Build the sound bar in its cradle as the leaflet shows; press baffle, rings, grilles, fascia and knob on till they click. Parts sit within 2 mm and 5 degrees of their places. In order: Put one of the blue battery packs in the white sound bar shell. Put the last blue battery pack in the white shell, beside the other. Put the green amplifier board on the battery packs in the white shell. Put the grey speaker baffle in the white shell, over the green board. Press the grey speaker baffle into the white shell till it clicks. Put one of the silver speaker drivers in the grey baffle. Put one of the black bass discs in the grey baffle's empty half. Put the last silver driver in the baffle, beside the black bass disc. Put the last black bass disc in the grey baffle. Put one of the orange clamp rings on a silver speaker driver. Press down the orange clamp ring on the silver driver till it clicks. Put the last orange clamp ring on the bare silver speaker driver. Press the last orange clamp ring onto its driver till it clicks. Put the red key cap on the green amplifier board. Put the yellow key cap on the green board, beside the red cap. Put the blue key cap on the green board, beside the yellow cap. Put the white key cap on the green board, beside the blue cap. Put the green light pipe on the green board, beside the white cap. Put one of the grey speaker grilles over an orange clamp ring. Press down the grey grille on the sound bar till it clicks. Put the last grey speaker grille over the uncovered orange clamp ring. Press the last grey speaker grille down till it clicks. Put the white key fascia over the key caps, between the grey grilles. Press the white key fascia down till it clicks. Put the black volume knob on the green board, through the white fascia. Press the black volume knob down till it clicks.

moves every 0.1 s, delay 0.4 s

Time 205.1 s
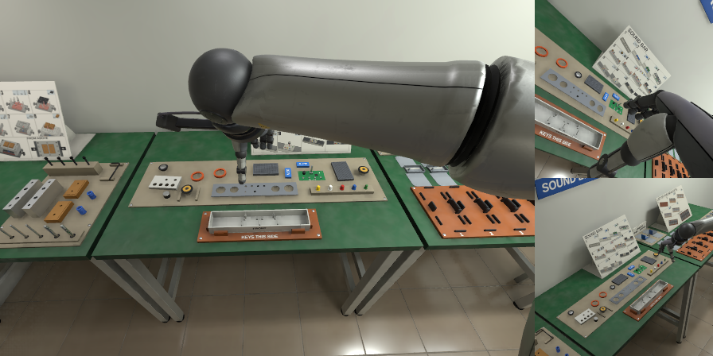C544 R490565331500600500525500597081t513490603i518589604m503590605r489590602e549520269 E515545

hold
B503500504
B509500515
R500500501 B519501529
R500501503 B528501542
B535502554
B541502563
B545503569
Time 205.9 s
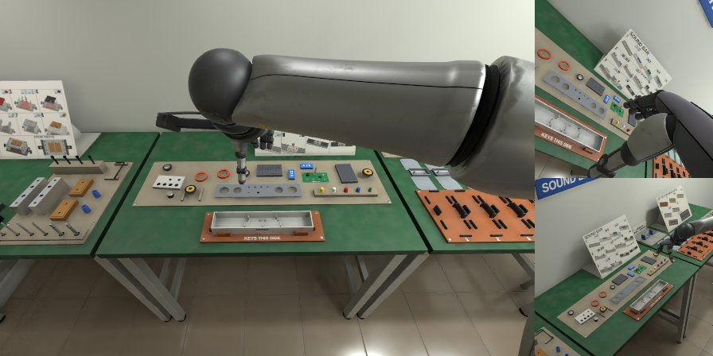C544 R490565332500600500525500597081t513490603i518589604m503590605r489590602e550520269 E515545

B546503572
B546503572
B544503568
B539503561
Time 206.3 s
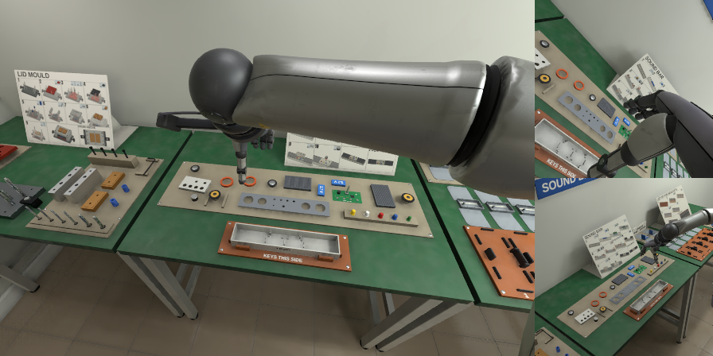C544 R490565331500600500525500597081t513490603i518589604m503590605r489590602e550520265 E515545

B533502552
B526501540
B517500527
B507500512
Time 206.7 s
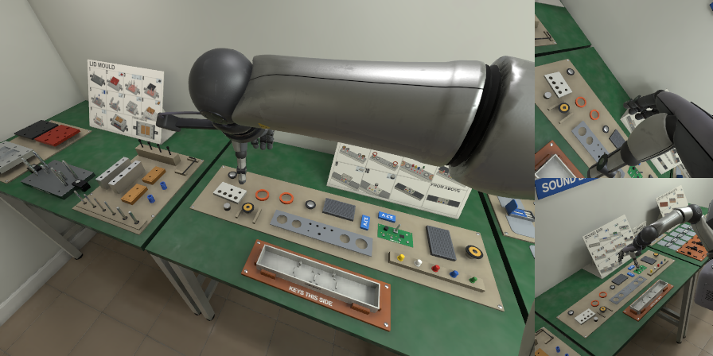C544 R490566331500600500525501597081t513490603i518589604m503590605r489590602e550520265 E515545

hold
hold
hold
hold
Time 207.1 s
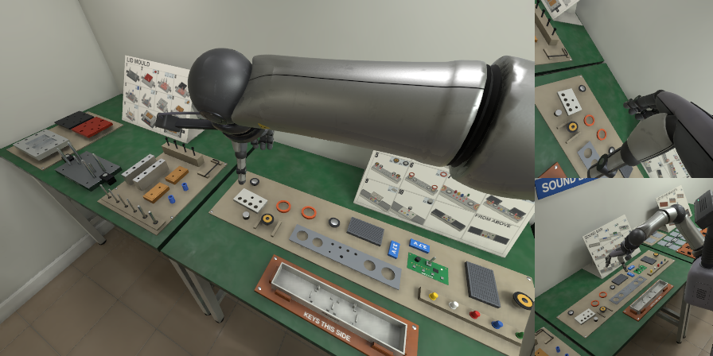C544 R490566331500600499525501597081t513490603i518589604m503590605r489590602e549520267 E515545

hold
hold
hold
E495502
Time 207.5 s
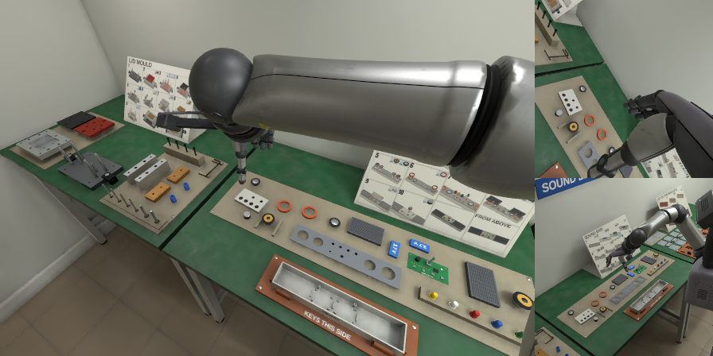C544 R490565331500600500525500597081t513490603i518589604m503590605r489590602e550520269 E515545

E475508
E448517
E429523
E430523
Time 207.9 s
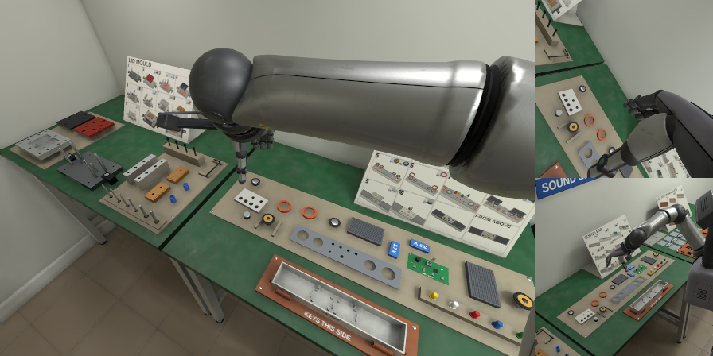C544 R490565331500600500525500597081t513490603i518589604m503590605r489590602e549520269 E514545

E452516
hold
hold
hold
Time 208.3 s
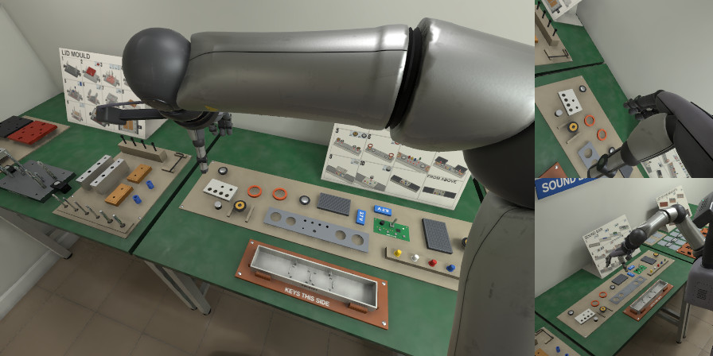C548 R468564329500600500504500600081t513490603i518589604m503590605r489590602e540519280 E502549

hold
hold
hold
hold
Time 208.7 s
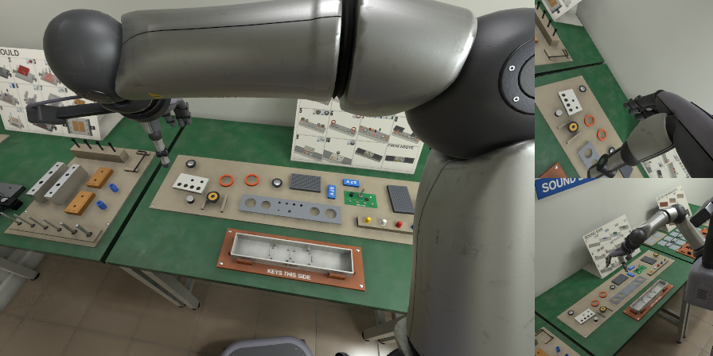C550 R456563325500600500492500600081t513490603i518589604m503590605r489590602e533518286 E495551

Ri499500500m500494500r500499500
Ri497500500m500472495r500483501
Ri496500500m501453477r501456489
Ri496500500m502456463r502446464
Rm502474466r502462455
Rr501485464
Rm500498493
Rm500499495r500500494
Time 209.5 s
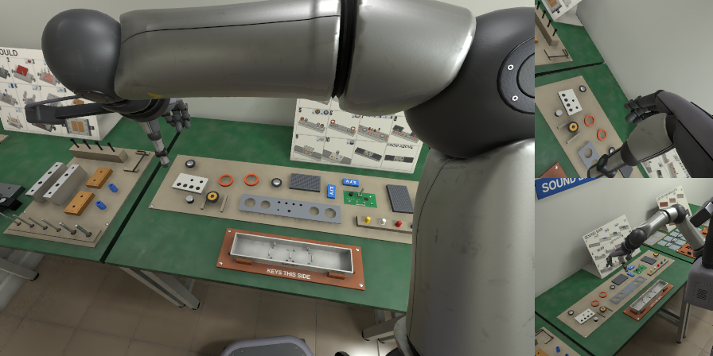C550 R456563325500600500492500600074t513490603i515589604m503563600r490571603e533518286 E495551

hold
R499499501501500501500
R497498505502501504500
R494495510504503507500
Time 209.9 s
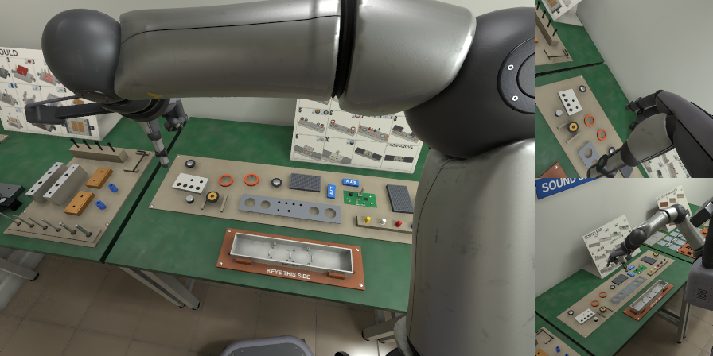C550 R456563325500600500492500600060t513489603i513588604m505537566r491533557e533518286 E495551

R490492516506504512500
R487488522508505517500
R484484528510505522500e506506507
R482480532511506526500e507508509
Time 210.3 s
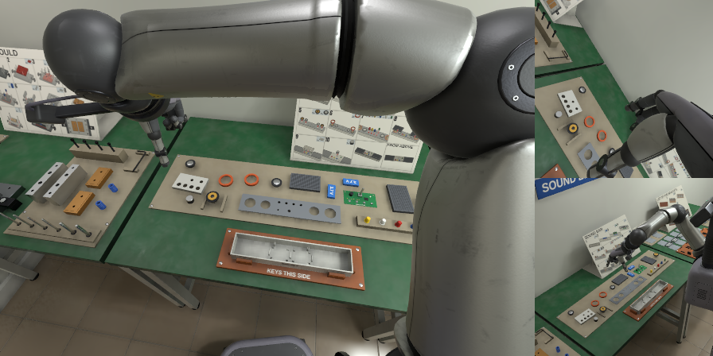C550 R456563326498600501492499600060t513489603i513588604m505536563r491533555e534518286 E495551

R481476535512505530500e508509510
R481471536512504534500
R481467535512501537500
R482463532511498539500
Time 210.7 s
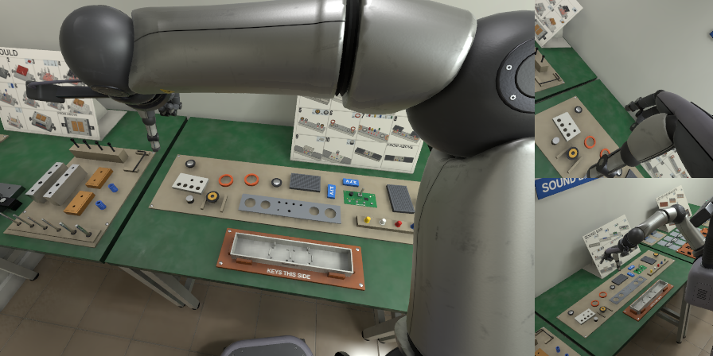C550 R451559333481598510499490599060t513489603i513588604m505536563r491533555e535519287 E495551

R484462528509494540500e513513510
R486463521507490540500e513514510
R490467515504485538500e514515511
R494473509501481534500e515517512
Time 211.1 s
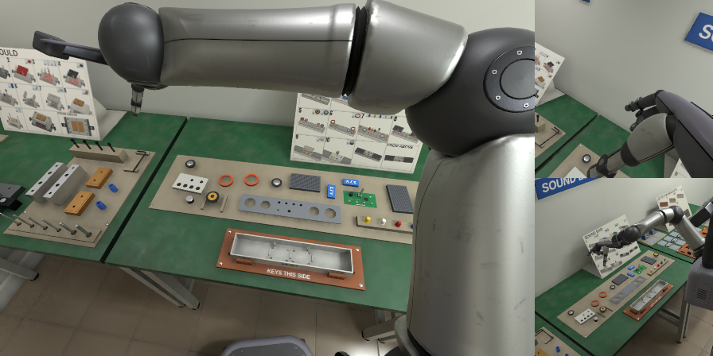C550 R444549346446580525510477597060t513489603i513588604m505536563r491533555e537522290 E495551

R500482506499478528500e516519512
R505494502495476521500e516521512
R510508500492475513500e516521511
R515523500487475505500e516523511
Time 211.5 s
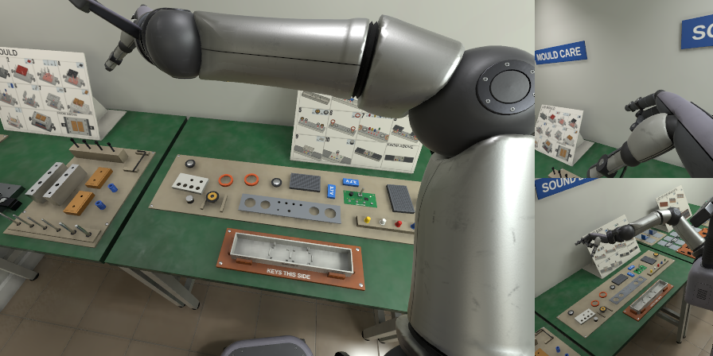C550 R437535355413544523512474596060t513489603i513588604m505536563r491533555e542526294 E495551

R520541500483477496500e516523510
R526557503478481488500e516524509
R534569506474486481500e516523507
R542580509471492474500e516523506
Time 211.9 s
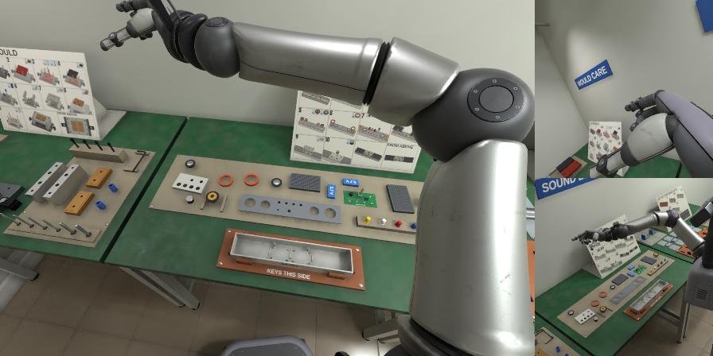C550 R438531356402517496492479598060t513489603i513588604m505536563r491533555e547533298 E495551

R553588512468500468500e515522505
R563593516467508464500e515522504
R574593518468516460500e514521503
R583590519470523458500e513520502
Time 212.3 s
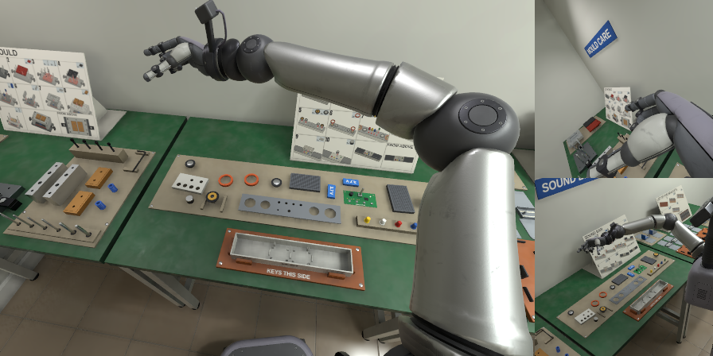C550 R447548356408521467468505595060t513489603i513588604m505536563r491533555e553541301 E495551

R592584517473529457500e513519501
R597576515476534457500e511517500
R601565512481537458500e511517500
R601553508486539459500e510515500
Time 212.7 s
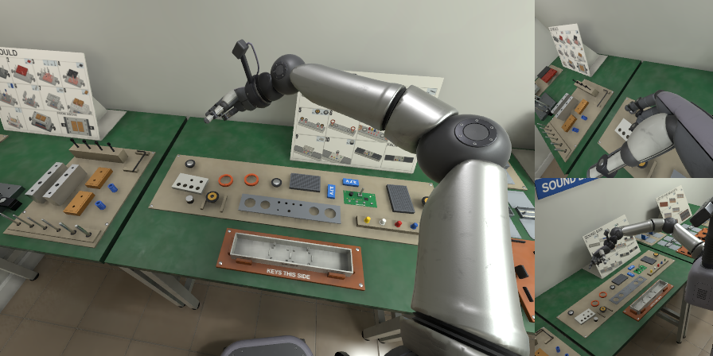C550 R468581361418541459484552584060t513489603i513588604m505536563r491533555e558549302 E495551

R598541504490539460500e509514499
R593530500494537462500e508515500
R585520498497535464500e507513498
R576513495500531467500e507512498
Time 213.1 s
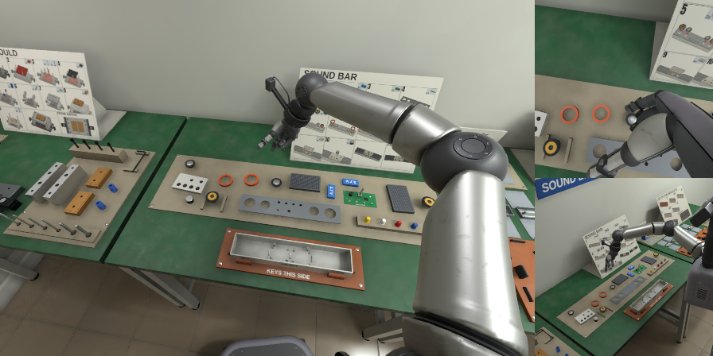C550 R502610367433569471545568558060t513489603i513588604m505536563r491533555e563556302 E495551

R565507494502527471500e505509499
R554502493503523475500e505508498
R543499493503519479500e502506500
R532498494503514484500e503506499
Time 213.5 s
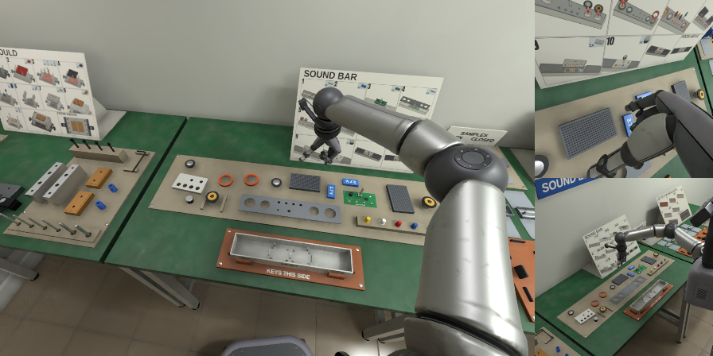C550 R537624368461591488589541520060t513489603i513588604m505536563r491533555e567561302 E495551

R522497496502510489500
R512498497502505494500
R504498498501502497500
R500499499
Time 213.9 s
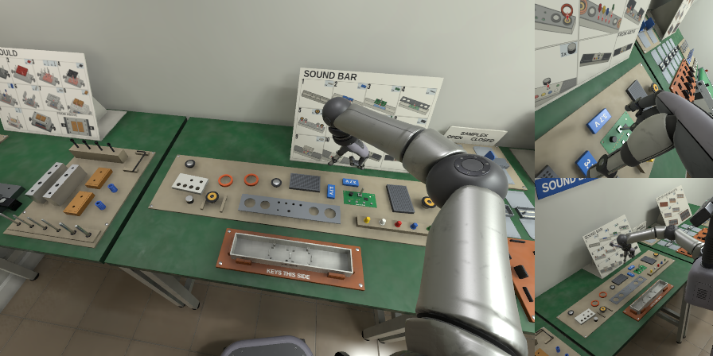C550 R559626367490599497599510491060t513489603i513588604m505536563r491533555e569564301 E495551

hold
hold
hold
hold
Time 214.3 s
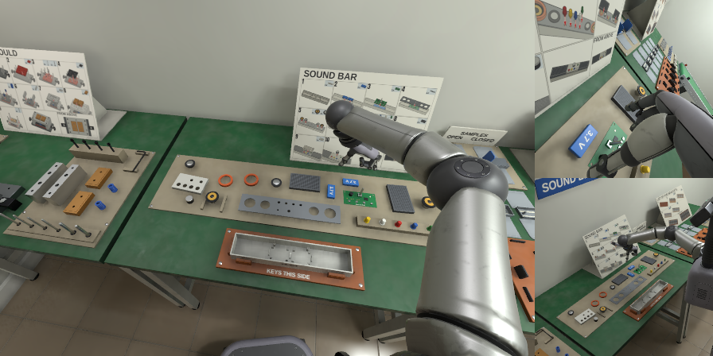C550 R565626366499600500598501483060t513489603i513588604m505536563r491533555e569565301 E495551

hold
R498498498
hold
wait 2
R499501499t500503501i500497501
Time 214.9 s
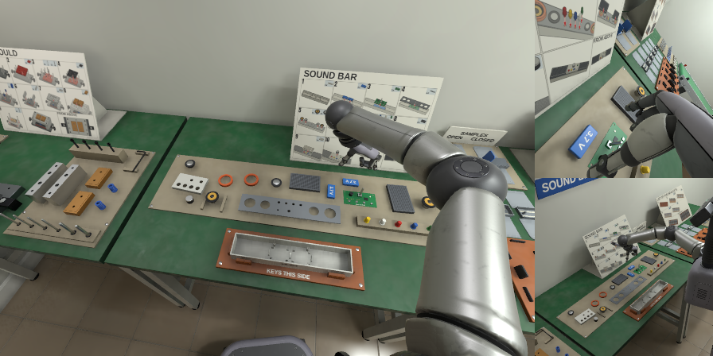C550 R565626366500600500599500483060t513489603i513588604m505536563r491533555e569565301 E495551

R499503499t500511501i500488501
R499506498t500511501
R499509499t500506500i500496500
R499512499t500504500i500498500
R499514499t500504500i500496500
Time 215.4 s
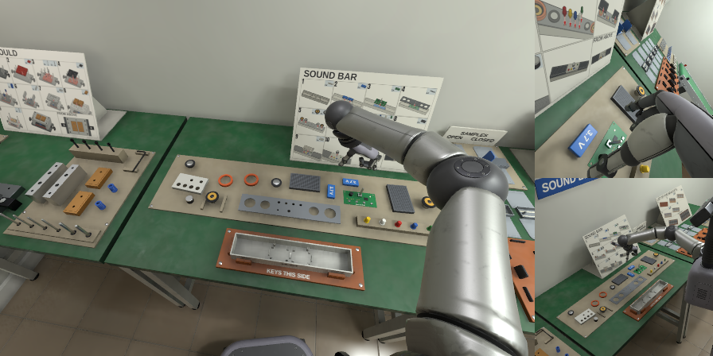C550 R565626366500600500599500483058t513491604i513586605m505536563r491533555e569565301 E495551

R499515499t501516501i501483500m500500498r500501499
R499516499t500506500i500496500m500500499r500501500
R499516499t500499500i500504500
R499515499m500500501r500500501
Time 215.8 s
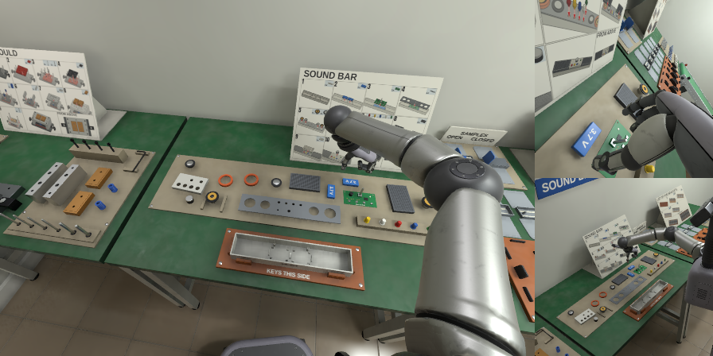C550 R565630365500600500599500483044t513500604i513577606m505536563r491533555e569566301 E495551

R500513499
R500511499
R500509499
R499507499
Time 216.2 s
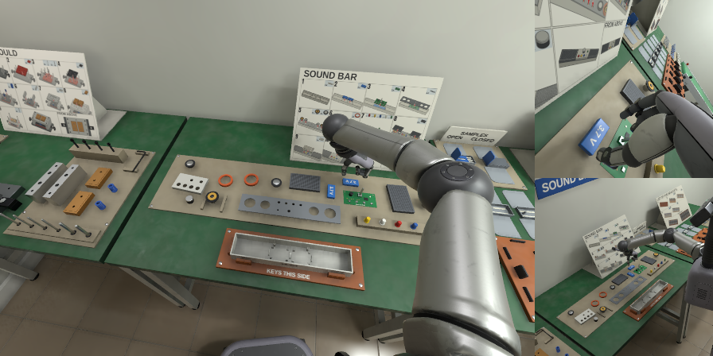C550 R565635365500600500599500483035t513507605i513572606m505536562r491534555e568569302 E495551

hold
hold
hold
hold
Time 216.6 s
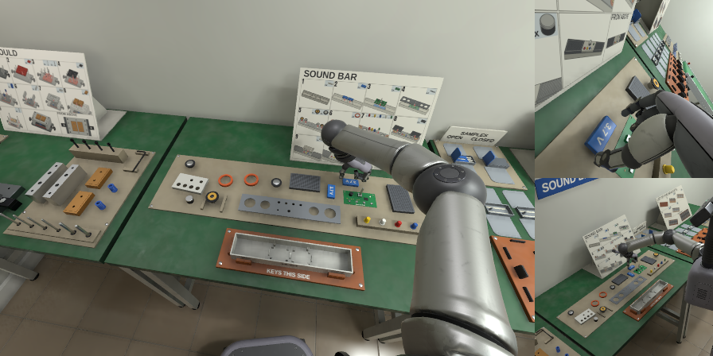C550 R565640365500600500599500483040t513504605i513575606m505536562r491534555e567571302 E495551

R500500500
R501502501500500499500
R501504501
R500505500
R499505500e500508499
R499505499e500507500
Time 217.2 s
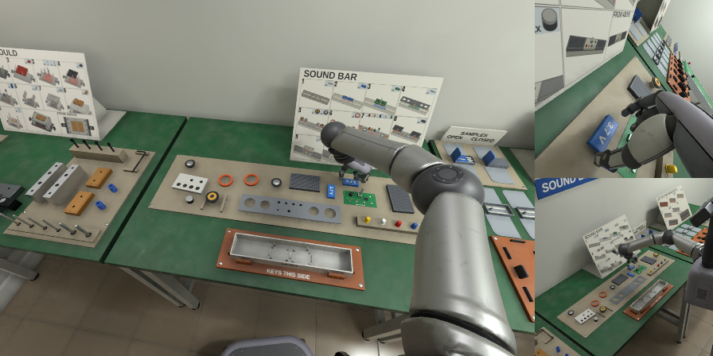C550 R565641365500600500599500483040t513503605i513575606m505536562r491534555e567571302 E495551

R500505499
R500505499
R499505499
R499506499
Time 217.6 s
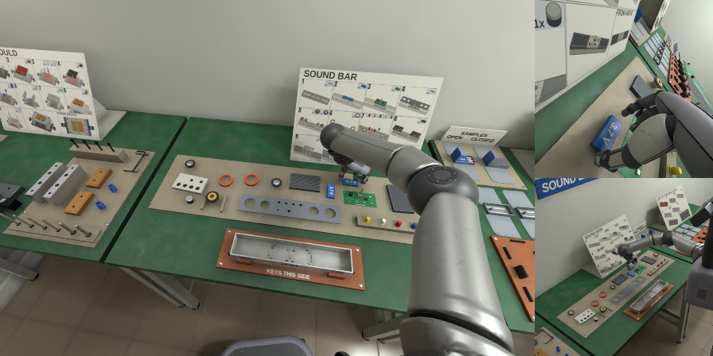C550 R566643366501600500599499483040t513503605i513575606m505536562r491534555e566573303 E495551

R499505499
R499499499
Rt500503500i500498500
Rt500511500i500489500m500500498r500500498
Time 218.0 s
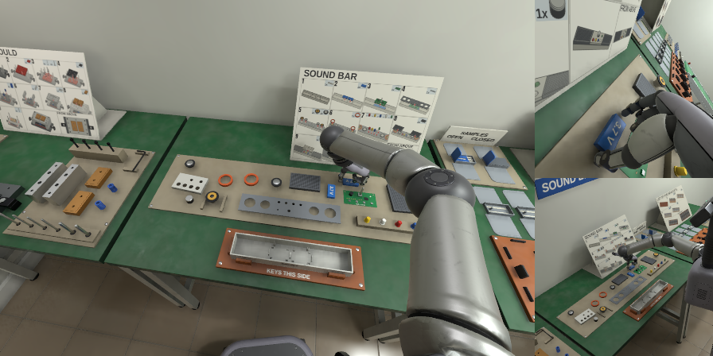C550 R566644366501600500599499483040t513503605i513575606m505536562r491534555e566574303 E495551

Rt501520499i501481499m500500497
Rt501521498i501480498r500500497
Rt501521496i501481496m500500497
Rm500500497r500500498
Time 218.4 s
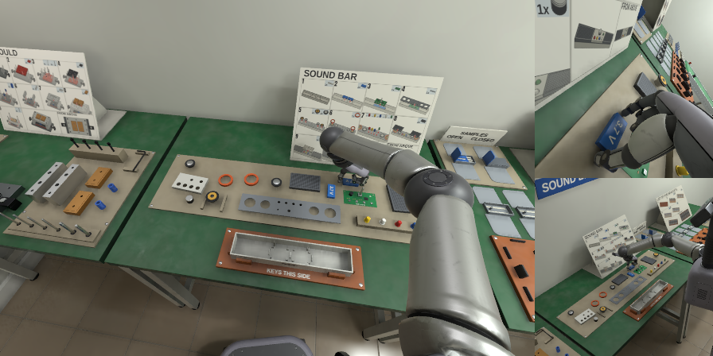C550 R566645366500600500599500483040t513504605i513575606m505536562r491534555e565574303 E495551

R500495499t500511499i500491499r500500498
R500490499t500501500i501500500m500500497r500500498
R500480499t500499500i501501500r500500498
R499473499m500500501r500501500
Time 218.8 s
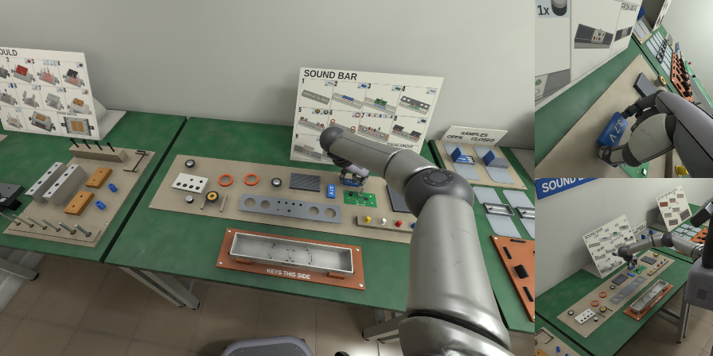C550 R566645366500600500599500483029t513511605i513568606m505536559r491534553e565574303 E495551

R499478499m500500503r500500502
R499490500t500501500m500500504r500500503
R500504500500500501500
R500511500m500500502r500500502
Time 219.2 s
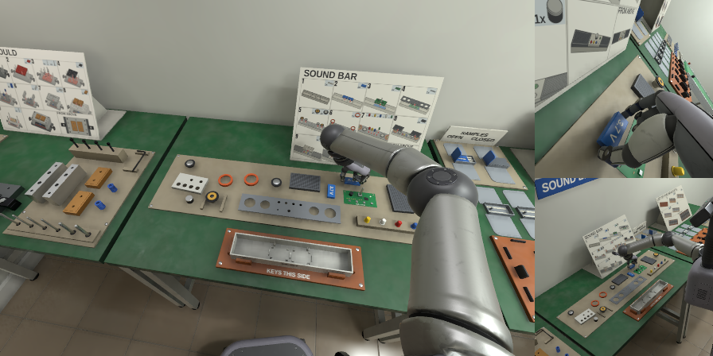C550 R566642366500600500599500483031t513510605i513570605m505536556r491534550e566573302 E495551

R499510499
R499506499
Rm500500501
hold
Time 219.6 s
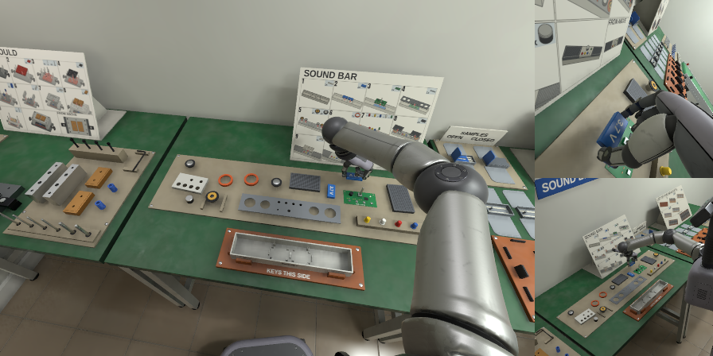C550 R566638366500600500599500483031t513509605i513570605m505536559r491534553e567570302 E495551

hold
R499491499
R500484500
R504484505501500499500
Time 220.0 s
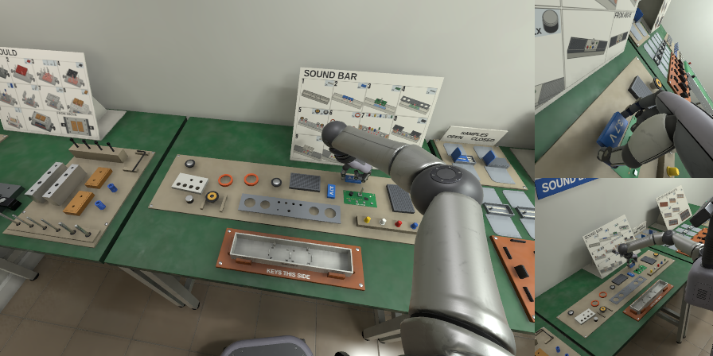C550 R566641366500600500599500483031t513509605i513570605m505536561r491534554e567572302 E495551

R508491509
R507504508
R504512504e496512501
R501511501e498510500
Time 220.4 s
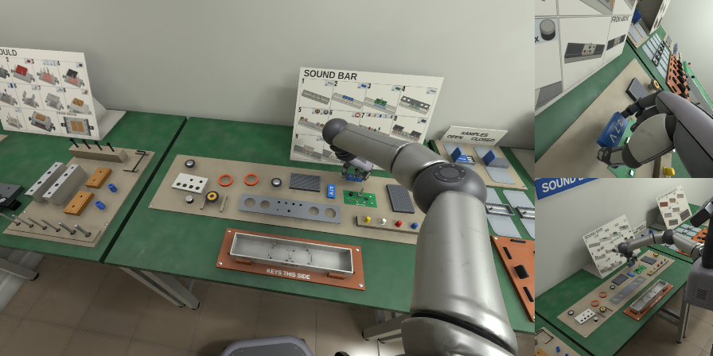C550 R566638366500600500599500483031t513509605i513570605m505536561r491534554e567570302 E495551

R500506500
R499501499
hold
hold
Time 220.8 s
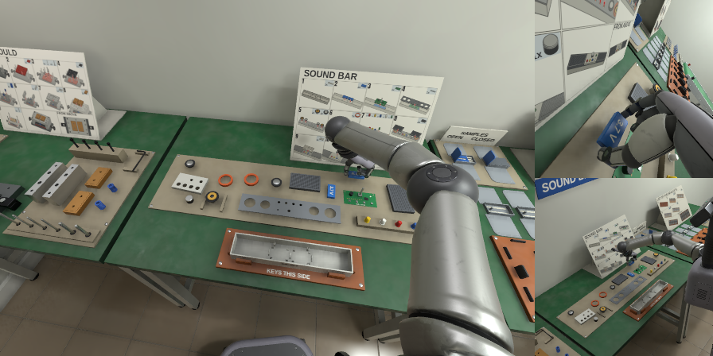C550 R568639369500600500599500483031t513509605i513570605m505536561r491534554e565571303 E495551

Rt501503500i500497500
Rt501508500i500493500m500500498r500500499
Rt500509499i500491499m500500497r500500498
Rt500509499i500491499
Rt500509499i501491499m500500497r500500498
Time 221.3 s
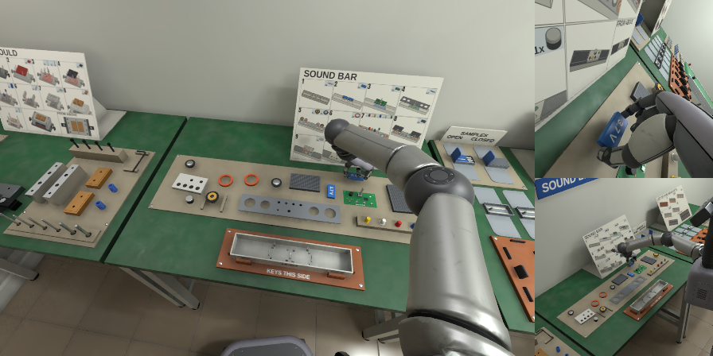C550 R569641369500600501599500483031t513509605i513570605m505536561r491534554e565573303 E495551

Rr500500498
Rm500500497r500500498
Rr500500498
R499498499
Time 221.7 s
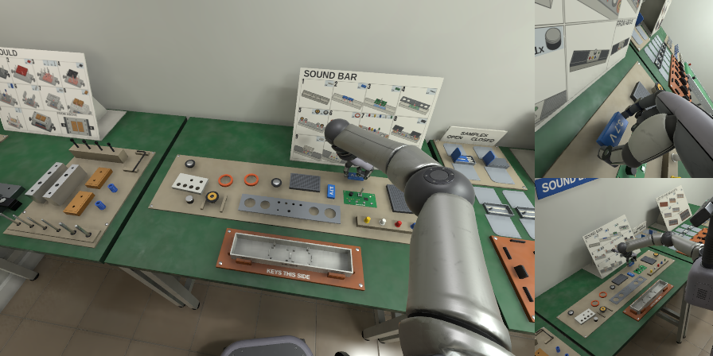C550 R569641369500600501599500483029t513510605i513569605m505536559r491534552e565573303 E495551

R499491499m500500498r500501498
R498484498
R494477489
R489476478m500501499r500501498
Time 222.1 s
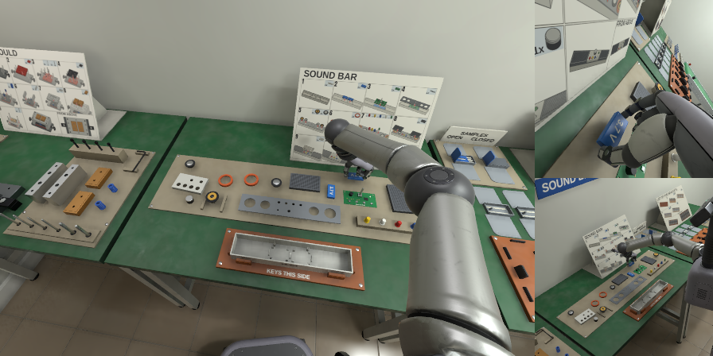C550 R569641369500600501599500483029t513510605i513569605m505536555r491534550e565573303 E495551

R481481463500499500500
R475488453e527490484
R474494451
R476497456
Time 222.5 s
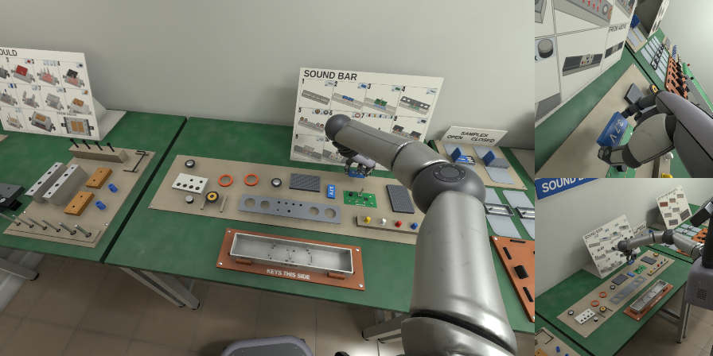C550 R567635367500600501599500483029t513510605i513569605m505536554r491535548e567570302 E495551

R481499465499500500500
R486499474e504491496
R491499484
hold
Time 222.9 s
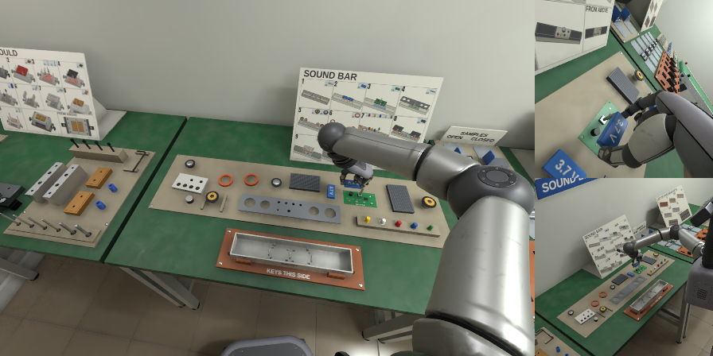C550 R560632352500600501599500484030t513510605i513569605m505537553r491536547e576566297 E495551

hold
hold
hold
B498504500
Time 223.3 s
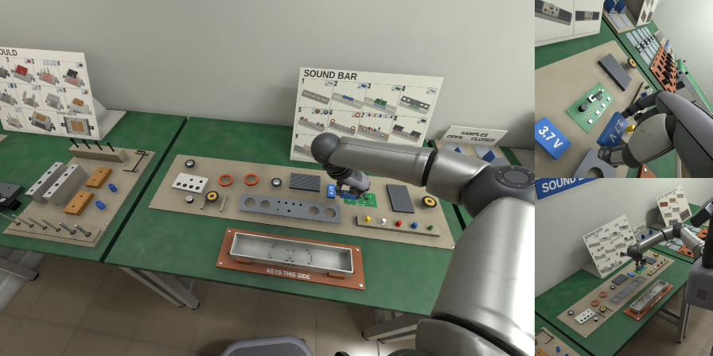C550 R555631344501600501599500484030t513510605i513568605m505537553r491536547e579563295 E495551

B492514500
B485528500
R496497497 B479539500
B477542500
B479538500
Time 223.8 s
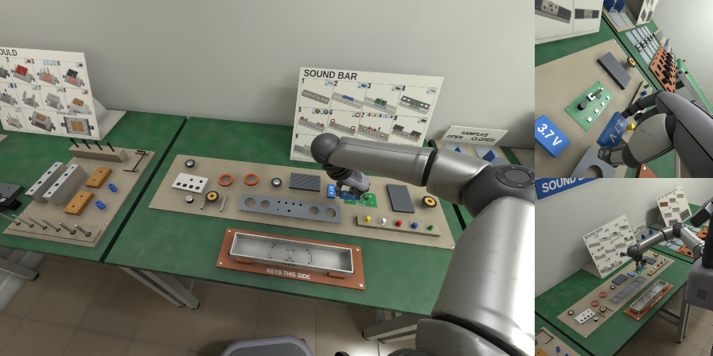C550 R555631343500600500599500484030t513510605i513569605m505537553r491536547e578563294 E495551

B485528500
B493514500
hold
hold
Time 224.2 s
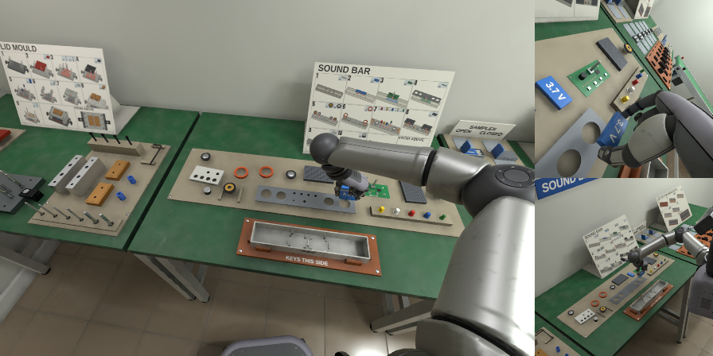C550 R555631344501600500599499484030t513510605i513568605m505537553r491536547e579563295 E495551

hold
hold
hold
hold
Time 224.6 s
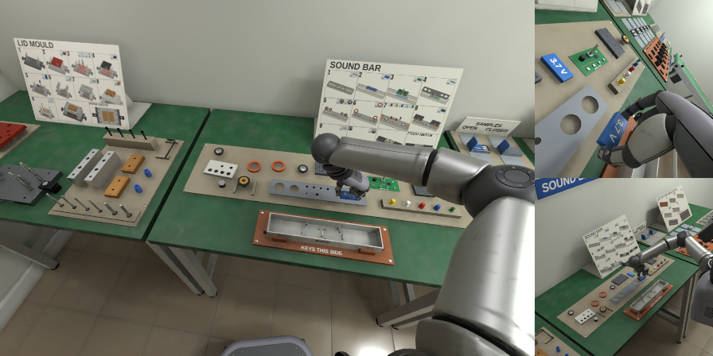C550 R555631344501600500599499484030t513510605i513568605m505537553r491536547e579563295 E495551

hold
R496499493
R491499486
R486499475
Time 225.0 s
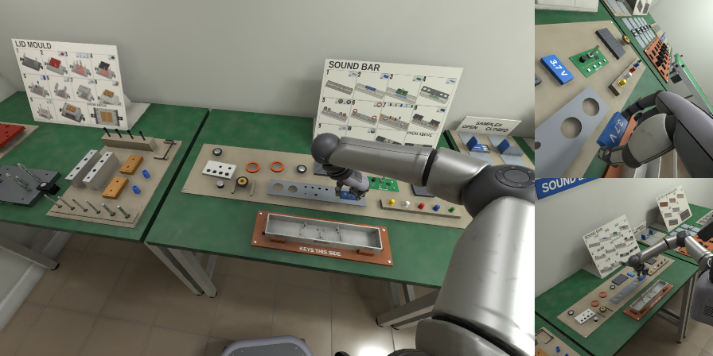C550 R555631344500600500599500484030t513510605i513568605m505537553r491536547e579563295 E495551

R481499466
R477500458
R474502454
R477505458
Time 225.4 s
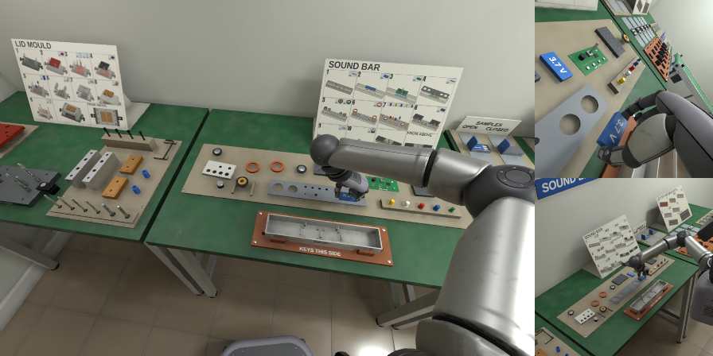C550 R554631342500600500599500484030t513510605i513568605m505537553r491536547e579563294 E495551

R480509464499499500500e501513501
R486512475e505531499
R492516485499500500500
R497514494
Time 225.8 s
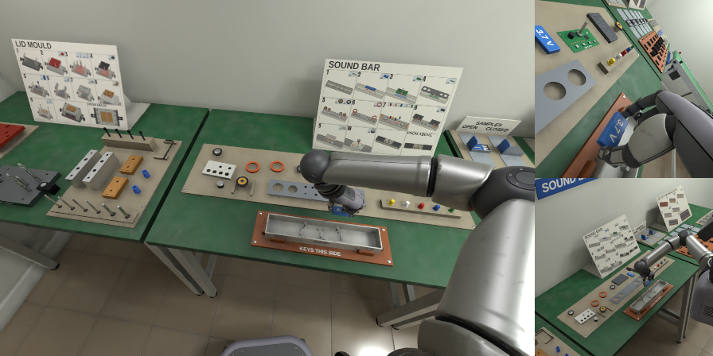C550 R547632329500600501599500484030t513510605i513568605m505537553r491536547e580562293 E495551

R498509498
Re503512497
Re503512497
hold
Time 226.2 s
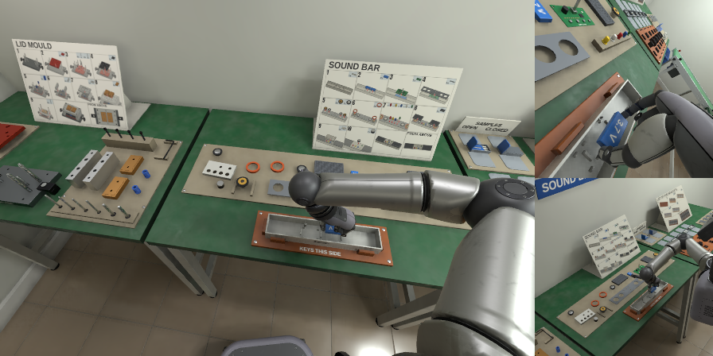C550 R541636319500600500599500485030t513510605i513568605m505537553r491536547e581569293 E495551

hold
hold
hold
hold
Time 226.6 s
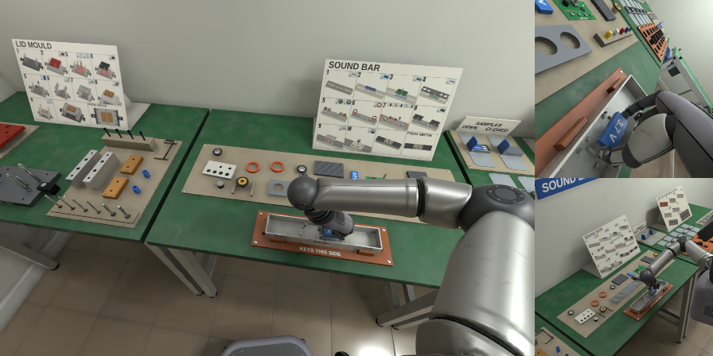C550 R541638318500600500599499485030t513510605i513568605m505537553r491536547e581573293 E495551

hold
hold
R499499500
Rt502509499i500492500
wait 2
R500500500
R501501500
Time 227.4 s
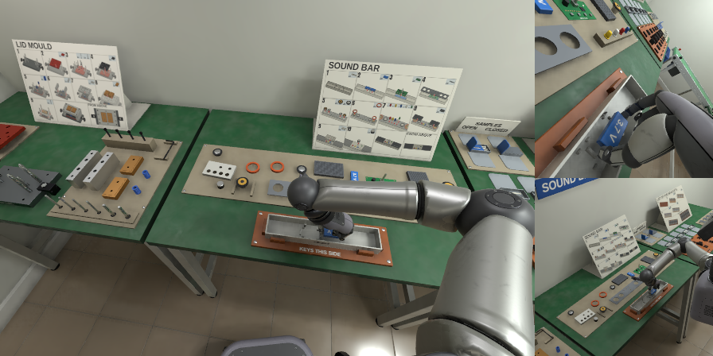C550 R541639318500600500599499485030t513510605i513568605m505537553r491536547e581574293 E495551

R501502499
R500504499t499508499i501490499
R499505499
R499506500
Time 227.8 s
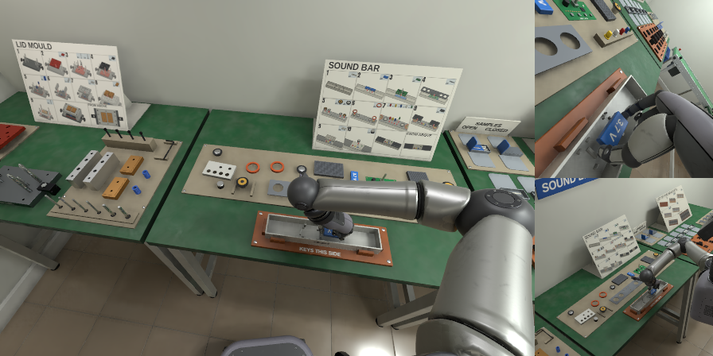C550 R541639319500600500599499485030t514511604i513569606m505537553r491536547e581574293 E495551

R499506500
R499506499
R499506499
R499506499
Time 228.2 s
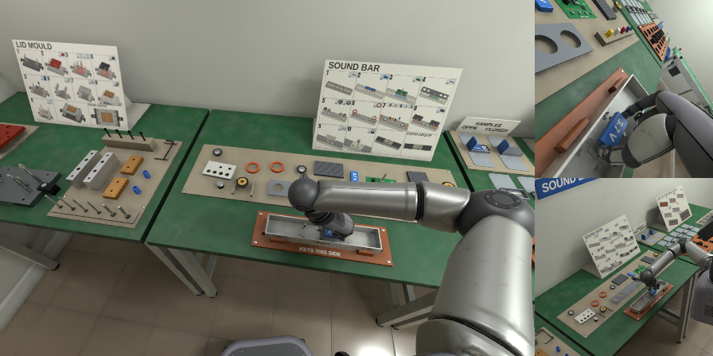C550 R541640319500600500599500485030t513511604i513569605m505537553r491536547e581575293 E495551

R499499499
hold
R500498500
hold
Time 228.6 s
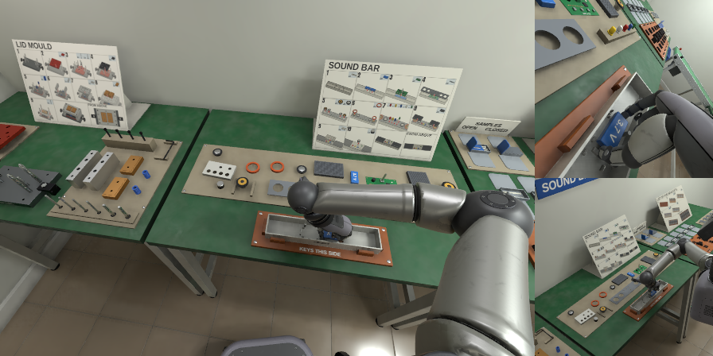C550 R541642319501600500599499485030t513510604i513568605m505537553r491536547e581575293 E495551

hold
hold
hold
R499500499
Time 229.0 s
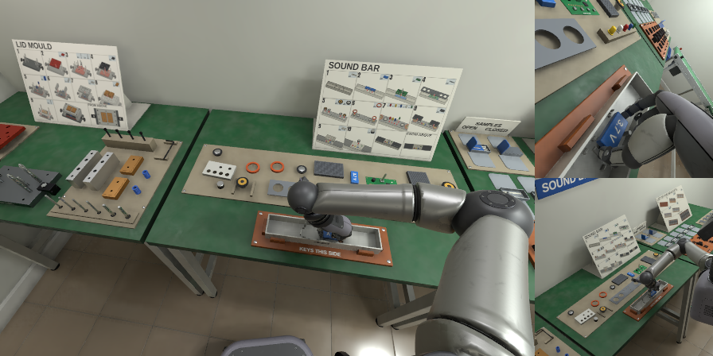C550 R541642319500600500599500485030t513510604i513568605m505537553r491536547e581575293 E495551

R499501499
R499502499
R499502499
R499502499
R499499500
R500499500
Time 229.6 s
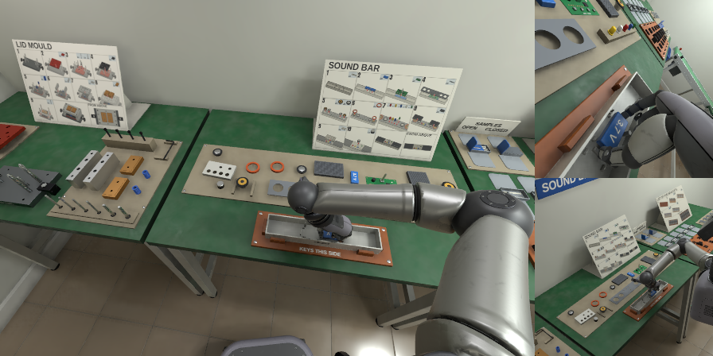C550 R541642319500600500599499485030t513510604i513568605m505537553r491536547e581575293 E495551

hold
hold
hold
hold
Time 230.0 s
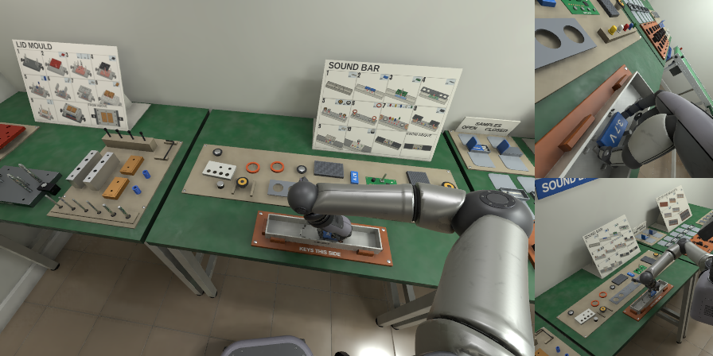C550 R541643319500600500599500485030t513510604i513568605m505537553r491536547e581575293 E495551

Rt500506500i500495500
Rt500501500i500499500
Rt500499500i500501500
Rt500498500i500503500
Rt500497500i500504500
Rt500495500i500506500m500500501r500499501
Rt500495500m500499505r500499504
Rt500495500m500499506r500498505
Rt500498500m500499506r500498505
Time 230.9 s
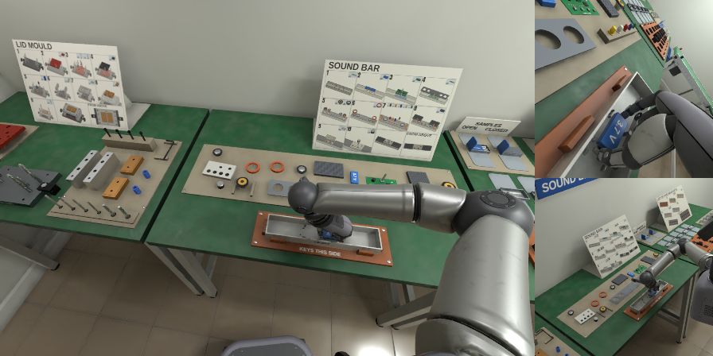C550 R542643319500600500599500485033t512508604i513570605m505537553r491536547e581575293 E495551

Rt501500500m500500505r500499505
Rt500501500r500500504
hold
hold
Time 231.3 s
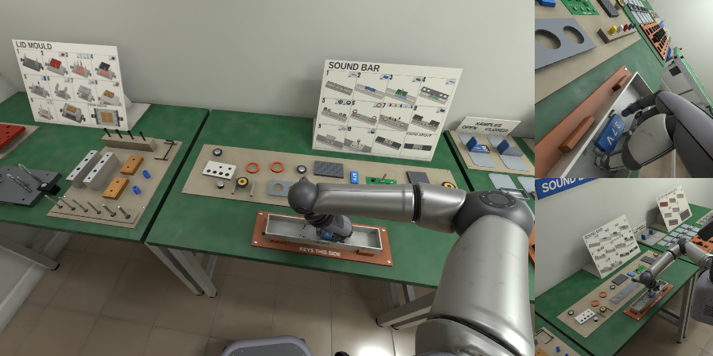C550 R541643319500600500599499485040t512503604i513575605m505536558r491534551e581575293 E495551

R499491499
R500483500
R504475508501495500500e505480498
R509473518501487500500e504470496
R517477533500476500500e508465492
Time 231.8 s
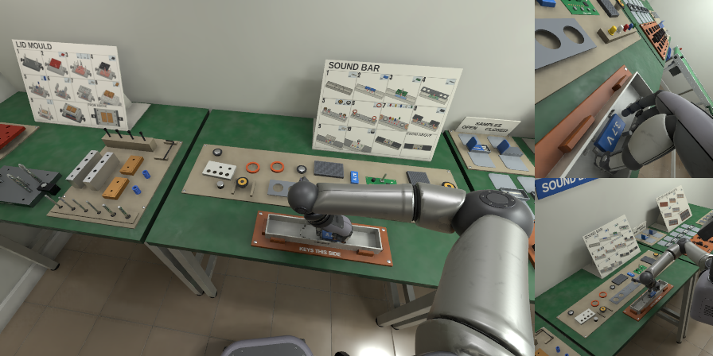C550 R541643319500600500599499485040t512503604i513575605m505536562r491534555e581575293 E495551

R524485544500468500500e509473489
R527492548500462500500e515484484
R526496547500459500500e518494481
R524498545500458500500
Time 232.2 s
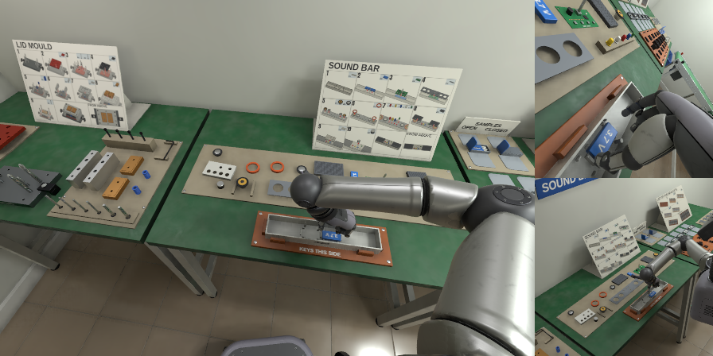C550 R543636321500600500600500491040t512503604i513575605m505536562r491534555e582569292 E495551

R523499544501458499500
R523499544501458499500
R524499544501458500500
R526501546501459500500
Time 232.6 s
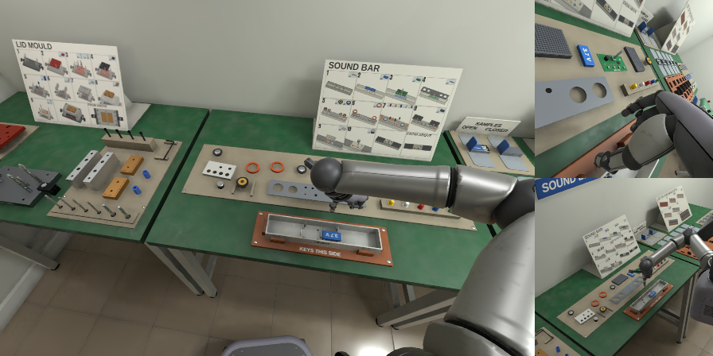C550 R552632337499600500595501532040t512503604i513575605m505536562r491534555e586562287 E495551

R526503547501460500500
R524510544501465500500
R520517537501471500500
R513521524501481500500
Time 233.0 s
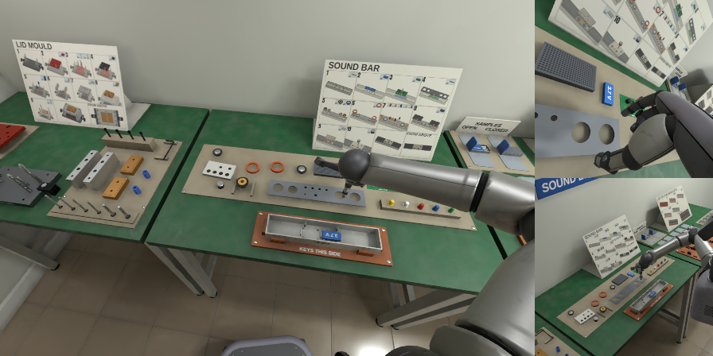C550 R560632353500600499567501574040t512503604i513575605m505536562r491534555e592562282 E495551

R506521512501489500500e496511506
R501514504
R500507500
hold
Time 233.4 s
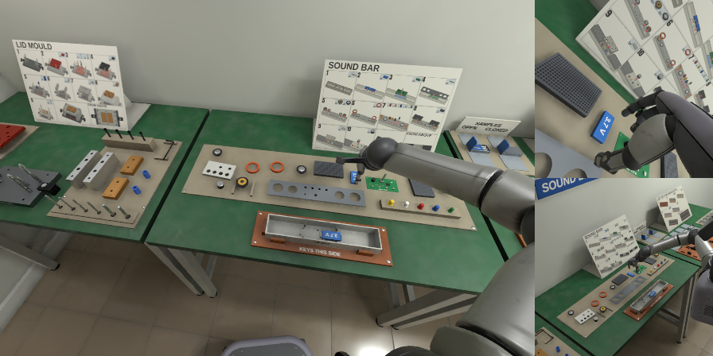C550 R569635368500600499529501596040t512503604i513575605m505536562r491534555e591563282 E495551

hold
hold
R499500500
R499502501
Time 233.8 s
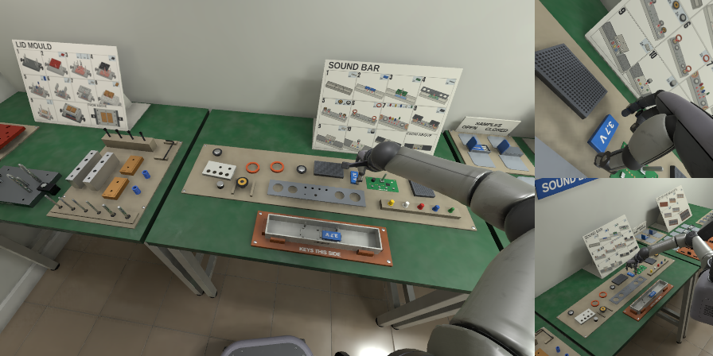C550 R570641371500600499520501598040t512503604i513575605m505536562r491534555e590566284 E495551

R498504502501499501500
R499505501
R499505500
R499505499500500500500
R499505499
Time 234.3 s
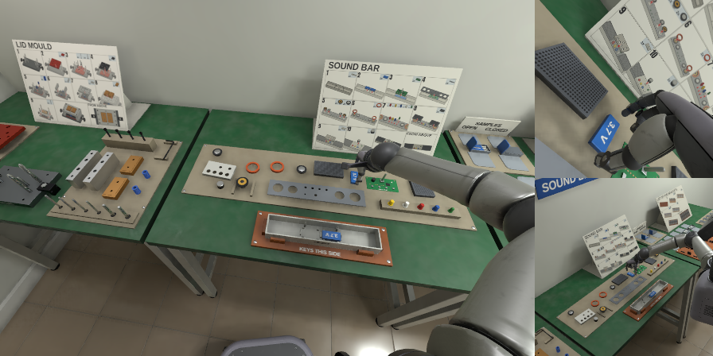C550 R570641372500600500520500598040t512503604i513575605m505536562r491534555e590566284 E495551

R499504500
R499504500
R499504499
R499505499
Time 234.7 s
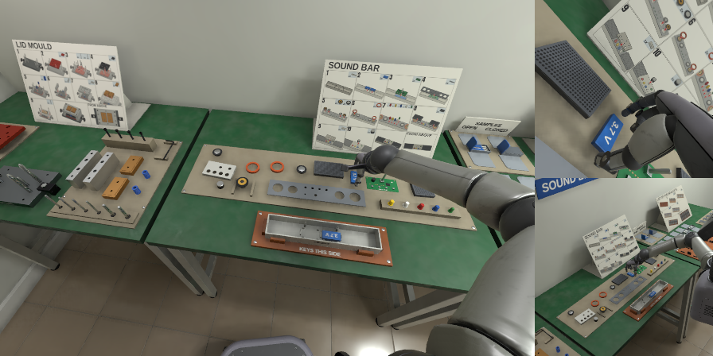C550 R570644372499600500519500598040t512503604i513575605m505536562r491534555e590567284 E495551

R499504499
R499499499
hold
hold
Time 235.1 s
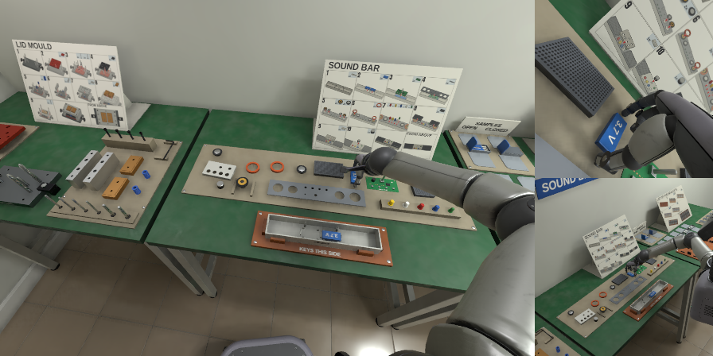C550 R570645372499600500519500598040t512503604i513575605m505536562r491534555e589568285 E495551

hold
Ri500501500
hold
Rt501501500i500499500
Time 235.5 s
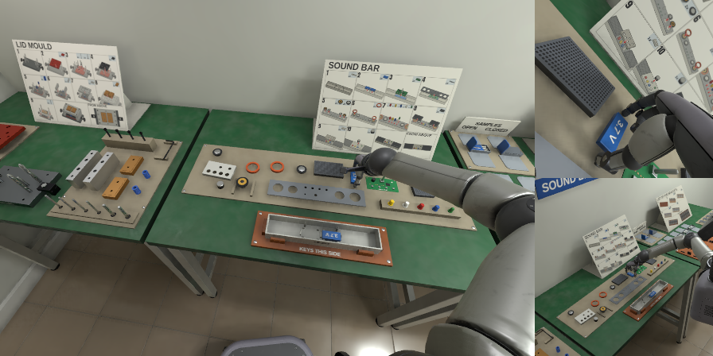C550 R570646372499600500519500598040t512503604i513575605m505536562r491534555e589568285 E495551

Rt501505500i500495500
Rt500505500
Rt500505500i500495500
Rt500504500i500495500
Rt500504500i500495500
Rt500504500i500495500
Rt500501500i500498500
Rt500505500i500494500m500500499r500500499
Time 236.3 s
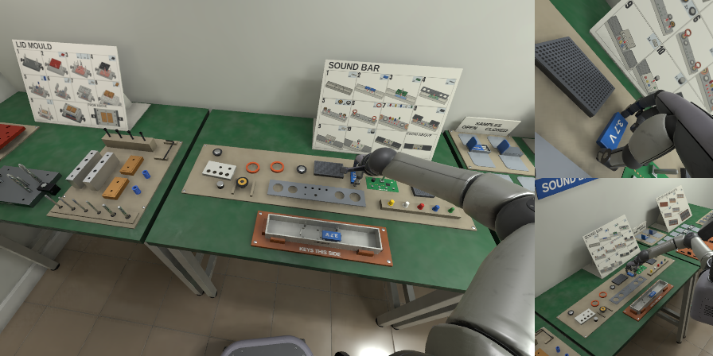C550 R570645372499600500519500598033t513508604i513571605m505536562r491534555e589568285 E495551

Rt501510499i501489499m500500497r500500497
Rt501511499i501488499
R500494499t501512499i501487499m500500497
R500486499t500512499m500500497r500500498
R499480499500493500500r500500498
R497478498500483500500m500500497r500500498
R493477493500472500500
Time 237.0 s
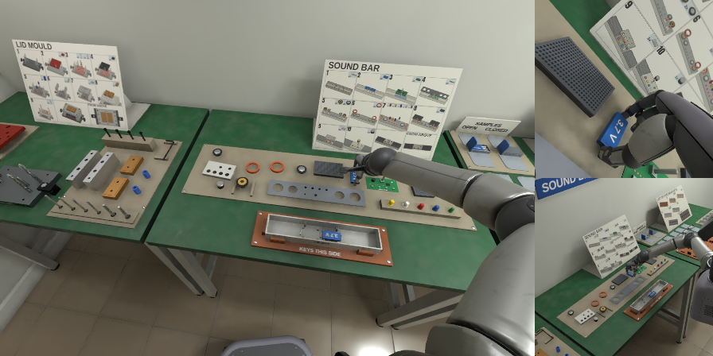C550 R570645372499600500519500598029t513510604i513568605m505536560r491534553e589568285 E495551

R489475487500464500500t501513499m500500498r500501498
R482476479500460500500m500500498
R476481472501458500500
R470487465501457500500m500501498r500501498
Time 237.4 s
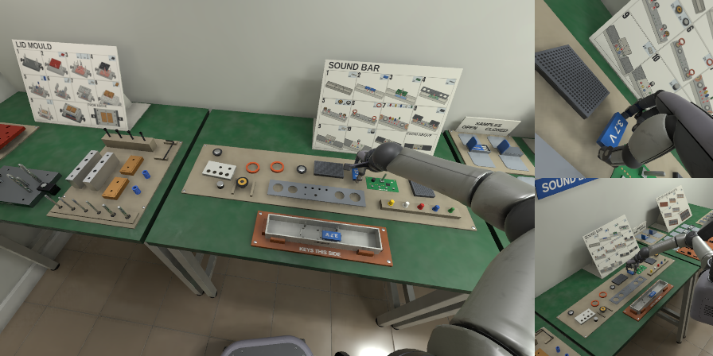C550 R570640372499600500511500599029t512510604i512568606m505536557r491534551e591566283 E495551

R466492460500457500500
R462496455500458500500e509509486
R459498451499459500500e507509488
R457499448499461500500
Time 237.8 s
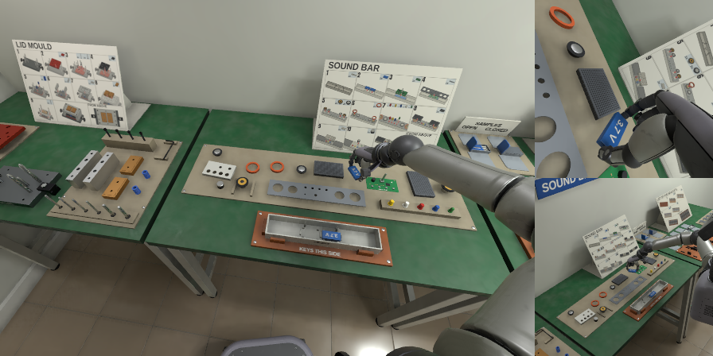C550 R565633366499600500467500594029t512511605i512568606m505536554r491535549e595565277 E495551

R456499447499464500500
R455500447500468500500
R456501447500473500500
R459505451499478500500
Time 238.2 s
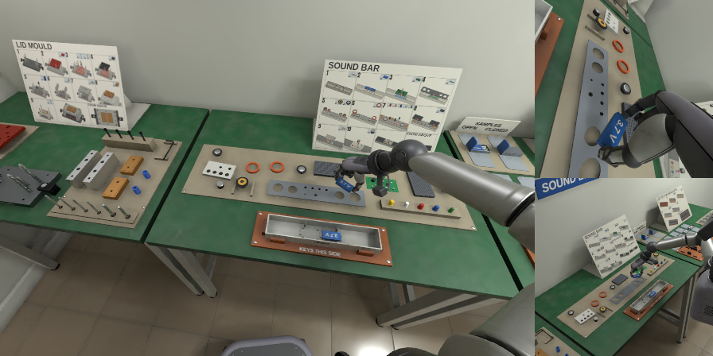C550 R552631351500600500425500566030t512511605i512568606m505537553r491536547e598567271 E495551

R465510458499483500500
R475516470499489500500
R486519483499494500500
R494516493
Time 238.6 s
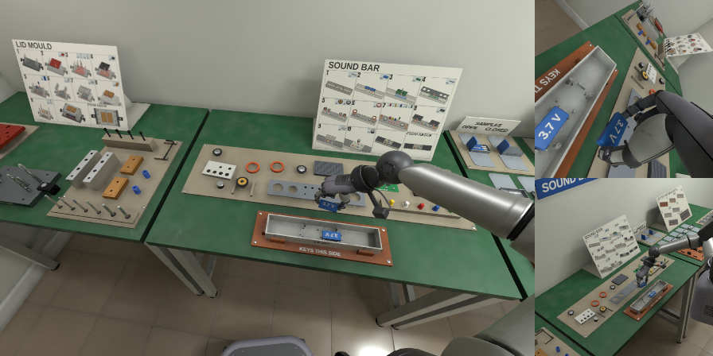C550 R537631333500600500405500532030t512511605i512568606m505537553r491536547e600568269 E495551

hold
R499503499500499501500
hold
hold
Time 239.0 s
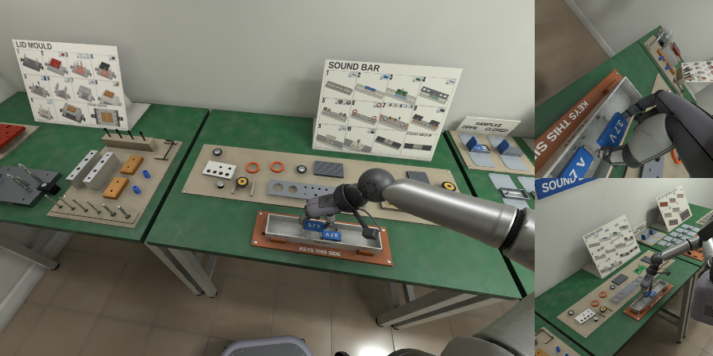C550 R528635322500600500401500516030t512511605i512568606m505537553r491536547e599569270 E495551

hold
hold
R499500501
R498501502500500499500
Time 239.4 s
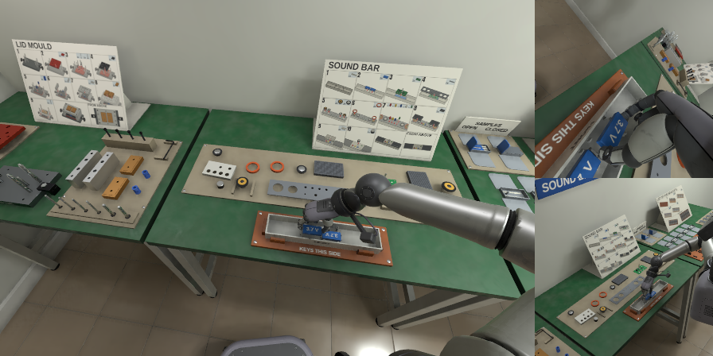C550 R527638321499600499401499515030t512511605i512568606m505537553r491536547e599569270 E495551

R498502502
R498504501
R499504500
R499505499
R499505499
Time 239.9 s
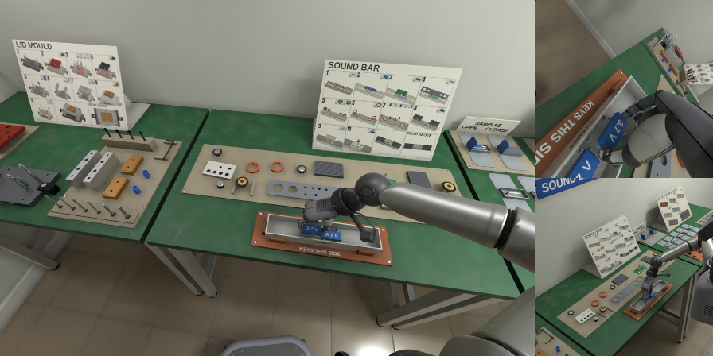C550 R527638322500600499401500515030t512511605i512568606m505537553r491536547e599569271 E495551

R499505500
R500504500
hold
hold
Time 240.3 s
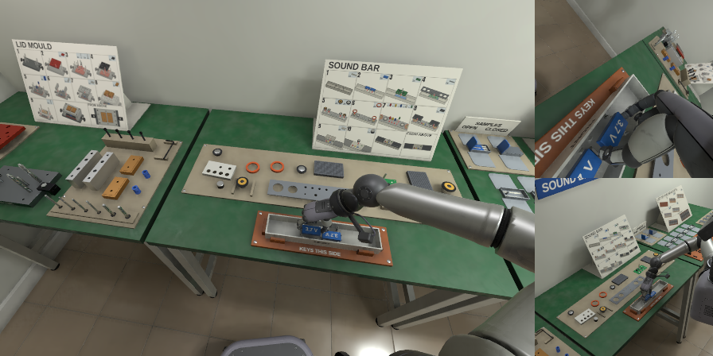C550 R527640322500600499401500515030t512511605i512568606m505537553r491536547e598569272 E495551

R499500499t500511499i501489499
R499499499t500505500i500495500
Rt500499500i500501500
R499498500t500498500i500502500
R499493500t500497500i500503500
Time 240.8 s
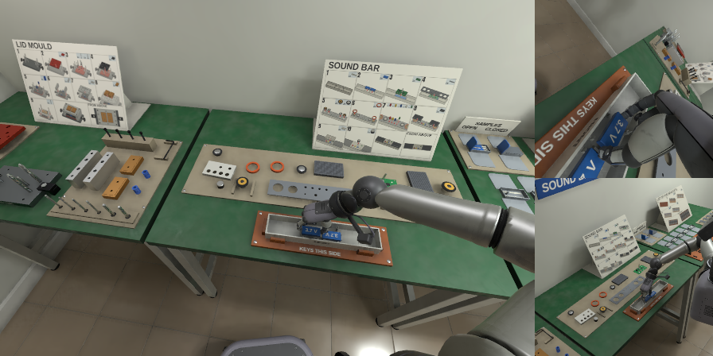C550 R527641322500600499401500515030t512511605i512568606m505537553r491536547e598570272 E495551

R499488500t500496500i500504500
R499481499t500495500i500505500m500499503r500499503
R499475500i500503500m500500505r500499504
R499475500m500500505r500499504
R499479500m500500505r500499505
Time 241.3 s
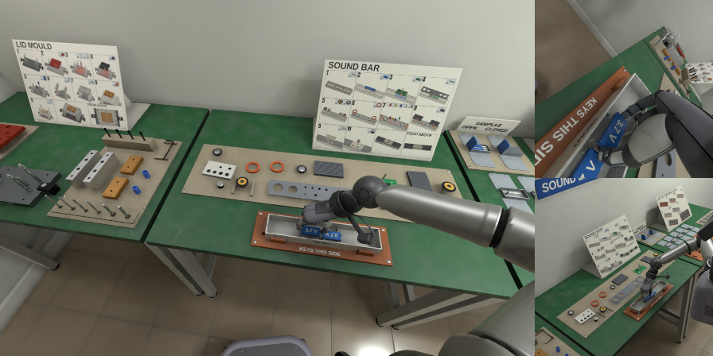C550 R527640322500600499401500515033t512508605i512571606m505537553r491536547e598570272 E495551

R499487499m500500505r500499504
hold
Rr500500502
Rm500500501
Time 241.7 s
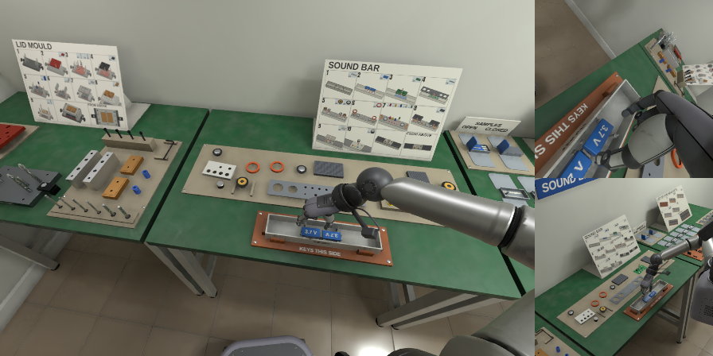C550 R527633322500600499401500515039t512504605i512575606m505537557r491535551e599568270 E495551

hold
Rt500503500i500498500
R500501501t500510500i500490500
R500502501t500510500
R501503502t500510500i500490500
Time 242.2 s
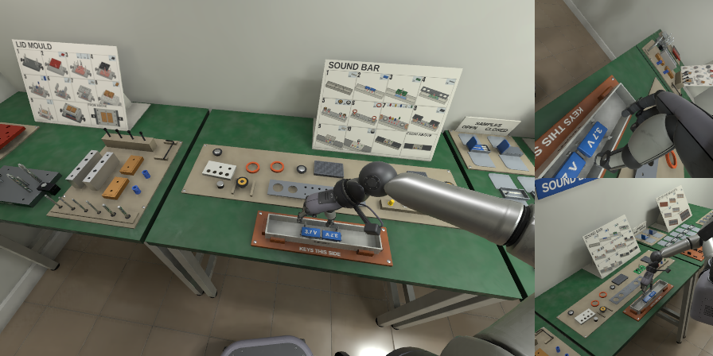C550 R527630322500600499401500515040t512503605i512575606m505537562r491534555e599567269 E495551

R501503502t500509500i500488500
R501504503t500508500i500487500
R501505503t500509500i501486500
R502505503t500511500i501492500
R502505503t501503500i501495499
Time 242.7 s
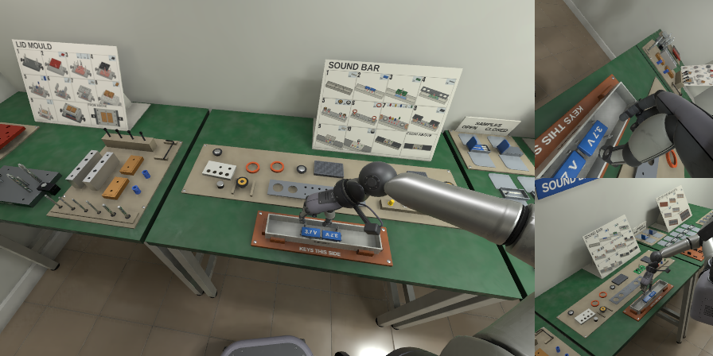C550 R527630322500600499401500515026t512513605i512565606m505537562r491534555e599567269 E495551

R502505503501501500500t501506498i502492497m500500499r500500499
R502505503t500505500i500499500m500500501r501500500
R502505503t500505499i500497499m500499500r500500499
R502504503t500507498i500495498m500500498r500500498
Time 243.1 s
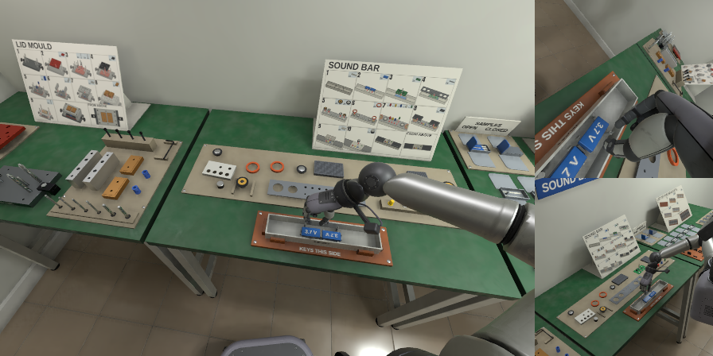C550 R528632323500600499401500515008t512523605i513551606m505537562r491534555e599568270 E495551

R501504502t500501500i500502500m500500501r500500501
R501504502m500500501r500500501
R500503502i499505502
R500502502
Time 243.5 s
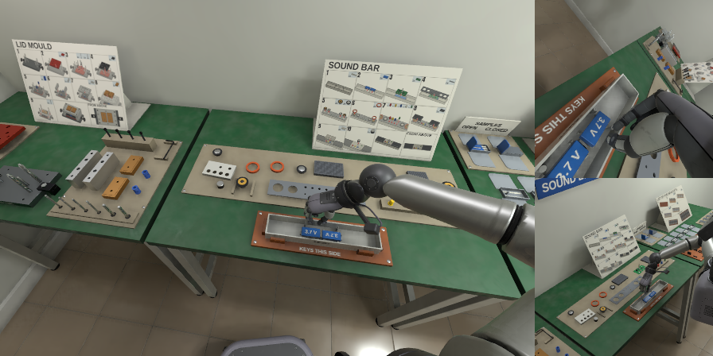C550 R529634324500600500401500516000t513529604i514547605m505537562r492534555e599568270 E495551

R500501501
R500501501
hold
hold
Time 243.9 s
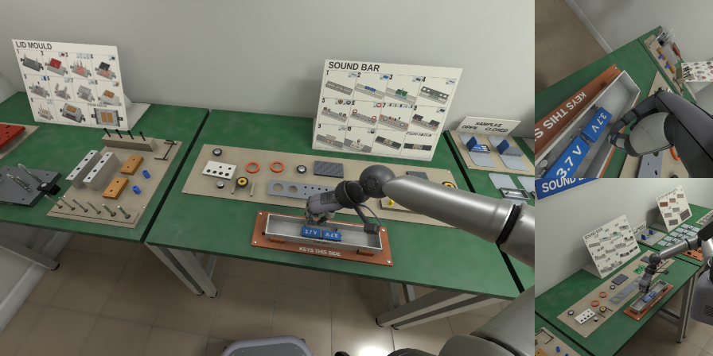C550 R530636325500600500401500516000t513530604i514548605m505536563r492534555e599568271 E495551

hold
R499500499
R499502499500500499500
R500504499
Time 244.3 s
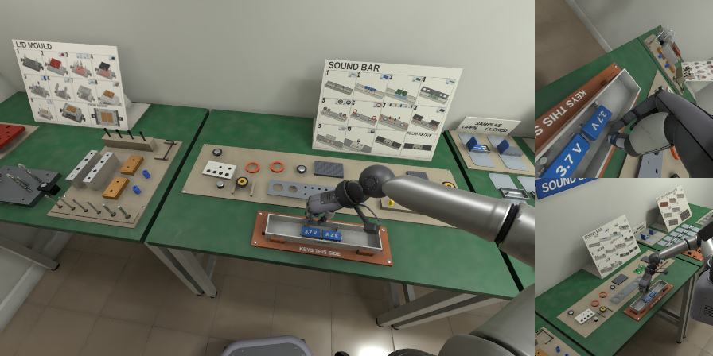C550 R530636326500600500401500516000t513530604i513549606m505536563r492534555e598568271 E495551

R499505499
R499505499
R499505500
R499505500
R499506500e501505501
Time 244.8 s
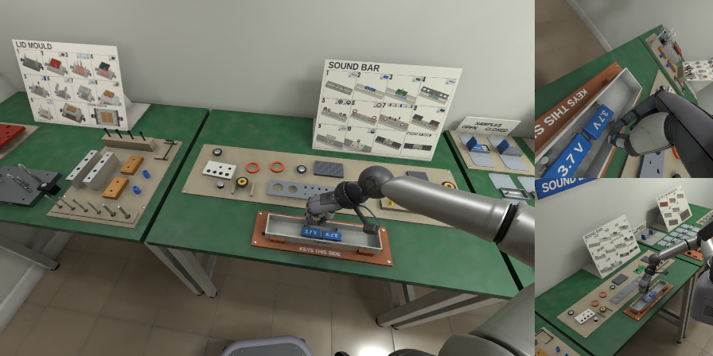C550 R530637326500600500401500516000t513530604i513549606m505536563r492534555e598568272 E495551

R499506499
R500505499
R500504499
R499502498
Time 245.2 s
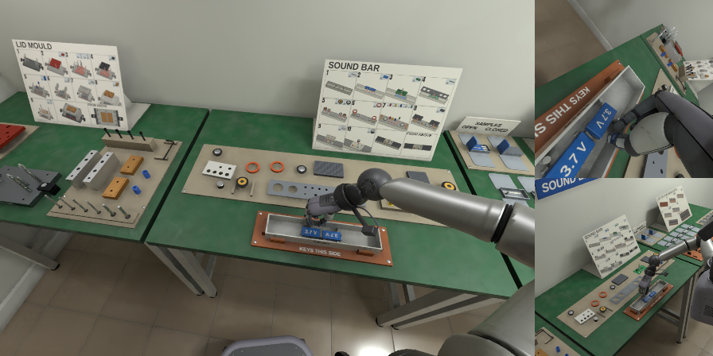C550 R530639326500600500401500516000t513530604i513549606m505536563r492534555e598569272 E495551

R499500497
R498499496
hold
hold
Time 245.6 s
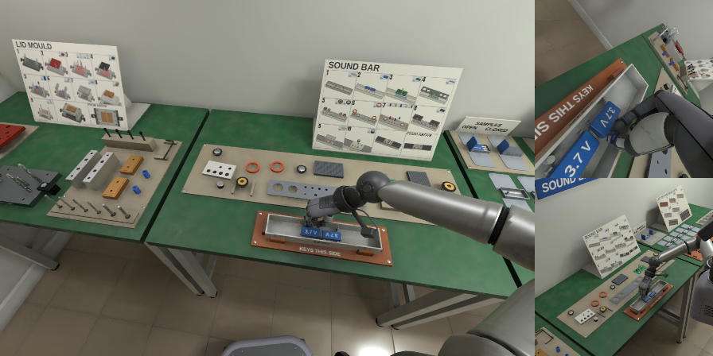C550 R530641326500600500401500516000t513530604i513549606m505536563r492534555e598570272 E495551

R499500499
hold
hold
hold
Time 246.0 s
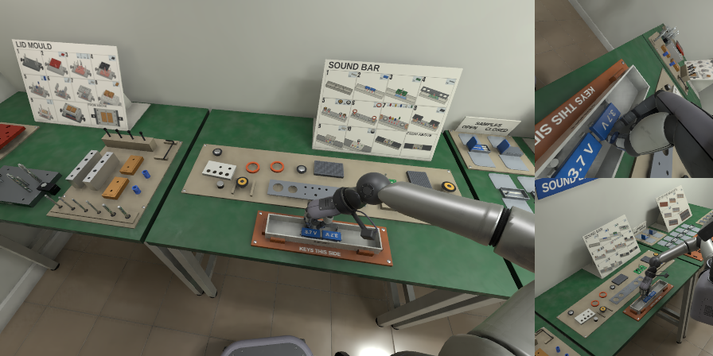C550 R530641325501600500401501516000t513530604i513549606m505536563r492534555e598570272 E495551

R499492499t500496500i500504500
R500484500500501500500t500494500i499507499
R504474505500505500500
R509470511500511500500i499504500
R518474521500522500500i500501501
R526482530500531500500
R530490535500536500500
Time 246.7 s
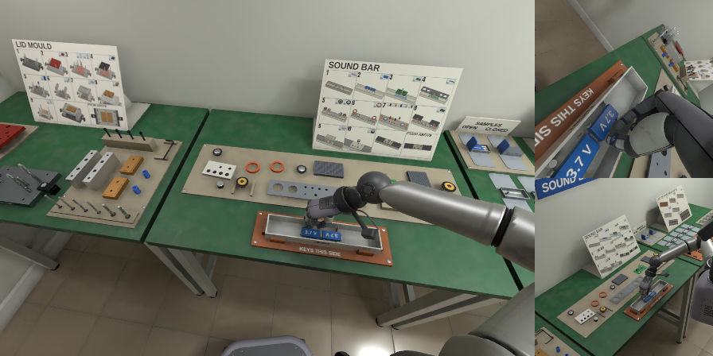C550 R530639324500600500401500516004t513527604i513551605m505536563r492534555e599570271 E495551

R530495535500537500500
R528498533501534500500
R525499530501529500500
R521499525500522500500
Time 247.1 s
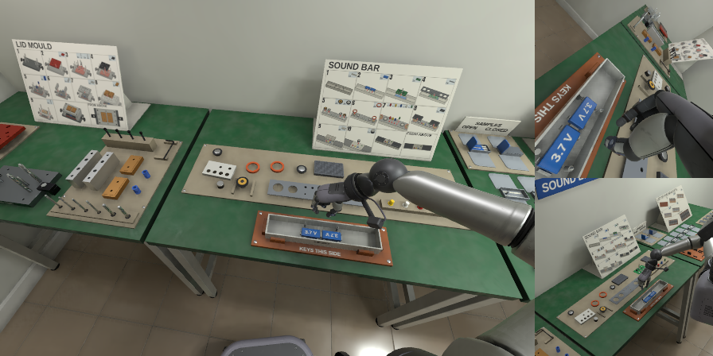C550 R536630331500600500407500538009t513524604i513555606m505536563r492534555e600568267 E495551

R516499519500515500500
R510499511500508499500
R504499505
hold
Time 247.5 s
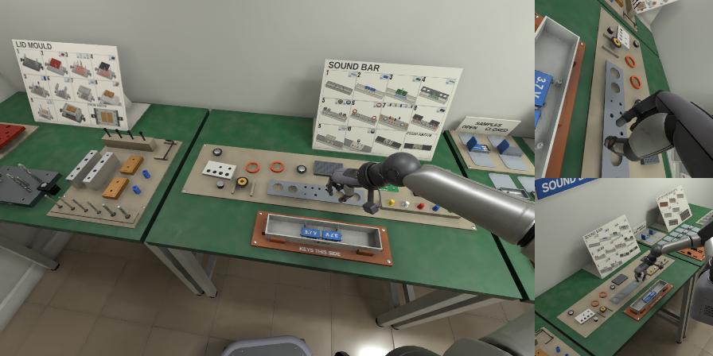C550 R546629343500600500431500572009t513524604i513555606m505536563r492534555e601567266 E495551

hold
hold
B499496500
B496484500
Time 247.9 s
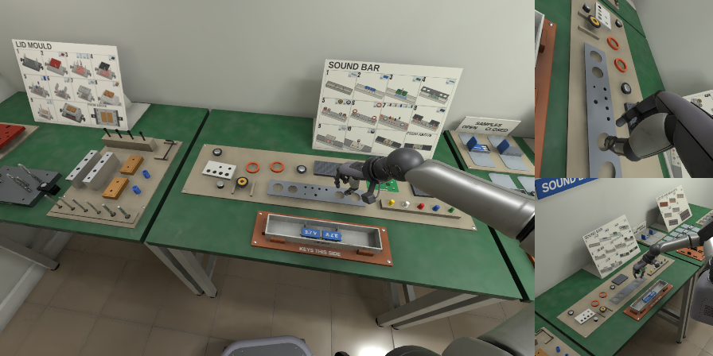C550 R551629348500600499441501581009t513524604i513555606m505536563r492534555e600567267 E495551

B493469500
B491459500
B490459500
B492468500
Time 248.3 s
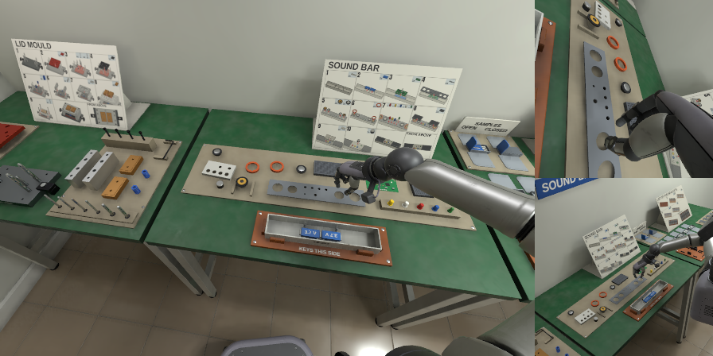C550 R551629348501600499441501581009t513524604i513555606m505536563r492534555e600567267 E495551

B496484500
hold
hold
hold
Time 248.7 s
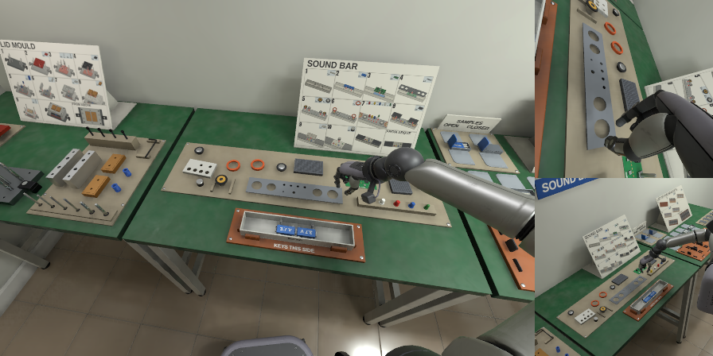C550 R550630348500600499441500581009t513524604i513555606m505536563r492534555e597567268 E495551

hold
hold
hold
hold
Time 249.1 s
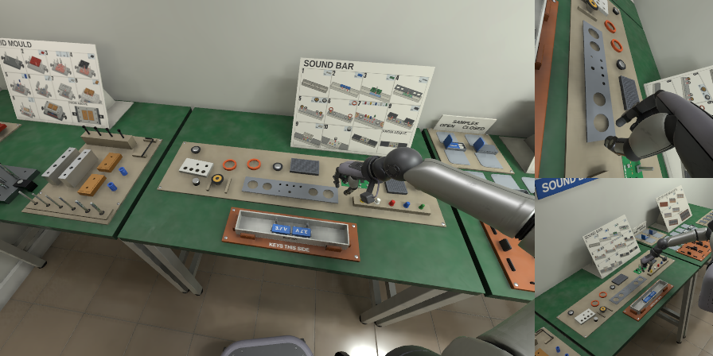C550 R551629348501600499441501581009t513524604i513555606m505536563r492534555e601566268 E495551

R500499501500504500500
R503499503500509500500
R507499508500517500500
R510499513500523500500
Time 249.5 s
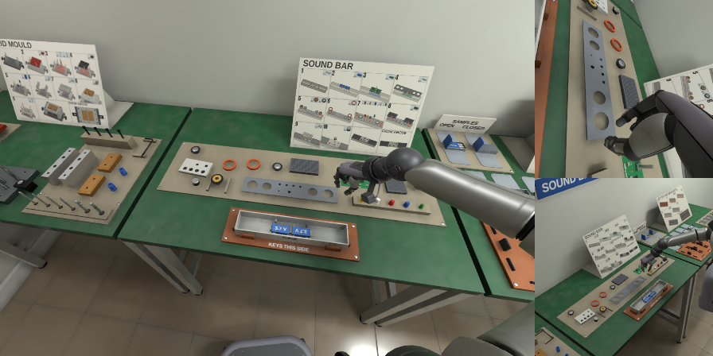C550 R551629348500600499441501581009t513524604i513555606m505536563r492534555e600567268 E495551

R516500520501529500500
R522500527501534500500
R529499534501536500500
R532499538501534500500
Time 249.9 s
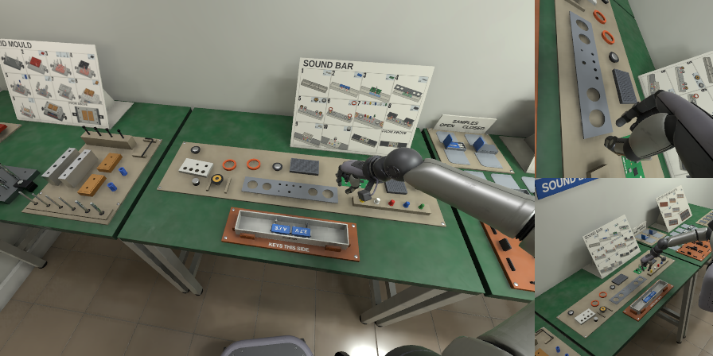C550 R552629350500600499452501588009t513524604i513555606m505536563r492534555e600566268 E495551

R532500538501528499500
R528502533500521499500
R520505523500513499500
R511509514
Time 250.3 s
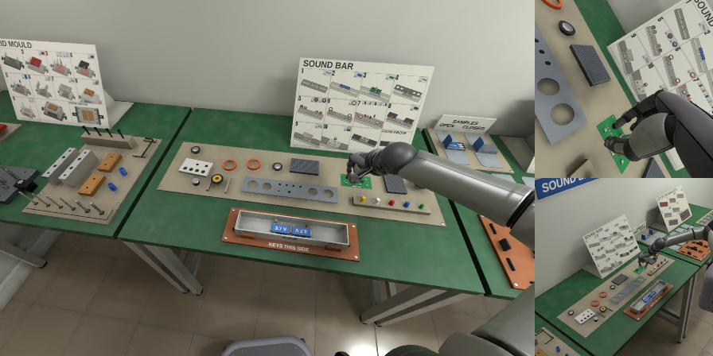C550 R561629360500600499490501600009t513524604i513555606m505536563r492534555e598565272 E495551

R505507506
R501503502501501500500
hold
R499499499
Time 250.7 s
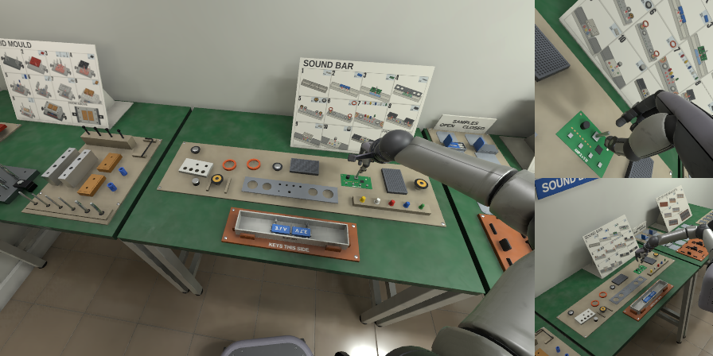C550 R570631370500600499514501599009t513524604i513555606m505536563r492534555e593563280 E495551

hold
hold
R499501500
R500503500
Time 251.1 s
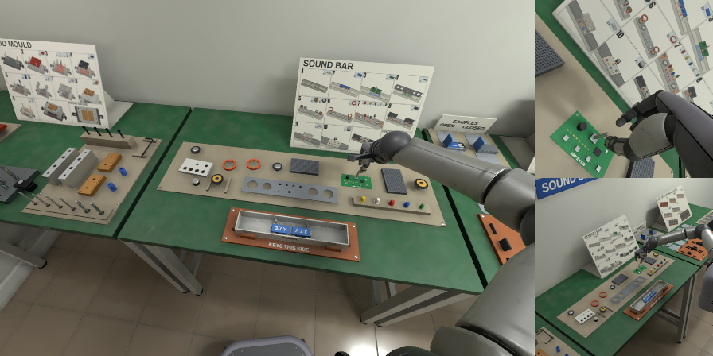C550 R571632371500600500516500599009t513524604i513555606m505536563r492534555e592564281 E495551

R500505499
R500505499
R499505499e500505501
R499505499e500505501
R499506499e500506501
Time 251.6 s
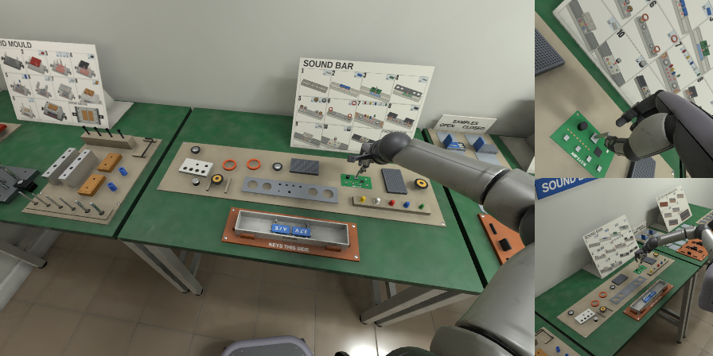C550 R571633371500600500516500599009t513524604i513555606m505536563r492534555e592564281 E495551

R500506499e500503500
R499506500
R499505500
R499505500
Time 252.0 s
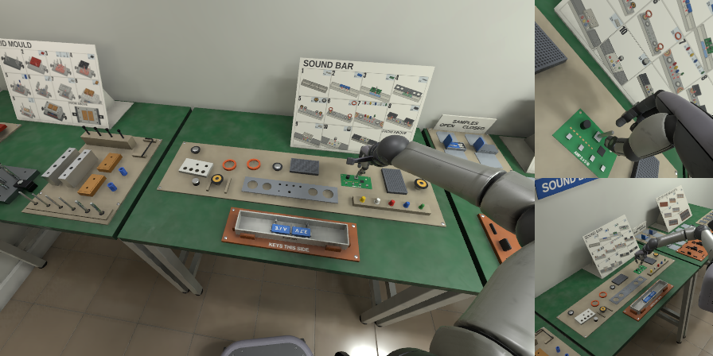C550 R571635371500600500516500599009t513524604i513555606m505536563r492534555e592565281 E495551

R499505499
R499506499
R499506499
hold
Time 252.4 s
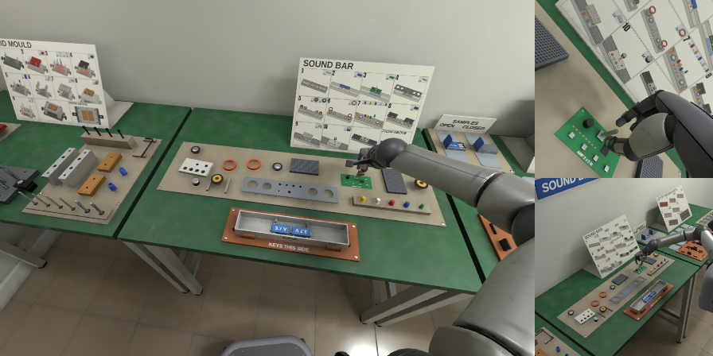C550 R571638371500600500516500599009t513524604i513555606m505536563r492534555e591566282 E495551

hold
hold
hold
Rt500505500i500493500
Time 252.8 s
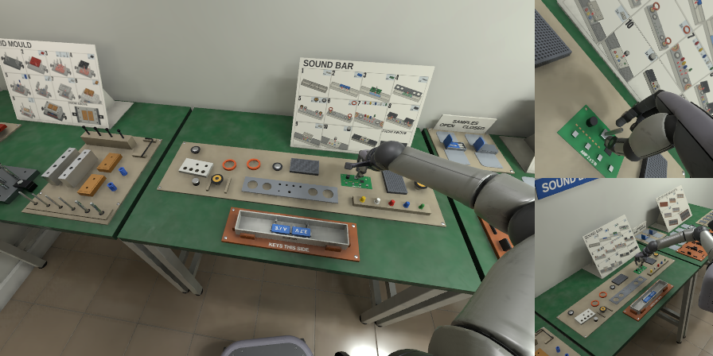C550 R571640371500600500516500599009t513524604i513555606m505536563r492534555e591567283 E495551

hold
Rt500505500i501493499
Rt500504500i501493499
Rt500504500i501494499
Rt500504500
Rt500502499i500498499
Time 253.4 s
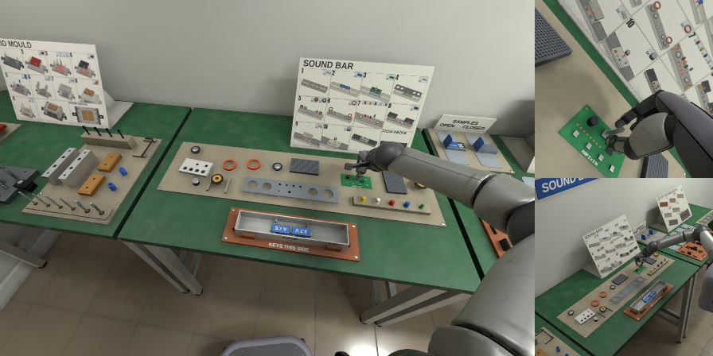C550 R571640371500600500516500599004t513527604i513551606m505536563r492534555e591567283 E495551

Rt501506498i501494498m500500498r500500498
R499495499t501507497i501494497m500500497
R499488499t500508498i501493498r500500497
R496477496m500500497
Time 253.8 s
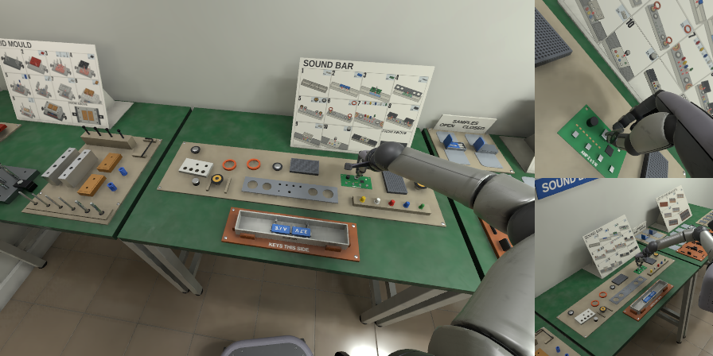C550 R571640371500600500516500599000t513530605i514546606m505536563r492534555e591567283 E495551

R489468491m500500497r500500498
R478467482t501507498r500500498
R464473472m500500497r500500498
R455483464
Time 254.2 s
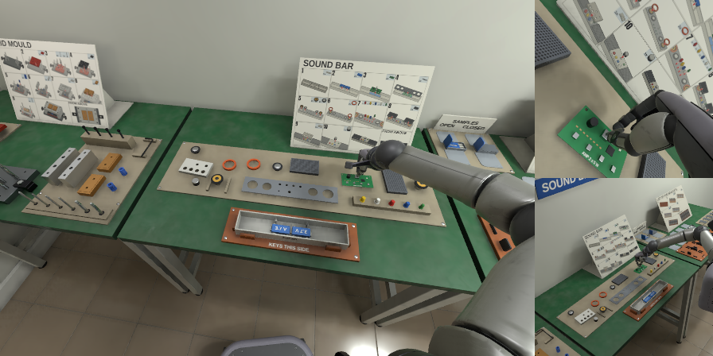C550 R571638371500600500516500599000t513531604i514545605m505536560r492534553e591566282 E495551

R449491459m500500497r500501498e505498492
R447496458e502500497
R447498458e498500503
R447499458e496498507
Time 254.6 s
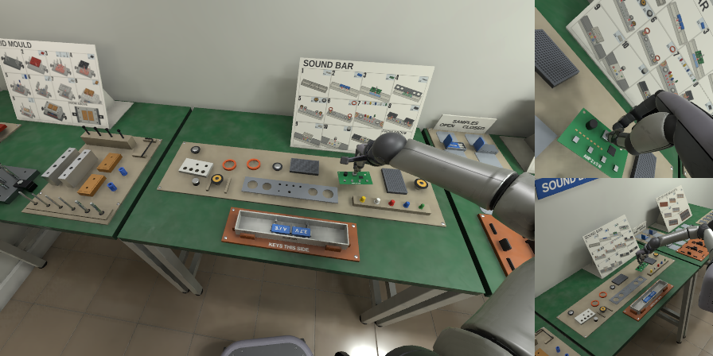C550 R562628365500600500516500599000t512531604i514545606m505537557r492534551e594563278 E495551

R447500457
R446500457
R447500458
R450500461
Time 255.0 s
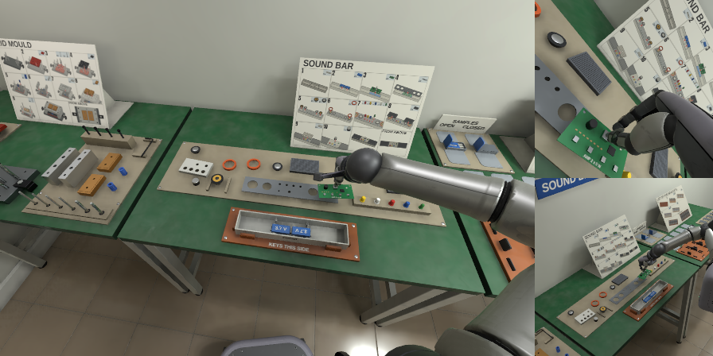C550 R544627350500600500516500599000t512531605i514545606m505537554r492535549e595562277 E495551

R456501465
R466504472
R478509482
R488510491
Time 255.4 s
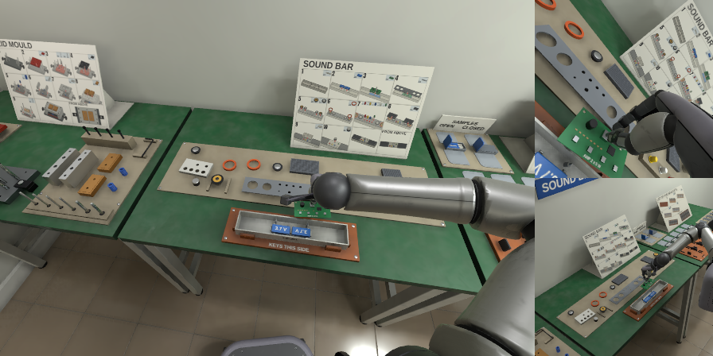C550 R526627335500600500516500599000t512531605i514545606m505537554r492535549e590561283 E495551

R495507496
hold
hold
hold
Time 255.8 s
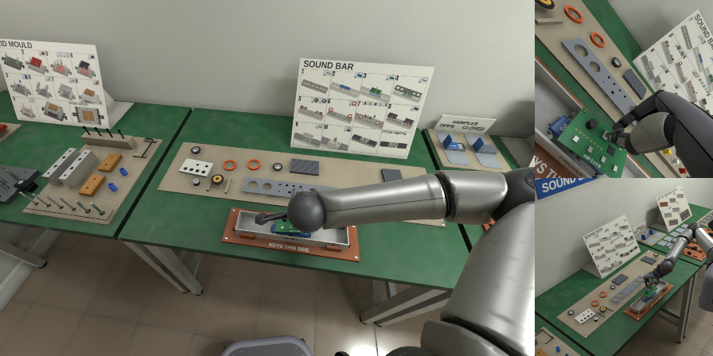C550 R515629327500600500516500599000t512531605i514545606m505537554r492535549e583560291 E495551

R499500500501503500500
R499500499504508502500
R498501499505509502500e497508504
R498503499
R499505499
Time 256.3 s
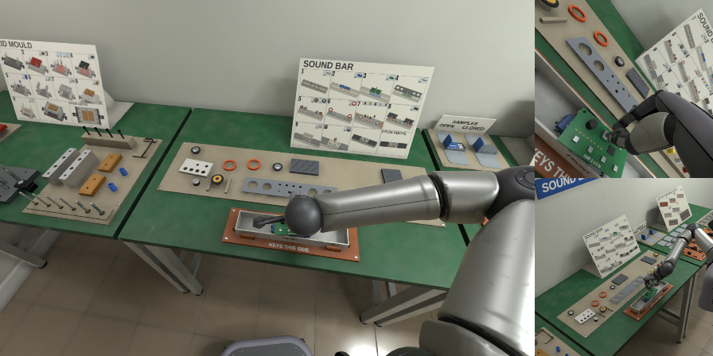C550 R514631326500600500516500599000t512531604i514545606m505537554r492535549e581560292 E495551

R499506500t502507498i501493497m500501500r500501499
R499506499
R499506499
R499506499
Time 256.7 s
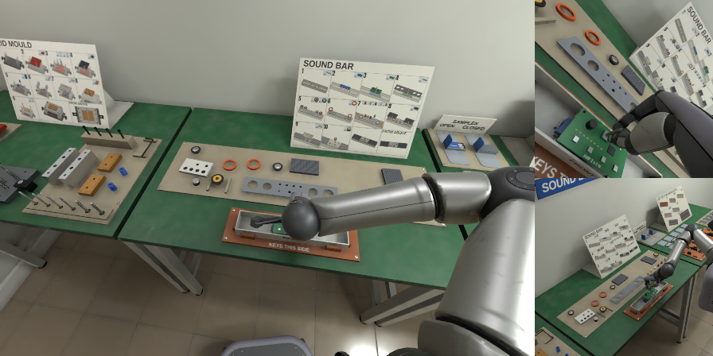C550 R514631326498600504524496597000t512531605i514545606m505537554r492535549e580562293 E495551

R499506500
R499505500
hold
hold
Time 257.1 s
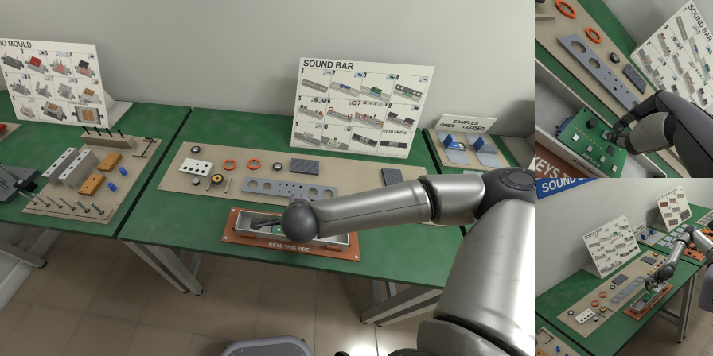C550 R514633326498600505524496597000t513531605i514545605m505537554r492536548e580563294 E495551

hold
Rt501503499i501497499
R499499499t500499500i500499500
Rt500498500i500501500
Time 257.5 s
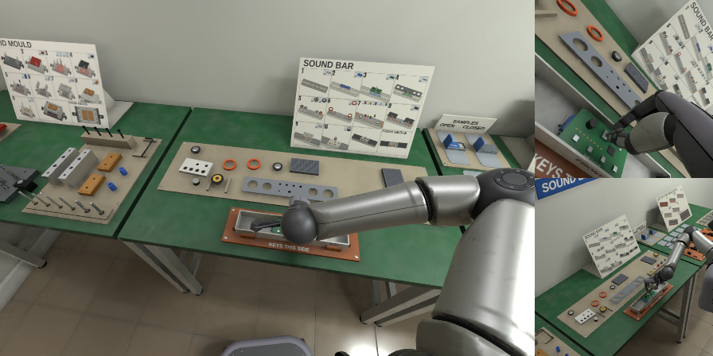C550 R514635326498600505524496597000t513531605i514545605m505538554r492536548e579564294 E495551

R499498500t500497500i499503500
R499494500t500496500i499504500
R499489500t500494500i499508500m500500502r500499502
R499482499t500496500r500499504
R499478499m500498504r500498505
R499477499m500499504r500499505
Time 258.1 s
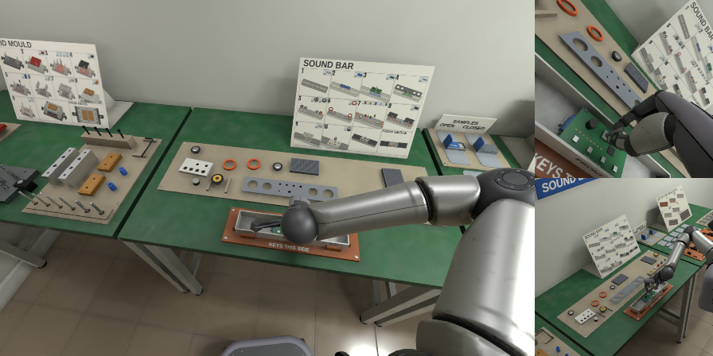C550 R514634326498600504524496597001t513528605i513547605m505538554r492536548e579564294 E495551

R499481499m500500502
R499488499m500500502r500500502
Rm500500502
R499498500m500499503r500500501
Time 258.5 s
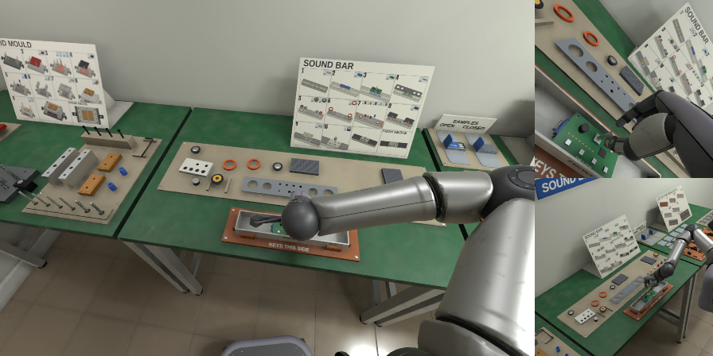C550 R514628326498600505524496597008t513524605i513554605m505536558r492534552e580561293 E495551

Rm500500502
hold
Rm500501501
Rt500496501i500505501m500501504
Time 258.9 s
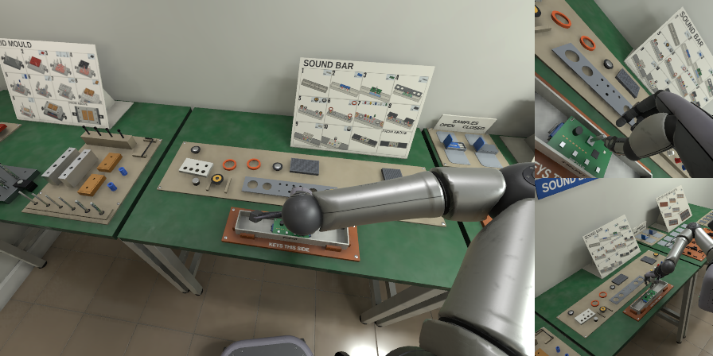C550 R514625326498600504524496597009t513524605i513555605m505536561r492534555e581559292 E495551

Rt500486502i501516502m499502518
Rt500474501i503526501m498520536
Rt500471498i506528498m498541539
Rt500477497i505520497m501547526
Ri505510498m502537509
Rm502520500
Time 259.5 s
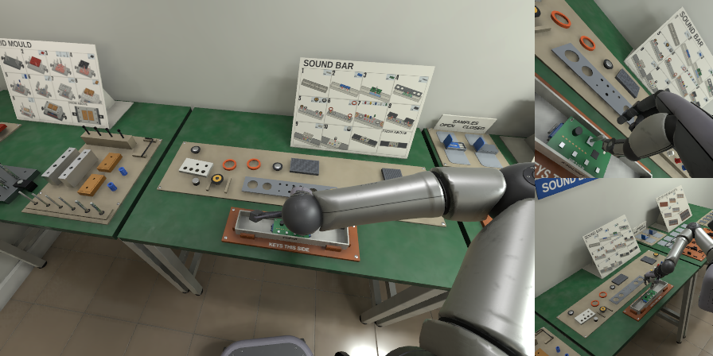C550 R514625326498600505524496597021t513517606i513564607m505536572r492534555e581559292 E495551

hold
R499499501t500504501i500496501m500497499
R499499507t500508501i500495500m500496499
R499499515i500496500m500495500
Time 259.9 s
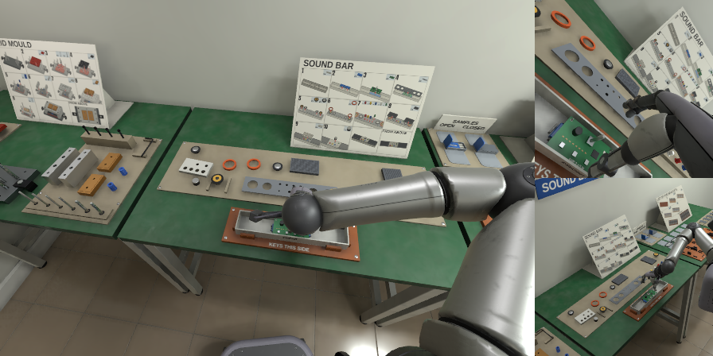C550 R514625326498600505524496597081t513490604i519588605m505585606r492534555e581559292 E495551

R500499526499499500500i500500499m500496500
R501500536499498499500i500503498
R501501546499497499500e493502506
R501504552498496499500t500501500i501507498e490505509
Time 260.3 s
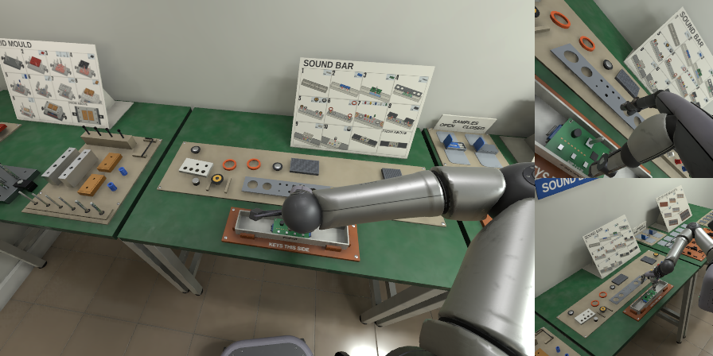C550 R514625327498600505524496597075t513495604i520581607m505585605r492534555e581559292 E495551

R501511554498496499500t500506501i500505499m500497500r500500499
R501519552498496499500t500500501i501504498m500499500r500499500
R500527540499496499500t500499500i500501499r500500501
R500532526i500500499m500501500r500500501
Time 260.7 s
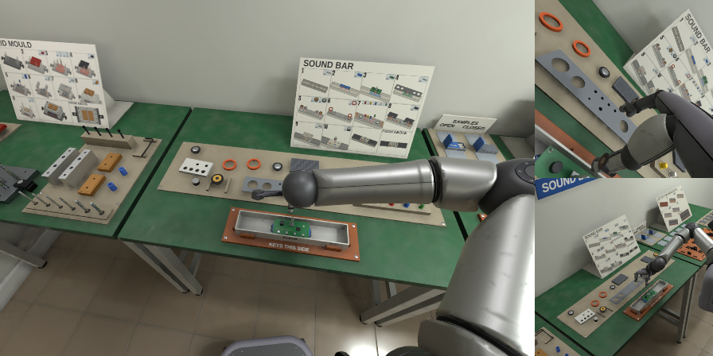C550 R515625341499600503522497598070t513497604i519579607m505582605r492534555e579558293 E495551

R499531512500498500500
R499525504i500503498
R499515500
Rt500502500i501507498m500499500
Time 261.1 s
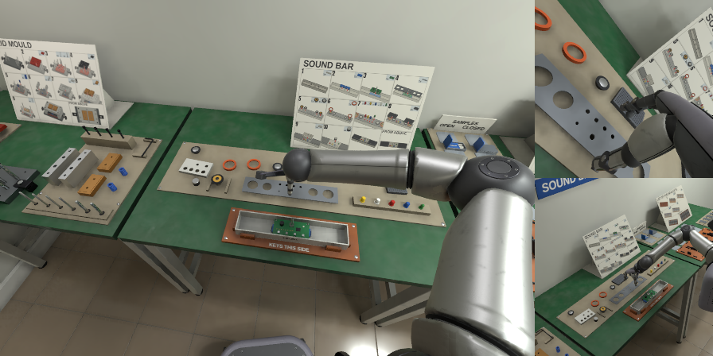C550 R515632357500600500517500599069t513498605i520581607m505580605r492534556e574561298 E495551

Rt500507501i500505499m500497500r500500498
Rt500508501i500503499m500496500
Rt500498500i500499499m500501500r500500499
Ri501500499r500500501
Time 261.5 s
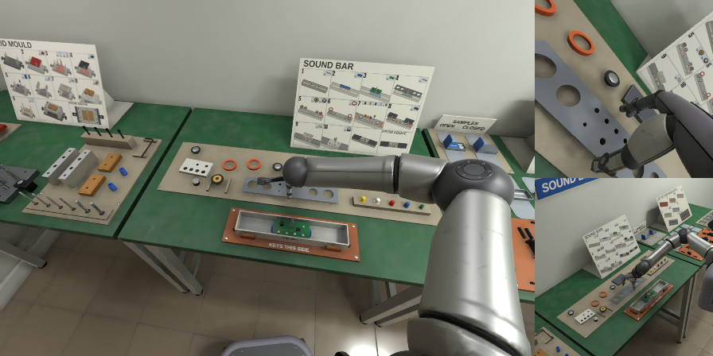C550 R515641359500600500516500599070t512498604i519579607m505581605r492534556e571566300 E495551

R499501499
R499503499i500500499
R499505499i500499500
R499505499
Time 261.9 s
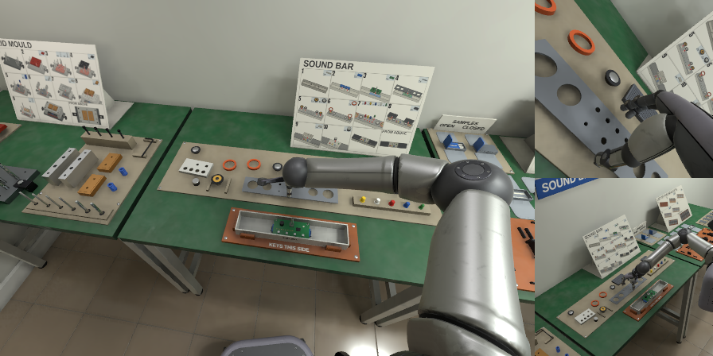C550 R515641359500600500516500599065t513502605i519581606m505579605r492534554e571566300 E495551

R499506499
R499506499
R499506500
R499505500
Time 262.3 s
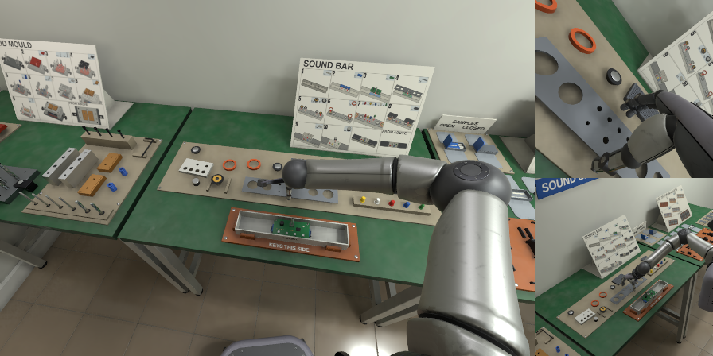C550 R515642359500600500516500599070t512498605i520581605m505581605r492534555e571566300 E495551

hold
hold
hold
Rt500503500i500496500m500495500
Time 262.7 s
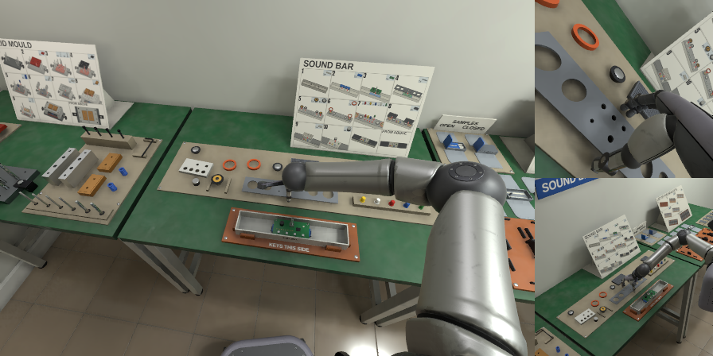C550 R515645359500600500516500599070t512498605i520581605m505581605r492534555e570567300 E495551

Rt500504500
Rt500504500i500496500m500495500
Rt500504500i500496500m500495500
Rt500504500i500496500m500495500
Rt500504500i500496500m500495500
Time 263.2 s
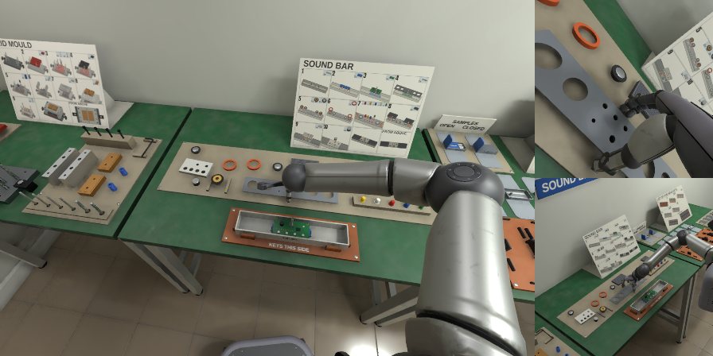C550 R515645359500600500516500599067t513499605i520579605m505579605r492534555e570568301 E495551

Rt500499500i500496500m500500501
Ri500495500m500501500
Rt500502500i500499500m500499500
Rt500510500i500498500m500495499r500500499
Rt501516500i499496500m500493499r500500497
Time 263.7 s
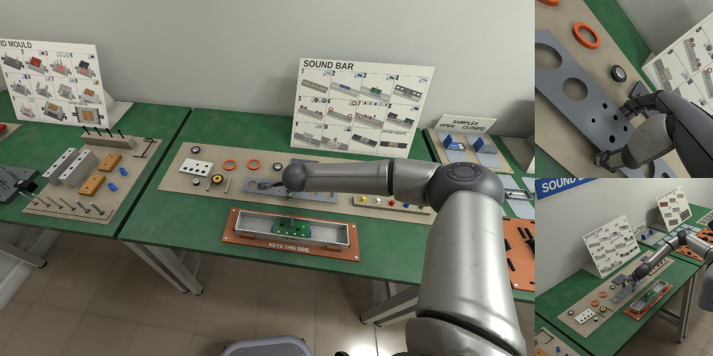C550 R515645359500600500516500599058t513503605i520574605m505573605r492534555e570568301 E495551

Rt501516499i499494500m500493499
R499498499t501516499i499493500m500492499
R499492499r500500498
R499485499500498500500t500514499i500492500r500500498e505496497
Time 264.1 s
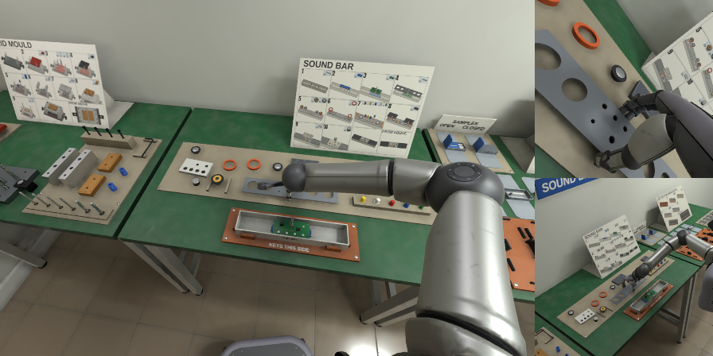C550 R515645359500600500516500599057t513504605i520573605m505573605r492534555e570568301 E495551

R499484499500487500500r500500498e513495492
R499488499500474500500
R500493499500465500500r500500498
R500496499500461500500
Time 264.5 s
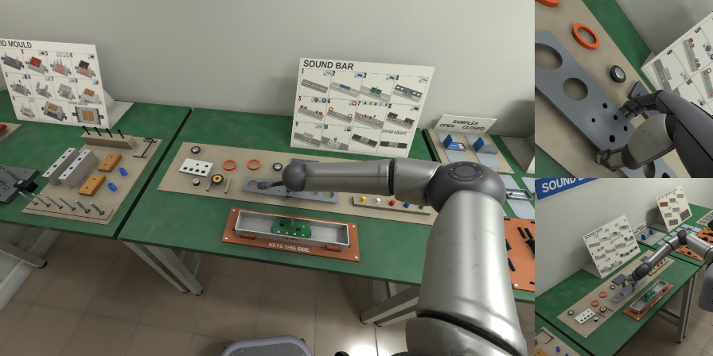C550 R515644359500600500516500599055t513505605i520573605m505573605r492534552e570567300 E495551

R499497499500459500500
R499497499500459500500i499493500r500501498
R499496500501461500500e504494496
R500495501501463500500e504502497
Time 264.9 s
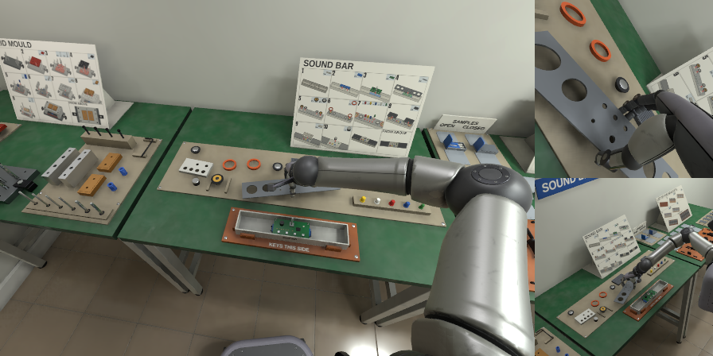C550 R515640359500600500485500599055t513505604i520572605m505573605r492534550e575565297 E495551

R500494499501462500500e506514497
R499493498500460500500t496515499r500501499e505522498
R498491496500458500500t493515499i501489499
R498490495500456501500t491515499i502489500m501494499
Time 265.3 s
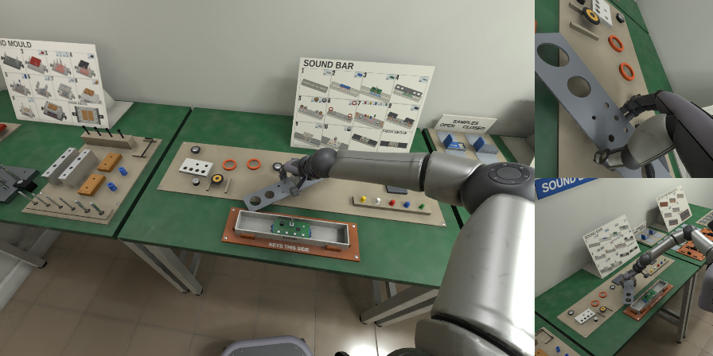C550 R515639359500600499441501581055t515505604i519574605m505572605r492535548e578562295 E495551

R498489493500456501500t494516499i502488500m501493499
R499488494500457501500t501511498i500491499m500491499
R498487494500457500500t502497501i500499500m500501501r500500502
R499489494500467500500t500500501i501496500m500497501r500498509
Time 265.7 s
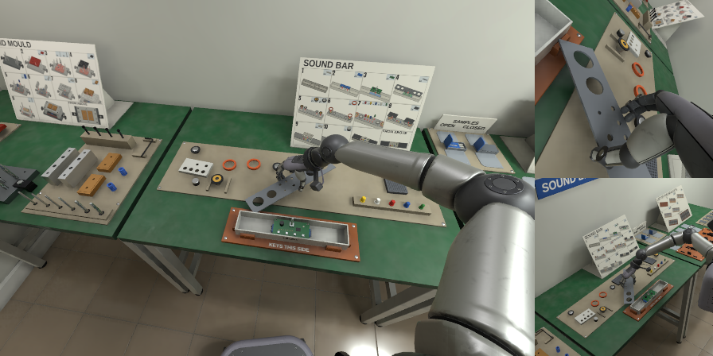C550 R515637359501600500411501546046t515511604i519570605m505568605r492536547e579568295 E495551

R499493496500481500500t500500501i501497501m500497501
Rm500496500
Rt500504500i500496500m500495500
Rt500503500i500495500m500495500
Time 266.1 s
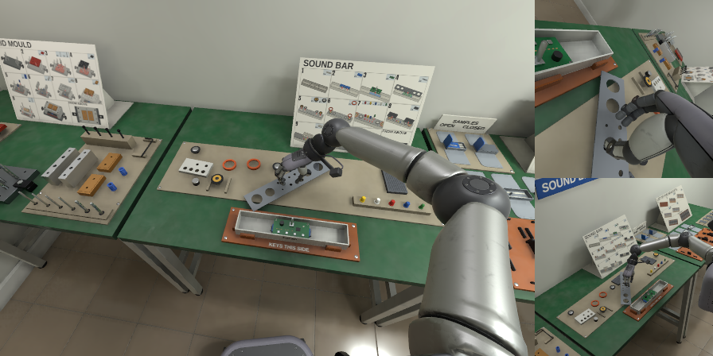C550 R515633358500600500400500496030t513520604i519562605m505563605r492536548e574572298 E495551

Rt500503500i500495500
Rt500503500i500495500m500495500
Rt500503500i500495500m500495500
Rt500503500i500495500m500495500
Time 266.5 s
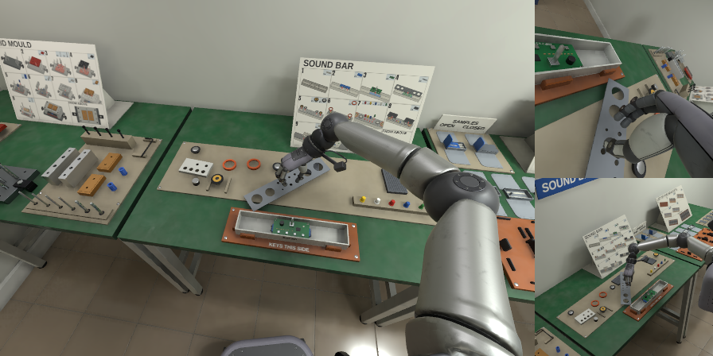C550 R515632357500600500401500485024t513522604i520558605m505559605r492534556e571573300 E495551

Rt500504500i500495500m500495500
Rt500504500i500494500m500495500
Rt500504500i500494500m500495500
Rt500504500i500494500m500495500
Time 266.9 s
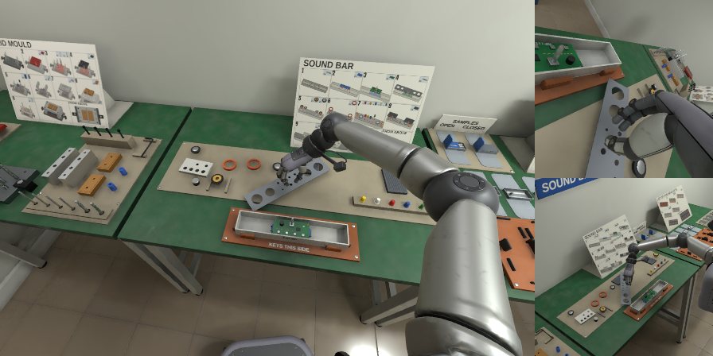C550 R515632357500600500401500485014t513525604i520552605m505553605r492534556e571573300 E495551

Rt499500500i500497500m500499500
R499499499500502500500t500490500i500514500m500513500
R499499499500505501500t500481500i500521500m500522500
R499499499500508501500t500474500i500527500m500527500
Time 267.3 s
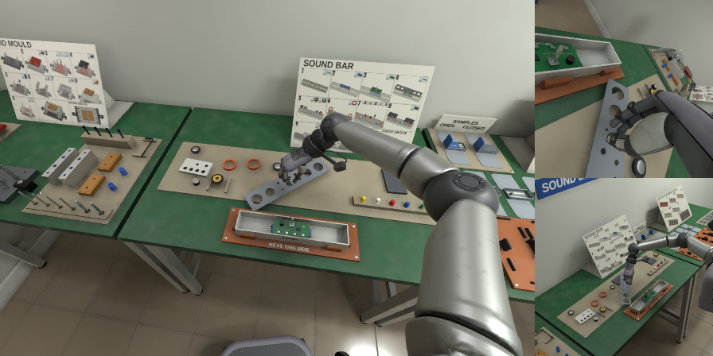C550 R515632357500600500401500485004t513530604i520546606m505547605r492534556e571573300 E495551

R500499499500510501500t500475500i499527499m500525500
R500499499501513502500
R500499499501516502500
R499499500501520502500
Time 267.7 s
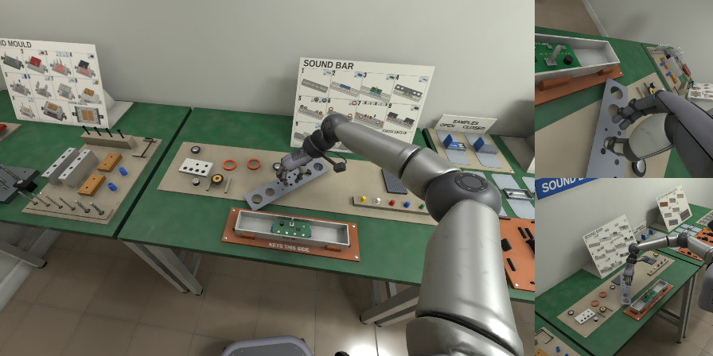C550 R515632357499600500401499489028t513519605i521558606m505560606r492534556e572572299 E495551

R499499500501522502500
R499499501501523503500
R499499501501524503500
R499499502502525503500
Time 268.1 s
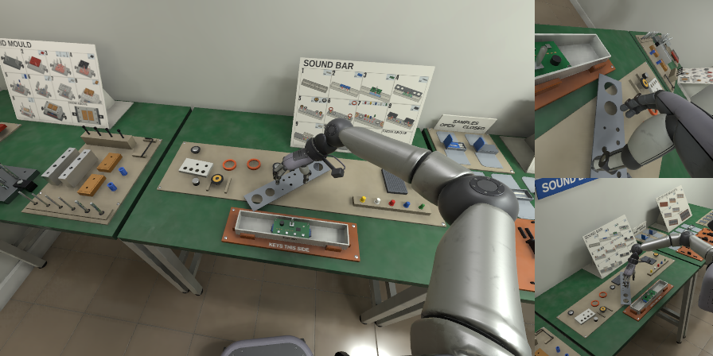C550 R515632357497600501400497506069t513498605i520580605m505580605r492534556e576572297 E495551

R499499503502525503500e508490493
R499499504502524503500
R499499505502524502500
R499499507502524502500
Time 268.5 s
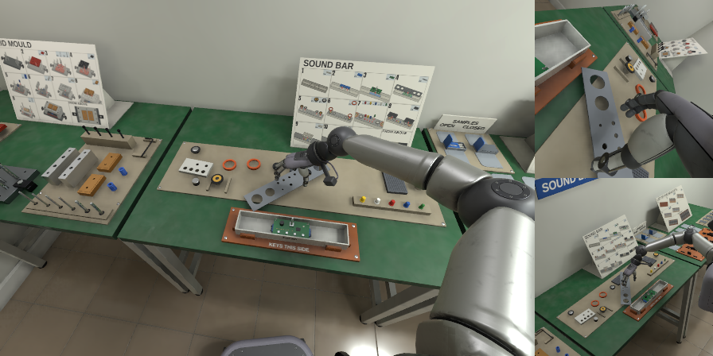C550 R515632358495600503406494534070t513498605i520581605m505581605r492534556e580569294 E495551

R499499508502524502500e491477504
R499501509502522502500e489480505
R499504509502520501500e491490505
R499508507502517501500
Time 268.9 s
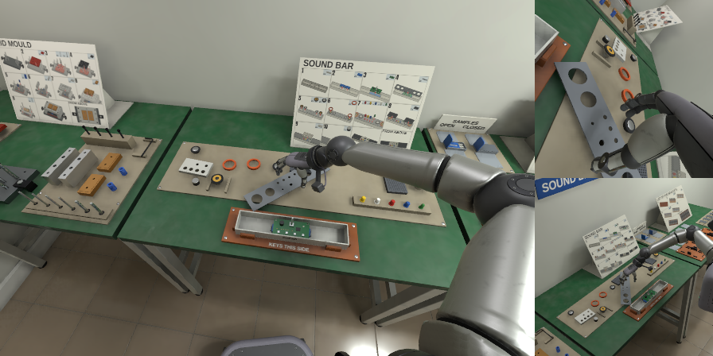C550 R515632360494600507420491560070t513498605i520581605m505581605r492534556e582564292 E495551

R498511505502514501500
R499511503501510501500
R500511502
R500508501
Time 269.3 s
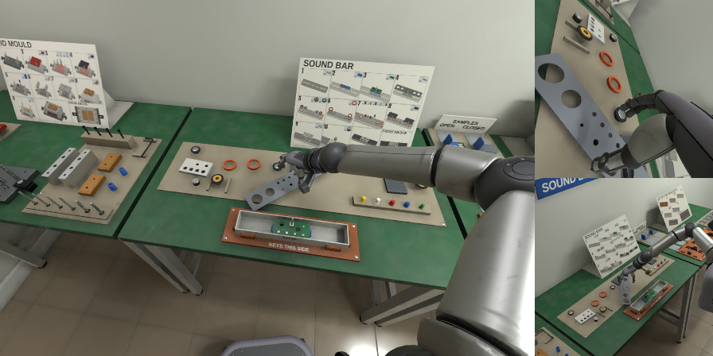C550 R515633363494599511438488578070t513498605i520581605m505581605r492534556e579557293 E495551

hold
hold
hold
R499500499501500500500
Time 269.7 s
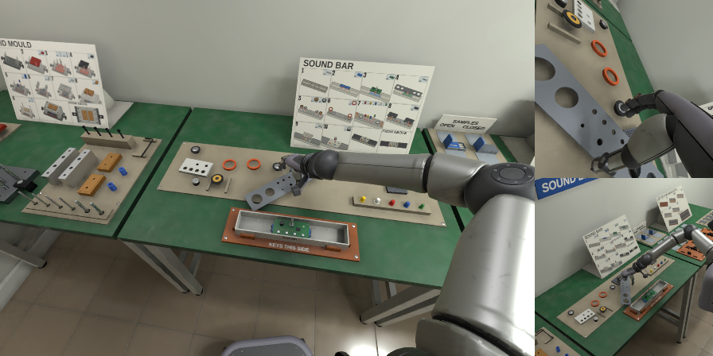C550 R515637365495599512447487584070t513498605i520581605m505581605r492534556e578562295 E495551

R499502499
R499504499
R499505499
R499505500
R498505500
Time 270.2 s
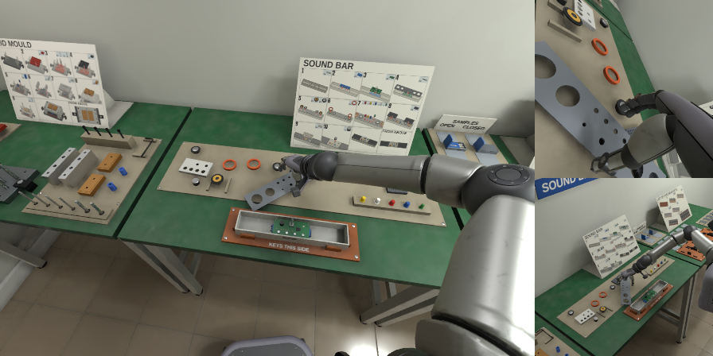C550 R515638365495599513447486584070t513498605i520581605m505581605r492534556e578563295 E495551

R498505500
R499505500
R499504500
R499504500
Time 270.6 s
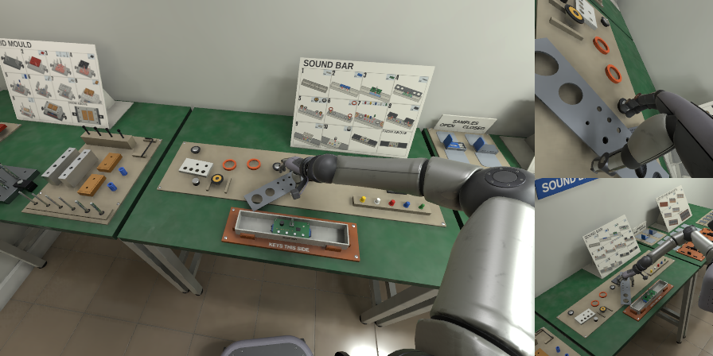C550 R515640365495599513448486584070t513498605i520581605m505581605r492534556e578564295 E495551

R499504500
hold
hold
hold
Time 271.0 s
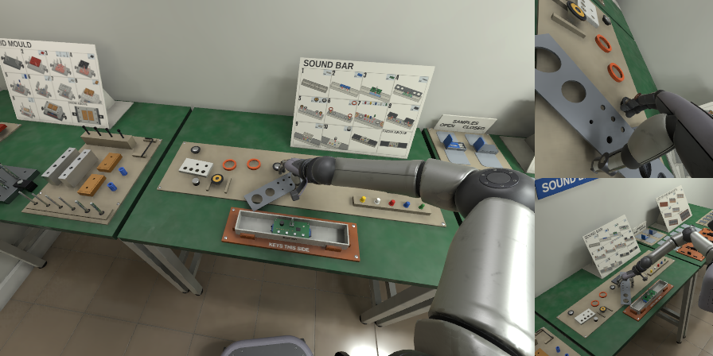C550 R515642365495599513448486584070t513498605i520581605m505581605r492534556e578566295 E495551

Rt500501500i500498500m500499500
Rt500505500i500494500m500495500
hold
Rt500504500i500494500m500495500
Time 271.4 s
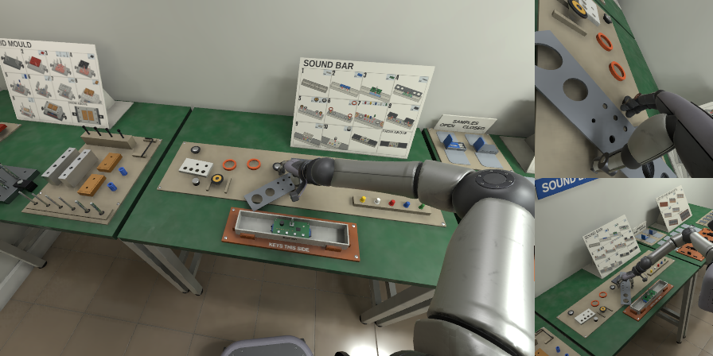C550 R515643365495599513448486584070t513498605i520581605m505581605r492534556e578566296 E495551

Rt500504500i500494500m500495500
Rt500504500i500494500m500495500
Rt500499500i500499500m500495500
Rt500501500i500499500m500499500
Rt500508500i500497500m500498499r500500499
Rt500515500i500494500m500496499r500500497
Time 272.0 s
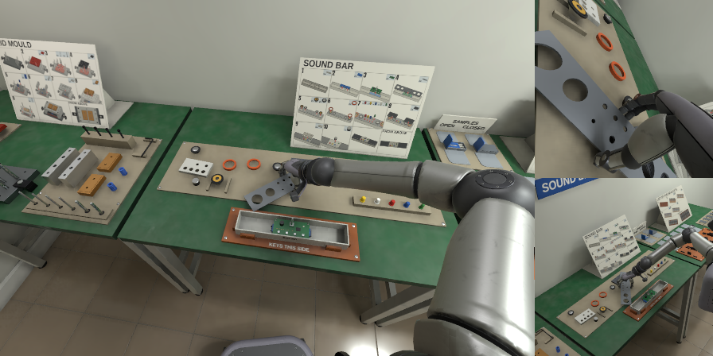C550 R515643365495599513448486584058t513503605i520573605m505574605r492534556e578566296 E495551

Rt501517500i500492500m500494499
R499493499t501515500
R499485499t501515499i499491500m500492499r500500498
R499472499r500500498
R500461499r500500498
R499461498500494500500
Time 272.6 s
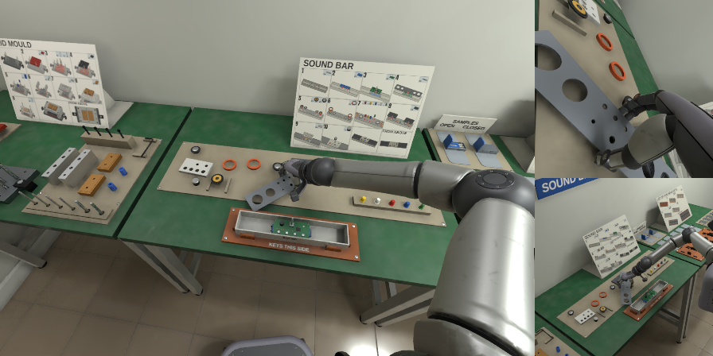C550 R515643365495599513448486584055t513504605i520572605m505573605r492534553e578566296 E495551

R499469497499486499500r500500498
R499478497499480499500e500484496
R499486496499476499500e509509495
R500492493499473499500r500501498
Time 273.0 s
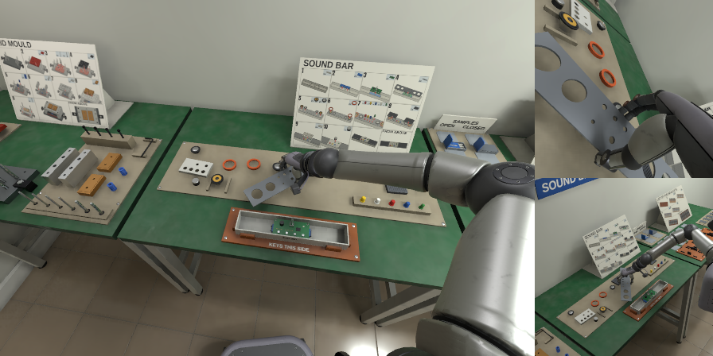C550 R515634365495599513447486584055t513504604i520572605m506572605r492534551e579561294 E495551

R500496490499469499500
R499497488499464499500
R498497485499460499500
R498497483499458499500r500501499
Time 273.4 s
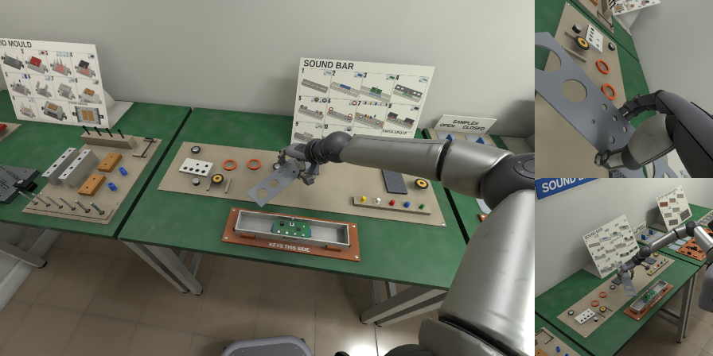C550 R515627364493599510429488569055t513504604i520572605m506572605r492534549e579555293 E495551

R498497482500457499500
R498498481500458498500
R498498480500458498500
R498499479500458497500e481506514
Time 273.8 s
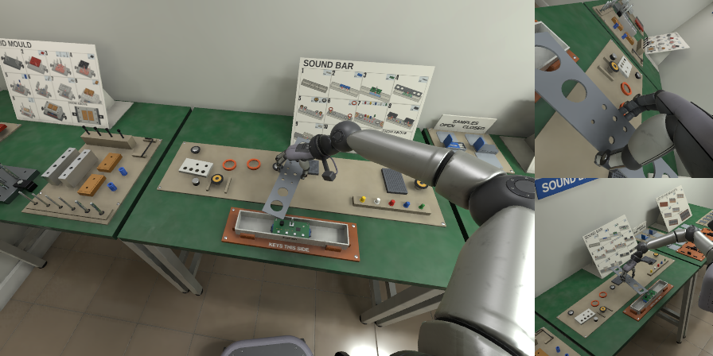C550 R515626360491600505406490533055t513504604i520572605m506572605r492535548e582566292 E495551

R498499477500458497500e481505513
R498499475501458497500
R499499473501458498500
R499498471501458498500
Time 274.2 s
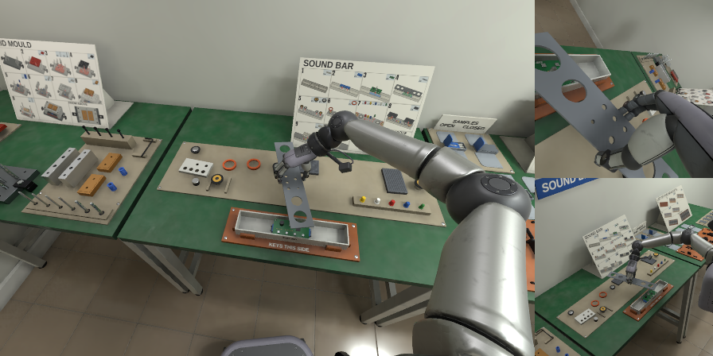C550 R515625353492600501402492483055t513504604i520572605m506572605r492536547e577569296 E495551

R498499468501458498500
R498499464501459498500
R498500461502461498500e499499501
R498501459502465498500e502498499
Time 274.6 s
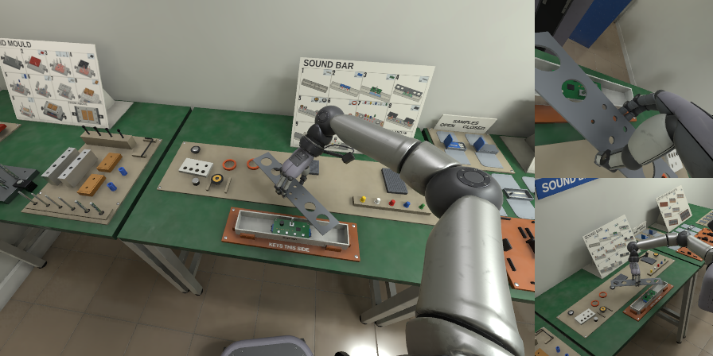C550 R514625344495600499423495436055t513504604i520572605m506572605r492536547e571570300 E495551

R498505462501471499500e505500497
R499510473501481499500
R499512485500490499500
R499509493
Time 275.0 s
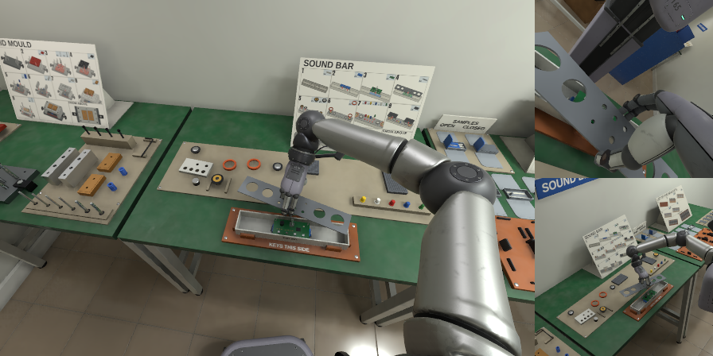C550 R514626332498600499463498407055t513504604i520572605m506572605r492536547e569569301 E495551

hold
hold
hold
hold
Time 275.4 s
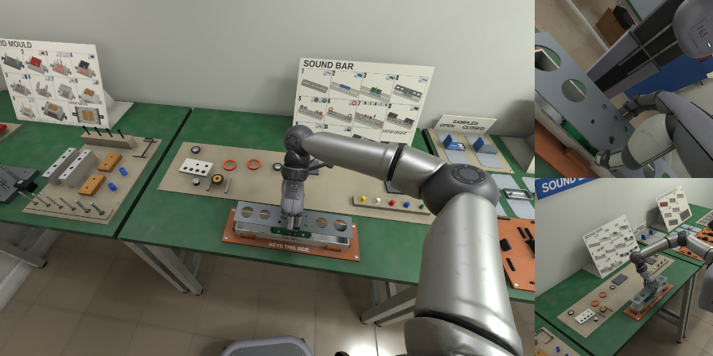C550 R514629323499600499484499401055t513504604i520572605m506572605r492536547e569569301 E495551

R499501499
R499502499500501499500t502516499m499493499
R499504499
R499505499
R499506499
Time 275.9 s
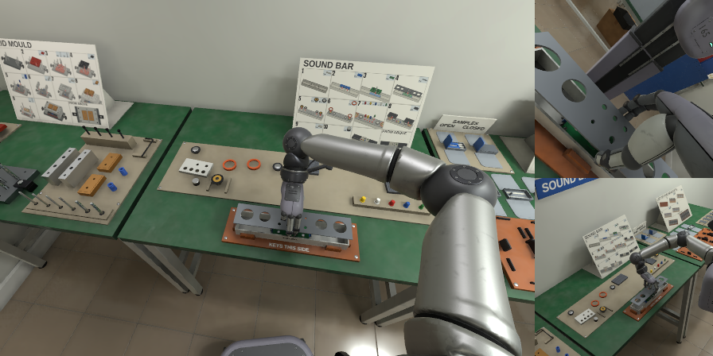C550 R514630323499600499484499401055t513504604i520572605m506572605r492536547e569570301 E495551

R499506499
R499505499
R499505499
R499505499
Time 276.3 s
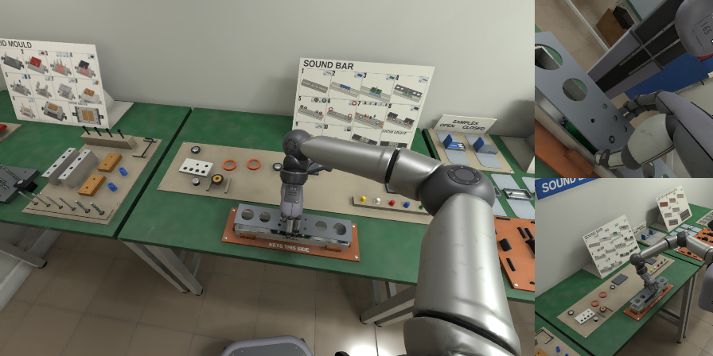C550 R514631323500600499484499401055t514504604i520572605m505572605r492536547e569570301 E495551

R499505499t500515499
R499505499
R499506499
R499506499
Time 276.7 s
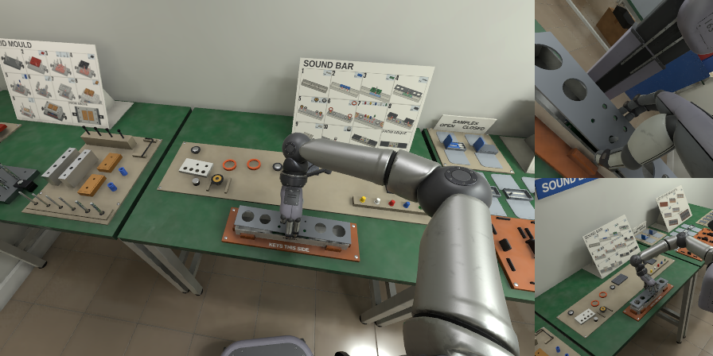C550 R514634323500600499484499401055t514504604i520572605m505572605r492536547e569571301 E495551

R499506499
hold
R499498499t499516500
hold
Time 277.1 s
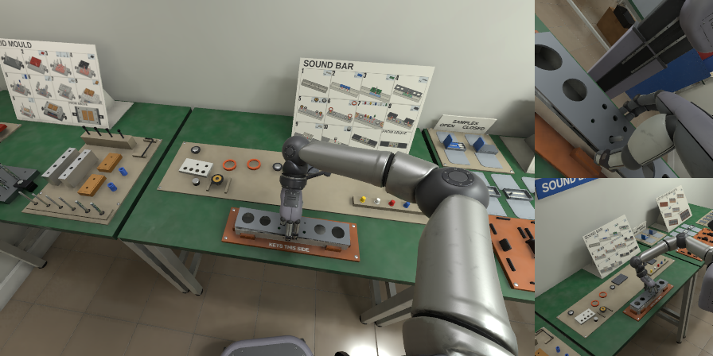C550 R514636323500600499484499401055t514504604i520572605m505572605r492536547e568572301 E495551

hold
hold
hold
hold
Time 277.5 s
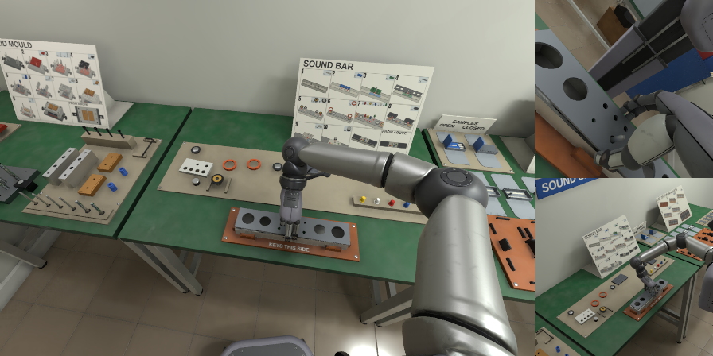C550 R514636323500600499484499401055t513504604i520572605m505572605r492536547e568572302 E495551

R499495500
R499491500
R499488499
R499487499
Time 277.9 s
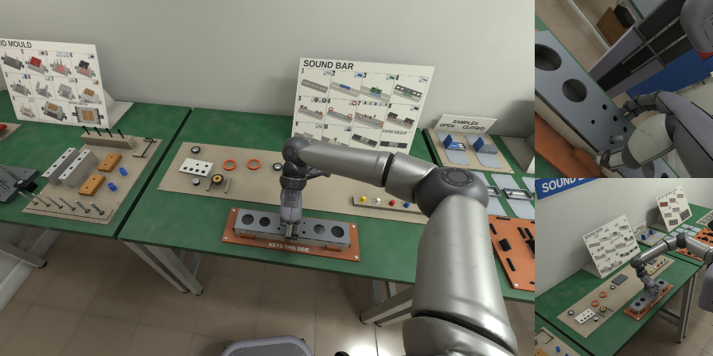C550 R514636323500600499484499401055t512504605i520572605m505572605r492536547e568572302 E495551

R499487499
R500488500
R500492499
R499495499
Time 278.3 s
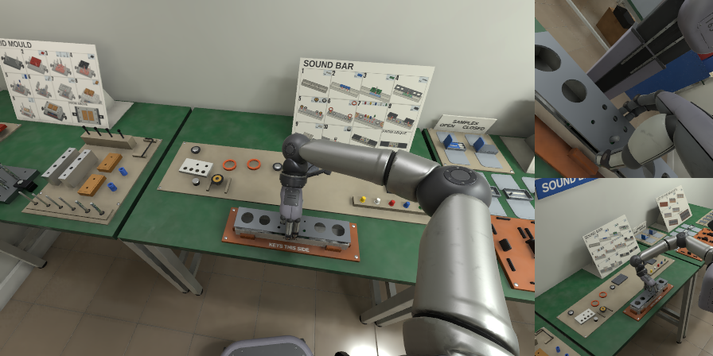C550 R514633323500600499484499401055t512504605i520572605m505572605r492536547e569571301 E495551

hold
hold
hold
hold
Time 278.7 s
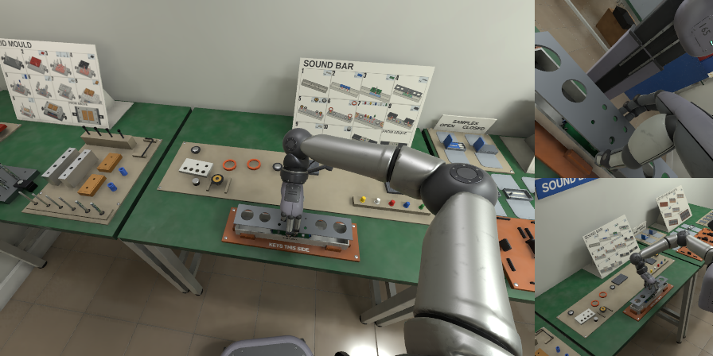C550 R514630323500600499484499401055t512504605i520572605m505572605r492536547e569569301 E495551

R500501499
R500503499
R500505499
R499506499
R499506499
R499505499
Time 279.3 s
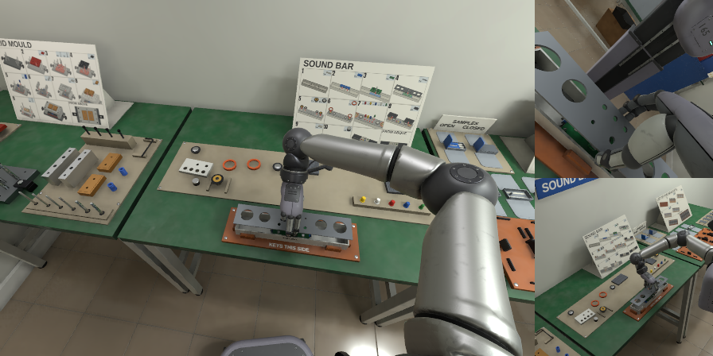C550 R514630323500600499484499401055t512504605i520572605m505572605r492536547e569569301 E495551

R499505500
R499506500
R499506499
R499506499t501516499m501494500
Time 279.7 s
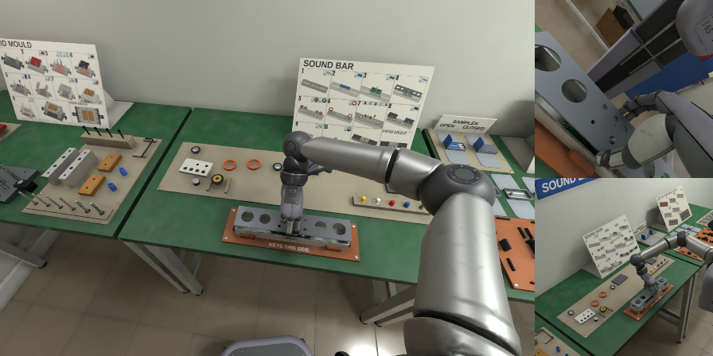C550 R514632322500600499484499401055t512504605i520572605m505572605r492536547e569570301 E495551

R499505499
R499505499
R499505499
R499505499
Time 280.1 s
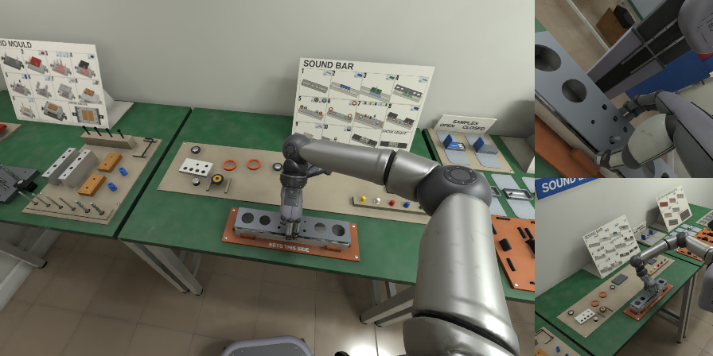C550 R514635323500600499484499401055t512504605i520572605m505572605r492536547e569571301 E495551

hold
hold
hold
Rt501508500i500496500m500496500
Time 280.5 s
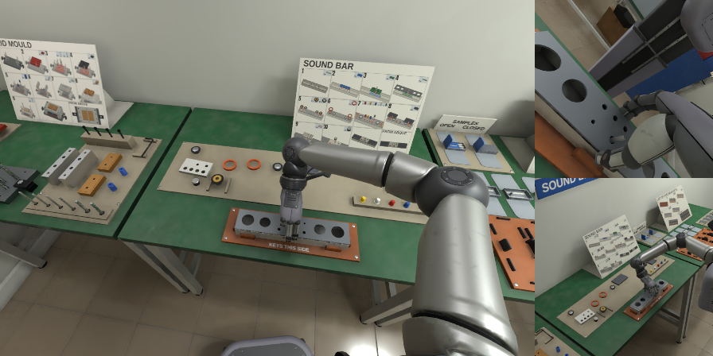C550 R514637323500600499484499401055t512504605i520572605m506572606r492536547e568571302 E495551

R499499499t500501500i500501500m500500501
Rt500499500i500502500m500502500
R499498500t500498500i500503500m500503500
R499496500t500497500i500504500m500504499
R499494500t500495500i500505500m500506500r500499502
R499492500t500497500r500499504
R499492501t500499500i500503500m500503500r500498506
R499494501r500499505
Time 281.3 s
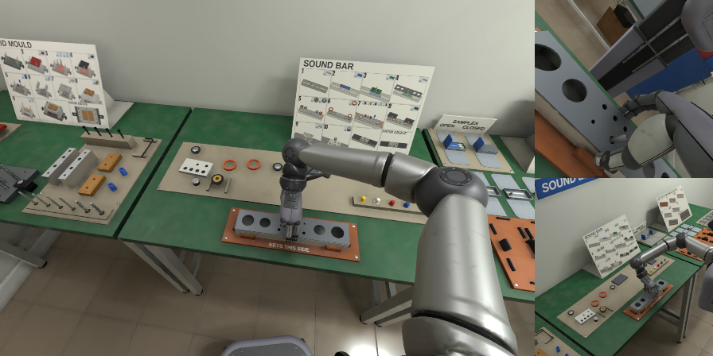C550 R514637323500600499484499401059t512502604i520574605m506574606r492536547e568572302 E495551

R499496500m499500499r500499504
Rr500500503
R499499499
hold
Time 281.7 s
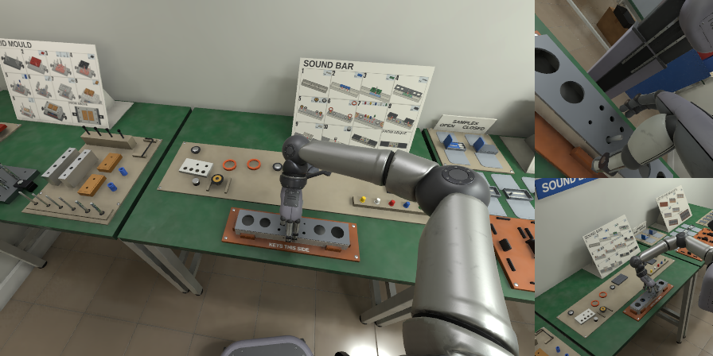C550 R514635323500600499484499401068t512498604i520579605m506580606r492534550e568571302 E495551

Rt500504500i500497500m500496500
Rt500512500i500489500m500488500
Rt500512500i500489500m500488500
Rt500511500i500489500m500489500
Rt500503500i500499500m500499500
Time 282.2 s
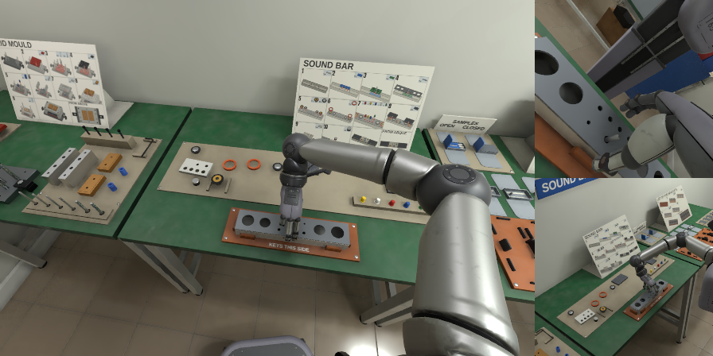C550 R514634323500600499484499401068t512499604i520580605m505580605r492534555e568570302 E495551

Rt500501500i500497500m500498500
Rt500501500m500499500
Rt501507499i500494499m500495499r500500499
Rt500502500i500499500m500499500r499500500
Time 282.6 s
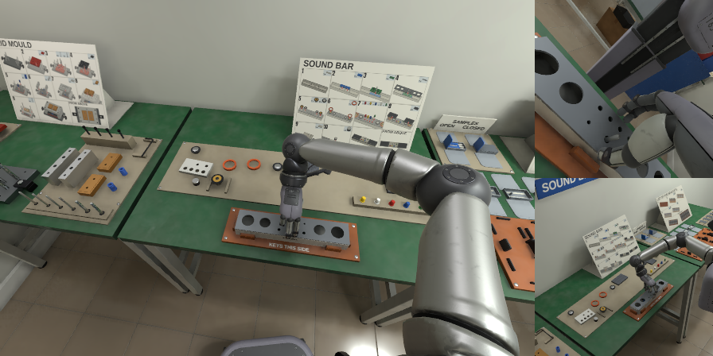C550 R514634323500600499484499401045t512510605i520569606m505568605r492534555e568570302 E495551

Rt500507499i500496499m500496499r500500499
R499500499t500498500i500501500m500501500r500500501
R499502499
R499505499501501499500m500502501
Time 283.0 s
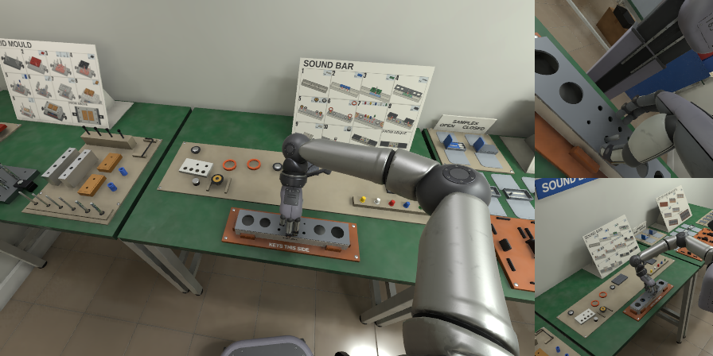C550 R514634323500600499484499401037t513514604i520564605m505565605r492534555e568570302 E495551

R499507499
R499508499
R499509499500500500500
R499511500
R499512500i500502501e501509499
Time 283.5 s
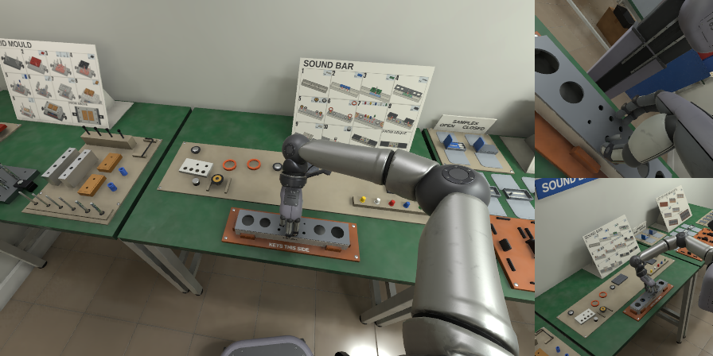C550 R514635323500600499483499401038t513514604i520565605m505565605r492534556e568571302 E495551

hold
R500508500t499501501m500502501
R500503500i500503501
R500495500i500504501m501503502
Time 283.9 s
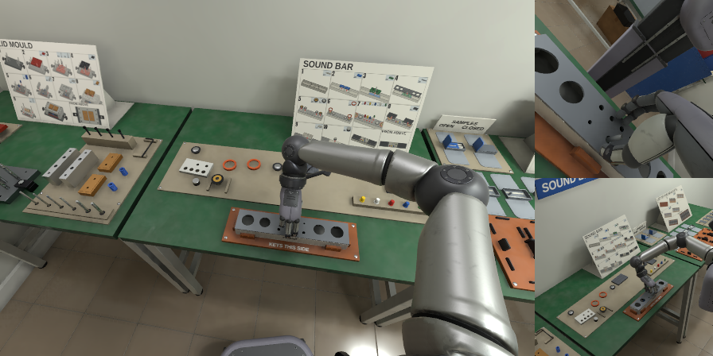C550 R514636324500600500483500401038t513513604i520564605m505564604r492534556e568571303 E495551

R500486500t499501501
R500477500
R499473499t500500499i500499500m500499500
R499476499m499499499
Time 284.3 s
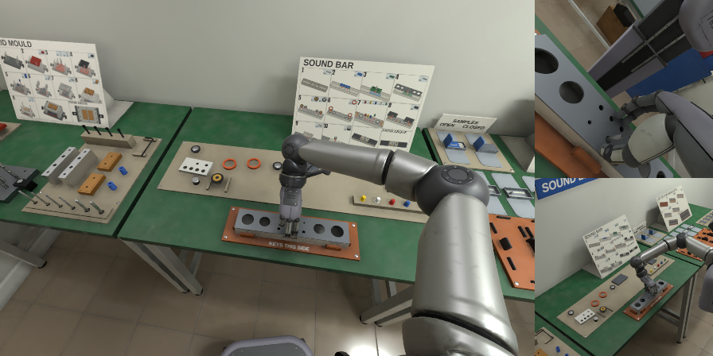C550 R514635324500600500483500401038t513513605i520564605m505564605r492534556e568571302 E495551

R499481499
hold
R499494499
hold
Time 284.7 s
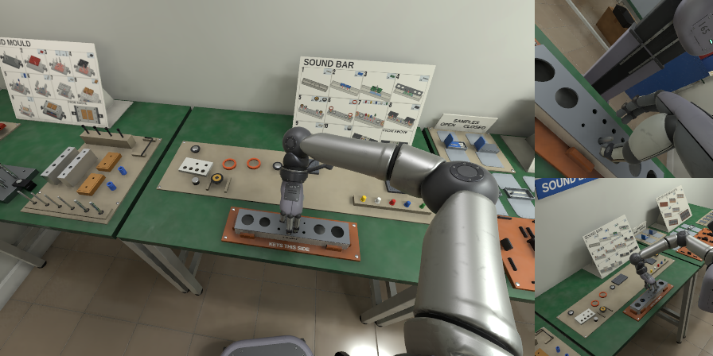C550 R514628323500600500483500401040t512514605i520567606m506567606r492534556e569568301 E495551

hold
hold
hold
Rt500497501i499503500m500496498
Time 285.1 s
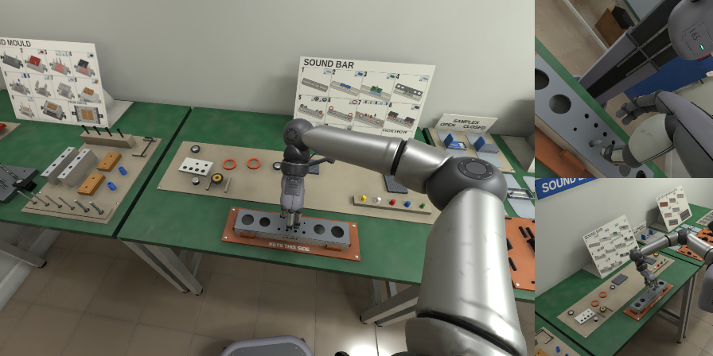C550 R514624323500600500483500401039t512514604i520566606m505566606r492534556e569565301 E495551

Rt500490502i497510501m499483489
Rt500483501i496519500m499476476
Rt501480498i496519498m500476464
Rt501485497i495511497m501487469
Ri498506498m500495484
Rt500496499i498504498m501498494
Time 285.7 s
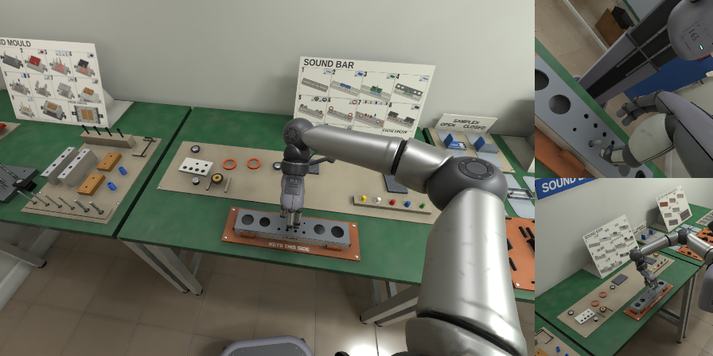C550 R514624323500600500483500401042t512510605i519569606m505560603r492534556e569565301 E495551

Rm500500496
Ri499502499
hold
hold
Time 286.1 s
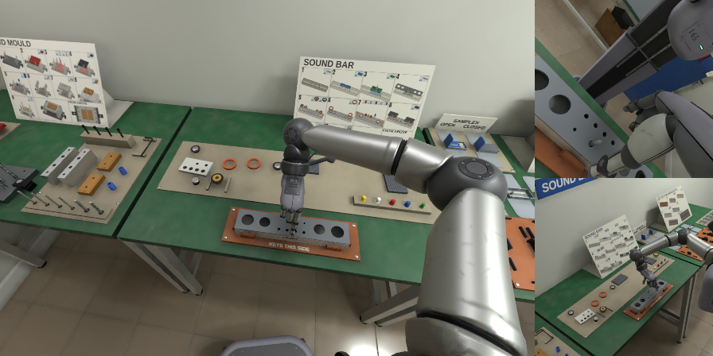C550 R514624323500600500483500401057t513491603i514585605m505537566r492534556e569565301 E495551

R499500499500506500500t500507501i499493501
R499500499500513500500t500512498i499485494
R499499500500522500500t500515492i500483489
R498499501500528500500t500513487i501487487e517502490
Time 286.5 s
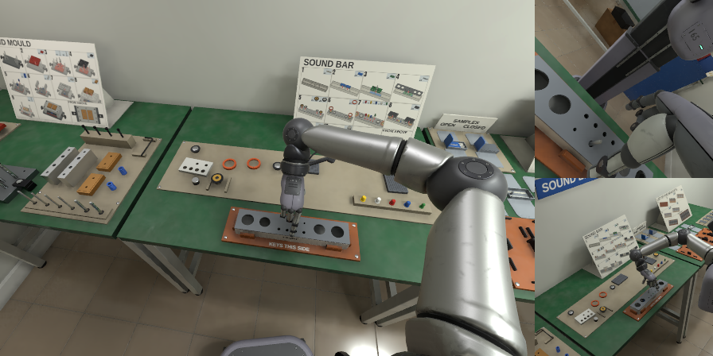C550 R514624323500600500483500401061t512489603i513589604m505537562r492534556e569565301 E495551

R496499502500534500500t500509493i500499499
R494500503500538500500t500505499i500497500m500500499r500500499
R492500504501541500500t500502497i500499498m500499500r500500499
R490499506501542500500t500501500i501497497e521501484
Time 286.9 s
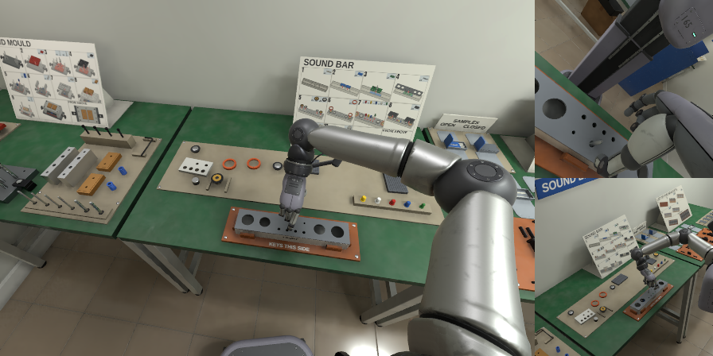C550 R514624323500600500466500406038t513503600i513572597m505537562r492534556e572565300 E495551

R487499508500542500500t500503499i501496498m500500498r500500498
R485499511500541501500t500498499i500501499m500500501r500500501
R481499513500541501500t500500498i500501499m500500501r500500501
R478499516500541501500t499499497i499502499
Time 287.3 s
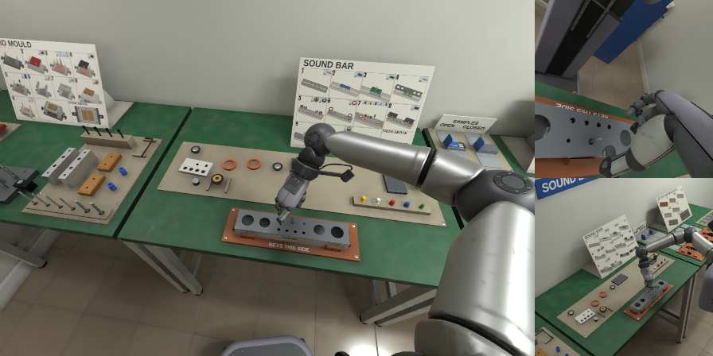C550 R512625325501600500427500431030t513510594i513568593m505536562r492534555e578566295 E495551

R473499519500541500500t500500498
R469499523500542500500e487486509
R462500528501542500500
R456500532501541501500
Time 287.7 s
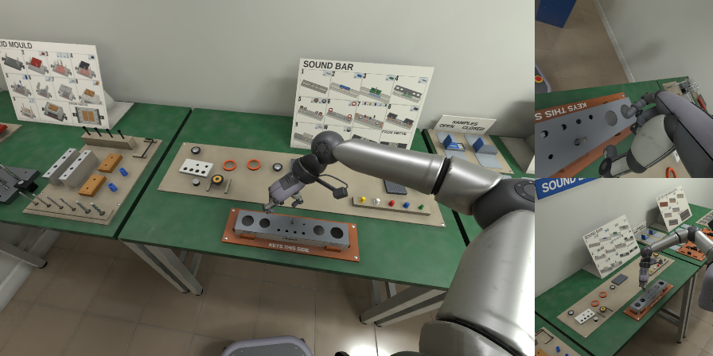C550 R506625329500600500403500475030t513510592i513568592m505536562r492534555e583566291 E495551

R451500536501538501500
R448500539501535500500e439477526
R446501541501530500500
R446501542501526500500
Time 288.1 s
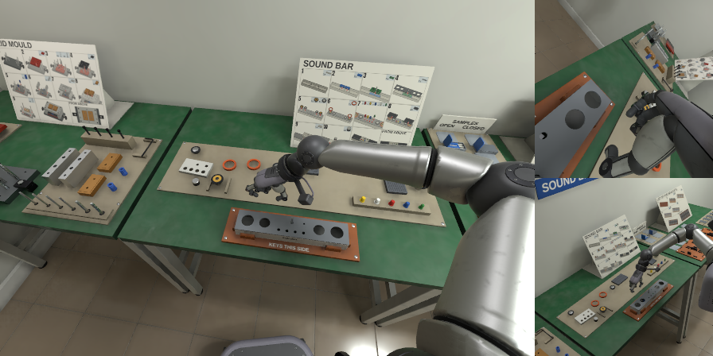C550 R495625338501600499403501526030t513510591i513569592m505536563r492534555e579561294 E495551

R446504541501522500500
R448507539501519500500
R456515533501515500500
R466523525501511500500
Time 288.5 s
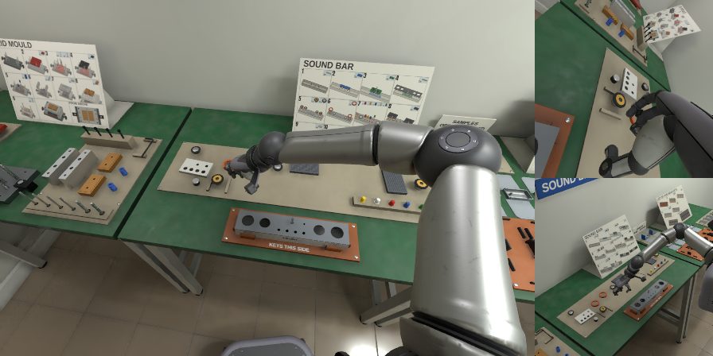C550 R478626352500600499422501562030t513510591i513569592m505536563r492534555e559553303 E495551

R480526514501507500500
R490524506501504499500
R497515502
R499507500
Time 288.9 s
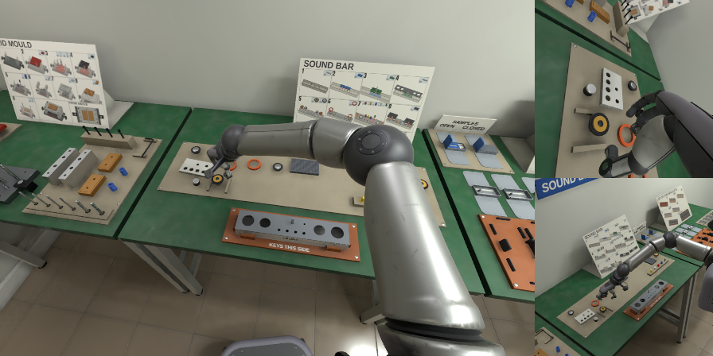C550 R461629365499600499437501578030t513510591i513569592m505536563r492534555e537557308 E495551

hold
hold
hold
R500500499
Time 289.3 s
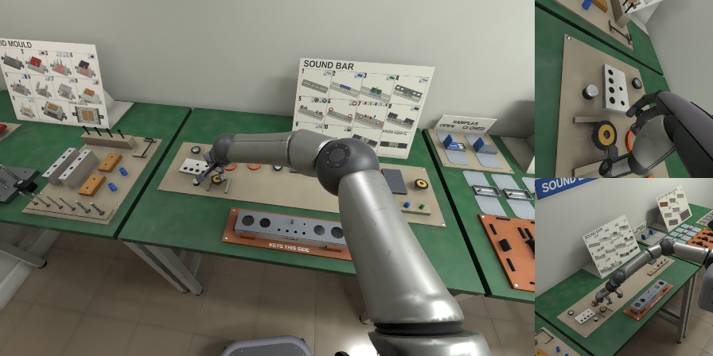C550 R457637368500600499441501581030t513510591i513569592m505536563r492534555e528563308 E495551

R500501499e502505501
R500503499
R500505499
R500505499
R500506499
R500506499
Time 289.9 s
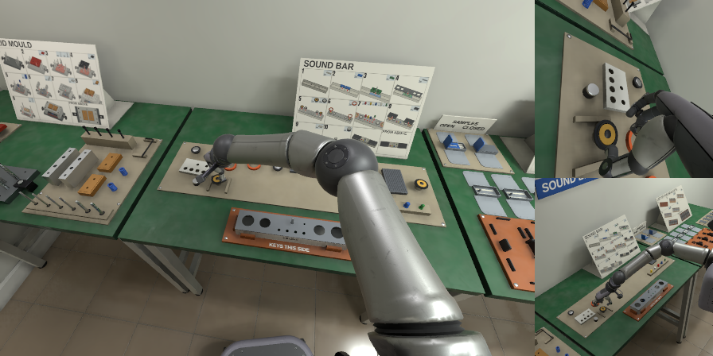C550 R457637368500600500441500581030t513510591i513569592m505536563r492534555e527564309 E495551

R500506499
R500506499
R499506499
R499506499
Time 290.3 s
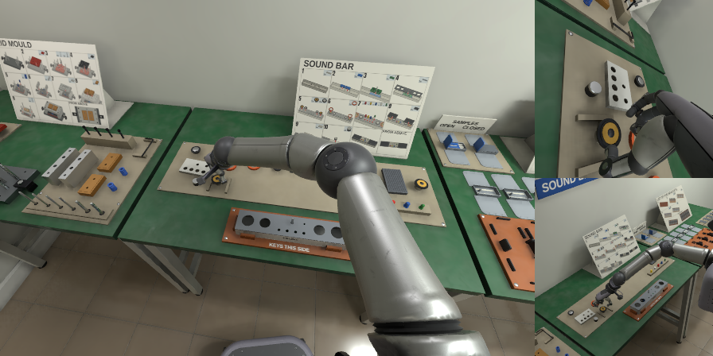C550 R458639368500600500441500581030t513510591i513569592m505536563r492534555e527565309 E495551

R499505499
R500505499
hold
R500502499
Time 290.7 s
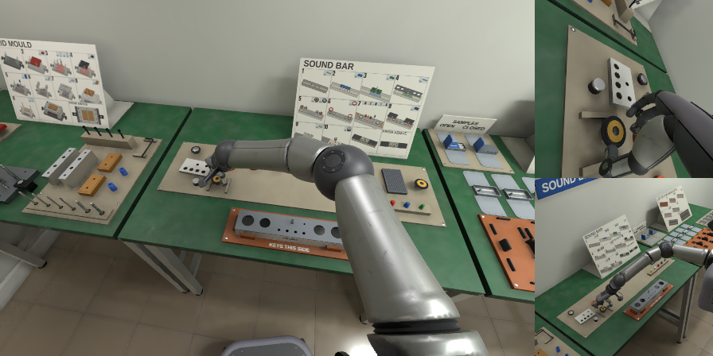C550 R458642368500600500441501581030t513510591i513569592m505536563r492534555e527567309 E495551

hold
hold
hold
Rt500503500i501496500
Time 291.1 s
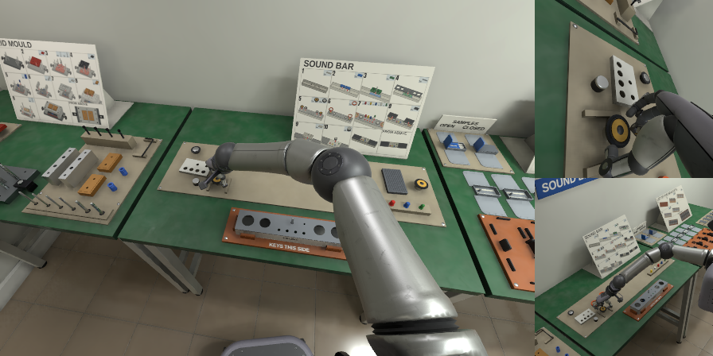C550 R458644368500600500441500581030t513510591i513569592m505536563r492534555e526568309 E495551

Rt501505500i501495500
Ri501495500
Rt500505500i500495500
Ri500495500
Rt500499500i500499500
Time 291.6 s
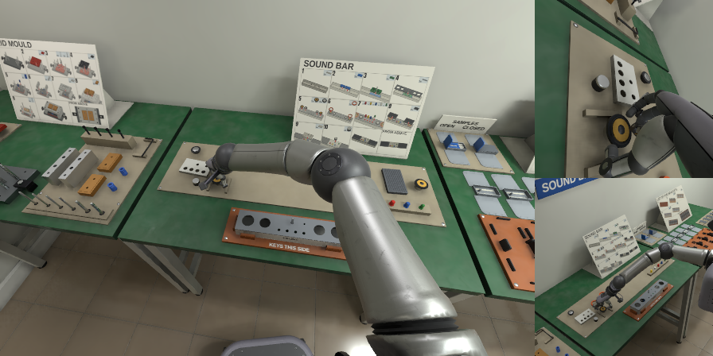C550 R458644368500600500441500581028t513511591i513567592m505536563r492534555e526568309 E495551

Rt500500499i500498499m500500499r500500499
Rt500502499i501496498m500500497r500500497
R500498499
R500492499t500504499i500496499m500500497
R500484498m500500497r500500498
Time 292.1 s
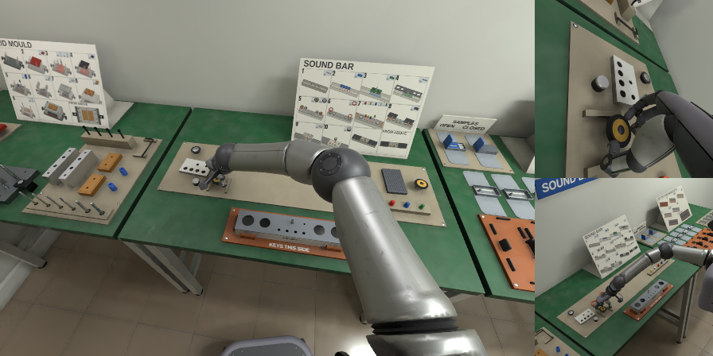C550 R458644368500600500441500581022t513514591i514562592m505536563r492534555e526568309 E495551

R503473494r500500498
R508465486501501500500i501495499m500500497r500500498
R518467472r500500498e529460496
R527475459500503500500e537459493
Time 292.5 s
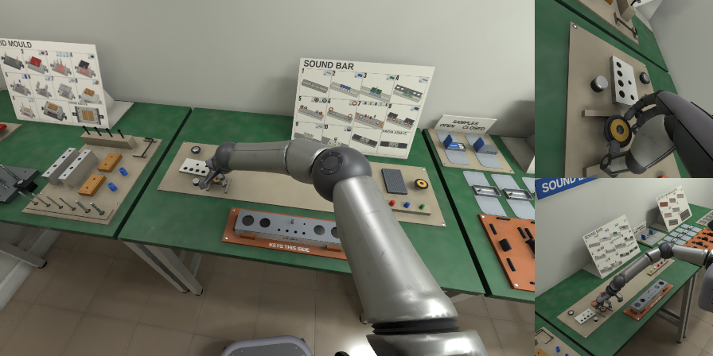C550 R458643367500600500441501581021t514515591i514562591m505536559r492534553e526568309 E495551

R534485450500507500500m500501498r500501498e539465491
R536493446499513500500
R535497447499522500500
R532499450499530500500
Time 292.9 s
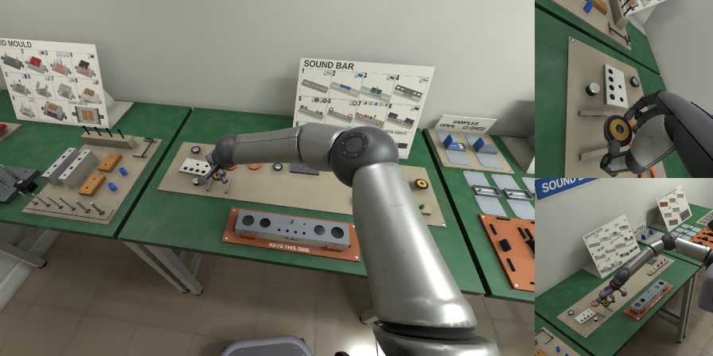C550 R462632362500600501442500581021t514515591i514562592m505536556r492534550e532557308 E495551

R528499458500536500500
R523500464500538500500
R519501471500536500500
R515502476500531499500e491502502
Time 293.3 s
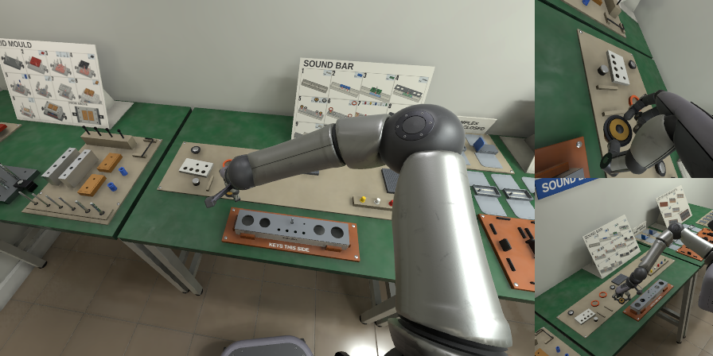C550 R474629344500600500458500591022t514515591i514562592m505537554r492535549e544546305 E495551

R511507483500522499500
R506511489500513499500
R503509494
R501505497
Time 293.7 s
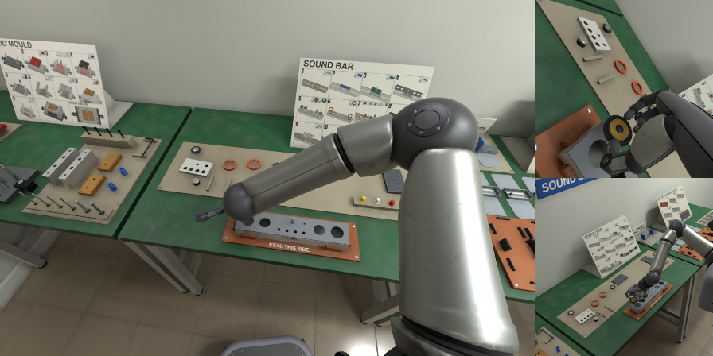C550 R482630332499600500500500600022t514515591i514562592m505537554r492535549e546543303 E495551

R500501499
hold
hold
R500499499502500507500
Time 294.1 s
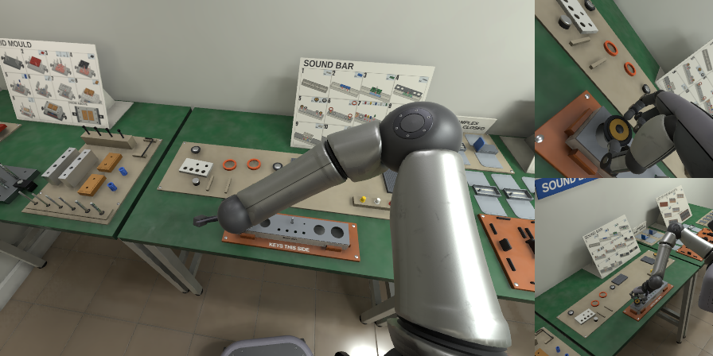C550 R484633328500600500516500599022t514515591i514562592m505537554r492535549e543545304 E495551

R501499499505500515500
R502499499506500520500
R502499498506500521500
R501499498504500515500
hold
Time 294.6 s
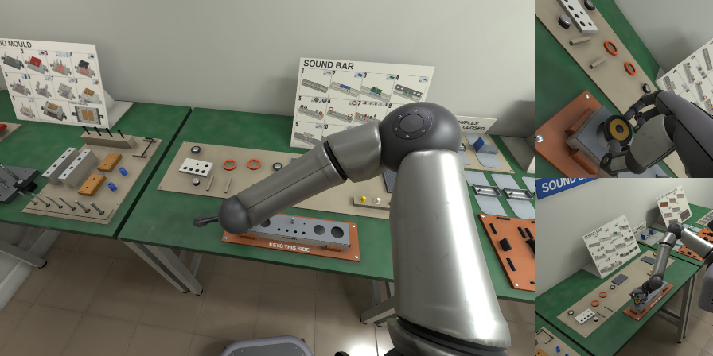C550 R484633328498600500516500599022t514515591i514562592m505537554r492535549e544546305 E495551

hold
hold
hold
hold
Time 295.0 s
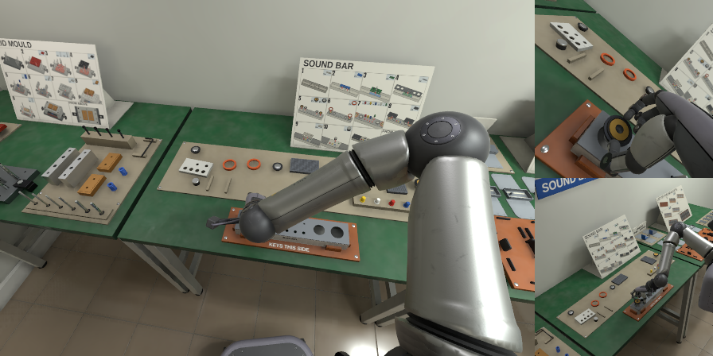C550 R484633328476597507516497599022t514515591i514562592m505537554r492535549e553549304 E495551

R499501500
R499503500
R499505500
R499506499
R500506499
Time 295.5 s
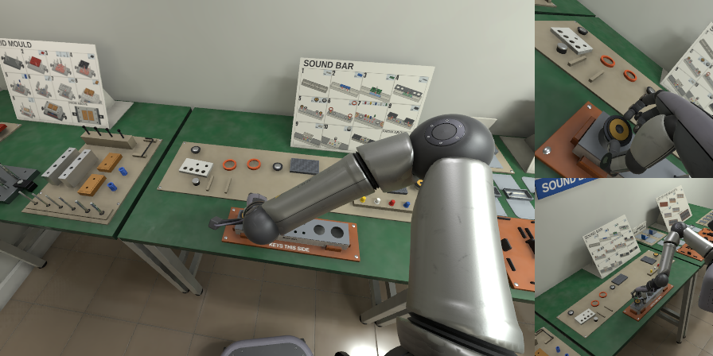C550 R484632328474596508516497599022t514515591i514562592m505537554r492535549e554549304 E495551

R500506499
R499505499
R499505499
R499505499
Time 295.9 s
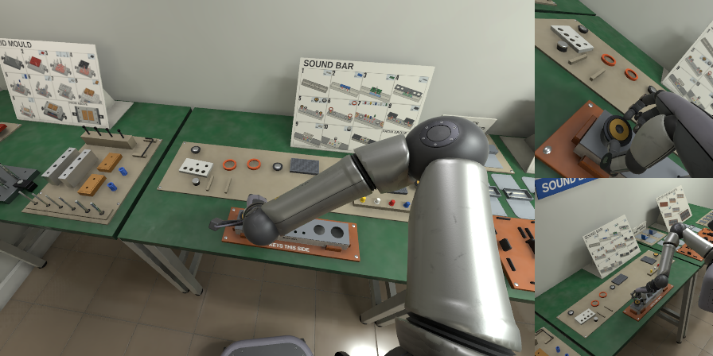C550 R484634328474596508516497599022t514515591i514562592m505537554r492535549e554550304 E495551

R499505500
R499505500
R499505500
hold
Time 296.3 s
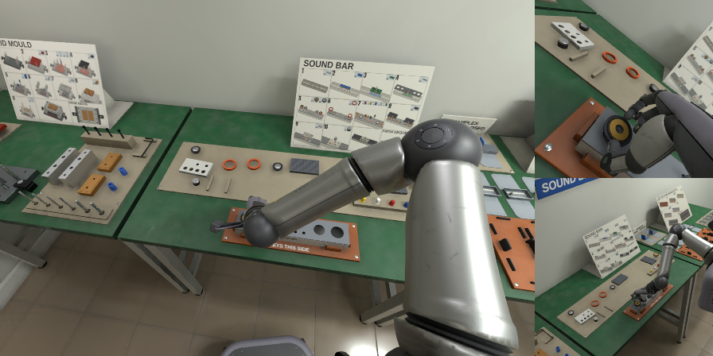C550 R484636328474596508516496599022t514515591i514562592m505537554r492535549e553552305 E495551

R499499499
hold
hold
hold
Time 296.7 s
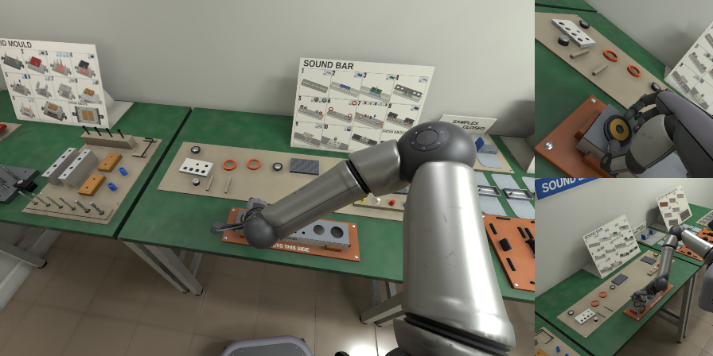C550 R484638328474596508516497599022t514515591i514562592m505537554r492535549e553553305 E495551

R500499500
hold
Rt500502499i500496498r500501500
Rt500501500i500498500
R499498499t500499500i500501500r500499500
Rt499498500i500502500r500499500
R499498499t499496500i500504500
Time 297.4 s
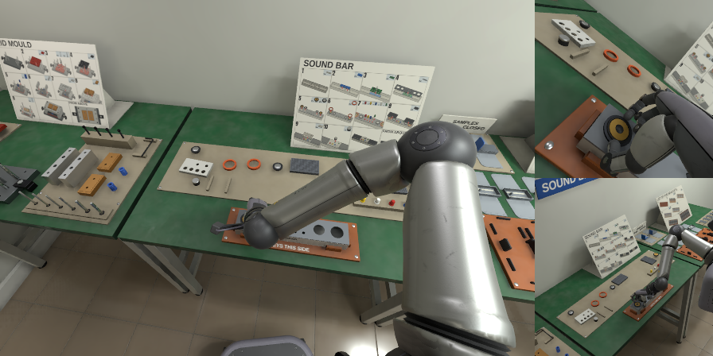C550 R484638328474596508516497599022t514515591i514562592m505537554r492535549e553553305 E495551

R500498499t499495500i499506500m500499503r500500503
R500497500t499496500m500500505r500499505
R499493500t500498500i499503499m500499506
R499489499m500500505r500500504
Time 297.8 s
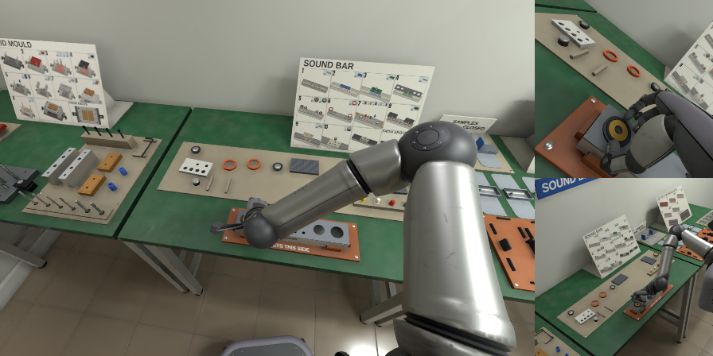C550 R484638328474596508516496599023t514515591i514563592m505537554r492535549e553553305 E495551

R499480499
R500473499r500500502
R500472499m500500501
R499476499
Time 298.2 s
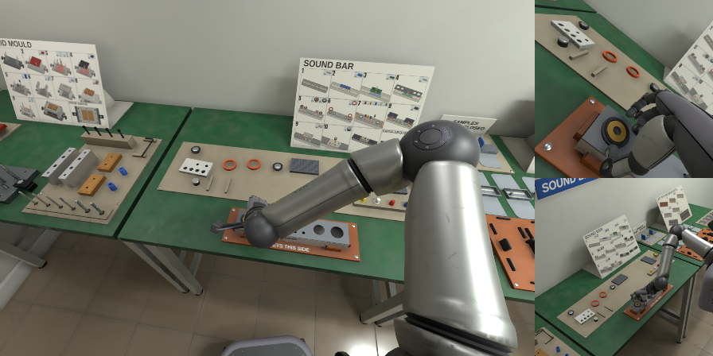C550 R484637328474596508516496599030t513510591i513568592m505537559r492534553e553552305 E495551

R499484499
hold
hold
hold
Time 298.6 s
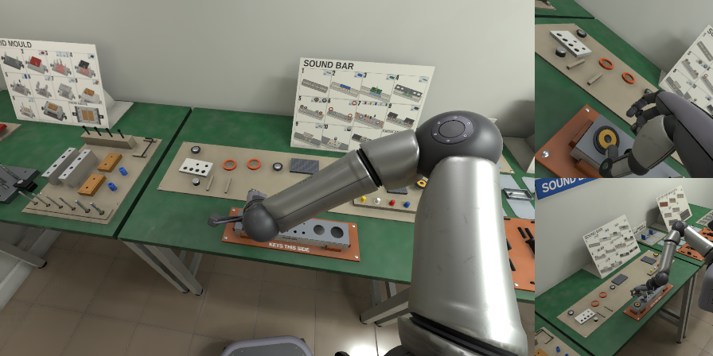C550 R484629328473596508516496599030t513510591i513569591m505537562r492534555e555547303 E495551

hold
R499499503
R498499511e502505501
R497499523499499499500e504511503
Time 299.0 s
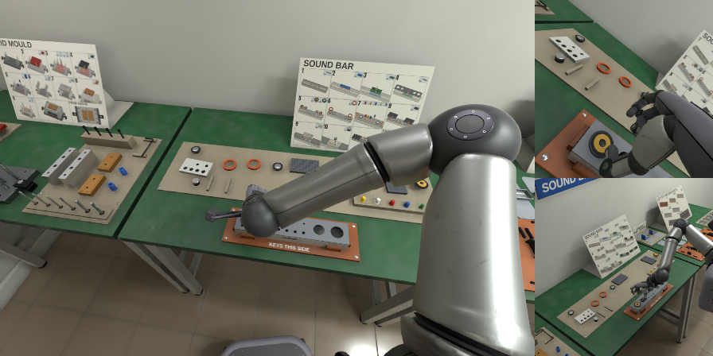C550 R484625328474596508516497599030t513510591i513569591m505536562r492534555e556544301 E495551

R497498538e506515504
R500497552498499500500e508518504
R506496563e509523504
R516496570499499500500e512525503
R526496573e512526502
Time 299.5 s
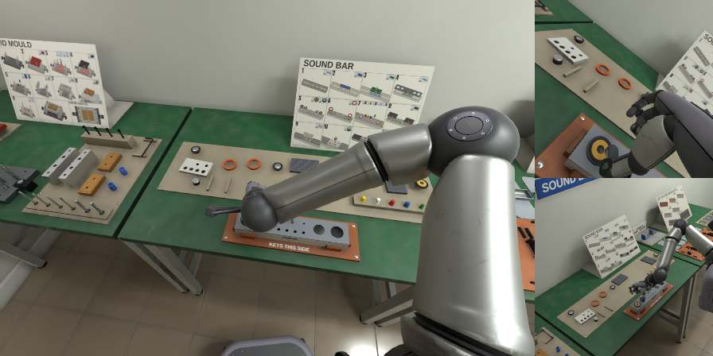C550 R484625331474596507516497599030t513510591i513569591m505536562r492534555e557546302 E495551

R535497572501500501500e512525501
R541498566502501501500e511523500
R542499556e510520499
R539500543503501500500e508516499
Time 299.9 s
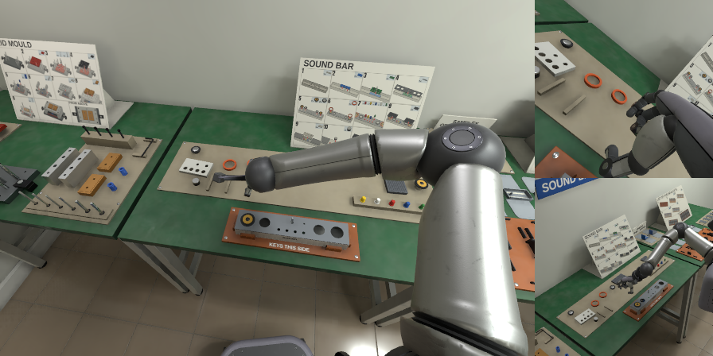C550 R486624352474596505515499599030t513510591i513569591m505536562r492534555e560553303 E495551

R529501528e506512499
R517500515502501500500e504507499
hold
hold
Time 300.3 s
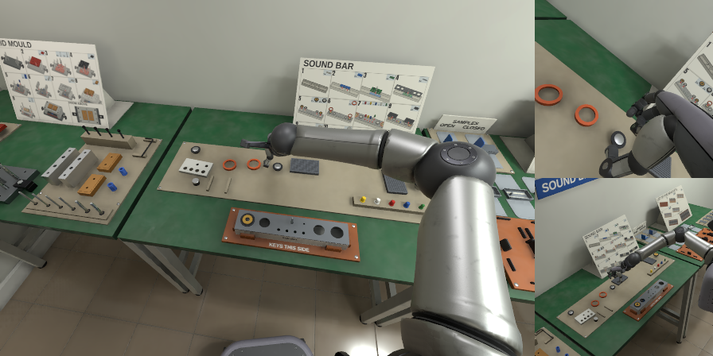C550 R499624375473596505515499599030t513510591i513569591m505536562r492534555e563561303 E495551

R499499499
hold
hold
hold
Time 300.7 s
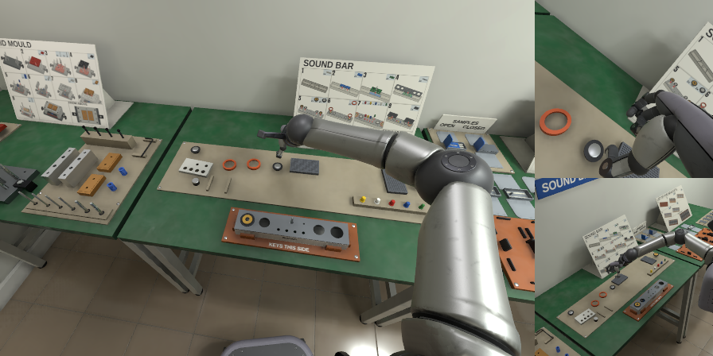C550 R507624383473596507516497599030t513510591i513569591m505536562r492534555e565564303 E495551

hold
hold
R499499498
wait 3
R499504499499500498500t500501500i500499500
R498511500499500495500t500504500i500497500m500500499r500500499
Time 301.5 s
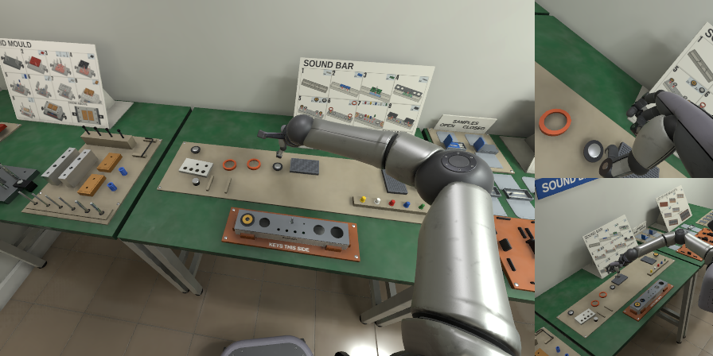C550 R507624383473596508516497599030t513510591i513569591m505536562r492534555e565564303 E495551

R497520500497500489500t500501500i500499500m501500500r500500501
R497527500496500485500r500500501
R497531500495500482500m500500501r500500501
R497531500496500483500
R497526499497500488500
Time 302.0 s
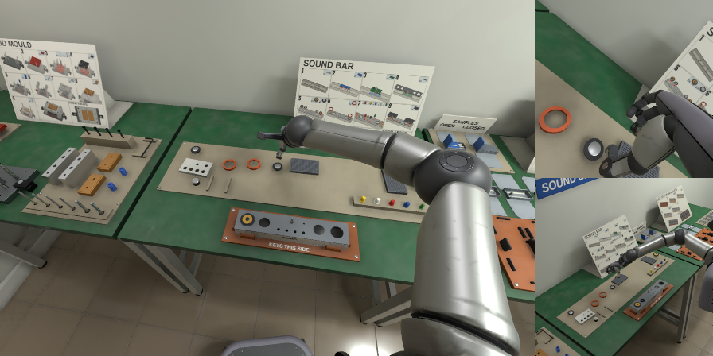C550 R507626383475597507516497599029t513511591i513568591m505536562r492534555e564564303 E495551

R498520499
R499512499e495510502
R500505499500500499500
hold
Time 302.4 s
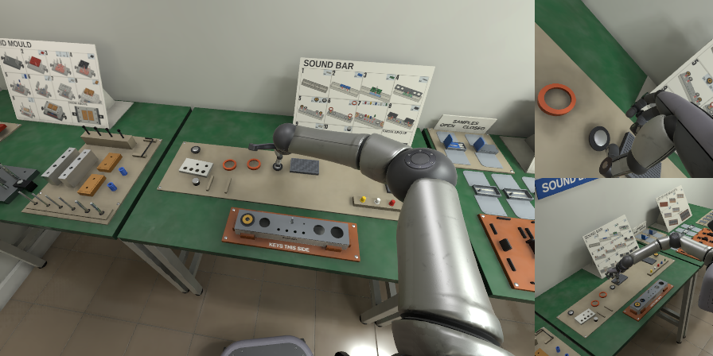C550 R507636383494600501515499599028t513511591i513567591m505536563r492534556e555567307 E495551

hold
hold
R499500499
R499501499
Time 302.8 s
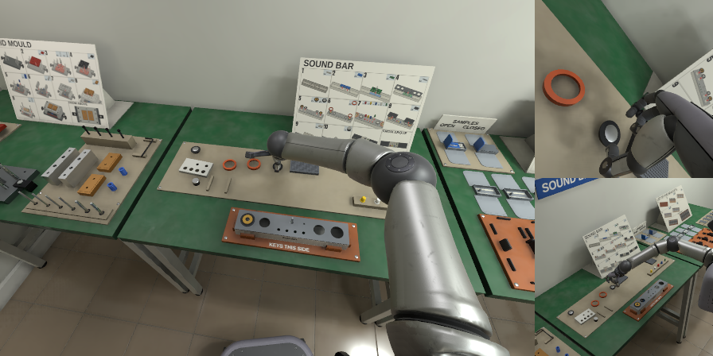C550 R506642383500600500515500599028t513511591i513567591m505536563r492534556e551570308 E495551

R499504499
R499505499
R499506499
R499506499
R499506499
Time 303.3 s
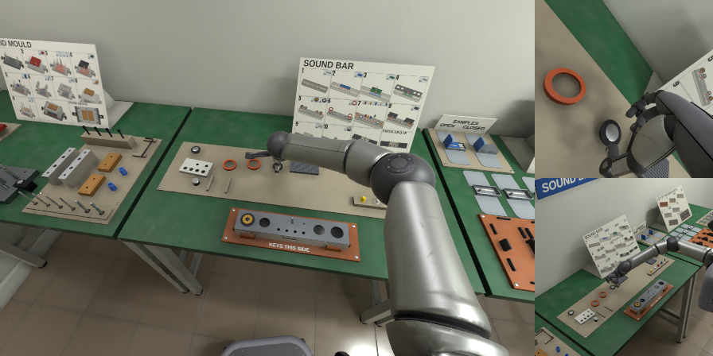C550 R506642383500600500515500599028t513511591i513567591m505536563r492534556e551570308 E495551

R499506499
R499504499
hold
R500500500
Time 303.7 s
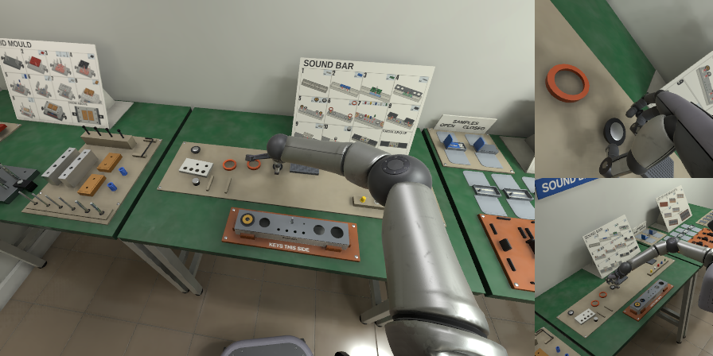C550 R506645383500600500515500599028t513511591i513567591m505536563r492534556e550571308 E495551

hold
hold
R499499499
Rt501506499i501495500
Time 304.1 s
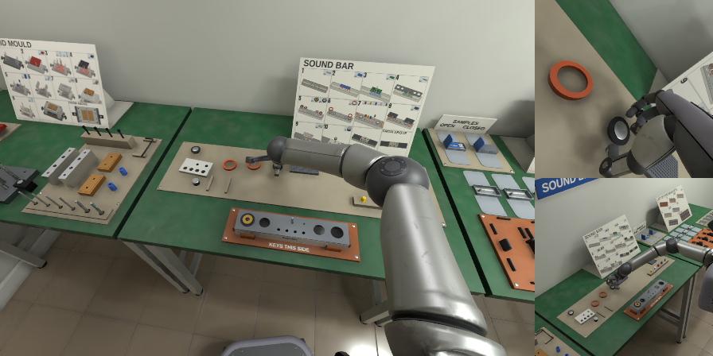C550 R506646383500600500515500599028t513511591i513567591m505536563r492534556e550572308 E495551

hold
Rt501505500
Ri500495500
Ri500495500
Rt500501500i500495500
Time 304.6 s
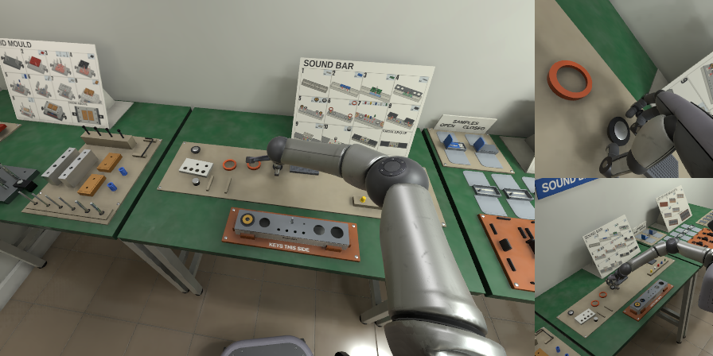C550 R506646383500600500515500599025t513513591i513565591m505536563r492534556e550572308 E495551

Rt499496500i500498500
Rt499500499m500500499r500500499
Rt500503499i500497499m500500497r500500497
Rt501505499i501496499
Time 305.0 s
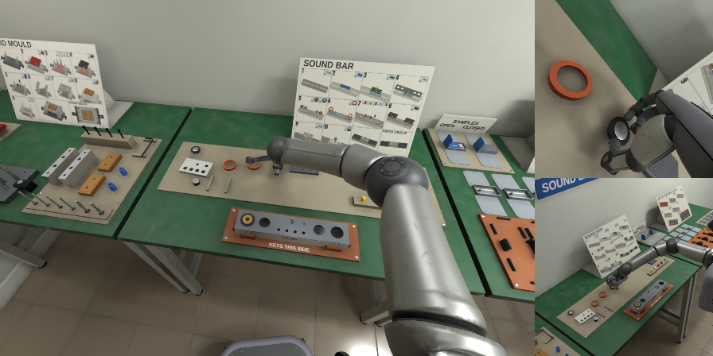C550 R506646383500600500515500599019t514517591i514560591m505536563r492534556e550572308 E495551

Rm500500497
Rt500504499m500500497r500500498
R499495499r500500498
R499489499m500500497r500500498
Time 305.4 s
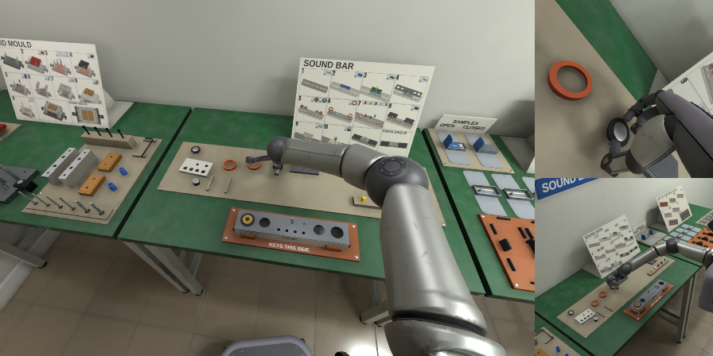C550 R506646383500600500515500599019t513516590i514559591m505536561r492534554e550572308 E495551

R500478498
R501467496m500500497r500500498
R504459487e520476494
R509456475e531473489
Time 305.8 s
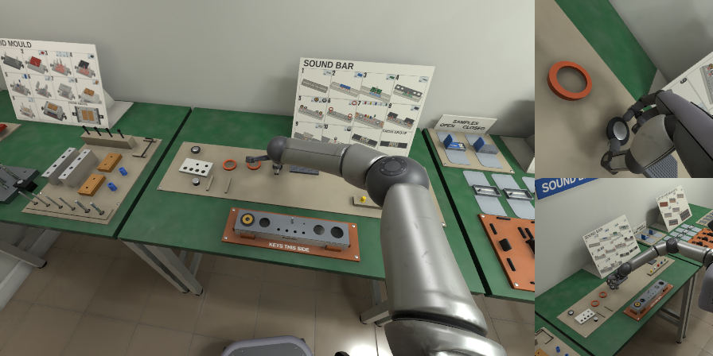C550 R506646383500600500515500599018t514517591i514559592m505537558r492534552e550572308 E495551

R515461462500501500500m500501499r500501499e538474485
R520472451500502500500e543478480
R522485444500504500500e543483477
R523493440500505499500e541490476
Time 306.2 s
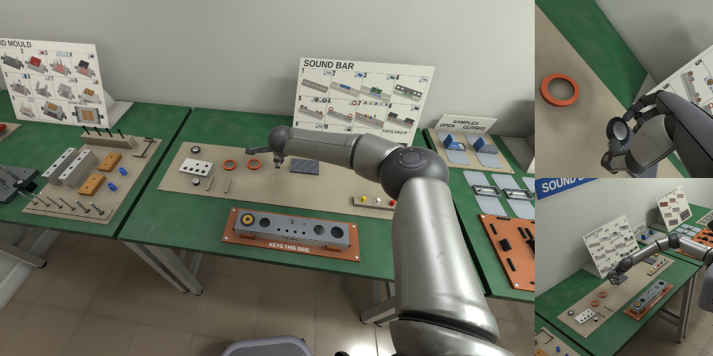C550 R507635381500600500515500599018t514517591i514559592m505537555r492534550e553566307 E495551

R523498439500508499500r500501499e537495476
R524499439499512500500
R524500440499518500500
R523500440499525500500
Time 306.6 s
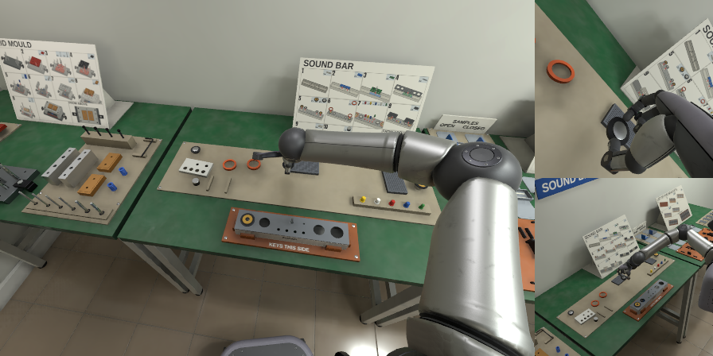C550 R514626364500600501518499598018t514517591i514559592m505537554r492535549e568558301 E495551

R522502442499531499500
R521504445499535499500e507506496
R518510453499535499500e501509502
R515517463500532500500
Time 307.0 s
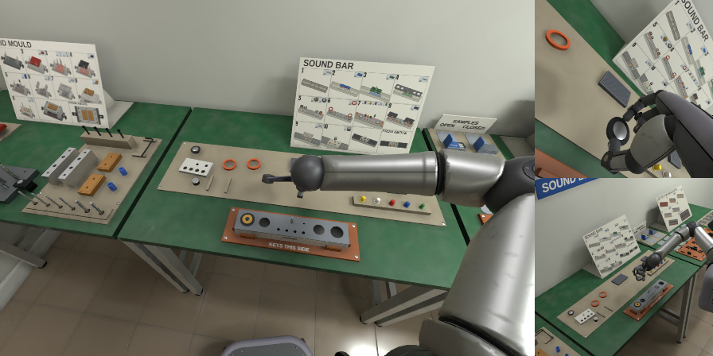C550 R523625343500600501534499594018t514517591i514559592m505537554r492536548e580556292 E495551

R510522474500525499500
R505523486499516499500
R501518494499508499500
R500511498
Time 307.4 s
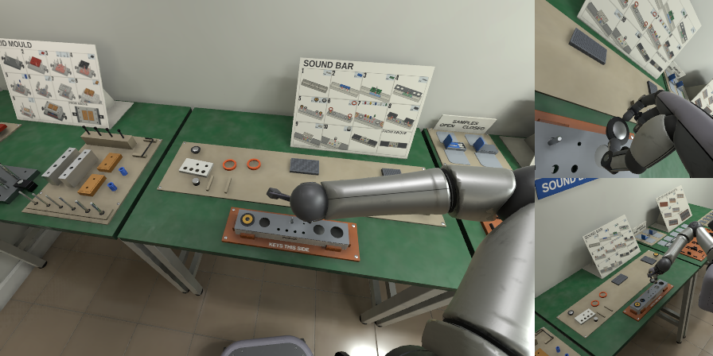C550 R530627325500600500568500573018t514517591i514559592m505537554r492536548e583558290 E495551

R500504499500501500500
hold
hold
hold
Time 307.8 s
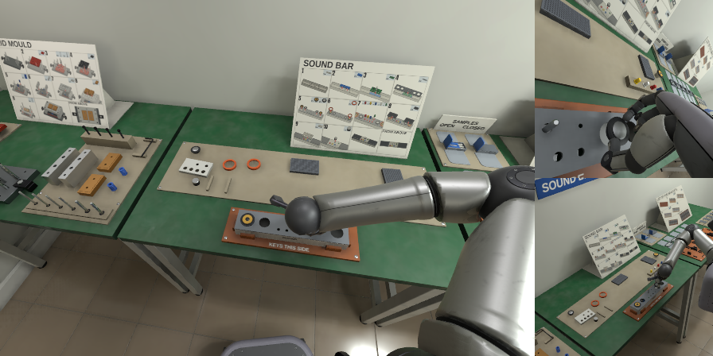C550 R532635320501600500580500559018t514517591i514559592m505537554r492536548e581561293 E495551

hold
hold
R499500500
hold
hold
R499499500
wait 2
R499500499502500501500
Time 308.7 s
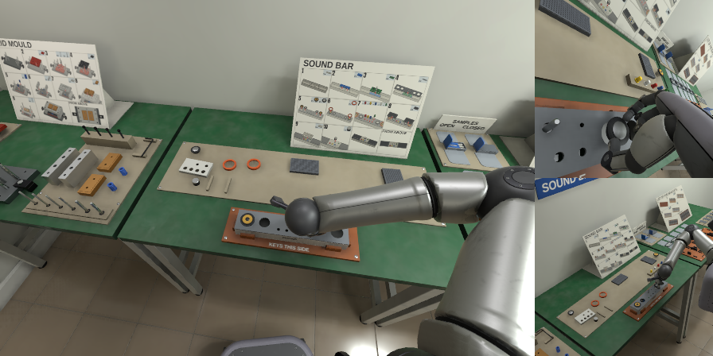C550 R532635320500600500581500559018t514517591i514559592m505537554r492536548e580562293 E495551

R499500499505500503500
R499502498506500504500
R499503498
R499505499502500501500
R499505500
R499505500
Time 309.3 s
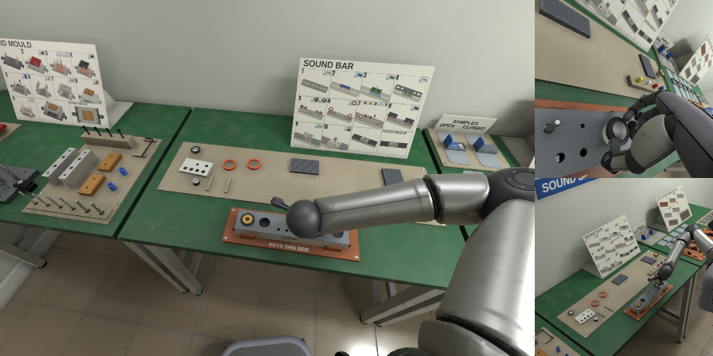C550 R532635321498600503581499559018t514517591i514559592m505537554r492536548e581562293 E495551

R499505499
R499504499
hold
hold
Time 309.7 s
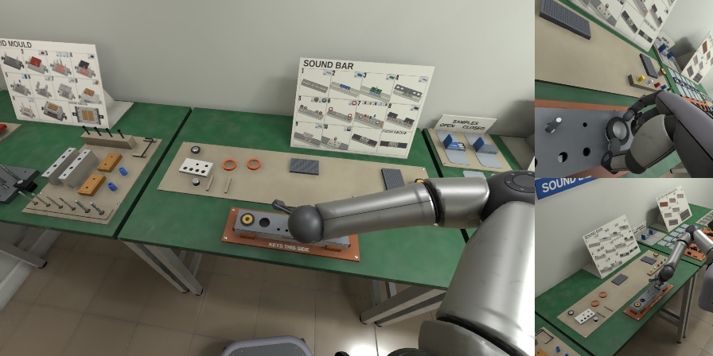C550 R532637320497600506581499559018t514517591i514559592m505537554r492536548e582563292 E495551

hold
hold
Rt499502499i500496499
Rt500501500i500499500
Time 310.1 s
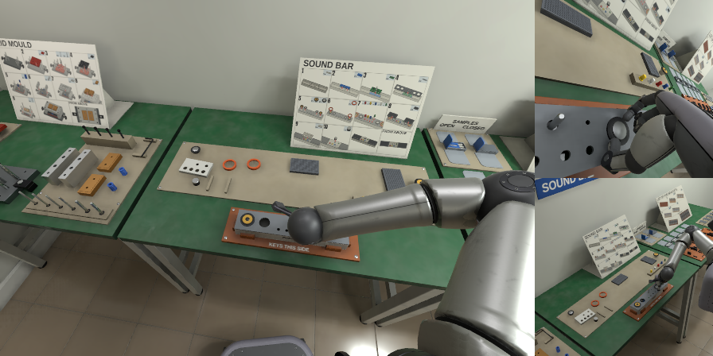C550 R532639320497600506581499559018t514517591i514559592m505537554r492536548e581564293 E495551

R499498500t500499500i500501500
Rt500497500i500503500
R500497500t500496500i500504500
R500497499t499492500i499509499m500499503r500499502
R499492499t499495500m500500505r500499504
R501486500m500499506r500498505
R510481505500499500500m500500505r500499505
R523479511500497500500m500500504e525496474
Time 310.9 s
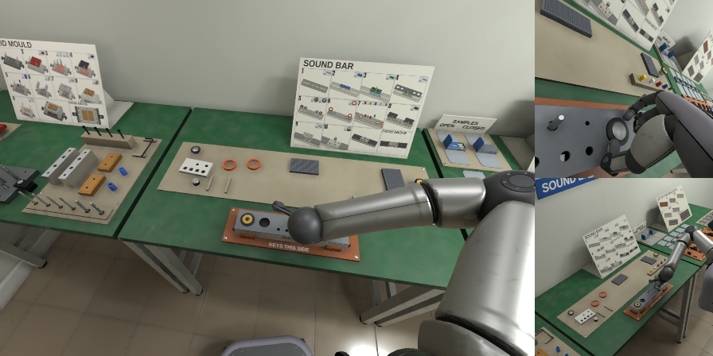C550 R532638321497600506581499559022t514515591i514562592m505537554r492536548e581563293 E495551

R539484518500495499500r500500502
R551490524499493499500
R557495527499492499500
R559498528499490499500
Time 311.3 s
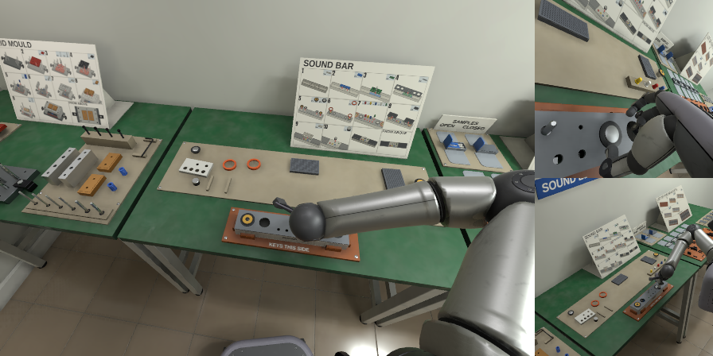C550 R533634321497600506581499559030t513510591i513569591m505536560r492534553e583561291 E495551

R560499528499489499500
R561499529499488498500
R561499529499488498500
R560499529500488498500
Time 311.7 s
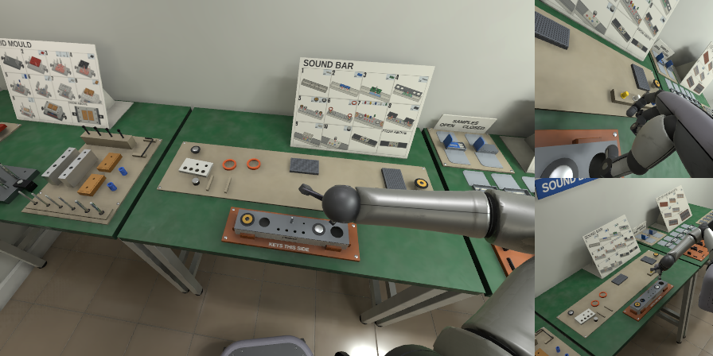C550 R549630329497600505576500565030t513510591i513569591m505537562r492534555e595562276 E495551

R560500529500488498500
R560499529500488498500
R560499529499488498500
R560499528499488499500
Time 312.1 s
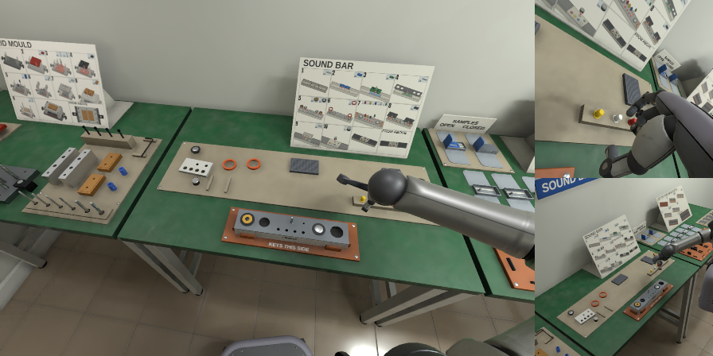C550 R570630339497600502566500575030t513510591i513569591m505537562r492534555e602566263 E495551

R559500528499489499500
R557503528500490499500
R550509524500492498500
R540515520501494498500
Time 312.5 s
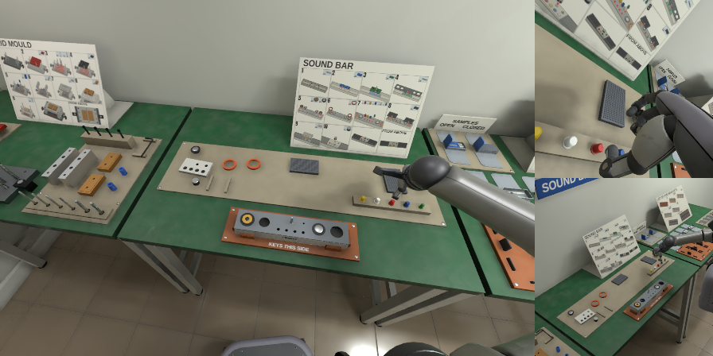C550 R592630349498600501554500584030t513510591i513569591m505537562r492534555e603568259 E495551

R525519513e492507521
R512520506e494508514
R503514501
R500507500
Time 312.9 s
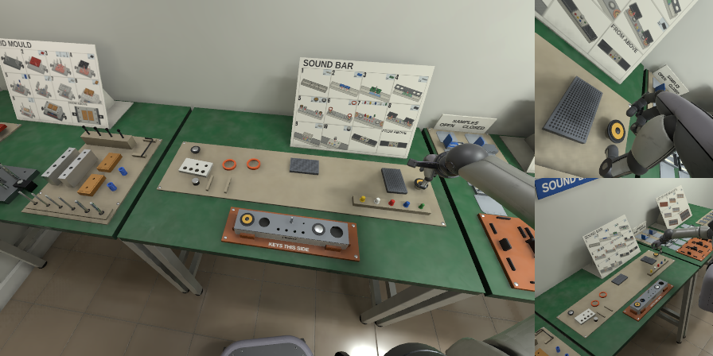C550 R612631359499600500544501590030t513510591i513569591m505537562r492534555e601566265 E495551

hold
hold
hold
hold
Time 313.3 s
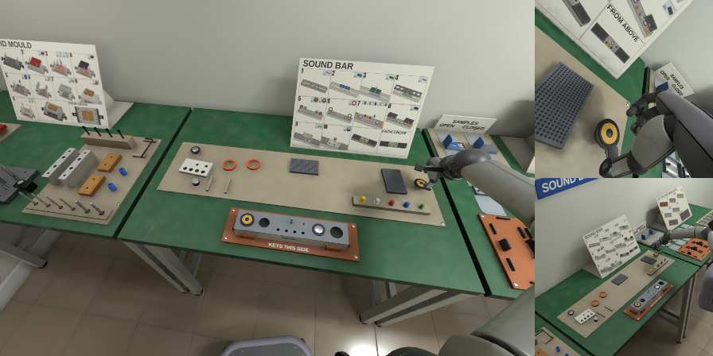C550 R619638362500600500541500591030t513510591i513569591m505537562r492534555e598568271 E495551

R498501499500499500500
R498503499
R498504499
R499505500
R499505500
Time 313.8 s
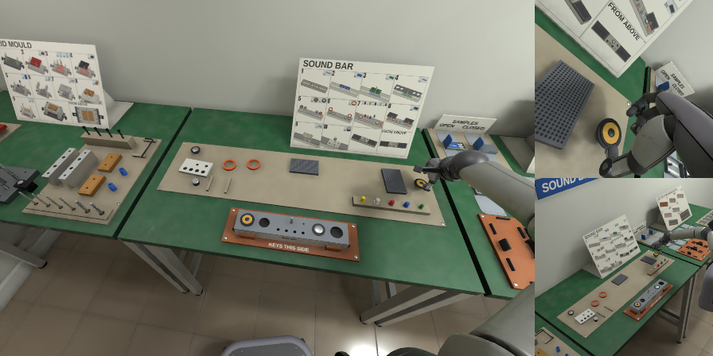C550 R619639362500600500541500591030t513510591i513569591m505537562r492534555e598568271 E495551

R499506499
R499506499
R499506499
hold
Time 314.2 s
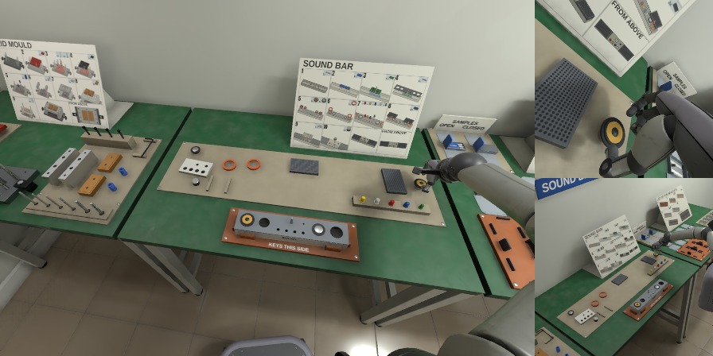C550 R619641362500600500540500592030t513510591i513569591m505537562r492534555e598569272 E495551

hold
hold
hold
Rt501507499i500495500
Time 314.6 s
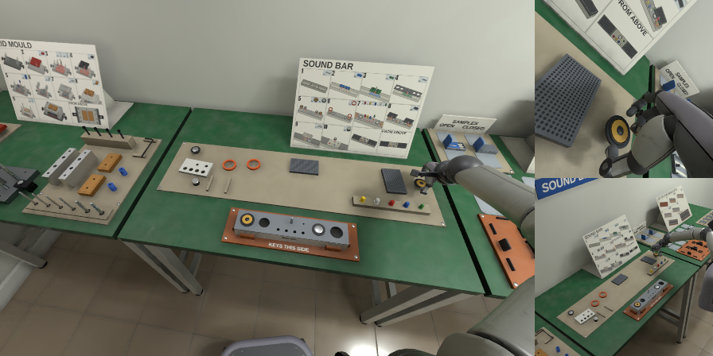C550 R619643362500600500540500592030t513510591i513569591m505537562r492534555e598569273 E495551

hold
Ri500495500
Ri500495500
Rt500501500i500495500
Rt499497500i500499500
Rt499500500i501498499m500500499r500500499
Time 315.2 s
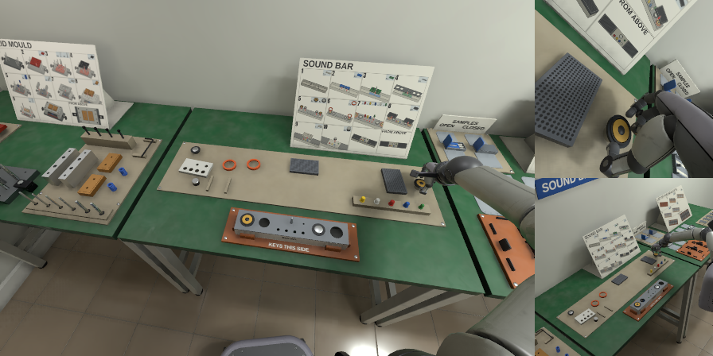C550 R619644362500600500540500592024t513514591i513566591m505537562r492534555e597569273 E495551

Rt500502500i500498499m500500497r500500497
R499496499i501496499
R499489499t501504499m500500497
R500484500500496500500i501495499m500500497r500500498
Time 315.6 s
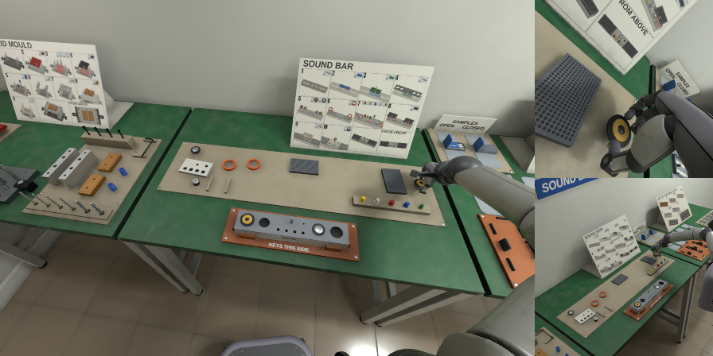C550 R619644362500600500540500592022t513515590i514563592m505537562r492534555e597569273 E495551

R499484500500487500500t500505499r500500498
R497484498500477500500m500500497r500500498
R494480496500469500500r500501498
R485477491500465500500
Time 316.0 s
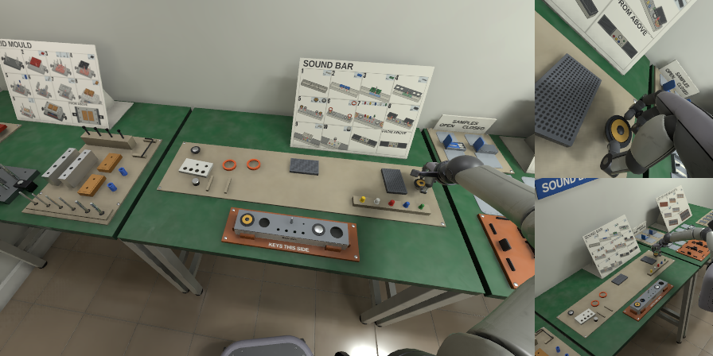C550 R619643362500600500540500592022t513515591i514562591m505537559r492534552e598569272 E495551

R470475483501463500500m500500498
R457478476501466500500
R449485470501470500500r500501499
R445492468500476500500
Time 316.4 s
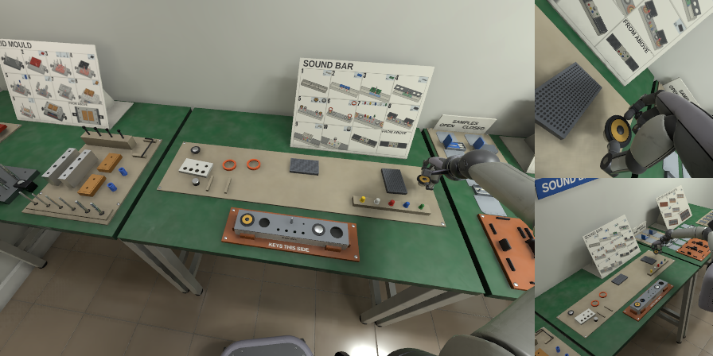C550 R618637362500600500519500598022t513515591i514562591m505537556r492534550e599569270 E495551

R443496467500480500500
R442498467499484500500
R442499467499486500500
R443500467500488500500
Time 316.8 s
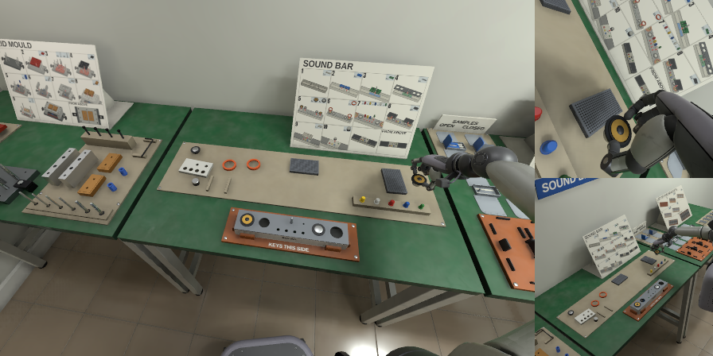C550 R606630355500600501478499598022t513515591i514562591m505537554r492535549e603569261 E495551

R443499468500490500500
R443499468500491500500
R443499468500492501500
R444500468500493501500
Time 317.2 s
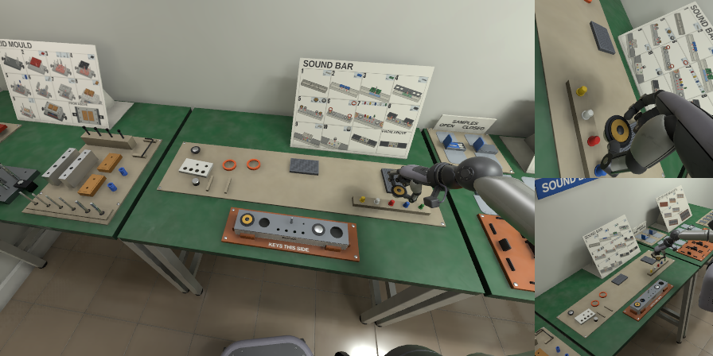C550 R586629344500600501457500591022t513515591i514562591m505537554r492536548e605572251 E495551

R445500468499494501500
R448500470499495500500
R454501474500496500500
R465504480
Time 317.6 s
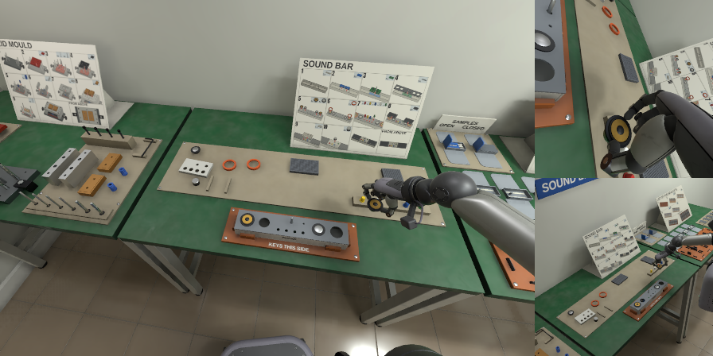C550 R567629332500600501447499585022t513515591i514562591m505537554r492536548e606574245 E495551

R478509488
R488510494
R495507498
hold
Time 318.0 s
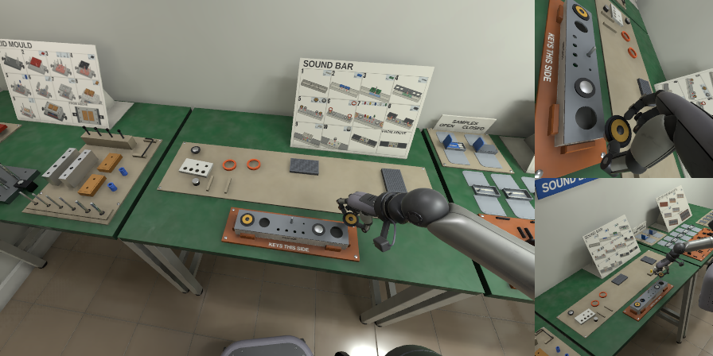C550 R549629322500600501442500581022t513515591i514562591m505537554r492536548e606575244 E495551

hold
hold
R499500500499499501500
R500501501495499505500
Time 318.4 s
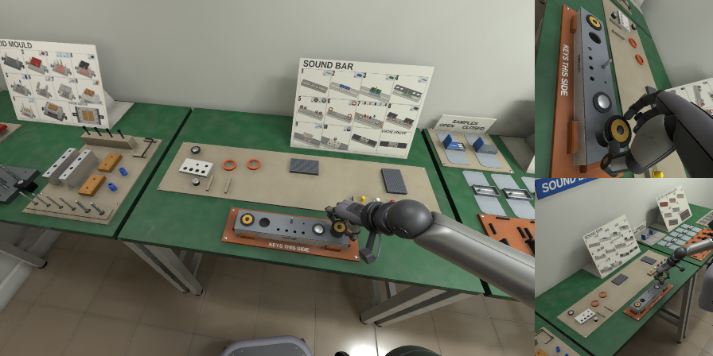C550 R543632319500600501441499581022t513515591i514562591m505537554r492536548e606574245 E495551

R500502502492499509500
R500503502494500509500
R499504501497500505500
R499505500
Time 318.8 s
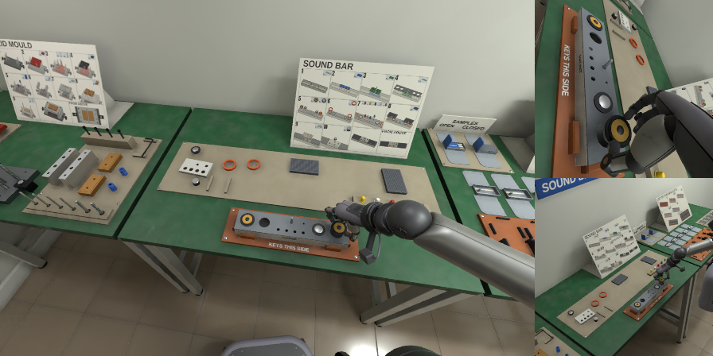C550 R543633319499600500441499581022t513515591i514562591m505537554r492536548e606574245 E495551

R499506499
R499506500
R499506500
R499506500
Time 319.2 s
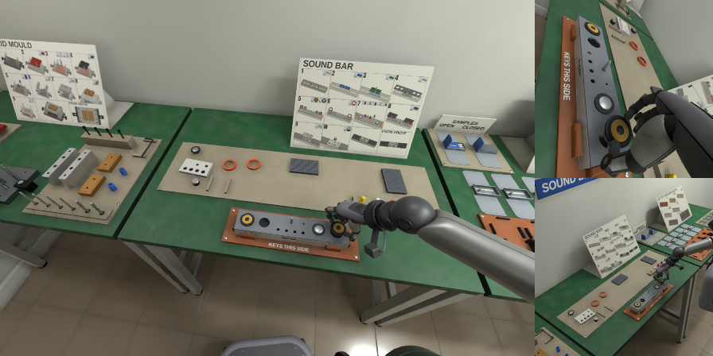C550 R543634319490599494441499580022t513515591i514562591m505537554r492536548e606574246 E495551

R499506500
R499506500
R499506500
hold
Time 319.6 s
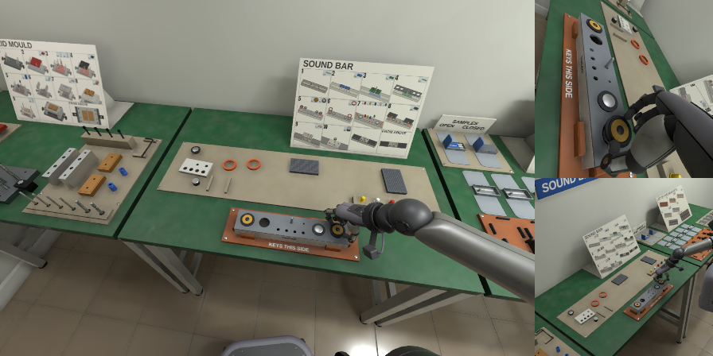C550 R543636319490599493440499580022t513515591i514562591m505537554r492536548e606574247 E495551

hold
hold
Rt500503499i500496500
R499499500t500501500i500499500
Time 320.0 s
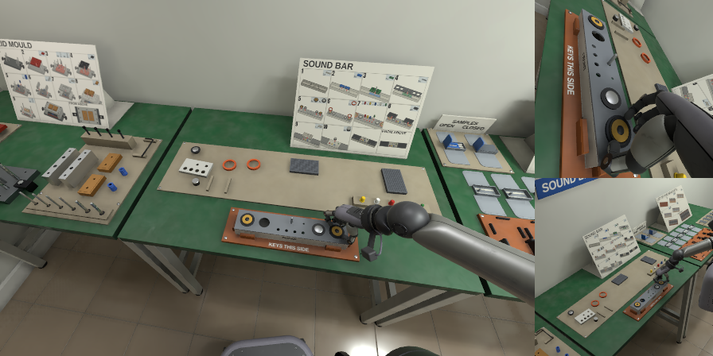C550 R543639319490599493440499580022t513515591i514562591m505537554r492536548e605574248 E495551

Rt500499500i500501500
R499498500t500497500i500502500
Rt500496500i500504500
R499497500t498495500i499506500m500500503r500499503
R500492500m500500505r500499504
R499486501t499498500m500499506r500499505
R496476505500501500500t501500500m500500505r500499504
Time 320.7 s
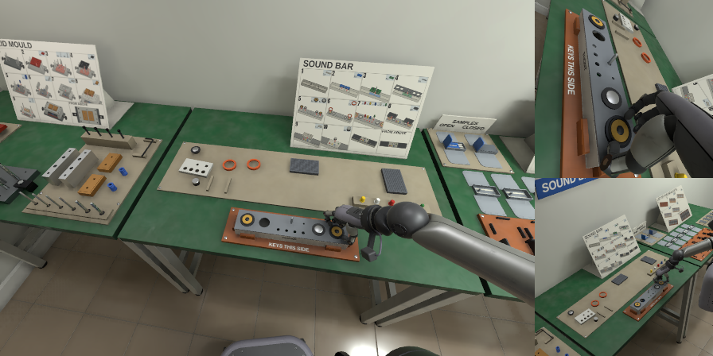C550 R543638319490599493441499580024t513514591i514563592m505537554r492536548e606574248 E495551

R492470513500502499500m500500504r500499503
R485472528501504499500
R478479542501505498500r500500501e491482548
R473487552501506497500e484482560
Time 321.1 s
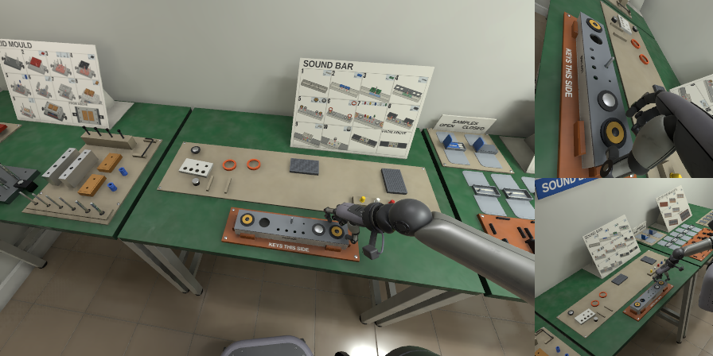C550 R543635319490599494441499580030t511510591i513568592m505536559r492534553e606574247 E495551

R470494554501507497500e478483560
R472498549502506498500
R476499542502505498500
R482499533
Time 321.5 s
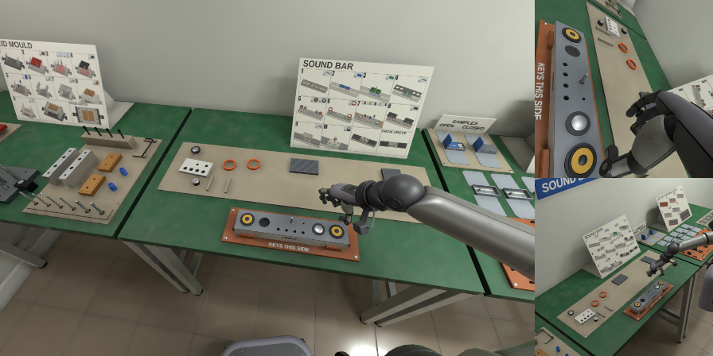C550 R538626330492600495444500583030t513510591i513569592m505537562r492534555e604570256 E495551

R487499524501502499500
R492499514
R496499506501501500500
hold
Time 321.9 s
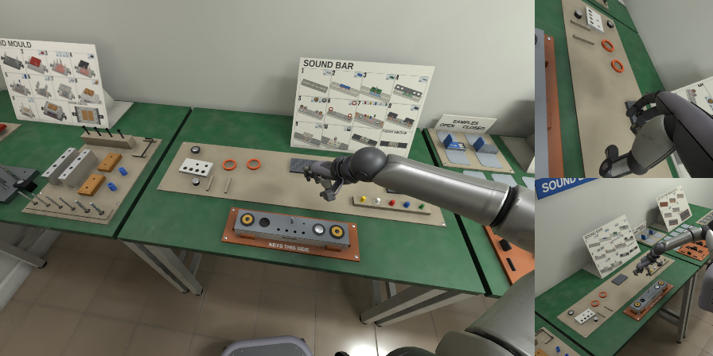C550 R529625346494600496450501587030t513510591i513569592m505537562r492534555e596565275 E495551

hold
hold
hold
hold
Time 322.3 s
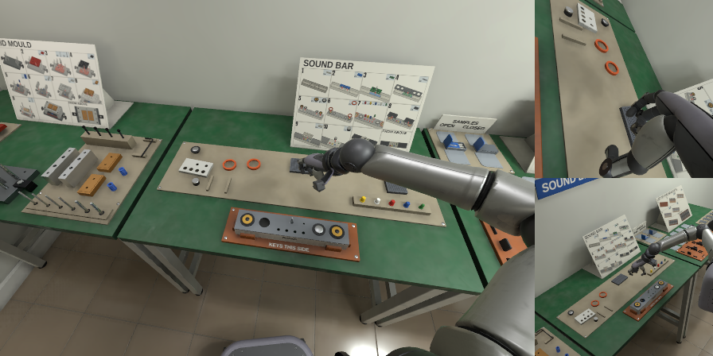C550 R526625351495600497452500587030t513510591i513569592m505537562r492534555e592563281 E495551

B502505500
B505515500
B509526500
B513536500
B516545500
B518551500
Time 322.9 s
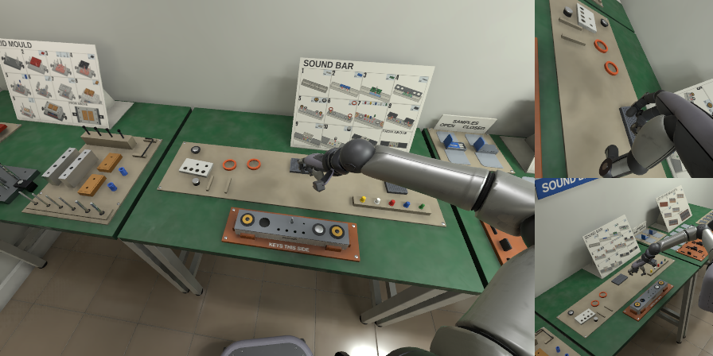C550 R526625352494600497452500587030t513510591i513569592m505537562r492534555e591563282 E495551

B519556500
B521560500
B522562500
B522562500
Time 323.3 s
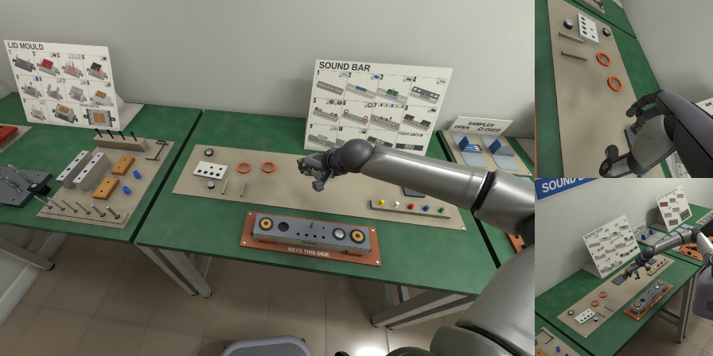C550 R526625352494600497451500587030t513510591i513569592m505537562r492534555e591563282 E495551

B521560500
B519555500
B517549500
B514542500
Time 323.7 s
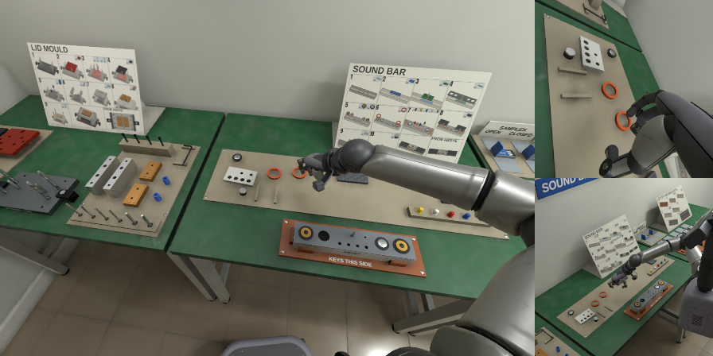C550 R526625352495600497452500587030t513510591i513569592m505537562r492534555e592563281 E495551

B512534500
B508524500
B505513500
hold
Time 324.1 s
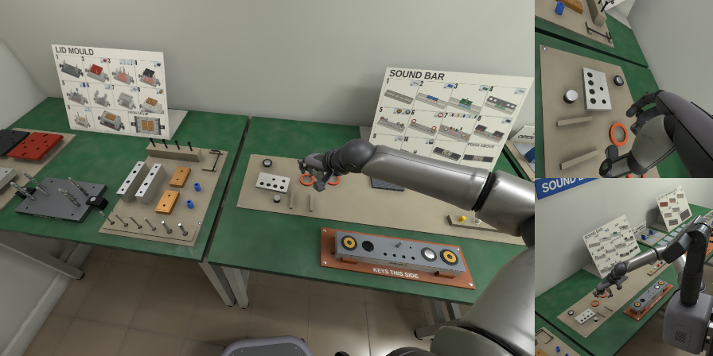C550 R527625351495600497452500588030t513510591i513569592m505537562r492534555e593563281 E495551

hold
hold
hold
hold
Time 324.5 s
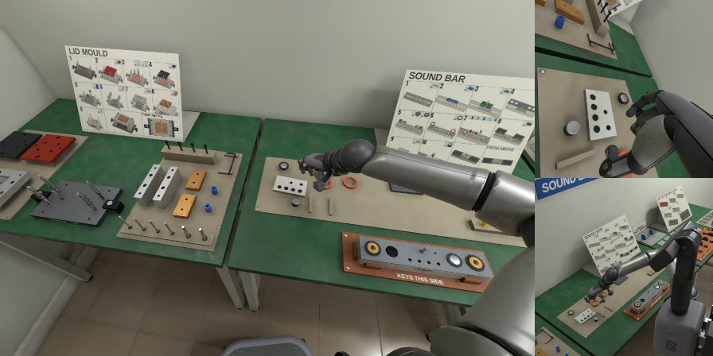C550 R527625351495600497452500588030t513510591i513569592m505537562r492534555e593563281 E495551

hold
hold
R496499506t500501500i500499500
R492499514500501500500i500497499
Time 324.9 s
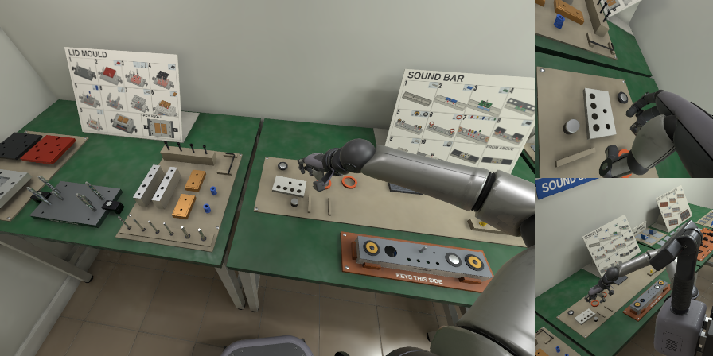C550 R526625352494600497452500588030t513510591i513569592m505537562r492534555e592564281 E495551

R486499526501502499500i500499500
R481500535501503498500
R477500545501505498500
R474502551501506498500e456501537
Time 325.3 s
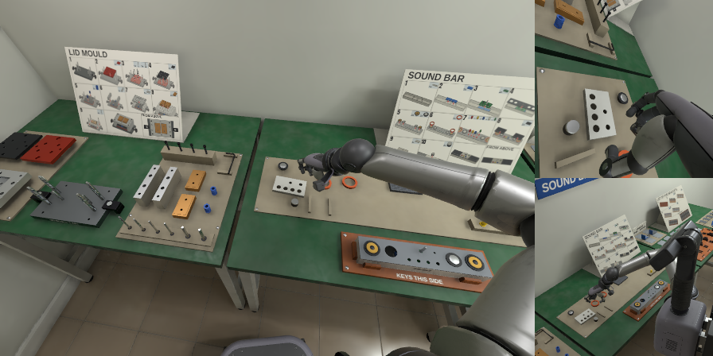C550 R526625352494600497452500588030t513510591i513569592m505537562r492534555e591563282 E495551

R473509553502507497500e452510536
R474519549502506497500e451515531
R480529537502506498500e457519525
R488535523502504498500e468520517
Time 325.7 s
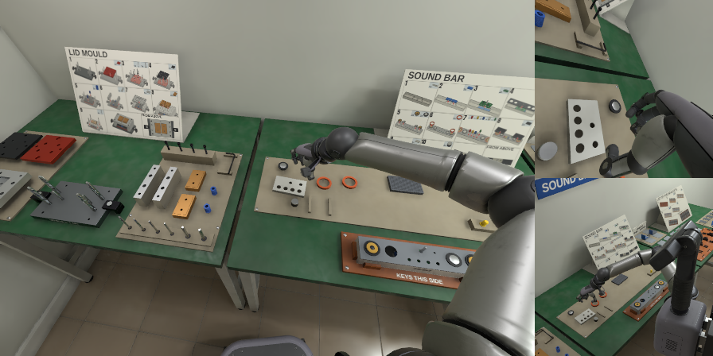C550 R521626363496600497455500589028t513511591i513567592m505537562r492534555e583562291 E495551

R494533511
R498527504501502499500
R499516501
hold
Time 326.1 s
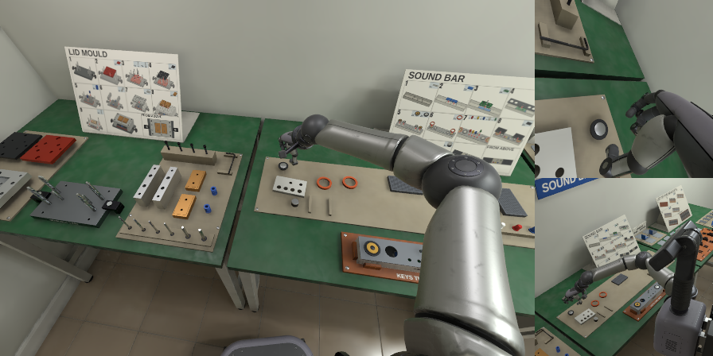C550 R512631381499600499461501592028t513511591i513567592m505537562r492534555e566566302 E495551

hold
hold
hold
hold
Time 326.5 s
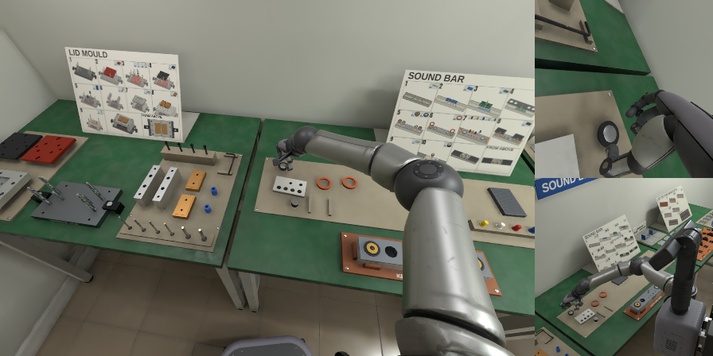C550 R511642384500600499464501593028t513511591i513567592m505537562r492534555e561572305 E495551

R500498498
hold
hold
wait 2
R499501500
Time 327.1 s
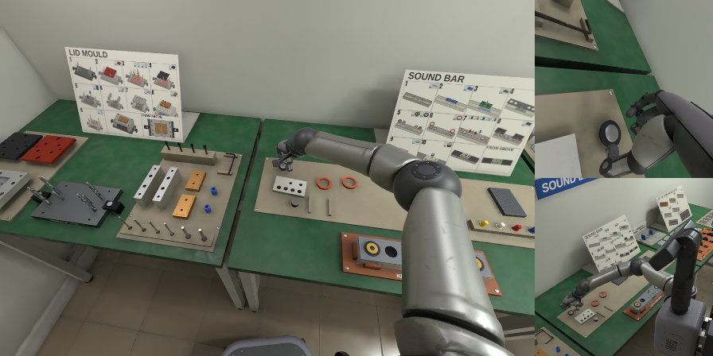C550 R511642384500600500464500593028t513511591i513567592m505537562r492534555e561572305 E495551

R499503500
R499505500
R499506499
R499506499
R499506499
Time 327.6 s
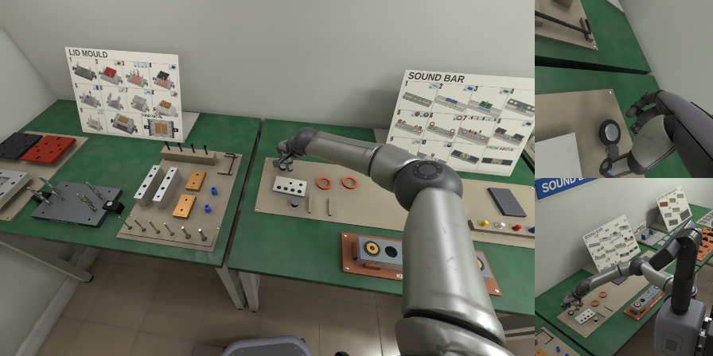C550 R511642384500600500464500593028t513511591i513567592m505537562r492534555e561572305 E495551

R499506499
R499506499
hold
hold
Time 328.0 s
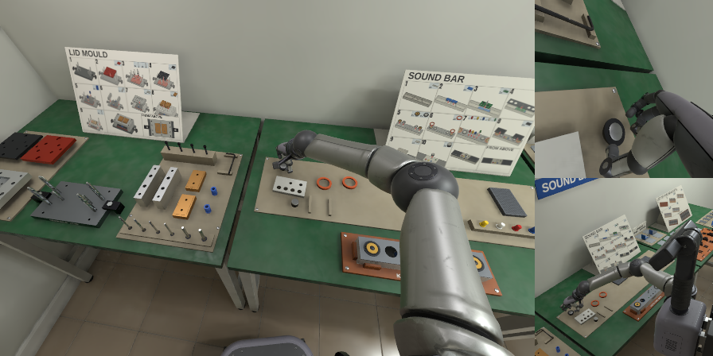C550 R511645384500600500464500593028t513511591i513567592m505537562r492534555e560573305 E495551

hold
Rt501504500i501496500
Rt501506500i501495500
hold
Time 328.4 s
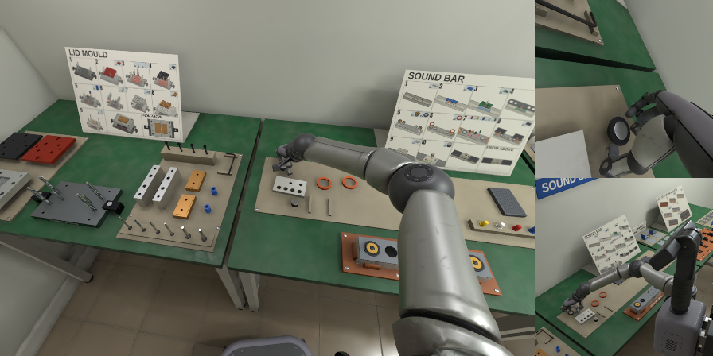C550 R511647384500600500464500593028t513511591i513567592m505537562r492534555e559574305 E495551

Ri500495500
Ri500495500
Ri500495500
Rt500497500i500499500
Rt500500499i500498499m500500499
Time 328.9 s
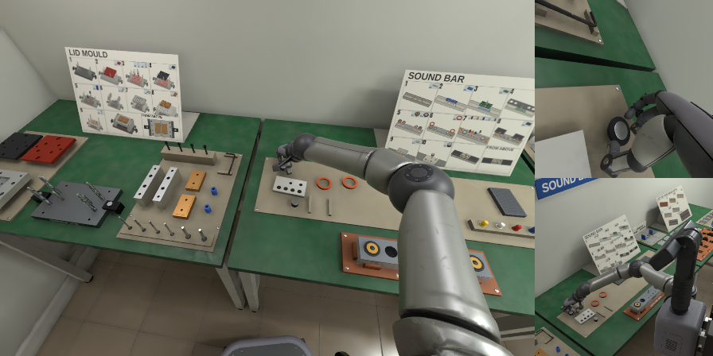C550 R511647384500600500464500593022t513516591i514563592m505537562r492534555e559574305 E495551

R500498499t500502499i501497499m500500497r500500498
R500492499t500505499i501495499
R500483498m500500497r500500497
R502472495m500500497
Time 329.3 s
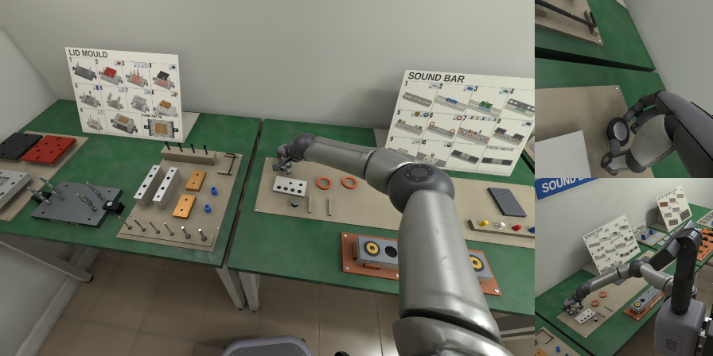C550 R511647384500600500464500593019t513516591i514559592m505537562r492534555e559574305 E495551

R506464490r500500498e520481491
R517464478m500500497r500500498e534481484
R527469465r500500498
R535479455
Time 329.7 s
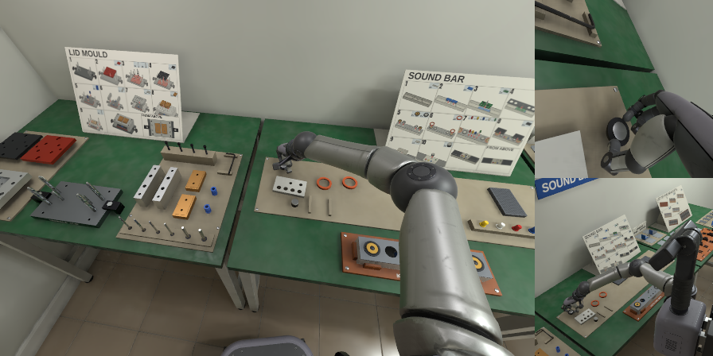C550 R511644384500600500464500593018t514517591i514559592m505537559r492534553e560573305 E495551

R538489450m500501498r500501498
R539496449
R540499448
R540500448
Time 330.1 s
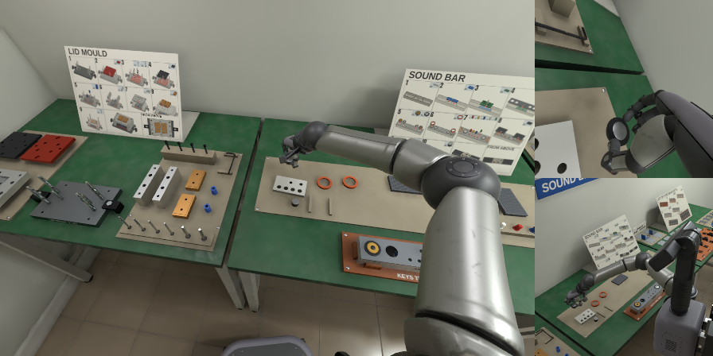C550 R517632377500600500464500593018t514517591i514559592m505537556r492534551e570565300 E495551

R540500448
R540500448
R540500448
R540500448
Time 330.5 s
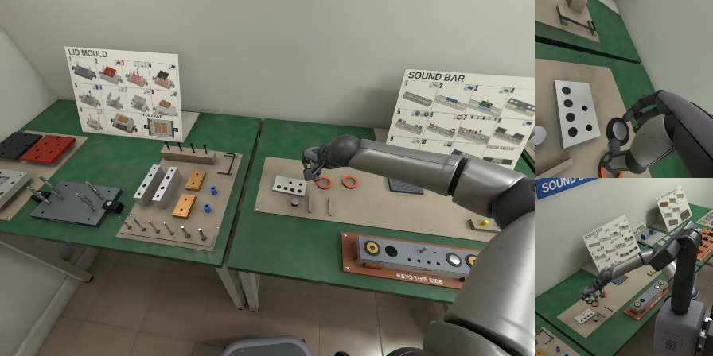C550 R530630360500600500464500593019t514517591i514559592m505538554r492535549e588562286 E495551

R540500449
R540500449e512528424
R540501449
R540501449
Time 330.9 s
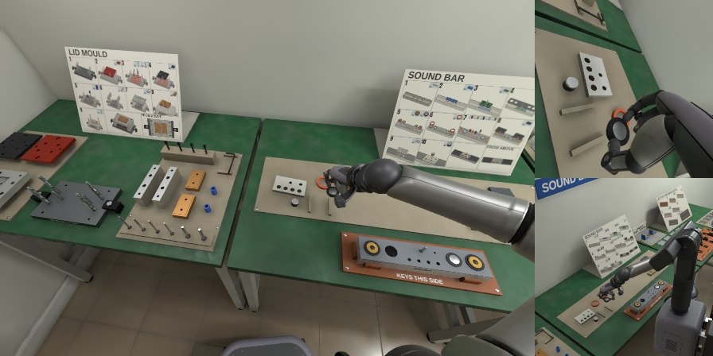C550 R545630343500600500464499593019t514517591i514559592m505538554r492535549e601567266 E495551

R539501451
R535504456
R530507462
R519513475
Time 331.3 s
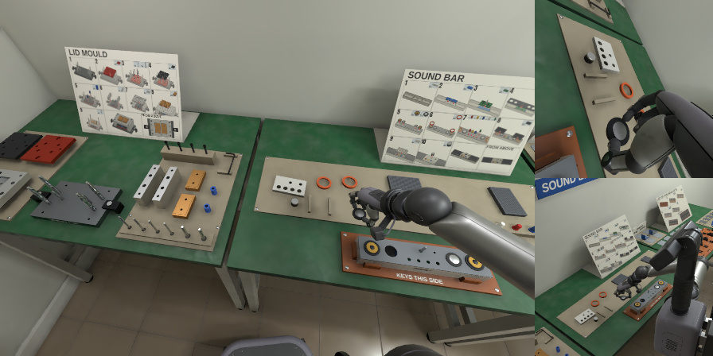C550 R559630325499600500464499593019t514517591i514559592m505538554r492535549e606576240 E495551

R510515487
R504513496
hold
hold
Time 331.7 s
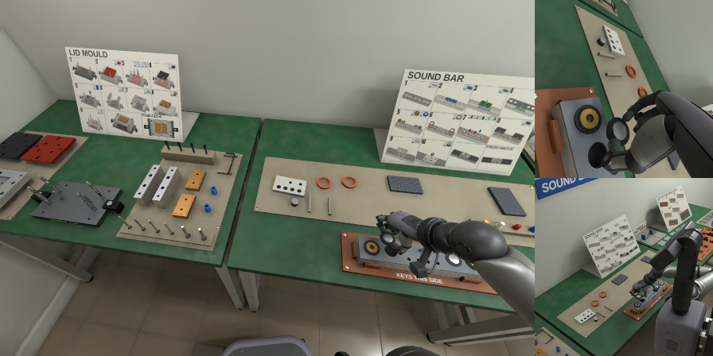C550 R571631309500600500464499593019t514517591i514559592m505538554r492535549e601582217 E495551

hold
hold
hold
hold
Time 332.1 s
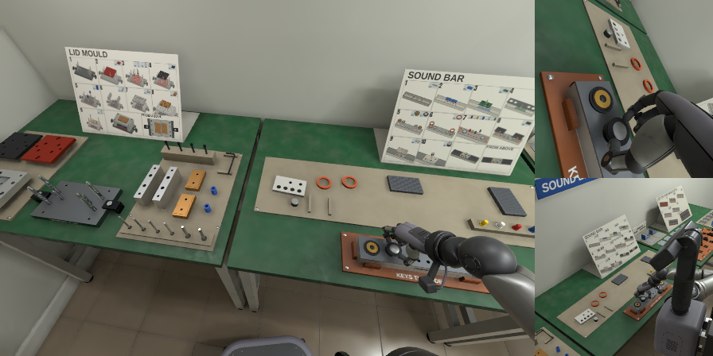C550 R574635306500600500464500593019t514517591i514559592m505538554r492535549e600583213 E495551

R498500501
R498500502
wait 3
R500500500
R500502500499499504500
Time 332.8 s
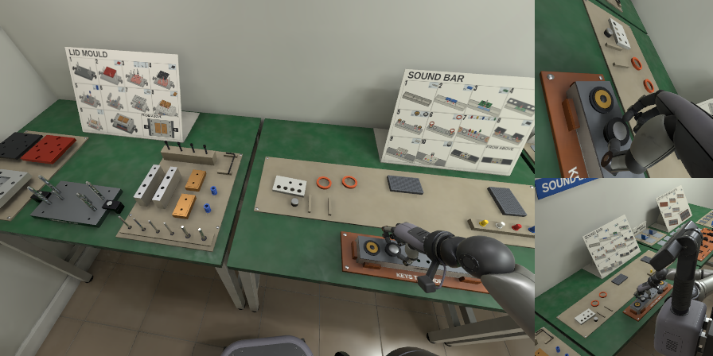C550 R574635306500600500464500593019t514517591i514559592m505538554r492535549e600582213 E495551

R500503501499499507500
R499505501499500506500
R499505501
R499506500
R499506500
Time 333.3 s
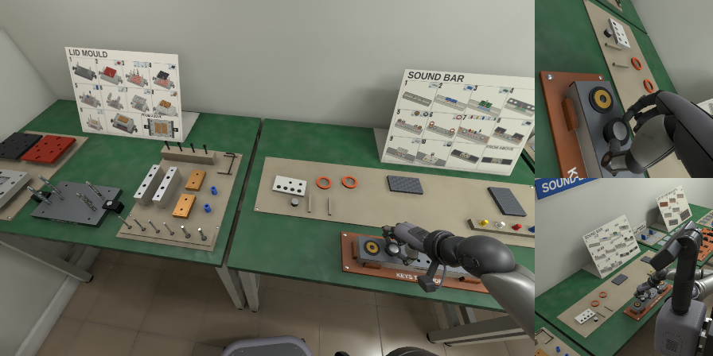C550 R574636306499600500464500593019t514517591i514559592m505538554r492535549e600583213 E495551

hold
hold
hold
Rt500502499i500497499
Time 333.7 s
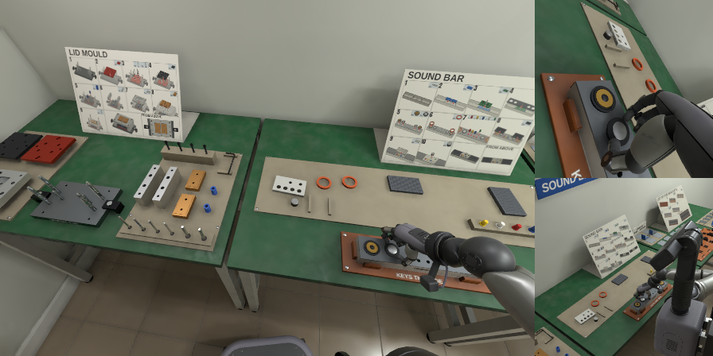C550 R574637306493600499464499593019t514517591i514559592m505538554r492535549e600583214 E495551

R499499500t500499500i500499500
Rt500498500i500502500
R499498501t500497500i500503500
Rt499495500i499507500m500500501r500500501
R499497501i499507499m500499504r500499504
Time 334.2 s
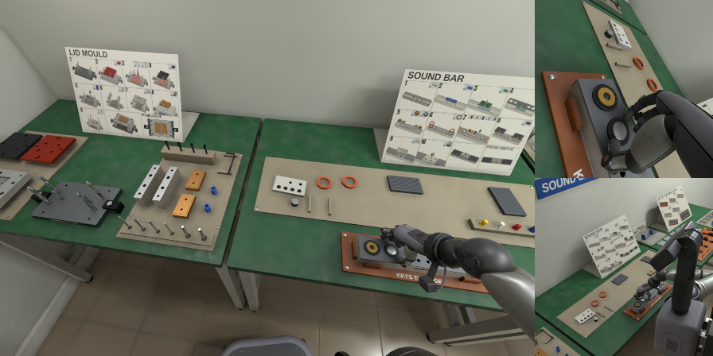C550 R574638306493600499464499593019t514517591i514559592m505538554r492535549e600583214 E495551

R499495500i499505499m500500505r500499505
R499491500t500500499m500500505r500499505
R499485500m500500504
R499480500m500499503
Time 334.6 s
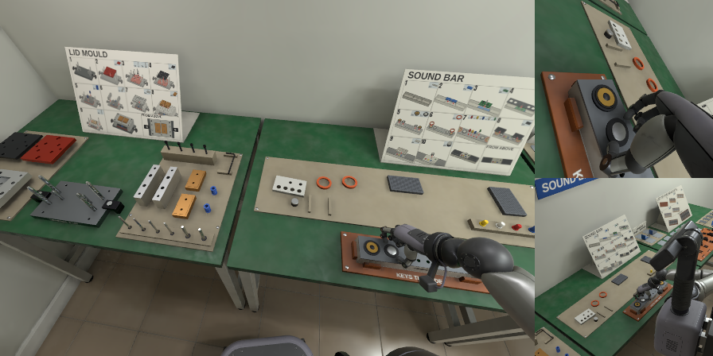C550 R574638306493600499464499593025t513513591i514563592m505538554r492535549e600583214 E495551

R499479500m500499502r500500501
R499483500
R499489500m500500501
hold
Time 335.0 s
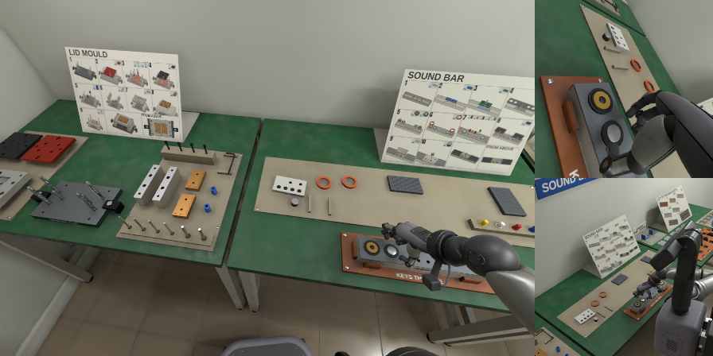C550 R574634306493600499464499593027t513512591i513567591m505537560r492534555e600583213 E495551

hold
hold
hold
Rt500498503i499502504
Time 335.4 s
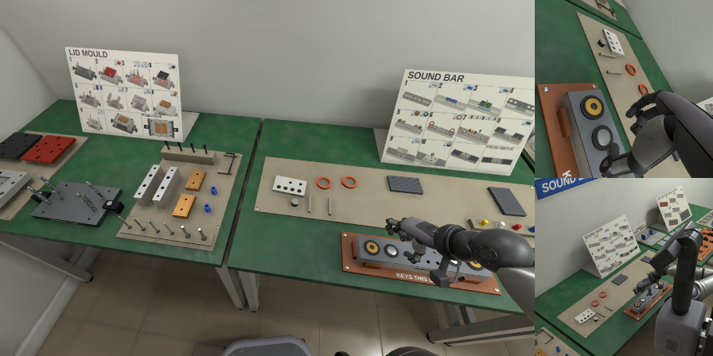C550 R574629306493600499464499593027t513512590i513567591m505536562r492534555e600582213 E495551

Rt502493510i499509511
Rt501485513i499517512
Rt500481510i501516509
Ri501512502
Rt499491500
Rt499496499
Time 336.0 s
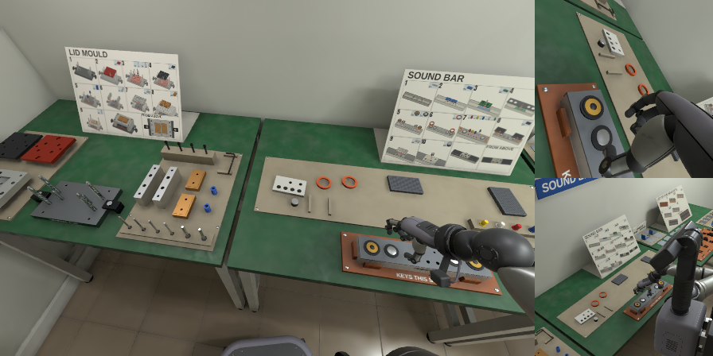C550 R574629306493600499464499593034t514508597i512573599m505536562r492534555e600582213 E495551

hold
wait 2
R498499508t500505501i500490501
R496499517t500512501
R494500529t500512501i500491501
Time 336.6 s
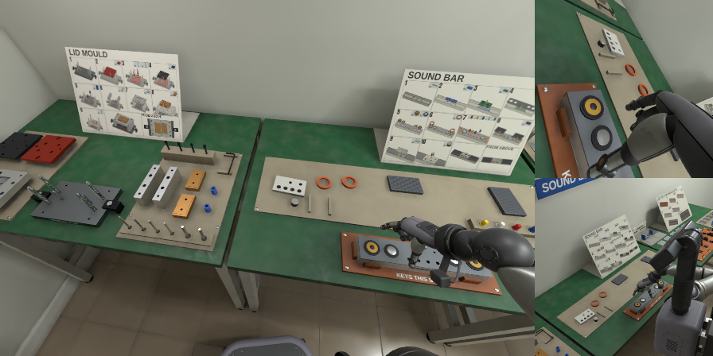C550 R574629306493600499464499593061t513489603i513589604m505536562r492534555e600582213 E495551

R493500539500500499500t500506500i500494500
R491500549t500505500
R489500557501500498500t500504500i500494500
R488501562501500498500t500509501i500491501m500500498r500500498
R488501564501500497500t500501500i500500501m500501500r500500501
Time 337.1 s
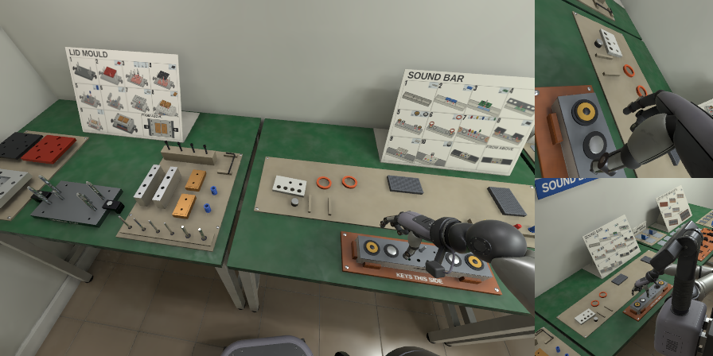C550 R574629311493600499464499593046t513499605i513579605m505536562r492534555e602581218 E495551

R488501564501500497500m500500501r500500501
R489502563m500500501r500500501
R489504562501500498500
R489507559501500498500
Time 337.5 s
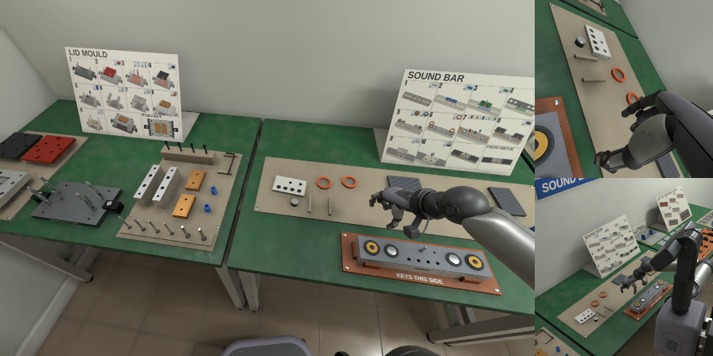C550 R570629330495600499464499593037t513505605i513572605m505536562r492534555e606576239 E495551

R491515549501500498500
R493522537
R496525522501501499500
R498522510
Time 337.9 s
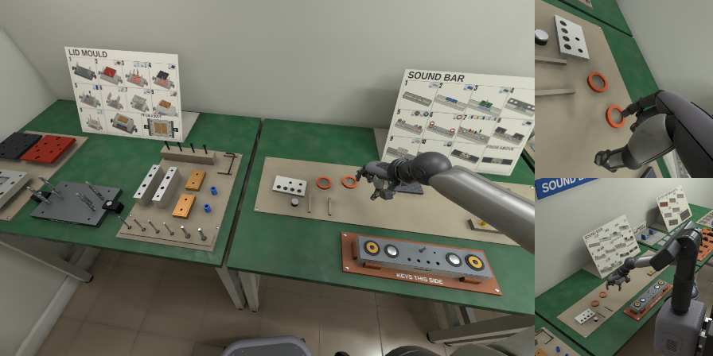C550 R567630352498600499463500593039t513504605i513574606m505537563r492534556e602568263 E495551

R499514502
R499506499501500499500
hold
hold
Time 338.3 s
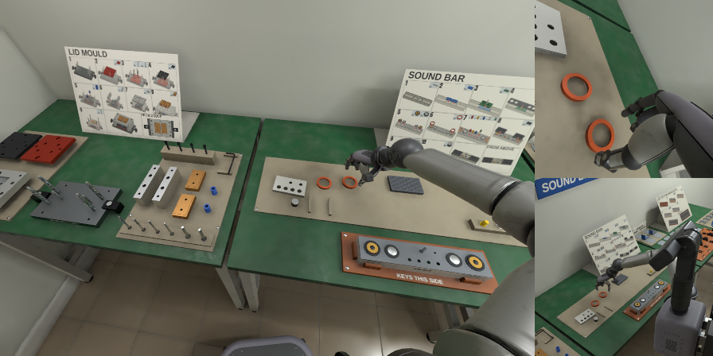C550 R565637366499600499464501593039t513504604i513574606m505537562r492534556e594567278 E495551

hold
hold
hold
hold
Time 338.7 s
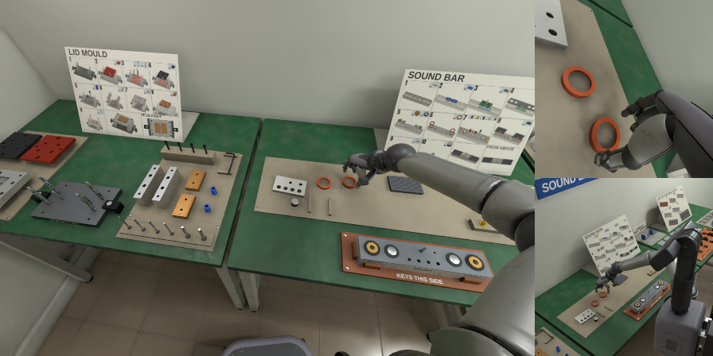C550 R565641367500600500464500593039t513504604i513574606m505537562r492534556e593568280 E495551

R499499498
hold
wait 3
R500501500
R500503500
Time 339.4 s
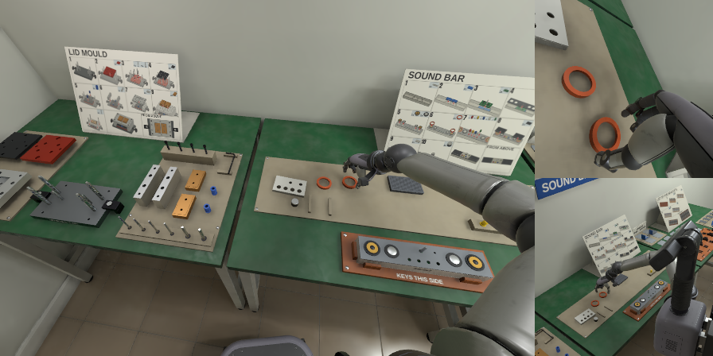C550 R565641367500600500464500593039t513504604i513574606m505537562r492534556e593568280 E495551

R500504500
R499505499
R499506499
R499506499
R499506499
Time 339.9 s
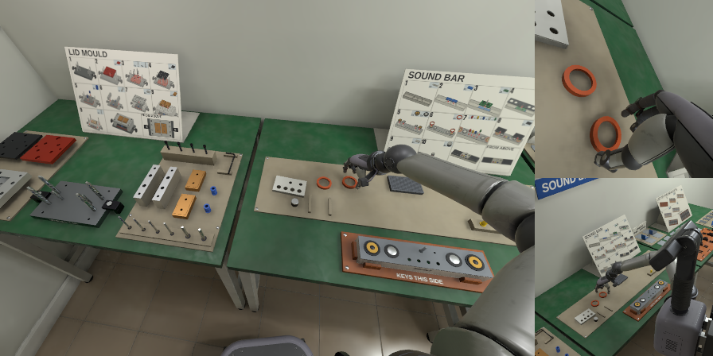C550 R565641367500600500464500593039t513504604i513574606m505537562r492534556e593568280 E495551

R499505499
hold
R500501500
hold
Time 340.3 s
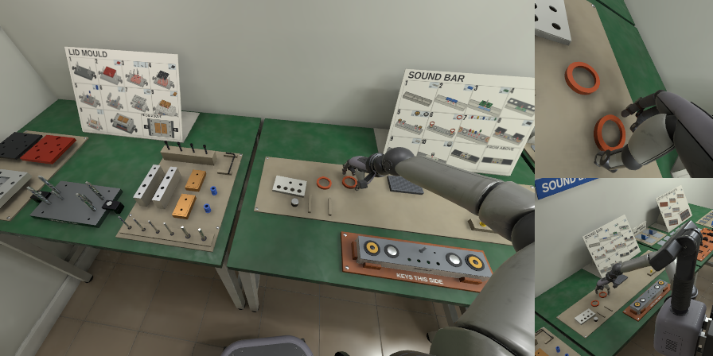C550 R565644367500600500464500593039t513504604i513574606m505537562r492534556e593569281 E495551

Ri500500499
hold
Rt500505500i500499499
Ri500494500
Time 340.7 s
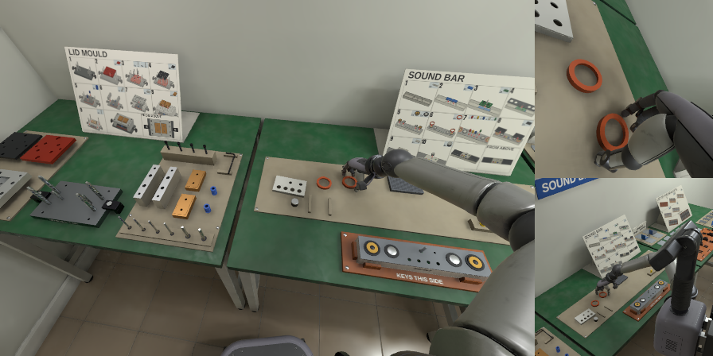C550 R565645367500600500464500593039t513504604i513574606m505537562r492534556e592569281 E495551

hold
Rt500504500i500494500
Rt500504500i500495500
Ri500495500
Rt500504500i500495500
Rt500503500i500497500
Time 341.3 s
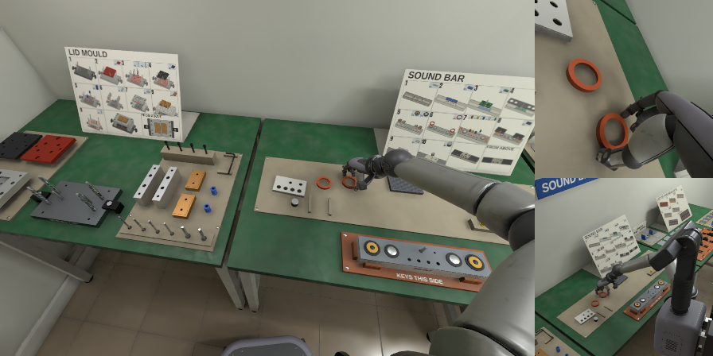C550 R565645367500600500464500593033t513508604i513570605m505537562r492534556e592569281 E495551

Rt501507499i501493499m500500498r500500498
Rt501512499i501489499m500500497
R499498499r500500497
R499491499t500512499i501488499m500500497
R499483498500499500500m500500497r500500498
R499472495500493500500i501487498r500500498
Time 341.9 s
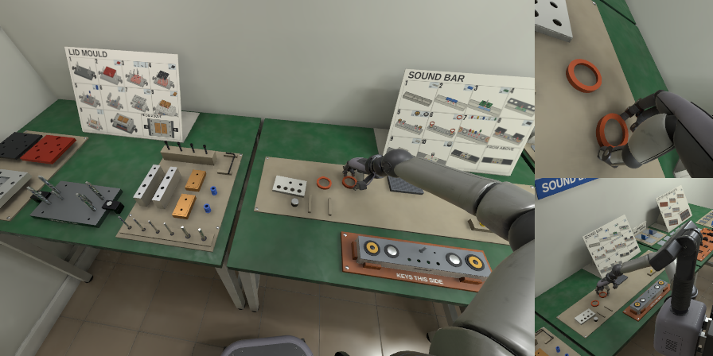C550 R565645367500600500464500593028t513510604i513566605m505537562r492534555e592569281 E495551

R499467487500487500500m500500497r500500498
R498466470500485500500
R498472452500487500500t501512498i501488498m500500498r500500498
R497481440500491500500m500500498r500500498
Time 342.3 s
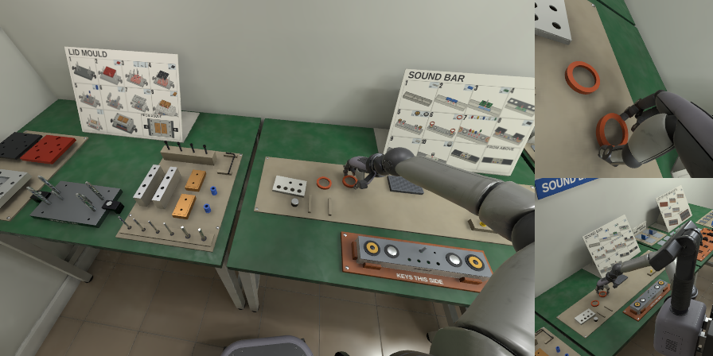C550 R565643367500600500464500593027t513511605i513566606m505537558r492534552e593568280 E495551

R497489434500493500500
R497496431500495500500
R497499431500496500500m500501498r500501499e513523433
R497500431499497500500e506522433
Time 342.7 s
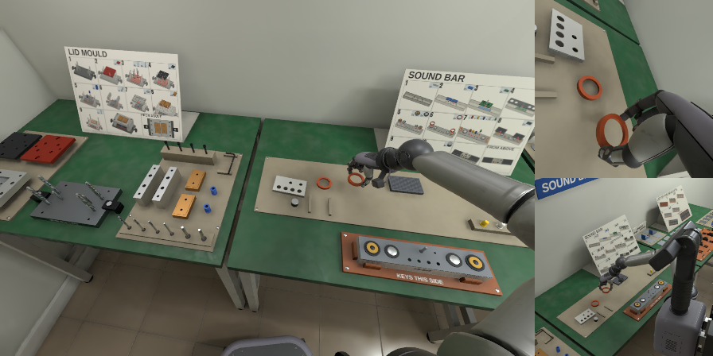C550 R565632358500600500450500587027t512511605i512565605m505537555r492534550e599567271 E495551

R497500433499497500500
R497500439
R498502447r500501499
R498507463499499500500
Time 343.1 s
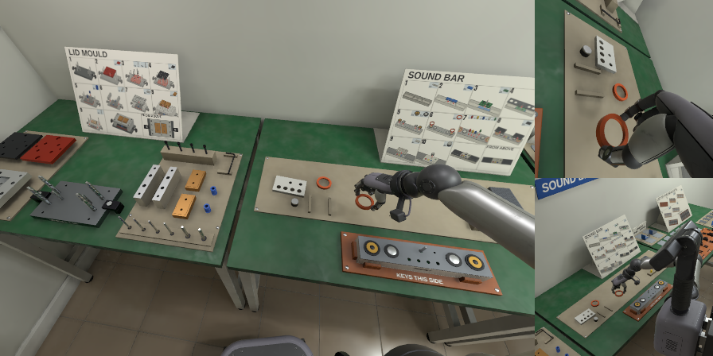C550 R564629335500600501444499583027t513511604i512565605m505537554r492534549e605573249 E495551

R499512478
R499510491
hold
hold
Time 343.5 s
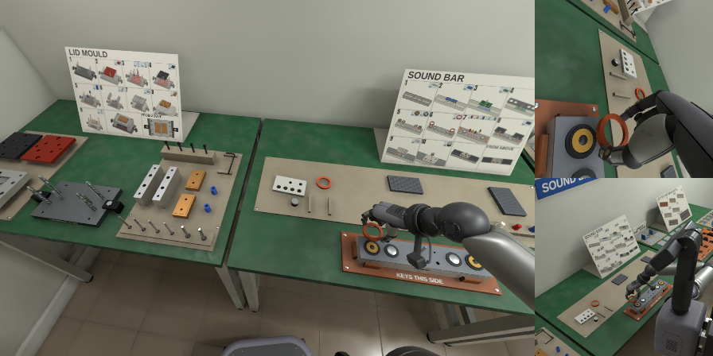C550 R563629314500600501442499581028t513511604i512565605m505538552r492535548e604579227 E495551

hold
R499500500
hold
R499501501
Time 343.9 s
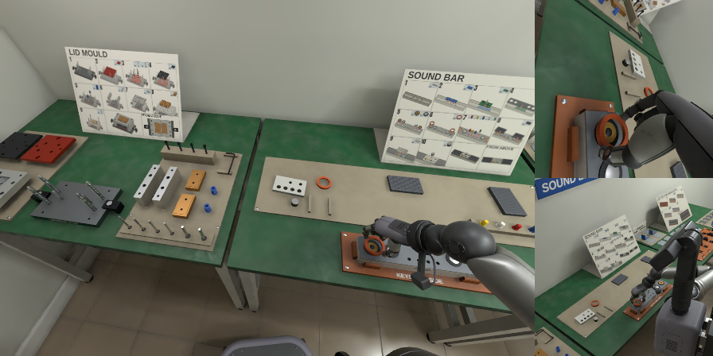C550 R563632308500600501441500581028t513511604i512565605m505538552r492536547e603580221 E495551

hold
hold
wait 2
R498501500500500501500
hold
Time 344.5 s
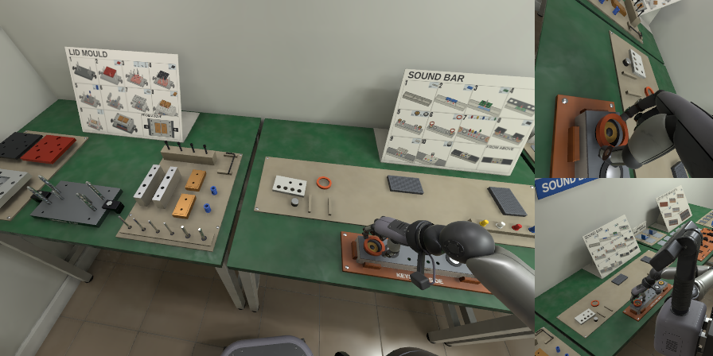C550 R563633308500600500441500581028t513511604i512565605m505538552r492536547e603580221 E495551

R498503500501500501500
R499503500
R499504500
R499504500
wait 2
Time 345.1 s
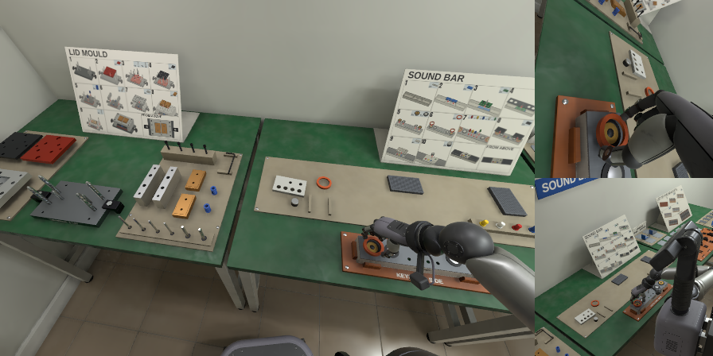C550 R563633308499600501441499581028t513511604i512565605m505538552r492536547e603580221 E495551

hold
Rt500509499i501491499r500501500
R499499501t500503500i500497500r500501500
Rt500499500i500501500r500499500
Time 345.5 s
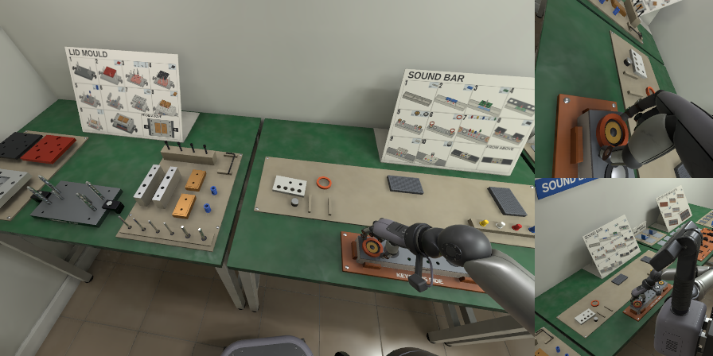C550 R563635308499600501441498581028t513511604i512565605m505538552r492536547e603580221 E495551

R499498501t500498500i500502500r500499500
R499497500t500497500i500503500
R499495499499500499500t500496500i500504500
R499493499t500495500i500506500m500499504r500499504
R499493500t500497500m500498506
R499495500t500499500m500499507r500499505
Rm500500505r500499505
Rm500501504
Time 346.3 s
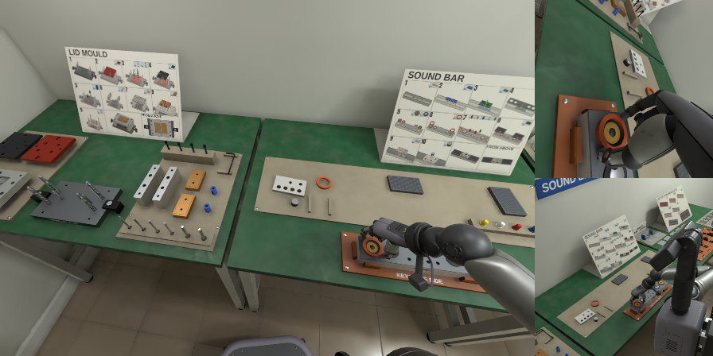C550 R563634308499600501441499581033t512508604i512569605m505538552r492535547e603580221 E495551

Rm500500503r500500503
Rm500500502
Rt500505500i500497500
Rt500511500i500489500
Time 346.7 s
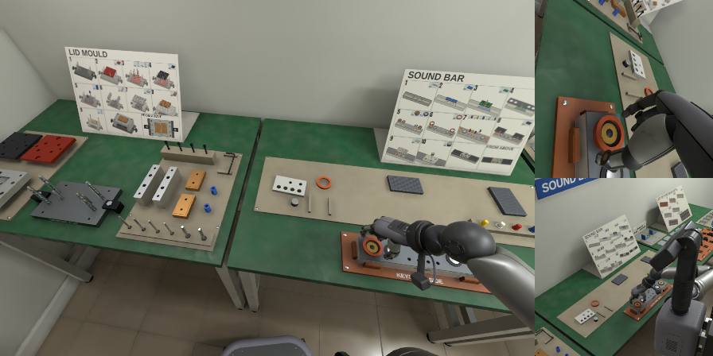C550 R563632308500600500441500581037t512505604i512573605m505536559r492534552e603580221 E495551

Rt501504500i501497500
Rt500502500i500499500
Rt500503500i500496500
Rt500503500i500495500
Rt500504500
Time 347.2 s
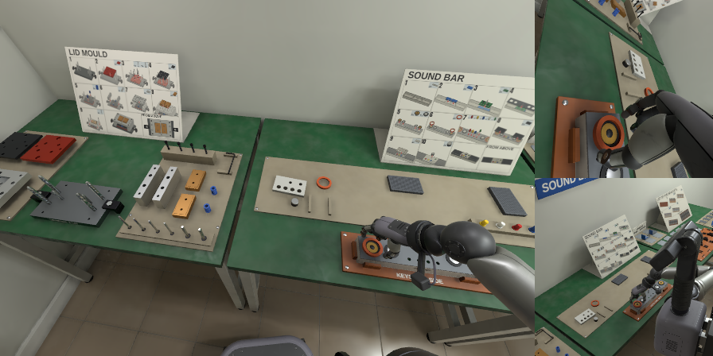C550 R563632308500600500441500581032t512509604i512570605m505536562r492534555e603580221 E495551

Rt500501500i501497500
Rt500506499i501493499m500500499r500500499
Rt500501500i500497500m500500501r499500500
Rt500505499i500494499m500500499r500500499
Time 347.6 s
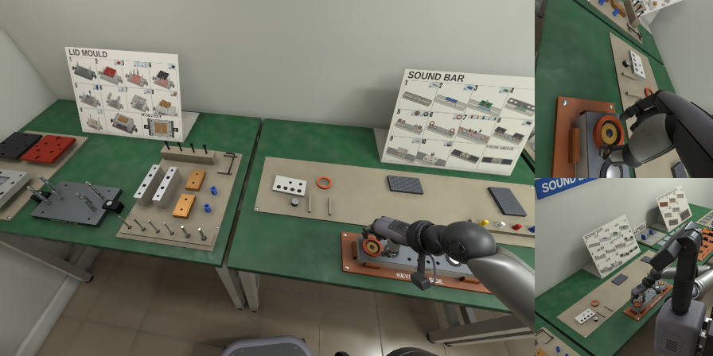C550 R563632308500600500441500581025t513513604i512565606m505536562r492534555e603580221 E495551

R499502501t500499500i500503500m500500501r500500501
R499504501i500503500
R499506501t500498501
R499507500
R500509500
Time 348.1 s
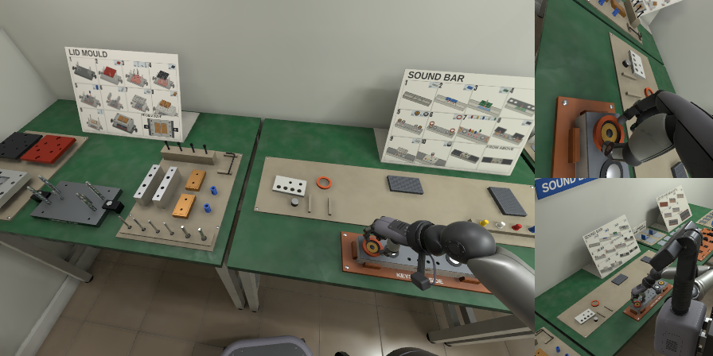C550 R563632308500600500441500581018t513517604i513559605m505536562r491534555e603580221 E495551

R500511500i499503501
R500512500i499504501
hold
R501507500i499506501
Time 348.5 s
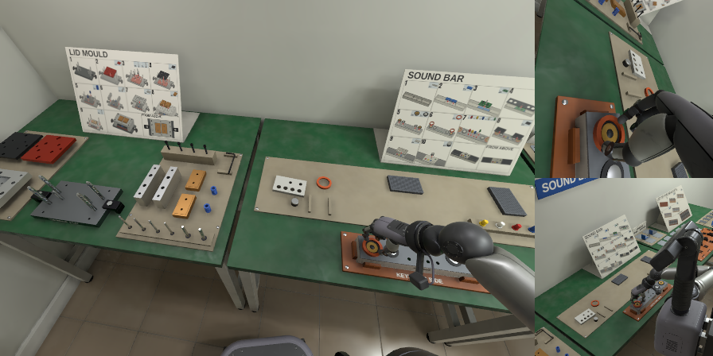C550 R563633308500600501441499581018t513517604i513560605m505536563r492534556e603580222 E495551

R501503500
R500498500i499506501
R500494500i499506501
R499490500499500499500i499506501
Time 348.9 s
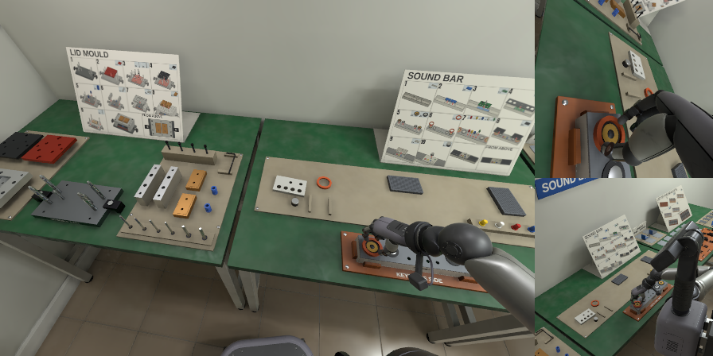C550 R563634309499600502441498581019t512516605i513559604m505536563r492534556e604580222 E495551

R499487500i500499500
R499488500i501497500
R499491500
hold
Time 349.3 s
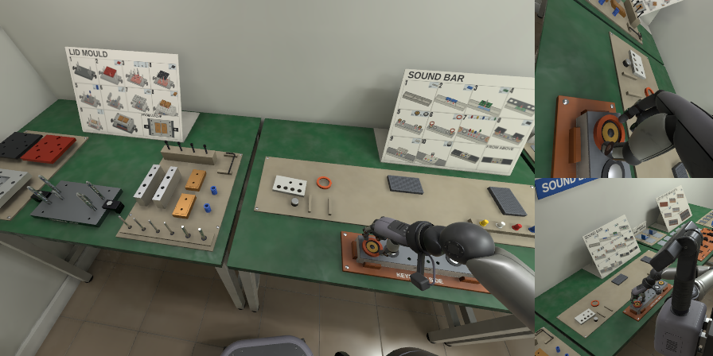C550 R563633308499600501441499581021t513517605i512564605m505536563r492534556e603580221 E495551

hold
hold
hold
R497500508500502500500t500492500i500508500
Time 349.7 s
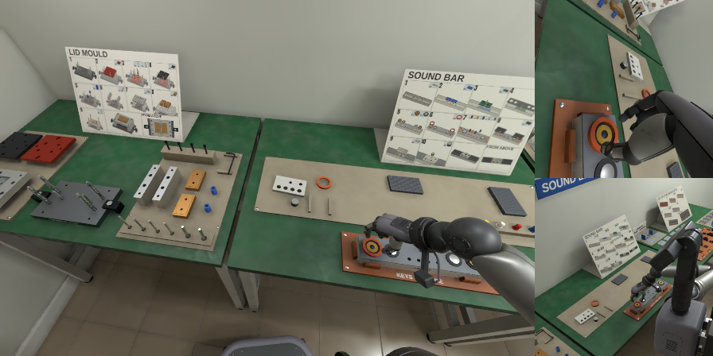C550 R563629308500600500441500581021t513516605i513563606m505536563r492534556e603580221 E495551

R494500516500504500500t500488500i500512500
R490499528500507500500
R487499538500510500500
R483500548500515500500
R481501555500520500500
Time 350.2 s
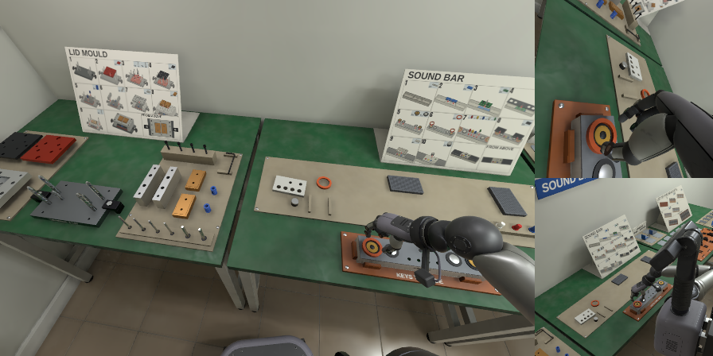C550 R563629308500600500441500581022t513515605i513564606m505536563r492534556e603580221 E495551

R479501559501524500500
R478501561501526500500
R478500562501526500500
R478501562501526499500
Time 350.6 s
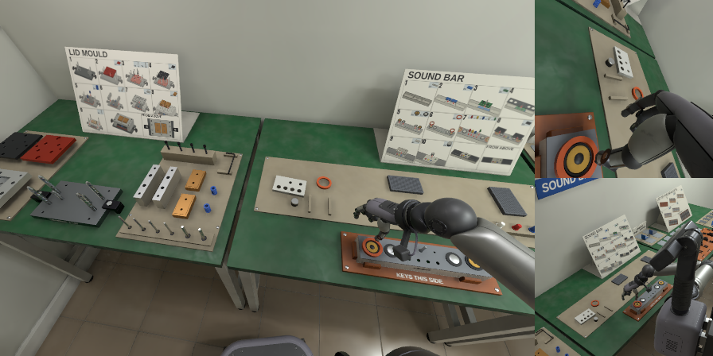C550 R559629320500600499451500587038t513505605i513575606m505536563r492534556e606577236 E495551

R479504561501525499500
R480507558501523500500
R483515547501519500500
R487522535501515500500
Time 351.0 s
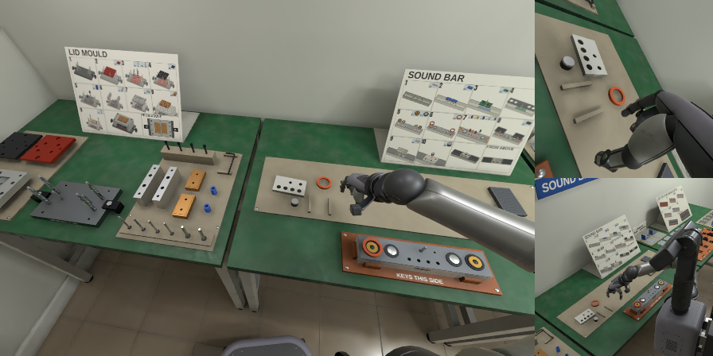C550 R552629341500600499479501598039t513504605i513575606m505536563r492534556e603569261 E495551

R492526520501510500500
R497523509
R499515502
hold
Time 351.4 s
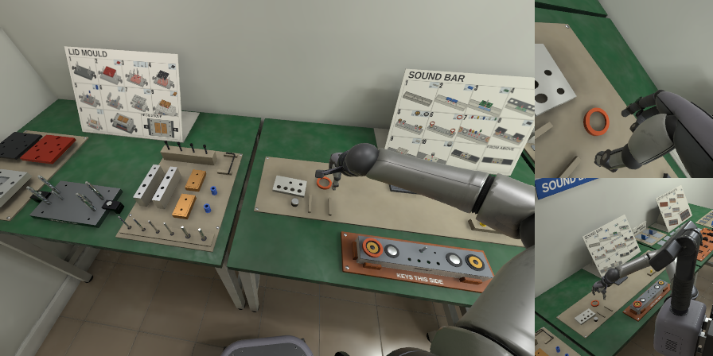C550 R545632361500600499507501600039t513504605i513575606m505536563r492534556e591564283 E495551

hold
hold
hold
hold
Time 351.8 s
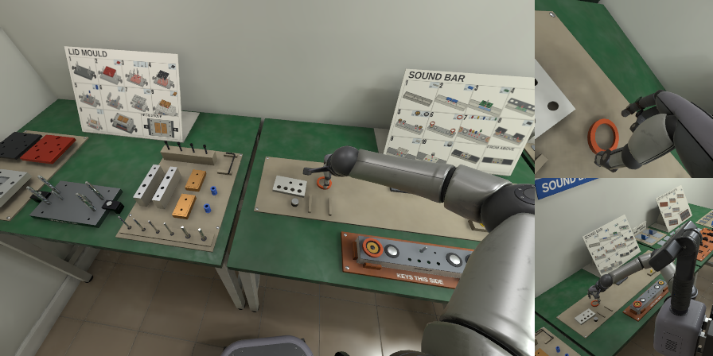C550 R544640367500600500515501599039t513504605i513575606m505536563r492534556e585567289 E495551

hold
R500498498
hold
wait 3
R499501500
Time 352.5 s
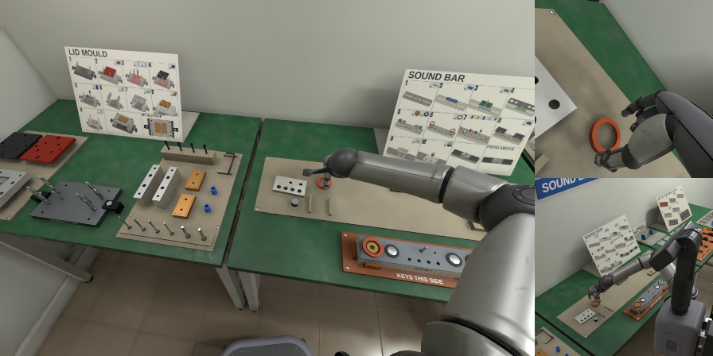C550 R544641366499600500515500599039t513504605i513575606m505536563r492534556e585567289 E495551

R499503500500501499500
R499505499
R499506499
R499506499
R499506499
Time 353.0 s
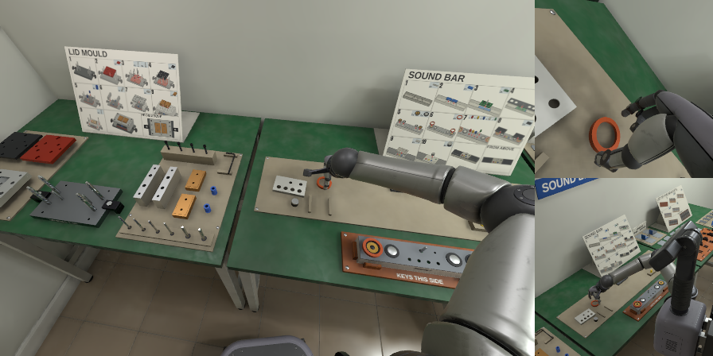C550 R544641366500600500515500599039t513504605i513575606m505536563r492534556e585567289 E495551

R499506499
R499506499
hold
hold
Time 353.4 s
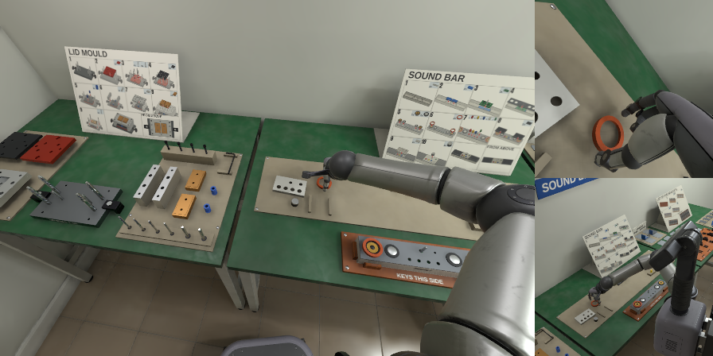C550 R544643366500600500516500599039t513504605i513575606m505536563r492534556e585568290 E495551

hold
hold
Rt500504500i500497500
hold
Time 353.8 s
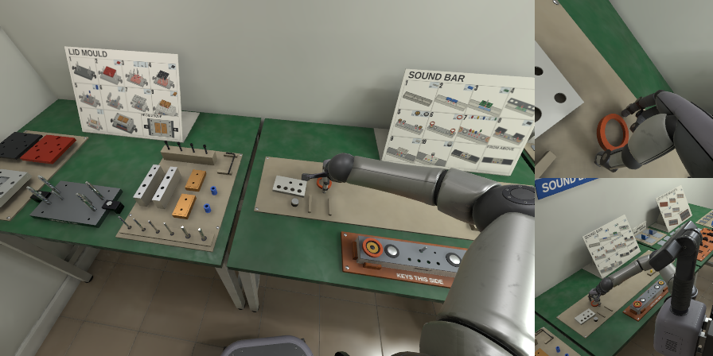C550 R544645366500600500516500599039t513504605i513575606m505536563r492534556e584569290 E495551

Rt500504500i500497500
Rt500503500i500496500
Rt500503500
Rt500503500i500496500
Rt500503500i500496500
Rt500504500i500496500
Ri500495500
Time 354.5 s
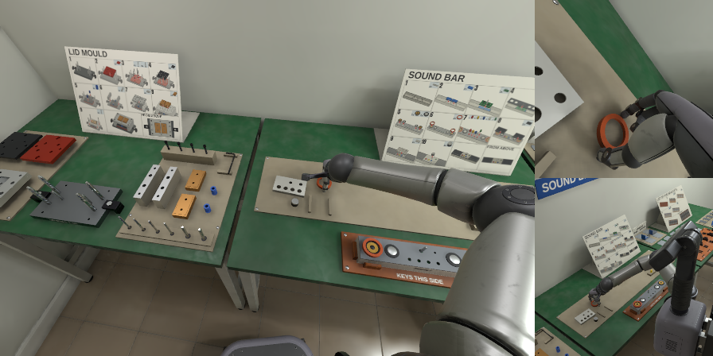C550 R544645366500600500516500599032t513509605i513571606m505536563r492534556e584569290 E495551

Rt500502500i500497500
Rt500507499i500493499m500500498r500500498
Rt501511498i501489498m500500497
R500496499r500500497
R500489499t500513498i501488498m500500497e504501497
R499479499500501500500m500500497r500500498
R498468497500504500500r500500498
R493461490500508500500t501513499m500500497r500500498
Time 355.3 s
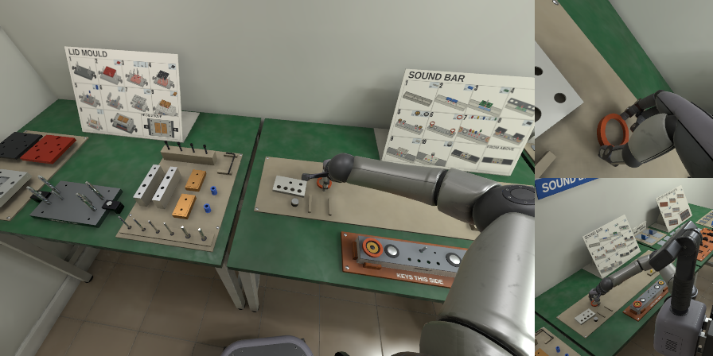C550 R544645366500600500516500599027t513512605i513566605m505537561r492534554e584569290 E495551

R487457479500514500500
R480463467500518500500m500500497r500500498
R474475457500520499500
R473487454500519499500
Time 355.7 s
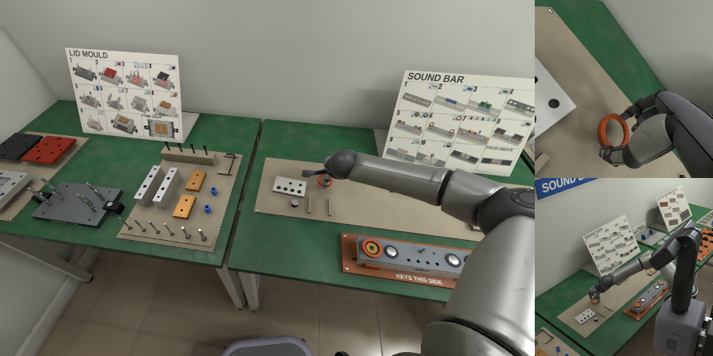C550 R544640366500600500518500598027t512512604i512566605m505537558r492534552e585568289 E495551

R474495457500516499500m500501498r500501498
R478498465500512500500
R483499472500508500500
R489500481
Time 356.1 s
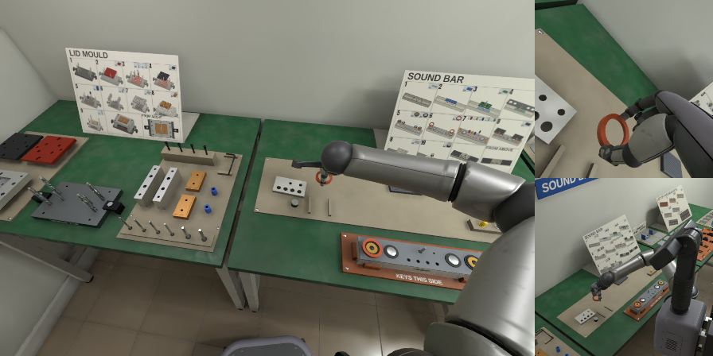C550 R538627356500600500536500593027t512512605i512566605m505537555r492534550e586563288 E495551

R494500490499502500500r500501499
R497500496
hold
hold
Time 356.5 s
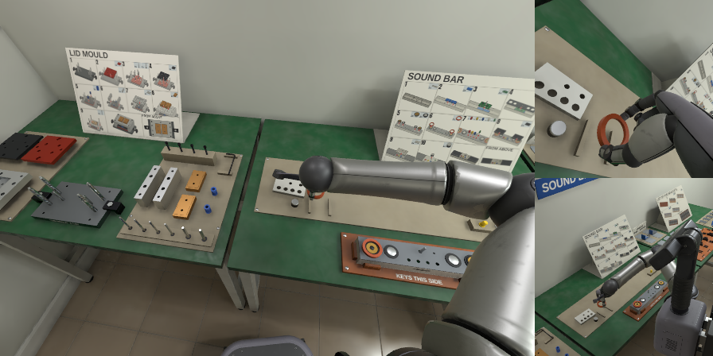C550 R530626343500600500551500586027t512512605i512566605m505538553r492535548e584561290 E495551

hold
B499498500
B498492500
B496483500
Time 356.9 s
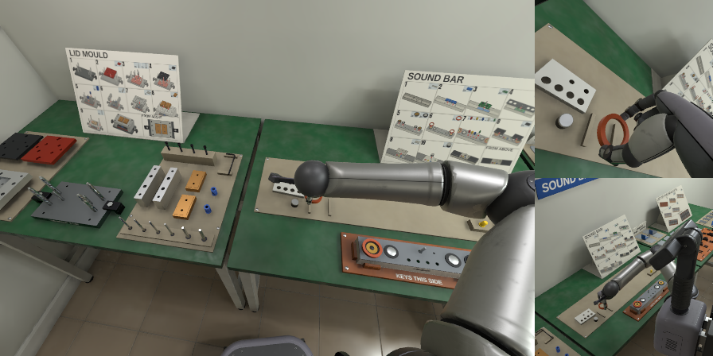C550 R529626341500600499552500585027t512512605i512566605m505538553r492536547e583561291 E495551

B494473500
B492465500
B490458500
B488451500
B487445500
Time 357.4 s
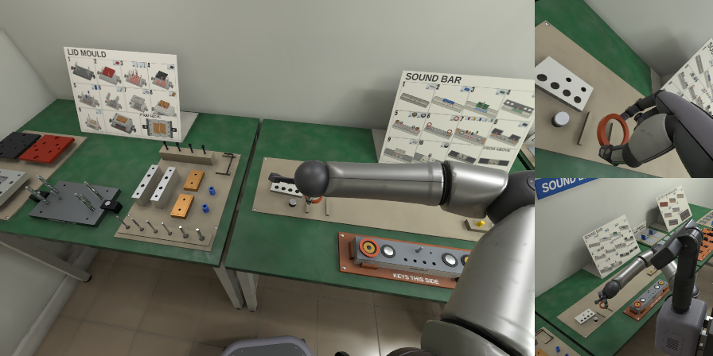C550 R529626341501600499552500585027t512512605i512566605m505538553r492536547e584561290 E495551

B486441500
B485437500
B484434500
B484433499
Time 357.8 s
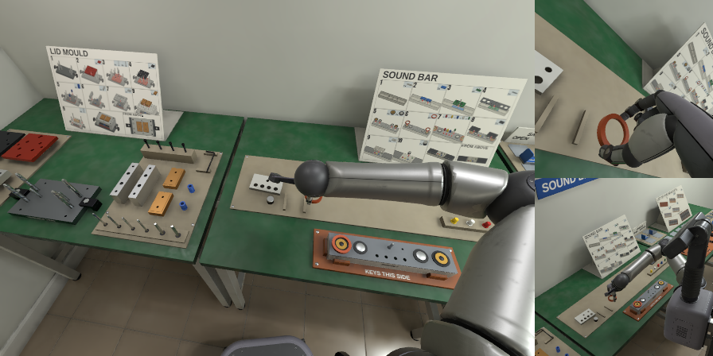C550 R529626341500600499552500585027t512512605i512566605m505538553r492536547e584561290 E495551

B484433499
B485435500
B486438500
B486441500
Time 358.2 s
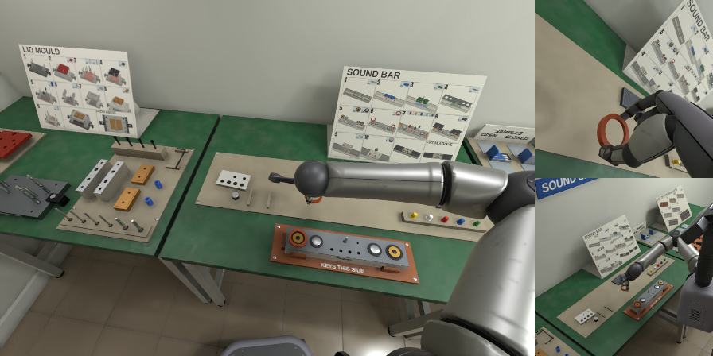C550 R529626341500600499552500585027t512512605i512566605m505538553r492536547e583561291 E495551

B487446500
B488452500
B490459500
B492466500
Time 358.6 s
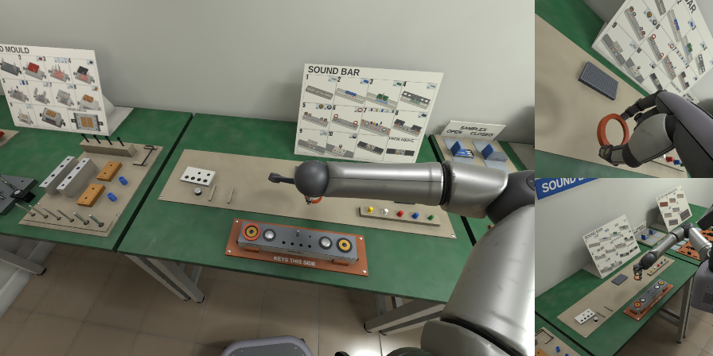C550 R529626341500600499552500585027t512512605i512566605m505538553r492536547e583561291 E495551

B494475500
B496484500
B499493500
hold
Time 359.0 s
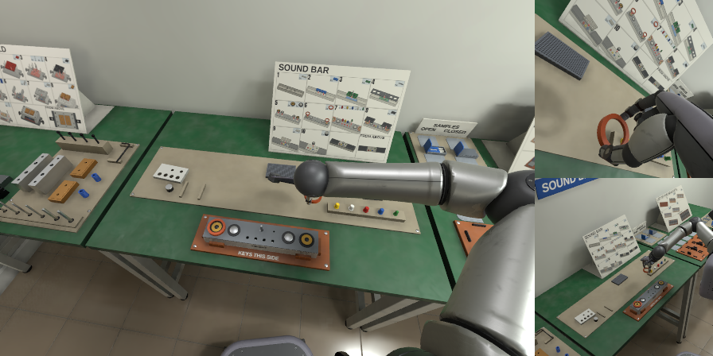C550 R528626341500600499552500585027t512512605i512566605m505538553r492536547e582561291 E495551

hold
hold
hold
hold
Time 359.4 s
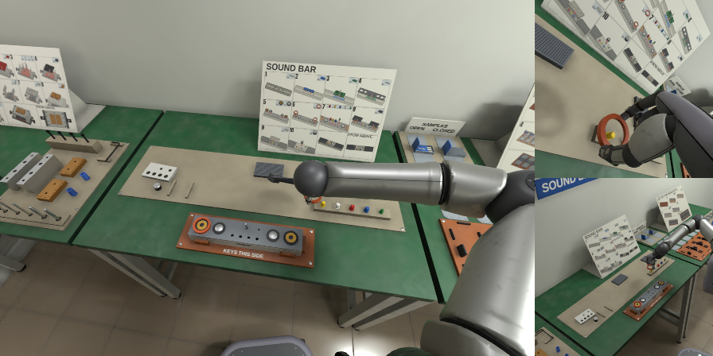C550 R528626341500600499552500585027t512512605i512566605m505538553r492536547e582561291 E495551

hold
hold
R495499493500502500500
R491499485500504500500
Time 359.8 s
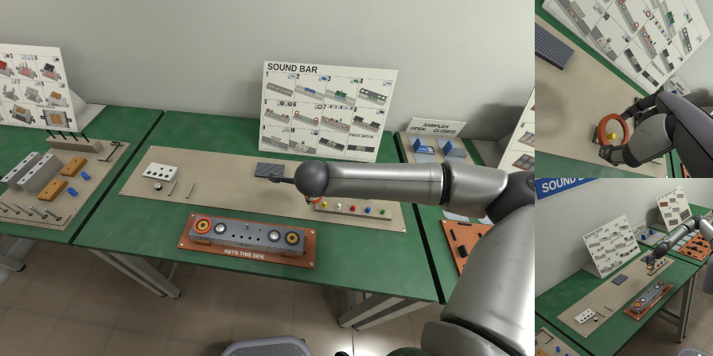C550 R529626341500600499552500585027t512512605i512566605m505538553r492536547e583561291 E495551

R485499474500509500500
R479500465500513500500
R473501456500519500500
R470502451500522499500e462494525
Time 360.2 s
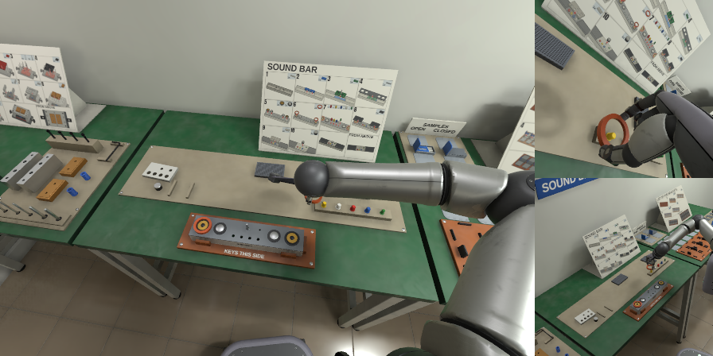C550 R529626340500600499553501585027t512512605i512566605m505538553r492536547e583561291 E495551

R472507454500521499500e458489524
R478513461500517499500e460493520
R486518474500511500500
R493519486500506500500
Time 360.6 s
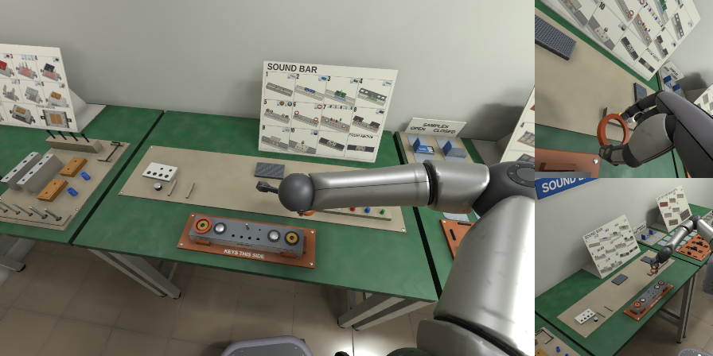C550 R522626329500600499564501576027t512512605i512566605m505538553r492536547e577561295 E495551

R497514495
R499507499
hold
hold
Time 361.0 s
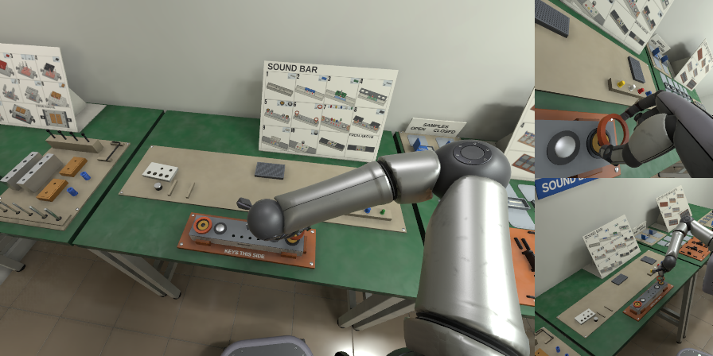C550 R514630316500600500579500561027t512512605i512566605m505538553r492536547e565559303 E495551

hold
R499500500
R499502500499501500500
R498504500
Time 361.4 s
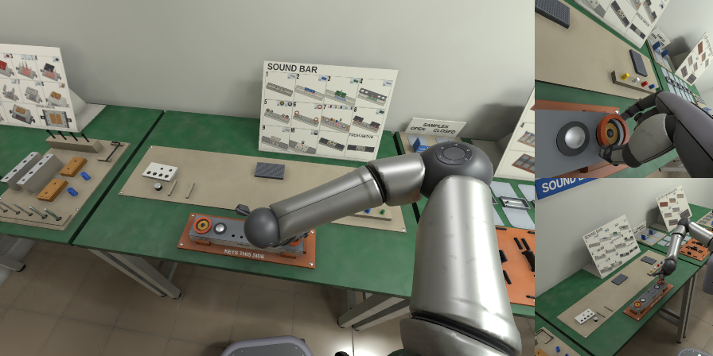C550 R514634315500600500581500559027t512512605i512566605m505538553r492536547e562560304 E495551

R499504499
R499503499
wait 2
R499500500
hold
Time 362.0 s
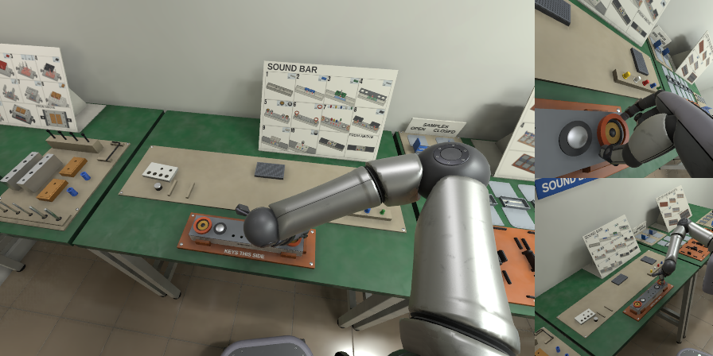C550 R513635315500600499581501559027t512512605i512566605m505538553r492536547e562561304 E495551

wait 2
Rt500509498i501491499
R499498499t500503500i500497500
Rt500499500i500501500
R499497499t500498500i500502500
R500496499t500497500i500503500
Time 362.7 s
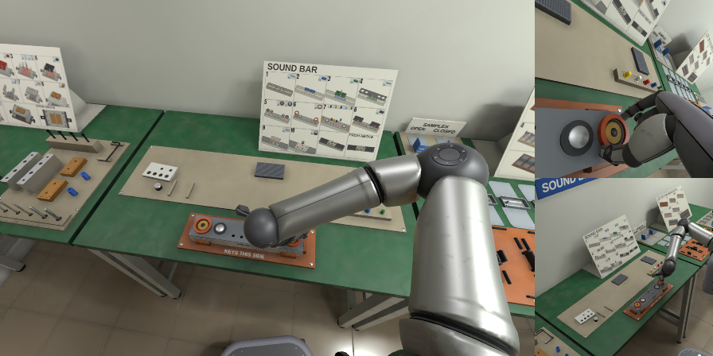C550 R513636315500600499581501559027t512512605i512566605m505538553r492536547e562561304 E495551

R500495499t500496500i500504500
R500494499501500500500t500495500i500505500m500499504r500499504
R500493499i500503500m500500505
Rm500500505r500500505
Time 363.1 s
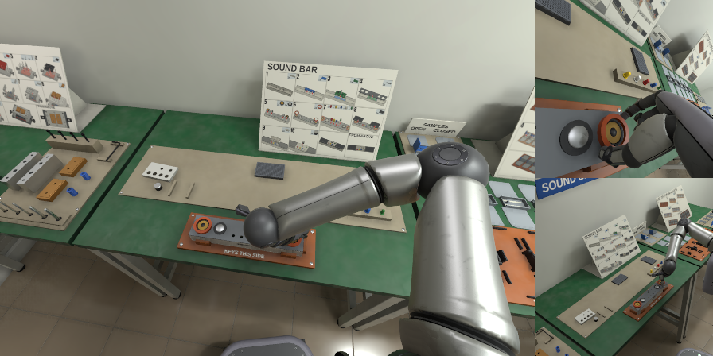C550 R513635314500600499581501559030t512510605i512568605m505538553r492536547e562561304 E495551

R499497499t501499500m500500505r500499505
Rm500500505
Rm500499504r500499503
R499499500m500500502
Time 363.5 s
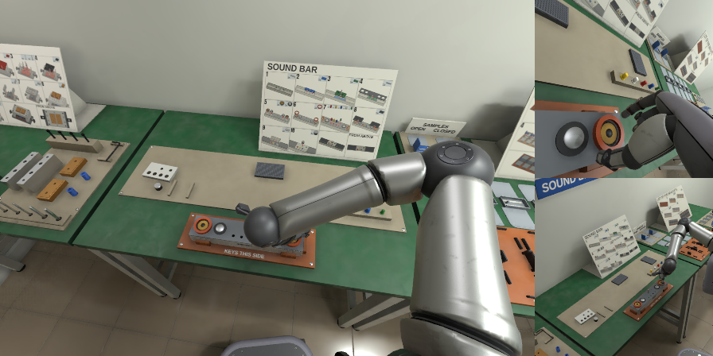C550 R514633314500600500581500558037t512506605i512573605m505537556r492535550e562560304 E495551

Rt500504500i500496500m500500501
Rt500511500i500489500
Rt500504500i501495500
hold
Rt500503500i500497500
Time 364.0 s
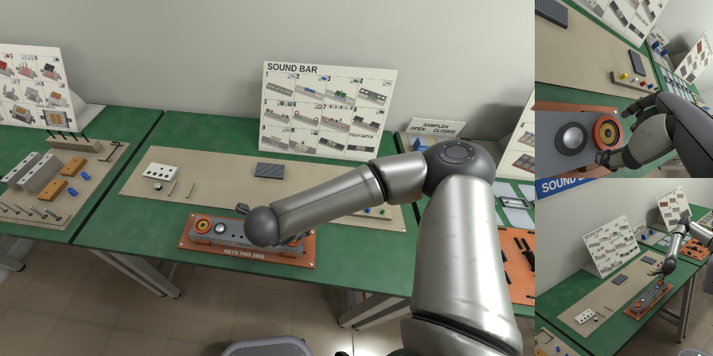C550 R514633314500600500581500559037t513505605i512573605m505536562r492534555e563559303 E495551

Rt500503500
hold
Rt500500499i500499500
Rt500505499i501495499m500500499
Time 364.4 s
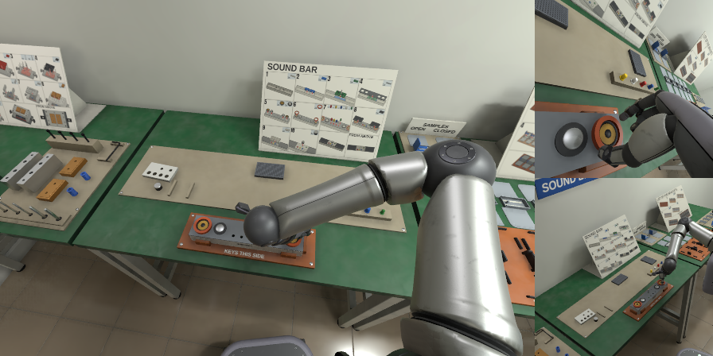C550 R514633314500600500581500559028t513511605i513567605m505537562r492534555e563559303 E495551

Rt500503500i500499500m500499500
Rt500503500i500497500m500499500
Rt500500501i500502501m500500501
R499500499i500501500
R499502499
R499505499
R499507500
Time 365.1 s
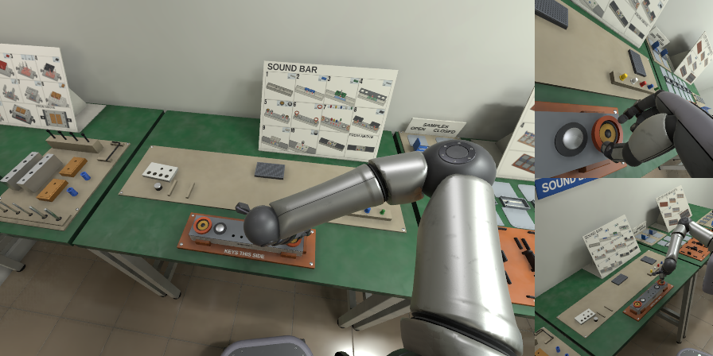C550 R514633314500600500581500559019t513517604i513561605m505536562r492534555e563559303 E495551

R499507500
R499507500
R499509500
R499509500t500500499
hold
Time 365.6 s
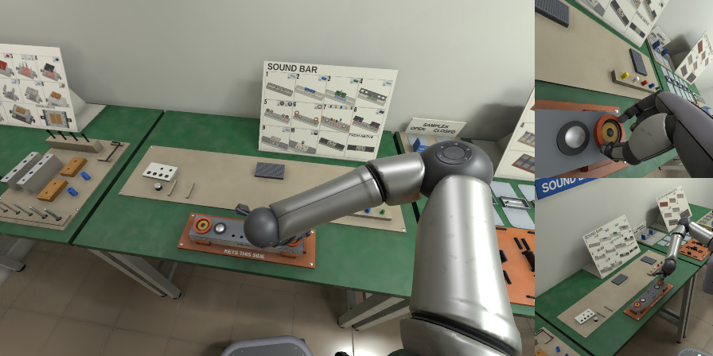C550 R513634314500600500581500559020t513516605i513562605m505536563r492534555e562560304 E495551

R500505500
R500501500t500501500
R500496500t501505500i501496500m500500499e504501498
R499491500t501510499i501491499m500500497r500500497
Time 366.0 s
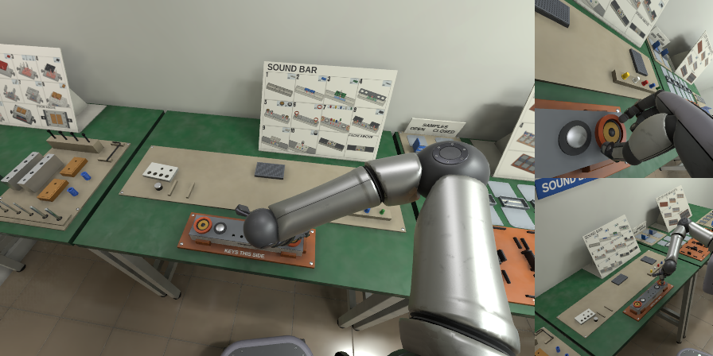C550 R513635315500600501581499559021t512516605i512563605m505536563r492534555e562561305 E495551

R499488500t501511498i501489498
R499486499t500497501i500502501m500500501r500500501
R499489499m500500502
R499492500e500491499
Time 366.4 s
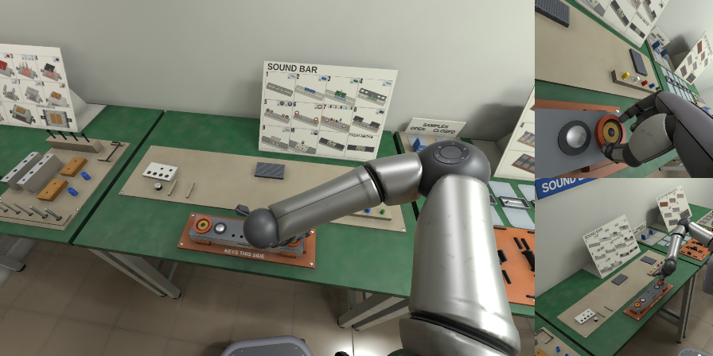C550 R513634315501600500581500559020t512517604i513562605m505537563r492534555e562560304 E495551

hold
hold
hold
R506499503500498500500t500503499i500498499
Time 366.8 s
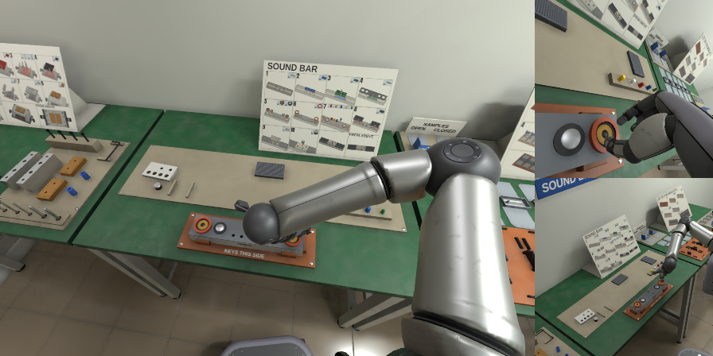C550 R513630314500600500581500559015t513520604i513559605m505536562r492534555e563558303 E495551

R513499507500496500500t500508499i500493499m500500499r500500499
R524499513500491500500t500504500i500496500m499500500r499500500
R533500518500487500500t500503500i500497500m499500500r500500499
R543500523500480500500t500499500m500500501r500500501e552500465
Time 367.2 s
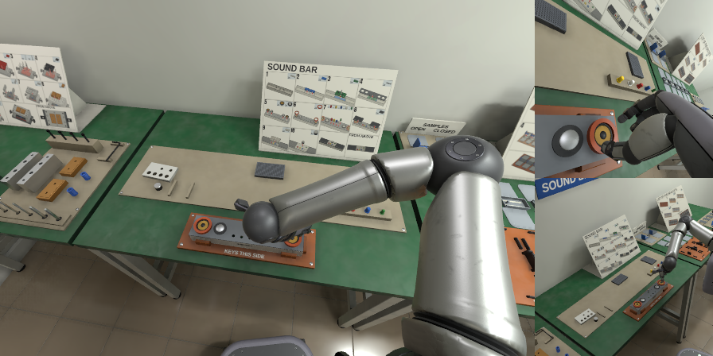C550 R513630315500600500581500559019t513517605i513562606m505536562r492534556e563557303 E495551

R550500526501475500500e562505452
R554500528501470500500e562511442
R555501529501468500500e556517436
R554502529501469499500i499500500r500500499e546522437
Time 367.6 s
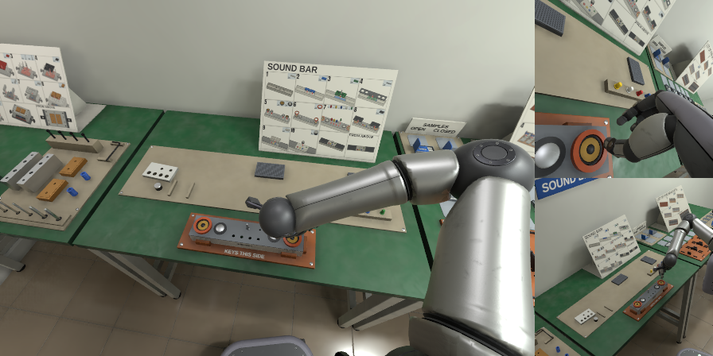C550 R521630319500600499575500566012t513522604i513557605m505536562r491534555e571555298 E495551

R553502529501471499500
R548504526501476499500
R541507522501482499500
R527512514500488499500
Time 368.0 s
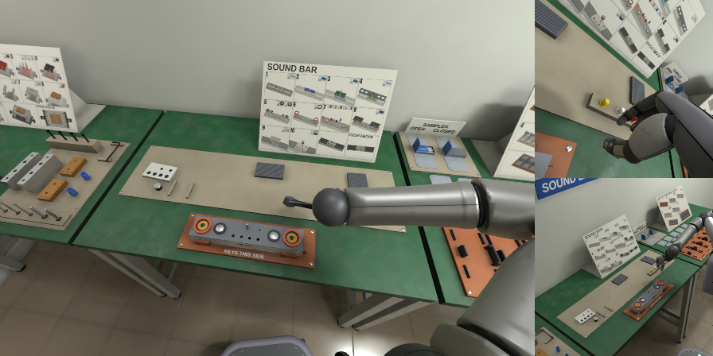C550 R539630329499600499550501587013t513521604i513557605m505536563r492534556e592558280 E495551

R514514508
R505511503500497500500
hold
hold
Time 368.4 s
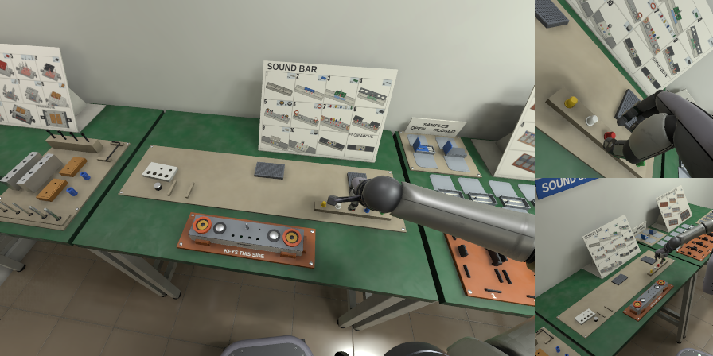C550 R556631338500600500521500598013t513521604i512557605m505536563r492534555e602565263 E495551

hold
hold
hold
hold
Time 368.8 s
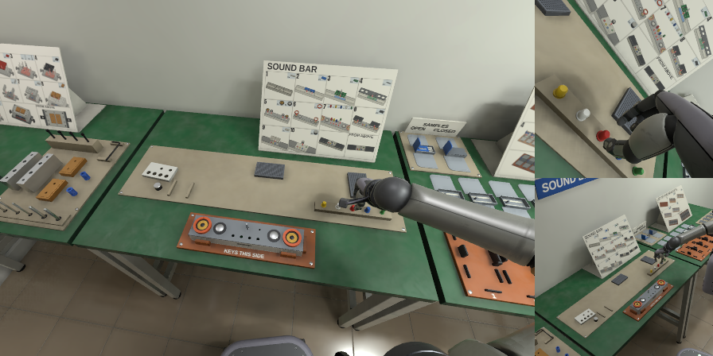C550 R560635340500600500515500599013t513521604i512557605m505536563r492534555e602567262 E495551

R499500500
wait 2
R499501500
R499502500
R499504500
R499506500
R499506500
R499506500
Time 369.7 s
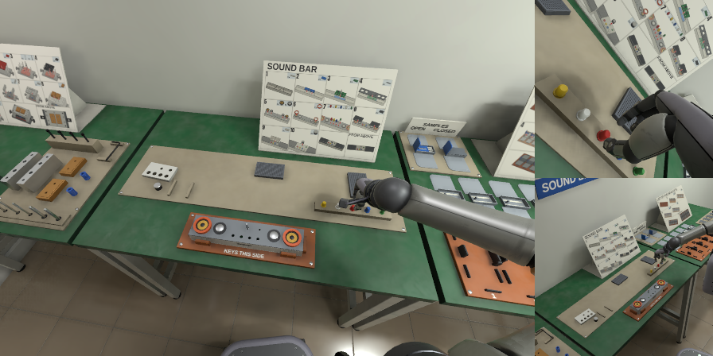C550 R560636340500600500515500599013t513521604i512557605m505536563r492534555e602567262 E495551

R499506500
R499507499
R499507500
R499507500
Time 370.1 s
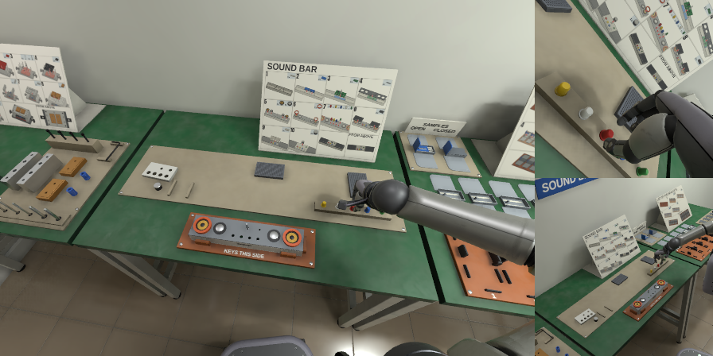C550 R560638340500600500515500599013t513521604i512557605m505536563r492534555e602567263 E495551

R499505500
hold
hold
hold
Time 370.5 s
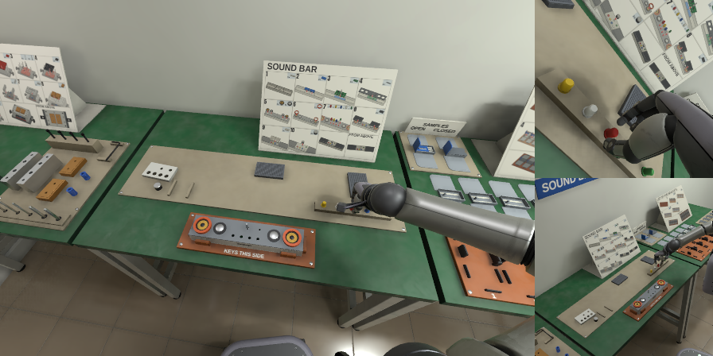C550 R560640340500600500515500599013t513521604i512557605m505536563r492534555e602567264 E495551

Rt500503500i500496500
Rt500504500
Ri501495500
Rt500504500i501495500
Rt500503500i501495500
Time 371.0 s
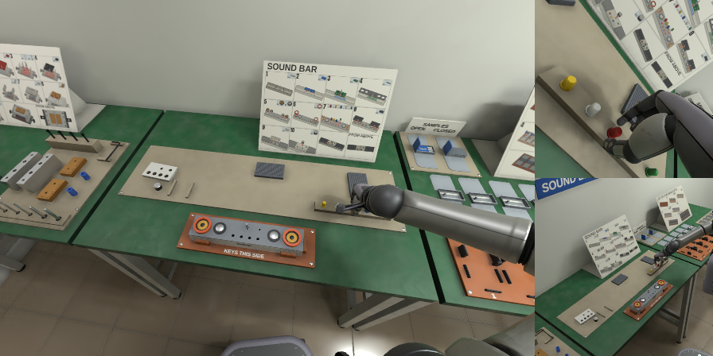C550 R560642340500600500515500599013t513521604i512557605m505536563r492534555e601567265 E495551

Rt500503500i500495500
Rt500503500i500495500
Rt499500500i500499500
Rt500504499i501495498m500500499r500500499
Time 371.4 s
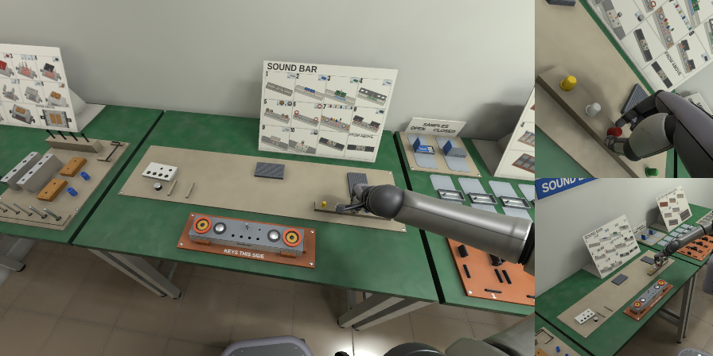C550 R560642340500600500515500599006t513525604i513552605m505536563r492534555e601567265 E495551

Rm500500497r500500498
R499499500t501507498i501494498
R499492500m500500497r500500498
R498483499m500500497r500500498
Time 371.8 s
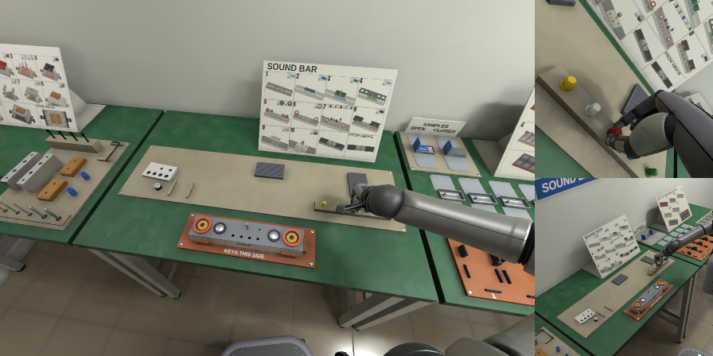C550 R560641340500600500515500599003t513527605i513549606m505536563r492534555e601566265 E495551

R495471498r500500498
R489462497i501494498m500500497r500500498
R475460493r500501498
R460464489
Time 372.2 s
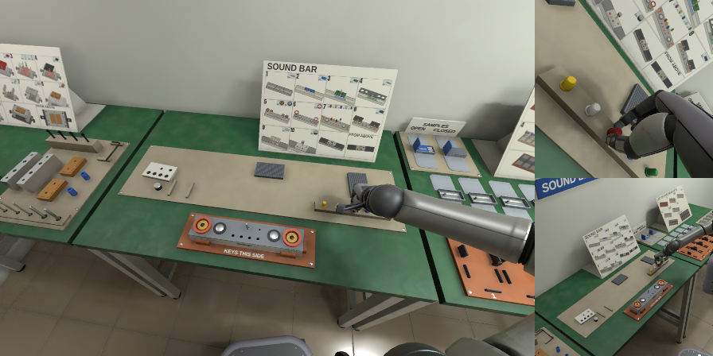C550 R560641340500600500515500599002t513528604i514548605m505537560r492534553e601566264 E495551

R447475485
R439486483
R436494482e471477545
R435498482
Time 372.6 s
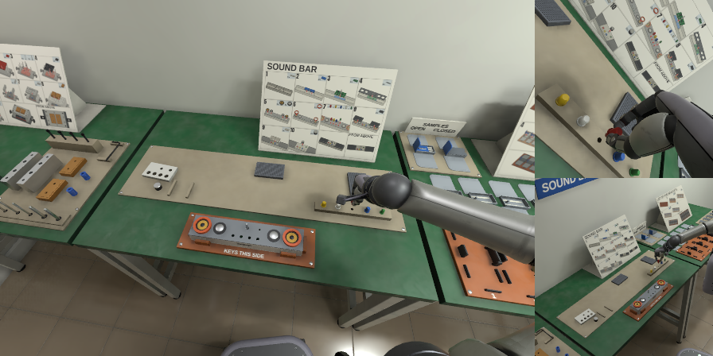C550 R556629340500600500515500599002t513528604i514548605m505537557r492534551e602565262 E495551

R435500482
R435500482
R435500482
R435499481e442490541
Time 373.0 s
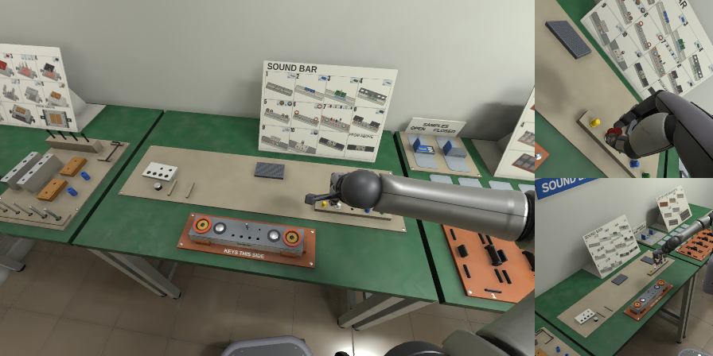C550 R537623334500600500515500599002t513528604i514548605m505537556r492535550e596557274 E495551

R435499481e439495537
R435500481e437498532
R436501482e435501526
R438503482e435504520
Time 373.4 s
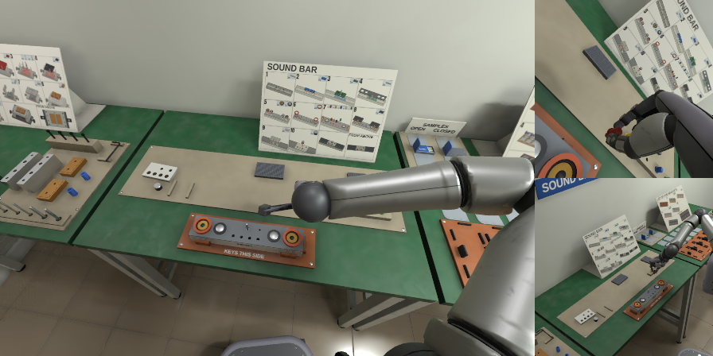C550 R514623328500600500515500599002t513528604i514548605m505537556r492535550e579550291 E495551

R446509484e443510515
R456516487
R473521492
R487521496
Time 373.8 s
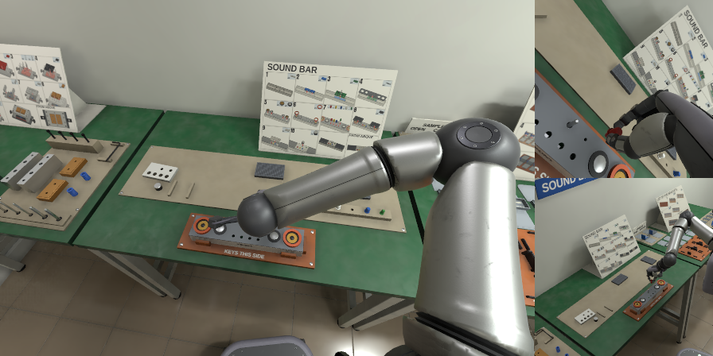C550 R492624322500600500516500599002t513528604i514548605m505537556r492535550e557549303 E495551

R496514498
hold
hold
hold
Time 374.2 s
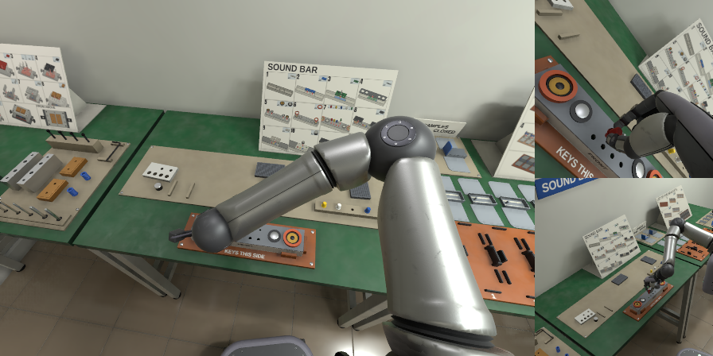C550 R476628317501600500516500599002t513528604i514548605m505537556r492535550e540553307 E495551

hold
hold
hold
R501500500
hold
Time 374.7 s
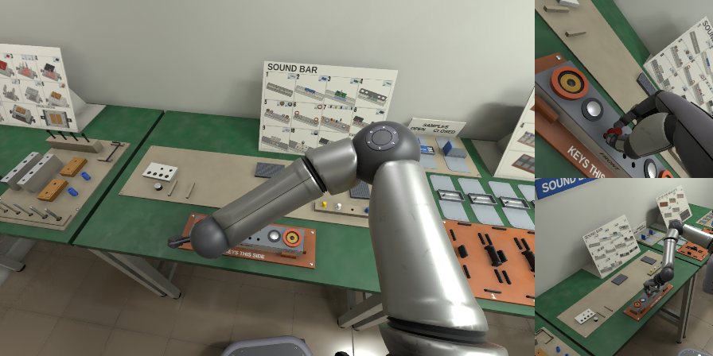C550 R475632317500600500515500599002t513528604i514548605m505537556r492535550e538555308 E495551

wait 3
R499501499501500501500
R499503499502500501500
R499505499
R499505499
R500505499
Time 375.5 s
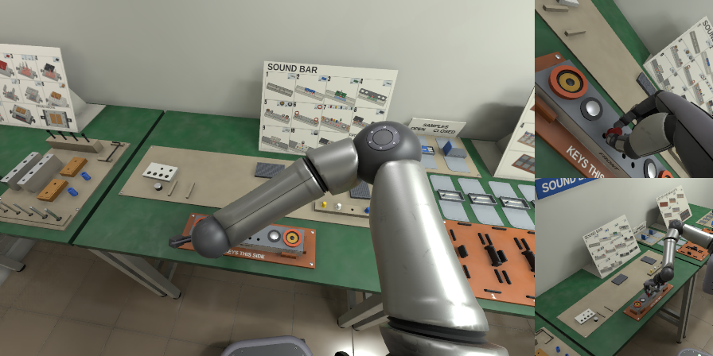C550 R475632317500600500515500599002t513528604i514548605m505537556r492535550e538555308 E495551

R500505499
R500505500
R499505500
hold
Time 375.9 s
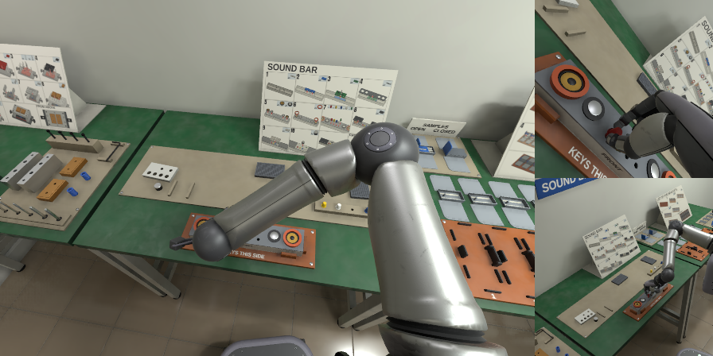C550 R475634317499600502515498599002t513528604i514548605m505537556r492535550e537556308 E495551

hold
hold
Rt501503499i500497499
R500499499t500499500i500499500
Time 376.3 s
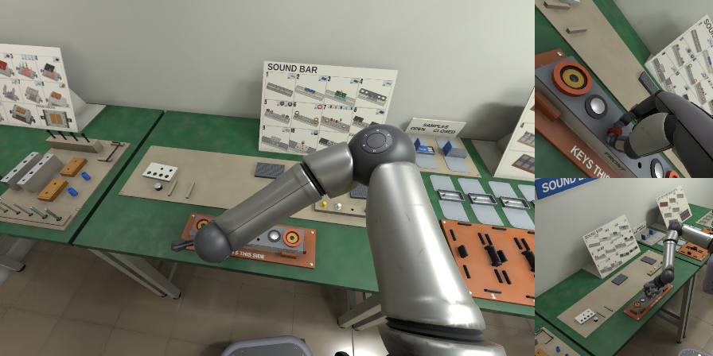C550 R475636317499600502515499599002t513528604i514548605m505537556r492535550e537557308 E495551

R500498499t500498500i500502500
R500497499t500497500i500503500
R499492500t500497500i500504500
R501486500t500495500i499507500m500500502r500500501
R510479504t500497500i499506500m500501503r500499503
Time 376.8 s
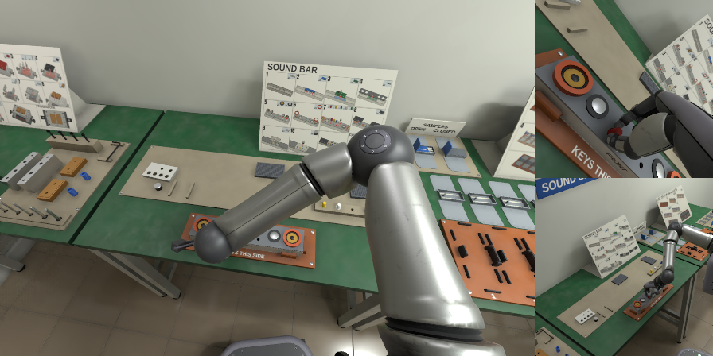C550 R475636317499600502515499599003t513527604i513548605m505537556r492535550e537557308 E495551

R522477508m500501503r500499504e530485494
R538481515m500501503r500499504e547488491
R550488520i500501500e557492487
R558494523e562495482
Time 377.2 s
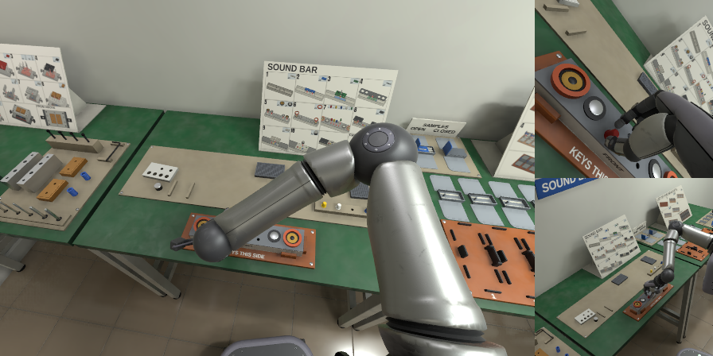C550 R475633317499600502515498599008t513524604i513552605m505537556r492535550e538555308 E495551

R560497524m500500501r500500501e562498477
R560499524499500499500e560501473
R560499524e556504469
R560499524m500499501e552506466
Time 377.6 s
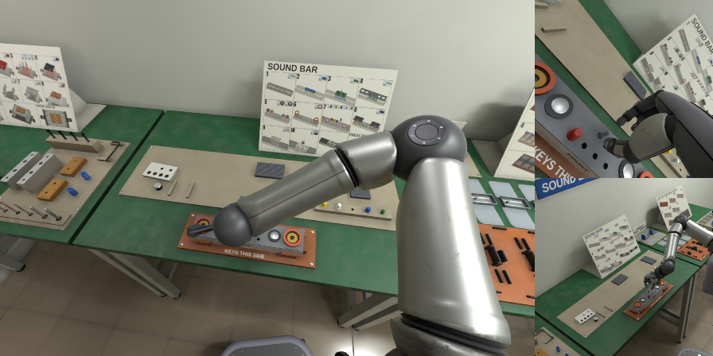C550 R486627322499600502515499599013t513522604i513557605m505538560r492534554e552551305 E495551

R560500524e548510464
R559502524
R557504523m500500501
R549511520500501499500
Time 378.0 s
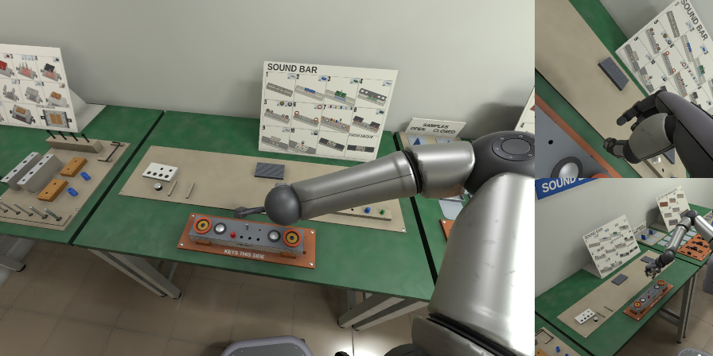C550 R508626331499600501515499599013t512522604i513557605m505538561r492534555e573551296 E495551

R538518515
R523523509
R511522504
R503514501
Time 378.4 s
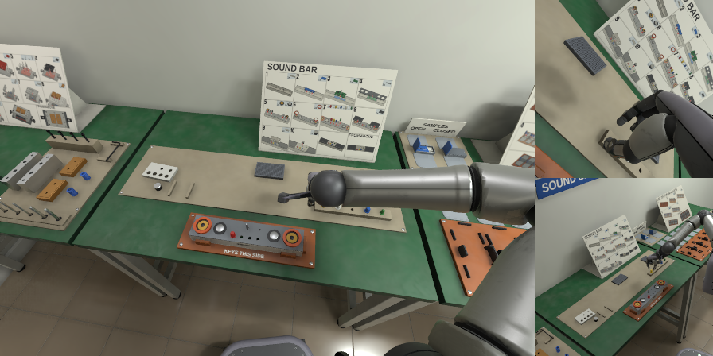C550 R529627339499600501515500599013t512522604i513557605m506537562r492534555e588554283 E495551

hold
R499501500500500500500
hold
hold
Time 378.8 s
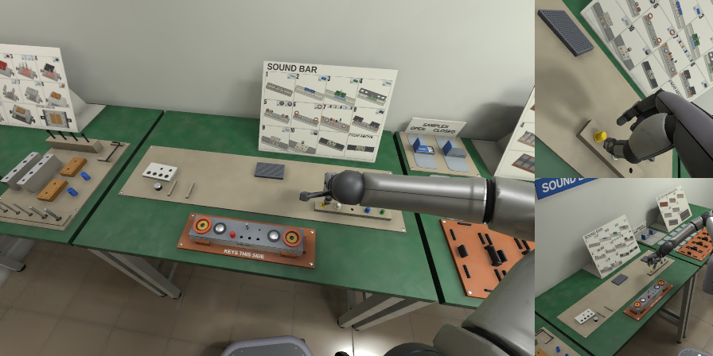C550 R539634343500600500516500599013t512522604i513557605m506537562r492534555e592558280 E495551

hold
R499501499
R499503499
R499505499
R499506500
R499507500
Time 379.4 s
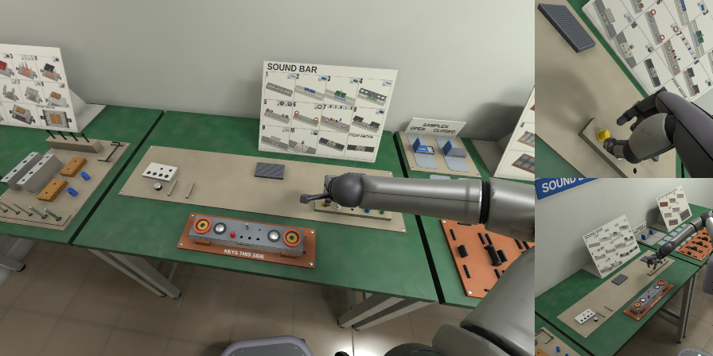C550 R539636343500600500516500599013t512522604i513557605m506537562r492534555e592559280 E495551

R499507500
R499506499
R499506499
R499506500
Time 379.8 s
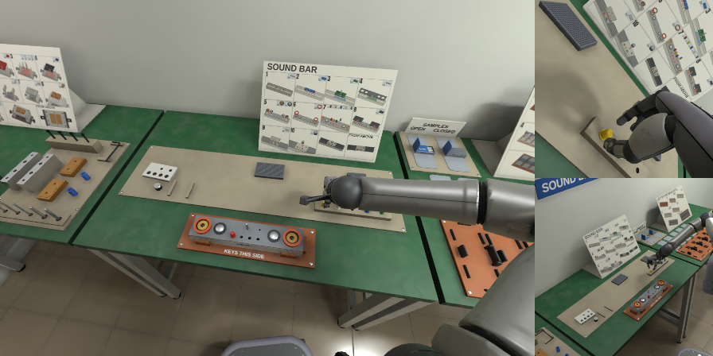C550 R539637343500600500516500599013t512522604i513557605m506537562r492534555e591559281 E495551

R499506500
R500504500
hold
hold
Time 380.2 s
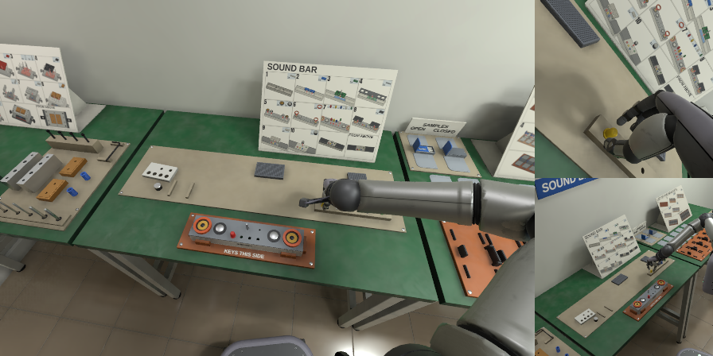C550 R539640343500600500516500599013t512522604i513557605m506537562r492534555e591560282 E495551

hold
Rt500503500i500496500
Rt500504500i500495500
Ri500495500
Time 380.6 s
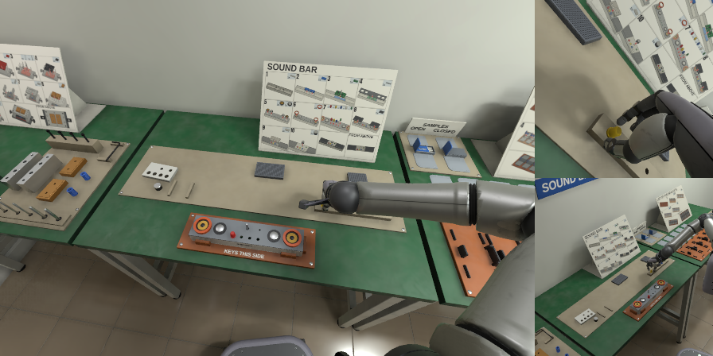C550 R540642343500600500516500599013t512522604i513557605m506537562r492534555e590560283 E495551

Rt500503500i500495500
Rt500503500i501495500
Rt500503500i501494500
Rt500503500i501494500
Rt500501500i500497499
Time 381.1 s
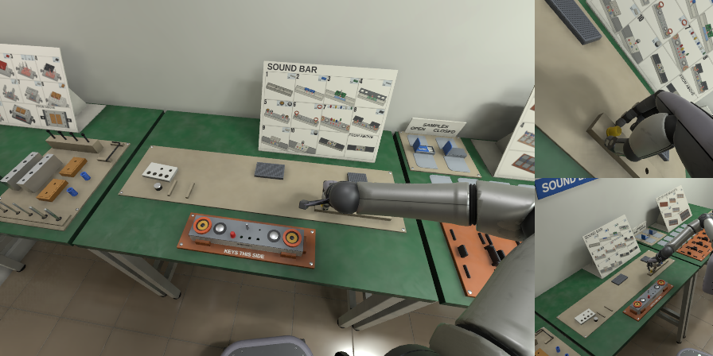C550 R540642343500600500516500599007t513525604i513553605m506537562r492534555e590561283 E495551

Rt501505498i501494497m500500498r500500498
Rm500500497
R499498499t500507498i501493498r500500497
R499492499t500507499m500500497
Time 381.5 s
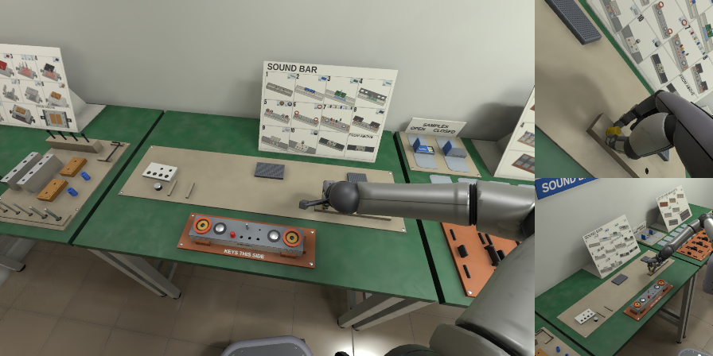C550 R540642343500600500516500599003t513527604i513549606m506537562r492534555e590561283 E495551

R498483499m500500497r500500498
R495471498500499500500r500500498
R490461495500497500500
R476459489500496500500
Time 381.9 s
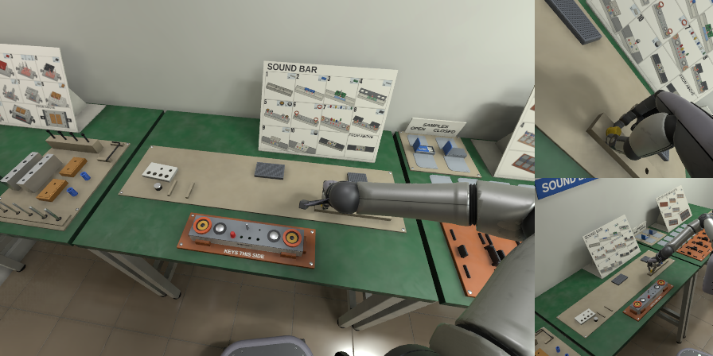C550 R540642343500600500516500599003t513527604i514548605m506537560r492534553e590560282 E495551

R462464482500495499500m500500498r500501499e491484506
R449475476500494499500e482485517
R443486473499493499500
R440495471499492500500
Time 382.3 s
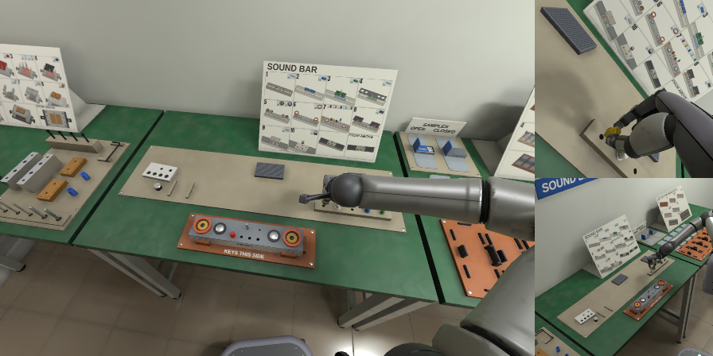C550 R538633343500600500515500599002t513527605i513548606m506537557r492534551e592557280 E495551

R439498471500491500500
R439499471500492500500
R439500471500492501500
R440501471500493501500e449497528
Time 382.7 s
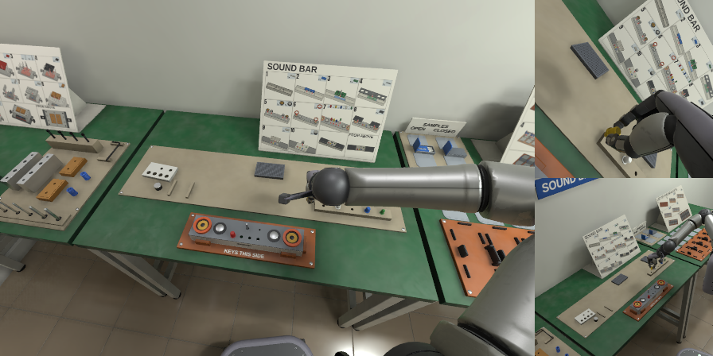C550 R523623336501600500508500600002t513527605i513548606m506537556r492535550e586552285 E495551

R442503472500493501500e448501525
R449510476500494500500e450506522
R459517481500496500500
R474521488500497500500
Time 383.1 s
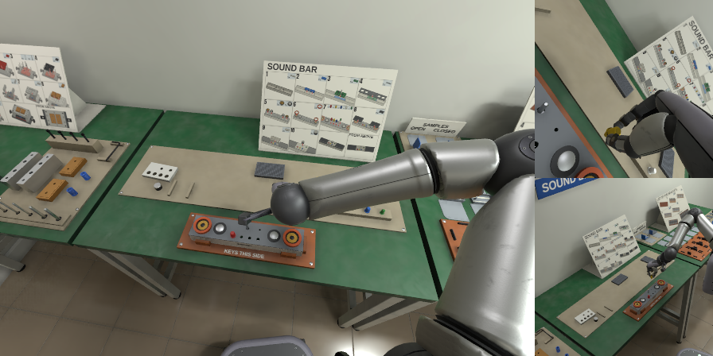C550 R502623326501600500498500600002t513527605i513548606m506537555r492535550e571547296 E495551

R487520494
R496514497
hold
hold
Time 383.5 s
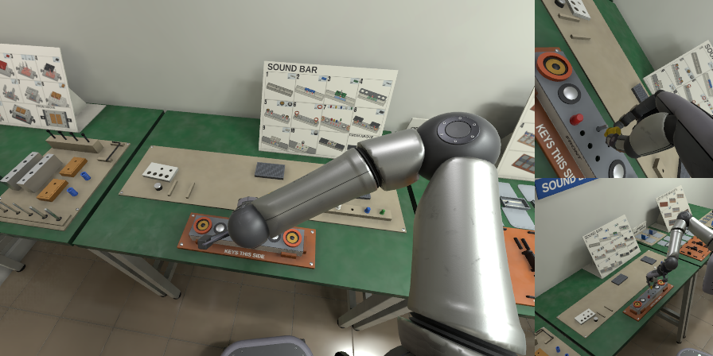C550 R484626317501600500491500600002t513527605i513548606m506537555r492535550e553549304 E495551

hold
R500500500
R500500501500500501500
R501501501500500502500
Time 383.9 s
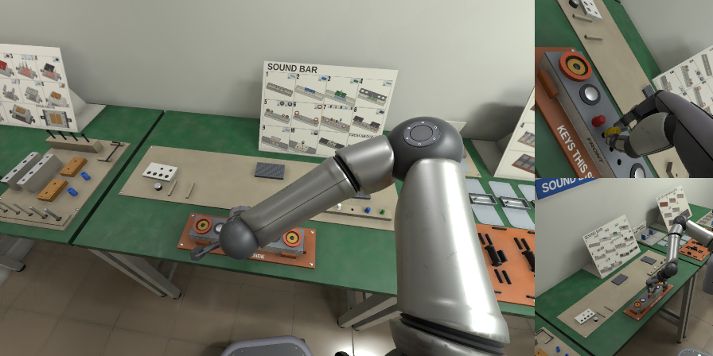C550 R481632316501600500489500599002t513527605i513548606m506537555r492535550e548552306 E495551

R500503501
R500505500
R500506500
R500507499
R499506499
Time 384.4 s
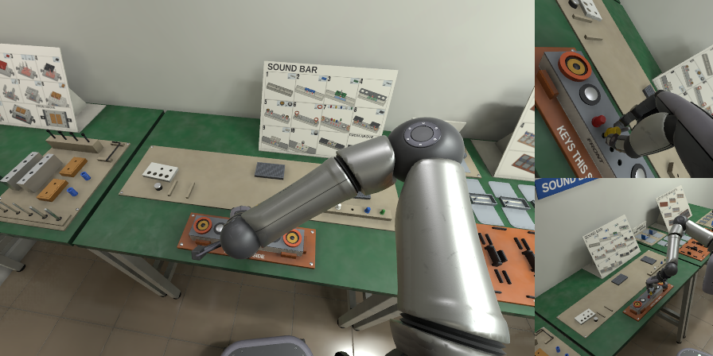C550 R481632316499600500489500599002t513527605i513548606m506537555r492535550e549552306 E495551

R499506499
hold
hold
hold
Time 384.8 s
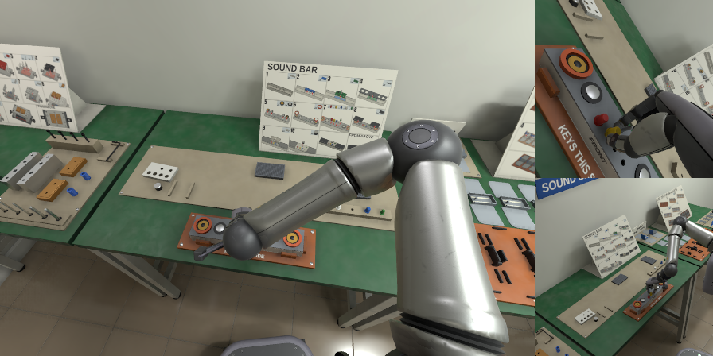C550 R481634316499600500489500599002t513527605i513548606m506537555r492535550e549553306 E495551

Rt501505499i501495499
Rt500502500i500498500
R500499500t500499500i500501500
R500497500t500498500i500502500
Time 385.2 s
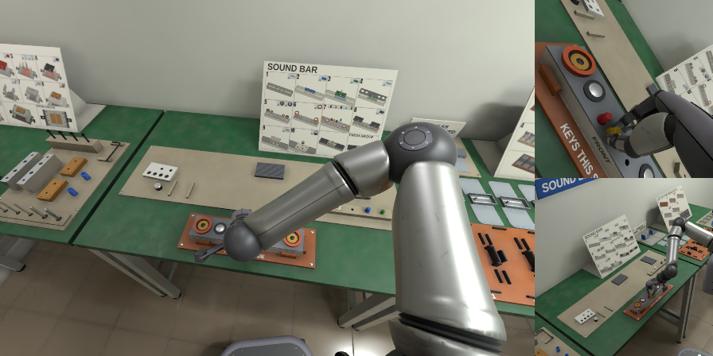C550 R481636316499600500489499599002t513528605i513548606m506537555r492535550e548554307 E495551

R500492500t500496499i500503499
R501485500t500495500i499504500
R508479502500501500500t500494500i499508500m500499503r500499502
R519476504t500497500i499506500m500498503r500499504e527487489
R536481508500502500500t500499500m500498504r500499504e543491484
R551488512500503500500m500499503r500500503e555495477
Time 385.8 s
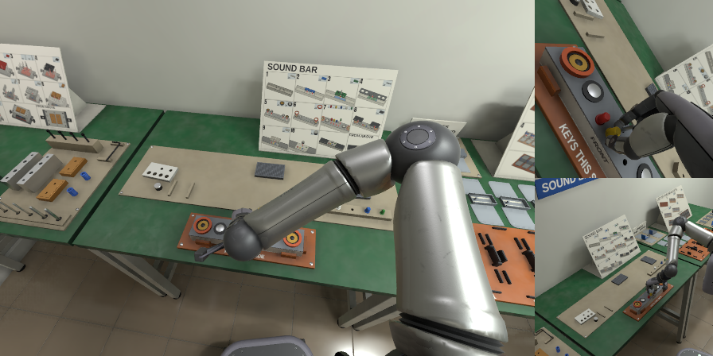C550 R481634316499600500489500599006t512525604i513550606m506537555r492535550e549554306 E495551

R560495515500504499500r500500502e561499471
R563498515500505499500e562503465
R563499515500506499500m500501501e558508461
R563499515500506499500
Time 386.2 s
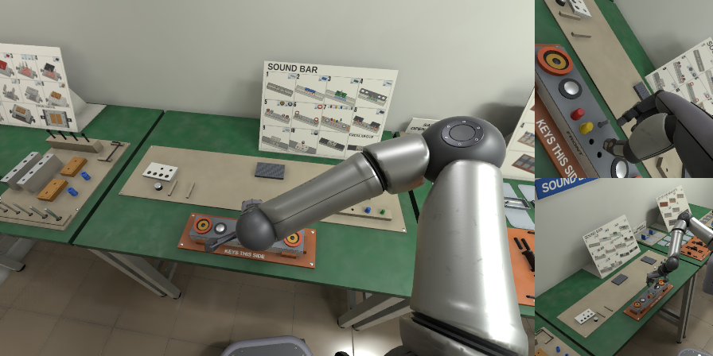C550 R489627318499600500491500600012t512521605i512557606m506535559r492534554e558549303 E495551

R563500515500506499500
R563500515500506500500m499501501
R563500515500507500500
R563499516500507499500m500501501
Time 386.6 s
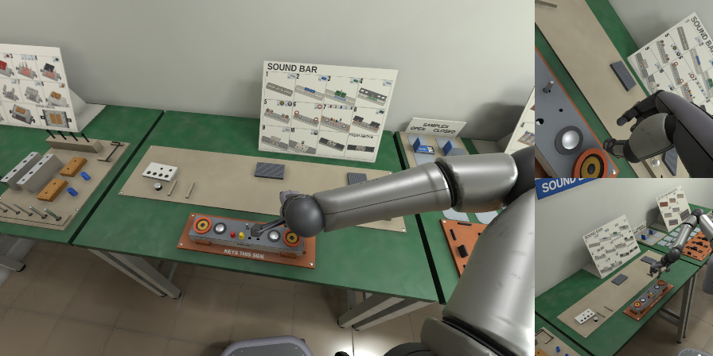C550 R512626324499600500497500600013t512521605i512557606m506535561r492534555e579550291 E495551

R563500516500507499500
R563500516500506499500
R563502515500505499500
R560504514500505499500
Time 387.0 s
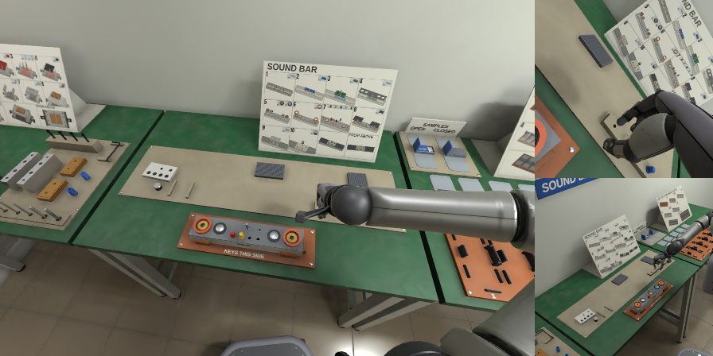C550 R534626330499600500505500600013t512521605i512557606m505536561r492534555e595556274 E495551

R551512512
R540518510500503499500
R525522507
R512521503
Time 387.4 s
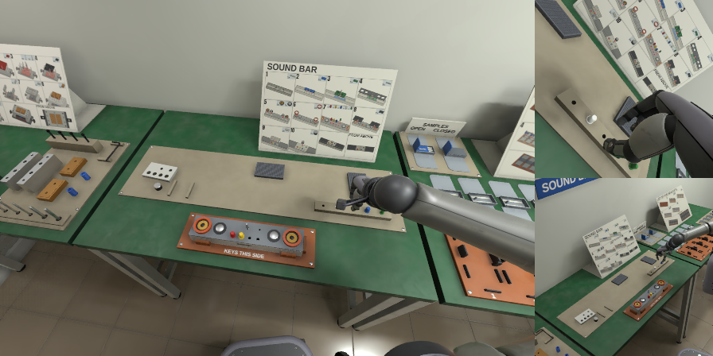C550 R557626335499600500511500599013t512521605i512557606m506537562r492534555e604566258 E495551

R503515501500501500500
hold
hold
hold
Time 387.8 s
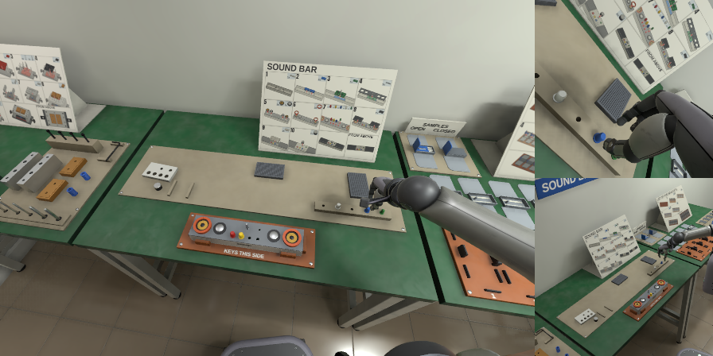C550 R570633339500600500515500599013t512521605i512557606m506537562r492534555e605572252 E495551

hold
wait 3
R498499500
hold
hold
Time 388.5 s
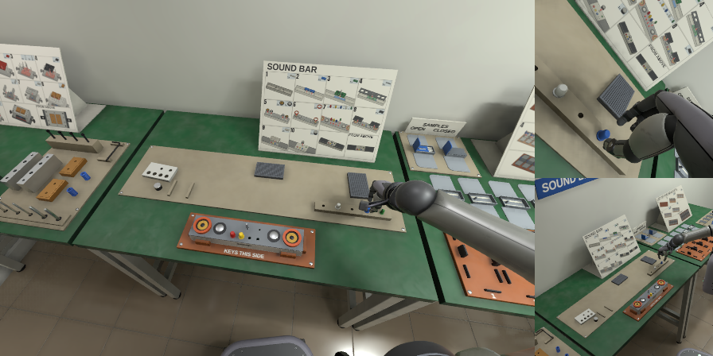C550 R571636339500600500515500599013t512521605i512557606m506537562r492534555e605572253 E495551

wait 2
R500501500
R500503500500500499500
R499505500
R499506500
R499506500
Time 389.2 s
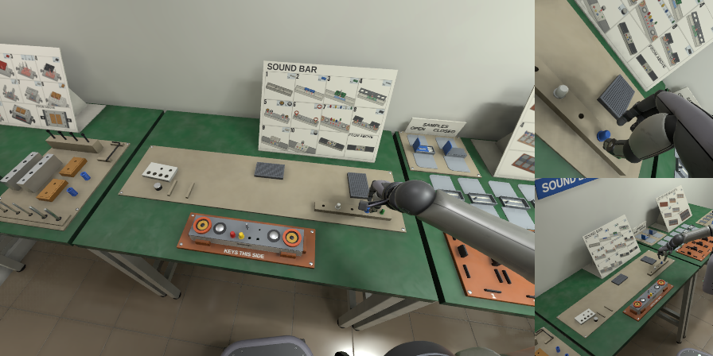C550 R570636339500600500515500599013t512521605i512557606m506537562r492534555e605571253 E495551

R499507500
R499507499
R499507499
R499506500
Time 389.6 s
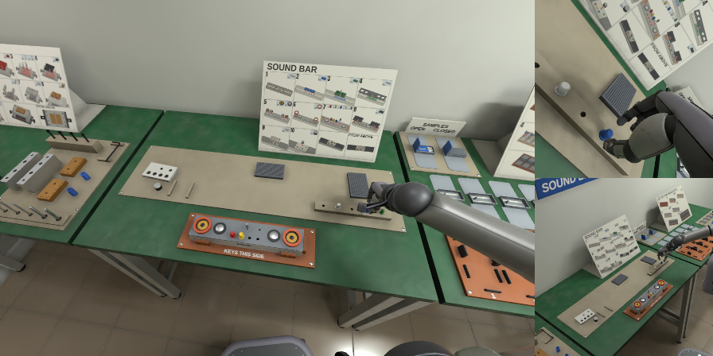C550 R570638339500600500515500599013t512521605i512557606m506537562r492534555e605571254 E495551

R499506500
hold
hold
hold
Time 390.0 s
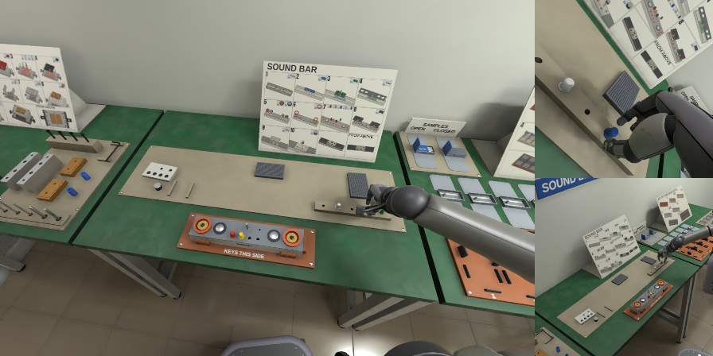C550 R570640339500600500515500599013t512521605i512557606m506537562r492534555e604570255 E495551

hold
Rt500506500i501493500
hold
Ri501493500
Rt500505500i500493500
Rt500505500i500493500
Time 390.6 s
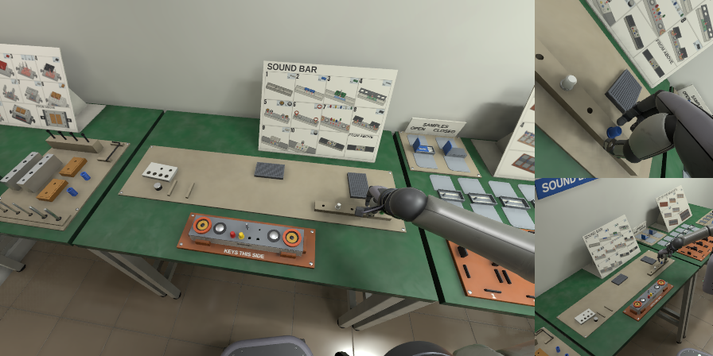C550 R570642339500600500515500599013t512521605i512557606m506537562r492534555e604570256 E495551

Rt500505500i500496500
Rt500504499i501493498
Rt501506498i502491497m500500498r500500498
R500496500i501492497m500500497
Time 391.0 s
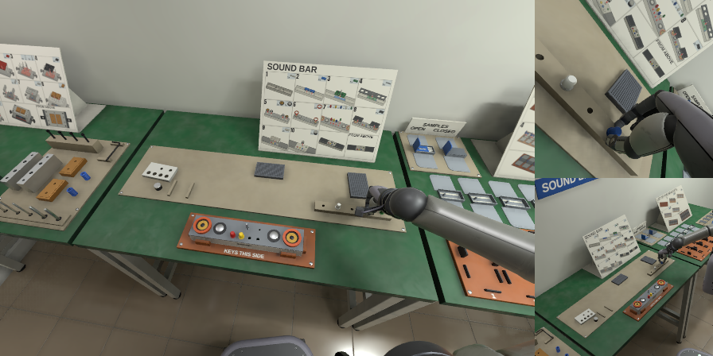C550 R570642339500600500515500599004t512527605i513550606m506537562r492534555e604570256 E495551

R499489499i501494497r500500497
R497477498i501496498m500500497
R494465497500501500500
R483460494500502500500i501497498m500500497r500500498
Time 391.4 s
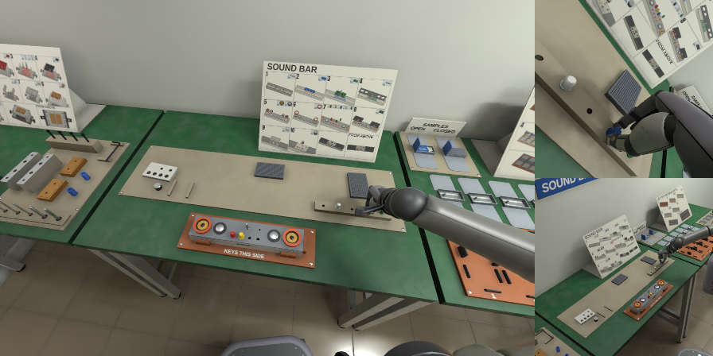C550 R570641339500600500515500599002t512527605i513547606m506537562r492534555e604570256 E495551

R467461491500503500500
R453469487500504500500
R443480485500505500500
R438490483500505500500i500497498r500501499e482463543
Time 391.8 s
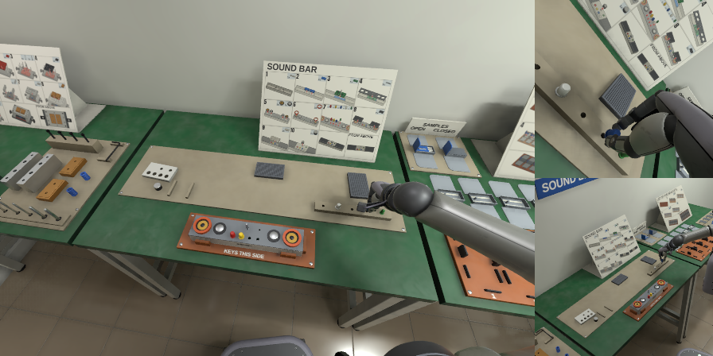C550 R570635338500600500516500599003t512526605i514545606m506537558r492534552e605571253 E495551

R436497482499506500500e475462551
R435499482499506500500e466465556
R435500482500506500500
R435500482500506500500
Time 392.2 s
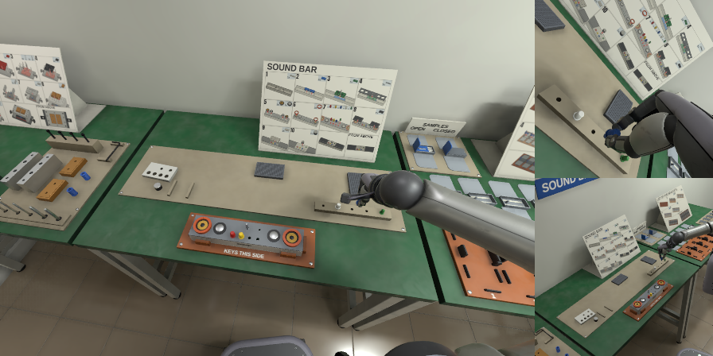C550 R556624335500600501520499598003t512526605i514545606m506537556r492534551e603566258 E495551

R435500481500506500500
R435500481500506500500
R435500481500506500500e434492544
R436500481500505501500
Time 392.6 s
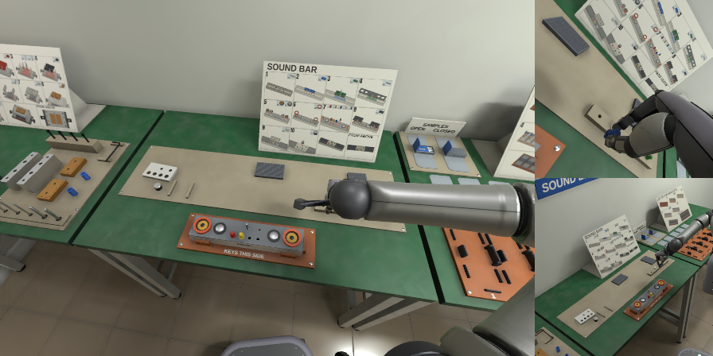C550 R534623329501600500527500596003t512526605i514545606m506537556r492535550e592553277 E495551

R436501482500505501500
R442506483t502508497i500497498
R451513485500503500500
R465519489
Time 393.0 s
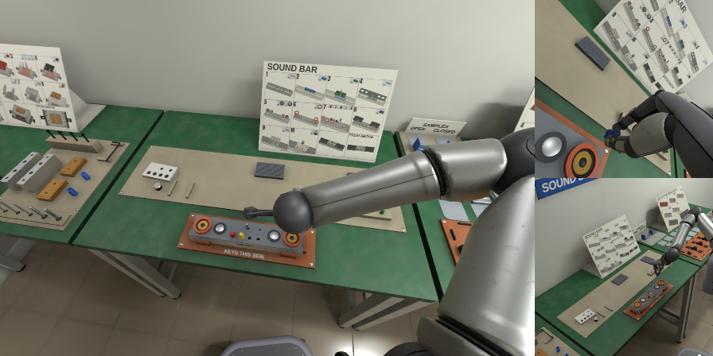C550 R511623322501600500535499594003t512526605i514545606m506537556r492535550e570546295 E495551

R481521494e474517508
R492518497
hold
hold
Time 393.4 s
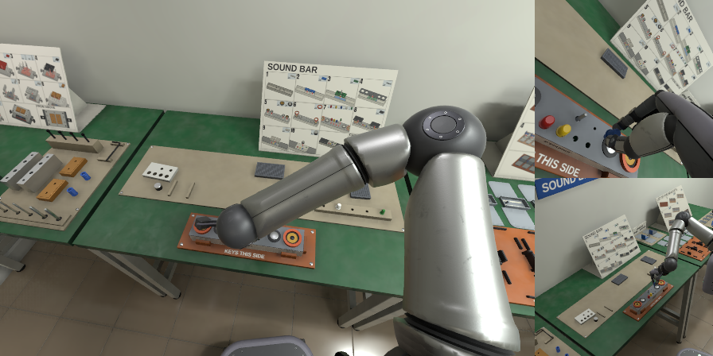C550 R491625317501600500539500592003t513525605i514545606m506537556r492535550e548547304 E495551

hold
hold
R500500500
hold
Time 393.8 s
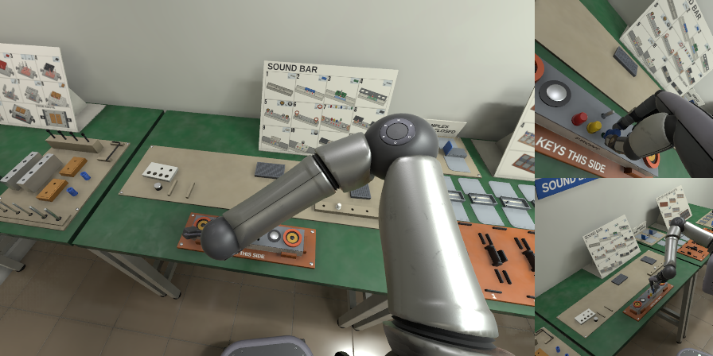C550 R486631315501600500540500592003t513526604i514545606m506537556r492535550e541551307 E495551

R501500500
hold
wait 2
R499500500500501500500
R500501500502501500500
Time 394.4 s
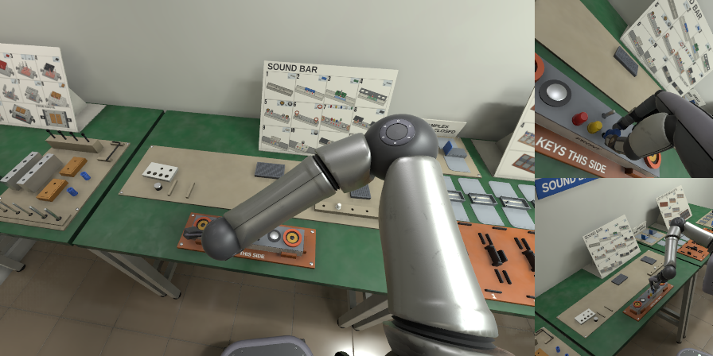C550 R486632315501600500540500592003t513526604i514545606m506537556r492535550e541551307 E495551

R500502501504501501500
R500503501
R500504500
R500506500
R500506500
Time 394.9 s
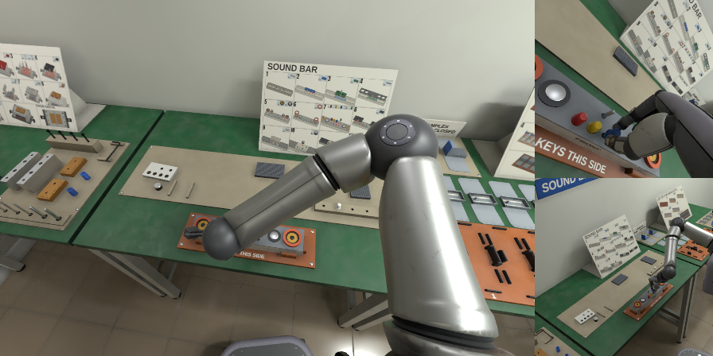C550 R486632315501600501541499591003t513526604i514545606m506537556r492535550e541551307 E495551

R499506500
R499506499
hold
hold
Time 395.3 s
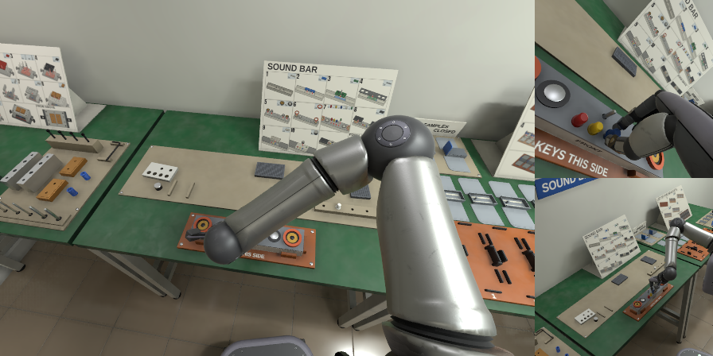C550 R487633316500600504541497591003t513526604i514545606m506537556r492535550e540552307 E495551

hold
hold
Rt501507499i501497499
R500499500t500503500i500499500
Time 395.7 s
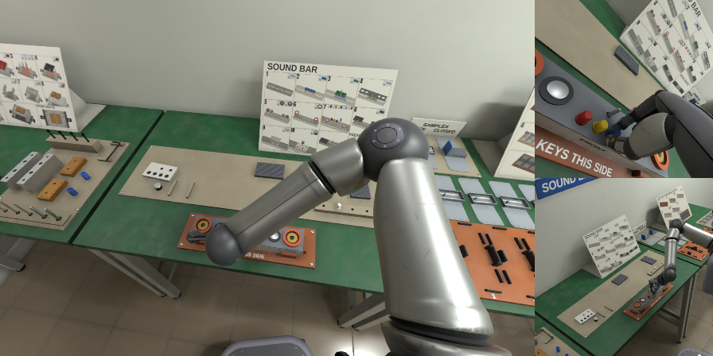C550 R487635316500600504541497591003t513526604i514545606m506537556r492535550e539553307 E495551

Rt500499500i500501500
R500498499t500498500i499502501
R499492499t500497499i499503500
R501485500t500496499i499505500
R508479503500499499500t500493500i499512500m500500502r500500502
R519477507500498499500t500495500i499510499r500499504e529486493
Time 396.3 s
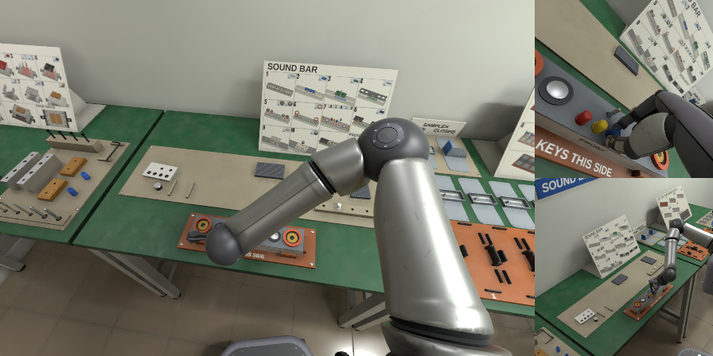C550 R487635316500600503541497591004t513525605i514546606m506537556r492535550e539553307 E495551

R535481514500497500500t500499500r500499504e546487488
R548488520499495500500t500503500i500502499m500500502r500499504e560491483
R557495523499494500500r500500502e567494476
R560498524499493500500e568499470
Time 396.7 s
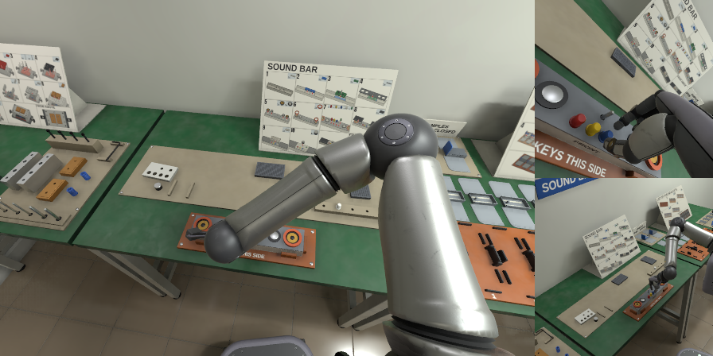C550 R488631316500600503541497591011t513520604i513551606m506537556r492535550e542550306 E495551

R560499524499492500500m500500502e566503464
R560499524499492500500e561509460
R559500524499492499500
R559500524499492499500m499500502
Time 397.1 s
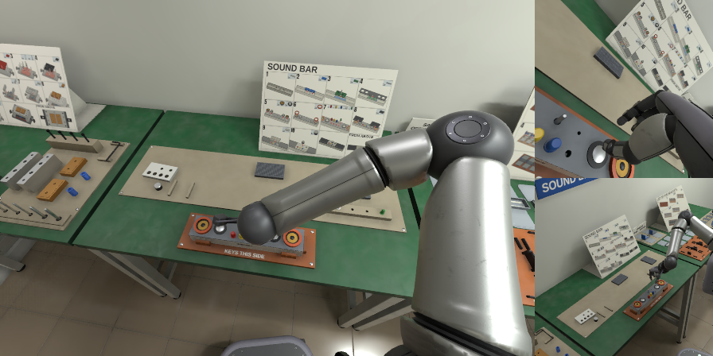C550 R502626322500600503536498593014t513520604i513557605m506537559r492533555e560547301 E495551

R559501524499493499500
R557504523500493500500
R549511520500494500500m500500501
R538519516
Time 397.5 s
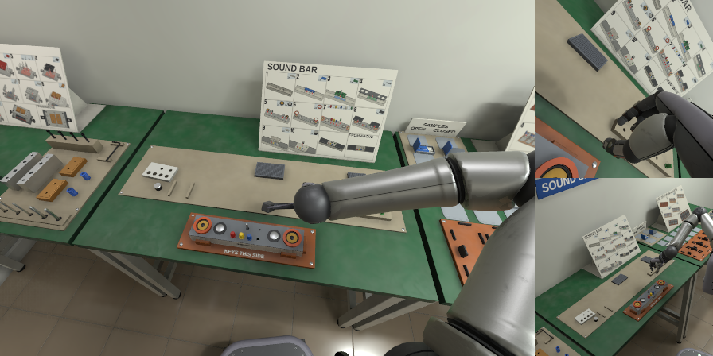C550 R524626331500600501527499596013t513521604i513558605m506536561r492534555e582549287 E495551

R523522510500498499500
R511521505
R503514501500499499500
hold
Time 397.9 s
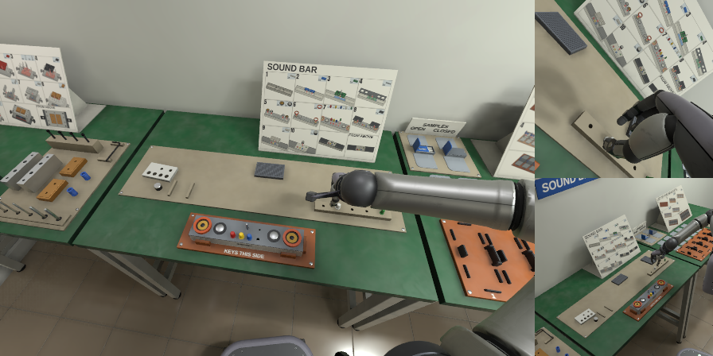C550 R544628339499600500518500598013t513521604i513558605m505536562r492534555e595555274 E495551

hold
hold
hold
hold
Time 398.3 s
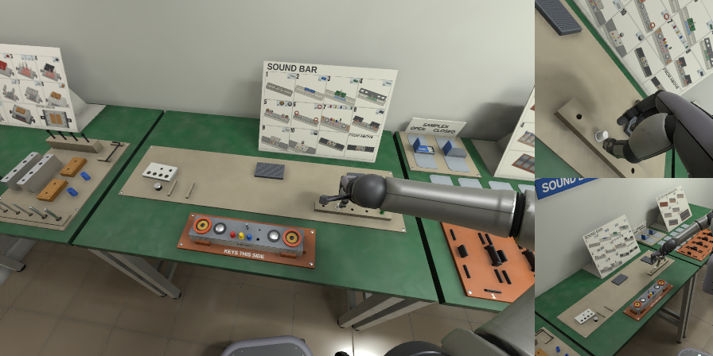C550 R550635342500600500516500599013t513521604i513558605m505536562r492534555e596557273 E495551

hold
R498499499
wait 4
R499501500
R499503500500500501500
R499505500
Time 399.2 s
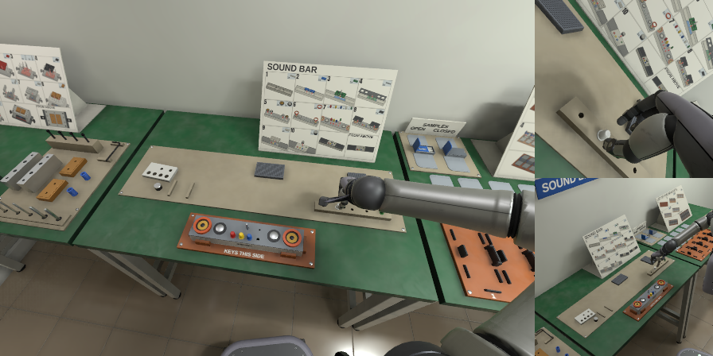C550 R550636342500600500516500599013t513521604i513558605m505536562r492534555e596557273 E495551

R499506500
R499506500
R499506500
R499506500
R499507499
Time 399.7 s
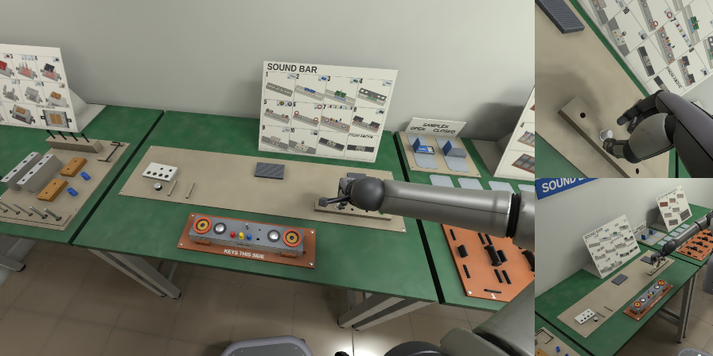C550 R550637342500600500516500599013t513521604i513558605m505536562r492534555e596558273 E495551

R499507499
R499506500
hold
hold
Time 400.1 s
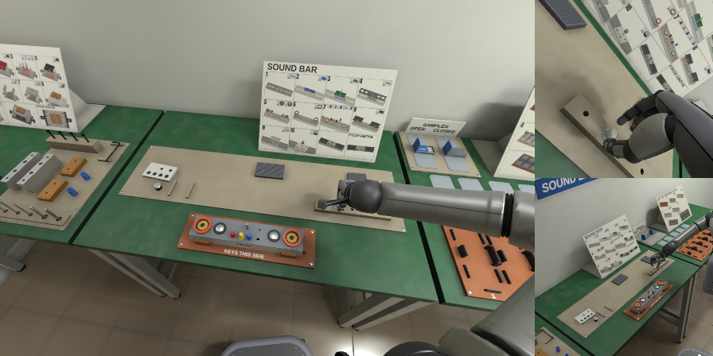C550 R550640342500600500516500599013t513521604i513558605m505536562r492534555e596558274 E495551

R500500499
hold
hold
Rt500504500i500496500
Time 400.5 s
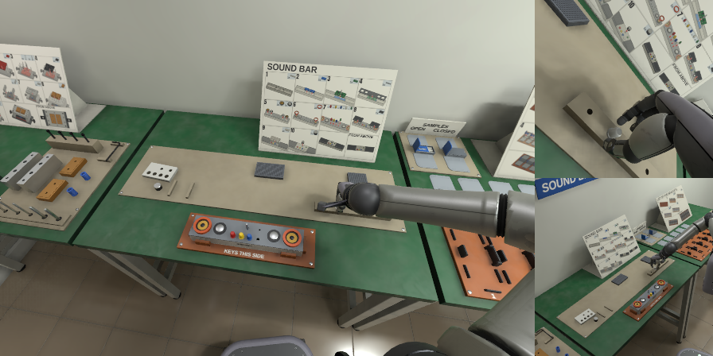C550 R550642342499600500516500599013t513521604i513558605m505536562r492534555e595559275 E495551

Rt500505500
Ri500495500
Rt500504500i501495500
Rt500504500i501495500
Rt500504500i501495500
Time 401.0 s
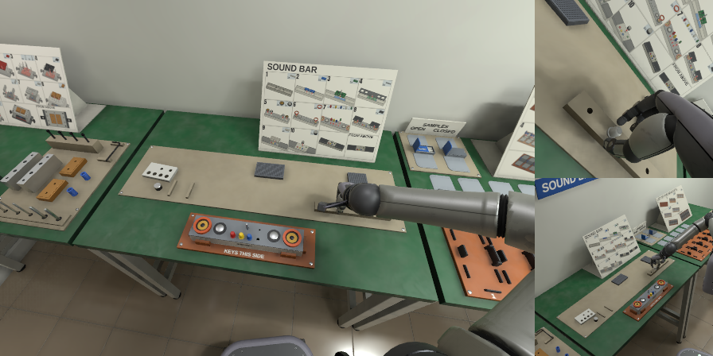C550 R550642342499600500516500599011t513523604i513556605m505536562r492534555e595559275 E495551

Rt500504500i500495500
Rt500501499i500498499
Rt500504498i500495498m500500498r500500499
Rt500505498m500500497r500500498
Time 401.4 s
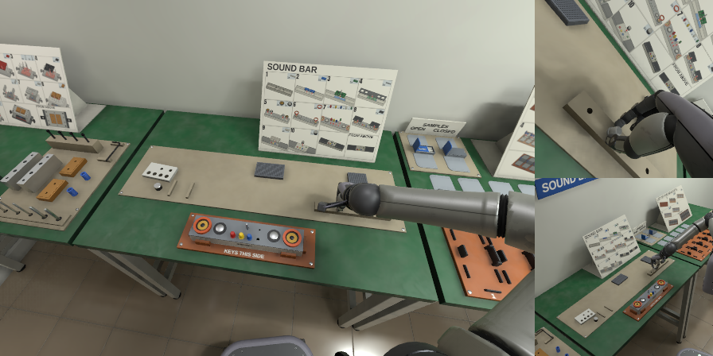C550 R550642342499600500516500599003t513527604i514551605m505536563r492534555e595559275 E495551

R499498500t500507499i501494499
R499492500m500500497r500500498
R498483499m500500497r500500498
R495471497t501506498i501494498r500500498
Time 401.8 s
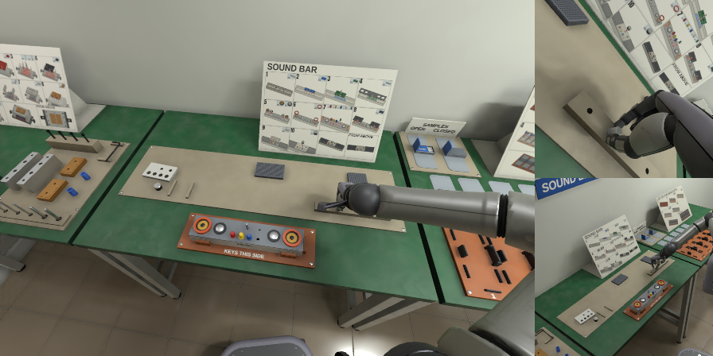C550 R550642342499600500516500599002t513528604i513549605m505536562r492534555e595559275 E495551

R490462495m500500498e505493488
R477460489r500501498e500489495
R462464482e494484505
R450475476e483480519
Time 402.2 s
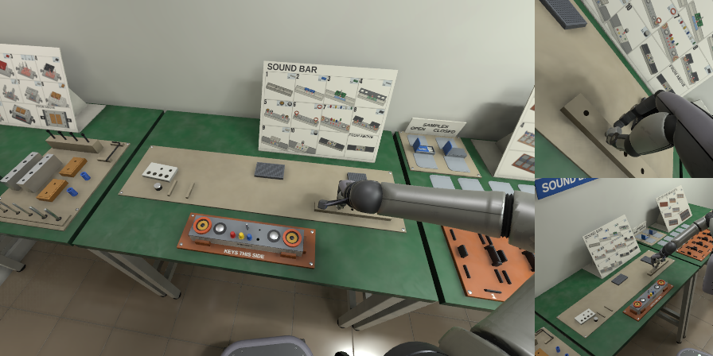C550 R550638342499600500516500599001t512529605i514549606m505537558r492534552e596558274 E495551

R443485474e474478529
R440494472e466479536
R439498471
R439500471
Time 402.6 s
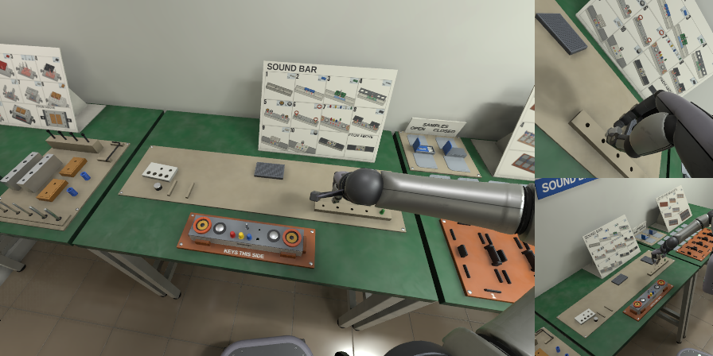C550 R541625338499600500516500599001t513529604i514549606m505537557r492535550e596555273 E495551

R439500471
R440501471
R442503472e441497532
R450510475
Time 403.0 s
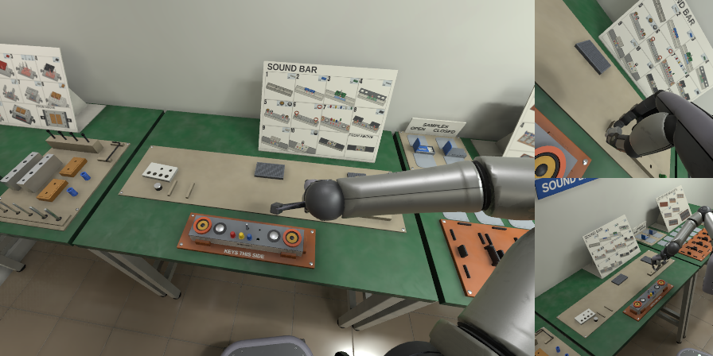C550 R520623328500600500516500599001t513529604i514549606m505537557r492535550e585547284 E495551

R459516480
R474521488
R487520494
R496514498
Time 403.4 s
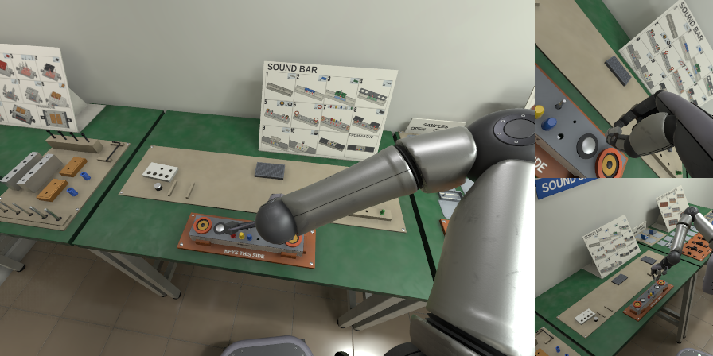C550 R500624318500600500516500599001t513529604i514549606m505537557r492535550e565543297 E495551

R499507499
R500502499
hold
hold
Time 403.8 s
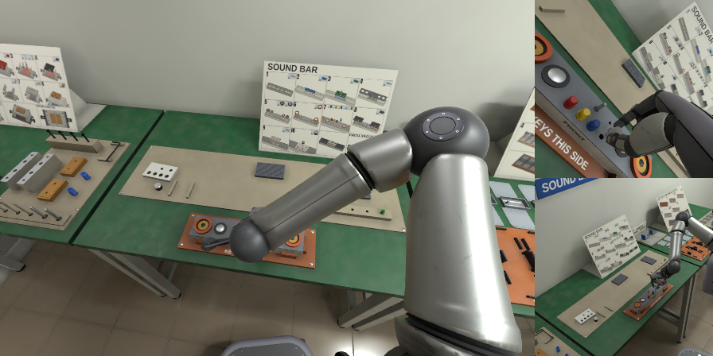C550 R491631314500600500516500599001t513529604i514549606m505537557r492535550e551546304 E495551

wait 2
R500500499502500501500
R500501499504500502500
R500503499
R500505499
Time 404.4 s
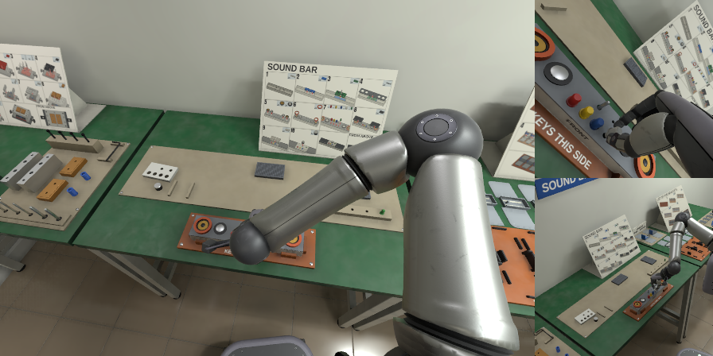C550 R491632314500600500516500599001t513529604i514549606m505537557r492535550e550548304 E495551

R499506500
R499506500
R499507500
R500506499
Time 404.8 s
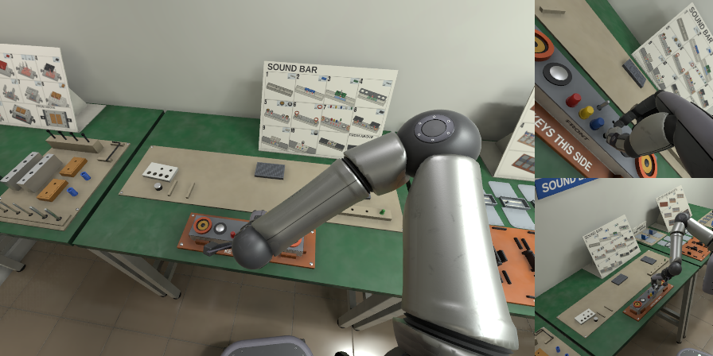C550 R491632314498600503516497599001t513529604i514549606m505537557r492535550e550548304 E495551

R500504499
hold
hold
hold
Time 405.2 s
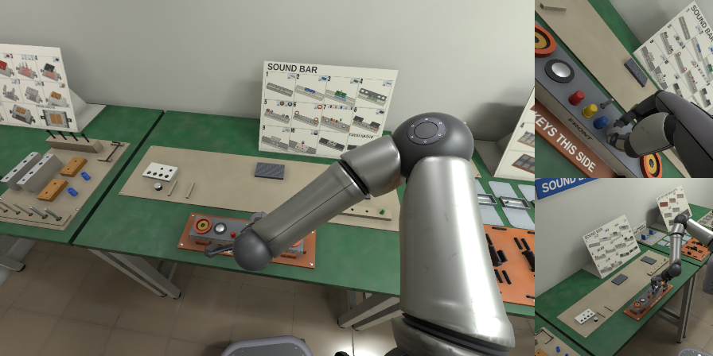C550 R491635314498600503516497599001t513529604i514549606m505537557r492535550e549549305 E495551

Rt501503499i500497499
R499499500t500499500i500499500
R499498500t500498500i500502500
R499497500t500497500i500503500
R499492499t500497500i500504500
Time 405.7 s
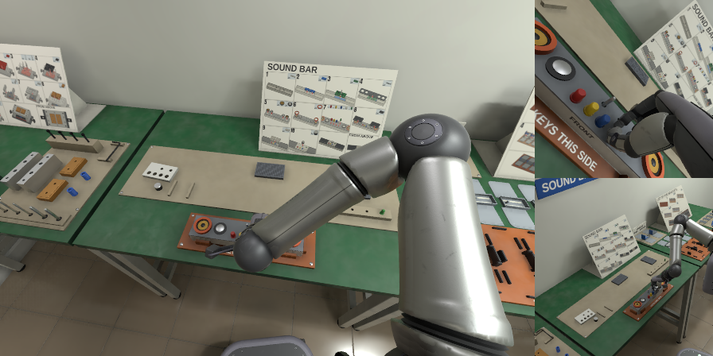C550 R491636314498600503516497599001t513529604i514549606m505537557r492535550e549550305 E495551

R501486499t500496500i499506500m500500501r500500501
R511480502t500498500i499504500m500500502r500499503
R523477506r500499504e534486485
R540481510m500500502r500499504e551490478
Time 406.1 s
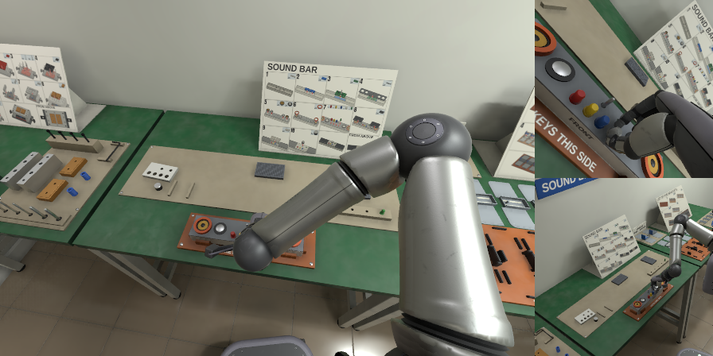C550 R491635314498600503516497599005t513526604i514551606m505537557r492535550e549550305 E495551

R553488513500500499500m500500502r500500503e562495471
R560494515e567500463
R562498515499500499500m500500502e566506457
R562499515m500500502e563512451
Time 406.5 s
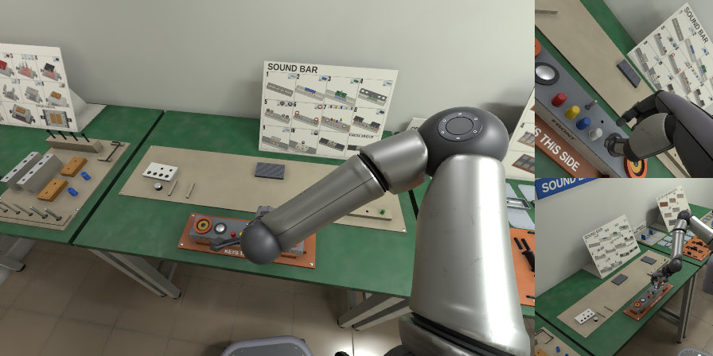C550 R496628316498600503516497599010t512523604i513555606m505537558r492534553e555546302 E495551

R562499515e558518446
R562499516m500500502e552525442
R562500516499500499500e547533440
R562500516
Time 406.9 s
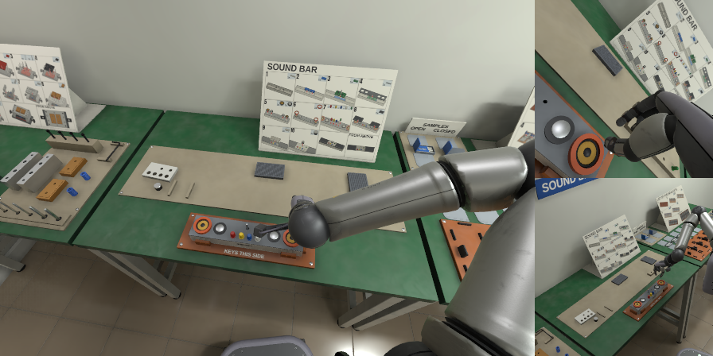C550 R517626321498600503515498599010t512523604i513556606m505536560r492534555e577545290 E495551

R562500515
R562500515
R561501515499500499500
R561503515
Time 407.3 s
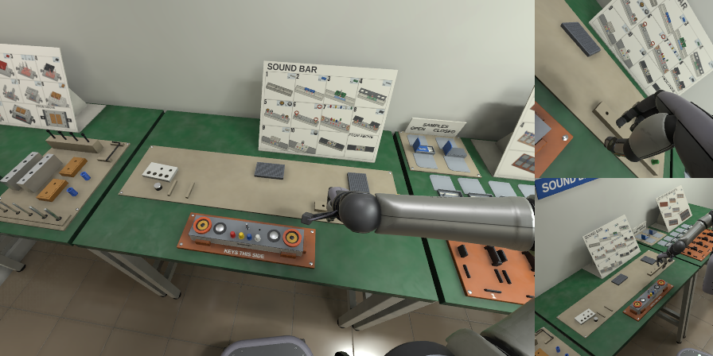C550 R540626327498600502515499599010t512523604i513556606m505536562r492534555e597553270 E495551

R559505515
R551512513
R540519510
R524522506
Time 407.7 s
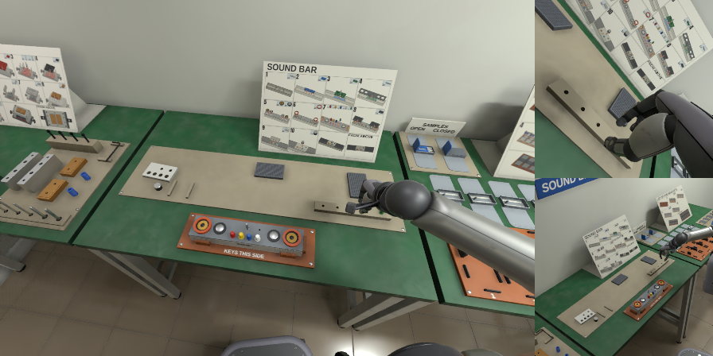C550 R562626333498600501515499599010t512523604i513556606m505536563r492534555e605574251 E495551

R511521503500500499500
R503514501
hold
hold
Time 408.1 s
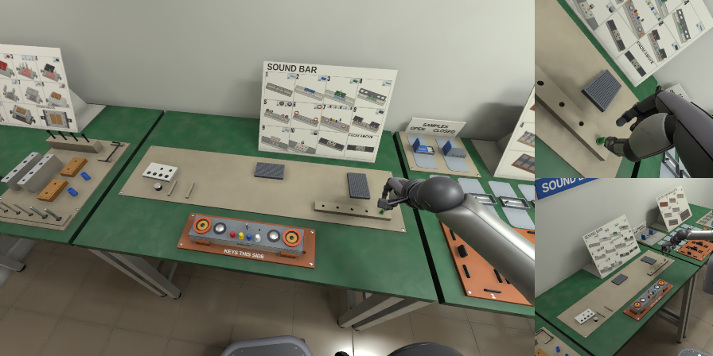C550 R579631337499600500515500599010t512523604i513556606m505536563r492534555e604584244 E495551

hold
hold
R499500500
R499502499
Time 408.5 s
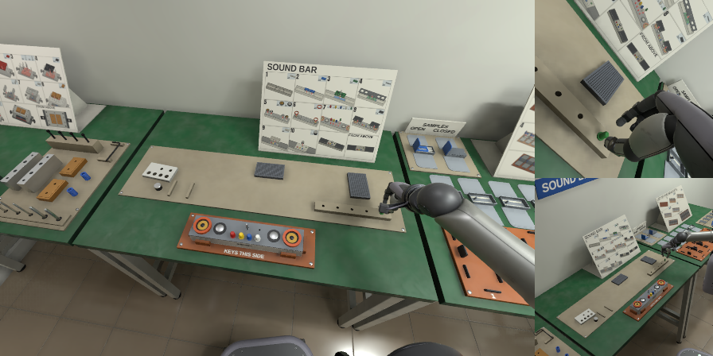C550 R581636337499600500515500599010t512523604i513556606m505536563r492534555e605584244 E495551

R499504499499500499500
R499506500
R499506500
R499507500
R499506500
R499506500
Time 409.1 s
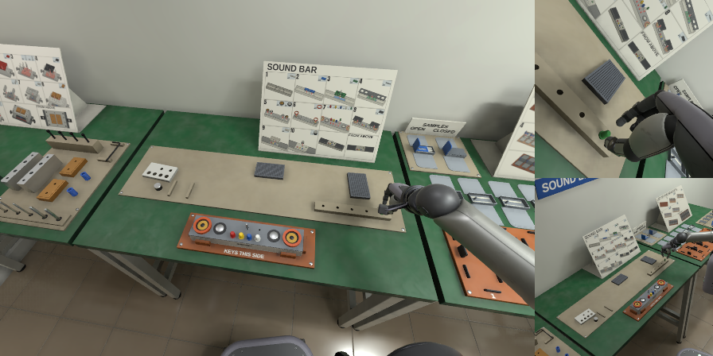C550 R581637337500600500515500599010t512523604i513556606m505536563r492534555e605584244 E495551

R499507500
R499507500
R499505500
hold
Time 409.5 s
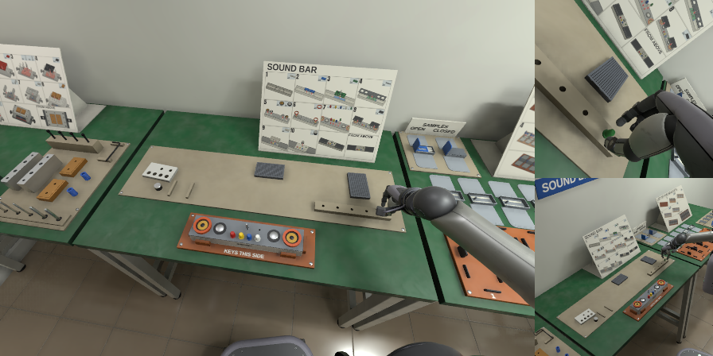C550 R581639337500600500515500599010t512523604i513556606m505536563r492534555e605583245 E495551

hold
hold
Rt500505500i500494500
hold
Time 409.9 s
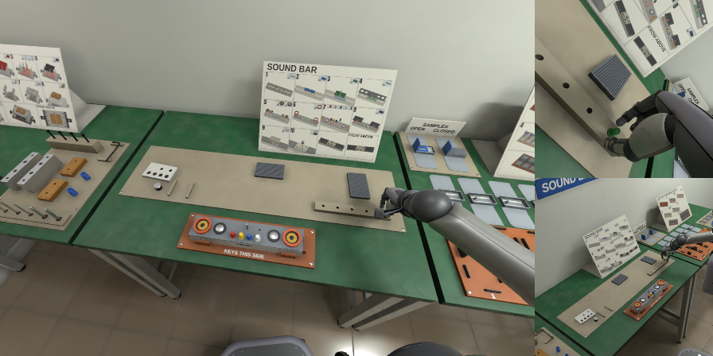C550 R581642337500600499515501599010t512523604i513556606m505536563r492534555e605582246 E495551

Ri501493500
Rt500504500i501493500
Rt500504500i501493500
Rt500504500i501493499
Rt500503499i501494498m500500499
Rt501506498i501492497m500500497r500500498
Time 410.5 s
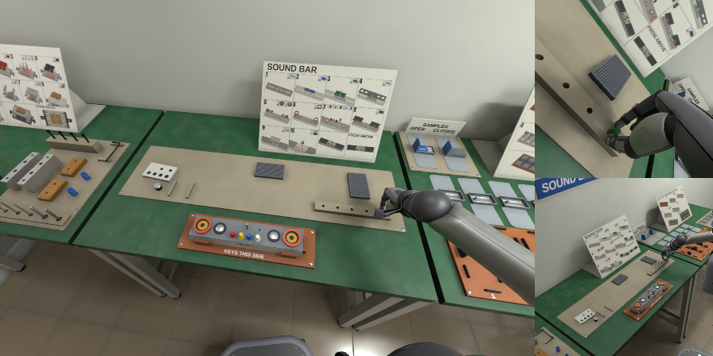C550 R581642337500600500515500599003t513528604i513550606m505536563r492534555e605582246 E495551

R499496499i501494497
R499489499i501495498m500500497r500500497
R497477499500496500500t501507498i501496498m500500497
R494466498500488500500
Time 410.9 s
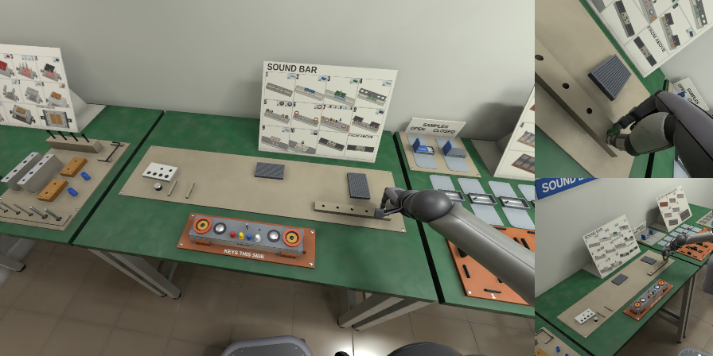C550 R581642337500600500515500599000t512529605i514546606m505536563r492534555e605582246 E495551

R483460496500481500500m500500498r500500498
R466461494500478500500
R451469491500478500500m500501498r500501498
R440480490500479500500
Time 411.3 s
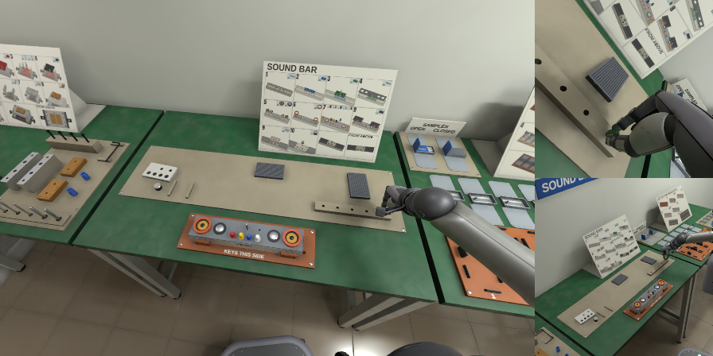C550 R581638337500600500514500599000t512527605i514544606m505536559r492534552e605583245 E495551

R435490488500480500500
R433496488500481500500
R433498487500483500500
R433500487500485500500
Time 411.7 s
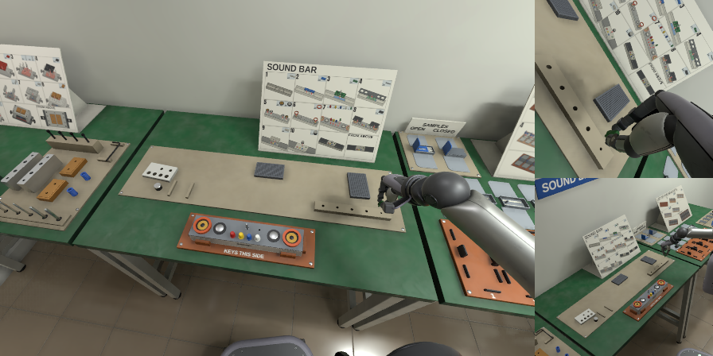C550 R571625335500600500490500600001t512527605i514544606m505537557r492534550e605582244 E495551

R433500487499487501500
R432501487499488501500
R432500487499488501500
R432500487500489501500
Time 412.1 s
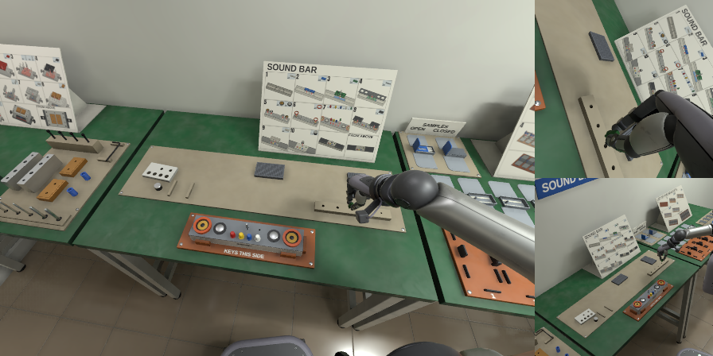C550 R548623331501600500467500595001t512527605i514544606m505537556r492535550e605570253 E495551

R432501487500490501500
R433502487500492501500t502508498i500498499
R438506488500493501500
R447513489500495501500
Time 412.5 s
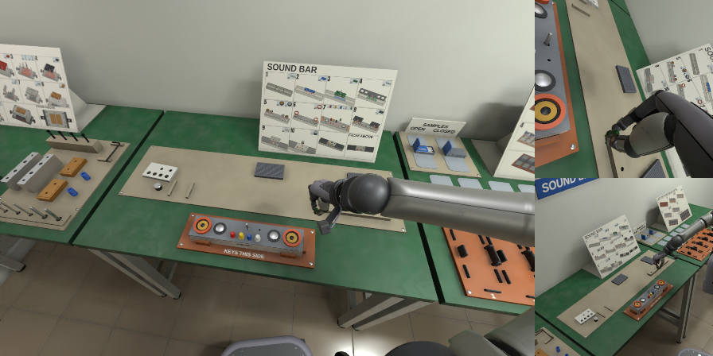C550 R525623327501600500453501588001t512527605i514544606m505537556r492535550e596552271 E495551

R462519492500496501500
R478521496
R491517498
R498510499
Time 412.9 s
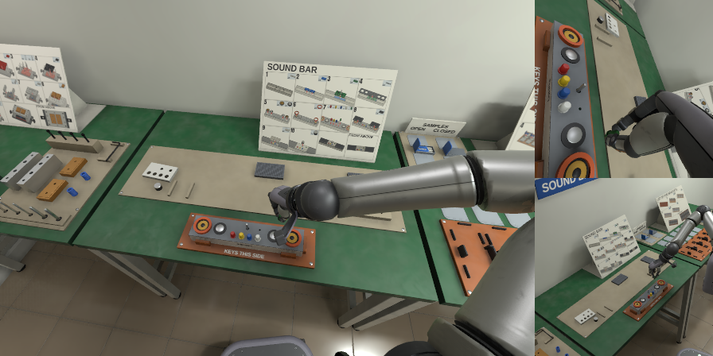C550 R502624323501600500444501583001t513527605i514544606m505537556r492535550e580545288 E495551

R499504499
hold
hold
hold
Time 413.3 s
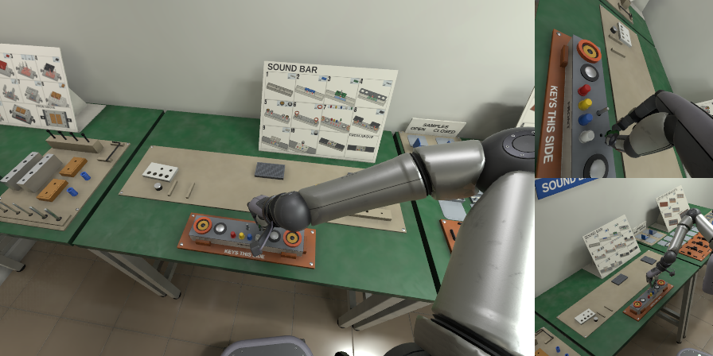C550 R492630321500600499441501581001t513527605i514544606m505537556r492535550e571548296 E495551

R499500500500500499500
R498501502500499498500
R497502503
R498504502
R499505501
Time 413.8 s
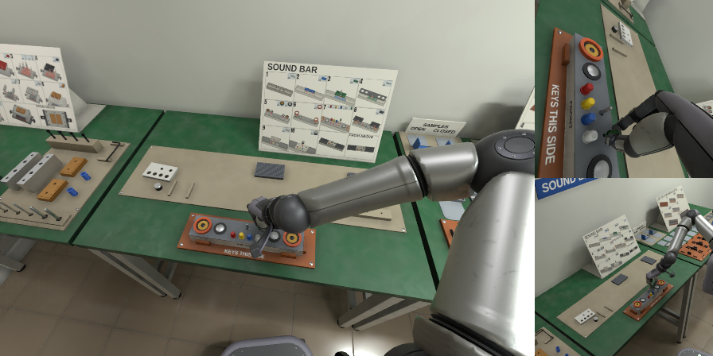C550 R492632321500600500441500581001t513527605i514544606m505537556r492535550e571549296 E495551

R499506500
R499506499
R499506499
R499505499
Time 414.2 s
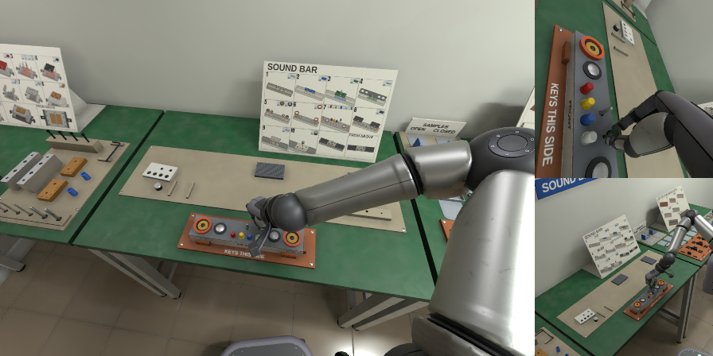C550 R492633322502600500441502580001t513527605i514544606m505537556r492535550e570549297 E495551

hold
hold
hold
hold
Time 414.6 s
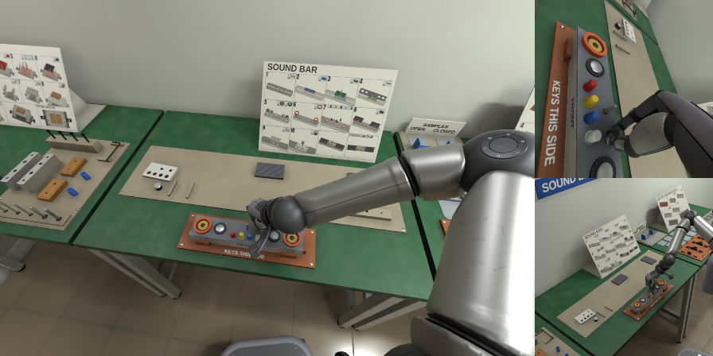C550 R492635322502600500441501580001t513527605i514544606m505537556r492535550e569551298 E495551

hold
hold
R500501499
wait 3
R499500500t500504499i500498500
R499499500t500499500i500500501
Rt500498500i500501500
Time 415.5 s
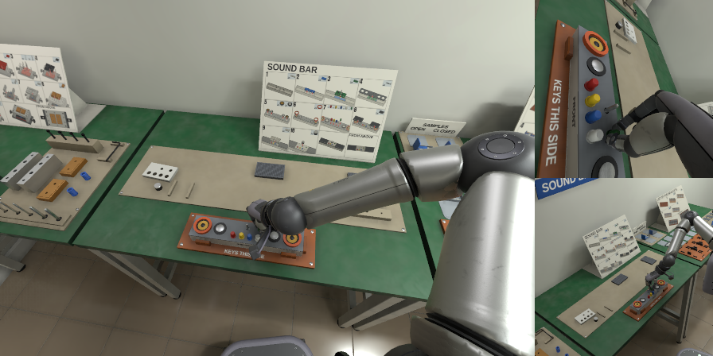C550 R492636322502600500441501580001t513528605i514545606m505537556r492535550e569551298 E495551

R499498500t500497500i500502500
R499495500t500496500i499504500
R499491499t500494500i498512500m500500502r500500501
R499485499i498513499m500499504r500499503
R500480499t500499500i499508499m500500505r500499504
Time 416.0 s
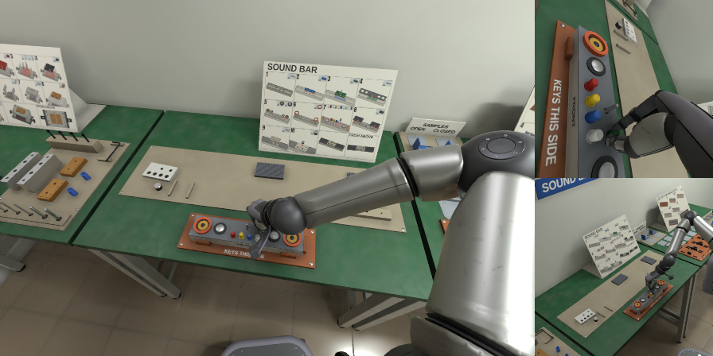C550 R492635322502600500441501580003t513526605i514545606m505537556r492535550e569551298 E495551

R500480499t500503499i500503499m500500502r500499504
R499483499t500504499i500499500m500500502
R499489499r500500502
Rt500502500m500500502
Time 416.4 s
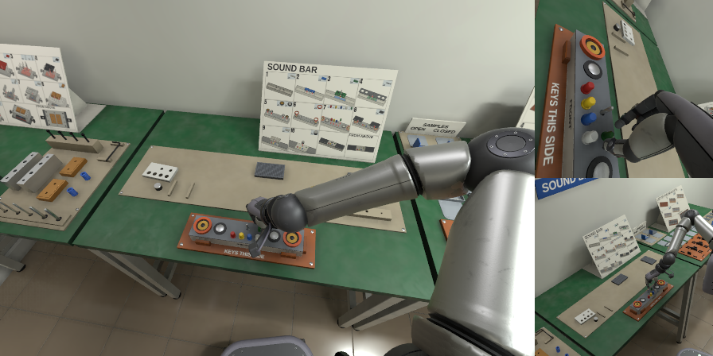C550 R492632321502600500441501580013t513520605i513554606m505537558r492534552e570549297 E495551

R499498500
hold
hold
R500499504500505500500t500495500i500505500
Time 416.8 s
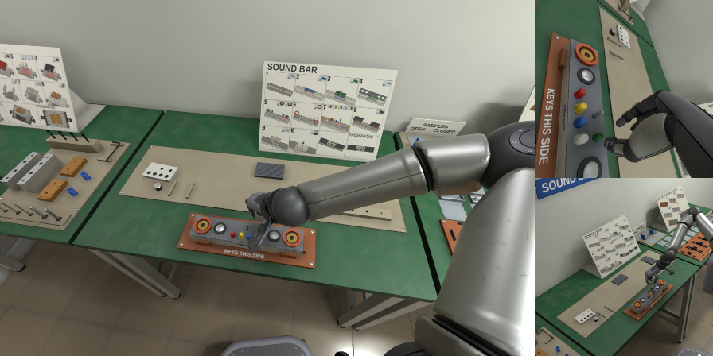C550 R492627321502600500441501580009t513523604i513554605m506537561r492534555e570545295 E495551

R501499511500510500500t500487500i500513500
R502499524500517500500t500479500i500521500
R503500536500523500500t500477500i500523500
R505500549500527500500
R507500557500528500500
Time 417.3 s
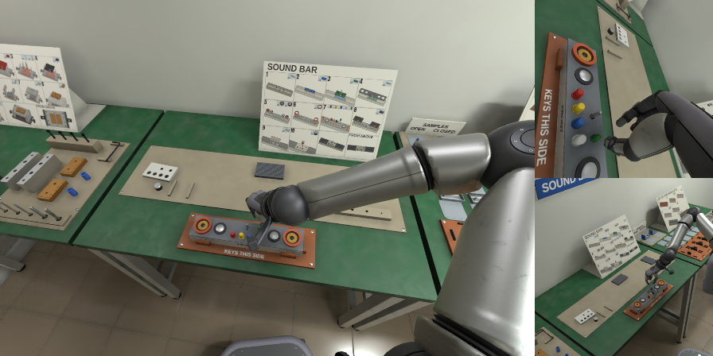C550 R492626322502600499443501582012t513522604i513556605m506537562r492534555e570545295 E495551

R508499562501526500500e481508512
R508499564501524501500
R508499564501522500500
R508500564501519500500
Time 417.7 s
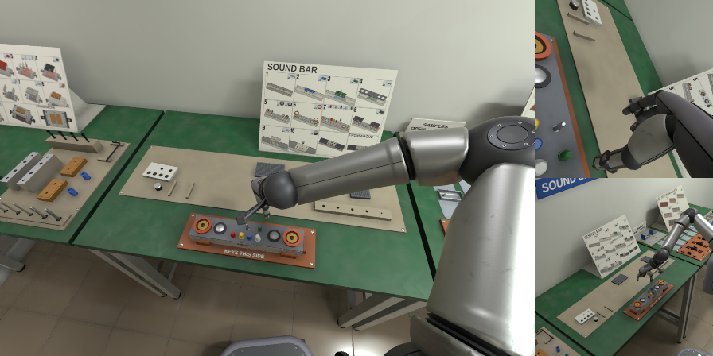C550 R494627336501600498468502595047t513499605i513580606m506537562r492534555e566546298 E495551

R508506562501516500500e473520514
R507513557502513500500
R506524544501510500500
R503531529501508500500
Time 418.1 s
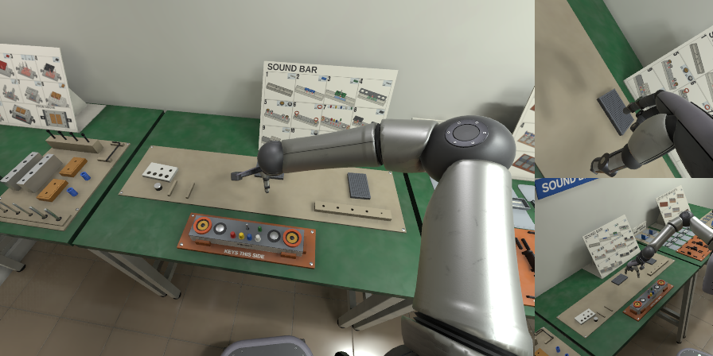C550 R497627358501600498496502600049t513497604i513581605m506537562r492534555e559548302 E495551

R502531515501505500500
R500526506
R500516501
hold
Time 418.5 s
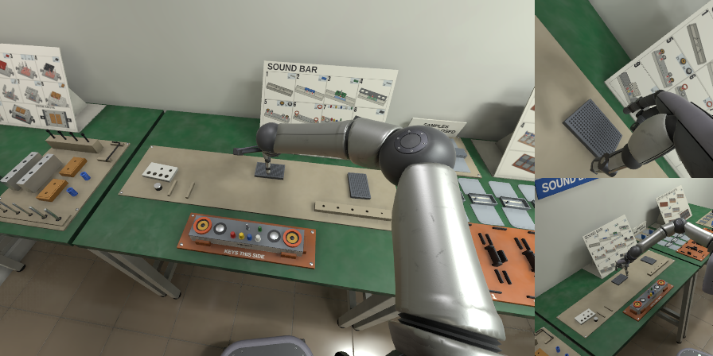C550 R500632377500600498512502599049t513497604i513581605m506537562r492534555e549556307 E495551

hold
hold
hold
hold
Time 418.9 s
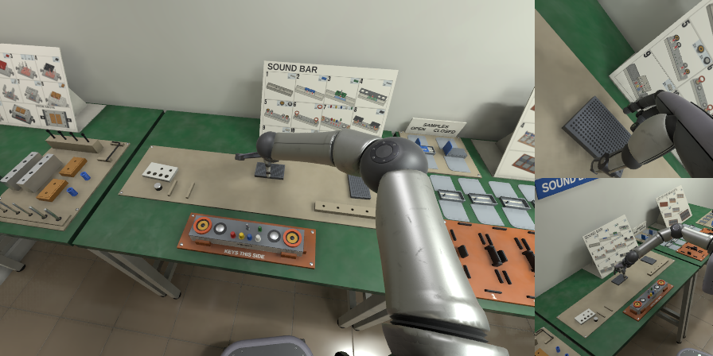C550 R500641380500600499515501599049t513497604i513581605m506537562r492534555e545563308 E495551

R499498499
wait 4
R500500499
R500502500501499500500
R500504500
R500505500
R499505499
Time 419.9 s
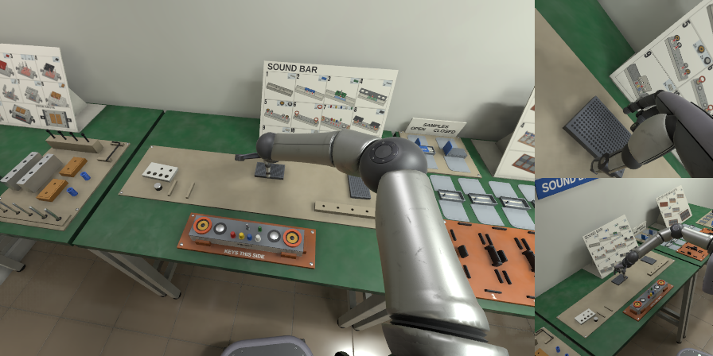C550 R500641380500600499515501599049t513497604i513581605m506537562r492534555e544563308 E495551

R499505499
R499505499
R500505499
R500505499
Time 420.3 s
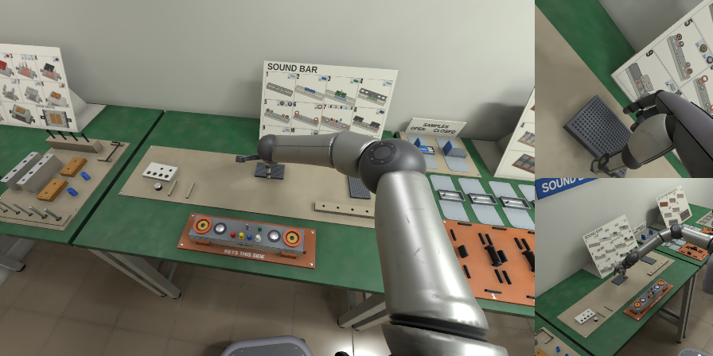C550 R500642380500600500514500599049t513497604i513581605m506537562r492534555e544563309 E495551

R500504499
R499503499
hold
hold
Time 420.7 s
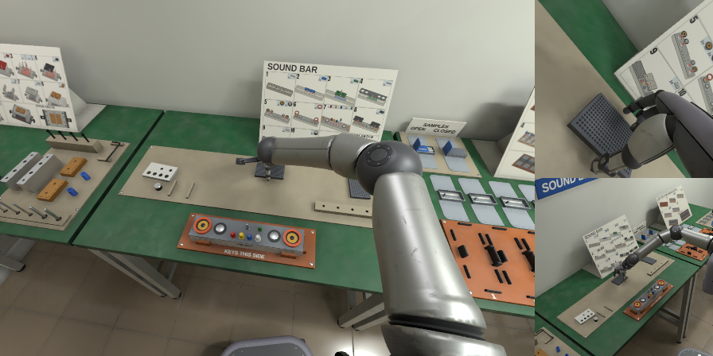C550 R500644380500600500514500599049t513497604i513581605m506537562r492534555e544565309 E495551

R500499499
hold
Rt500504500i500496500
Rt500505500
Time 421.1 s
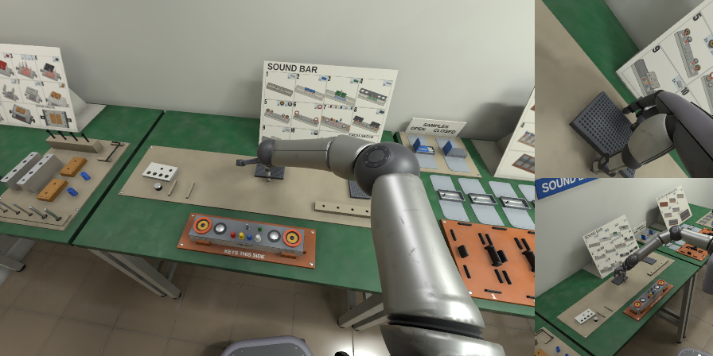C550 R500646380500600500514500599049t513497604i513581605m506537562r492534555e543565309 E495551

Rt500505500i500496500
Rt500505500i500496500
Rt500504500i500496500
Rt500504500i500496500
Rt500501500i500501500
Rt500503500i500497500
Rt500508500i500492500m500500498r500500498
Rt501511500i501487500m500500497
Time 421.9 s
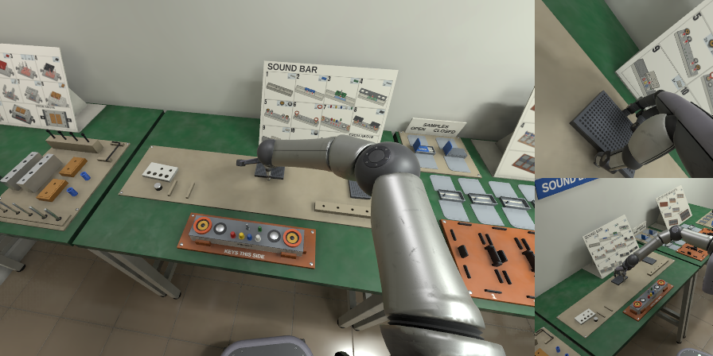C550 R500646380500600500514500599039t513504604i513575605m506537562r492534555e543565309 E495551

R499498499i501489500r500500497
R499491499t501512500i501488500m500500497e504497499
R499481498r500500498e506492499
R497468496m500500497r500500498e509484497
R492458490t500512499r500500498
R483457477
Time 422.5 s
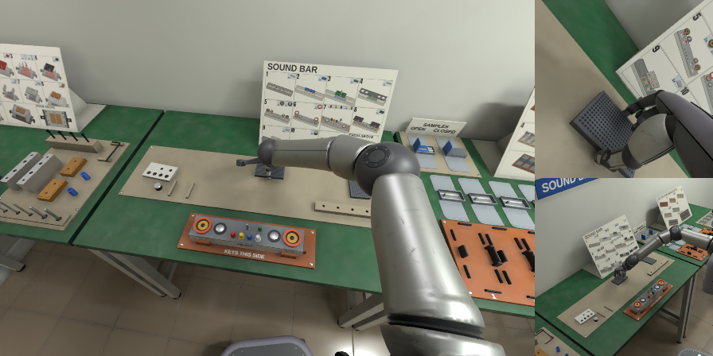C550 R500645380500600500514500599037t513505605i513573606m506537559r492534553e543565309 E495551

R474462463m500500498r500500498
R466474451
R462486446e490480496
R460494443m500500498r500501498e484486498
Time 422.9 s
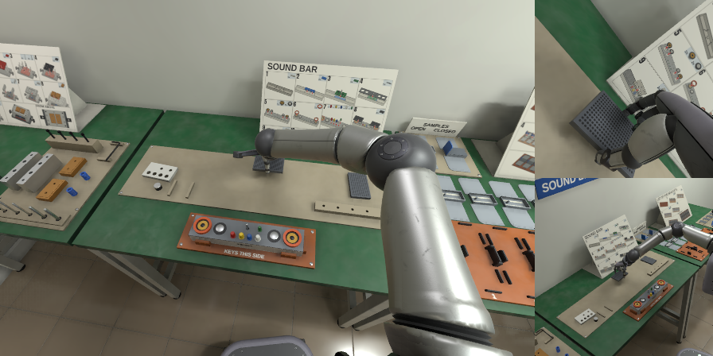C550 R499634378500600500515500599037t513506605i513573606m506537556r492534551e546560308 E495551

R459498443499501500500e479490499
R459499442e474492499
R459500442e470494499
R460500443m500501500r500501499e467496498
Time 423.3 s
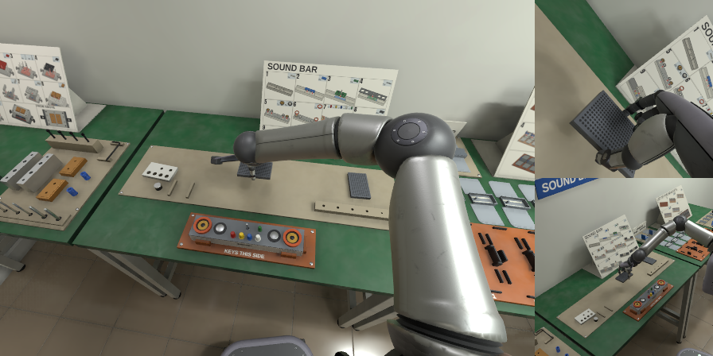C550 R487626362500600500514500599037t513506604i513573606m506537554r492534549e545550306 E495551

R461501444e465498497
R465505450500500500500e465502497
R470510457e467506497
R480515472e475510499
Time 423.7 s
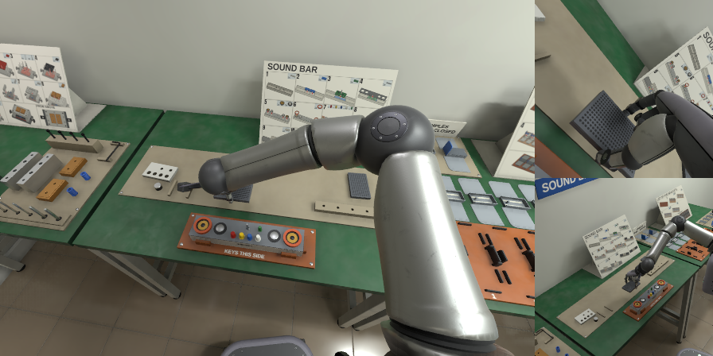C550 R473626342500600500515500599037t513506604i513573606m506537553r492535548e537547306 E495551

R489518484
R496514494
R499507498500500500500
hold
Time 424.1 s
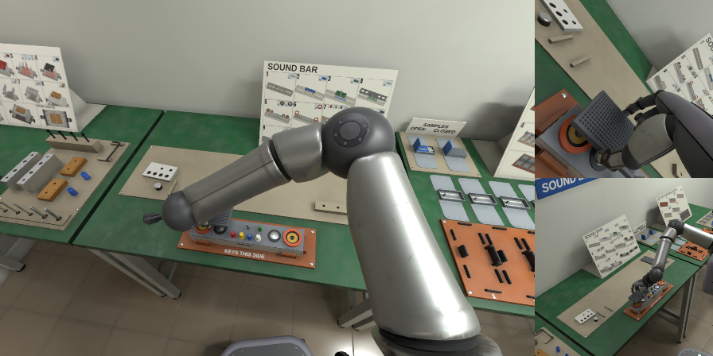C550 R461628325500600500516500599037t513506604i513573606m506538553r492536547e525547305 E495551

hold
hold
hold
R500500500
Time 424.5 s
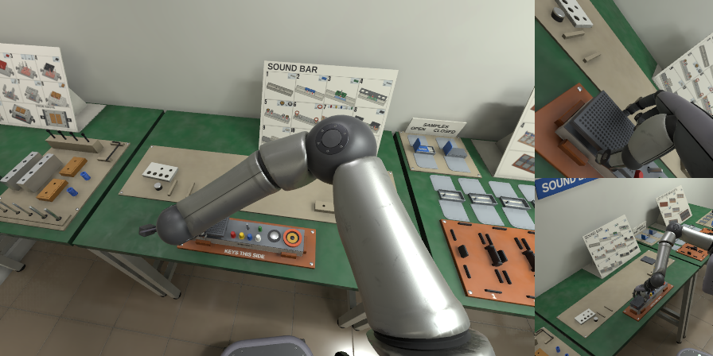C550 R459633323500600500516500599037t513506604i513573606m506538553r492536547e521550305 E495551

hold
R500500500
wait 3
R501500499501501500500
R501502498
R500503498
R500504499
R499504499
R500504499
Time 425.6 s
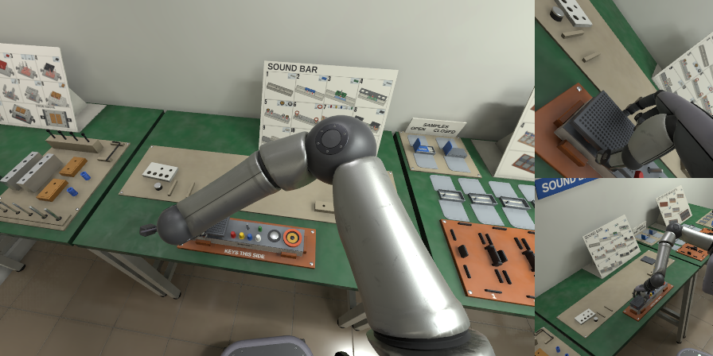C550 R459633323500600500516500599037t513506604i513573606m506538553r492536547e521550305 E495551

R500504499
R500503500
hold
hold
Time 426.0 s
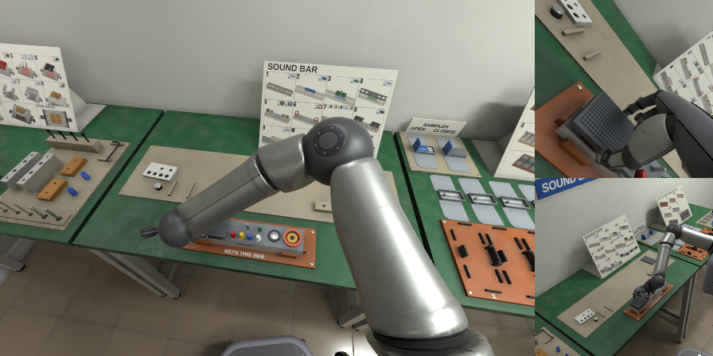C550 R459634323500600501516499599037t513506604i513573606m506538553r492536547e520551305 E495551

R500500499
hold
hold
hold
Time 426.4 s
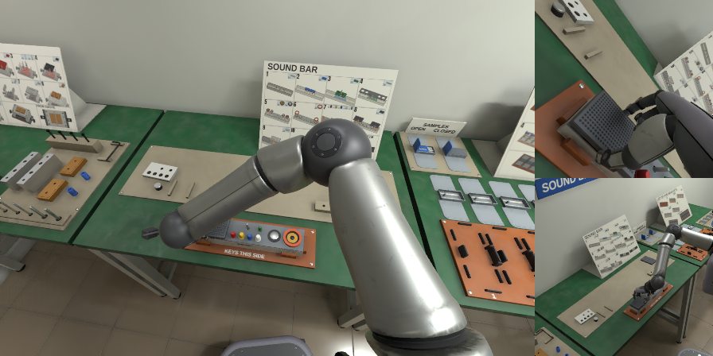C550 R459636323500600501516499599037t513506604i513573606m506538553r492536547e520552305 E495551

Rt501509500i500491500
R500499500t500503500i500497500
R500498500t500499500i500501500
R500497500t500498500i500502500
R500495500t500497500i500503500
R500493500t500496500i500504500
R499491500i500503500
R499490499499500500500t500497500m500499503r500499502
Rm500500505r500499504
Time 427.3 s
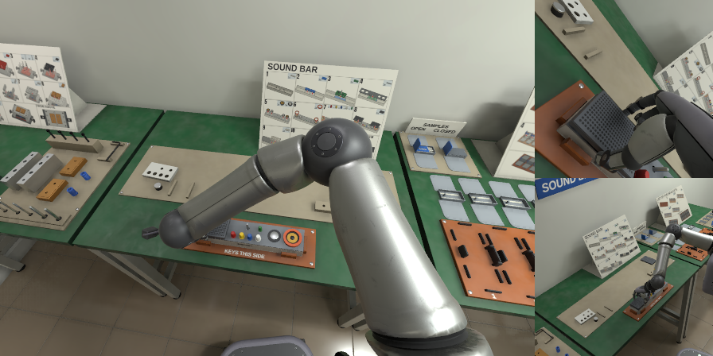C550 R460635323500600501516499599040t513504604i513575606m506538553r492536547e520551305 E495551

R500496499m500500505r500499504
Rm500500505r500499505
Rm500499504r500499505
Rm500499504
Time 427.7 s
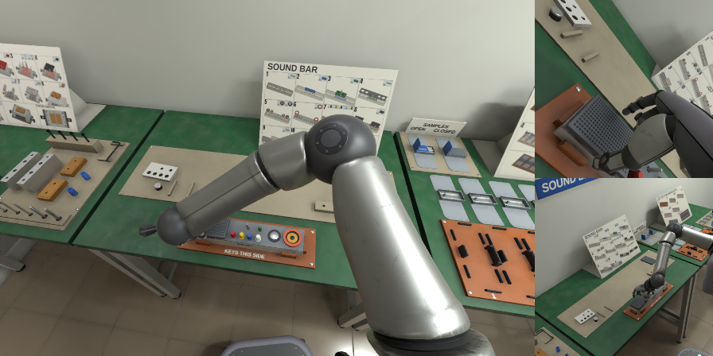C550 R459632323500600500516500599046t513500604i513579606m506538554r492535548e520550305 E495551

Rt500505500i500497500r500500503
Rt500513500i500489500
Ri500489500
Rt500507500i500494500
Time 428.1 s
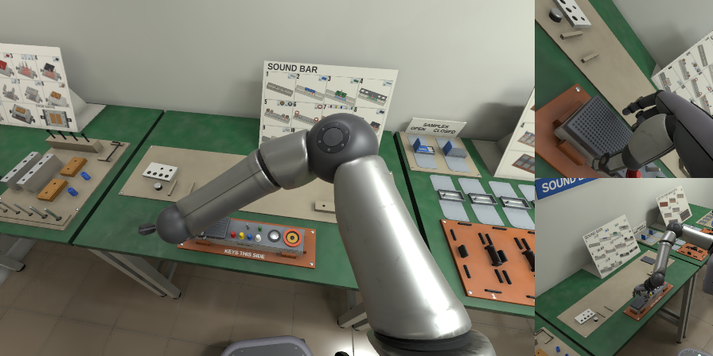C550 R459632323500600500516500599046t513499604i513579606m506537560r492534554e521549304 E495551

Rt500504500i500497500m500500499r500500499
Rt500501500i500497500m499500500r499500500
Rt500498500i500499500
Rt500503500i500495500r500500499
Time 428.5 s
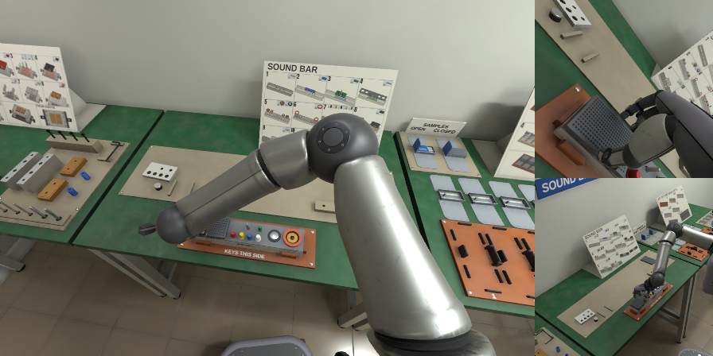C550 R459632323500600500516500599030t513510604i513569606m506537562r492534556e521549304 E495551

Rt500502500i500499500r501500500
Rt500504500i500496500m501500500
Rt500501500i500500499r500500501
R499503500
R499506500i500501500
R499508499
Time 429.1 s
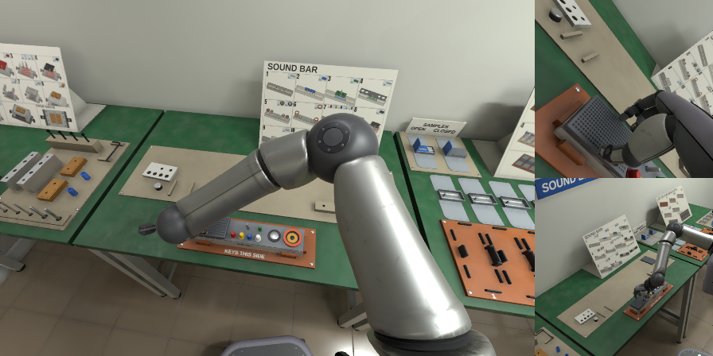C550 R459632323500600500516500599025t513513604i513565606m505537562r492534555e521549304 E495551

R500508499
R500509499
R500511499
R500512499i500501500
hold
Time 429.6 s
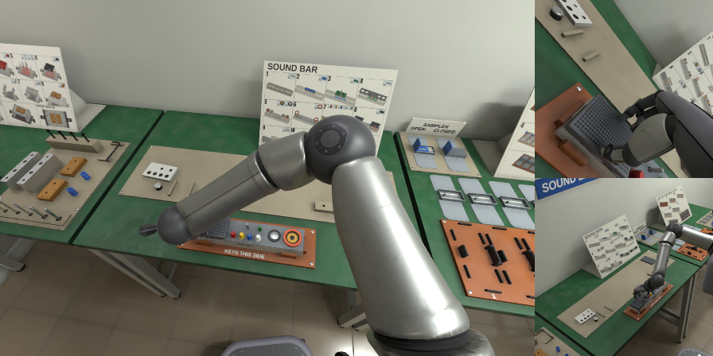C550 R459633323500600500517500599024t513514604i513565605m506537562r492534556e520550305 E495551

R500508500e500507502
R500503500
R500497500
R500491500t500499501
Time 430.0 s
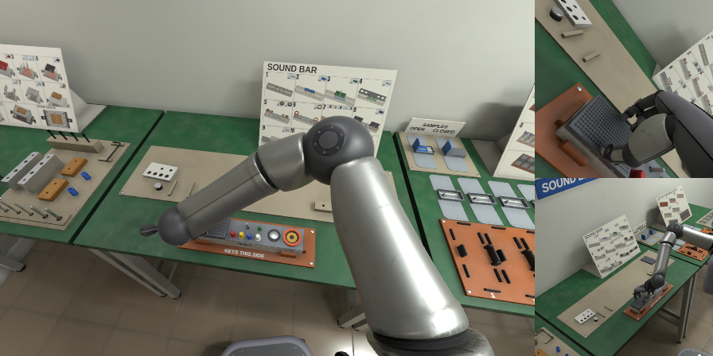C550 R459634324499600501516499599024t513514604i513565605m506537562r492534556e520550305 E495551

R500486500
R500484499
R500486499t500501500
R500489499
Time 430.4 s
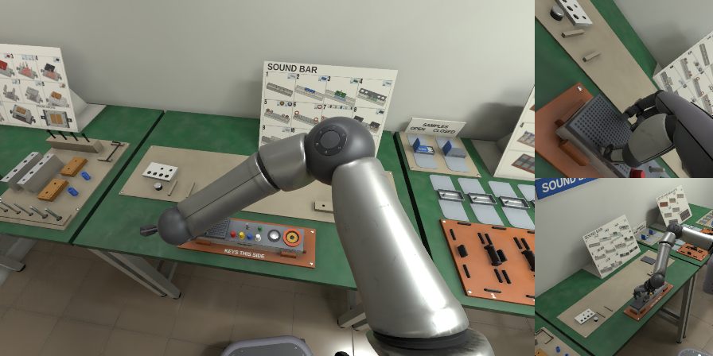C550 R459633323500600500516500599024t513514604i513565605m506537562r492534556e521551305 E495551

R499493499
hold
hold
hold
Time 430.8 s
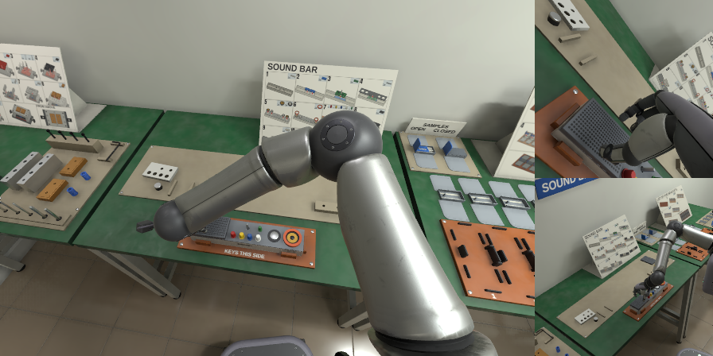C550 R459629323500600500516500599026t513513605i513566605m506537562r492534556e522548304 E495551

R504499501500505500500t500496499i500504500
R509498503500511500500t500487499i500512500
R520497507500519500500t500484500i500515500e507502502
R532497512501525500500e513502503
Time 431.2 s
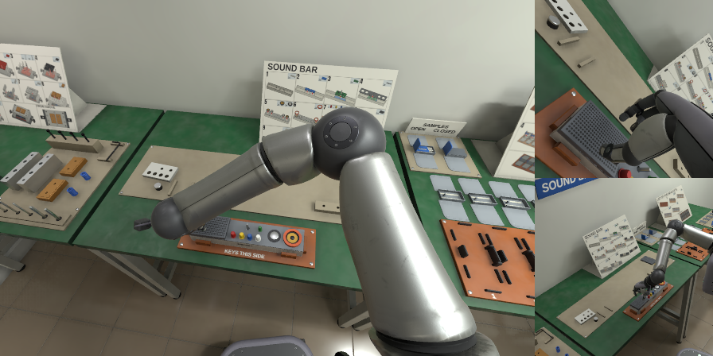C550 R459627323500600500516500599025t513514605i513566605m506537562r492534556e522547304 E495551

R546498517500531500500e522501504
R556499520500534499500e528500504
R561499522500534499500e533500503
R563500522500533499500e536501502
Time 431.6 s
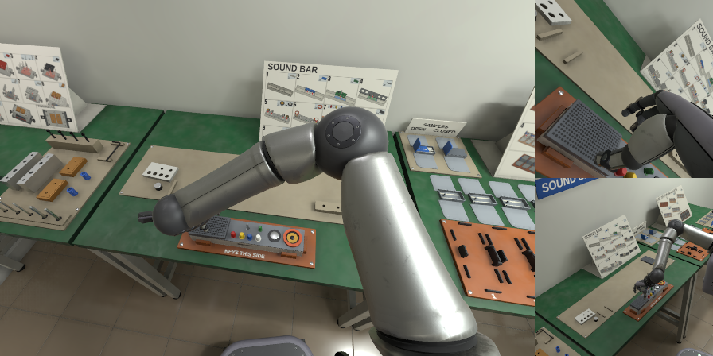C550 R464626325500600500531500595044t513501605i513578605m506537562r492534556e523547304 E495551

R563500522500531500500e537500500
R563499522500529500500e538502499
R563499522500526499500e537501497
R563499523500524499500e536502495
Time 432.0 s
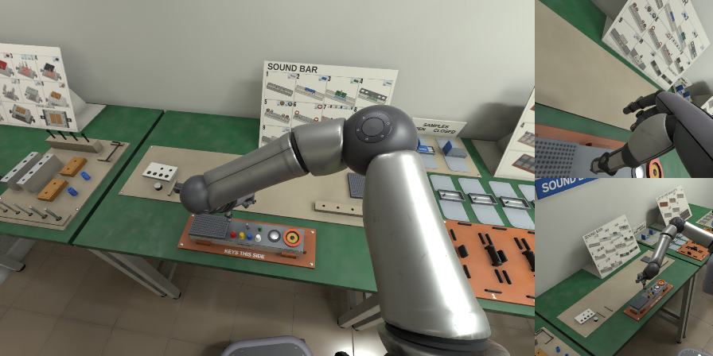C550 R483626332500600500566500575049t513497605i513581605m506537562r492534556e532547305 E495551

R563499522500523499500e535503494
R563499522500522500500e534504493
R563500522500520500500e532505492
R563500523501519499500e529506492
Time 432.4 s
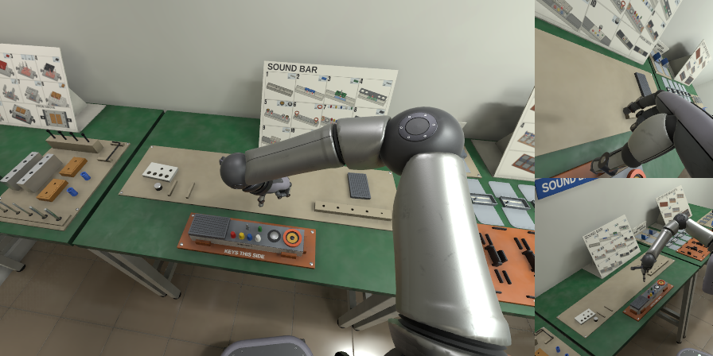C550 R505626340500600500588500548049t513497605i513581605m506537562r492534556e545548305 E495551

R562499523501517499500e526507492
R562499522500516499500e523507492
R562499522500514500500e520507493
R562500522500513500500e517510495
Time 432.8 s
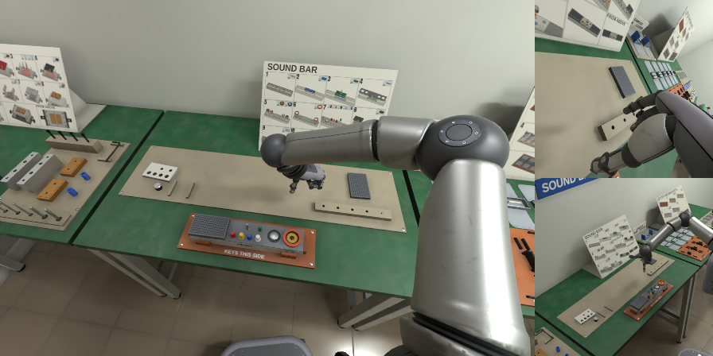C550 R528626348500600499597501524049t513497605i513581605m506537562r492534556e558549303 E495551

R561505521501512499500
R558513520501510499500
R545523515501508499500
R530531511500506500500
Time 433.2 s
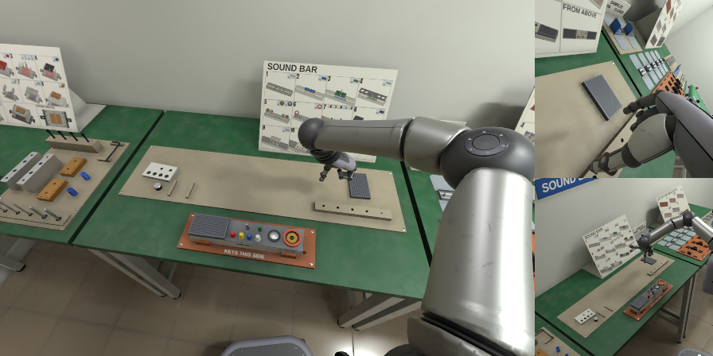C550 R550626356500600499600500504049t513497605i513581605m506537562r492534556e566551300 E495551

R515531505500504500500
R506526502
R501516500501501499500
hold
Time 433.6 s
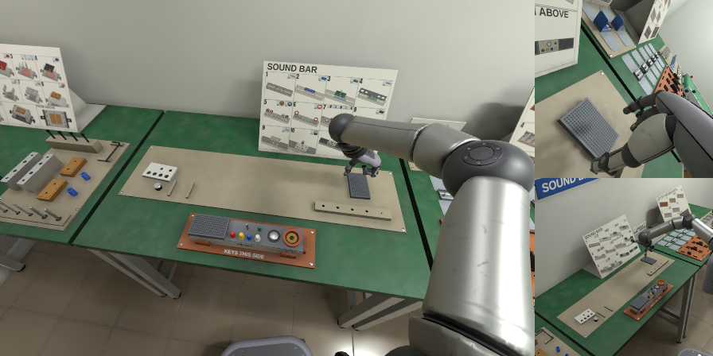C550 R569632363500600500600500492049t513497605i513581605m506537562r492534556e569556299 E495551

hold
hold
hold
hold
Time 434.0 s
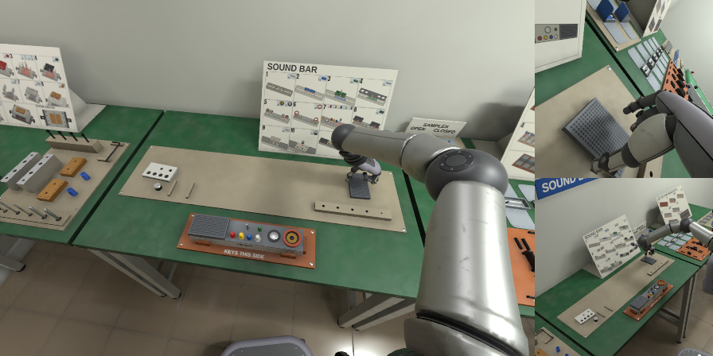C550 R572641364500600499599500489049t513497605i513581605m506537562r492534556e567562301 E495551

hold
R498498498
hold
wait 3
R499500499
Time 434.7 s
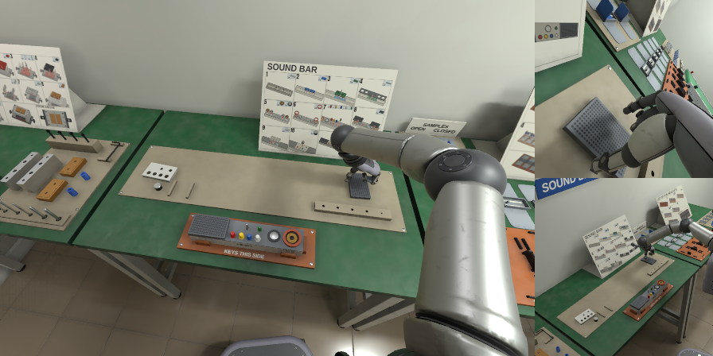C550 R572641364500600500599500489049t513497605i513581605m506537562r492534556e567562302 E495551

R499502499
R499504499500501501500
R500504499e501506501
R499504500e501506500
R500504500
R499505499
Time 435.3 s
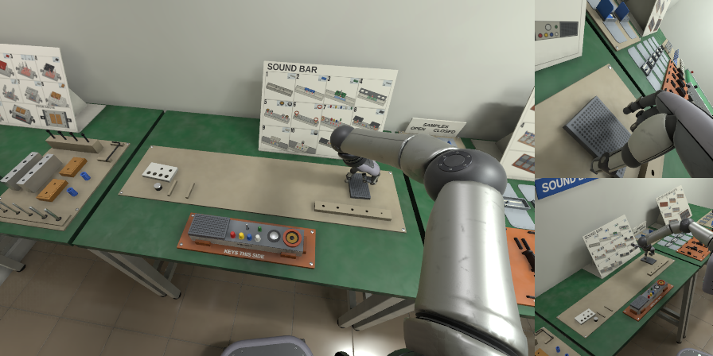C550 R571641364500600500599500489049t513497605i513581605m506537562r492534556e567562302 E495551

R499505499
R499504499
R499504499
R499503499
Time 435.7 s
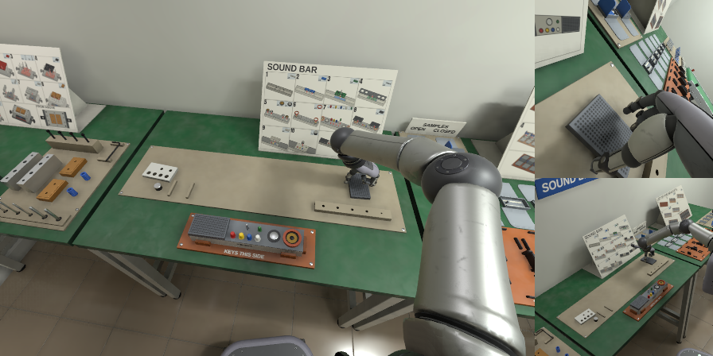C550 R572643364499600500599501488049t513497605i513581605m506537562r492534556e567564302 E495551

R499502499
hold
hold
hold
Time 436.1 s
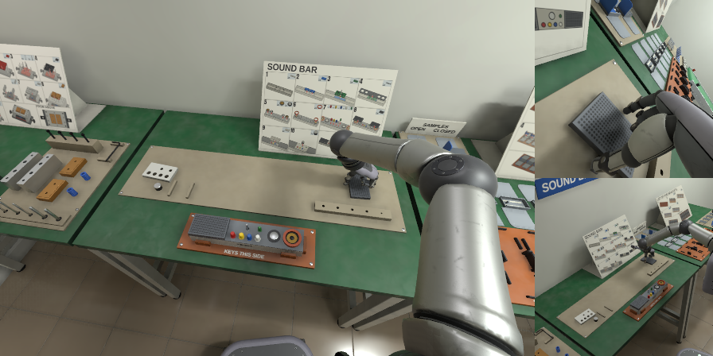C550 R571645364499600500599501488049t513497605i513581605m506537562r492534556e567565302 E495551

Rt500503500i500496500
Rt500504500i500495500
Ri500495500
Rt500503500i500495500
Rt500503500i500495500
Rt500503500i500495500
Rt500503500i500495500
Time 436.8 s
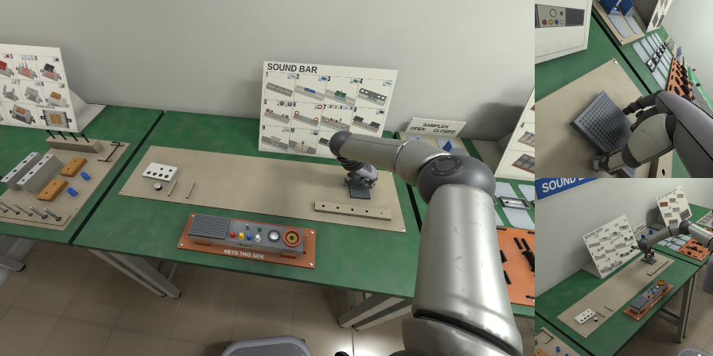C550 R571646364499600500599501488045t513499605i513578605m506537562r492534556e566566302 E495551

Rt500501500i500497500
Rt500506500i500493500m500500499r500500498
Rt501511501i501489500m500500497
R500497499t500512500r500500497
R500491499t500513500i501488499m500500497
R500483499500499499500m500500497r500500498
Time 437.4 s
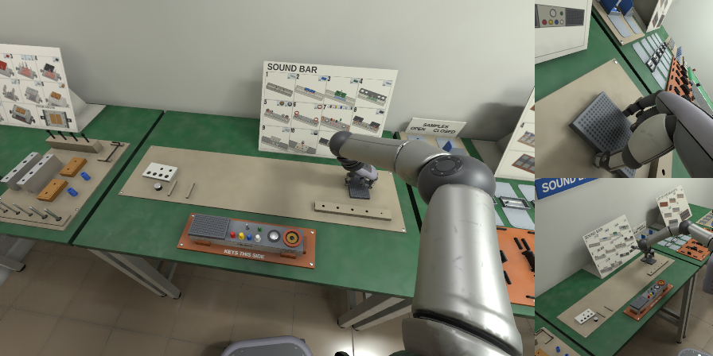C550 R571646364499600500599501488040t513502605i513572605m506537562r492534556e566566302 E495551

R501471496500494500500r500500498
R504461492500487500500m500500497r500500498
R513457481500477500500e541468467
R521460469500469500500t501512500m500500497r500500498e555473451
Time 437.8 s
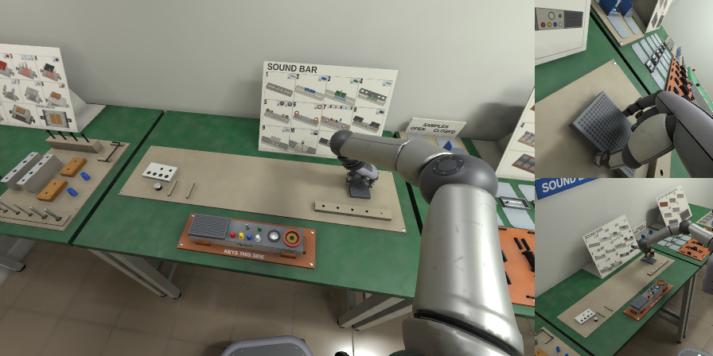C550 R572644364500600500599500488038t513503605i513571605m506537559r492534553e567565302 E495551

R528472458500464500500e564486436
R530484452500463500500
R527494453500467500500m500501498r500501498
R523498458500473500500
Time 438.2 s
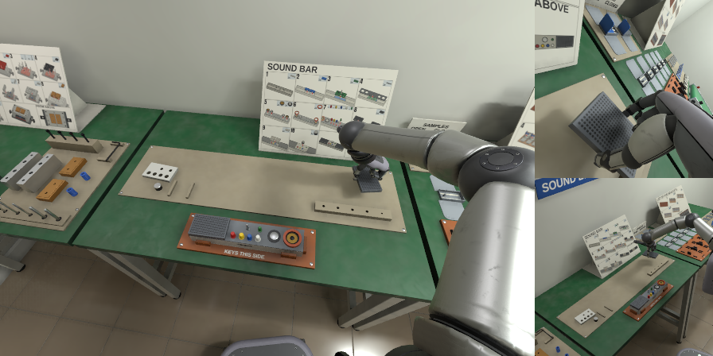C550 R575632360500600500600500507038t512503605i513571605m506537556r492534551e574556296 E495551

R518500467499481500500
R513501476499488500500
R507501486499494500500r500501499
hold
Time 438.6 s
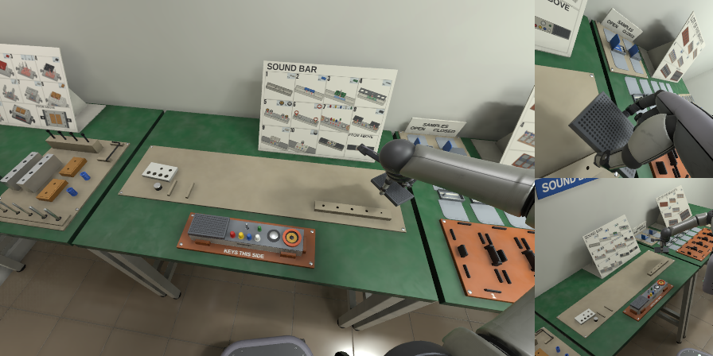C550 R585626345500600500588500548038t513503605i513571605m506537553r492535549e596554273 E495551

hold
hold
hold
hold
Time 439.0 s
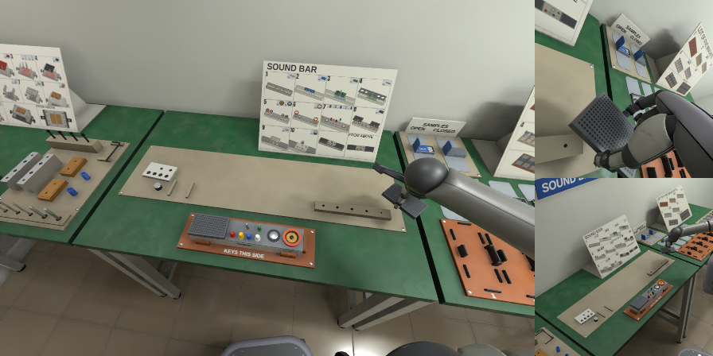C550 R590626337500600500580500560038t513503605i513571605m506538552r492535547e604567256 E495551

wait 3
B500502500
B501509500
R499499501 B503518500
B505528500
B506537500
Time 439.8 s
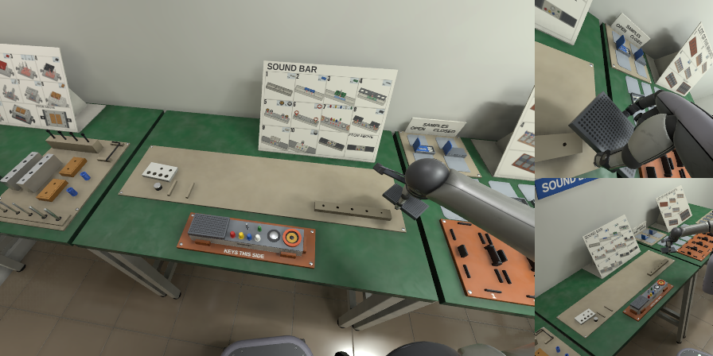C550 R590626336500600499580501560038t513503605i513571605m506538552r492536547e604568255 E495551

B506546500
B507552501
B509558501
B510562500
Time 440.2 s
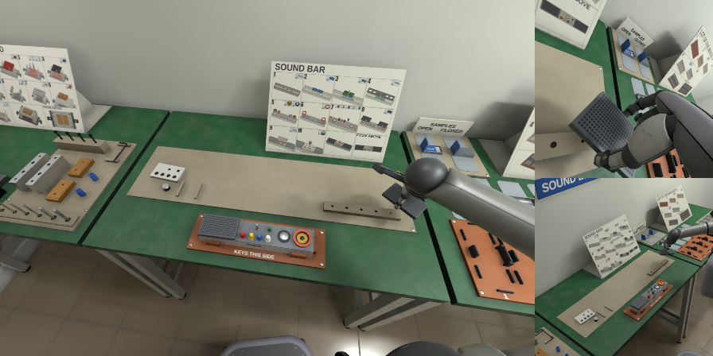C550 R589626337500600499580501560038t513503605i513571605m506538552r492536547e605567255 E495551

B510565500
B509566500
B509567500
B510566501
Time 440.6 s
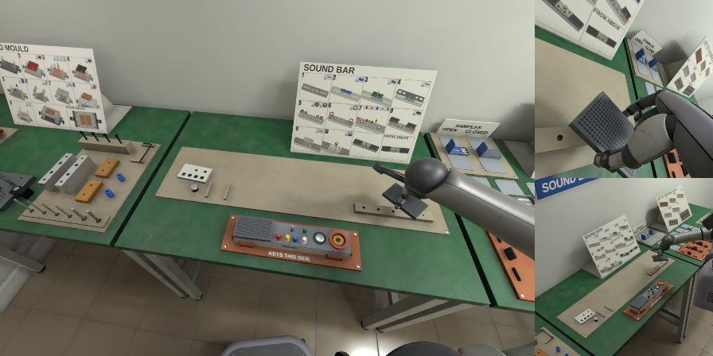C550 R590626337500600499580501560038t513503605i513571605m506538552r492536547e607567255 E495551

B510563501
R499500500 B509559500
B508553500
B507547500
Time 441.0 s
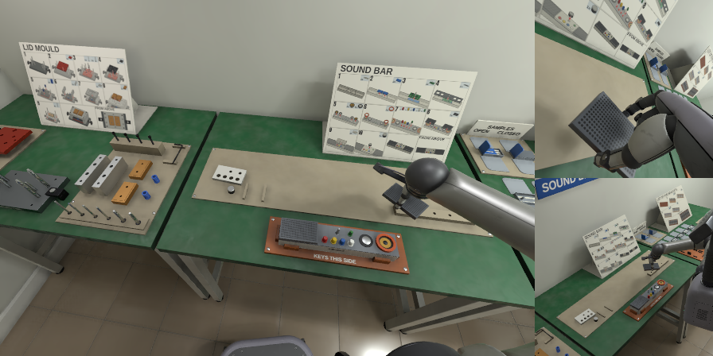C550 R590626337500600499580501560038t513503605i513571605m506538552r492536547e608568255 E495551

B506539500
B504530500
B503521500
B502512500
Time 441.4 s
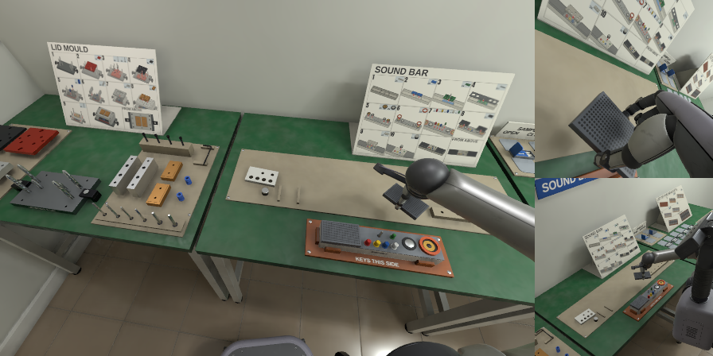C550 R591626337500600499580501560038t513503605i513571605m506538552r492536547e608568255 E495551

hold
hold
hold
hold
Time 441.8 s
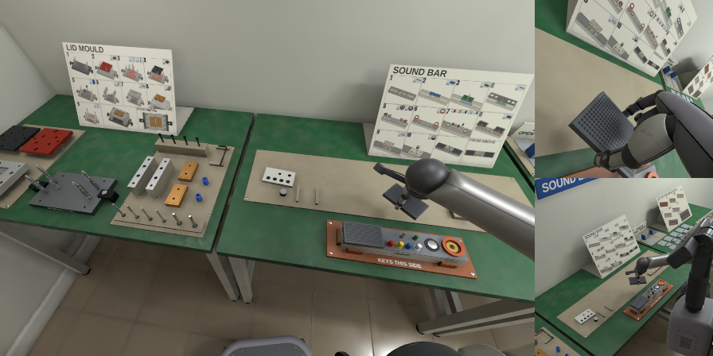C550 R590626337500600499580500560038t513503605i513571605m506538552r492536547e606568255 E495551

hold
hold
hold
R504499494
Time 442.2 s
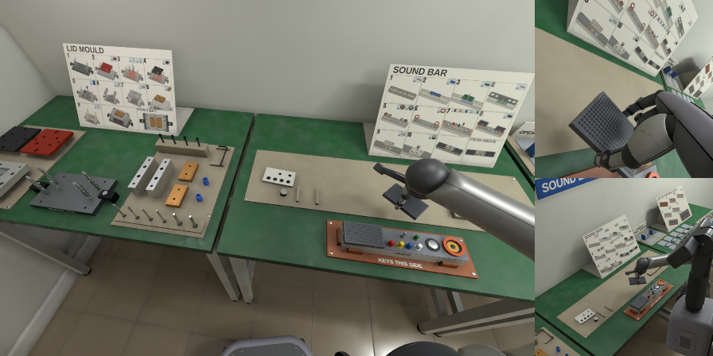C550 R590626337500600499580501560038t513503605i513571605m506538552r492536547e604568255 E495551

R508499486500498500500
R515499476500494500500
R521499467500489500500
R526500460500480500500
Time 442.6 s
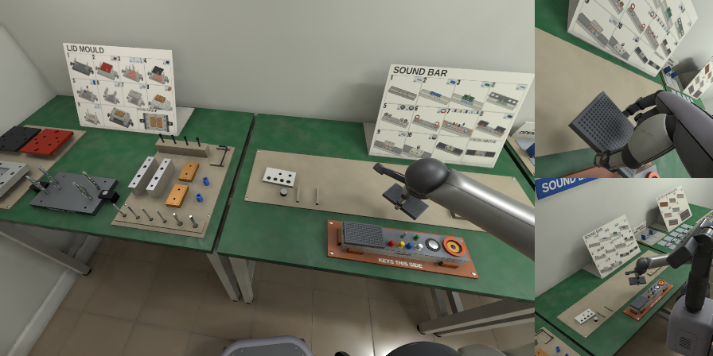C550 R590626336500600499580501560038t513503605i513571605m506538552r492536547e604568255 E495551

R529501457500471500500
R529501458500465499500
R526502463500463498500
R521505470500465498500
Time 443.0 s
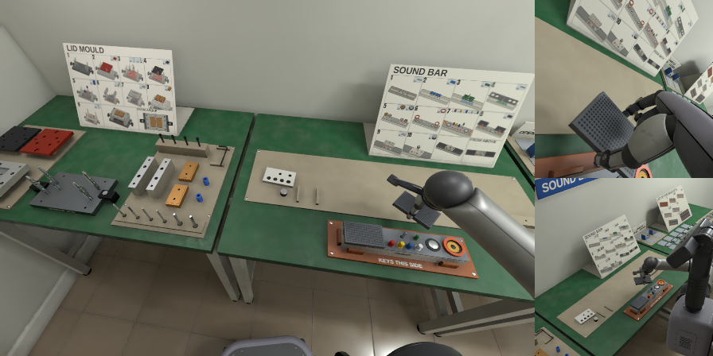C550 R596626328499600499574501567038t513503605i513571605m506538552r492536547e605583243 E495551

R517510476500470499500e487508473
R511515485500479500500
R505517492500487500500
R501512497
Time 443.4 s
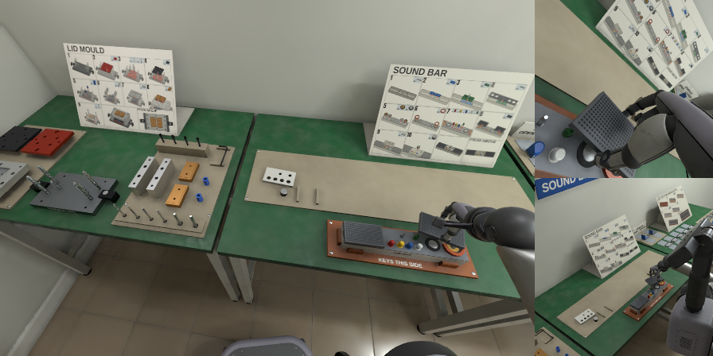C550 R605627314499600499541501591038t513503605i513571605m506538552r492536547e597599222 E495551

hold
hold
hold
R499500501
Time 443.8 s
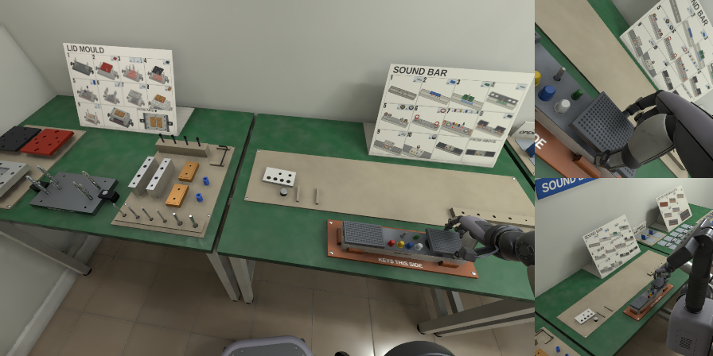C550 R609632309500600500517500599038t513503605i513571605m506538552r492536547e594601214 E495551

hold
R499500502
R498500503
R498501503
R499503503
R499504501
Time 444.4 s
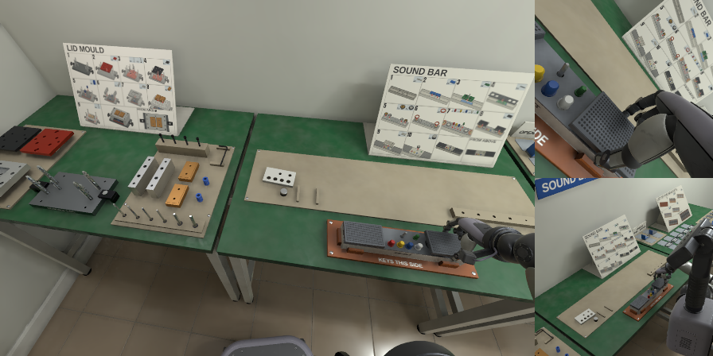C550 R609633309500600500516500599038t513503605i513571605m506538552r492536547e593601214 E495551

R499504501
R499504500
R499505500
hold
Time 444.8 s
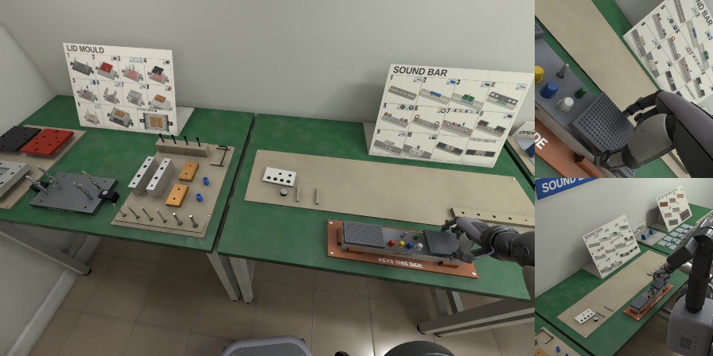C550 R609633310500600499516501599038t513503605i513571605m506538552r492536547e594601214 E495551

R499502500
hold
hold
hold
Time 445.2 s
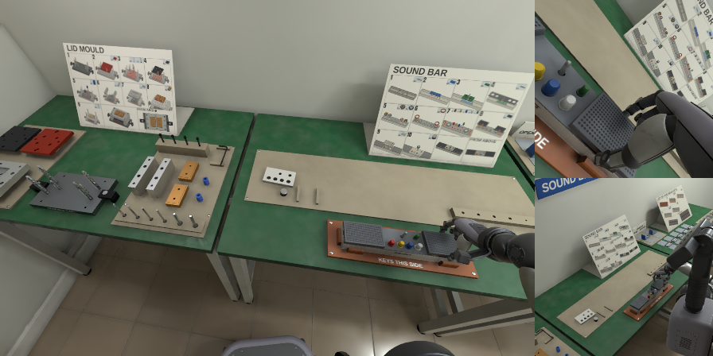C550 R609635310500600500516500599038t513503605i513571605m506538552r492536547e593601214 E495551

Rt500509500i501491500
R499499501t500503500i500497500
R499498501t500499500i500501500
R499497500t500498500i500502500
R499495500t500497500i500503500
R499493499t500497500i500504500
R499491499i500505500m500500501r500500501
R500491499t501500500i500505500m500499505r500499504
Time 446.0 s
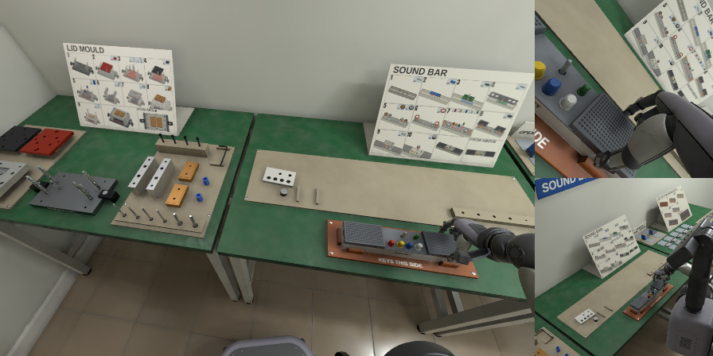C550 R609635310500600499516501599041t512502605i512572605m506538552r492536547e593601214 E495551

R500493499t500501500
Rt500501500m500500505r500499505
Rm500500505r500499504
Rm500500505r500499504
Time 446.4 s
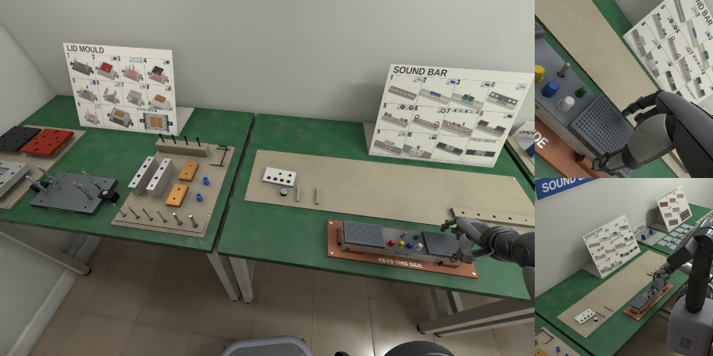C550 R609633309500600500516500599046t512499605i512577605m506538553r492536547e594601214 E495551

hold
Rt500504500i500496500
Rt500511500i500488500r500500501
Rt500511500i500488500
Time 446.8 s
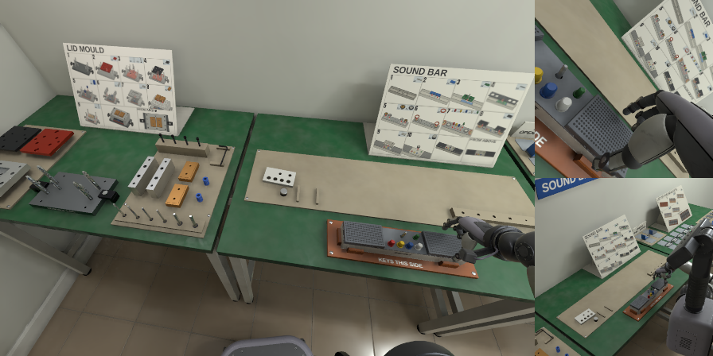C550 R609632309500600500516500599046t513499605i512579605m506537560r492534553e594601214 E495551

Rt500510500i500490500
Rt500502500
Rt500501500
Rt500502500
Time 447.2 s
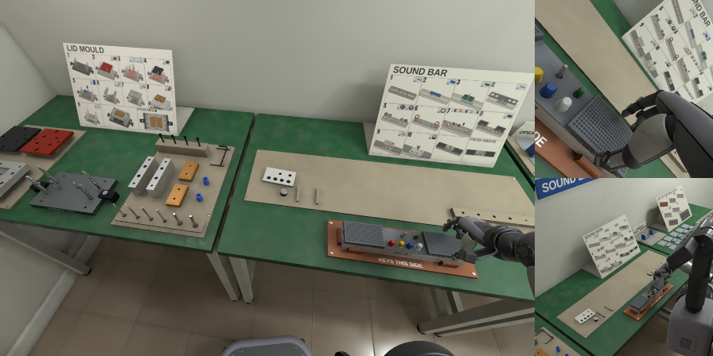C550 R609632309500600500516500599036t513505605i512572605m506537562r492534555e594601214 E495551

Rt500501500i500497500
Rt501506499i501492499m500500498r500500498
R499502501t500502500i500501500m499500500r500499500
R499504501501499500500t500501500i500503500r500500501
R499506501m500500501r500500501
R499507500e497505500
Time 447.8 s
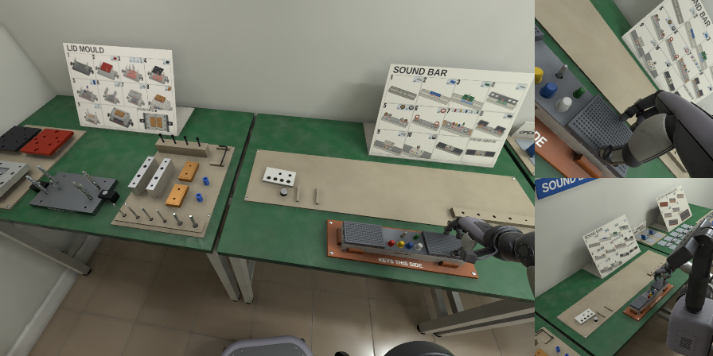C550 R609632309500600500516500599026t513512605i512565605m506537562r492534556e594601214 E495551

R499509500
R499511500
R499512501
hold
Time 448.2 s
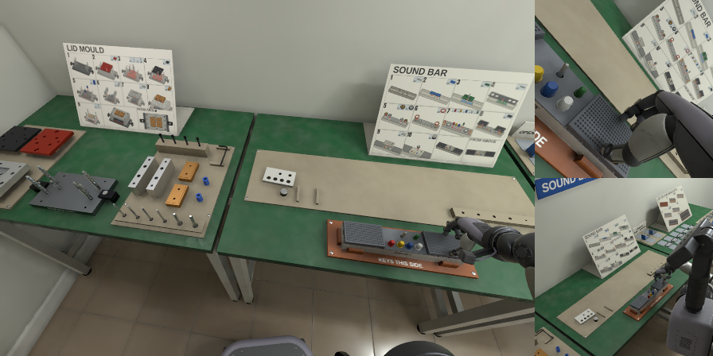C550 R609633309500600500516500599024t513514605i513564605m505537562r492534556e594601214 E495551

R500508500
R500503500
R500497500t502499501
R499491500
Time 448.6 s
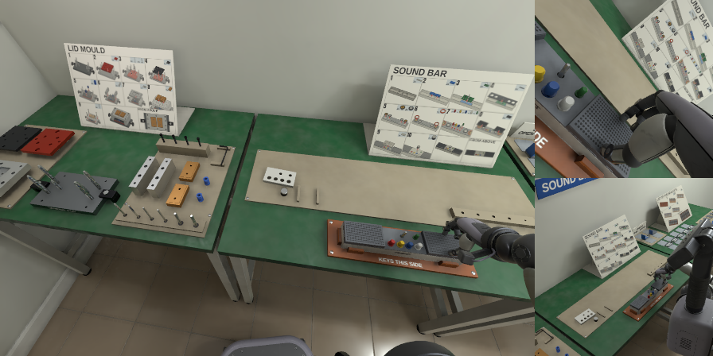C550 R610633310500600501516499599024t512514604i512565605m505537562r492534556e594602215 E495551

R499486500
R498483500
R499486500t499501499
R499489501
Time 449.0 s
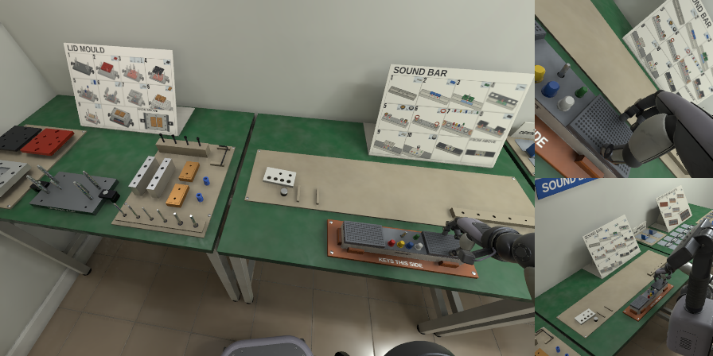C550 R609633309500600500515500599024t512514604i513565605m505537562r492534556e594601214 E495551

hold
hold
R499499500
hold
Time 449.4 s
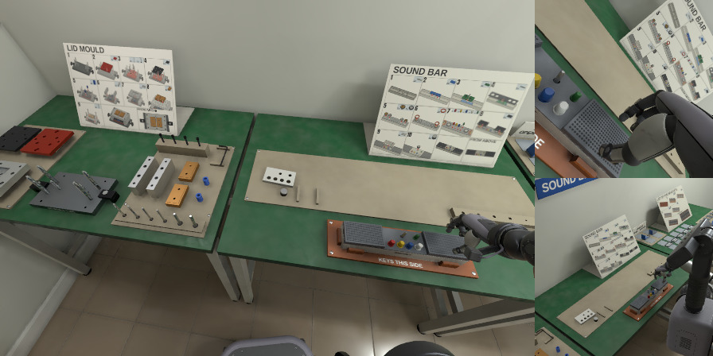C550 R609628309500600501516500599025t513513605i513565605m505537562r492534556e594600214 E495551

hold
R493498504t500491500i500509500e500502504
R485497509t500484500i500516500e502501507
R474497516500501500500e505498512
R465497522t500490500e509494517
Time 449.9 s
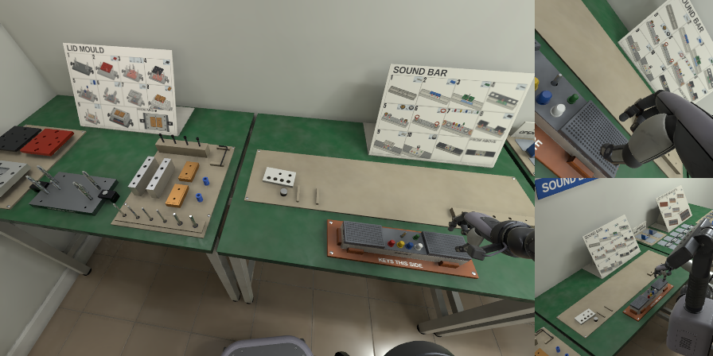C550 R609627309500600500516500599025t512514604i513565605m505537562r492534556e595600215 E495551

R455498528e512491525
R448499532500501500500e515486533
R444499535e517480540
R443499535500501500500
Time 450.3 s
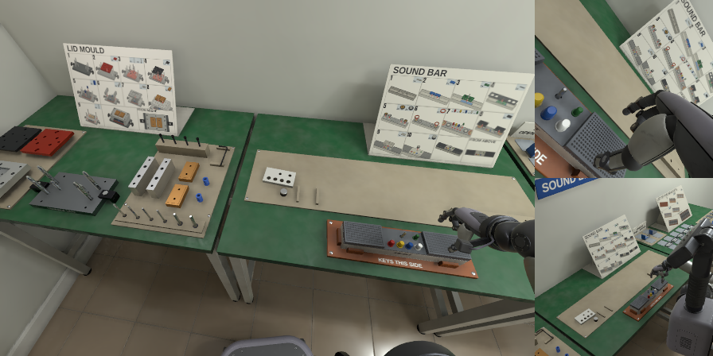C550 R603626313500600500516500599046t512500604i512580605m505537562r492534556e595600217 E495551

R442499535500501500500
R442499535500502500500
R443499535
R445499534501502500500
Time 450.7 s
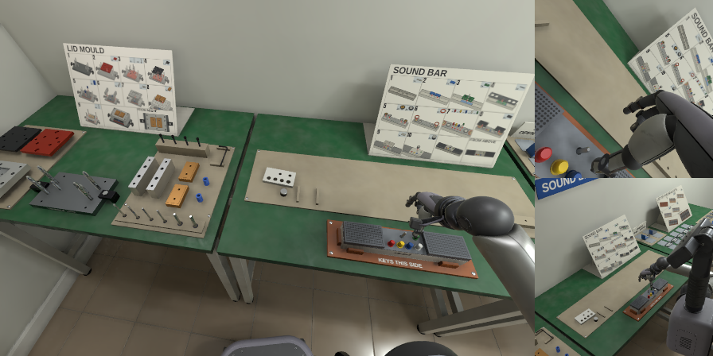C550 R586626324500600500517500598049t512497604i513581605m505537562r492534556e600595227 E495551

R445500534501502500500
R443500534500502501500e460440573
R441500535
R440500535500501501500
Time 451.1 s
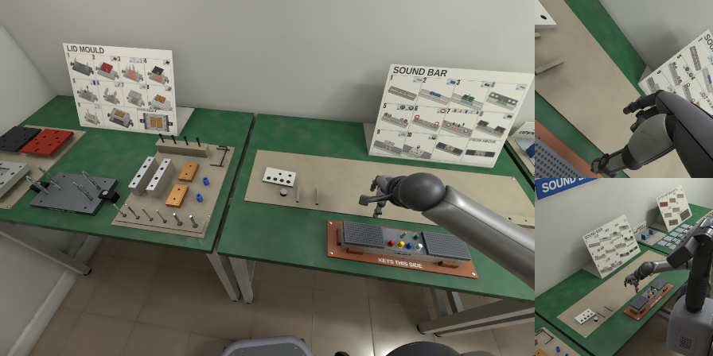C550 R566626336501600500519500598049t512497604i513581605m505537562r492534556e605576249 E495551

R440500535501501501500
R441499534
R442499534500501500500
R443500534500502500500
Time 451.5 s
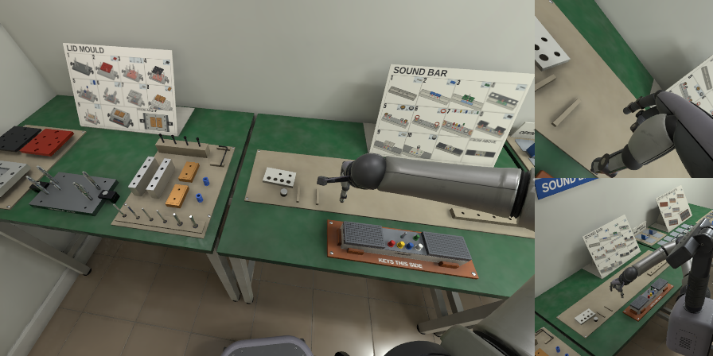C550 R547626349501600499522500598049t512497604i513581605m505537562r492534556e593551275 E495551

R444506533e447511533
R447513530
R459524523
R472531516
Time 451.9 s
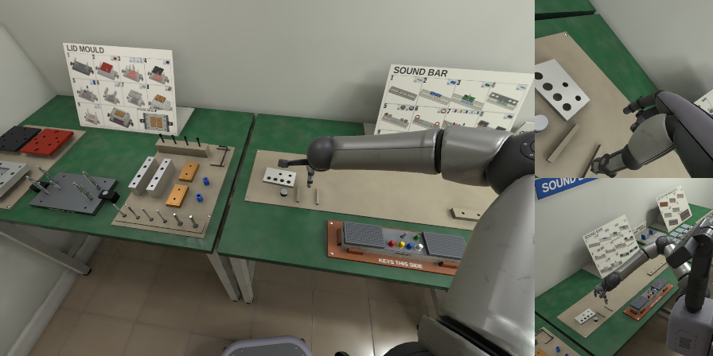C550 R527626361501600499523501597049t512497604i513581605m505537562r492534556e574546293 E495551

R486531508
R494526503501501500500
R499515500
R500507499
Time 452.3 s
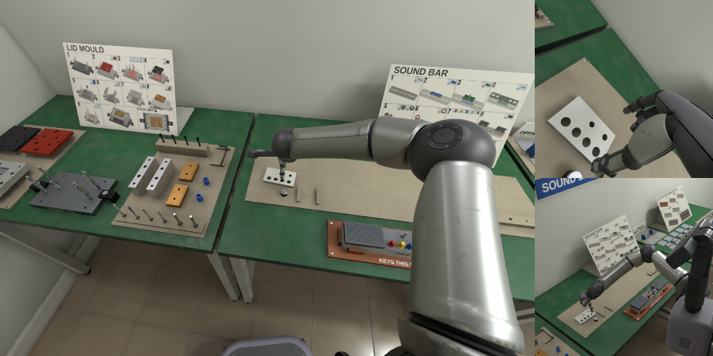C550 R510632371500600499524501597049t512497604i513581605m505537562r492534556e556551304 E495551

hold
hold
hold
R500500499
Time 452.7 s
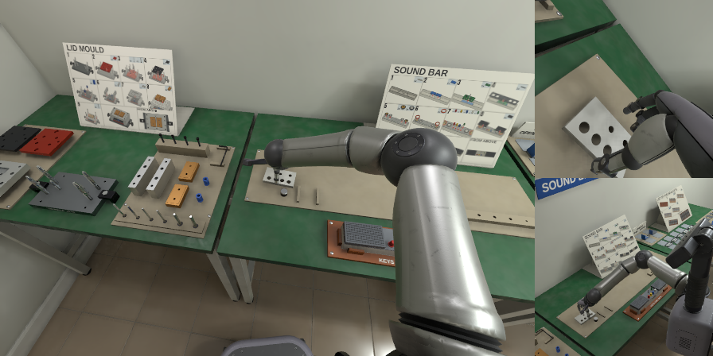C550 R508640373500600499525501597049t512497604i513581605m505537562r492534556e550557307 E495551

R500502498
R500504498
R500504498
R499504499
R499504499
R499505499
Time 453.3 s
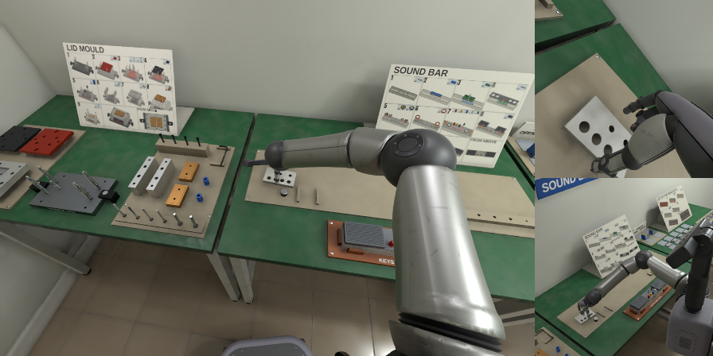C550 R508641373500600500525500597049t512497604i513581605m505537562r492534556e550557307 E495551

R500505499
R500505500
R499504500
R499503499
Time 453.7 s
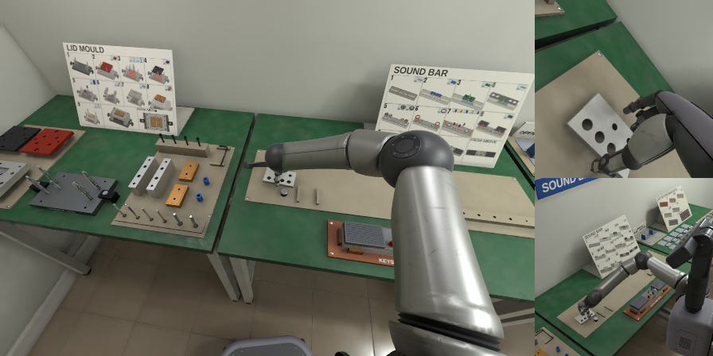C550 R508643373500600500525500597049t512497604i513581605m505537562r492534556e550558307 E495551

hold
hold
hold
hold
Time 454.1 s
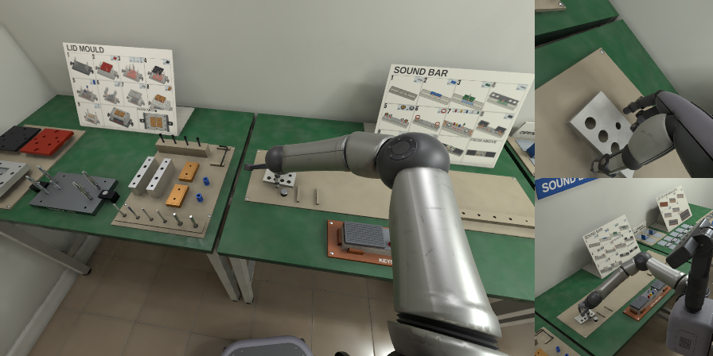C550 R508645373500600500525500597049t512497604i513581605m505537562r492534556e549560307 E495551

hold
Rt500506500i500495500
hold
Ri500495500
Rt500505500i500495500
Rt500505500i500495500
Rt500505500i500495500
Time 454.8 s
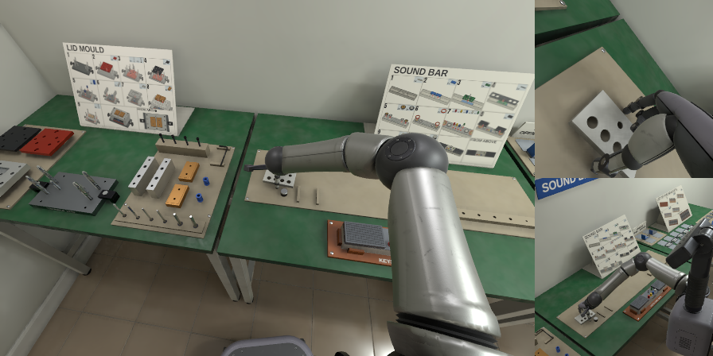C550 R508645373500600500525500597048t512498604i513580605m505537562r492534556e549560307 E495551

Rt500502500i500497500
Rt500507500i500493500m500500499r500500498
Rt501511500i501489500m500500497
Rt501512500i501489500r500500497
R499496499t501513500i501487500m500500497
R499489499m500500497r500500498e506497498
R501477498500499501500r500500498
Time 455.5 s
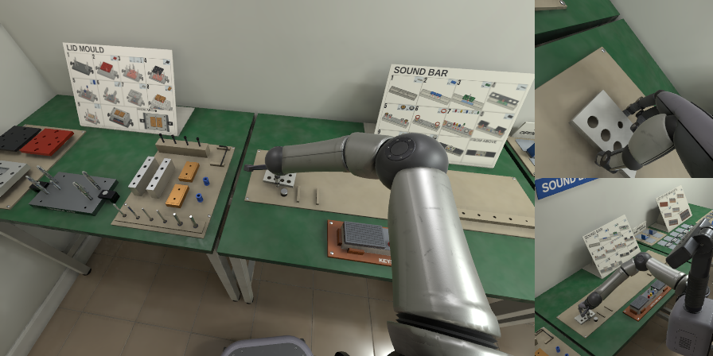C550 R508645373500600500525500597038t512505604i512574605m505537562r492534555e549560307 E495551

R503466497m500500497r500500498
R511460491
R522459482500499500500m500500498r500500498
R534465472m500500498r500500498
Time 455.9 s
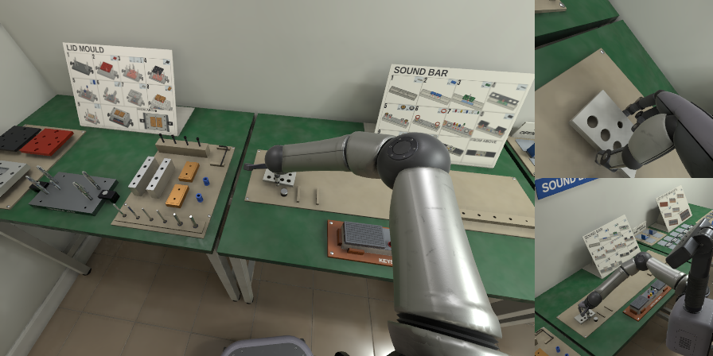C550 R508644372500600499525500597037t513505605i513573605m506537558r492534552e550559307 E495551

R543476466500499499500
R548487462500498499500e553489467
R550495460m500501499r500501499e556498463
R550499459500498500500e555504459
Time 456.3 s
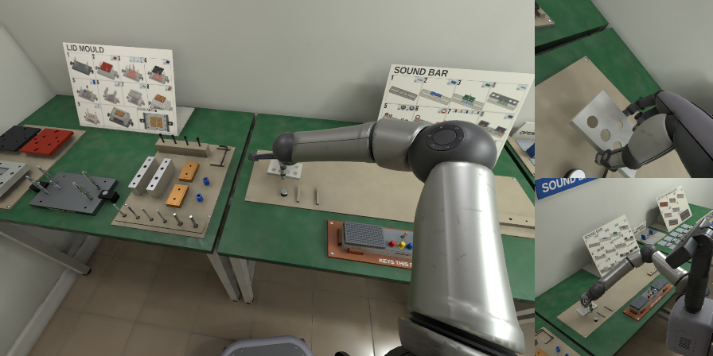C550 R513630369499600500524500597037t513505605i513573606m506537555r492534550e557551303 E495551

R550499459500498500500e553508454
R549500459
R549499460499498499500r500501499
R547500462
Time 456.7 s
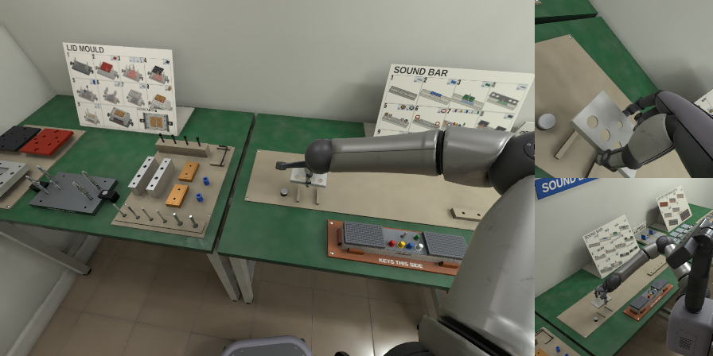C550 R530626356500600500522500598037t512505605i513573606m506537553r492534548e575546293 E495551

R543500465
R538500468500498500500
R535500470e518588432
R536501469499498500500e503591432
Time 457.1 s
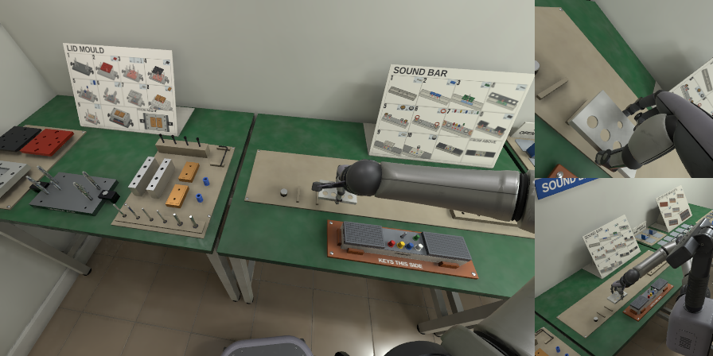C550 R548626342500600500520500598038t512505605i513573606m506538553r492535548e593551275 E495551

R542501466e490577433
R547501463499499499500
R547502463
R543504467
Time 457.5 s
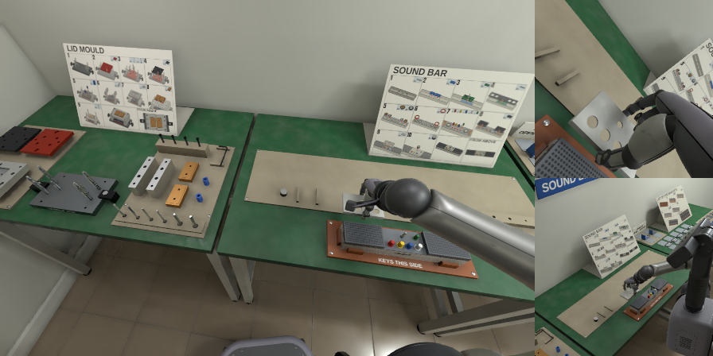C550 R561626331500600501517499598038t513505605i513573606m506538553r492536547e605573251 E495551

R534507474
R521512484
R510513493
R503509498
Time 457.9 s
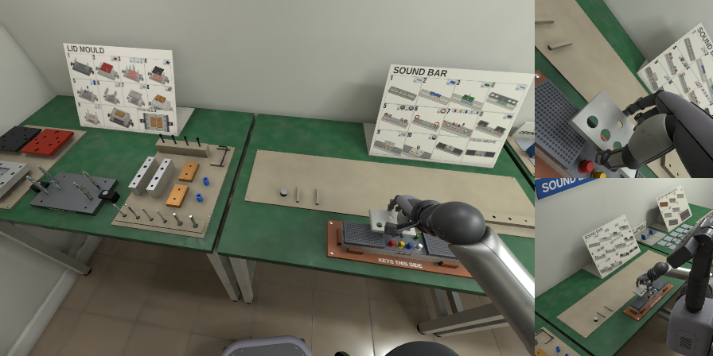C550 R577626319500600500516500599038t513505605i513573606m506538553r492536547e600597229 E495551

R500504500
hold
hold
hold
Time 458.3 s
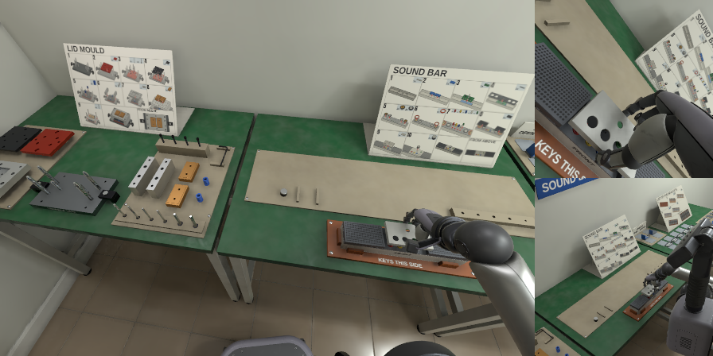C550 R584630313500600500516500599038t513505605i513573606m506538553r492536547e595601218 E495551

R499500500
R499502500500499500500
R499504500e497505499
R499505500e497505499
R499505501e498504499
R499505501e499502499
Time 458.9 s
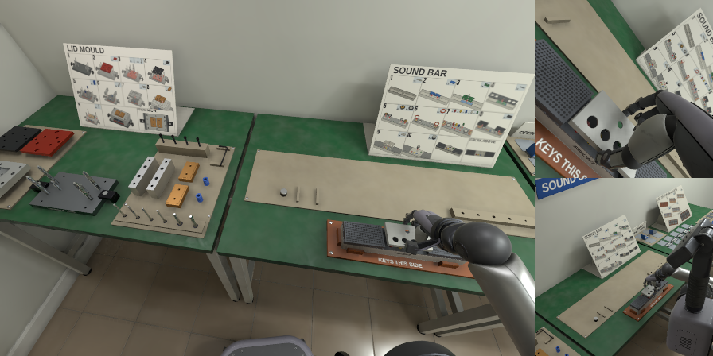C550 R585631313500600500516500599038t513505605i513573606m506538553r492536547e595601218 E495551

R499505501e499502498
R499505500e499501498
R499505500e499501498
R499505500e500500498
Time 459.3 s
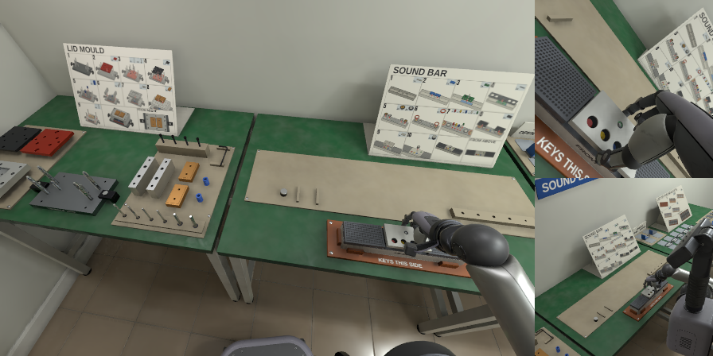C550 R585633313500600500515500599038t513505605i513573606m506538553r492536547e594602217 E495551

R499504500
hold
hold
hold
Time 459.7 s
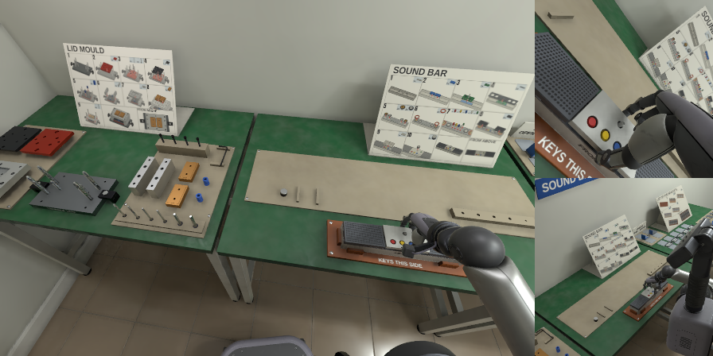C550 R585635313500600500515500599038t513505605i513573606m506538553r492536547e594602217 E495551

hold
Rt500510500i500490500
R499499501t500504500i500496500
Rt500499500i500501500
R499498500t500498500i500502500
R499496500t500497500i500503500
R499493500t500497500i500503500
R499491500
R499490500t500498500i500502500m500499504r500499504
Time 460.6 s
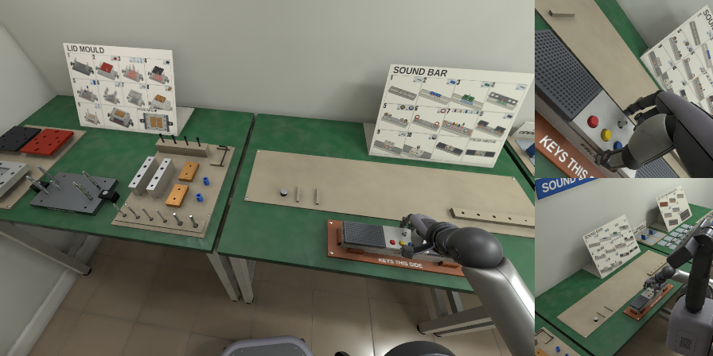C550 R585635313500600500515500599039t512504605i512574605m506538553r492536547e594602217 E495551

R499493500i500502500m500500505r500498505
Rm500500505r500498506
Rm500500505r500499505
Rm500499504
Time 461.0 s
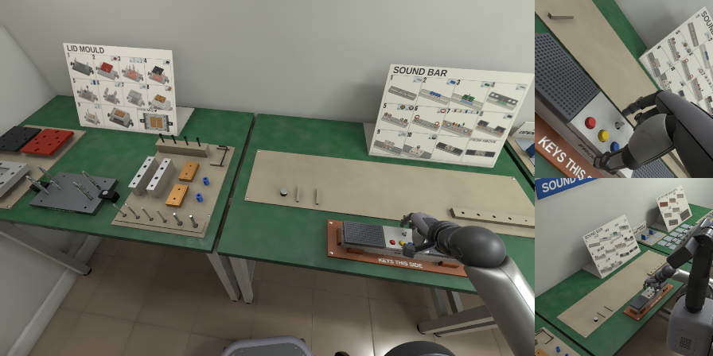C550 R584633313500600500515500599044t512501605i512577605m506538553r492536547e595602217 E495551

Rm500499503
Rt500504500i500497500m500500502
Rt500511500i500489500r500500501
Rt500511500i500489500
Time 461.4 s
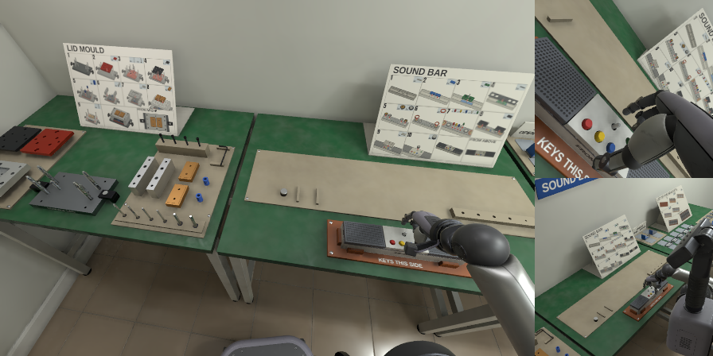C550 R584632313500600500515500599046t512500605i512579606m506537559r492533553e595601217 E495551

Rt500510500i500490500
Rt500503500i500498500r500500499
Rt500499500i500497500r500501500
hold
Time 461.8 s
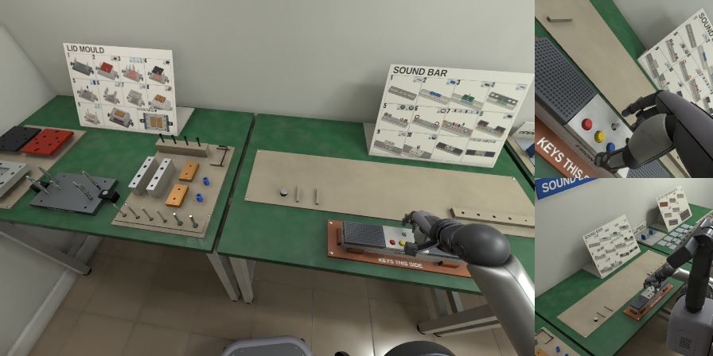C550 R584632313500600500515500599036t512506605i512573606m506537562r492533555e595601217 E495551

Rt501503499i501494499m500500499r500500499
Rt500503500i500499500m500499500r500499500
Rt500503500i500497500
Ri500502500m500500501r500500501
R499502500
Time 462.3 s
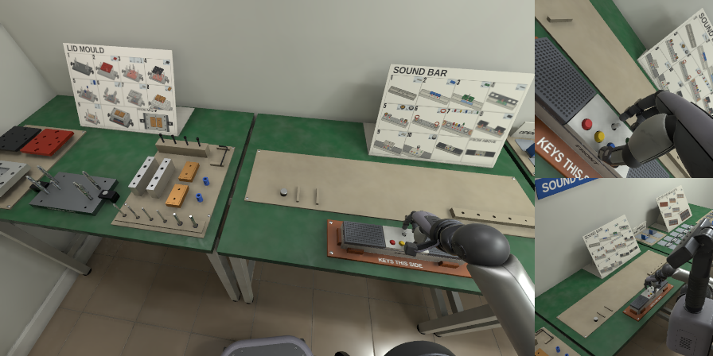C550 R584632313500600500515500599029t512510605i512566606m506537562r492534555e595601217 E495551

R499505501
R499507501
R499508500
R499509500
R500511500
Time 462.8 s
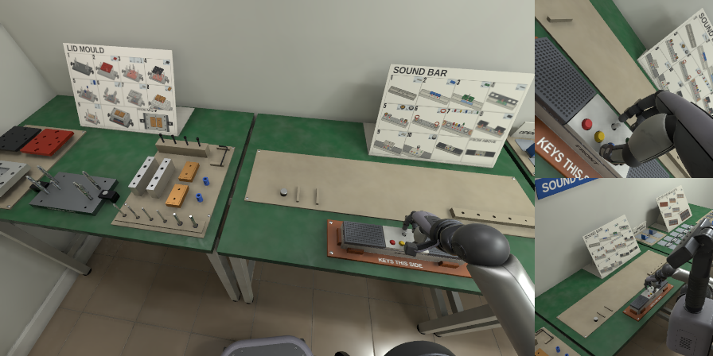C550 R584632313500600500515500599025t513513605i513564605m506537563r492534556e595601217 E495551

R500512500
Rt501501500
R500508500
R500503500i500500501
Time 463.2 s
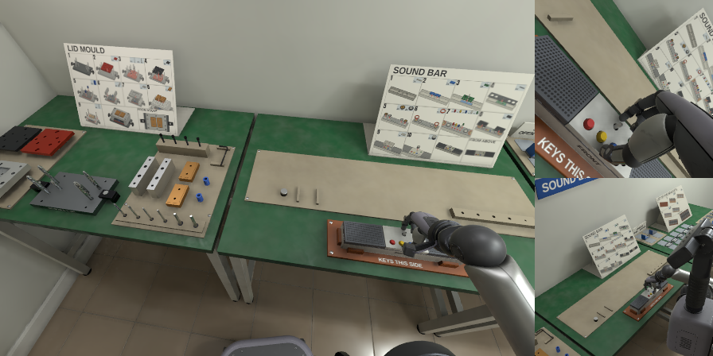C550 R585633313500600501515499599025t512513604i513565605m506537563r492534556e595601218 E495551

R500496500t501501501
R500489500e500501501
R499482500e501500503
R498479500
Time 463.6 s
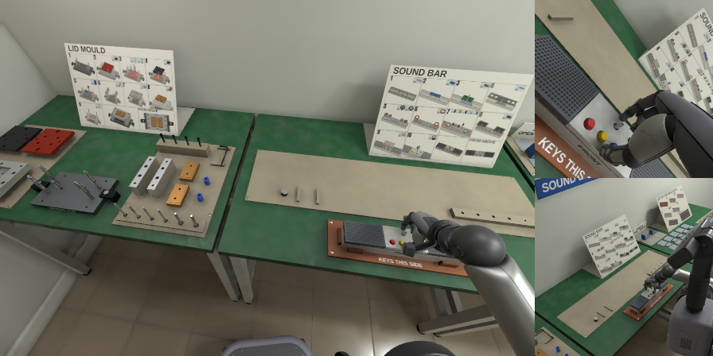C550 R585633314500600500515500599025t512513604i513565605m506537563r492534556e596601218 E495551

R498482500500500500500
R499486501i500500499
hold
R499496500
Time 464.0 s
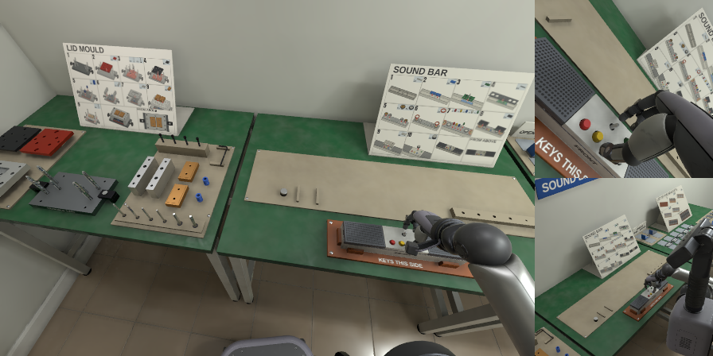C550 R585630313500600500515500599025t513514605i513565606m506537563r492534556e595601217 E495551

R499498500
hold
hold
R493500504t500502499i500497500
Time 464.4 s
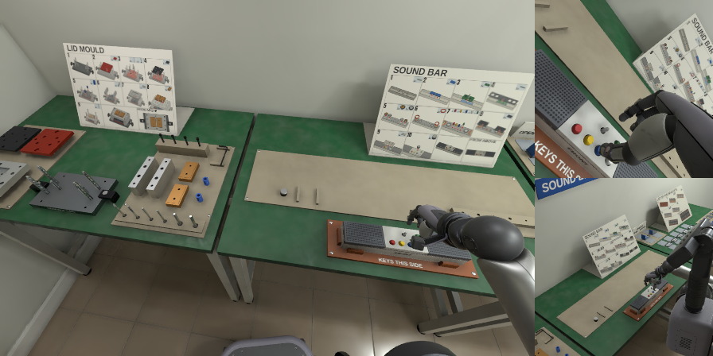C550 R584625313500600500515500599024t513514605i513565605m506537563r492534556e596600219 E495551

R485500509t500505499i500496500m500500499r500500499
R473500515500498500500t500502499i500497500
R464500521500497500500t499504500i500498500
R453499528500496500500t500499500i500501500e518477543
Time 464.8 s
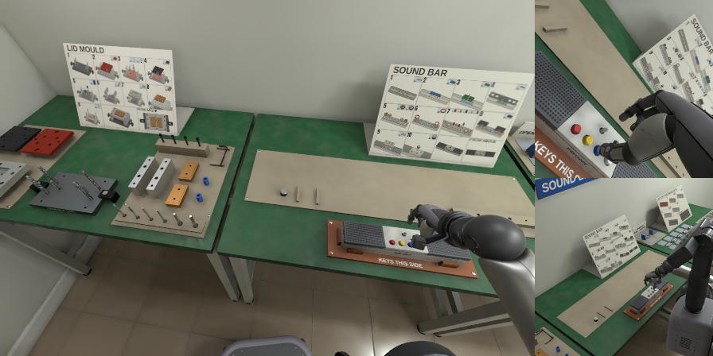C550 R584625313500600500515500599024t513514605i513565605m506537563r492534556e596600219 E495551

R447499531500496500500t500503500i500497500
R445499532500495500500t500498500i500501500r500500501
R448500531500495500500
R449501530500495500500e495408573
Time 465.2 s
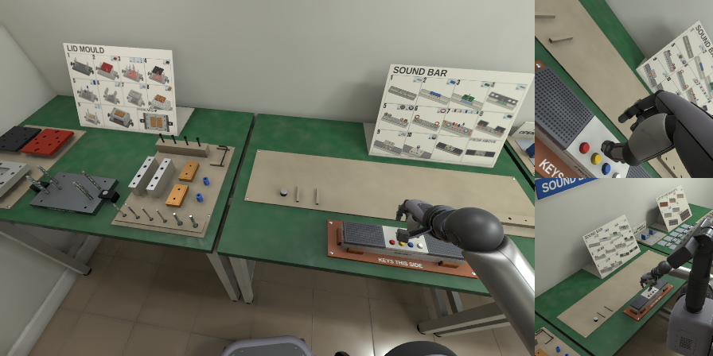C550 R577625317500600500514500599019t513517604i513562605m506537562r492534555e599597225 E495551

R449501530500494500500e477412575
R444502532500493501500e463428573
R440501533500493501500e456451568
R439501533500493501500e451468562
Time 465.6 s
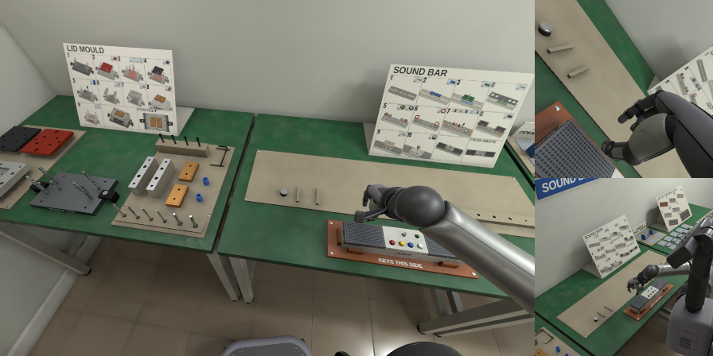C550 R559625328500600500508500600019t513517604i513562605m506537562r492534556e605579247 E495551

R439501533501493501500
R440504533501493501500
R441508532500494501500
R449516527500495501500
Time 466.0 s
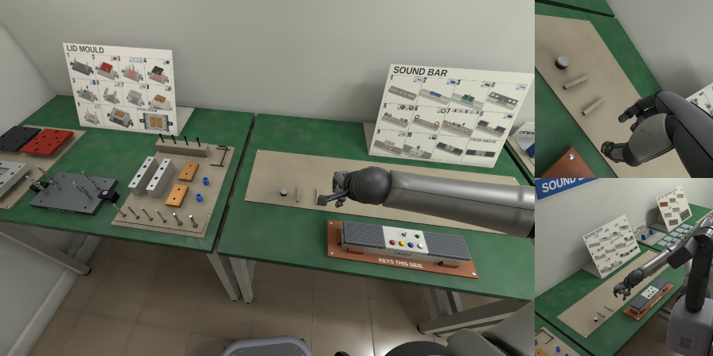C550 R541625339501600499501501600021t513516604i513563605m506537562r492534556e595551273 E495551

R461526520500496502500
R476530512
R488528506501498501500
R495520502
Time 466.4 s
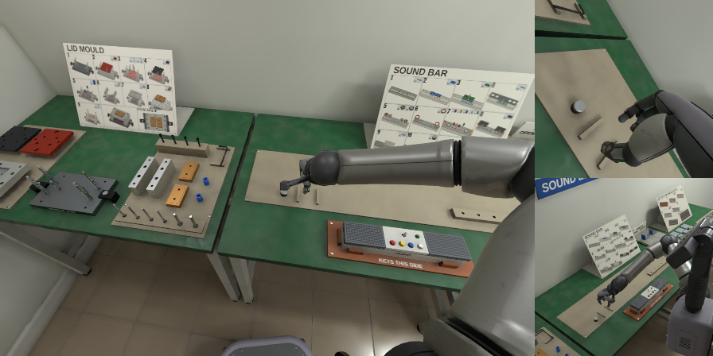C550 R521627351501600499494501600021t513516604i513563605m506537562r492534556e577546291 E495551

hold
R499503499
hold
hold
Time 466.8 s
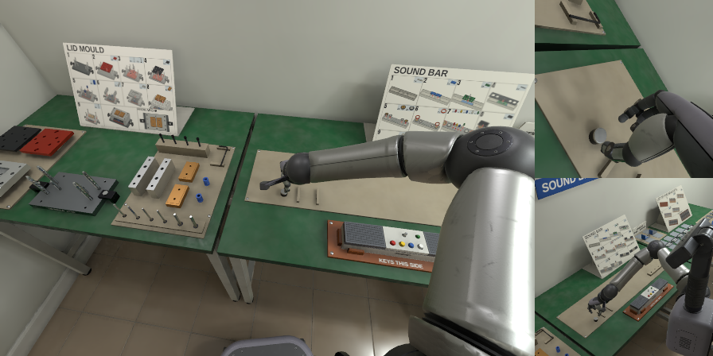C550 R511637357500600499490501599021t513516604i513563605m506537562r492534556e567551299 E495551

hold
R500500499
R500502499
R500504498
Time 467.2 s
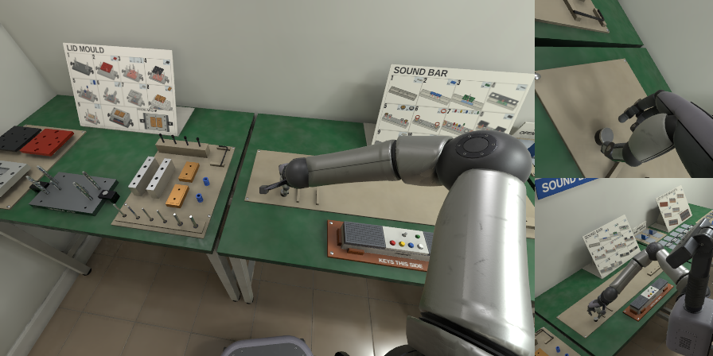C550 R510639357500600500489500599021t513516604i513563605m506537562r492534556e566553300 E495551

R500506499
R500506499
R499506499
R499506499
R499506499
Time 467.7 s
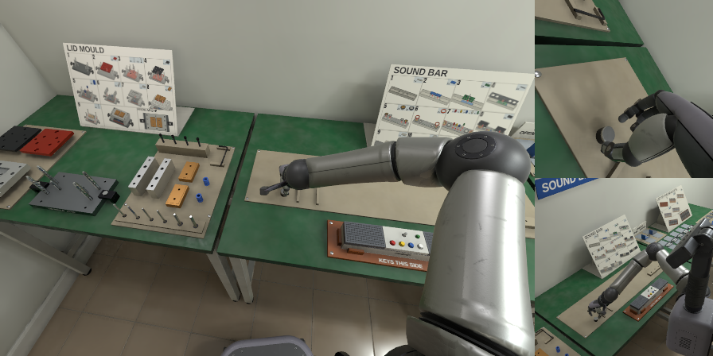C550 R511641357500600500489500599021t513516604i513563605m506537562r492534556e566553300 E495551

R499506500
R499506500
R499505499
hold
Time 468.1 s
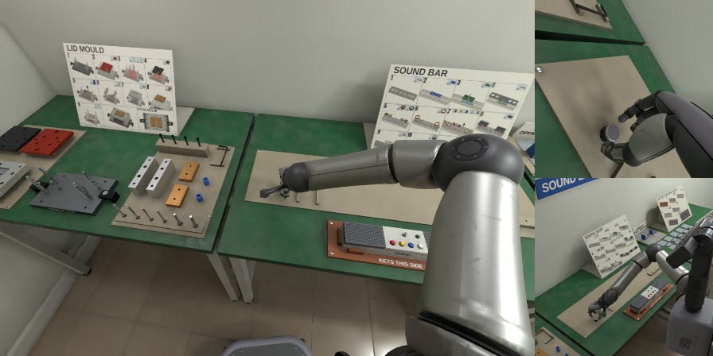C550 R511643357500600500489500599021t513516604i513563605m506537562r492534556e566555301 E495551

hold
hold
Rt500505500i500496500
hold
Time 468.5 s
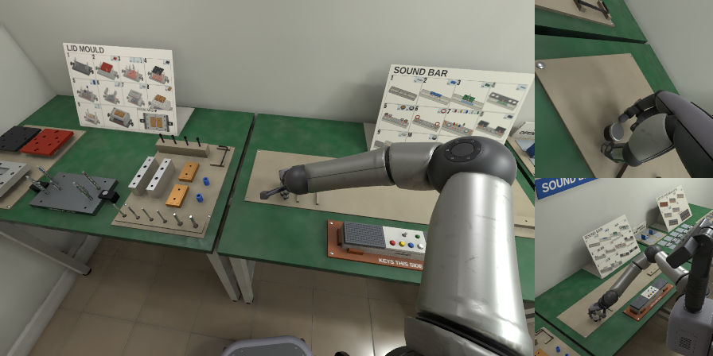C550 R511645357500600500489500599021t513516604i513563605m506537562r492534556e565556302 E495551

hold
Rt500503500i500496500m500500501
Rt500503500
Rt500503500i500496500
Rt500503500i500496500
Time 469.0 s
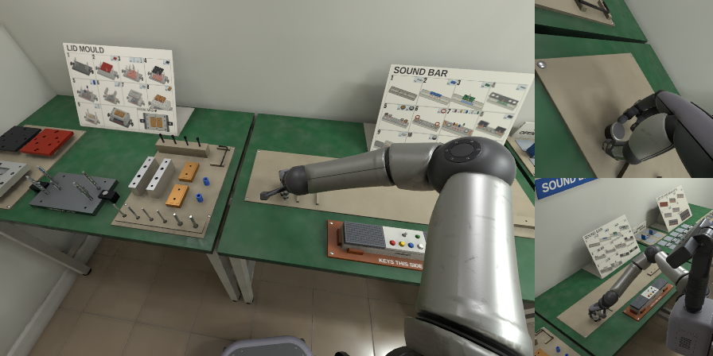C550 R511645357500600500489500599015t513520604i513559605m506537562r492534556e565556302 E495551

Rt500503500i500496500
Rt500499500i499500500
Rt500504499i500496499m500500499r500500499
R499498500t500506498i501494498m500500497r500500497
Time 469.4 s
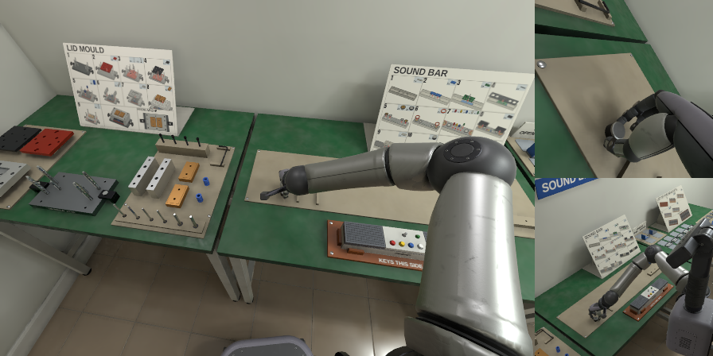C550 R511645357500600500489500599011t513523604i513556605m506537563r492534556e565556302 E495551

R499492500
R500483499t500507499i501494499m500500497
R502471497500498500500m500500497r500500498
R507462495500496500500r500500498
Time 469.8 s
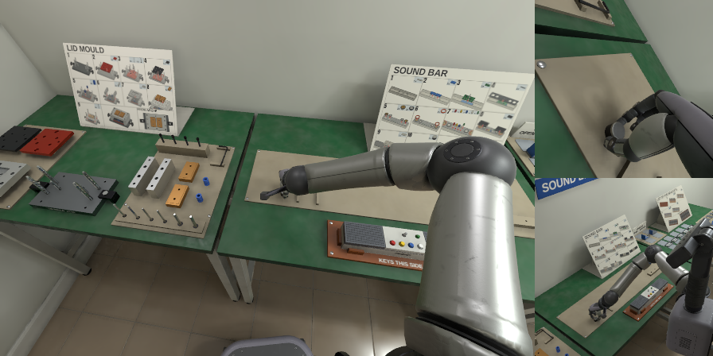C550 R511645357500600500489500599010t513524604i513555605m506537562r492534555e565556302 E495551

R517457489500492500500i501494498m500500497r500500498e527476476
R530459483500489500500e539479466
R542469476500486499500m500500497r500500498e549488457
R550481471500485499500
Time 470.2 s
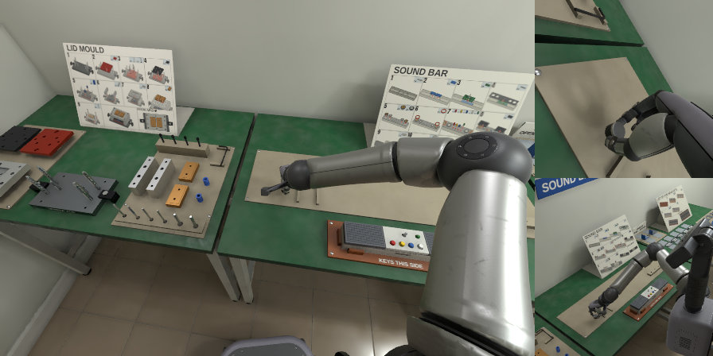C550 R511639356500600500488500599008t512525604i513554605m506537558r492534552e566553300 E495551

R553491469499483500500
R554496468499482500500
R555499468500482500500t502506498r500501499
R554500469500482499500e542545435
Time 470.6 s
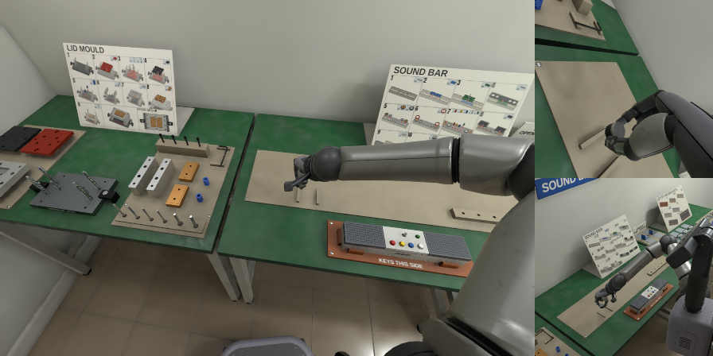C550 R523626351500600500475500597008t512525604i513554605m506537555r492534550e579546290 E495551

R546500472500484500500e534570437
R537501476499485500500e521591446
R532502479499486500500e506589457
R540502476499486499500e496574459
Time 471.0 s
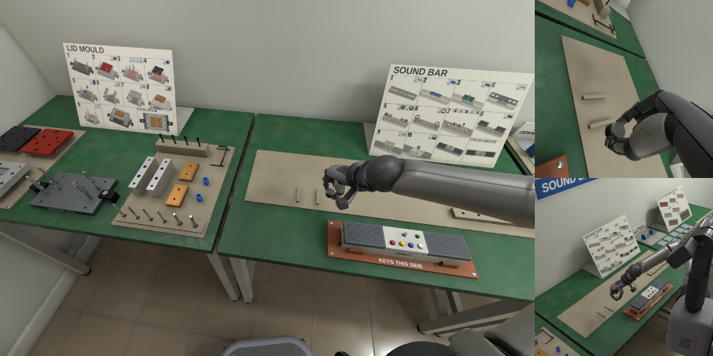C550 R542624340500600500455500590008t513525604i513554605m506537555r492534549e596550269 E495551

R549501472499485499500e491557460
R555501468499486499500e489543463
R556501468499486499500e490529469
R551502471498489499500e492519477
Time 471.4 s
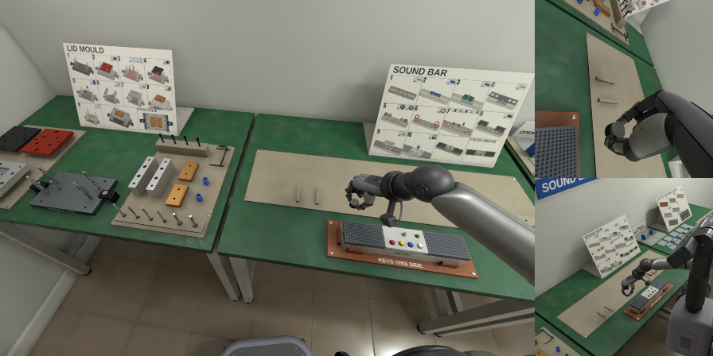C550 R556624332499600501440499580008t513525604i513554605m506537555r492535549e605578249 E495551

R544503476498491499500e494512483
R531507483
R518511490499497499500
R508510495
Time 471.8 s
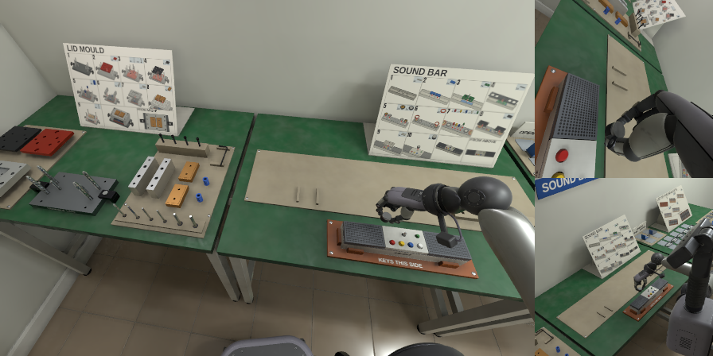C550 R574625321499600501427499568008t513525604i513554605m506537555r492535549e601595236 E495551

hold
hold
hold
hold
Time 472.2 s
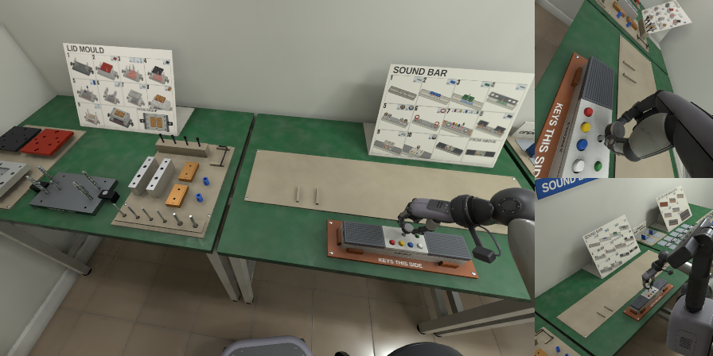C550 R584627316499600500423499563008t513525604i513554605m506537555r492535549e599599232 E495551

hold
R500500500501500501500
R500502500502500501500
R500503500
R500505500
R499506500
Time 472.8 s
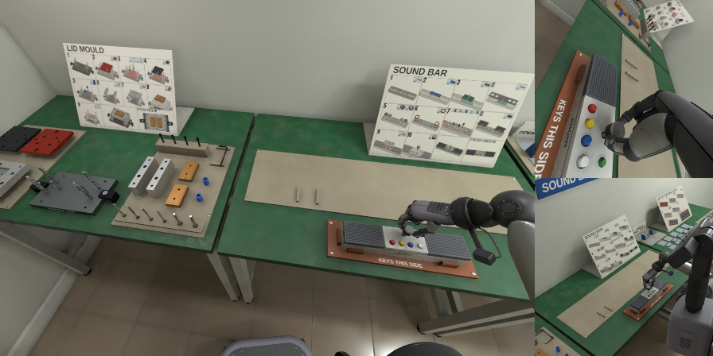C550 R585628315500600500422500563008t513525604i513554605m506537555r492535549e599599231 E495551

R499506500
R499506500
R499505500
hold
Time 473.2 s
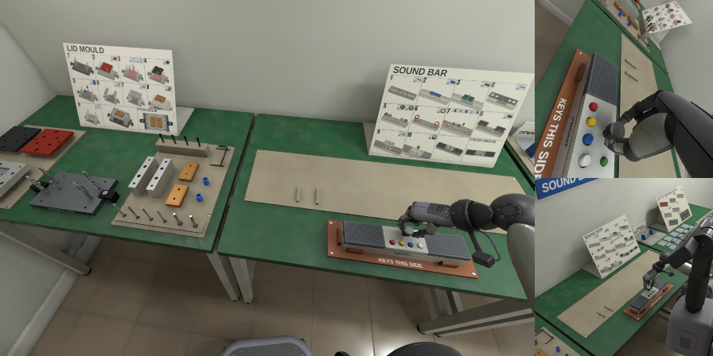C550 R585630316499600502422498563008t513525604i513554605m506537555r492535549e599600230 E495551

hold
hold
R499499500t500505499i500495499r500501499
R499498500t500502500i500498500r500501500
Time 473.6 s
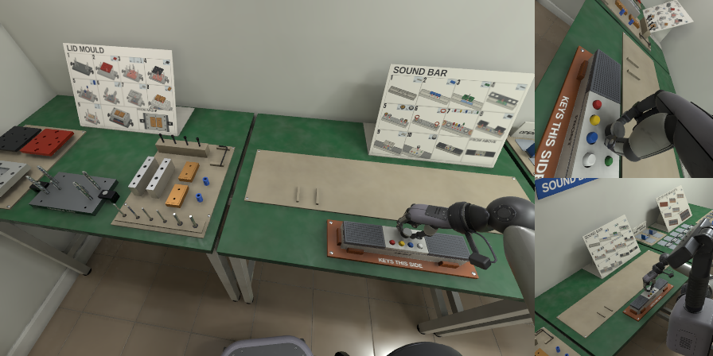C550 R585632315499600502422498563008t513525604i513554605m506537555r492535549e599600230 E495551

Rt500499500i500501500r500499500
R499497500t500498500i500502500r500499501
R499495500499500500500t500497500i500503500
R499492500499500499500
R499489500499500499500t500498500m500500501
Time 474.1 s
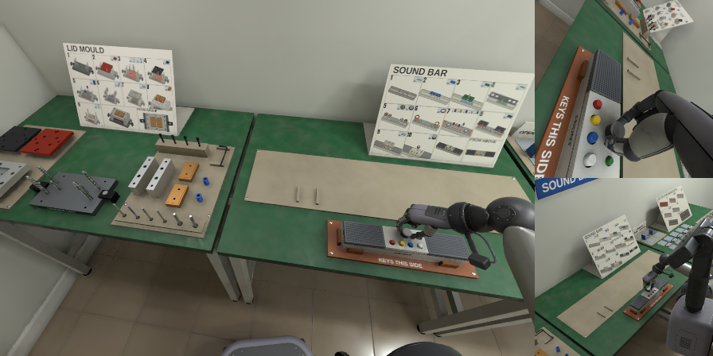C550 R585632315499600502422498563009t513524604i513555605m506537554r492536548e599600230 E495551

R499489500499500499500t500498500i500501500m500500504r500500503e501498504
R499491500t500498500i500501500m500500505r500499505e500501504
Ri500501500m500500505e500500503
Ri500501500m500500502r500500504
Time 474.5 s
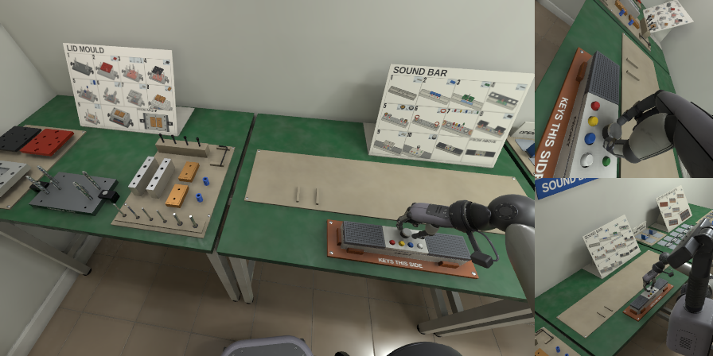C550 R585630315499600501422499563013t513522604i513558605m506537555r492534549e599600230 E495551

Ri500501500m499500502r500500502
R499500500m499500502
Rt500504500i500496500
Ri500495500m500500502
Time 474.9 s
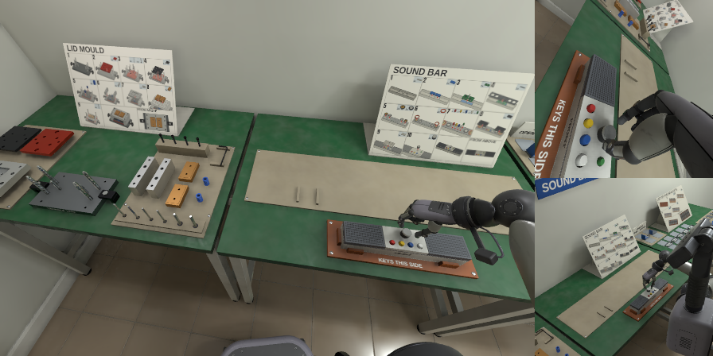C550 R585627315500600500422500563015t513520604i513559605m506537560r492534554e599599231 E495551

Rt500504500
Rt500504500i500495500
Ri500495500
Rt499503500i500495500
Rt499504500i500495500
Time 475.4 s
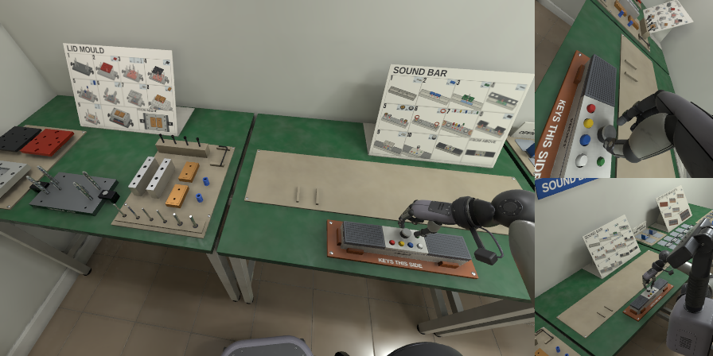C550 R585628315500600500422500563011t513523604i513556605m505536562r492534555e599599231 E495551

Rt500504500
Rt500504500
Ri501496499m500500499
R499500500t500506498i501492497m500500497r500500498
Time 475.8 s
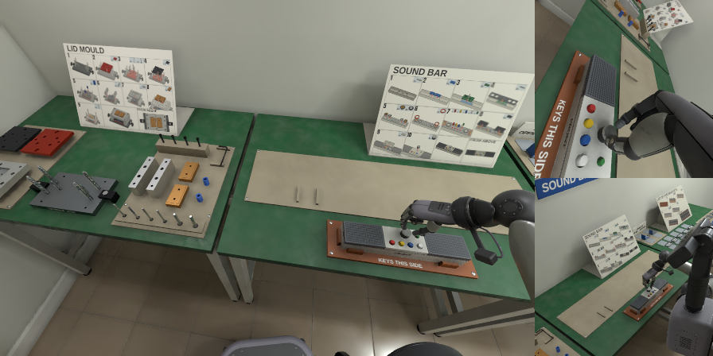C550 R585628315500600500422500563005t513526604i513551606m505537563r492534555e599599231 E495551

R499503500t500501499i500498499m500500499r500500501
R499506500t500500501i499503501m500500501r500500501
R499507501499500500500t500499501
R499506501
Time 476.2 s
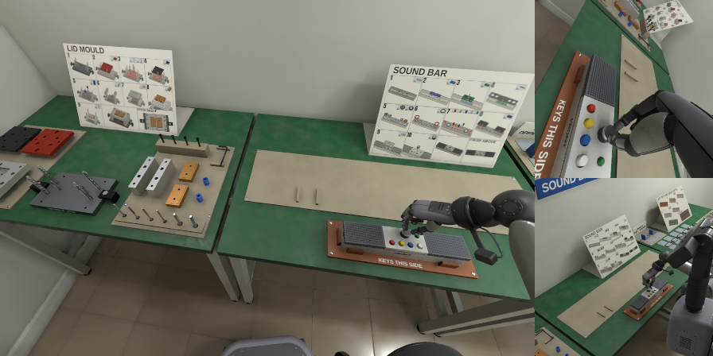C550 R585628315500600500422500563000t513530604i514547605m505537562r492534555e599599231 E495551

R499508501
R499509501i499504501
R500510501
Ri499505501
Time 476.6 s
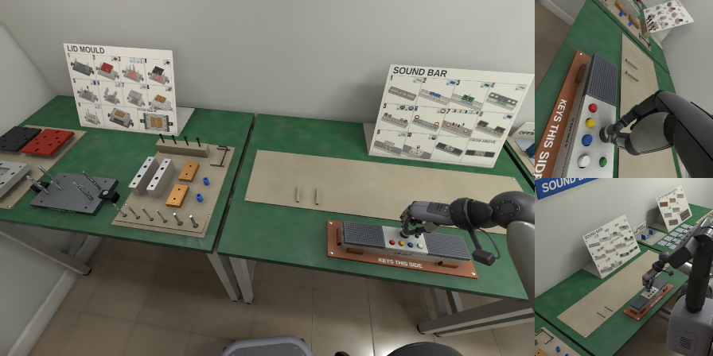C550 R585629316500600500422500563000t512531604i514545605m505537562r492534556e599599231 E495551

R500506500i499506502
R500503500i499507502
R499498500
R499493501i499507502
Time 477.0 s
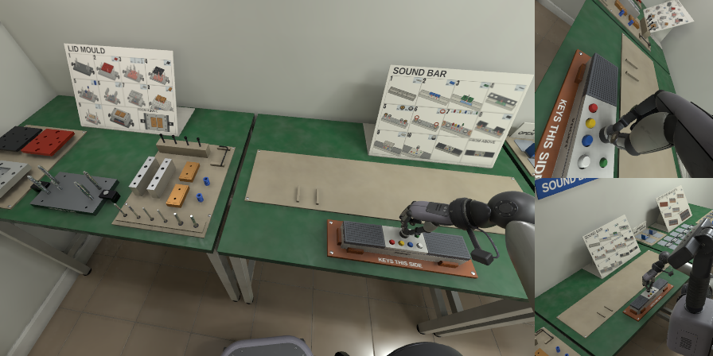C550 R585629316500600500423500563000t512531604i514544604m505537562r492534556e600599232 E495551

R499489501i499507502
R499487501i499502501
R499489500i500498499e500501502
R499491500i500496499
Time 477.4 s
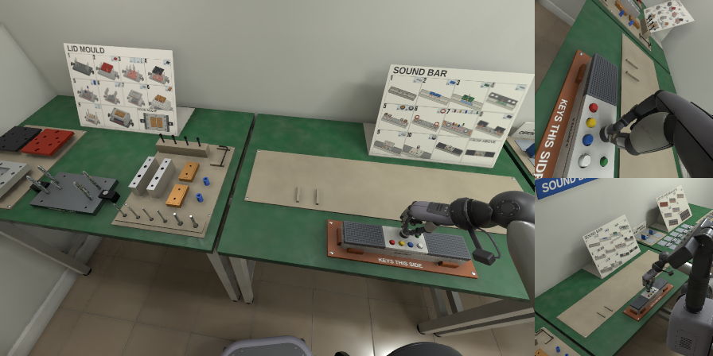C550 R585629315500600499422500563000t513531604i514547605m505537563r492534556e599599231 E495551

hold
R499497500i500498500
hold
hold
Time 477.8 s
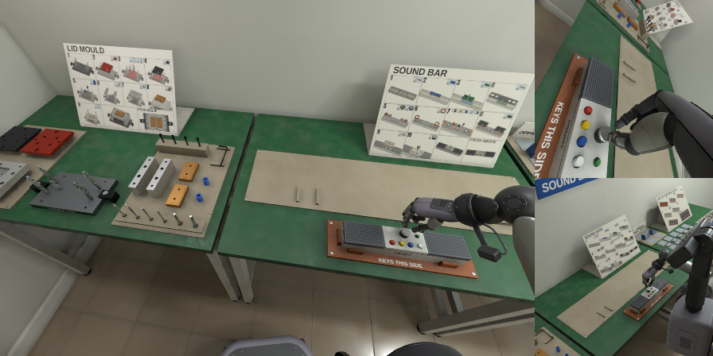C550 R585625316500600499422500563000t513531604i513550606m505537563r492534556e600598232 E495551

hold
R499492500t500492500i499508499
R498483500t500483500i499516499
R496470501t500476500i499524500
R492461503t500478500i500522500
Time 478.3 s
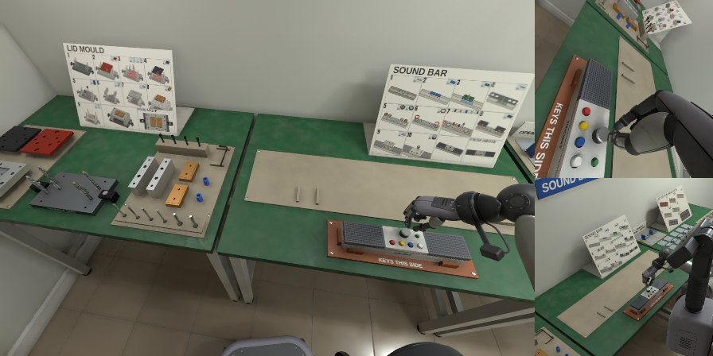C550 R585624316500600499422500563000t513531604i513548606m505537563r492534556e600598232 E495551

R483454507
R472453512
R459462517
R451475520i500501500
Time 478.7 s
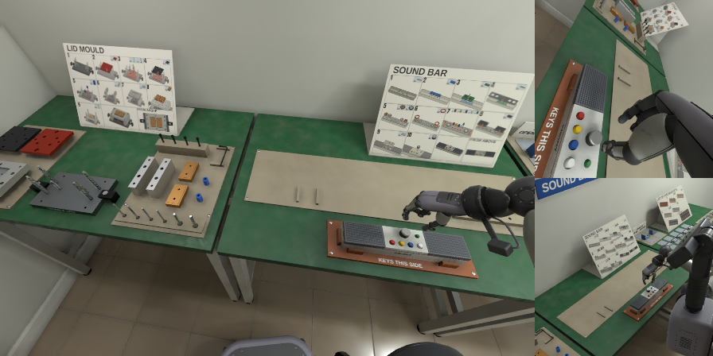C550 R584617316500600499422500563025t513514605i512566606m505537563r492534556e601597233 E495551

R449488521501500500500
R454496519
R463499515
R472500511
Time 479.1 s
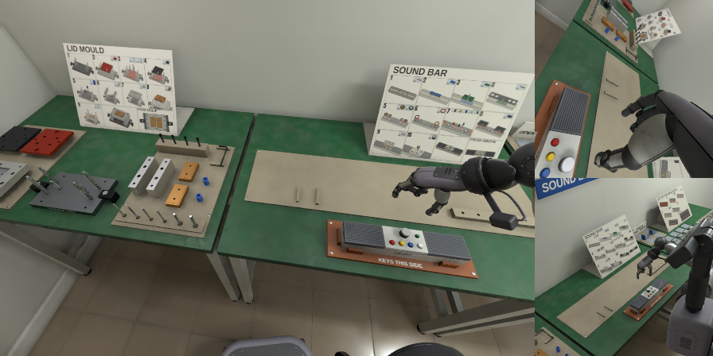C550 R574602320500600499422501563040t512503605i513575605m505537563r492534556e604588240 E495551

R484500506
hold
R497500500
hold
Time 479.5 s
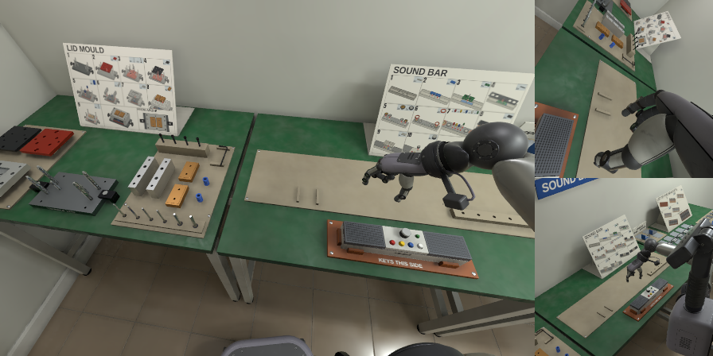C550 R559600326501600500422501563040t513503605i513575605m505537563r492534556e605576247 E495551

hold
hold
hold
hold
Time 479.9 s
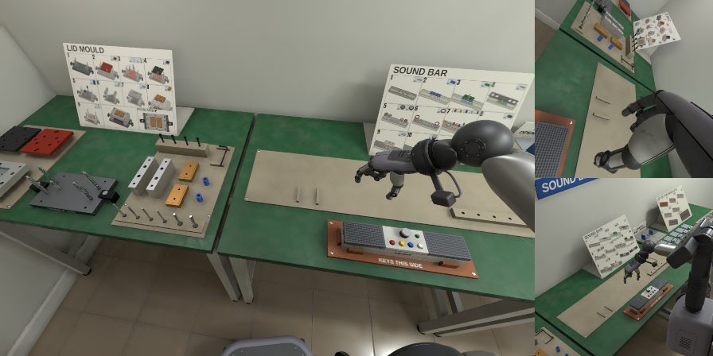C550 R556601328500600500422500563040t513503605i513575605m505537563r492534556e605573249 E495551

hold
hold
hold
hold
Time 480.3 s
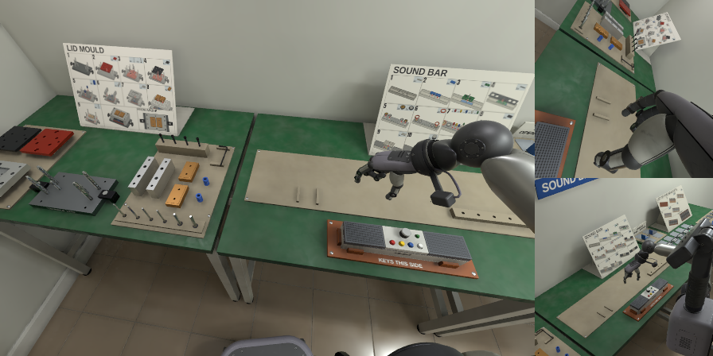C550 R556601328500600500422500563040t513503605i513575605m505537563r492534556e605573249 E495551

hold
hold
hold
hold
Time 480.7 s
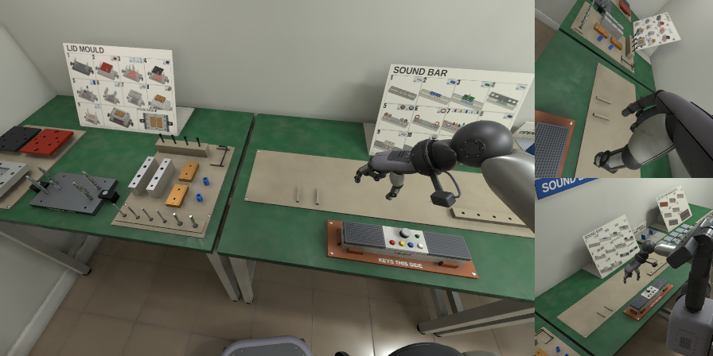C550 R556601328500600500422500563040t513503605i513575605m505537563r492534556e605573249 E495551

done
